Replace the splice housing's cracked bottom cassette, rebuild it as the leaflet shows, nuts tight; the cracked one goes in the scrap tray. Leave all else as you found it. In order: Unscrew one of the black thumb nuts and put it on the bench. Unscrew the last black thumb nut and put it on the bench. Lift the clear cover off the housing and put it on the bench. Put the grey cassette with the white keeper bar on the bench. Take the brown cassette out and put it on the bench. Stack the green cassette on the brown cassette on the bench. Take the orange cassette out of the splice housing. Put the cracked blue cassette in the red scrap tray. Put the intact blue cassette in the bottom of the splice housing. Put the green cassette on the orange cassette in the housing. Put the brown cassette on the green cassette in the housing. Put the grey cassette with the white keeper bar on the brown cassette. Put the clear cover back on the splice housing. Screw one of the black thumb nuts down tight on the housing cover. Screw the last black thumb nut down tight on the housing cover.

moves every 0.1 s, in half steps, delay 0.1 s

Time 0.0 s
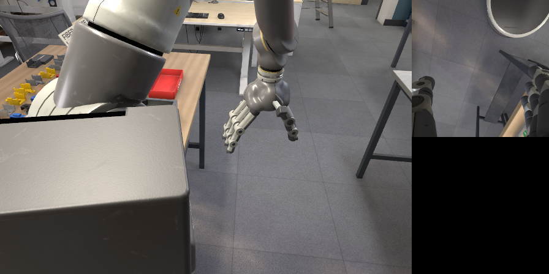C536 R538625422500600500401500485152t500408676i530590678m500590678r470590678e508477370

hold
R489490498500504500500
R472476496503512500500
R448456494506520501500
R427438493506528501500
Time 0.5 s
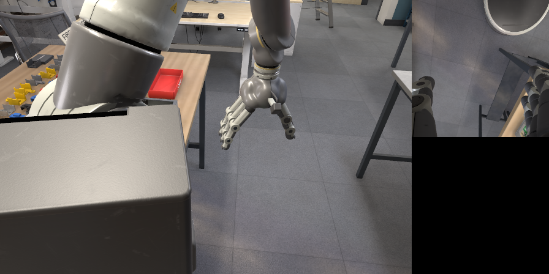C536 R534622421500600501400500492152t500408676i530590678m500590678r470590678e505475369

R413430491507532500500
R406430488507532500500
R400432488506532501500
R399436489506532501500
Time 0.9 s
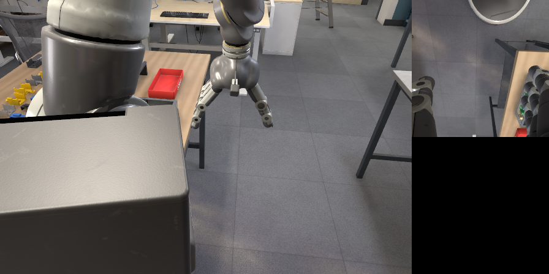C536 R515606419502600507401501516152t500408676i530590678m500590678r470590678e488464357

R397442490504530499500
R392446489504528499500
R389452489504526499500
R388458487503526500500
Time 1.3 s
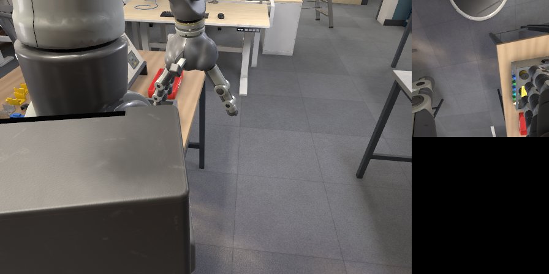C536 R491594417506599511408501538152t500408676i530590678m500590678r470590678e471458340

R387462490503524500500
R384466490504522499500
R382472489504520499500
R380478488503520500500
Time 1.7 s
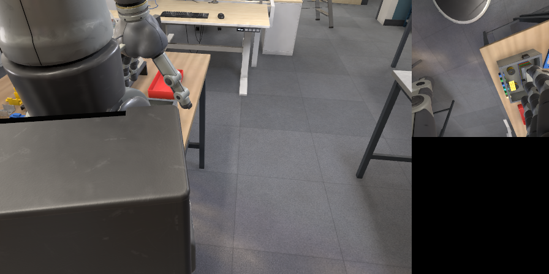C536 R466585414510599514416501555152t500408676i530590678m500590678r470590678e462457327

R382482489500518500500
R380486491500516500500
R380488491503516500500
R379488489503516500500
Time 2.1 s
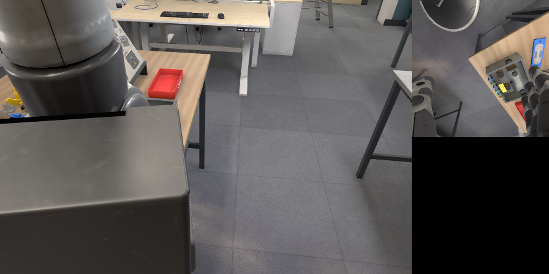C536 R440582411513598514425501566152t500408676i530590678m500590678r470590678e460458325

R379488489502516499500
R382490489502514499500
R380490491500514500500
R380488488502516499500e494516602
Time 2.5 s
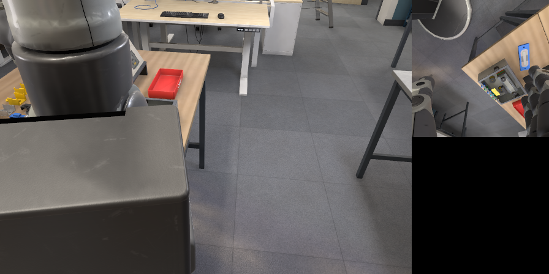C536 R413579408517597514434501575152t500408676i530590678m500590678r470590678e460458337

R380488488503516500500e482524606
R380490491503516500500e465532599
R383490488502514499500
R389490489502514499500
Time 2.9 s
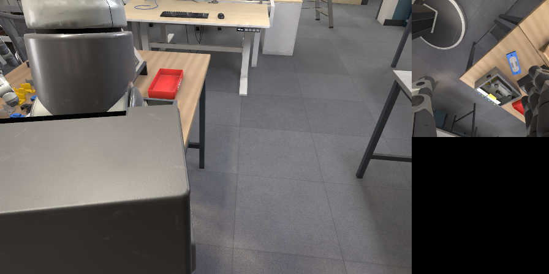C536 R387576405520597513444500583152t500408676i530590678m500590678r470590678e456463360

R407492490502512499500
R434494492502508499500
R462496496
hold
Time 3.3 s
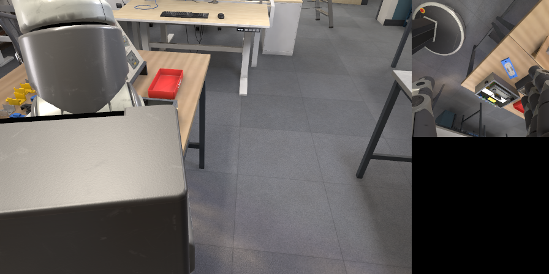C536 R368574403523597512451500587152t500408676i530590678m500590678r470590678e442471371

R500500500501500502500
hold
hold
B500500498
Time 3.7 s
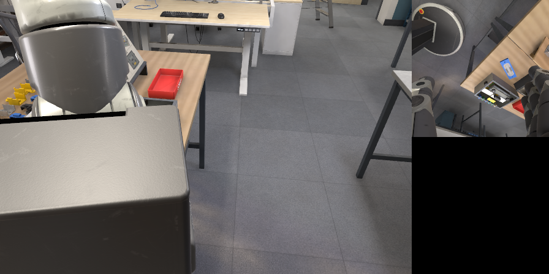C536 R368575403523597513451500587152t500408676i530590678m500590678r470590678e441472372

R500498500 B500500494
B500500488
B500500481
B500500474
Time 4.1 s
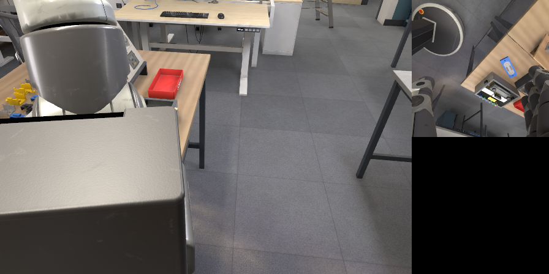C536 R370574406523597512453500588152t500408676i530590678m500590678r470590678e442471372

R501500502 B500500469
B500500464
R503500500 B500500458
B500500452
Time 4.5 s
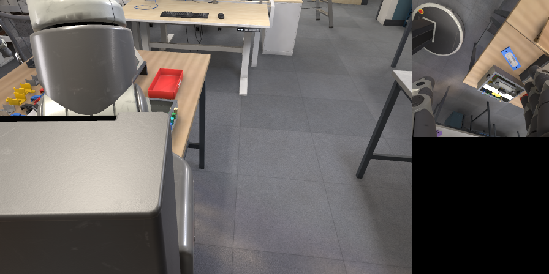C536 R380574415524597510463500593152t500408676i530590678m500590678r470590678e448471374

B500500447
R501500502 B500500443
B500500439
B500500435
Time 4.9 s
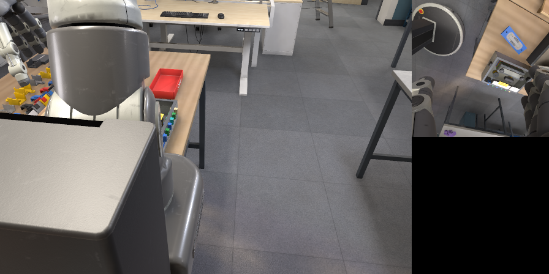C536 R398574429525597506479500598152t500408676i530590678m500590678r470590678e458471377

R502500499500502500500 B500500431
B500500428
B500500424
R501498502 B500500422
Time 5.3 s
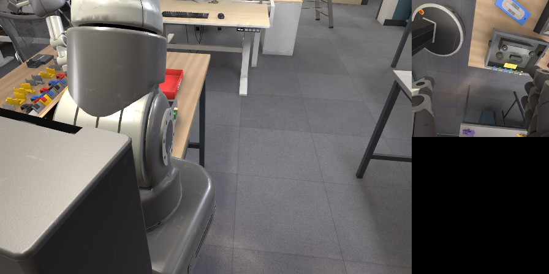C536 R425575441526597500501500600152t500408676i530590678m500590678r470590678e472471378

B500500420
R502500499 B500500418
B500500417
B500500417
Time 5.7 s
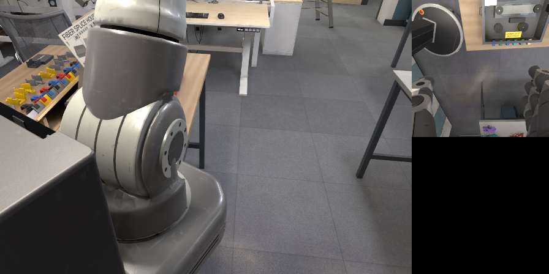C536 R458574448525597493526500597152t500408676i530590678m500590678r470590678e487471375

B500500416
B500500416
B500500417
B500500418
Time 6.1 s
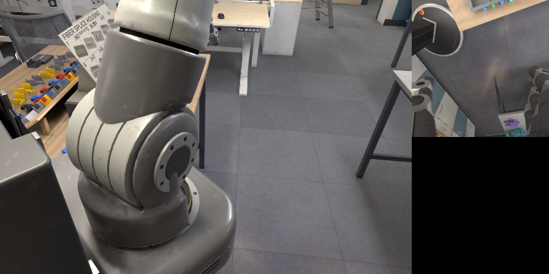C536 R493574447523597487550500587152t500408676i530590678m500590678r470590678e503471368

B500500420
B500500422
B500500425
B500500428
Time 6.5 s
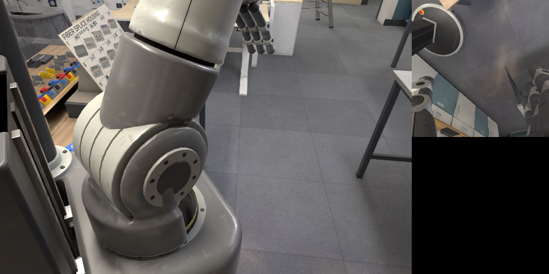C536 R525574437519597482569500572152t500408676i530590678m500590678r470590678e515471358

B500500431
B500500434
B500500439
B500500443
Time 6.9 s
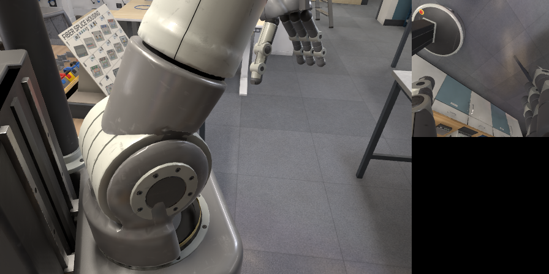C536 R550574422515597479583500556152t500408676i530590678m500590678r470590678e524471347

B500500448
R498500501 B500500453
B500500459
B500500464
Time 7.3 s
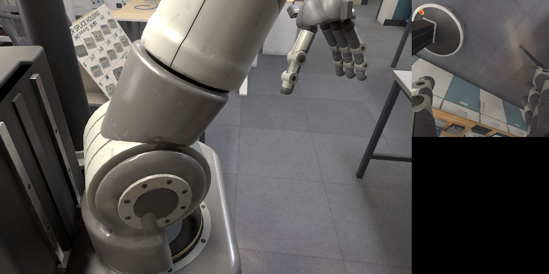C536 R565574408511597477590500543152t500408676i530590678m500590678r470590678e529471338

B500500469
B500500475
R498498501 B500500482
R498498501500498500500 B500500488
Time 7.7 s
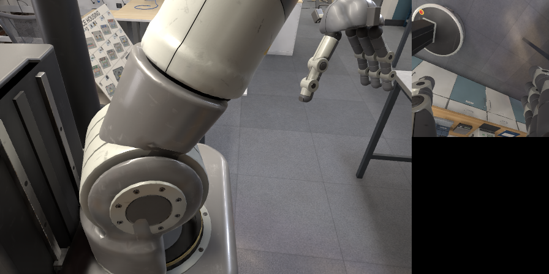C536 R573574399509597476594500534152t500408676i530590678m500590678r470590678e531471332

R498500501 B500500494
B501500500
B504500505
B509500510
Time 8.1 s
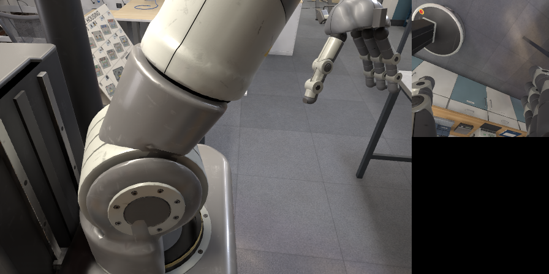C536 R575574398509597476594500534152t500408676i530590678m500590678r470590678e531471331

B514500514
B518500519
B522500524
R498500501 B526501528
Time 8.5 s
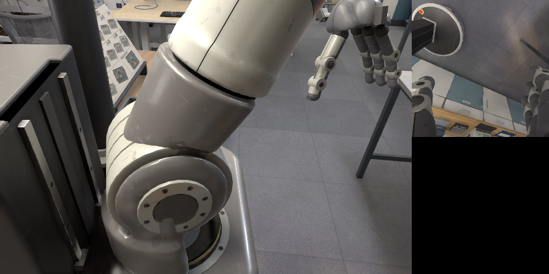C536 R577574403510597476592500538152t500408676i530590678m500590678r470590678e536471333

B530501532
B534501535
B538501539
R500500500 B542502544
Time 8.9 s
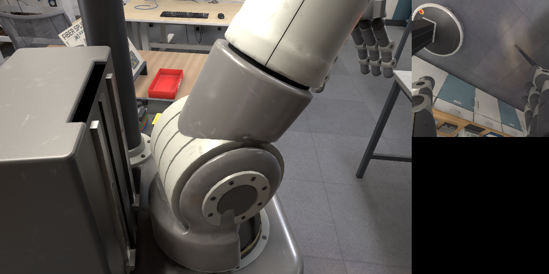C536 R581574414513597477588500548152t500408676i530590678m500590678r470590678e547471340

B546502548
B549502550
R501500502 B552503554
B555503558
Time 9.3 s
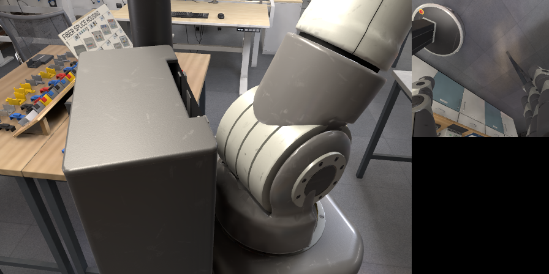C536 R585574431516597480580500560152t500408676i530590678m500590678r470590678e562471352

B558503559
B561504562
B563504566
B565504566
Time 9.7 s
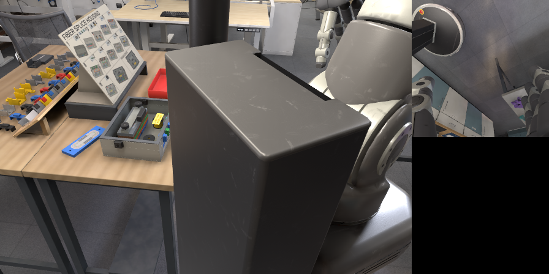C536 R587574453519597483567500575152t500408676i530590678m500590678r470590678e579471371

B567504568
B569505571
B571505573
B572505573
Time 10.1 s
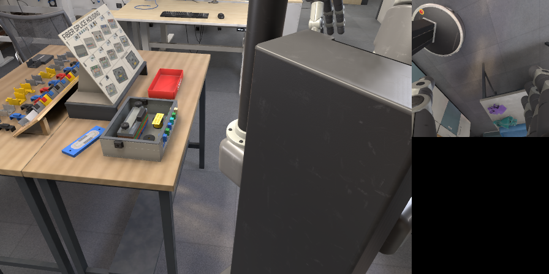C536 R583574478523597488549500587152t500408676i530590678m500590678r470590678e593471396

B572505575
B573506576
R497500500 B574506576
B574506575
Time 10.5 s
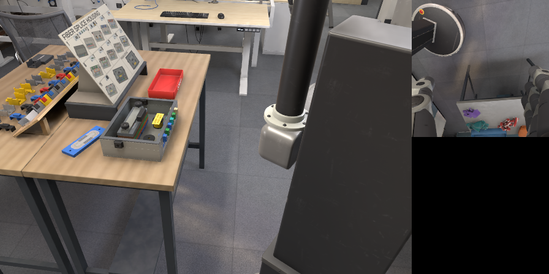C536 R573574503525597493527500596152t500408676i530590678m500590678r470590678e603471425

B574506575
B573506574
B573505573
B572505572
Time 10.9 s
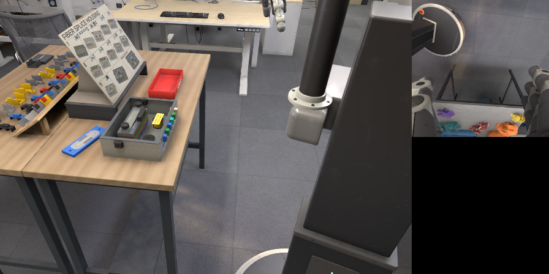C536 R558574526526597499503500600152t500408676i530590678m500590678r470590678e605471457

B571505573
B569505572
B567505570
B566505568
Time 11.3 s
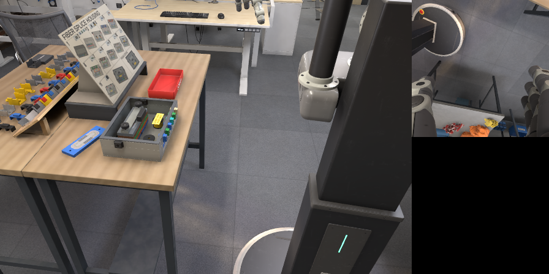C536 R539574544525597505481500598152t500408676i530590678m500590678r470590678e600471488

B564505564
B561504561
B559504558
B556504556
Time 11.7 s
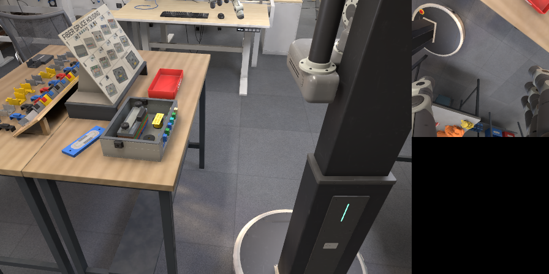C536 R518574556524597510461500592152t500408676i530590678m500590678r470590678e590471514

R500500500 B552503552
B550503547
B547503545
B543502541
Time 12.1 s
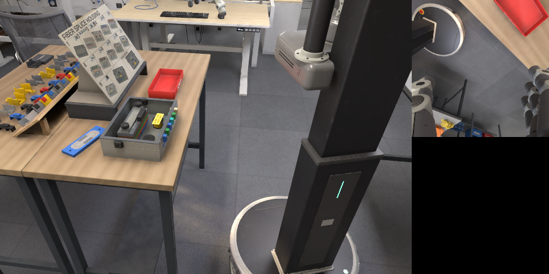C536 R500574562522597514446500584152t500408676i530590678m500590678r470590678e577471533

B539502535
R502498499 B535502532
B531501528
B527501523
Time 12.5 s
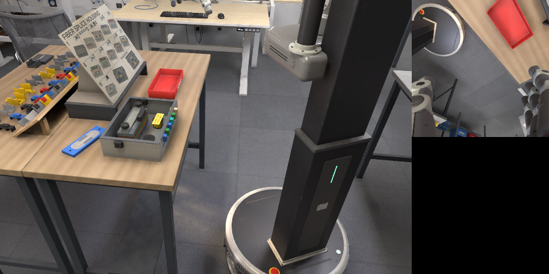C536 R486574564520597517436500577152t500408676i530590678m500590678r470590678e565471546

R501500502 B523501520
B519501515
R503500500 B515500511
B510500508
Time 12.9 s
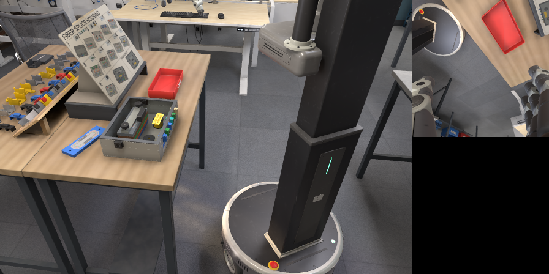C536 R478575566519597518431500572152t500408676i530590678m500590678r470590678e558471553

B506500505
B502500504
B501500508
B503500517
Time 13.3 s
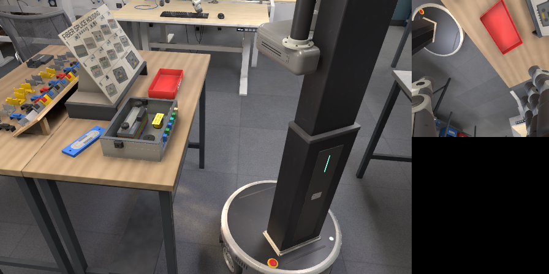C536 R476575567518597518430500572152t500408676i530590678m500590678r470590678e556471555

B505500527
R497500500 B507501534
B509501542
B510501548
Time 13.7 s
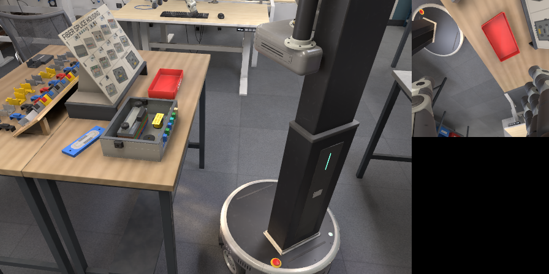C536 R470574557516597520424500565152t500408676i530590678m500590678r470590678e551471554

R500500500 B511501554
B513501561
R500500497 B515501567
B515501571
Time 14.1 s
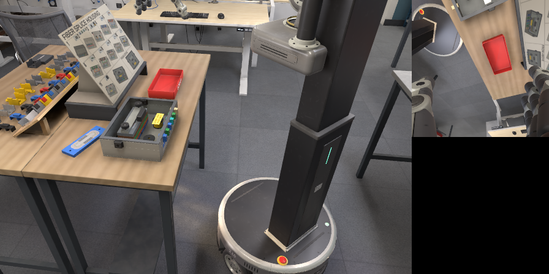C536 R460574538513597522413500550152t500408676i530590678m500590678r470590678e541471550

B515501574
B516502578
B517502579
R499500498 B516502577
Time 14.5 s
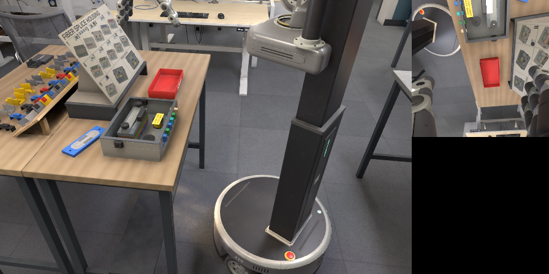C536 R453574511507597525404500528152t500408676i530590678m500590678r470590678e529471541

B516502576
B516502576
B515502572
B513502567
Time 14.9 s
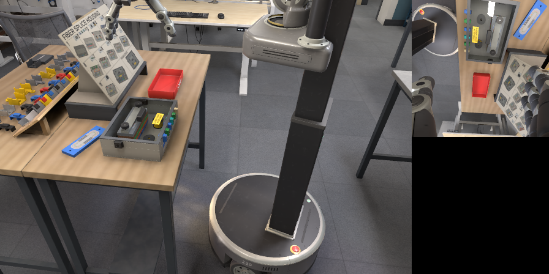C536 R452574483501597526400500504152t500408676i530590678m500590678r470590678e518471530

B512502562
R501498502 B512502557
B510501550
B508501541
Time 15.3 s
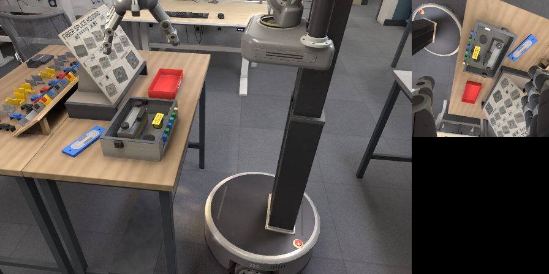C536 R456574461496597526401500486152t500408676i530590678m500590678r470590678e512471520

R500500503 B506501535
B505501527
R500500503 B503501518
R498500504
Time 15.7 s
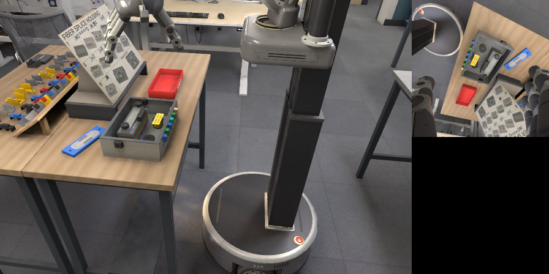C536 R459574451494597525403500476152t500408676i530590678m500590678r470590678e510471513

hold
hold
hold
hold
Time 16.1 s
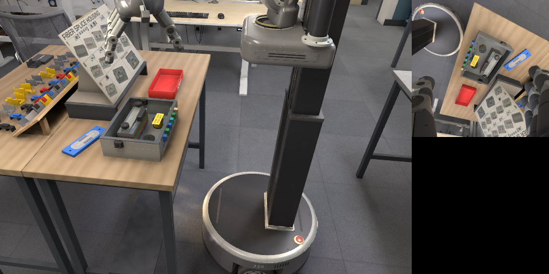C536 R460574451494597525403500476152t500408676i530590678m500590678r470590678e510471513

hold
hold
Rt500503499i500500499m500500499r500500499 B500500500
Rt500496497i500494501m500494501r500494501
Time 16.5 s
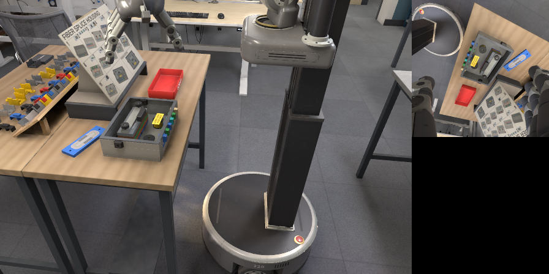C536 R460574450494597525403500476152t500408676i530590678m500590678r470590678e510471513

Rt500516506i500480506m500480506r500480506
Rt500525508i500480506m500480506r500480506
Rt500525508i500480505m500480505r500480505
Ri500480503m500480503r500480503
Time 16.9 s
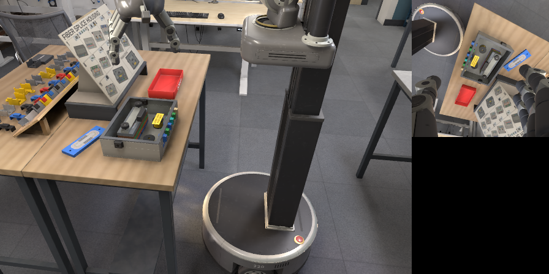C536 R460574450494597525403500476127t500423681i530573683m500573683r470573683e510471513

Rt500510501i500480502m500481502r500480502
Rt500508501i500480501m500484501r500480501
Rt500508500i500480500m500488500r500480500
Rt500509500i500480499m500491499r500480499
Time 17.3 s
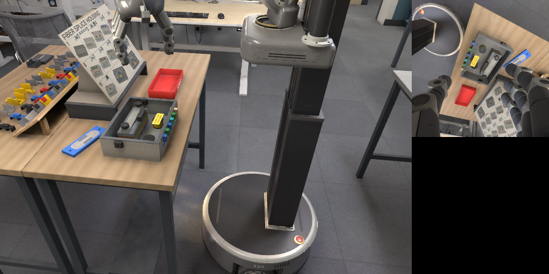C536 R460574450494597525403500476093t500436684i530550685m500552685r470550685e510471513

Rt500510499i500480498m500493499r500480498
Rt500511498i500480497m500494498r500480497
R498502501500502500500t500512498i500481496m500494498r500481496
R490520507497510500500t500512497i500481495m500495498r500481495
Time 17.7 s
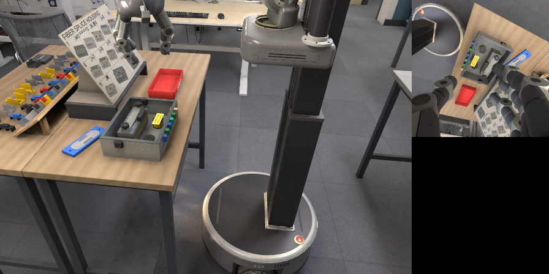C536 R460574450494597525403500476072t500447683i530526683m500543684r470526683e510471513

R478542517494520499500t500513497i500482494m500495498r500482494
R463568528490532497500t500512496i500482493m500495498r500482493
R453588533487542500500t500512495i500484492m500495497r500484492
R451598537486548501500i500487493m500495497r500487493
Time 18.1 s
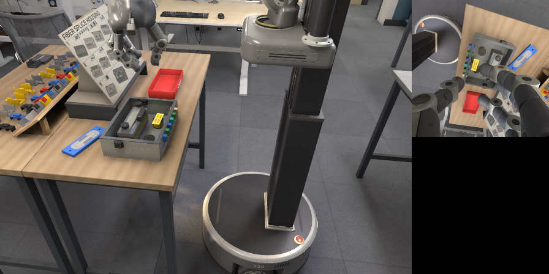C536 R454586454499598521400500495052t500461679i530504676m500536681r470504676e505474514

R451600537484550502500i500491494m500495498r500491494e446540531
R449602539484552505500i500494494m500497498r500494494
R447602540484552505500i500496495m500498499r500496495
R451598537485548506500i500496495r500496495
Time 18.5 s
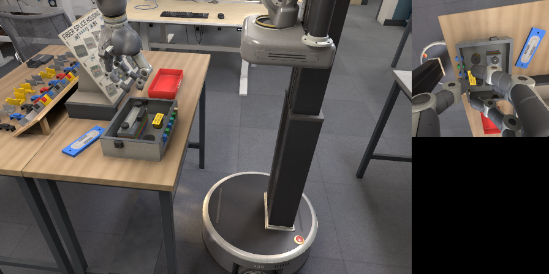C536 R442608462504599510406500533040t500468676i530493668m500531678r470493668e493483519

R454592535488544507500i500496495r500496495
R465572529490536507500i500496495r500496495
R477548520493526508500i500497495r500497495
R489524508496512505500i500497495r500497495
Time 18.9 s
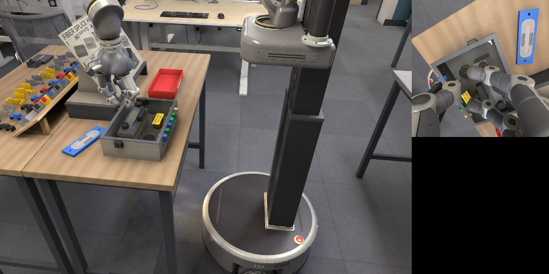C536 R433627469502600501420501560039t500468676i530488662m500531678r470488662e484492523

Ri500497495r500497495
Ri500498495r500498495
Ri500498495r500498495
R501500502500506500500i500498495r500498495
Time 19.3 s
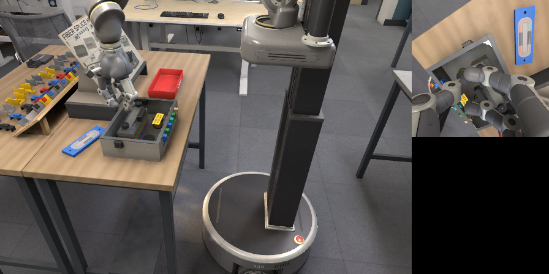C536 R432628469500600500422500563039t500468676i530485656m500531678r470485656e483493523

R500506500500530500500i500498494r500498494e499502498
R500512500500556500500r500499496
R500518500500580500500i500499498
R502518499498596501500
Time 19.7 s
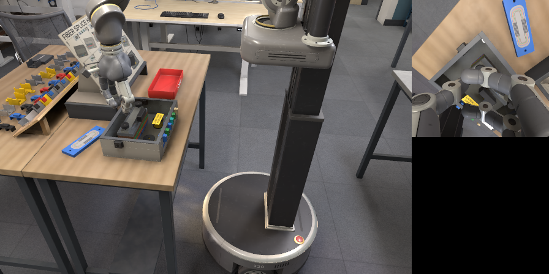C536 R432630470500600500445500583039t500468676i530483649m500531678r470483650e483494522

R502520499500602500500
R501520502500604500500e503500468
R500520500500604500500e504500469
R501522502500604500500e505502464
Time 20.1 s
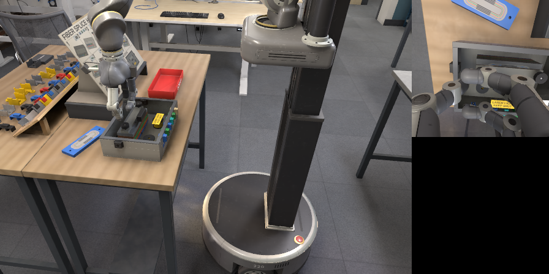C536 R433635470500600500520500598039t500468676i530482650m500531678r470483649e484493514

R503522500500604500500e514500442
R503522500500600500500e524498419
R500516500501586502500e527500417
R500512500501572502500e524504429
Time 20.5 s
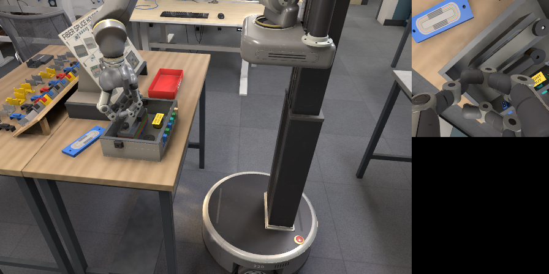C536 R433640470500600499583500555039t500468676i530482650m500531678r470483649e487494502

R500512500500566500500e526510425
R501518502500564500500e531522409
R502524499500560500500e535534401
R500524497500550500500e530538414
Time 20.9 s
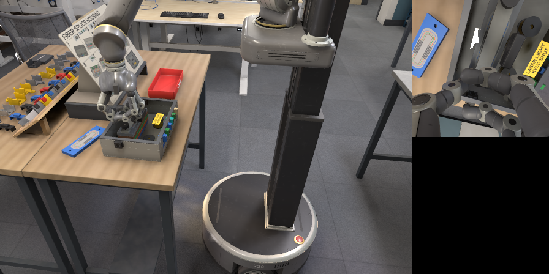C536 R433643470500600499600500507039t500468676i530482650m500531678r470483649e493496484

R497520500501536502500e522534436
R498512501501520502500e512522463
Re505508486
R501500502500500500500
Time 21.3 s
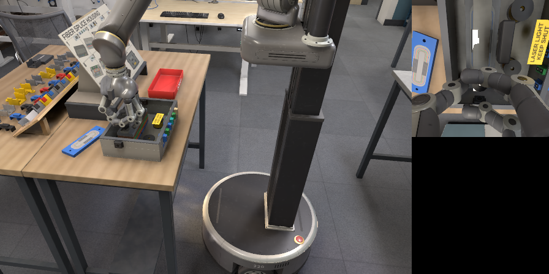C536 R433647469499600500599500484039t500468676i530482650m500531678r470483649e498503470

hold
hold
hold
Rt500509500m500491502
hold
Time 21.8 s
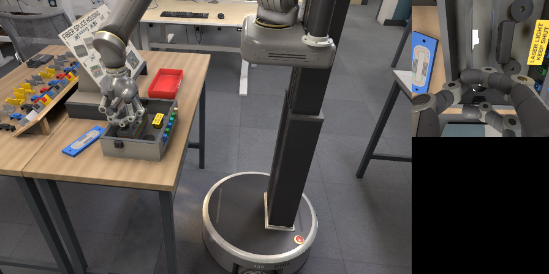C536 R433647470500600500599500484039t500468676i530482650m500530678r470483649e498503470

Rm500490501
Rm500488499
R500502500t500506500m500487498
Rt500509499m500487497
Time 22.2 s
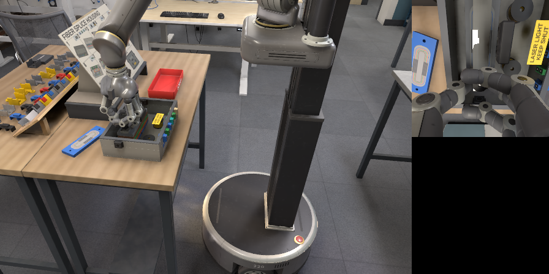C536 R433647470500600500599500484024t500474676i530482650m500522680r470483649e498503470

Rt500512498
Rt500514497
Rt500516496
Rt500516494
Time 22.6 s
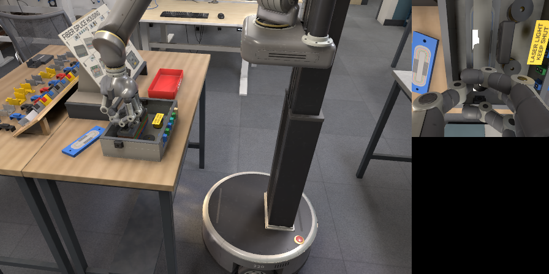C536 R433647470500600500599500484022t500476677i530482650m500522681r470483649e498503470

Rt500516493
hold
R504504499500492500500
R504504499500454500500
R504504502500412500500
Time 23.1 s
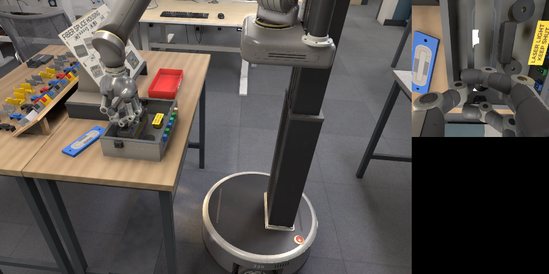C536 R432647470499600500599501486022t500478676i530482650m500523681r470483649e498503470

R504504502500392500500
R504502502500388500500
R502502503500388500500
R502502503501390502500
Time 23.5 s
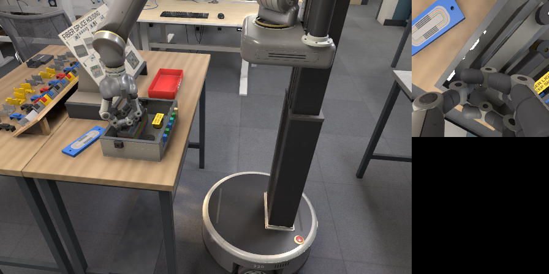C536 R432647469500600499582501557022t500478676i530482650m500523681r470483649e493500479

R502502503501388502500
R501502504500388500500e476494551
R501502504500390500500
R499502506500390500500
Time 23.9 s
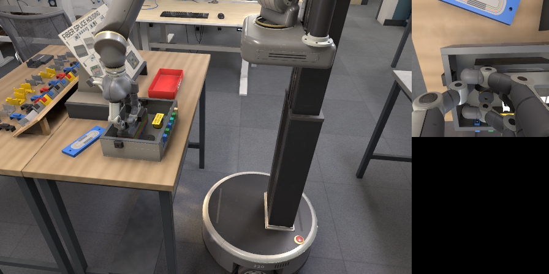C536 R432647469499600500511500599022t500478676i530482650m500523681r470483649e489498488

R499502506500388500500
R498502504500388500500
R498500504500390500500
R496500505500390500500
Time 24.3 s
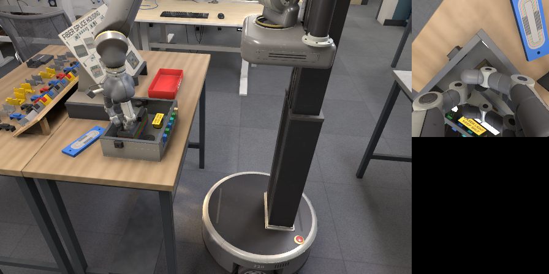C536 R433647469500600500433500574022t500478676i530482650m500523681r470483649e485498497

R495500504500390500500e479508548
R495500504500390500500
R496500501500388500500
R496500501500388500500
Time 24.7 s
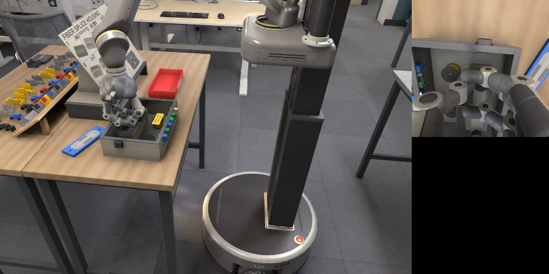C536 R433647469500600500400500500022t500478676i530482650m500523681r470483649e481499506

R496500501500390500500
R496500501498388501500
R496500498498388501500
R496500498500390500500
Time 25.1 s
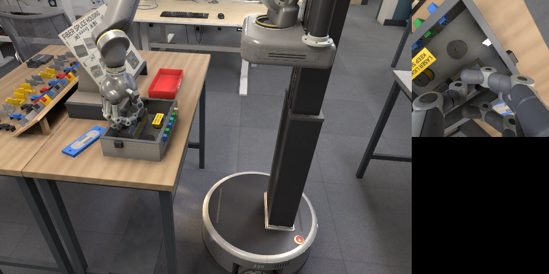C536 R433647470500600500434500425022t500478676i530482650m500523681r470483649e478501514

R498500497501392502500
R498500497500392500500
R500500497500394500500
R500500497500394500500
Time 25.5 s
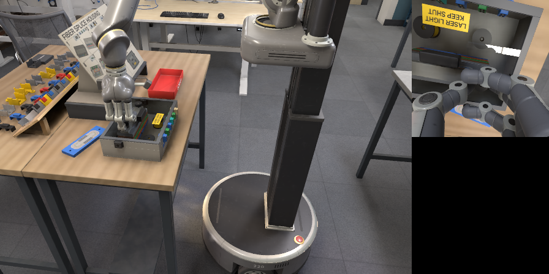C536 R433647470500600500510500401022t500478676i530482650m500523681r470483649e475504521

R500500497500396500500e490518530
R502500496500398500500e488524537
R503500498500398500500
R503500498500398500500
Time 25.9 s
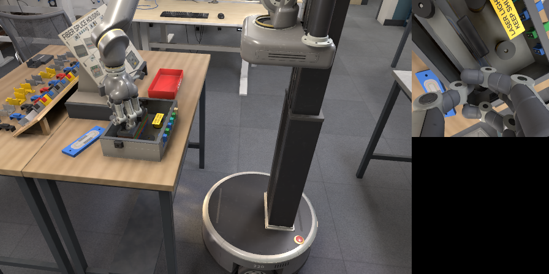C536 R432646470500600500578500437022t500478676i530482650m500523681r470483649e473508528

R503498498501400502500
R504500499501400502500e492520529
R504500499500410500500e486538548
R504500502499448498500
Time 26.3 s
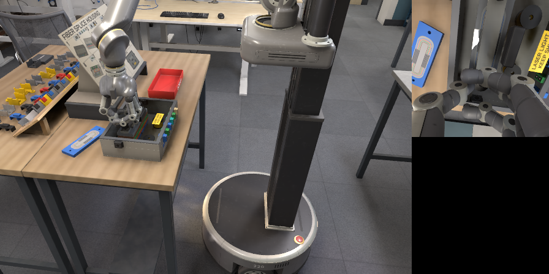C536 R432646470499600500600501509022t500478676i530482650m500523681r470483649e471512533

R504500502
hold
hold
Rt500485500m500506500
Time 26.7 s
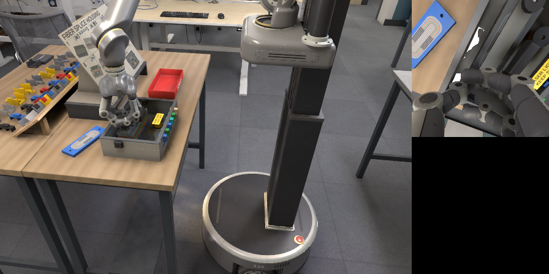C536 R432646470500600499595500531022t500478676i530482650m500523681r470483649e470516538

Rt500484499m500510500
Rt500485498m500512500
Rt500488499m500507500
Rt500498500m500500498
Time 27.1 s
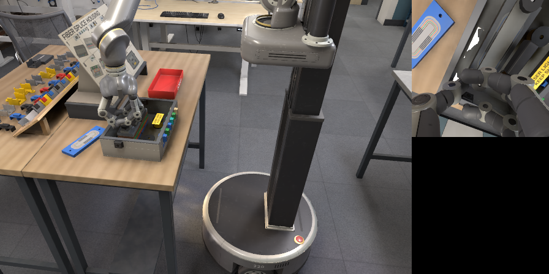C536 R433646470500600499595500531041t500466675i530482650m500531681r470483649e470515538

Rt500503501
Rt500505501m500497498
hold
Rm500500499
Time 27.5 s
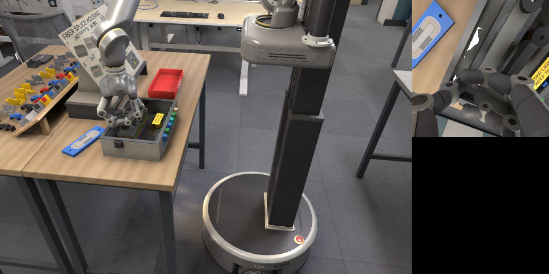C536 R433646470500600499595500531043t500465675i530482650m500531679r470483649e470515538

hold
Rt500501500
hold
R500500500500508500500
R502500499500546500500e511466459
R502498499500588500500e525436413
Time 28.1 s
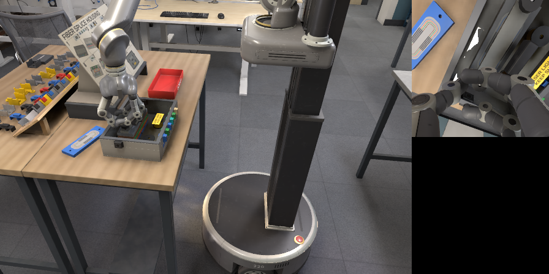C536 R433646470500600499596500528040t500467676i530482650m500531678r470483649e470515538

R500494497501604502500e527444419
R499496498500606500500
R498498504499606498500
R497500502500604500500
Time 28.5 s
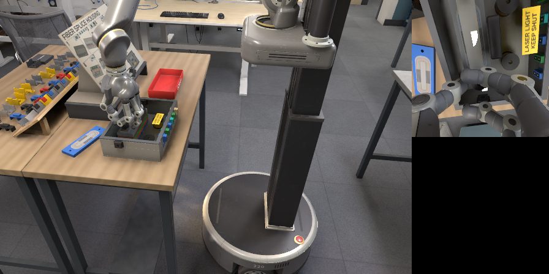C536 R433646469499600500590500457040t500467676i530482650m500531678r470483649e475505523

R500500497500604500500
R502500496500606500500
R498500501500608500500
R497498502500610500500
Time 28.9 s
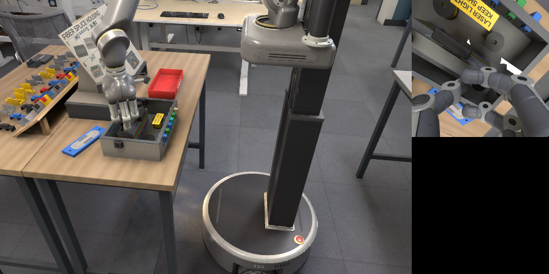C536 R433646469500600500530500405040t500467676i530482650m500531678r470483649e477502516

R500500500499610498500
R500500500499608498500
R498500501500608500500
R498498501500610500500
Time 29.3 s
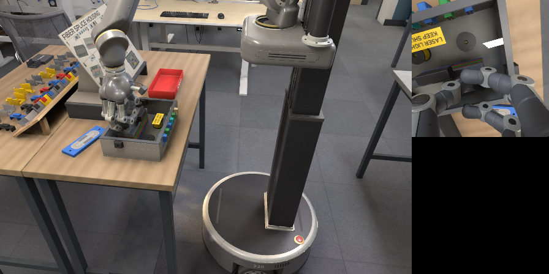C536 R432646469500600500449500414040t500467676i530482650m500531678r470483649e480500508

R501500502500608500500
R501500502500608500500
R501500502500608500500
R500500500500608500500
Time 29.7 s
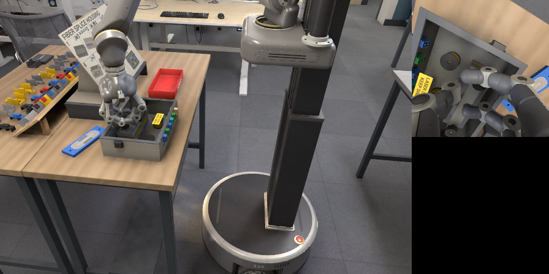C536 R432646470500600500402500482040t500467676i530482650m500531678r470483649e484498500

R500500500500608500500
R501500502500608500500
R501500502500610500500
R501500502500610500500
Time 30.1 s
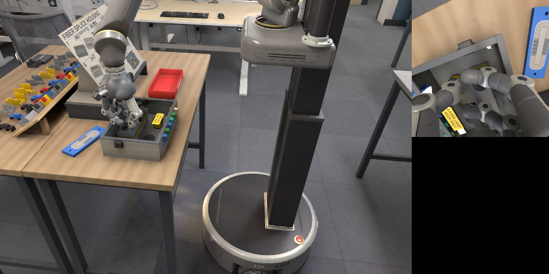C536 R432646470500600499421500561040t500467676i530482650m500531678r470483649e488498491

R501500502500608500500
R501500502500608500500
R502500499500608500500
R502500499500608500500
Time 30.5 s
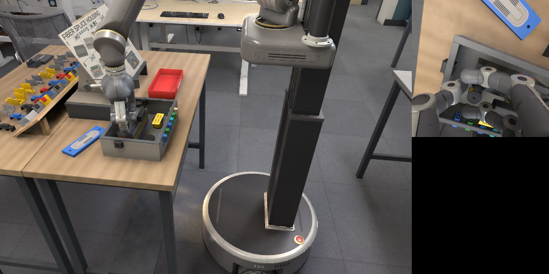C536 R432646470500600499493501600040t500467676i530482650m500531678r470483649e492499482

R500500500502608499500
R501500502502608499500
R502502499500608500500
R502504499500608500500
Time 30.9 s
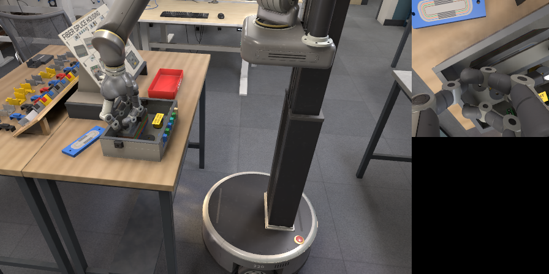C536 R432646470500600500570500571039t500467676i530482650m500530678r470483649e498503471

R500502500500610500500
R500502500500606500500
R502502499500570500500
R500500500500526500500
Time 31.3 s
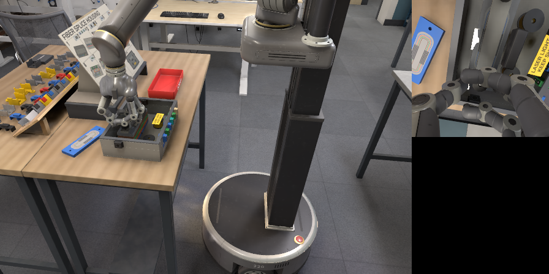C536 R433647470500600500600500496040t500467676i530482650m500530678r470483649e503509461

hold
hold
Rt500506500m500494500
Rt500510500m500491501
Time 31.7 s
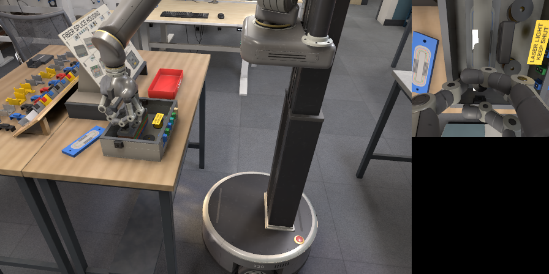C536 R433647470500600500599500484040t500467676i530482650m500530678r470483649e504510459

Rm500491501
Rm500490500
Rm500489499
Rt500503500m500488499
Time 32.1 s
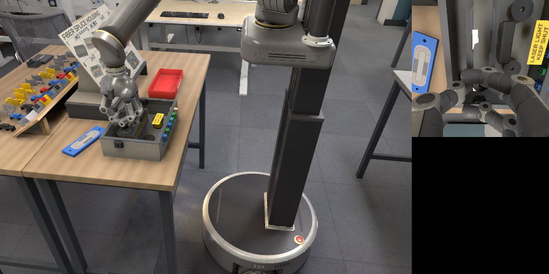C536 R433647470500600500599500484023t500475676i530482650m500522679r470483649e504510459

Rt500505500m500488498
Rt500507499m500487497
R498502501t500509499
Rt500511497
Rt500512496
hold
R500504500500494500500
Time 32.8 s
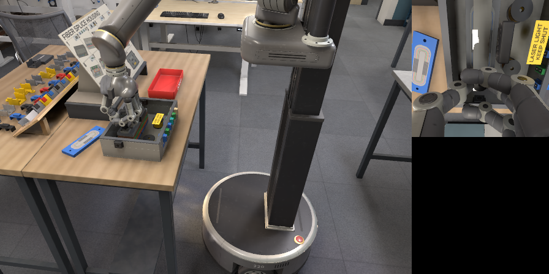C536 R433646470500600500599500485020t500477677i530482650m500520681r470483649e504509459

R501502502500454500500
R501502502500412500500
R501504502500392500500
R501502502501390502500
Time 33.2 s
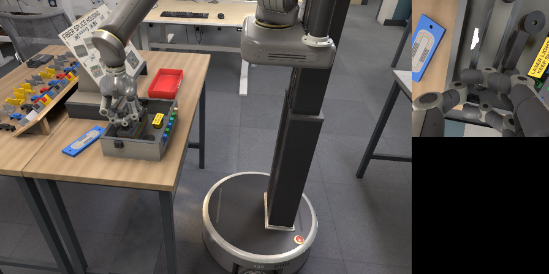C536 R433646470500600500598500519020t500477677i530482650m500521681r470483649e502507463

R501502502501390502500e473476548
R501502502500390500500
R500502503500390500500
R500502503500390500500
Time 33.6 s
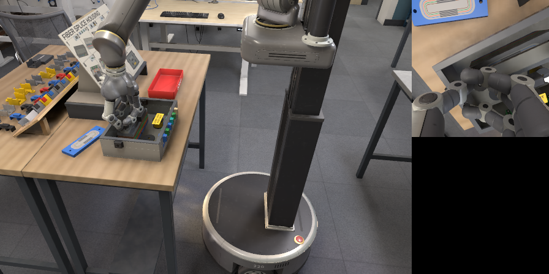C536 R433646470500600500551500586020t500477677i530482650m500521681r470483649e496501473

R501502502502390499500
R500502503500390500500
R500502503500388500500
R500502503500390500500
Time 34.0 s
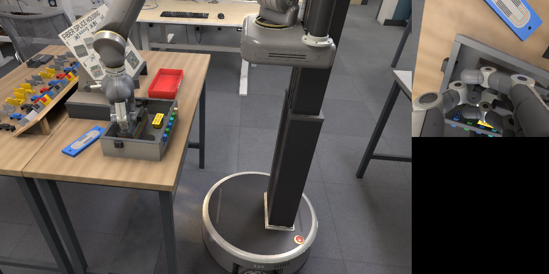C536 R433646470500600500470500595020t500477677i530482650m500521681r470483649e491499483

R498502501500390500500
R498502501500390500500
R498502501500390500500
R498502501500390500500
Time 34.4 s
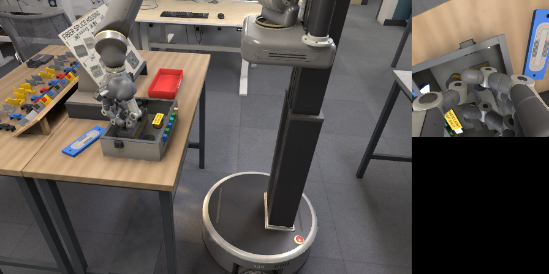C536 R432646470499600500408499540020t500477677i530482650m500521681r470483649e487498492

R498502501500390500500
R500502500502390499500
R500502500502390499500
R500502500500390500500
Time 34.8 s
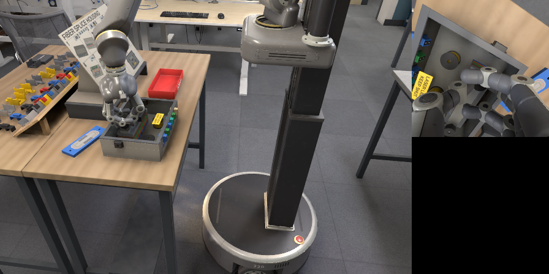C536 R433646470499600500409500458020t500477677i530482650m500521681r470483649e483498501

R500502500499390498500
R500502500499390498500
R500502500500392500500
R502502499500392500500
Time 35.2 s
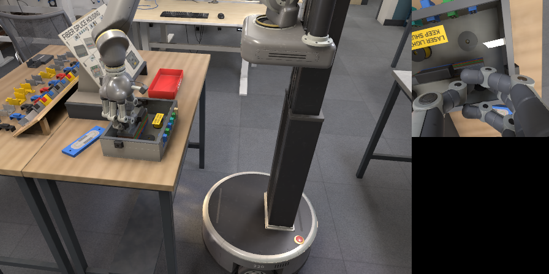C536 R433646470500600500471500404020t500477677i530482650m500521681r470483649e480500510

R502502499500392500500
R500502500500392500500
R503502500500392500500
R503502500500394500500
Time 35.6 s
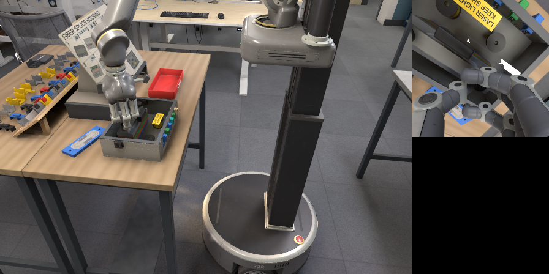C536 R433646470500600500552500415020t500477677i530482650m500521681r470483649e477502518

R503502500500396500500
R503502500501396502500
R503502500503396500500e487524535
R503504500502398499500e478546564
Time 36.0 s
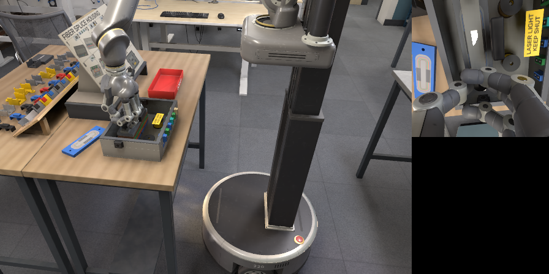C536 R433646470499600500598501479020t500477677i530482650m500521681r470483649e475505524

R501502502499428498500e482544559
R501502502500470500500
hold
hold
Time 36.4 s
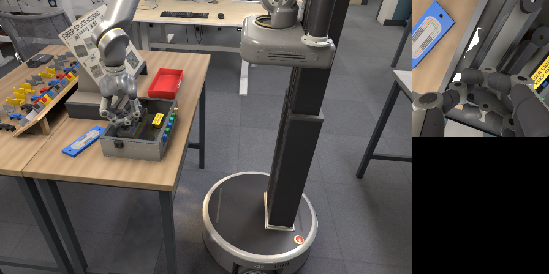C536 R433646470500600500595500532020t500477677i530482650m500521681r470483649e471512534

Rt500494500m500498499
Rt500482499m500511500
Rt500484498m500510499
Rt500483498m500510499
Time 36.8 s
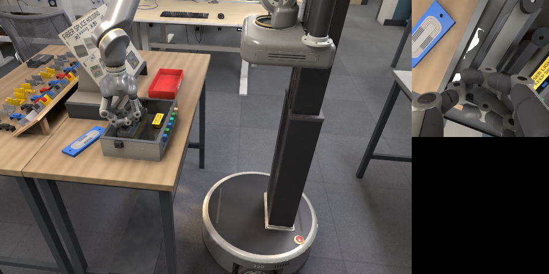C536 R433646470500600500595500532025t500473676i530482650m500522681r470483649e471512534

Rt500496500m500506499
Rt500503501m500502499
Rt500507501m500500499
Rm500499499
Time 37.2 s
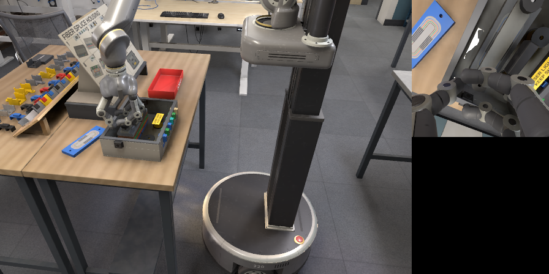C536 R433646470500600500595500531048t500461676i530482650m500532680r470483649e471512534

Rt500504500m500499499
hold
hold
R503500500500544500500e511472464
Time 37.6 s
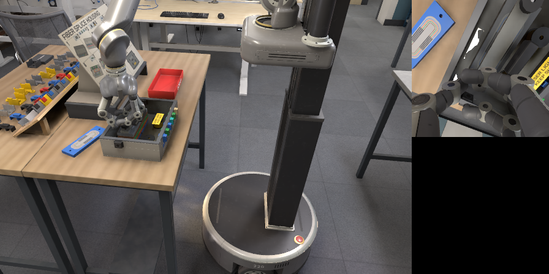C536 R433646470500600500595500531040t500467676i530482650m500530679r470483649e471512534

R502498499500590500500e523450428
R499494496500604500500
R499496498500604500500e515476461
R498500504498604501500
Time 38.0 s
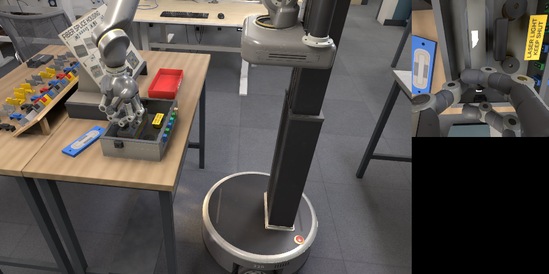C536 R433646469500600500595500468040t500467676i530482650m500530679r470483649e475505523

R498500501498604501500
R500500497500606500500
R500500497500608500500
R498498501500608500500
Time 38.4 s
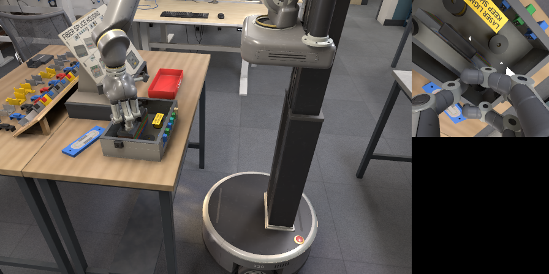C536 R433646469499600500542500409040t500467676i530482650m500530679r470483649e477502516

R500500503499610498500
R500500500500610500500
R500500500500608500500
R499498498500608500500
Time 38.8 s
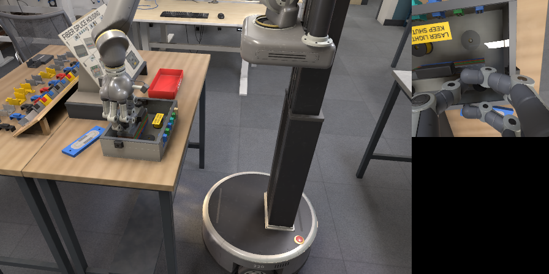C536 R433646469500600500460500408040t500467676i530482650m500530679r470483649e480500508

R500500503500608500500
R500500503500608500500
R500500500500610500500
R500500500500610500500
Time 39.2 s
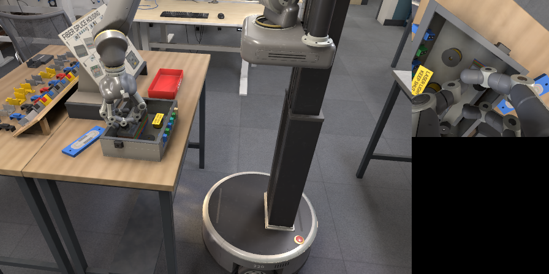C536 R432646470500600500405500469040t500467676i530482650m500530679r470483649e484498500

R498500501500608500500
R500500503501608502500
R501500502501608502500
R503500500500608500500
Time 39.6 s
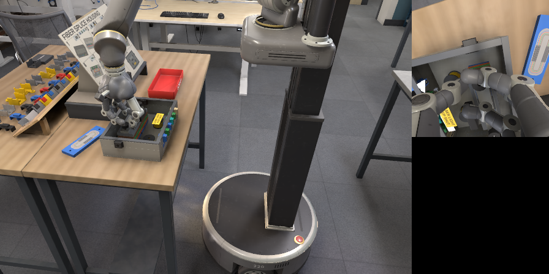C536 R432646470500600500414500551040t500467676i530482650m500530679r470483649e488498491

R501500502500608500500
R500500500500608500500
R502500499500608500500
R503500500500608500500
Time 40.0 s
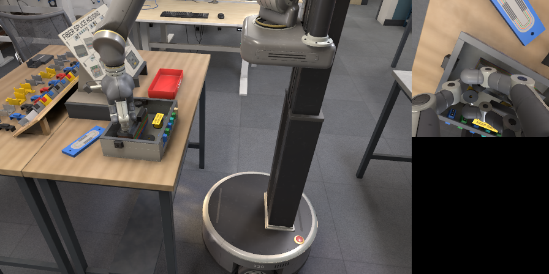C536 R432646470500600500480500598040t500467676i530482650m500530679r470483649e492499482

R501500502500608500500
R501500502500608500500
R502502499500608500500
R502502499500608500500
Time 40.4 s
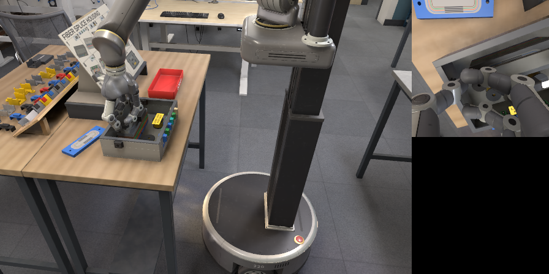C536 R433646470500600499560501580039t500467676i530482650m500529678r470483649e497502472

R503502500502610499500m500502500
R500502500502610499500
R499502498500606500500
R500502500500574500500
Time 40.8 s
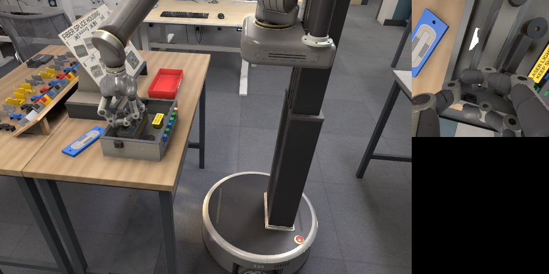C536 R433647470500600500600500508040t500467676i530482650m500531678r470483649e503508461

R500500500500530500500
hold
hold
Rt500504500m500496500
Rt500510500m500491502
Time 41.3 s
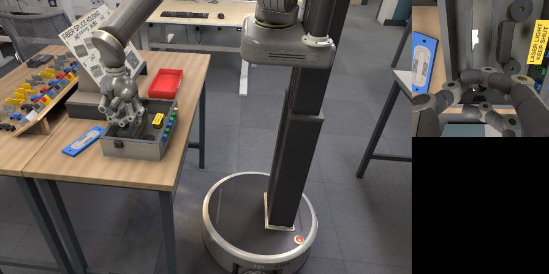C536 R433647470500600500599500484041t500467676i530482650m500531678r470483649e505511458

R501500502m500491501
Rm500490500
Rt500504500m500488498
Rt500506499m500487498
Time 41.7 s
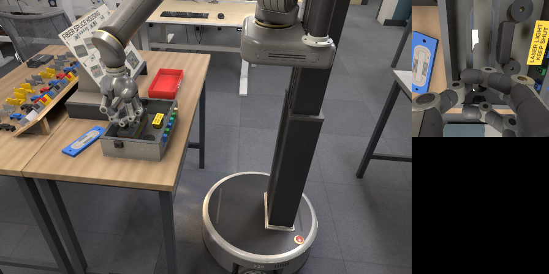C536 R433647470500600500599500484025t500474676i530482650m500523680r470483649e505511458

Rt500508499m500487498
Rt500511497m500487497
Rt500514496
Rt500515495
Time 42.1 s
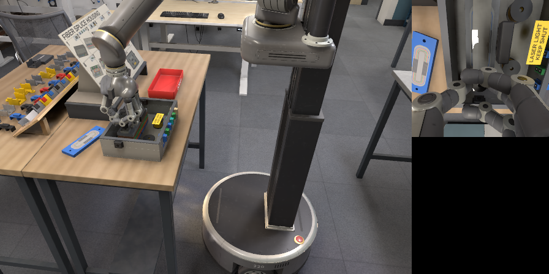C536 R433647470500600500599500484022t500475677i530482650m500521681r470483649e505511458

Rt500516494
hold
R502502499500492500500
R503502500500454500500
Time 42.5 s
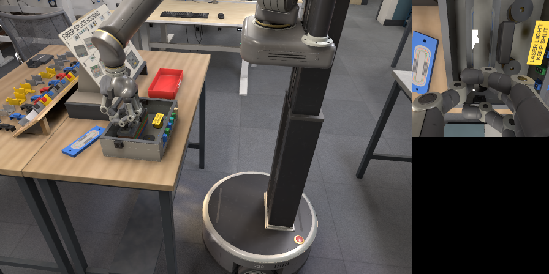C536 R433647470500600500599500485021t500477676i530482650m500522681r470483649e505511458

R503502500500412500500
R503502500500392500500
R503500500501388502500
R504500502501388502500
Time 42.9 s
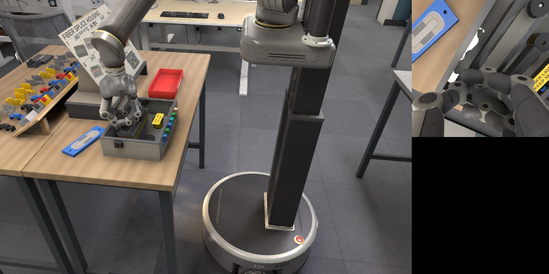C536 R432647470500600500588500548021t500477676i530482650m500522681r470483649e501507464

R502502503500388500500
R502502503499388498500
R502500503500390500500e473480553
R502500503500390500500
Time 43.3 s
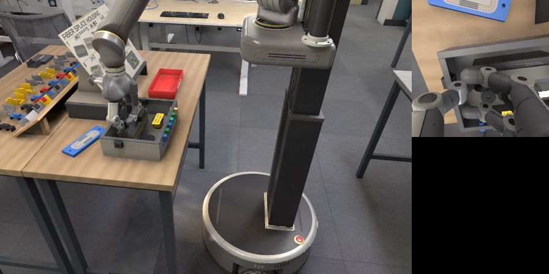C536 R433647470500600500522500598021t500477676i530482650m500522681r470483649e496502473

R501500502500388500500
R500500503500390500500
R500500503500390500500
R500500503499390498500
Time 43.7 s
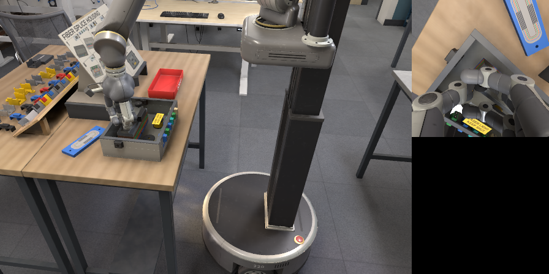C536 R433646469499600501441499581021t500477676i530482650m500522681r470483649e491499483

R500500503499390498500
R498500501500390500500
R498500501500390500500
R498500501500390500500
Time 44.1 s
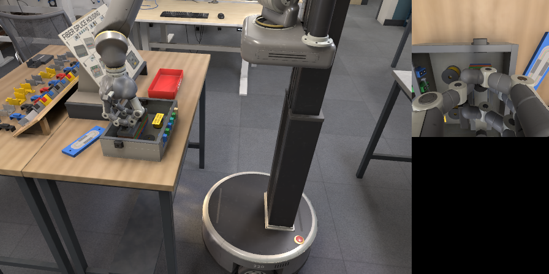C536 R433646469499600500400499509021t500478676i530482650m500522681r470483649e487498492

R498500501499390498500
R497500500500392497500
R499500498500390500500
R499500498500390500500
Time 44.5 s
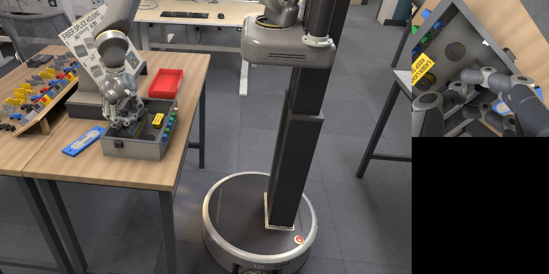C536 R433646470500600500427500432021t500477676i530482650m500522681r470483649e483498502

R499500498500392500500
R499500498500392500500
R500500497500390500500
R500500497502390499500
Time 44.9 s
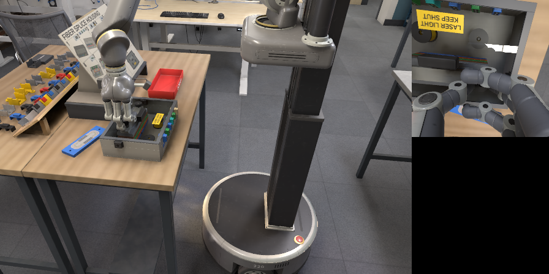C536 R433646470499600500503500400021t500478676i530482650m500522681r470483649e480500510

R502500499502392499500
R503502498500394500500
R503500498500394500500
R503500498500394500500
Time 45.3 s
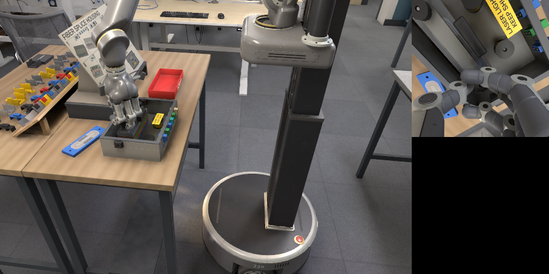C536 R433646470500600500576500435021t500477676i530482650m500522681r470483649e477503518

R504502499500396500500
R504500499500396500500
R504502499502398499500e481534552
R504502499502428499500e481538554
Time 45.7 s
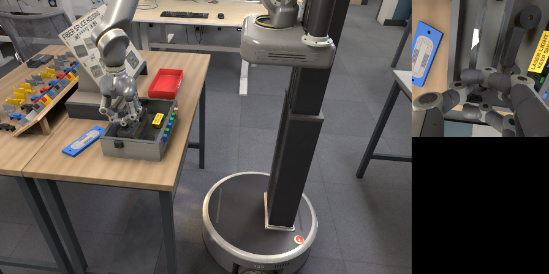C536 R432646470500600500600500510021t500477676i530482650m500522681r470483649e474506525

R504500502500472500500
hold
hold
Rt500494500m500497499
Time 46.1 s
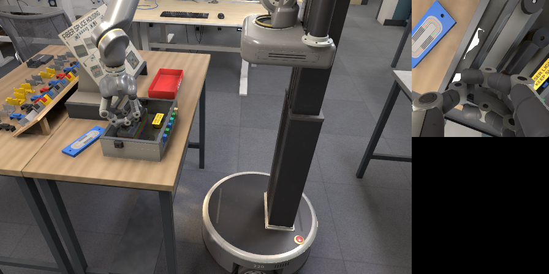C536 R432646470499600500595500532021t500478676i530482650m500522681r470483649e472511532

Rt500483499m500512500
Rt500485498m500511500
Rt500484498m500511500
Rt500495500m500503499
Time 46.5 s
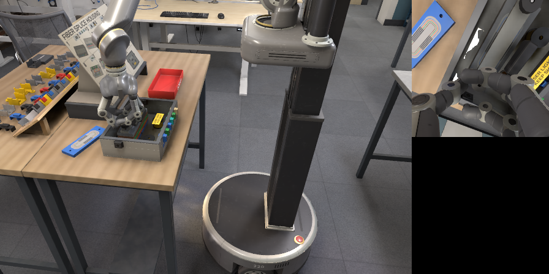C536 R433646470500600500595500531042t500465675i530482650m500531681r470483649e472511532

Rt500502501m500499498
Rt500506501m500498498
Rm500499498
Rt500504500
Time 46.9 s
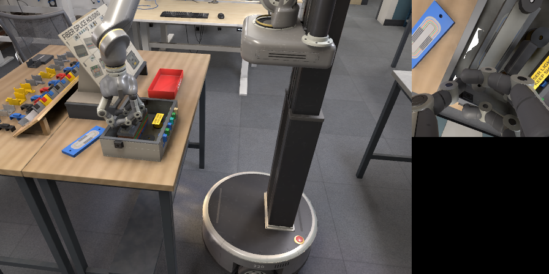C536 R433646470500600500595500531043t500464676i530482650m500531679r470483649e472511532

hold
hold
R502500499500544500500e513474460
R502500499500588500500e520462440
R499496496500602500500
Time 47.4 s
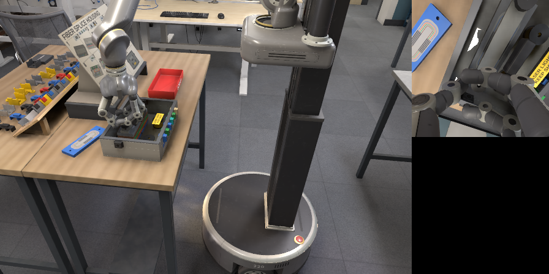C536 R433647470500600500598500518040t500467676i530482650m500531678r470483649e473509528

R499496498500604500500
R497498502500604500500
R500500500498604501500
R500500497500606500500
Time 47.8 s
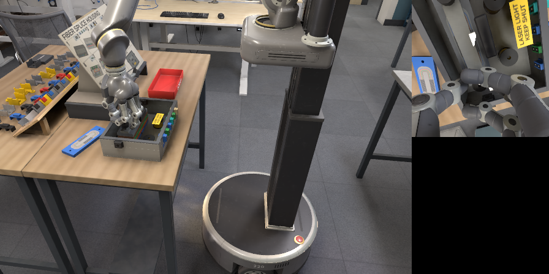C536 R433646470500600500582500442040t500467676i530482650m500531678r470483649e476504520

R500500500500606500500
R498500501500608500500
R500500500500610500500
R500500500500608500500
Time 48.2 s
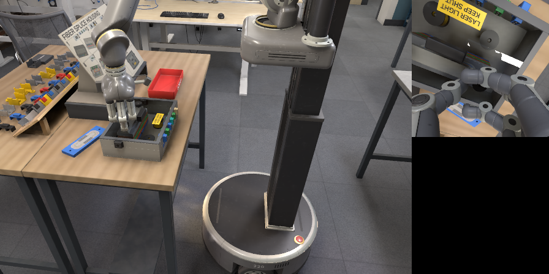C536 R433646469500600500512500401040t500467676i530482650m500531678r470483649e479501513

R500498500500608500500
R498498501500608500500
R498500501500608500500
R500500500500608500500
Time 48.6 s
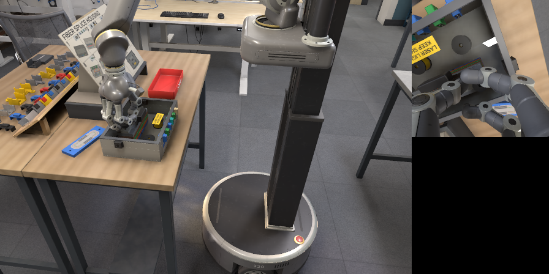C536 R432646469500600500434500425040t500467676i530482650m500531678r470483649e482499505

R500500500500608500500
R501500502500608500500
R500500503501610502500
R500500503501608502500
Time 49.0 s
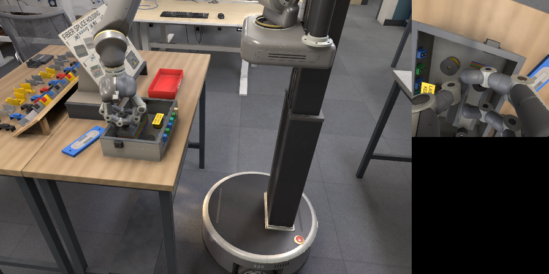C536 R433646470500600500400500499040t500467676i530482650m500531678r470483649e485498496

R500500500500608500500
R501500502500608500500
R501500502500608500500
R502500499500608500500
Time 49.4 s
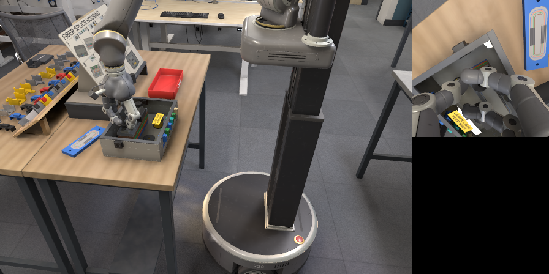C536 R432646470500600500432500574040t500467676i530482650m500531678r470483649e490498487

R502500499501608502500
R503500500501608502500
R503500500500608500500
R501500502500608500500
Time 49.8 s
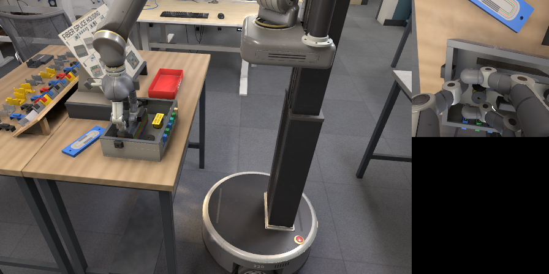C536 R433646470500600500510500600040t500467676i530482650m500531678r470483649e495500477

R500502500500608500500
R502502499500608500500
R503502500500608500500
R500502500500608500500
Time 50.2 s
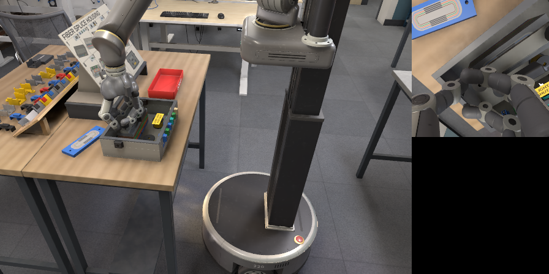C536 R433646470500600500581500559040t500467676i530482650m500530678r470483649e500504467

R500502500500608500500
R500502500500576500500
R500502500500530500500
hold
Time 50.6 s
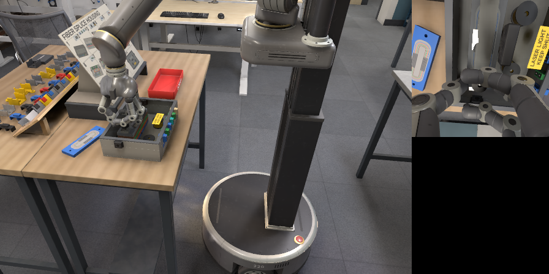C536 R433647469500600500599500489040t500467676i530482650m500530678r470483649e505510458

hold
Rt500504500m500496500
Rt500510500m500491502
hold
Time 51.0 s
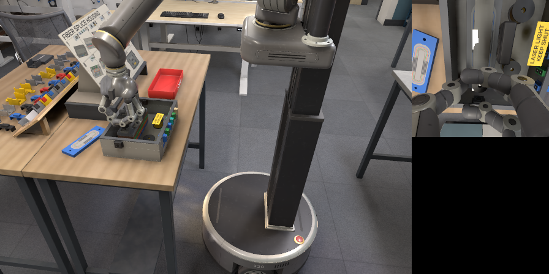C536 R433647470500600500599500487039t500468676i530482650m500530678r470483649e505511458

Rm500490500
Rt500505500m500488498
Rt500507500m500486497
Rt500509499
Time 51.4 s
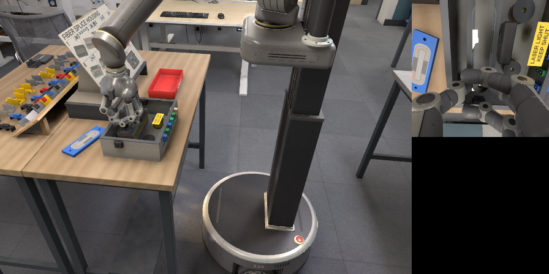C536 R433647470500600500599500487023t500475676i530482650m500522680r470483649e505511458

Rt500512498
Rt500514497
Rt500515495
Rt500515494
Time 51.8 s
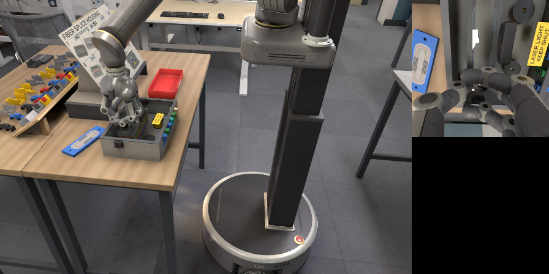C536 R433647470500600500599500487021t500476677i530482650m500521681r470483649e505511458

hold
R503502500500492500500
R506500501500454500500
R504500502502412499500
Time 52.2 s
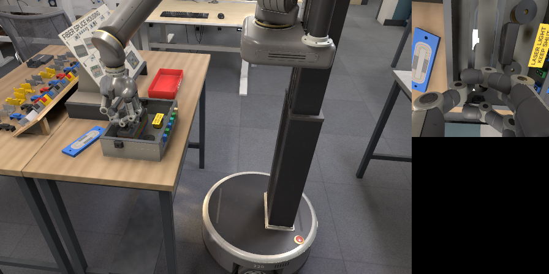C536 R432647470500600500600500494021t500478677i530482650m500522681r470483649e504510458

R504502502502394499500
R504500502500390500500
R504500502500388500500
R502500503500388500500
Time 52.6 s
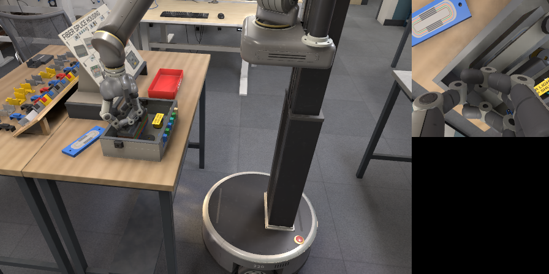C536 R432647469500600500574500568021t500477677i530482650m500522681r470483649e500505466

R502500503500390500500
R502500503500390500500
R501500504499390498500
R501500504499390498500
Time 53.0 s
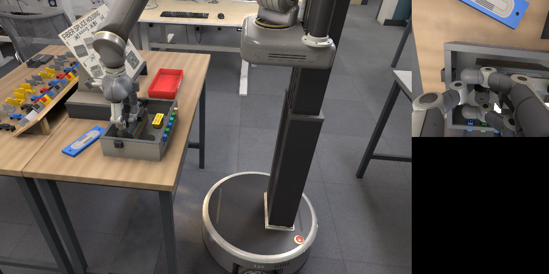C536 R433647469500600501498499600021t500478676i530482650m500522681r470483649e495501476

R500500503500390500500e474488552
R500500503500390500500
R498500504499390498500
R498500504499390498500
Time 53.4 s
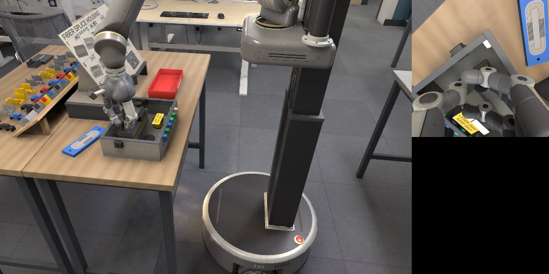C536 R433647469500600501425499566021t500478676i530482650m500522681r470483649e490499486

R498500501500390500500
R498500501500390500500
R498500501499390498500
R497500500499390498500
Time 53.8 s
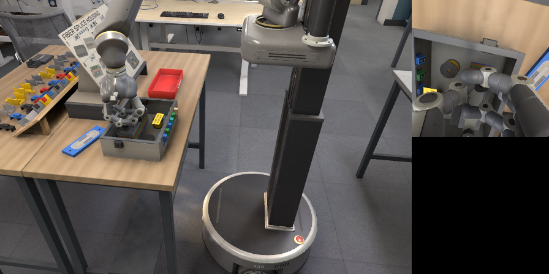C536 R433647470500600501401500487021t500478676i530482650m500522681r470483649e486498495

R497500500499390498500
R497500500500390500500
R499500498500392500500
R499500498499392498500
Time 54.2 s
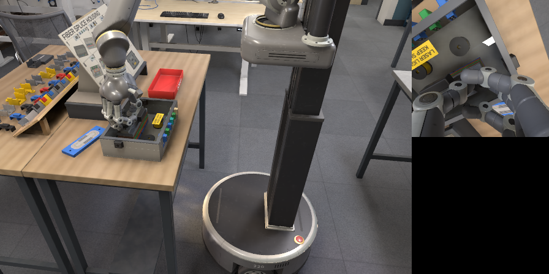C536 R433647470499600501444500417021t500478676i530482650m500522681r470483649e482499504

R500500497500390497500
R500500497500390500500
R500500497500390500500
R503500498500390500500
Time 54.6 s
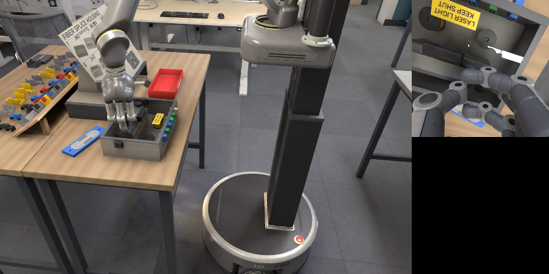C536 R433647470499600500524500403021t500478676i530482650m500522681r470483649e478501513

R503500498502394499500
R503500498502396499500
R503500498500396500500
R504500499499396498500
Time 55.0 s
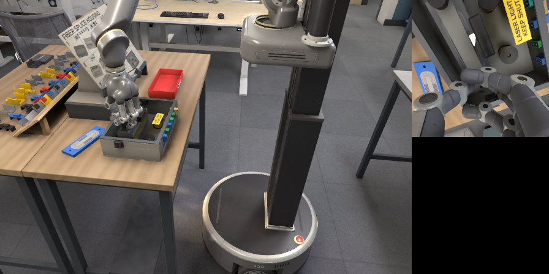C536 R432646470499600501587501451021t500479676i530482650m500523681r470483649e476504520

R504500499500396497500
R504502499502398499500e484528545
R506502501500428500500e485530546
R504502502499470498500
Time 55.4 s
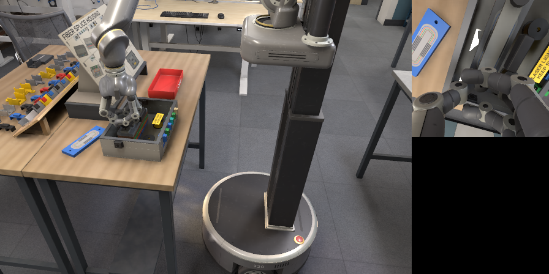C536 R432646469499600501597500525021t500479676i530482650m500523681r470483649e473508528

hold
hold
R506494501
R506486501
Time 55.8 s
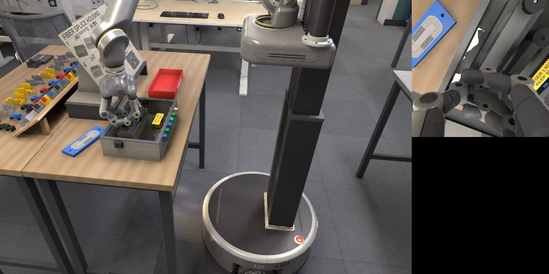C536 R432646470500600500595500532021t500479676i530482650m500523681r470483649e472510531

R506480501500502500500
R503478500
R501474502
R501474502
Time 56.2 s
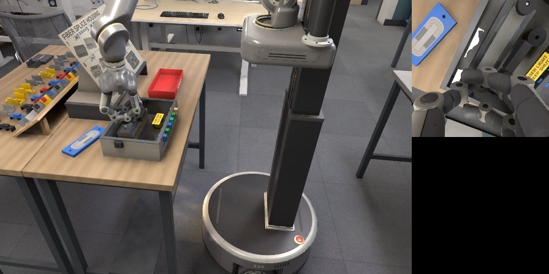C536 R433642470500600500595500532020t500480675i530482650m500524682r470483649e474507531

R500484500
R499494498
hold
hold
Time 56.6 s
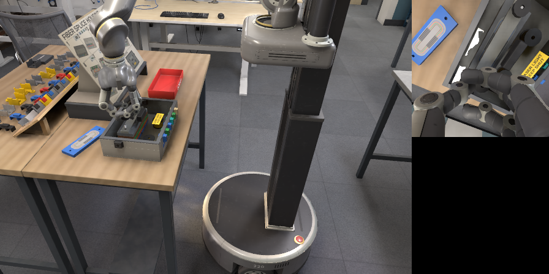C536 R433639470500600500595500531020t500480675i530482650m500524682r470483649e475505532

R508488517500530500500t500495501
R517476535500562500500t500493501
R525476556500582500500t500493501
R532484576500596500500t500497500
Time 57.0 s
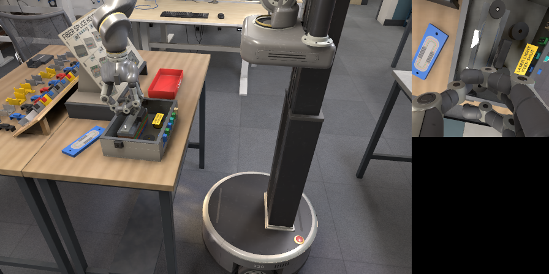C536 R435636475500600500600500501022t500473677i530482650m500519680r470483649e478501533

R538490587499602498500t500504498
R543494593500606497500t500511497
R542498596502606499500e542458526
R542500596500608500500e542462523
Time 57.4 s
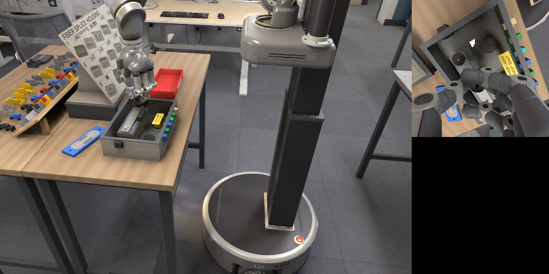C536 R444634494500600500571500429022t500472677i530482650m500517680r470483649e487490538

R542500596500608500500t500507499
R541502594500606497500t500507499
R539508588500606497500t500508499
R537516582500606500500t500509498
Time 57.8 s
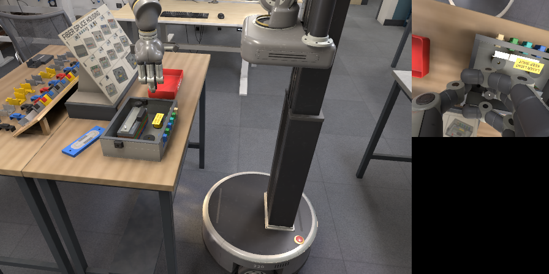C536 R453634515500600500496500400022t500473677i530482650m500518680r470483649e496482542

R532526571502606499500t500510497
R529536561502606499500t500510497
R522550549502606499500
R517564540503606500500
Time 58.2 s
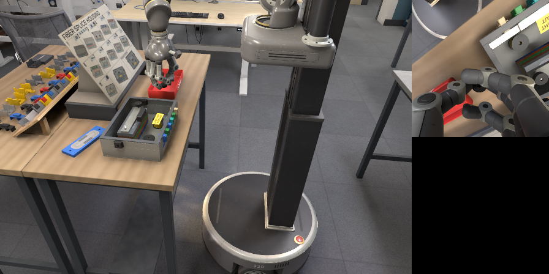C536 R460641530501600500424500435021t500475677i530482650m500520681r470483649e497481542

R511578527501602502500
R505586514501594502500
R502578506503564500500
R500560500501528502500
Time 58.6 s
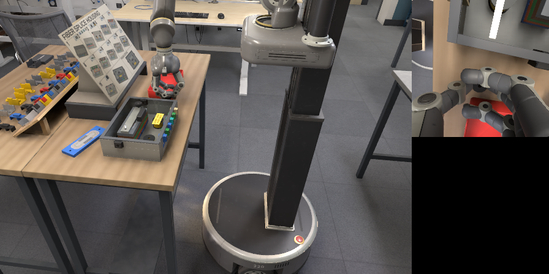C536 R462659536501600500400501504021t500476677i530482650m500520681r470483649e485491537

R500538497501508502500
R503524500500502500500
R500512500
hold
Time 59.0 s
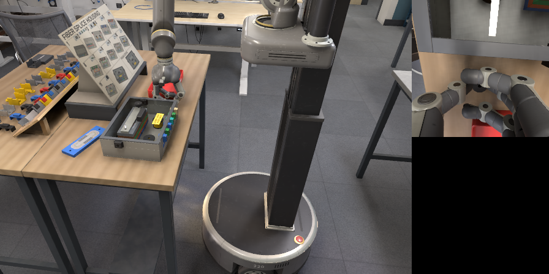C536 R462667536501600500401501512021t500476677i530482650m500520681r470483649e479500535

Rt500503499
Rt500504498
Rt500496499m500503500
hold
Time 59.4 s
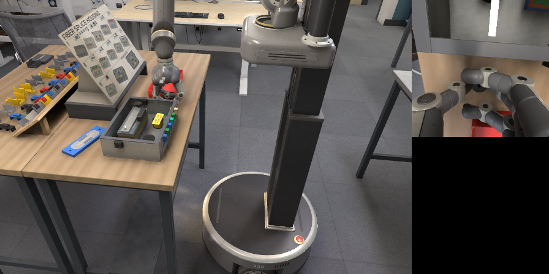C536 R462667535500600500401500511022t500474677i530482650m500519681r470483649e478500535

Rt500496499
Rt500495499m500503499
Rt500493500m500503499
Rt500495501
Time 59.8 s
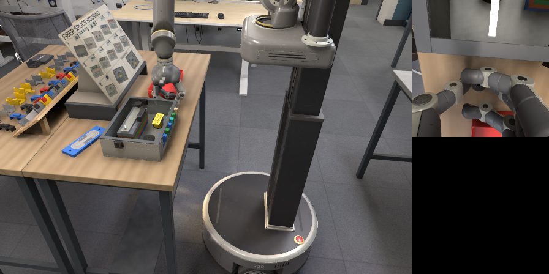C536 R462667535500600500401500511030t500470675i530482650m500523680r470483649e478500535

Rt500498501m500503499
Rm500503499
Rt500501500
Rm500503499
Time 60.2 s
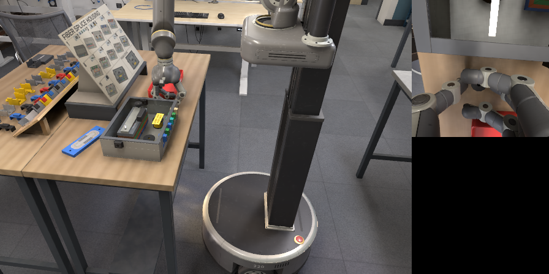C536 R462667535501600500401501511036t500466676i530482650m500526679r470483649e478500535

Rm500503500
Rm500504500
hold
R500496500
R500478500
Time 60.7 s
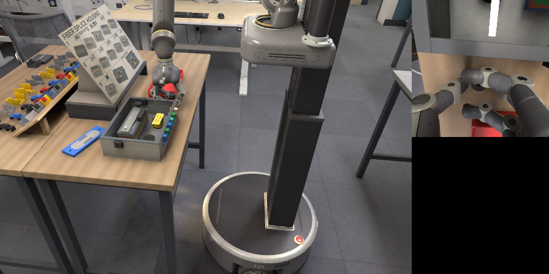C536 R462667535501600500401501511040t500467676i530482650m500530678r470483649e478500535

R498454497500502500500
R490426487500514500500
R481404474500528500500
R469394463500538500500
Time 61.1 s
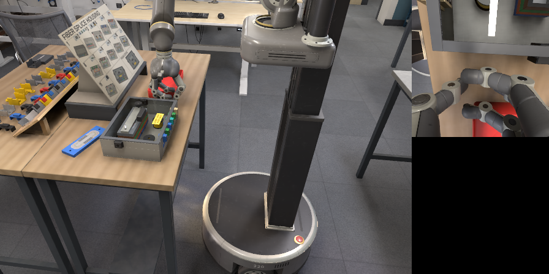C536 R461657534500600500401500516041t500467676i530482650m500531679r470483649e485492534

R465392457500544500500
R456398445499550498500
R448412434499554498500
R436442423499556498500
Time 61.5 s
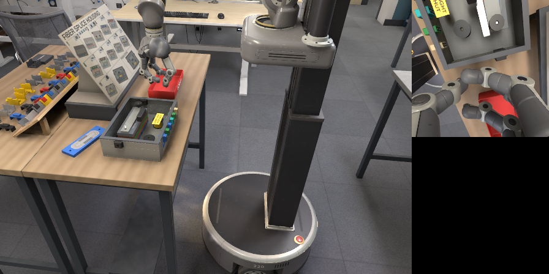C536 R453634525499600500412500547041t500467676i530482650m500531679r470483649e500477526

R430476417500556497500
R443504431502542499500
R461516452500526500500
R480512477498514501500
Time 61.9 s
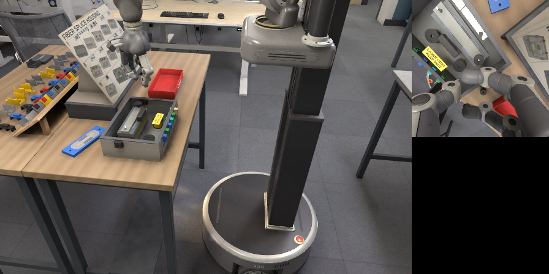C536 R440627509501600500436500577041t500467676i530482650m500531679r470483649e499479513

hold
R500500500
hold
R500502500500502500500
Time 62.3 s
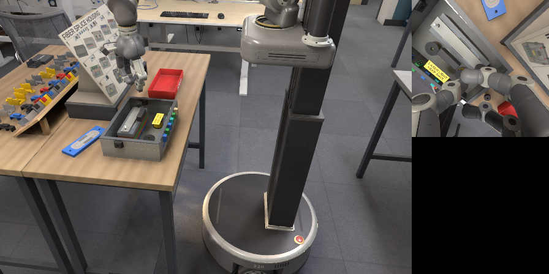C536 R437628505500600500441500581041t500467676i530482650m500531679r470483649e497481510

R500506500500526500500
R500510500500554500500
R503516500500578500500
R500520500501596502500
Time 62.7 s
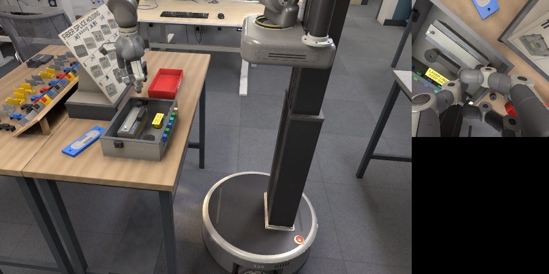C536 R437629505500600500459500591041t500467676i530482650m500531679r470483649e497482508

R500522500501602502500
R502522499500604500500
R502520499500604500500
R500520500500602500500
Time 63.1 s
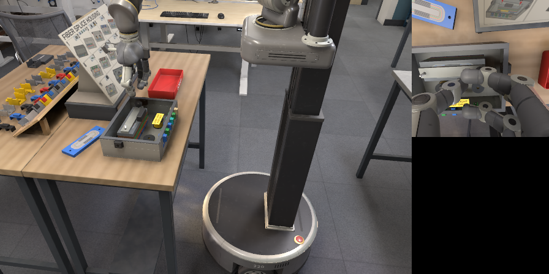C536 R437634505500600500534500594041t500467676i530482650m500531679r470483649e496486499

R500522500501602502500
R501522502501604502500e497526457
R503522500500604500500
R503522500500602500500
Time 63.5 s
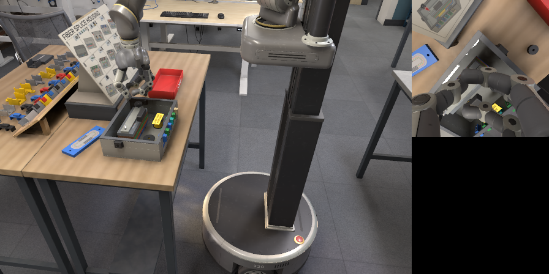C536 R437639505500600500591500541041t500467676i530482650m500531679r470483649e495491488

R500522500500586500500
R499524498500568500500
R500524500500550500500
R500520500500534500500
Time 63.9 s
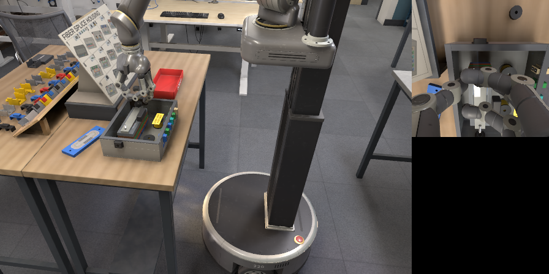C536 R438644505500600500597500476041t500467676i530482650m500531679r470483649e494499479

R500512500500518500500
hold
hold
Rt500509500m500492500
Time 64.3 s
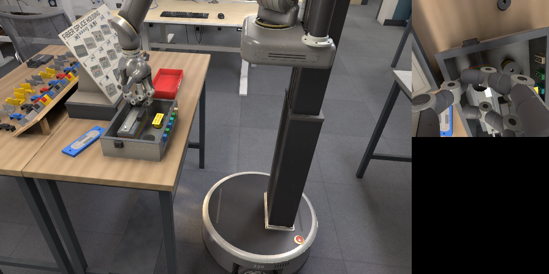C536 R438647505500600500592500460041t500467676i530482650m500531679r470483649e494502476

Rt500511500m500491501
Rm500490501
Rm500489500
Rt500504499m500489499
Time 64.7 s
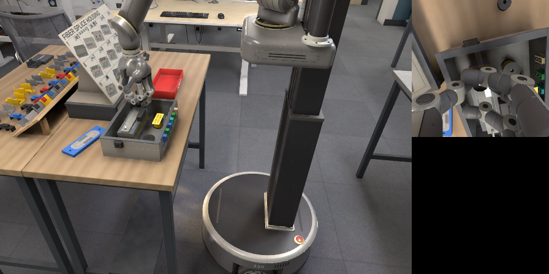C536 R438647505500600500592500460025t500475676i530482650m500523679r470483649e494502477

Rt500505498m500487497
Rt500507497m500486497
Rt500509497
Rt500511496
Rt500513495
R498502501t500514495
hold
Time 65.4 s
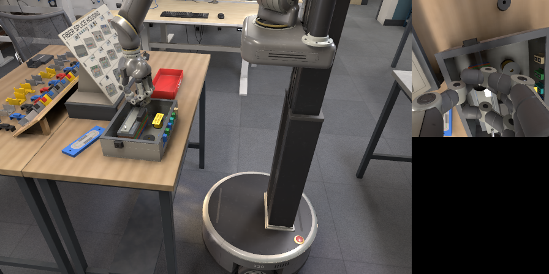C536 R438647505500600500592500460021t500476676i530482650m500520681r470483649e494502477

R500502500501494502500
R501502502501454502500
R501502502500410500500
R501502502500392500500
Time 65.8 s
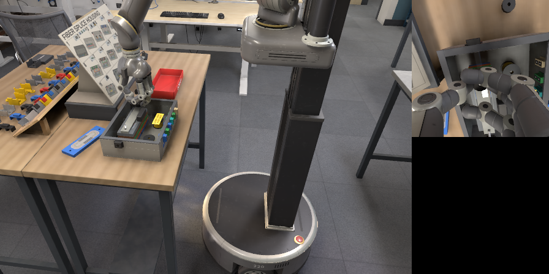C536 R438647505500600500597500474020t500477676i530482650m500520681r470483649e493501478

R500502503500390500500
R500502503500390500500e485478559
R500502503498390501500
R500502503498390501500
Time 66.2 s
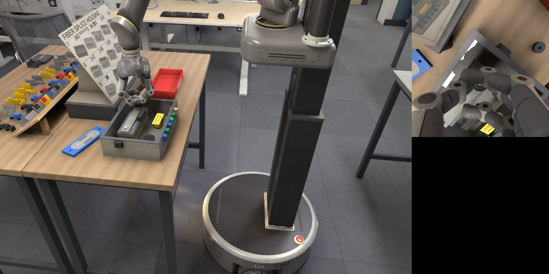C536 R438647505501600501584499554020t500477676i530482650m500520681r470483649e490496490

R498502501500390500500
R498502501500390500500
R498502501498390501500
R498502501498390501500
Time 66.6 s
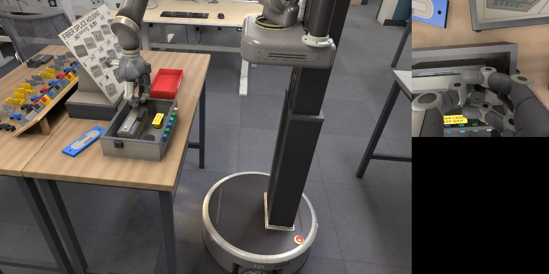C536 R437647505500600501515499599020t500477676i530482650m500520681r470483649e488493500

R498502501500392500500
R498502501500392500500t500501500
R498502501499390498500
R498500501499390498500
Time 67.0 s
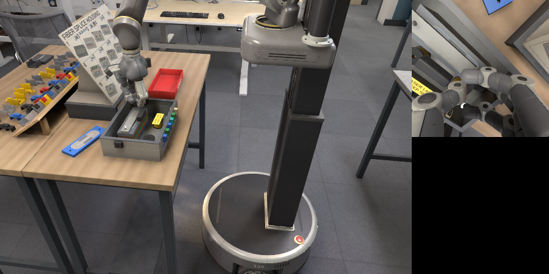C536 R437647505499600501436499577020t500476676i530482650m500520681r470483649e486492510

R500502497499390498500t500505499
R503502498500392500500t500509497
R502502499500392500500t500511496
R502502499499390498500
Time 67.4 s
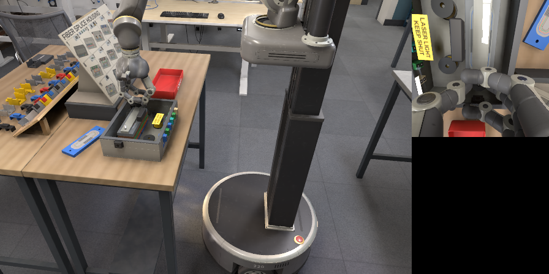C536 R437647505499600501400499503021t500474677i530482650m500519681r470483649e485492519

R503502500499390498500
R503502500500392500500t500504499
R502500499500392500500t500505499
R500500500502392499500t500507499
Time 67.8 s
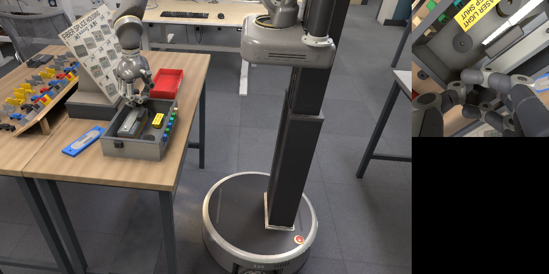C536 R437647505499600500431500427021t500475676i530482650m500519681r470483649e483493529

R501502502502390499500t500510498
R501502502500390500500t500512497
R501502502500392500500t500514495
R501502502500394500500e495518544
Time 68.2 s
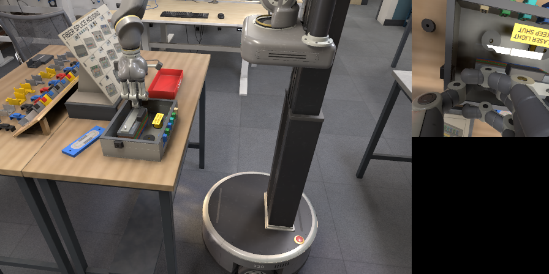C536 R437647505500600500509500400020t500475677i530482650m500519681r470483649e482495537

R500502500500396500500
R500502500502396499500
R501502502502396499500
R501502502500398500500
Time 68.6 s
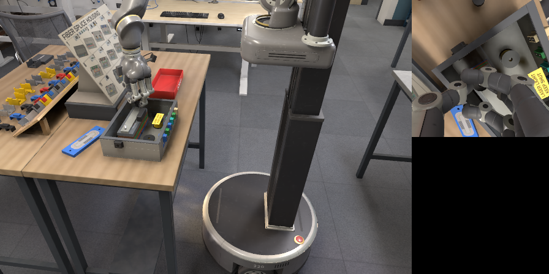C536 R437647505500600500579500438020t500477676i530482650m500521681r470483649e481499546

R501502502500400500500e497524542
R501500502500428500500e497526542
R501502502500468500500
hold
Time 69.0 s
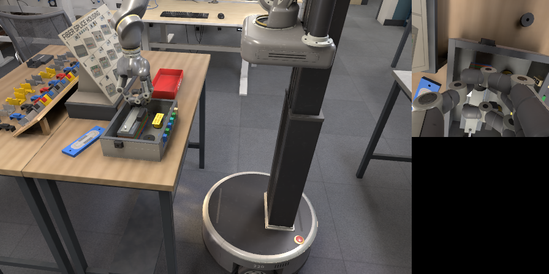C536 R437646505500600500600500503020t500477676i530482650m500521681r470483649e481503554

hold
Rt500496500m500492498
Rt500484500m500510500
Rt500483499m500511500
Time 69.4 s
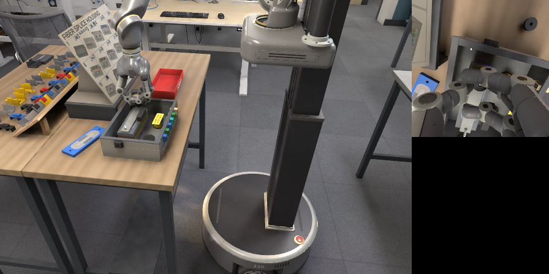C536 R438647505500600500600500507021t500477676i530482650m500521681r470483649e481504555

Rt500483498
Rt500495499m500509499
Rt500503500
Rt500507501m500502500
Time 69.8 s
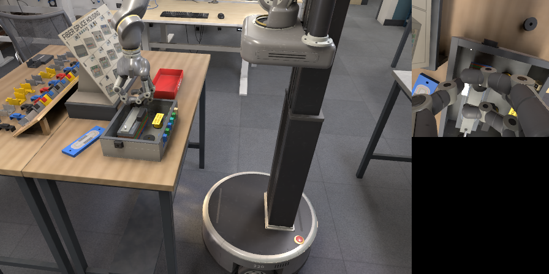C536 R438647505500600500600500506047t500460675i530482650m500530681r470483649e481504555

Rm500498499
hold
Rt500502500m500497498
hold
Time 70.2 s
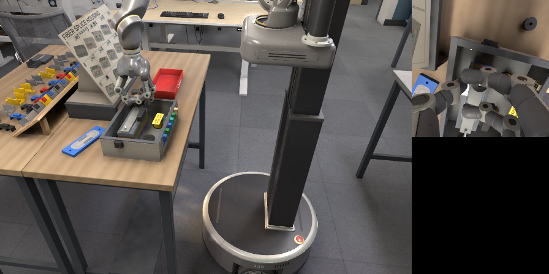C536 R438647505500600500600500506041t500466676i530482650m500531680r470483649e481504555

Rm500500499
hold
R500498500500508500500
R502500499500544500500e502474453
R500500497500584500500e504464432
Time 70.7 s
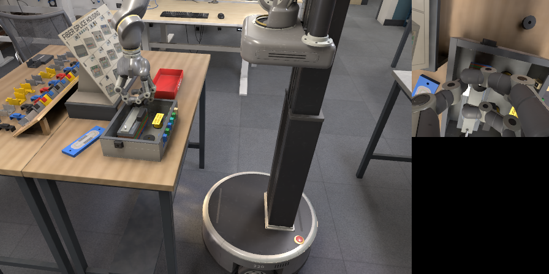C536 R438647505500600500600500499040t500467676i530482650m500530678r470483649e481503555

R498496497500602500500
R498496501500604500500
R500498503500606500500
R500500500500608500500
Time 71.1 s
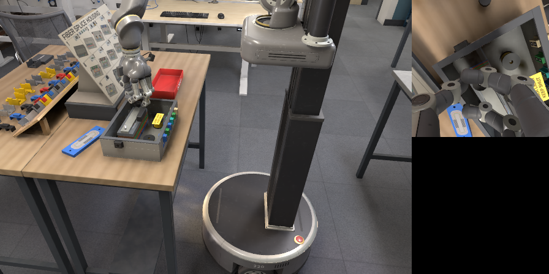C536 R438646505500600500571500429040t500467676i530482650m500531678r470483649e482497543

R499500498500608500500
R500500500500608500500
R498500501500608500500
R499500498500610500500
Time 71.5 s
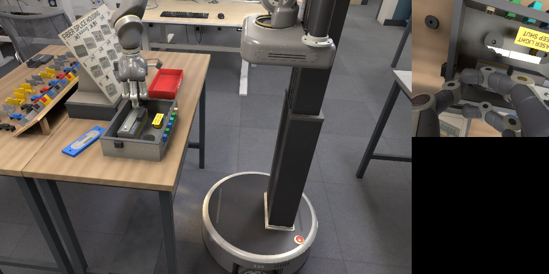C536 R437646505500600500495500400040t500467676i530482650m500530678r470483649e483495535

R500500500500610500500
R501500502500608500500
R501500502500608500500
R500500500500608500500
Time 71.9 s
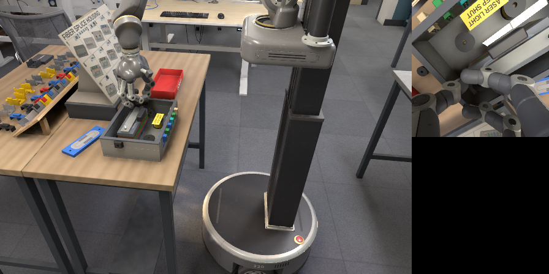C536 R437646505500600500422500438040t500467676i530482650m500530678r470483649e484493526

R498500501501608502500
R500500503501610502500
R501500502500610500500
R500500500500608500500
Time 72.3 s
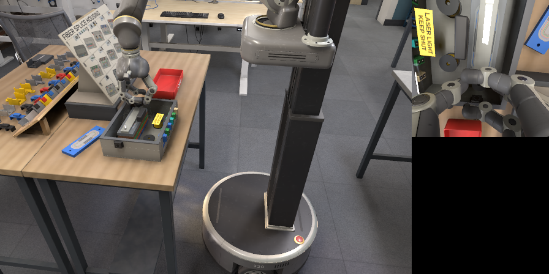C536 R437646505500600500402500518040t500467676i530482650m500530678r470483649e485492517

R500500500500608500500
R503500500500608500500
R503500500500608500500
R501500502500608500500
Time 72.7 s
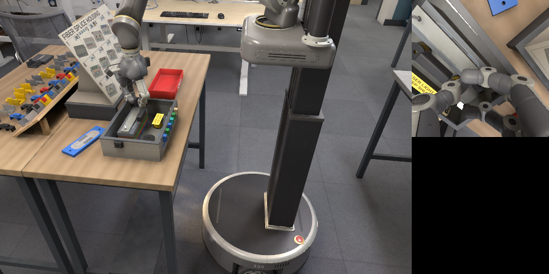C536 R437646505500600500448500585040t500467676i530482650m500530678r470483649e487492507

R501502502501608502500
R500502500501608502500
R502500499500608500500
R502498499500608500500
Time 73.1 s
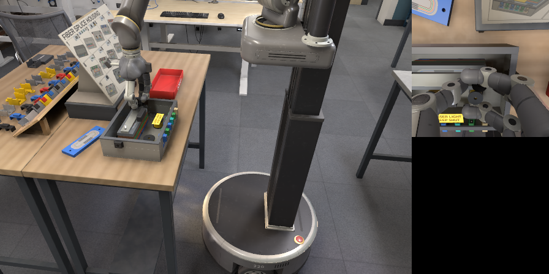C536 R437647505500600500529500596040t500467676i530482650m500530678r470483649e489493497

R500500500500608500500
R500500500500608500500
R500502500500608500500
R502502499500608500500
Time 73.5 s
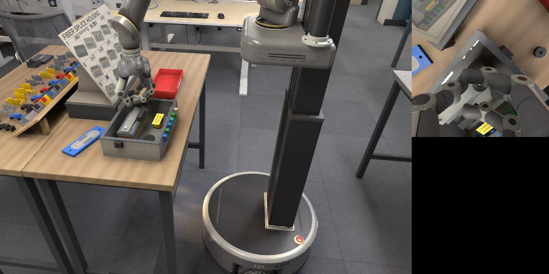C536 R438647505500600500591500542040t500467676i530482650m500530678r470483649e491497486

R502502499502608499500
R500502500502606499500
R499502498500572500500
hold
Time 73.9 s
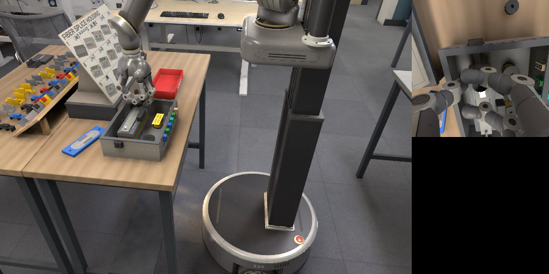C536 R438647505500600500594500465040t500467676i530482650m500530678r470483649e495504473

hold
hold
R500500500500500500500t500507500m500494500
Rt500511500m500491501
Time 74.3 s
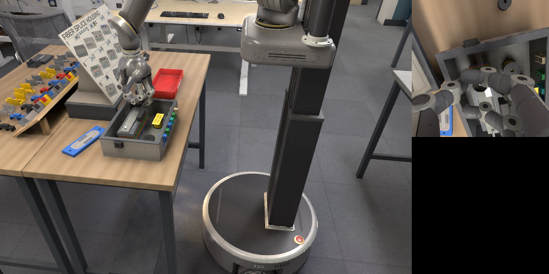C536 R438647505500600500592500460040t500467676i530482650m500530678r470483649e495505472

Rm500491501
Rt500506500m500490500
Rt500504500m500488499
Rt500506499m500488499
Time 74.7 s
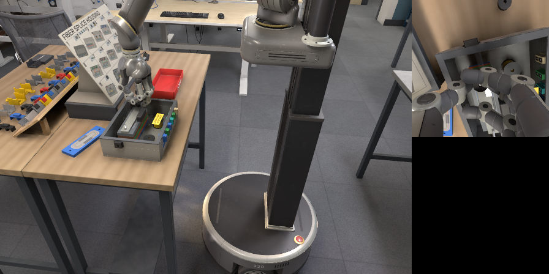C536 R437647505500600500592500460024t500475676i530482650m500523680r470483649e495505472

Rt500508498m500487498
Rt500511497
Rt500513496
Rt500515494
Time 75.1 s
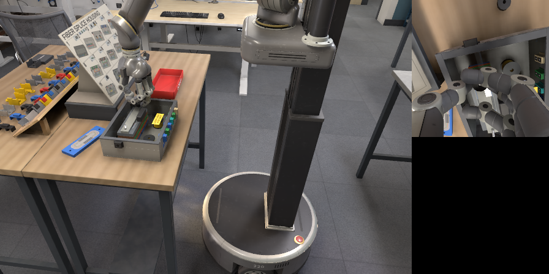C536 R438647505500600500592500460023t500475677i530482650m500521681r470483649e495505472

Rt500516493
hold
R503504500501492502500
R503504500501454502500
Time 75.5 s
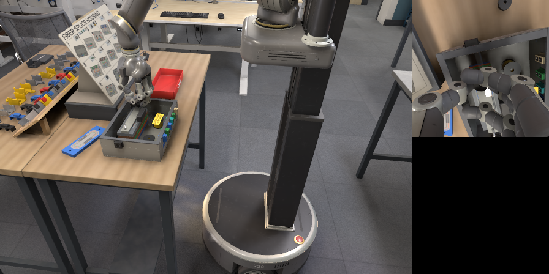C536 R437647505500600500592500461022t500477676i530482650m500523681r470483649e495505472

R504504502500412500500
R502504503500392500500t500501500e484468555
R502502503501388502500
R502502503501388502500
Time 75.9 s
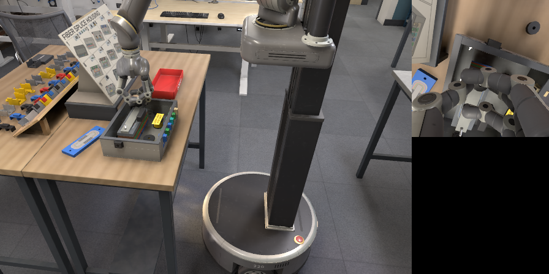C536 R438647505501600500597499525023t500476676i530482650m500522681r470483649e493500479

R498502501500388500500t500505499
R498502501500390500500t500509497
R498502501498390501500t500512496
R497502500500390500500
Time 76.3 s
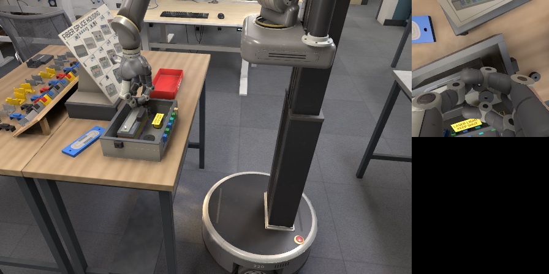C536 R438647506500600501546499589023t500474677i530482650m500520681r470483649e490495490

R497502500500390500500
R498502501500390500500t500504499
R498502501499390498500t500506498
R498502501499388498500t500508498
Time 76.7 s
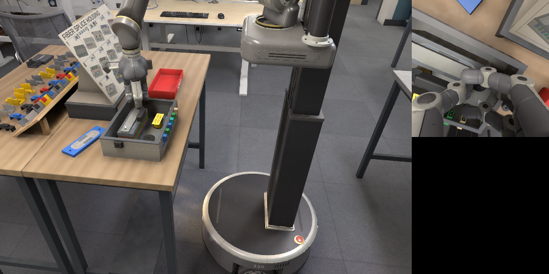C536 R437647505500600501464499593023t500475677i530482650m500521681r470483649e488493501

R499502498500390500500t500511497
R499502498500390500500t500513496
R500502500499390498500t500515495
R500502500499390498500
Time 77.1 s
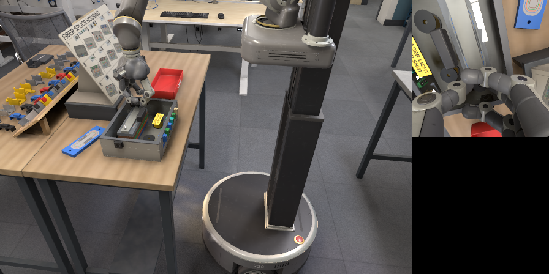C536 R437647505500600501406499535022t500476676i530482650m500521681r470483649e486492510

R499502498499390498500
R499502498499390498500
R499502498500390500500
R499502498500390500500
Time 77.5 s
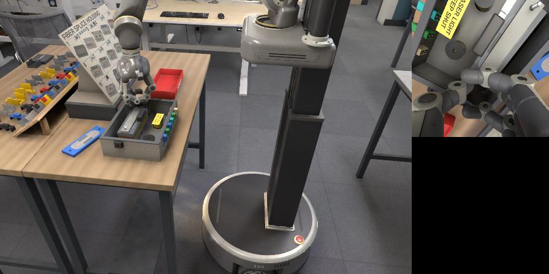C536 R437647505500600501412500453022t500476676i530482650m500522681r470483649e484492520

R499502498499390498500
R499502498499390498500
R502502499500390500500
R502502499502390499500
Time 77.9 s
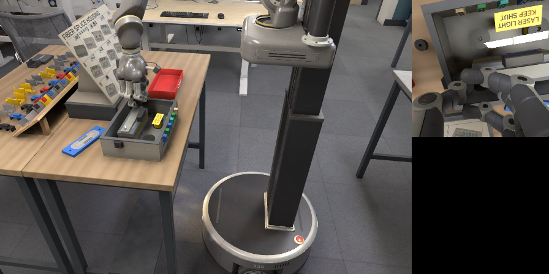C536 R437647505500600500476500403022t500477676i530482650m500522681r470483649e483493530

R502502499502390499500
R502502499500390500500
R502502499500390500500
R502502499502392499500
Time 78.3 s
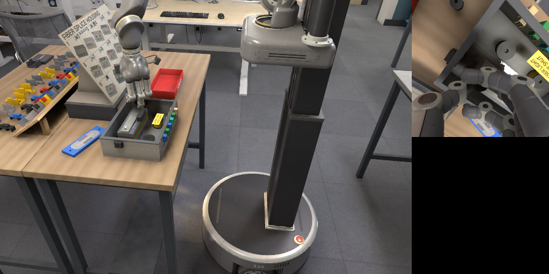C536 R437647505499600500557500418022t500477676i530482650m500522682r470483649e482495538

R503502500502394499500
R503502500500394500500
R503502500500398500500e497522542
R503502500500432500500
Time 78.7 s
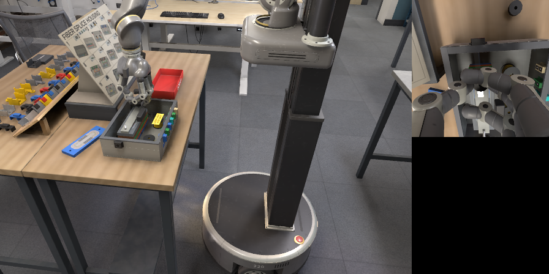C536 R437647505499600500599501485022t500477676i530482650m500522682r470483649e481499546

R503502500500474500500
hold
hold
Rt500492500m500504500
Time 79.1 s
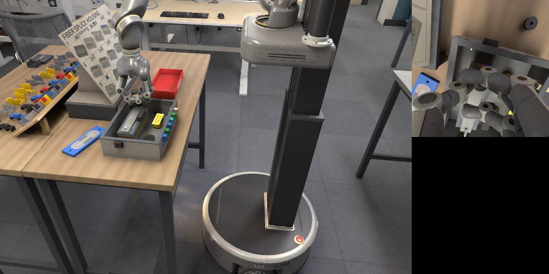C536 R437647505499600500600501507022t500477676i530482650m500522682r470483649e481501550

Rt500482499m500512500
Rm500511500
Rt500484499m500512500
Rt500498500m500510501
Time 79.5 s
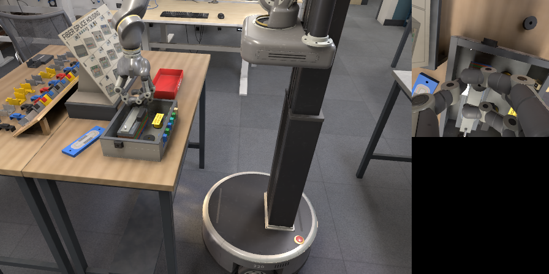C536 R438647505500600500600500506044t500463676i530482650m500530681r470483649e481501550

Rt500504501m500506501
Rt500507501m500500502
Rm500493502
Rt500504500m500492502
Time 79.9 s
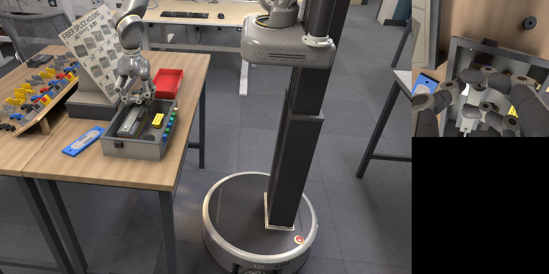C536 R438646505500600500600500506047t500464676i530482650m500534682r470483649e481501550

R498502501t500502500m500490501
Rm500486499
Rm500484496
R497504500501508502500m500491497
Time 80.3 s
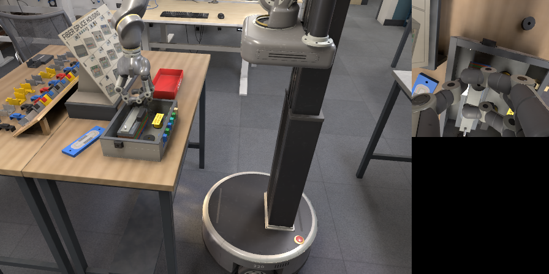C536 R438646505500600500600500506035t500466676i530482650m500525683r470483649e481501550

R499502498500544500500m500502498e500486470
R497500500500584500500m500508498
R498498497501604502500m500508498
R500498500501608502500m500510499
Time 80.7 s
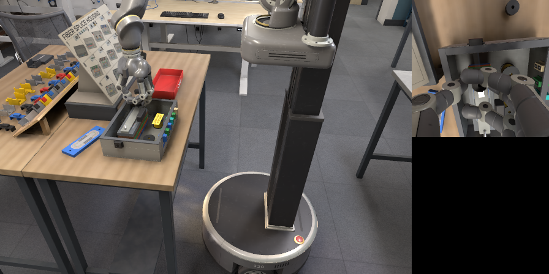C536 R438647505500600500593500463035t500466676i530482650m500524680r470483649e481499545

R500498500498608501500m500505500
R498498501498610501500m500502500
R500500500500610500500m500500499
R499500498500610500500
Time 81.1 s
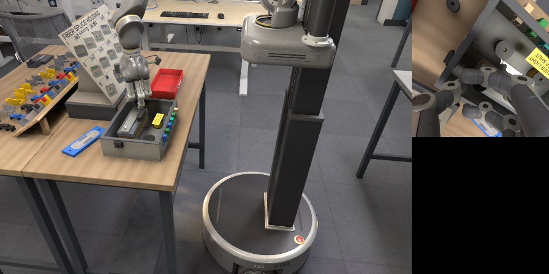C536 R438646505500600500534500406040t500466676i530482650m500530680r470483649e482495537

R499500498500608500500m500500499
R500500500500608500500
R498500501500608500500
R498500501500608500500
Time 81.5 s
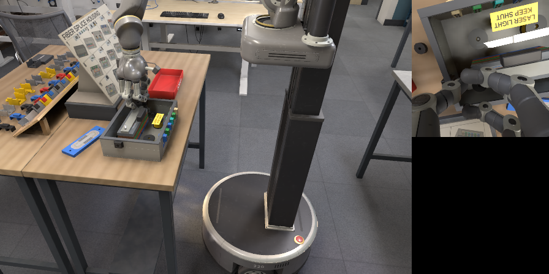C536 R437647505500600500452500412040t500466676i530482650m500530678r470483649e483493528

R498500501500610500500
R501500502500610500500
R501500502500608500500
R501500502500608500500
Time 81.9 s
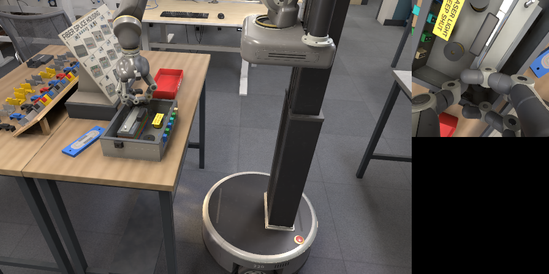C536 R437647505500600500403500478040t500466676i530482650m500530678r470483649e485492519

R500500500500608500500
R501500502500608500500
R501500502501608502500
R501500502501608502500
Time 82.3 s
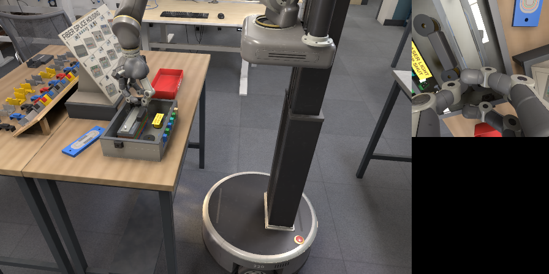C536 R437646506500600500418500558040t500466676i530482650m500530678r470483649e486492510

R502500499500608500500
R502500499500610500500
R501500502500608500500
R501500502500608500500
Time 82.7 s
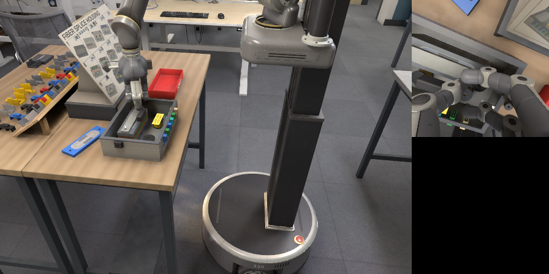C536 R437647505500600500490500599040t500466676i530482650m500530678r470483649e488493500

R500500500500608500500
R502502499500608500500
R502502499501608502500
R502500499501608502500
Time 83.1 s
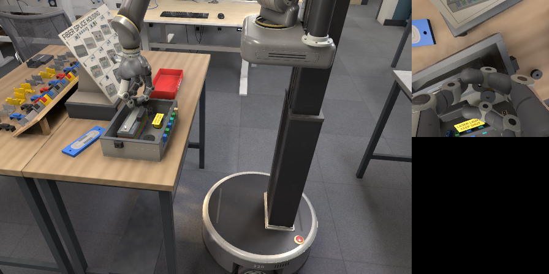C536 R438647505500600500567500574040t500466676i530482650m500530678r470483649e490496489

R500500500500608500500
R500502500500608500500
R500502500500608500500
R502502499500604500500
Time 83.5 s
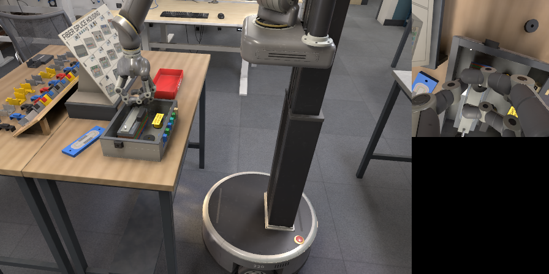C536 R438647505500600500600500499040t500466676i530482650m500530678r470483649e494501477

R500502500500566500500
R500502500500522500500
R498500501
hold
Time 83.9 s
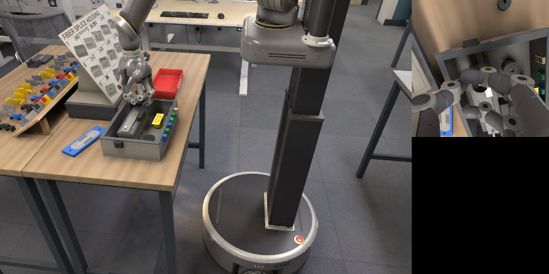C536 R438647505500600500591500460040t500466676i530482650m500530678r470483649e496506470

Rt500509500m500492500
R502500499500500500500t500511500m500491501
Rm500490501
Rm500489500
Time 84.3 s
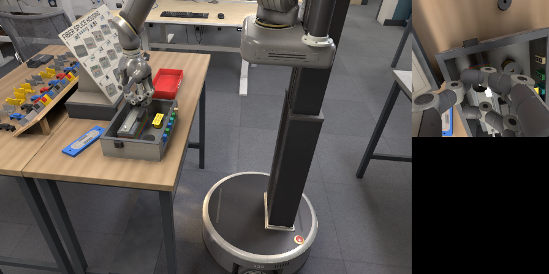C536 R438647505500600500592500460027t500474676i530482650m500524679r470483649e496506470

Rt500504499m500490499
Rt500506498m500487497
Rt500508497m500486497
Rt500510496
Rt500512495
Rt500514494
Rt500515494m500487496
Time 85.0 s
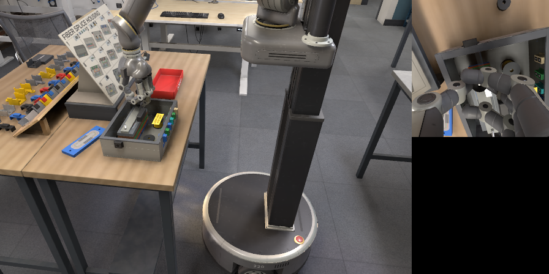C536 R438647505500600500592500460021t500475676i530482650m500519681r470483649e496506470

hold
hold
R501502502501454502500
R501502502500406500500
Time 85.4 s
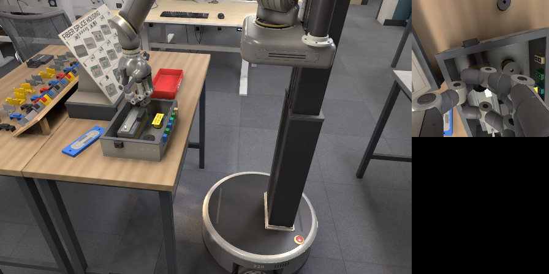C536 R438647505500600500593500464020t500476676i530482650m500520681r470483649e496506470

R500502503500390500500
R501500502501390502500
R501500502501390502500e486470558
R501500502500390500500
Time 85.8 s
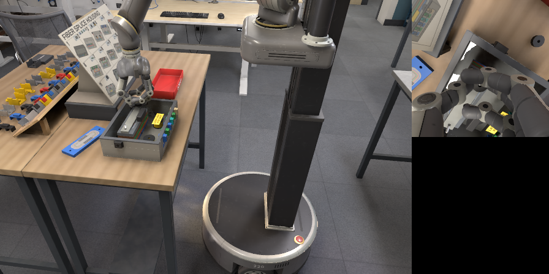C536 R438647505500600501589499545020t500476676i530482650m500520681r470483649e493500479

R500500503498392501500
R498500501498390501500
R500500500500390500500
R498500501499392498500
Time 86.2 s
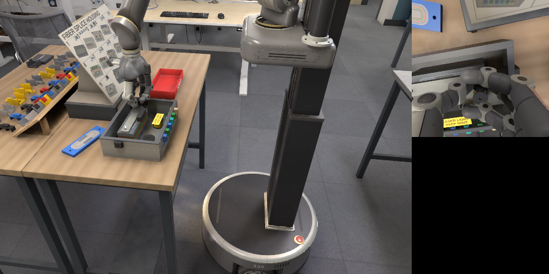C536 R438647505500600501525499597020t500476676i530482650m500520681r470483649e490495492

R498500501497392500500
R498500501498390501500
R500500500498390501500
R500498500499392498500
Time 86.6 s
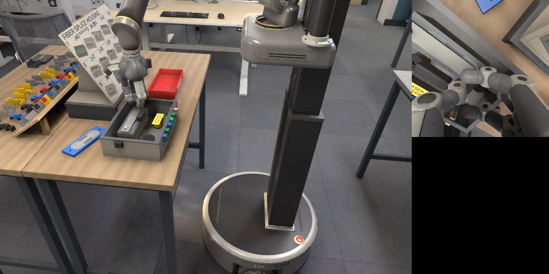C536 R437647505500600501444499583020t500477676i530482650m500520681r470483649e488492502

R498498501499392498500
R498500501499392498500
R499498498499392498500
R499498498499392498500
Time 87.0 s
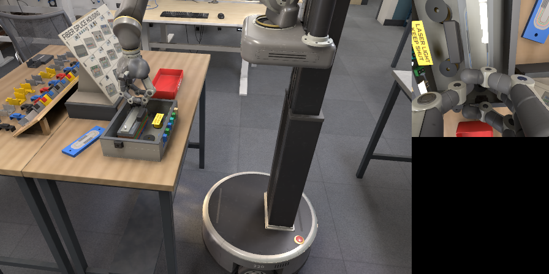C536 R437647505500600501401500514020t500477676i530482650m500520681r470483649e486492512

R500498500499392498500
R500498500500390500500
R499498498500390500500
R499498498499392498500
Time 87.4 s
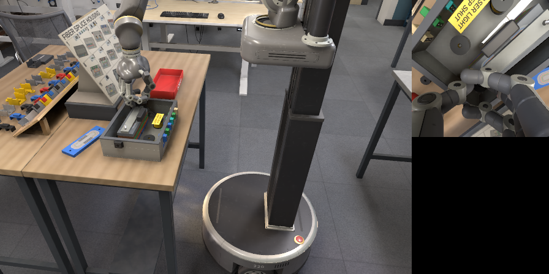C536 R437647505499600500424500435020t500477676i530482650m500520681r470483649e484492521

R500498500500392497500
R502498499500392500500
R502498499500392500500
R502498499500390500500
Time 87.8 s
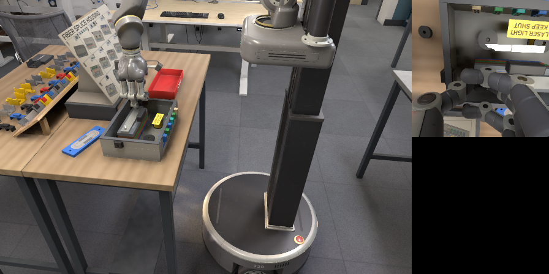C536 R437647505500600500498500400020t500477676i530482650m500520681r470483649e483493531

R502498499502390499500
R502498499502392499500
R502498499500394500500
R503498500500394500500
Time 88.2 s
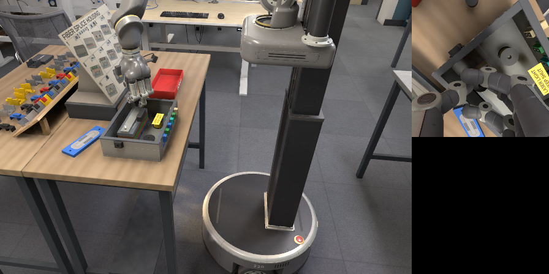C536 R437647505500600500573500432020t500477676i530482650m500520681r470483649e482496540

R503498500500396500500
R502498499500400500500
R503498500500432500500
R503498500501474502500
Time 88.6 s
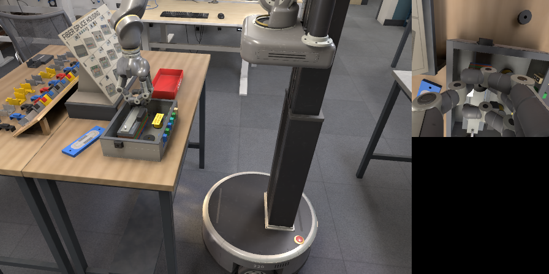C536 R438647505501600500600499501020t500477676i530482650m500521681r470483649e481499547

hold
hold
Rt500488500m500511500
Rt500482499m500510499
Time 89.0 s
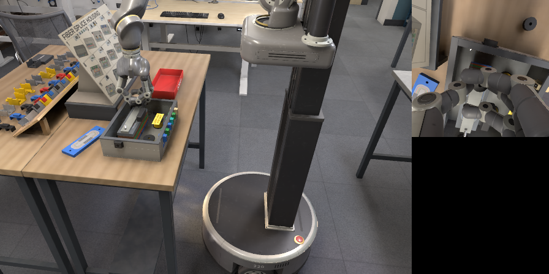C536 R438647505500600501600500506020t500477676i530482650m500521681r470483649e481500548

hold
Rm500508500
R498500501t500501501m500503499
Rt500506501m500500499
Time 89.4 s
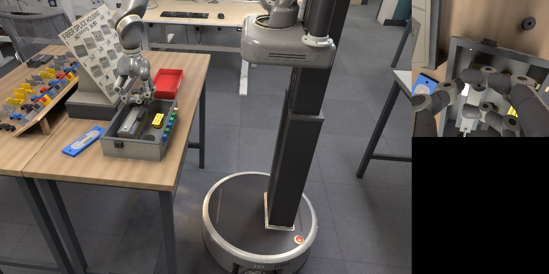C536 R438646505500600501600500506048t500460675i530482650m500531680r470483649e481499548

Rm500499498
hold
hold
Rt500501500
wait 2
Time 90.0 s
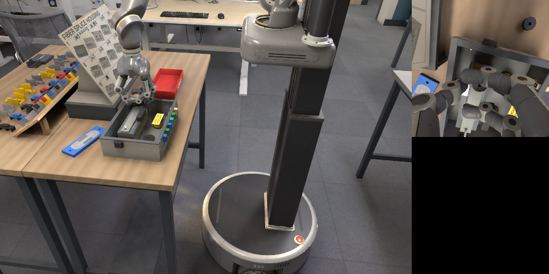C536 R438646505500600501600500506040t500467676i530482650m500531678r470483649e481499548

R500500500500544500500
R500498500500588500500
R500496497500606500500
R500498497500608500500
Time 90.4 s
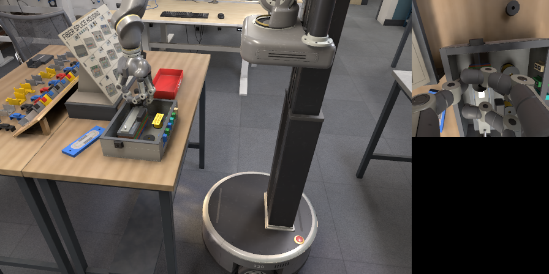C536 R438646505500600501593500463040t500467676i530482650m500531678r470483649e482498545

R500500500500610500500
R498500501498610501500
R500500500500608500500
R500500500500608500500
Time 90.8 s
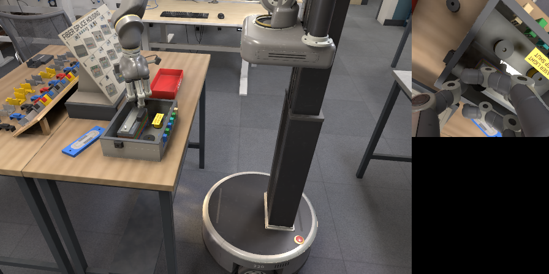C536 R438646505500600500534500406040t500467676i530482650m500531678r470483649e483495537

R497500500500608500500
R500500500500610500500
R500498500500608500500
R500498500500608500500
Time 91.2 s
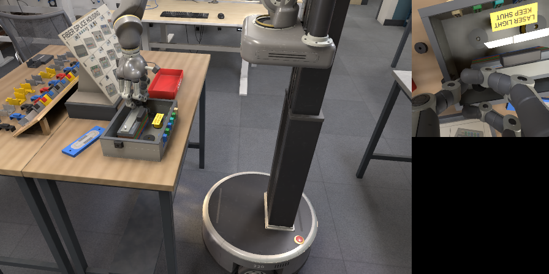C536 R437646505500600500453500412040t500467676i530482650m500531678r470483649e483493528

R498500501500608500500
R500502503500608500500
R501500502500608500500
R501500502500608500500
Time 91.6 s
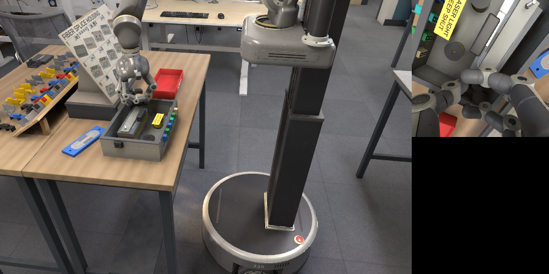C536 R437646505500600500403500476040t500467676i530482650m500531678r470483649e485492520

R501500502500608500500
R500500500500608500500
R500500500500608500500
R501500502502608499500
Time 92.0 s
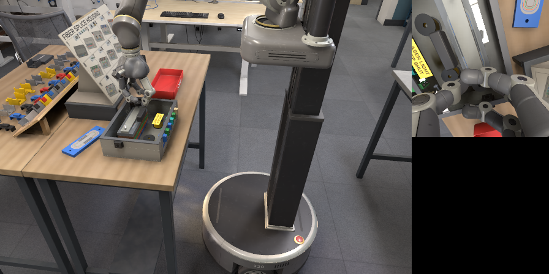C536 R437646505500600499418500557040t500467676i530482650m500531678r470483649e486491511

R501500502502608499500
R502500499501608502500
R503500500501608502500
R503500500500608500500
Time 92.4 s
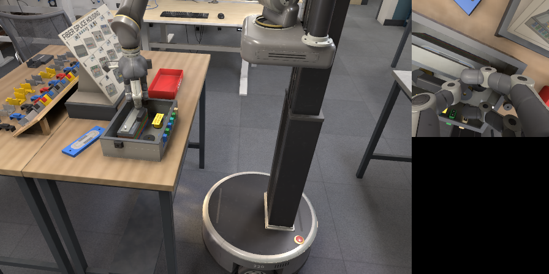C536 R438646505500600500487500599040t500467676i530482650m500531678r470483649e488492500

R500500500500608500500
R500500500500608500500
R500500500500608500500
R502500499502608499500
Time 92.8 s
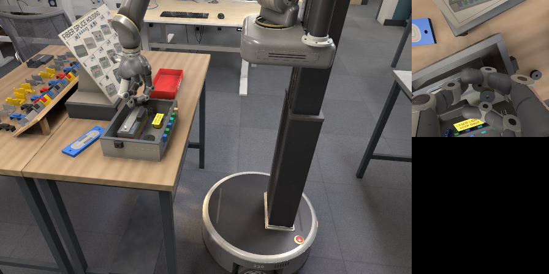C536 R438646505500600499566500575040t500467676i530482650m500531678r470483649e491495489

R502502499502608499500
R499502498501608502500
R500502500501608502500e512528453
R502502499500602500500
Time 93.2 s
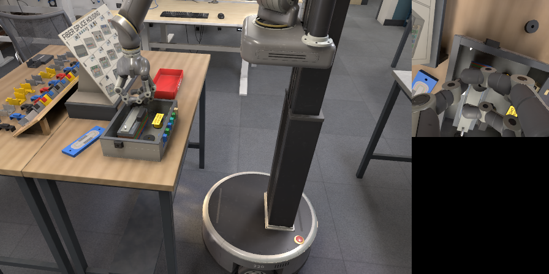C536 R438646505500600500600500501040t500467676i530482650m500531678r470483649e494501477

R500502500500566500500
R500502500500524500500
hold
hold
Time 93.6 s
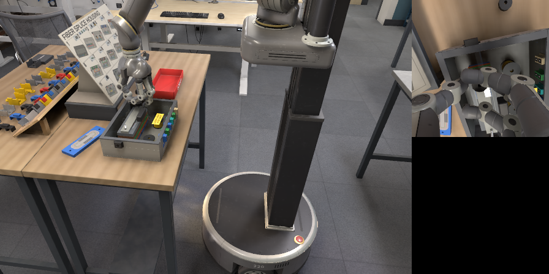C536 R438647505500600500592500462040t500467676i530482650m500531678r470483649e496505471

hold
Rt500508500m500492500
Rt500510500m500491502
Rm500491501
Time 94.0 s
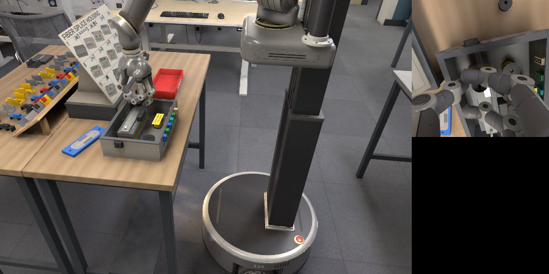C536 R438647505500600500592500462035t500470676i530482650m500528678r470483649e496505471

Rm500489500
Rt500507500m500489499
Rt500509499m500487498
R500500500t500512498m500486497
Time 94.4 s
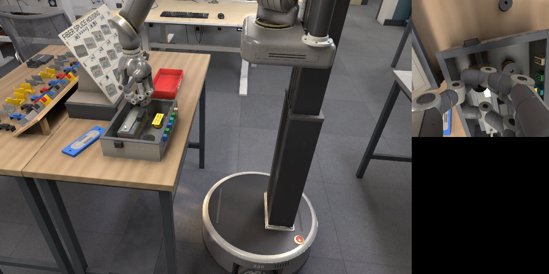C536 R438647505500600500593500462024t500474677i530482650m500521681r470483649e496505471

Rt500515496
Rt500516494
Rt500517492
Rt500517491
hold
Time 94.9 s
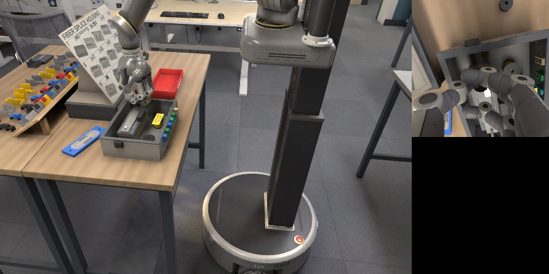C536 R437647505500600500593500462022t500476677i530482650m500522681r470483649e495505471

R503500500500492500500
R503500500500454500500
R503500500500412500500
R503500500500392500500
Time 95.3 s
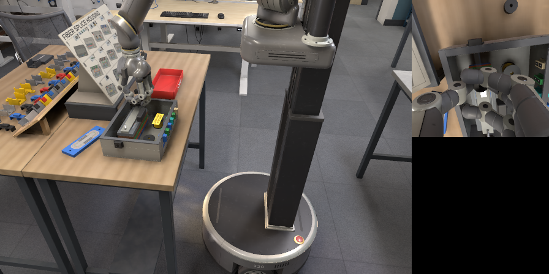C536 R437647505500600500597500476022t500477675i530482650m500522681r470483649e495504473

R503500500500388500500t500501501
R503500500500388503500t500502501
R501500502500390503500t500503501
R498500501500390500500t500506500
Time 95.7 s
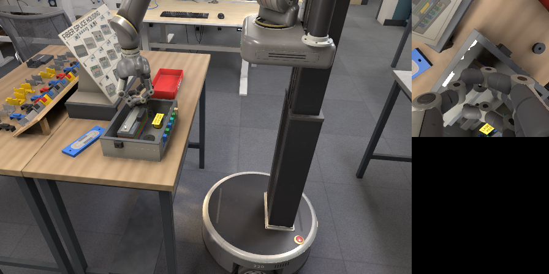C536 R438647505500600500583499556023t500474677i530482650m500521681r470483649e492498484

R497502500500390500500t500511498
R499502498500390500500t500514496
R499502498500392500500
R498502501499392498500
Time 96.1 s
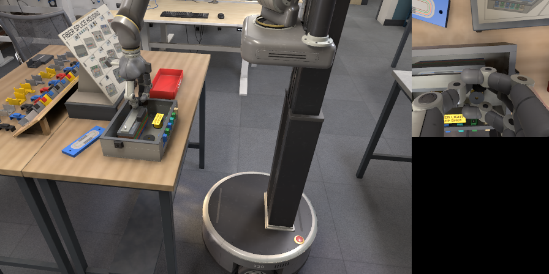C536 R438646505500600501513499599022t500475678i530482650m500521681r470483649e489494495

R498502501499392498500t500503497
R498502501499392498500t500504495
R498502501498392501500t500506494
R502502499498392501500t500509493
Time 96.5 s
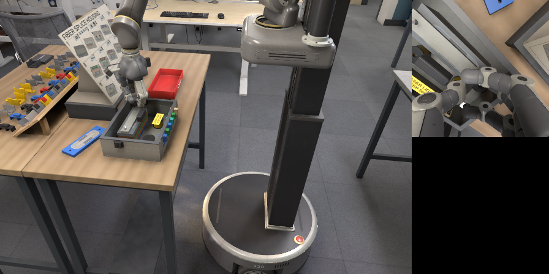C536 R437646505500600501435500576023t500474677i530482650m500520681r470483649e487492505

R502500499499392498500t500513494
R502500499500390497500t500516495
R502500499499392498500
R502500499499392498500
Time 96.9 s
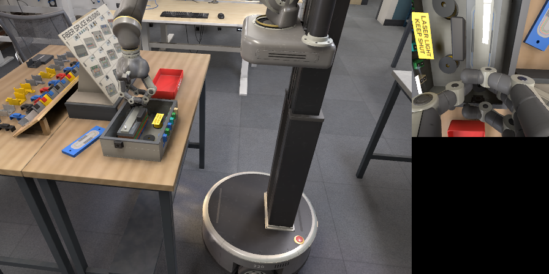C536 R437647505500600501400500502022t500475674i530482650m500520681r470483649e485492514

R500500500500392500500t500503503
R499500498500392500500t500504504
R500502497499392498500t500506504
R501504502500392497500t500509502
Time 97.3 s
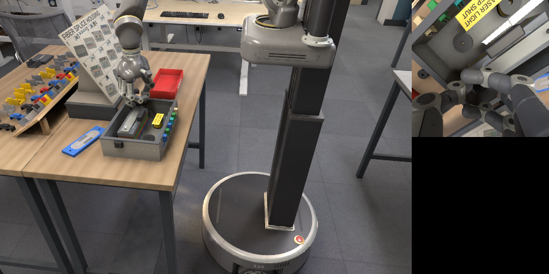C536 R437646505499600500432500427023t500474677i530482650m500520681r470483649e484492524

R501502502502392499500t500512498
R503502500500392500500t500514493
R503504500499392498500
R503504500499392498500t500502495
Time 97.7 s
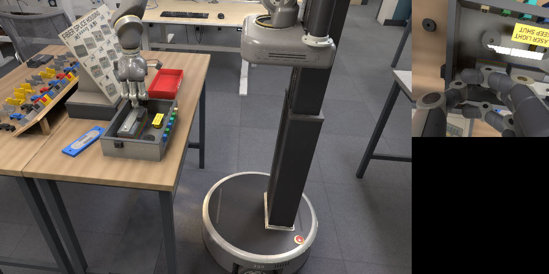C536 R437646505499600500509501400021t500476680i530482650m500520681r470483649e483494533

R503502500500392500500t500500494
R503502500500394500500t500499494
R500502503500396500500t500503494
R498500504500396500500t500507496
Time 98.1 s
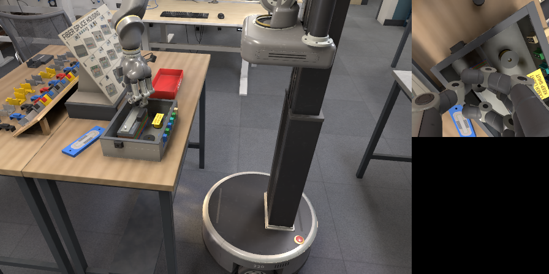C536 R438647505500600500580500440022t500473675i530482650m500519681r470483649e482497542

R498500504500400500500t500511499
R497500502500434500500
R497500502501476502500
R498500501501496502500m500487496
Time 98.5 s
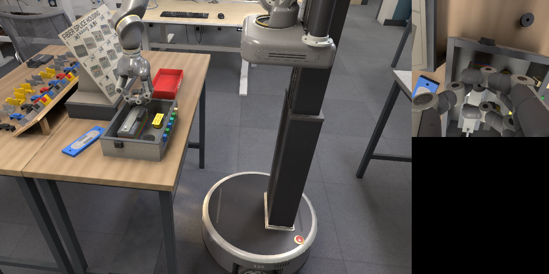C536 R438647505500600500600500504020t500476674i530482650m500520681r470483649e481500548

hold
hold
R500496503
R500488503
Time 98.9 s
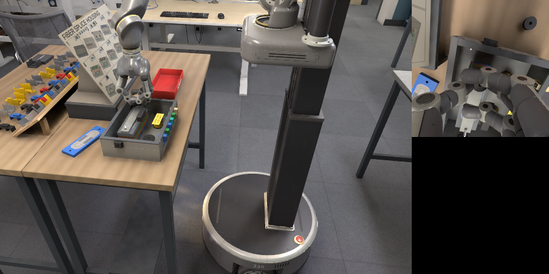C536 R438647505500600500600500506020t500477674i530482650m500521682r470483649e481500548

R500482500
R500478500
R500476500
R500474500
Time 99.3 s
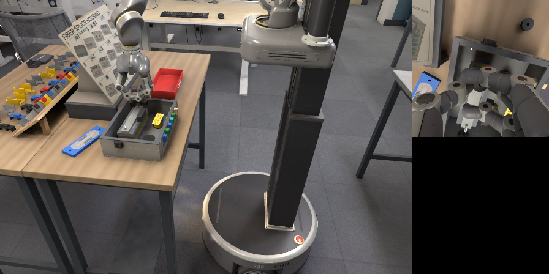C536 R438643505500600500600500506020t500477675i530482650m500521682r470483649e483497548

R500480500
hold
hold
R502500516499526498500
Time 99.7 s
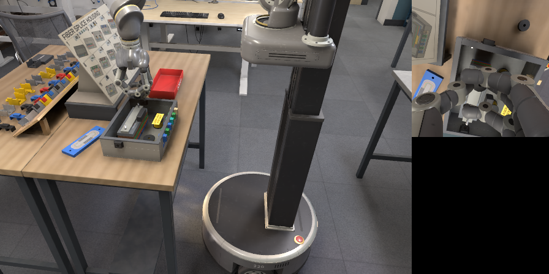C536 R438639505500600500600500506020t500477675i530482650m500521682r470483649e485495549

R504500532499556498500
R508500547500578500500
R508500554502592499500
R508500557502598499500
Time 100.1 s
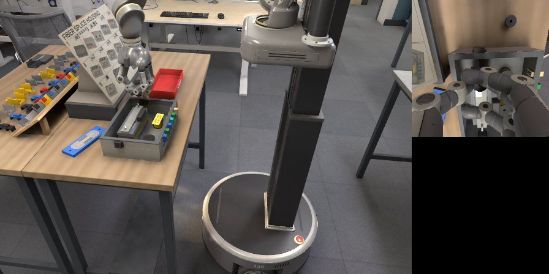C536 R439639511500600500595500469020t500477675i530482650m500521682r470483649e487493549

R506500558500600500500
R508500557500600500500
R509502556502598499500
R507506550502598499500
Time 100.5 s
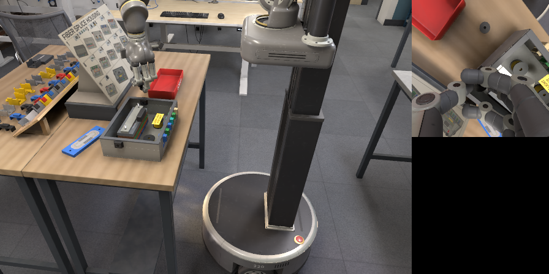C536 R440639524501600500547500412020t500477675i530482650m500521682r470483649e490489549

R505512544500598500500
R505518539501598502500
R504522535503598500500
R505528526502598499500
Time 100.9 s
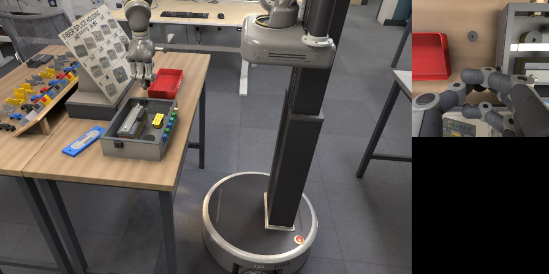C536 R441642534501600500473500404020t500477675i530482650m500521682r470483649e491488547

R504536522500598500500
R502542516500598500500
R501546512501600502500
R501554504503596500500
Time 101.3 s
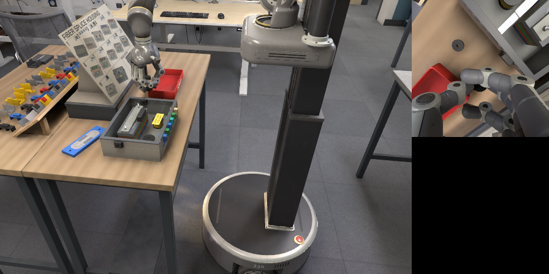C536 R442650539501600499414501449020t500477675i530482650m500521682r470483649e486492542

R501560502503586500500
R500556500501556502500
R503544500498524501500
R503530500
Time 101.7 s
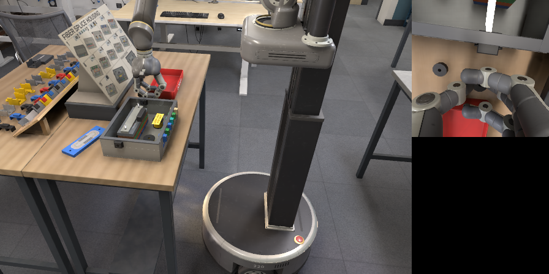C536 R442662540501600500400501508020t500477675i530482650m500521682r470483649e478501536

R500520500501500502500
hold
hold
Rm500492498
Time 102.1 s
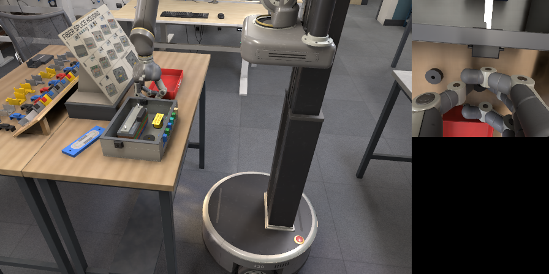C536 R442667540500600500401500512020t500477675i530482650m500520681r470483649e476505536

hold
Rt500494500m500503500
Rt500495499
Rt500496499
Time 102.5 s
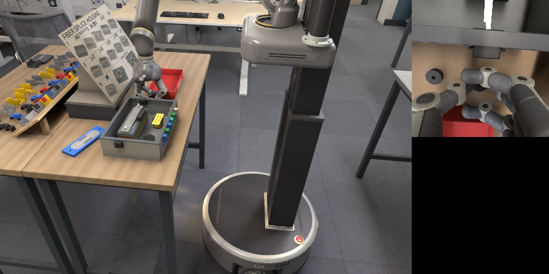C536 R442667540500600500401500511021t500476675i530482650m500521681r470483649e476505536

R500502500499500498500t500496499m500503500
Rt500495500m500504500
Rt500496501
Rt500498501m500506501
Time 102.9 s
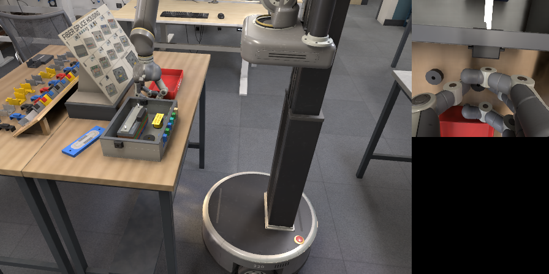C536 R442667540501600500401501512028t500470674i530482650m500521680r470483649e476505536

Rm500507502
hold
Rm500507502
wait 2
R500478500t500500501i500537525m500505497r500537525
R499450498m500506496
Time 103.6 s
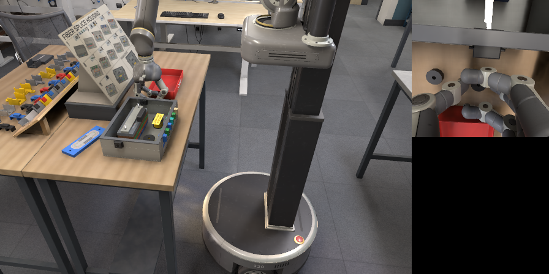C536 R442667540501600500401501512033t500468675i530482650m500525681r470483649e476505536

R499418496m500502497r500533520
R502396489i500524509m500501499r500524509
R501390469500502500500r500514505
R501396444
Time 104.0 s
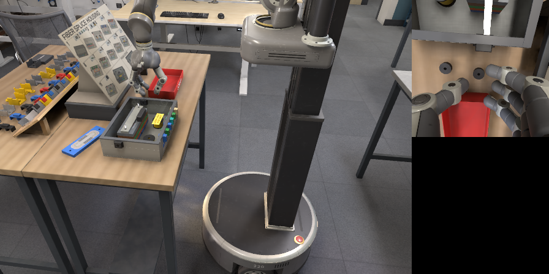C536 R442650539500600500401500512038t500468676i530519675m500530678r470520675e485492535

R500420414
R501446392
R503474378
R503490375
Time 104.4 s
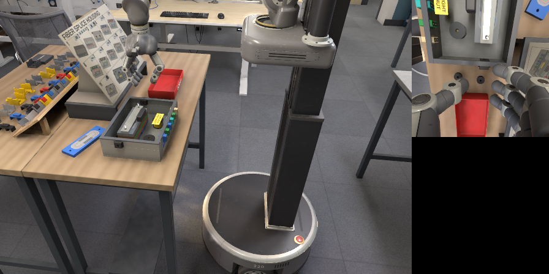C536 R443632521500600500401500512039t500468676i530529678m500530678r470529678e496480523

R501498376499502498500
R500500384
R502500410
R501500439
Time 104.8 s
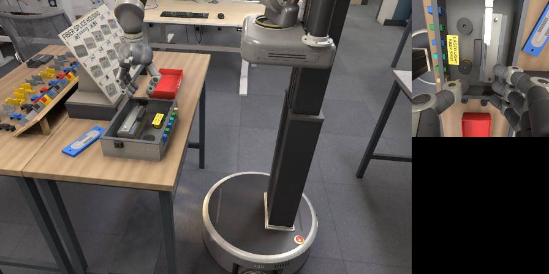C536 R443631495501600500401501513039t500468676i530529678m500530678r470529678e498481509

R503500470
hold
hold
hold
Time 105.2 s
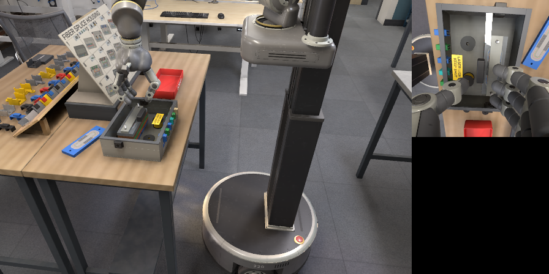C536 R444631486501600500401501513039t500468676i530529678m500530678r470529678e498482504

R499524498
R499548498
R497558500
R497554500501500502500
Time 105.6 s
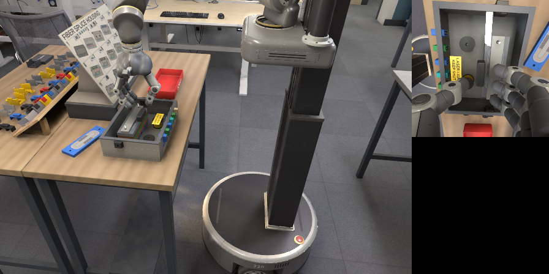C536 R444636486501600500401501513039t500468676i530529678m500530678r470529678e495485503

R500546500
R502534499
R501518502
hold
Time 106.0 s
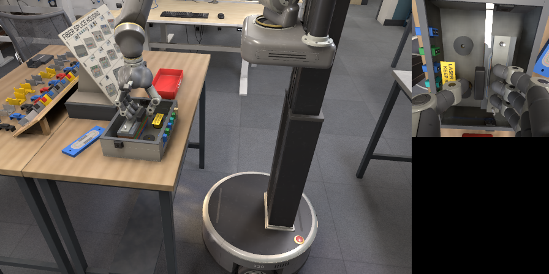C536 R443647486500600500401500514039t500468676i530529678m500530678r470529678e489491501

hold
hold
Rt500504500i500496500m500496500r500496500
Rt500505500i500495500r500495500
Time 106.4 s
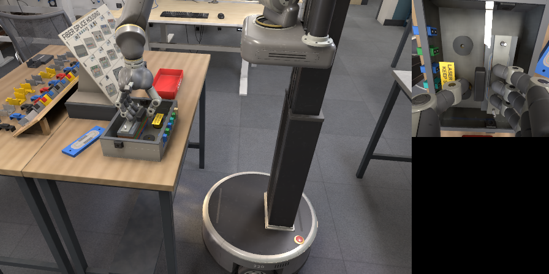C536 R443647486500600500401500513039t500468676i530529678m500530678r470529678e489492501

Rt500505500m500496500r500495500
Rt500505500i500495500m500496500r500495500
Rt500505500i500495500m500496500r500495500
Rt500505500i500495500m500496500r500495500
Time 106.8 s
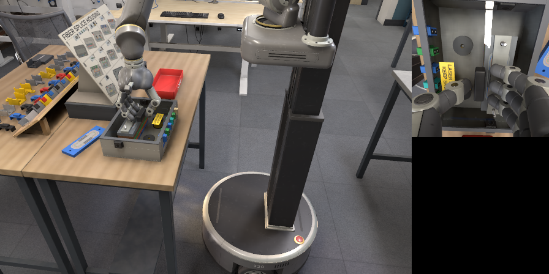C536 R443647486500600500401500513029t500473676i530524678m500526678r470524678e489492501

Rt500505500i500495500m500496500r500495500
Rt500505500i500495500m500496500r500495500
Rt500505500i500495500m500496500r500495500
Rt500499500i500495500m500496500r500495500
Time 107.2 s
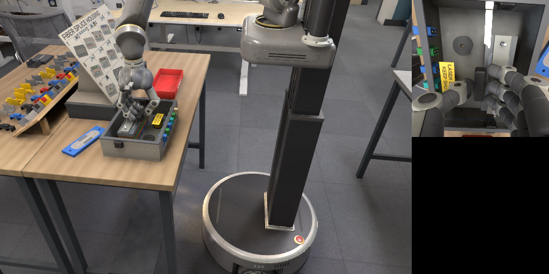C536 R443647486500600500401500513020t500478676i530518678m500521678r470518678e489492501

Rt500499500i500500499m500496500r500499500
Ri500501500m500496501
R502500499m500496500r500501499
Rt500502499i500499500m500501500r500498499
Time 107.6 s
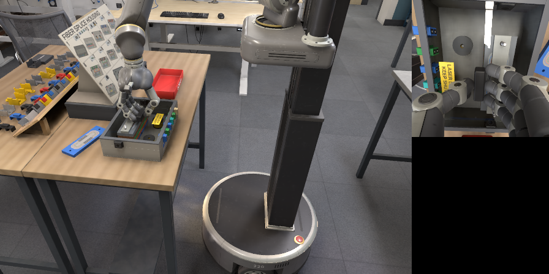C536 R443647486500600500401500513016t500477676i530517678m500517678r470517679e489491501

Rt500513495i500494498m500495497r500492497
Rt500524489i500487495m500488495r500486495
R500500500t500531484i500483493m500483493r500482493
Rt500530485
hold
Ri500485494
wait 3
R500488500
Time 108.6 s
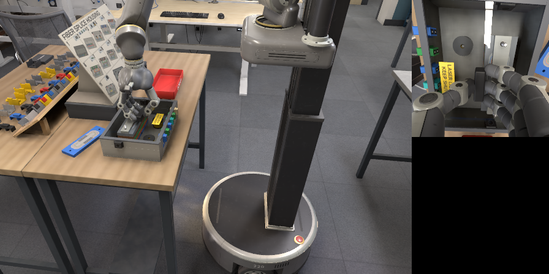C536 R443647486500600500401500513012t500480675i530515677m500515677r470515678e489492500

R500478500
R500474500
R500470500
R500468500
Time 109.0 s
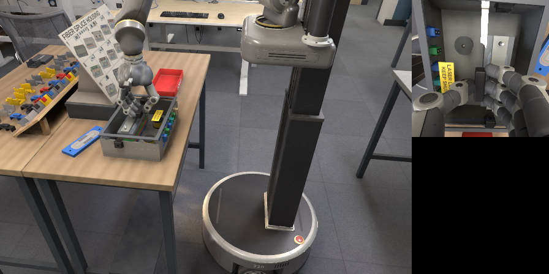C536 R443643486500600500401500513012t500480675i530516678m500515677r470515678e491489501

R500468500
R501480502
hold
hold
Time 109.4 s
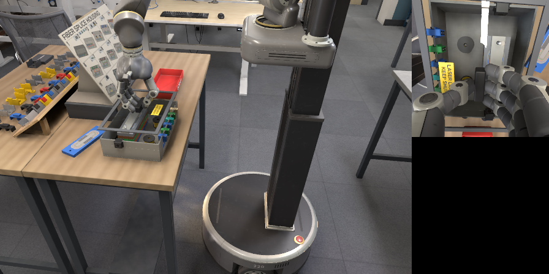C536 R443638486500600500401500513012t500480675i530516678m500515677r470515678e494486502

hold
R504486519500492500500
R511474544500484500500
R516474578498478501500
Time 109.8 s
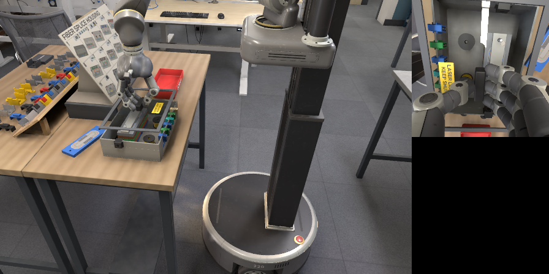C536 R444636489500600500400500509012t500480675i530516678m500515677r470515678e495485504

R520482606500474500500
R523490620500472500500
R527496622500472500500
R527498625500472500500
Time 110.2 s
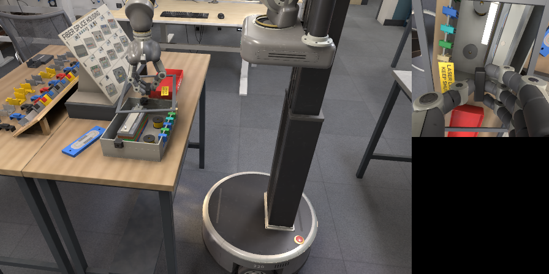C536 R448633512499600500401499489011t500480675i530516678m500515677r470515678e498479518

R526498623500474500500
R526498623502474499500t500528486m500484493
R526498623502472499500
R527498622500472500500
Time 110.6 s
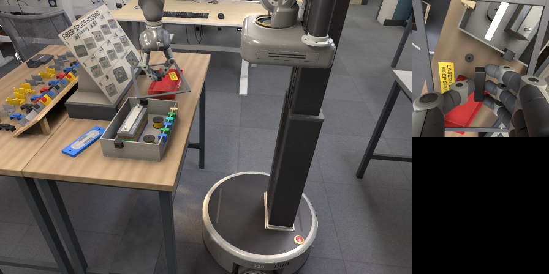C536 R454633540499600500405499468012t500480675i530516678m500515677r470515678e501477536

R526500623500472500500
R526500623500474500500
R526498623500474500500
R526498623500472500500
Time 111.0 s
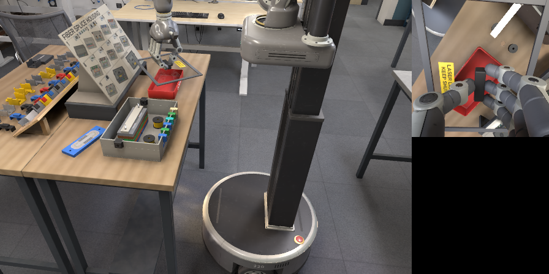C536 R459633567499600499414499449012t500480675i530516678m500515677r470515678e506478555

R526498623501472502500
R526498623501472502500
R525498622500472500500
R525500622502474499500
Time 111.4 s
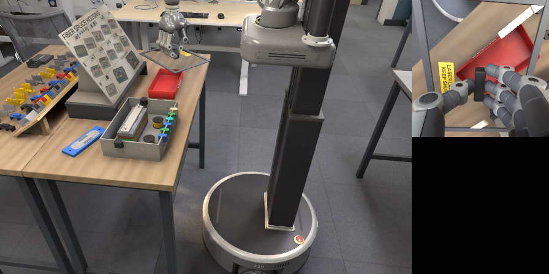C536 R465633595499600498427498431012t500480675i530516678m500515677r470515678e514481571

R523500623501474502500
R521500624501472502500
R516504624500468500500
R495518619500466500500
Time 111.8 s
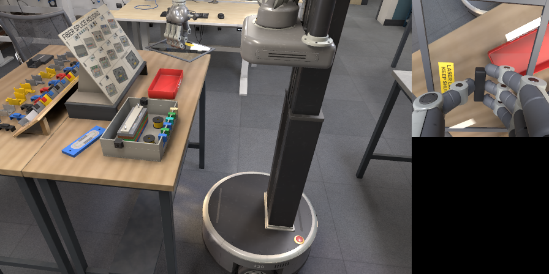C536 R470634622499600498444498417012t500480675i530516678m500515677r470515678e522487586

R472532612501464502500
R444546592501462502500
R422556572503462500500t500528487r500482493
R404562545503466500500
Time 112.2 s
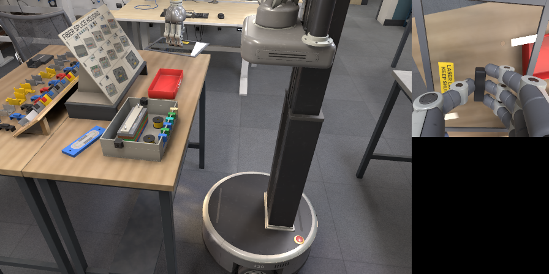C536 R462642645499600497469496405012t500480675i530516678m500515677r470515678e522504601

R401566525503472500500
R427570510501480502500
R460570503502490503500
R483556500504496502500
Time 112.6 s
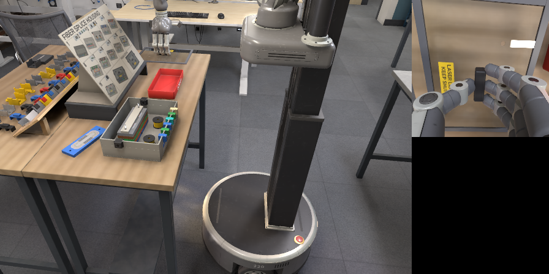C536 R444658650500600496488496401012t500480675i530516678m500515677r470515678e509528605

R493538498
R496524495
R498518497
hold
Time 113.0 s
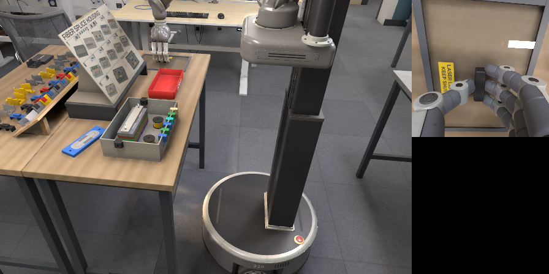C536 R443666650500600497489497401012t500480675i530516678m500515677r470515678e506536606

hold
hold
R500504497498498501500t500514494i500492497m500491497r500491496
Rt500501500i500499500m500499500r500499500
R500504497499500498500t500498500i500501500m500502500r500502500
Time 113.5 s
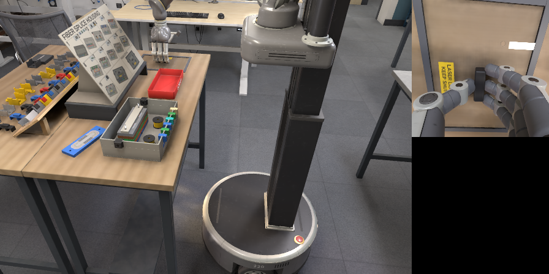C536 R443666650499600497489497401012t500480675i530516678m500515677r470515678e506537606

Rt500498500i500503500m500503500r500503500
Rt500497500i500504500m500504500r500504500
R500504500500500500500t500492500i500510500m500509500r500511500
Rt500487500i500511500m500511500r500512500
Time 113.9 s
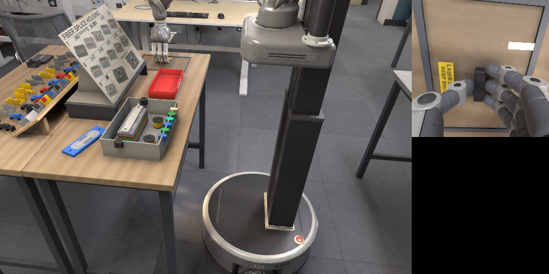C536 R443666650500600497489497401017t500478675i530518678m500518678r470518678e506537606

Rt500486501
Rt500487501
Rt500489501
hold
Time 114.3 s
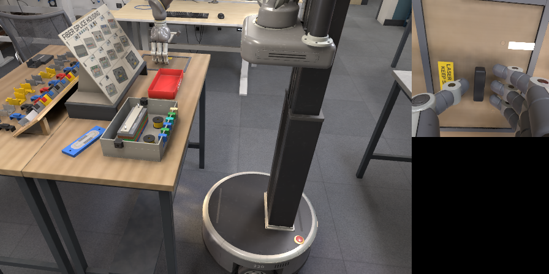C536 R442666650499600497489497401038t500467675i530529678m500528678r470529678e506537606

R502504499t500494501
Rt500496501
Rt500498501
hold
Rt500500502
Rt500500502
Rt500501501
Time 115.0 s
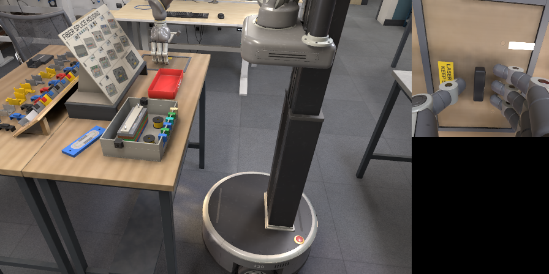C536 R442666650499600498489497401043t500463675i530529678m500529678r470529678e506537606

R502504499t500501501
R502488499t500501501
R502464499t500502500
R501430494500508500500t500504499
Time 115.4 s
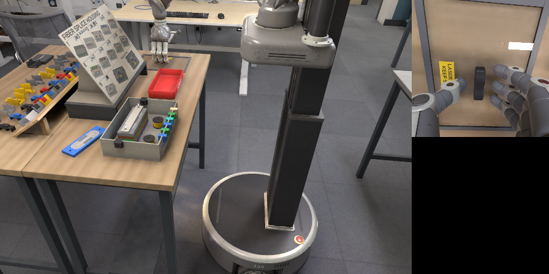C536 R443664650500600497489497401042t500464677i530529678m500529678r470529678e506536606

R500402487500518500500
R498400461500528500500
R500416427499536498500
R500442400499538498500e505412454
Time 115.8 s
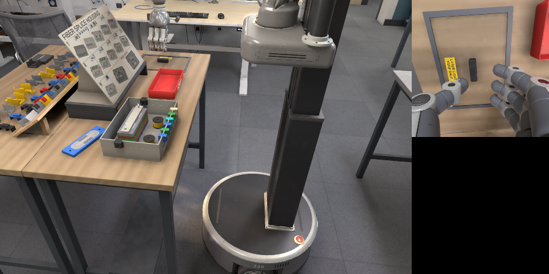C536 R443645644499600498473498404038t500467676i530529678m500529678r470529678e509519602

R499464386499536498500t500501500
R498484378499532498500
R498494378499530498500
R500498377499530498500
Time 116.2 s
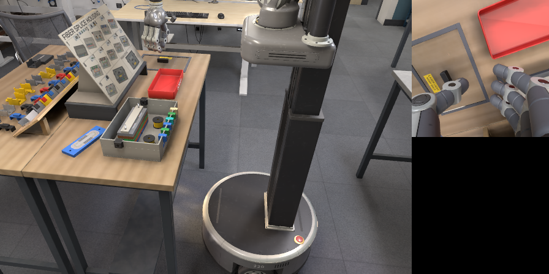C536 R443638619498600499448498414038t500468676i530529678m500529678r470529678e508502590

R500498377499530498500
R500500377499530498500
R498500378499530498500
R498498378499528498500
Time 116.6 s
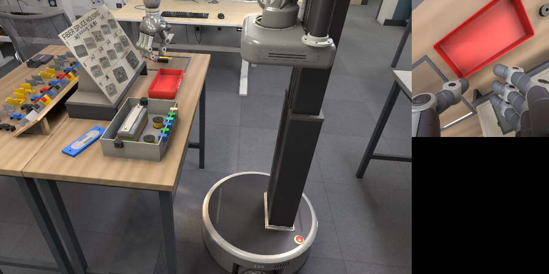C536 R443638592499600499430498429038t500468676i530529678m500529678r470529678e503492576

R500498377499528498500
R500500377500530500500
R498500378502530499500
R498500378500528497500
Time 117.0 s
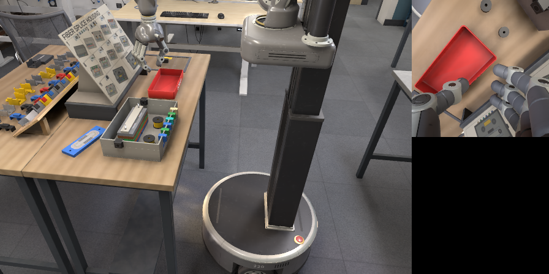C536 R443638565499600500415499447038t500468676i530529678m500529678r470529678e498486560

R498500378499528498500
R501500379499530498500
R500498377500530500500
R500498377500528500500
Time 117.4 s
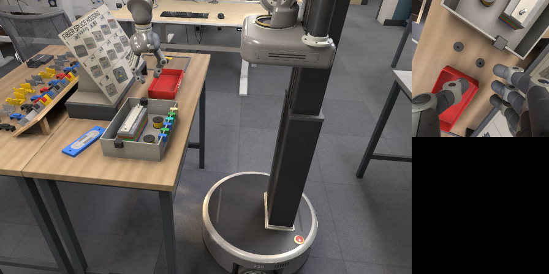C536 R443638538500600500406500467038t500468676i530529678m500529678r470529678e494484541

R500500377499528498500
R498502378499530498500
R499502380500530500500
R499506383500528500500
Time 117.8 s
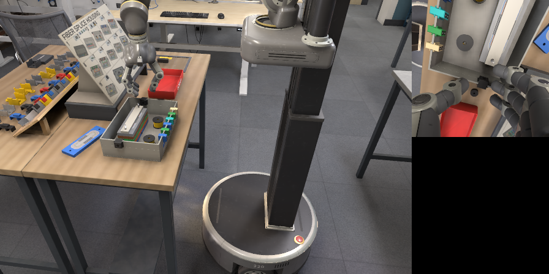C536 R443638511500600500401500490038t500468676i530529678m500529678r470529678e492483523

R500510387500530500500
R500518410497526500500
R501524442499518498500
R499518473500510500500
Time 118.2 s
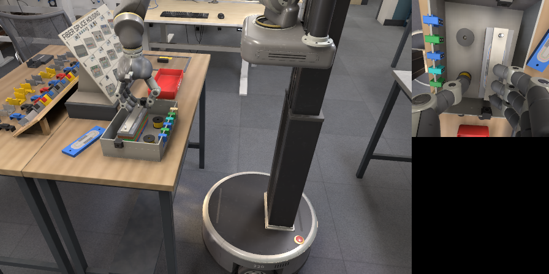C536 R443641488501600500401501510038t500468676i530529678m500529678r470529678e492487506

R500508493498504501500
hold
hold
R500498500
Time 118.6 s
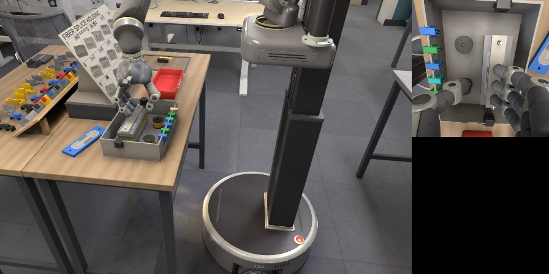C536 R443642486501600500401501514038t500468676i530529678m500529678r470529678e491489503

hold
hold
R500498500
hold
hold
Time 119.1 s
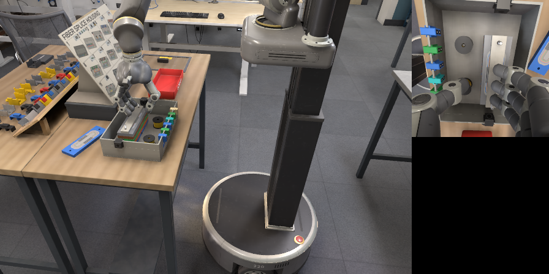C536 R443642486501600499401501513038t500468676i530529678m500529678r470529678e491488503

Rt500503500i500505500m500505500r500505500
R500500500t500509501i500512502m500512502r500512502
Rt500509501
Rt500510500i500512501m500512501r500512501
Rt500511499i500512501m500512501r500512501
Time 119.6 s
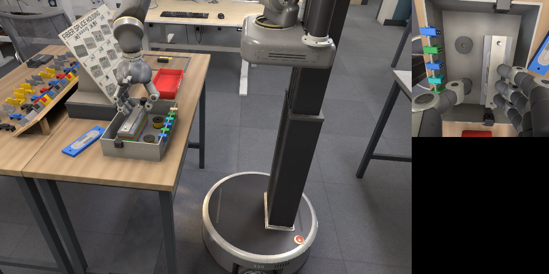C536 R443642486501600499401501513041t500474677i530538679m500538679r470538680e491488503

Rt500512499i500512501m500512501r500512501
Rt500510498i500512500m500512500r500512500
Rt500507499i500512500m500512500r500512500
Ri500512499m500512499r500512499
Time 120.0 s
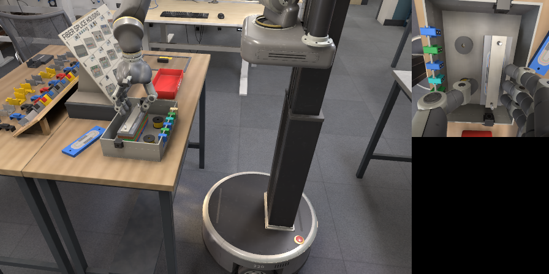C536 R443642486501600499401501513042t500486676i530552680m500551680r470552681e491488503

Ri500512499m500512499r500512499
Ri500512499m500512499r500511499
Ri500510498m500511498r500510498
Rm500507499
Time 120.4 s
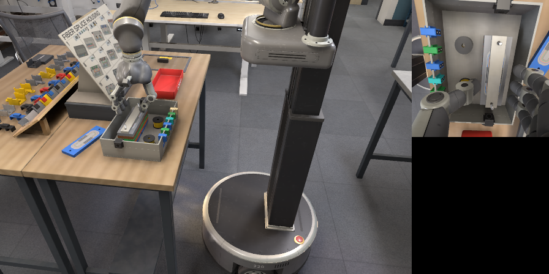C536 R443642486501600499401501513053t500489675i530566679m500565679r470566680e491488503

hold
Ri500502500
R500502503
hold
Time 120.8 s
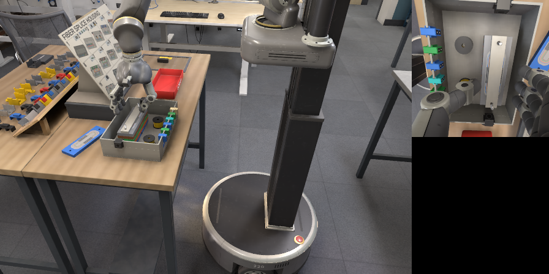C536 R443642486501600499401501513059t500489675i530572678m500572678r470572678e491488503

R500500500
hold
hold
R500518500
R500538500
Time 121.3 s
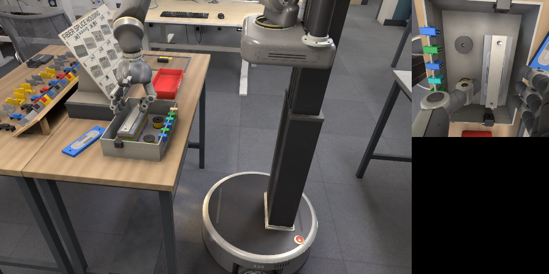C536 R443642486501600499401501513059t500489675i530573678m500572678r470572678e491489503

R500546500
R500542500501500502500
R501532502
R501522502
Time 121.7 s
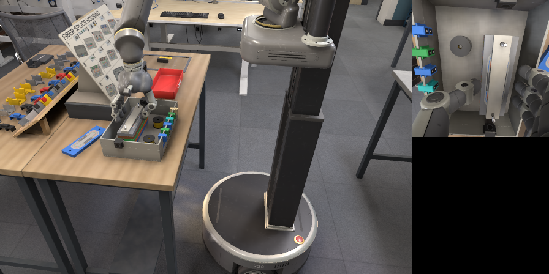C536 R443651486501600500401501513059t500489675i530573678m500572678r470572678e486495501

hold
hold
R500500500
hold
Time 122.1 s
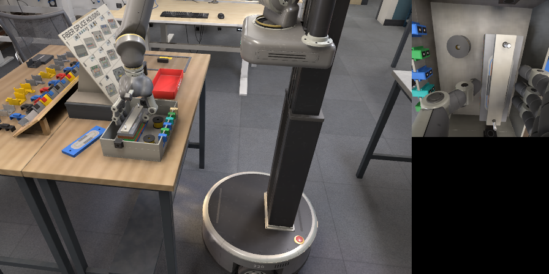C536 R443654486500600500401500513059t500489675i530573678m500572678r470572678e485497501

Rt500512493i500493501m500493501r500492501
Rt500517490i500491501m500491501r500491501
Rt500517490r500491501
Rt500519487i500492500m500492500r500491500
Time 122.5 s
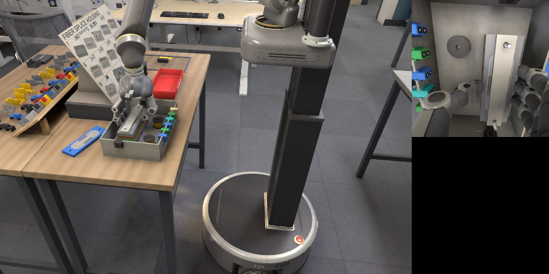C536 R443654486500600500401500513050t500495671i530569679m500569679r470569678e485497501

Rt500518487i500490501m500490501r500489501
Rt500518487
Rt500516487
Rt500516488
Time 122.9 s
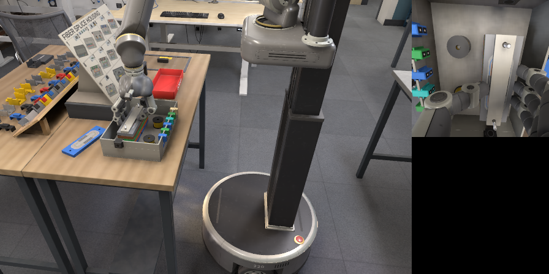C536 R443654486500600500401500513042t500502667i530567679m500567679r470567678e485497501

Rr500490501
hold
hold
R498498501500500497500
R498494501501500494500
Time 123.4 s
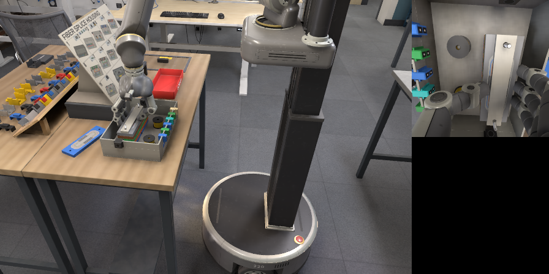C536 R443654486500600500401500513042t500503666i530568679m500568679r470568678e485497501

R498492501500500493500
R497490500498500494500
R498490501
R498488501
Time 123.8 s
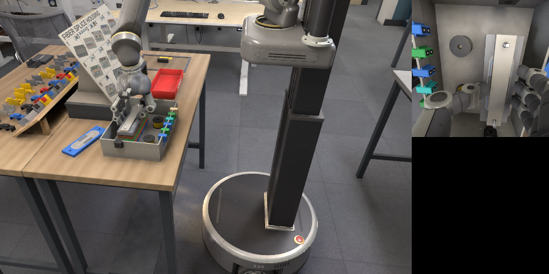C536 R442653486505600499401505513042t500502666i530568679m500568679r470568678e484497502

R500480500500500500500
R500472500
R498466501
R500464500
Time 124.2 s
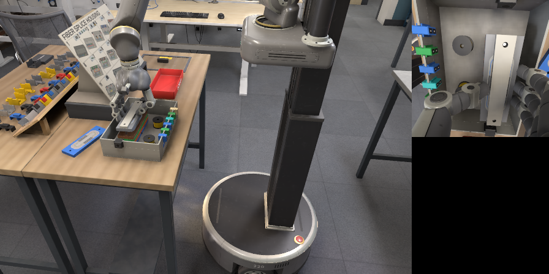C536 R442648486505600499401505513042t500502666i530568679m500568679r470568678e486494503

R500464500
R500470500
R500482500
R500494500
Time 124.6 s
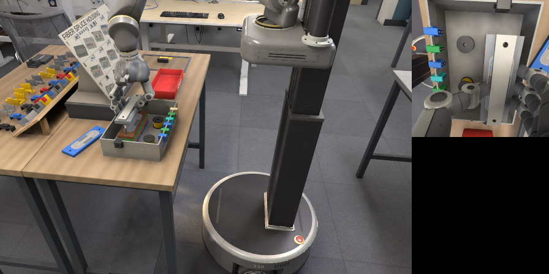C536 R442641486505600499401505513042t500502666i530568679m500568679r470568678e490489505

hold
hold
R490486487500482500500
R477474470500464500500
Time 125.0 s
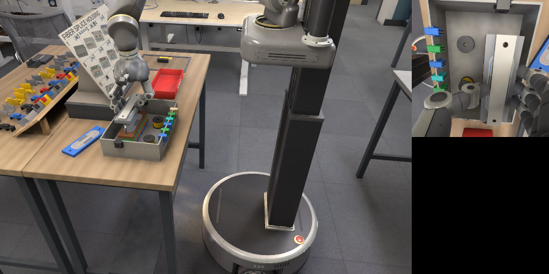C536 R442640486506600500401506512042t500502666i530568679m500568679r470568678e490489505

R462476453500454500500
R453486441500448500500
R446492435502446499500
R447496433500448500500
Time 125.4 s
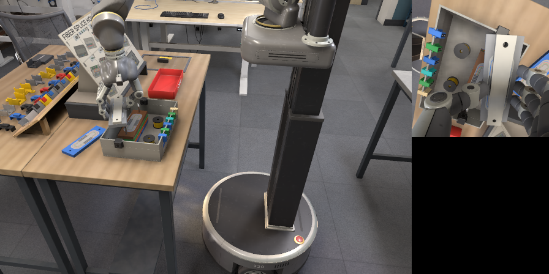C536 R433636475506600502403506475042t500502666i530568679m500568679r470568678e488491503

R447500433500450500500
R446504435500450500500
R444512439498446501500
R443522445500442503500
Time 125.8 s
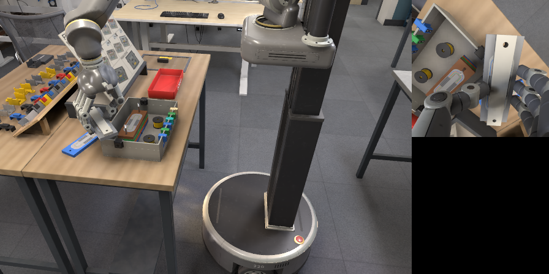C536 R421636460505600504421507439042t500502666i530568679m500568679r470568678e482502498

R444534452500440503500
R446546458498440501500
R449560473498440501500
R455568487500444503500
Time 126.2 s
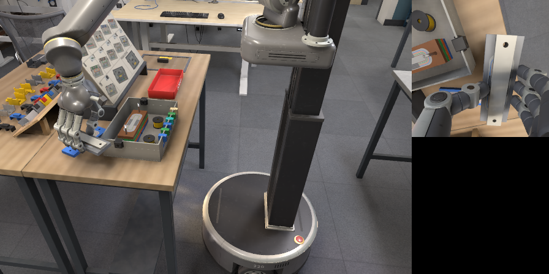C536 R409645450503600506457507410042t500502666i530568679m500568679r470568678e475518493

R466570495500454503500
R476568501498466501500
R487558502498482501500
R496546501500494503500
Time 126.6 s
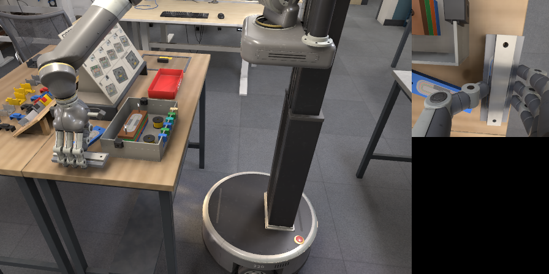C536 R402661449502600507487507401042t500502666i530568679m500568679r470568678e470536491

R500530500500498503500
R500518500
R498508501498500501500
hold
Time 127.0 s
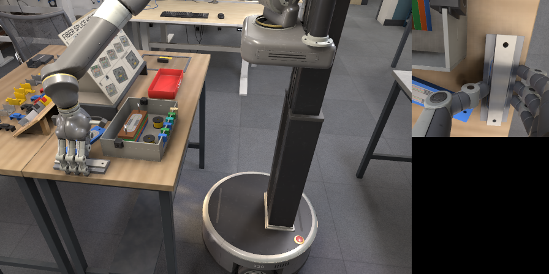C536 R402666449501600507489507401042t500502666i530568679m500568679r470568678e469542490

hold
Rt500490506i500505500m500505500r500505500
Rt500483509i500506500m500506500r500506500
Rt500482508i500507499m500507499r500507499
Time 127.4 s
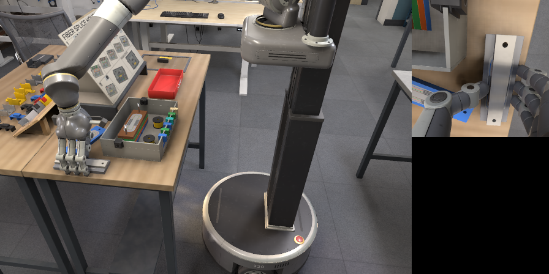C536 R402666449501600506489506401045t500501668i530569679m500569679r470569679e469542491

R502502499t500488505i500508499m500508499r500504500
Rt500501500r500500499
R500500500t500504499i500499500m500500499r500498500
Ri500496500m500496500
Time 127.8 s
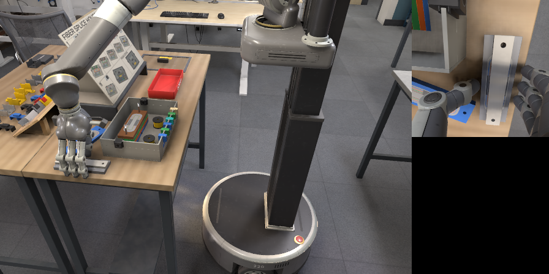C536 R402667449501600506488506401066t500488674i530577678m500577678r470573678e469542491

hold
Rt500501500i500497500
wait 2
R500482500
R501458502500504500500
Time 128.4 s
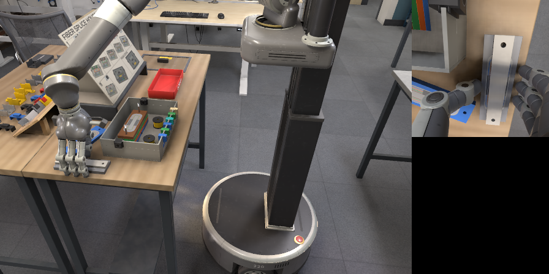C536 R402667449501600506488506401059t500491673i530573678m500573678r470573678e469542490

R502428503498518501500m500499500
R508408507498536501500t500499501
R527402525497562500500
R549412545497582500500
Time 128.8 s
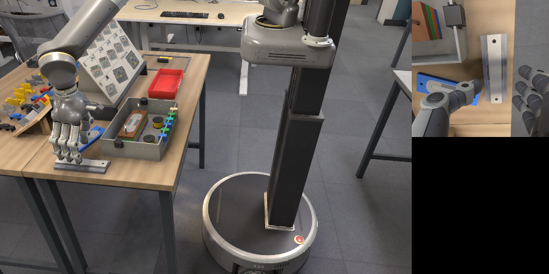C536 R403650450500600505468505405058t500491674i530573678m500573678r470572678e471529492

R567436562497586500500t500499501
R580462572499582498500
R588484579499576498500
R593494583500574500500
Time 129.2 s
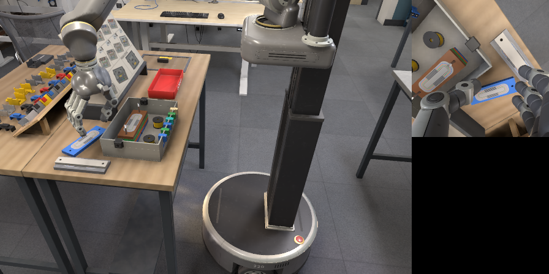C536 R418638464502600502418502443060t500490675i530573678m500573678r470572678e480505499

R593502583500574500500
R590510580500574500500
R571520564500564500500
R546524541500548500500
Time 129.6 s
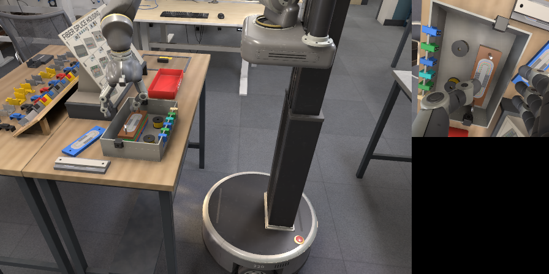C536 R438639482501600500400501496060t500489675i530572678m500573678r470572678e490490503

R523520520500528500500
R508508507
hold
hold
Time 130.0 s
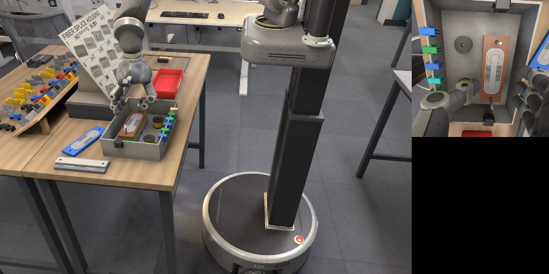C536 R443642486500600500401500514060t500489675i530572678m500573678r470572678e491488504

R500522500
R500546500502500499500
R500558500
R500556500
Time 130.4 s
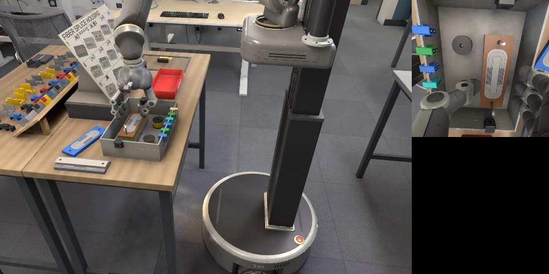C536 R443649486501600500401501513060t500489675i530572678m500573678r470572678e488492502

R501542502
R500526500
R500512500
hold
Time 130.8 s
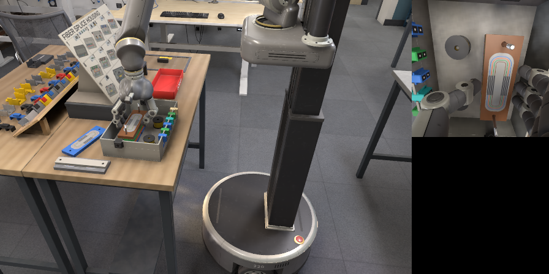C536 R443657486501600501401501513060t500489675i530572678m500573678r470572678e483499500

hold
Rt500512493i500492501m500492501r500492501
Rt500517490i500491501m500491501r500491501
Ri500491501m500491501r500491501
Rt500518488i500490501m500490501r500490501
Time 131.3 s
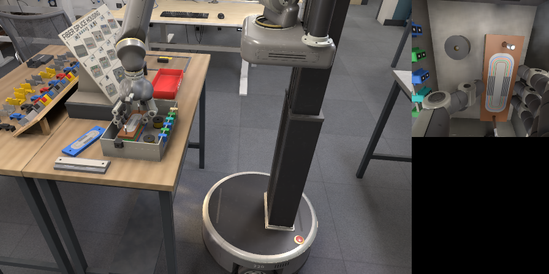C536 R443657486501600500401501513049t500496671i530569679m500569679r470569679e483499500

Rt500518487i500489501m500489501r500489501
Rt500517487m500490501r500490501
hold
Rt500515489
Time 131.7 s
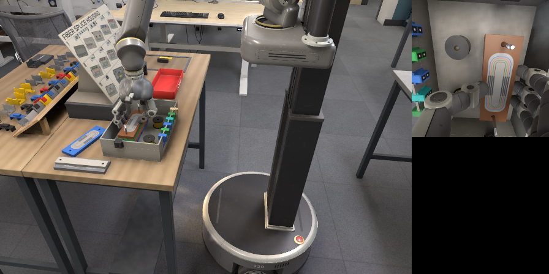C536 R443657486501600501401501513042t500502667i530567679m500567679r470567679e483499500

Ri500490501
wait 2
R500498500499500498500
R498496501498500494500
R498492501500500493500
R498492501500500493500
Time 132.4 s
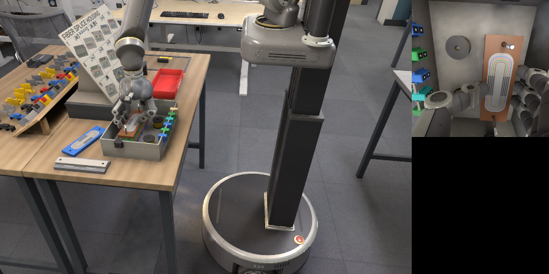C536 R443657486503600500401503514042t500502667i530567679m500567679r470567679e483499502

R499490498
R500488500
R501476502
R501464502
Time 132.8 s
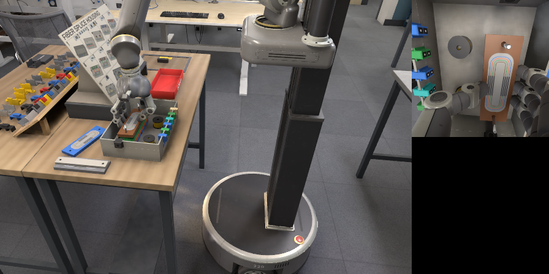C536 R442654486506600500401506514042t500502667i530567679m500567679r470567679e483498503

R500456500
R500456500
R500458500
R500462500
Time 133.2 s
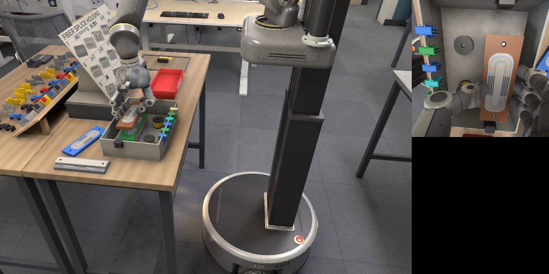C536 R443646486506600500401506514042t500502667i530567679m500567679r470567679e487492504

R500478500
hold
hold
hold
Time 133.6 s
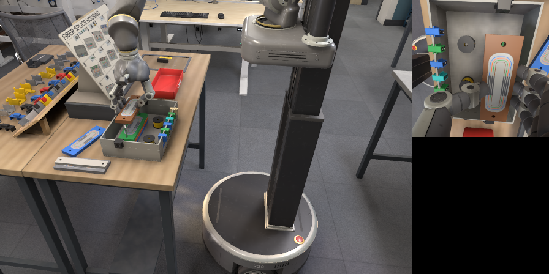C536 R443641486506600500401506514042t500502667i530567679m500567679r470567679e490489505

hold
R508486517
R515476539
R526476568
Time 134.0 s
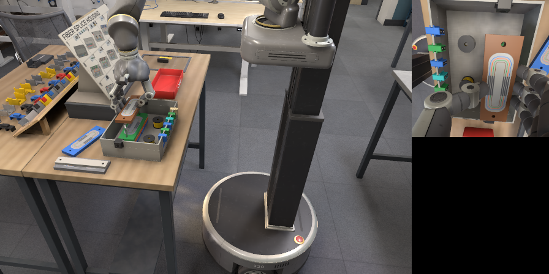C536 R443640487506600500401506513042t500502667i530567679m500567679r470567679e491488506

R538484594500498500500
R542490606
R545494609
R546498611
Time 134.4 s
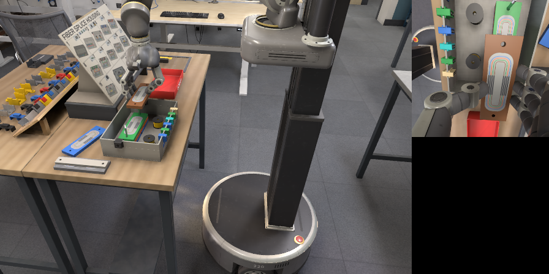C536 R450636506505600500401505513042t500502667i530567679m500567679r470567679e495481517

R544500612
R544500612
R546500611
R546500611
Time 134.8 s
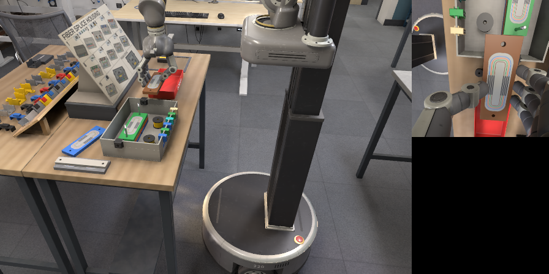C536 R460636531505600499401505512042t500502667i530567679m500567679r470567679e499477531

R544500612
R544498612
R546498611
R546500611502498499500
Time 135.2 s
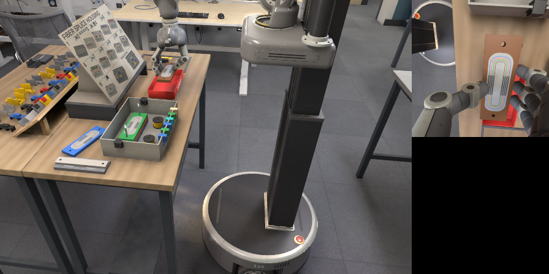C536 R470636556505600499401505512042t500502667i530567679m500567679r470567679e504476545

R545500609
R545500609
R544500612
R544500612
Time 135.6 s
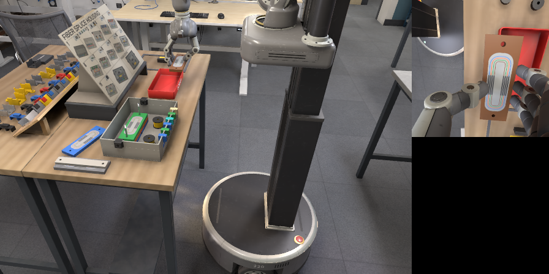C536 R480636580506600500401506511042t500502667i530567679m500567679r470567679e511477559

R546504611500500500500
R545514609
R542526606
R537550592502500499500
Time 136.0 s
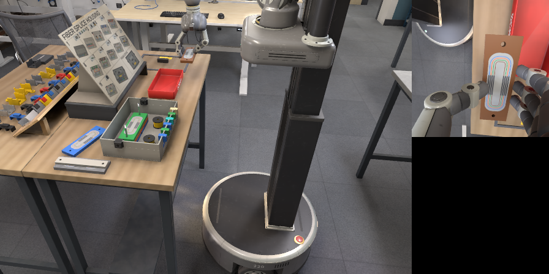C536 R490637605506600499401506511042t500502667i530567679m500567679r470567679e517480573

R531574574
R518590544
R507594520
R501578502
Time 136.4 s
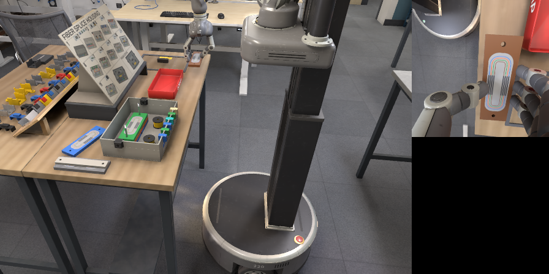C536 R497652622507600498401507511042t500502667i530567679m500567679r470567679e516493589

R498554497
R498532497
R499520498
hold
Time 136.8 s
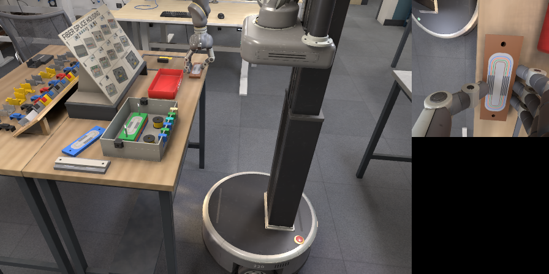C536 R497666622507600499401507511042t500502667i530567679m500567679r470567679e512504594

hold
hold
Rt500490506i500505500m500505500r500505500
Rt500483509i500506500m500506500r500506500
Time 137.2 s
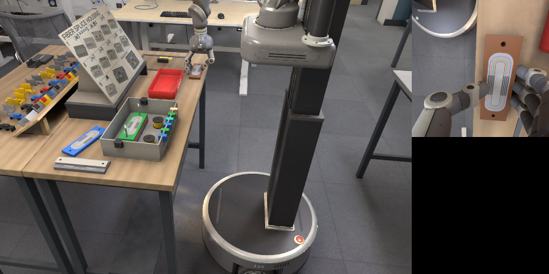C536 R497666622506600500401506511042t500502667i530567679m500567679r470567679e512504595

Rt500482508i500507499m500507499r500507499
Rt500488505i500508499m500507499r500504500
Rt500500499i500506499m500502500r500501500
Rt500506497i500501500m500499500r500498500
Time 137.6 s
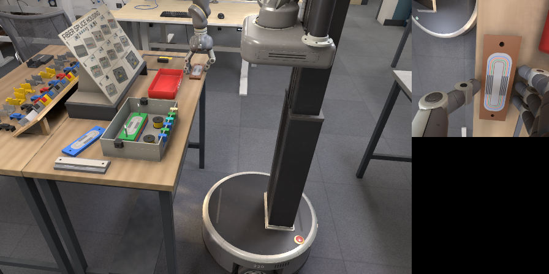C536 R497667622506600500401506511064t500486675i530574678m500574678r470573678e512504595

R500502500t500507497i500496500m500496500r500496500
Rm500497500r500496500
Ri500496501m500496501r500495501
Rm500496501r500495501
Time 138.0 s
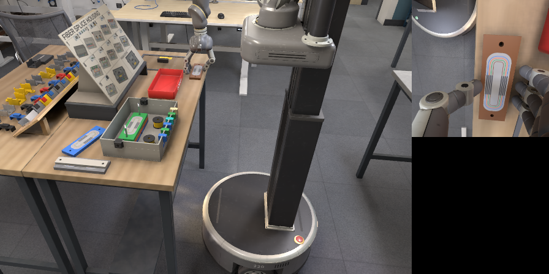C536 R496667622506600500401506511057t500492672i530573678m500572678r470571678e511504595

Ri500498501m500495502r500496502
Ri500497501m500495502
R502498499i500497501r500500501
R502486499i500499500m500498501r500502500
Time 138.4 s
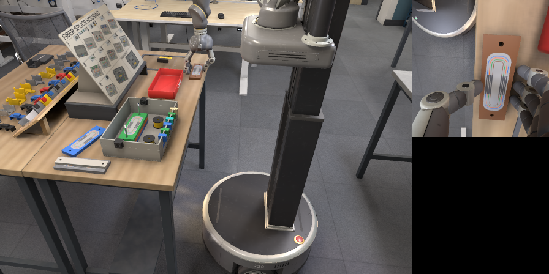C536 R497666622505600500401505511053t500493672i530571679m500569680r470569680e512504595

R500466500i500501500m500501499r500503499
R499434498t500500501i500502499m500503498
R498412491t500498502m500504498r500502499
R487406470498500501500t500497502i500502499r500502499
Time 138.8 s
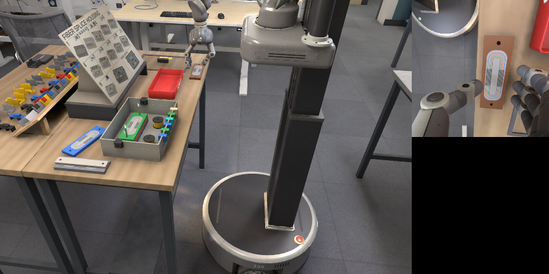C536 R497656622506600500401506511053t500493672i530571679m500569679r470571679e514498591

R475412441t500497502
R465434414500500500500
R457458397m500501500
R454478389
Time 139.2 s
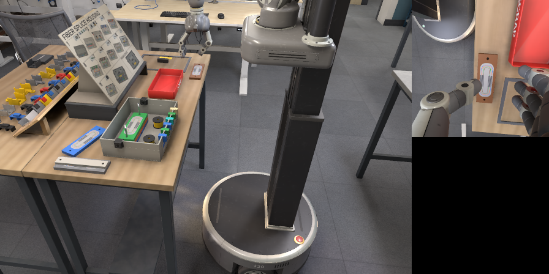C536 R491639607505600500401505511058t500490674i530572678m500571678r470572679e518483577

R456492388498500501500
R456498388
R454500387
R453500385
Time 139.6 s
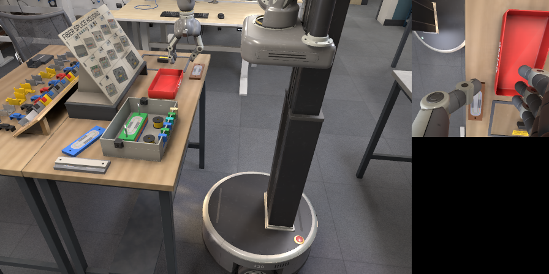C536 R481637582504600500401504511059t500490675i530572678m500572678r470572678e512478562

R454500387498502501500
R456500388
R456500388
R454500387500500503500
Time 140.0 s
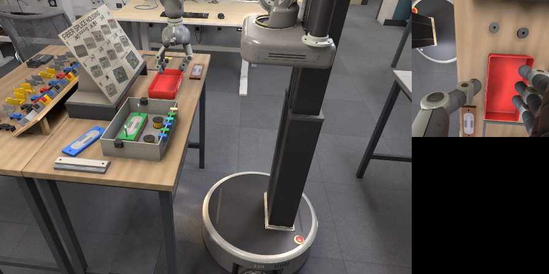C536 R471637557504600500401504512059t500490675i530572678m500572678r470572678e504477547

R454500387
R456498388
R456500388498500501500
R453500388
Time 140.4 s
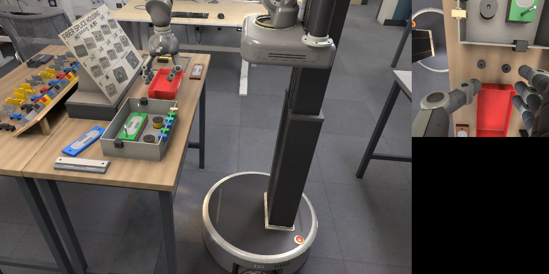C536 R461637532503600500401503513059t500490675i530572678m500572678r470572678e500477531

R456500388
R456500388500500503500
R456504388
R456508393
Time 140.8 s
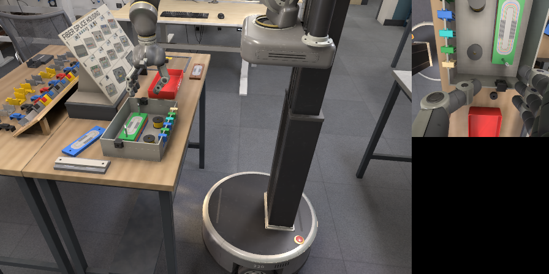C536 R451637507502600500401502513059t500490675i530572678m500572678r470572678e496481516

R461512402
R470518427
R481522454498500504500
R493516480
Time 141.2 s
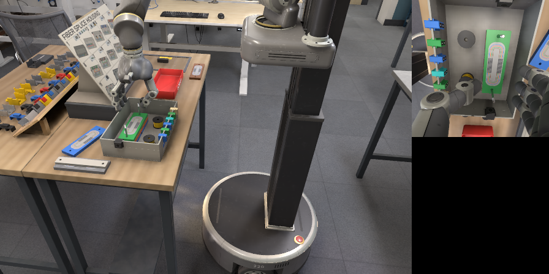C536 R443641488502600501401502513059t500490675i530572678m500572678r470572678e492487504

R499506496498500501500
hold
hold
R498516501
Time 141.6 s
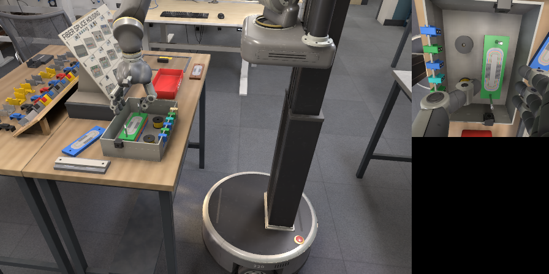C536 R443642486501600500401501513059t500490675i530572678m500572678r470572678e491489502

R498536501
R498550501
R500554500
R501550502
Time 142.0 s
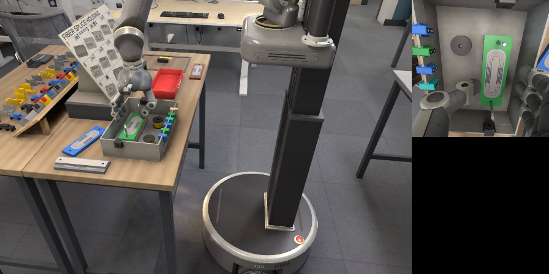C536 R442651486501600500401501513059t500490675i530572678m500572678r470572678e487493501

R501542502
R500532500
R500522500
hold
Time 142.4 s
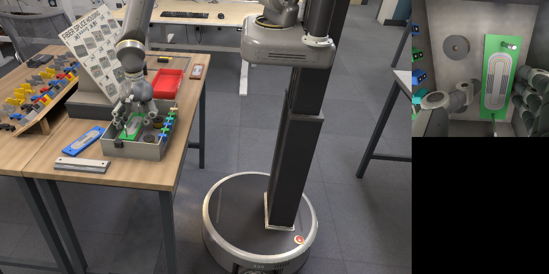C536 R442659486501600500401501513059t500490675i530572678m500572678r470572678e482500499

hold
hold
R500500500
Rt500512493i500492500m500493500r500494500
Rt500517490i500491501m500491501r500491501
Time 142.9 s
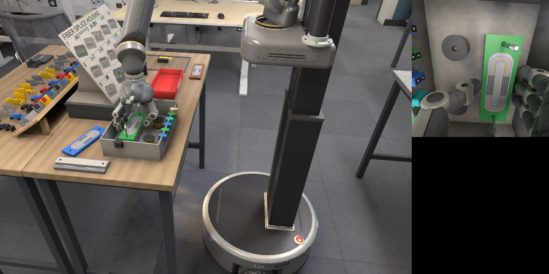C536 R442660486501600500401501513059t500490674i530572678m500572678r470572678e482501499

Ri500491501
Rt500518488i500490501m500490501r500492501
Rt500517488i500489501m500489501r500490501
hold
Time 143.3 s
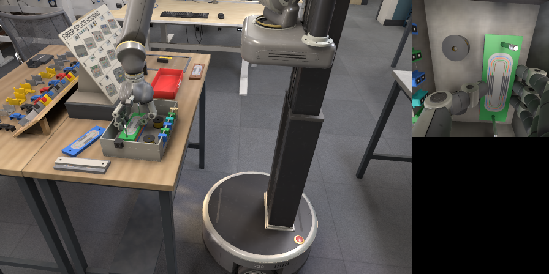C536 R442660486501600500401501513042t500501668i530567679m500567679r470567679e482501499

Ri500489501
Rt500515490
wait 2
R498498501499500498500
R498496501499500496500
R498492501500500493500
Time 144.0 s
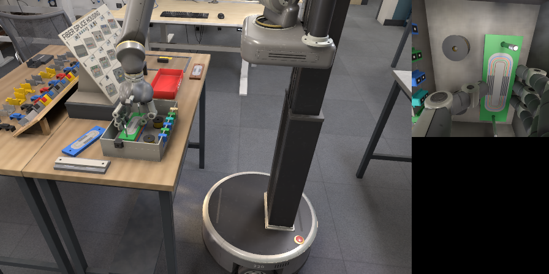C536 R442659486502600499401502513042t500501668i530567679m500567679r470567679e482501500

R497490500500500493500
R497490500
R500490500
R500480500
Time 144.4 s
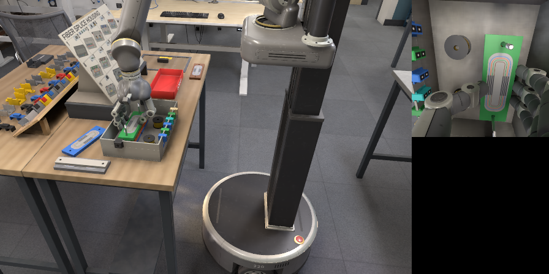C536 R442658486506600499401506513042t500501668i530567679m500567679r470567679e481501501

R500468500
R500460500
R500458500
R500458500
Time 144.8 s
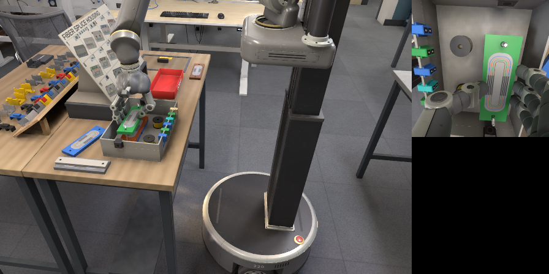C536 R442650486505600499401505513042t500501668i530567679m500567679r470567679e484496502

R500460500
R500462500
R501468502
R501480502e507488512
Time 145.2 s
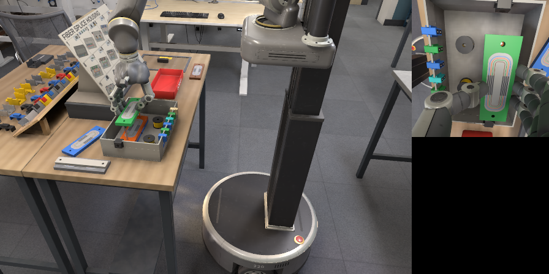C536 R442642486505600499401505513042t500501668i530567679m500567679r470567679e489490504

Re500498510
hold
hold
R508496521
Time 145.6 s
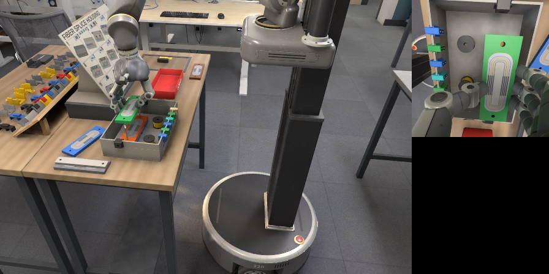C536 R442640486506600499401506513042t500501668i530567679m500567679r470567679e490489505

R518492547
R530486575
R540484595
R544482605
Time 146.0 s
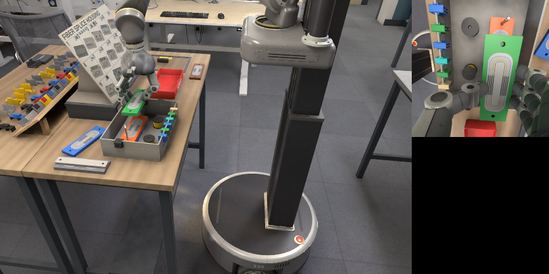C536 R447638499505600499401505513042t500501668i530567679m500567679r470567679e492485511

R545482609
R545482609
R546482611
R546484611
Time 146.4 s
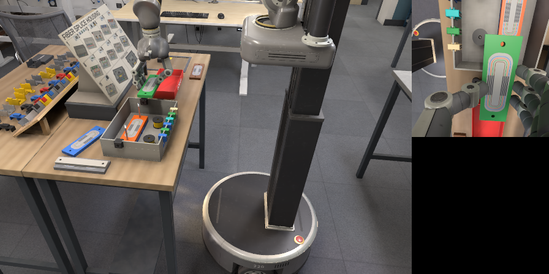C536 R457634523505600499401505513042t500501668i530567679m500567679r470567679e498478524

R546490611
R546496611
R546502611
R544508612
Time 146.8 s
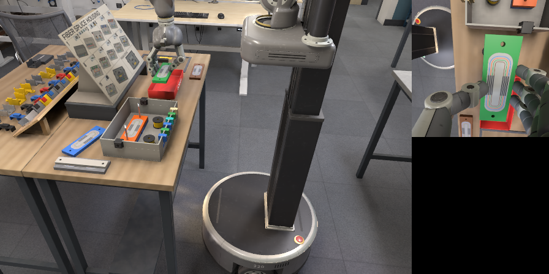C536 R467633548505600499401505513042t500501668i530567679m500567679r470567679e505475538

R546514611
R545522609500498500500
R544528607
R545534606
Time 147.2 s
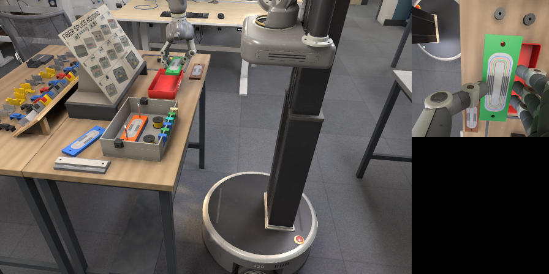C536 R477637572505600498401505512042t500501668i530567679m500567679r470567679e508476553

R542538606
R544538605
R544538605
R544538605
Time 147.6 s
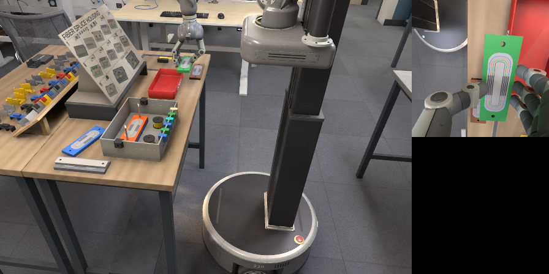C536 R486645596506600498401506512042t500501668i530567679m500567679r470567679e510483571

R543540603
R538544594
R533546580
R520546550
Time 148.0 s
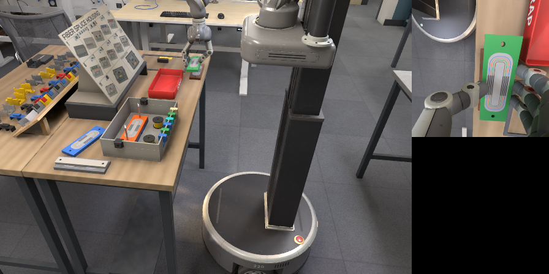C536 R495655617506600498401506512042t500501668i530567679m500567679r470567679e515493587

R507542520
R501532502
R499520498
R499508498
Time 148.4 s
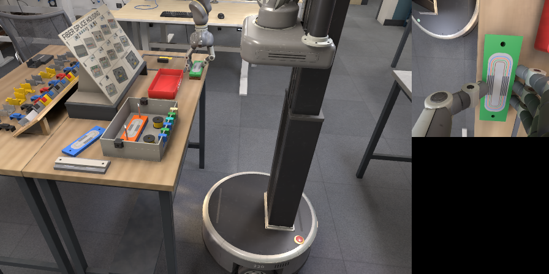C536 R497663622505600498401506512042t500501668i530567679m500567679r470567679e515501594

hold
hold
hold
Rt500489506i500505500m500505500r500505500
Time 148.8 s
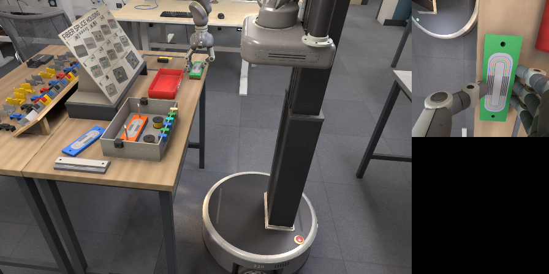C536 R497664622505600499401505512042t500501668i530567679m500567679r470567679e514502595

Rt500482509i500506500m500506500r500506500
Rt500481508i500507499m500507499r500507499
R502502499t500481508i500504500m500504500r500504500
Rt500493503i500501500m500501500r500501500
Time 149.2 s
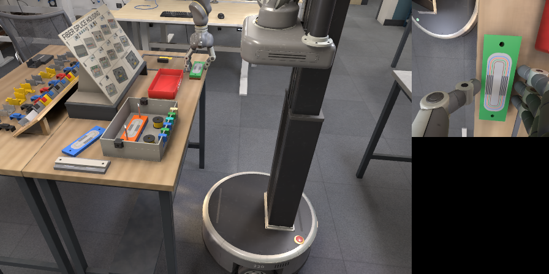C536 R497664622505600499401505512062t500487675i530572678m500572679r470572679e514502595

Rt500502500r500499500
Rt500507498
Rm500499499r500500499
Rt500505498
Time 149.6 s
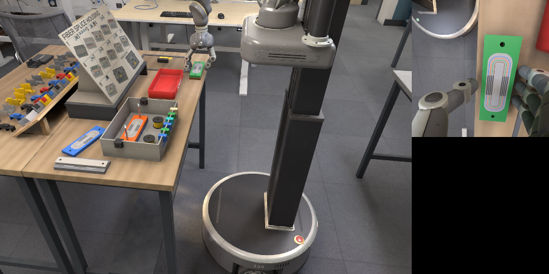C536 R497664622505600499401505512064t500486676i530573679m500573679r470572679e514502595

hold
Rm500501500
Ri500500499
R500496500
R500482500
R498466494
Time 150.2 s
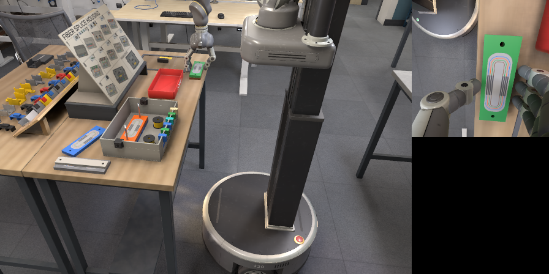C536 R497664622505600499401505512060t500489675i530572678m500573678r470573678e514502594

R489454473
R477450447
R466456418
R458466399500500500500
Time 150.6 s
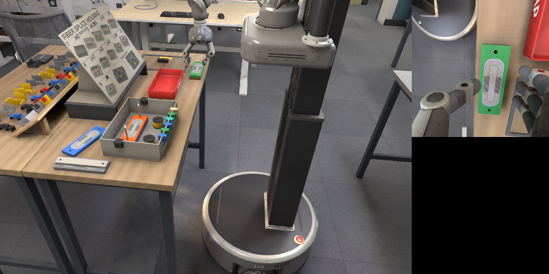C536 R495654616505600499401505512060t500489675i530573678m500573678r470573678e515494588

R455472391
R454472389
R454472389498500501500
R454472389
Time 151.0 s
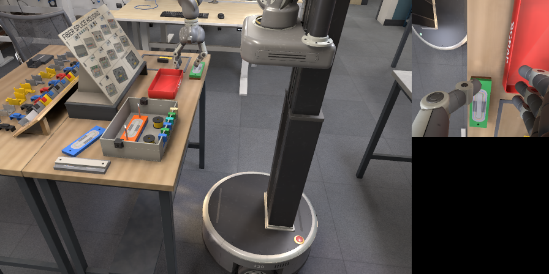C536 R485647593505600499401505512060t500489675i530573678m500573678r470573678e508485571

R457474390
R456478388498500501500
R453482388
R454484389
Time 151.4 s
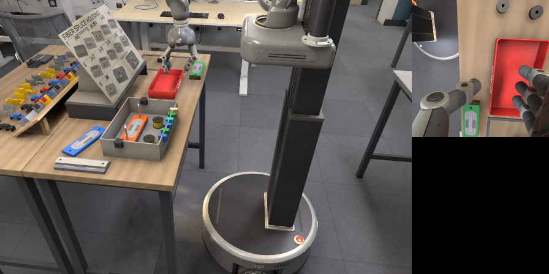C536 R475642568504600499401504512060t500489675i530573678m500573678r470573678e503480554

R456490388501500502500
R454494387
R453498388498502501500
R453502388
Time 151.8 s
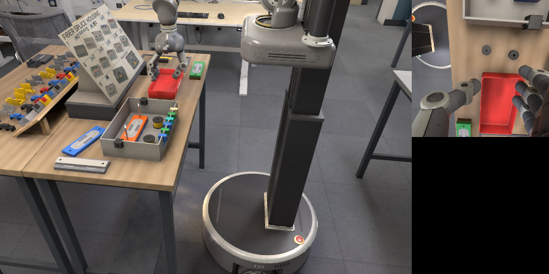C536 R465639543503600500401503513060t500489675i530573678m500573678r470573678e499478536

R453504388498500501500
R454506387
R454508387500500503500
R456508388
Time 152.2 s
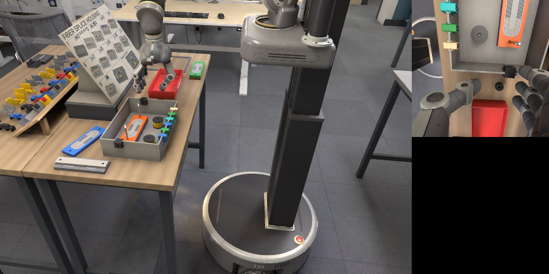C536 R455640518502600500401503513060t500489675i530573678m500573678r470573678e495481520

R456508393
R460506400
R468504421500500503500
R477504447
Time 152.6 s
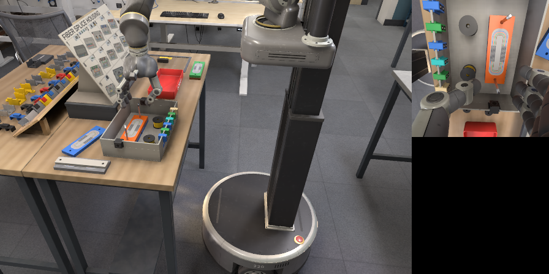C536 R445642494502600500401502514060t500489675i530573678m500573678r470573678e492487505

R489502473
hold
hold
hold
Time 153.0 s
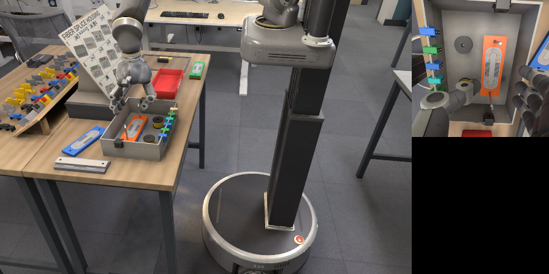C536 R442642486501600500401501514060t500489675i530573678m500573678r470573678e492489500

R500520500
R501542502
R500558503
R498562501
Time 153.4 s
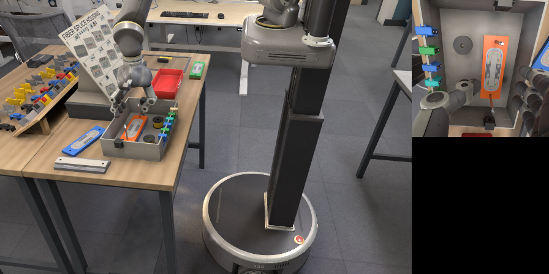C536 R443647486501600500401501513060t500489675i530573678m500573678r470573678e489492500

R500558500
R500552500
R501538502
R501524502
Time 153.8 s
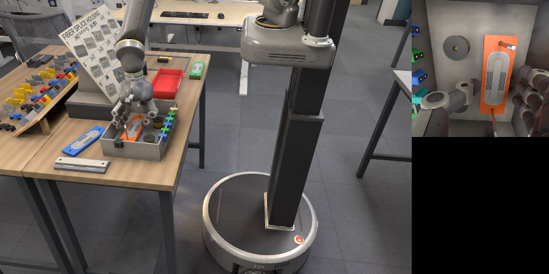C536 R442660486501600500401501513060t500489675i530573678m500573678r470573678e482501498

R500512500
hold
hold
hold
Rt500517490i500490501m500491501r500490501
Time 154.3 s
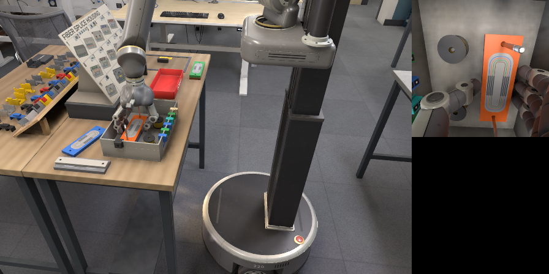C536 R442663486501600500401501514060t500489675i530573678m500573678r470573678e481504498

hold
Rt500517489i500490501m500491501r500491501
Rt500518487i500489501m500491501r500490501
Rt500518487i500488501m500490501r500488501
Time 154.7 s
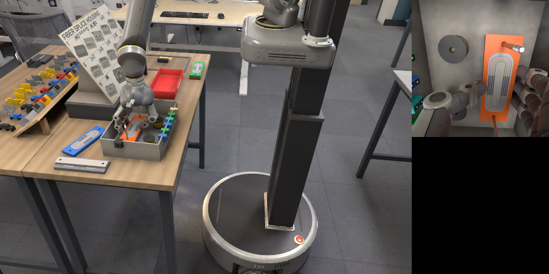C536 R442663486500600500401500514043t500501668i530567678m500567679r470567678e481503498

Rt500517488m500490501
Rt500515489
Rt500514491
Rt500514492
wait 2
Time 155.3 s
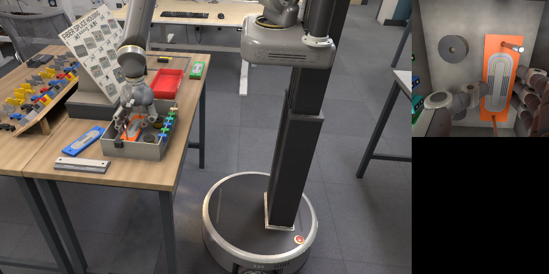C536 R442663486501600500401501514042t500502667i530567678m500567679r470567679e481503498

hold
R498500501499498498500
R498496501499498496500
R497494500500500493500
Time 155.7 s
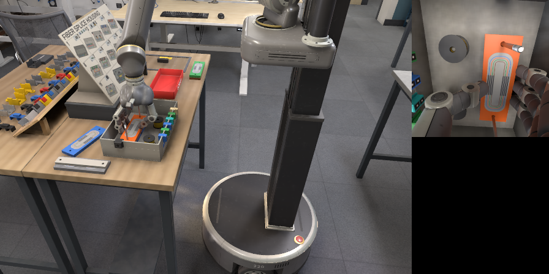C536 R442663486502600499401502513042t500501668i530566678m500566679r470566679e481503498

R497492500498500494500
R498490501499500496500
R498488501
R500476500
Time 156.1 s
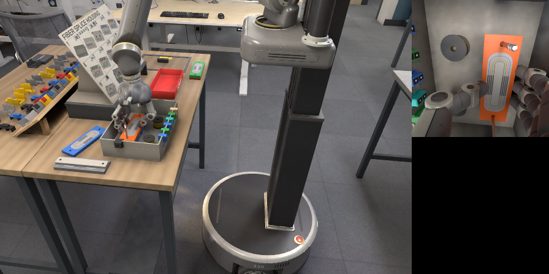C536 R442661487506600499401506513042t500501669i530566678m500566679r470566679e480503500

R500462500
R500454500
R501452502
R500452500
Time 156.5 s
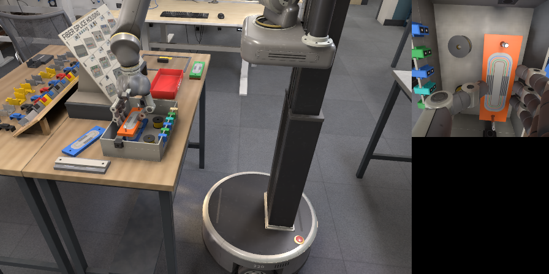C536 R442652486505600499401505513042t500501669i530566678m500566679r470566679e484498501

R500452500
R501456502
R501462502
R500476500
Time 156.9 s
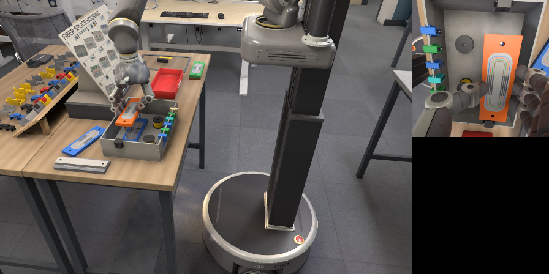C536 R442642487505600499401505513042t500501669i530566678m500566679r470566679e489491502

hold
hold
hold
R508496521
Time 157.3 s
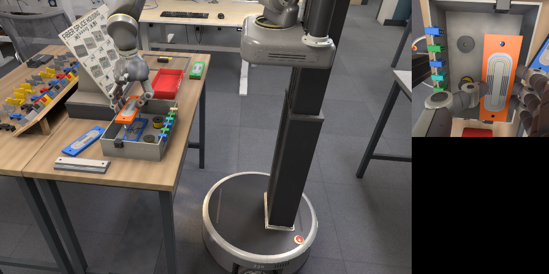C536 R442640486506600499401506513042t500501669i530566678m500566679r470566679e491489503

R521492547
R531488574
R538484594
R542482606
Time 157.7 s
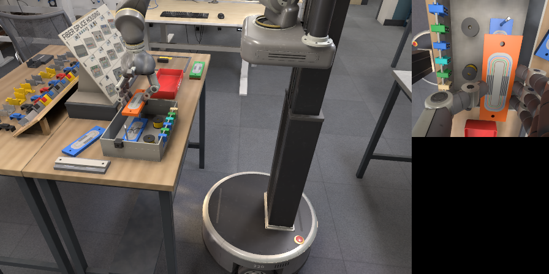C536 R447638499505600499401506513042t500501669i530566678m500566679r470566679e493485508

R545482609
R545482609
R546482608500500497500
R546484611
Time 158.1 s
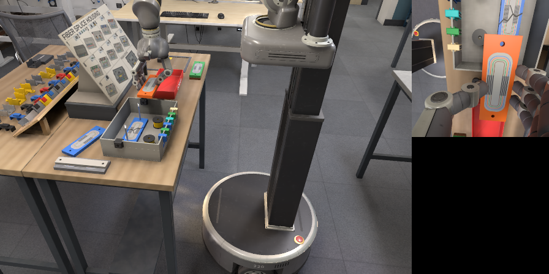C536 R457634523505600499401505513042t500501669i530566678m500566679r470566679e498478522

R546488611
R546494611
R546500611
R546506611
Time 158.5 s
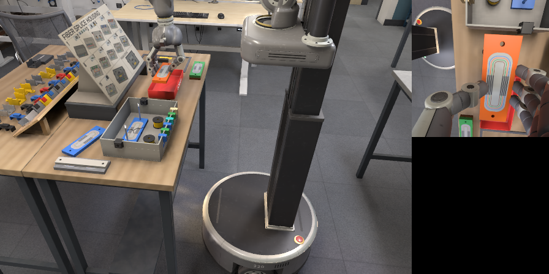C536 R467632547506600498401506513042t500501669i530566678m500566679r470566679e504475536

R545512609
R545520609500500497500
R544524607
R544530607
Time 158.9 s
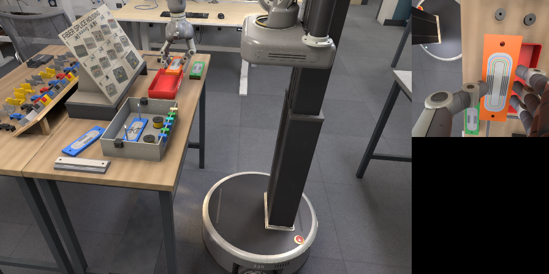C536 R477636572507600498401507513042t500501669i530566678m500566679r470566679e507476551

R544532607
R545534606
R544534605
R544534605
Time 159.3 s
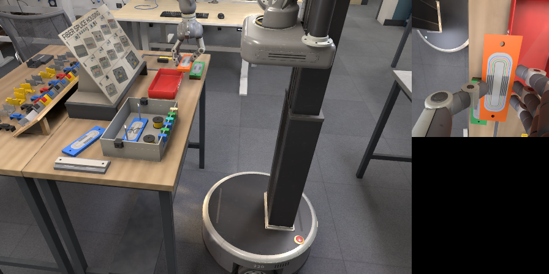C536 R486643596507600498401508513042t500501669i530566678m500566679r470566679e508482567

R543536603
R540540595502498499500
R534544582
R520544550
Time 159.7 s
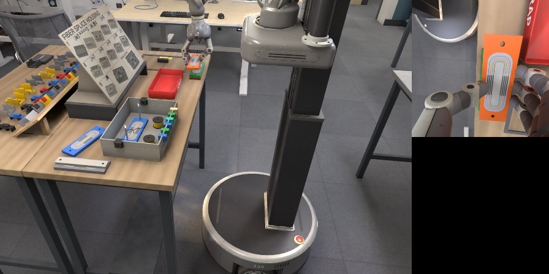C536 R495652618508600498401508512042t500501669i530566678m500566679r470566679e512492584

R507542520
R500530503
R499518498
R499508498
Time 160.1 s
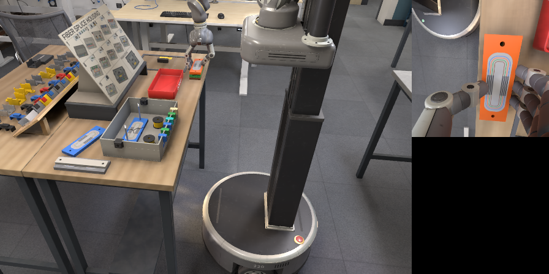C536 R497660622508600498401508512042t500501669i530566678m500566679r470566679e512500591

hold
hold
Rt500489506i500506500m500506500r500506500
Rt500481508i500507499m500507499r500507499
R502502499t500481508i500509499m500509499r500509499
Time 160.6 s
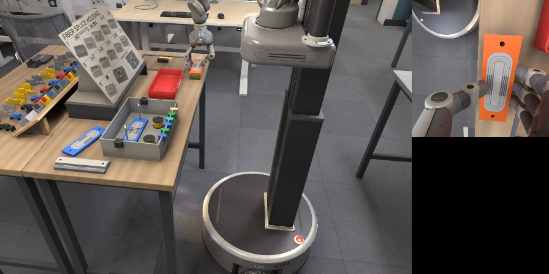C536 R497661622508600499401508512042t500500669i530566678m500566679r470566679e511500591

Rt500481508
Rt500483506i500501500m500501500r500501500
Rt500491504
Rt500503499i500498501m500498501r500498501
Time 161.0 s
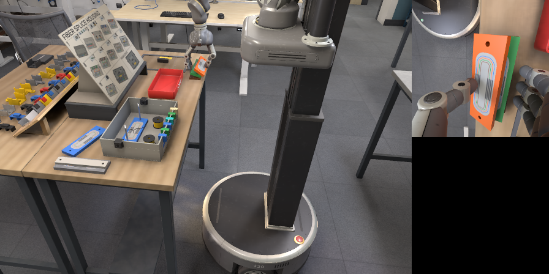C536 R497661622508600499401508512070t500481678i530574678m500574678r470574678e511500591

Rt500515495
Rt500514495
Rt500509497m500499500
Rt500503499
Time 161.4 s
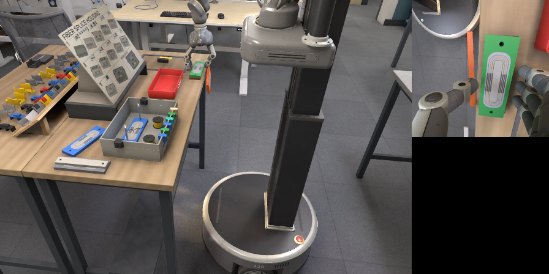C536 R497661622508600499401508512062t500487676i530572678m500573679r470572679e511500591

Rm500500499
hold
hold
R500482500
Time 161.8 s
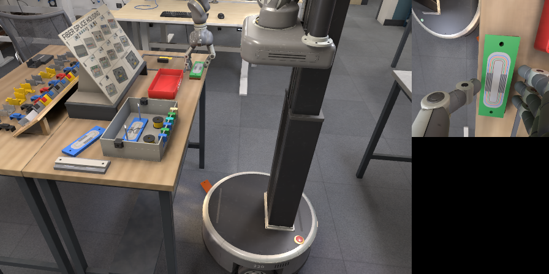C536 R497661622508600499401508512059t500489675i530572679m500572678r470572679e511500591

R498464497
R489452473
R477448447
R466452418501500502500
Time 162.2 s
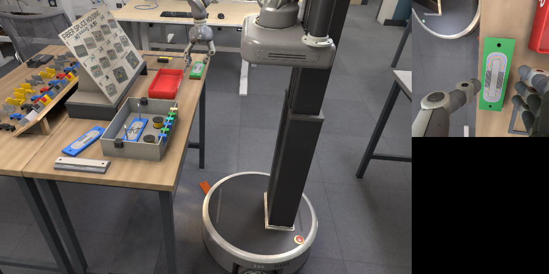C536 R496654620508600499401508512059t500489675i530572679m500572678r470572679e512495587

R458462399
R457466390498500501500
R456468388498500501500
R455468391
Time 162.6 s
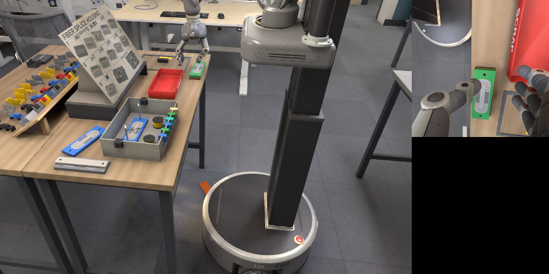C536 R488645599506600499401506512059t500489675i530572679m500572678r470572679e509484572

R455468391498500501500
R454470389
R456474388498500501500
R456480388500500503500
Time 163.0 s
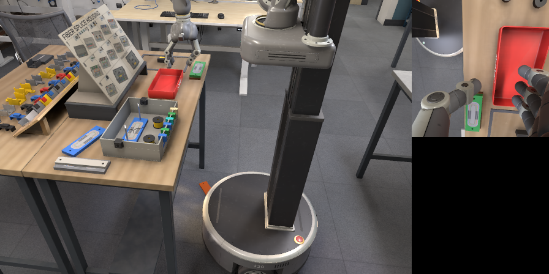C536 R478638574505600499401505512059t500489675i530572679m500572678r470572679e506478554

R456486388
R453492388
R452498386498500501500
R452504386
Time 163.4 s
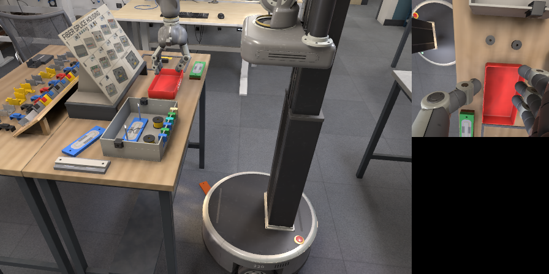C536 R468634549504600500401504512059t500489675i530572679m500572678r470572679e504475538

R454508387500500503500
R456514388
R456516388500500503500
R456518388
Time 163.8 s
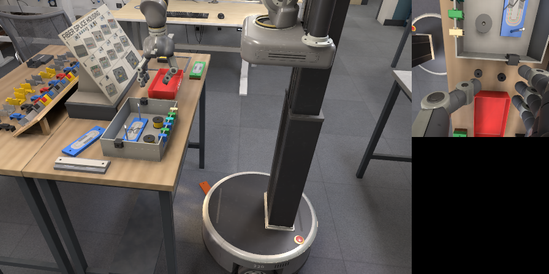C536 R458636524503600500401503513059t500489675i530572679m500572678r470572679e499478523

R454518387498500504500
R455518391
R460516400
R468512421
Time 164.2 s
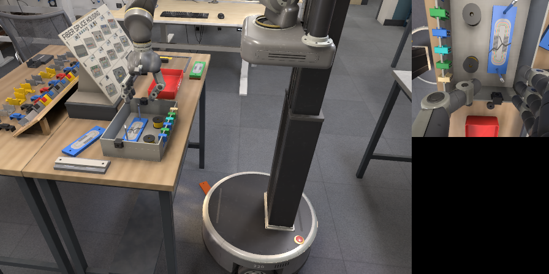C536 R448640499501600500401501513059t500489675i530572679m500572678r470572679e494485508

R479508446500500503500
R489504473
hold
hold
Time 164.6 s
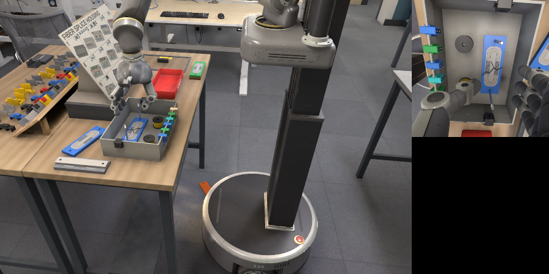C536 R443643486501600500401501513059t500489675i530572679m500572678r470572679e492489500

hold
R498522501
R498546501
R498564501
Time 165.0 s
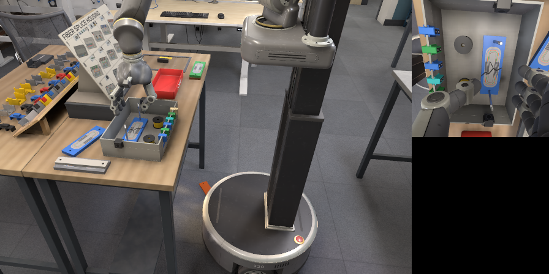C536 R443644486500600500401500513059t500490675i530572679m500572678r470572679e491490500

R500568500
R503566500
R500560500
R500544500
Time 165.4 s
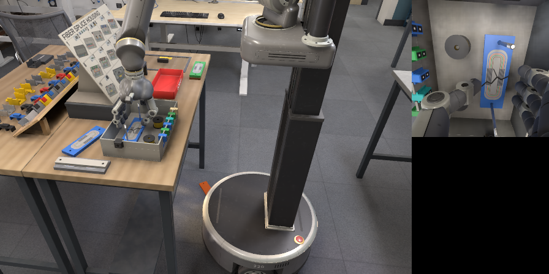C536 R443659486501600500401501513059t500490675i530572679m500572678r470572679e483500498

R501528502
R501512502
hold
hold
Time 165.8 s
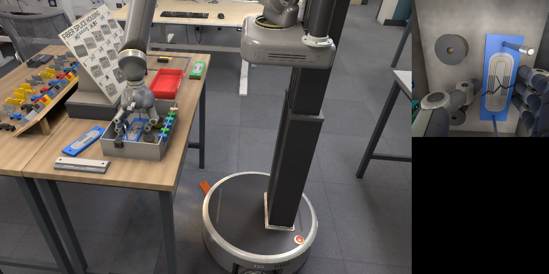C536 R443666486500600500401500513059t500490675i530572679m500572678r470572679e480506497

Rt500512493i500493501m500492501r500494501
R500500500t500517490i500492501m500491501r500492501
Rm500491500
Rt500518488i500492501m500491501r500494500
Rt500518486i500491500m500489501r500493500
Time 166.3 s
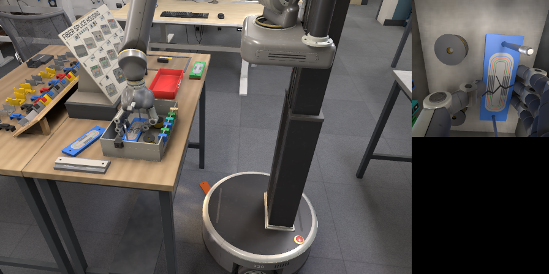C536 R443666486500600500401500513045t500499669i530568679m500568679r470568679e480506497

Rt500517486
Rt500517487
Rt500516489i500492501
Rt500515489i500491501
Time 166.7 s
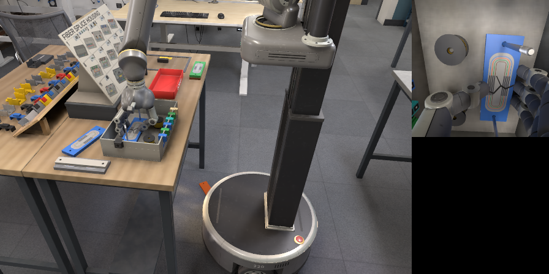C536 R443666486500600500401500513042t500503667i530568678m500568678r470568679e480506497

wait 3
R498496501499500498500
R498492501498500494500
R497492500500500493500
R497492500500500493500
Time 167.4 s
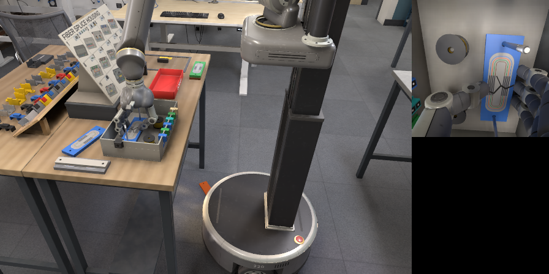C536 R443665487503600499401503513042t500503667i530568679m500568678r470568679e479506498

R497490500
R498488501
R498478501
R498466501
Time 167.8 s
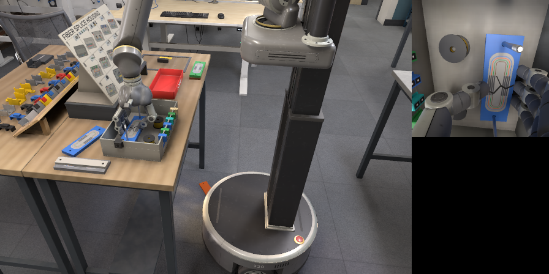C536 R443663487506600499401506513042t500503667i530568679m500568678r470568679e479505499

R499458498
R499454498
R498454501
R498456501
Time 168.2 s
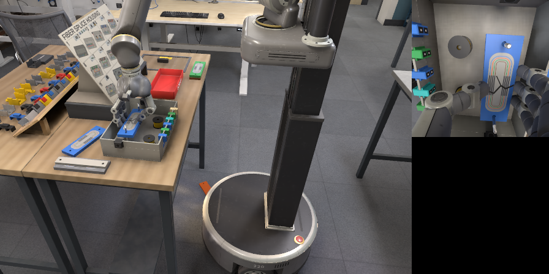C536 R443654486506600499401506513042t500503667i530568679m500568678r470568679e483499500

R498456501
R498456501
R500458500
R500462500
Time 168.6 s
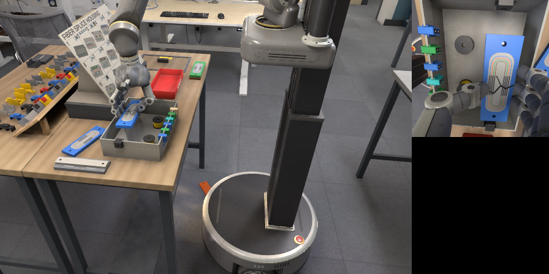C536 R442644487505600499401506513042t500503667i530568679m500568678r470568679e488492502

R500478500
hold
R500500500
hold
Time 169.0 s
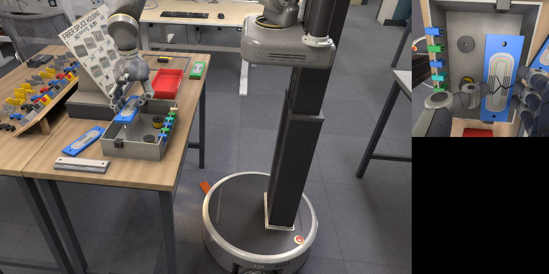C536 R442640487506600499401506513042t500503667i530568679m500568678r470568679e491489502

R502498503
R506494521
R509488546
R517482575
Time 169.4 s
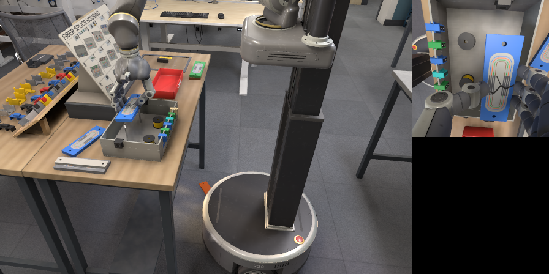C536 R443640490506600499401506513042t500503667i530568679m500568678r470568679e491488503

R522478596499498498500
R525476606
R527478612
R528486614
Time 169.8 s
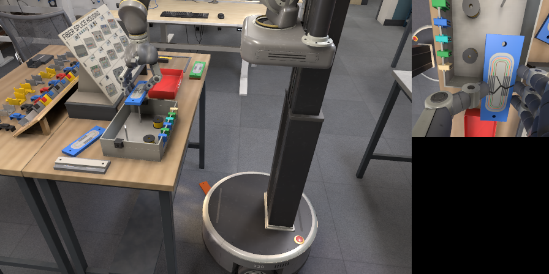C536 R448635511506600498401506512042t500503667i530568679m500568678r470568679e495482515

R527494615500498497500
R526502613
R526508613
R527518612502498499500
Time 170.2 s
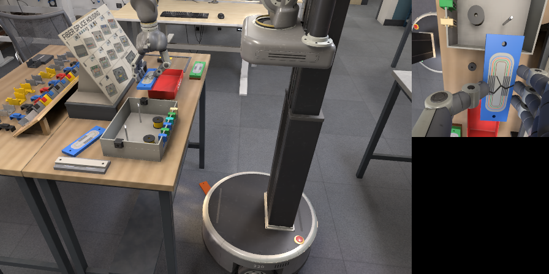C536 R454634536507600498401507511042t500503667i530568679m500568678r470568679e497479529

R527526612
R523532610502500499500
R524538607502500499500
R524540602502498499500
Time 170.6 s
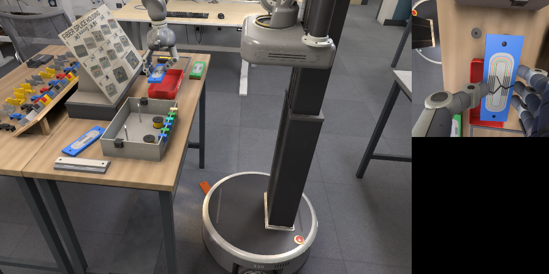C536 R459640561508600498401508510042t500503667i530568679m500568678r470568679e496482544

R523536593
R517528572
R512520549500500500500
R507510525
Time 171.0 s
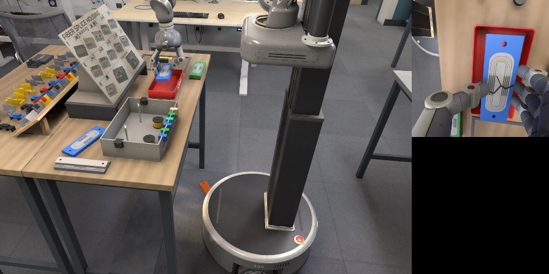C536 R463648580509600498401509509042t500503667i530568679m500568678r470568679e494489558

hold
hold
hold
hold
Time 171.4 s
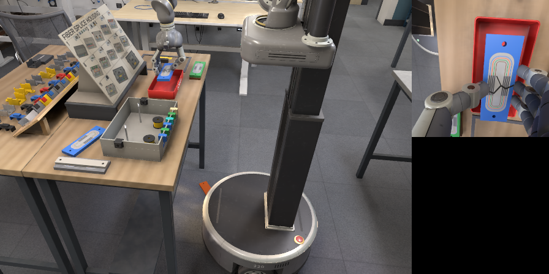C536 R464649581509600498401509509042t500503667i530568679m500568678r470568679e494491560

R499522498501502494500
R498546497499504488500
R496558495498502491500
R499558498500500497500
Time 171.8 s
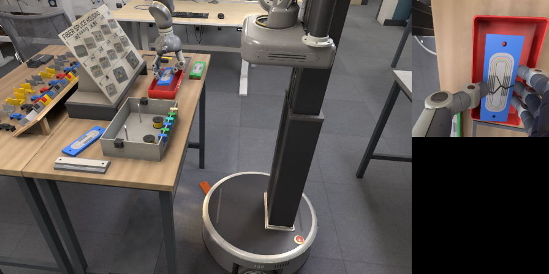C536 R464655581514599498402514511042t500503667i530568679m500568678r470568679e489495560

R502544499
R500528500
hold
R500502500
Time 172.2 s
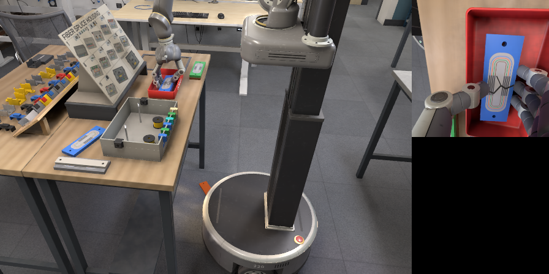C536 R464664581514599498402515511042t500503667i530568679m500568678r470568678e484504562

hold
hold
Rt500492504i500500499m500501499r500500499
Rt500486507
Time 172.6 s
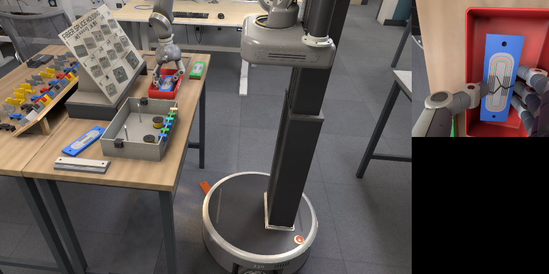C536 R464664581514599498402514511042t500503667i530568679m500568678r470568679e484504562

Rt500482509
Rt500487507m500501500
Rt500494503r500501500
Rt500497502i500503500m500503500r500503500
Rt500500501i500504500m500505500r500505500
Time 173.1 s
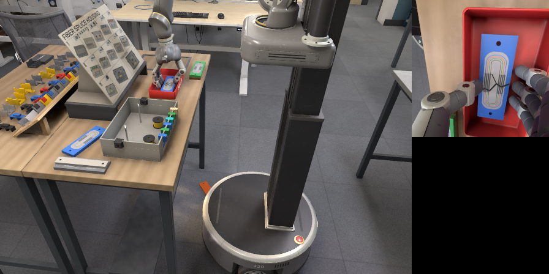C536 R464664581514599498402514511051t500493673i530568678m500568678r470568678e484504562

Rt500502500i500504500m500505500r500505500
Rt500503499i500504500m500505500r500506500
Rt500504498
Rt500503497i500501500m500502499r500503499
Rt500499500i500498500m500496500r500497500
R500498500m500496500
R500484500m500497500r500495500
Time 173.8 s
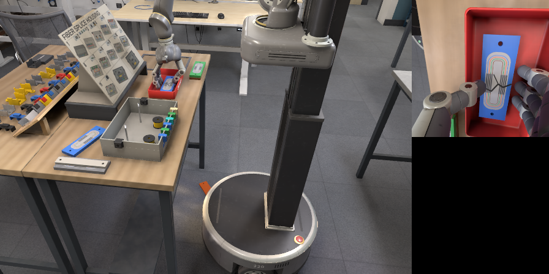C536 R464664581514599498402514511050t500497670i530571678m500571678r470571678e484504562

R500462500t500498501r500498500
R500436500500496500500t500498501e526452478
R499416498500490500500r500501500
R497396492500472500500
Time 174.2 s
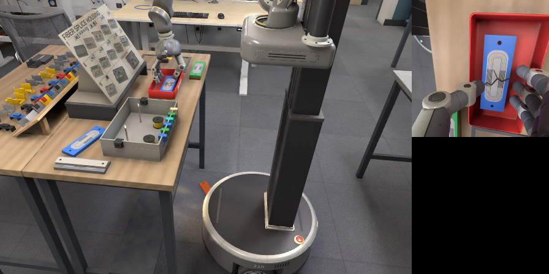C536 R464656581514599498401514510050t500495672i530569678m500568678r470568678e488497559

R492386486498450501500
R480388467500438503500
R467400447500432503500
R450424425500430500500
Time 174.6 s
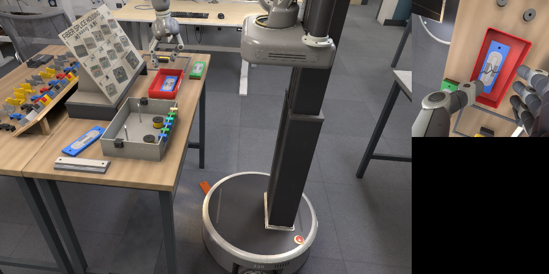C536 R461632577511599502403511477050t500494672i530569678m500568678r470568678e501480552

R440448410499434498500
R435472401497440500500
R433490398498444501500
R432498396498446501500
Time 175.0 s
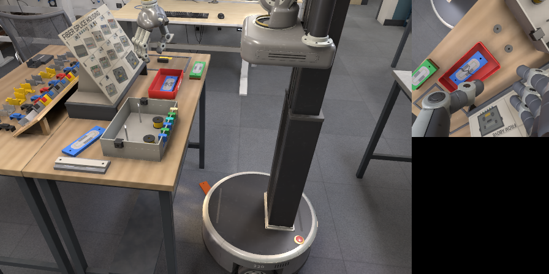C536 R449619558508599507426510433050t500494672i530569678m500568678r470568678e506475543

R432500396497448502500
R432500396497450502500
R434500397497450502500
R433500395497448502500
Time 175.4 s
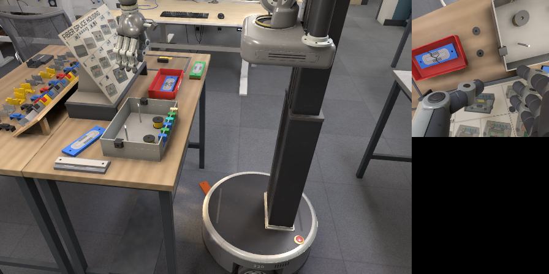C536 R434619535504600508459509409050t500494672i530569678m500568678r470568678e499478536

R433500398497450502500
R431500399496450501500
R431500399496448501500
R433504398497448502500
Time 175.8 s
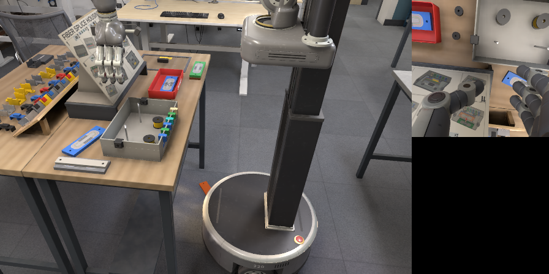C536 R419619512501600506497506400050t500494672i530569678m500568678r470568678e490486531

R431512399497446502500
R430528407497442500500
R430546417497438500500
R434570432496434501500
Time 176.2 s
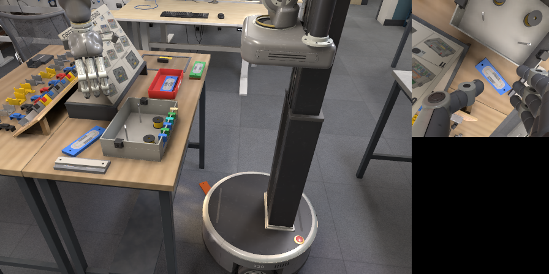C536 R404622490500600504539504408050t500494672i530569678m500568678r470568678e479499523

R438588451496436501500
R449600473496442501500
R459602489496448501500
R472584499498460501500
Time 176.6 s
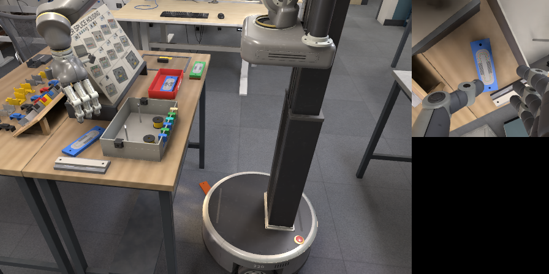C536 R391640478500600501577501437050t500494672i530569678m500568678r470568678e467523518

R482558503500474503500
R491528504500488503500
hold
hold
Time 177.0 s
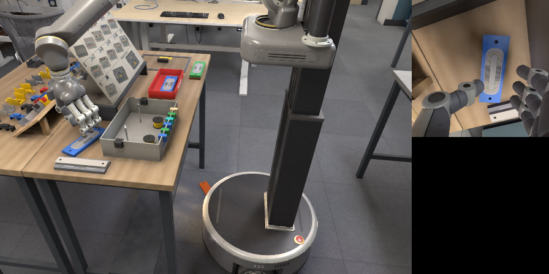C536 R386654478500600501589500455050t500494672i530569678m500568678r470568678e463537516

R501500502498500501500
R500500500
hold
hold
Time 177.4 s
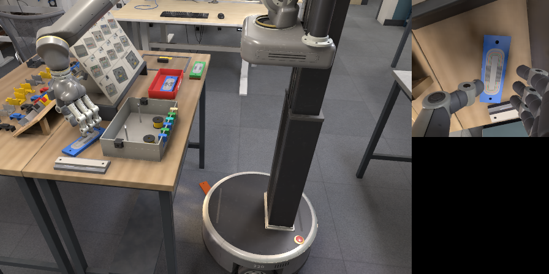C536 R386654478500600500589500455050t500494672i530569678m500568678r470568678e464536517

hold
Rt500495503i500503500m500504500r500504500
hold
Ri500503500m500504500r500504500
Rt500498501
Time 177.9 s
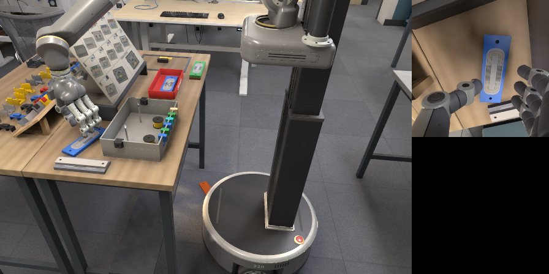C536 R386654478500600500589500455058t500490675i530572678m500571678r470572678e464536517

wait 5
R500520500
R500542500
R500554500
R500550500
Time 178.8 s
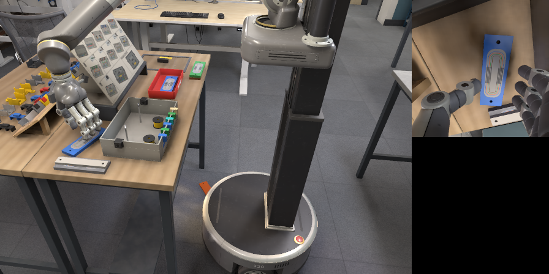C536 R386658478500600500589500455059t500490675i530572678m500572678r470572678e463539516

R501538502
R500524500
R500512500
hold
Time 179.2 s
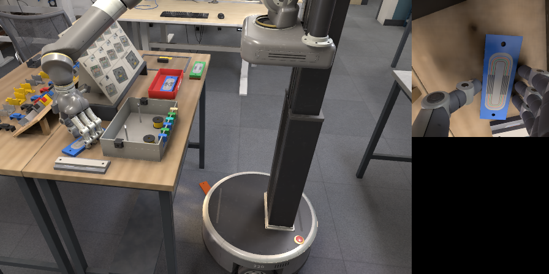C536 R386667478500600500589500455059t500490675i530572678m500572678r470572678e462546515

hold
hold
Rt500512493i500492501m500492501r500492501
Rt500517490i500491501m500491501r500491501
hold
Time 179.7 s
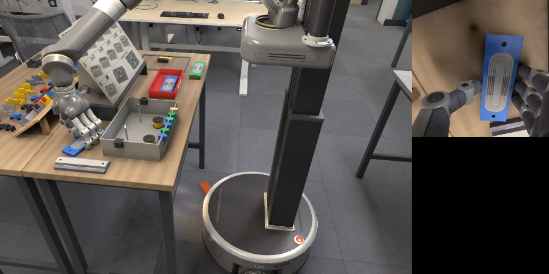C536 R386667478500600500589500455057t500491674i530571678m500571678r470571678e462546515

Rt500518488i500491501m500491501r500492501
Rt500517487i500488501m500488501r500490501
Rt500517486i500488501m500488501r500488501
hold
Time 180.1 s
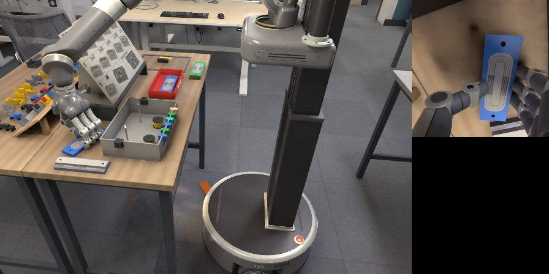C536 R386667478499600500589501455042t500502668i530567679m500567679r470567679e462546515

Rt500516488
hold
hold
R500496500502500503500
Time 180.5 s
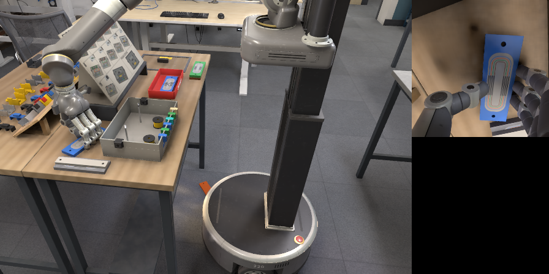C536 R386667478500600500589500455042t500502667i530567679m500567679r470567679e462546515

R502494499504500505500
R502490499502500506500
R502490499502500506500
R501490502
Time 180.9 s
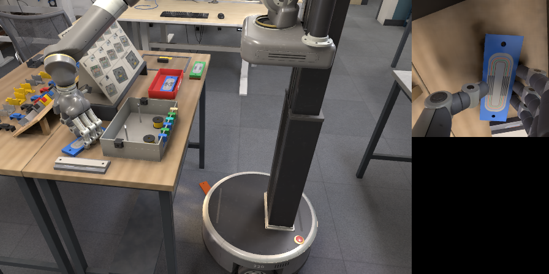C536 R386666478496600502589505455042t500502667i530567679m500567679r470567679e463543515

R500488500
R500478500
R500470500
R500464500
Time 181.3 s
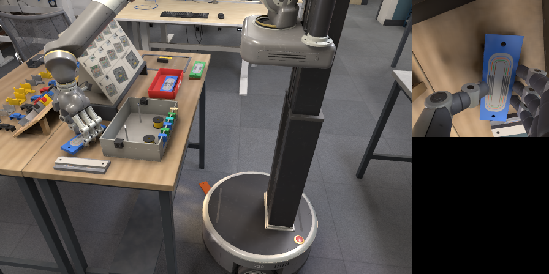C536 R387662478495600502589506455042t500502667i530567679m500567679r470567679e463540515

R500466500
R500480500
hold
hold
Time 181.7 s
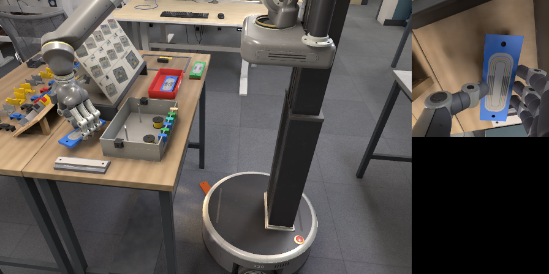C536 R386657478495600502589506455042t500502667i530567679m500567679r470567679e464535516

R503478500502520499500
R506452501500544500500
R511428502500566500500
R522418503499584498500
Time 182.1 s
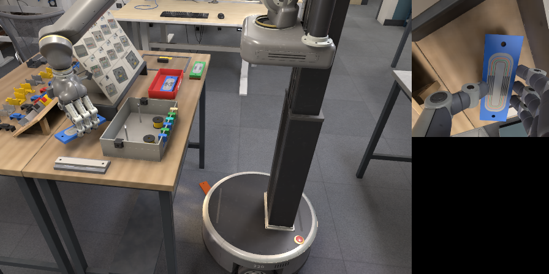C536 R387650478495600503577506436042t500502667i530567679m500567679r470567679e465531515

R532418503499594498500
R545428506499596498500
R559442508499596498500
R570456510499594498500
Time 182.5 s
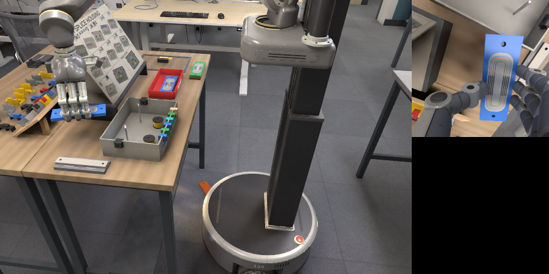C536 R396633479498600504516504401042t500502667i530567679m500567679r470567679e471514513

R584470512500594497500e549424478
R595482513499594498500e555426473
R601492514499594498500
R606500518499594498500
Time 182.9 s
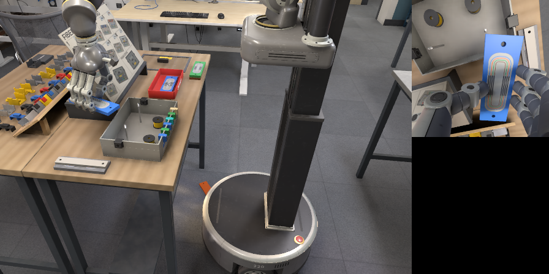C536 R415628482501600503446503416042t500502667i530567679m500567679r470567679e482496510

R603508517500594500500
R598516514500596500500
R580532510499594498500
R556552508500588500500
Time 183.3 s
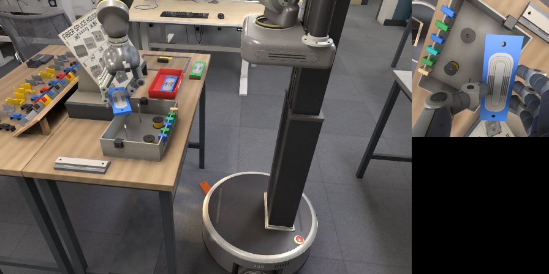C536 R437630485502600501403502474042t500502667i530567679m500567679r470567679e494485506

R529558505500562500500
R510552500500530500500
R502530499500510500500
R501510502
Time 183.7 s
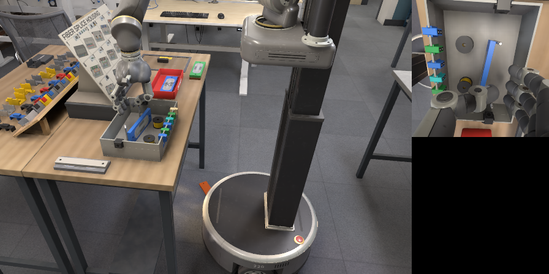C536 R443642486502600501401502513015t500517656i530556680m500556680r470556680e492488500

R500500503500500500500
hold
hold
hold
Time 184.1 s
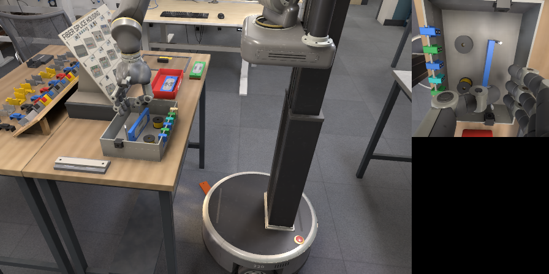C536 R443642486502600501401502514014t500518655i530555680m500555680r470555680e492489500

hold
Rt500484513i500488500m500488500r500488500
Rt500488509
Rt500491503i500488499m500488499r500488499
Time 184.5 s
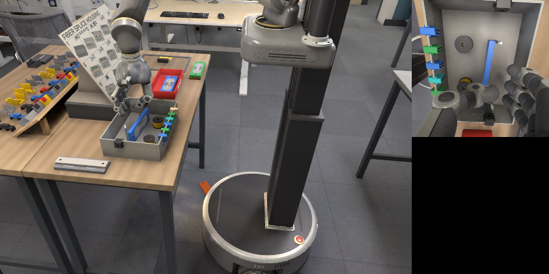C536 R443642486502600501401502514014t500513659i530551680m500550680r470550680e492489500

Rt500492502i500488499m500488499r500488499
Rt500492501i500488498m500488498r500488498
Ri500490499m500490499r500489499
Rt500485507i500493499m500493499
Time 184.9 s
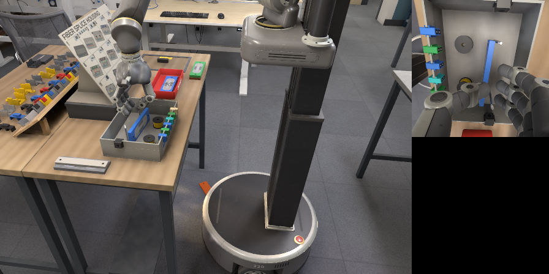C536 R443642486502600501401502514010t500502665i530536678m500536678r470536679e492489500

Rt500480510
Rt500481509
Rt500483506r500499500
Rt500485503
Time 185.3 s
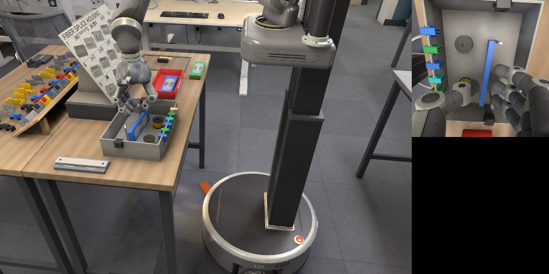C536 R443642486502600501401502514023t500484673i530531678m500531678r470531678e492489500

Rt500486502
R500502500t500489501
R495514506498504501500t500493501
R488528511500508503500
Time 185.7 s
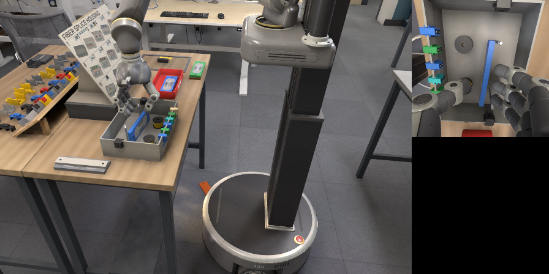C536 R442643486502600500401502514038t500470675i530531678m500531678r470531678e491489500

R486536515500510503500
R488532514500510503500
R493518508
hold
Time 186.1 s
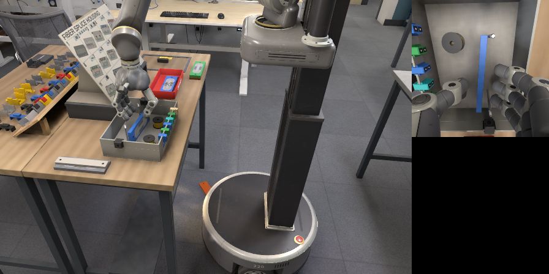C536 R440650489500600500402500521040t500468676i530531678m500531678r470531678e487494500

hold
R501520502
R501542502
R501542502
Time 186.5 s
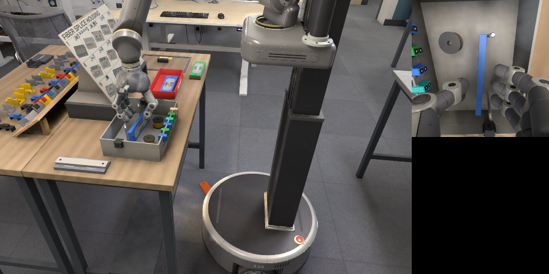C536 R440653489500600500402500521040t500468676i530531678m500531678r470531678e486496500

R500528500
R502514499
R500504500
hold
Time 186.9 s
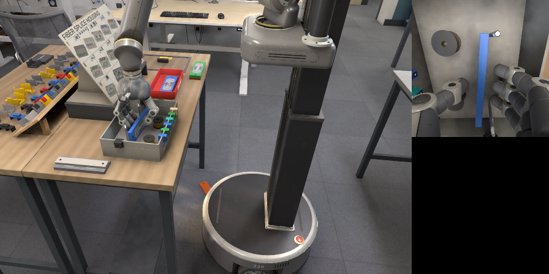C536 R440659489500600500402500521040t500468676i530531678m500531678r470531678e482501499

hold
Rt500510500i500494501m500494501r500493500
Ri500493500m500493500r500492500
Rt500511500i500492499m500492499r500492499
Rt500511500i500491499m500491499r500491499
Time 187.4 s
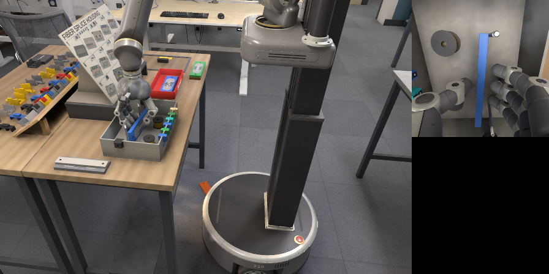C536 R440659489500600500402500521028t500475676i530526678m500526678r470525678e482501499

Rt500512499i500492499m500492499r500491499
Rt500512498i500492499m500492499r500492499
Rt500509498i500492498m500492498r500491498
Rt500511497i500492498m500492498r500490497
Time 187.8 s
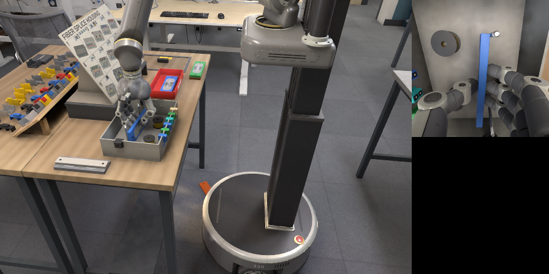C536 R440659489500600500402500521009t500485676i530518677m500518677r470517677e482501499

Rt500515495i500491498m500491498
Rt500516494
Rt500517493m500493498
Rt500518491
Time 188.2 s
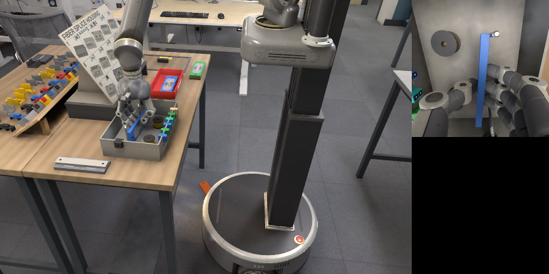C536 R440659489500600500402500521007t500486676i530516678m500516677r470516677e482501499

R500498500t500520490
R503488500
R503478500
R503468500
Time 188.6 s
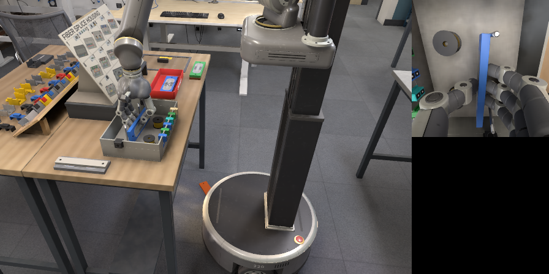C536 R440657489500600500402500521006t500487676i530517678m500516678r470516678e483500499

R503460500
R500446500
R500436500
R503432500
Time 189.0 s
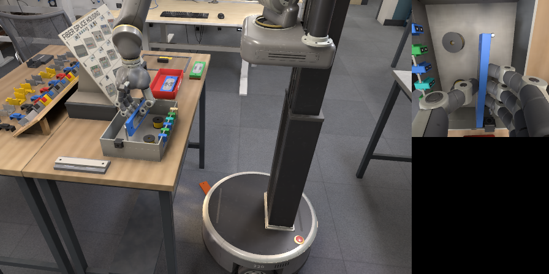C536 R440647489500600500402500521006t500487676i530517678m500517678r470516678e488493500

R503434500
R500440500
R500452500
R500472500
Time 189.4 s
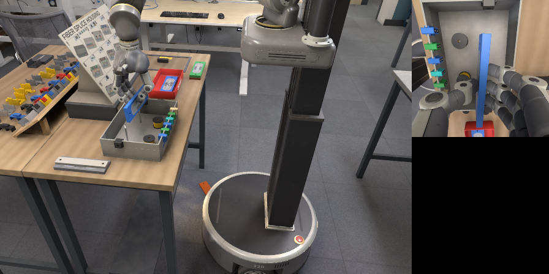C536 R440633489499600500402499521006t500487676i530517678m500517678r470516678e496484502

hold
hold
hold
R476500495498504497500
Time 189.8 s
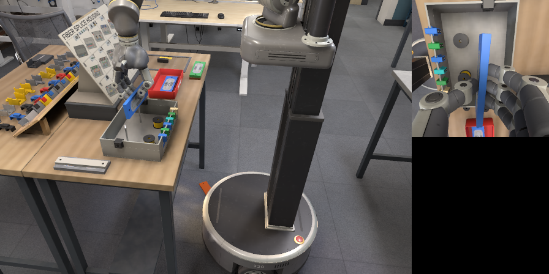C536 R440631489500600500402500521006t500487676i530517678m500517678r470516678e498482503

R449500489498510494500
R426500486498514491500
R416500481497516490500
R413500481496516491500
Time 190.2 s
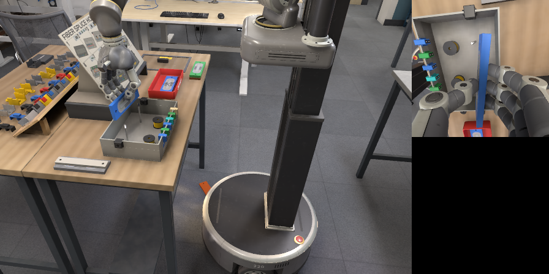C536 R428630486505600499404505529006t500487676i530517678m500517678r470516678e492488502

R411500482496516491500
R411500482496518491500
R413502481496518491500
R418506482494516492500
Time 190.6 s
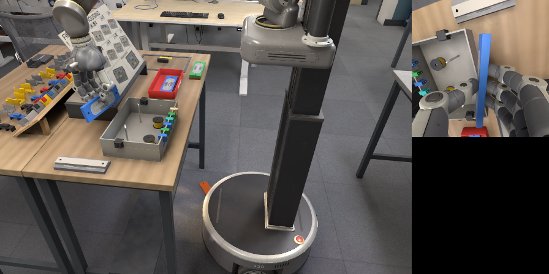C536 R409630482513599495410514541006t500487676i530517678m500517678r470516678e480502501

R424512485494514492500
R439532489494510492500
R458554491491508492500
R476568495492504493500
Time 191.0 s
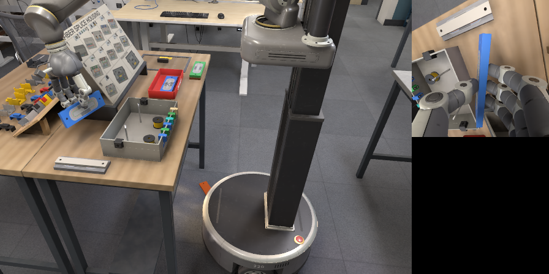C536 R394636479520597489416523549006t500487676i530517678m500517678r470516678e470523502

R490570500494502495500
R497570500494500495500
R498568501495500494500
R498554501496500495500
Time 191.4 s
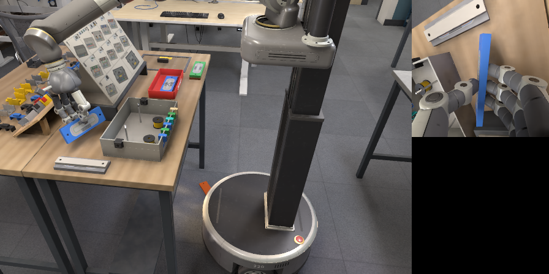C536 R393651478526595485418530549006t500487675i530517678m500517678r470516678e464544505

R500538500496500498500
R500522500
R500518500
R499510498
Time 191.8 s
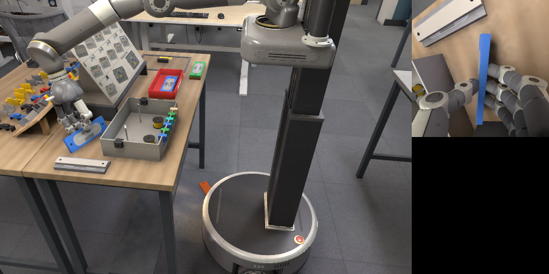C536 R392659478528595483419533548006t500487675i530517678m500517678r470517678e463556506

hold
R502506499
hold
Rt500501500i500506500m500506500r500506500
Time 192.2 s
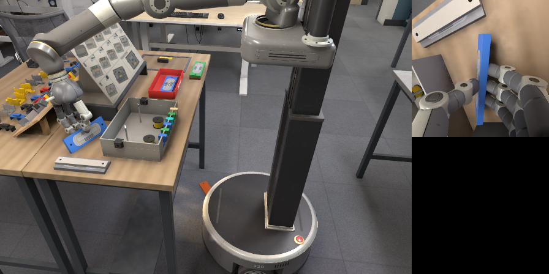C536 R392659478527595483418532548006t500488675i530518678m500517678r470517678e463557506

Rt500499501i500507500m500507500r500507500
Ri500512503m500512503r500512503
Rt500499501i500512503m500512503r500512503
Ri500512502m500512502r500512502
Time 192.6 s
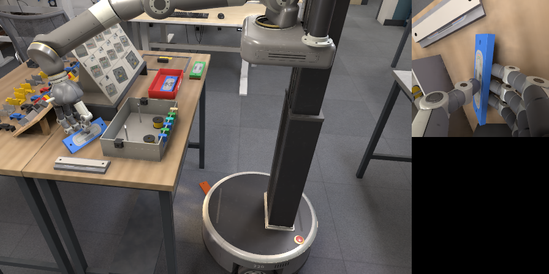C536 R392660478528595483418532548016t500487675i530527680m500526680r470526680e463557506

Ri500512502m500512502r500512502
Ri500512501m500512501r500512501
Ri500512501m500512501r500512501
Ri500512501m500512501r500512501
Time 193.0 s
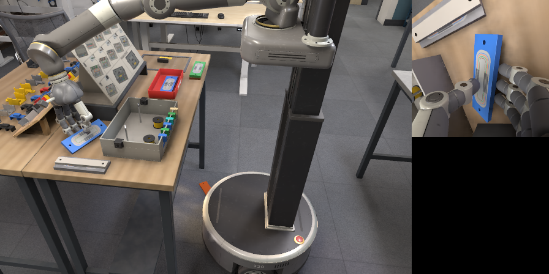C536 R392660478528595483418532548030t500487676i530541682m500541682r470540682e463557506

Ri500512500m500512500r500512500
Ri500511500m500511500r500511500
Ri500509499m500510499r500510499
Ri500508499m500509499r500509499
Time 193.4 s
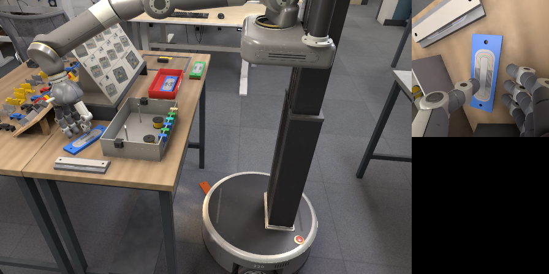C536 R392660478528595483418532548044t500487676i530554683m500554682r470554682e463557506

Ri500507498m500508498r500508498
R500484500504500505500i500507498m500508498r500508498
R500462500508500511500i500508498m500508498r500508498
R502448499509480518500i500508498m500509498r500509498
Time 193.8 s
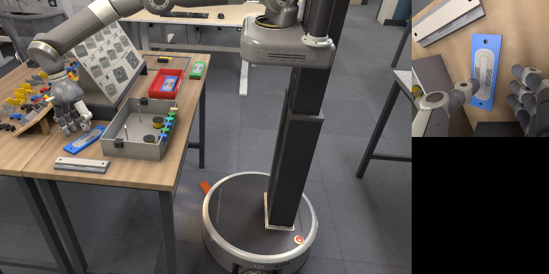C536 R392658478525596485418529549053t500487676i530563681m500564680r470564680e463554505

R503450500510452523500i500508498m500507498r500508498
R497468500508428517500i500506498
R494490499504412509500
R495506504502404506500
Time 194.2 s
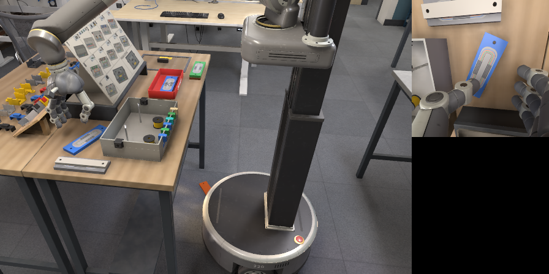C536 R392649478515599498402515511061t500487676i530571678m500572678r470572678e467535500

R495506504499402506500m500501500
R497504502499402506500
R497504502498402504500
R495504504498402504500
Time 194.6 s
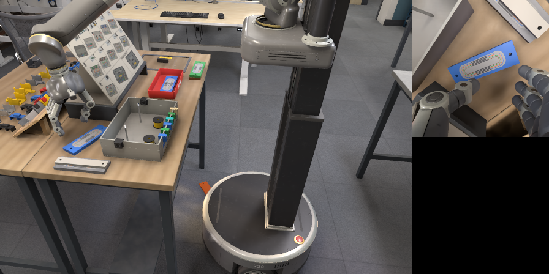C536 R391651479509599506421511440062t500487676i530572678m500572678r470572678e467534500

R494504505495402504500
R496504505495402504500
R496506505494402502500
R495504504496402501500
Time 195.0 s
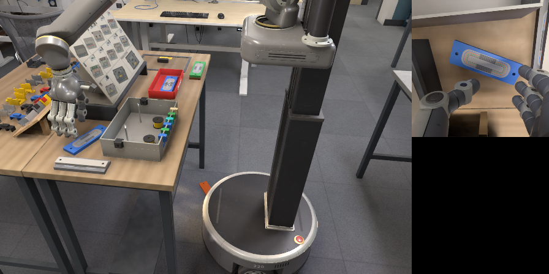C536 R390652480501600507484507402062t500487676i530572678m500573678r470573678e467530504

R495506504494402499500
R495506504494402499500
R495506506496404498500
R495504504496416498500
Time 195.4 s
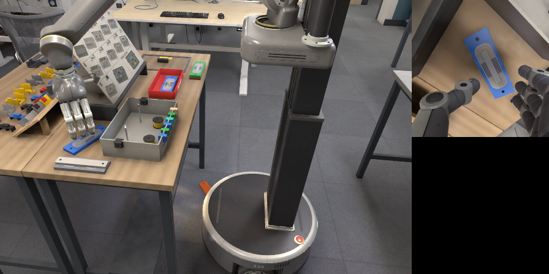C536 R388653481498600503556503417062t500487676i530572678m500573678r470573678e466530511

R495502504496432498500
R497502502499460498500
R498502501500486500500
hold
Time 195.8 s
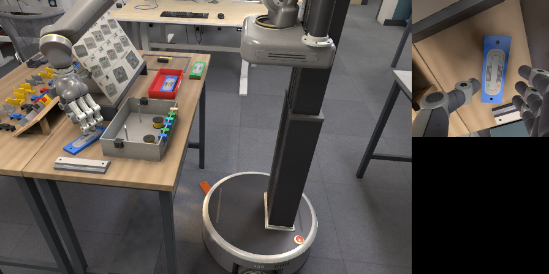C536 R387654481499600500586501448062t500487676i530572678m500573678r470573678e464532516

hold
R502520499
R502540499499500498500
R502552499
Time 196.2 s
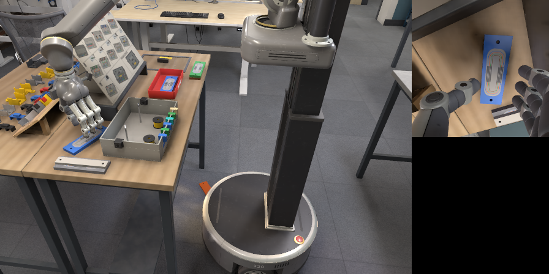C536 R388657481499600500586501448062t500487676i530572678m500573678r470573678e464534516

R500550500
R501538502
R498524501
R500512500
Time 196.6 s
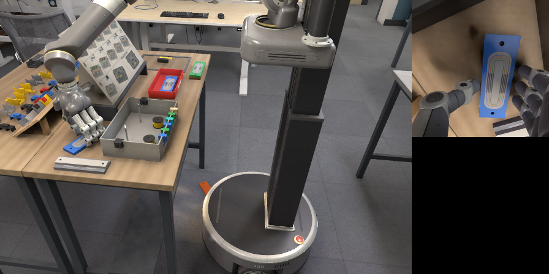C536 R388666481500600500586500448062t500487676i530572678m500573678r470573678e463542515

hold
hold
hold
Rt500512494i500491501m500493501r500492501
Rt500519489i500490501m500491501r500491501
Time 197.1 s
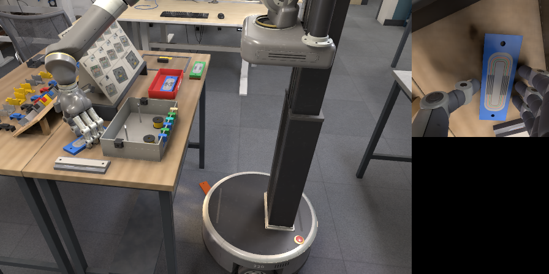C536 R388667481500600500586500448062t500487676i530572678m500573678r470573678e463543515

Ri500491501r500491501
Rt500518488i500491500m500493500r500492500
Rt500518487i500490501m500491501r500491501
Rt500517487m500490501
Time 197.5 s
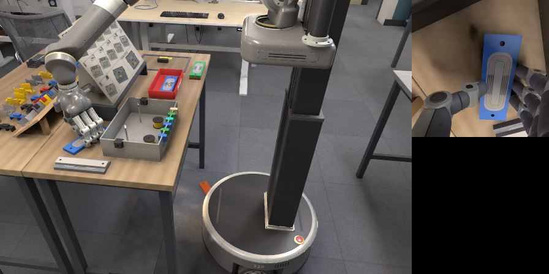C536 R388667481500600500586500448043t500500668i530566679m500567679r470566679e463543515

hold
Ri500490501
Rt500515490
hold
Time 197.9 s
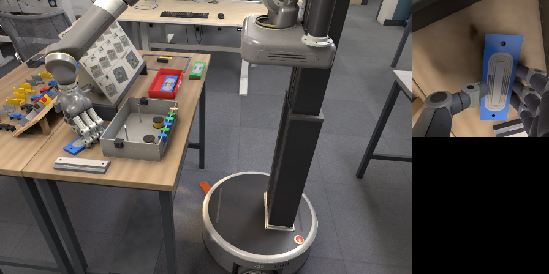C536 R388667481500600500586500448042t500502667i530567678m500567679r470567679e463543515

hold
R500498500501500502500
R501494502504500505500
R503492500505500506500
R502490499504500505500
R502490499502500503500
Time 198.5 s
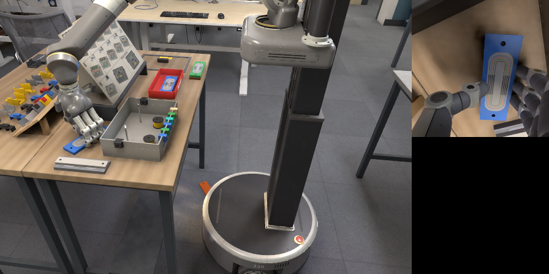C536 R388666481497600502586504448042t500502668i530567678m500567679r470567679e463540514

R499488498
R502480499
R500468500
R500462500
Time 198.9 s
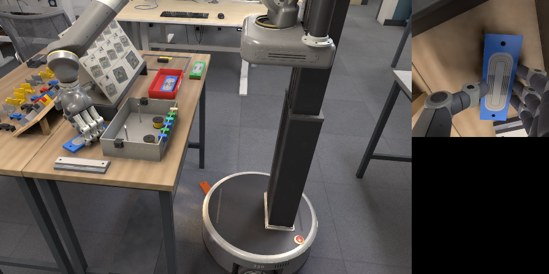C536 R388663481495600503585506448042t500502668i530567678m500567679r470567679e464537514

R501468502
R501482502
R500492500
hold
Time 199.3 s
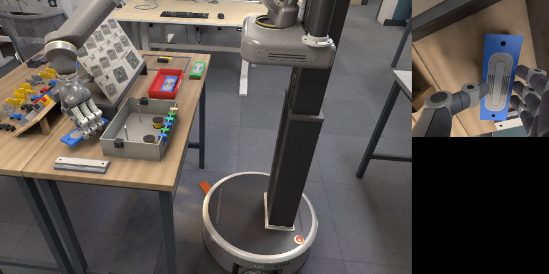C536 R388657481495600503585506448042t500502668i530567678m500567679r470567679e465532514

hold
R500478500500502500500
R503454500500506500500
R514430502499518498500
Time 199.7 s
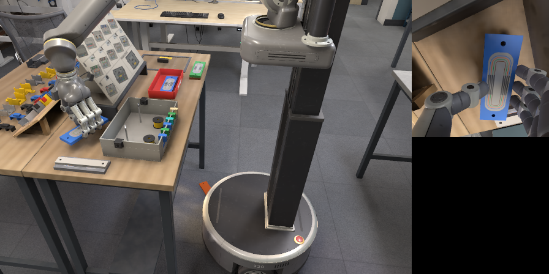C536 R388654481495600503585506447042t500502668i530567678m500567679r470567679e465531514

R527420502499536498500
R541424504499560498500
R555440506500580497500
R562462506500590497500
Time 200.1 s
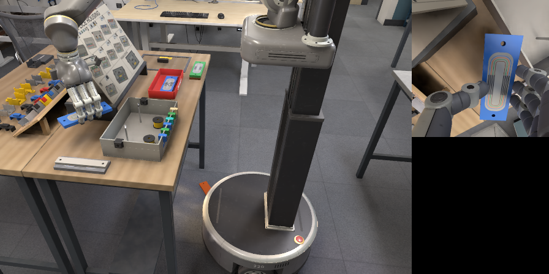C536 R395638482497600503561505421042t500502668i530567678m500567679r470567679e470515515

R566478505499594498500
R568490507499594498500
R569496508499596498500
R569500508499598498500
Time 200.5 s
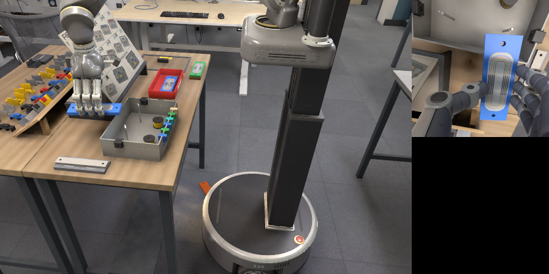C536 R410633483499600504494504400042t500502668i530567678m500567679r470567679e478502511

R568498507499598498500
R568498507499598498500
R569500508499598498500
R570502507499598498500e537468467
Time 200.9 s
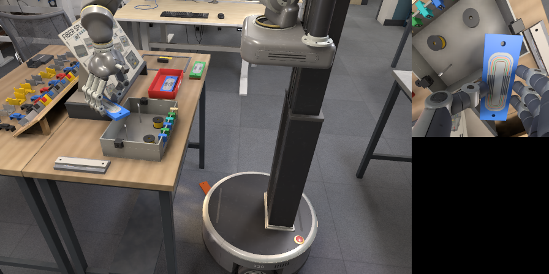C536 R425633485502600502426503432042t500502668i530567678m500567679r470567679e486493506

R569504505499596498500e539472465
R564512505500592500500e531480469
R558522507502584499500e521490472
R536534505502552499500
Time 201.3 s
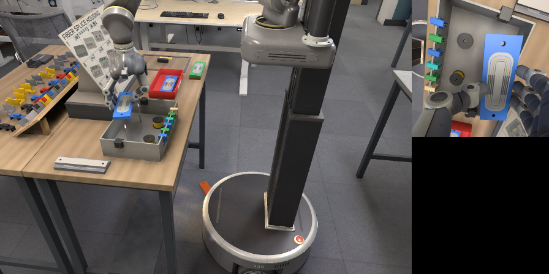C536 R440636486502600500400502499042t500502668i530567678m500567679r470567679e494487500

R513540500
R502528499
R498510501
hold
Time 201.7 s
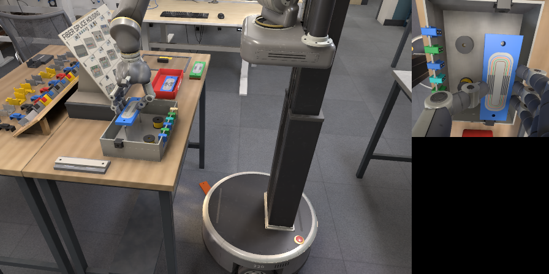C536 R443642486503600500401503514042t500502668i530567678m500567679r470567679e493489496

hold
R500506500500500503500
R500514500
R501516502
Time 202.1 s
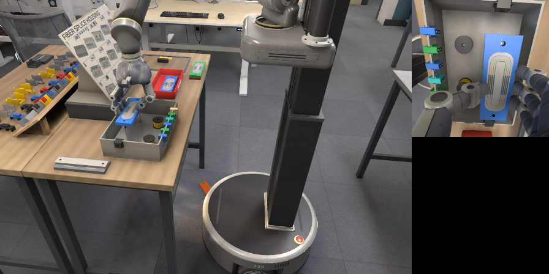C536 R443643486502600500401502514042t500502668i530567678m500567679r470567679e493490496

R498514501
R500508500
hold
hold
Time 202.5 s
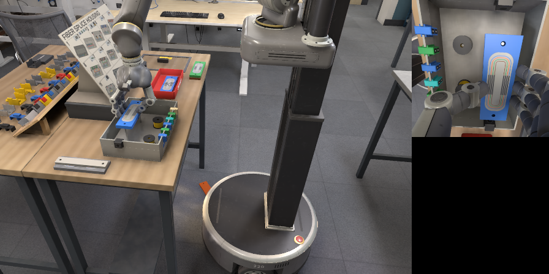C536 R443646486502600500401502513042t500502668i530567678m500567679r470567679e491491496

hold
R500516500
R500532500
R501538502
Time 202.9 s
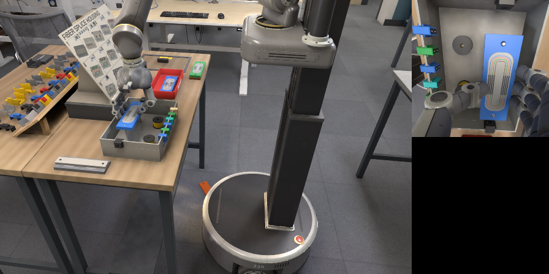C536 R443648486502600500401502514042t500502668i530567678m500567679r470567679e490492496

R500540500
R500540500
R500540500
R500540500
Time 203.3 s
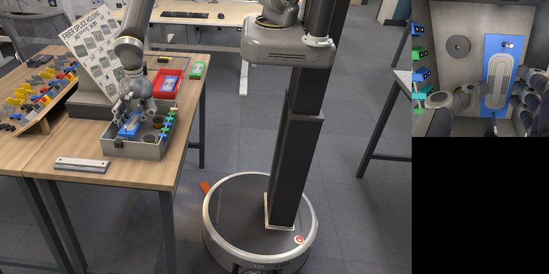C536 R443657486502600500401502514042t500502668i530567678m500567679r470567679e485499495

R500536500
R498528501499500498500
R498518501498500497500
R500508500
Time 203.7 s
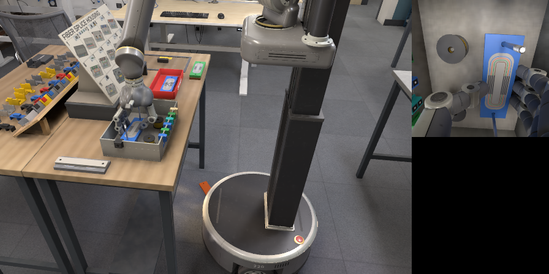C536 R442664486503600500401503514042t500502668i530567679m500567679r470567679e481505494

hold
hold
Rt500489506i500505500m500505500r500505500
Rt500482509i500506500m500506500r500506500
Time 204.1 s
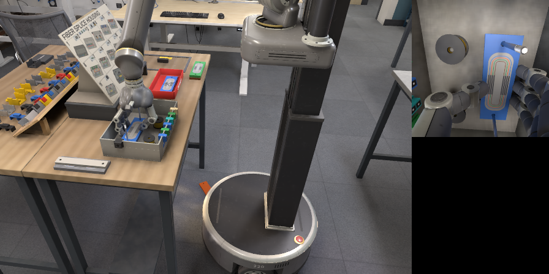C536 R442665486503600500401503514042t500502668i530567679m500567679r470567679e480506495

Rt500482508i500507499m500507499r500507499
Rr500504499
Rt500498501i500501499m500501499r500501499
Rt500503500i500499500m500499500r500499500
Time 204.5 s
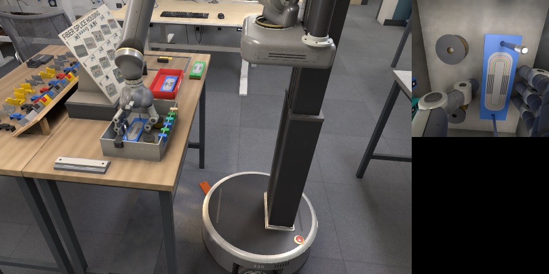C536 R443665486503600499401503514065t500485676i530573678m500573678r470573678e480506495

Rt500504499
Rt500503499
hold
Rt500501500
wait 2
R500482500
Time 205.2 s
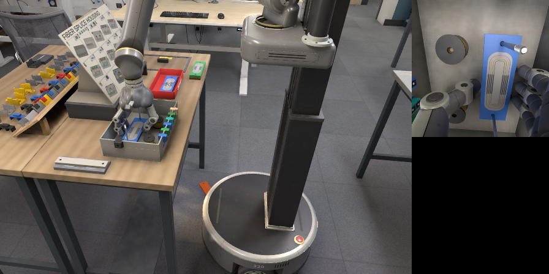C536 R442665486503600499401503514060t500489675i530572678m500572678r470572678e480506495

R500460500
R501436502i500501500
R502422503502500499500m500501500r500501500
R502414506
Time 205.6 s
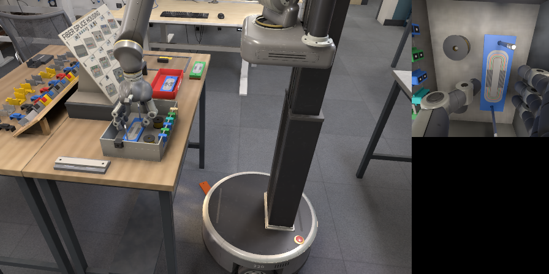C536 R443657486503600499401503514059t500489675i530572678m500572678r470572678e484499496

R508418517502496499500
R524446555500486500500
R541478597500478500500
R547492618500474500500
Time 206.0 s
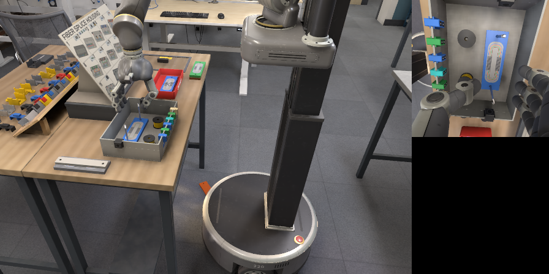C536 R445640492502600500400502509060t500489675i530573678m500573678r470573678e493487501

R548494619500474500500
R550496615500474500500
R550496615502472499500
R549494618502472499500
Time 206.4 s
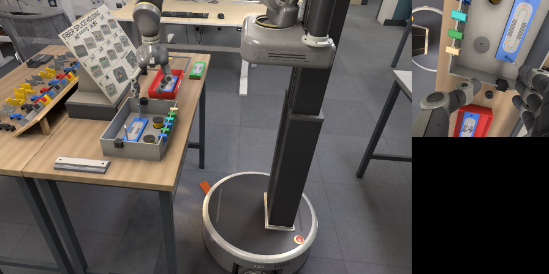C536 R455639518502600500401502488060t500489675i530573678m500573678r470573678e496480519

R549494618500474500500
R550494615500474500500
R548494617501474502500
R548494617501474502500
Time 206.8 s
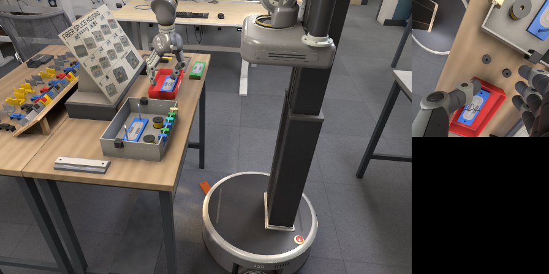C536 R466638544501600500405501467060t500489675i530573678m500573678r470573678e501477538

R548494617500474500500
R547494615500474500500
R546496613500474500500
R546496611500474500500
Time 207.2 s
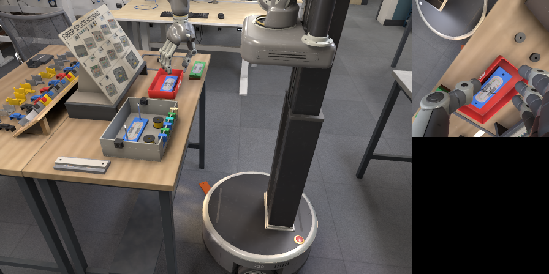C536 R477636570500600500414500449060t500489675i530573678m500573678r470573678e511475556

R546496603500476500500
R537496585501482502500
R526496561501486502500
R511498532
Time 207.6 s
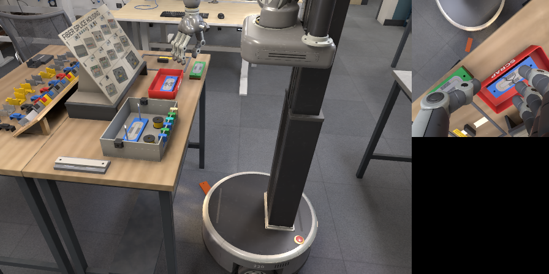C536 R486636592499600499425499434060t500489675i530573678m500573678r470573678e521477571

R503500510502498499500
hold
hold
hold
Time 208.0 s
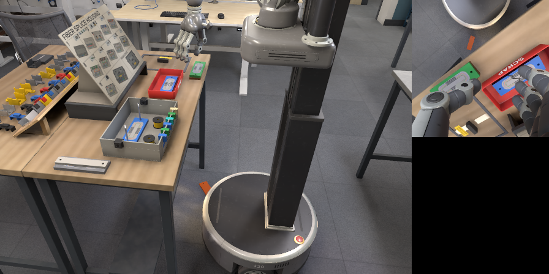C536 R487635596500600500427499431060t500489675i530573678m500573678r470573678e523477573

B494500500
B481500500
B468500500
R509496498 B456500500
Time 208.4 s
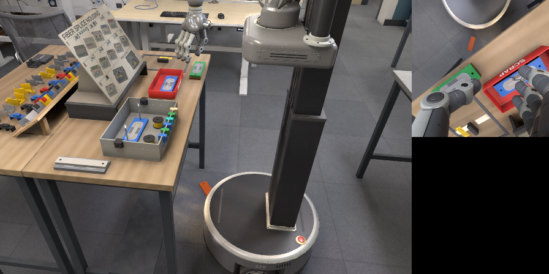C536 R490636596500600500427500431060t500489675i530573678m500573678r470573678e527477572

B447500501
B442500501
B441500500
B442500500
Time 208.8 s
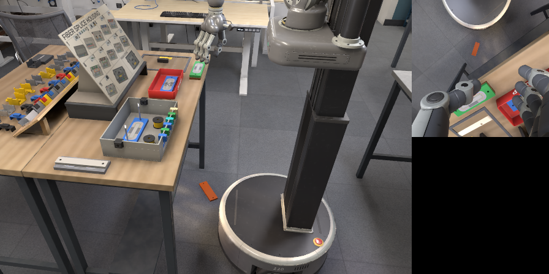C536 R513635593500600500427500432060t500489675i530573678m500573678r470573678e549477570

B447500500
B455500500
B466500500
B480500500
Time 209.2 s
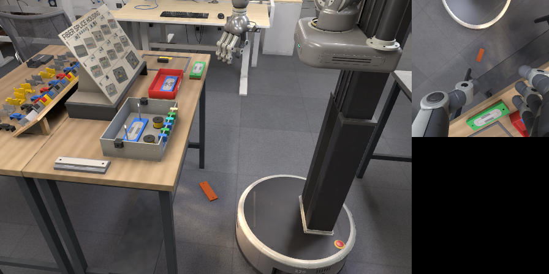C536 R537635590499600500427499432060t500489675i530573678m500573678r470573678e572477567

hold
hold
hold
hold
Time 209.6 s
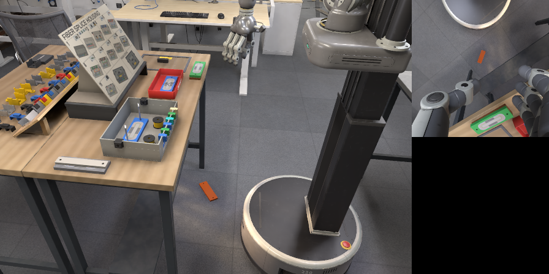C536 R541635590499600500427500431060t500489675i530573678m500573678r470573678e577477566

hold
R500502500
R497508500e500508500
R500514500e500514500
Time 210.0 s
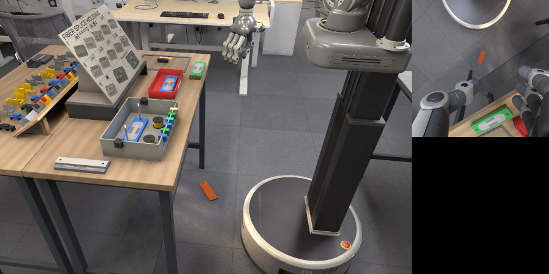C536 R541635590500600500427500432060t500489675i530573678m500573678r470573678e577477566

R502520499e502520499
R500526500e502526499
R500532500e502532499
R500536500e500538500
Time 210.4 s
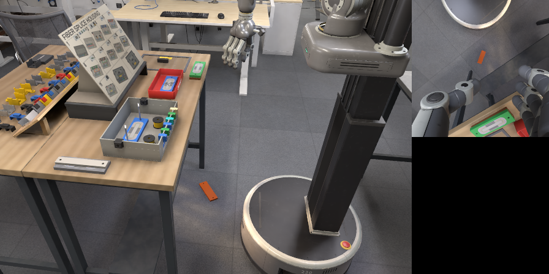C536 R541640590500600500427500432060t500489675i530573678m500573678r470573678e577482566

R500542500e498542501
R500550500e495546504
R500552500e494548505
R500544500e498542501
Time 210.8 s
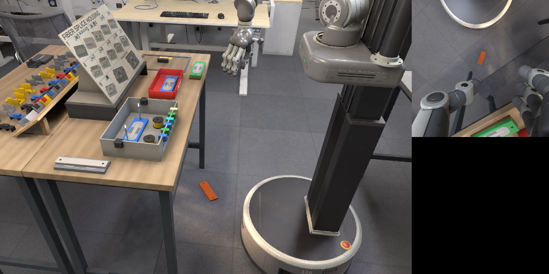C536 R541650590500600500427500432060t500489675i530573678m500573678r470573678e576491567

R500540500e500540500
R500538500e500540500
R500540500e500540500
R500540500e500540500
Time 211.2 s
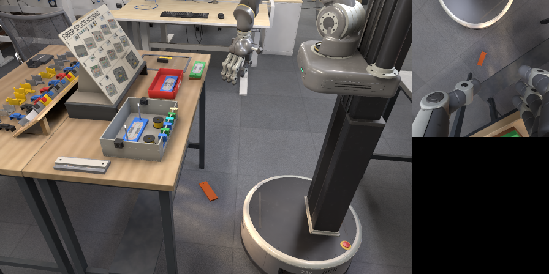C536 R541659590500600500427500432060t500489675i530573678m500573678r470573678e576500567

R500538500e502538499
R499538498e500540500
R499538498e500538500
R500538500e500538500
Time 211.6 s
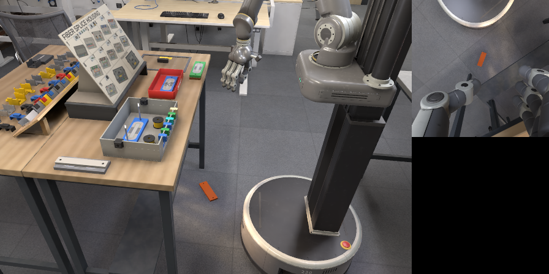C536 R541668590500600500427500432060t500489675i530573678m500573678r470573678e576509567

R501538502e502538499
R500538500e502538499
R500538500e502538499
R500540500e500540500
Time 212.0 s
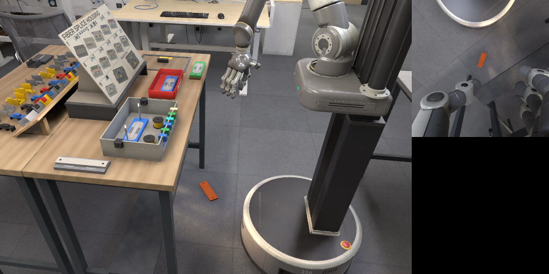C536 R541677590500600500427500432060t500489675i530573678m500573678r470573678e576518567

R500540500e500540500
R500540500e500540500
R500538500e502540499
R500542500e500542500
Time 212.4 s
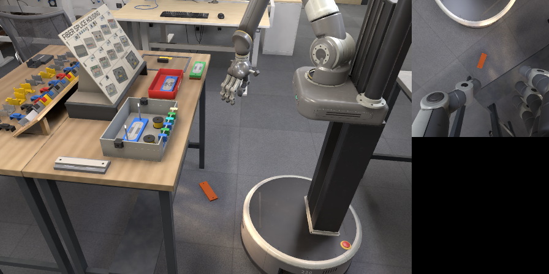C536 R541686590500600500427500432060t500489675i530573678m500573678r470573678e576527567

R500542500e500542500
R500542500e498542501
R500540500e500540500
R500538500e500538497
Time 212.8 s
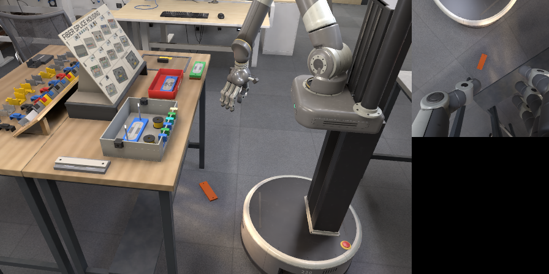C536 R541695590500600500427500432060t500489675i530573678m500573678r470573678e576536567

R500540500e499540498
R500540500e500540500
R500540500e500540500
R500538500e502538499
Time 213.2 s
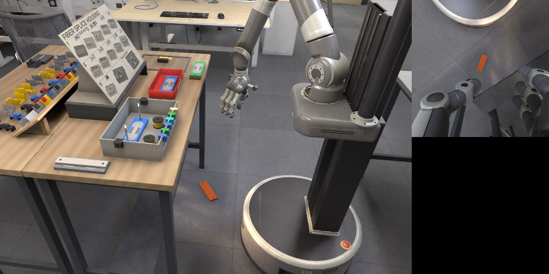C536 R541704590500600500427500432060t500489675i530573678m500573678r470573678e576545567

R502538499e502538499
R500538500e502538499
R500542500e500540500
R500542500e500542500
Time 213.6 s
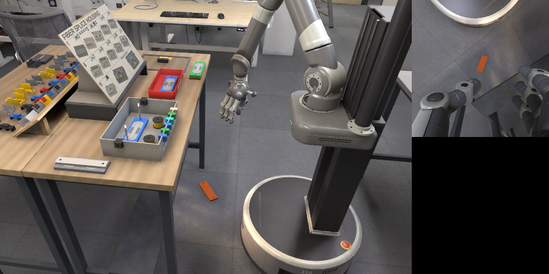C536 R541713590500600500427500432060t500489675i530573678m500573678r470573678e576554567

R500540500e500542500
R500540500e500540500
R500538500e500540500
R500540500e500540500
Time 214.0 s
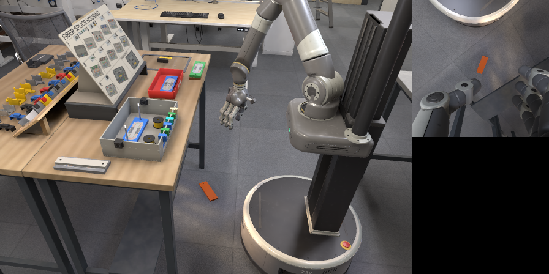C536 R541722590500600500427500432060t500489675i530573678m500573678r470573678e576563567

R500540500e500540500
R500538500e502538499
R500532500e506534495
R500526500e508530494
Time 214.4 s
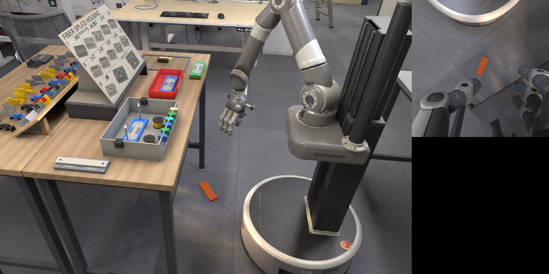C536 R541731590500600500427500432060t500489675i530573678m500573678r470573678e576572567

R500520500e505522496
R502512499e500512500
R502506499e498506501
hold
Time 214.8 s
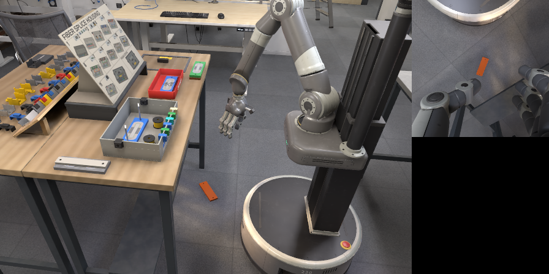C536 R541735590500600500427500432060t500489675i530573678m500573678r470573678e577577566

hold
hold
R500502500
R500506500
R500512500e500512500
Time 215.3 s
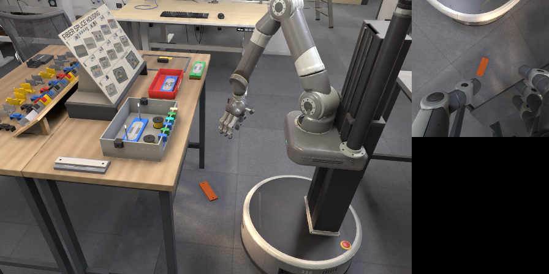C536 R541735590500600500427500432060t500489675i530573678m500573678r470573678e577577566

R500518500e502520499
R500522500e502524499
R500528500e500530500
R500536500e500536500
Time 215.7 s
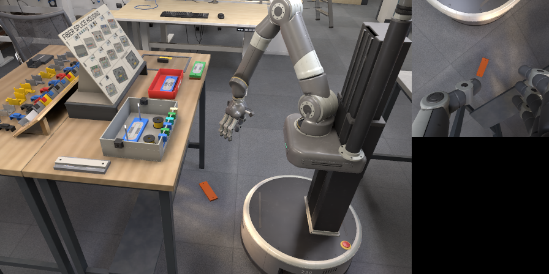C536 R541740590500600500427500432060t500489675i530573678m500573678r470573678e577581566

R500542500e498542501
R500548500e495546504
R500550500e494546505
R500546500e495544504
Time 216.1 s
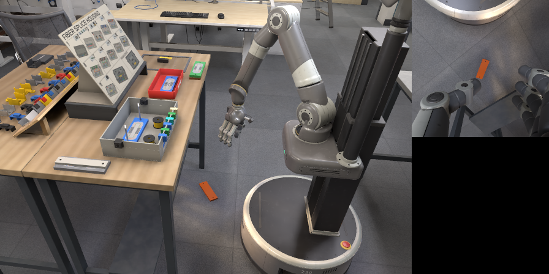C536 R541750590500600500427500432060t500489675i530573678m500573678r470573678e576590567

R500540500e500540500
R499538498e502538499
R499538498e502538499
R500540500e500540500
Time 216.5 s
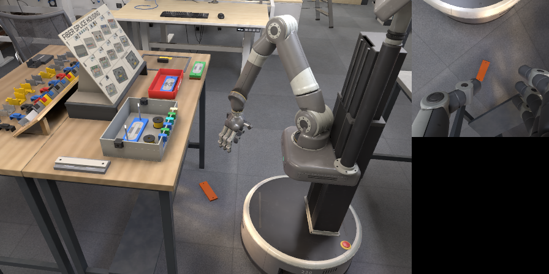C536 R541759590500600500427500432060t500489675i530573678m500573678r470573678e576599567

R501540502e500540500
R500538500e502540499
R500540500e500540500
R500540500e500540500
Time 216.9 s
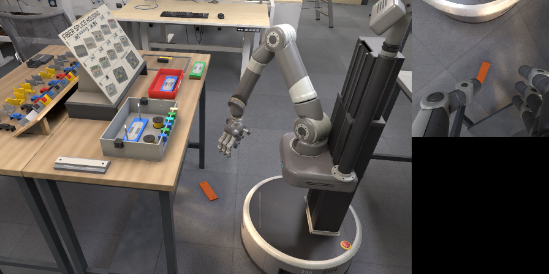C536 R541768590500600500427500432060t500489675i530573678m500573678r470573678e576608567

R500542500e498542501
R500540500e500540500
R500538500e502538499
R500538500e502538499
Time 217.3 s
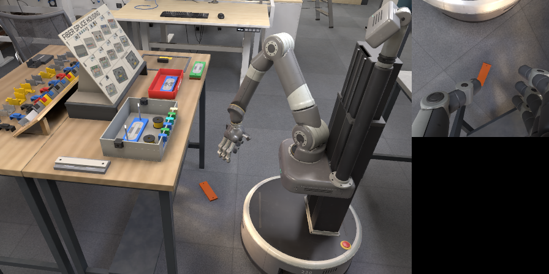C536 R541777590500600500427500432060t500489675i530573678m500573678r470573678e576617567

R500538500e502540499
R500542500e500542500
R500542500e500542500
R500544500e498542501
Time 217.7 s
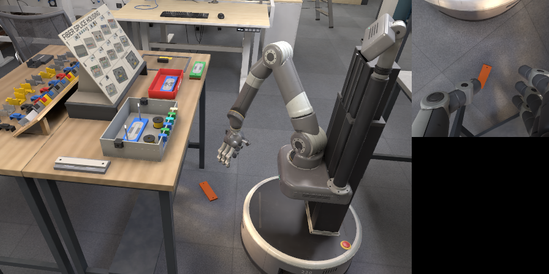C536 R541786590500600500427500432060t500489675i530573678m500573678r470573678e576626567

R500540500e500540500
R500538500e502540499
R500540500e500540500
R500540500e500540500
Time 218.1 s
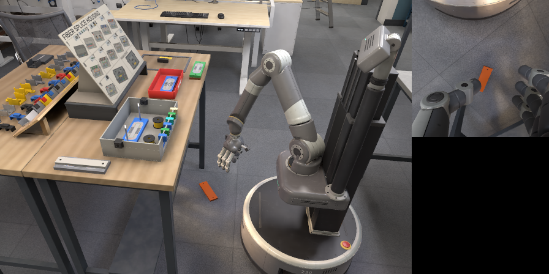C536 R541795590500600500427500432060t500489675i530573678m500573678r470573678e576635567

R500542500e498540501
R500540500e500540500
R500540500e500540500
R500536500e503538498
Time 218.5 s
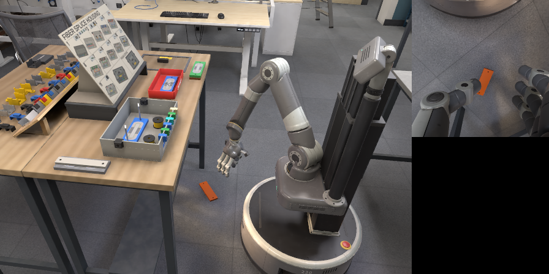C536 R541804590500600500427500432060t500489675i530573678m500573678r470573678e576644567

R500540500e500540500
R500540500e500540500
R500540500e502540499
R500542500e500542500
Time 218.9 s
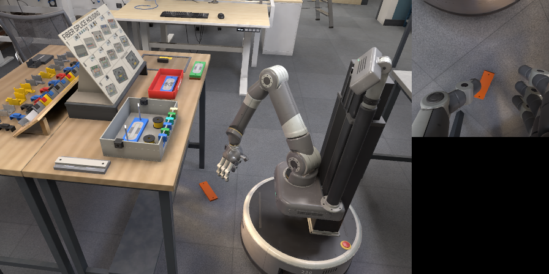C536 R541813590500600500427500432060t500489675i530573678m500573678r470573678e576653567

R500542500e500542500
R500540500e502540499
R500540500e502540499
R500542500e500542500
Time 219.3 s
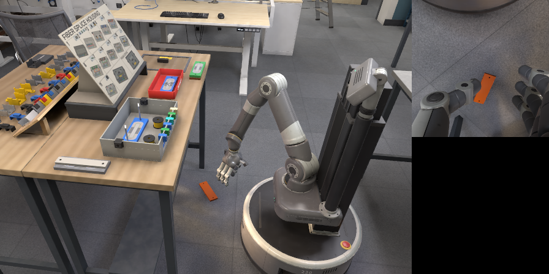C536 R541822590500600500427500432060t500489675i530573678m500573678r470573678e576662567

R500538500e502540499
R500532500e505536496
R500526500e506530495
R500522500e503522498
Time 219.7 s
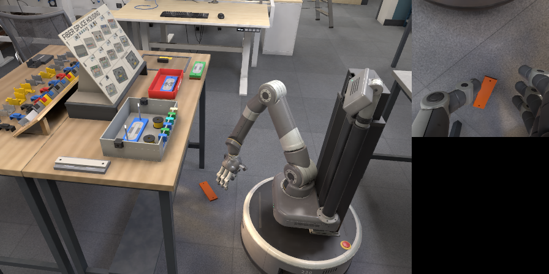C536 R541830590500600500427500432060t500489675i530573678m500573678r470573678e576671567

R502514499e500514500
R502508499e500508500
Re498504501
hold
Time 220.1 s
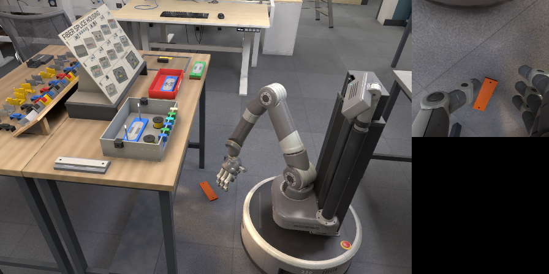C536 R541833590500600500427500432060t500489675i530573678m500573678r470573678e577674566

hold
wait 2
Rt500493502i500503499m500503499r500503499
Rt500464508i500516497m500516497r500516497
Rt500428503i500529491m500532490r500532490
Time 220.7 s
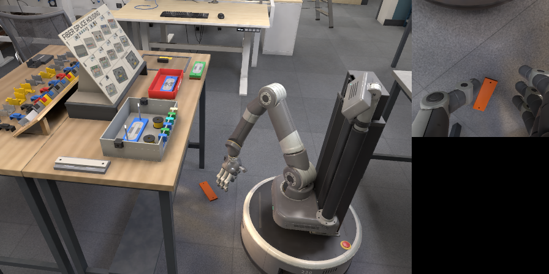C536 R541833590500600500427500432064t500487676i530574678m500574678r470574678e577674566

Rt500405484i500538485m500535486r500535486
Ri500530486m500532484r500532484
Rt500449476i500520489m500519489r500519489
Rt500474483
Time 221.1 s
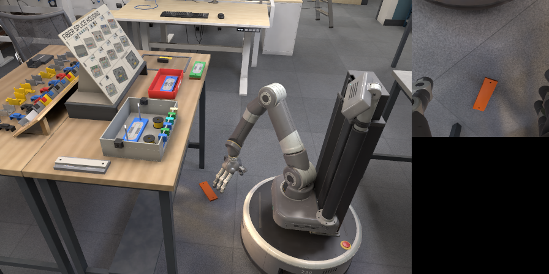C536 R541833590500600500427500432152t500399669i530613664m500613664r470613664e577674566

Rt500489492
Rt500493494
hold
R494508505502492503500t500505504i500495503m500494503r500494503
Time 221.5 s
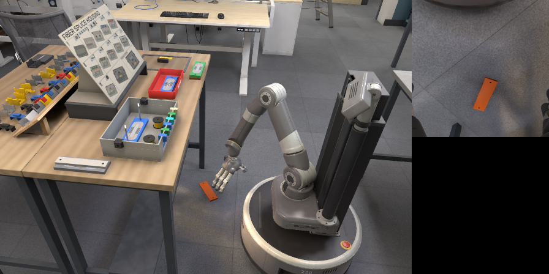C536 R541833590500600500427500432152t500382657i530618660m500618660r470618660e577674566

R482524516506476508500t500505505
R469540529511458514500r500494503
R461552537513446520500t500504504i500496502m500495503r500495503
R457558543512438526500t500504503i500496502m500496503r500496503
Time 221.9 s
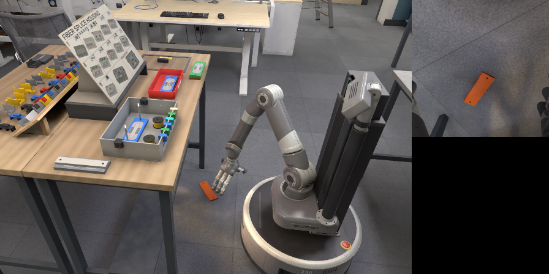C536 R536839594492600504445499416152t500386661i530614663m500612663r470612663e575678570

R454560545509436528500i500496502
R457558543506440528500t500503502i500501499m500499500r500501500
R462552539504448525500t500501501i500498502m500499501r500499501
R467546535501454524500
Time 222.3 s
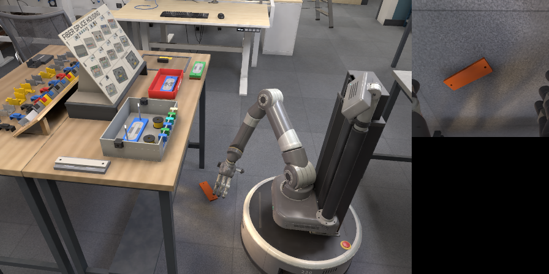C536 R526852603472596500489497401152t500389664i530611664m500609666r470610665e581693590

R470540533500458523500
R473536533497462520500e618622576
R473534531496464518500
R475534529496466518500
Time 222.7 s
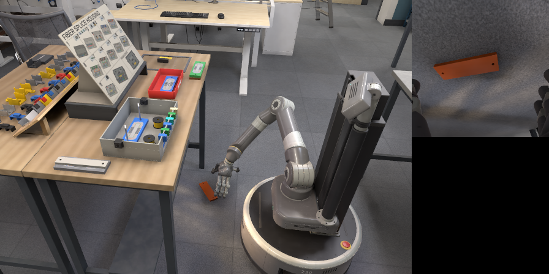C536 R519861610460591488521497402152t500389664i530609666m500608666r470608666e603716609

R473534531495466516500
R475532529494468515500
R483522518496480511500
hold
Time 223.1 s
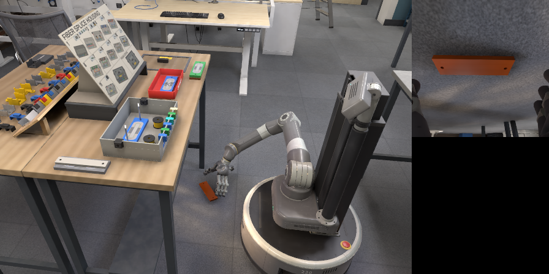C536 R514868616455585473545496411152t500389664i530609667m500608667r470608666e619745616

R500500500501500502500
hold
R500500500i500496504
Rt500506505i500490506
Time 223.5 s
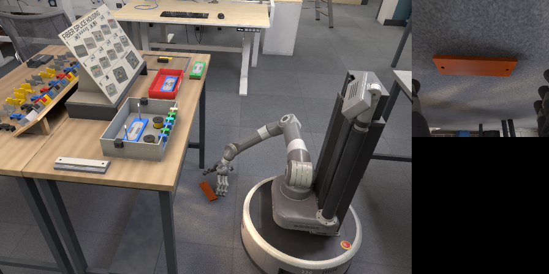C536 R513868616454585473546497411152t500389664i530609667m500608667r470608666e620748616

Rt500514510i500489506
Rt500516510i500488506
Rt500514508i500488505
Ri500488505
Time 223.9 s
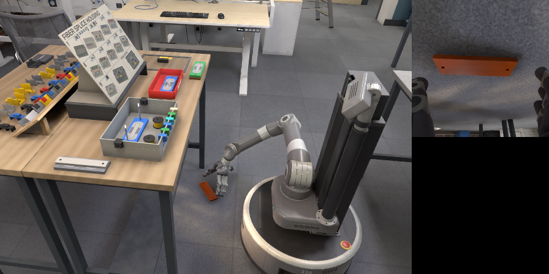C536 R513868616454585473546497411152t500401672i530597674m500608667r470608666e620748616

Rt500505503i500488505
Ri500488504
Ri500488504
Rt500501500i500488503
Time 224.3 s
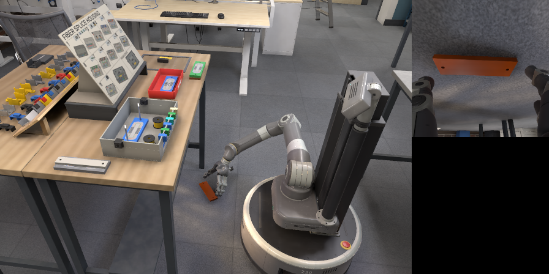C536 R513868616454585473546497411152t500407676i530582679m500608667r470608666e620748616

Ri500488503
Rt500499500i500488503
Rt500499500i500488502
R500502500i500488502
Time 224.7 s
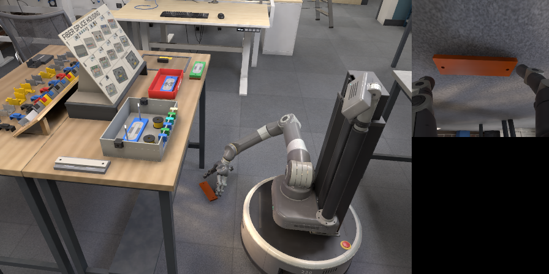C536 R513868616454585473546497411152t500407676i530568683m500608667r470608666e620748616

R498512504503502500500i500487501
R496526511505502504500i500487501
R495532514505504504500i500488501
R495530514507504502500i500488500
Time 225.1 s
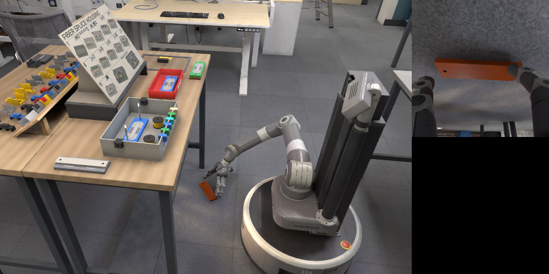C536 R513872617453585475545500411152t500407676i530553684m500608667r470608666e620750616

R496518508i500488500
Ri500487500
hold
Ri500491500
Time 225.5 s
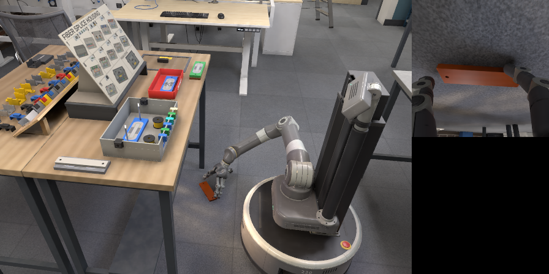C536 R512875619452585477544500410152t500407676i530548685m500608667r470608666e618752617

hold
R501494504505500504500
R501484504506500505500
R501484502
hold
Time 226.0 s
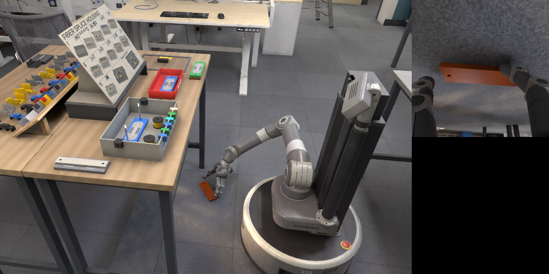C536 R512873619451585479544503410152t500407676i530541684m500608667r470608666e619751616

R500498500
hold
Ri500501499
Ri500488499
Ri500488499
Ri500488498
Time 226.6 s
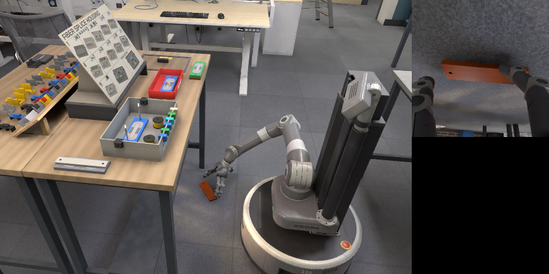C536 R512872619451585479544504410152t500407676i530539684m500608667r470608666e620750616

Ri500488498
Ri500488498
Ri500488497
Ri500488497
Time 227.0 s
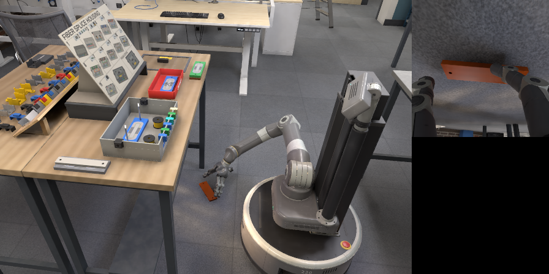C536 R512872619451585479544504410152t500407676i530523682m500608667r470608666e620750616

Ri500489496
Ri500489496
Ri500489496
Ri500489495
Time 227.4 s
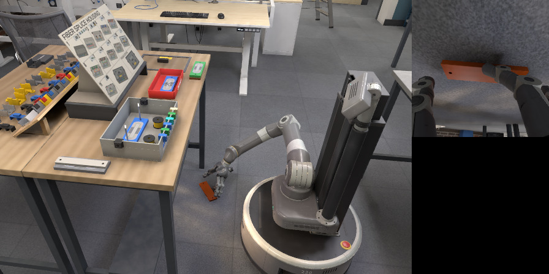C536 R512872619451585479544504410152t500407676i530509678m500608667r470608666e620750616

Rt500499500i500489495
Ri500498498
Rt500499499i500492495
hold
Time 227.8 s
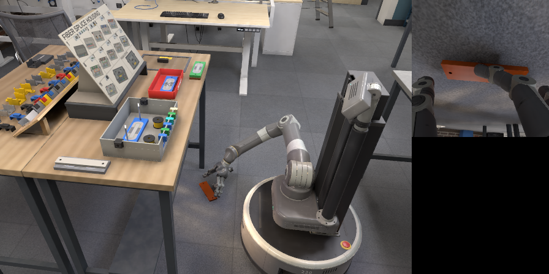C536 R512872619451585479544504410152t500406676i530498673m500608667r470608666e620750616

Ri500493496
Ri500496497
Rt500499500i500497497
Ri500498497
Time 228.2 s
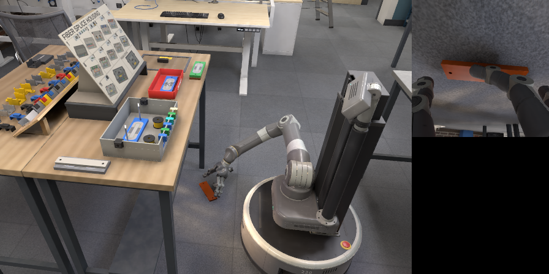C536 R512872619451585479544504410152t500406675i530491668m500608667r470608666e620750616

Rt500499500i500498497
Ri500498497
Ri500498497
Ri500498497
Ri500498497
Ri500498497
Ri500500498
Ri500498497
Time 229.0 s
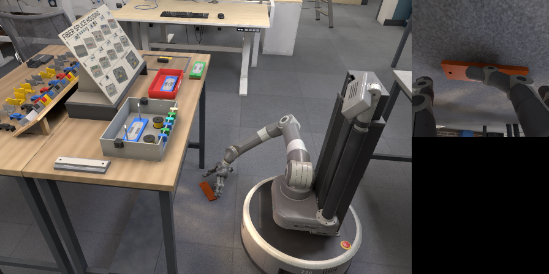C536 R512872619451585479544504410152t500405675i530486660m500608667r470608666e620750616

Ri500498497
Ri500498497
Ri500499497
Ri500499497
Ri500499497
Ri500499497
Ri500499497
Ri500499497
Ri500499497
Ri500499497
Ri500499497
R500502500i500499497
R499514498500502500500i500499497
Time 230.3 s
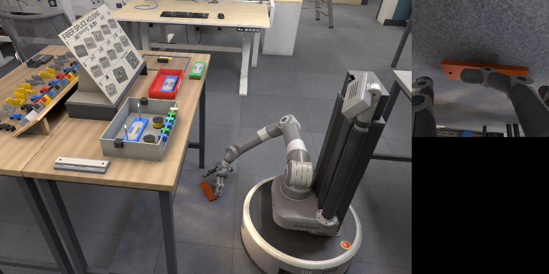C536 R512872619451585479544504410152t500405675i530482649m500608667r470608666e620750616

R496528498499504498500i500499497
R495532496499504498500
R496530498
R499526498500502500500
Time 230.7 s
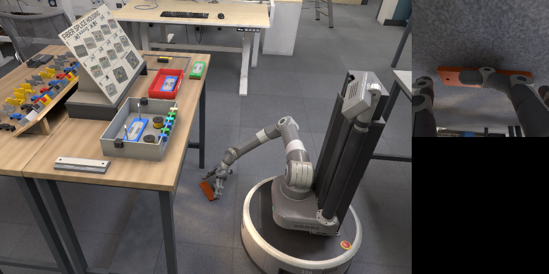C536 R511877619451585480542503409152t500405675i530481646m500608667r470608666e618753617

R499520498
hold
R501502502
hold
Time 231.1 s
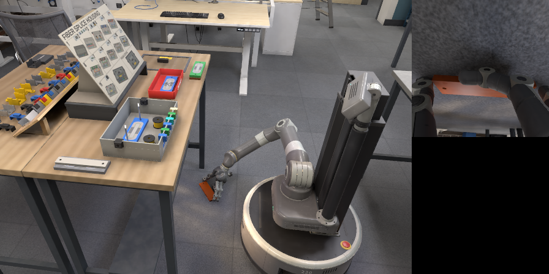C536 R511882619451585480541502409152t500405675i530481646m500608667r470608666e616756617

R500500500
hold
hold
Rt500502500m500496504
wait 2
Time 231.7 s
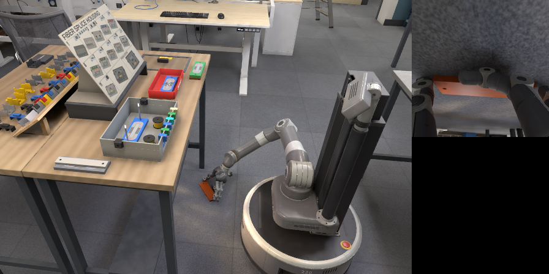C536 R511882619451585480541503409152t500405675i530481646m500608667r470608666e616756617

Rm500495504
Rm500494504
Rt500499500m500493505
Rm500491505
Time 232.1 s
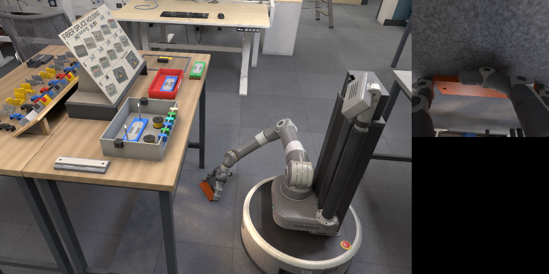C536 R511882619451585480541503409152t500407675i530481646m500603672r470608666e616756617

Rm500490505
Rm500490505
Rt500500499m500491504
Rt500498499
Rt500497497
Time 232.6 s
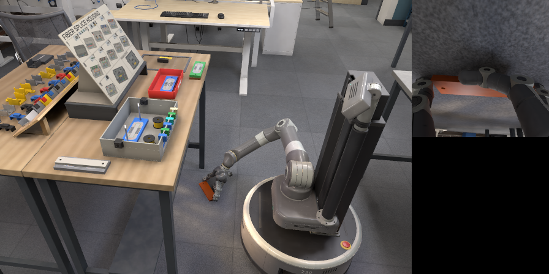C536 R511881619451585480541502409152t500405675i530481646m500598675r470608666e617756617

Rt500497497m500488505
Rt500497497
Rt500505501
Rt500509503
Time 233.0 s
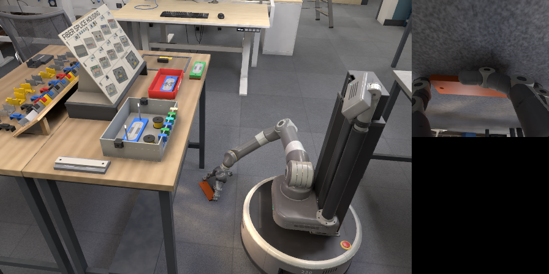C536 R511881618451585479541501409152t500402672i530481646m500596676r470608666e617756617

hold
Rt500512505
Rt500515505
Rt500517506
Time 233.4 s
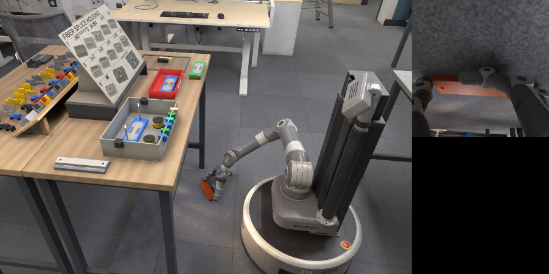C536 R511881619451585479541502409152t500407673i530481646m500596676r470608666e617756617

Rt500518507
Rt500515506
hold
Rt500511505
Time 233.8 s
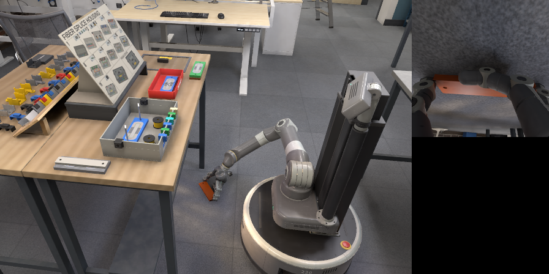C536 R511881619450585481541503409152t500411675i530481646m500599674r470608666e617756617

hold
hold
R500496497
R500490497
R499480498
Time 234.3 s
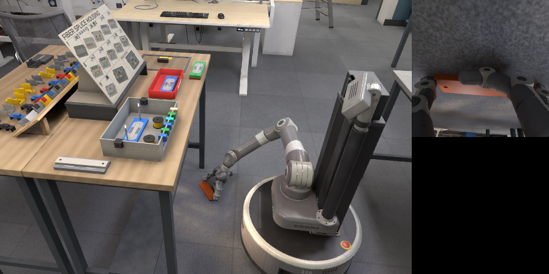C536 R511880619451585481541503409152t500411676i530481646m500599674r470608666e617755617

R500474500
R500482500
hold
hold
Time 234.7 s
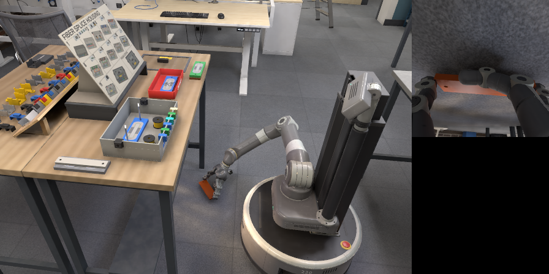C536 R511877619451585480541503409152t500411677i530481646m500600674r470608666e617752617

R503496500504498495500
R506492501508496491500
R506488501511494484500
R508490501513494478500
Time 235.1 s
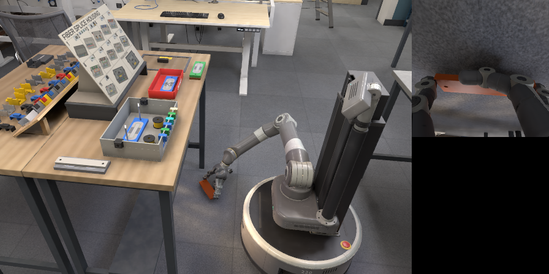C536 R512876619455588483543504410152t500411677i530481646m500600674r470608666e614748617

R508486501515494474500
R508486501515492471500
R507486502516492468500
R508486501519492466500
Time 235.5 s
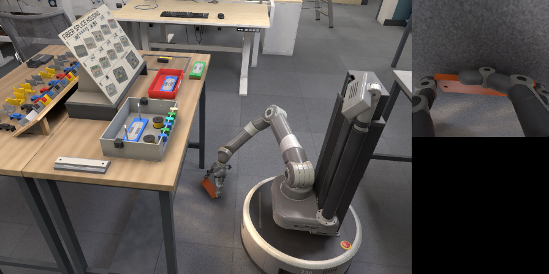C536 R514873619474596491549505413152t500411677i530481646m500600674r470608666e597732613

R508484501522490466500
R508486501523490465500
R511488502524490462500
R511488502525490463500e404484442
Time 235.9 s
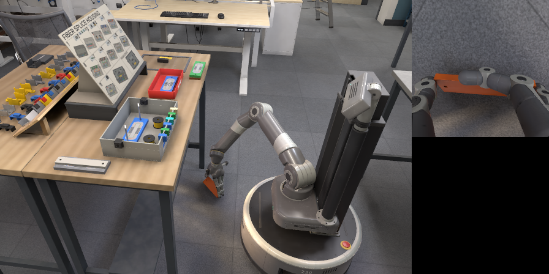C536 R517870620499600506556506418152t500411677i530481646m500600674r470608666e574720603

R512492499527490462500e410494440
R512496499529490463500
R513500500529490463500
R513502500528490464500
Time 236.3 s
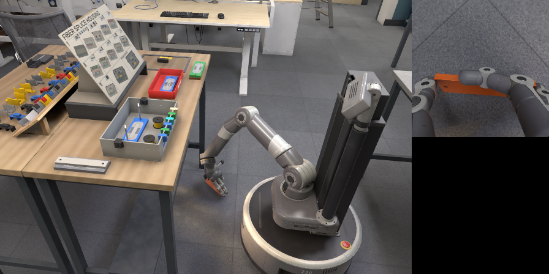C536 R520869621524593527564506424152t500411677i530481646m500600674r470608666e555719590

R513506500529490465500
R514508499532490466500
R514508499530490467500
R514510499530490467500
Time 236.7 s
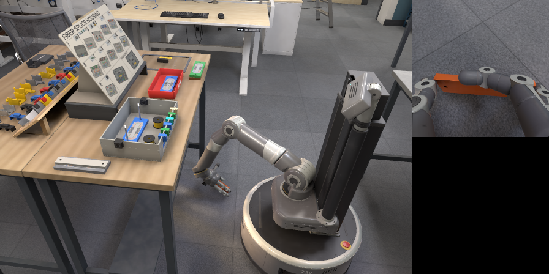C536 R524869622542577548571505430152t500411677i530481646m500600674r470608666e538726576

R513510500530492470500
R514510499529492473500
R516510501528492474500
R514512499526492475500
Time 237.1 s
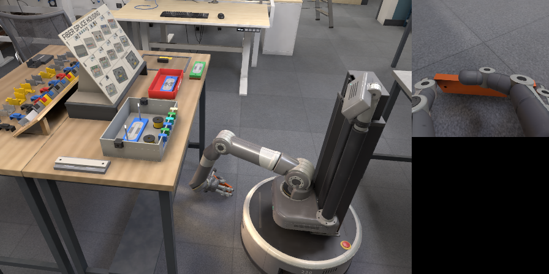C536 R527871622553554565576503435152t500411677i530481646m500600674r470608666e526740562

R513510500524492479500
R511508502523492480500
R511506502520494483500
R508508501518494487500
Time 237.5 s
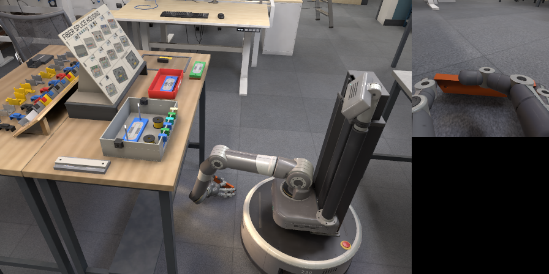C536 R529872623556533576580502440152t500411677i530481646m500600674r470608666e520755551

R504510499511496492500
R503510500e503520500
R500508500
R502508499
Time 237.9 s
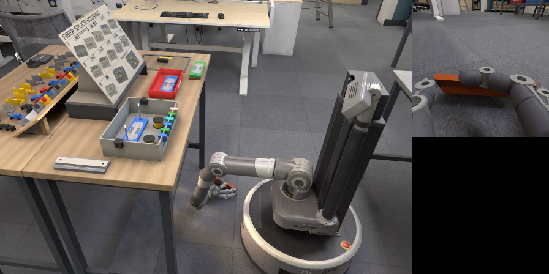C536 R531874623556526579581502442152t500411677i530481646m500600674r470608666e520763548

hold
hold
Rt500503502m500507496
Rt500508504m500511493
Rm500511493
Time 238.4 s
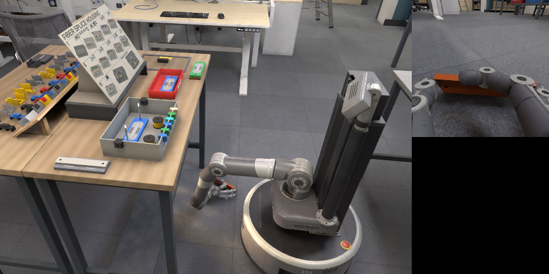C536 R531875623556526579581502442152t500411677i530481646m500601673r470608666e520764548

Rt500508504m500511493
Rt500500501m500504498
Rt500493498m500500501
Rt500488495m500496502
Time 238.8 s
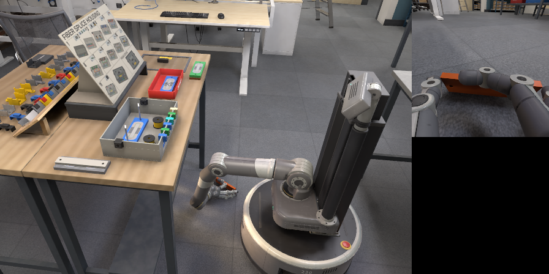C536 R531875623556526579581502442152t500418681i530481646m500614665r470608666e520764548

Rt500487494m500497502
Rt500490495
hold
hold
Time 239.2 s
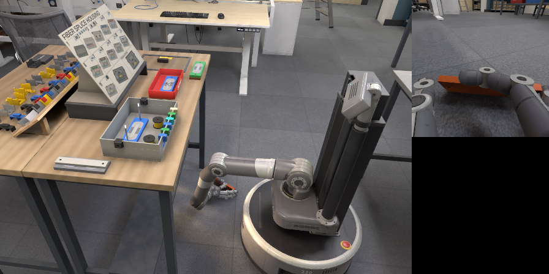C536 R531875623556526579581502442152t500406676i530481646m500611667r470608666e520764548

R496500491
R490500480
R486498475
R486498475
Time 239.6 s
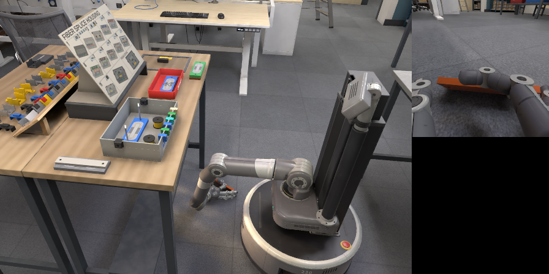C536 R529875621556526579582502442152t500403674i530481646m500611668r470608666e520764546

R485496474497500502500t500499500
R484492472492500506500
R480486470487502510500
R481480472484504512500t500501500
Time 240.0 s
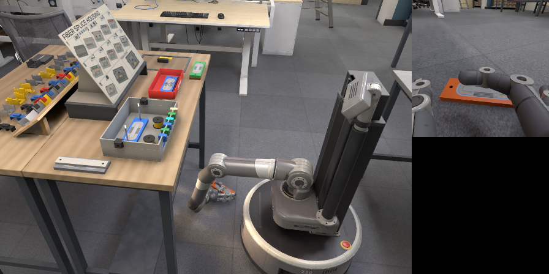C536 R526874615555529578582502442152t500402674i530481646m500611668r470608666e518761544

R485470484478510517500t500501500
R492462499471518522500
R496458508468524527500t500499499
R499460508469526529500e555402589
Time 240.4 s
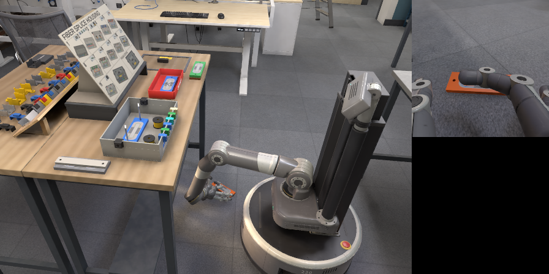C536 R523868611555548568577502436152t500403674i530481646m500611668r470608666e521744551

R500464510477524525500
R502472509482518519500t500499500
R501484504488510511500
hold
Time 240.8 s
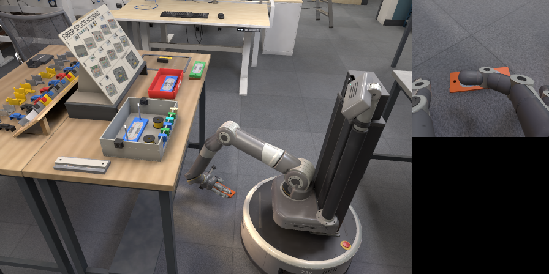C536 R522861612554569548565503424152t500402673i530481646m500611668r470608666e531726566

hold
hold
Rt500496497i500507507m500489506r500496503
Rt500502501m500491505r500489506
Rt500519508i500507507m500491505r500489506
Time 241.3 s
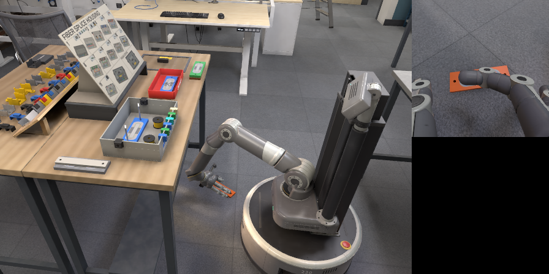C536 R523860612553571546564502423152t500401673i530481647m500609669r470608667e532725568

Rt500519509i500508507m500493504r500488506
Rt500519508i500508507m500494503r500488505
Rt500520506i500508507r500488505
Rt500520506i500509507r500489504
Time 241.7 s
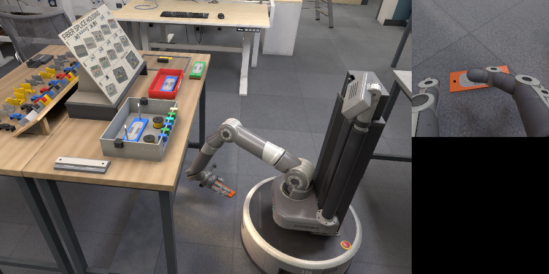C536 R523860612553571546564502423152t500417680i530491656m500598675r470594674e532725568

Rt500521505i500509506m500498501r500491503
Rt500521503i500509505m500498500
Rt500521502i500510505r500495500
Rt500519501i500510505m500498500r500496500
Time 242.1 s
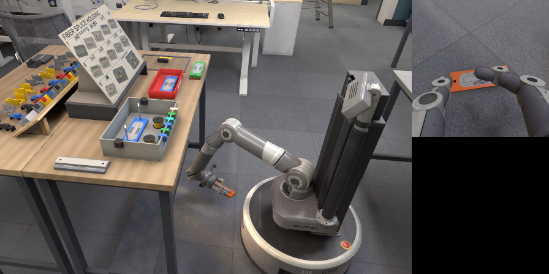C536 R523860612553571546564502423133t500439686i530501664m500595676r470583678e532725568

Rt500518500i500510505m500496501r500497500
R501500502498504501500t500515499i500510504m500495501r500496500
R506502508493518508500t500512499i500510504r500496500
R512504516488536517500t500510498i500511504m500495501r500496500
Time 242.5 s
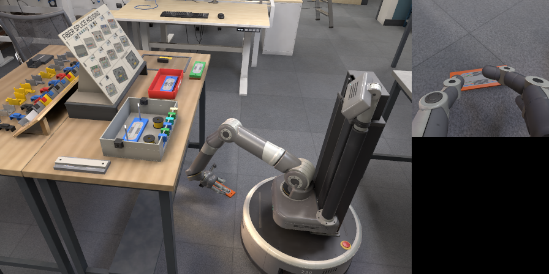C536 R523860613554571545563502422108t500460687i530513669m500591676r470578678e532725568

R521506524485552526500t500509498i500511504m500495501r500496500
R525508529485564534500t500508497i500511503m500495501
R527508529489568538500t500508497i500511503m500495501
R529508528493570540500t500508497i500511503m500496501e604480584
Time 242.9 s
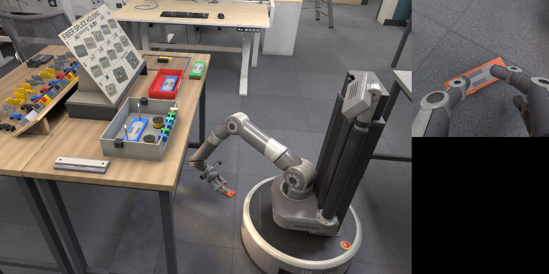C536 R526862616551584518530502405091t500470685i530525674m500585678r470573678e544723583

R531508527497570542500t500508496i500511502m500496500e608476574
R532510526501570542500t500508496i500511502m500496500e603472557
R531508524507568540500t500508496i500512501m500496500e594468542
R530508523513566538500t500508496i500512501m500496500
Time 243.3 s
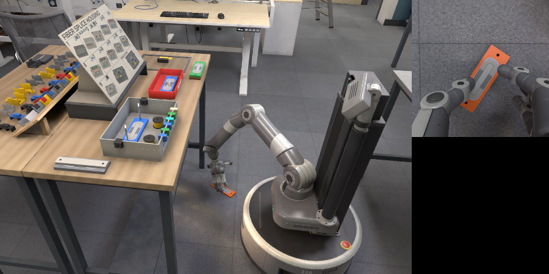C536 R532864622527596496477502403077t500480681i530538677m500580678r470573678e565718598

R524508519514558532500t500507495i500512501m500496500
R520506513511544524500i500512500m500496500
R512502506507524512500i500512500m500496500
Ri500512499
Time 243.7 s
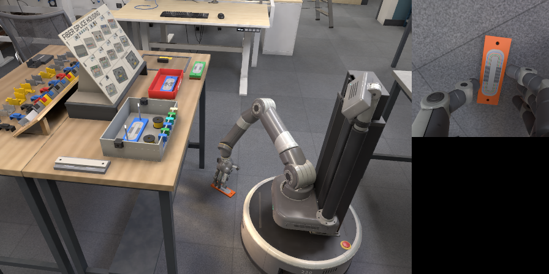C536 R537866626502600499438501421064t500488676i530552678m500575678r470573678e577712601

Rt500501500i500511499
Ri500509500
R500504500i500506500
R500520500i500505500
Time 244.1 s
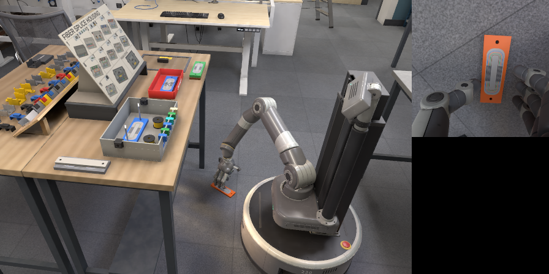C536 R537866626501600500436501423060t500489675i530565678m500573678r470573678e578711601

R500538500501500502500i500505500
R502550499
R500550500
R500538500
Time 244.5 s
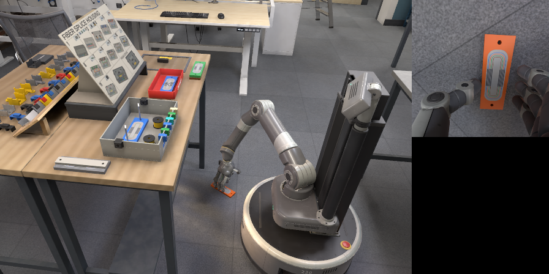C536 R537874626500600501436501423060t500489675i530571678m500573678r470573678e575717602

R500524500
R500512500
hold
hold
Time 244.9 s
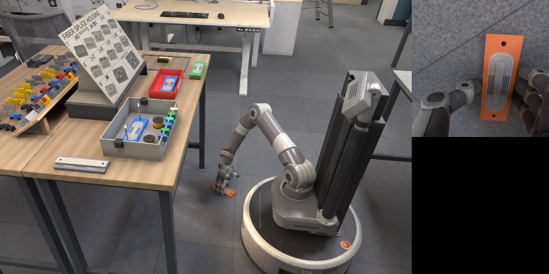C536 R537880626500600501436501423060t500490675i530572678m500573678r470573678e573722603

hold
Rt500517490i500490501m500490501r500490501
hold
Rt500516490i500491501
Rt500518487i500489501m500490501r500490501
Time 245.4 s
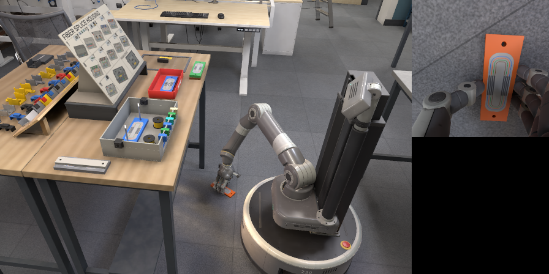C536 R537880626500600501436501423048t500497671i530568678m500568678r470568678e573721603

R501502502t500517486i500489501m500489501r500489501
Rt500517486
Rt500517487
Rt500516489
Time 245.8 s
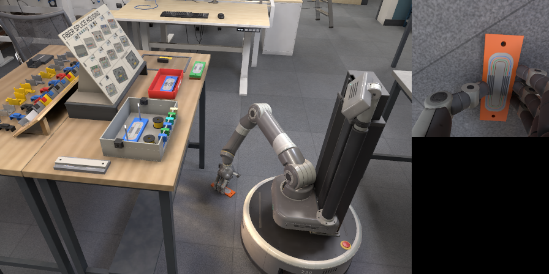C536 R537880627500600501436501423042t500502667i530567678m500567679r470567679e573721603

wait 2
R500496500502500499500
R499494498503500498500
R499492498505500496500
R499492498505500496500
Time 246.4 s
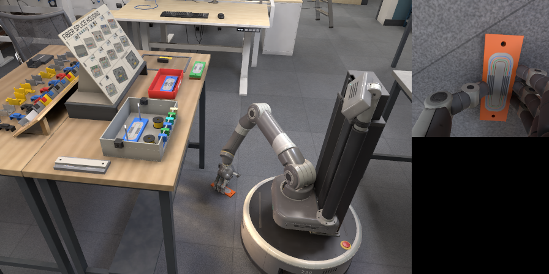C536 R537879626501600502436502423042t500502667i530567678m500567679r470567679e572721602

R499490498
R500488500500500497500
R500478500
R499470498
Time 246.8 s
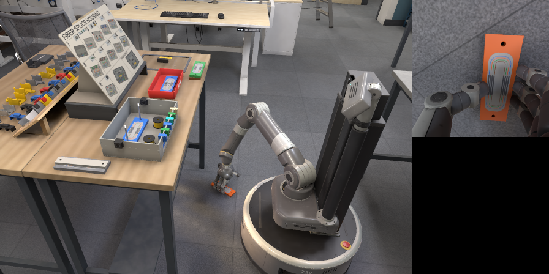C536 R537877626503600504436505423042t500502667i530567678m500567679r470567679e569718600

R500466500
R500468500
R502480499
hold
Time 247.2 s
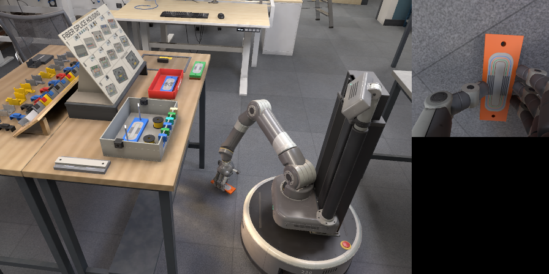C536 R537870626504600504436506423042t500502667i530567678m500567679r470567679e571713598

hold
hold
R500480487500504500500
R501458474500508500500
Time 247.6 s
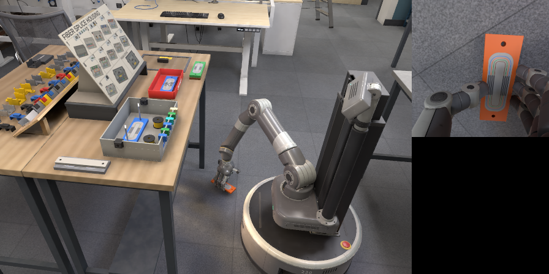C536 R537869626504600504436506424042t500502667i530567678m500567679r470567679e571712598

R501440464500510500500
R503432458500512500500
R502426453500514500500
R502428453500516500500
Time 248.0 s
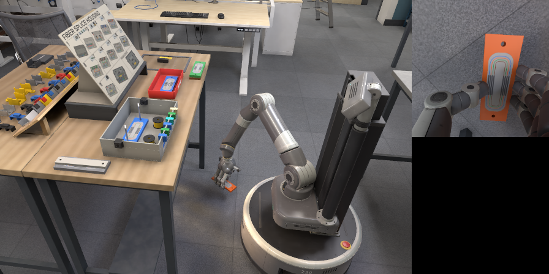C536 R538855617504600505429506429042t500502667i530567678m500567679r470567679e572700591

R502428453497516500500
R502428453497514500500
R503428455499514498500
R502430453499514498500
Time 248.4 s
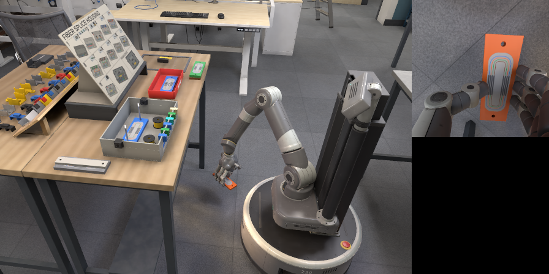C536 R538839607504600504422505438042t500502667i530567678m500567679r470567679e576685581

R503440460499512498500
R501456472497508500500
R501478484497504500500
hold
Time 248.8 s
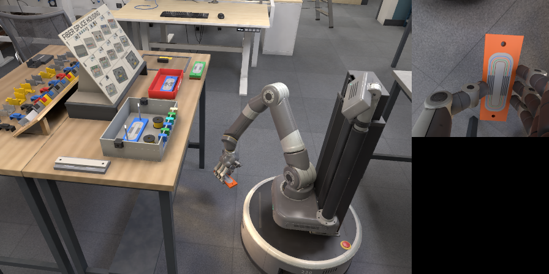C536 R539827599504600503417505444042t500502667i530567678m500567679r470567679e581675570

R500500500
hold
hold
R500496500
R500490500e503492500
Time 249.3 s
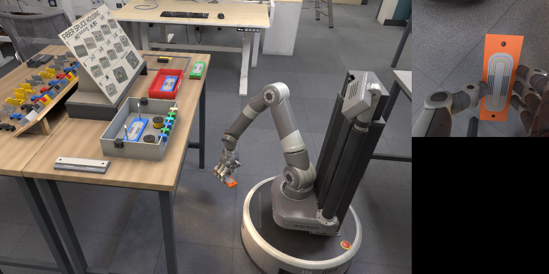C536 R539827599504600503417505444042t500502667i530567678m500567679r470567679e581675570

R500484500e501484502
R500478500e500476503
R500472500e498472501
R500466500e500466500
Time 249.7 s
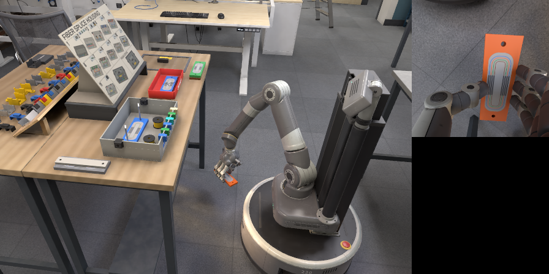C536 R539824599504600503417505444042t500502667i530567678m500567679r470567679e582671570

R500460500e502462499
R500454500e505456496
R500452500e505456496
R500456500e503458498
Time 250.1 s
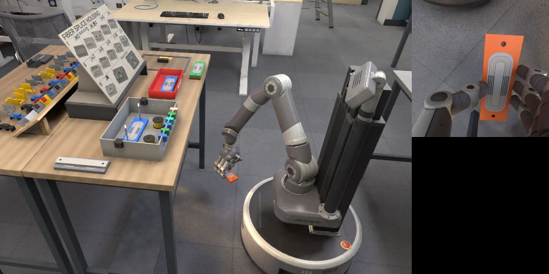C536 R539815599504600503417505444042t500502667i530567678m500567679r470567679e582663570

R500460500e500462500
R500460500e502460499
R500462500e500462500
R500462500e500462500
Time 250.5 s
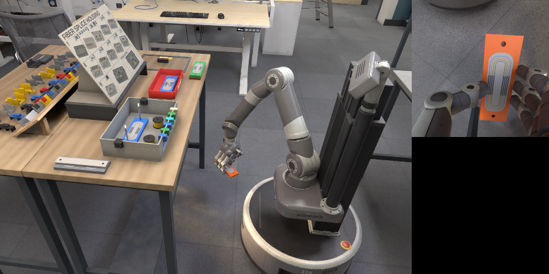C536 R539806599504600503417505444042t500502667i530567678m500567679r470567679e583654569

R500464500e500462503
R500462500e500460503
R500458500e500458500
R500456500e502458499
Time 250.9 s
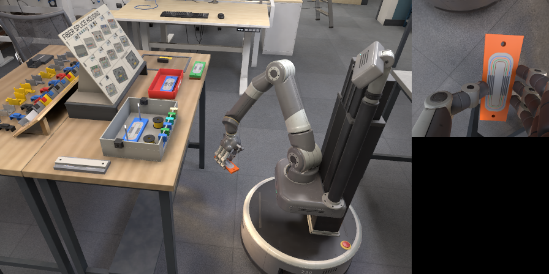C536 R539797599504600503417505444042t500502667i530567678m500567679r470567679e583645570

R500458500e502458499
R500462500e500460500
R500462500e498462501
R500458500e502460499
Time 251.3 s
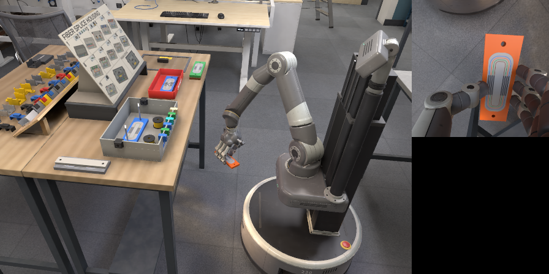C536 R539788599504600503417505444042t500502667i530567678m500567679r470567679e583636569

R500458500e502460499
R500460500e500460500
R500462500e500460500
R500460500e500460500
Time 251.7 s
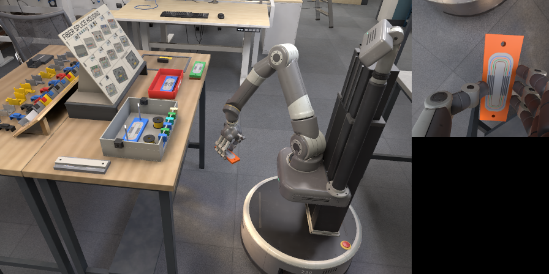C536 R539779599504600503417505444042t500502667i530567678m500567679r470567679e583627569

R500460500e500460500
R500462500e500460500
R500462500e501462502
R500462500e501462502
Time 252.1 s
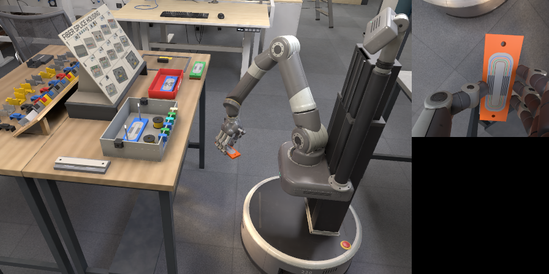C536 R539770599504600503417505444042t500502667i530567678m500567679r470567679e583619569

R500462500e500462500
R500462500e500462500
R500460500e502460499
R500460500e500460500
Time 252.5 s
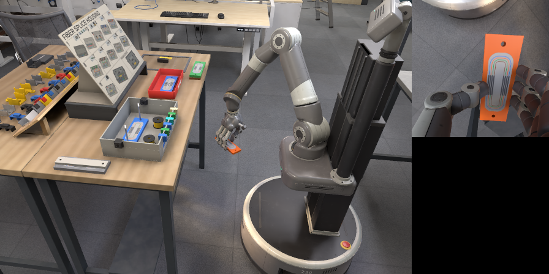C536 R539762599504600503417505444042t500502667i530567678m500567679r470567679e583610569

R500460500e500460500
R500460500e502460499
R500462500e500462500
R500462500e500462500
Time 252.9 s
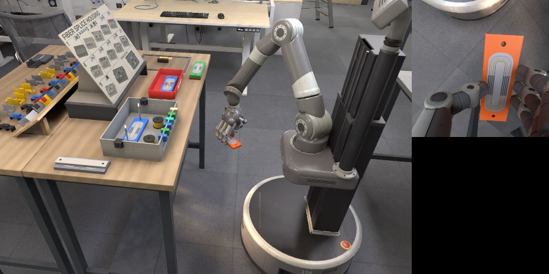C536 R539753599504600503417505444042t500502667i530567678m500567679r470567679e583601569

R500462500e500462500
R500462500e500462500
R500462500e500462500
R500462500e501462502
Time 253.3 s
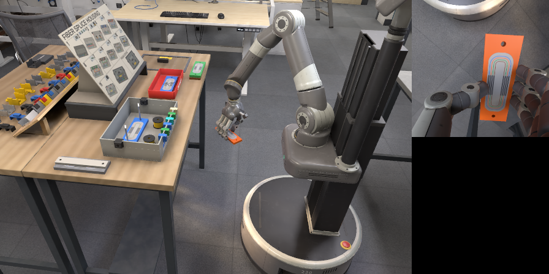C536 R539745599504600503417505444042t500502667i530567678m500567679r470567679e583593569

R500462500e501460502
R500460500e500460500
R500460500e500460500
R500462500e498460501
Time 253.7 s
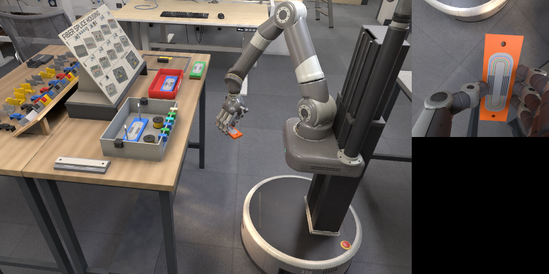C536 R539736599504600503417505444042t500502667i530567678m500567679r470567679e583584569

R500468500e495464504
R500474500e495470506
R500482500e498478504
R500488500e500486500
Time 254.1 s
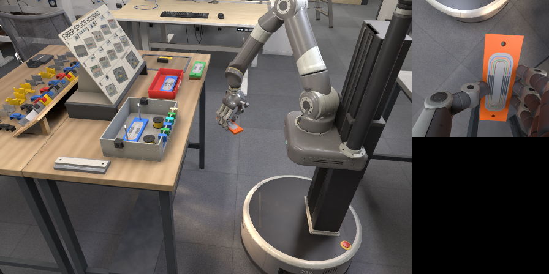C536 R539729599505600503417505444042t500502667i530567678m500567679r470567679e582577570

R499492498e502494499
Re503496498
hold
hold
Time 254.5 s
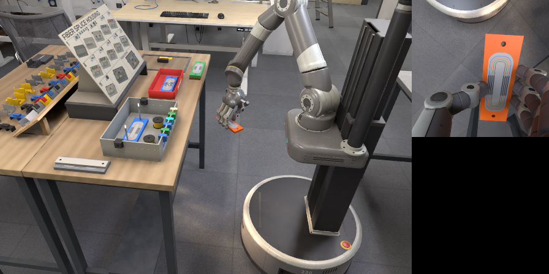C536 R539728599504600503417505444042t500502667i530567678m500567679r470567679e582575570

hold
R500496500
R500490500e502490499
R500484500e500484500
R500478500e500478500
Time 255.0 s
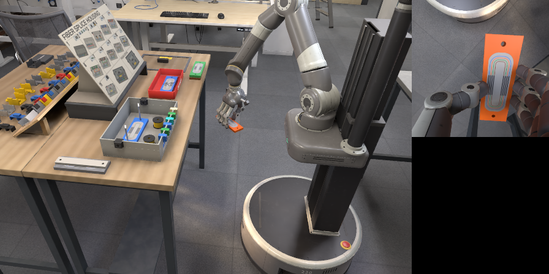C536 R539726599504600503417505444042t500502667i530567678m500567679r470567679e582574570

R500472500e500472500
R500466500e500464500
R500460500e500460500
R502456499e503456498
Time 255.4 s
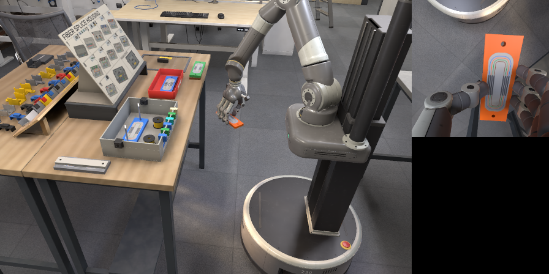C536 R539719599504600503417505444042t500502667i530567678m500567679r470567679e582568570

R500450500e506454495
R500452500e505456496
R500456500e503458498
R500460500e502460499
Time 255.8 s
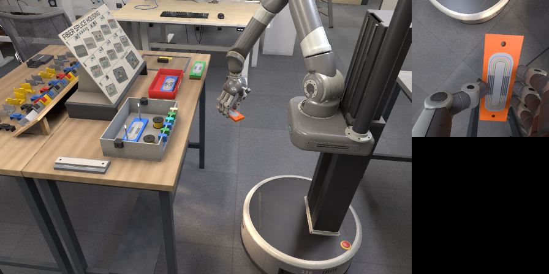C536 R539709599504600503417505444042t500502667i530567678m500567679r470567679e583558569

R500464500e500462503
R500462500e500460503
R500460500e500458500
R500458500e502458499
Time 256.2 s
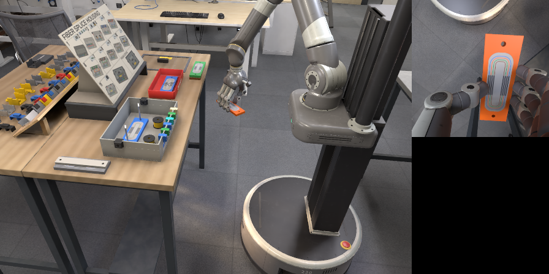C536 R539700599504600503417505444042t500502667i530567678m500567679r470567679e583550570

R500460500e500460500
R500458500e502458499
R500460500e500460500
R502462499e500460500
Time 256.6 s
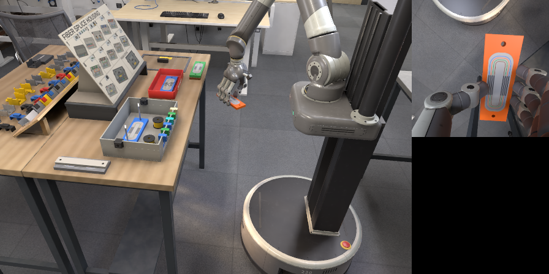C536 R539691599504600503417505444042t500502667i530567678m500567679r470567679e583541569

R500458500e502460499
R500458500e502458499
R500460500e500460500
R500462500e500462500
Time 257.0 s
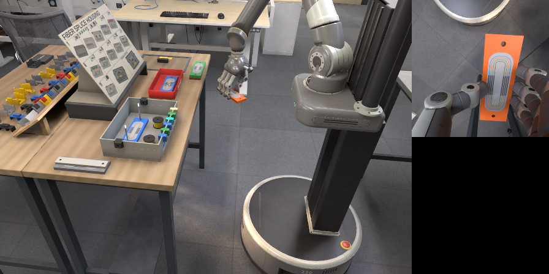C536 R539682599504600503417505444042t500502667i530567678m500567679r470567679e583532569

R500460500e500462500
R500460500e501460502
R500462500e500460503
R500458500e500458500
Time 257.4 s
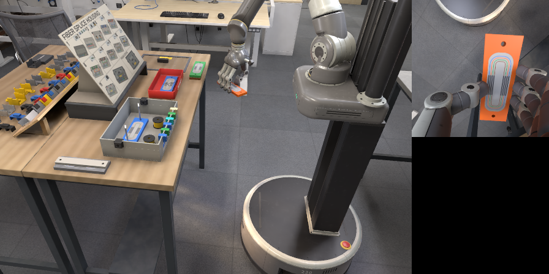C536 R539673599504600503417505444042t500502667i530567678m500567679r470567679e583523569

R500458500e500458500
R500458500e502458499
R500460500e500460500
R500458500e502458499
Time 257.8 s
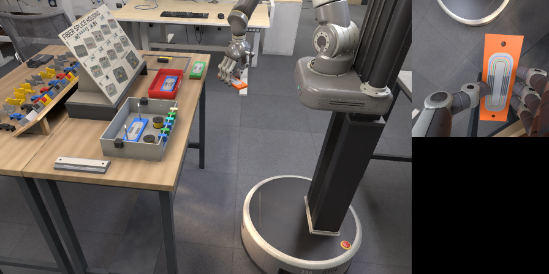C536 R539664599504600503417505444042t500502667i530567678m500567679r470567679e583514569

R500460500e500460500
R500460500e500460500
R500460500e500460500
R500460500e500460500
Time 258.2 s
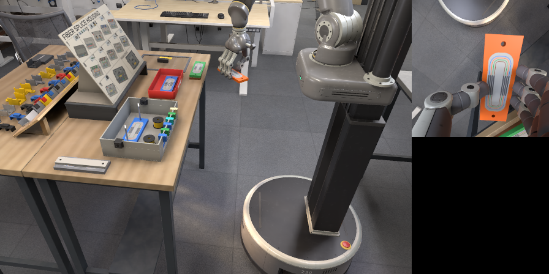C536 R539655599504600503417505444042t500502667i530567678m500567679r470567679e583505569

R502462499e500460500
R500460500e502460499
R500460500e503462500
R500462500e501462502
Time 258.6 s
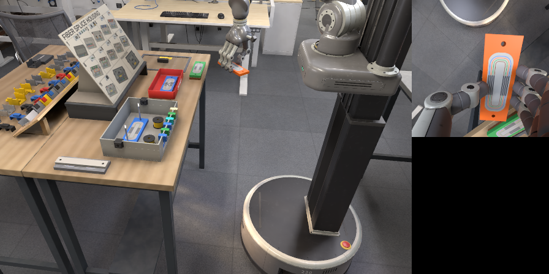C536 R539647599504600503417505444042t500502667i530567678m500567679r470567679e583496569

R500460500e500460500
R500460500e500460500
R500462500e500460500
R500464500e498462501
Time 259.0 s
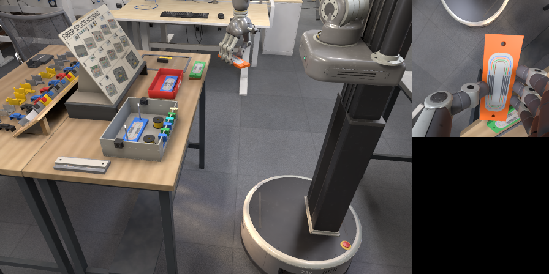C536 R539638599504600503417505444042t500502667i530567678m500567679r470567679e583487569

R500466500e497462502
R500472500e495466506
R500478500e496474505
R500484500e500484500
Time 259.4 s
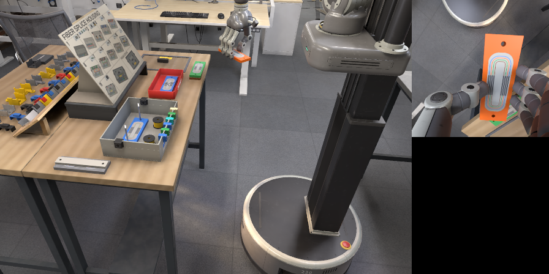C536 R539631599504600503417505444042t500502667i530567678m500567679r470567679e582480570

Re502492499
hold
hold
hold
B503500500
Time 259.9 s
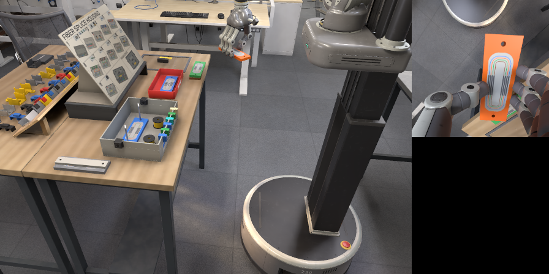C536 R539630599504600503417505444042t500502667i530567678m500567679r470567679e582478571

B513500500
B526500500
B539500501
B549500501
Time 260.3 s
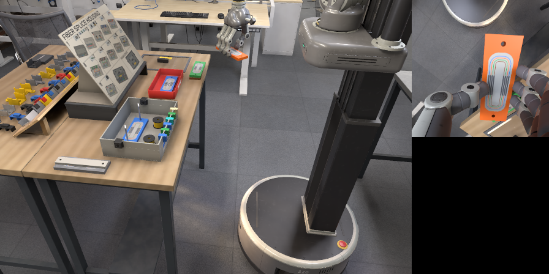C536 R534630600504600503417505444042t500502667i530567678m500567679r470567679e576477571

B555500500
B559500500
B560500500
B557500500
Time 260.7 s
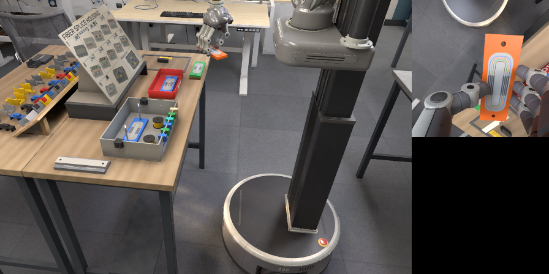C536 R510630603504600503417505444042t500502667i530567678m500567679r470567679e552477574

B551500500
B541500500
B529500500
B516500500
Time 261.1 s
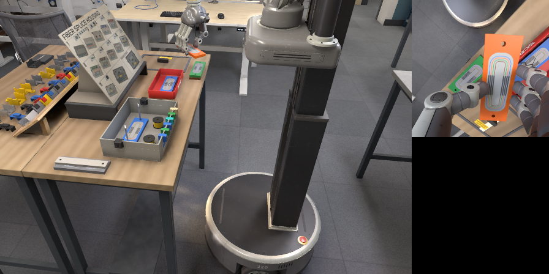C536 R487630605505600503417506444042t500502667i530567678m500567679r470567679e530477577

hold
hold
hold
hold
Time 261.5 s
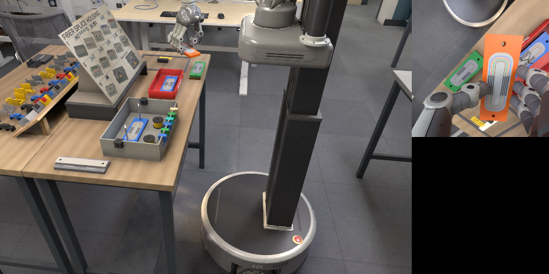C536 R484630606505600503417505444042t500502667i530567678m500567679r470567679e526477577

hold
hold
hold
R492502476500504500500
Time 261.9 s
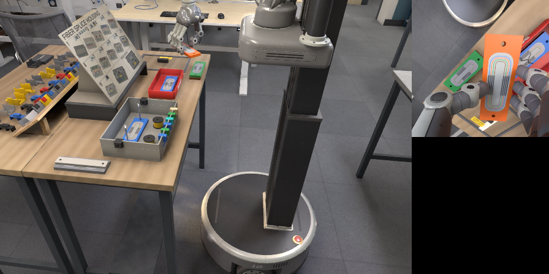C536 R483630606504600503417505444042t500502667i530567678m500567679r470567679e526477577

R483504450500508500500
R474504427500512500500
R468504411500516500500
R466506403500516500500
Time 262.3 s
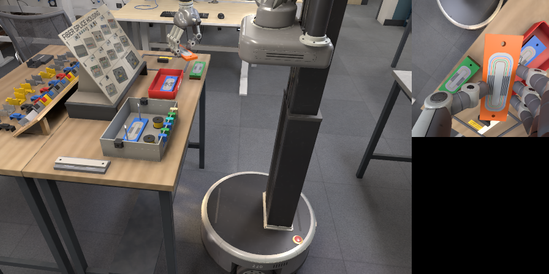C536 R480631596504600503414505449042t500502667i530567678m500567679r470567679e522476573

R465506401498516501500
R465506401498518501500
R467508400498518501500
R465508401498516501500
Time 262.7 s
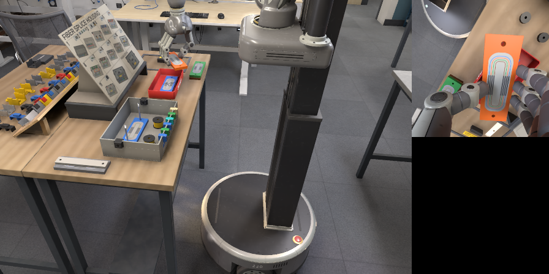C536 R473632574504600502408505461042t500502667i530567678m500567679r470567679e514475562

R465506401498516501500
R467506400498518501500
R467506400498518501500
R465506401500516503500
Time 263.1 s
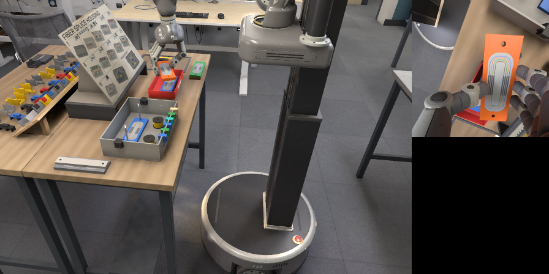C536 R465634552504600501403504474042t500502667i530567678m500567679r470567679e505476550

R464506402501516502500
R465506401500516500500
R465508401498516501500
R465508401498518501500
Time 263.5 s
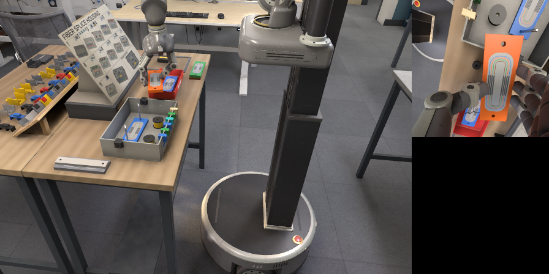C536 R457635530504600502401504487042t500502667i530567678m500567679r470567679e498478537

R466506403498518501500
R466506403500516503500
R465506401500516503500e480520447
R466506403498516501500
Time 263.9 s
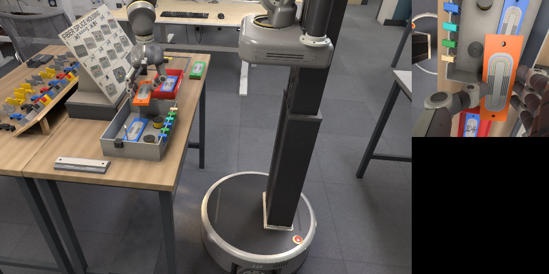C536 R450637508503600501400503501042t500502667i530567678m500567679r470567679e493481523

R467508410498516501500
R477518432498512501500
R487526460498506501500
R492518483500502503500
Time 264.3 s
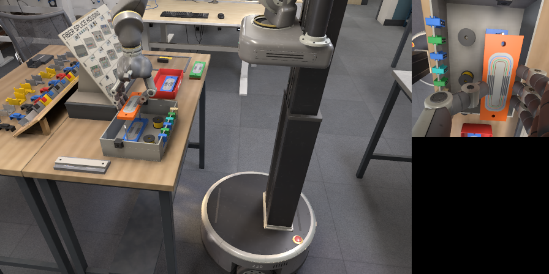C536 R443640489503600501401503512042t500502667i530567678m500567679r470567679e488487513

hold
hold
hold
R501506502499500498500
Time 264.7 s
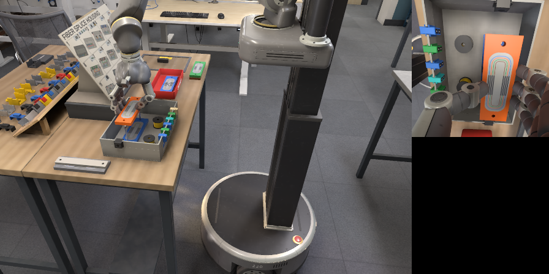C536 R442642486502600500401502513042t500502667i530567678m500567679r470567679e487489510

R503514500
R502518499
R502514499
R500508500
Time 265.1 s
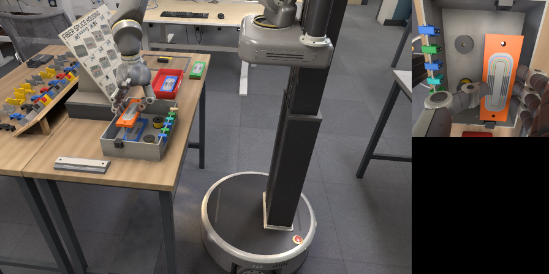C536 R443645486503600500401503513042t500502667i530567678m500567679r470567679e485491510

hold
hold
hold
R501516502
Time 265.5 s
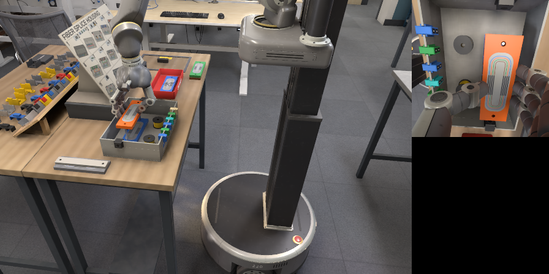C536 R443646486503600500401503513042t500502667i530567678m500567679r470567679e485491510

R501534502
R500544500
R501546502
R501542502
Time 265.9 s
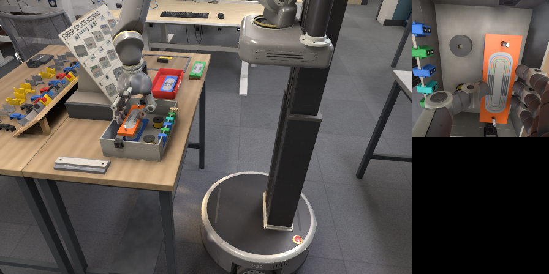C536 R443654486503600500401503513042t500502667i530567678m500567679r470567679e481496509

R501540502500502500500
R500532500500502497500
R498522501499500496500
R500510500
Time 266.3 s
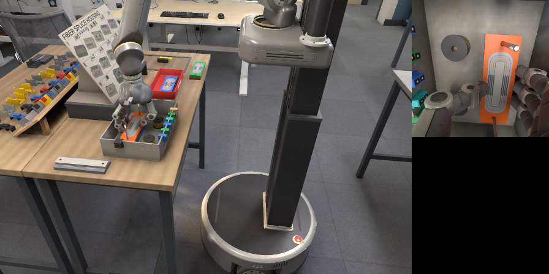C536 R443661486505600500401505514042t500502667i530567678m500567679r470567679e477502507

hold
hold
R500502500
Rt500491505i500505500m500505500r500505500
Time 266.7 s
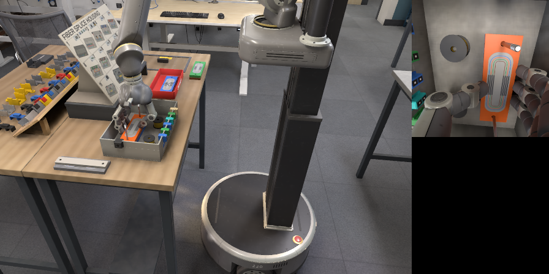C536 R443662486505600499401505514042t500502668i530567678m500567679r470567679e476504508

Rt500482509i500506500m500506500r500506500
Rt500482508i500507499m500507499r500507499
R500500500500500497500t500482507i500504499m500504499
Rt500495502i500501500m500501500r500501500
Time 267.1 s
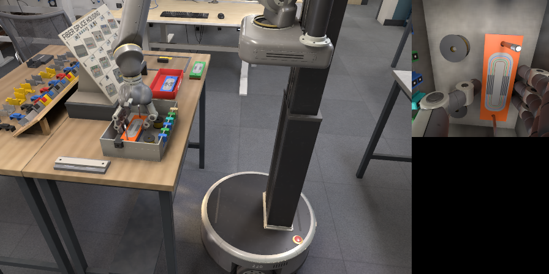C536 R443662486506600499401506514062t500488675i530573678m500573678r470573678e476504508

R500500500500500500500t500502500i500499500m500499500r500499500
R500500500t500506498i500498501r500498500
Rt500506498m500499500
Rt500503499i500499500
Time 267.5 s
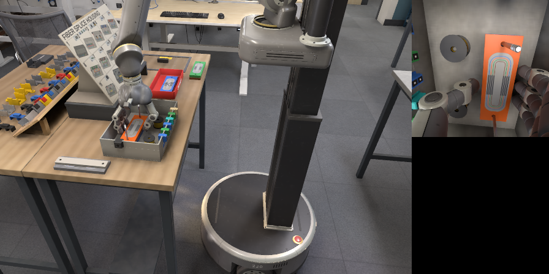C536 R443662486506600499401506514062t500487675i530572678m500572678r470572678e476504508

Ri500501500r500501500
hold
hold
R500482500
R500460500
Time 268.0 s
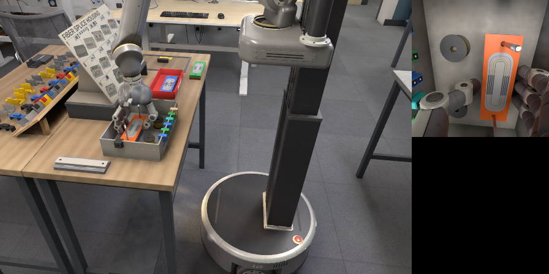C536 R443662487506600499401506514060t500489675i530572679m500572678r470572678e476504508

R500438500
R501424504
R508422517
R515430536
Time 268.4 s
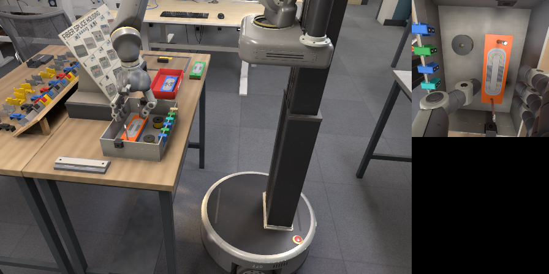C536 R443648487505600499401505514060t500489675i530572679m500572678r470572678e482495511

R529456571
R542482601500500500500
R548492614
R550492615
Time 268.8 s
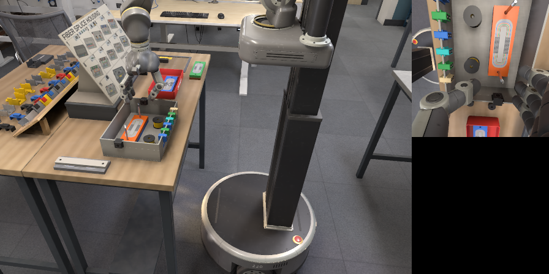C536 R450639505505600499401505514060t500489675i530572679m500572678r470572678e490484520

R550492615500500500500
R548492614501500502500
R547494615
R548498614
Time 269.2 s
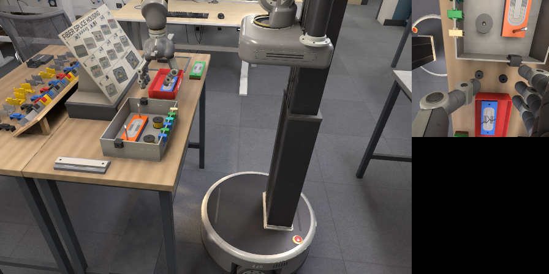C536 R461637530504600499401504514060t500489675i530572679m500572678r470572678e497478535

R548500614
R550504615501500502500
R550508615
R548512614
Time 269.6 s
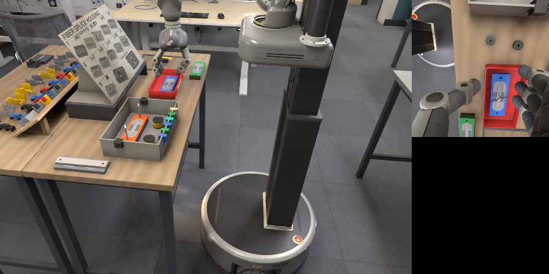C536 R471638556503600499401503513060t500489675i530572679m500572678r470572678e504476549

R546516613
R547520615501502502500
R548522614e535520579
R550524613e536524578
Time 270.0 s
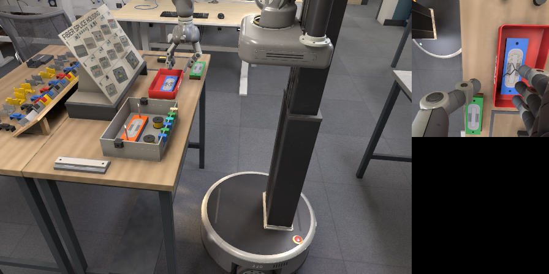C536 R482642581502600499401502514060t500489675i530572679m500572678r470572678e510479566

R547524612e540528573
R546524611501500502500
R545524606
R543522600
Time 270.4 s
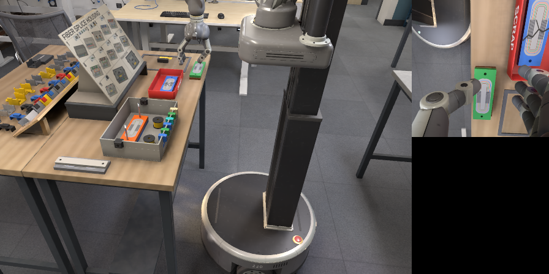C536 R492647606501600499401501514060t500489675i530572679m500572678r470572678e520485584

R533518580
R524512555
R512504526
R502500506503500500500
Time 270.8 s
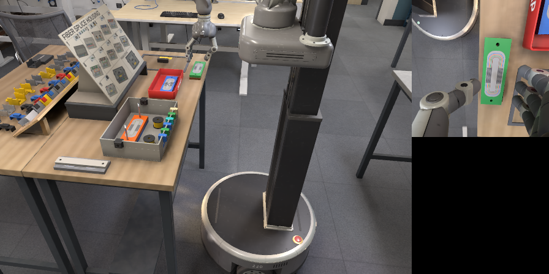C536 R499651622501600499401501514060t500489675i530572679m500572678r470572678e528492594

R499500498
hold
hold
hold
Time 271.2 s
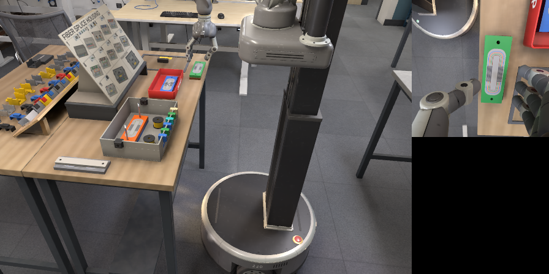C536 R499651622501600500401501514060t500489675i530572679m500572678r470572678e528492594

R497520500
R496540501
R498552501498500501500
R500550503
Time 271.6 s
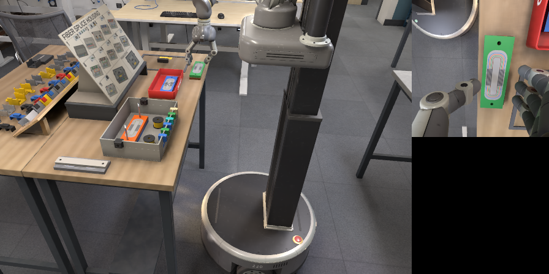C536 R498657622501600500401501514060t500489675i530572679m500572678r470572678e525495596

R502538499501500502500
R499524498
R500510500
hold
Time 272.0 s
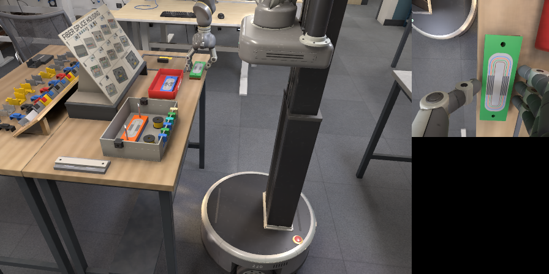C536 R498664622500600500401500514060t500489675i530572679m500572678r470572678e522502600

hold
hold
Rt500513493i500493500m500492500r500492500
Rt500518490i500492501m500491501r500491501
Ri500492501m500491501r500491501
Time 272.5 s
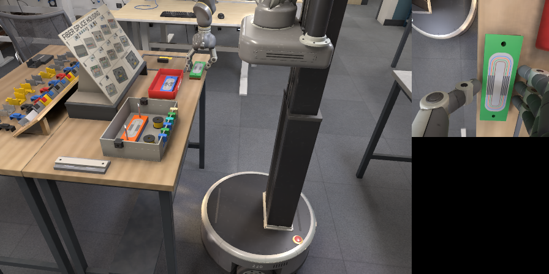C536 R498664622500600500401500514057t500490674i530571679m500571678r470571678e522502600

Rt500517489i500491501m500489501r500490501
Rt500516489i500491501m500489501r500489501
Rm500489501
Rt500516489
hold
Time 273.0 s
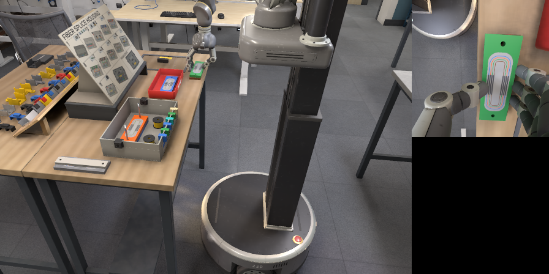C536 R498664622500600500401500514042t500501668i530567679m500567679r470566679e522502600

hold
R499498498500500497500
R497496500499500496500
R496494501498500494500
R498492501500500493500
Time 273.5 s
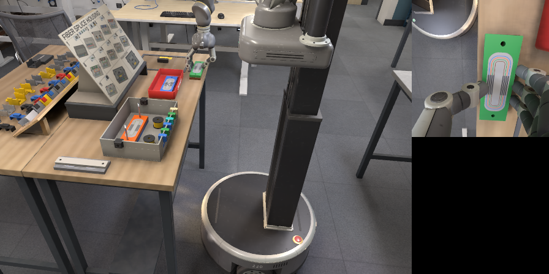C536 R498664622502600499401502514042t500501668i530567679m500567679r470566679e521501599

R500490500
R499488498
R500478500
R501468502
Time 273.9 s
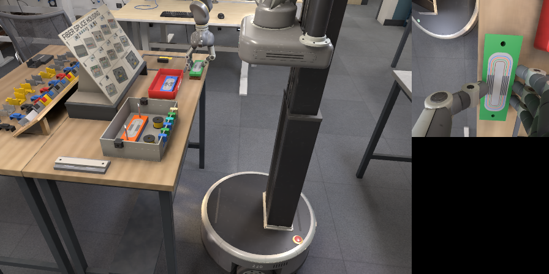C536 R498661622505600499401505514042t500501668i530567679m500567679r470566679e520500598

R500464500
R500468500
R500482500
R500494500
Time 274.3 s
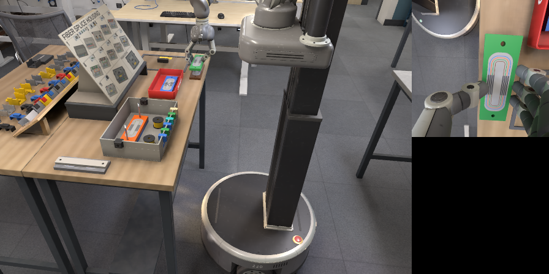C536 R498654622505600500401505514042t500501668i530567679m500567679r470566679e523495595

hold
hold
R492494479
R481488452
R469482426
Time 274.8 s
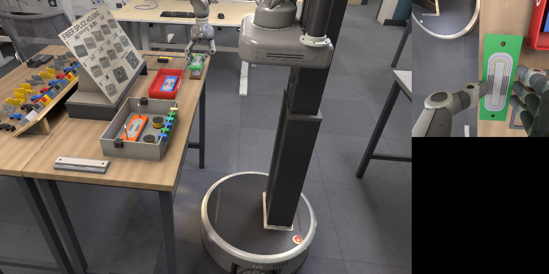C536 R497654620505600499401505514042t500501668i530567679m500567679r470566679e522494594

R461478409
R458478399
R459478396
R457476397498498501500
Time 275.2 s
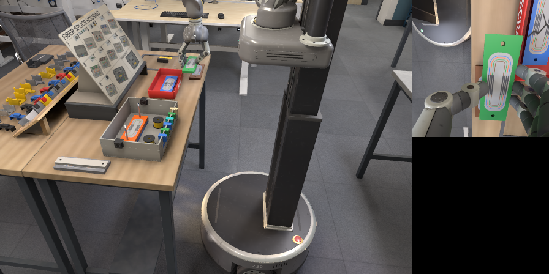C536 R489649601505600500401505514042t500501668i530567679m500567679r470566679e514487582

R458476399
R458476399
R456478395
R456480395
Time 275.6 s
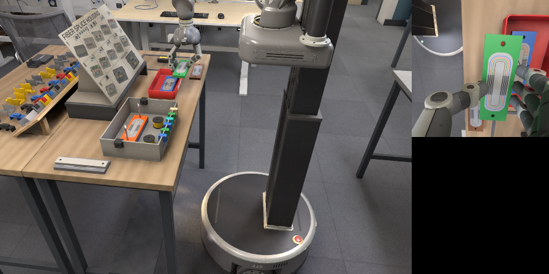C536 R480644579504600500401504513042t500501668i530567679m500567679r470566679e507481567

R457482397
R457486397498500501500
R459488396
R458490394
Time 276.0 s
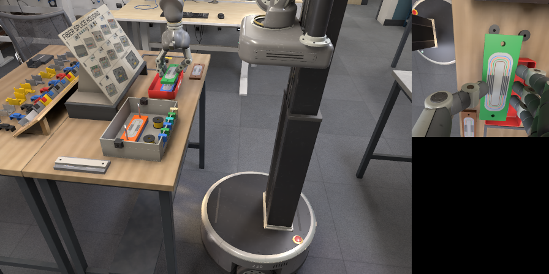C536 R471640556504600500401504514042t500501668i530567679m500567679r470566679e502478551

R456492395
R456496395500500503500
R456498395e479508443
R456498395e479512446
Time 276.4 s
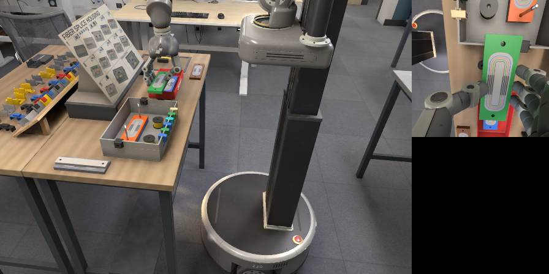C536 R461638532504600500401503514042t500501668i530567679m500567679r470566679e497478536

R456498395e479514443
R456500395e481516442
R458500394500498503500e482518443
R460500397
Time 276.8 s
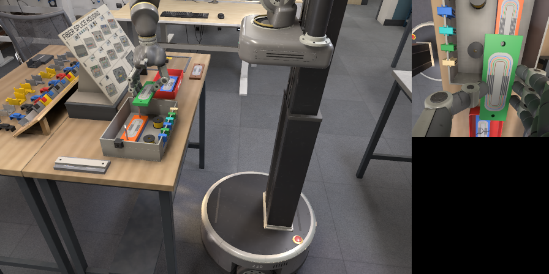C536 R451638509503600500401503514042t500501668i530567679m500567679r470566679e493481523

R460502405
R471514432
R483524460
R494518485
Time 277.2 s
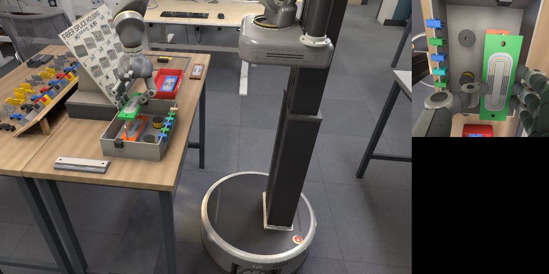C536 R444640488503600500401503513042t500501668i530567679m500567679r470566679e489487512

hold
hold
hold
hold
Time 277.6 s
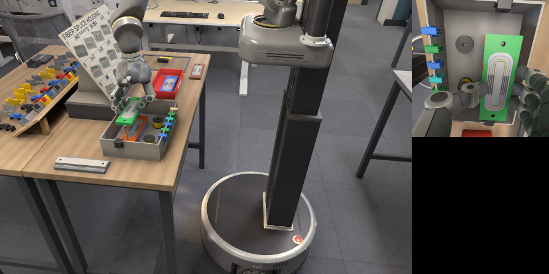C536 R443642486502600500401502513042t500501668i530567679m500567679r470566679e487489510

R498506501
R498512501
R498516501
R500516500
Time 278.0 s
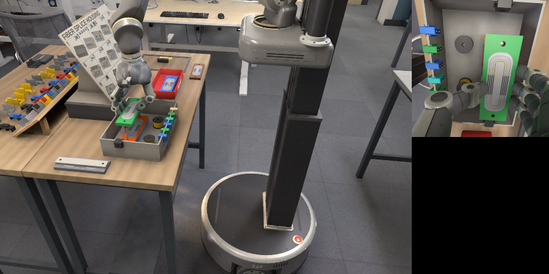C536 R443643486502600500401502513042t500501668i530567679m500567679r470566679e486490510

hold
hold
hold
R500500500
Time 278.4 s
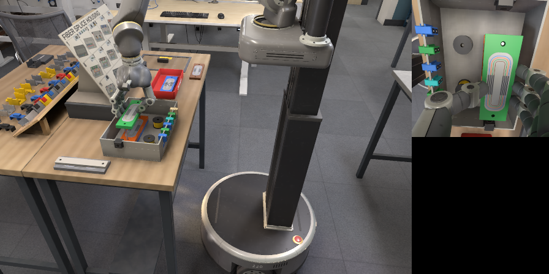C536 R443646486502600500401502513042t500501668i530567679m500567679r470566679e485491510

R500504500
R500520500
R500536500
R500548500
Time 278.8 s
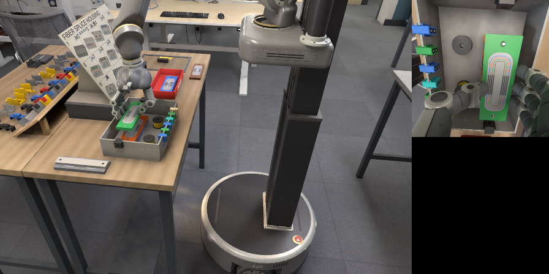C536 R443649486502600500401502513042t500501668i530567679m500567679r470566679e484492509

R500548500
R501538502499500498500
R498524501499500496500
R498512501
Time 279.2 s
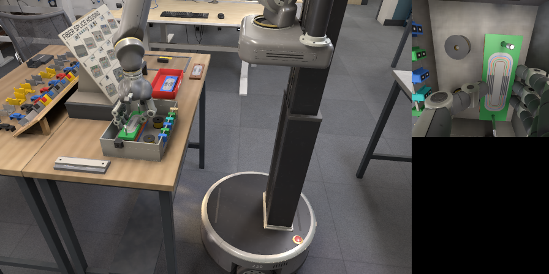C536 R442658486504600499401504513042t500501668i530567679m500567679r470566679e479499507

hold
hold
hold
Rt500489506i500505500m500505500r500506500
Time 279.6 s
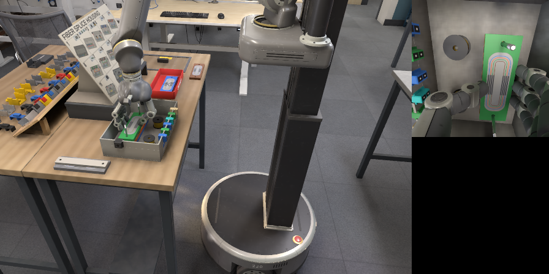C536 R442659486505600499401505513042t500501668i530567679m500567679r470566679e478501508

Rt500482509i500506500m500506500r500507500
Rt500481508i500507499m500507499r500509498
Rt500481507i500504499m500504499r500506499
Rt500496501i500501500m500501500r500502500
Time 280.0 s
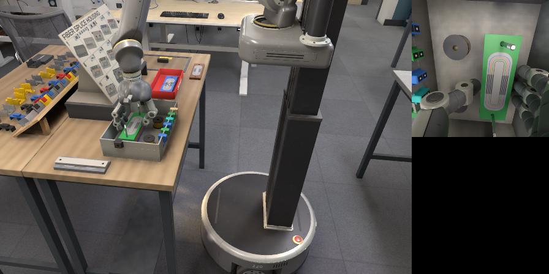C536 R442659486505600499401505513062t500487675i530573679m500572678r470572678e478501508

Rt500504498i500498500m500498500r500502500
Rt500508497r500501500
Rt500507498
Rr500501500
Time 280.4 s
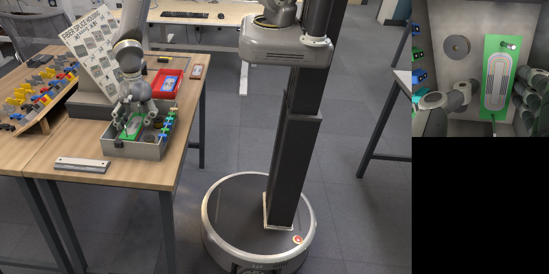C536 R442659486504600499401504513060t500487675i530571679m500571678r470573679e478501508

Rr500501500
Rr500500499
hold
R500498500
R500484500r500502499
R500464500r500503500
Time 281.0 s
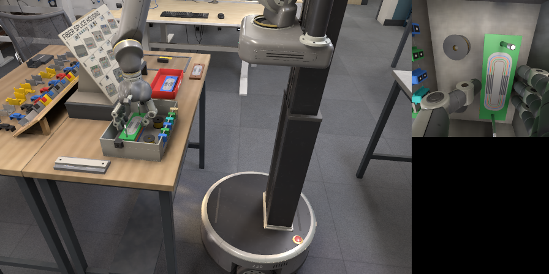C536 R442659486504600499401504513057t500490674i530571679m500571678r470571678e478501508

R500440500r500504500
R504426505
R513432530i500501500m500501500r500499500
R525448559t500499501
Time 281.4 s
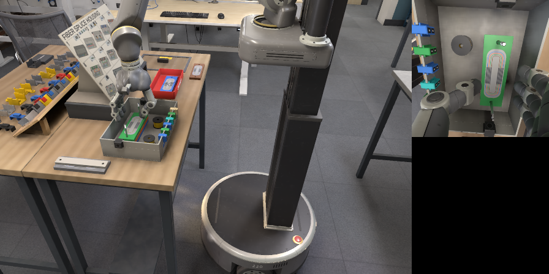C536 R442647487504600499401504513057t500490674i530571679m500571678r470575678e484492510

R535470586m500502500
R542486606
R547492612500500500500
R547492612
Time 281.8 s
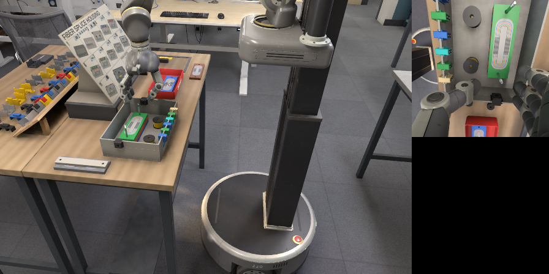C536 R449639504504600499401504513059t500489675i530572679m500572678r470573678e491483521

R547492612
R546492613
R546496613
R547498612501500502500
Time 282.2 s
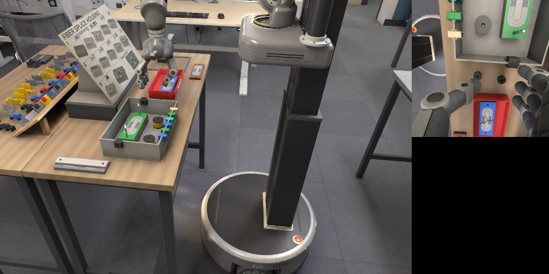C536 R460637529503600499401503513060t500489675i530572679m500572678r470573678e498478536

R547502612
R547508612
R546512613
R546516613
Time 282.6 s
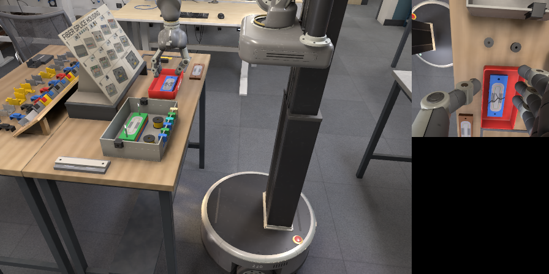C536 R470638554502600499401502512060t500489675i530572679m500572678r470573678e504477551

R546520611503500500500e526516573
R546524611e528520577
R545526609501500502500e528524574
R545528609
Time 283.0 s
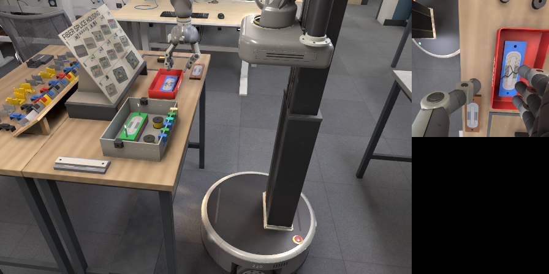C536 R480642580502600500401502512060t500489675i530572679m500572678r470573678e510480568

R546528608
R544528607501500502500
R542528606
R541526597
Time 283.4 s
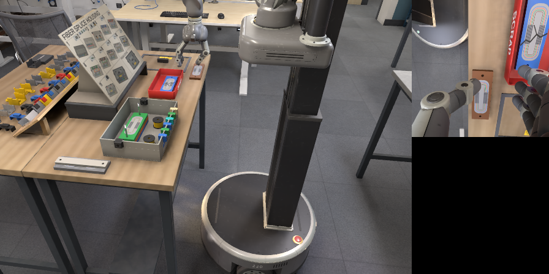C536 R490649604501600499401501512060t500489675i530572679m500572678r470573678e518487585

R532520576
R523512553
R512506526
hold
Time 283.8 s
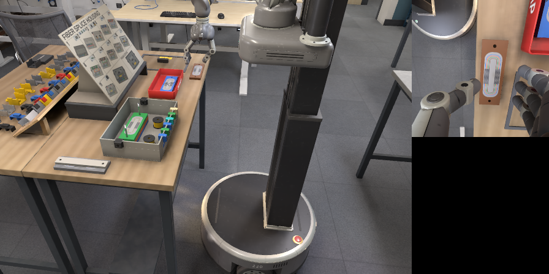C536 R497653621501600499401501512060t500489675i530572679m500572678r470573678e526494595

hold
hold
hold
hold
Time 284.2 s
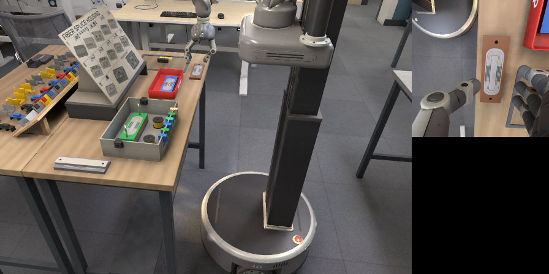C536 R497654622501600500401501512060t500489675i530572679m500572678r470573678e526494596

Rt500503499
hold
hold
Rt500501499
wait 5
R500520500500498500500
R501542502501496502500
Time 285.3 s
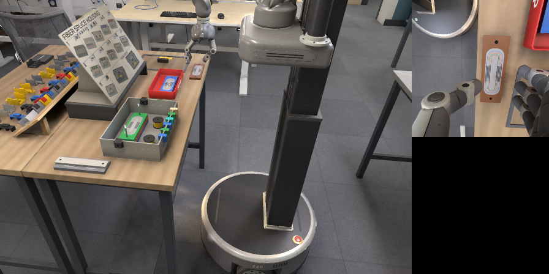C536 R497654622501600500401501512057t500492674i530572679m500572678r470573678e526494596

R501552502
R500550500
R499538498
R500524500
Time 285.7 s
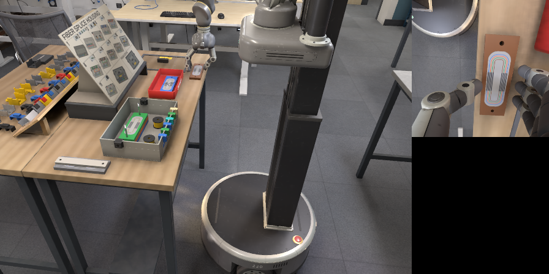C536 R497665622500600500401500510057t500492674i530572679m500572678r470573678e522502600

R500512500
hold
hold
Rt500506497i500493501m500492501r500493501
Rt500516490i500492501m500491501r500491501
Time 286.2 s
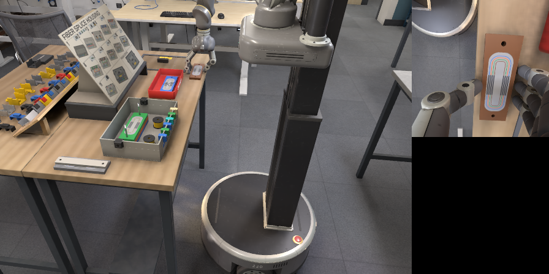C536 R497667622500600500401500510057t500491674i530572679m500572678r470573678e520504601

Rt500515491r500491501
Rt500518488i500492501m500492501r500492501
Rt500518487i500491501m500490501r500490501
Rt500517487
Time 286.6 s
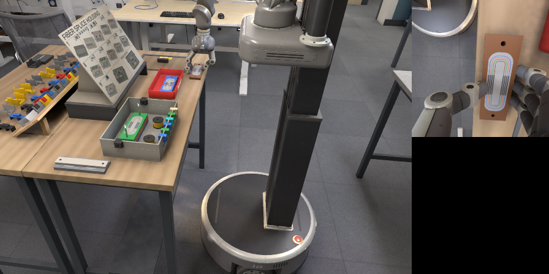C536 R497667622500600500401500510042t500501668i530567679m500567679r470567679e520504601

hold
Rt500516488
Rt500515489
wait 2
R500496500500500497500
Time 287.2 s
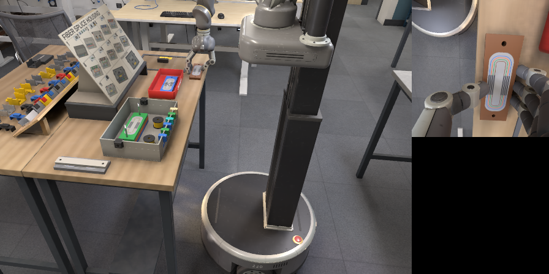C536 R497667622500600500401500510042t500502667i530568679m500568679r470567679e520504601

R500494500499500496500
R497492500498500494500
R498492501500500493500
R498490501
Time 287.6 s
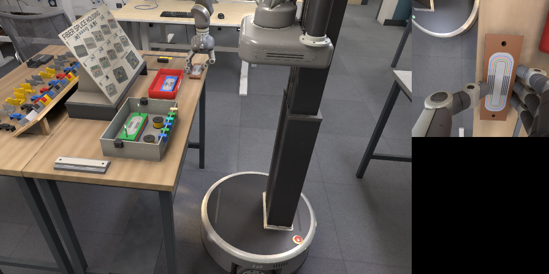C536 R497666622503600500401503510042t500502667i530568679m500568679r470567679e519504600

R499488498
R500478500
R501468502
R500466500
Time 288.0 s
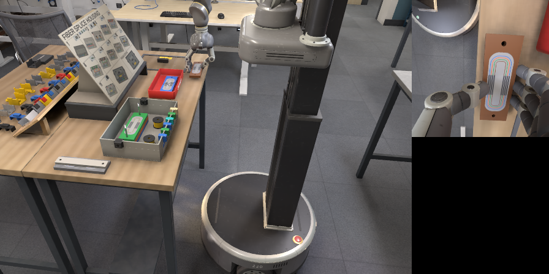C536 R497663622505600500401505510042t500502667i530568679m500568679r470567679e518501598

R499468498
R500480497499500498500
hold
hold
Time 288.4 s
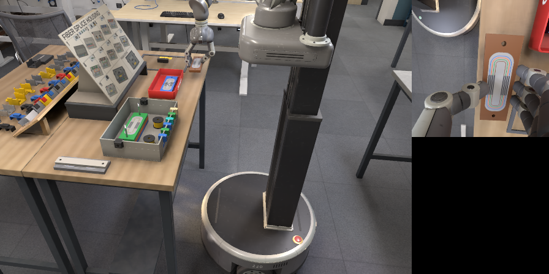C536 R497657622505600500401505510042t500502667i530568679m500568679r470567679e521496595

hold
hold
R494490479
R487478452
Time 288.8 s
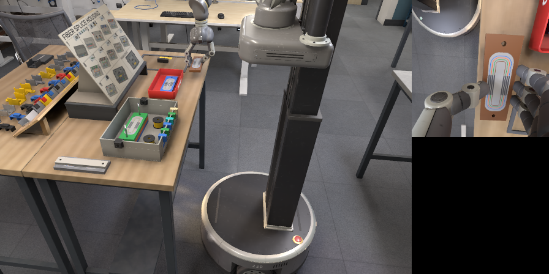C536 R497657622506600500401506510042t500502667i530568679m500568679r470567679e521497596

R480466424
R476460405501500502500
R474456397
R473456395498502501500
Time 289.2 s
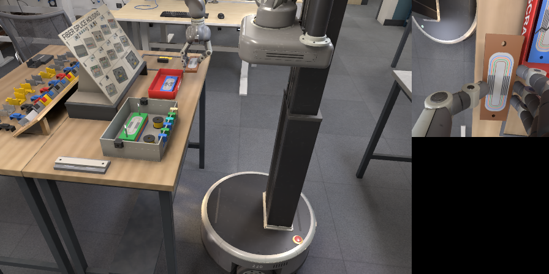C536 R492649604505600501401505510042t500502667i530568679m500568679r470567679e517488585

R473456395
R473456395
R472456393
R470460395
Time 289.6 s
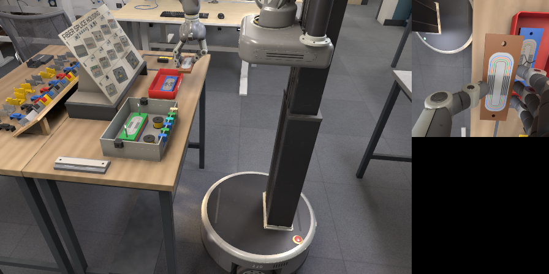C536 R487639581504600500401504511042t500502667i530568679m500568679r470567679e514478568

R468466394498500501500
R465472394
R459480393498502501500
R455486391
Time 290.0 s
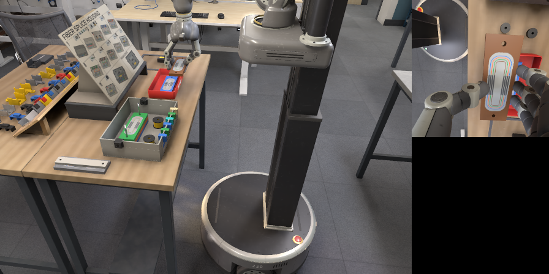C536 R479632557503600500401503512042t500502667i530568679m500568679r470567679e513471552

R452494393
R449500396e471508455
R447506397498500501500e463516455
R444512399e458520451
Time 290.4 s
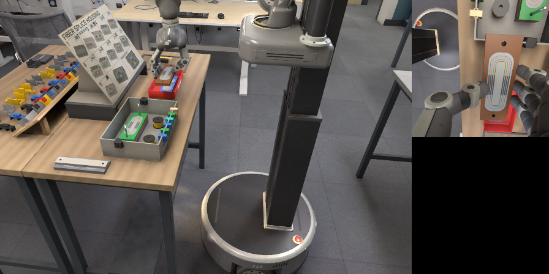C536 R468631533503600500401503512042t500502667i530568679m500568679r470567679e508471539

R444516399500500503500e457524450
R444516399
R444516399
R442516401
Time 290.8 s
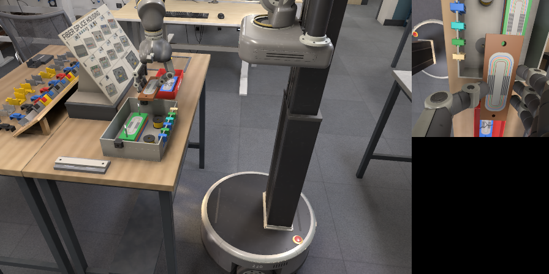C536 R456634511503600501401502513042t500502667i530568679m500568679r470567679e498477527

R444516402500502503500
R448518409
R462524433
R478530461
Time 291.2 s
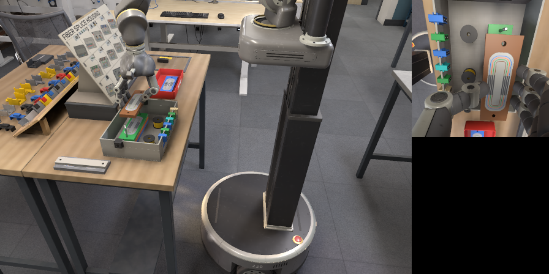C536 R445639490502600501401502514042t500502667i530568679m500568679r470567679e490484514

R492520486
hold
hold
hold
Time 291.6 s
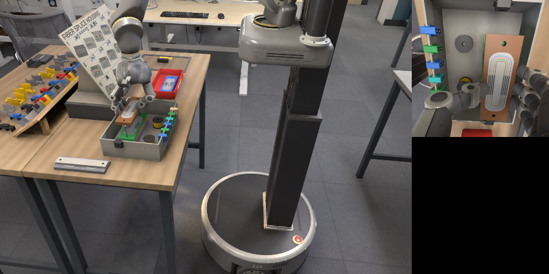C536 R443642487502600501401502514042t500502667i530568679m500568679r470567679e487489511

R500508500500500503500
R500514500
R503516500
R500514500
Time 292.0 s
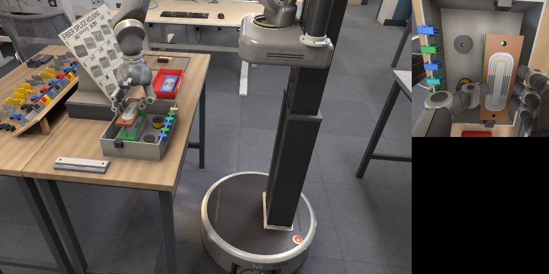C536 R443644486501600501401501513042t500502667i530568679m500568679r470567679e486489510

R500508500
R500502500
R501500502
hold
R498502501
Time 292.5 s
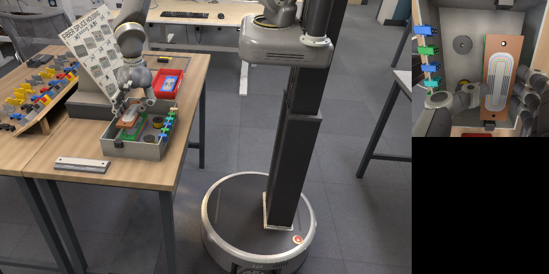C536 R443646486501600501401500513042t500502667i530568679m500568679r470567679e485491509

R500514500
R500530500
R500538500
R500536500
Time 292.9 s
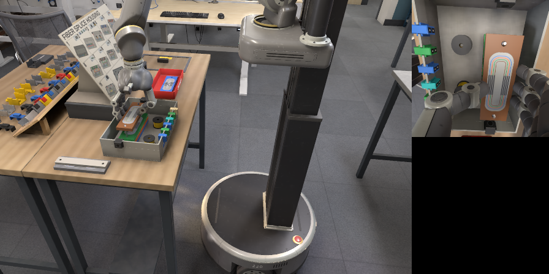C536 R443649487501600501401501514042t500502667i530568679m500568679r470567679e483493509

R500528500499500498500
R498518501499500496500
R498508501
hold
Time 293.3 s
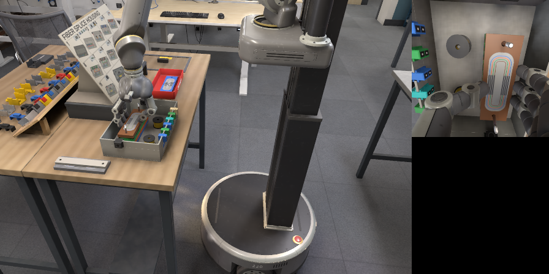C536 R443656487503600500401503514042t500502667i530568679m500568679r470567679e479498508

hold
R500500500t500489506i500505500m500505500r500505500
Rt500482509i500506500m500506500r500506500
Rt500482508i500507499m500507499r500507499
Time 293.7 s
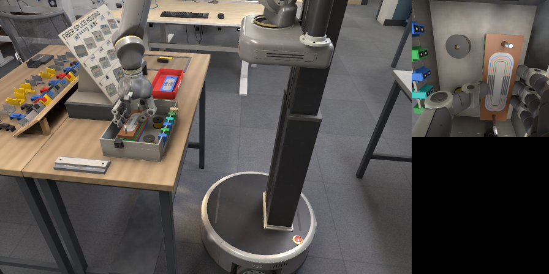C536 R443656487503600500401503513043t500502667i530568679m500568679r470568679e479499508

Rt500481507i500504499m500504499r500504499
Rt500494503i500500499m500500499r500501500
Rt500502500m500499500r500499500
Rt500506499
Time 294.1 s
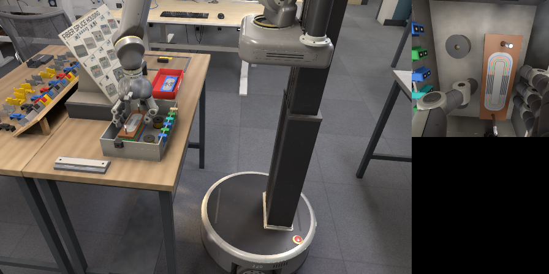C536 R443656487503600500401503514068t500482676i530574679m500574678r470574678e479499508

Rt500506499
Rt500504499
hold
hold
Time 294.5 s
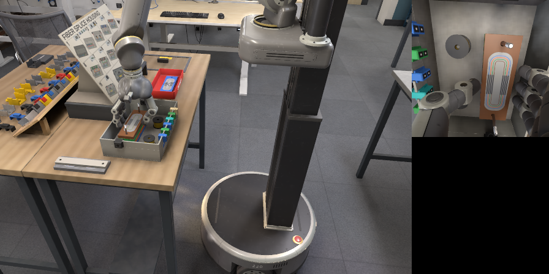C536 R443656487503600500401503514061t500489675i530573678m500573678r470573678e479499508

R500482500
R500460500
R500434500500498500500
R494422495500492500500
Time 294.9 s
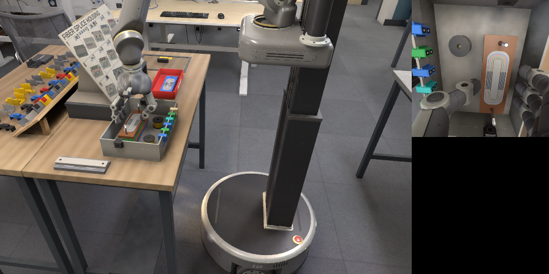C536 R442650486503600500401503513060t500489675i530573678m500573678r470573678e481496509

R463430468500462500500
R430450437500430500500
R411476419502410499500
R406498416500402500500
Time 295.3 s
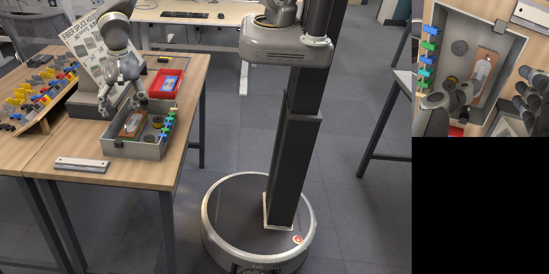C536 R432637477502600501403502476060t500489675i530573678m500573678r470573678e485490511

R410520420498402501500
R413536425497404502500
R420554428498408504500
R428566434498416504500
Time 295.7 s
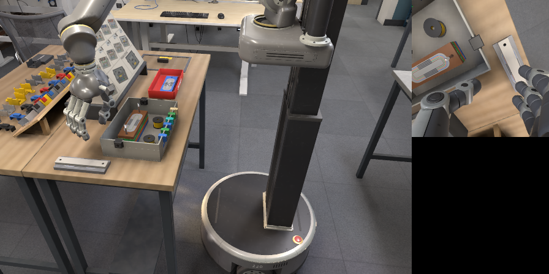C536 R412642460501600501445502416060t500489675i530573678m500573678r470573678e473508508

R444558449500434503500
R462542466498454501500
R480524483497474502500
hold
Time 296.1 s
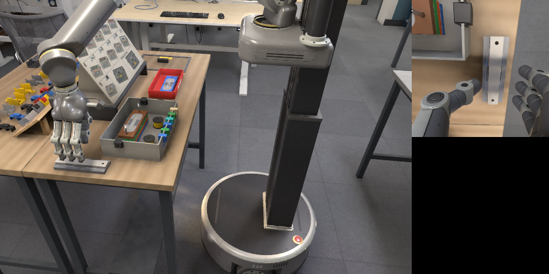C536 R402653450501600501487501401060t500489675i530573678m500573678r470573678e466529501

hold
hold
R501520502501500502500
R500542503
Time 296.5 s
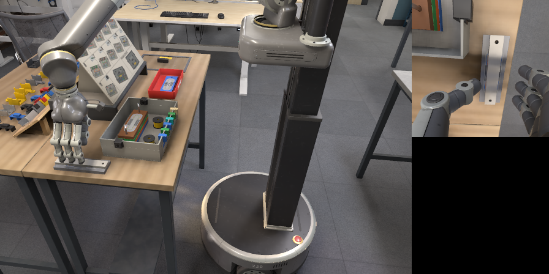C536 R401654449500600500488500401060t500489675i530573678m500573678r470573678e466531501

R501554502
R500552503
R500540503
R500526500
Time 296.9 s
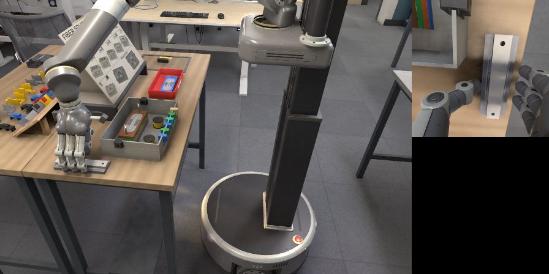C536 R402665450500600501489501401060t500489675i530573678m500573678r470573678e465538500

R500512500
hold
hold
Rt500512493i500493500m500493500r500493500
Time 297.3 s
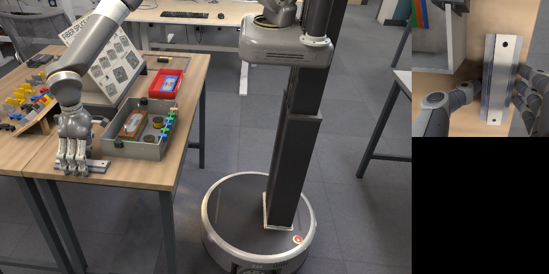C536 R402668450500600501489501401060t500489675i530573678m500573678r470573678e464540499

Rt500517490i500491501m500491501r500491501
Rt500516490i500491501m500491501r500491501
Rt500518487i500489501m500490501r500490501
Rt500518486i500488501m500488501r500488501
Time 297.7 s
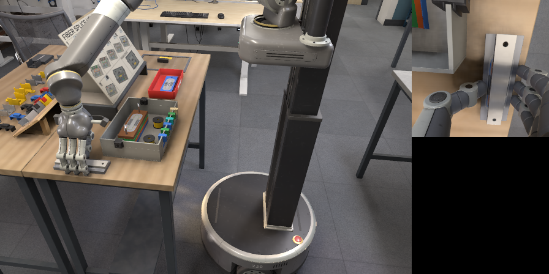C536 R401667450500600501489501401043t500501668i530567679m500567679r470567679e464540499

Rt500517487
Rt500516489
Rt500515490
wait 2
R499498498503500500500
R499494498504500499500
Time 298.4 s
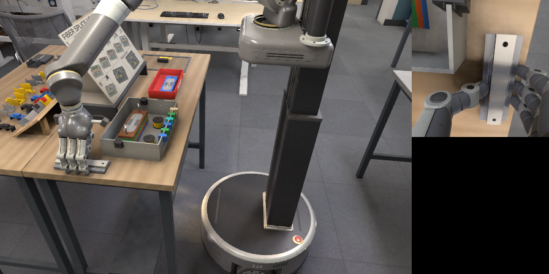C536 R401667450500600501489501401042t500502667i530567679m500567679r470567679e465540499

R500492497504500499500
R500490497507500500500
R499490498
R500488500
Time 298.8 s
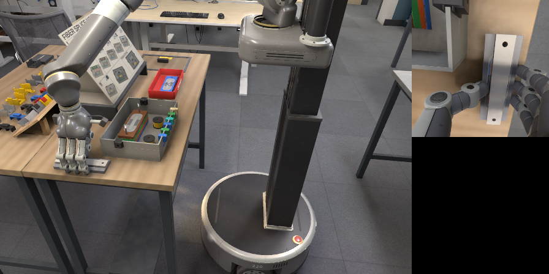C536 R401666450500600505489505401042t500501667i530567679m500567679r470567679e465541496

R501478502e498486511
R501468502e500478513
R500464500
R500466500
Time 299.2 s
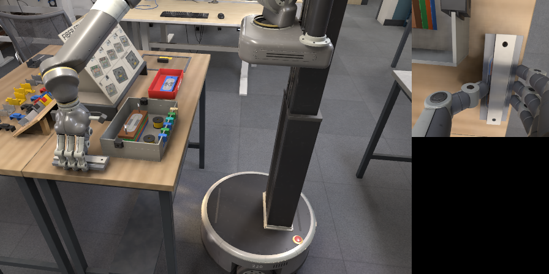C536 R401662450500600506489506401042t500501667i530567679m500567679r470567679e465538497

R500480500
hold
hold
hold
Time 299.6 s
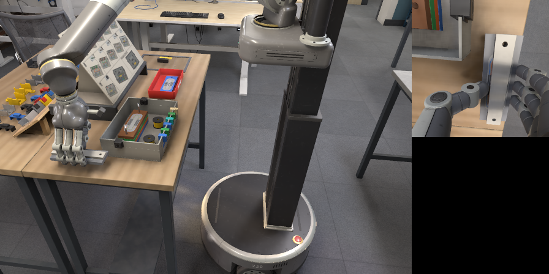C536 R401657450500600506489506401042t500501667i530567679m500567679r470567679e466534498

R513478500500516500500
R525458503500534500500
R539442508498548501500
R549440518497560500500
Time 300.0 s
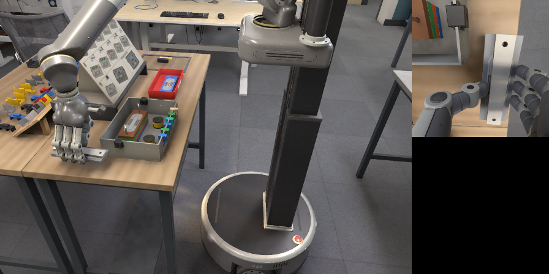C536 R404653450500600506476506403042t500502667i530567679m500567679r470567679e467529498

R556446531499566498500
R560456543499568498500
R560468553499568498500
R559478558499564498500
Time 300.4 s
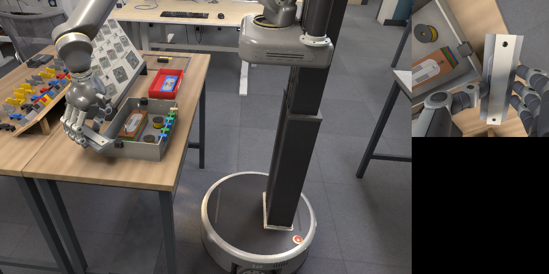C536 R416641456502600504433504426042t500501667i530567679m500567679r470567679e473510503

R557490562499560498500
R555496563500556500500
R555498566500556500500
R555498566500556500500
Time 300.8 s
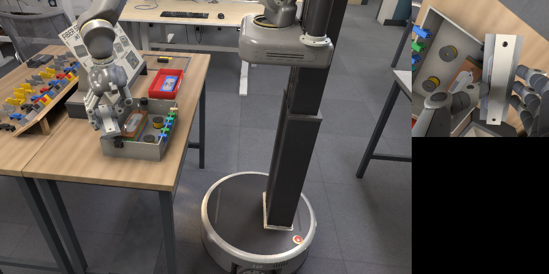C536 R429639469503600501407503464042t500501667i530567679m500567679r470567679e480497509

R555498566500554497500
R551502561500550497500
R534514542500536500500
R518524521500518500500
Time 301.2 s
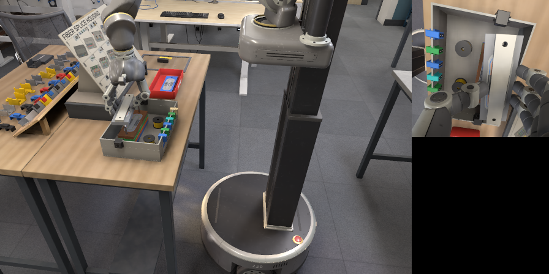C536 R440639484503600500400503506042t500501667i530567679m500567679r470567679e487488513

R506518508
hold
hold
hold
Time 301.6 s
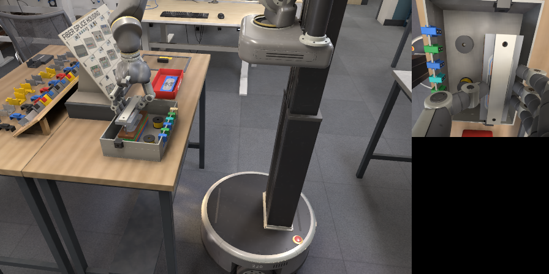C536 R443642487503600500401503514042t500501667i530567679m500567679r470567679e486489513

R499508498
R499516498
R500516500503500500500
R500512500
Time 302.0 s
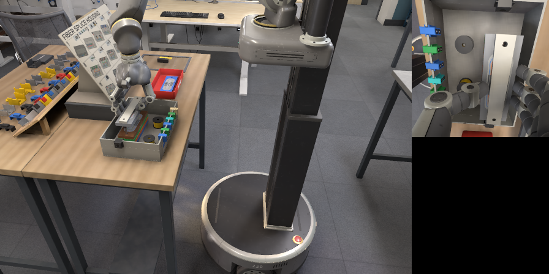C536 R443644486503600500401503513042t500501667i530567679m500567679r470567679e485490512

R500508500500500500500
hold
hold
hold
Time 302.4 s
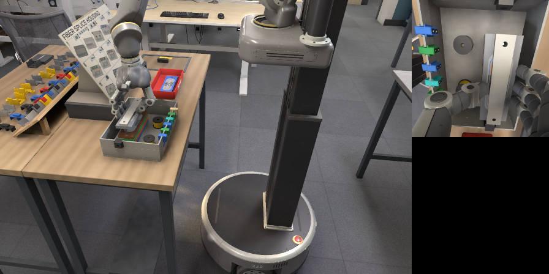C536 R442646486504600501401504514042t500501667i530567679m500567679r470567679e484492511

R502518499
R500534500
R498534501499500498500
R498524501499500496500
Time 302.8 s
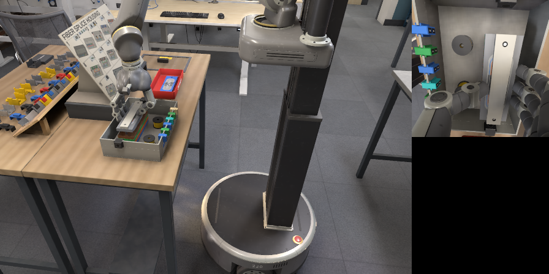C536 R443650486504600501401504513042t500502667i530567679m500567679r470567679e482494510

R500512500
hold
R500498500
hold
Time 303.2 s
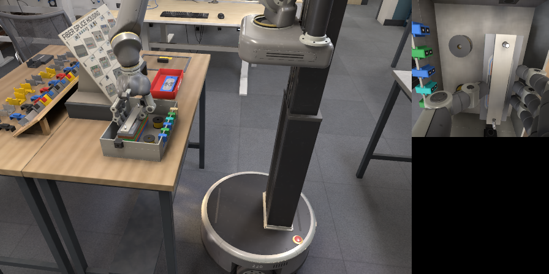C536 R442653486506600500401506513042t500501667i530567679m500567679r470567679e479498511

Rt500490505i500505500m500505500r500505500
Rt500483508i500506500m500506500r500506500
Rt500482508i500507499m500507499r500507499
Rt500487506i500504500m500504500
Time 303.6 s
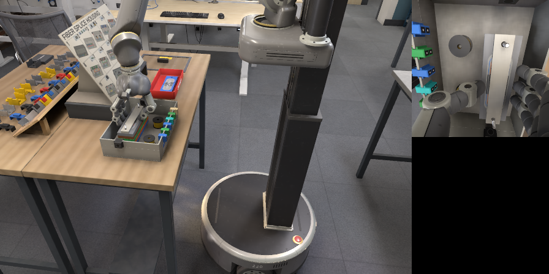C536 R442653486506600500401506513054t500493672i530571679m500571679r470571679e479497511

Rt500498502i500501500m500501500r500501500
Rt500503500
Rr500499500
hold
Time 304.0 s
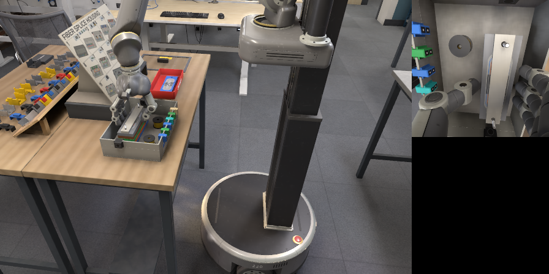C536 R442653486506600500401506513062t500487675i530573678m500573679r470573679e480497511

hold
hold
R500482500t500479501i500493500m500493500r500492500
R500462500i500489500m500490500r500488500
R501436502500498500500i500489500m500490500r500488500
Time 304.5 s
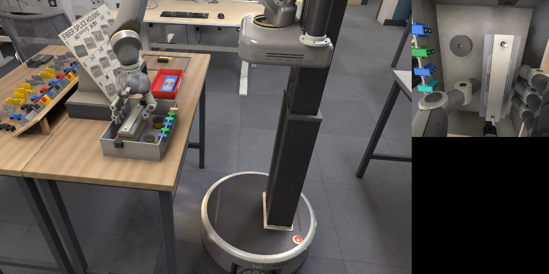C536 R442650486506600500401505513065t500482676i530570678m500570679r470569678e480496511

R501422512500492500500t500491500i500489500m500489500r500488500
R500438553500480500500i500489500m500489500r500488500e533458553
R502466599500470500500i500489500m500489500r500488500
R500486626500468500500i500489500m500489500r500488500
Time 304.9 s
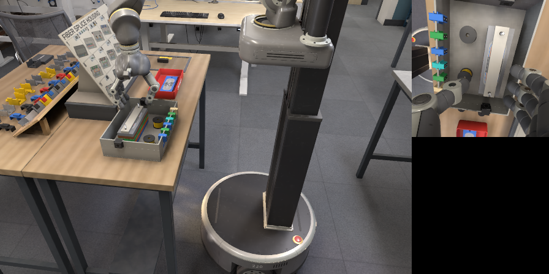C536 R443637494505600501400505503065t500469676i530556678m500557679r470554678e488487517

R500494626500468500500i500489500m500489500r500488500
R503498623500470500500i500488500m500489500r500488500
R501498624500470500500i500488500m500488500r500488500
R501500627500470500500i500488500m500488500r500488500
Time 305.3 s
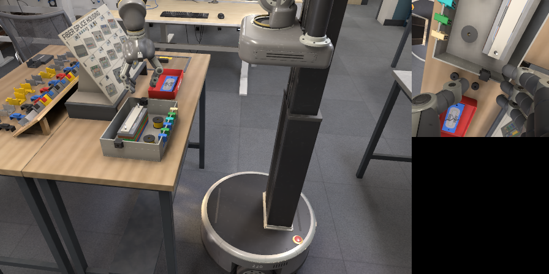C536 R443635522504600501402504478052t500468676i530543678m500544679r470540678e491483534

R500500626500470500500i500488500m500487500r500495500
R500500623501468502500i500494500m500494500r500495500
R503500623501470502500i500495500m500494500
R503500626500470500500
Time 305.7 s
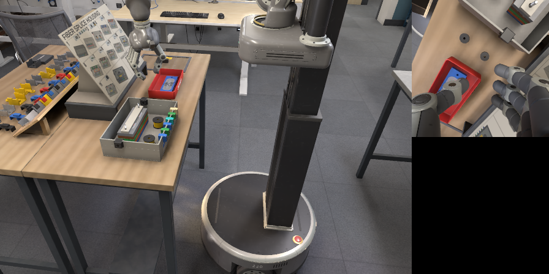C536 R442635550503600502411503455040t500468676i530532678m500532679r470532678e495484551

R501500624500470500500
R501500624501470502500
R500500623501470502500
R501500624500468500500e531526574
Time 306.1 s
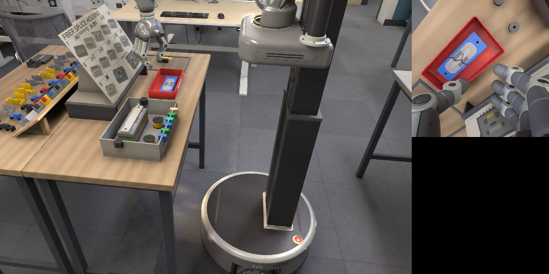C536 R443635578502600502423503436038t500468676i530530678m500529679r470530678e500487567

R501500624500468500500
R501500624500470503500
R500500623500470503500
R501500624500470500500
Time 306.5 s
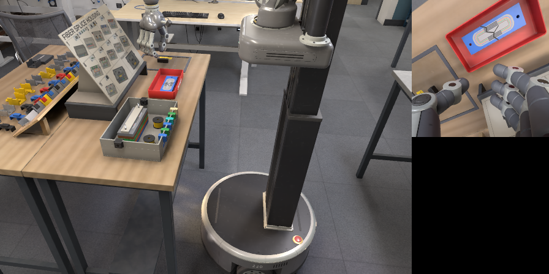C536 R443635605501600501441501419038t500468676i530530678m500529679r470530678e507494583

R503502626500470500500
R500508623501468502500
R501516620501464502500
R500534610500464500500
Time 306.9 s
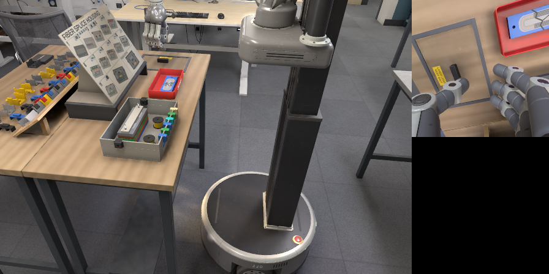C536 R443637633500600501462501407038t500468676i530530678m500529679r470530678e512504596

R501552594500464500500
R500558560501472502500
R499550526501480502500
R498528504
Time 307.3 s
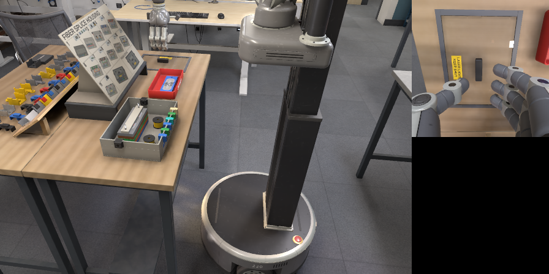C536 R443647650501600499485499401038t500468676i530530678m500529679r470530678e512521606

hold
hold
hold
hold
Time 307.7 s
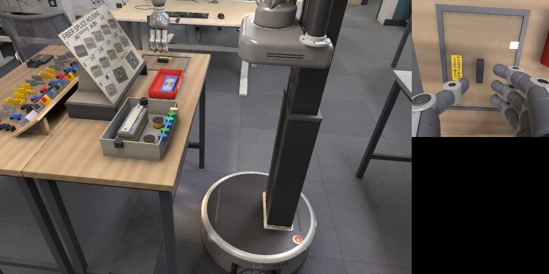C536 R443650651500600500488500401038t500468676i530530678m500529679r470530678e511524606

hold
R499500498
hold
R499500498
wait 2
R500522500
R498548501
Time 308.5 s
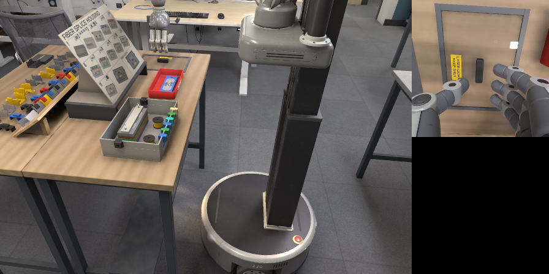C536 R443650650500600500488500401038t500468676i530530678m500529679r470530678e511524606

R498560501
R500556503
R503546500
R502534499
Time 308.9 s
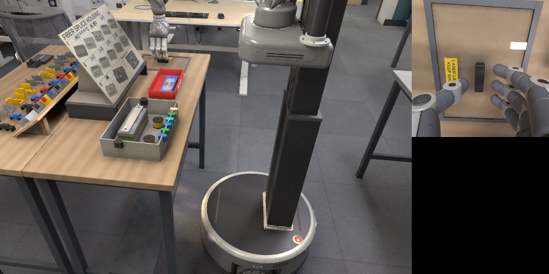C536 R442661650500600500488500401038t500468676i530530678m500529679r470530678e509533608

R500518500
R500506500
hold
hold
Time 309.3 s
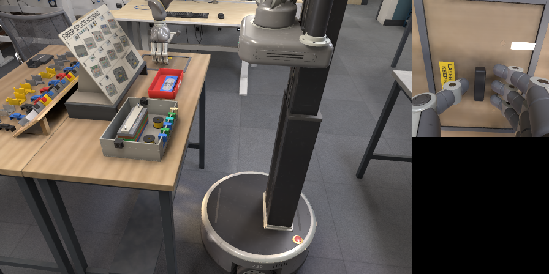C536 R443666650500600500488500401038t500468676i530530678m500529679r470530678e508536608

hold
Rt500505500i500495500m500495500r500496500
Ri500494500m500494500r500495500
Rt500505500i500494500m500494500r500495500
Rt500505500i500494500m500494500r500495500
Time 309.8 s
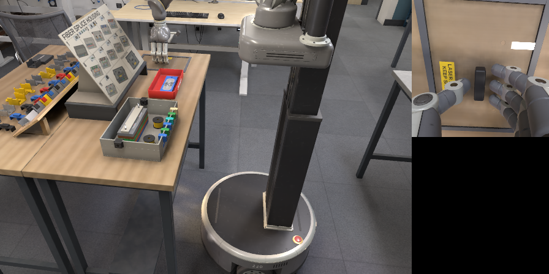C536 R443666650500600500488500401030t500472676i530525678m500525679r470527678e508536608

Rt500505500i500494500m500494500r500495500
Rt500505500i500494500m500494500r500495500
Rt500505500i500494500m500494500r500495500
Rt500505500i500494500m500494500r500495500
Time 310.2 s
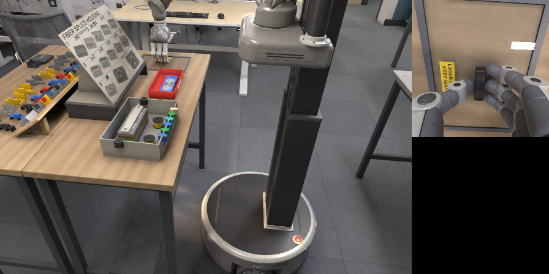C536 R443666650500600500488500401018t500477676i530519679m500519679r470521678e508536608

Rt500505500i500494500m500493500r500495500
Rt500500499i500499499m500499499r500495500
Rr500495500
Rt500507498i500494498m500494498r500497499
Rt500520493i500488496m500487496r500492497
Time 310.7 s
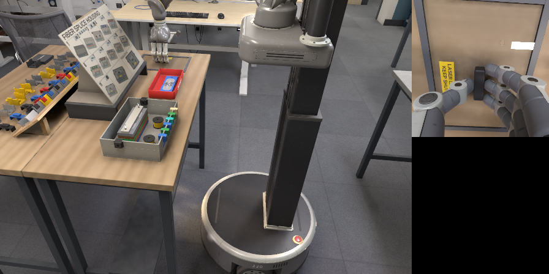C536 R442666650500600500488500401016t500477676i530517679m500516679r470516679e508536608

Rt500530486i500483494m500482493r500487494
Rt500533483i500481492m500480492r500484493
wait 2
Rt500517494i500491497m500490497r500492497
Rt500499500i500500501m500500501r500500501
Rt500498500i500502500m500502500r500502500
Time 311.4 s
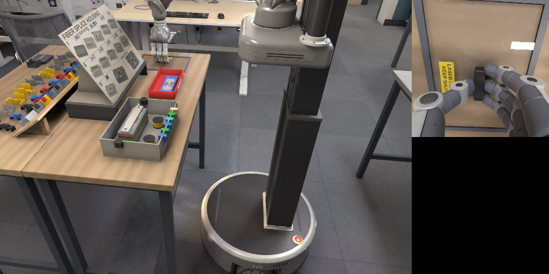C536 R443666651500600500487500401012t500480676i530515678m500515679r470515678e508536608

Rt500497500i500503500m500503500r500503500
Rt500497499i500504499m500504499r500504499
Rt500493499i500510499m500511499r500509499
Rt500490500i500512500m500513499r500512500
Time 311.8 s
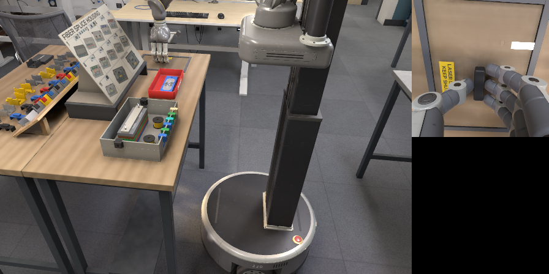C536 R443666651500600500488500401018t500476676i530518679m500518679r470518678e508536608

Rt500493500i500510500m500510499
Rm500505500
hold
hold
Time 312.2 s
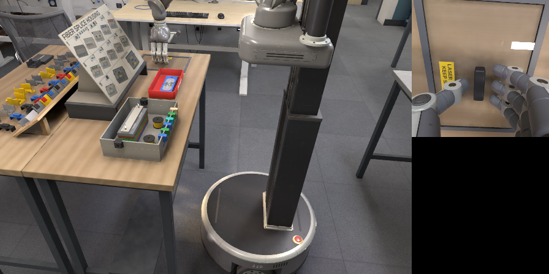C536 R443666651500600500488500401038t500468676i530529678m500529678r470529678e508536608

hold
R500482500e510490503
R500462500
R502446499
R500442497
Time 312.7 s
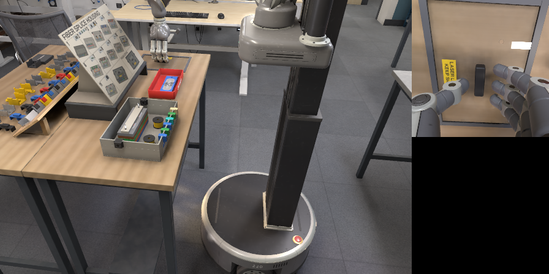C536 R442662651500600500488500401038t500468676i530530678m500530678r470530678e509533608

R499446498
R500458500
R500478500
R500494500
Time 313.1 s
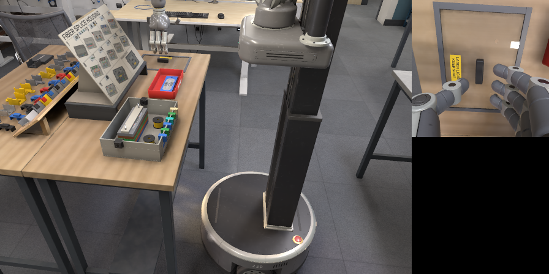C536 R443650650500600501488501401038t500468676i530530678m500530678r470530678e511525607

hold
hold
hold
hold
hold
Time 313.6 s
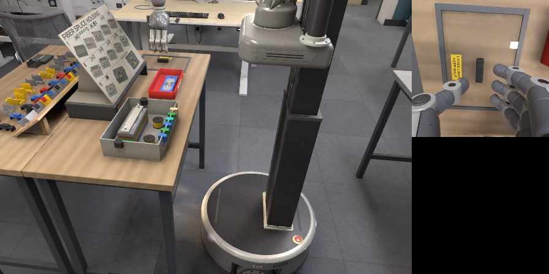C536 R442650650500600500488500401038t500468676i530530678m500530678r470530678e511525607

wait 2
R503524500
R503548500
R501560502
R500556503
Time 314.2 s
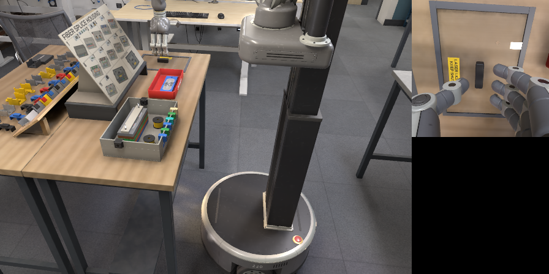C536 R443657651500600500488500401038t500468676i530530678m500530678r470530678e510528607

R500548500
R500534500
R500518500
hold
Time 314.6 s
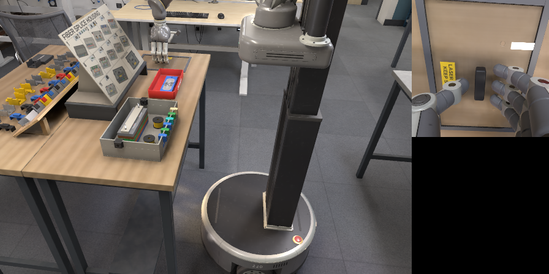C536 R443666651500600500488500401038t500468676i530530678m500530678r470530678e508536608

hold
hold
Rt500504500i500495500m500496500r500496500
Rt500505500m500495500r500495500
Ri500495500m500495500r500495500
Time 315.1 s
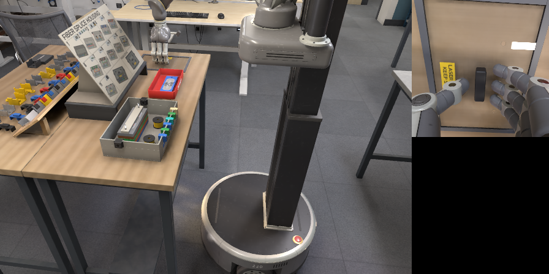C536 R443666651500600500488500401035t500469676i530528678m500528678r470528678e508536608

Rt500505500i500495500m500495500r500495500
Rt500504500i500495500m500495500r500495500
Rt500504500i500495500m500495500r500495500
Rt500504500i500495500m500495500r500495500
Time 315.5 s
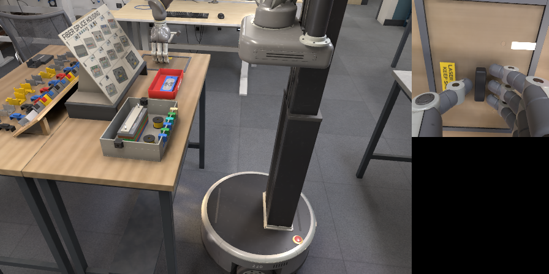C536 R443666651500600500488500401024t500475676i530522678m500522678r470522678e508536608

Rt500504500i500495500m500495500r500495500
Rt500504500i500495500m500495500r500495500
Rt500504500i500494500m500495500r500495500
Rt500500501i500499500m500499500r500499500
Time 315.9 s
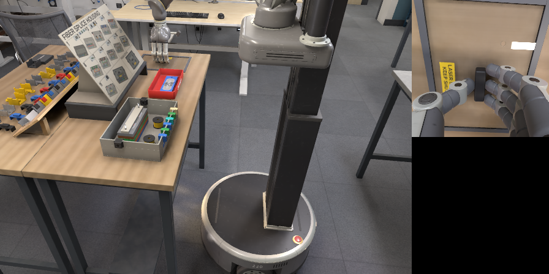C536 R443666651500600500488500401015t500478676i530517679m500517679r470517679e508536608

Rt500511495i500494497m500494497r500494497
Rt500523490i500488495m500488495r500488495
Rt500531484i500483493m500484493r500484493
Ri500484493
Ri500483493m500483493r500483493
hold
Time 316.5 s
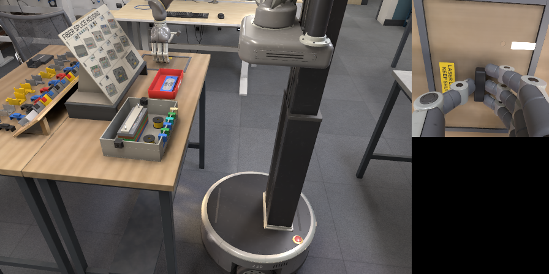C536 R443666651500600500488500401012t500481675i530516678m500516678r470516678e508536608

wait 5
R499486498
R499476498
R500472500
R502472499
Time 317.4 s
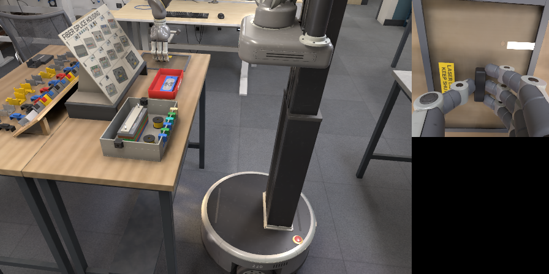C536 R443664651500600500488500401011t500481675i530516678m500516678r470516678e509534608

R500468500
R500468500
R502480499
hold
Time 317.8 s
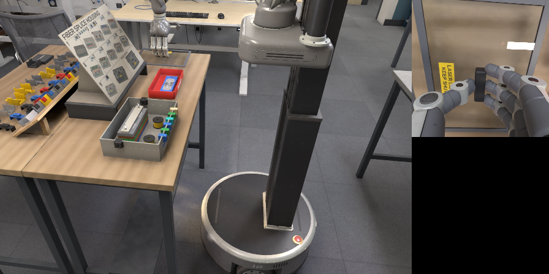C536 R443658651500600500488500401011t500481675i530516678m500516678r470516678e510530608

hold
hold
hold
hold
R519484498500504500500
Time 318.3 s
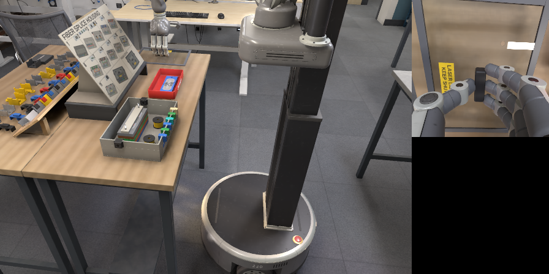C536 R443657651500600500488500401011t500481675i530516678m500516678r470516678e510529607

R541466494498510501500
R564446489498518501500
R583436480500524500500e562414493
R586430465500530500500
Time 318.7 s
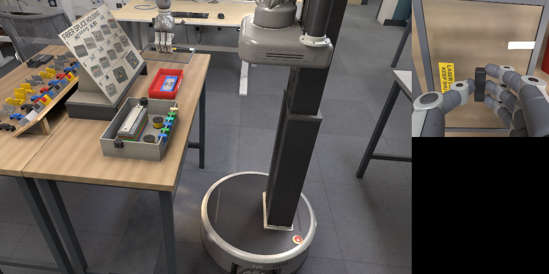C536 R451651649500600500480500402011t500481675i530516678m500516678r470516678e516520607

R579430445497534500500
R560440420497534500500
R540454400499536498500
R514470386499534498500
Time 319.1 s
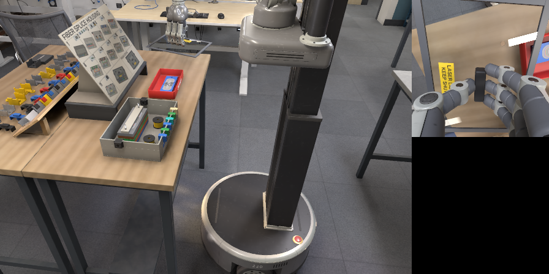C536 R468637638499600500457499410011t500481675i530516678m500516678r470516678e529498600

R494484379497530500500
R483494378496528498500
R479496380496528498500
R477498380499526498500
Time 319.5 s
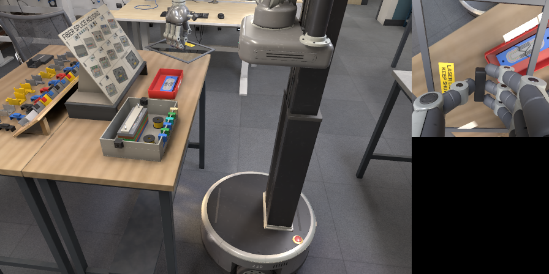C536 R468632612499600500436499423011t500481675i530516678m500516678r470516678e525486587

R477498380500526500500
R475498381498526501500
R476498383497526500500
R477498380497526500500
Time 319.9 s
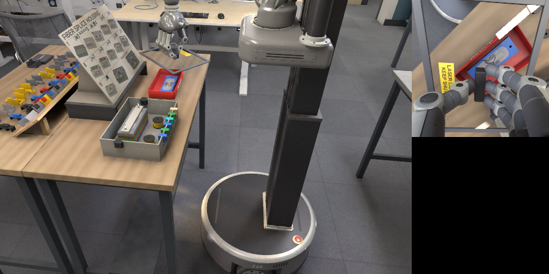C536 R463632586499600500422499438011t500481675i530516678m500516678r470516678e516480573

R477498380498526501500
R477498380500526500500
R476496383500526500500
R478498381498526501500
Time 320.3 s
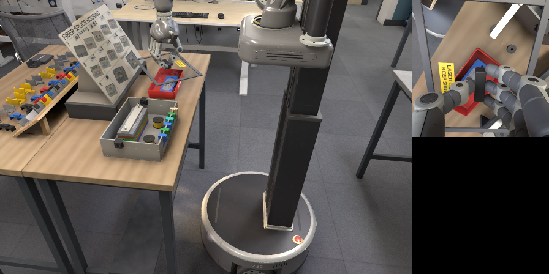C536 R458632559498600500411498455011t500481675i530516678m500516678r470516678e507477557

R478498381498526501500
R475496381498524501500
R475496381498526501500e476506435
R478498381499526498500
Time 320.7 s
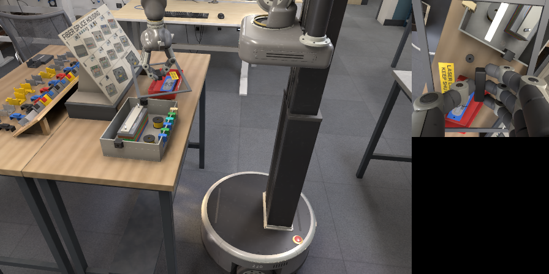C536 R453632533498600500404498474011t500481675i530516678m500516678r470516678e501476540

R478500381499526498500
R475500381498526501500
R476502383500526503500
R480508390498526501500
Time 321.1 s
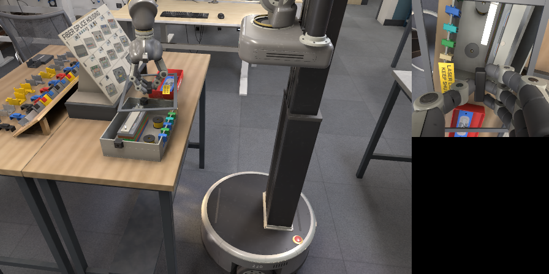C536 R448632506498600500400498494011t500481675i530516678m500516678r470516678e496478525

R483520405498524501500
R488534444498516501500
R497540482498508501500
R501526504
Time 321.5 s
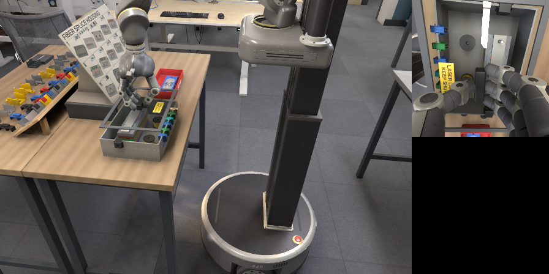C536 R444637486498600500401498511011t500481675i530516678m500516678r470516678e492484510

hold
hold
hold
R497504500501500502500
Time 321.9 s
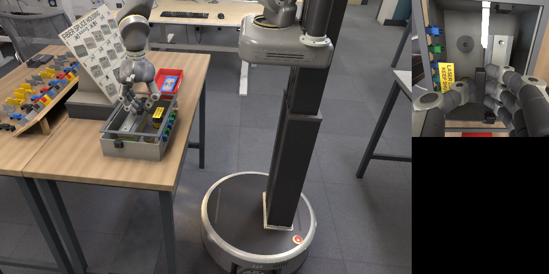C536 R444641486497600500401497513011t500481675i530516678m500516678r470516678e490486510

R494508499
R496510498503500500500
R497510500
R500510500
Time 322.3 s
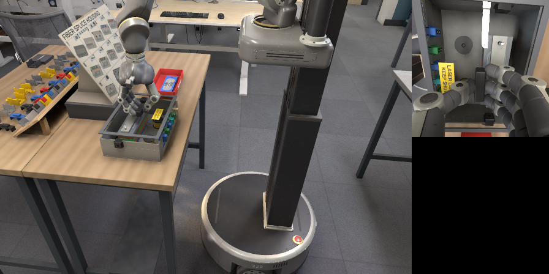C536 R444643486497600501401497513011t500481675i530516678m500516678r470516678e489487508

R501508502
R501504502
hold
hold
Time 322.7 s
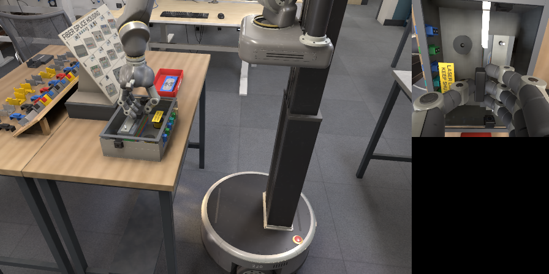C536 R443645486497600501401497513011t500481675i530516678m500516678r470516678e488489507

hold
R500498500
R500502500
R500506500
R500508500
R500510500
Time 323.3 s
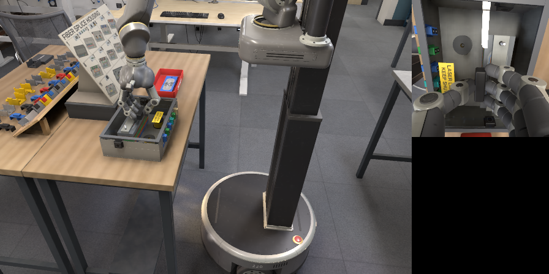C536 R443646486497600501401497513011t500481675i530516678m500516678r470516678e487489507

R501508502
hold
hold
R500500500t500515494i500491497m500492497r500492497
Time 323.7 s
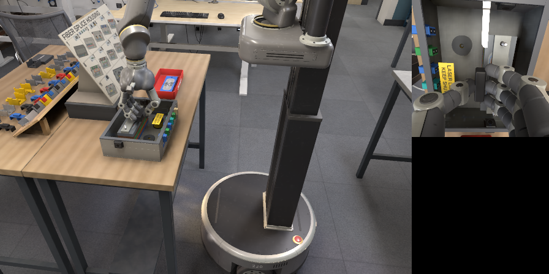C536 R444647486497600501401497513011t500481675i530516678m500516678r470516678e486490506

R500500500500502500500t500499500i500499500m500499500r500499500
Rt500498500i500501500m500501500r500501500
Rt500498500i500503500m500503500r500503500
Rt500497500i500504500m500504500r500504500
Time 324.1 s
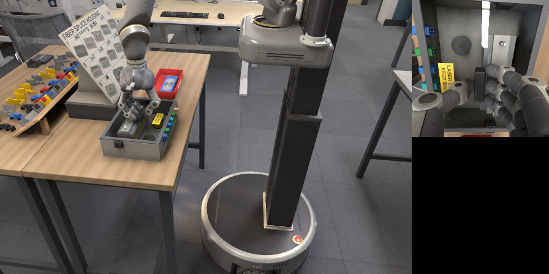C536 R443647486497600501401497514015t500478675i530517678m500517678r470517678e486490506

Rt500492500i500510500m500510500r500510500
Rt500488500i500511500m500511500r500511500
Rt500486500
Rt500488501
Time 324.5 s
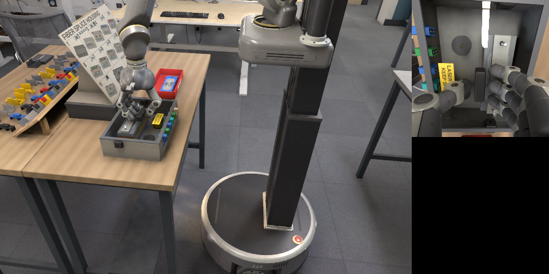C536 R443647486497600501401497514032t500471675i530526678m500527678r470527678e486490506

Rt500491501
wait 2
Rt500498500
Rt500500501
hold
Rt500502501
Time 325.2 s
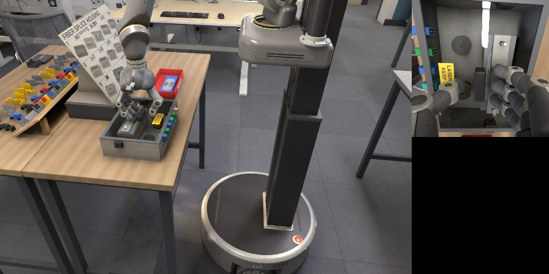C536 R444647486497600501401497514044t500462676i530529678m500530678r470530678e486490506

R500502500t500502500
R500492500t500503500
R500470500t500503500
R505452516t500504500
R517446550t500504500
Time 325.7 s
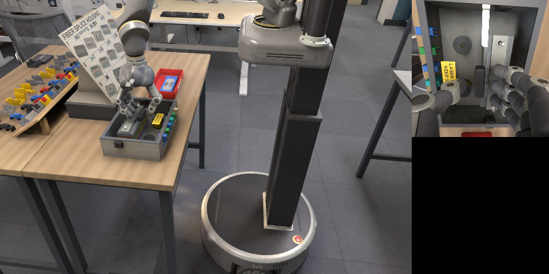C536 R444643486497600501401497514041t500465676i530529678m500530678r470530678e488488507

R527454582499498498500
R534470605
R537490612500500497500
R537506612500500497500
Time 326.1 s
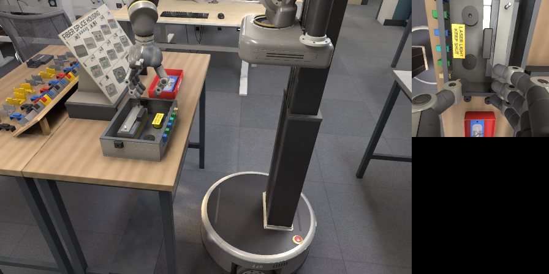C536 R450634505497600500401497513038t500468676i530529678m500530678r470530678e496479519

R535522609500498497500
R535538606
R533552600500500497500
R530560590500500497500
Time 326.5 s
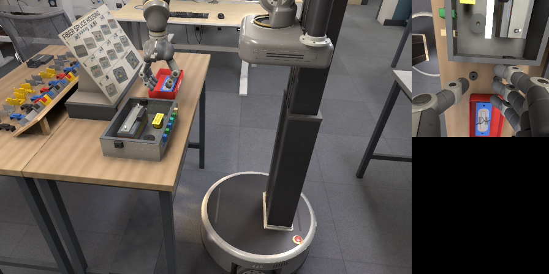C536 R458641529499600500401499512038t500468676i530529678m500530678r470530678e496479533

R524558575
R518544554502500499500
R513526533
R506512515
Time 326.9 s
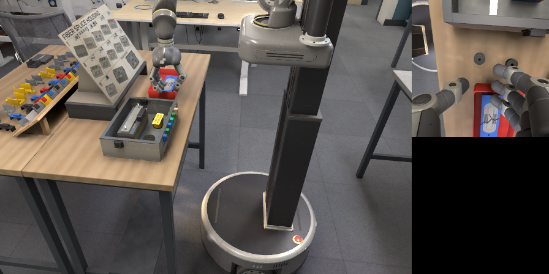C536 R463652544500600500401500512038t500468676i530529678m500530678r470530678e489487543

hold
hold
hold
Rt500499500i500490501m500501500r500490501
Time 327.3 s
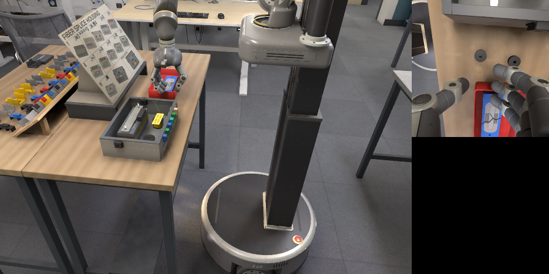C536 R463653545500600501401500512038t500468676i530529678m500530678r470530678e488488544

Ri500482495r500482495
Ri500482494r500482494
Ri500483493r500483493
Ri500483492r500483492
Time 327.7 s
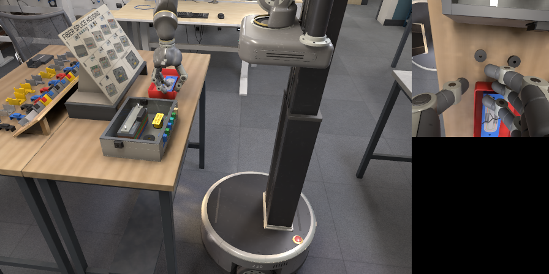C536 R463653545500600501401500512039t500468676i530513674m500530678r470513674e488488544

Ri500484492r500484492
Ri500484491r500484491
Ri500486490r500485490
Ri500489491r500489491
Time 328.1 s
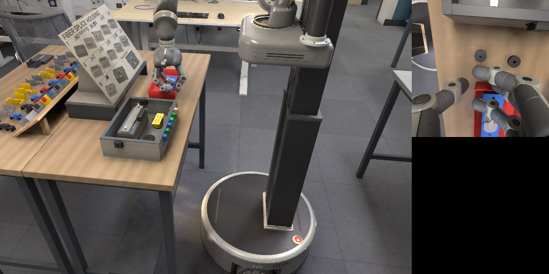C536 R463653545500600501401500512039t500468676i530494665m500530678r470495664e488488544

Ri500493493r500493493
Ri500496494r500496494
Ri500497494r500497494
Ri500498494r500497494
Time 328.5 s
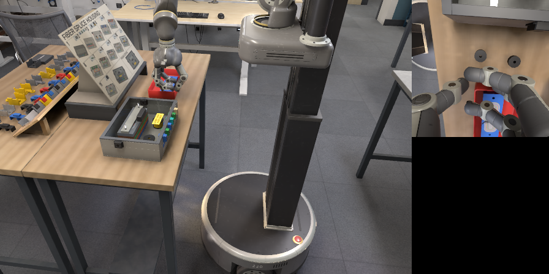C536 R463653545500600501401500512039t500468676i530485655m500530678r470485655e488488544

Ri500498495r500498495
hold
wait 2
R498514484
R496528468
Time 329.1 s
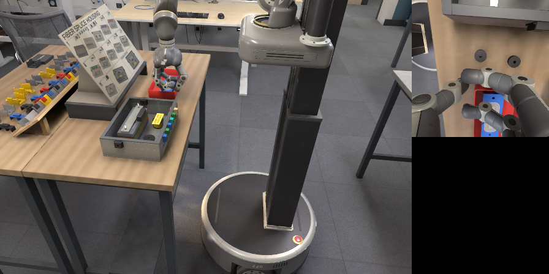C536 R463653545500600501401500512039t500468676i530483650m500530678r470483649e488488544

R496536458
R496538458500498500500
R497538472
R498536487
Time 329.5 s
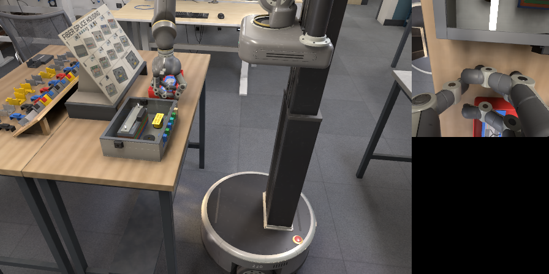C536 R462660537500600500401500511039t500468676i530483650m500530678r470483649e481494537

R499528496
R502518499
R500508500
hold
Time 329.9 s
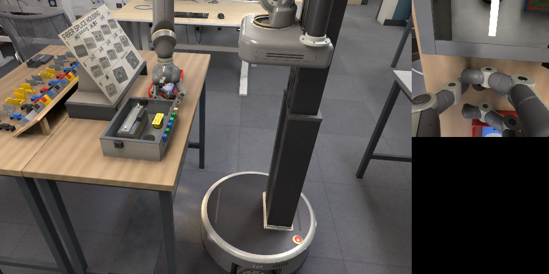C536 R462667535500600500401500511039t500468676i530483650m500530678r470483649e477500535

R500500500
hold
Rt500506500m500497501
hold
Rt500506500
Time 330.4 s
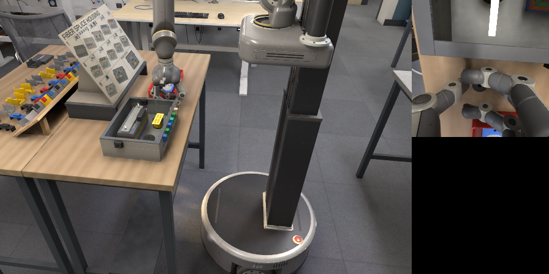C536 R462667535500600500401500511036t500470676i530483650m500530679r470483649e477500535

Rt500506500m500497501
Rm500497501
hold
Rm500496500
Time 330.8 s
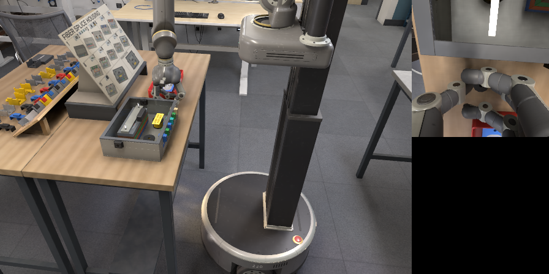C536 R462667535500600500401500511027t500476676i530483650m500526680r470483649e477500535

Rm500496500
Rm500496500
Rm500495500
Rt500502499m500495499
Rt500503498
Rt500504498
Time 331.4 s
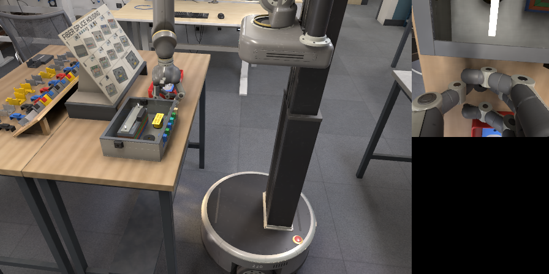C536 R462667535500600500401500511023t500476676i530483650m500523680r470483649e477500535

R500498500t500505498
R500488500t500505498
R500478500
R501468502
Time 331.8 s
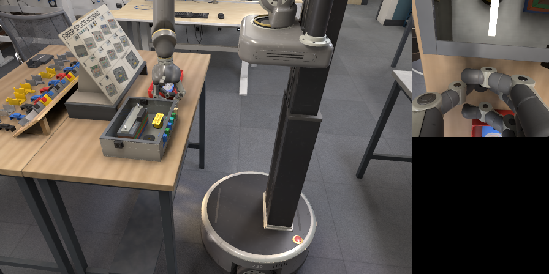C536 R462665535500600500401500511022t500478675i530483650m500523680r470483649e477499535

R501464502
R500478500
R499492498
hold
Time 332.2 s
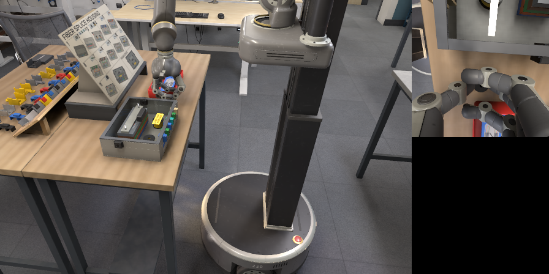C536 R462659535500600500401500511022t500478675i530483650m500523680r470483649e482493535

R500500500
R500496500500496500500
R499476498500474500500
R499452496500448500500
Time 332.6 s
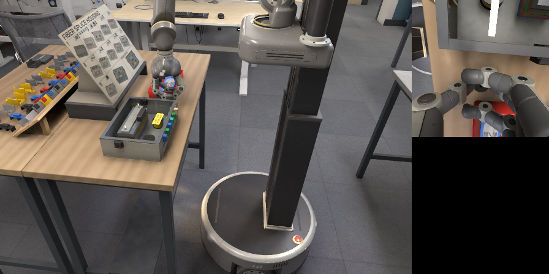C536 R462658535500600500400500507022t500478675i530483650m500523680r470483649e482493536

R496432488500422500500
R492424479500402500500
R483430468500394500500e553462543
R479442458499392498500
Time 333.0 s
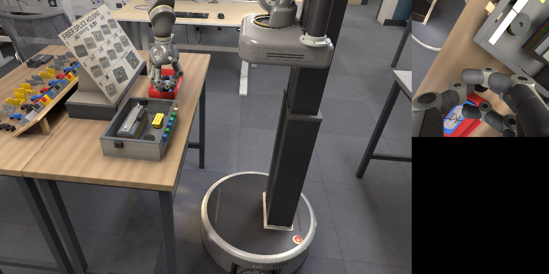C536 R460643531499600501416500446022t500478675i530483650m500523680r470483649e493483540

R473454448499392498500
R469466436499394498500
R464478422500396500500
R460488415500394500500
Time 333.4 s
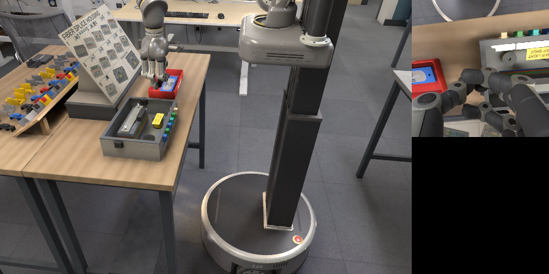C536 R454634519500600500482500402022t500478675i530483650m500523680r470483649e498480547

R457494407500394500500
R455498404500394500500
R455500404500394500500
R455502404500396500500
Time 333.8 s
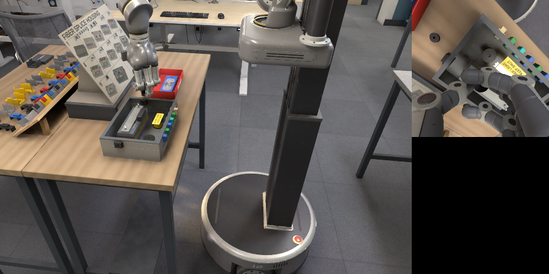C536 R445633498500600500560500420022t500478675i530483650m500523680r470483649e490487545

R457502407498398501500
R460504410498398501500
R463510418500400500500
R467520430500402500500e456560478
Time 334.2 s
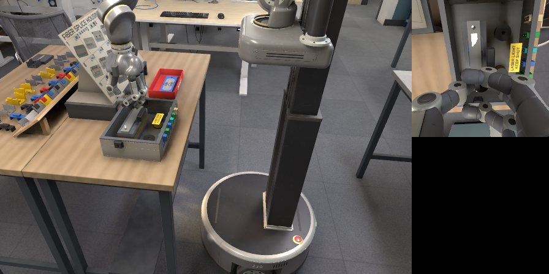C536 R436634478500600500599500487022t500478675i530483650m500523680r470483649e479498540

R479534456498428501500e462564499
R494546485500464503500e474550505
R500534500500486503500
hold
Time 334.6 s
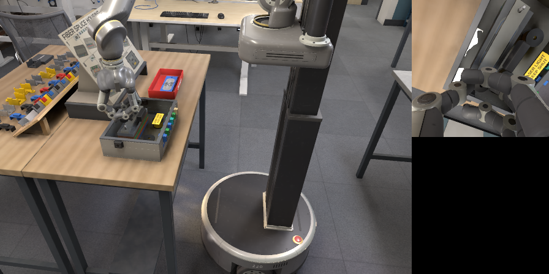C536 R432642470501600500595499531022t500478675i530483650m500523680r470483649e471511537

hold
hold
hold
hold
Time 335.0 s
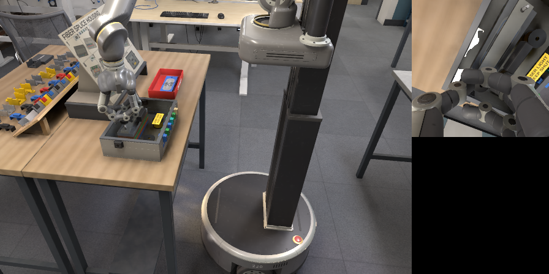C536 R432642470500600500595500532022t500478675i530483650m500523680r470483649e470511537

R500506500
R500510500
R500512500
R500512500
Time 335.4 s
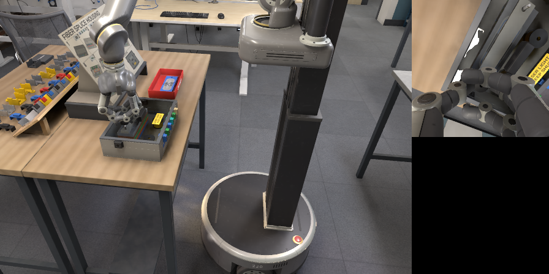C536 R432643470500600500595500532022t500478675i530483650m500523680r470483649e470512537

R500512500
R500512500
hold
hold
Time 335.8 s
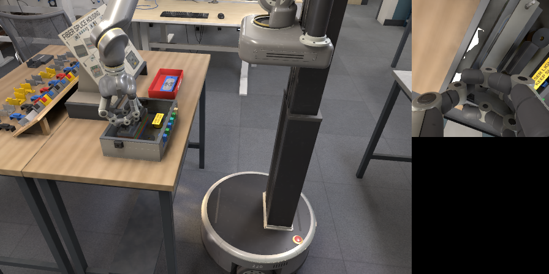C536 R432646470500600500595500531022t500478675i530483650m500523680r470483649e469514536

hold
R501500502500546500500t500498502e511470464
R504502502500592500500t500498503e524442426
R503500500500604500500t500498503e528446418
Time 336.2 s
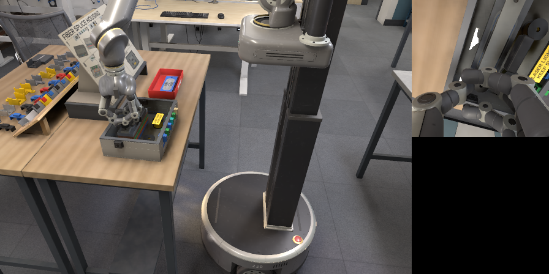C536 R432646470500600500600500508023t500477676i530483650m500523680r470483649e470511533

R500500500500604500500t500500502
R500500503500606500500t500503500
R500500503500608500500t500505497
R502500499500608500500t500503497
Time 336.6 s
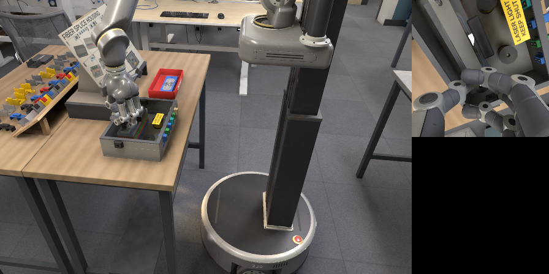C536 R433646470500600500574500433024t500475678i530483650m500523680r470483649e475503520

R500500497500608500500t500504495
R500500500500608500500t500505494
R500500500500608500500t500506494
R502498499500608500500t500507496
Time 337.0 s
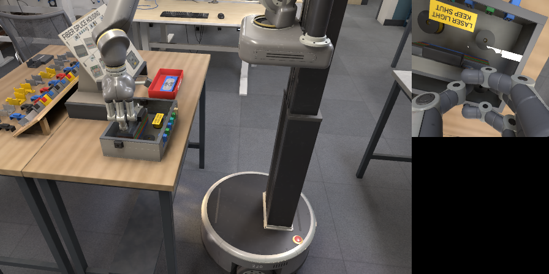C536 R433646470500600500500500400023t500477674i530483650m500523680r470483649e478500513

R500500497500608500500t500507499
R499500498500608500500
R499500498500608500500
R499502498500606500500t500497505
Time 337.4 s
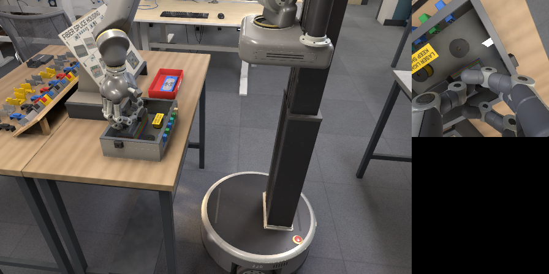C536 R433646469500600500425500434021t500479673i530483650m500523680r470483649e481498504

R499502498500606500500t500497506
R499502498500608500500
R497504500502608499500t500498504
R498502501502608499500t500501501
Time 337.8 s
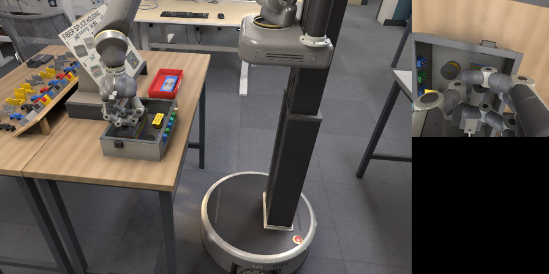C536 R433646469500600500401500510024t500475679i530483650m500523680r470483649e485497495

R501500502500608500500t500503497
R501500502500608500500
R501500502500608500500
R501500502500608500500
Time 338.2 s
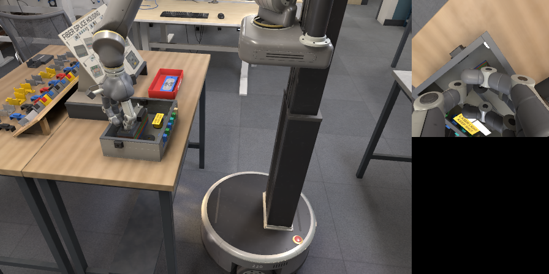C536 R432646469500600500441500581023t500476678i530483650m500522680r470483649e489498486

R504500502500608500500
R504502502502608499500
R504502502502608499500
R504502499500606500500
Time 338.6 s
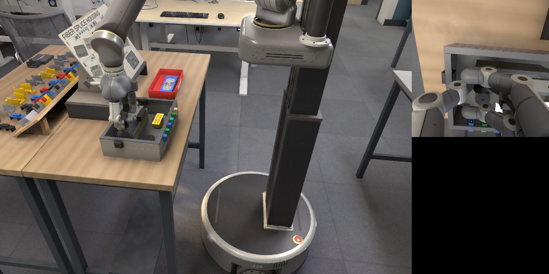C536 R431646470500600500520500598023t500476677i530483650m500523680r470483649e493500476

R504502499500608500500
R504500499499608498500
R504502499499608498500
R504502499500608500500t500501499
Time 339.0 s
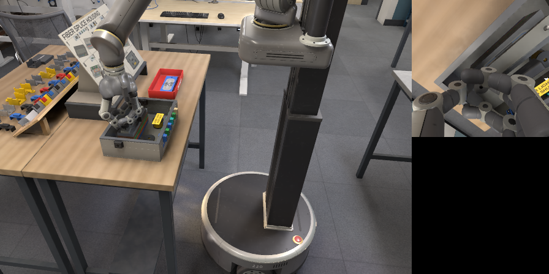C536 R432646470500600500586500550023t500477677i530483650m500523680r470483649e499504467

R503502498500606500500t500501498
R503502498500606500500t500502497e530542447
R503502498502604499500t500502497e543568427
R502502496500566500500t500503497e535560443
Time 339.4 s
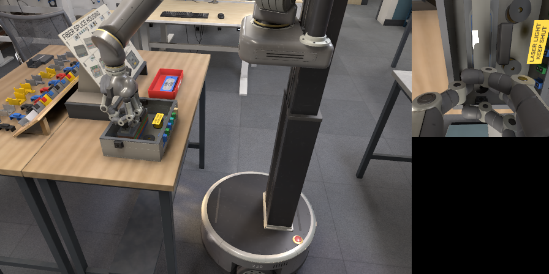C536 R432646471500600500596500470023t500477675i530483650m500523680r470483649e505511456

R499502496500522500500
hold
hold
Rt500493500m500505500
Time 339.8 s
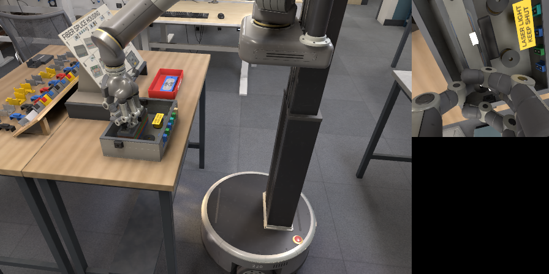C536 R432646470500600500588500452023t500478673i530483650m500524680r470483649e509519449

Rt500487501m500508500
Rt500483500m500511500
Rt500492501m500506499
R502500503500500500500t500499501m500501499
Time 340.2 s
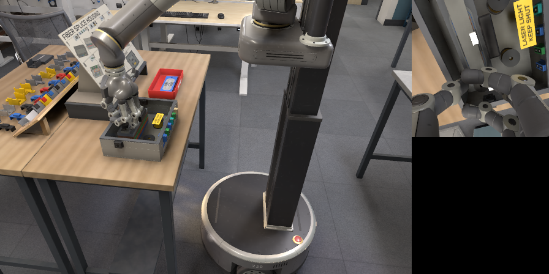C536 R432646470500600500588500452043t500466674i530483650m500532680r470483649e509519449

R501500502m500497498
Rt500503501
hold
Rt500501501
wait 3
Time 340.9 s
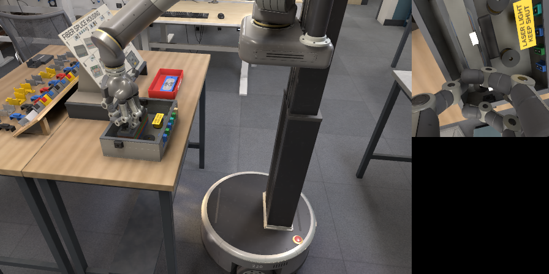C536 R432647470500600500588500452040t500467676i530483650m500530678r470483649e509519449

R503498500500454500500
R503498500500408500500
R500498500500392500500
R500498500500392500500
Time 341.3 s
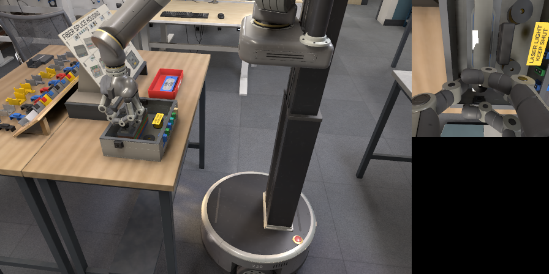C536 R433646470500600500600500496039t500467676i530483650m500530678r470483649e507515452

R500498497500392500500
R502498499500392500500
R500500500500392500500
R498500501500392500500
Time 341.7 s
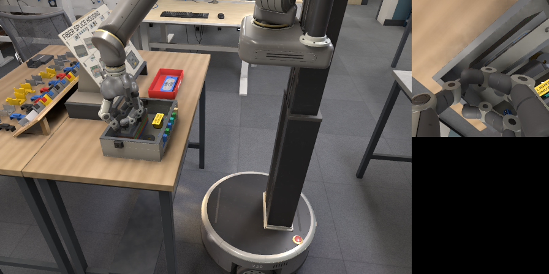C536 R433646470500600500570500571039t500467676i530483650m500530678r470483649e502507461

R498500501500392500500m500501500
R500500500499392498500
R500500500499392498500
R498498501500394500500
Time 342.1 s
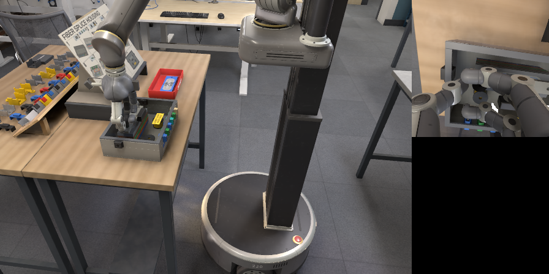C536 R433646470500600500494500600040t500467676i530483650m500530678r470483649e496502471

R500498500500394500500
R500500500500392500500
R500500500498392501500
R500500500499394498500
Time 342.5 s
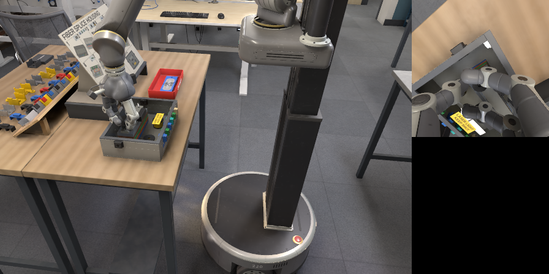C536 R432646470500600500422500562040t500467676i530483650m500531678r470483649e492499481

R500500500500394500500
R500500500500392500500
R502500499500392500500
R500500500500392500500
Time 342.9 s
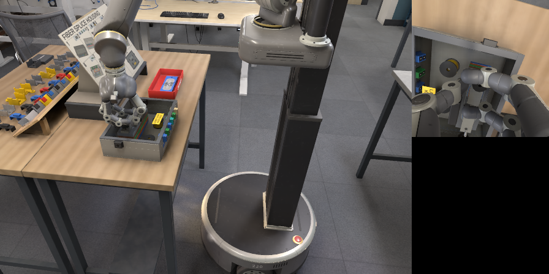C536 R432646469500600500401500484040t500467676i530483650m500531678r470483649e487497490

R500500500499392498500
R500500500499394498500
R500500500500394500500
R503500500500392500500
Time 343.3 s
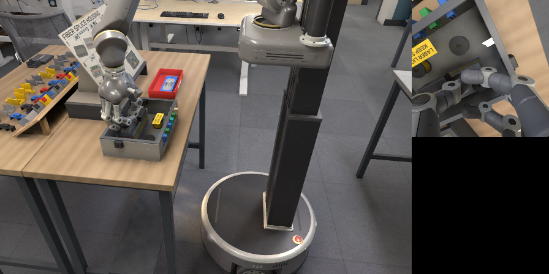C536 R432646469500600500446500416040t500467676i530483650m500531678r470483649e483498499

R503500500500392500500
R500500500500392500500
R500500500500394500500
R501500502500394500500
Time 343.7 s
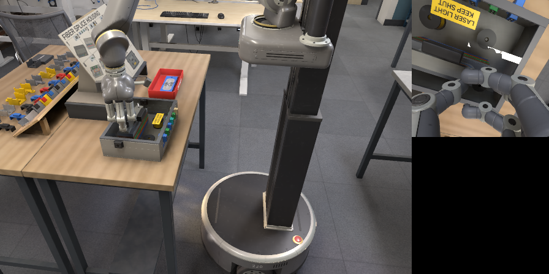C536 R432646469500600500526500403040t500467676i530483650m500531678r470483649e479499508

R503500500500392500500
R501500502500392500500
R501502502500392500500e487512530
R500502500500392500500
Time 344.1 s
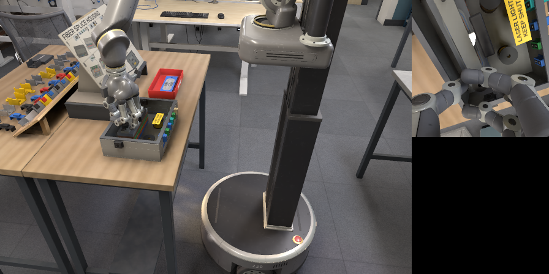C536 R433646469500600500589500454040t500467676i530483650m500531678r470483649e476501516

R500502500500394500500
R498502501500402500500
R500502503500438500500
R500500500500478500500
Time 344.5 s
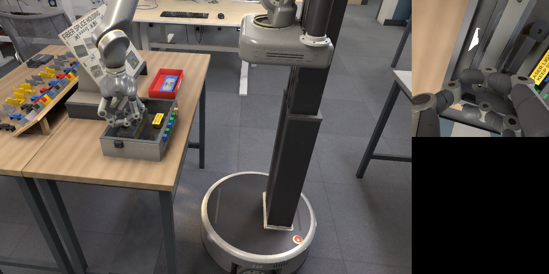C536 R433647470500600500596500528040t500467676i530483650m500531678r470483649e473505522

hold
hold
Rt500508500m500492500
Rt500510500m500491501
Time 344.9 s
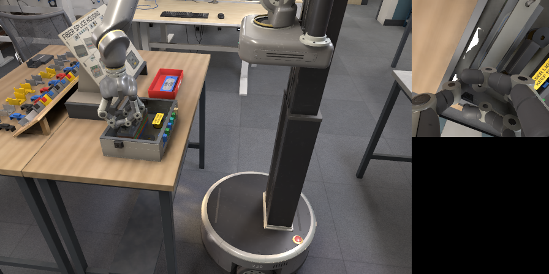C536 R433647469500600500595500532040t500468676i530483650m500531678r470483649e473505523

Rm500491501
Rm500490500
Rt500506500m500488499
Rt500508499m500488499
Rt500510498m500487498
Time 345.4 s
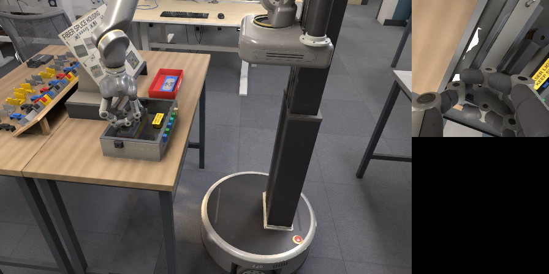C536 R433647470500600500595500532024t500475677i530483650m500522680r470483649e473505523

Rt500513496m500487497
Rt500514494
Rt500515493
Rt500516492
hold
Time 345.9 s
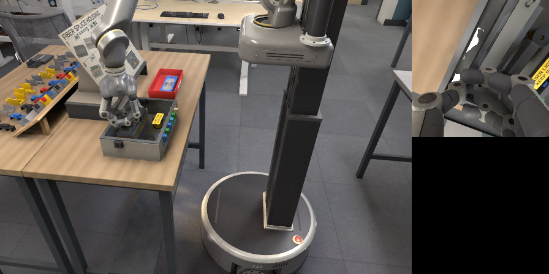C536 R433647469500600500595500532022t500476676i530483650m500522681r470483649e473505523

R501502502500508500500
R503502500500544500500
R503502500498584501500
R503502500498604501500t500502500
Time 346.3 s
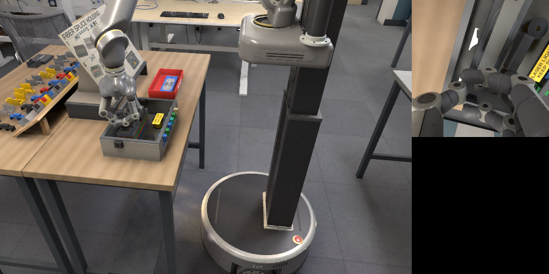C536 R432647469501600500600499509022t500476676i530483650m500522681r470483649e473505522

R503502500500610500500t500502501
R502500499501612502500t500504501
R500500500501612502500t500508500
R498502501500612500500t500512498
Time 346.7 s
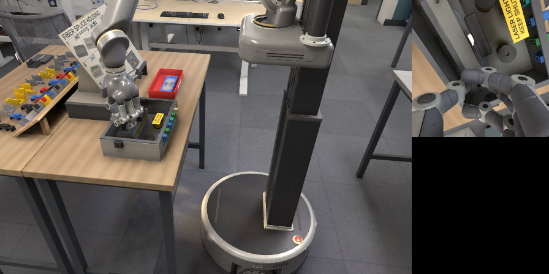C536 R433647469500600500574500432023t500473678i530483650m500520681r470483649e476501515

R498502501500610500500t500515495
R500502500500610500500
R502502499500610500500
R502502499500610500500t500502498
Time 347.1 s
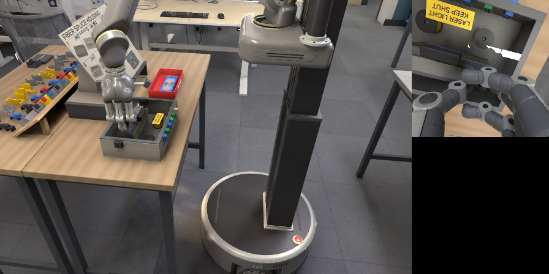C536 R432647470500600500497500400022t500476677i530483650m500522682r470483649e479499507

R499502498500608500500t500503497
R499502498502610499500t500504495
R501502502502610499500t500507494
R501500502500610500500t500511494e521498454
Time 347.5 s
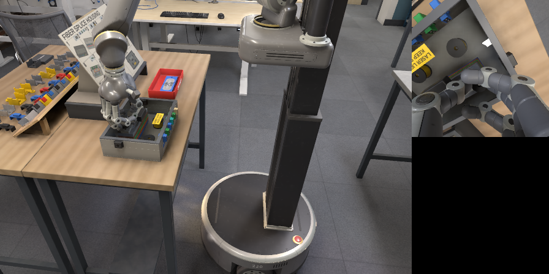C536 R432647469500600500424500435023t500473676i530483650m500520681r470483649e483498499

R502500503500610500500t500515494
R501500502500608500500
R501502502502608499500
R501502502500610497500
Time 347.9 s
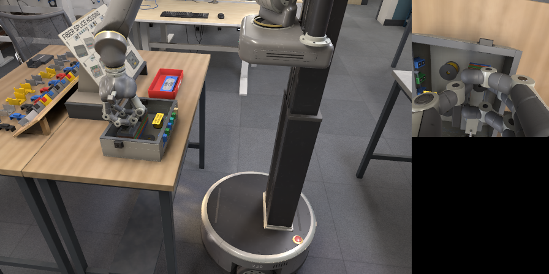C536 R432647470500600500401500514022t500475674i530483650m500521681r470483649e487497490

R501502502500610500500t500503503
R501502502500610500500t500505504
R501502502500608497500t500507504
R502502499500608497500t500510502
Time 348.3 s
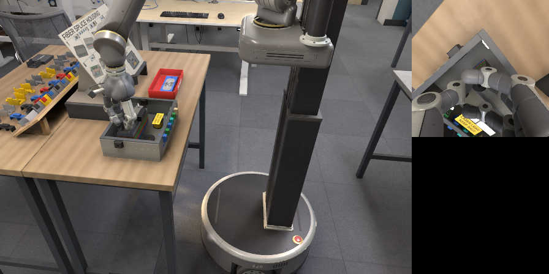C536 R432646470500600500445500584023t500474678i530483650m500521681r470483649e492499480

R503504500500608500500t500512499
R503504500500608500500t500514495
R501504502502610499500
R501504502502610499500
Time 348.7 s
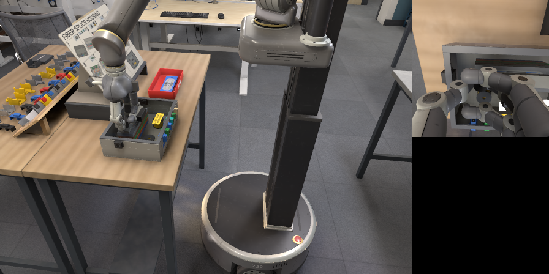C536 R433646470500600499526501597022t500477680i530483650m500522682r470483649e496502471

R504504502502610499500t500499495
R504504502502610499500t500494495
R503502500500608500500t500491495
R500502497500608500500t500498494
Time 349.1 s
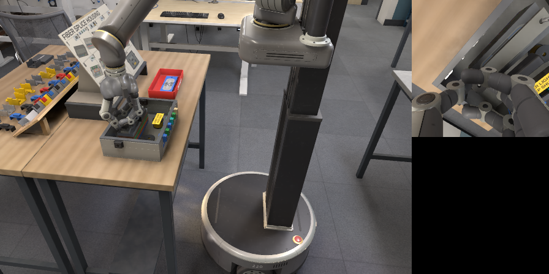C536 R433647470500600500590500544023t500473676i530483650m500519681r470483649e502508460

R498502494500604500500t500503497
R498500494500568500500t500506501
R496500495t500506503
R494502499500502500500t500505504
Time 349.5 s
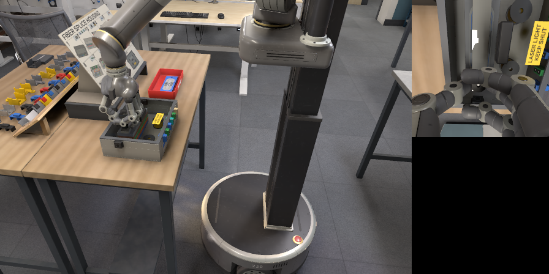C536 R433647470500600500599500484021t500473673i530483650m500518681r470483649e507515453

Rt500509504
Rt500498503m500509500
Rt500491501m500510500
Rt500487497m500509499
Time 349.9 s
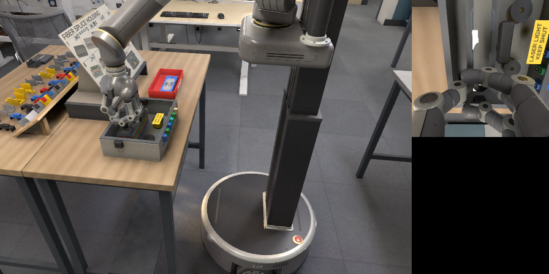C536 R433646470500600500599500484024t500475678i530483650m500523681r470483649e507515452

Rt500491495m500507500
Rt500496497m500507500
R501500502t500501499m500505501
Rt500502500m500502501
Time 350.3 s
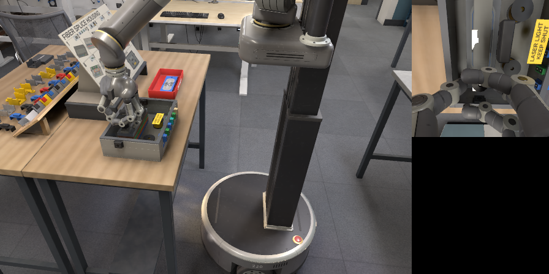C536 R433647469500600500599500485041t500466674i530483650m500531681r470483649e507515452

Rt500503501m500497502
Rm500493502
Rm500491501
Rm500488499
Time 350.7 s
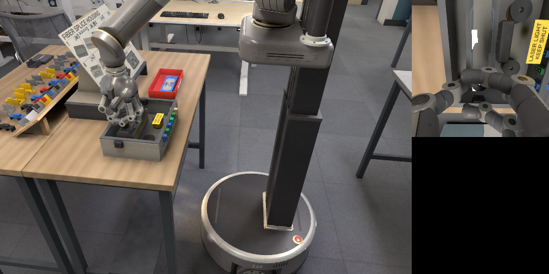C536 R433646469501600500599499485038t500468675i530483650m500530683r470483649e507515453

Rm500488497
Rm500493497
R500502500501494502500m500502498
R498500501501458502500m500508498
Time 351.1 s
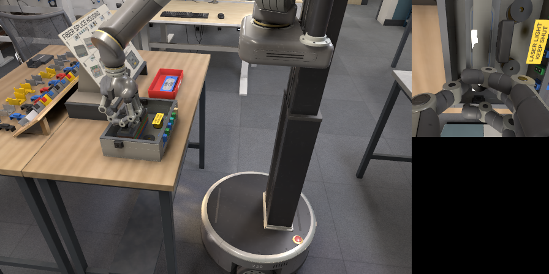C536 R433647469501600500599499485028t500469675i530483650m500520681r470483649e507515453

R500496503500416500500m500509499
R500492503498394501500m500510500
R501492502498390501500t500499500m500505500
R500496500500392500500m500502499
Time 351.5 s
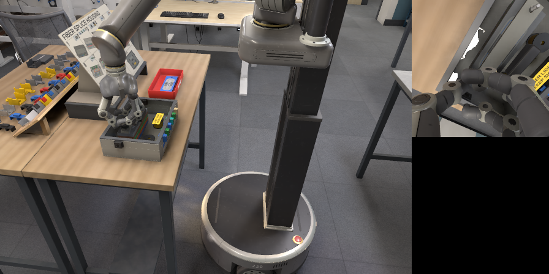C536 R433646470500600500588500548038t500469675i530483650m500530680r470483649e504509458

R498498501500392500500t500499501
R497498500500390500500t500499501
R498498501500390500500
R500500500500392500500
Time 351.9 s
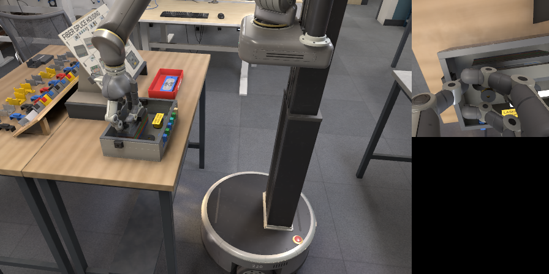C536 R433646470500600500522500597040t500468676i530483650m500531679r470483649e498503468

R500500500500392500500
R500500500500390500500
R500498500500392500500
R500500500500392500500
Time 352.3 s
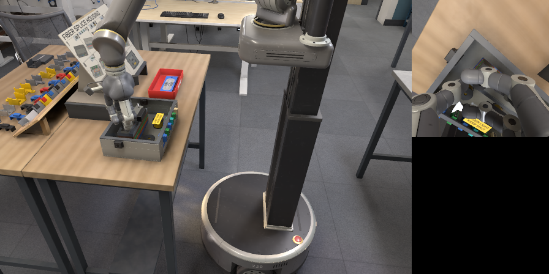C536 R432646470500600500442500581040t500467676i530483650m500531679r470483649e493499478

R500500500499392498500
R497500500499392498500
R499500498500392500500
R502500499500392500500
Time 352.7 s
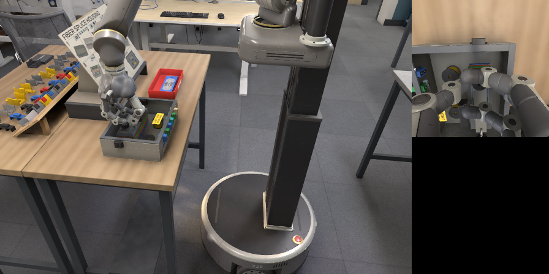C536 R432646470500600500401500511040t500467676i530483650m500531679r470483649e488497488

R502498499500392500500
R500500500500390500500
R501500502499390498500
R501500502499392498500
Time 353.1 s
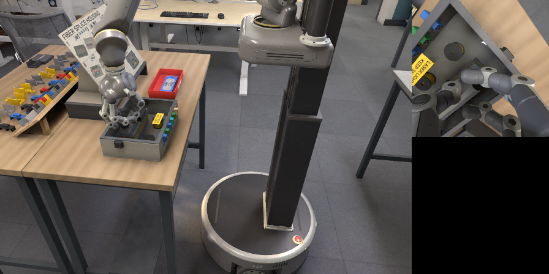C536 R432646469500600500426500432040t500467676i530483650m500531679r470483649e484497496

R500500500500392500500
R502500499500392500500
R502500499500392500500
R501500502500392500500
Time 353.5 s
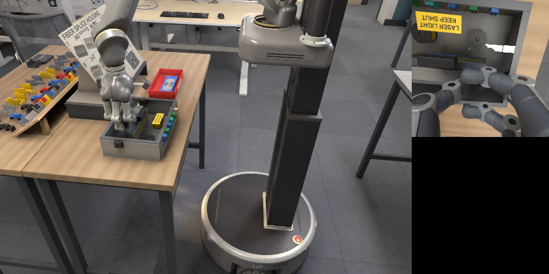C536 R433646469500600500501500400040t500467676i530483650m500531679r470483649e480498505

R501500502500392500500
R500500500500390500500e487510532
R501500502500392500500
R501502502500392500500
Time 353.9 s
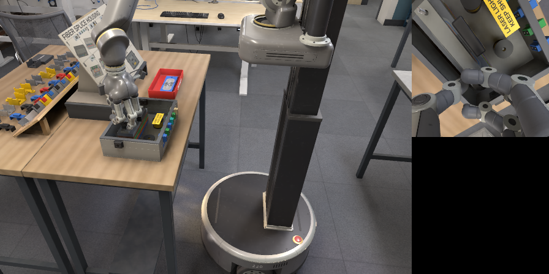C536 R433646469500600500575500434040t500467676i530483650m500531679r470483649e477500513

R501506502500390500500
R500506500500392500500
R500504500500398500500
R501504502500434500500
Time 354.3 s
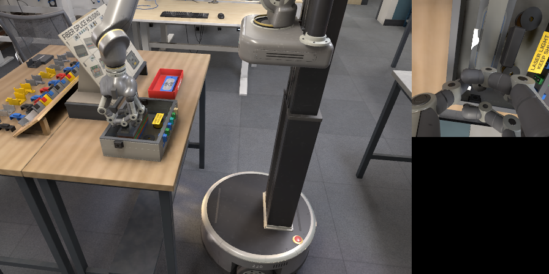C536 R433647470500600500599500512040t500467676i530483650m500531679r470483649e474503521

R500502500500474500500
hold
R500500500
Rt500506500m500494500
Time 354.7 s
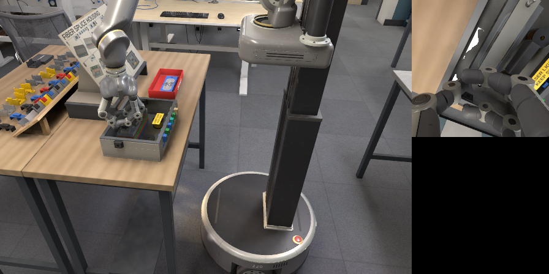C536 R433647469500600500595500532040t500467676i530483650m500531679r470483649e473505523

Rt500510500m500490501
hold
Rm500489500
Rt500505500m500489499
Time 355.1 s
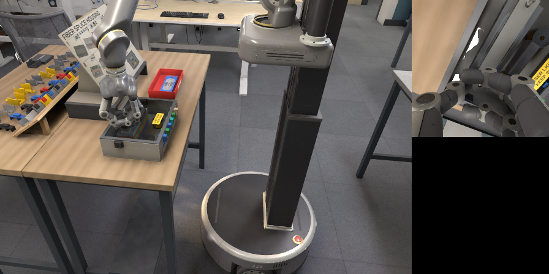C536 R433647470500600500595500532025t500475676i530483650m500523680r470483649e473505523

Rt500507499m500487498
Rt500510498m500486497
Rt500512496
Rt500514495
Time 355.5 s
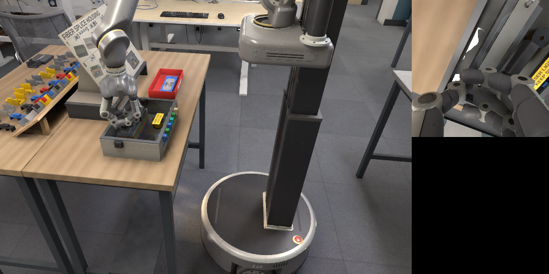C536 R433647470500600500595500532022t500475677i530483650m500520681r470483649e473505523

Rt500515493
Rt500516492
hold
hold
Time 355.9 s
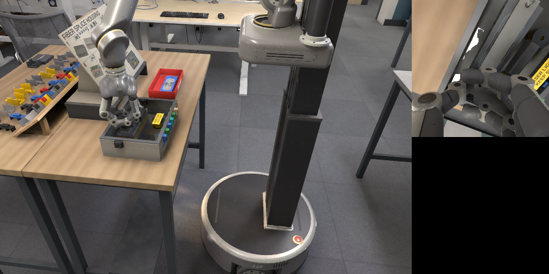C536 R433647470500600500595500532021t500477676i530483650m500521681r470483649e473505523

R503500500500546500500
R503500500500590500500
R502500499500606500500
R502500499500610500500t500501501
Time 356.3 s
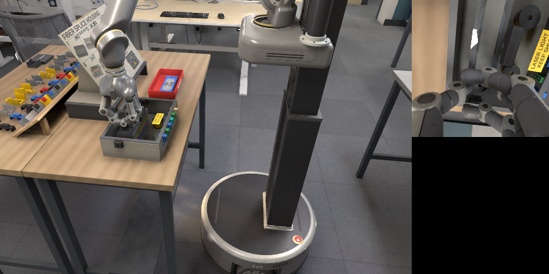C536 R433647470501600500599499489021t500477675i530483650m500521681r470483649e474504521

R502500499501612502500t500502501
R502500499501610502500t500503501
R500500500501610502500t500507500
R498502501500610500500t500510498
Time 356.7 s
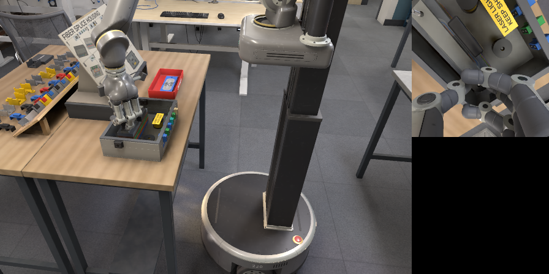C536 R433647469500600500557500418022t500473677i530483650m500519681r470483649e477501513

R498502501500608500500t500513496
R498502501500608500500
R500502500500610500500e518492454
R500502500500610500500t500502498
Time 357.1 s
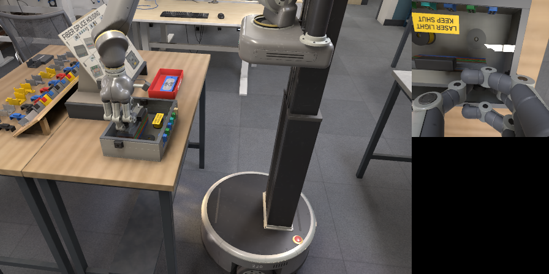C536 R432647469500600500477500403021t500476677i530483650m500520681r470483649e480499506

R500502500502610499500t500503497
R500502500502610499500t500505496
R501502502500608500500t500508495
R502500503500610500500t500512494
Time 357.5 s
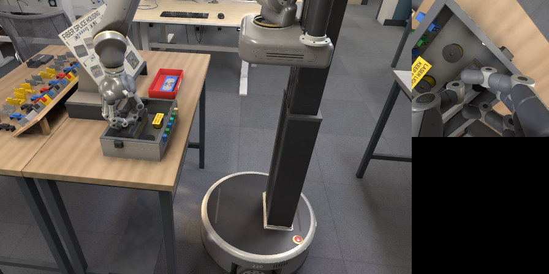C536 R432647469500600500412500453022t500474676i530483650m500519681r470483649e484498496

R504500502502610499500t500515494
R503500500502608499500
R501500502500608500500
R501502502500610500500
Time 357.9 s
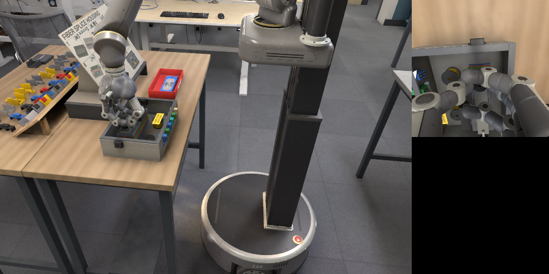C536 R432647470500600500406500535021t500476675i530483650m500520681r470483649e488498487

R501502502502610499500
R501502502500608497500
R501502502499608498500
R501502502500610500500
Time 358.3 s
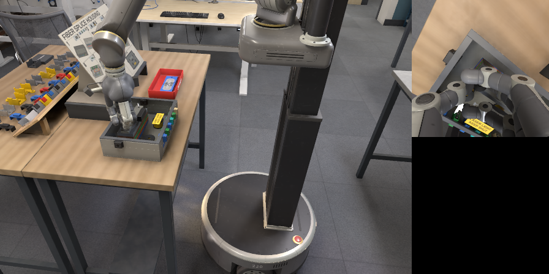C536 R432647470500600500464500593020t500476675i530483650m500520681r470483649e493500477

R503502500500610500500
R502502499500608500500t500502502
R500502500500608500500t500502503
R500502500500608500500t500503504
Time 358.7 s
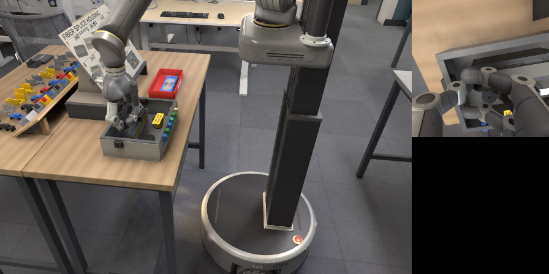C536 R433647470500600500546500589021t500475676i530483650m500520681r470483649e498504467

R502502499500610500500t500506502
R500502500500610500500t500508500
R500502500500608500500t500510496
R500502500500604497500
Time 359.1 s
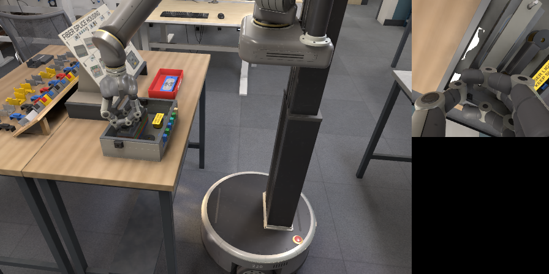C536 R433646470500600500597501525021t500476679i530483650m500521682r470483649e504510458

R500502500500566497500
R500502500500524500500
Rt500502497
Rt500503495
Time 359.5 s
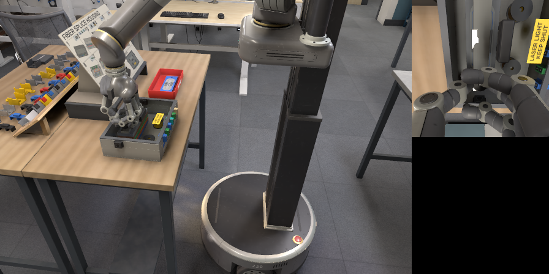C536 R433647469500600500599500484021t500476678i530483650m500521682r470483649e507515452

Rt500503494
Rt500506493
Rt500491497m500511500
Rt500484500m500510500
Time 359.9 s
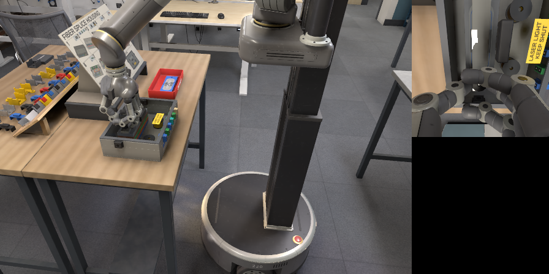C536 R433647469500600500599500484021t500475673i530483650m500519681r470483649e507515452

Rt500477503m500510499
Rt500490504m500511500
Rt500501503m500507500
Rt500508501m500502499
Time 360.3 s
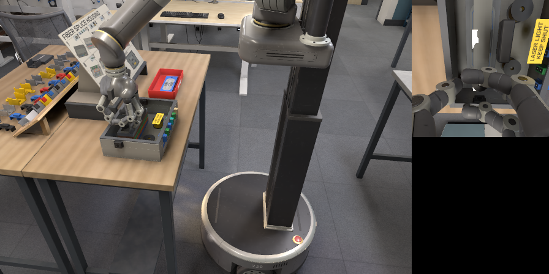C536 R433647469500600500599500484051t500457676i530483650m500532680r470483649e507515452

Rt500508500m500498499
Rm500497499
Rt500503500m500498499
Rt500502500m500499499
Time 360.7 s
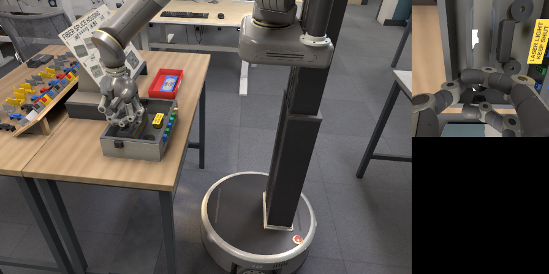C536 R433647469500600500599500484042t500466676i530483650m500531679r470483649e507515452

hold
Rm500500499
hold
R501500502500478500500
R501500502500436500500
R501498502500404500500
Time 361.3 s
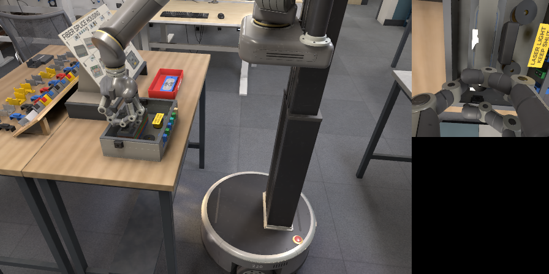C536 R433647469500600500600500498040t500467676i530483650m500530678r470483649e507514453

R498496501500394500500
R500498500500392500500
R500498500500392500500
R498498501500392500500
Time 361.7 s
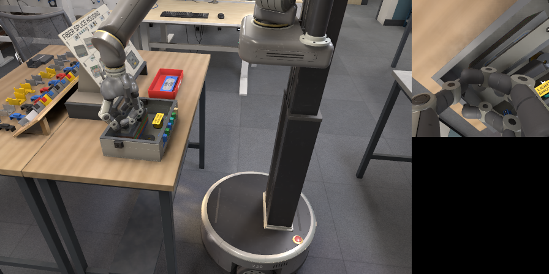C536 R433647470500600500570500572040t500467676i530483650m500530678r470483649e502507461

R500500503500392500500m500502500
R500500500500394500500m500501500
R500500500500394500500
R500500500499392498500
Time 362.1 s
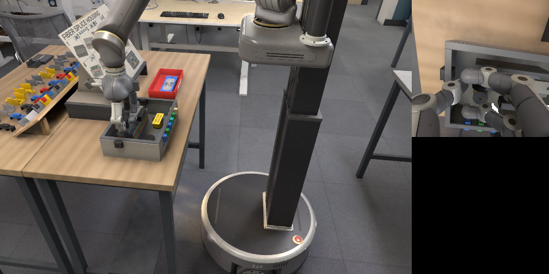C536 R433647470500600500494500600041t500467676i530483650m500531678r470483649e496502471

R498500501499392498500
R498500501498392501500
R500498500498394501500
R502498499500394500500
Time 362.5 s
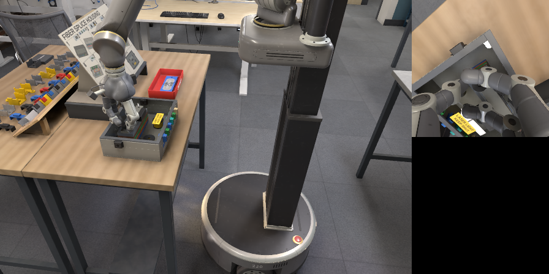C536 R432647470500600500422500563040t500467676i530483650m500531678r470483649e491499481

R499500498500392500500
R499500498499394498500
R500500500499394498500
R501500502500394500500
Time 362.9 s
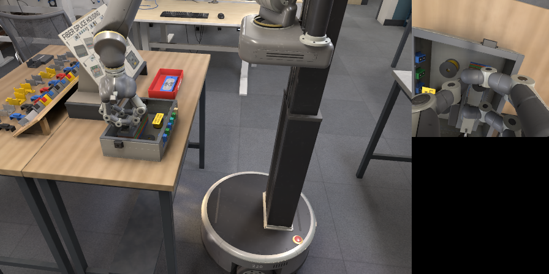C536 R432647469500600500401500485040t500467676i530483650m500531678r470483649e487497490

R500500500500392500500
R502500499500392500500
R500500500500394500500
R503500500500394500500
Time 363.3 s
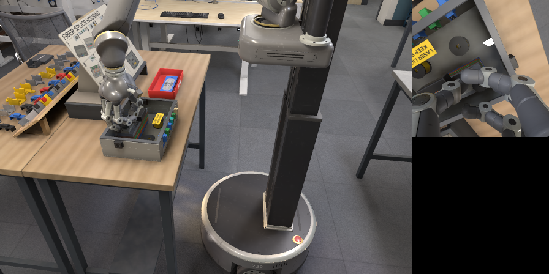C536 R432647469500600500445500416040t500467676i530483650m500531678r470483649e483498499

R503500500500394500500
R501502502499394498500
R500500500499392498500
R500500500500392500500
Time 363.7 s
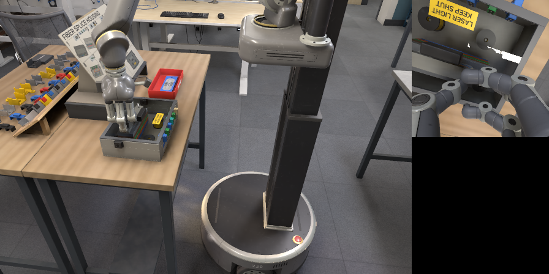C536 R433647469500600500524500403040t500467676i530483650m500531678r470483649e479499508

R500500500500392500500
R501502502500394500500
R501502502500394500500
R501502502500392500500
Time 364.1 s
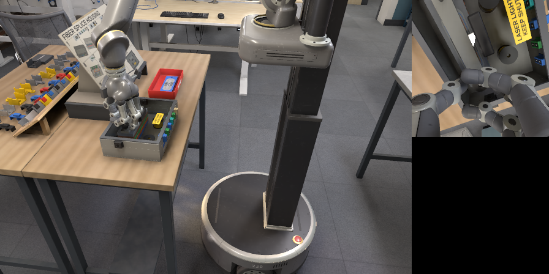C536 R433647469500600500588500453040t500467676i530483650m500531678r470483649e476502516

R500502500498392501500
R500502500500414500500
R500500500500458500500
R500500500500490500500
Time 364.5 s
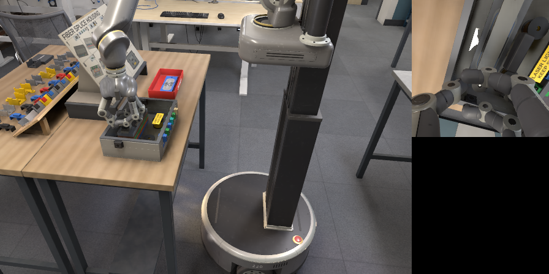C536 R433647470500600500598500521040t500467676i530483650m500531678r470483649e473505522

hold
hold
Rt500510500m500492502
hold
Rt500509500m500491501
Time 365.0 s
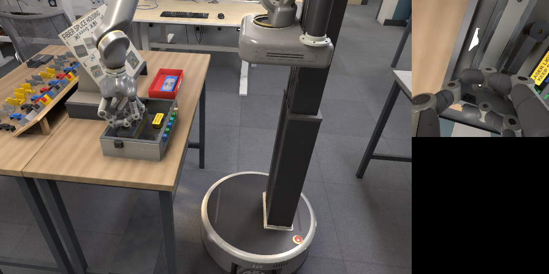C536 R433647470500600500598500522038t500468676i530483650m500530678r470483649e473505523

R500500500m500490501
Rt500506499m500490500
Rt500508498m500490500
Rt500510497m500488498
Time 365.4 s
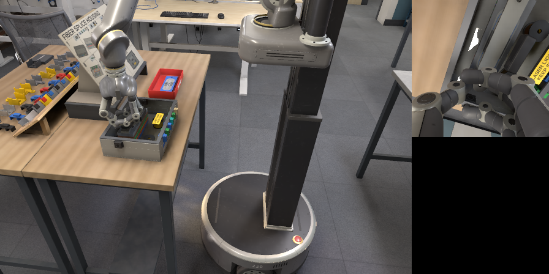C536 R433647470500600500598500522023t500475677i530483650m500522681r470483649e473505523

Rt500513496
Rt500514495
Rt500515494
Rt500516493
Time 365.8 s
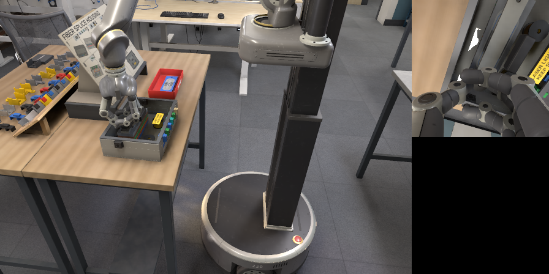C536 R433647470500600500598500522021t500476677i530483650m500521682r470483649e473505523

Rt500516493
R503504500498506501500t500516493
R503504500498542501500
R503504500500582500500
R504504499500600500500e514484462
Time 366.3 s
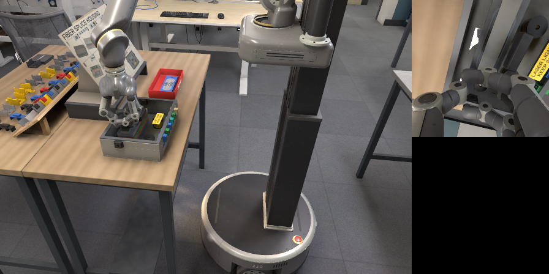C536 R432647470500600500600500508020t500478675i530483650m500521682r470483649e473504522

R503504498500604500500
R503504498500604500500
R503504498501604502500
R503504498501604502500
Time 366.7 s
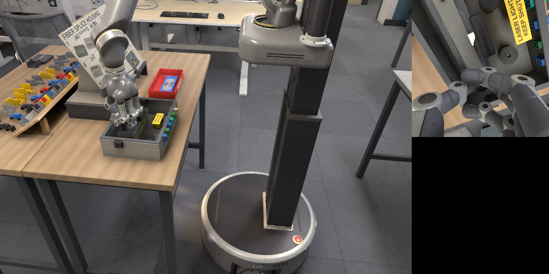C536 R432647470501600499577499436020t500478675i530483650m500522682r470483649e476501515

R502504496500604500500
R500504497500602500500
R500504497502602499500
R500504497502604499500
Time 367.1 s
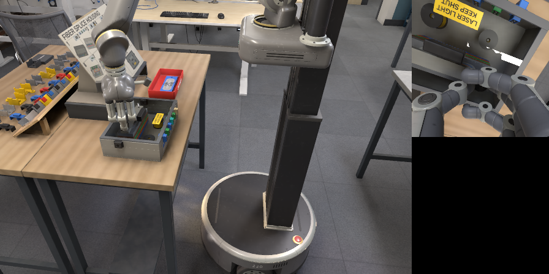C536 R433647470500600499510499400020t500478675i530483650m500522682r470483649e479499508

R500504497501604502500
R499504498501602502500
R499504498502602499500
R499504498502604499500
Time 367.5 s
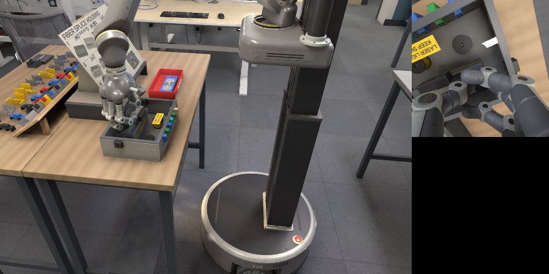C536 R433647470500600499437499422020t500479675i530483650m500522682r470483649e483497500

R497504500502604499500
R497504500502604499500
R498504501502602499500
R498504501500604500500
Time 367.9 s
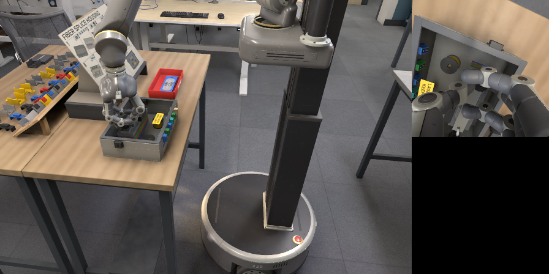C536 R433647469500600500400500490019t500479675i530483650m500522682r470483649e486497491

R500504503500604500500
R498504504502602499500
R500504503502604499500
R500504503502604499500
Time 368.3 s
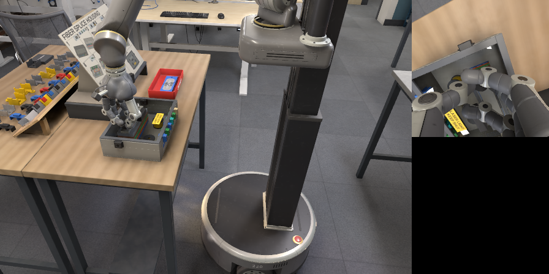C536 R433647469500600500422500563019t500480675i530483650m500522682r470483649e490498483

R501504504500596500500
R501504504500560500500
hold
hold
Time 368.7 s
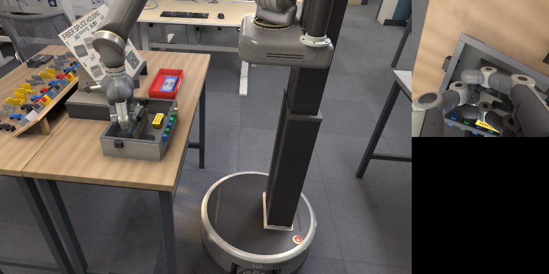C536 R432647469500600500476500597019t500480675i530483650m500522682r470483649e494500475

R501504504499502498500
hold
hold
R502504503500544500500
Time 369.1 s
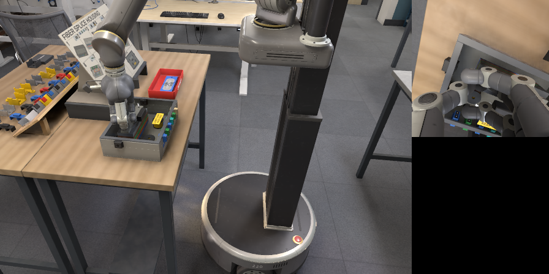C536 R432646469500600500477500597019t500480675i530483650m500522682r470483649e494500475

R504504505500586500500
R504504505502600499500
R502504503500602497500
R504504502500602500500
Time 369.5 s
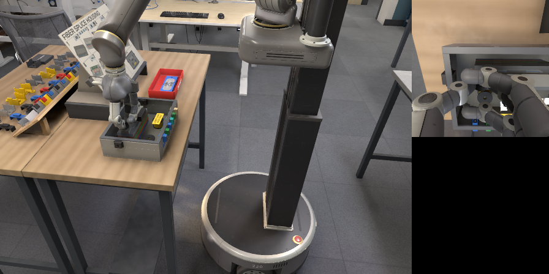C536 R432646469500600500527500596019t500480674i530483650m500522682r470483649e498503469

R504504502500602500500
R504504502500600500500
R506504501500600500500
R506504501499602498500
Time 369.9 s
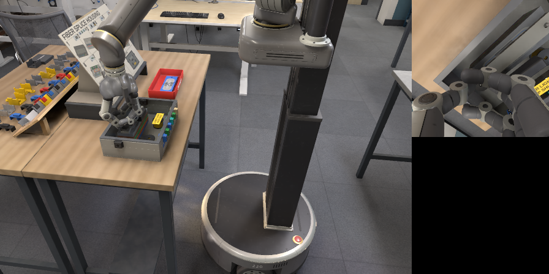C536 R432646470500600500586500551018t500480674i530483650m500522682r470483649e502508460

R504504499499602498500
R504504499502602499500t500494503
R504504499502596499500t500490505e533560447
R504504499500560500500t500488506e527550459
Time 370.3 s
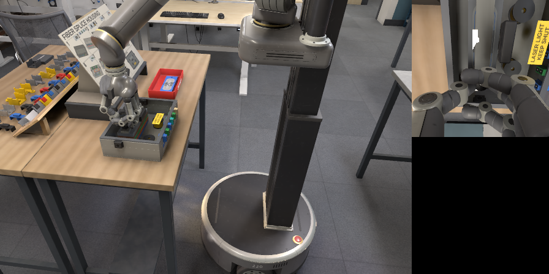C536 R432646470500600500597500477018t500480674i530483650m500522682r470483649e508515452

Rt500490505
R496504501499504498500t500497502
Rt500506498m500491498
Rt500513494m500490498
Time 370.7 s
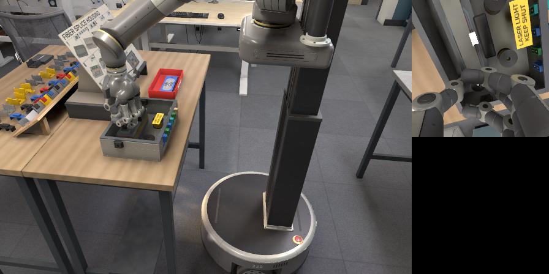C536 R434647469500600500588500452026t500469680i530483650m500518681r470483649e511522447

Rt500494498m500509500
Rt500482498m500510500
Rt500478500m500508499
Rt500484501m500510499
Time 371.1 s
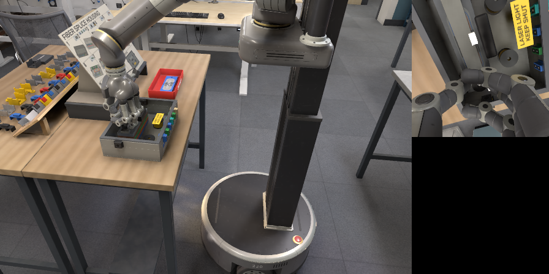C536 R433647470501600500588499452032t500468677i530483650m500523681r470483649e511522447

Rt500497502m500511500
Rt500504502m500510501
Rm500501502
Rm500492502
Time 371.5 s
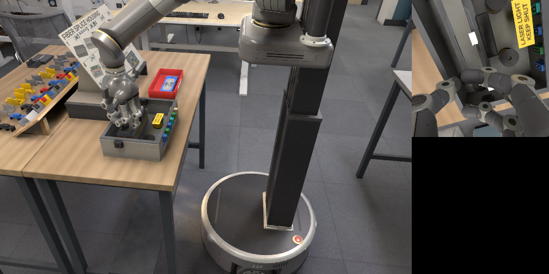C536 R433647469501600500588499452055t500455679i530483650m500533681r470483649e511522447

Rt500503500m500492502
Rm500492502
Rt500501500m500489500
Rm500486498
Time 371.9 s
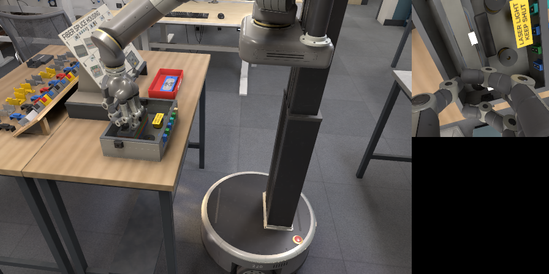C536 R433646469501600500588499452048t500459679i530483650m500530683r470483649e511521447

Rm500485496
R498504501501496502500m500493497
R500492503500472503500m500503498
R500478503500446503500m500508498
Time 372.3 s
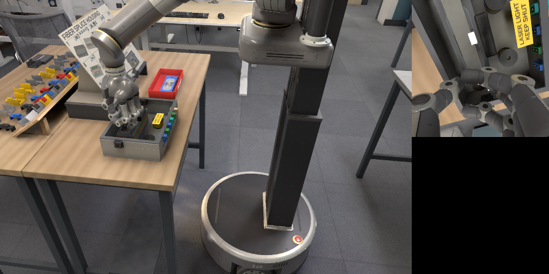C536 R433647469501600500588499453037t500460679i530483650m500520682r470483649e511521447

R498462504501422502500m500508499
R500458507500406500500t500502499m500509500
R504462535500402500500t500505498m500505499
R510468570500406500500t500506497
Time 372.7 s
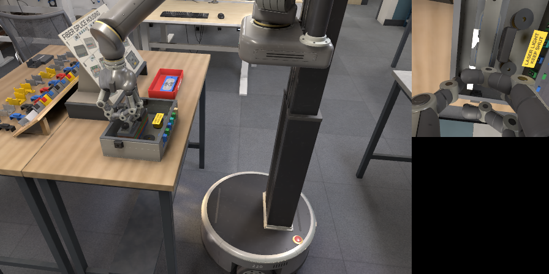C536 R433640470500600499600500508045t500460679i530483650m500528680r470483649e509510454

R512472589500408500500t500505498
R514476595500408500500m500500499
R514484595500408500500t500502499m500500499
R513492593500408500500
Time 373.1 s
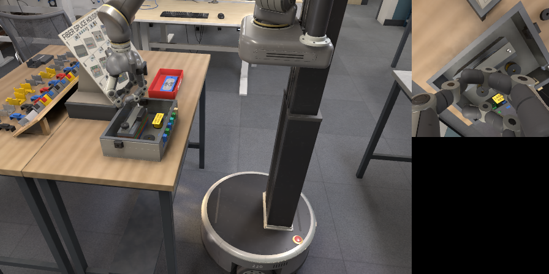C536 R435634488500600499570501572041t500465677i530483650m500530679r470483649e504495470

R513500593502408499500
R513506593502408499500
R513514590500408500500
R514524592500406500500
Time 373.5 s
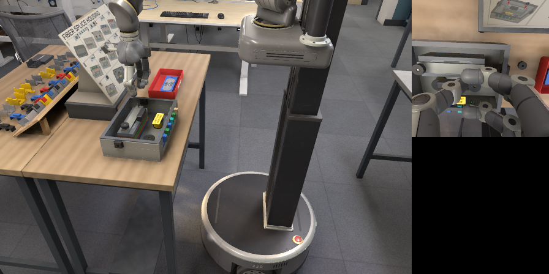C536 R438633508500600500506500600040t500467676i530483650m500530678r470483649e497487490

R513532593500404500500
R512540589500406500500
R512546586500408500500
R515550586500408500500
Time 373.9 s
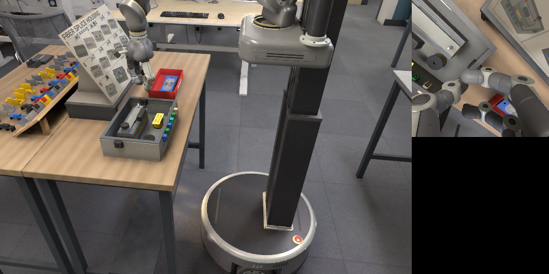C536 R441640529500600500438500578040t500467676i530483650m500530678r470483649e489487511

R513552583498410501500
R509544568498426501500
R506530548500450500500
R504514522500474500500
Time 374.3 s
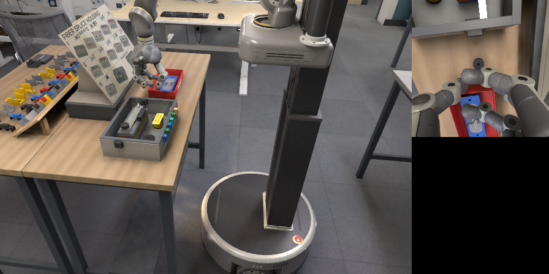C536 R443651546500600499403500524040t500467676i530483650m500530678r470483649e482492533

hold
hold
R501514484
R499528468501500502500
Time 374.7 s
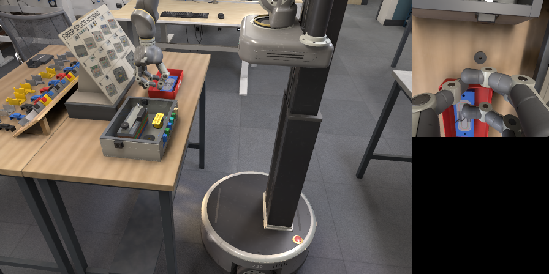C536 R444653549500600499401500512040t500467676i530483650m500530678r470483649e482494537

R495536461
R497538462
R499538476
R500534490
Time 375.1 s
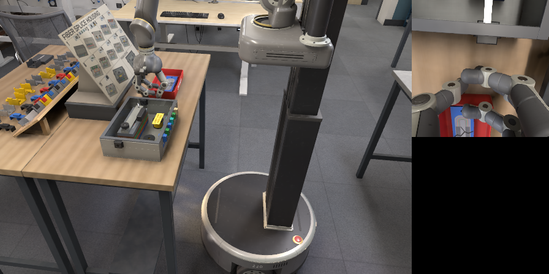C536 R443661541500600500401500512040t500467676i530483650m500530678r470483649e477499532

R499526496
R502518499
R500508500
hold
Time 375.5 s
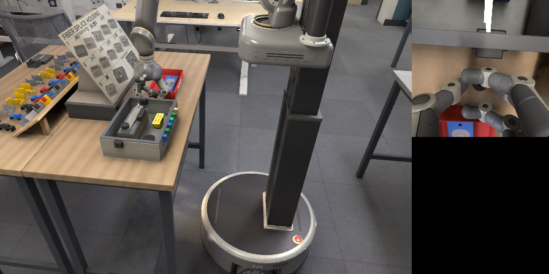C536 R443667540500600500401500512040t500467676i530483650m500530678r470483649e474504532

hold
hold
Rt500506500m500497501
hold
Rt500506500
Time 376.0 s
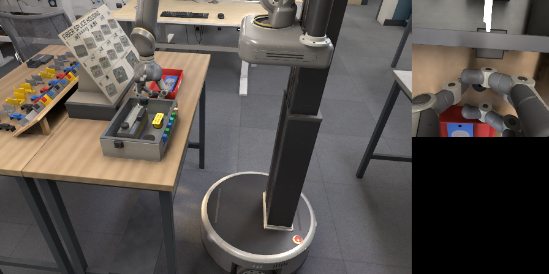C536 R443667540500600500401500512037t500469676i530483650m500529679r470483649e474504532

Rt500506500m500497501
Rt500505500m500497501
Rt500504500
Rm500496500
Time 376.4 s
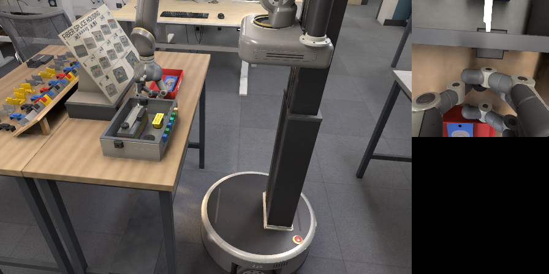C536 R443667540500600500401500512027t500475676i530483650m500526680r470483649e474504532

Rm500496500
Rm500495500
Rt500501500m500495499
Rt500502499m500495499
Rt500503499
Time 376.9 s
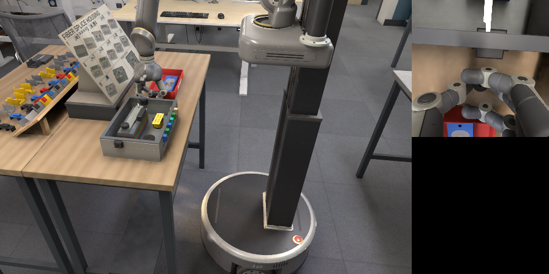C536 R443667540500600500401500512023t500476676i530483650m500522680r470483649e474504532

R500498500t500505498
R500490500t500505498
R500478500t500506498
R500466500
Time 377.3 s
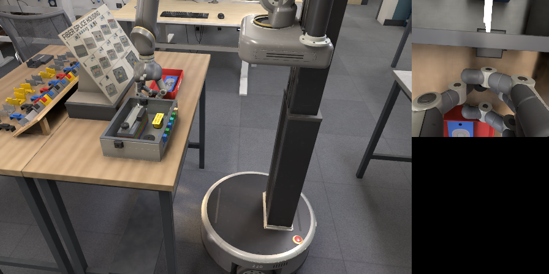C536 R443665540500600500401500512022t500477675i530483650m500523680r470483649e474503532

R500462500
R502478499
R500494500
hold
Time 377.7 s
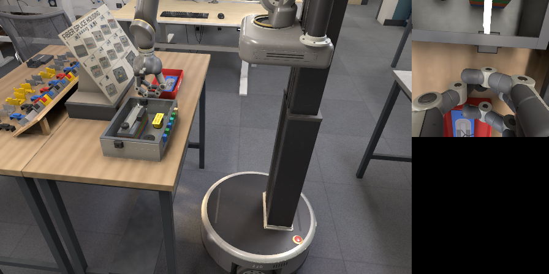C536 R443660540500600500401500512022t500478675i530483650m500523681r470483649e478498531

hold
R500484500500474500500
R500466500500446500500
R500454500500424500500
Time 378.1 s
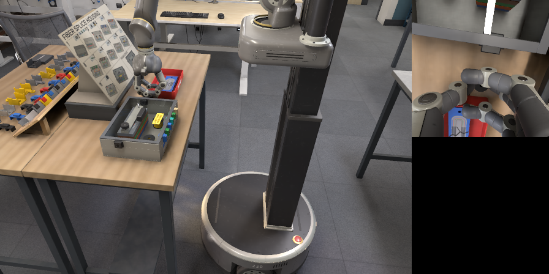C536 R443657540500600500400500498022t500478675i530483650m500523681r470483649e479497532

R502450496500408500500
R501450492502402499500
R498454487502402499500e528472517
R496462481500402497500e523478518
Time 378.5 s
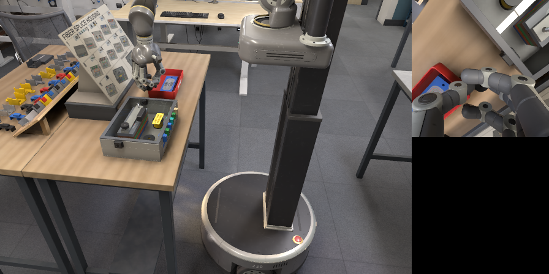C536 R443646539499600500425500434022t500478675i530483650m500523681r470483649e486489537

R493468475499402498500e520484520
R493474468499402498500e514490519
R494480462500402500500
R493486458500402500500
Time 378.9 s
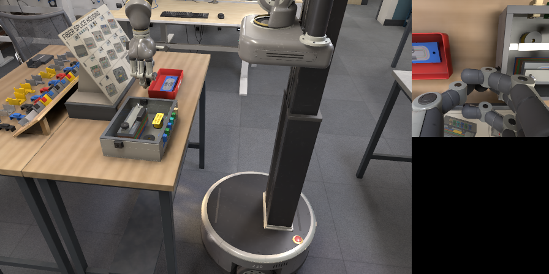C536 R442639532500600500492500400022t500478675i530483650m500523681r470483649e490485540

R491492452499402498500
R490496447500402500500
R489498446500402500500
R489500443500404500500
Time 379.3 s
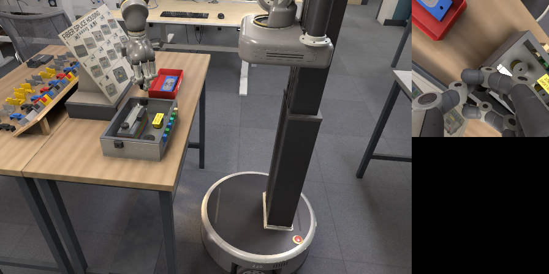C536 R440638521500600500563500422022t500478675i530483650m500523681r470483649e490486543

R491500442500404500500
R491500442500402500500
R489502446500408500500
R493518465498440501500
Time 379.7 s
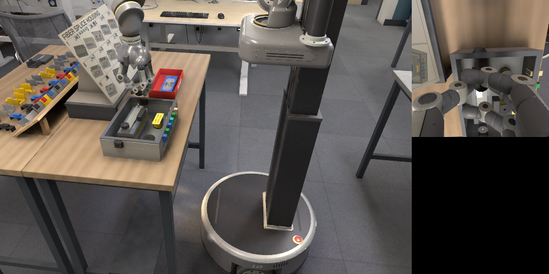C536 R438638509500600501599500486022t500478675i530483650m500523681r470483649e487489544

R498528484497474500500
R499520496500492500500
R500508500
hold
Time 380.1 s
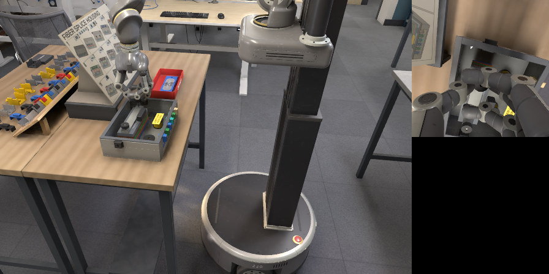C536 R437642505500600500600500507022t500478675i530483650m500523681r470483649e483494543

hold
hold
hold
R500504500499500498500
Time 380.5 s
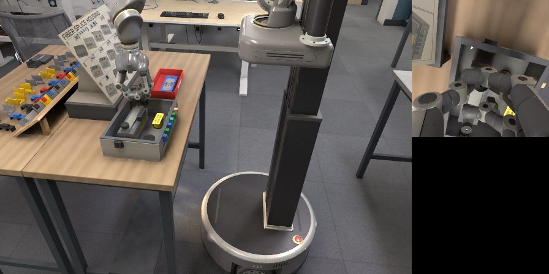C536 R437642505500600500600500506022t500478675i530483650m500523681r470483649e483494543

R500510500
R500512500
R500512500
R500512500
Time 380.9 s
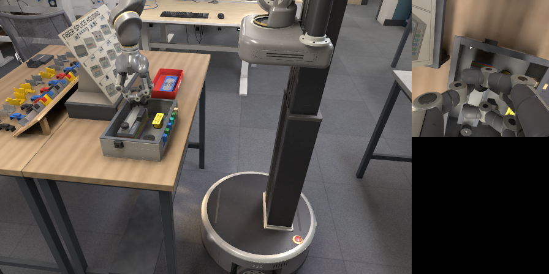C536 R437644505501600500600499507022t500478675i530483650m500523681r470483649e482495543

R500510500
R500506500
hold
hold
R500500500500546500500t500498501
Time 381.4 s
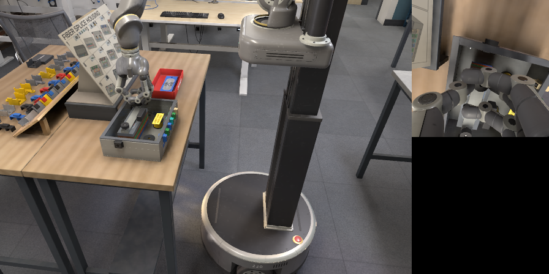C536 R437646505501600500600499506021t500478675i530483650m500523680r470483649e480497543

R501500502500592500500t500497501
R501500502501606502500
R500500500500608500500t500498501
R500500500500608500500t500500501
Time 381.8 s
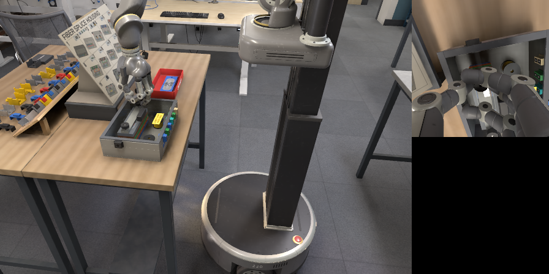C536 R437646505500600500588500453023t500476676i530483650m500523680r470483649e481494538

R500502500500608500500t500502500e505488451
R500500500500608500500t500505499
R500500500502608499500t500506497
R501500502502608499500t500508496
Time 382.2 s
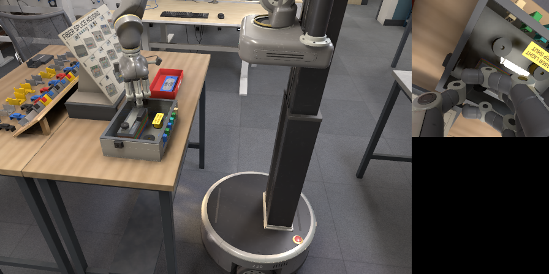C536 R438646505500600499524499403023t500475677i530483650m500522680r470483649e482492528

R501500502500608500500t500508496
R502500499500608500500t500508496
R502500499500608500500
R499500498502606499500t500507497
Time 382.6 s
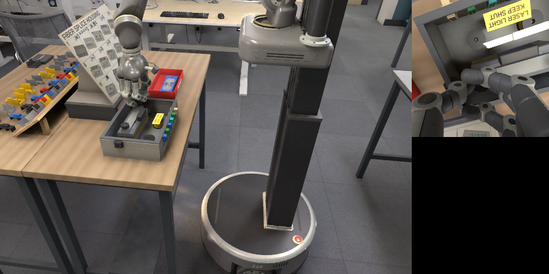C536 R438646505500600499444500417022t500478675i530483650m500523680r470483649e484491520

R499500498502606499500
R499500498500608500500
R499500498501608502500
R499500498502608499500
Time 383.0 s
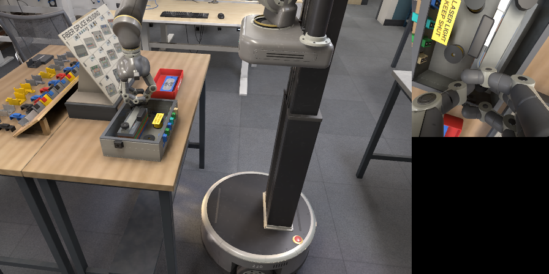C536 R438646505500600499401500486022t500478675i530483650m500523680r470483649e485491511

R499500498502608499500
R500500500500608500500
R500500500500606500500
R498502501500606500500
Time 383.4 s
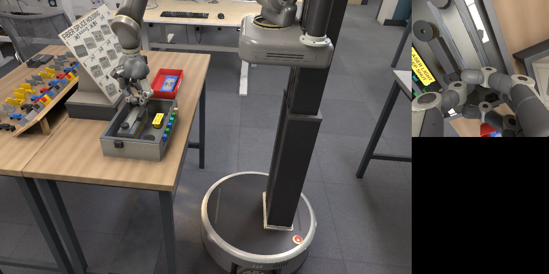C536 R438646505500600500423500564022t500478675i530483650m500523680r470483649e487492500

R498502501502608499500
R498500501502608499500
R498502501500606500500
R500502503501608502500
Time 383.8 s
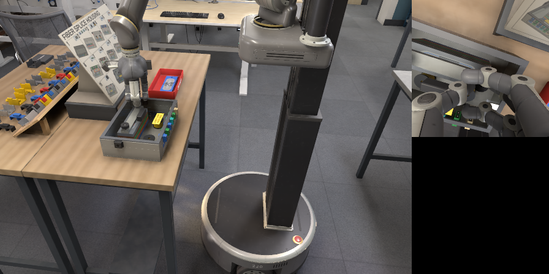C536 R437646505501600500496500600021t500479674i530483650m500524680r470483649e489495489

R501500502500608500500
R501500502500608500500
R501502502502608499500
R501502502502608499500
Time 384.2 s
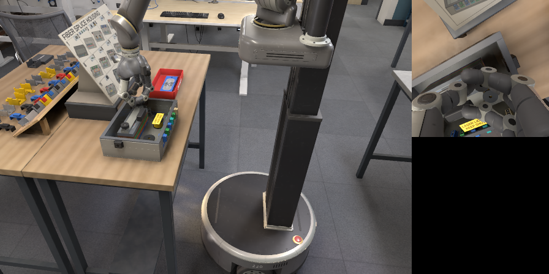C536 R437646505500600499571500570021t500479674i530483650m500524680r470483649e492500478

R501502502500606500500
R501502502500606500500
R501502502500608500500
R503502500500608500500
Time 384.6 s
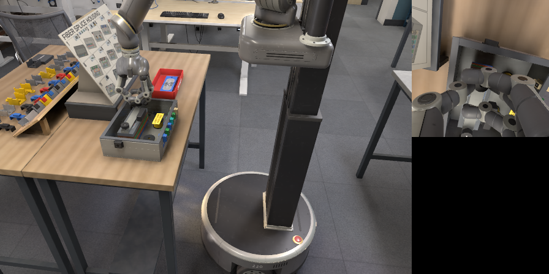C536 R437646505500600500600500495021t500479674i530483650m500524680r470483649e495507467

R503502500500600500500
R502502499500562500500e511530472
R502502499500520500500
hold
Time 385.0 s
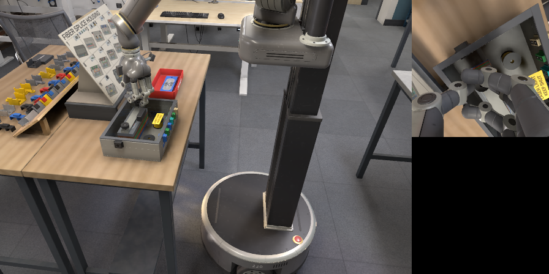C536 R437646506500600500574500433021t500479674i530483650m500524680r470483649e498515459

hold
Rt500485500m500507500
Rt500483499m500511500
Rt500484498m500512500
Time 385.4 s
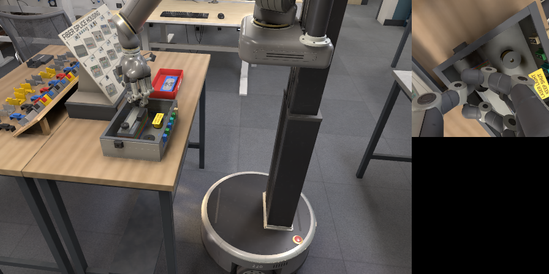C536 R437646506500600500573500432023t500478674i530483650m500524680r470483649e498515459

Rt500490500m500505499
Rt500499502m500499499
Rt500503502m500496498
Rt500505502
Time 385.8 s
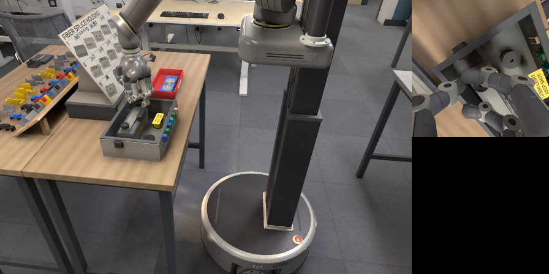C536 R437647505500600500574500432047t500463674i530483650m500533680r470483649e499515459

hold
hold
hold
hold
R500498500500456500500
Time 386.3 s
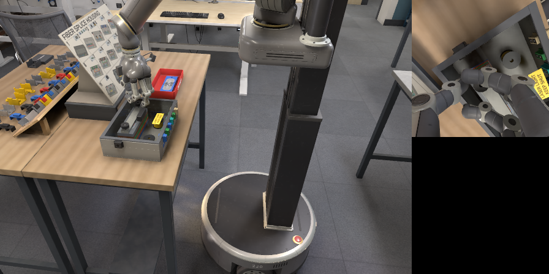C536 R437647505500600500574500432040t500467676i530483650m500530678r470483649e498515459

R502498499500408500500
R501498502500392500500
R501498502500392500500
R502498499500392500500
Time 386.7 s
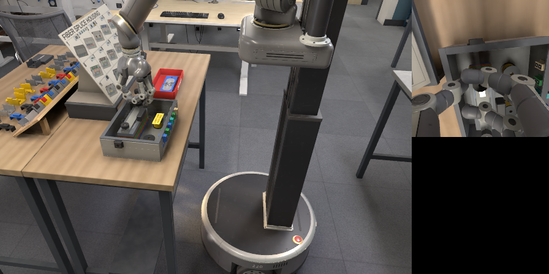C536 R438646505500600500598500481039t500467676i530483650m500530678r470483649e496509465

R500498500500392500500
R500498503500392500500
R498500501500392500500
R500500500500394500500
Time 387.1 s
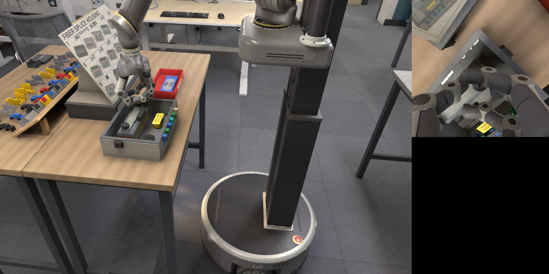C536 R438646505500600500580500560039t500467676i530483650m500530678r470483649e493501476

R500500500500394500500
R500498500500392500500
R500498500500392500500
R500500500499392498500
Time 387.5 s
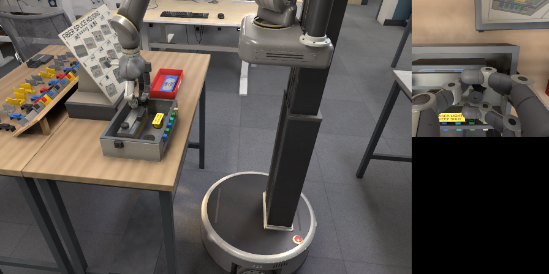C536 R437646505500600500509500600039t500467676i530483650m500530678r470483649e490496487

R500500500497394500500
R498500501498394501500
R500500500500392500500
R500498497500392500500
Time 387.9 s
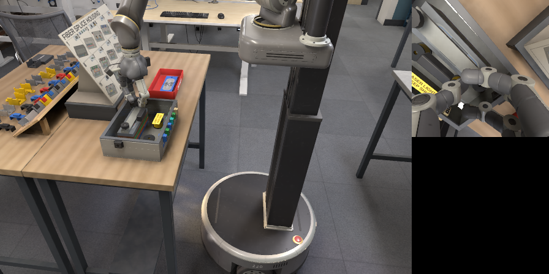C536 R437646505500600500432500573039t500467676i530483650m500530678r470483649e488492498

R499500498500394500500
R501500502499394498500
R500500500499392498500
R500500500500392500500
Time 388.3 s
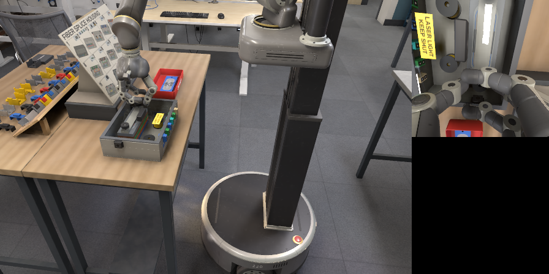C536 R437646505500600500400500499039t500467676i530483650m500530678r470483649e486491508

R500500500500392500500
R500498500500392500500
R500500500499394498500
R502500499499394498500
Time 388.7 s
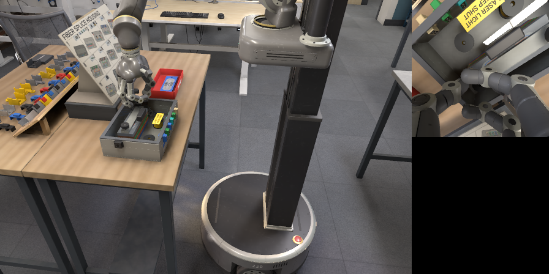C536 R437646505500600501434500425039t500467676i530483650m500530678r470483649e484491517

R502500499498392501500
R503500500498392501500
R503500500500392500500e495506536
R501500502500394500500
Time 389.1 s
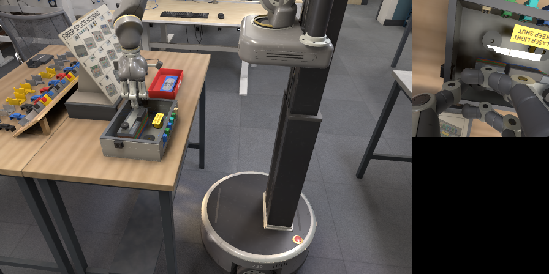C536 R437646505500600500512500401039t500467676i530483650m500530678r470483649e483492527

R500500500500394500500
R501502502500392500500m500501500
R501502502500392500500
R501502502500392500500
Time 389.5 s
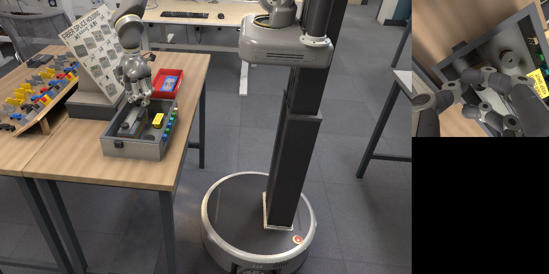C536 R438646505500600500581500442039t500467676i530483650m500530678r470483649e482494536

R500502500500400500500
R500502500500440500500
R500500500500480500500
hold
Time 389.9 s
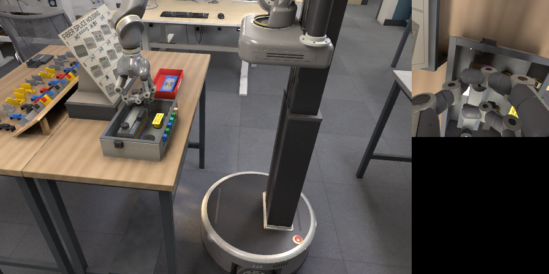C536 R438647505500600500600500506039t500467676i530483650m500530678r470483649e480497543

hold
Rt500510500m500489500
Rm500491501
Rm500491501
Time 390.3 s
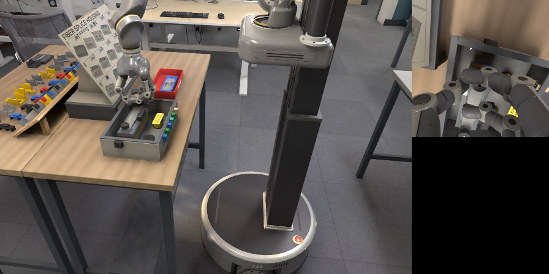C536 R438646505500600500600500507032t500471676i530483650m500526678r470483649e481497543

Rm500489500
Rt500504500m500488499
Rt500506499m500488498
Rt500509498m500486497
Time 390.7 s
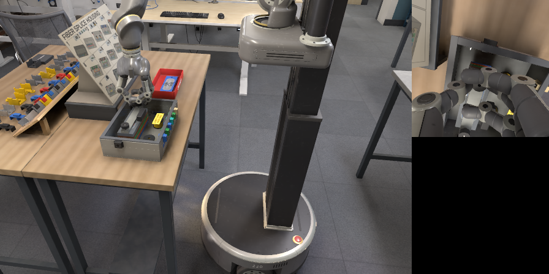C536 R438646505500600500600500507022t500475677i530483650m500520680r470483649e481496543

Rt500511497
Rt500513496
Rt500514495
Rt500514494
hold
R500502500500508500500
R502502499500546500500
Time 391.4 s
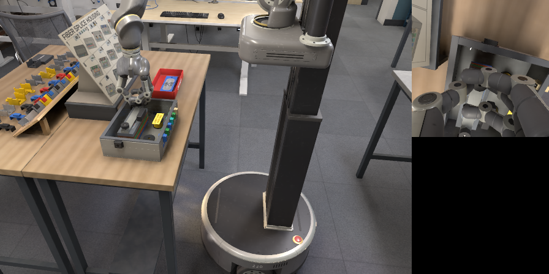C536 R438646505500600500600500506020t500477676i530483650m500521681r470483649e481496543

R502502499500588500500
R502502499500608500500
R502502499500610500500e505486454
R502502499500610500500
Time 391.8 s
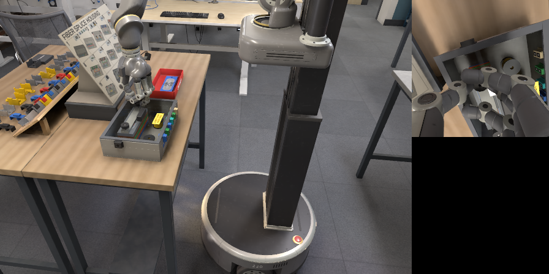C536 R438646505500600500583499444020t500477676i530483650m500520681r470483649e481495538

R502502499500610500500
R502502499500610500500
R499502498502610499500
R499502498502610499500
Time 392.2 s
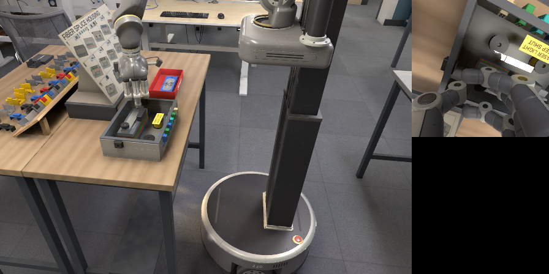C536 R437646505500600499513499401020t500477676i530483650m500521681r470483649e482492529

R499502498500610500500
R499502498500610500500
R499502498502608499500
R499502498502608499500
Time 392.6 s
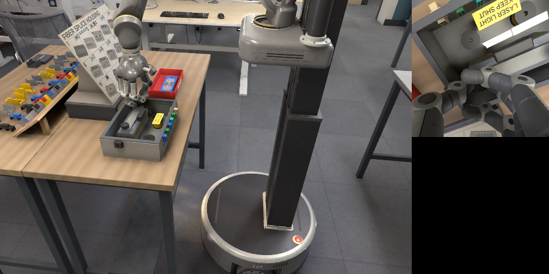C536 R437646505500600499434500425020t500477676i530483650m500521681r470483649e483491520

R499500498502610499500
R500500500500610500500
R500502500501610502500
R500502500502610499500
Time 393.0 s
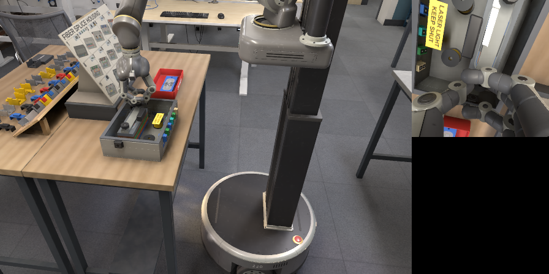C536 R437646505500600499400500500020t500477676i530483650m500521681r470483649e485491511

R500502500502608499500
R498502501500608500500
R500500500500608500500e510512447
R500502500500608500500
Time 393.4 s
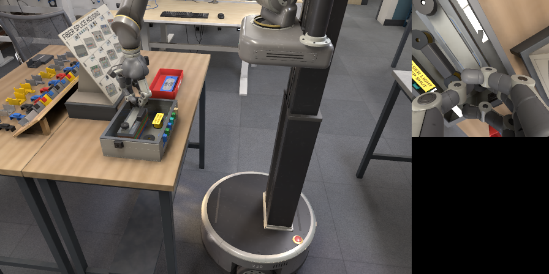C536 R437646505500600500433500575020t500477676i530483650m500521681r470483649e487492500

R500502500500608500500
R501500502500610500500
R501502502499610498500
R501502502499608498500
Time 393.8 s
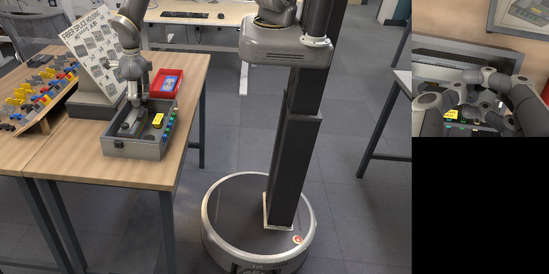C536 R438646505500600500512500599020t500477676i530483650m500521681r470483649e490495488

R501500502500608500500
R501500502502608499500
R502502499502608499500
R502502499500610500500
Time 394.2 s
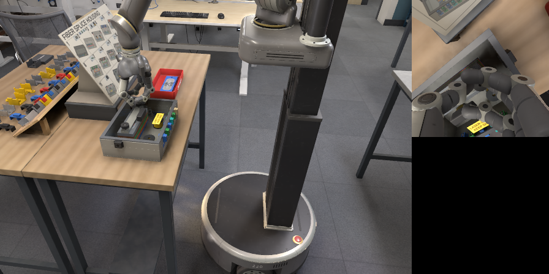C536 R438646505501600500582500558020t500477676i530483650m500521681r470483649e493501477

R503500500500610500500
R503502500500608500500
R502502499500600500500
R502500499500562500500
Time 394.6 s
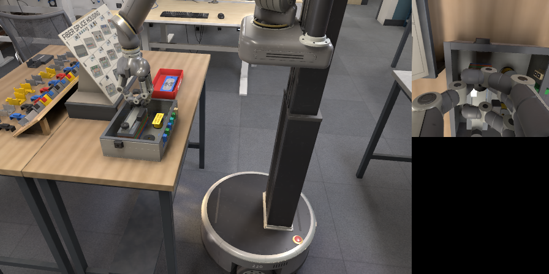C536 R438646505500600500598500478020t500477676i530483650m500521681r470483649e496508466

hold
R502502499500502500500
hold
R502500499t500489500m500507500
Rt500482499m500511500
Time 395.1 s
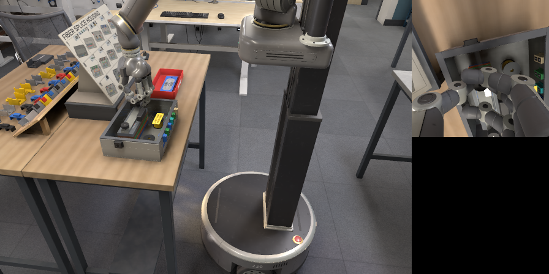C536 R438646505500600500592499460020t500477676i530483650m500521681r470483649e497511463

hold
Rt500487499m500509499
Rt500499500m500502498
Rt500505501m500500498
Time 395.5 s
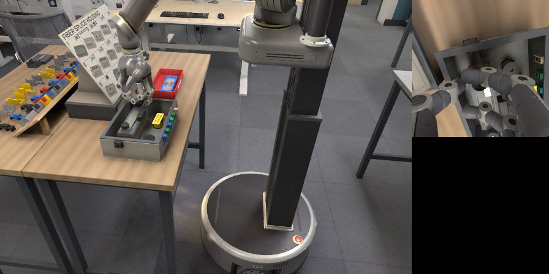C536 R438646505500600500592499461046t500461675i530483650m500531681r470483649e497511463

Rt500507501m500499498
hold
hold
hold
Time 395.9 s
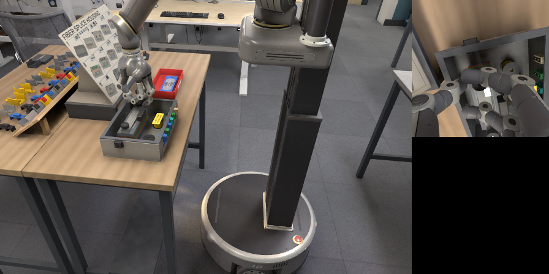C536 R438646505500600500592499461041t500466676i530483650m500530679r470483649e497511463

hold
R501500502500454500500
R500498503500406500500
R498496504500392500500
R500498503500392500500
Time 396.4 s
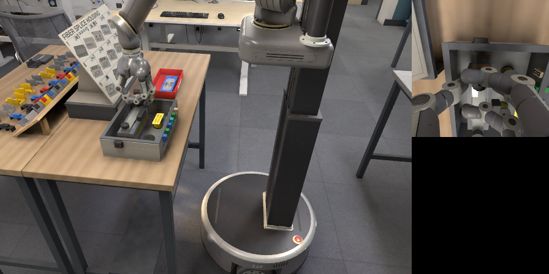C536 R438646505501600500600499495040t500467676i530483650m500530678r470483649e496508467

R500500500498390501500
R500500500498390501500
R500498503500392500500
R500498500500392500500
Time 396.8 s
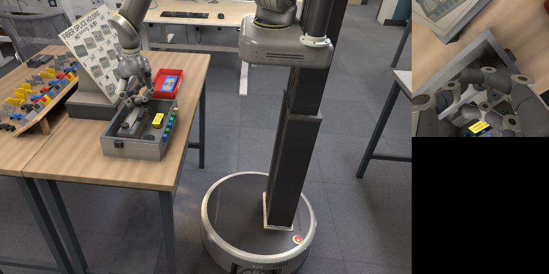C536 R438646505500600500570500572040t500467676i530483650m500530678r470483649e492500478

R499498498500390500500
R500500500500392500500
R498500501500392500500
R498500501498392501500
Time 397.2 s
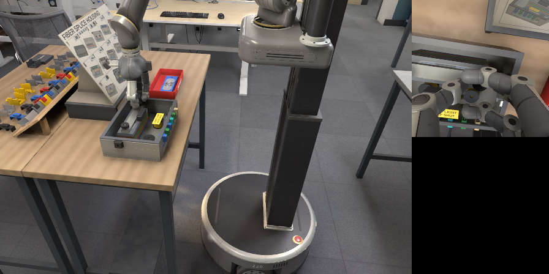C536 R437646505500600500493500600040t500467676i530483650m500530678r470483649e490495489

R500498500498392501500
R500500500500392500500
R500500500500392500500
R500500500499392498500
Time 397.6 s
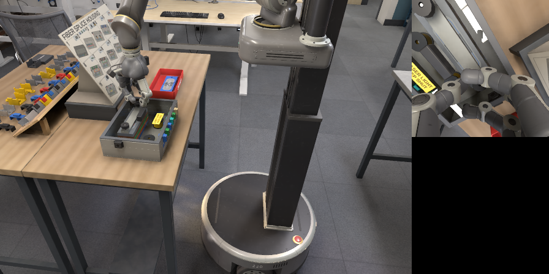C536 R437646505500600500421500561040t500467676i530483650m500530678r470483649e487492500

R500500500499392498500
R500500500500392500500
R500498497500390500500
R502498499500392500500
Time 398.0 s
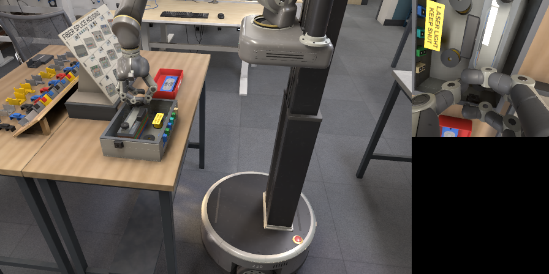C536 R437646505500600500402500481040t500467676i530483650m500530678r470483649e485491510

R500500500500392500500
R500500500500392500500
R500500500499392498500
R503500500499392498500e493504538
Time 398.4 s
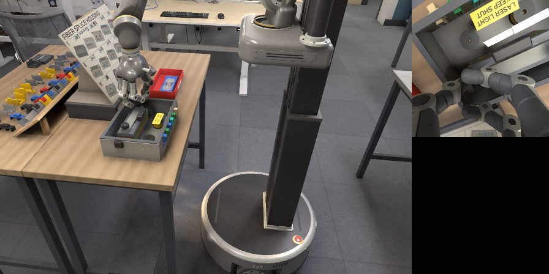C536 R437646505500600500449500414040t500467676i530483650m500530678r470483649e484491519

R501500502500392500500
R502500499500392500500
R503502500500392500500
R501502502500392500500
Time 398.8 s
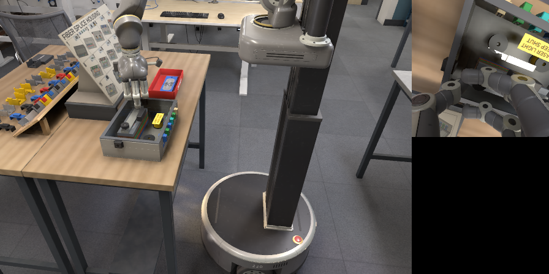C536 R437646505500600500530500405040t500467676i530483650m500530678r470483649e482492528

R503502500500392500500m500502500
R500500500500390500500m500501500
R501502502499390498500
R498502501499400498500
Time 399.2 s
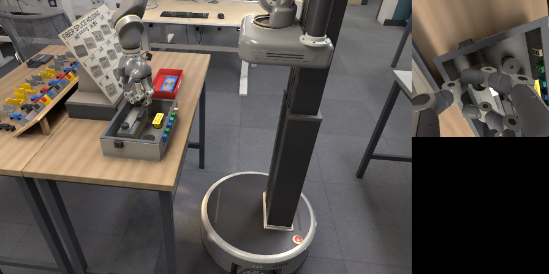C536 R438646505500600500591500459040t500467676i530483650m500531678r470483649e481494537

R498500501498438501500
hold
R502500499500498500500
hold
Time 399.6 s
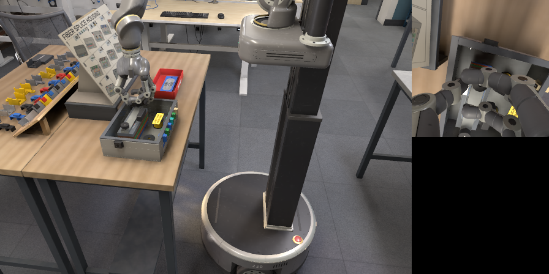C536 R438646505500600500600500507040t500467676i530483650m500531678r470483649e481497543

hold
Rt500510500m500490500
Rm500491501
Rm500491501
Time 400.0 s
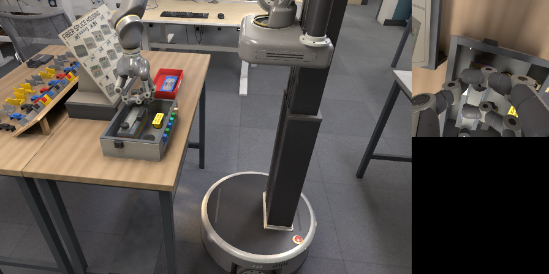C536 R438647505500600500600500507038t500468676i530483650m500530678r470483649e480497543

Rm500489500
Rt500506500m500488499
Rt500509499m500488499
Rt500512498m500486497
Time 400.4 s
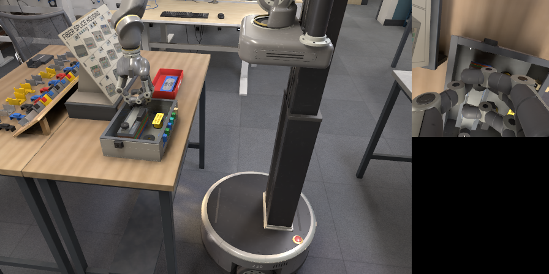C536 R438646505500600500600500507024t500474676i530483650m500521680r470483649e481497543

Rt500514496
Rt500515495
Rt500515493
Rt500516492
hold
R503502500500508500500
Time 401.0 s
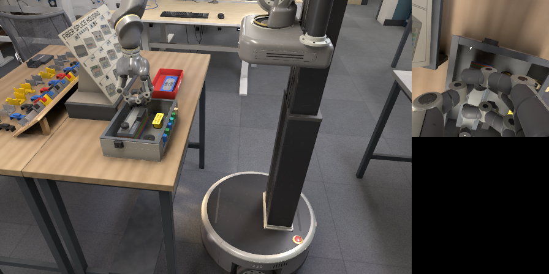C536 R437646505500600500600500507022t500477676i530483650m500522681r470483649e481496543

R503502500500548500500
R503502500500588500500
R503502500500608500500
R503502500500612500500
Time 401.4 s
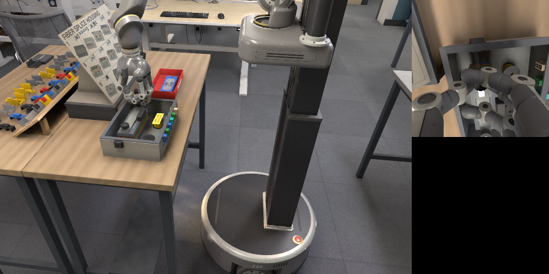C536 R437646505500600500593500463021t500477675i530483650m500522681r470483649e481495540

R502500499502610499500
R503500498502610499500
R502502499501610502500
R502502499501610502500e507490447
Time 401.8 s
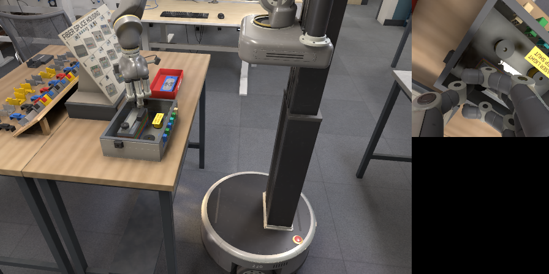C536 R437646505500600500534500406021t500477675i530483650m500522681r470483649e482493531

R502500499500612500500
R500500497500612500500
R500502497502610499500
R500502497502610499500
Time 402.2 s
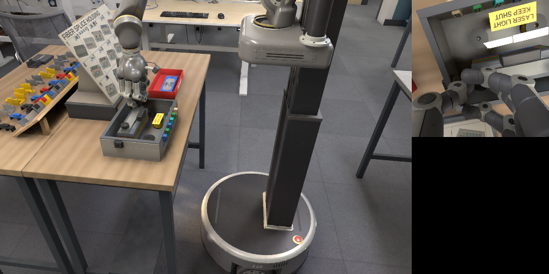C536 R437646505500600500451500413021t500477675i530483650m500522681r470483649e483491521

R499500498500610500500
R499500498501610502500
R499502498501610502500
R497500500500610500500
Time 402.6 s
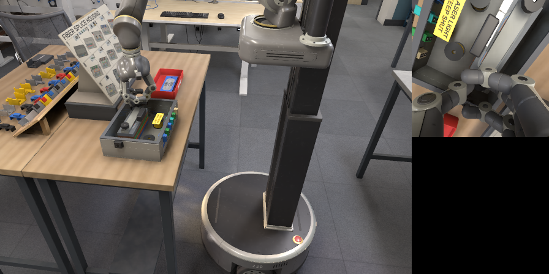C536 R438646505500600500402500478021t500477675i530483650m500522681r470483649e485491512

R497500500500610500500
R497502500500610500500
R497500500500610500500
R498500501500610500500
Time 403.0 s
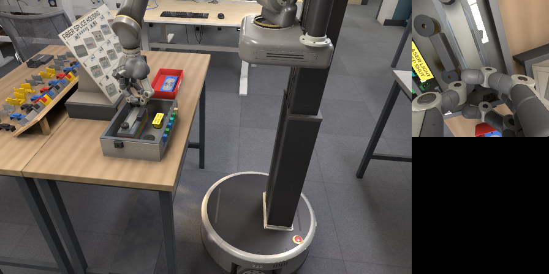C536 R438646505500600500419500559021t500477675i530483650m500522681r470483649e487492503

R498502501500610500500
R500502503502610499500
R500502503502610499500
R500502503500608500500
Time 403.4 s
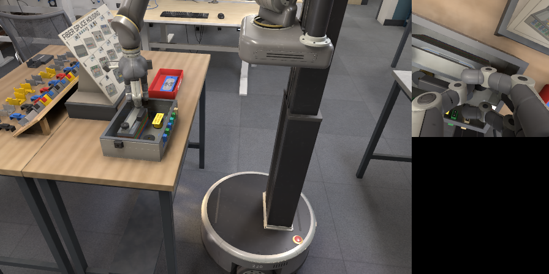C536 R438646505500600500490500600021t500478675i530483650m500522681r470483649e489494492

R500500503500608500500e514524442
R502502503500610500500
R501502502500610500500
R504502502502608499500
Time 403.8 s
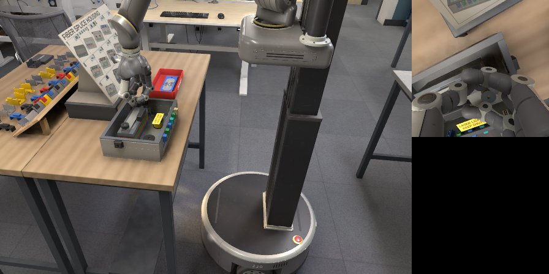C536 R437646505500600500568500573019t500479674i530483650m500522682r470483649e492499480

R504502502502608499500
R503504500500610500500
R503502500500610500500
R504502499500602500500
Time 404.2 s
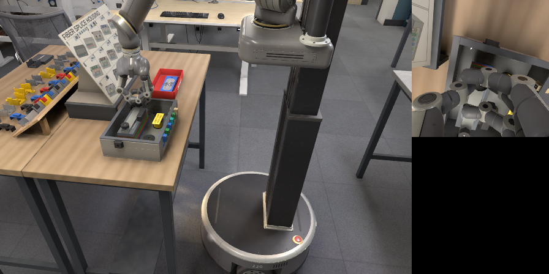C536 R437646505500600500600500498019t500480674i530483650m500522682r470483649e495506468

R503504498500562500500
hold
R502502499500502497500
hold
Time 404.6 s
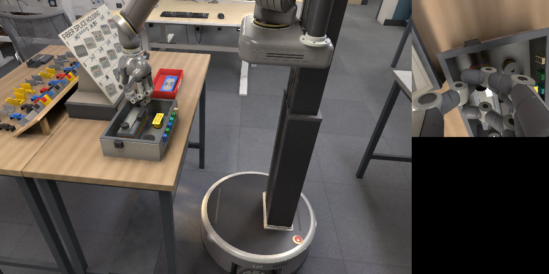C536 R437646505499600500592501460018t500481674i530483650m500522682r470483649e498511462

hold
Rt500489500m500508500
Rt500482500m500511500
Rt500483499
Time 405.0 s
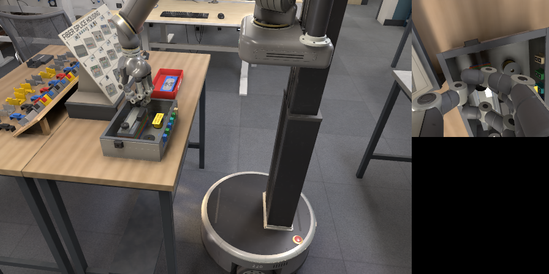C536 R437646505500600500592500460023t500478674i530483650m500524682r470483649e498512462

Rt500485500m500507500
Rt500497501m500501498
Rt500502502m500498497
Rt500505502
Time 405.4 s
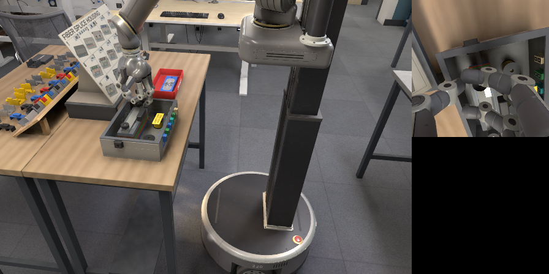C536 R438646505500600500592500460046t500463674i530483650m500532681r470483649e498512462

Rm500499498
hold
hold
hold
R500500500500454500500
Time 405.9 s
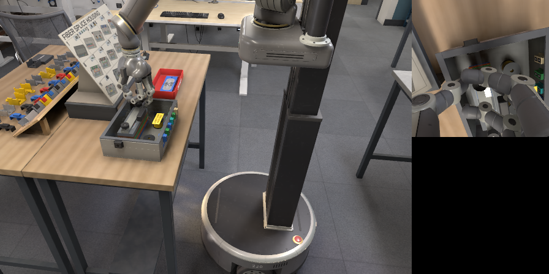C536 R438646505500600500592500460039t500467676i530483650m500530678r470483649e498512462

R501500502500406500500
R500498503500392500500
R500498503500392500500
R500498500500392500500
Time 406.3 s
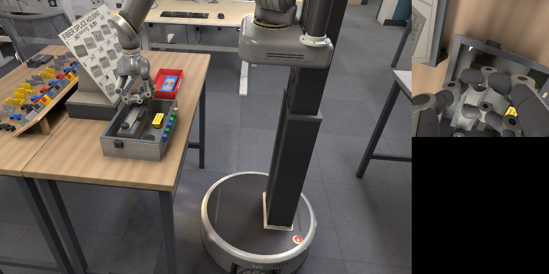C536 R438647505500600500597500525039t500467676i530483650m500530678r470483649e495506469

R500498500500392500500
R498498501500394500500
R498500501499394498500
R500500500499392498500
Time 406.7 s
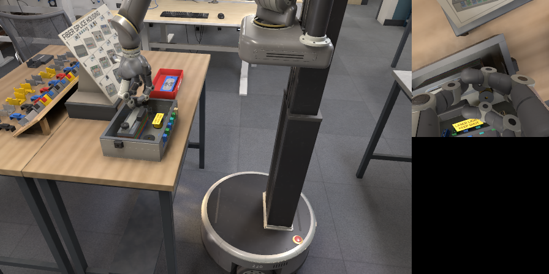C536 R437646505500600501546500589039t500467676i530483650m500530678r470483649e492499480

R500500500500392500500
R500498500500392500500
R500500500500392500500
R498500501499394498500
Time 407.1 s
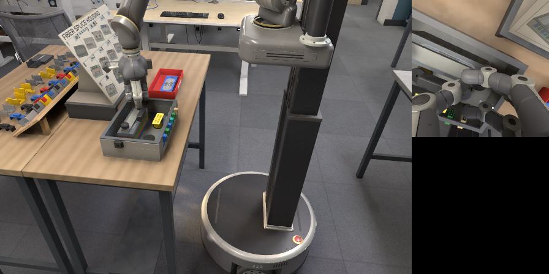C536 R437646505500600501465499594039t500467676i530483650m500530678r470483649e489494491

R500500500499394498500
R500498500498392501500
R500500500500392500500
R500500500499394498500
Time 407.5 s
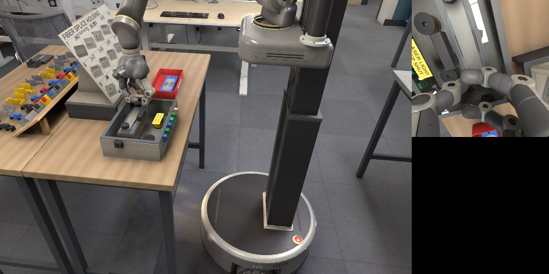C536 R437646505500600500407499537039t500467676i530483650m500530678r470483649e487491502

R499500498499394498500
R500500500500394500500
R502500499500392500500
R502500499500392500500
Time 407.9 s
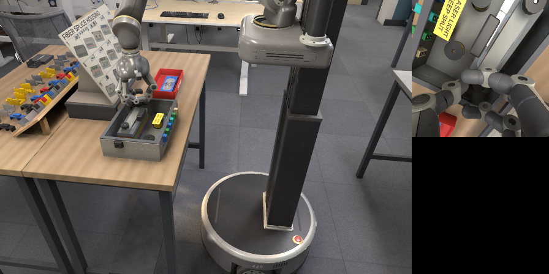C536 R437646505500600500410500456039t500467676i530483650m500530678r470483649e485491512

R500500500500394500500
R500500500499394498500
R503500500499392498500
R501500502500392500500
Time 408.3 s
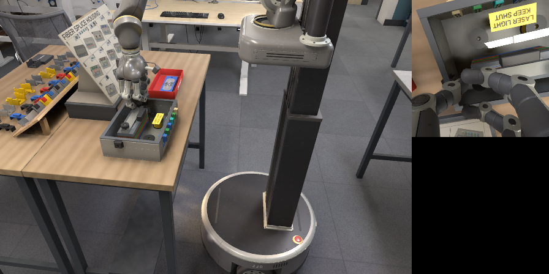C536 R437646505500600500472500404039t500467676i530483650m500530678r470483649e483491521

R501500502500394500500e494506532
R502502499500394500500
R502502499500392500500
R503502500500392500500m500503500
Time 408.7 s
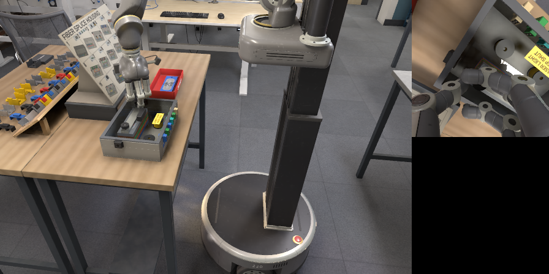C536 R437646505500600500552500415038t500467676i530483650m500529678r470483649e482492529

R501500502500394500500m500502500
R501502502500392500500m500501500
R500502500500400500500
R500502500500440500500
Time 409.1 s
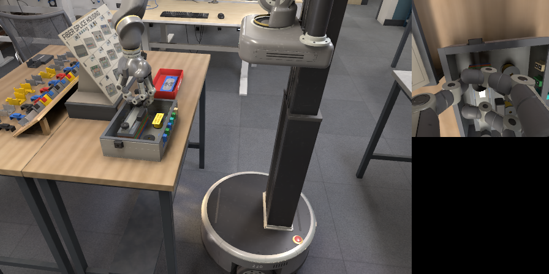C536 R438647505500600500598500481040t500467676i530483650m500531678r470483649e481495539

R500500500500480500500
hold
hold
Rt500510500m500489500
Rm500492502
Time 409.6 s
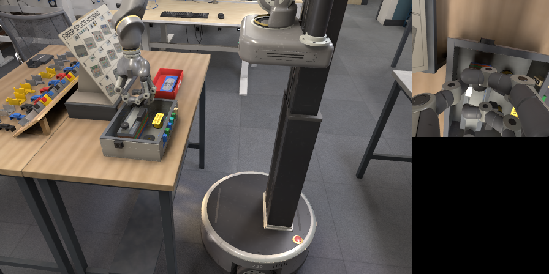C536 R438647505500600500600500499040t500467676i530483650m500531678r470483649e480496541

Rm500491501
Rm500490500
Rt500504500m500489499
Rt500506500m500488498
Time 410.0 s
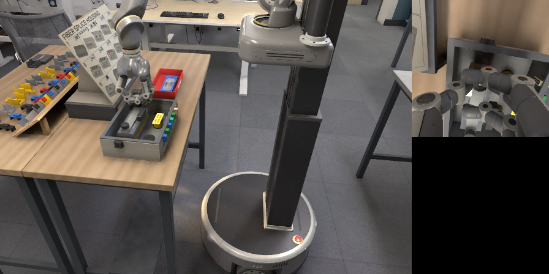C536 R438647505500600500600500498024t500475676i530483650m500522679r470483649e480496541

Rt500509499m500486497
Rt500511498
Rt500512497
Rt500513495
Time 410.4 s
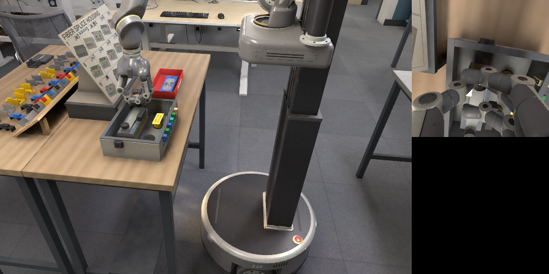C536 R438647505500600500600500498021t500476677i530483650m500521681r470483649e481496541

Rt500513494
hold
R503502500500508500500
R503502500500544500500
R502502499500582500500
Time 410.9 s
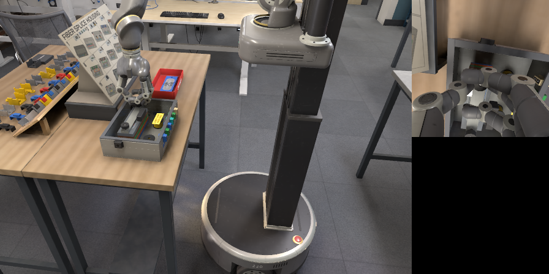C536 R437647505500600500600500496021t500477676i530483650m500521681r470483649e481496541

R502502499500600500500
R502502499500604500500
R502502499500604500500
R502502499500602500500
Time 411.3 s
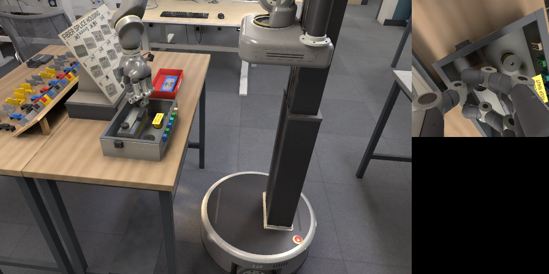C536 R437647505500600500574500433021t500477676i530483650m500521681r470483649e481494534

R502502499500602500500
R500502500500604500500
R499502498500604500500
R499502498500602500500e505496454
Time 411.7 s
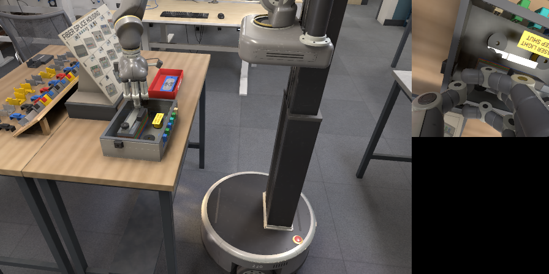C536 R437647505500600500505500400020t500477676i530483650m500521681r470483649e482492526

R499502498500602500500
R499502498500602500500
R499502498500604500500
R499502498502604499500
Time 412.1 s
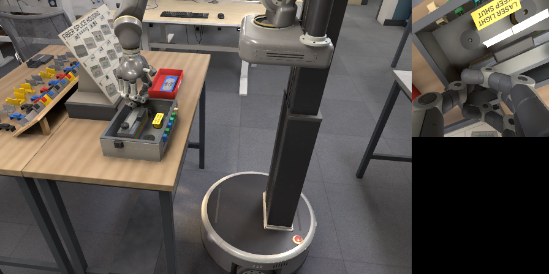C536 R437647505500600500433500426021t500477676i530483650m500521681r470483649e484491518

R499502498502602499500
R498502501500602500500
R498502501500604500500
R498502501500604500500
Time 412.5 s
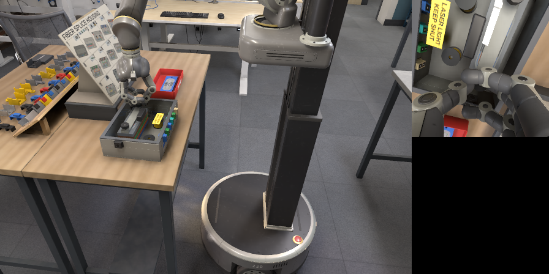C536 R437647505500600500400500495020t500477676i530483650m500521681r470483649e485491509

R498502501500602500500
R498502501500602500500
R498502501502602499500
R498502501502602499500
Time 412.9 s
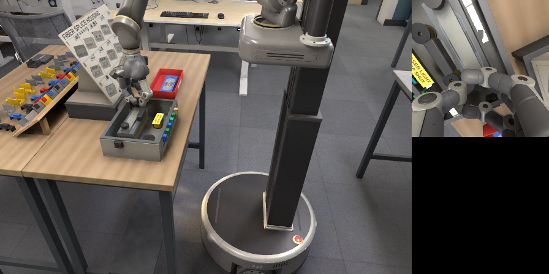C536 R437647505500600500426500567020t500477676i530483650m500521681r470483649e487492500

R500502503500604500500
R500502503500596500500
R500502503500560500500
hold
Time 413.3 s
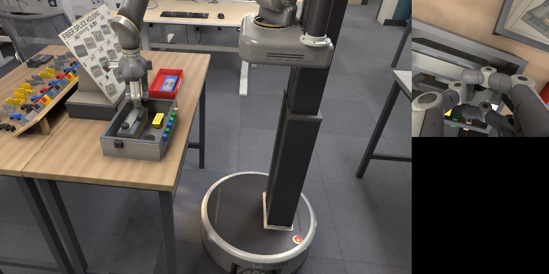C536 R438647505500600500493500600020t500477676i530483650m500521681r470483649e489495490

hold
R501502502500542500500
R501502502500586500500
R501502502500600500500e513526445
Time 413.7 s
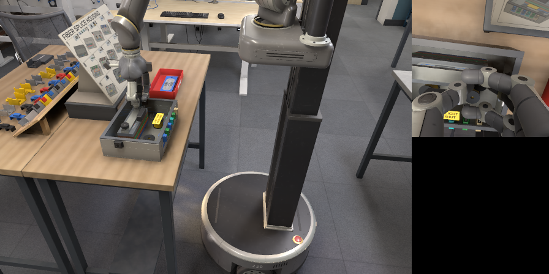C536 R438647505500600500515500599020t500477676i530483650m500521681r470483649e490496487

R501502502500602500500
R501502502500600500500
R501502502500600500500
R501502502500602500500t500501500
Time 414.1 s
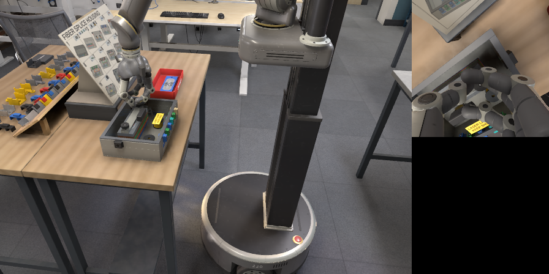C536 R438647505500600500579500561021t500477676i530483650m500521681r470483649e493501475

R501502502500602500500
R501502502500602500500
R499502496500602500500t500505499
R498502494500600500500t500507498
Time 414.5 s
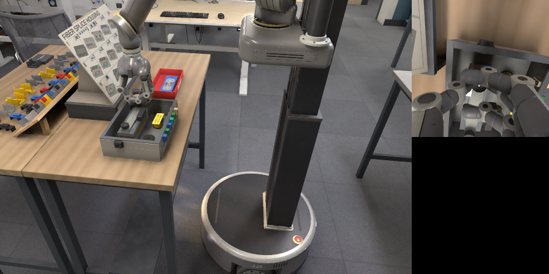C536 R438647506500600500599500489021t500475677i530483650m500519681r470483649e496509466

R496502495500594500500t500509497
R497502500500558500500
R495502496498520501500
R494502495t500503499
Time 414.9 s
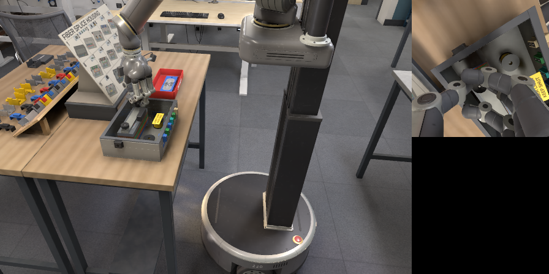C536 R438647506501600500574500432020t500476676i530483650m500520681r470483649e499516459

Rt500504499
Rt500491499m500510500
Rt500483499
Rt500484498m500510499
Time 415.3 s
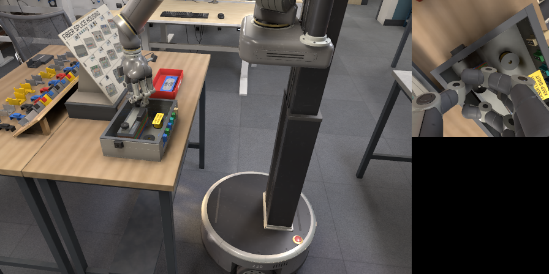C536 R438647505500600500573500431026t500473676i530483650m500522681r470483649e499516459

Rt500488499m500512500
Rt500499500m500512501
Rt500504501m500509502
Rt500506501m500502503
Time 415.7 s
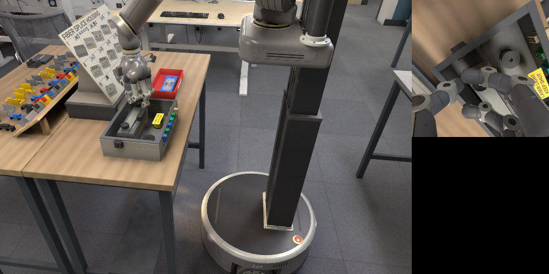C536 R438647505500600500573500431050t500461675i530483650m500534680r470483649e499516459

Rm500493502
Rm500492502
Rm500489500
Rm500486498
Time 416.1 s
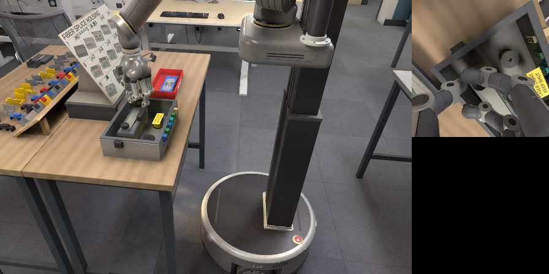C536 R438646505500600499573499431043t500466676i530483650m500533683r470483649e499515459

Rm500483496
Rm500488496
R500500500501496502500t500503500i500529523m500508497r500529523
R500488503501474502500t500495500i500543526m500518496r500543526
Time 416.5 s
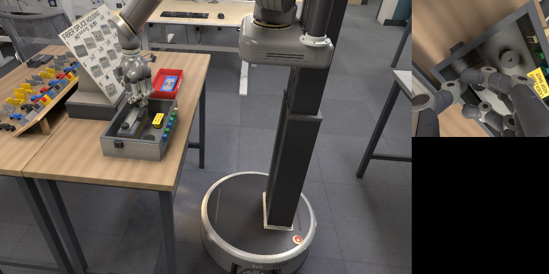C536 R438647505500600499573499432031t500466676i530483650m500521680r470483650e498516459

R500476503500446500500t500486500i500552523m500530495r500552523
R500464500500422500500t500481500i500544510m500526499r500544510
R500454497501410502500t500484500i500530504m500516500r500530504
R508434481500426500500i500518502m500505502r500518502
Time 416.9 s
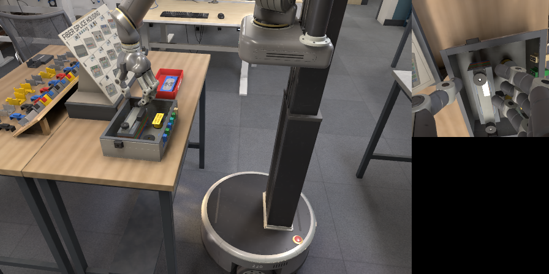C536 R438641505500600500596500472071t500454676i530538677m500548677r470538677e499508463

R517416462502450499500
R523404450502464499500i500504500r500504500
R525400443500470500500
R522402446500474500500
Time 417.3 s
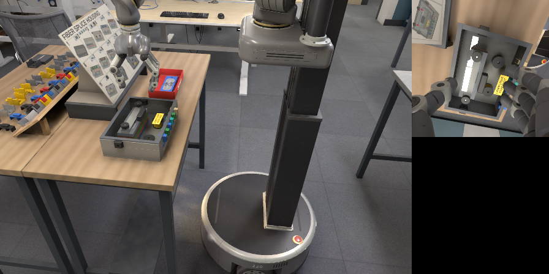C536 R441622496499600500599501510079t500448676i530550678m500551678r470550678e511493467

R521410452500476497500
R517430462500482497500
R511452474500488497500
R505476486
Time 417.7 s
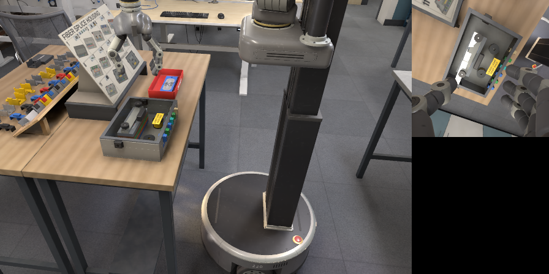C536 R446604487499600500596501527079t500447676i530551678m500550678r470551678e526481471

R501492494
R500500497500500500500
R500500500
hold
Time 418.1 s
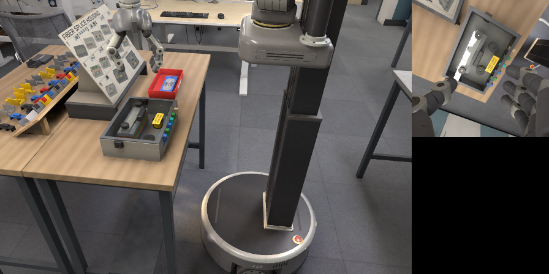C536 R446602486500600500596500529079t500447676i530551678m500550678r470551678e528480471

hold
hold
hold
hold
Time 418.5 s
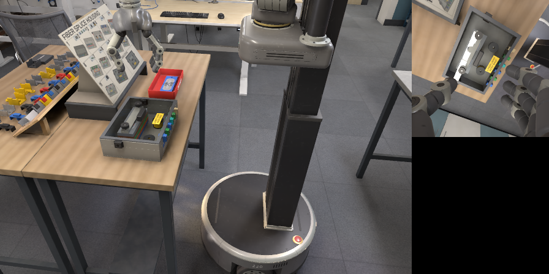C536 R446602486500600500596500529079t500447676i530551678m500550678r470551678e528479471

hold
hold
hold
hold
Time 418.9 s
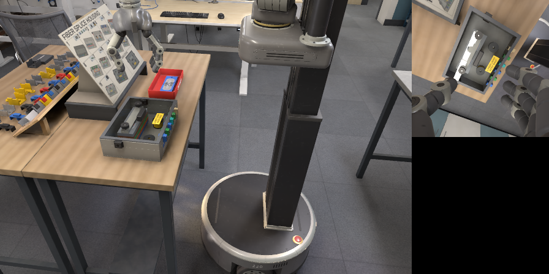C536 R446602486500600500596500529079t500447676i530551678m500550678r470551678e528479471

done
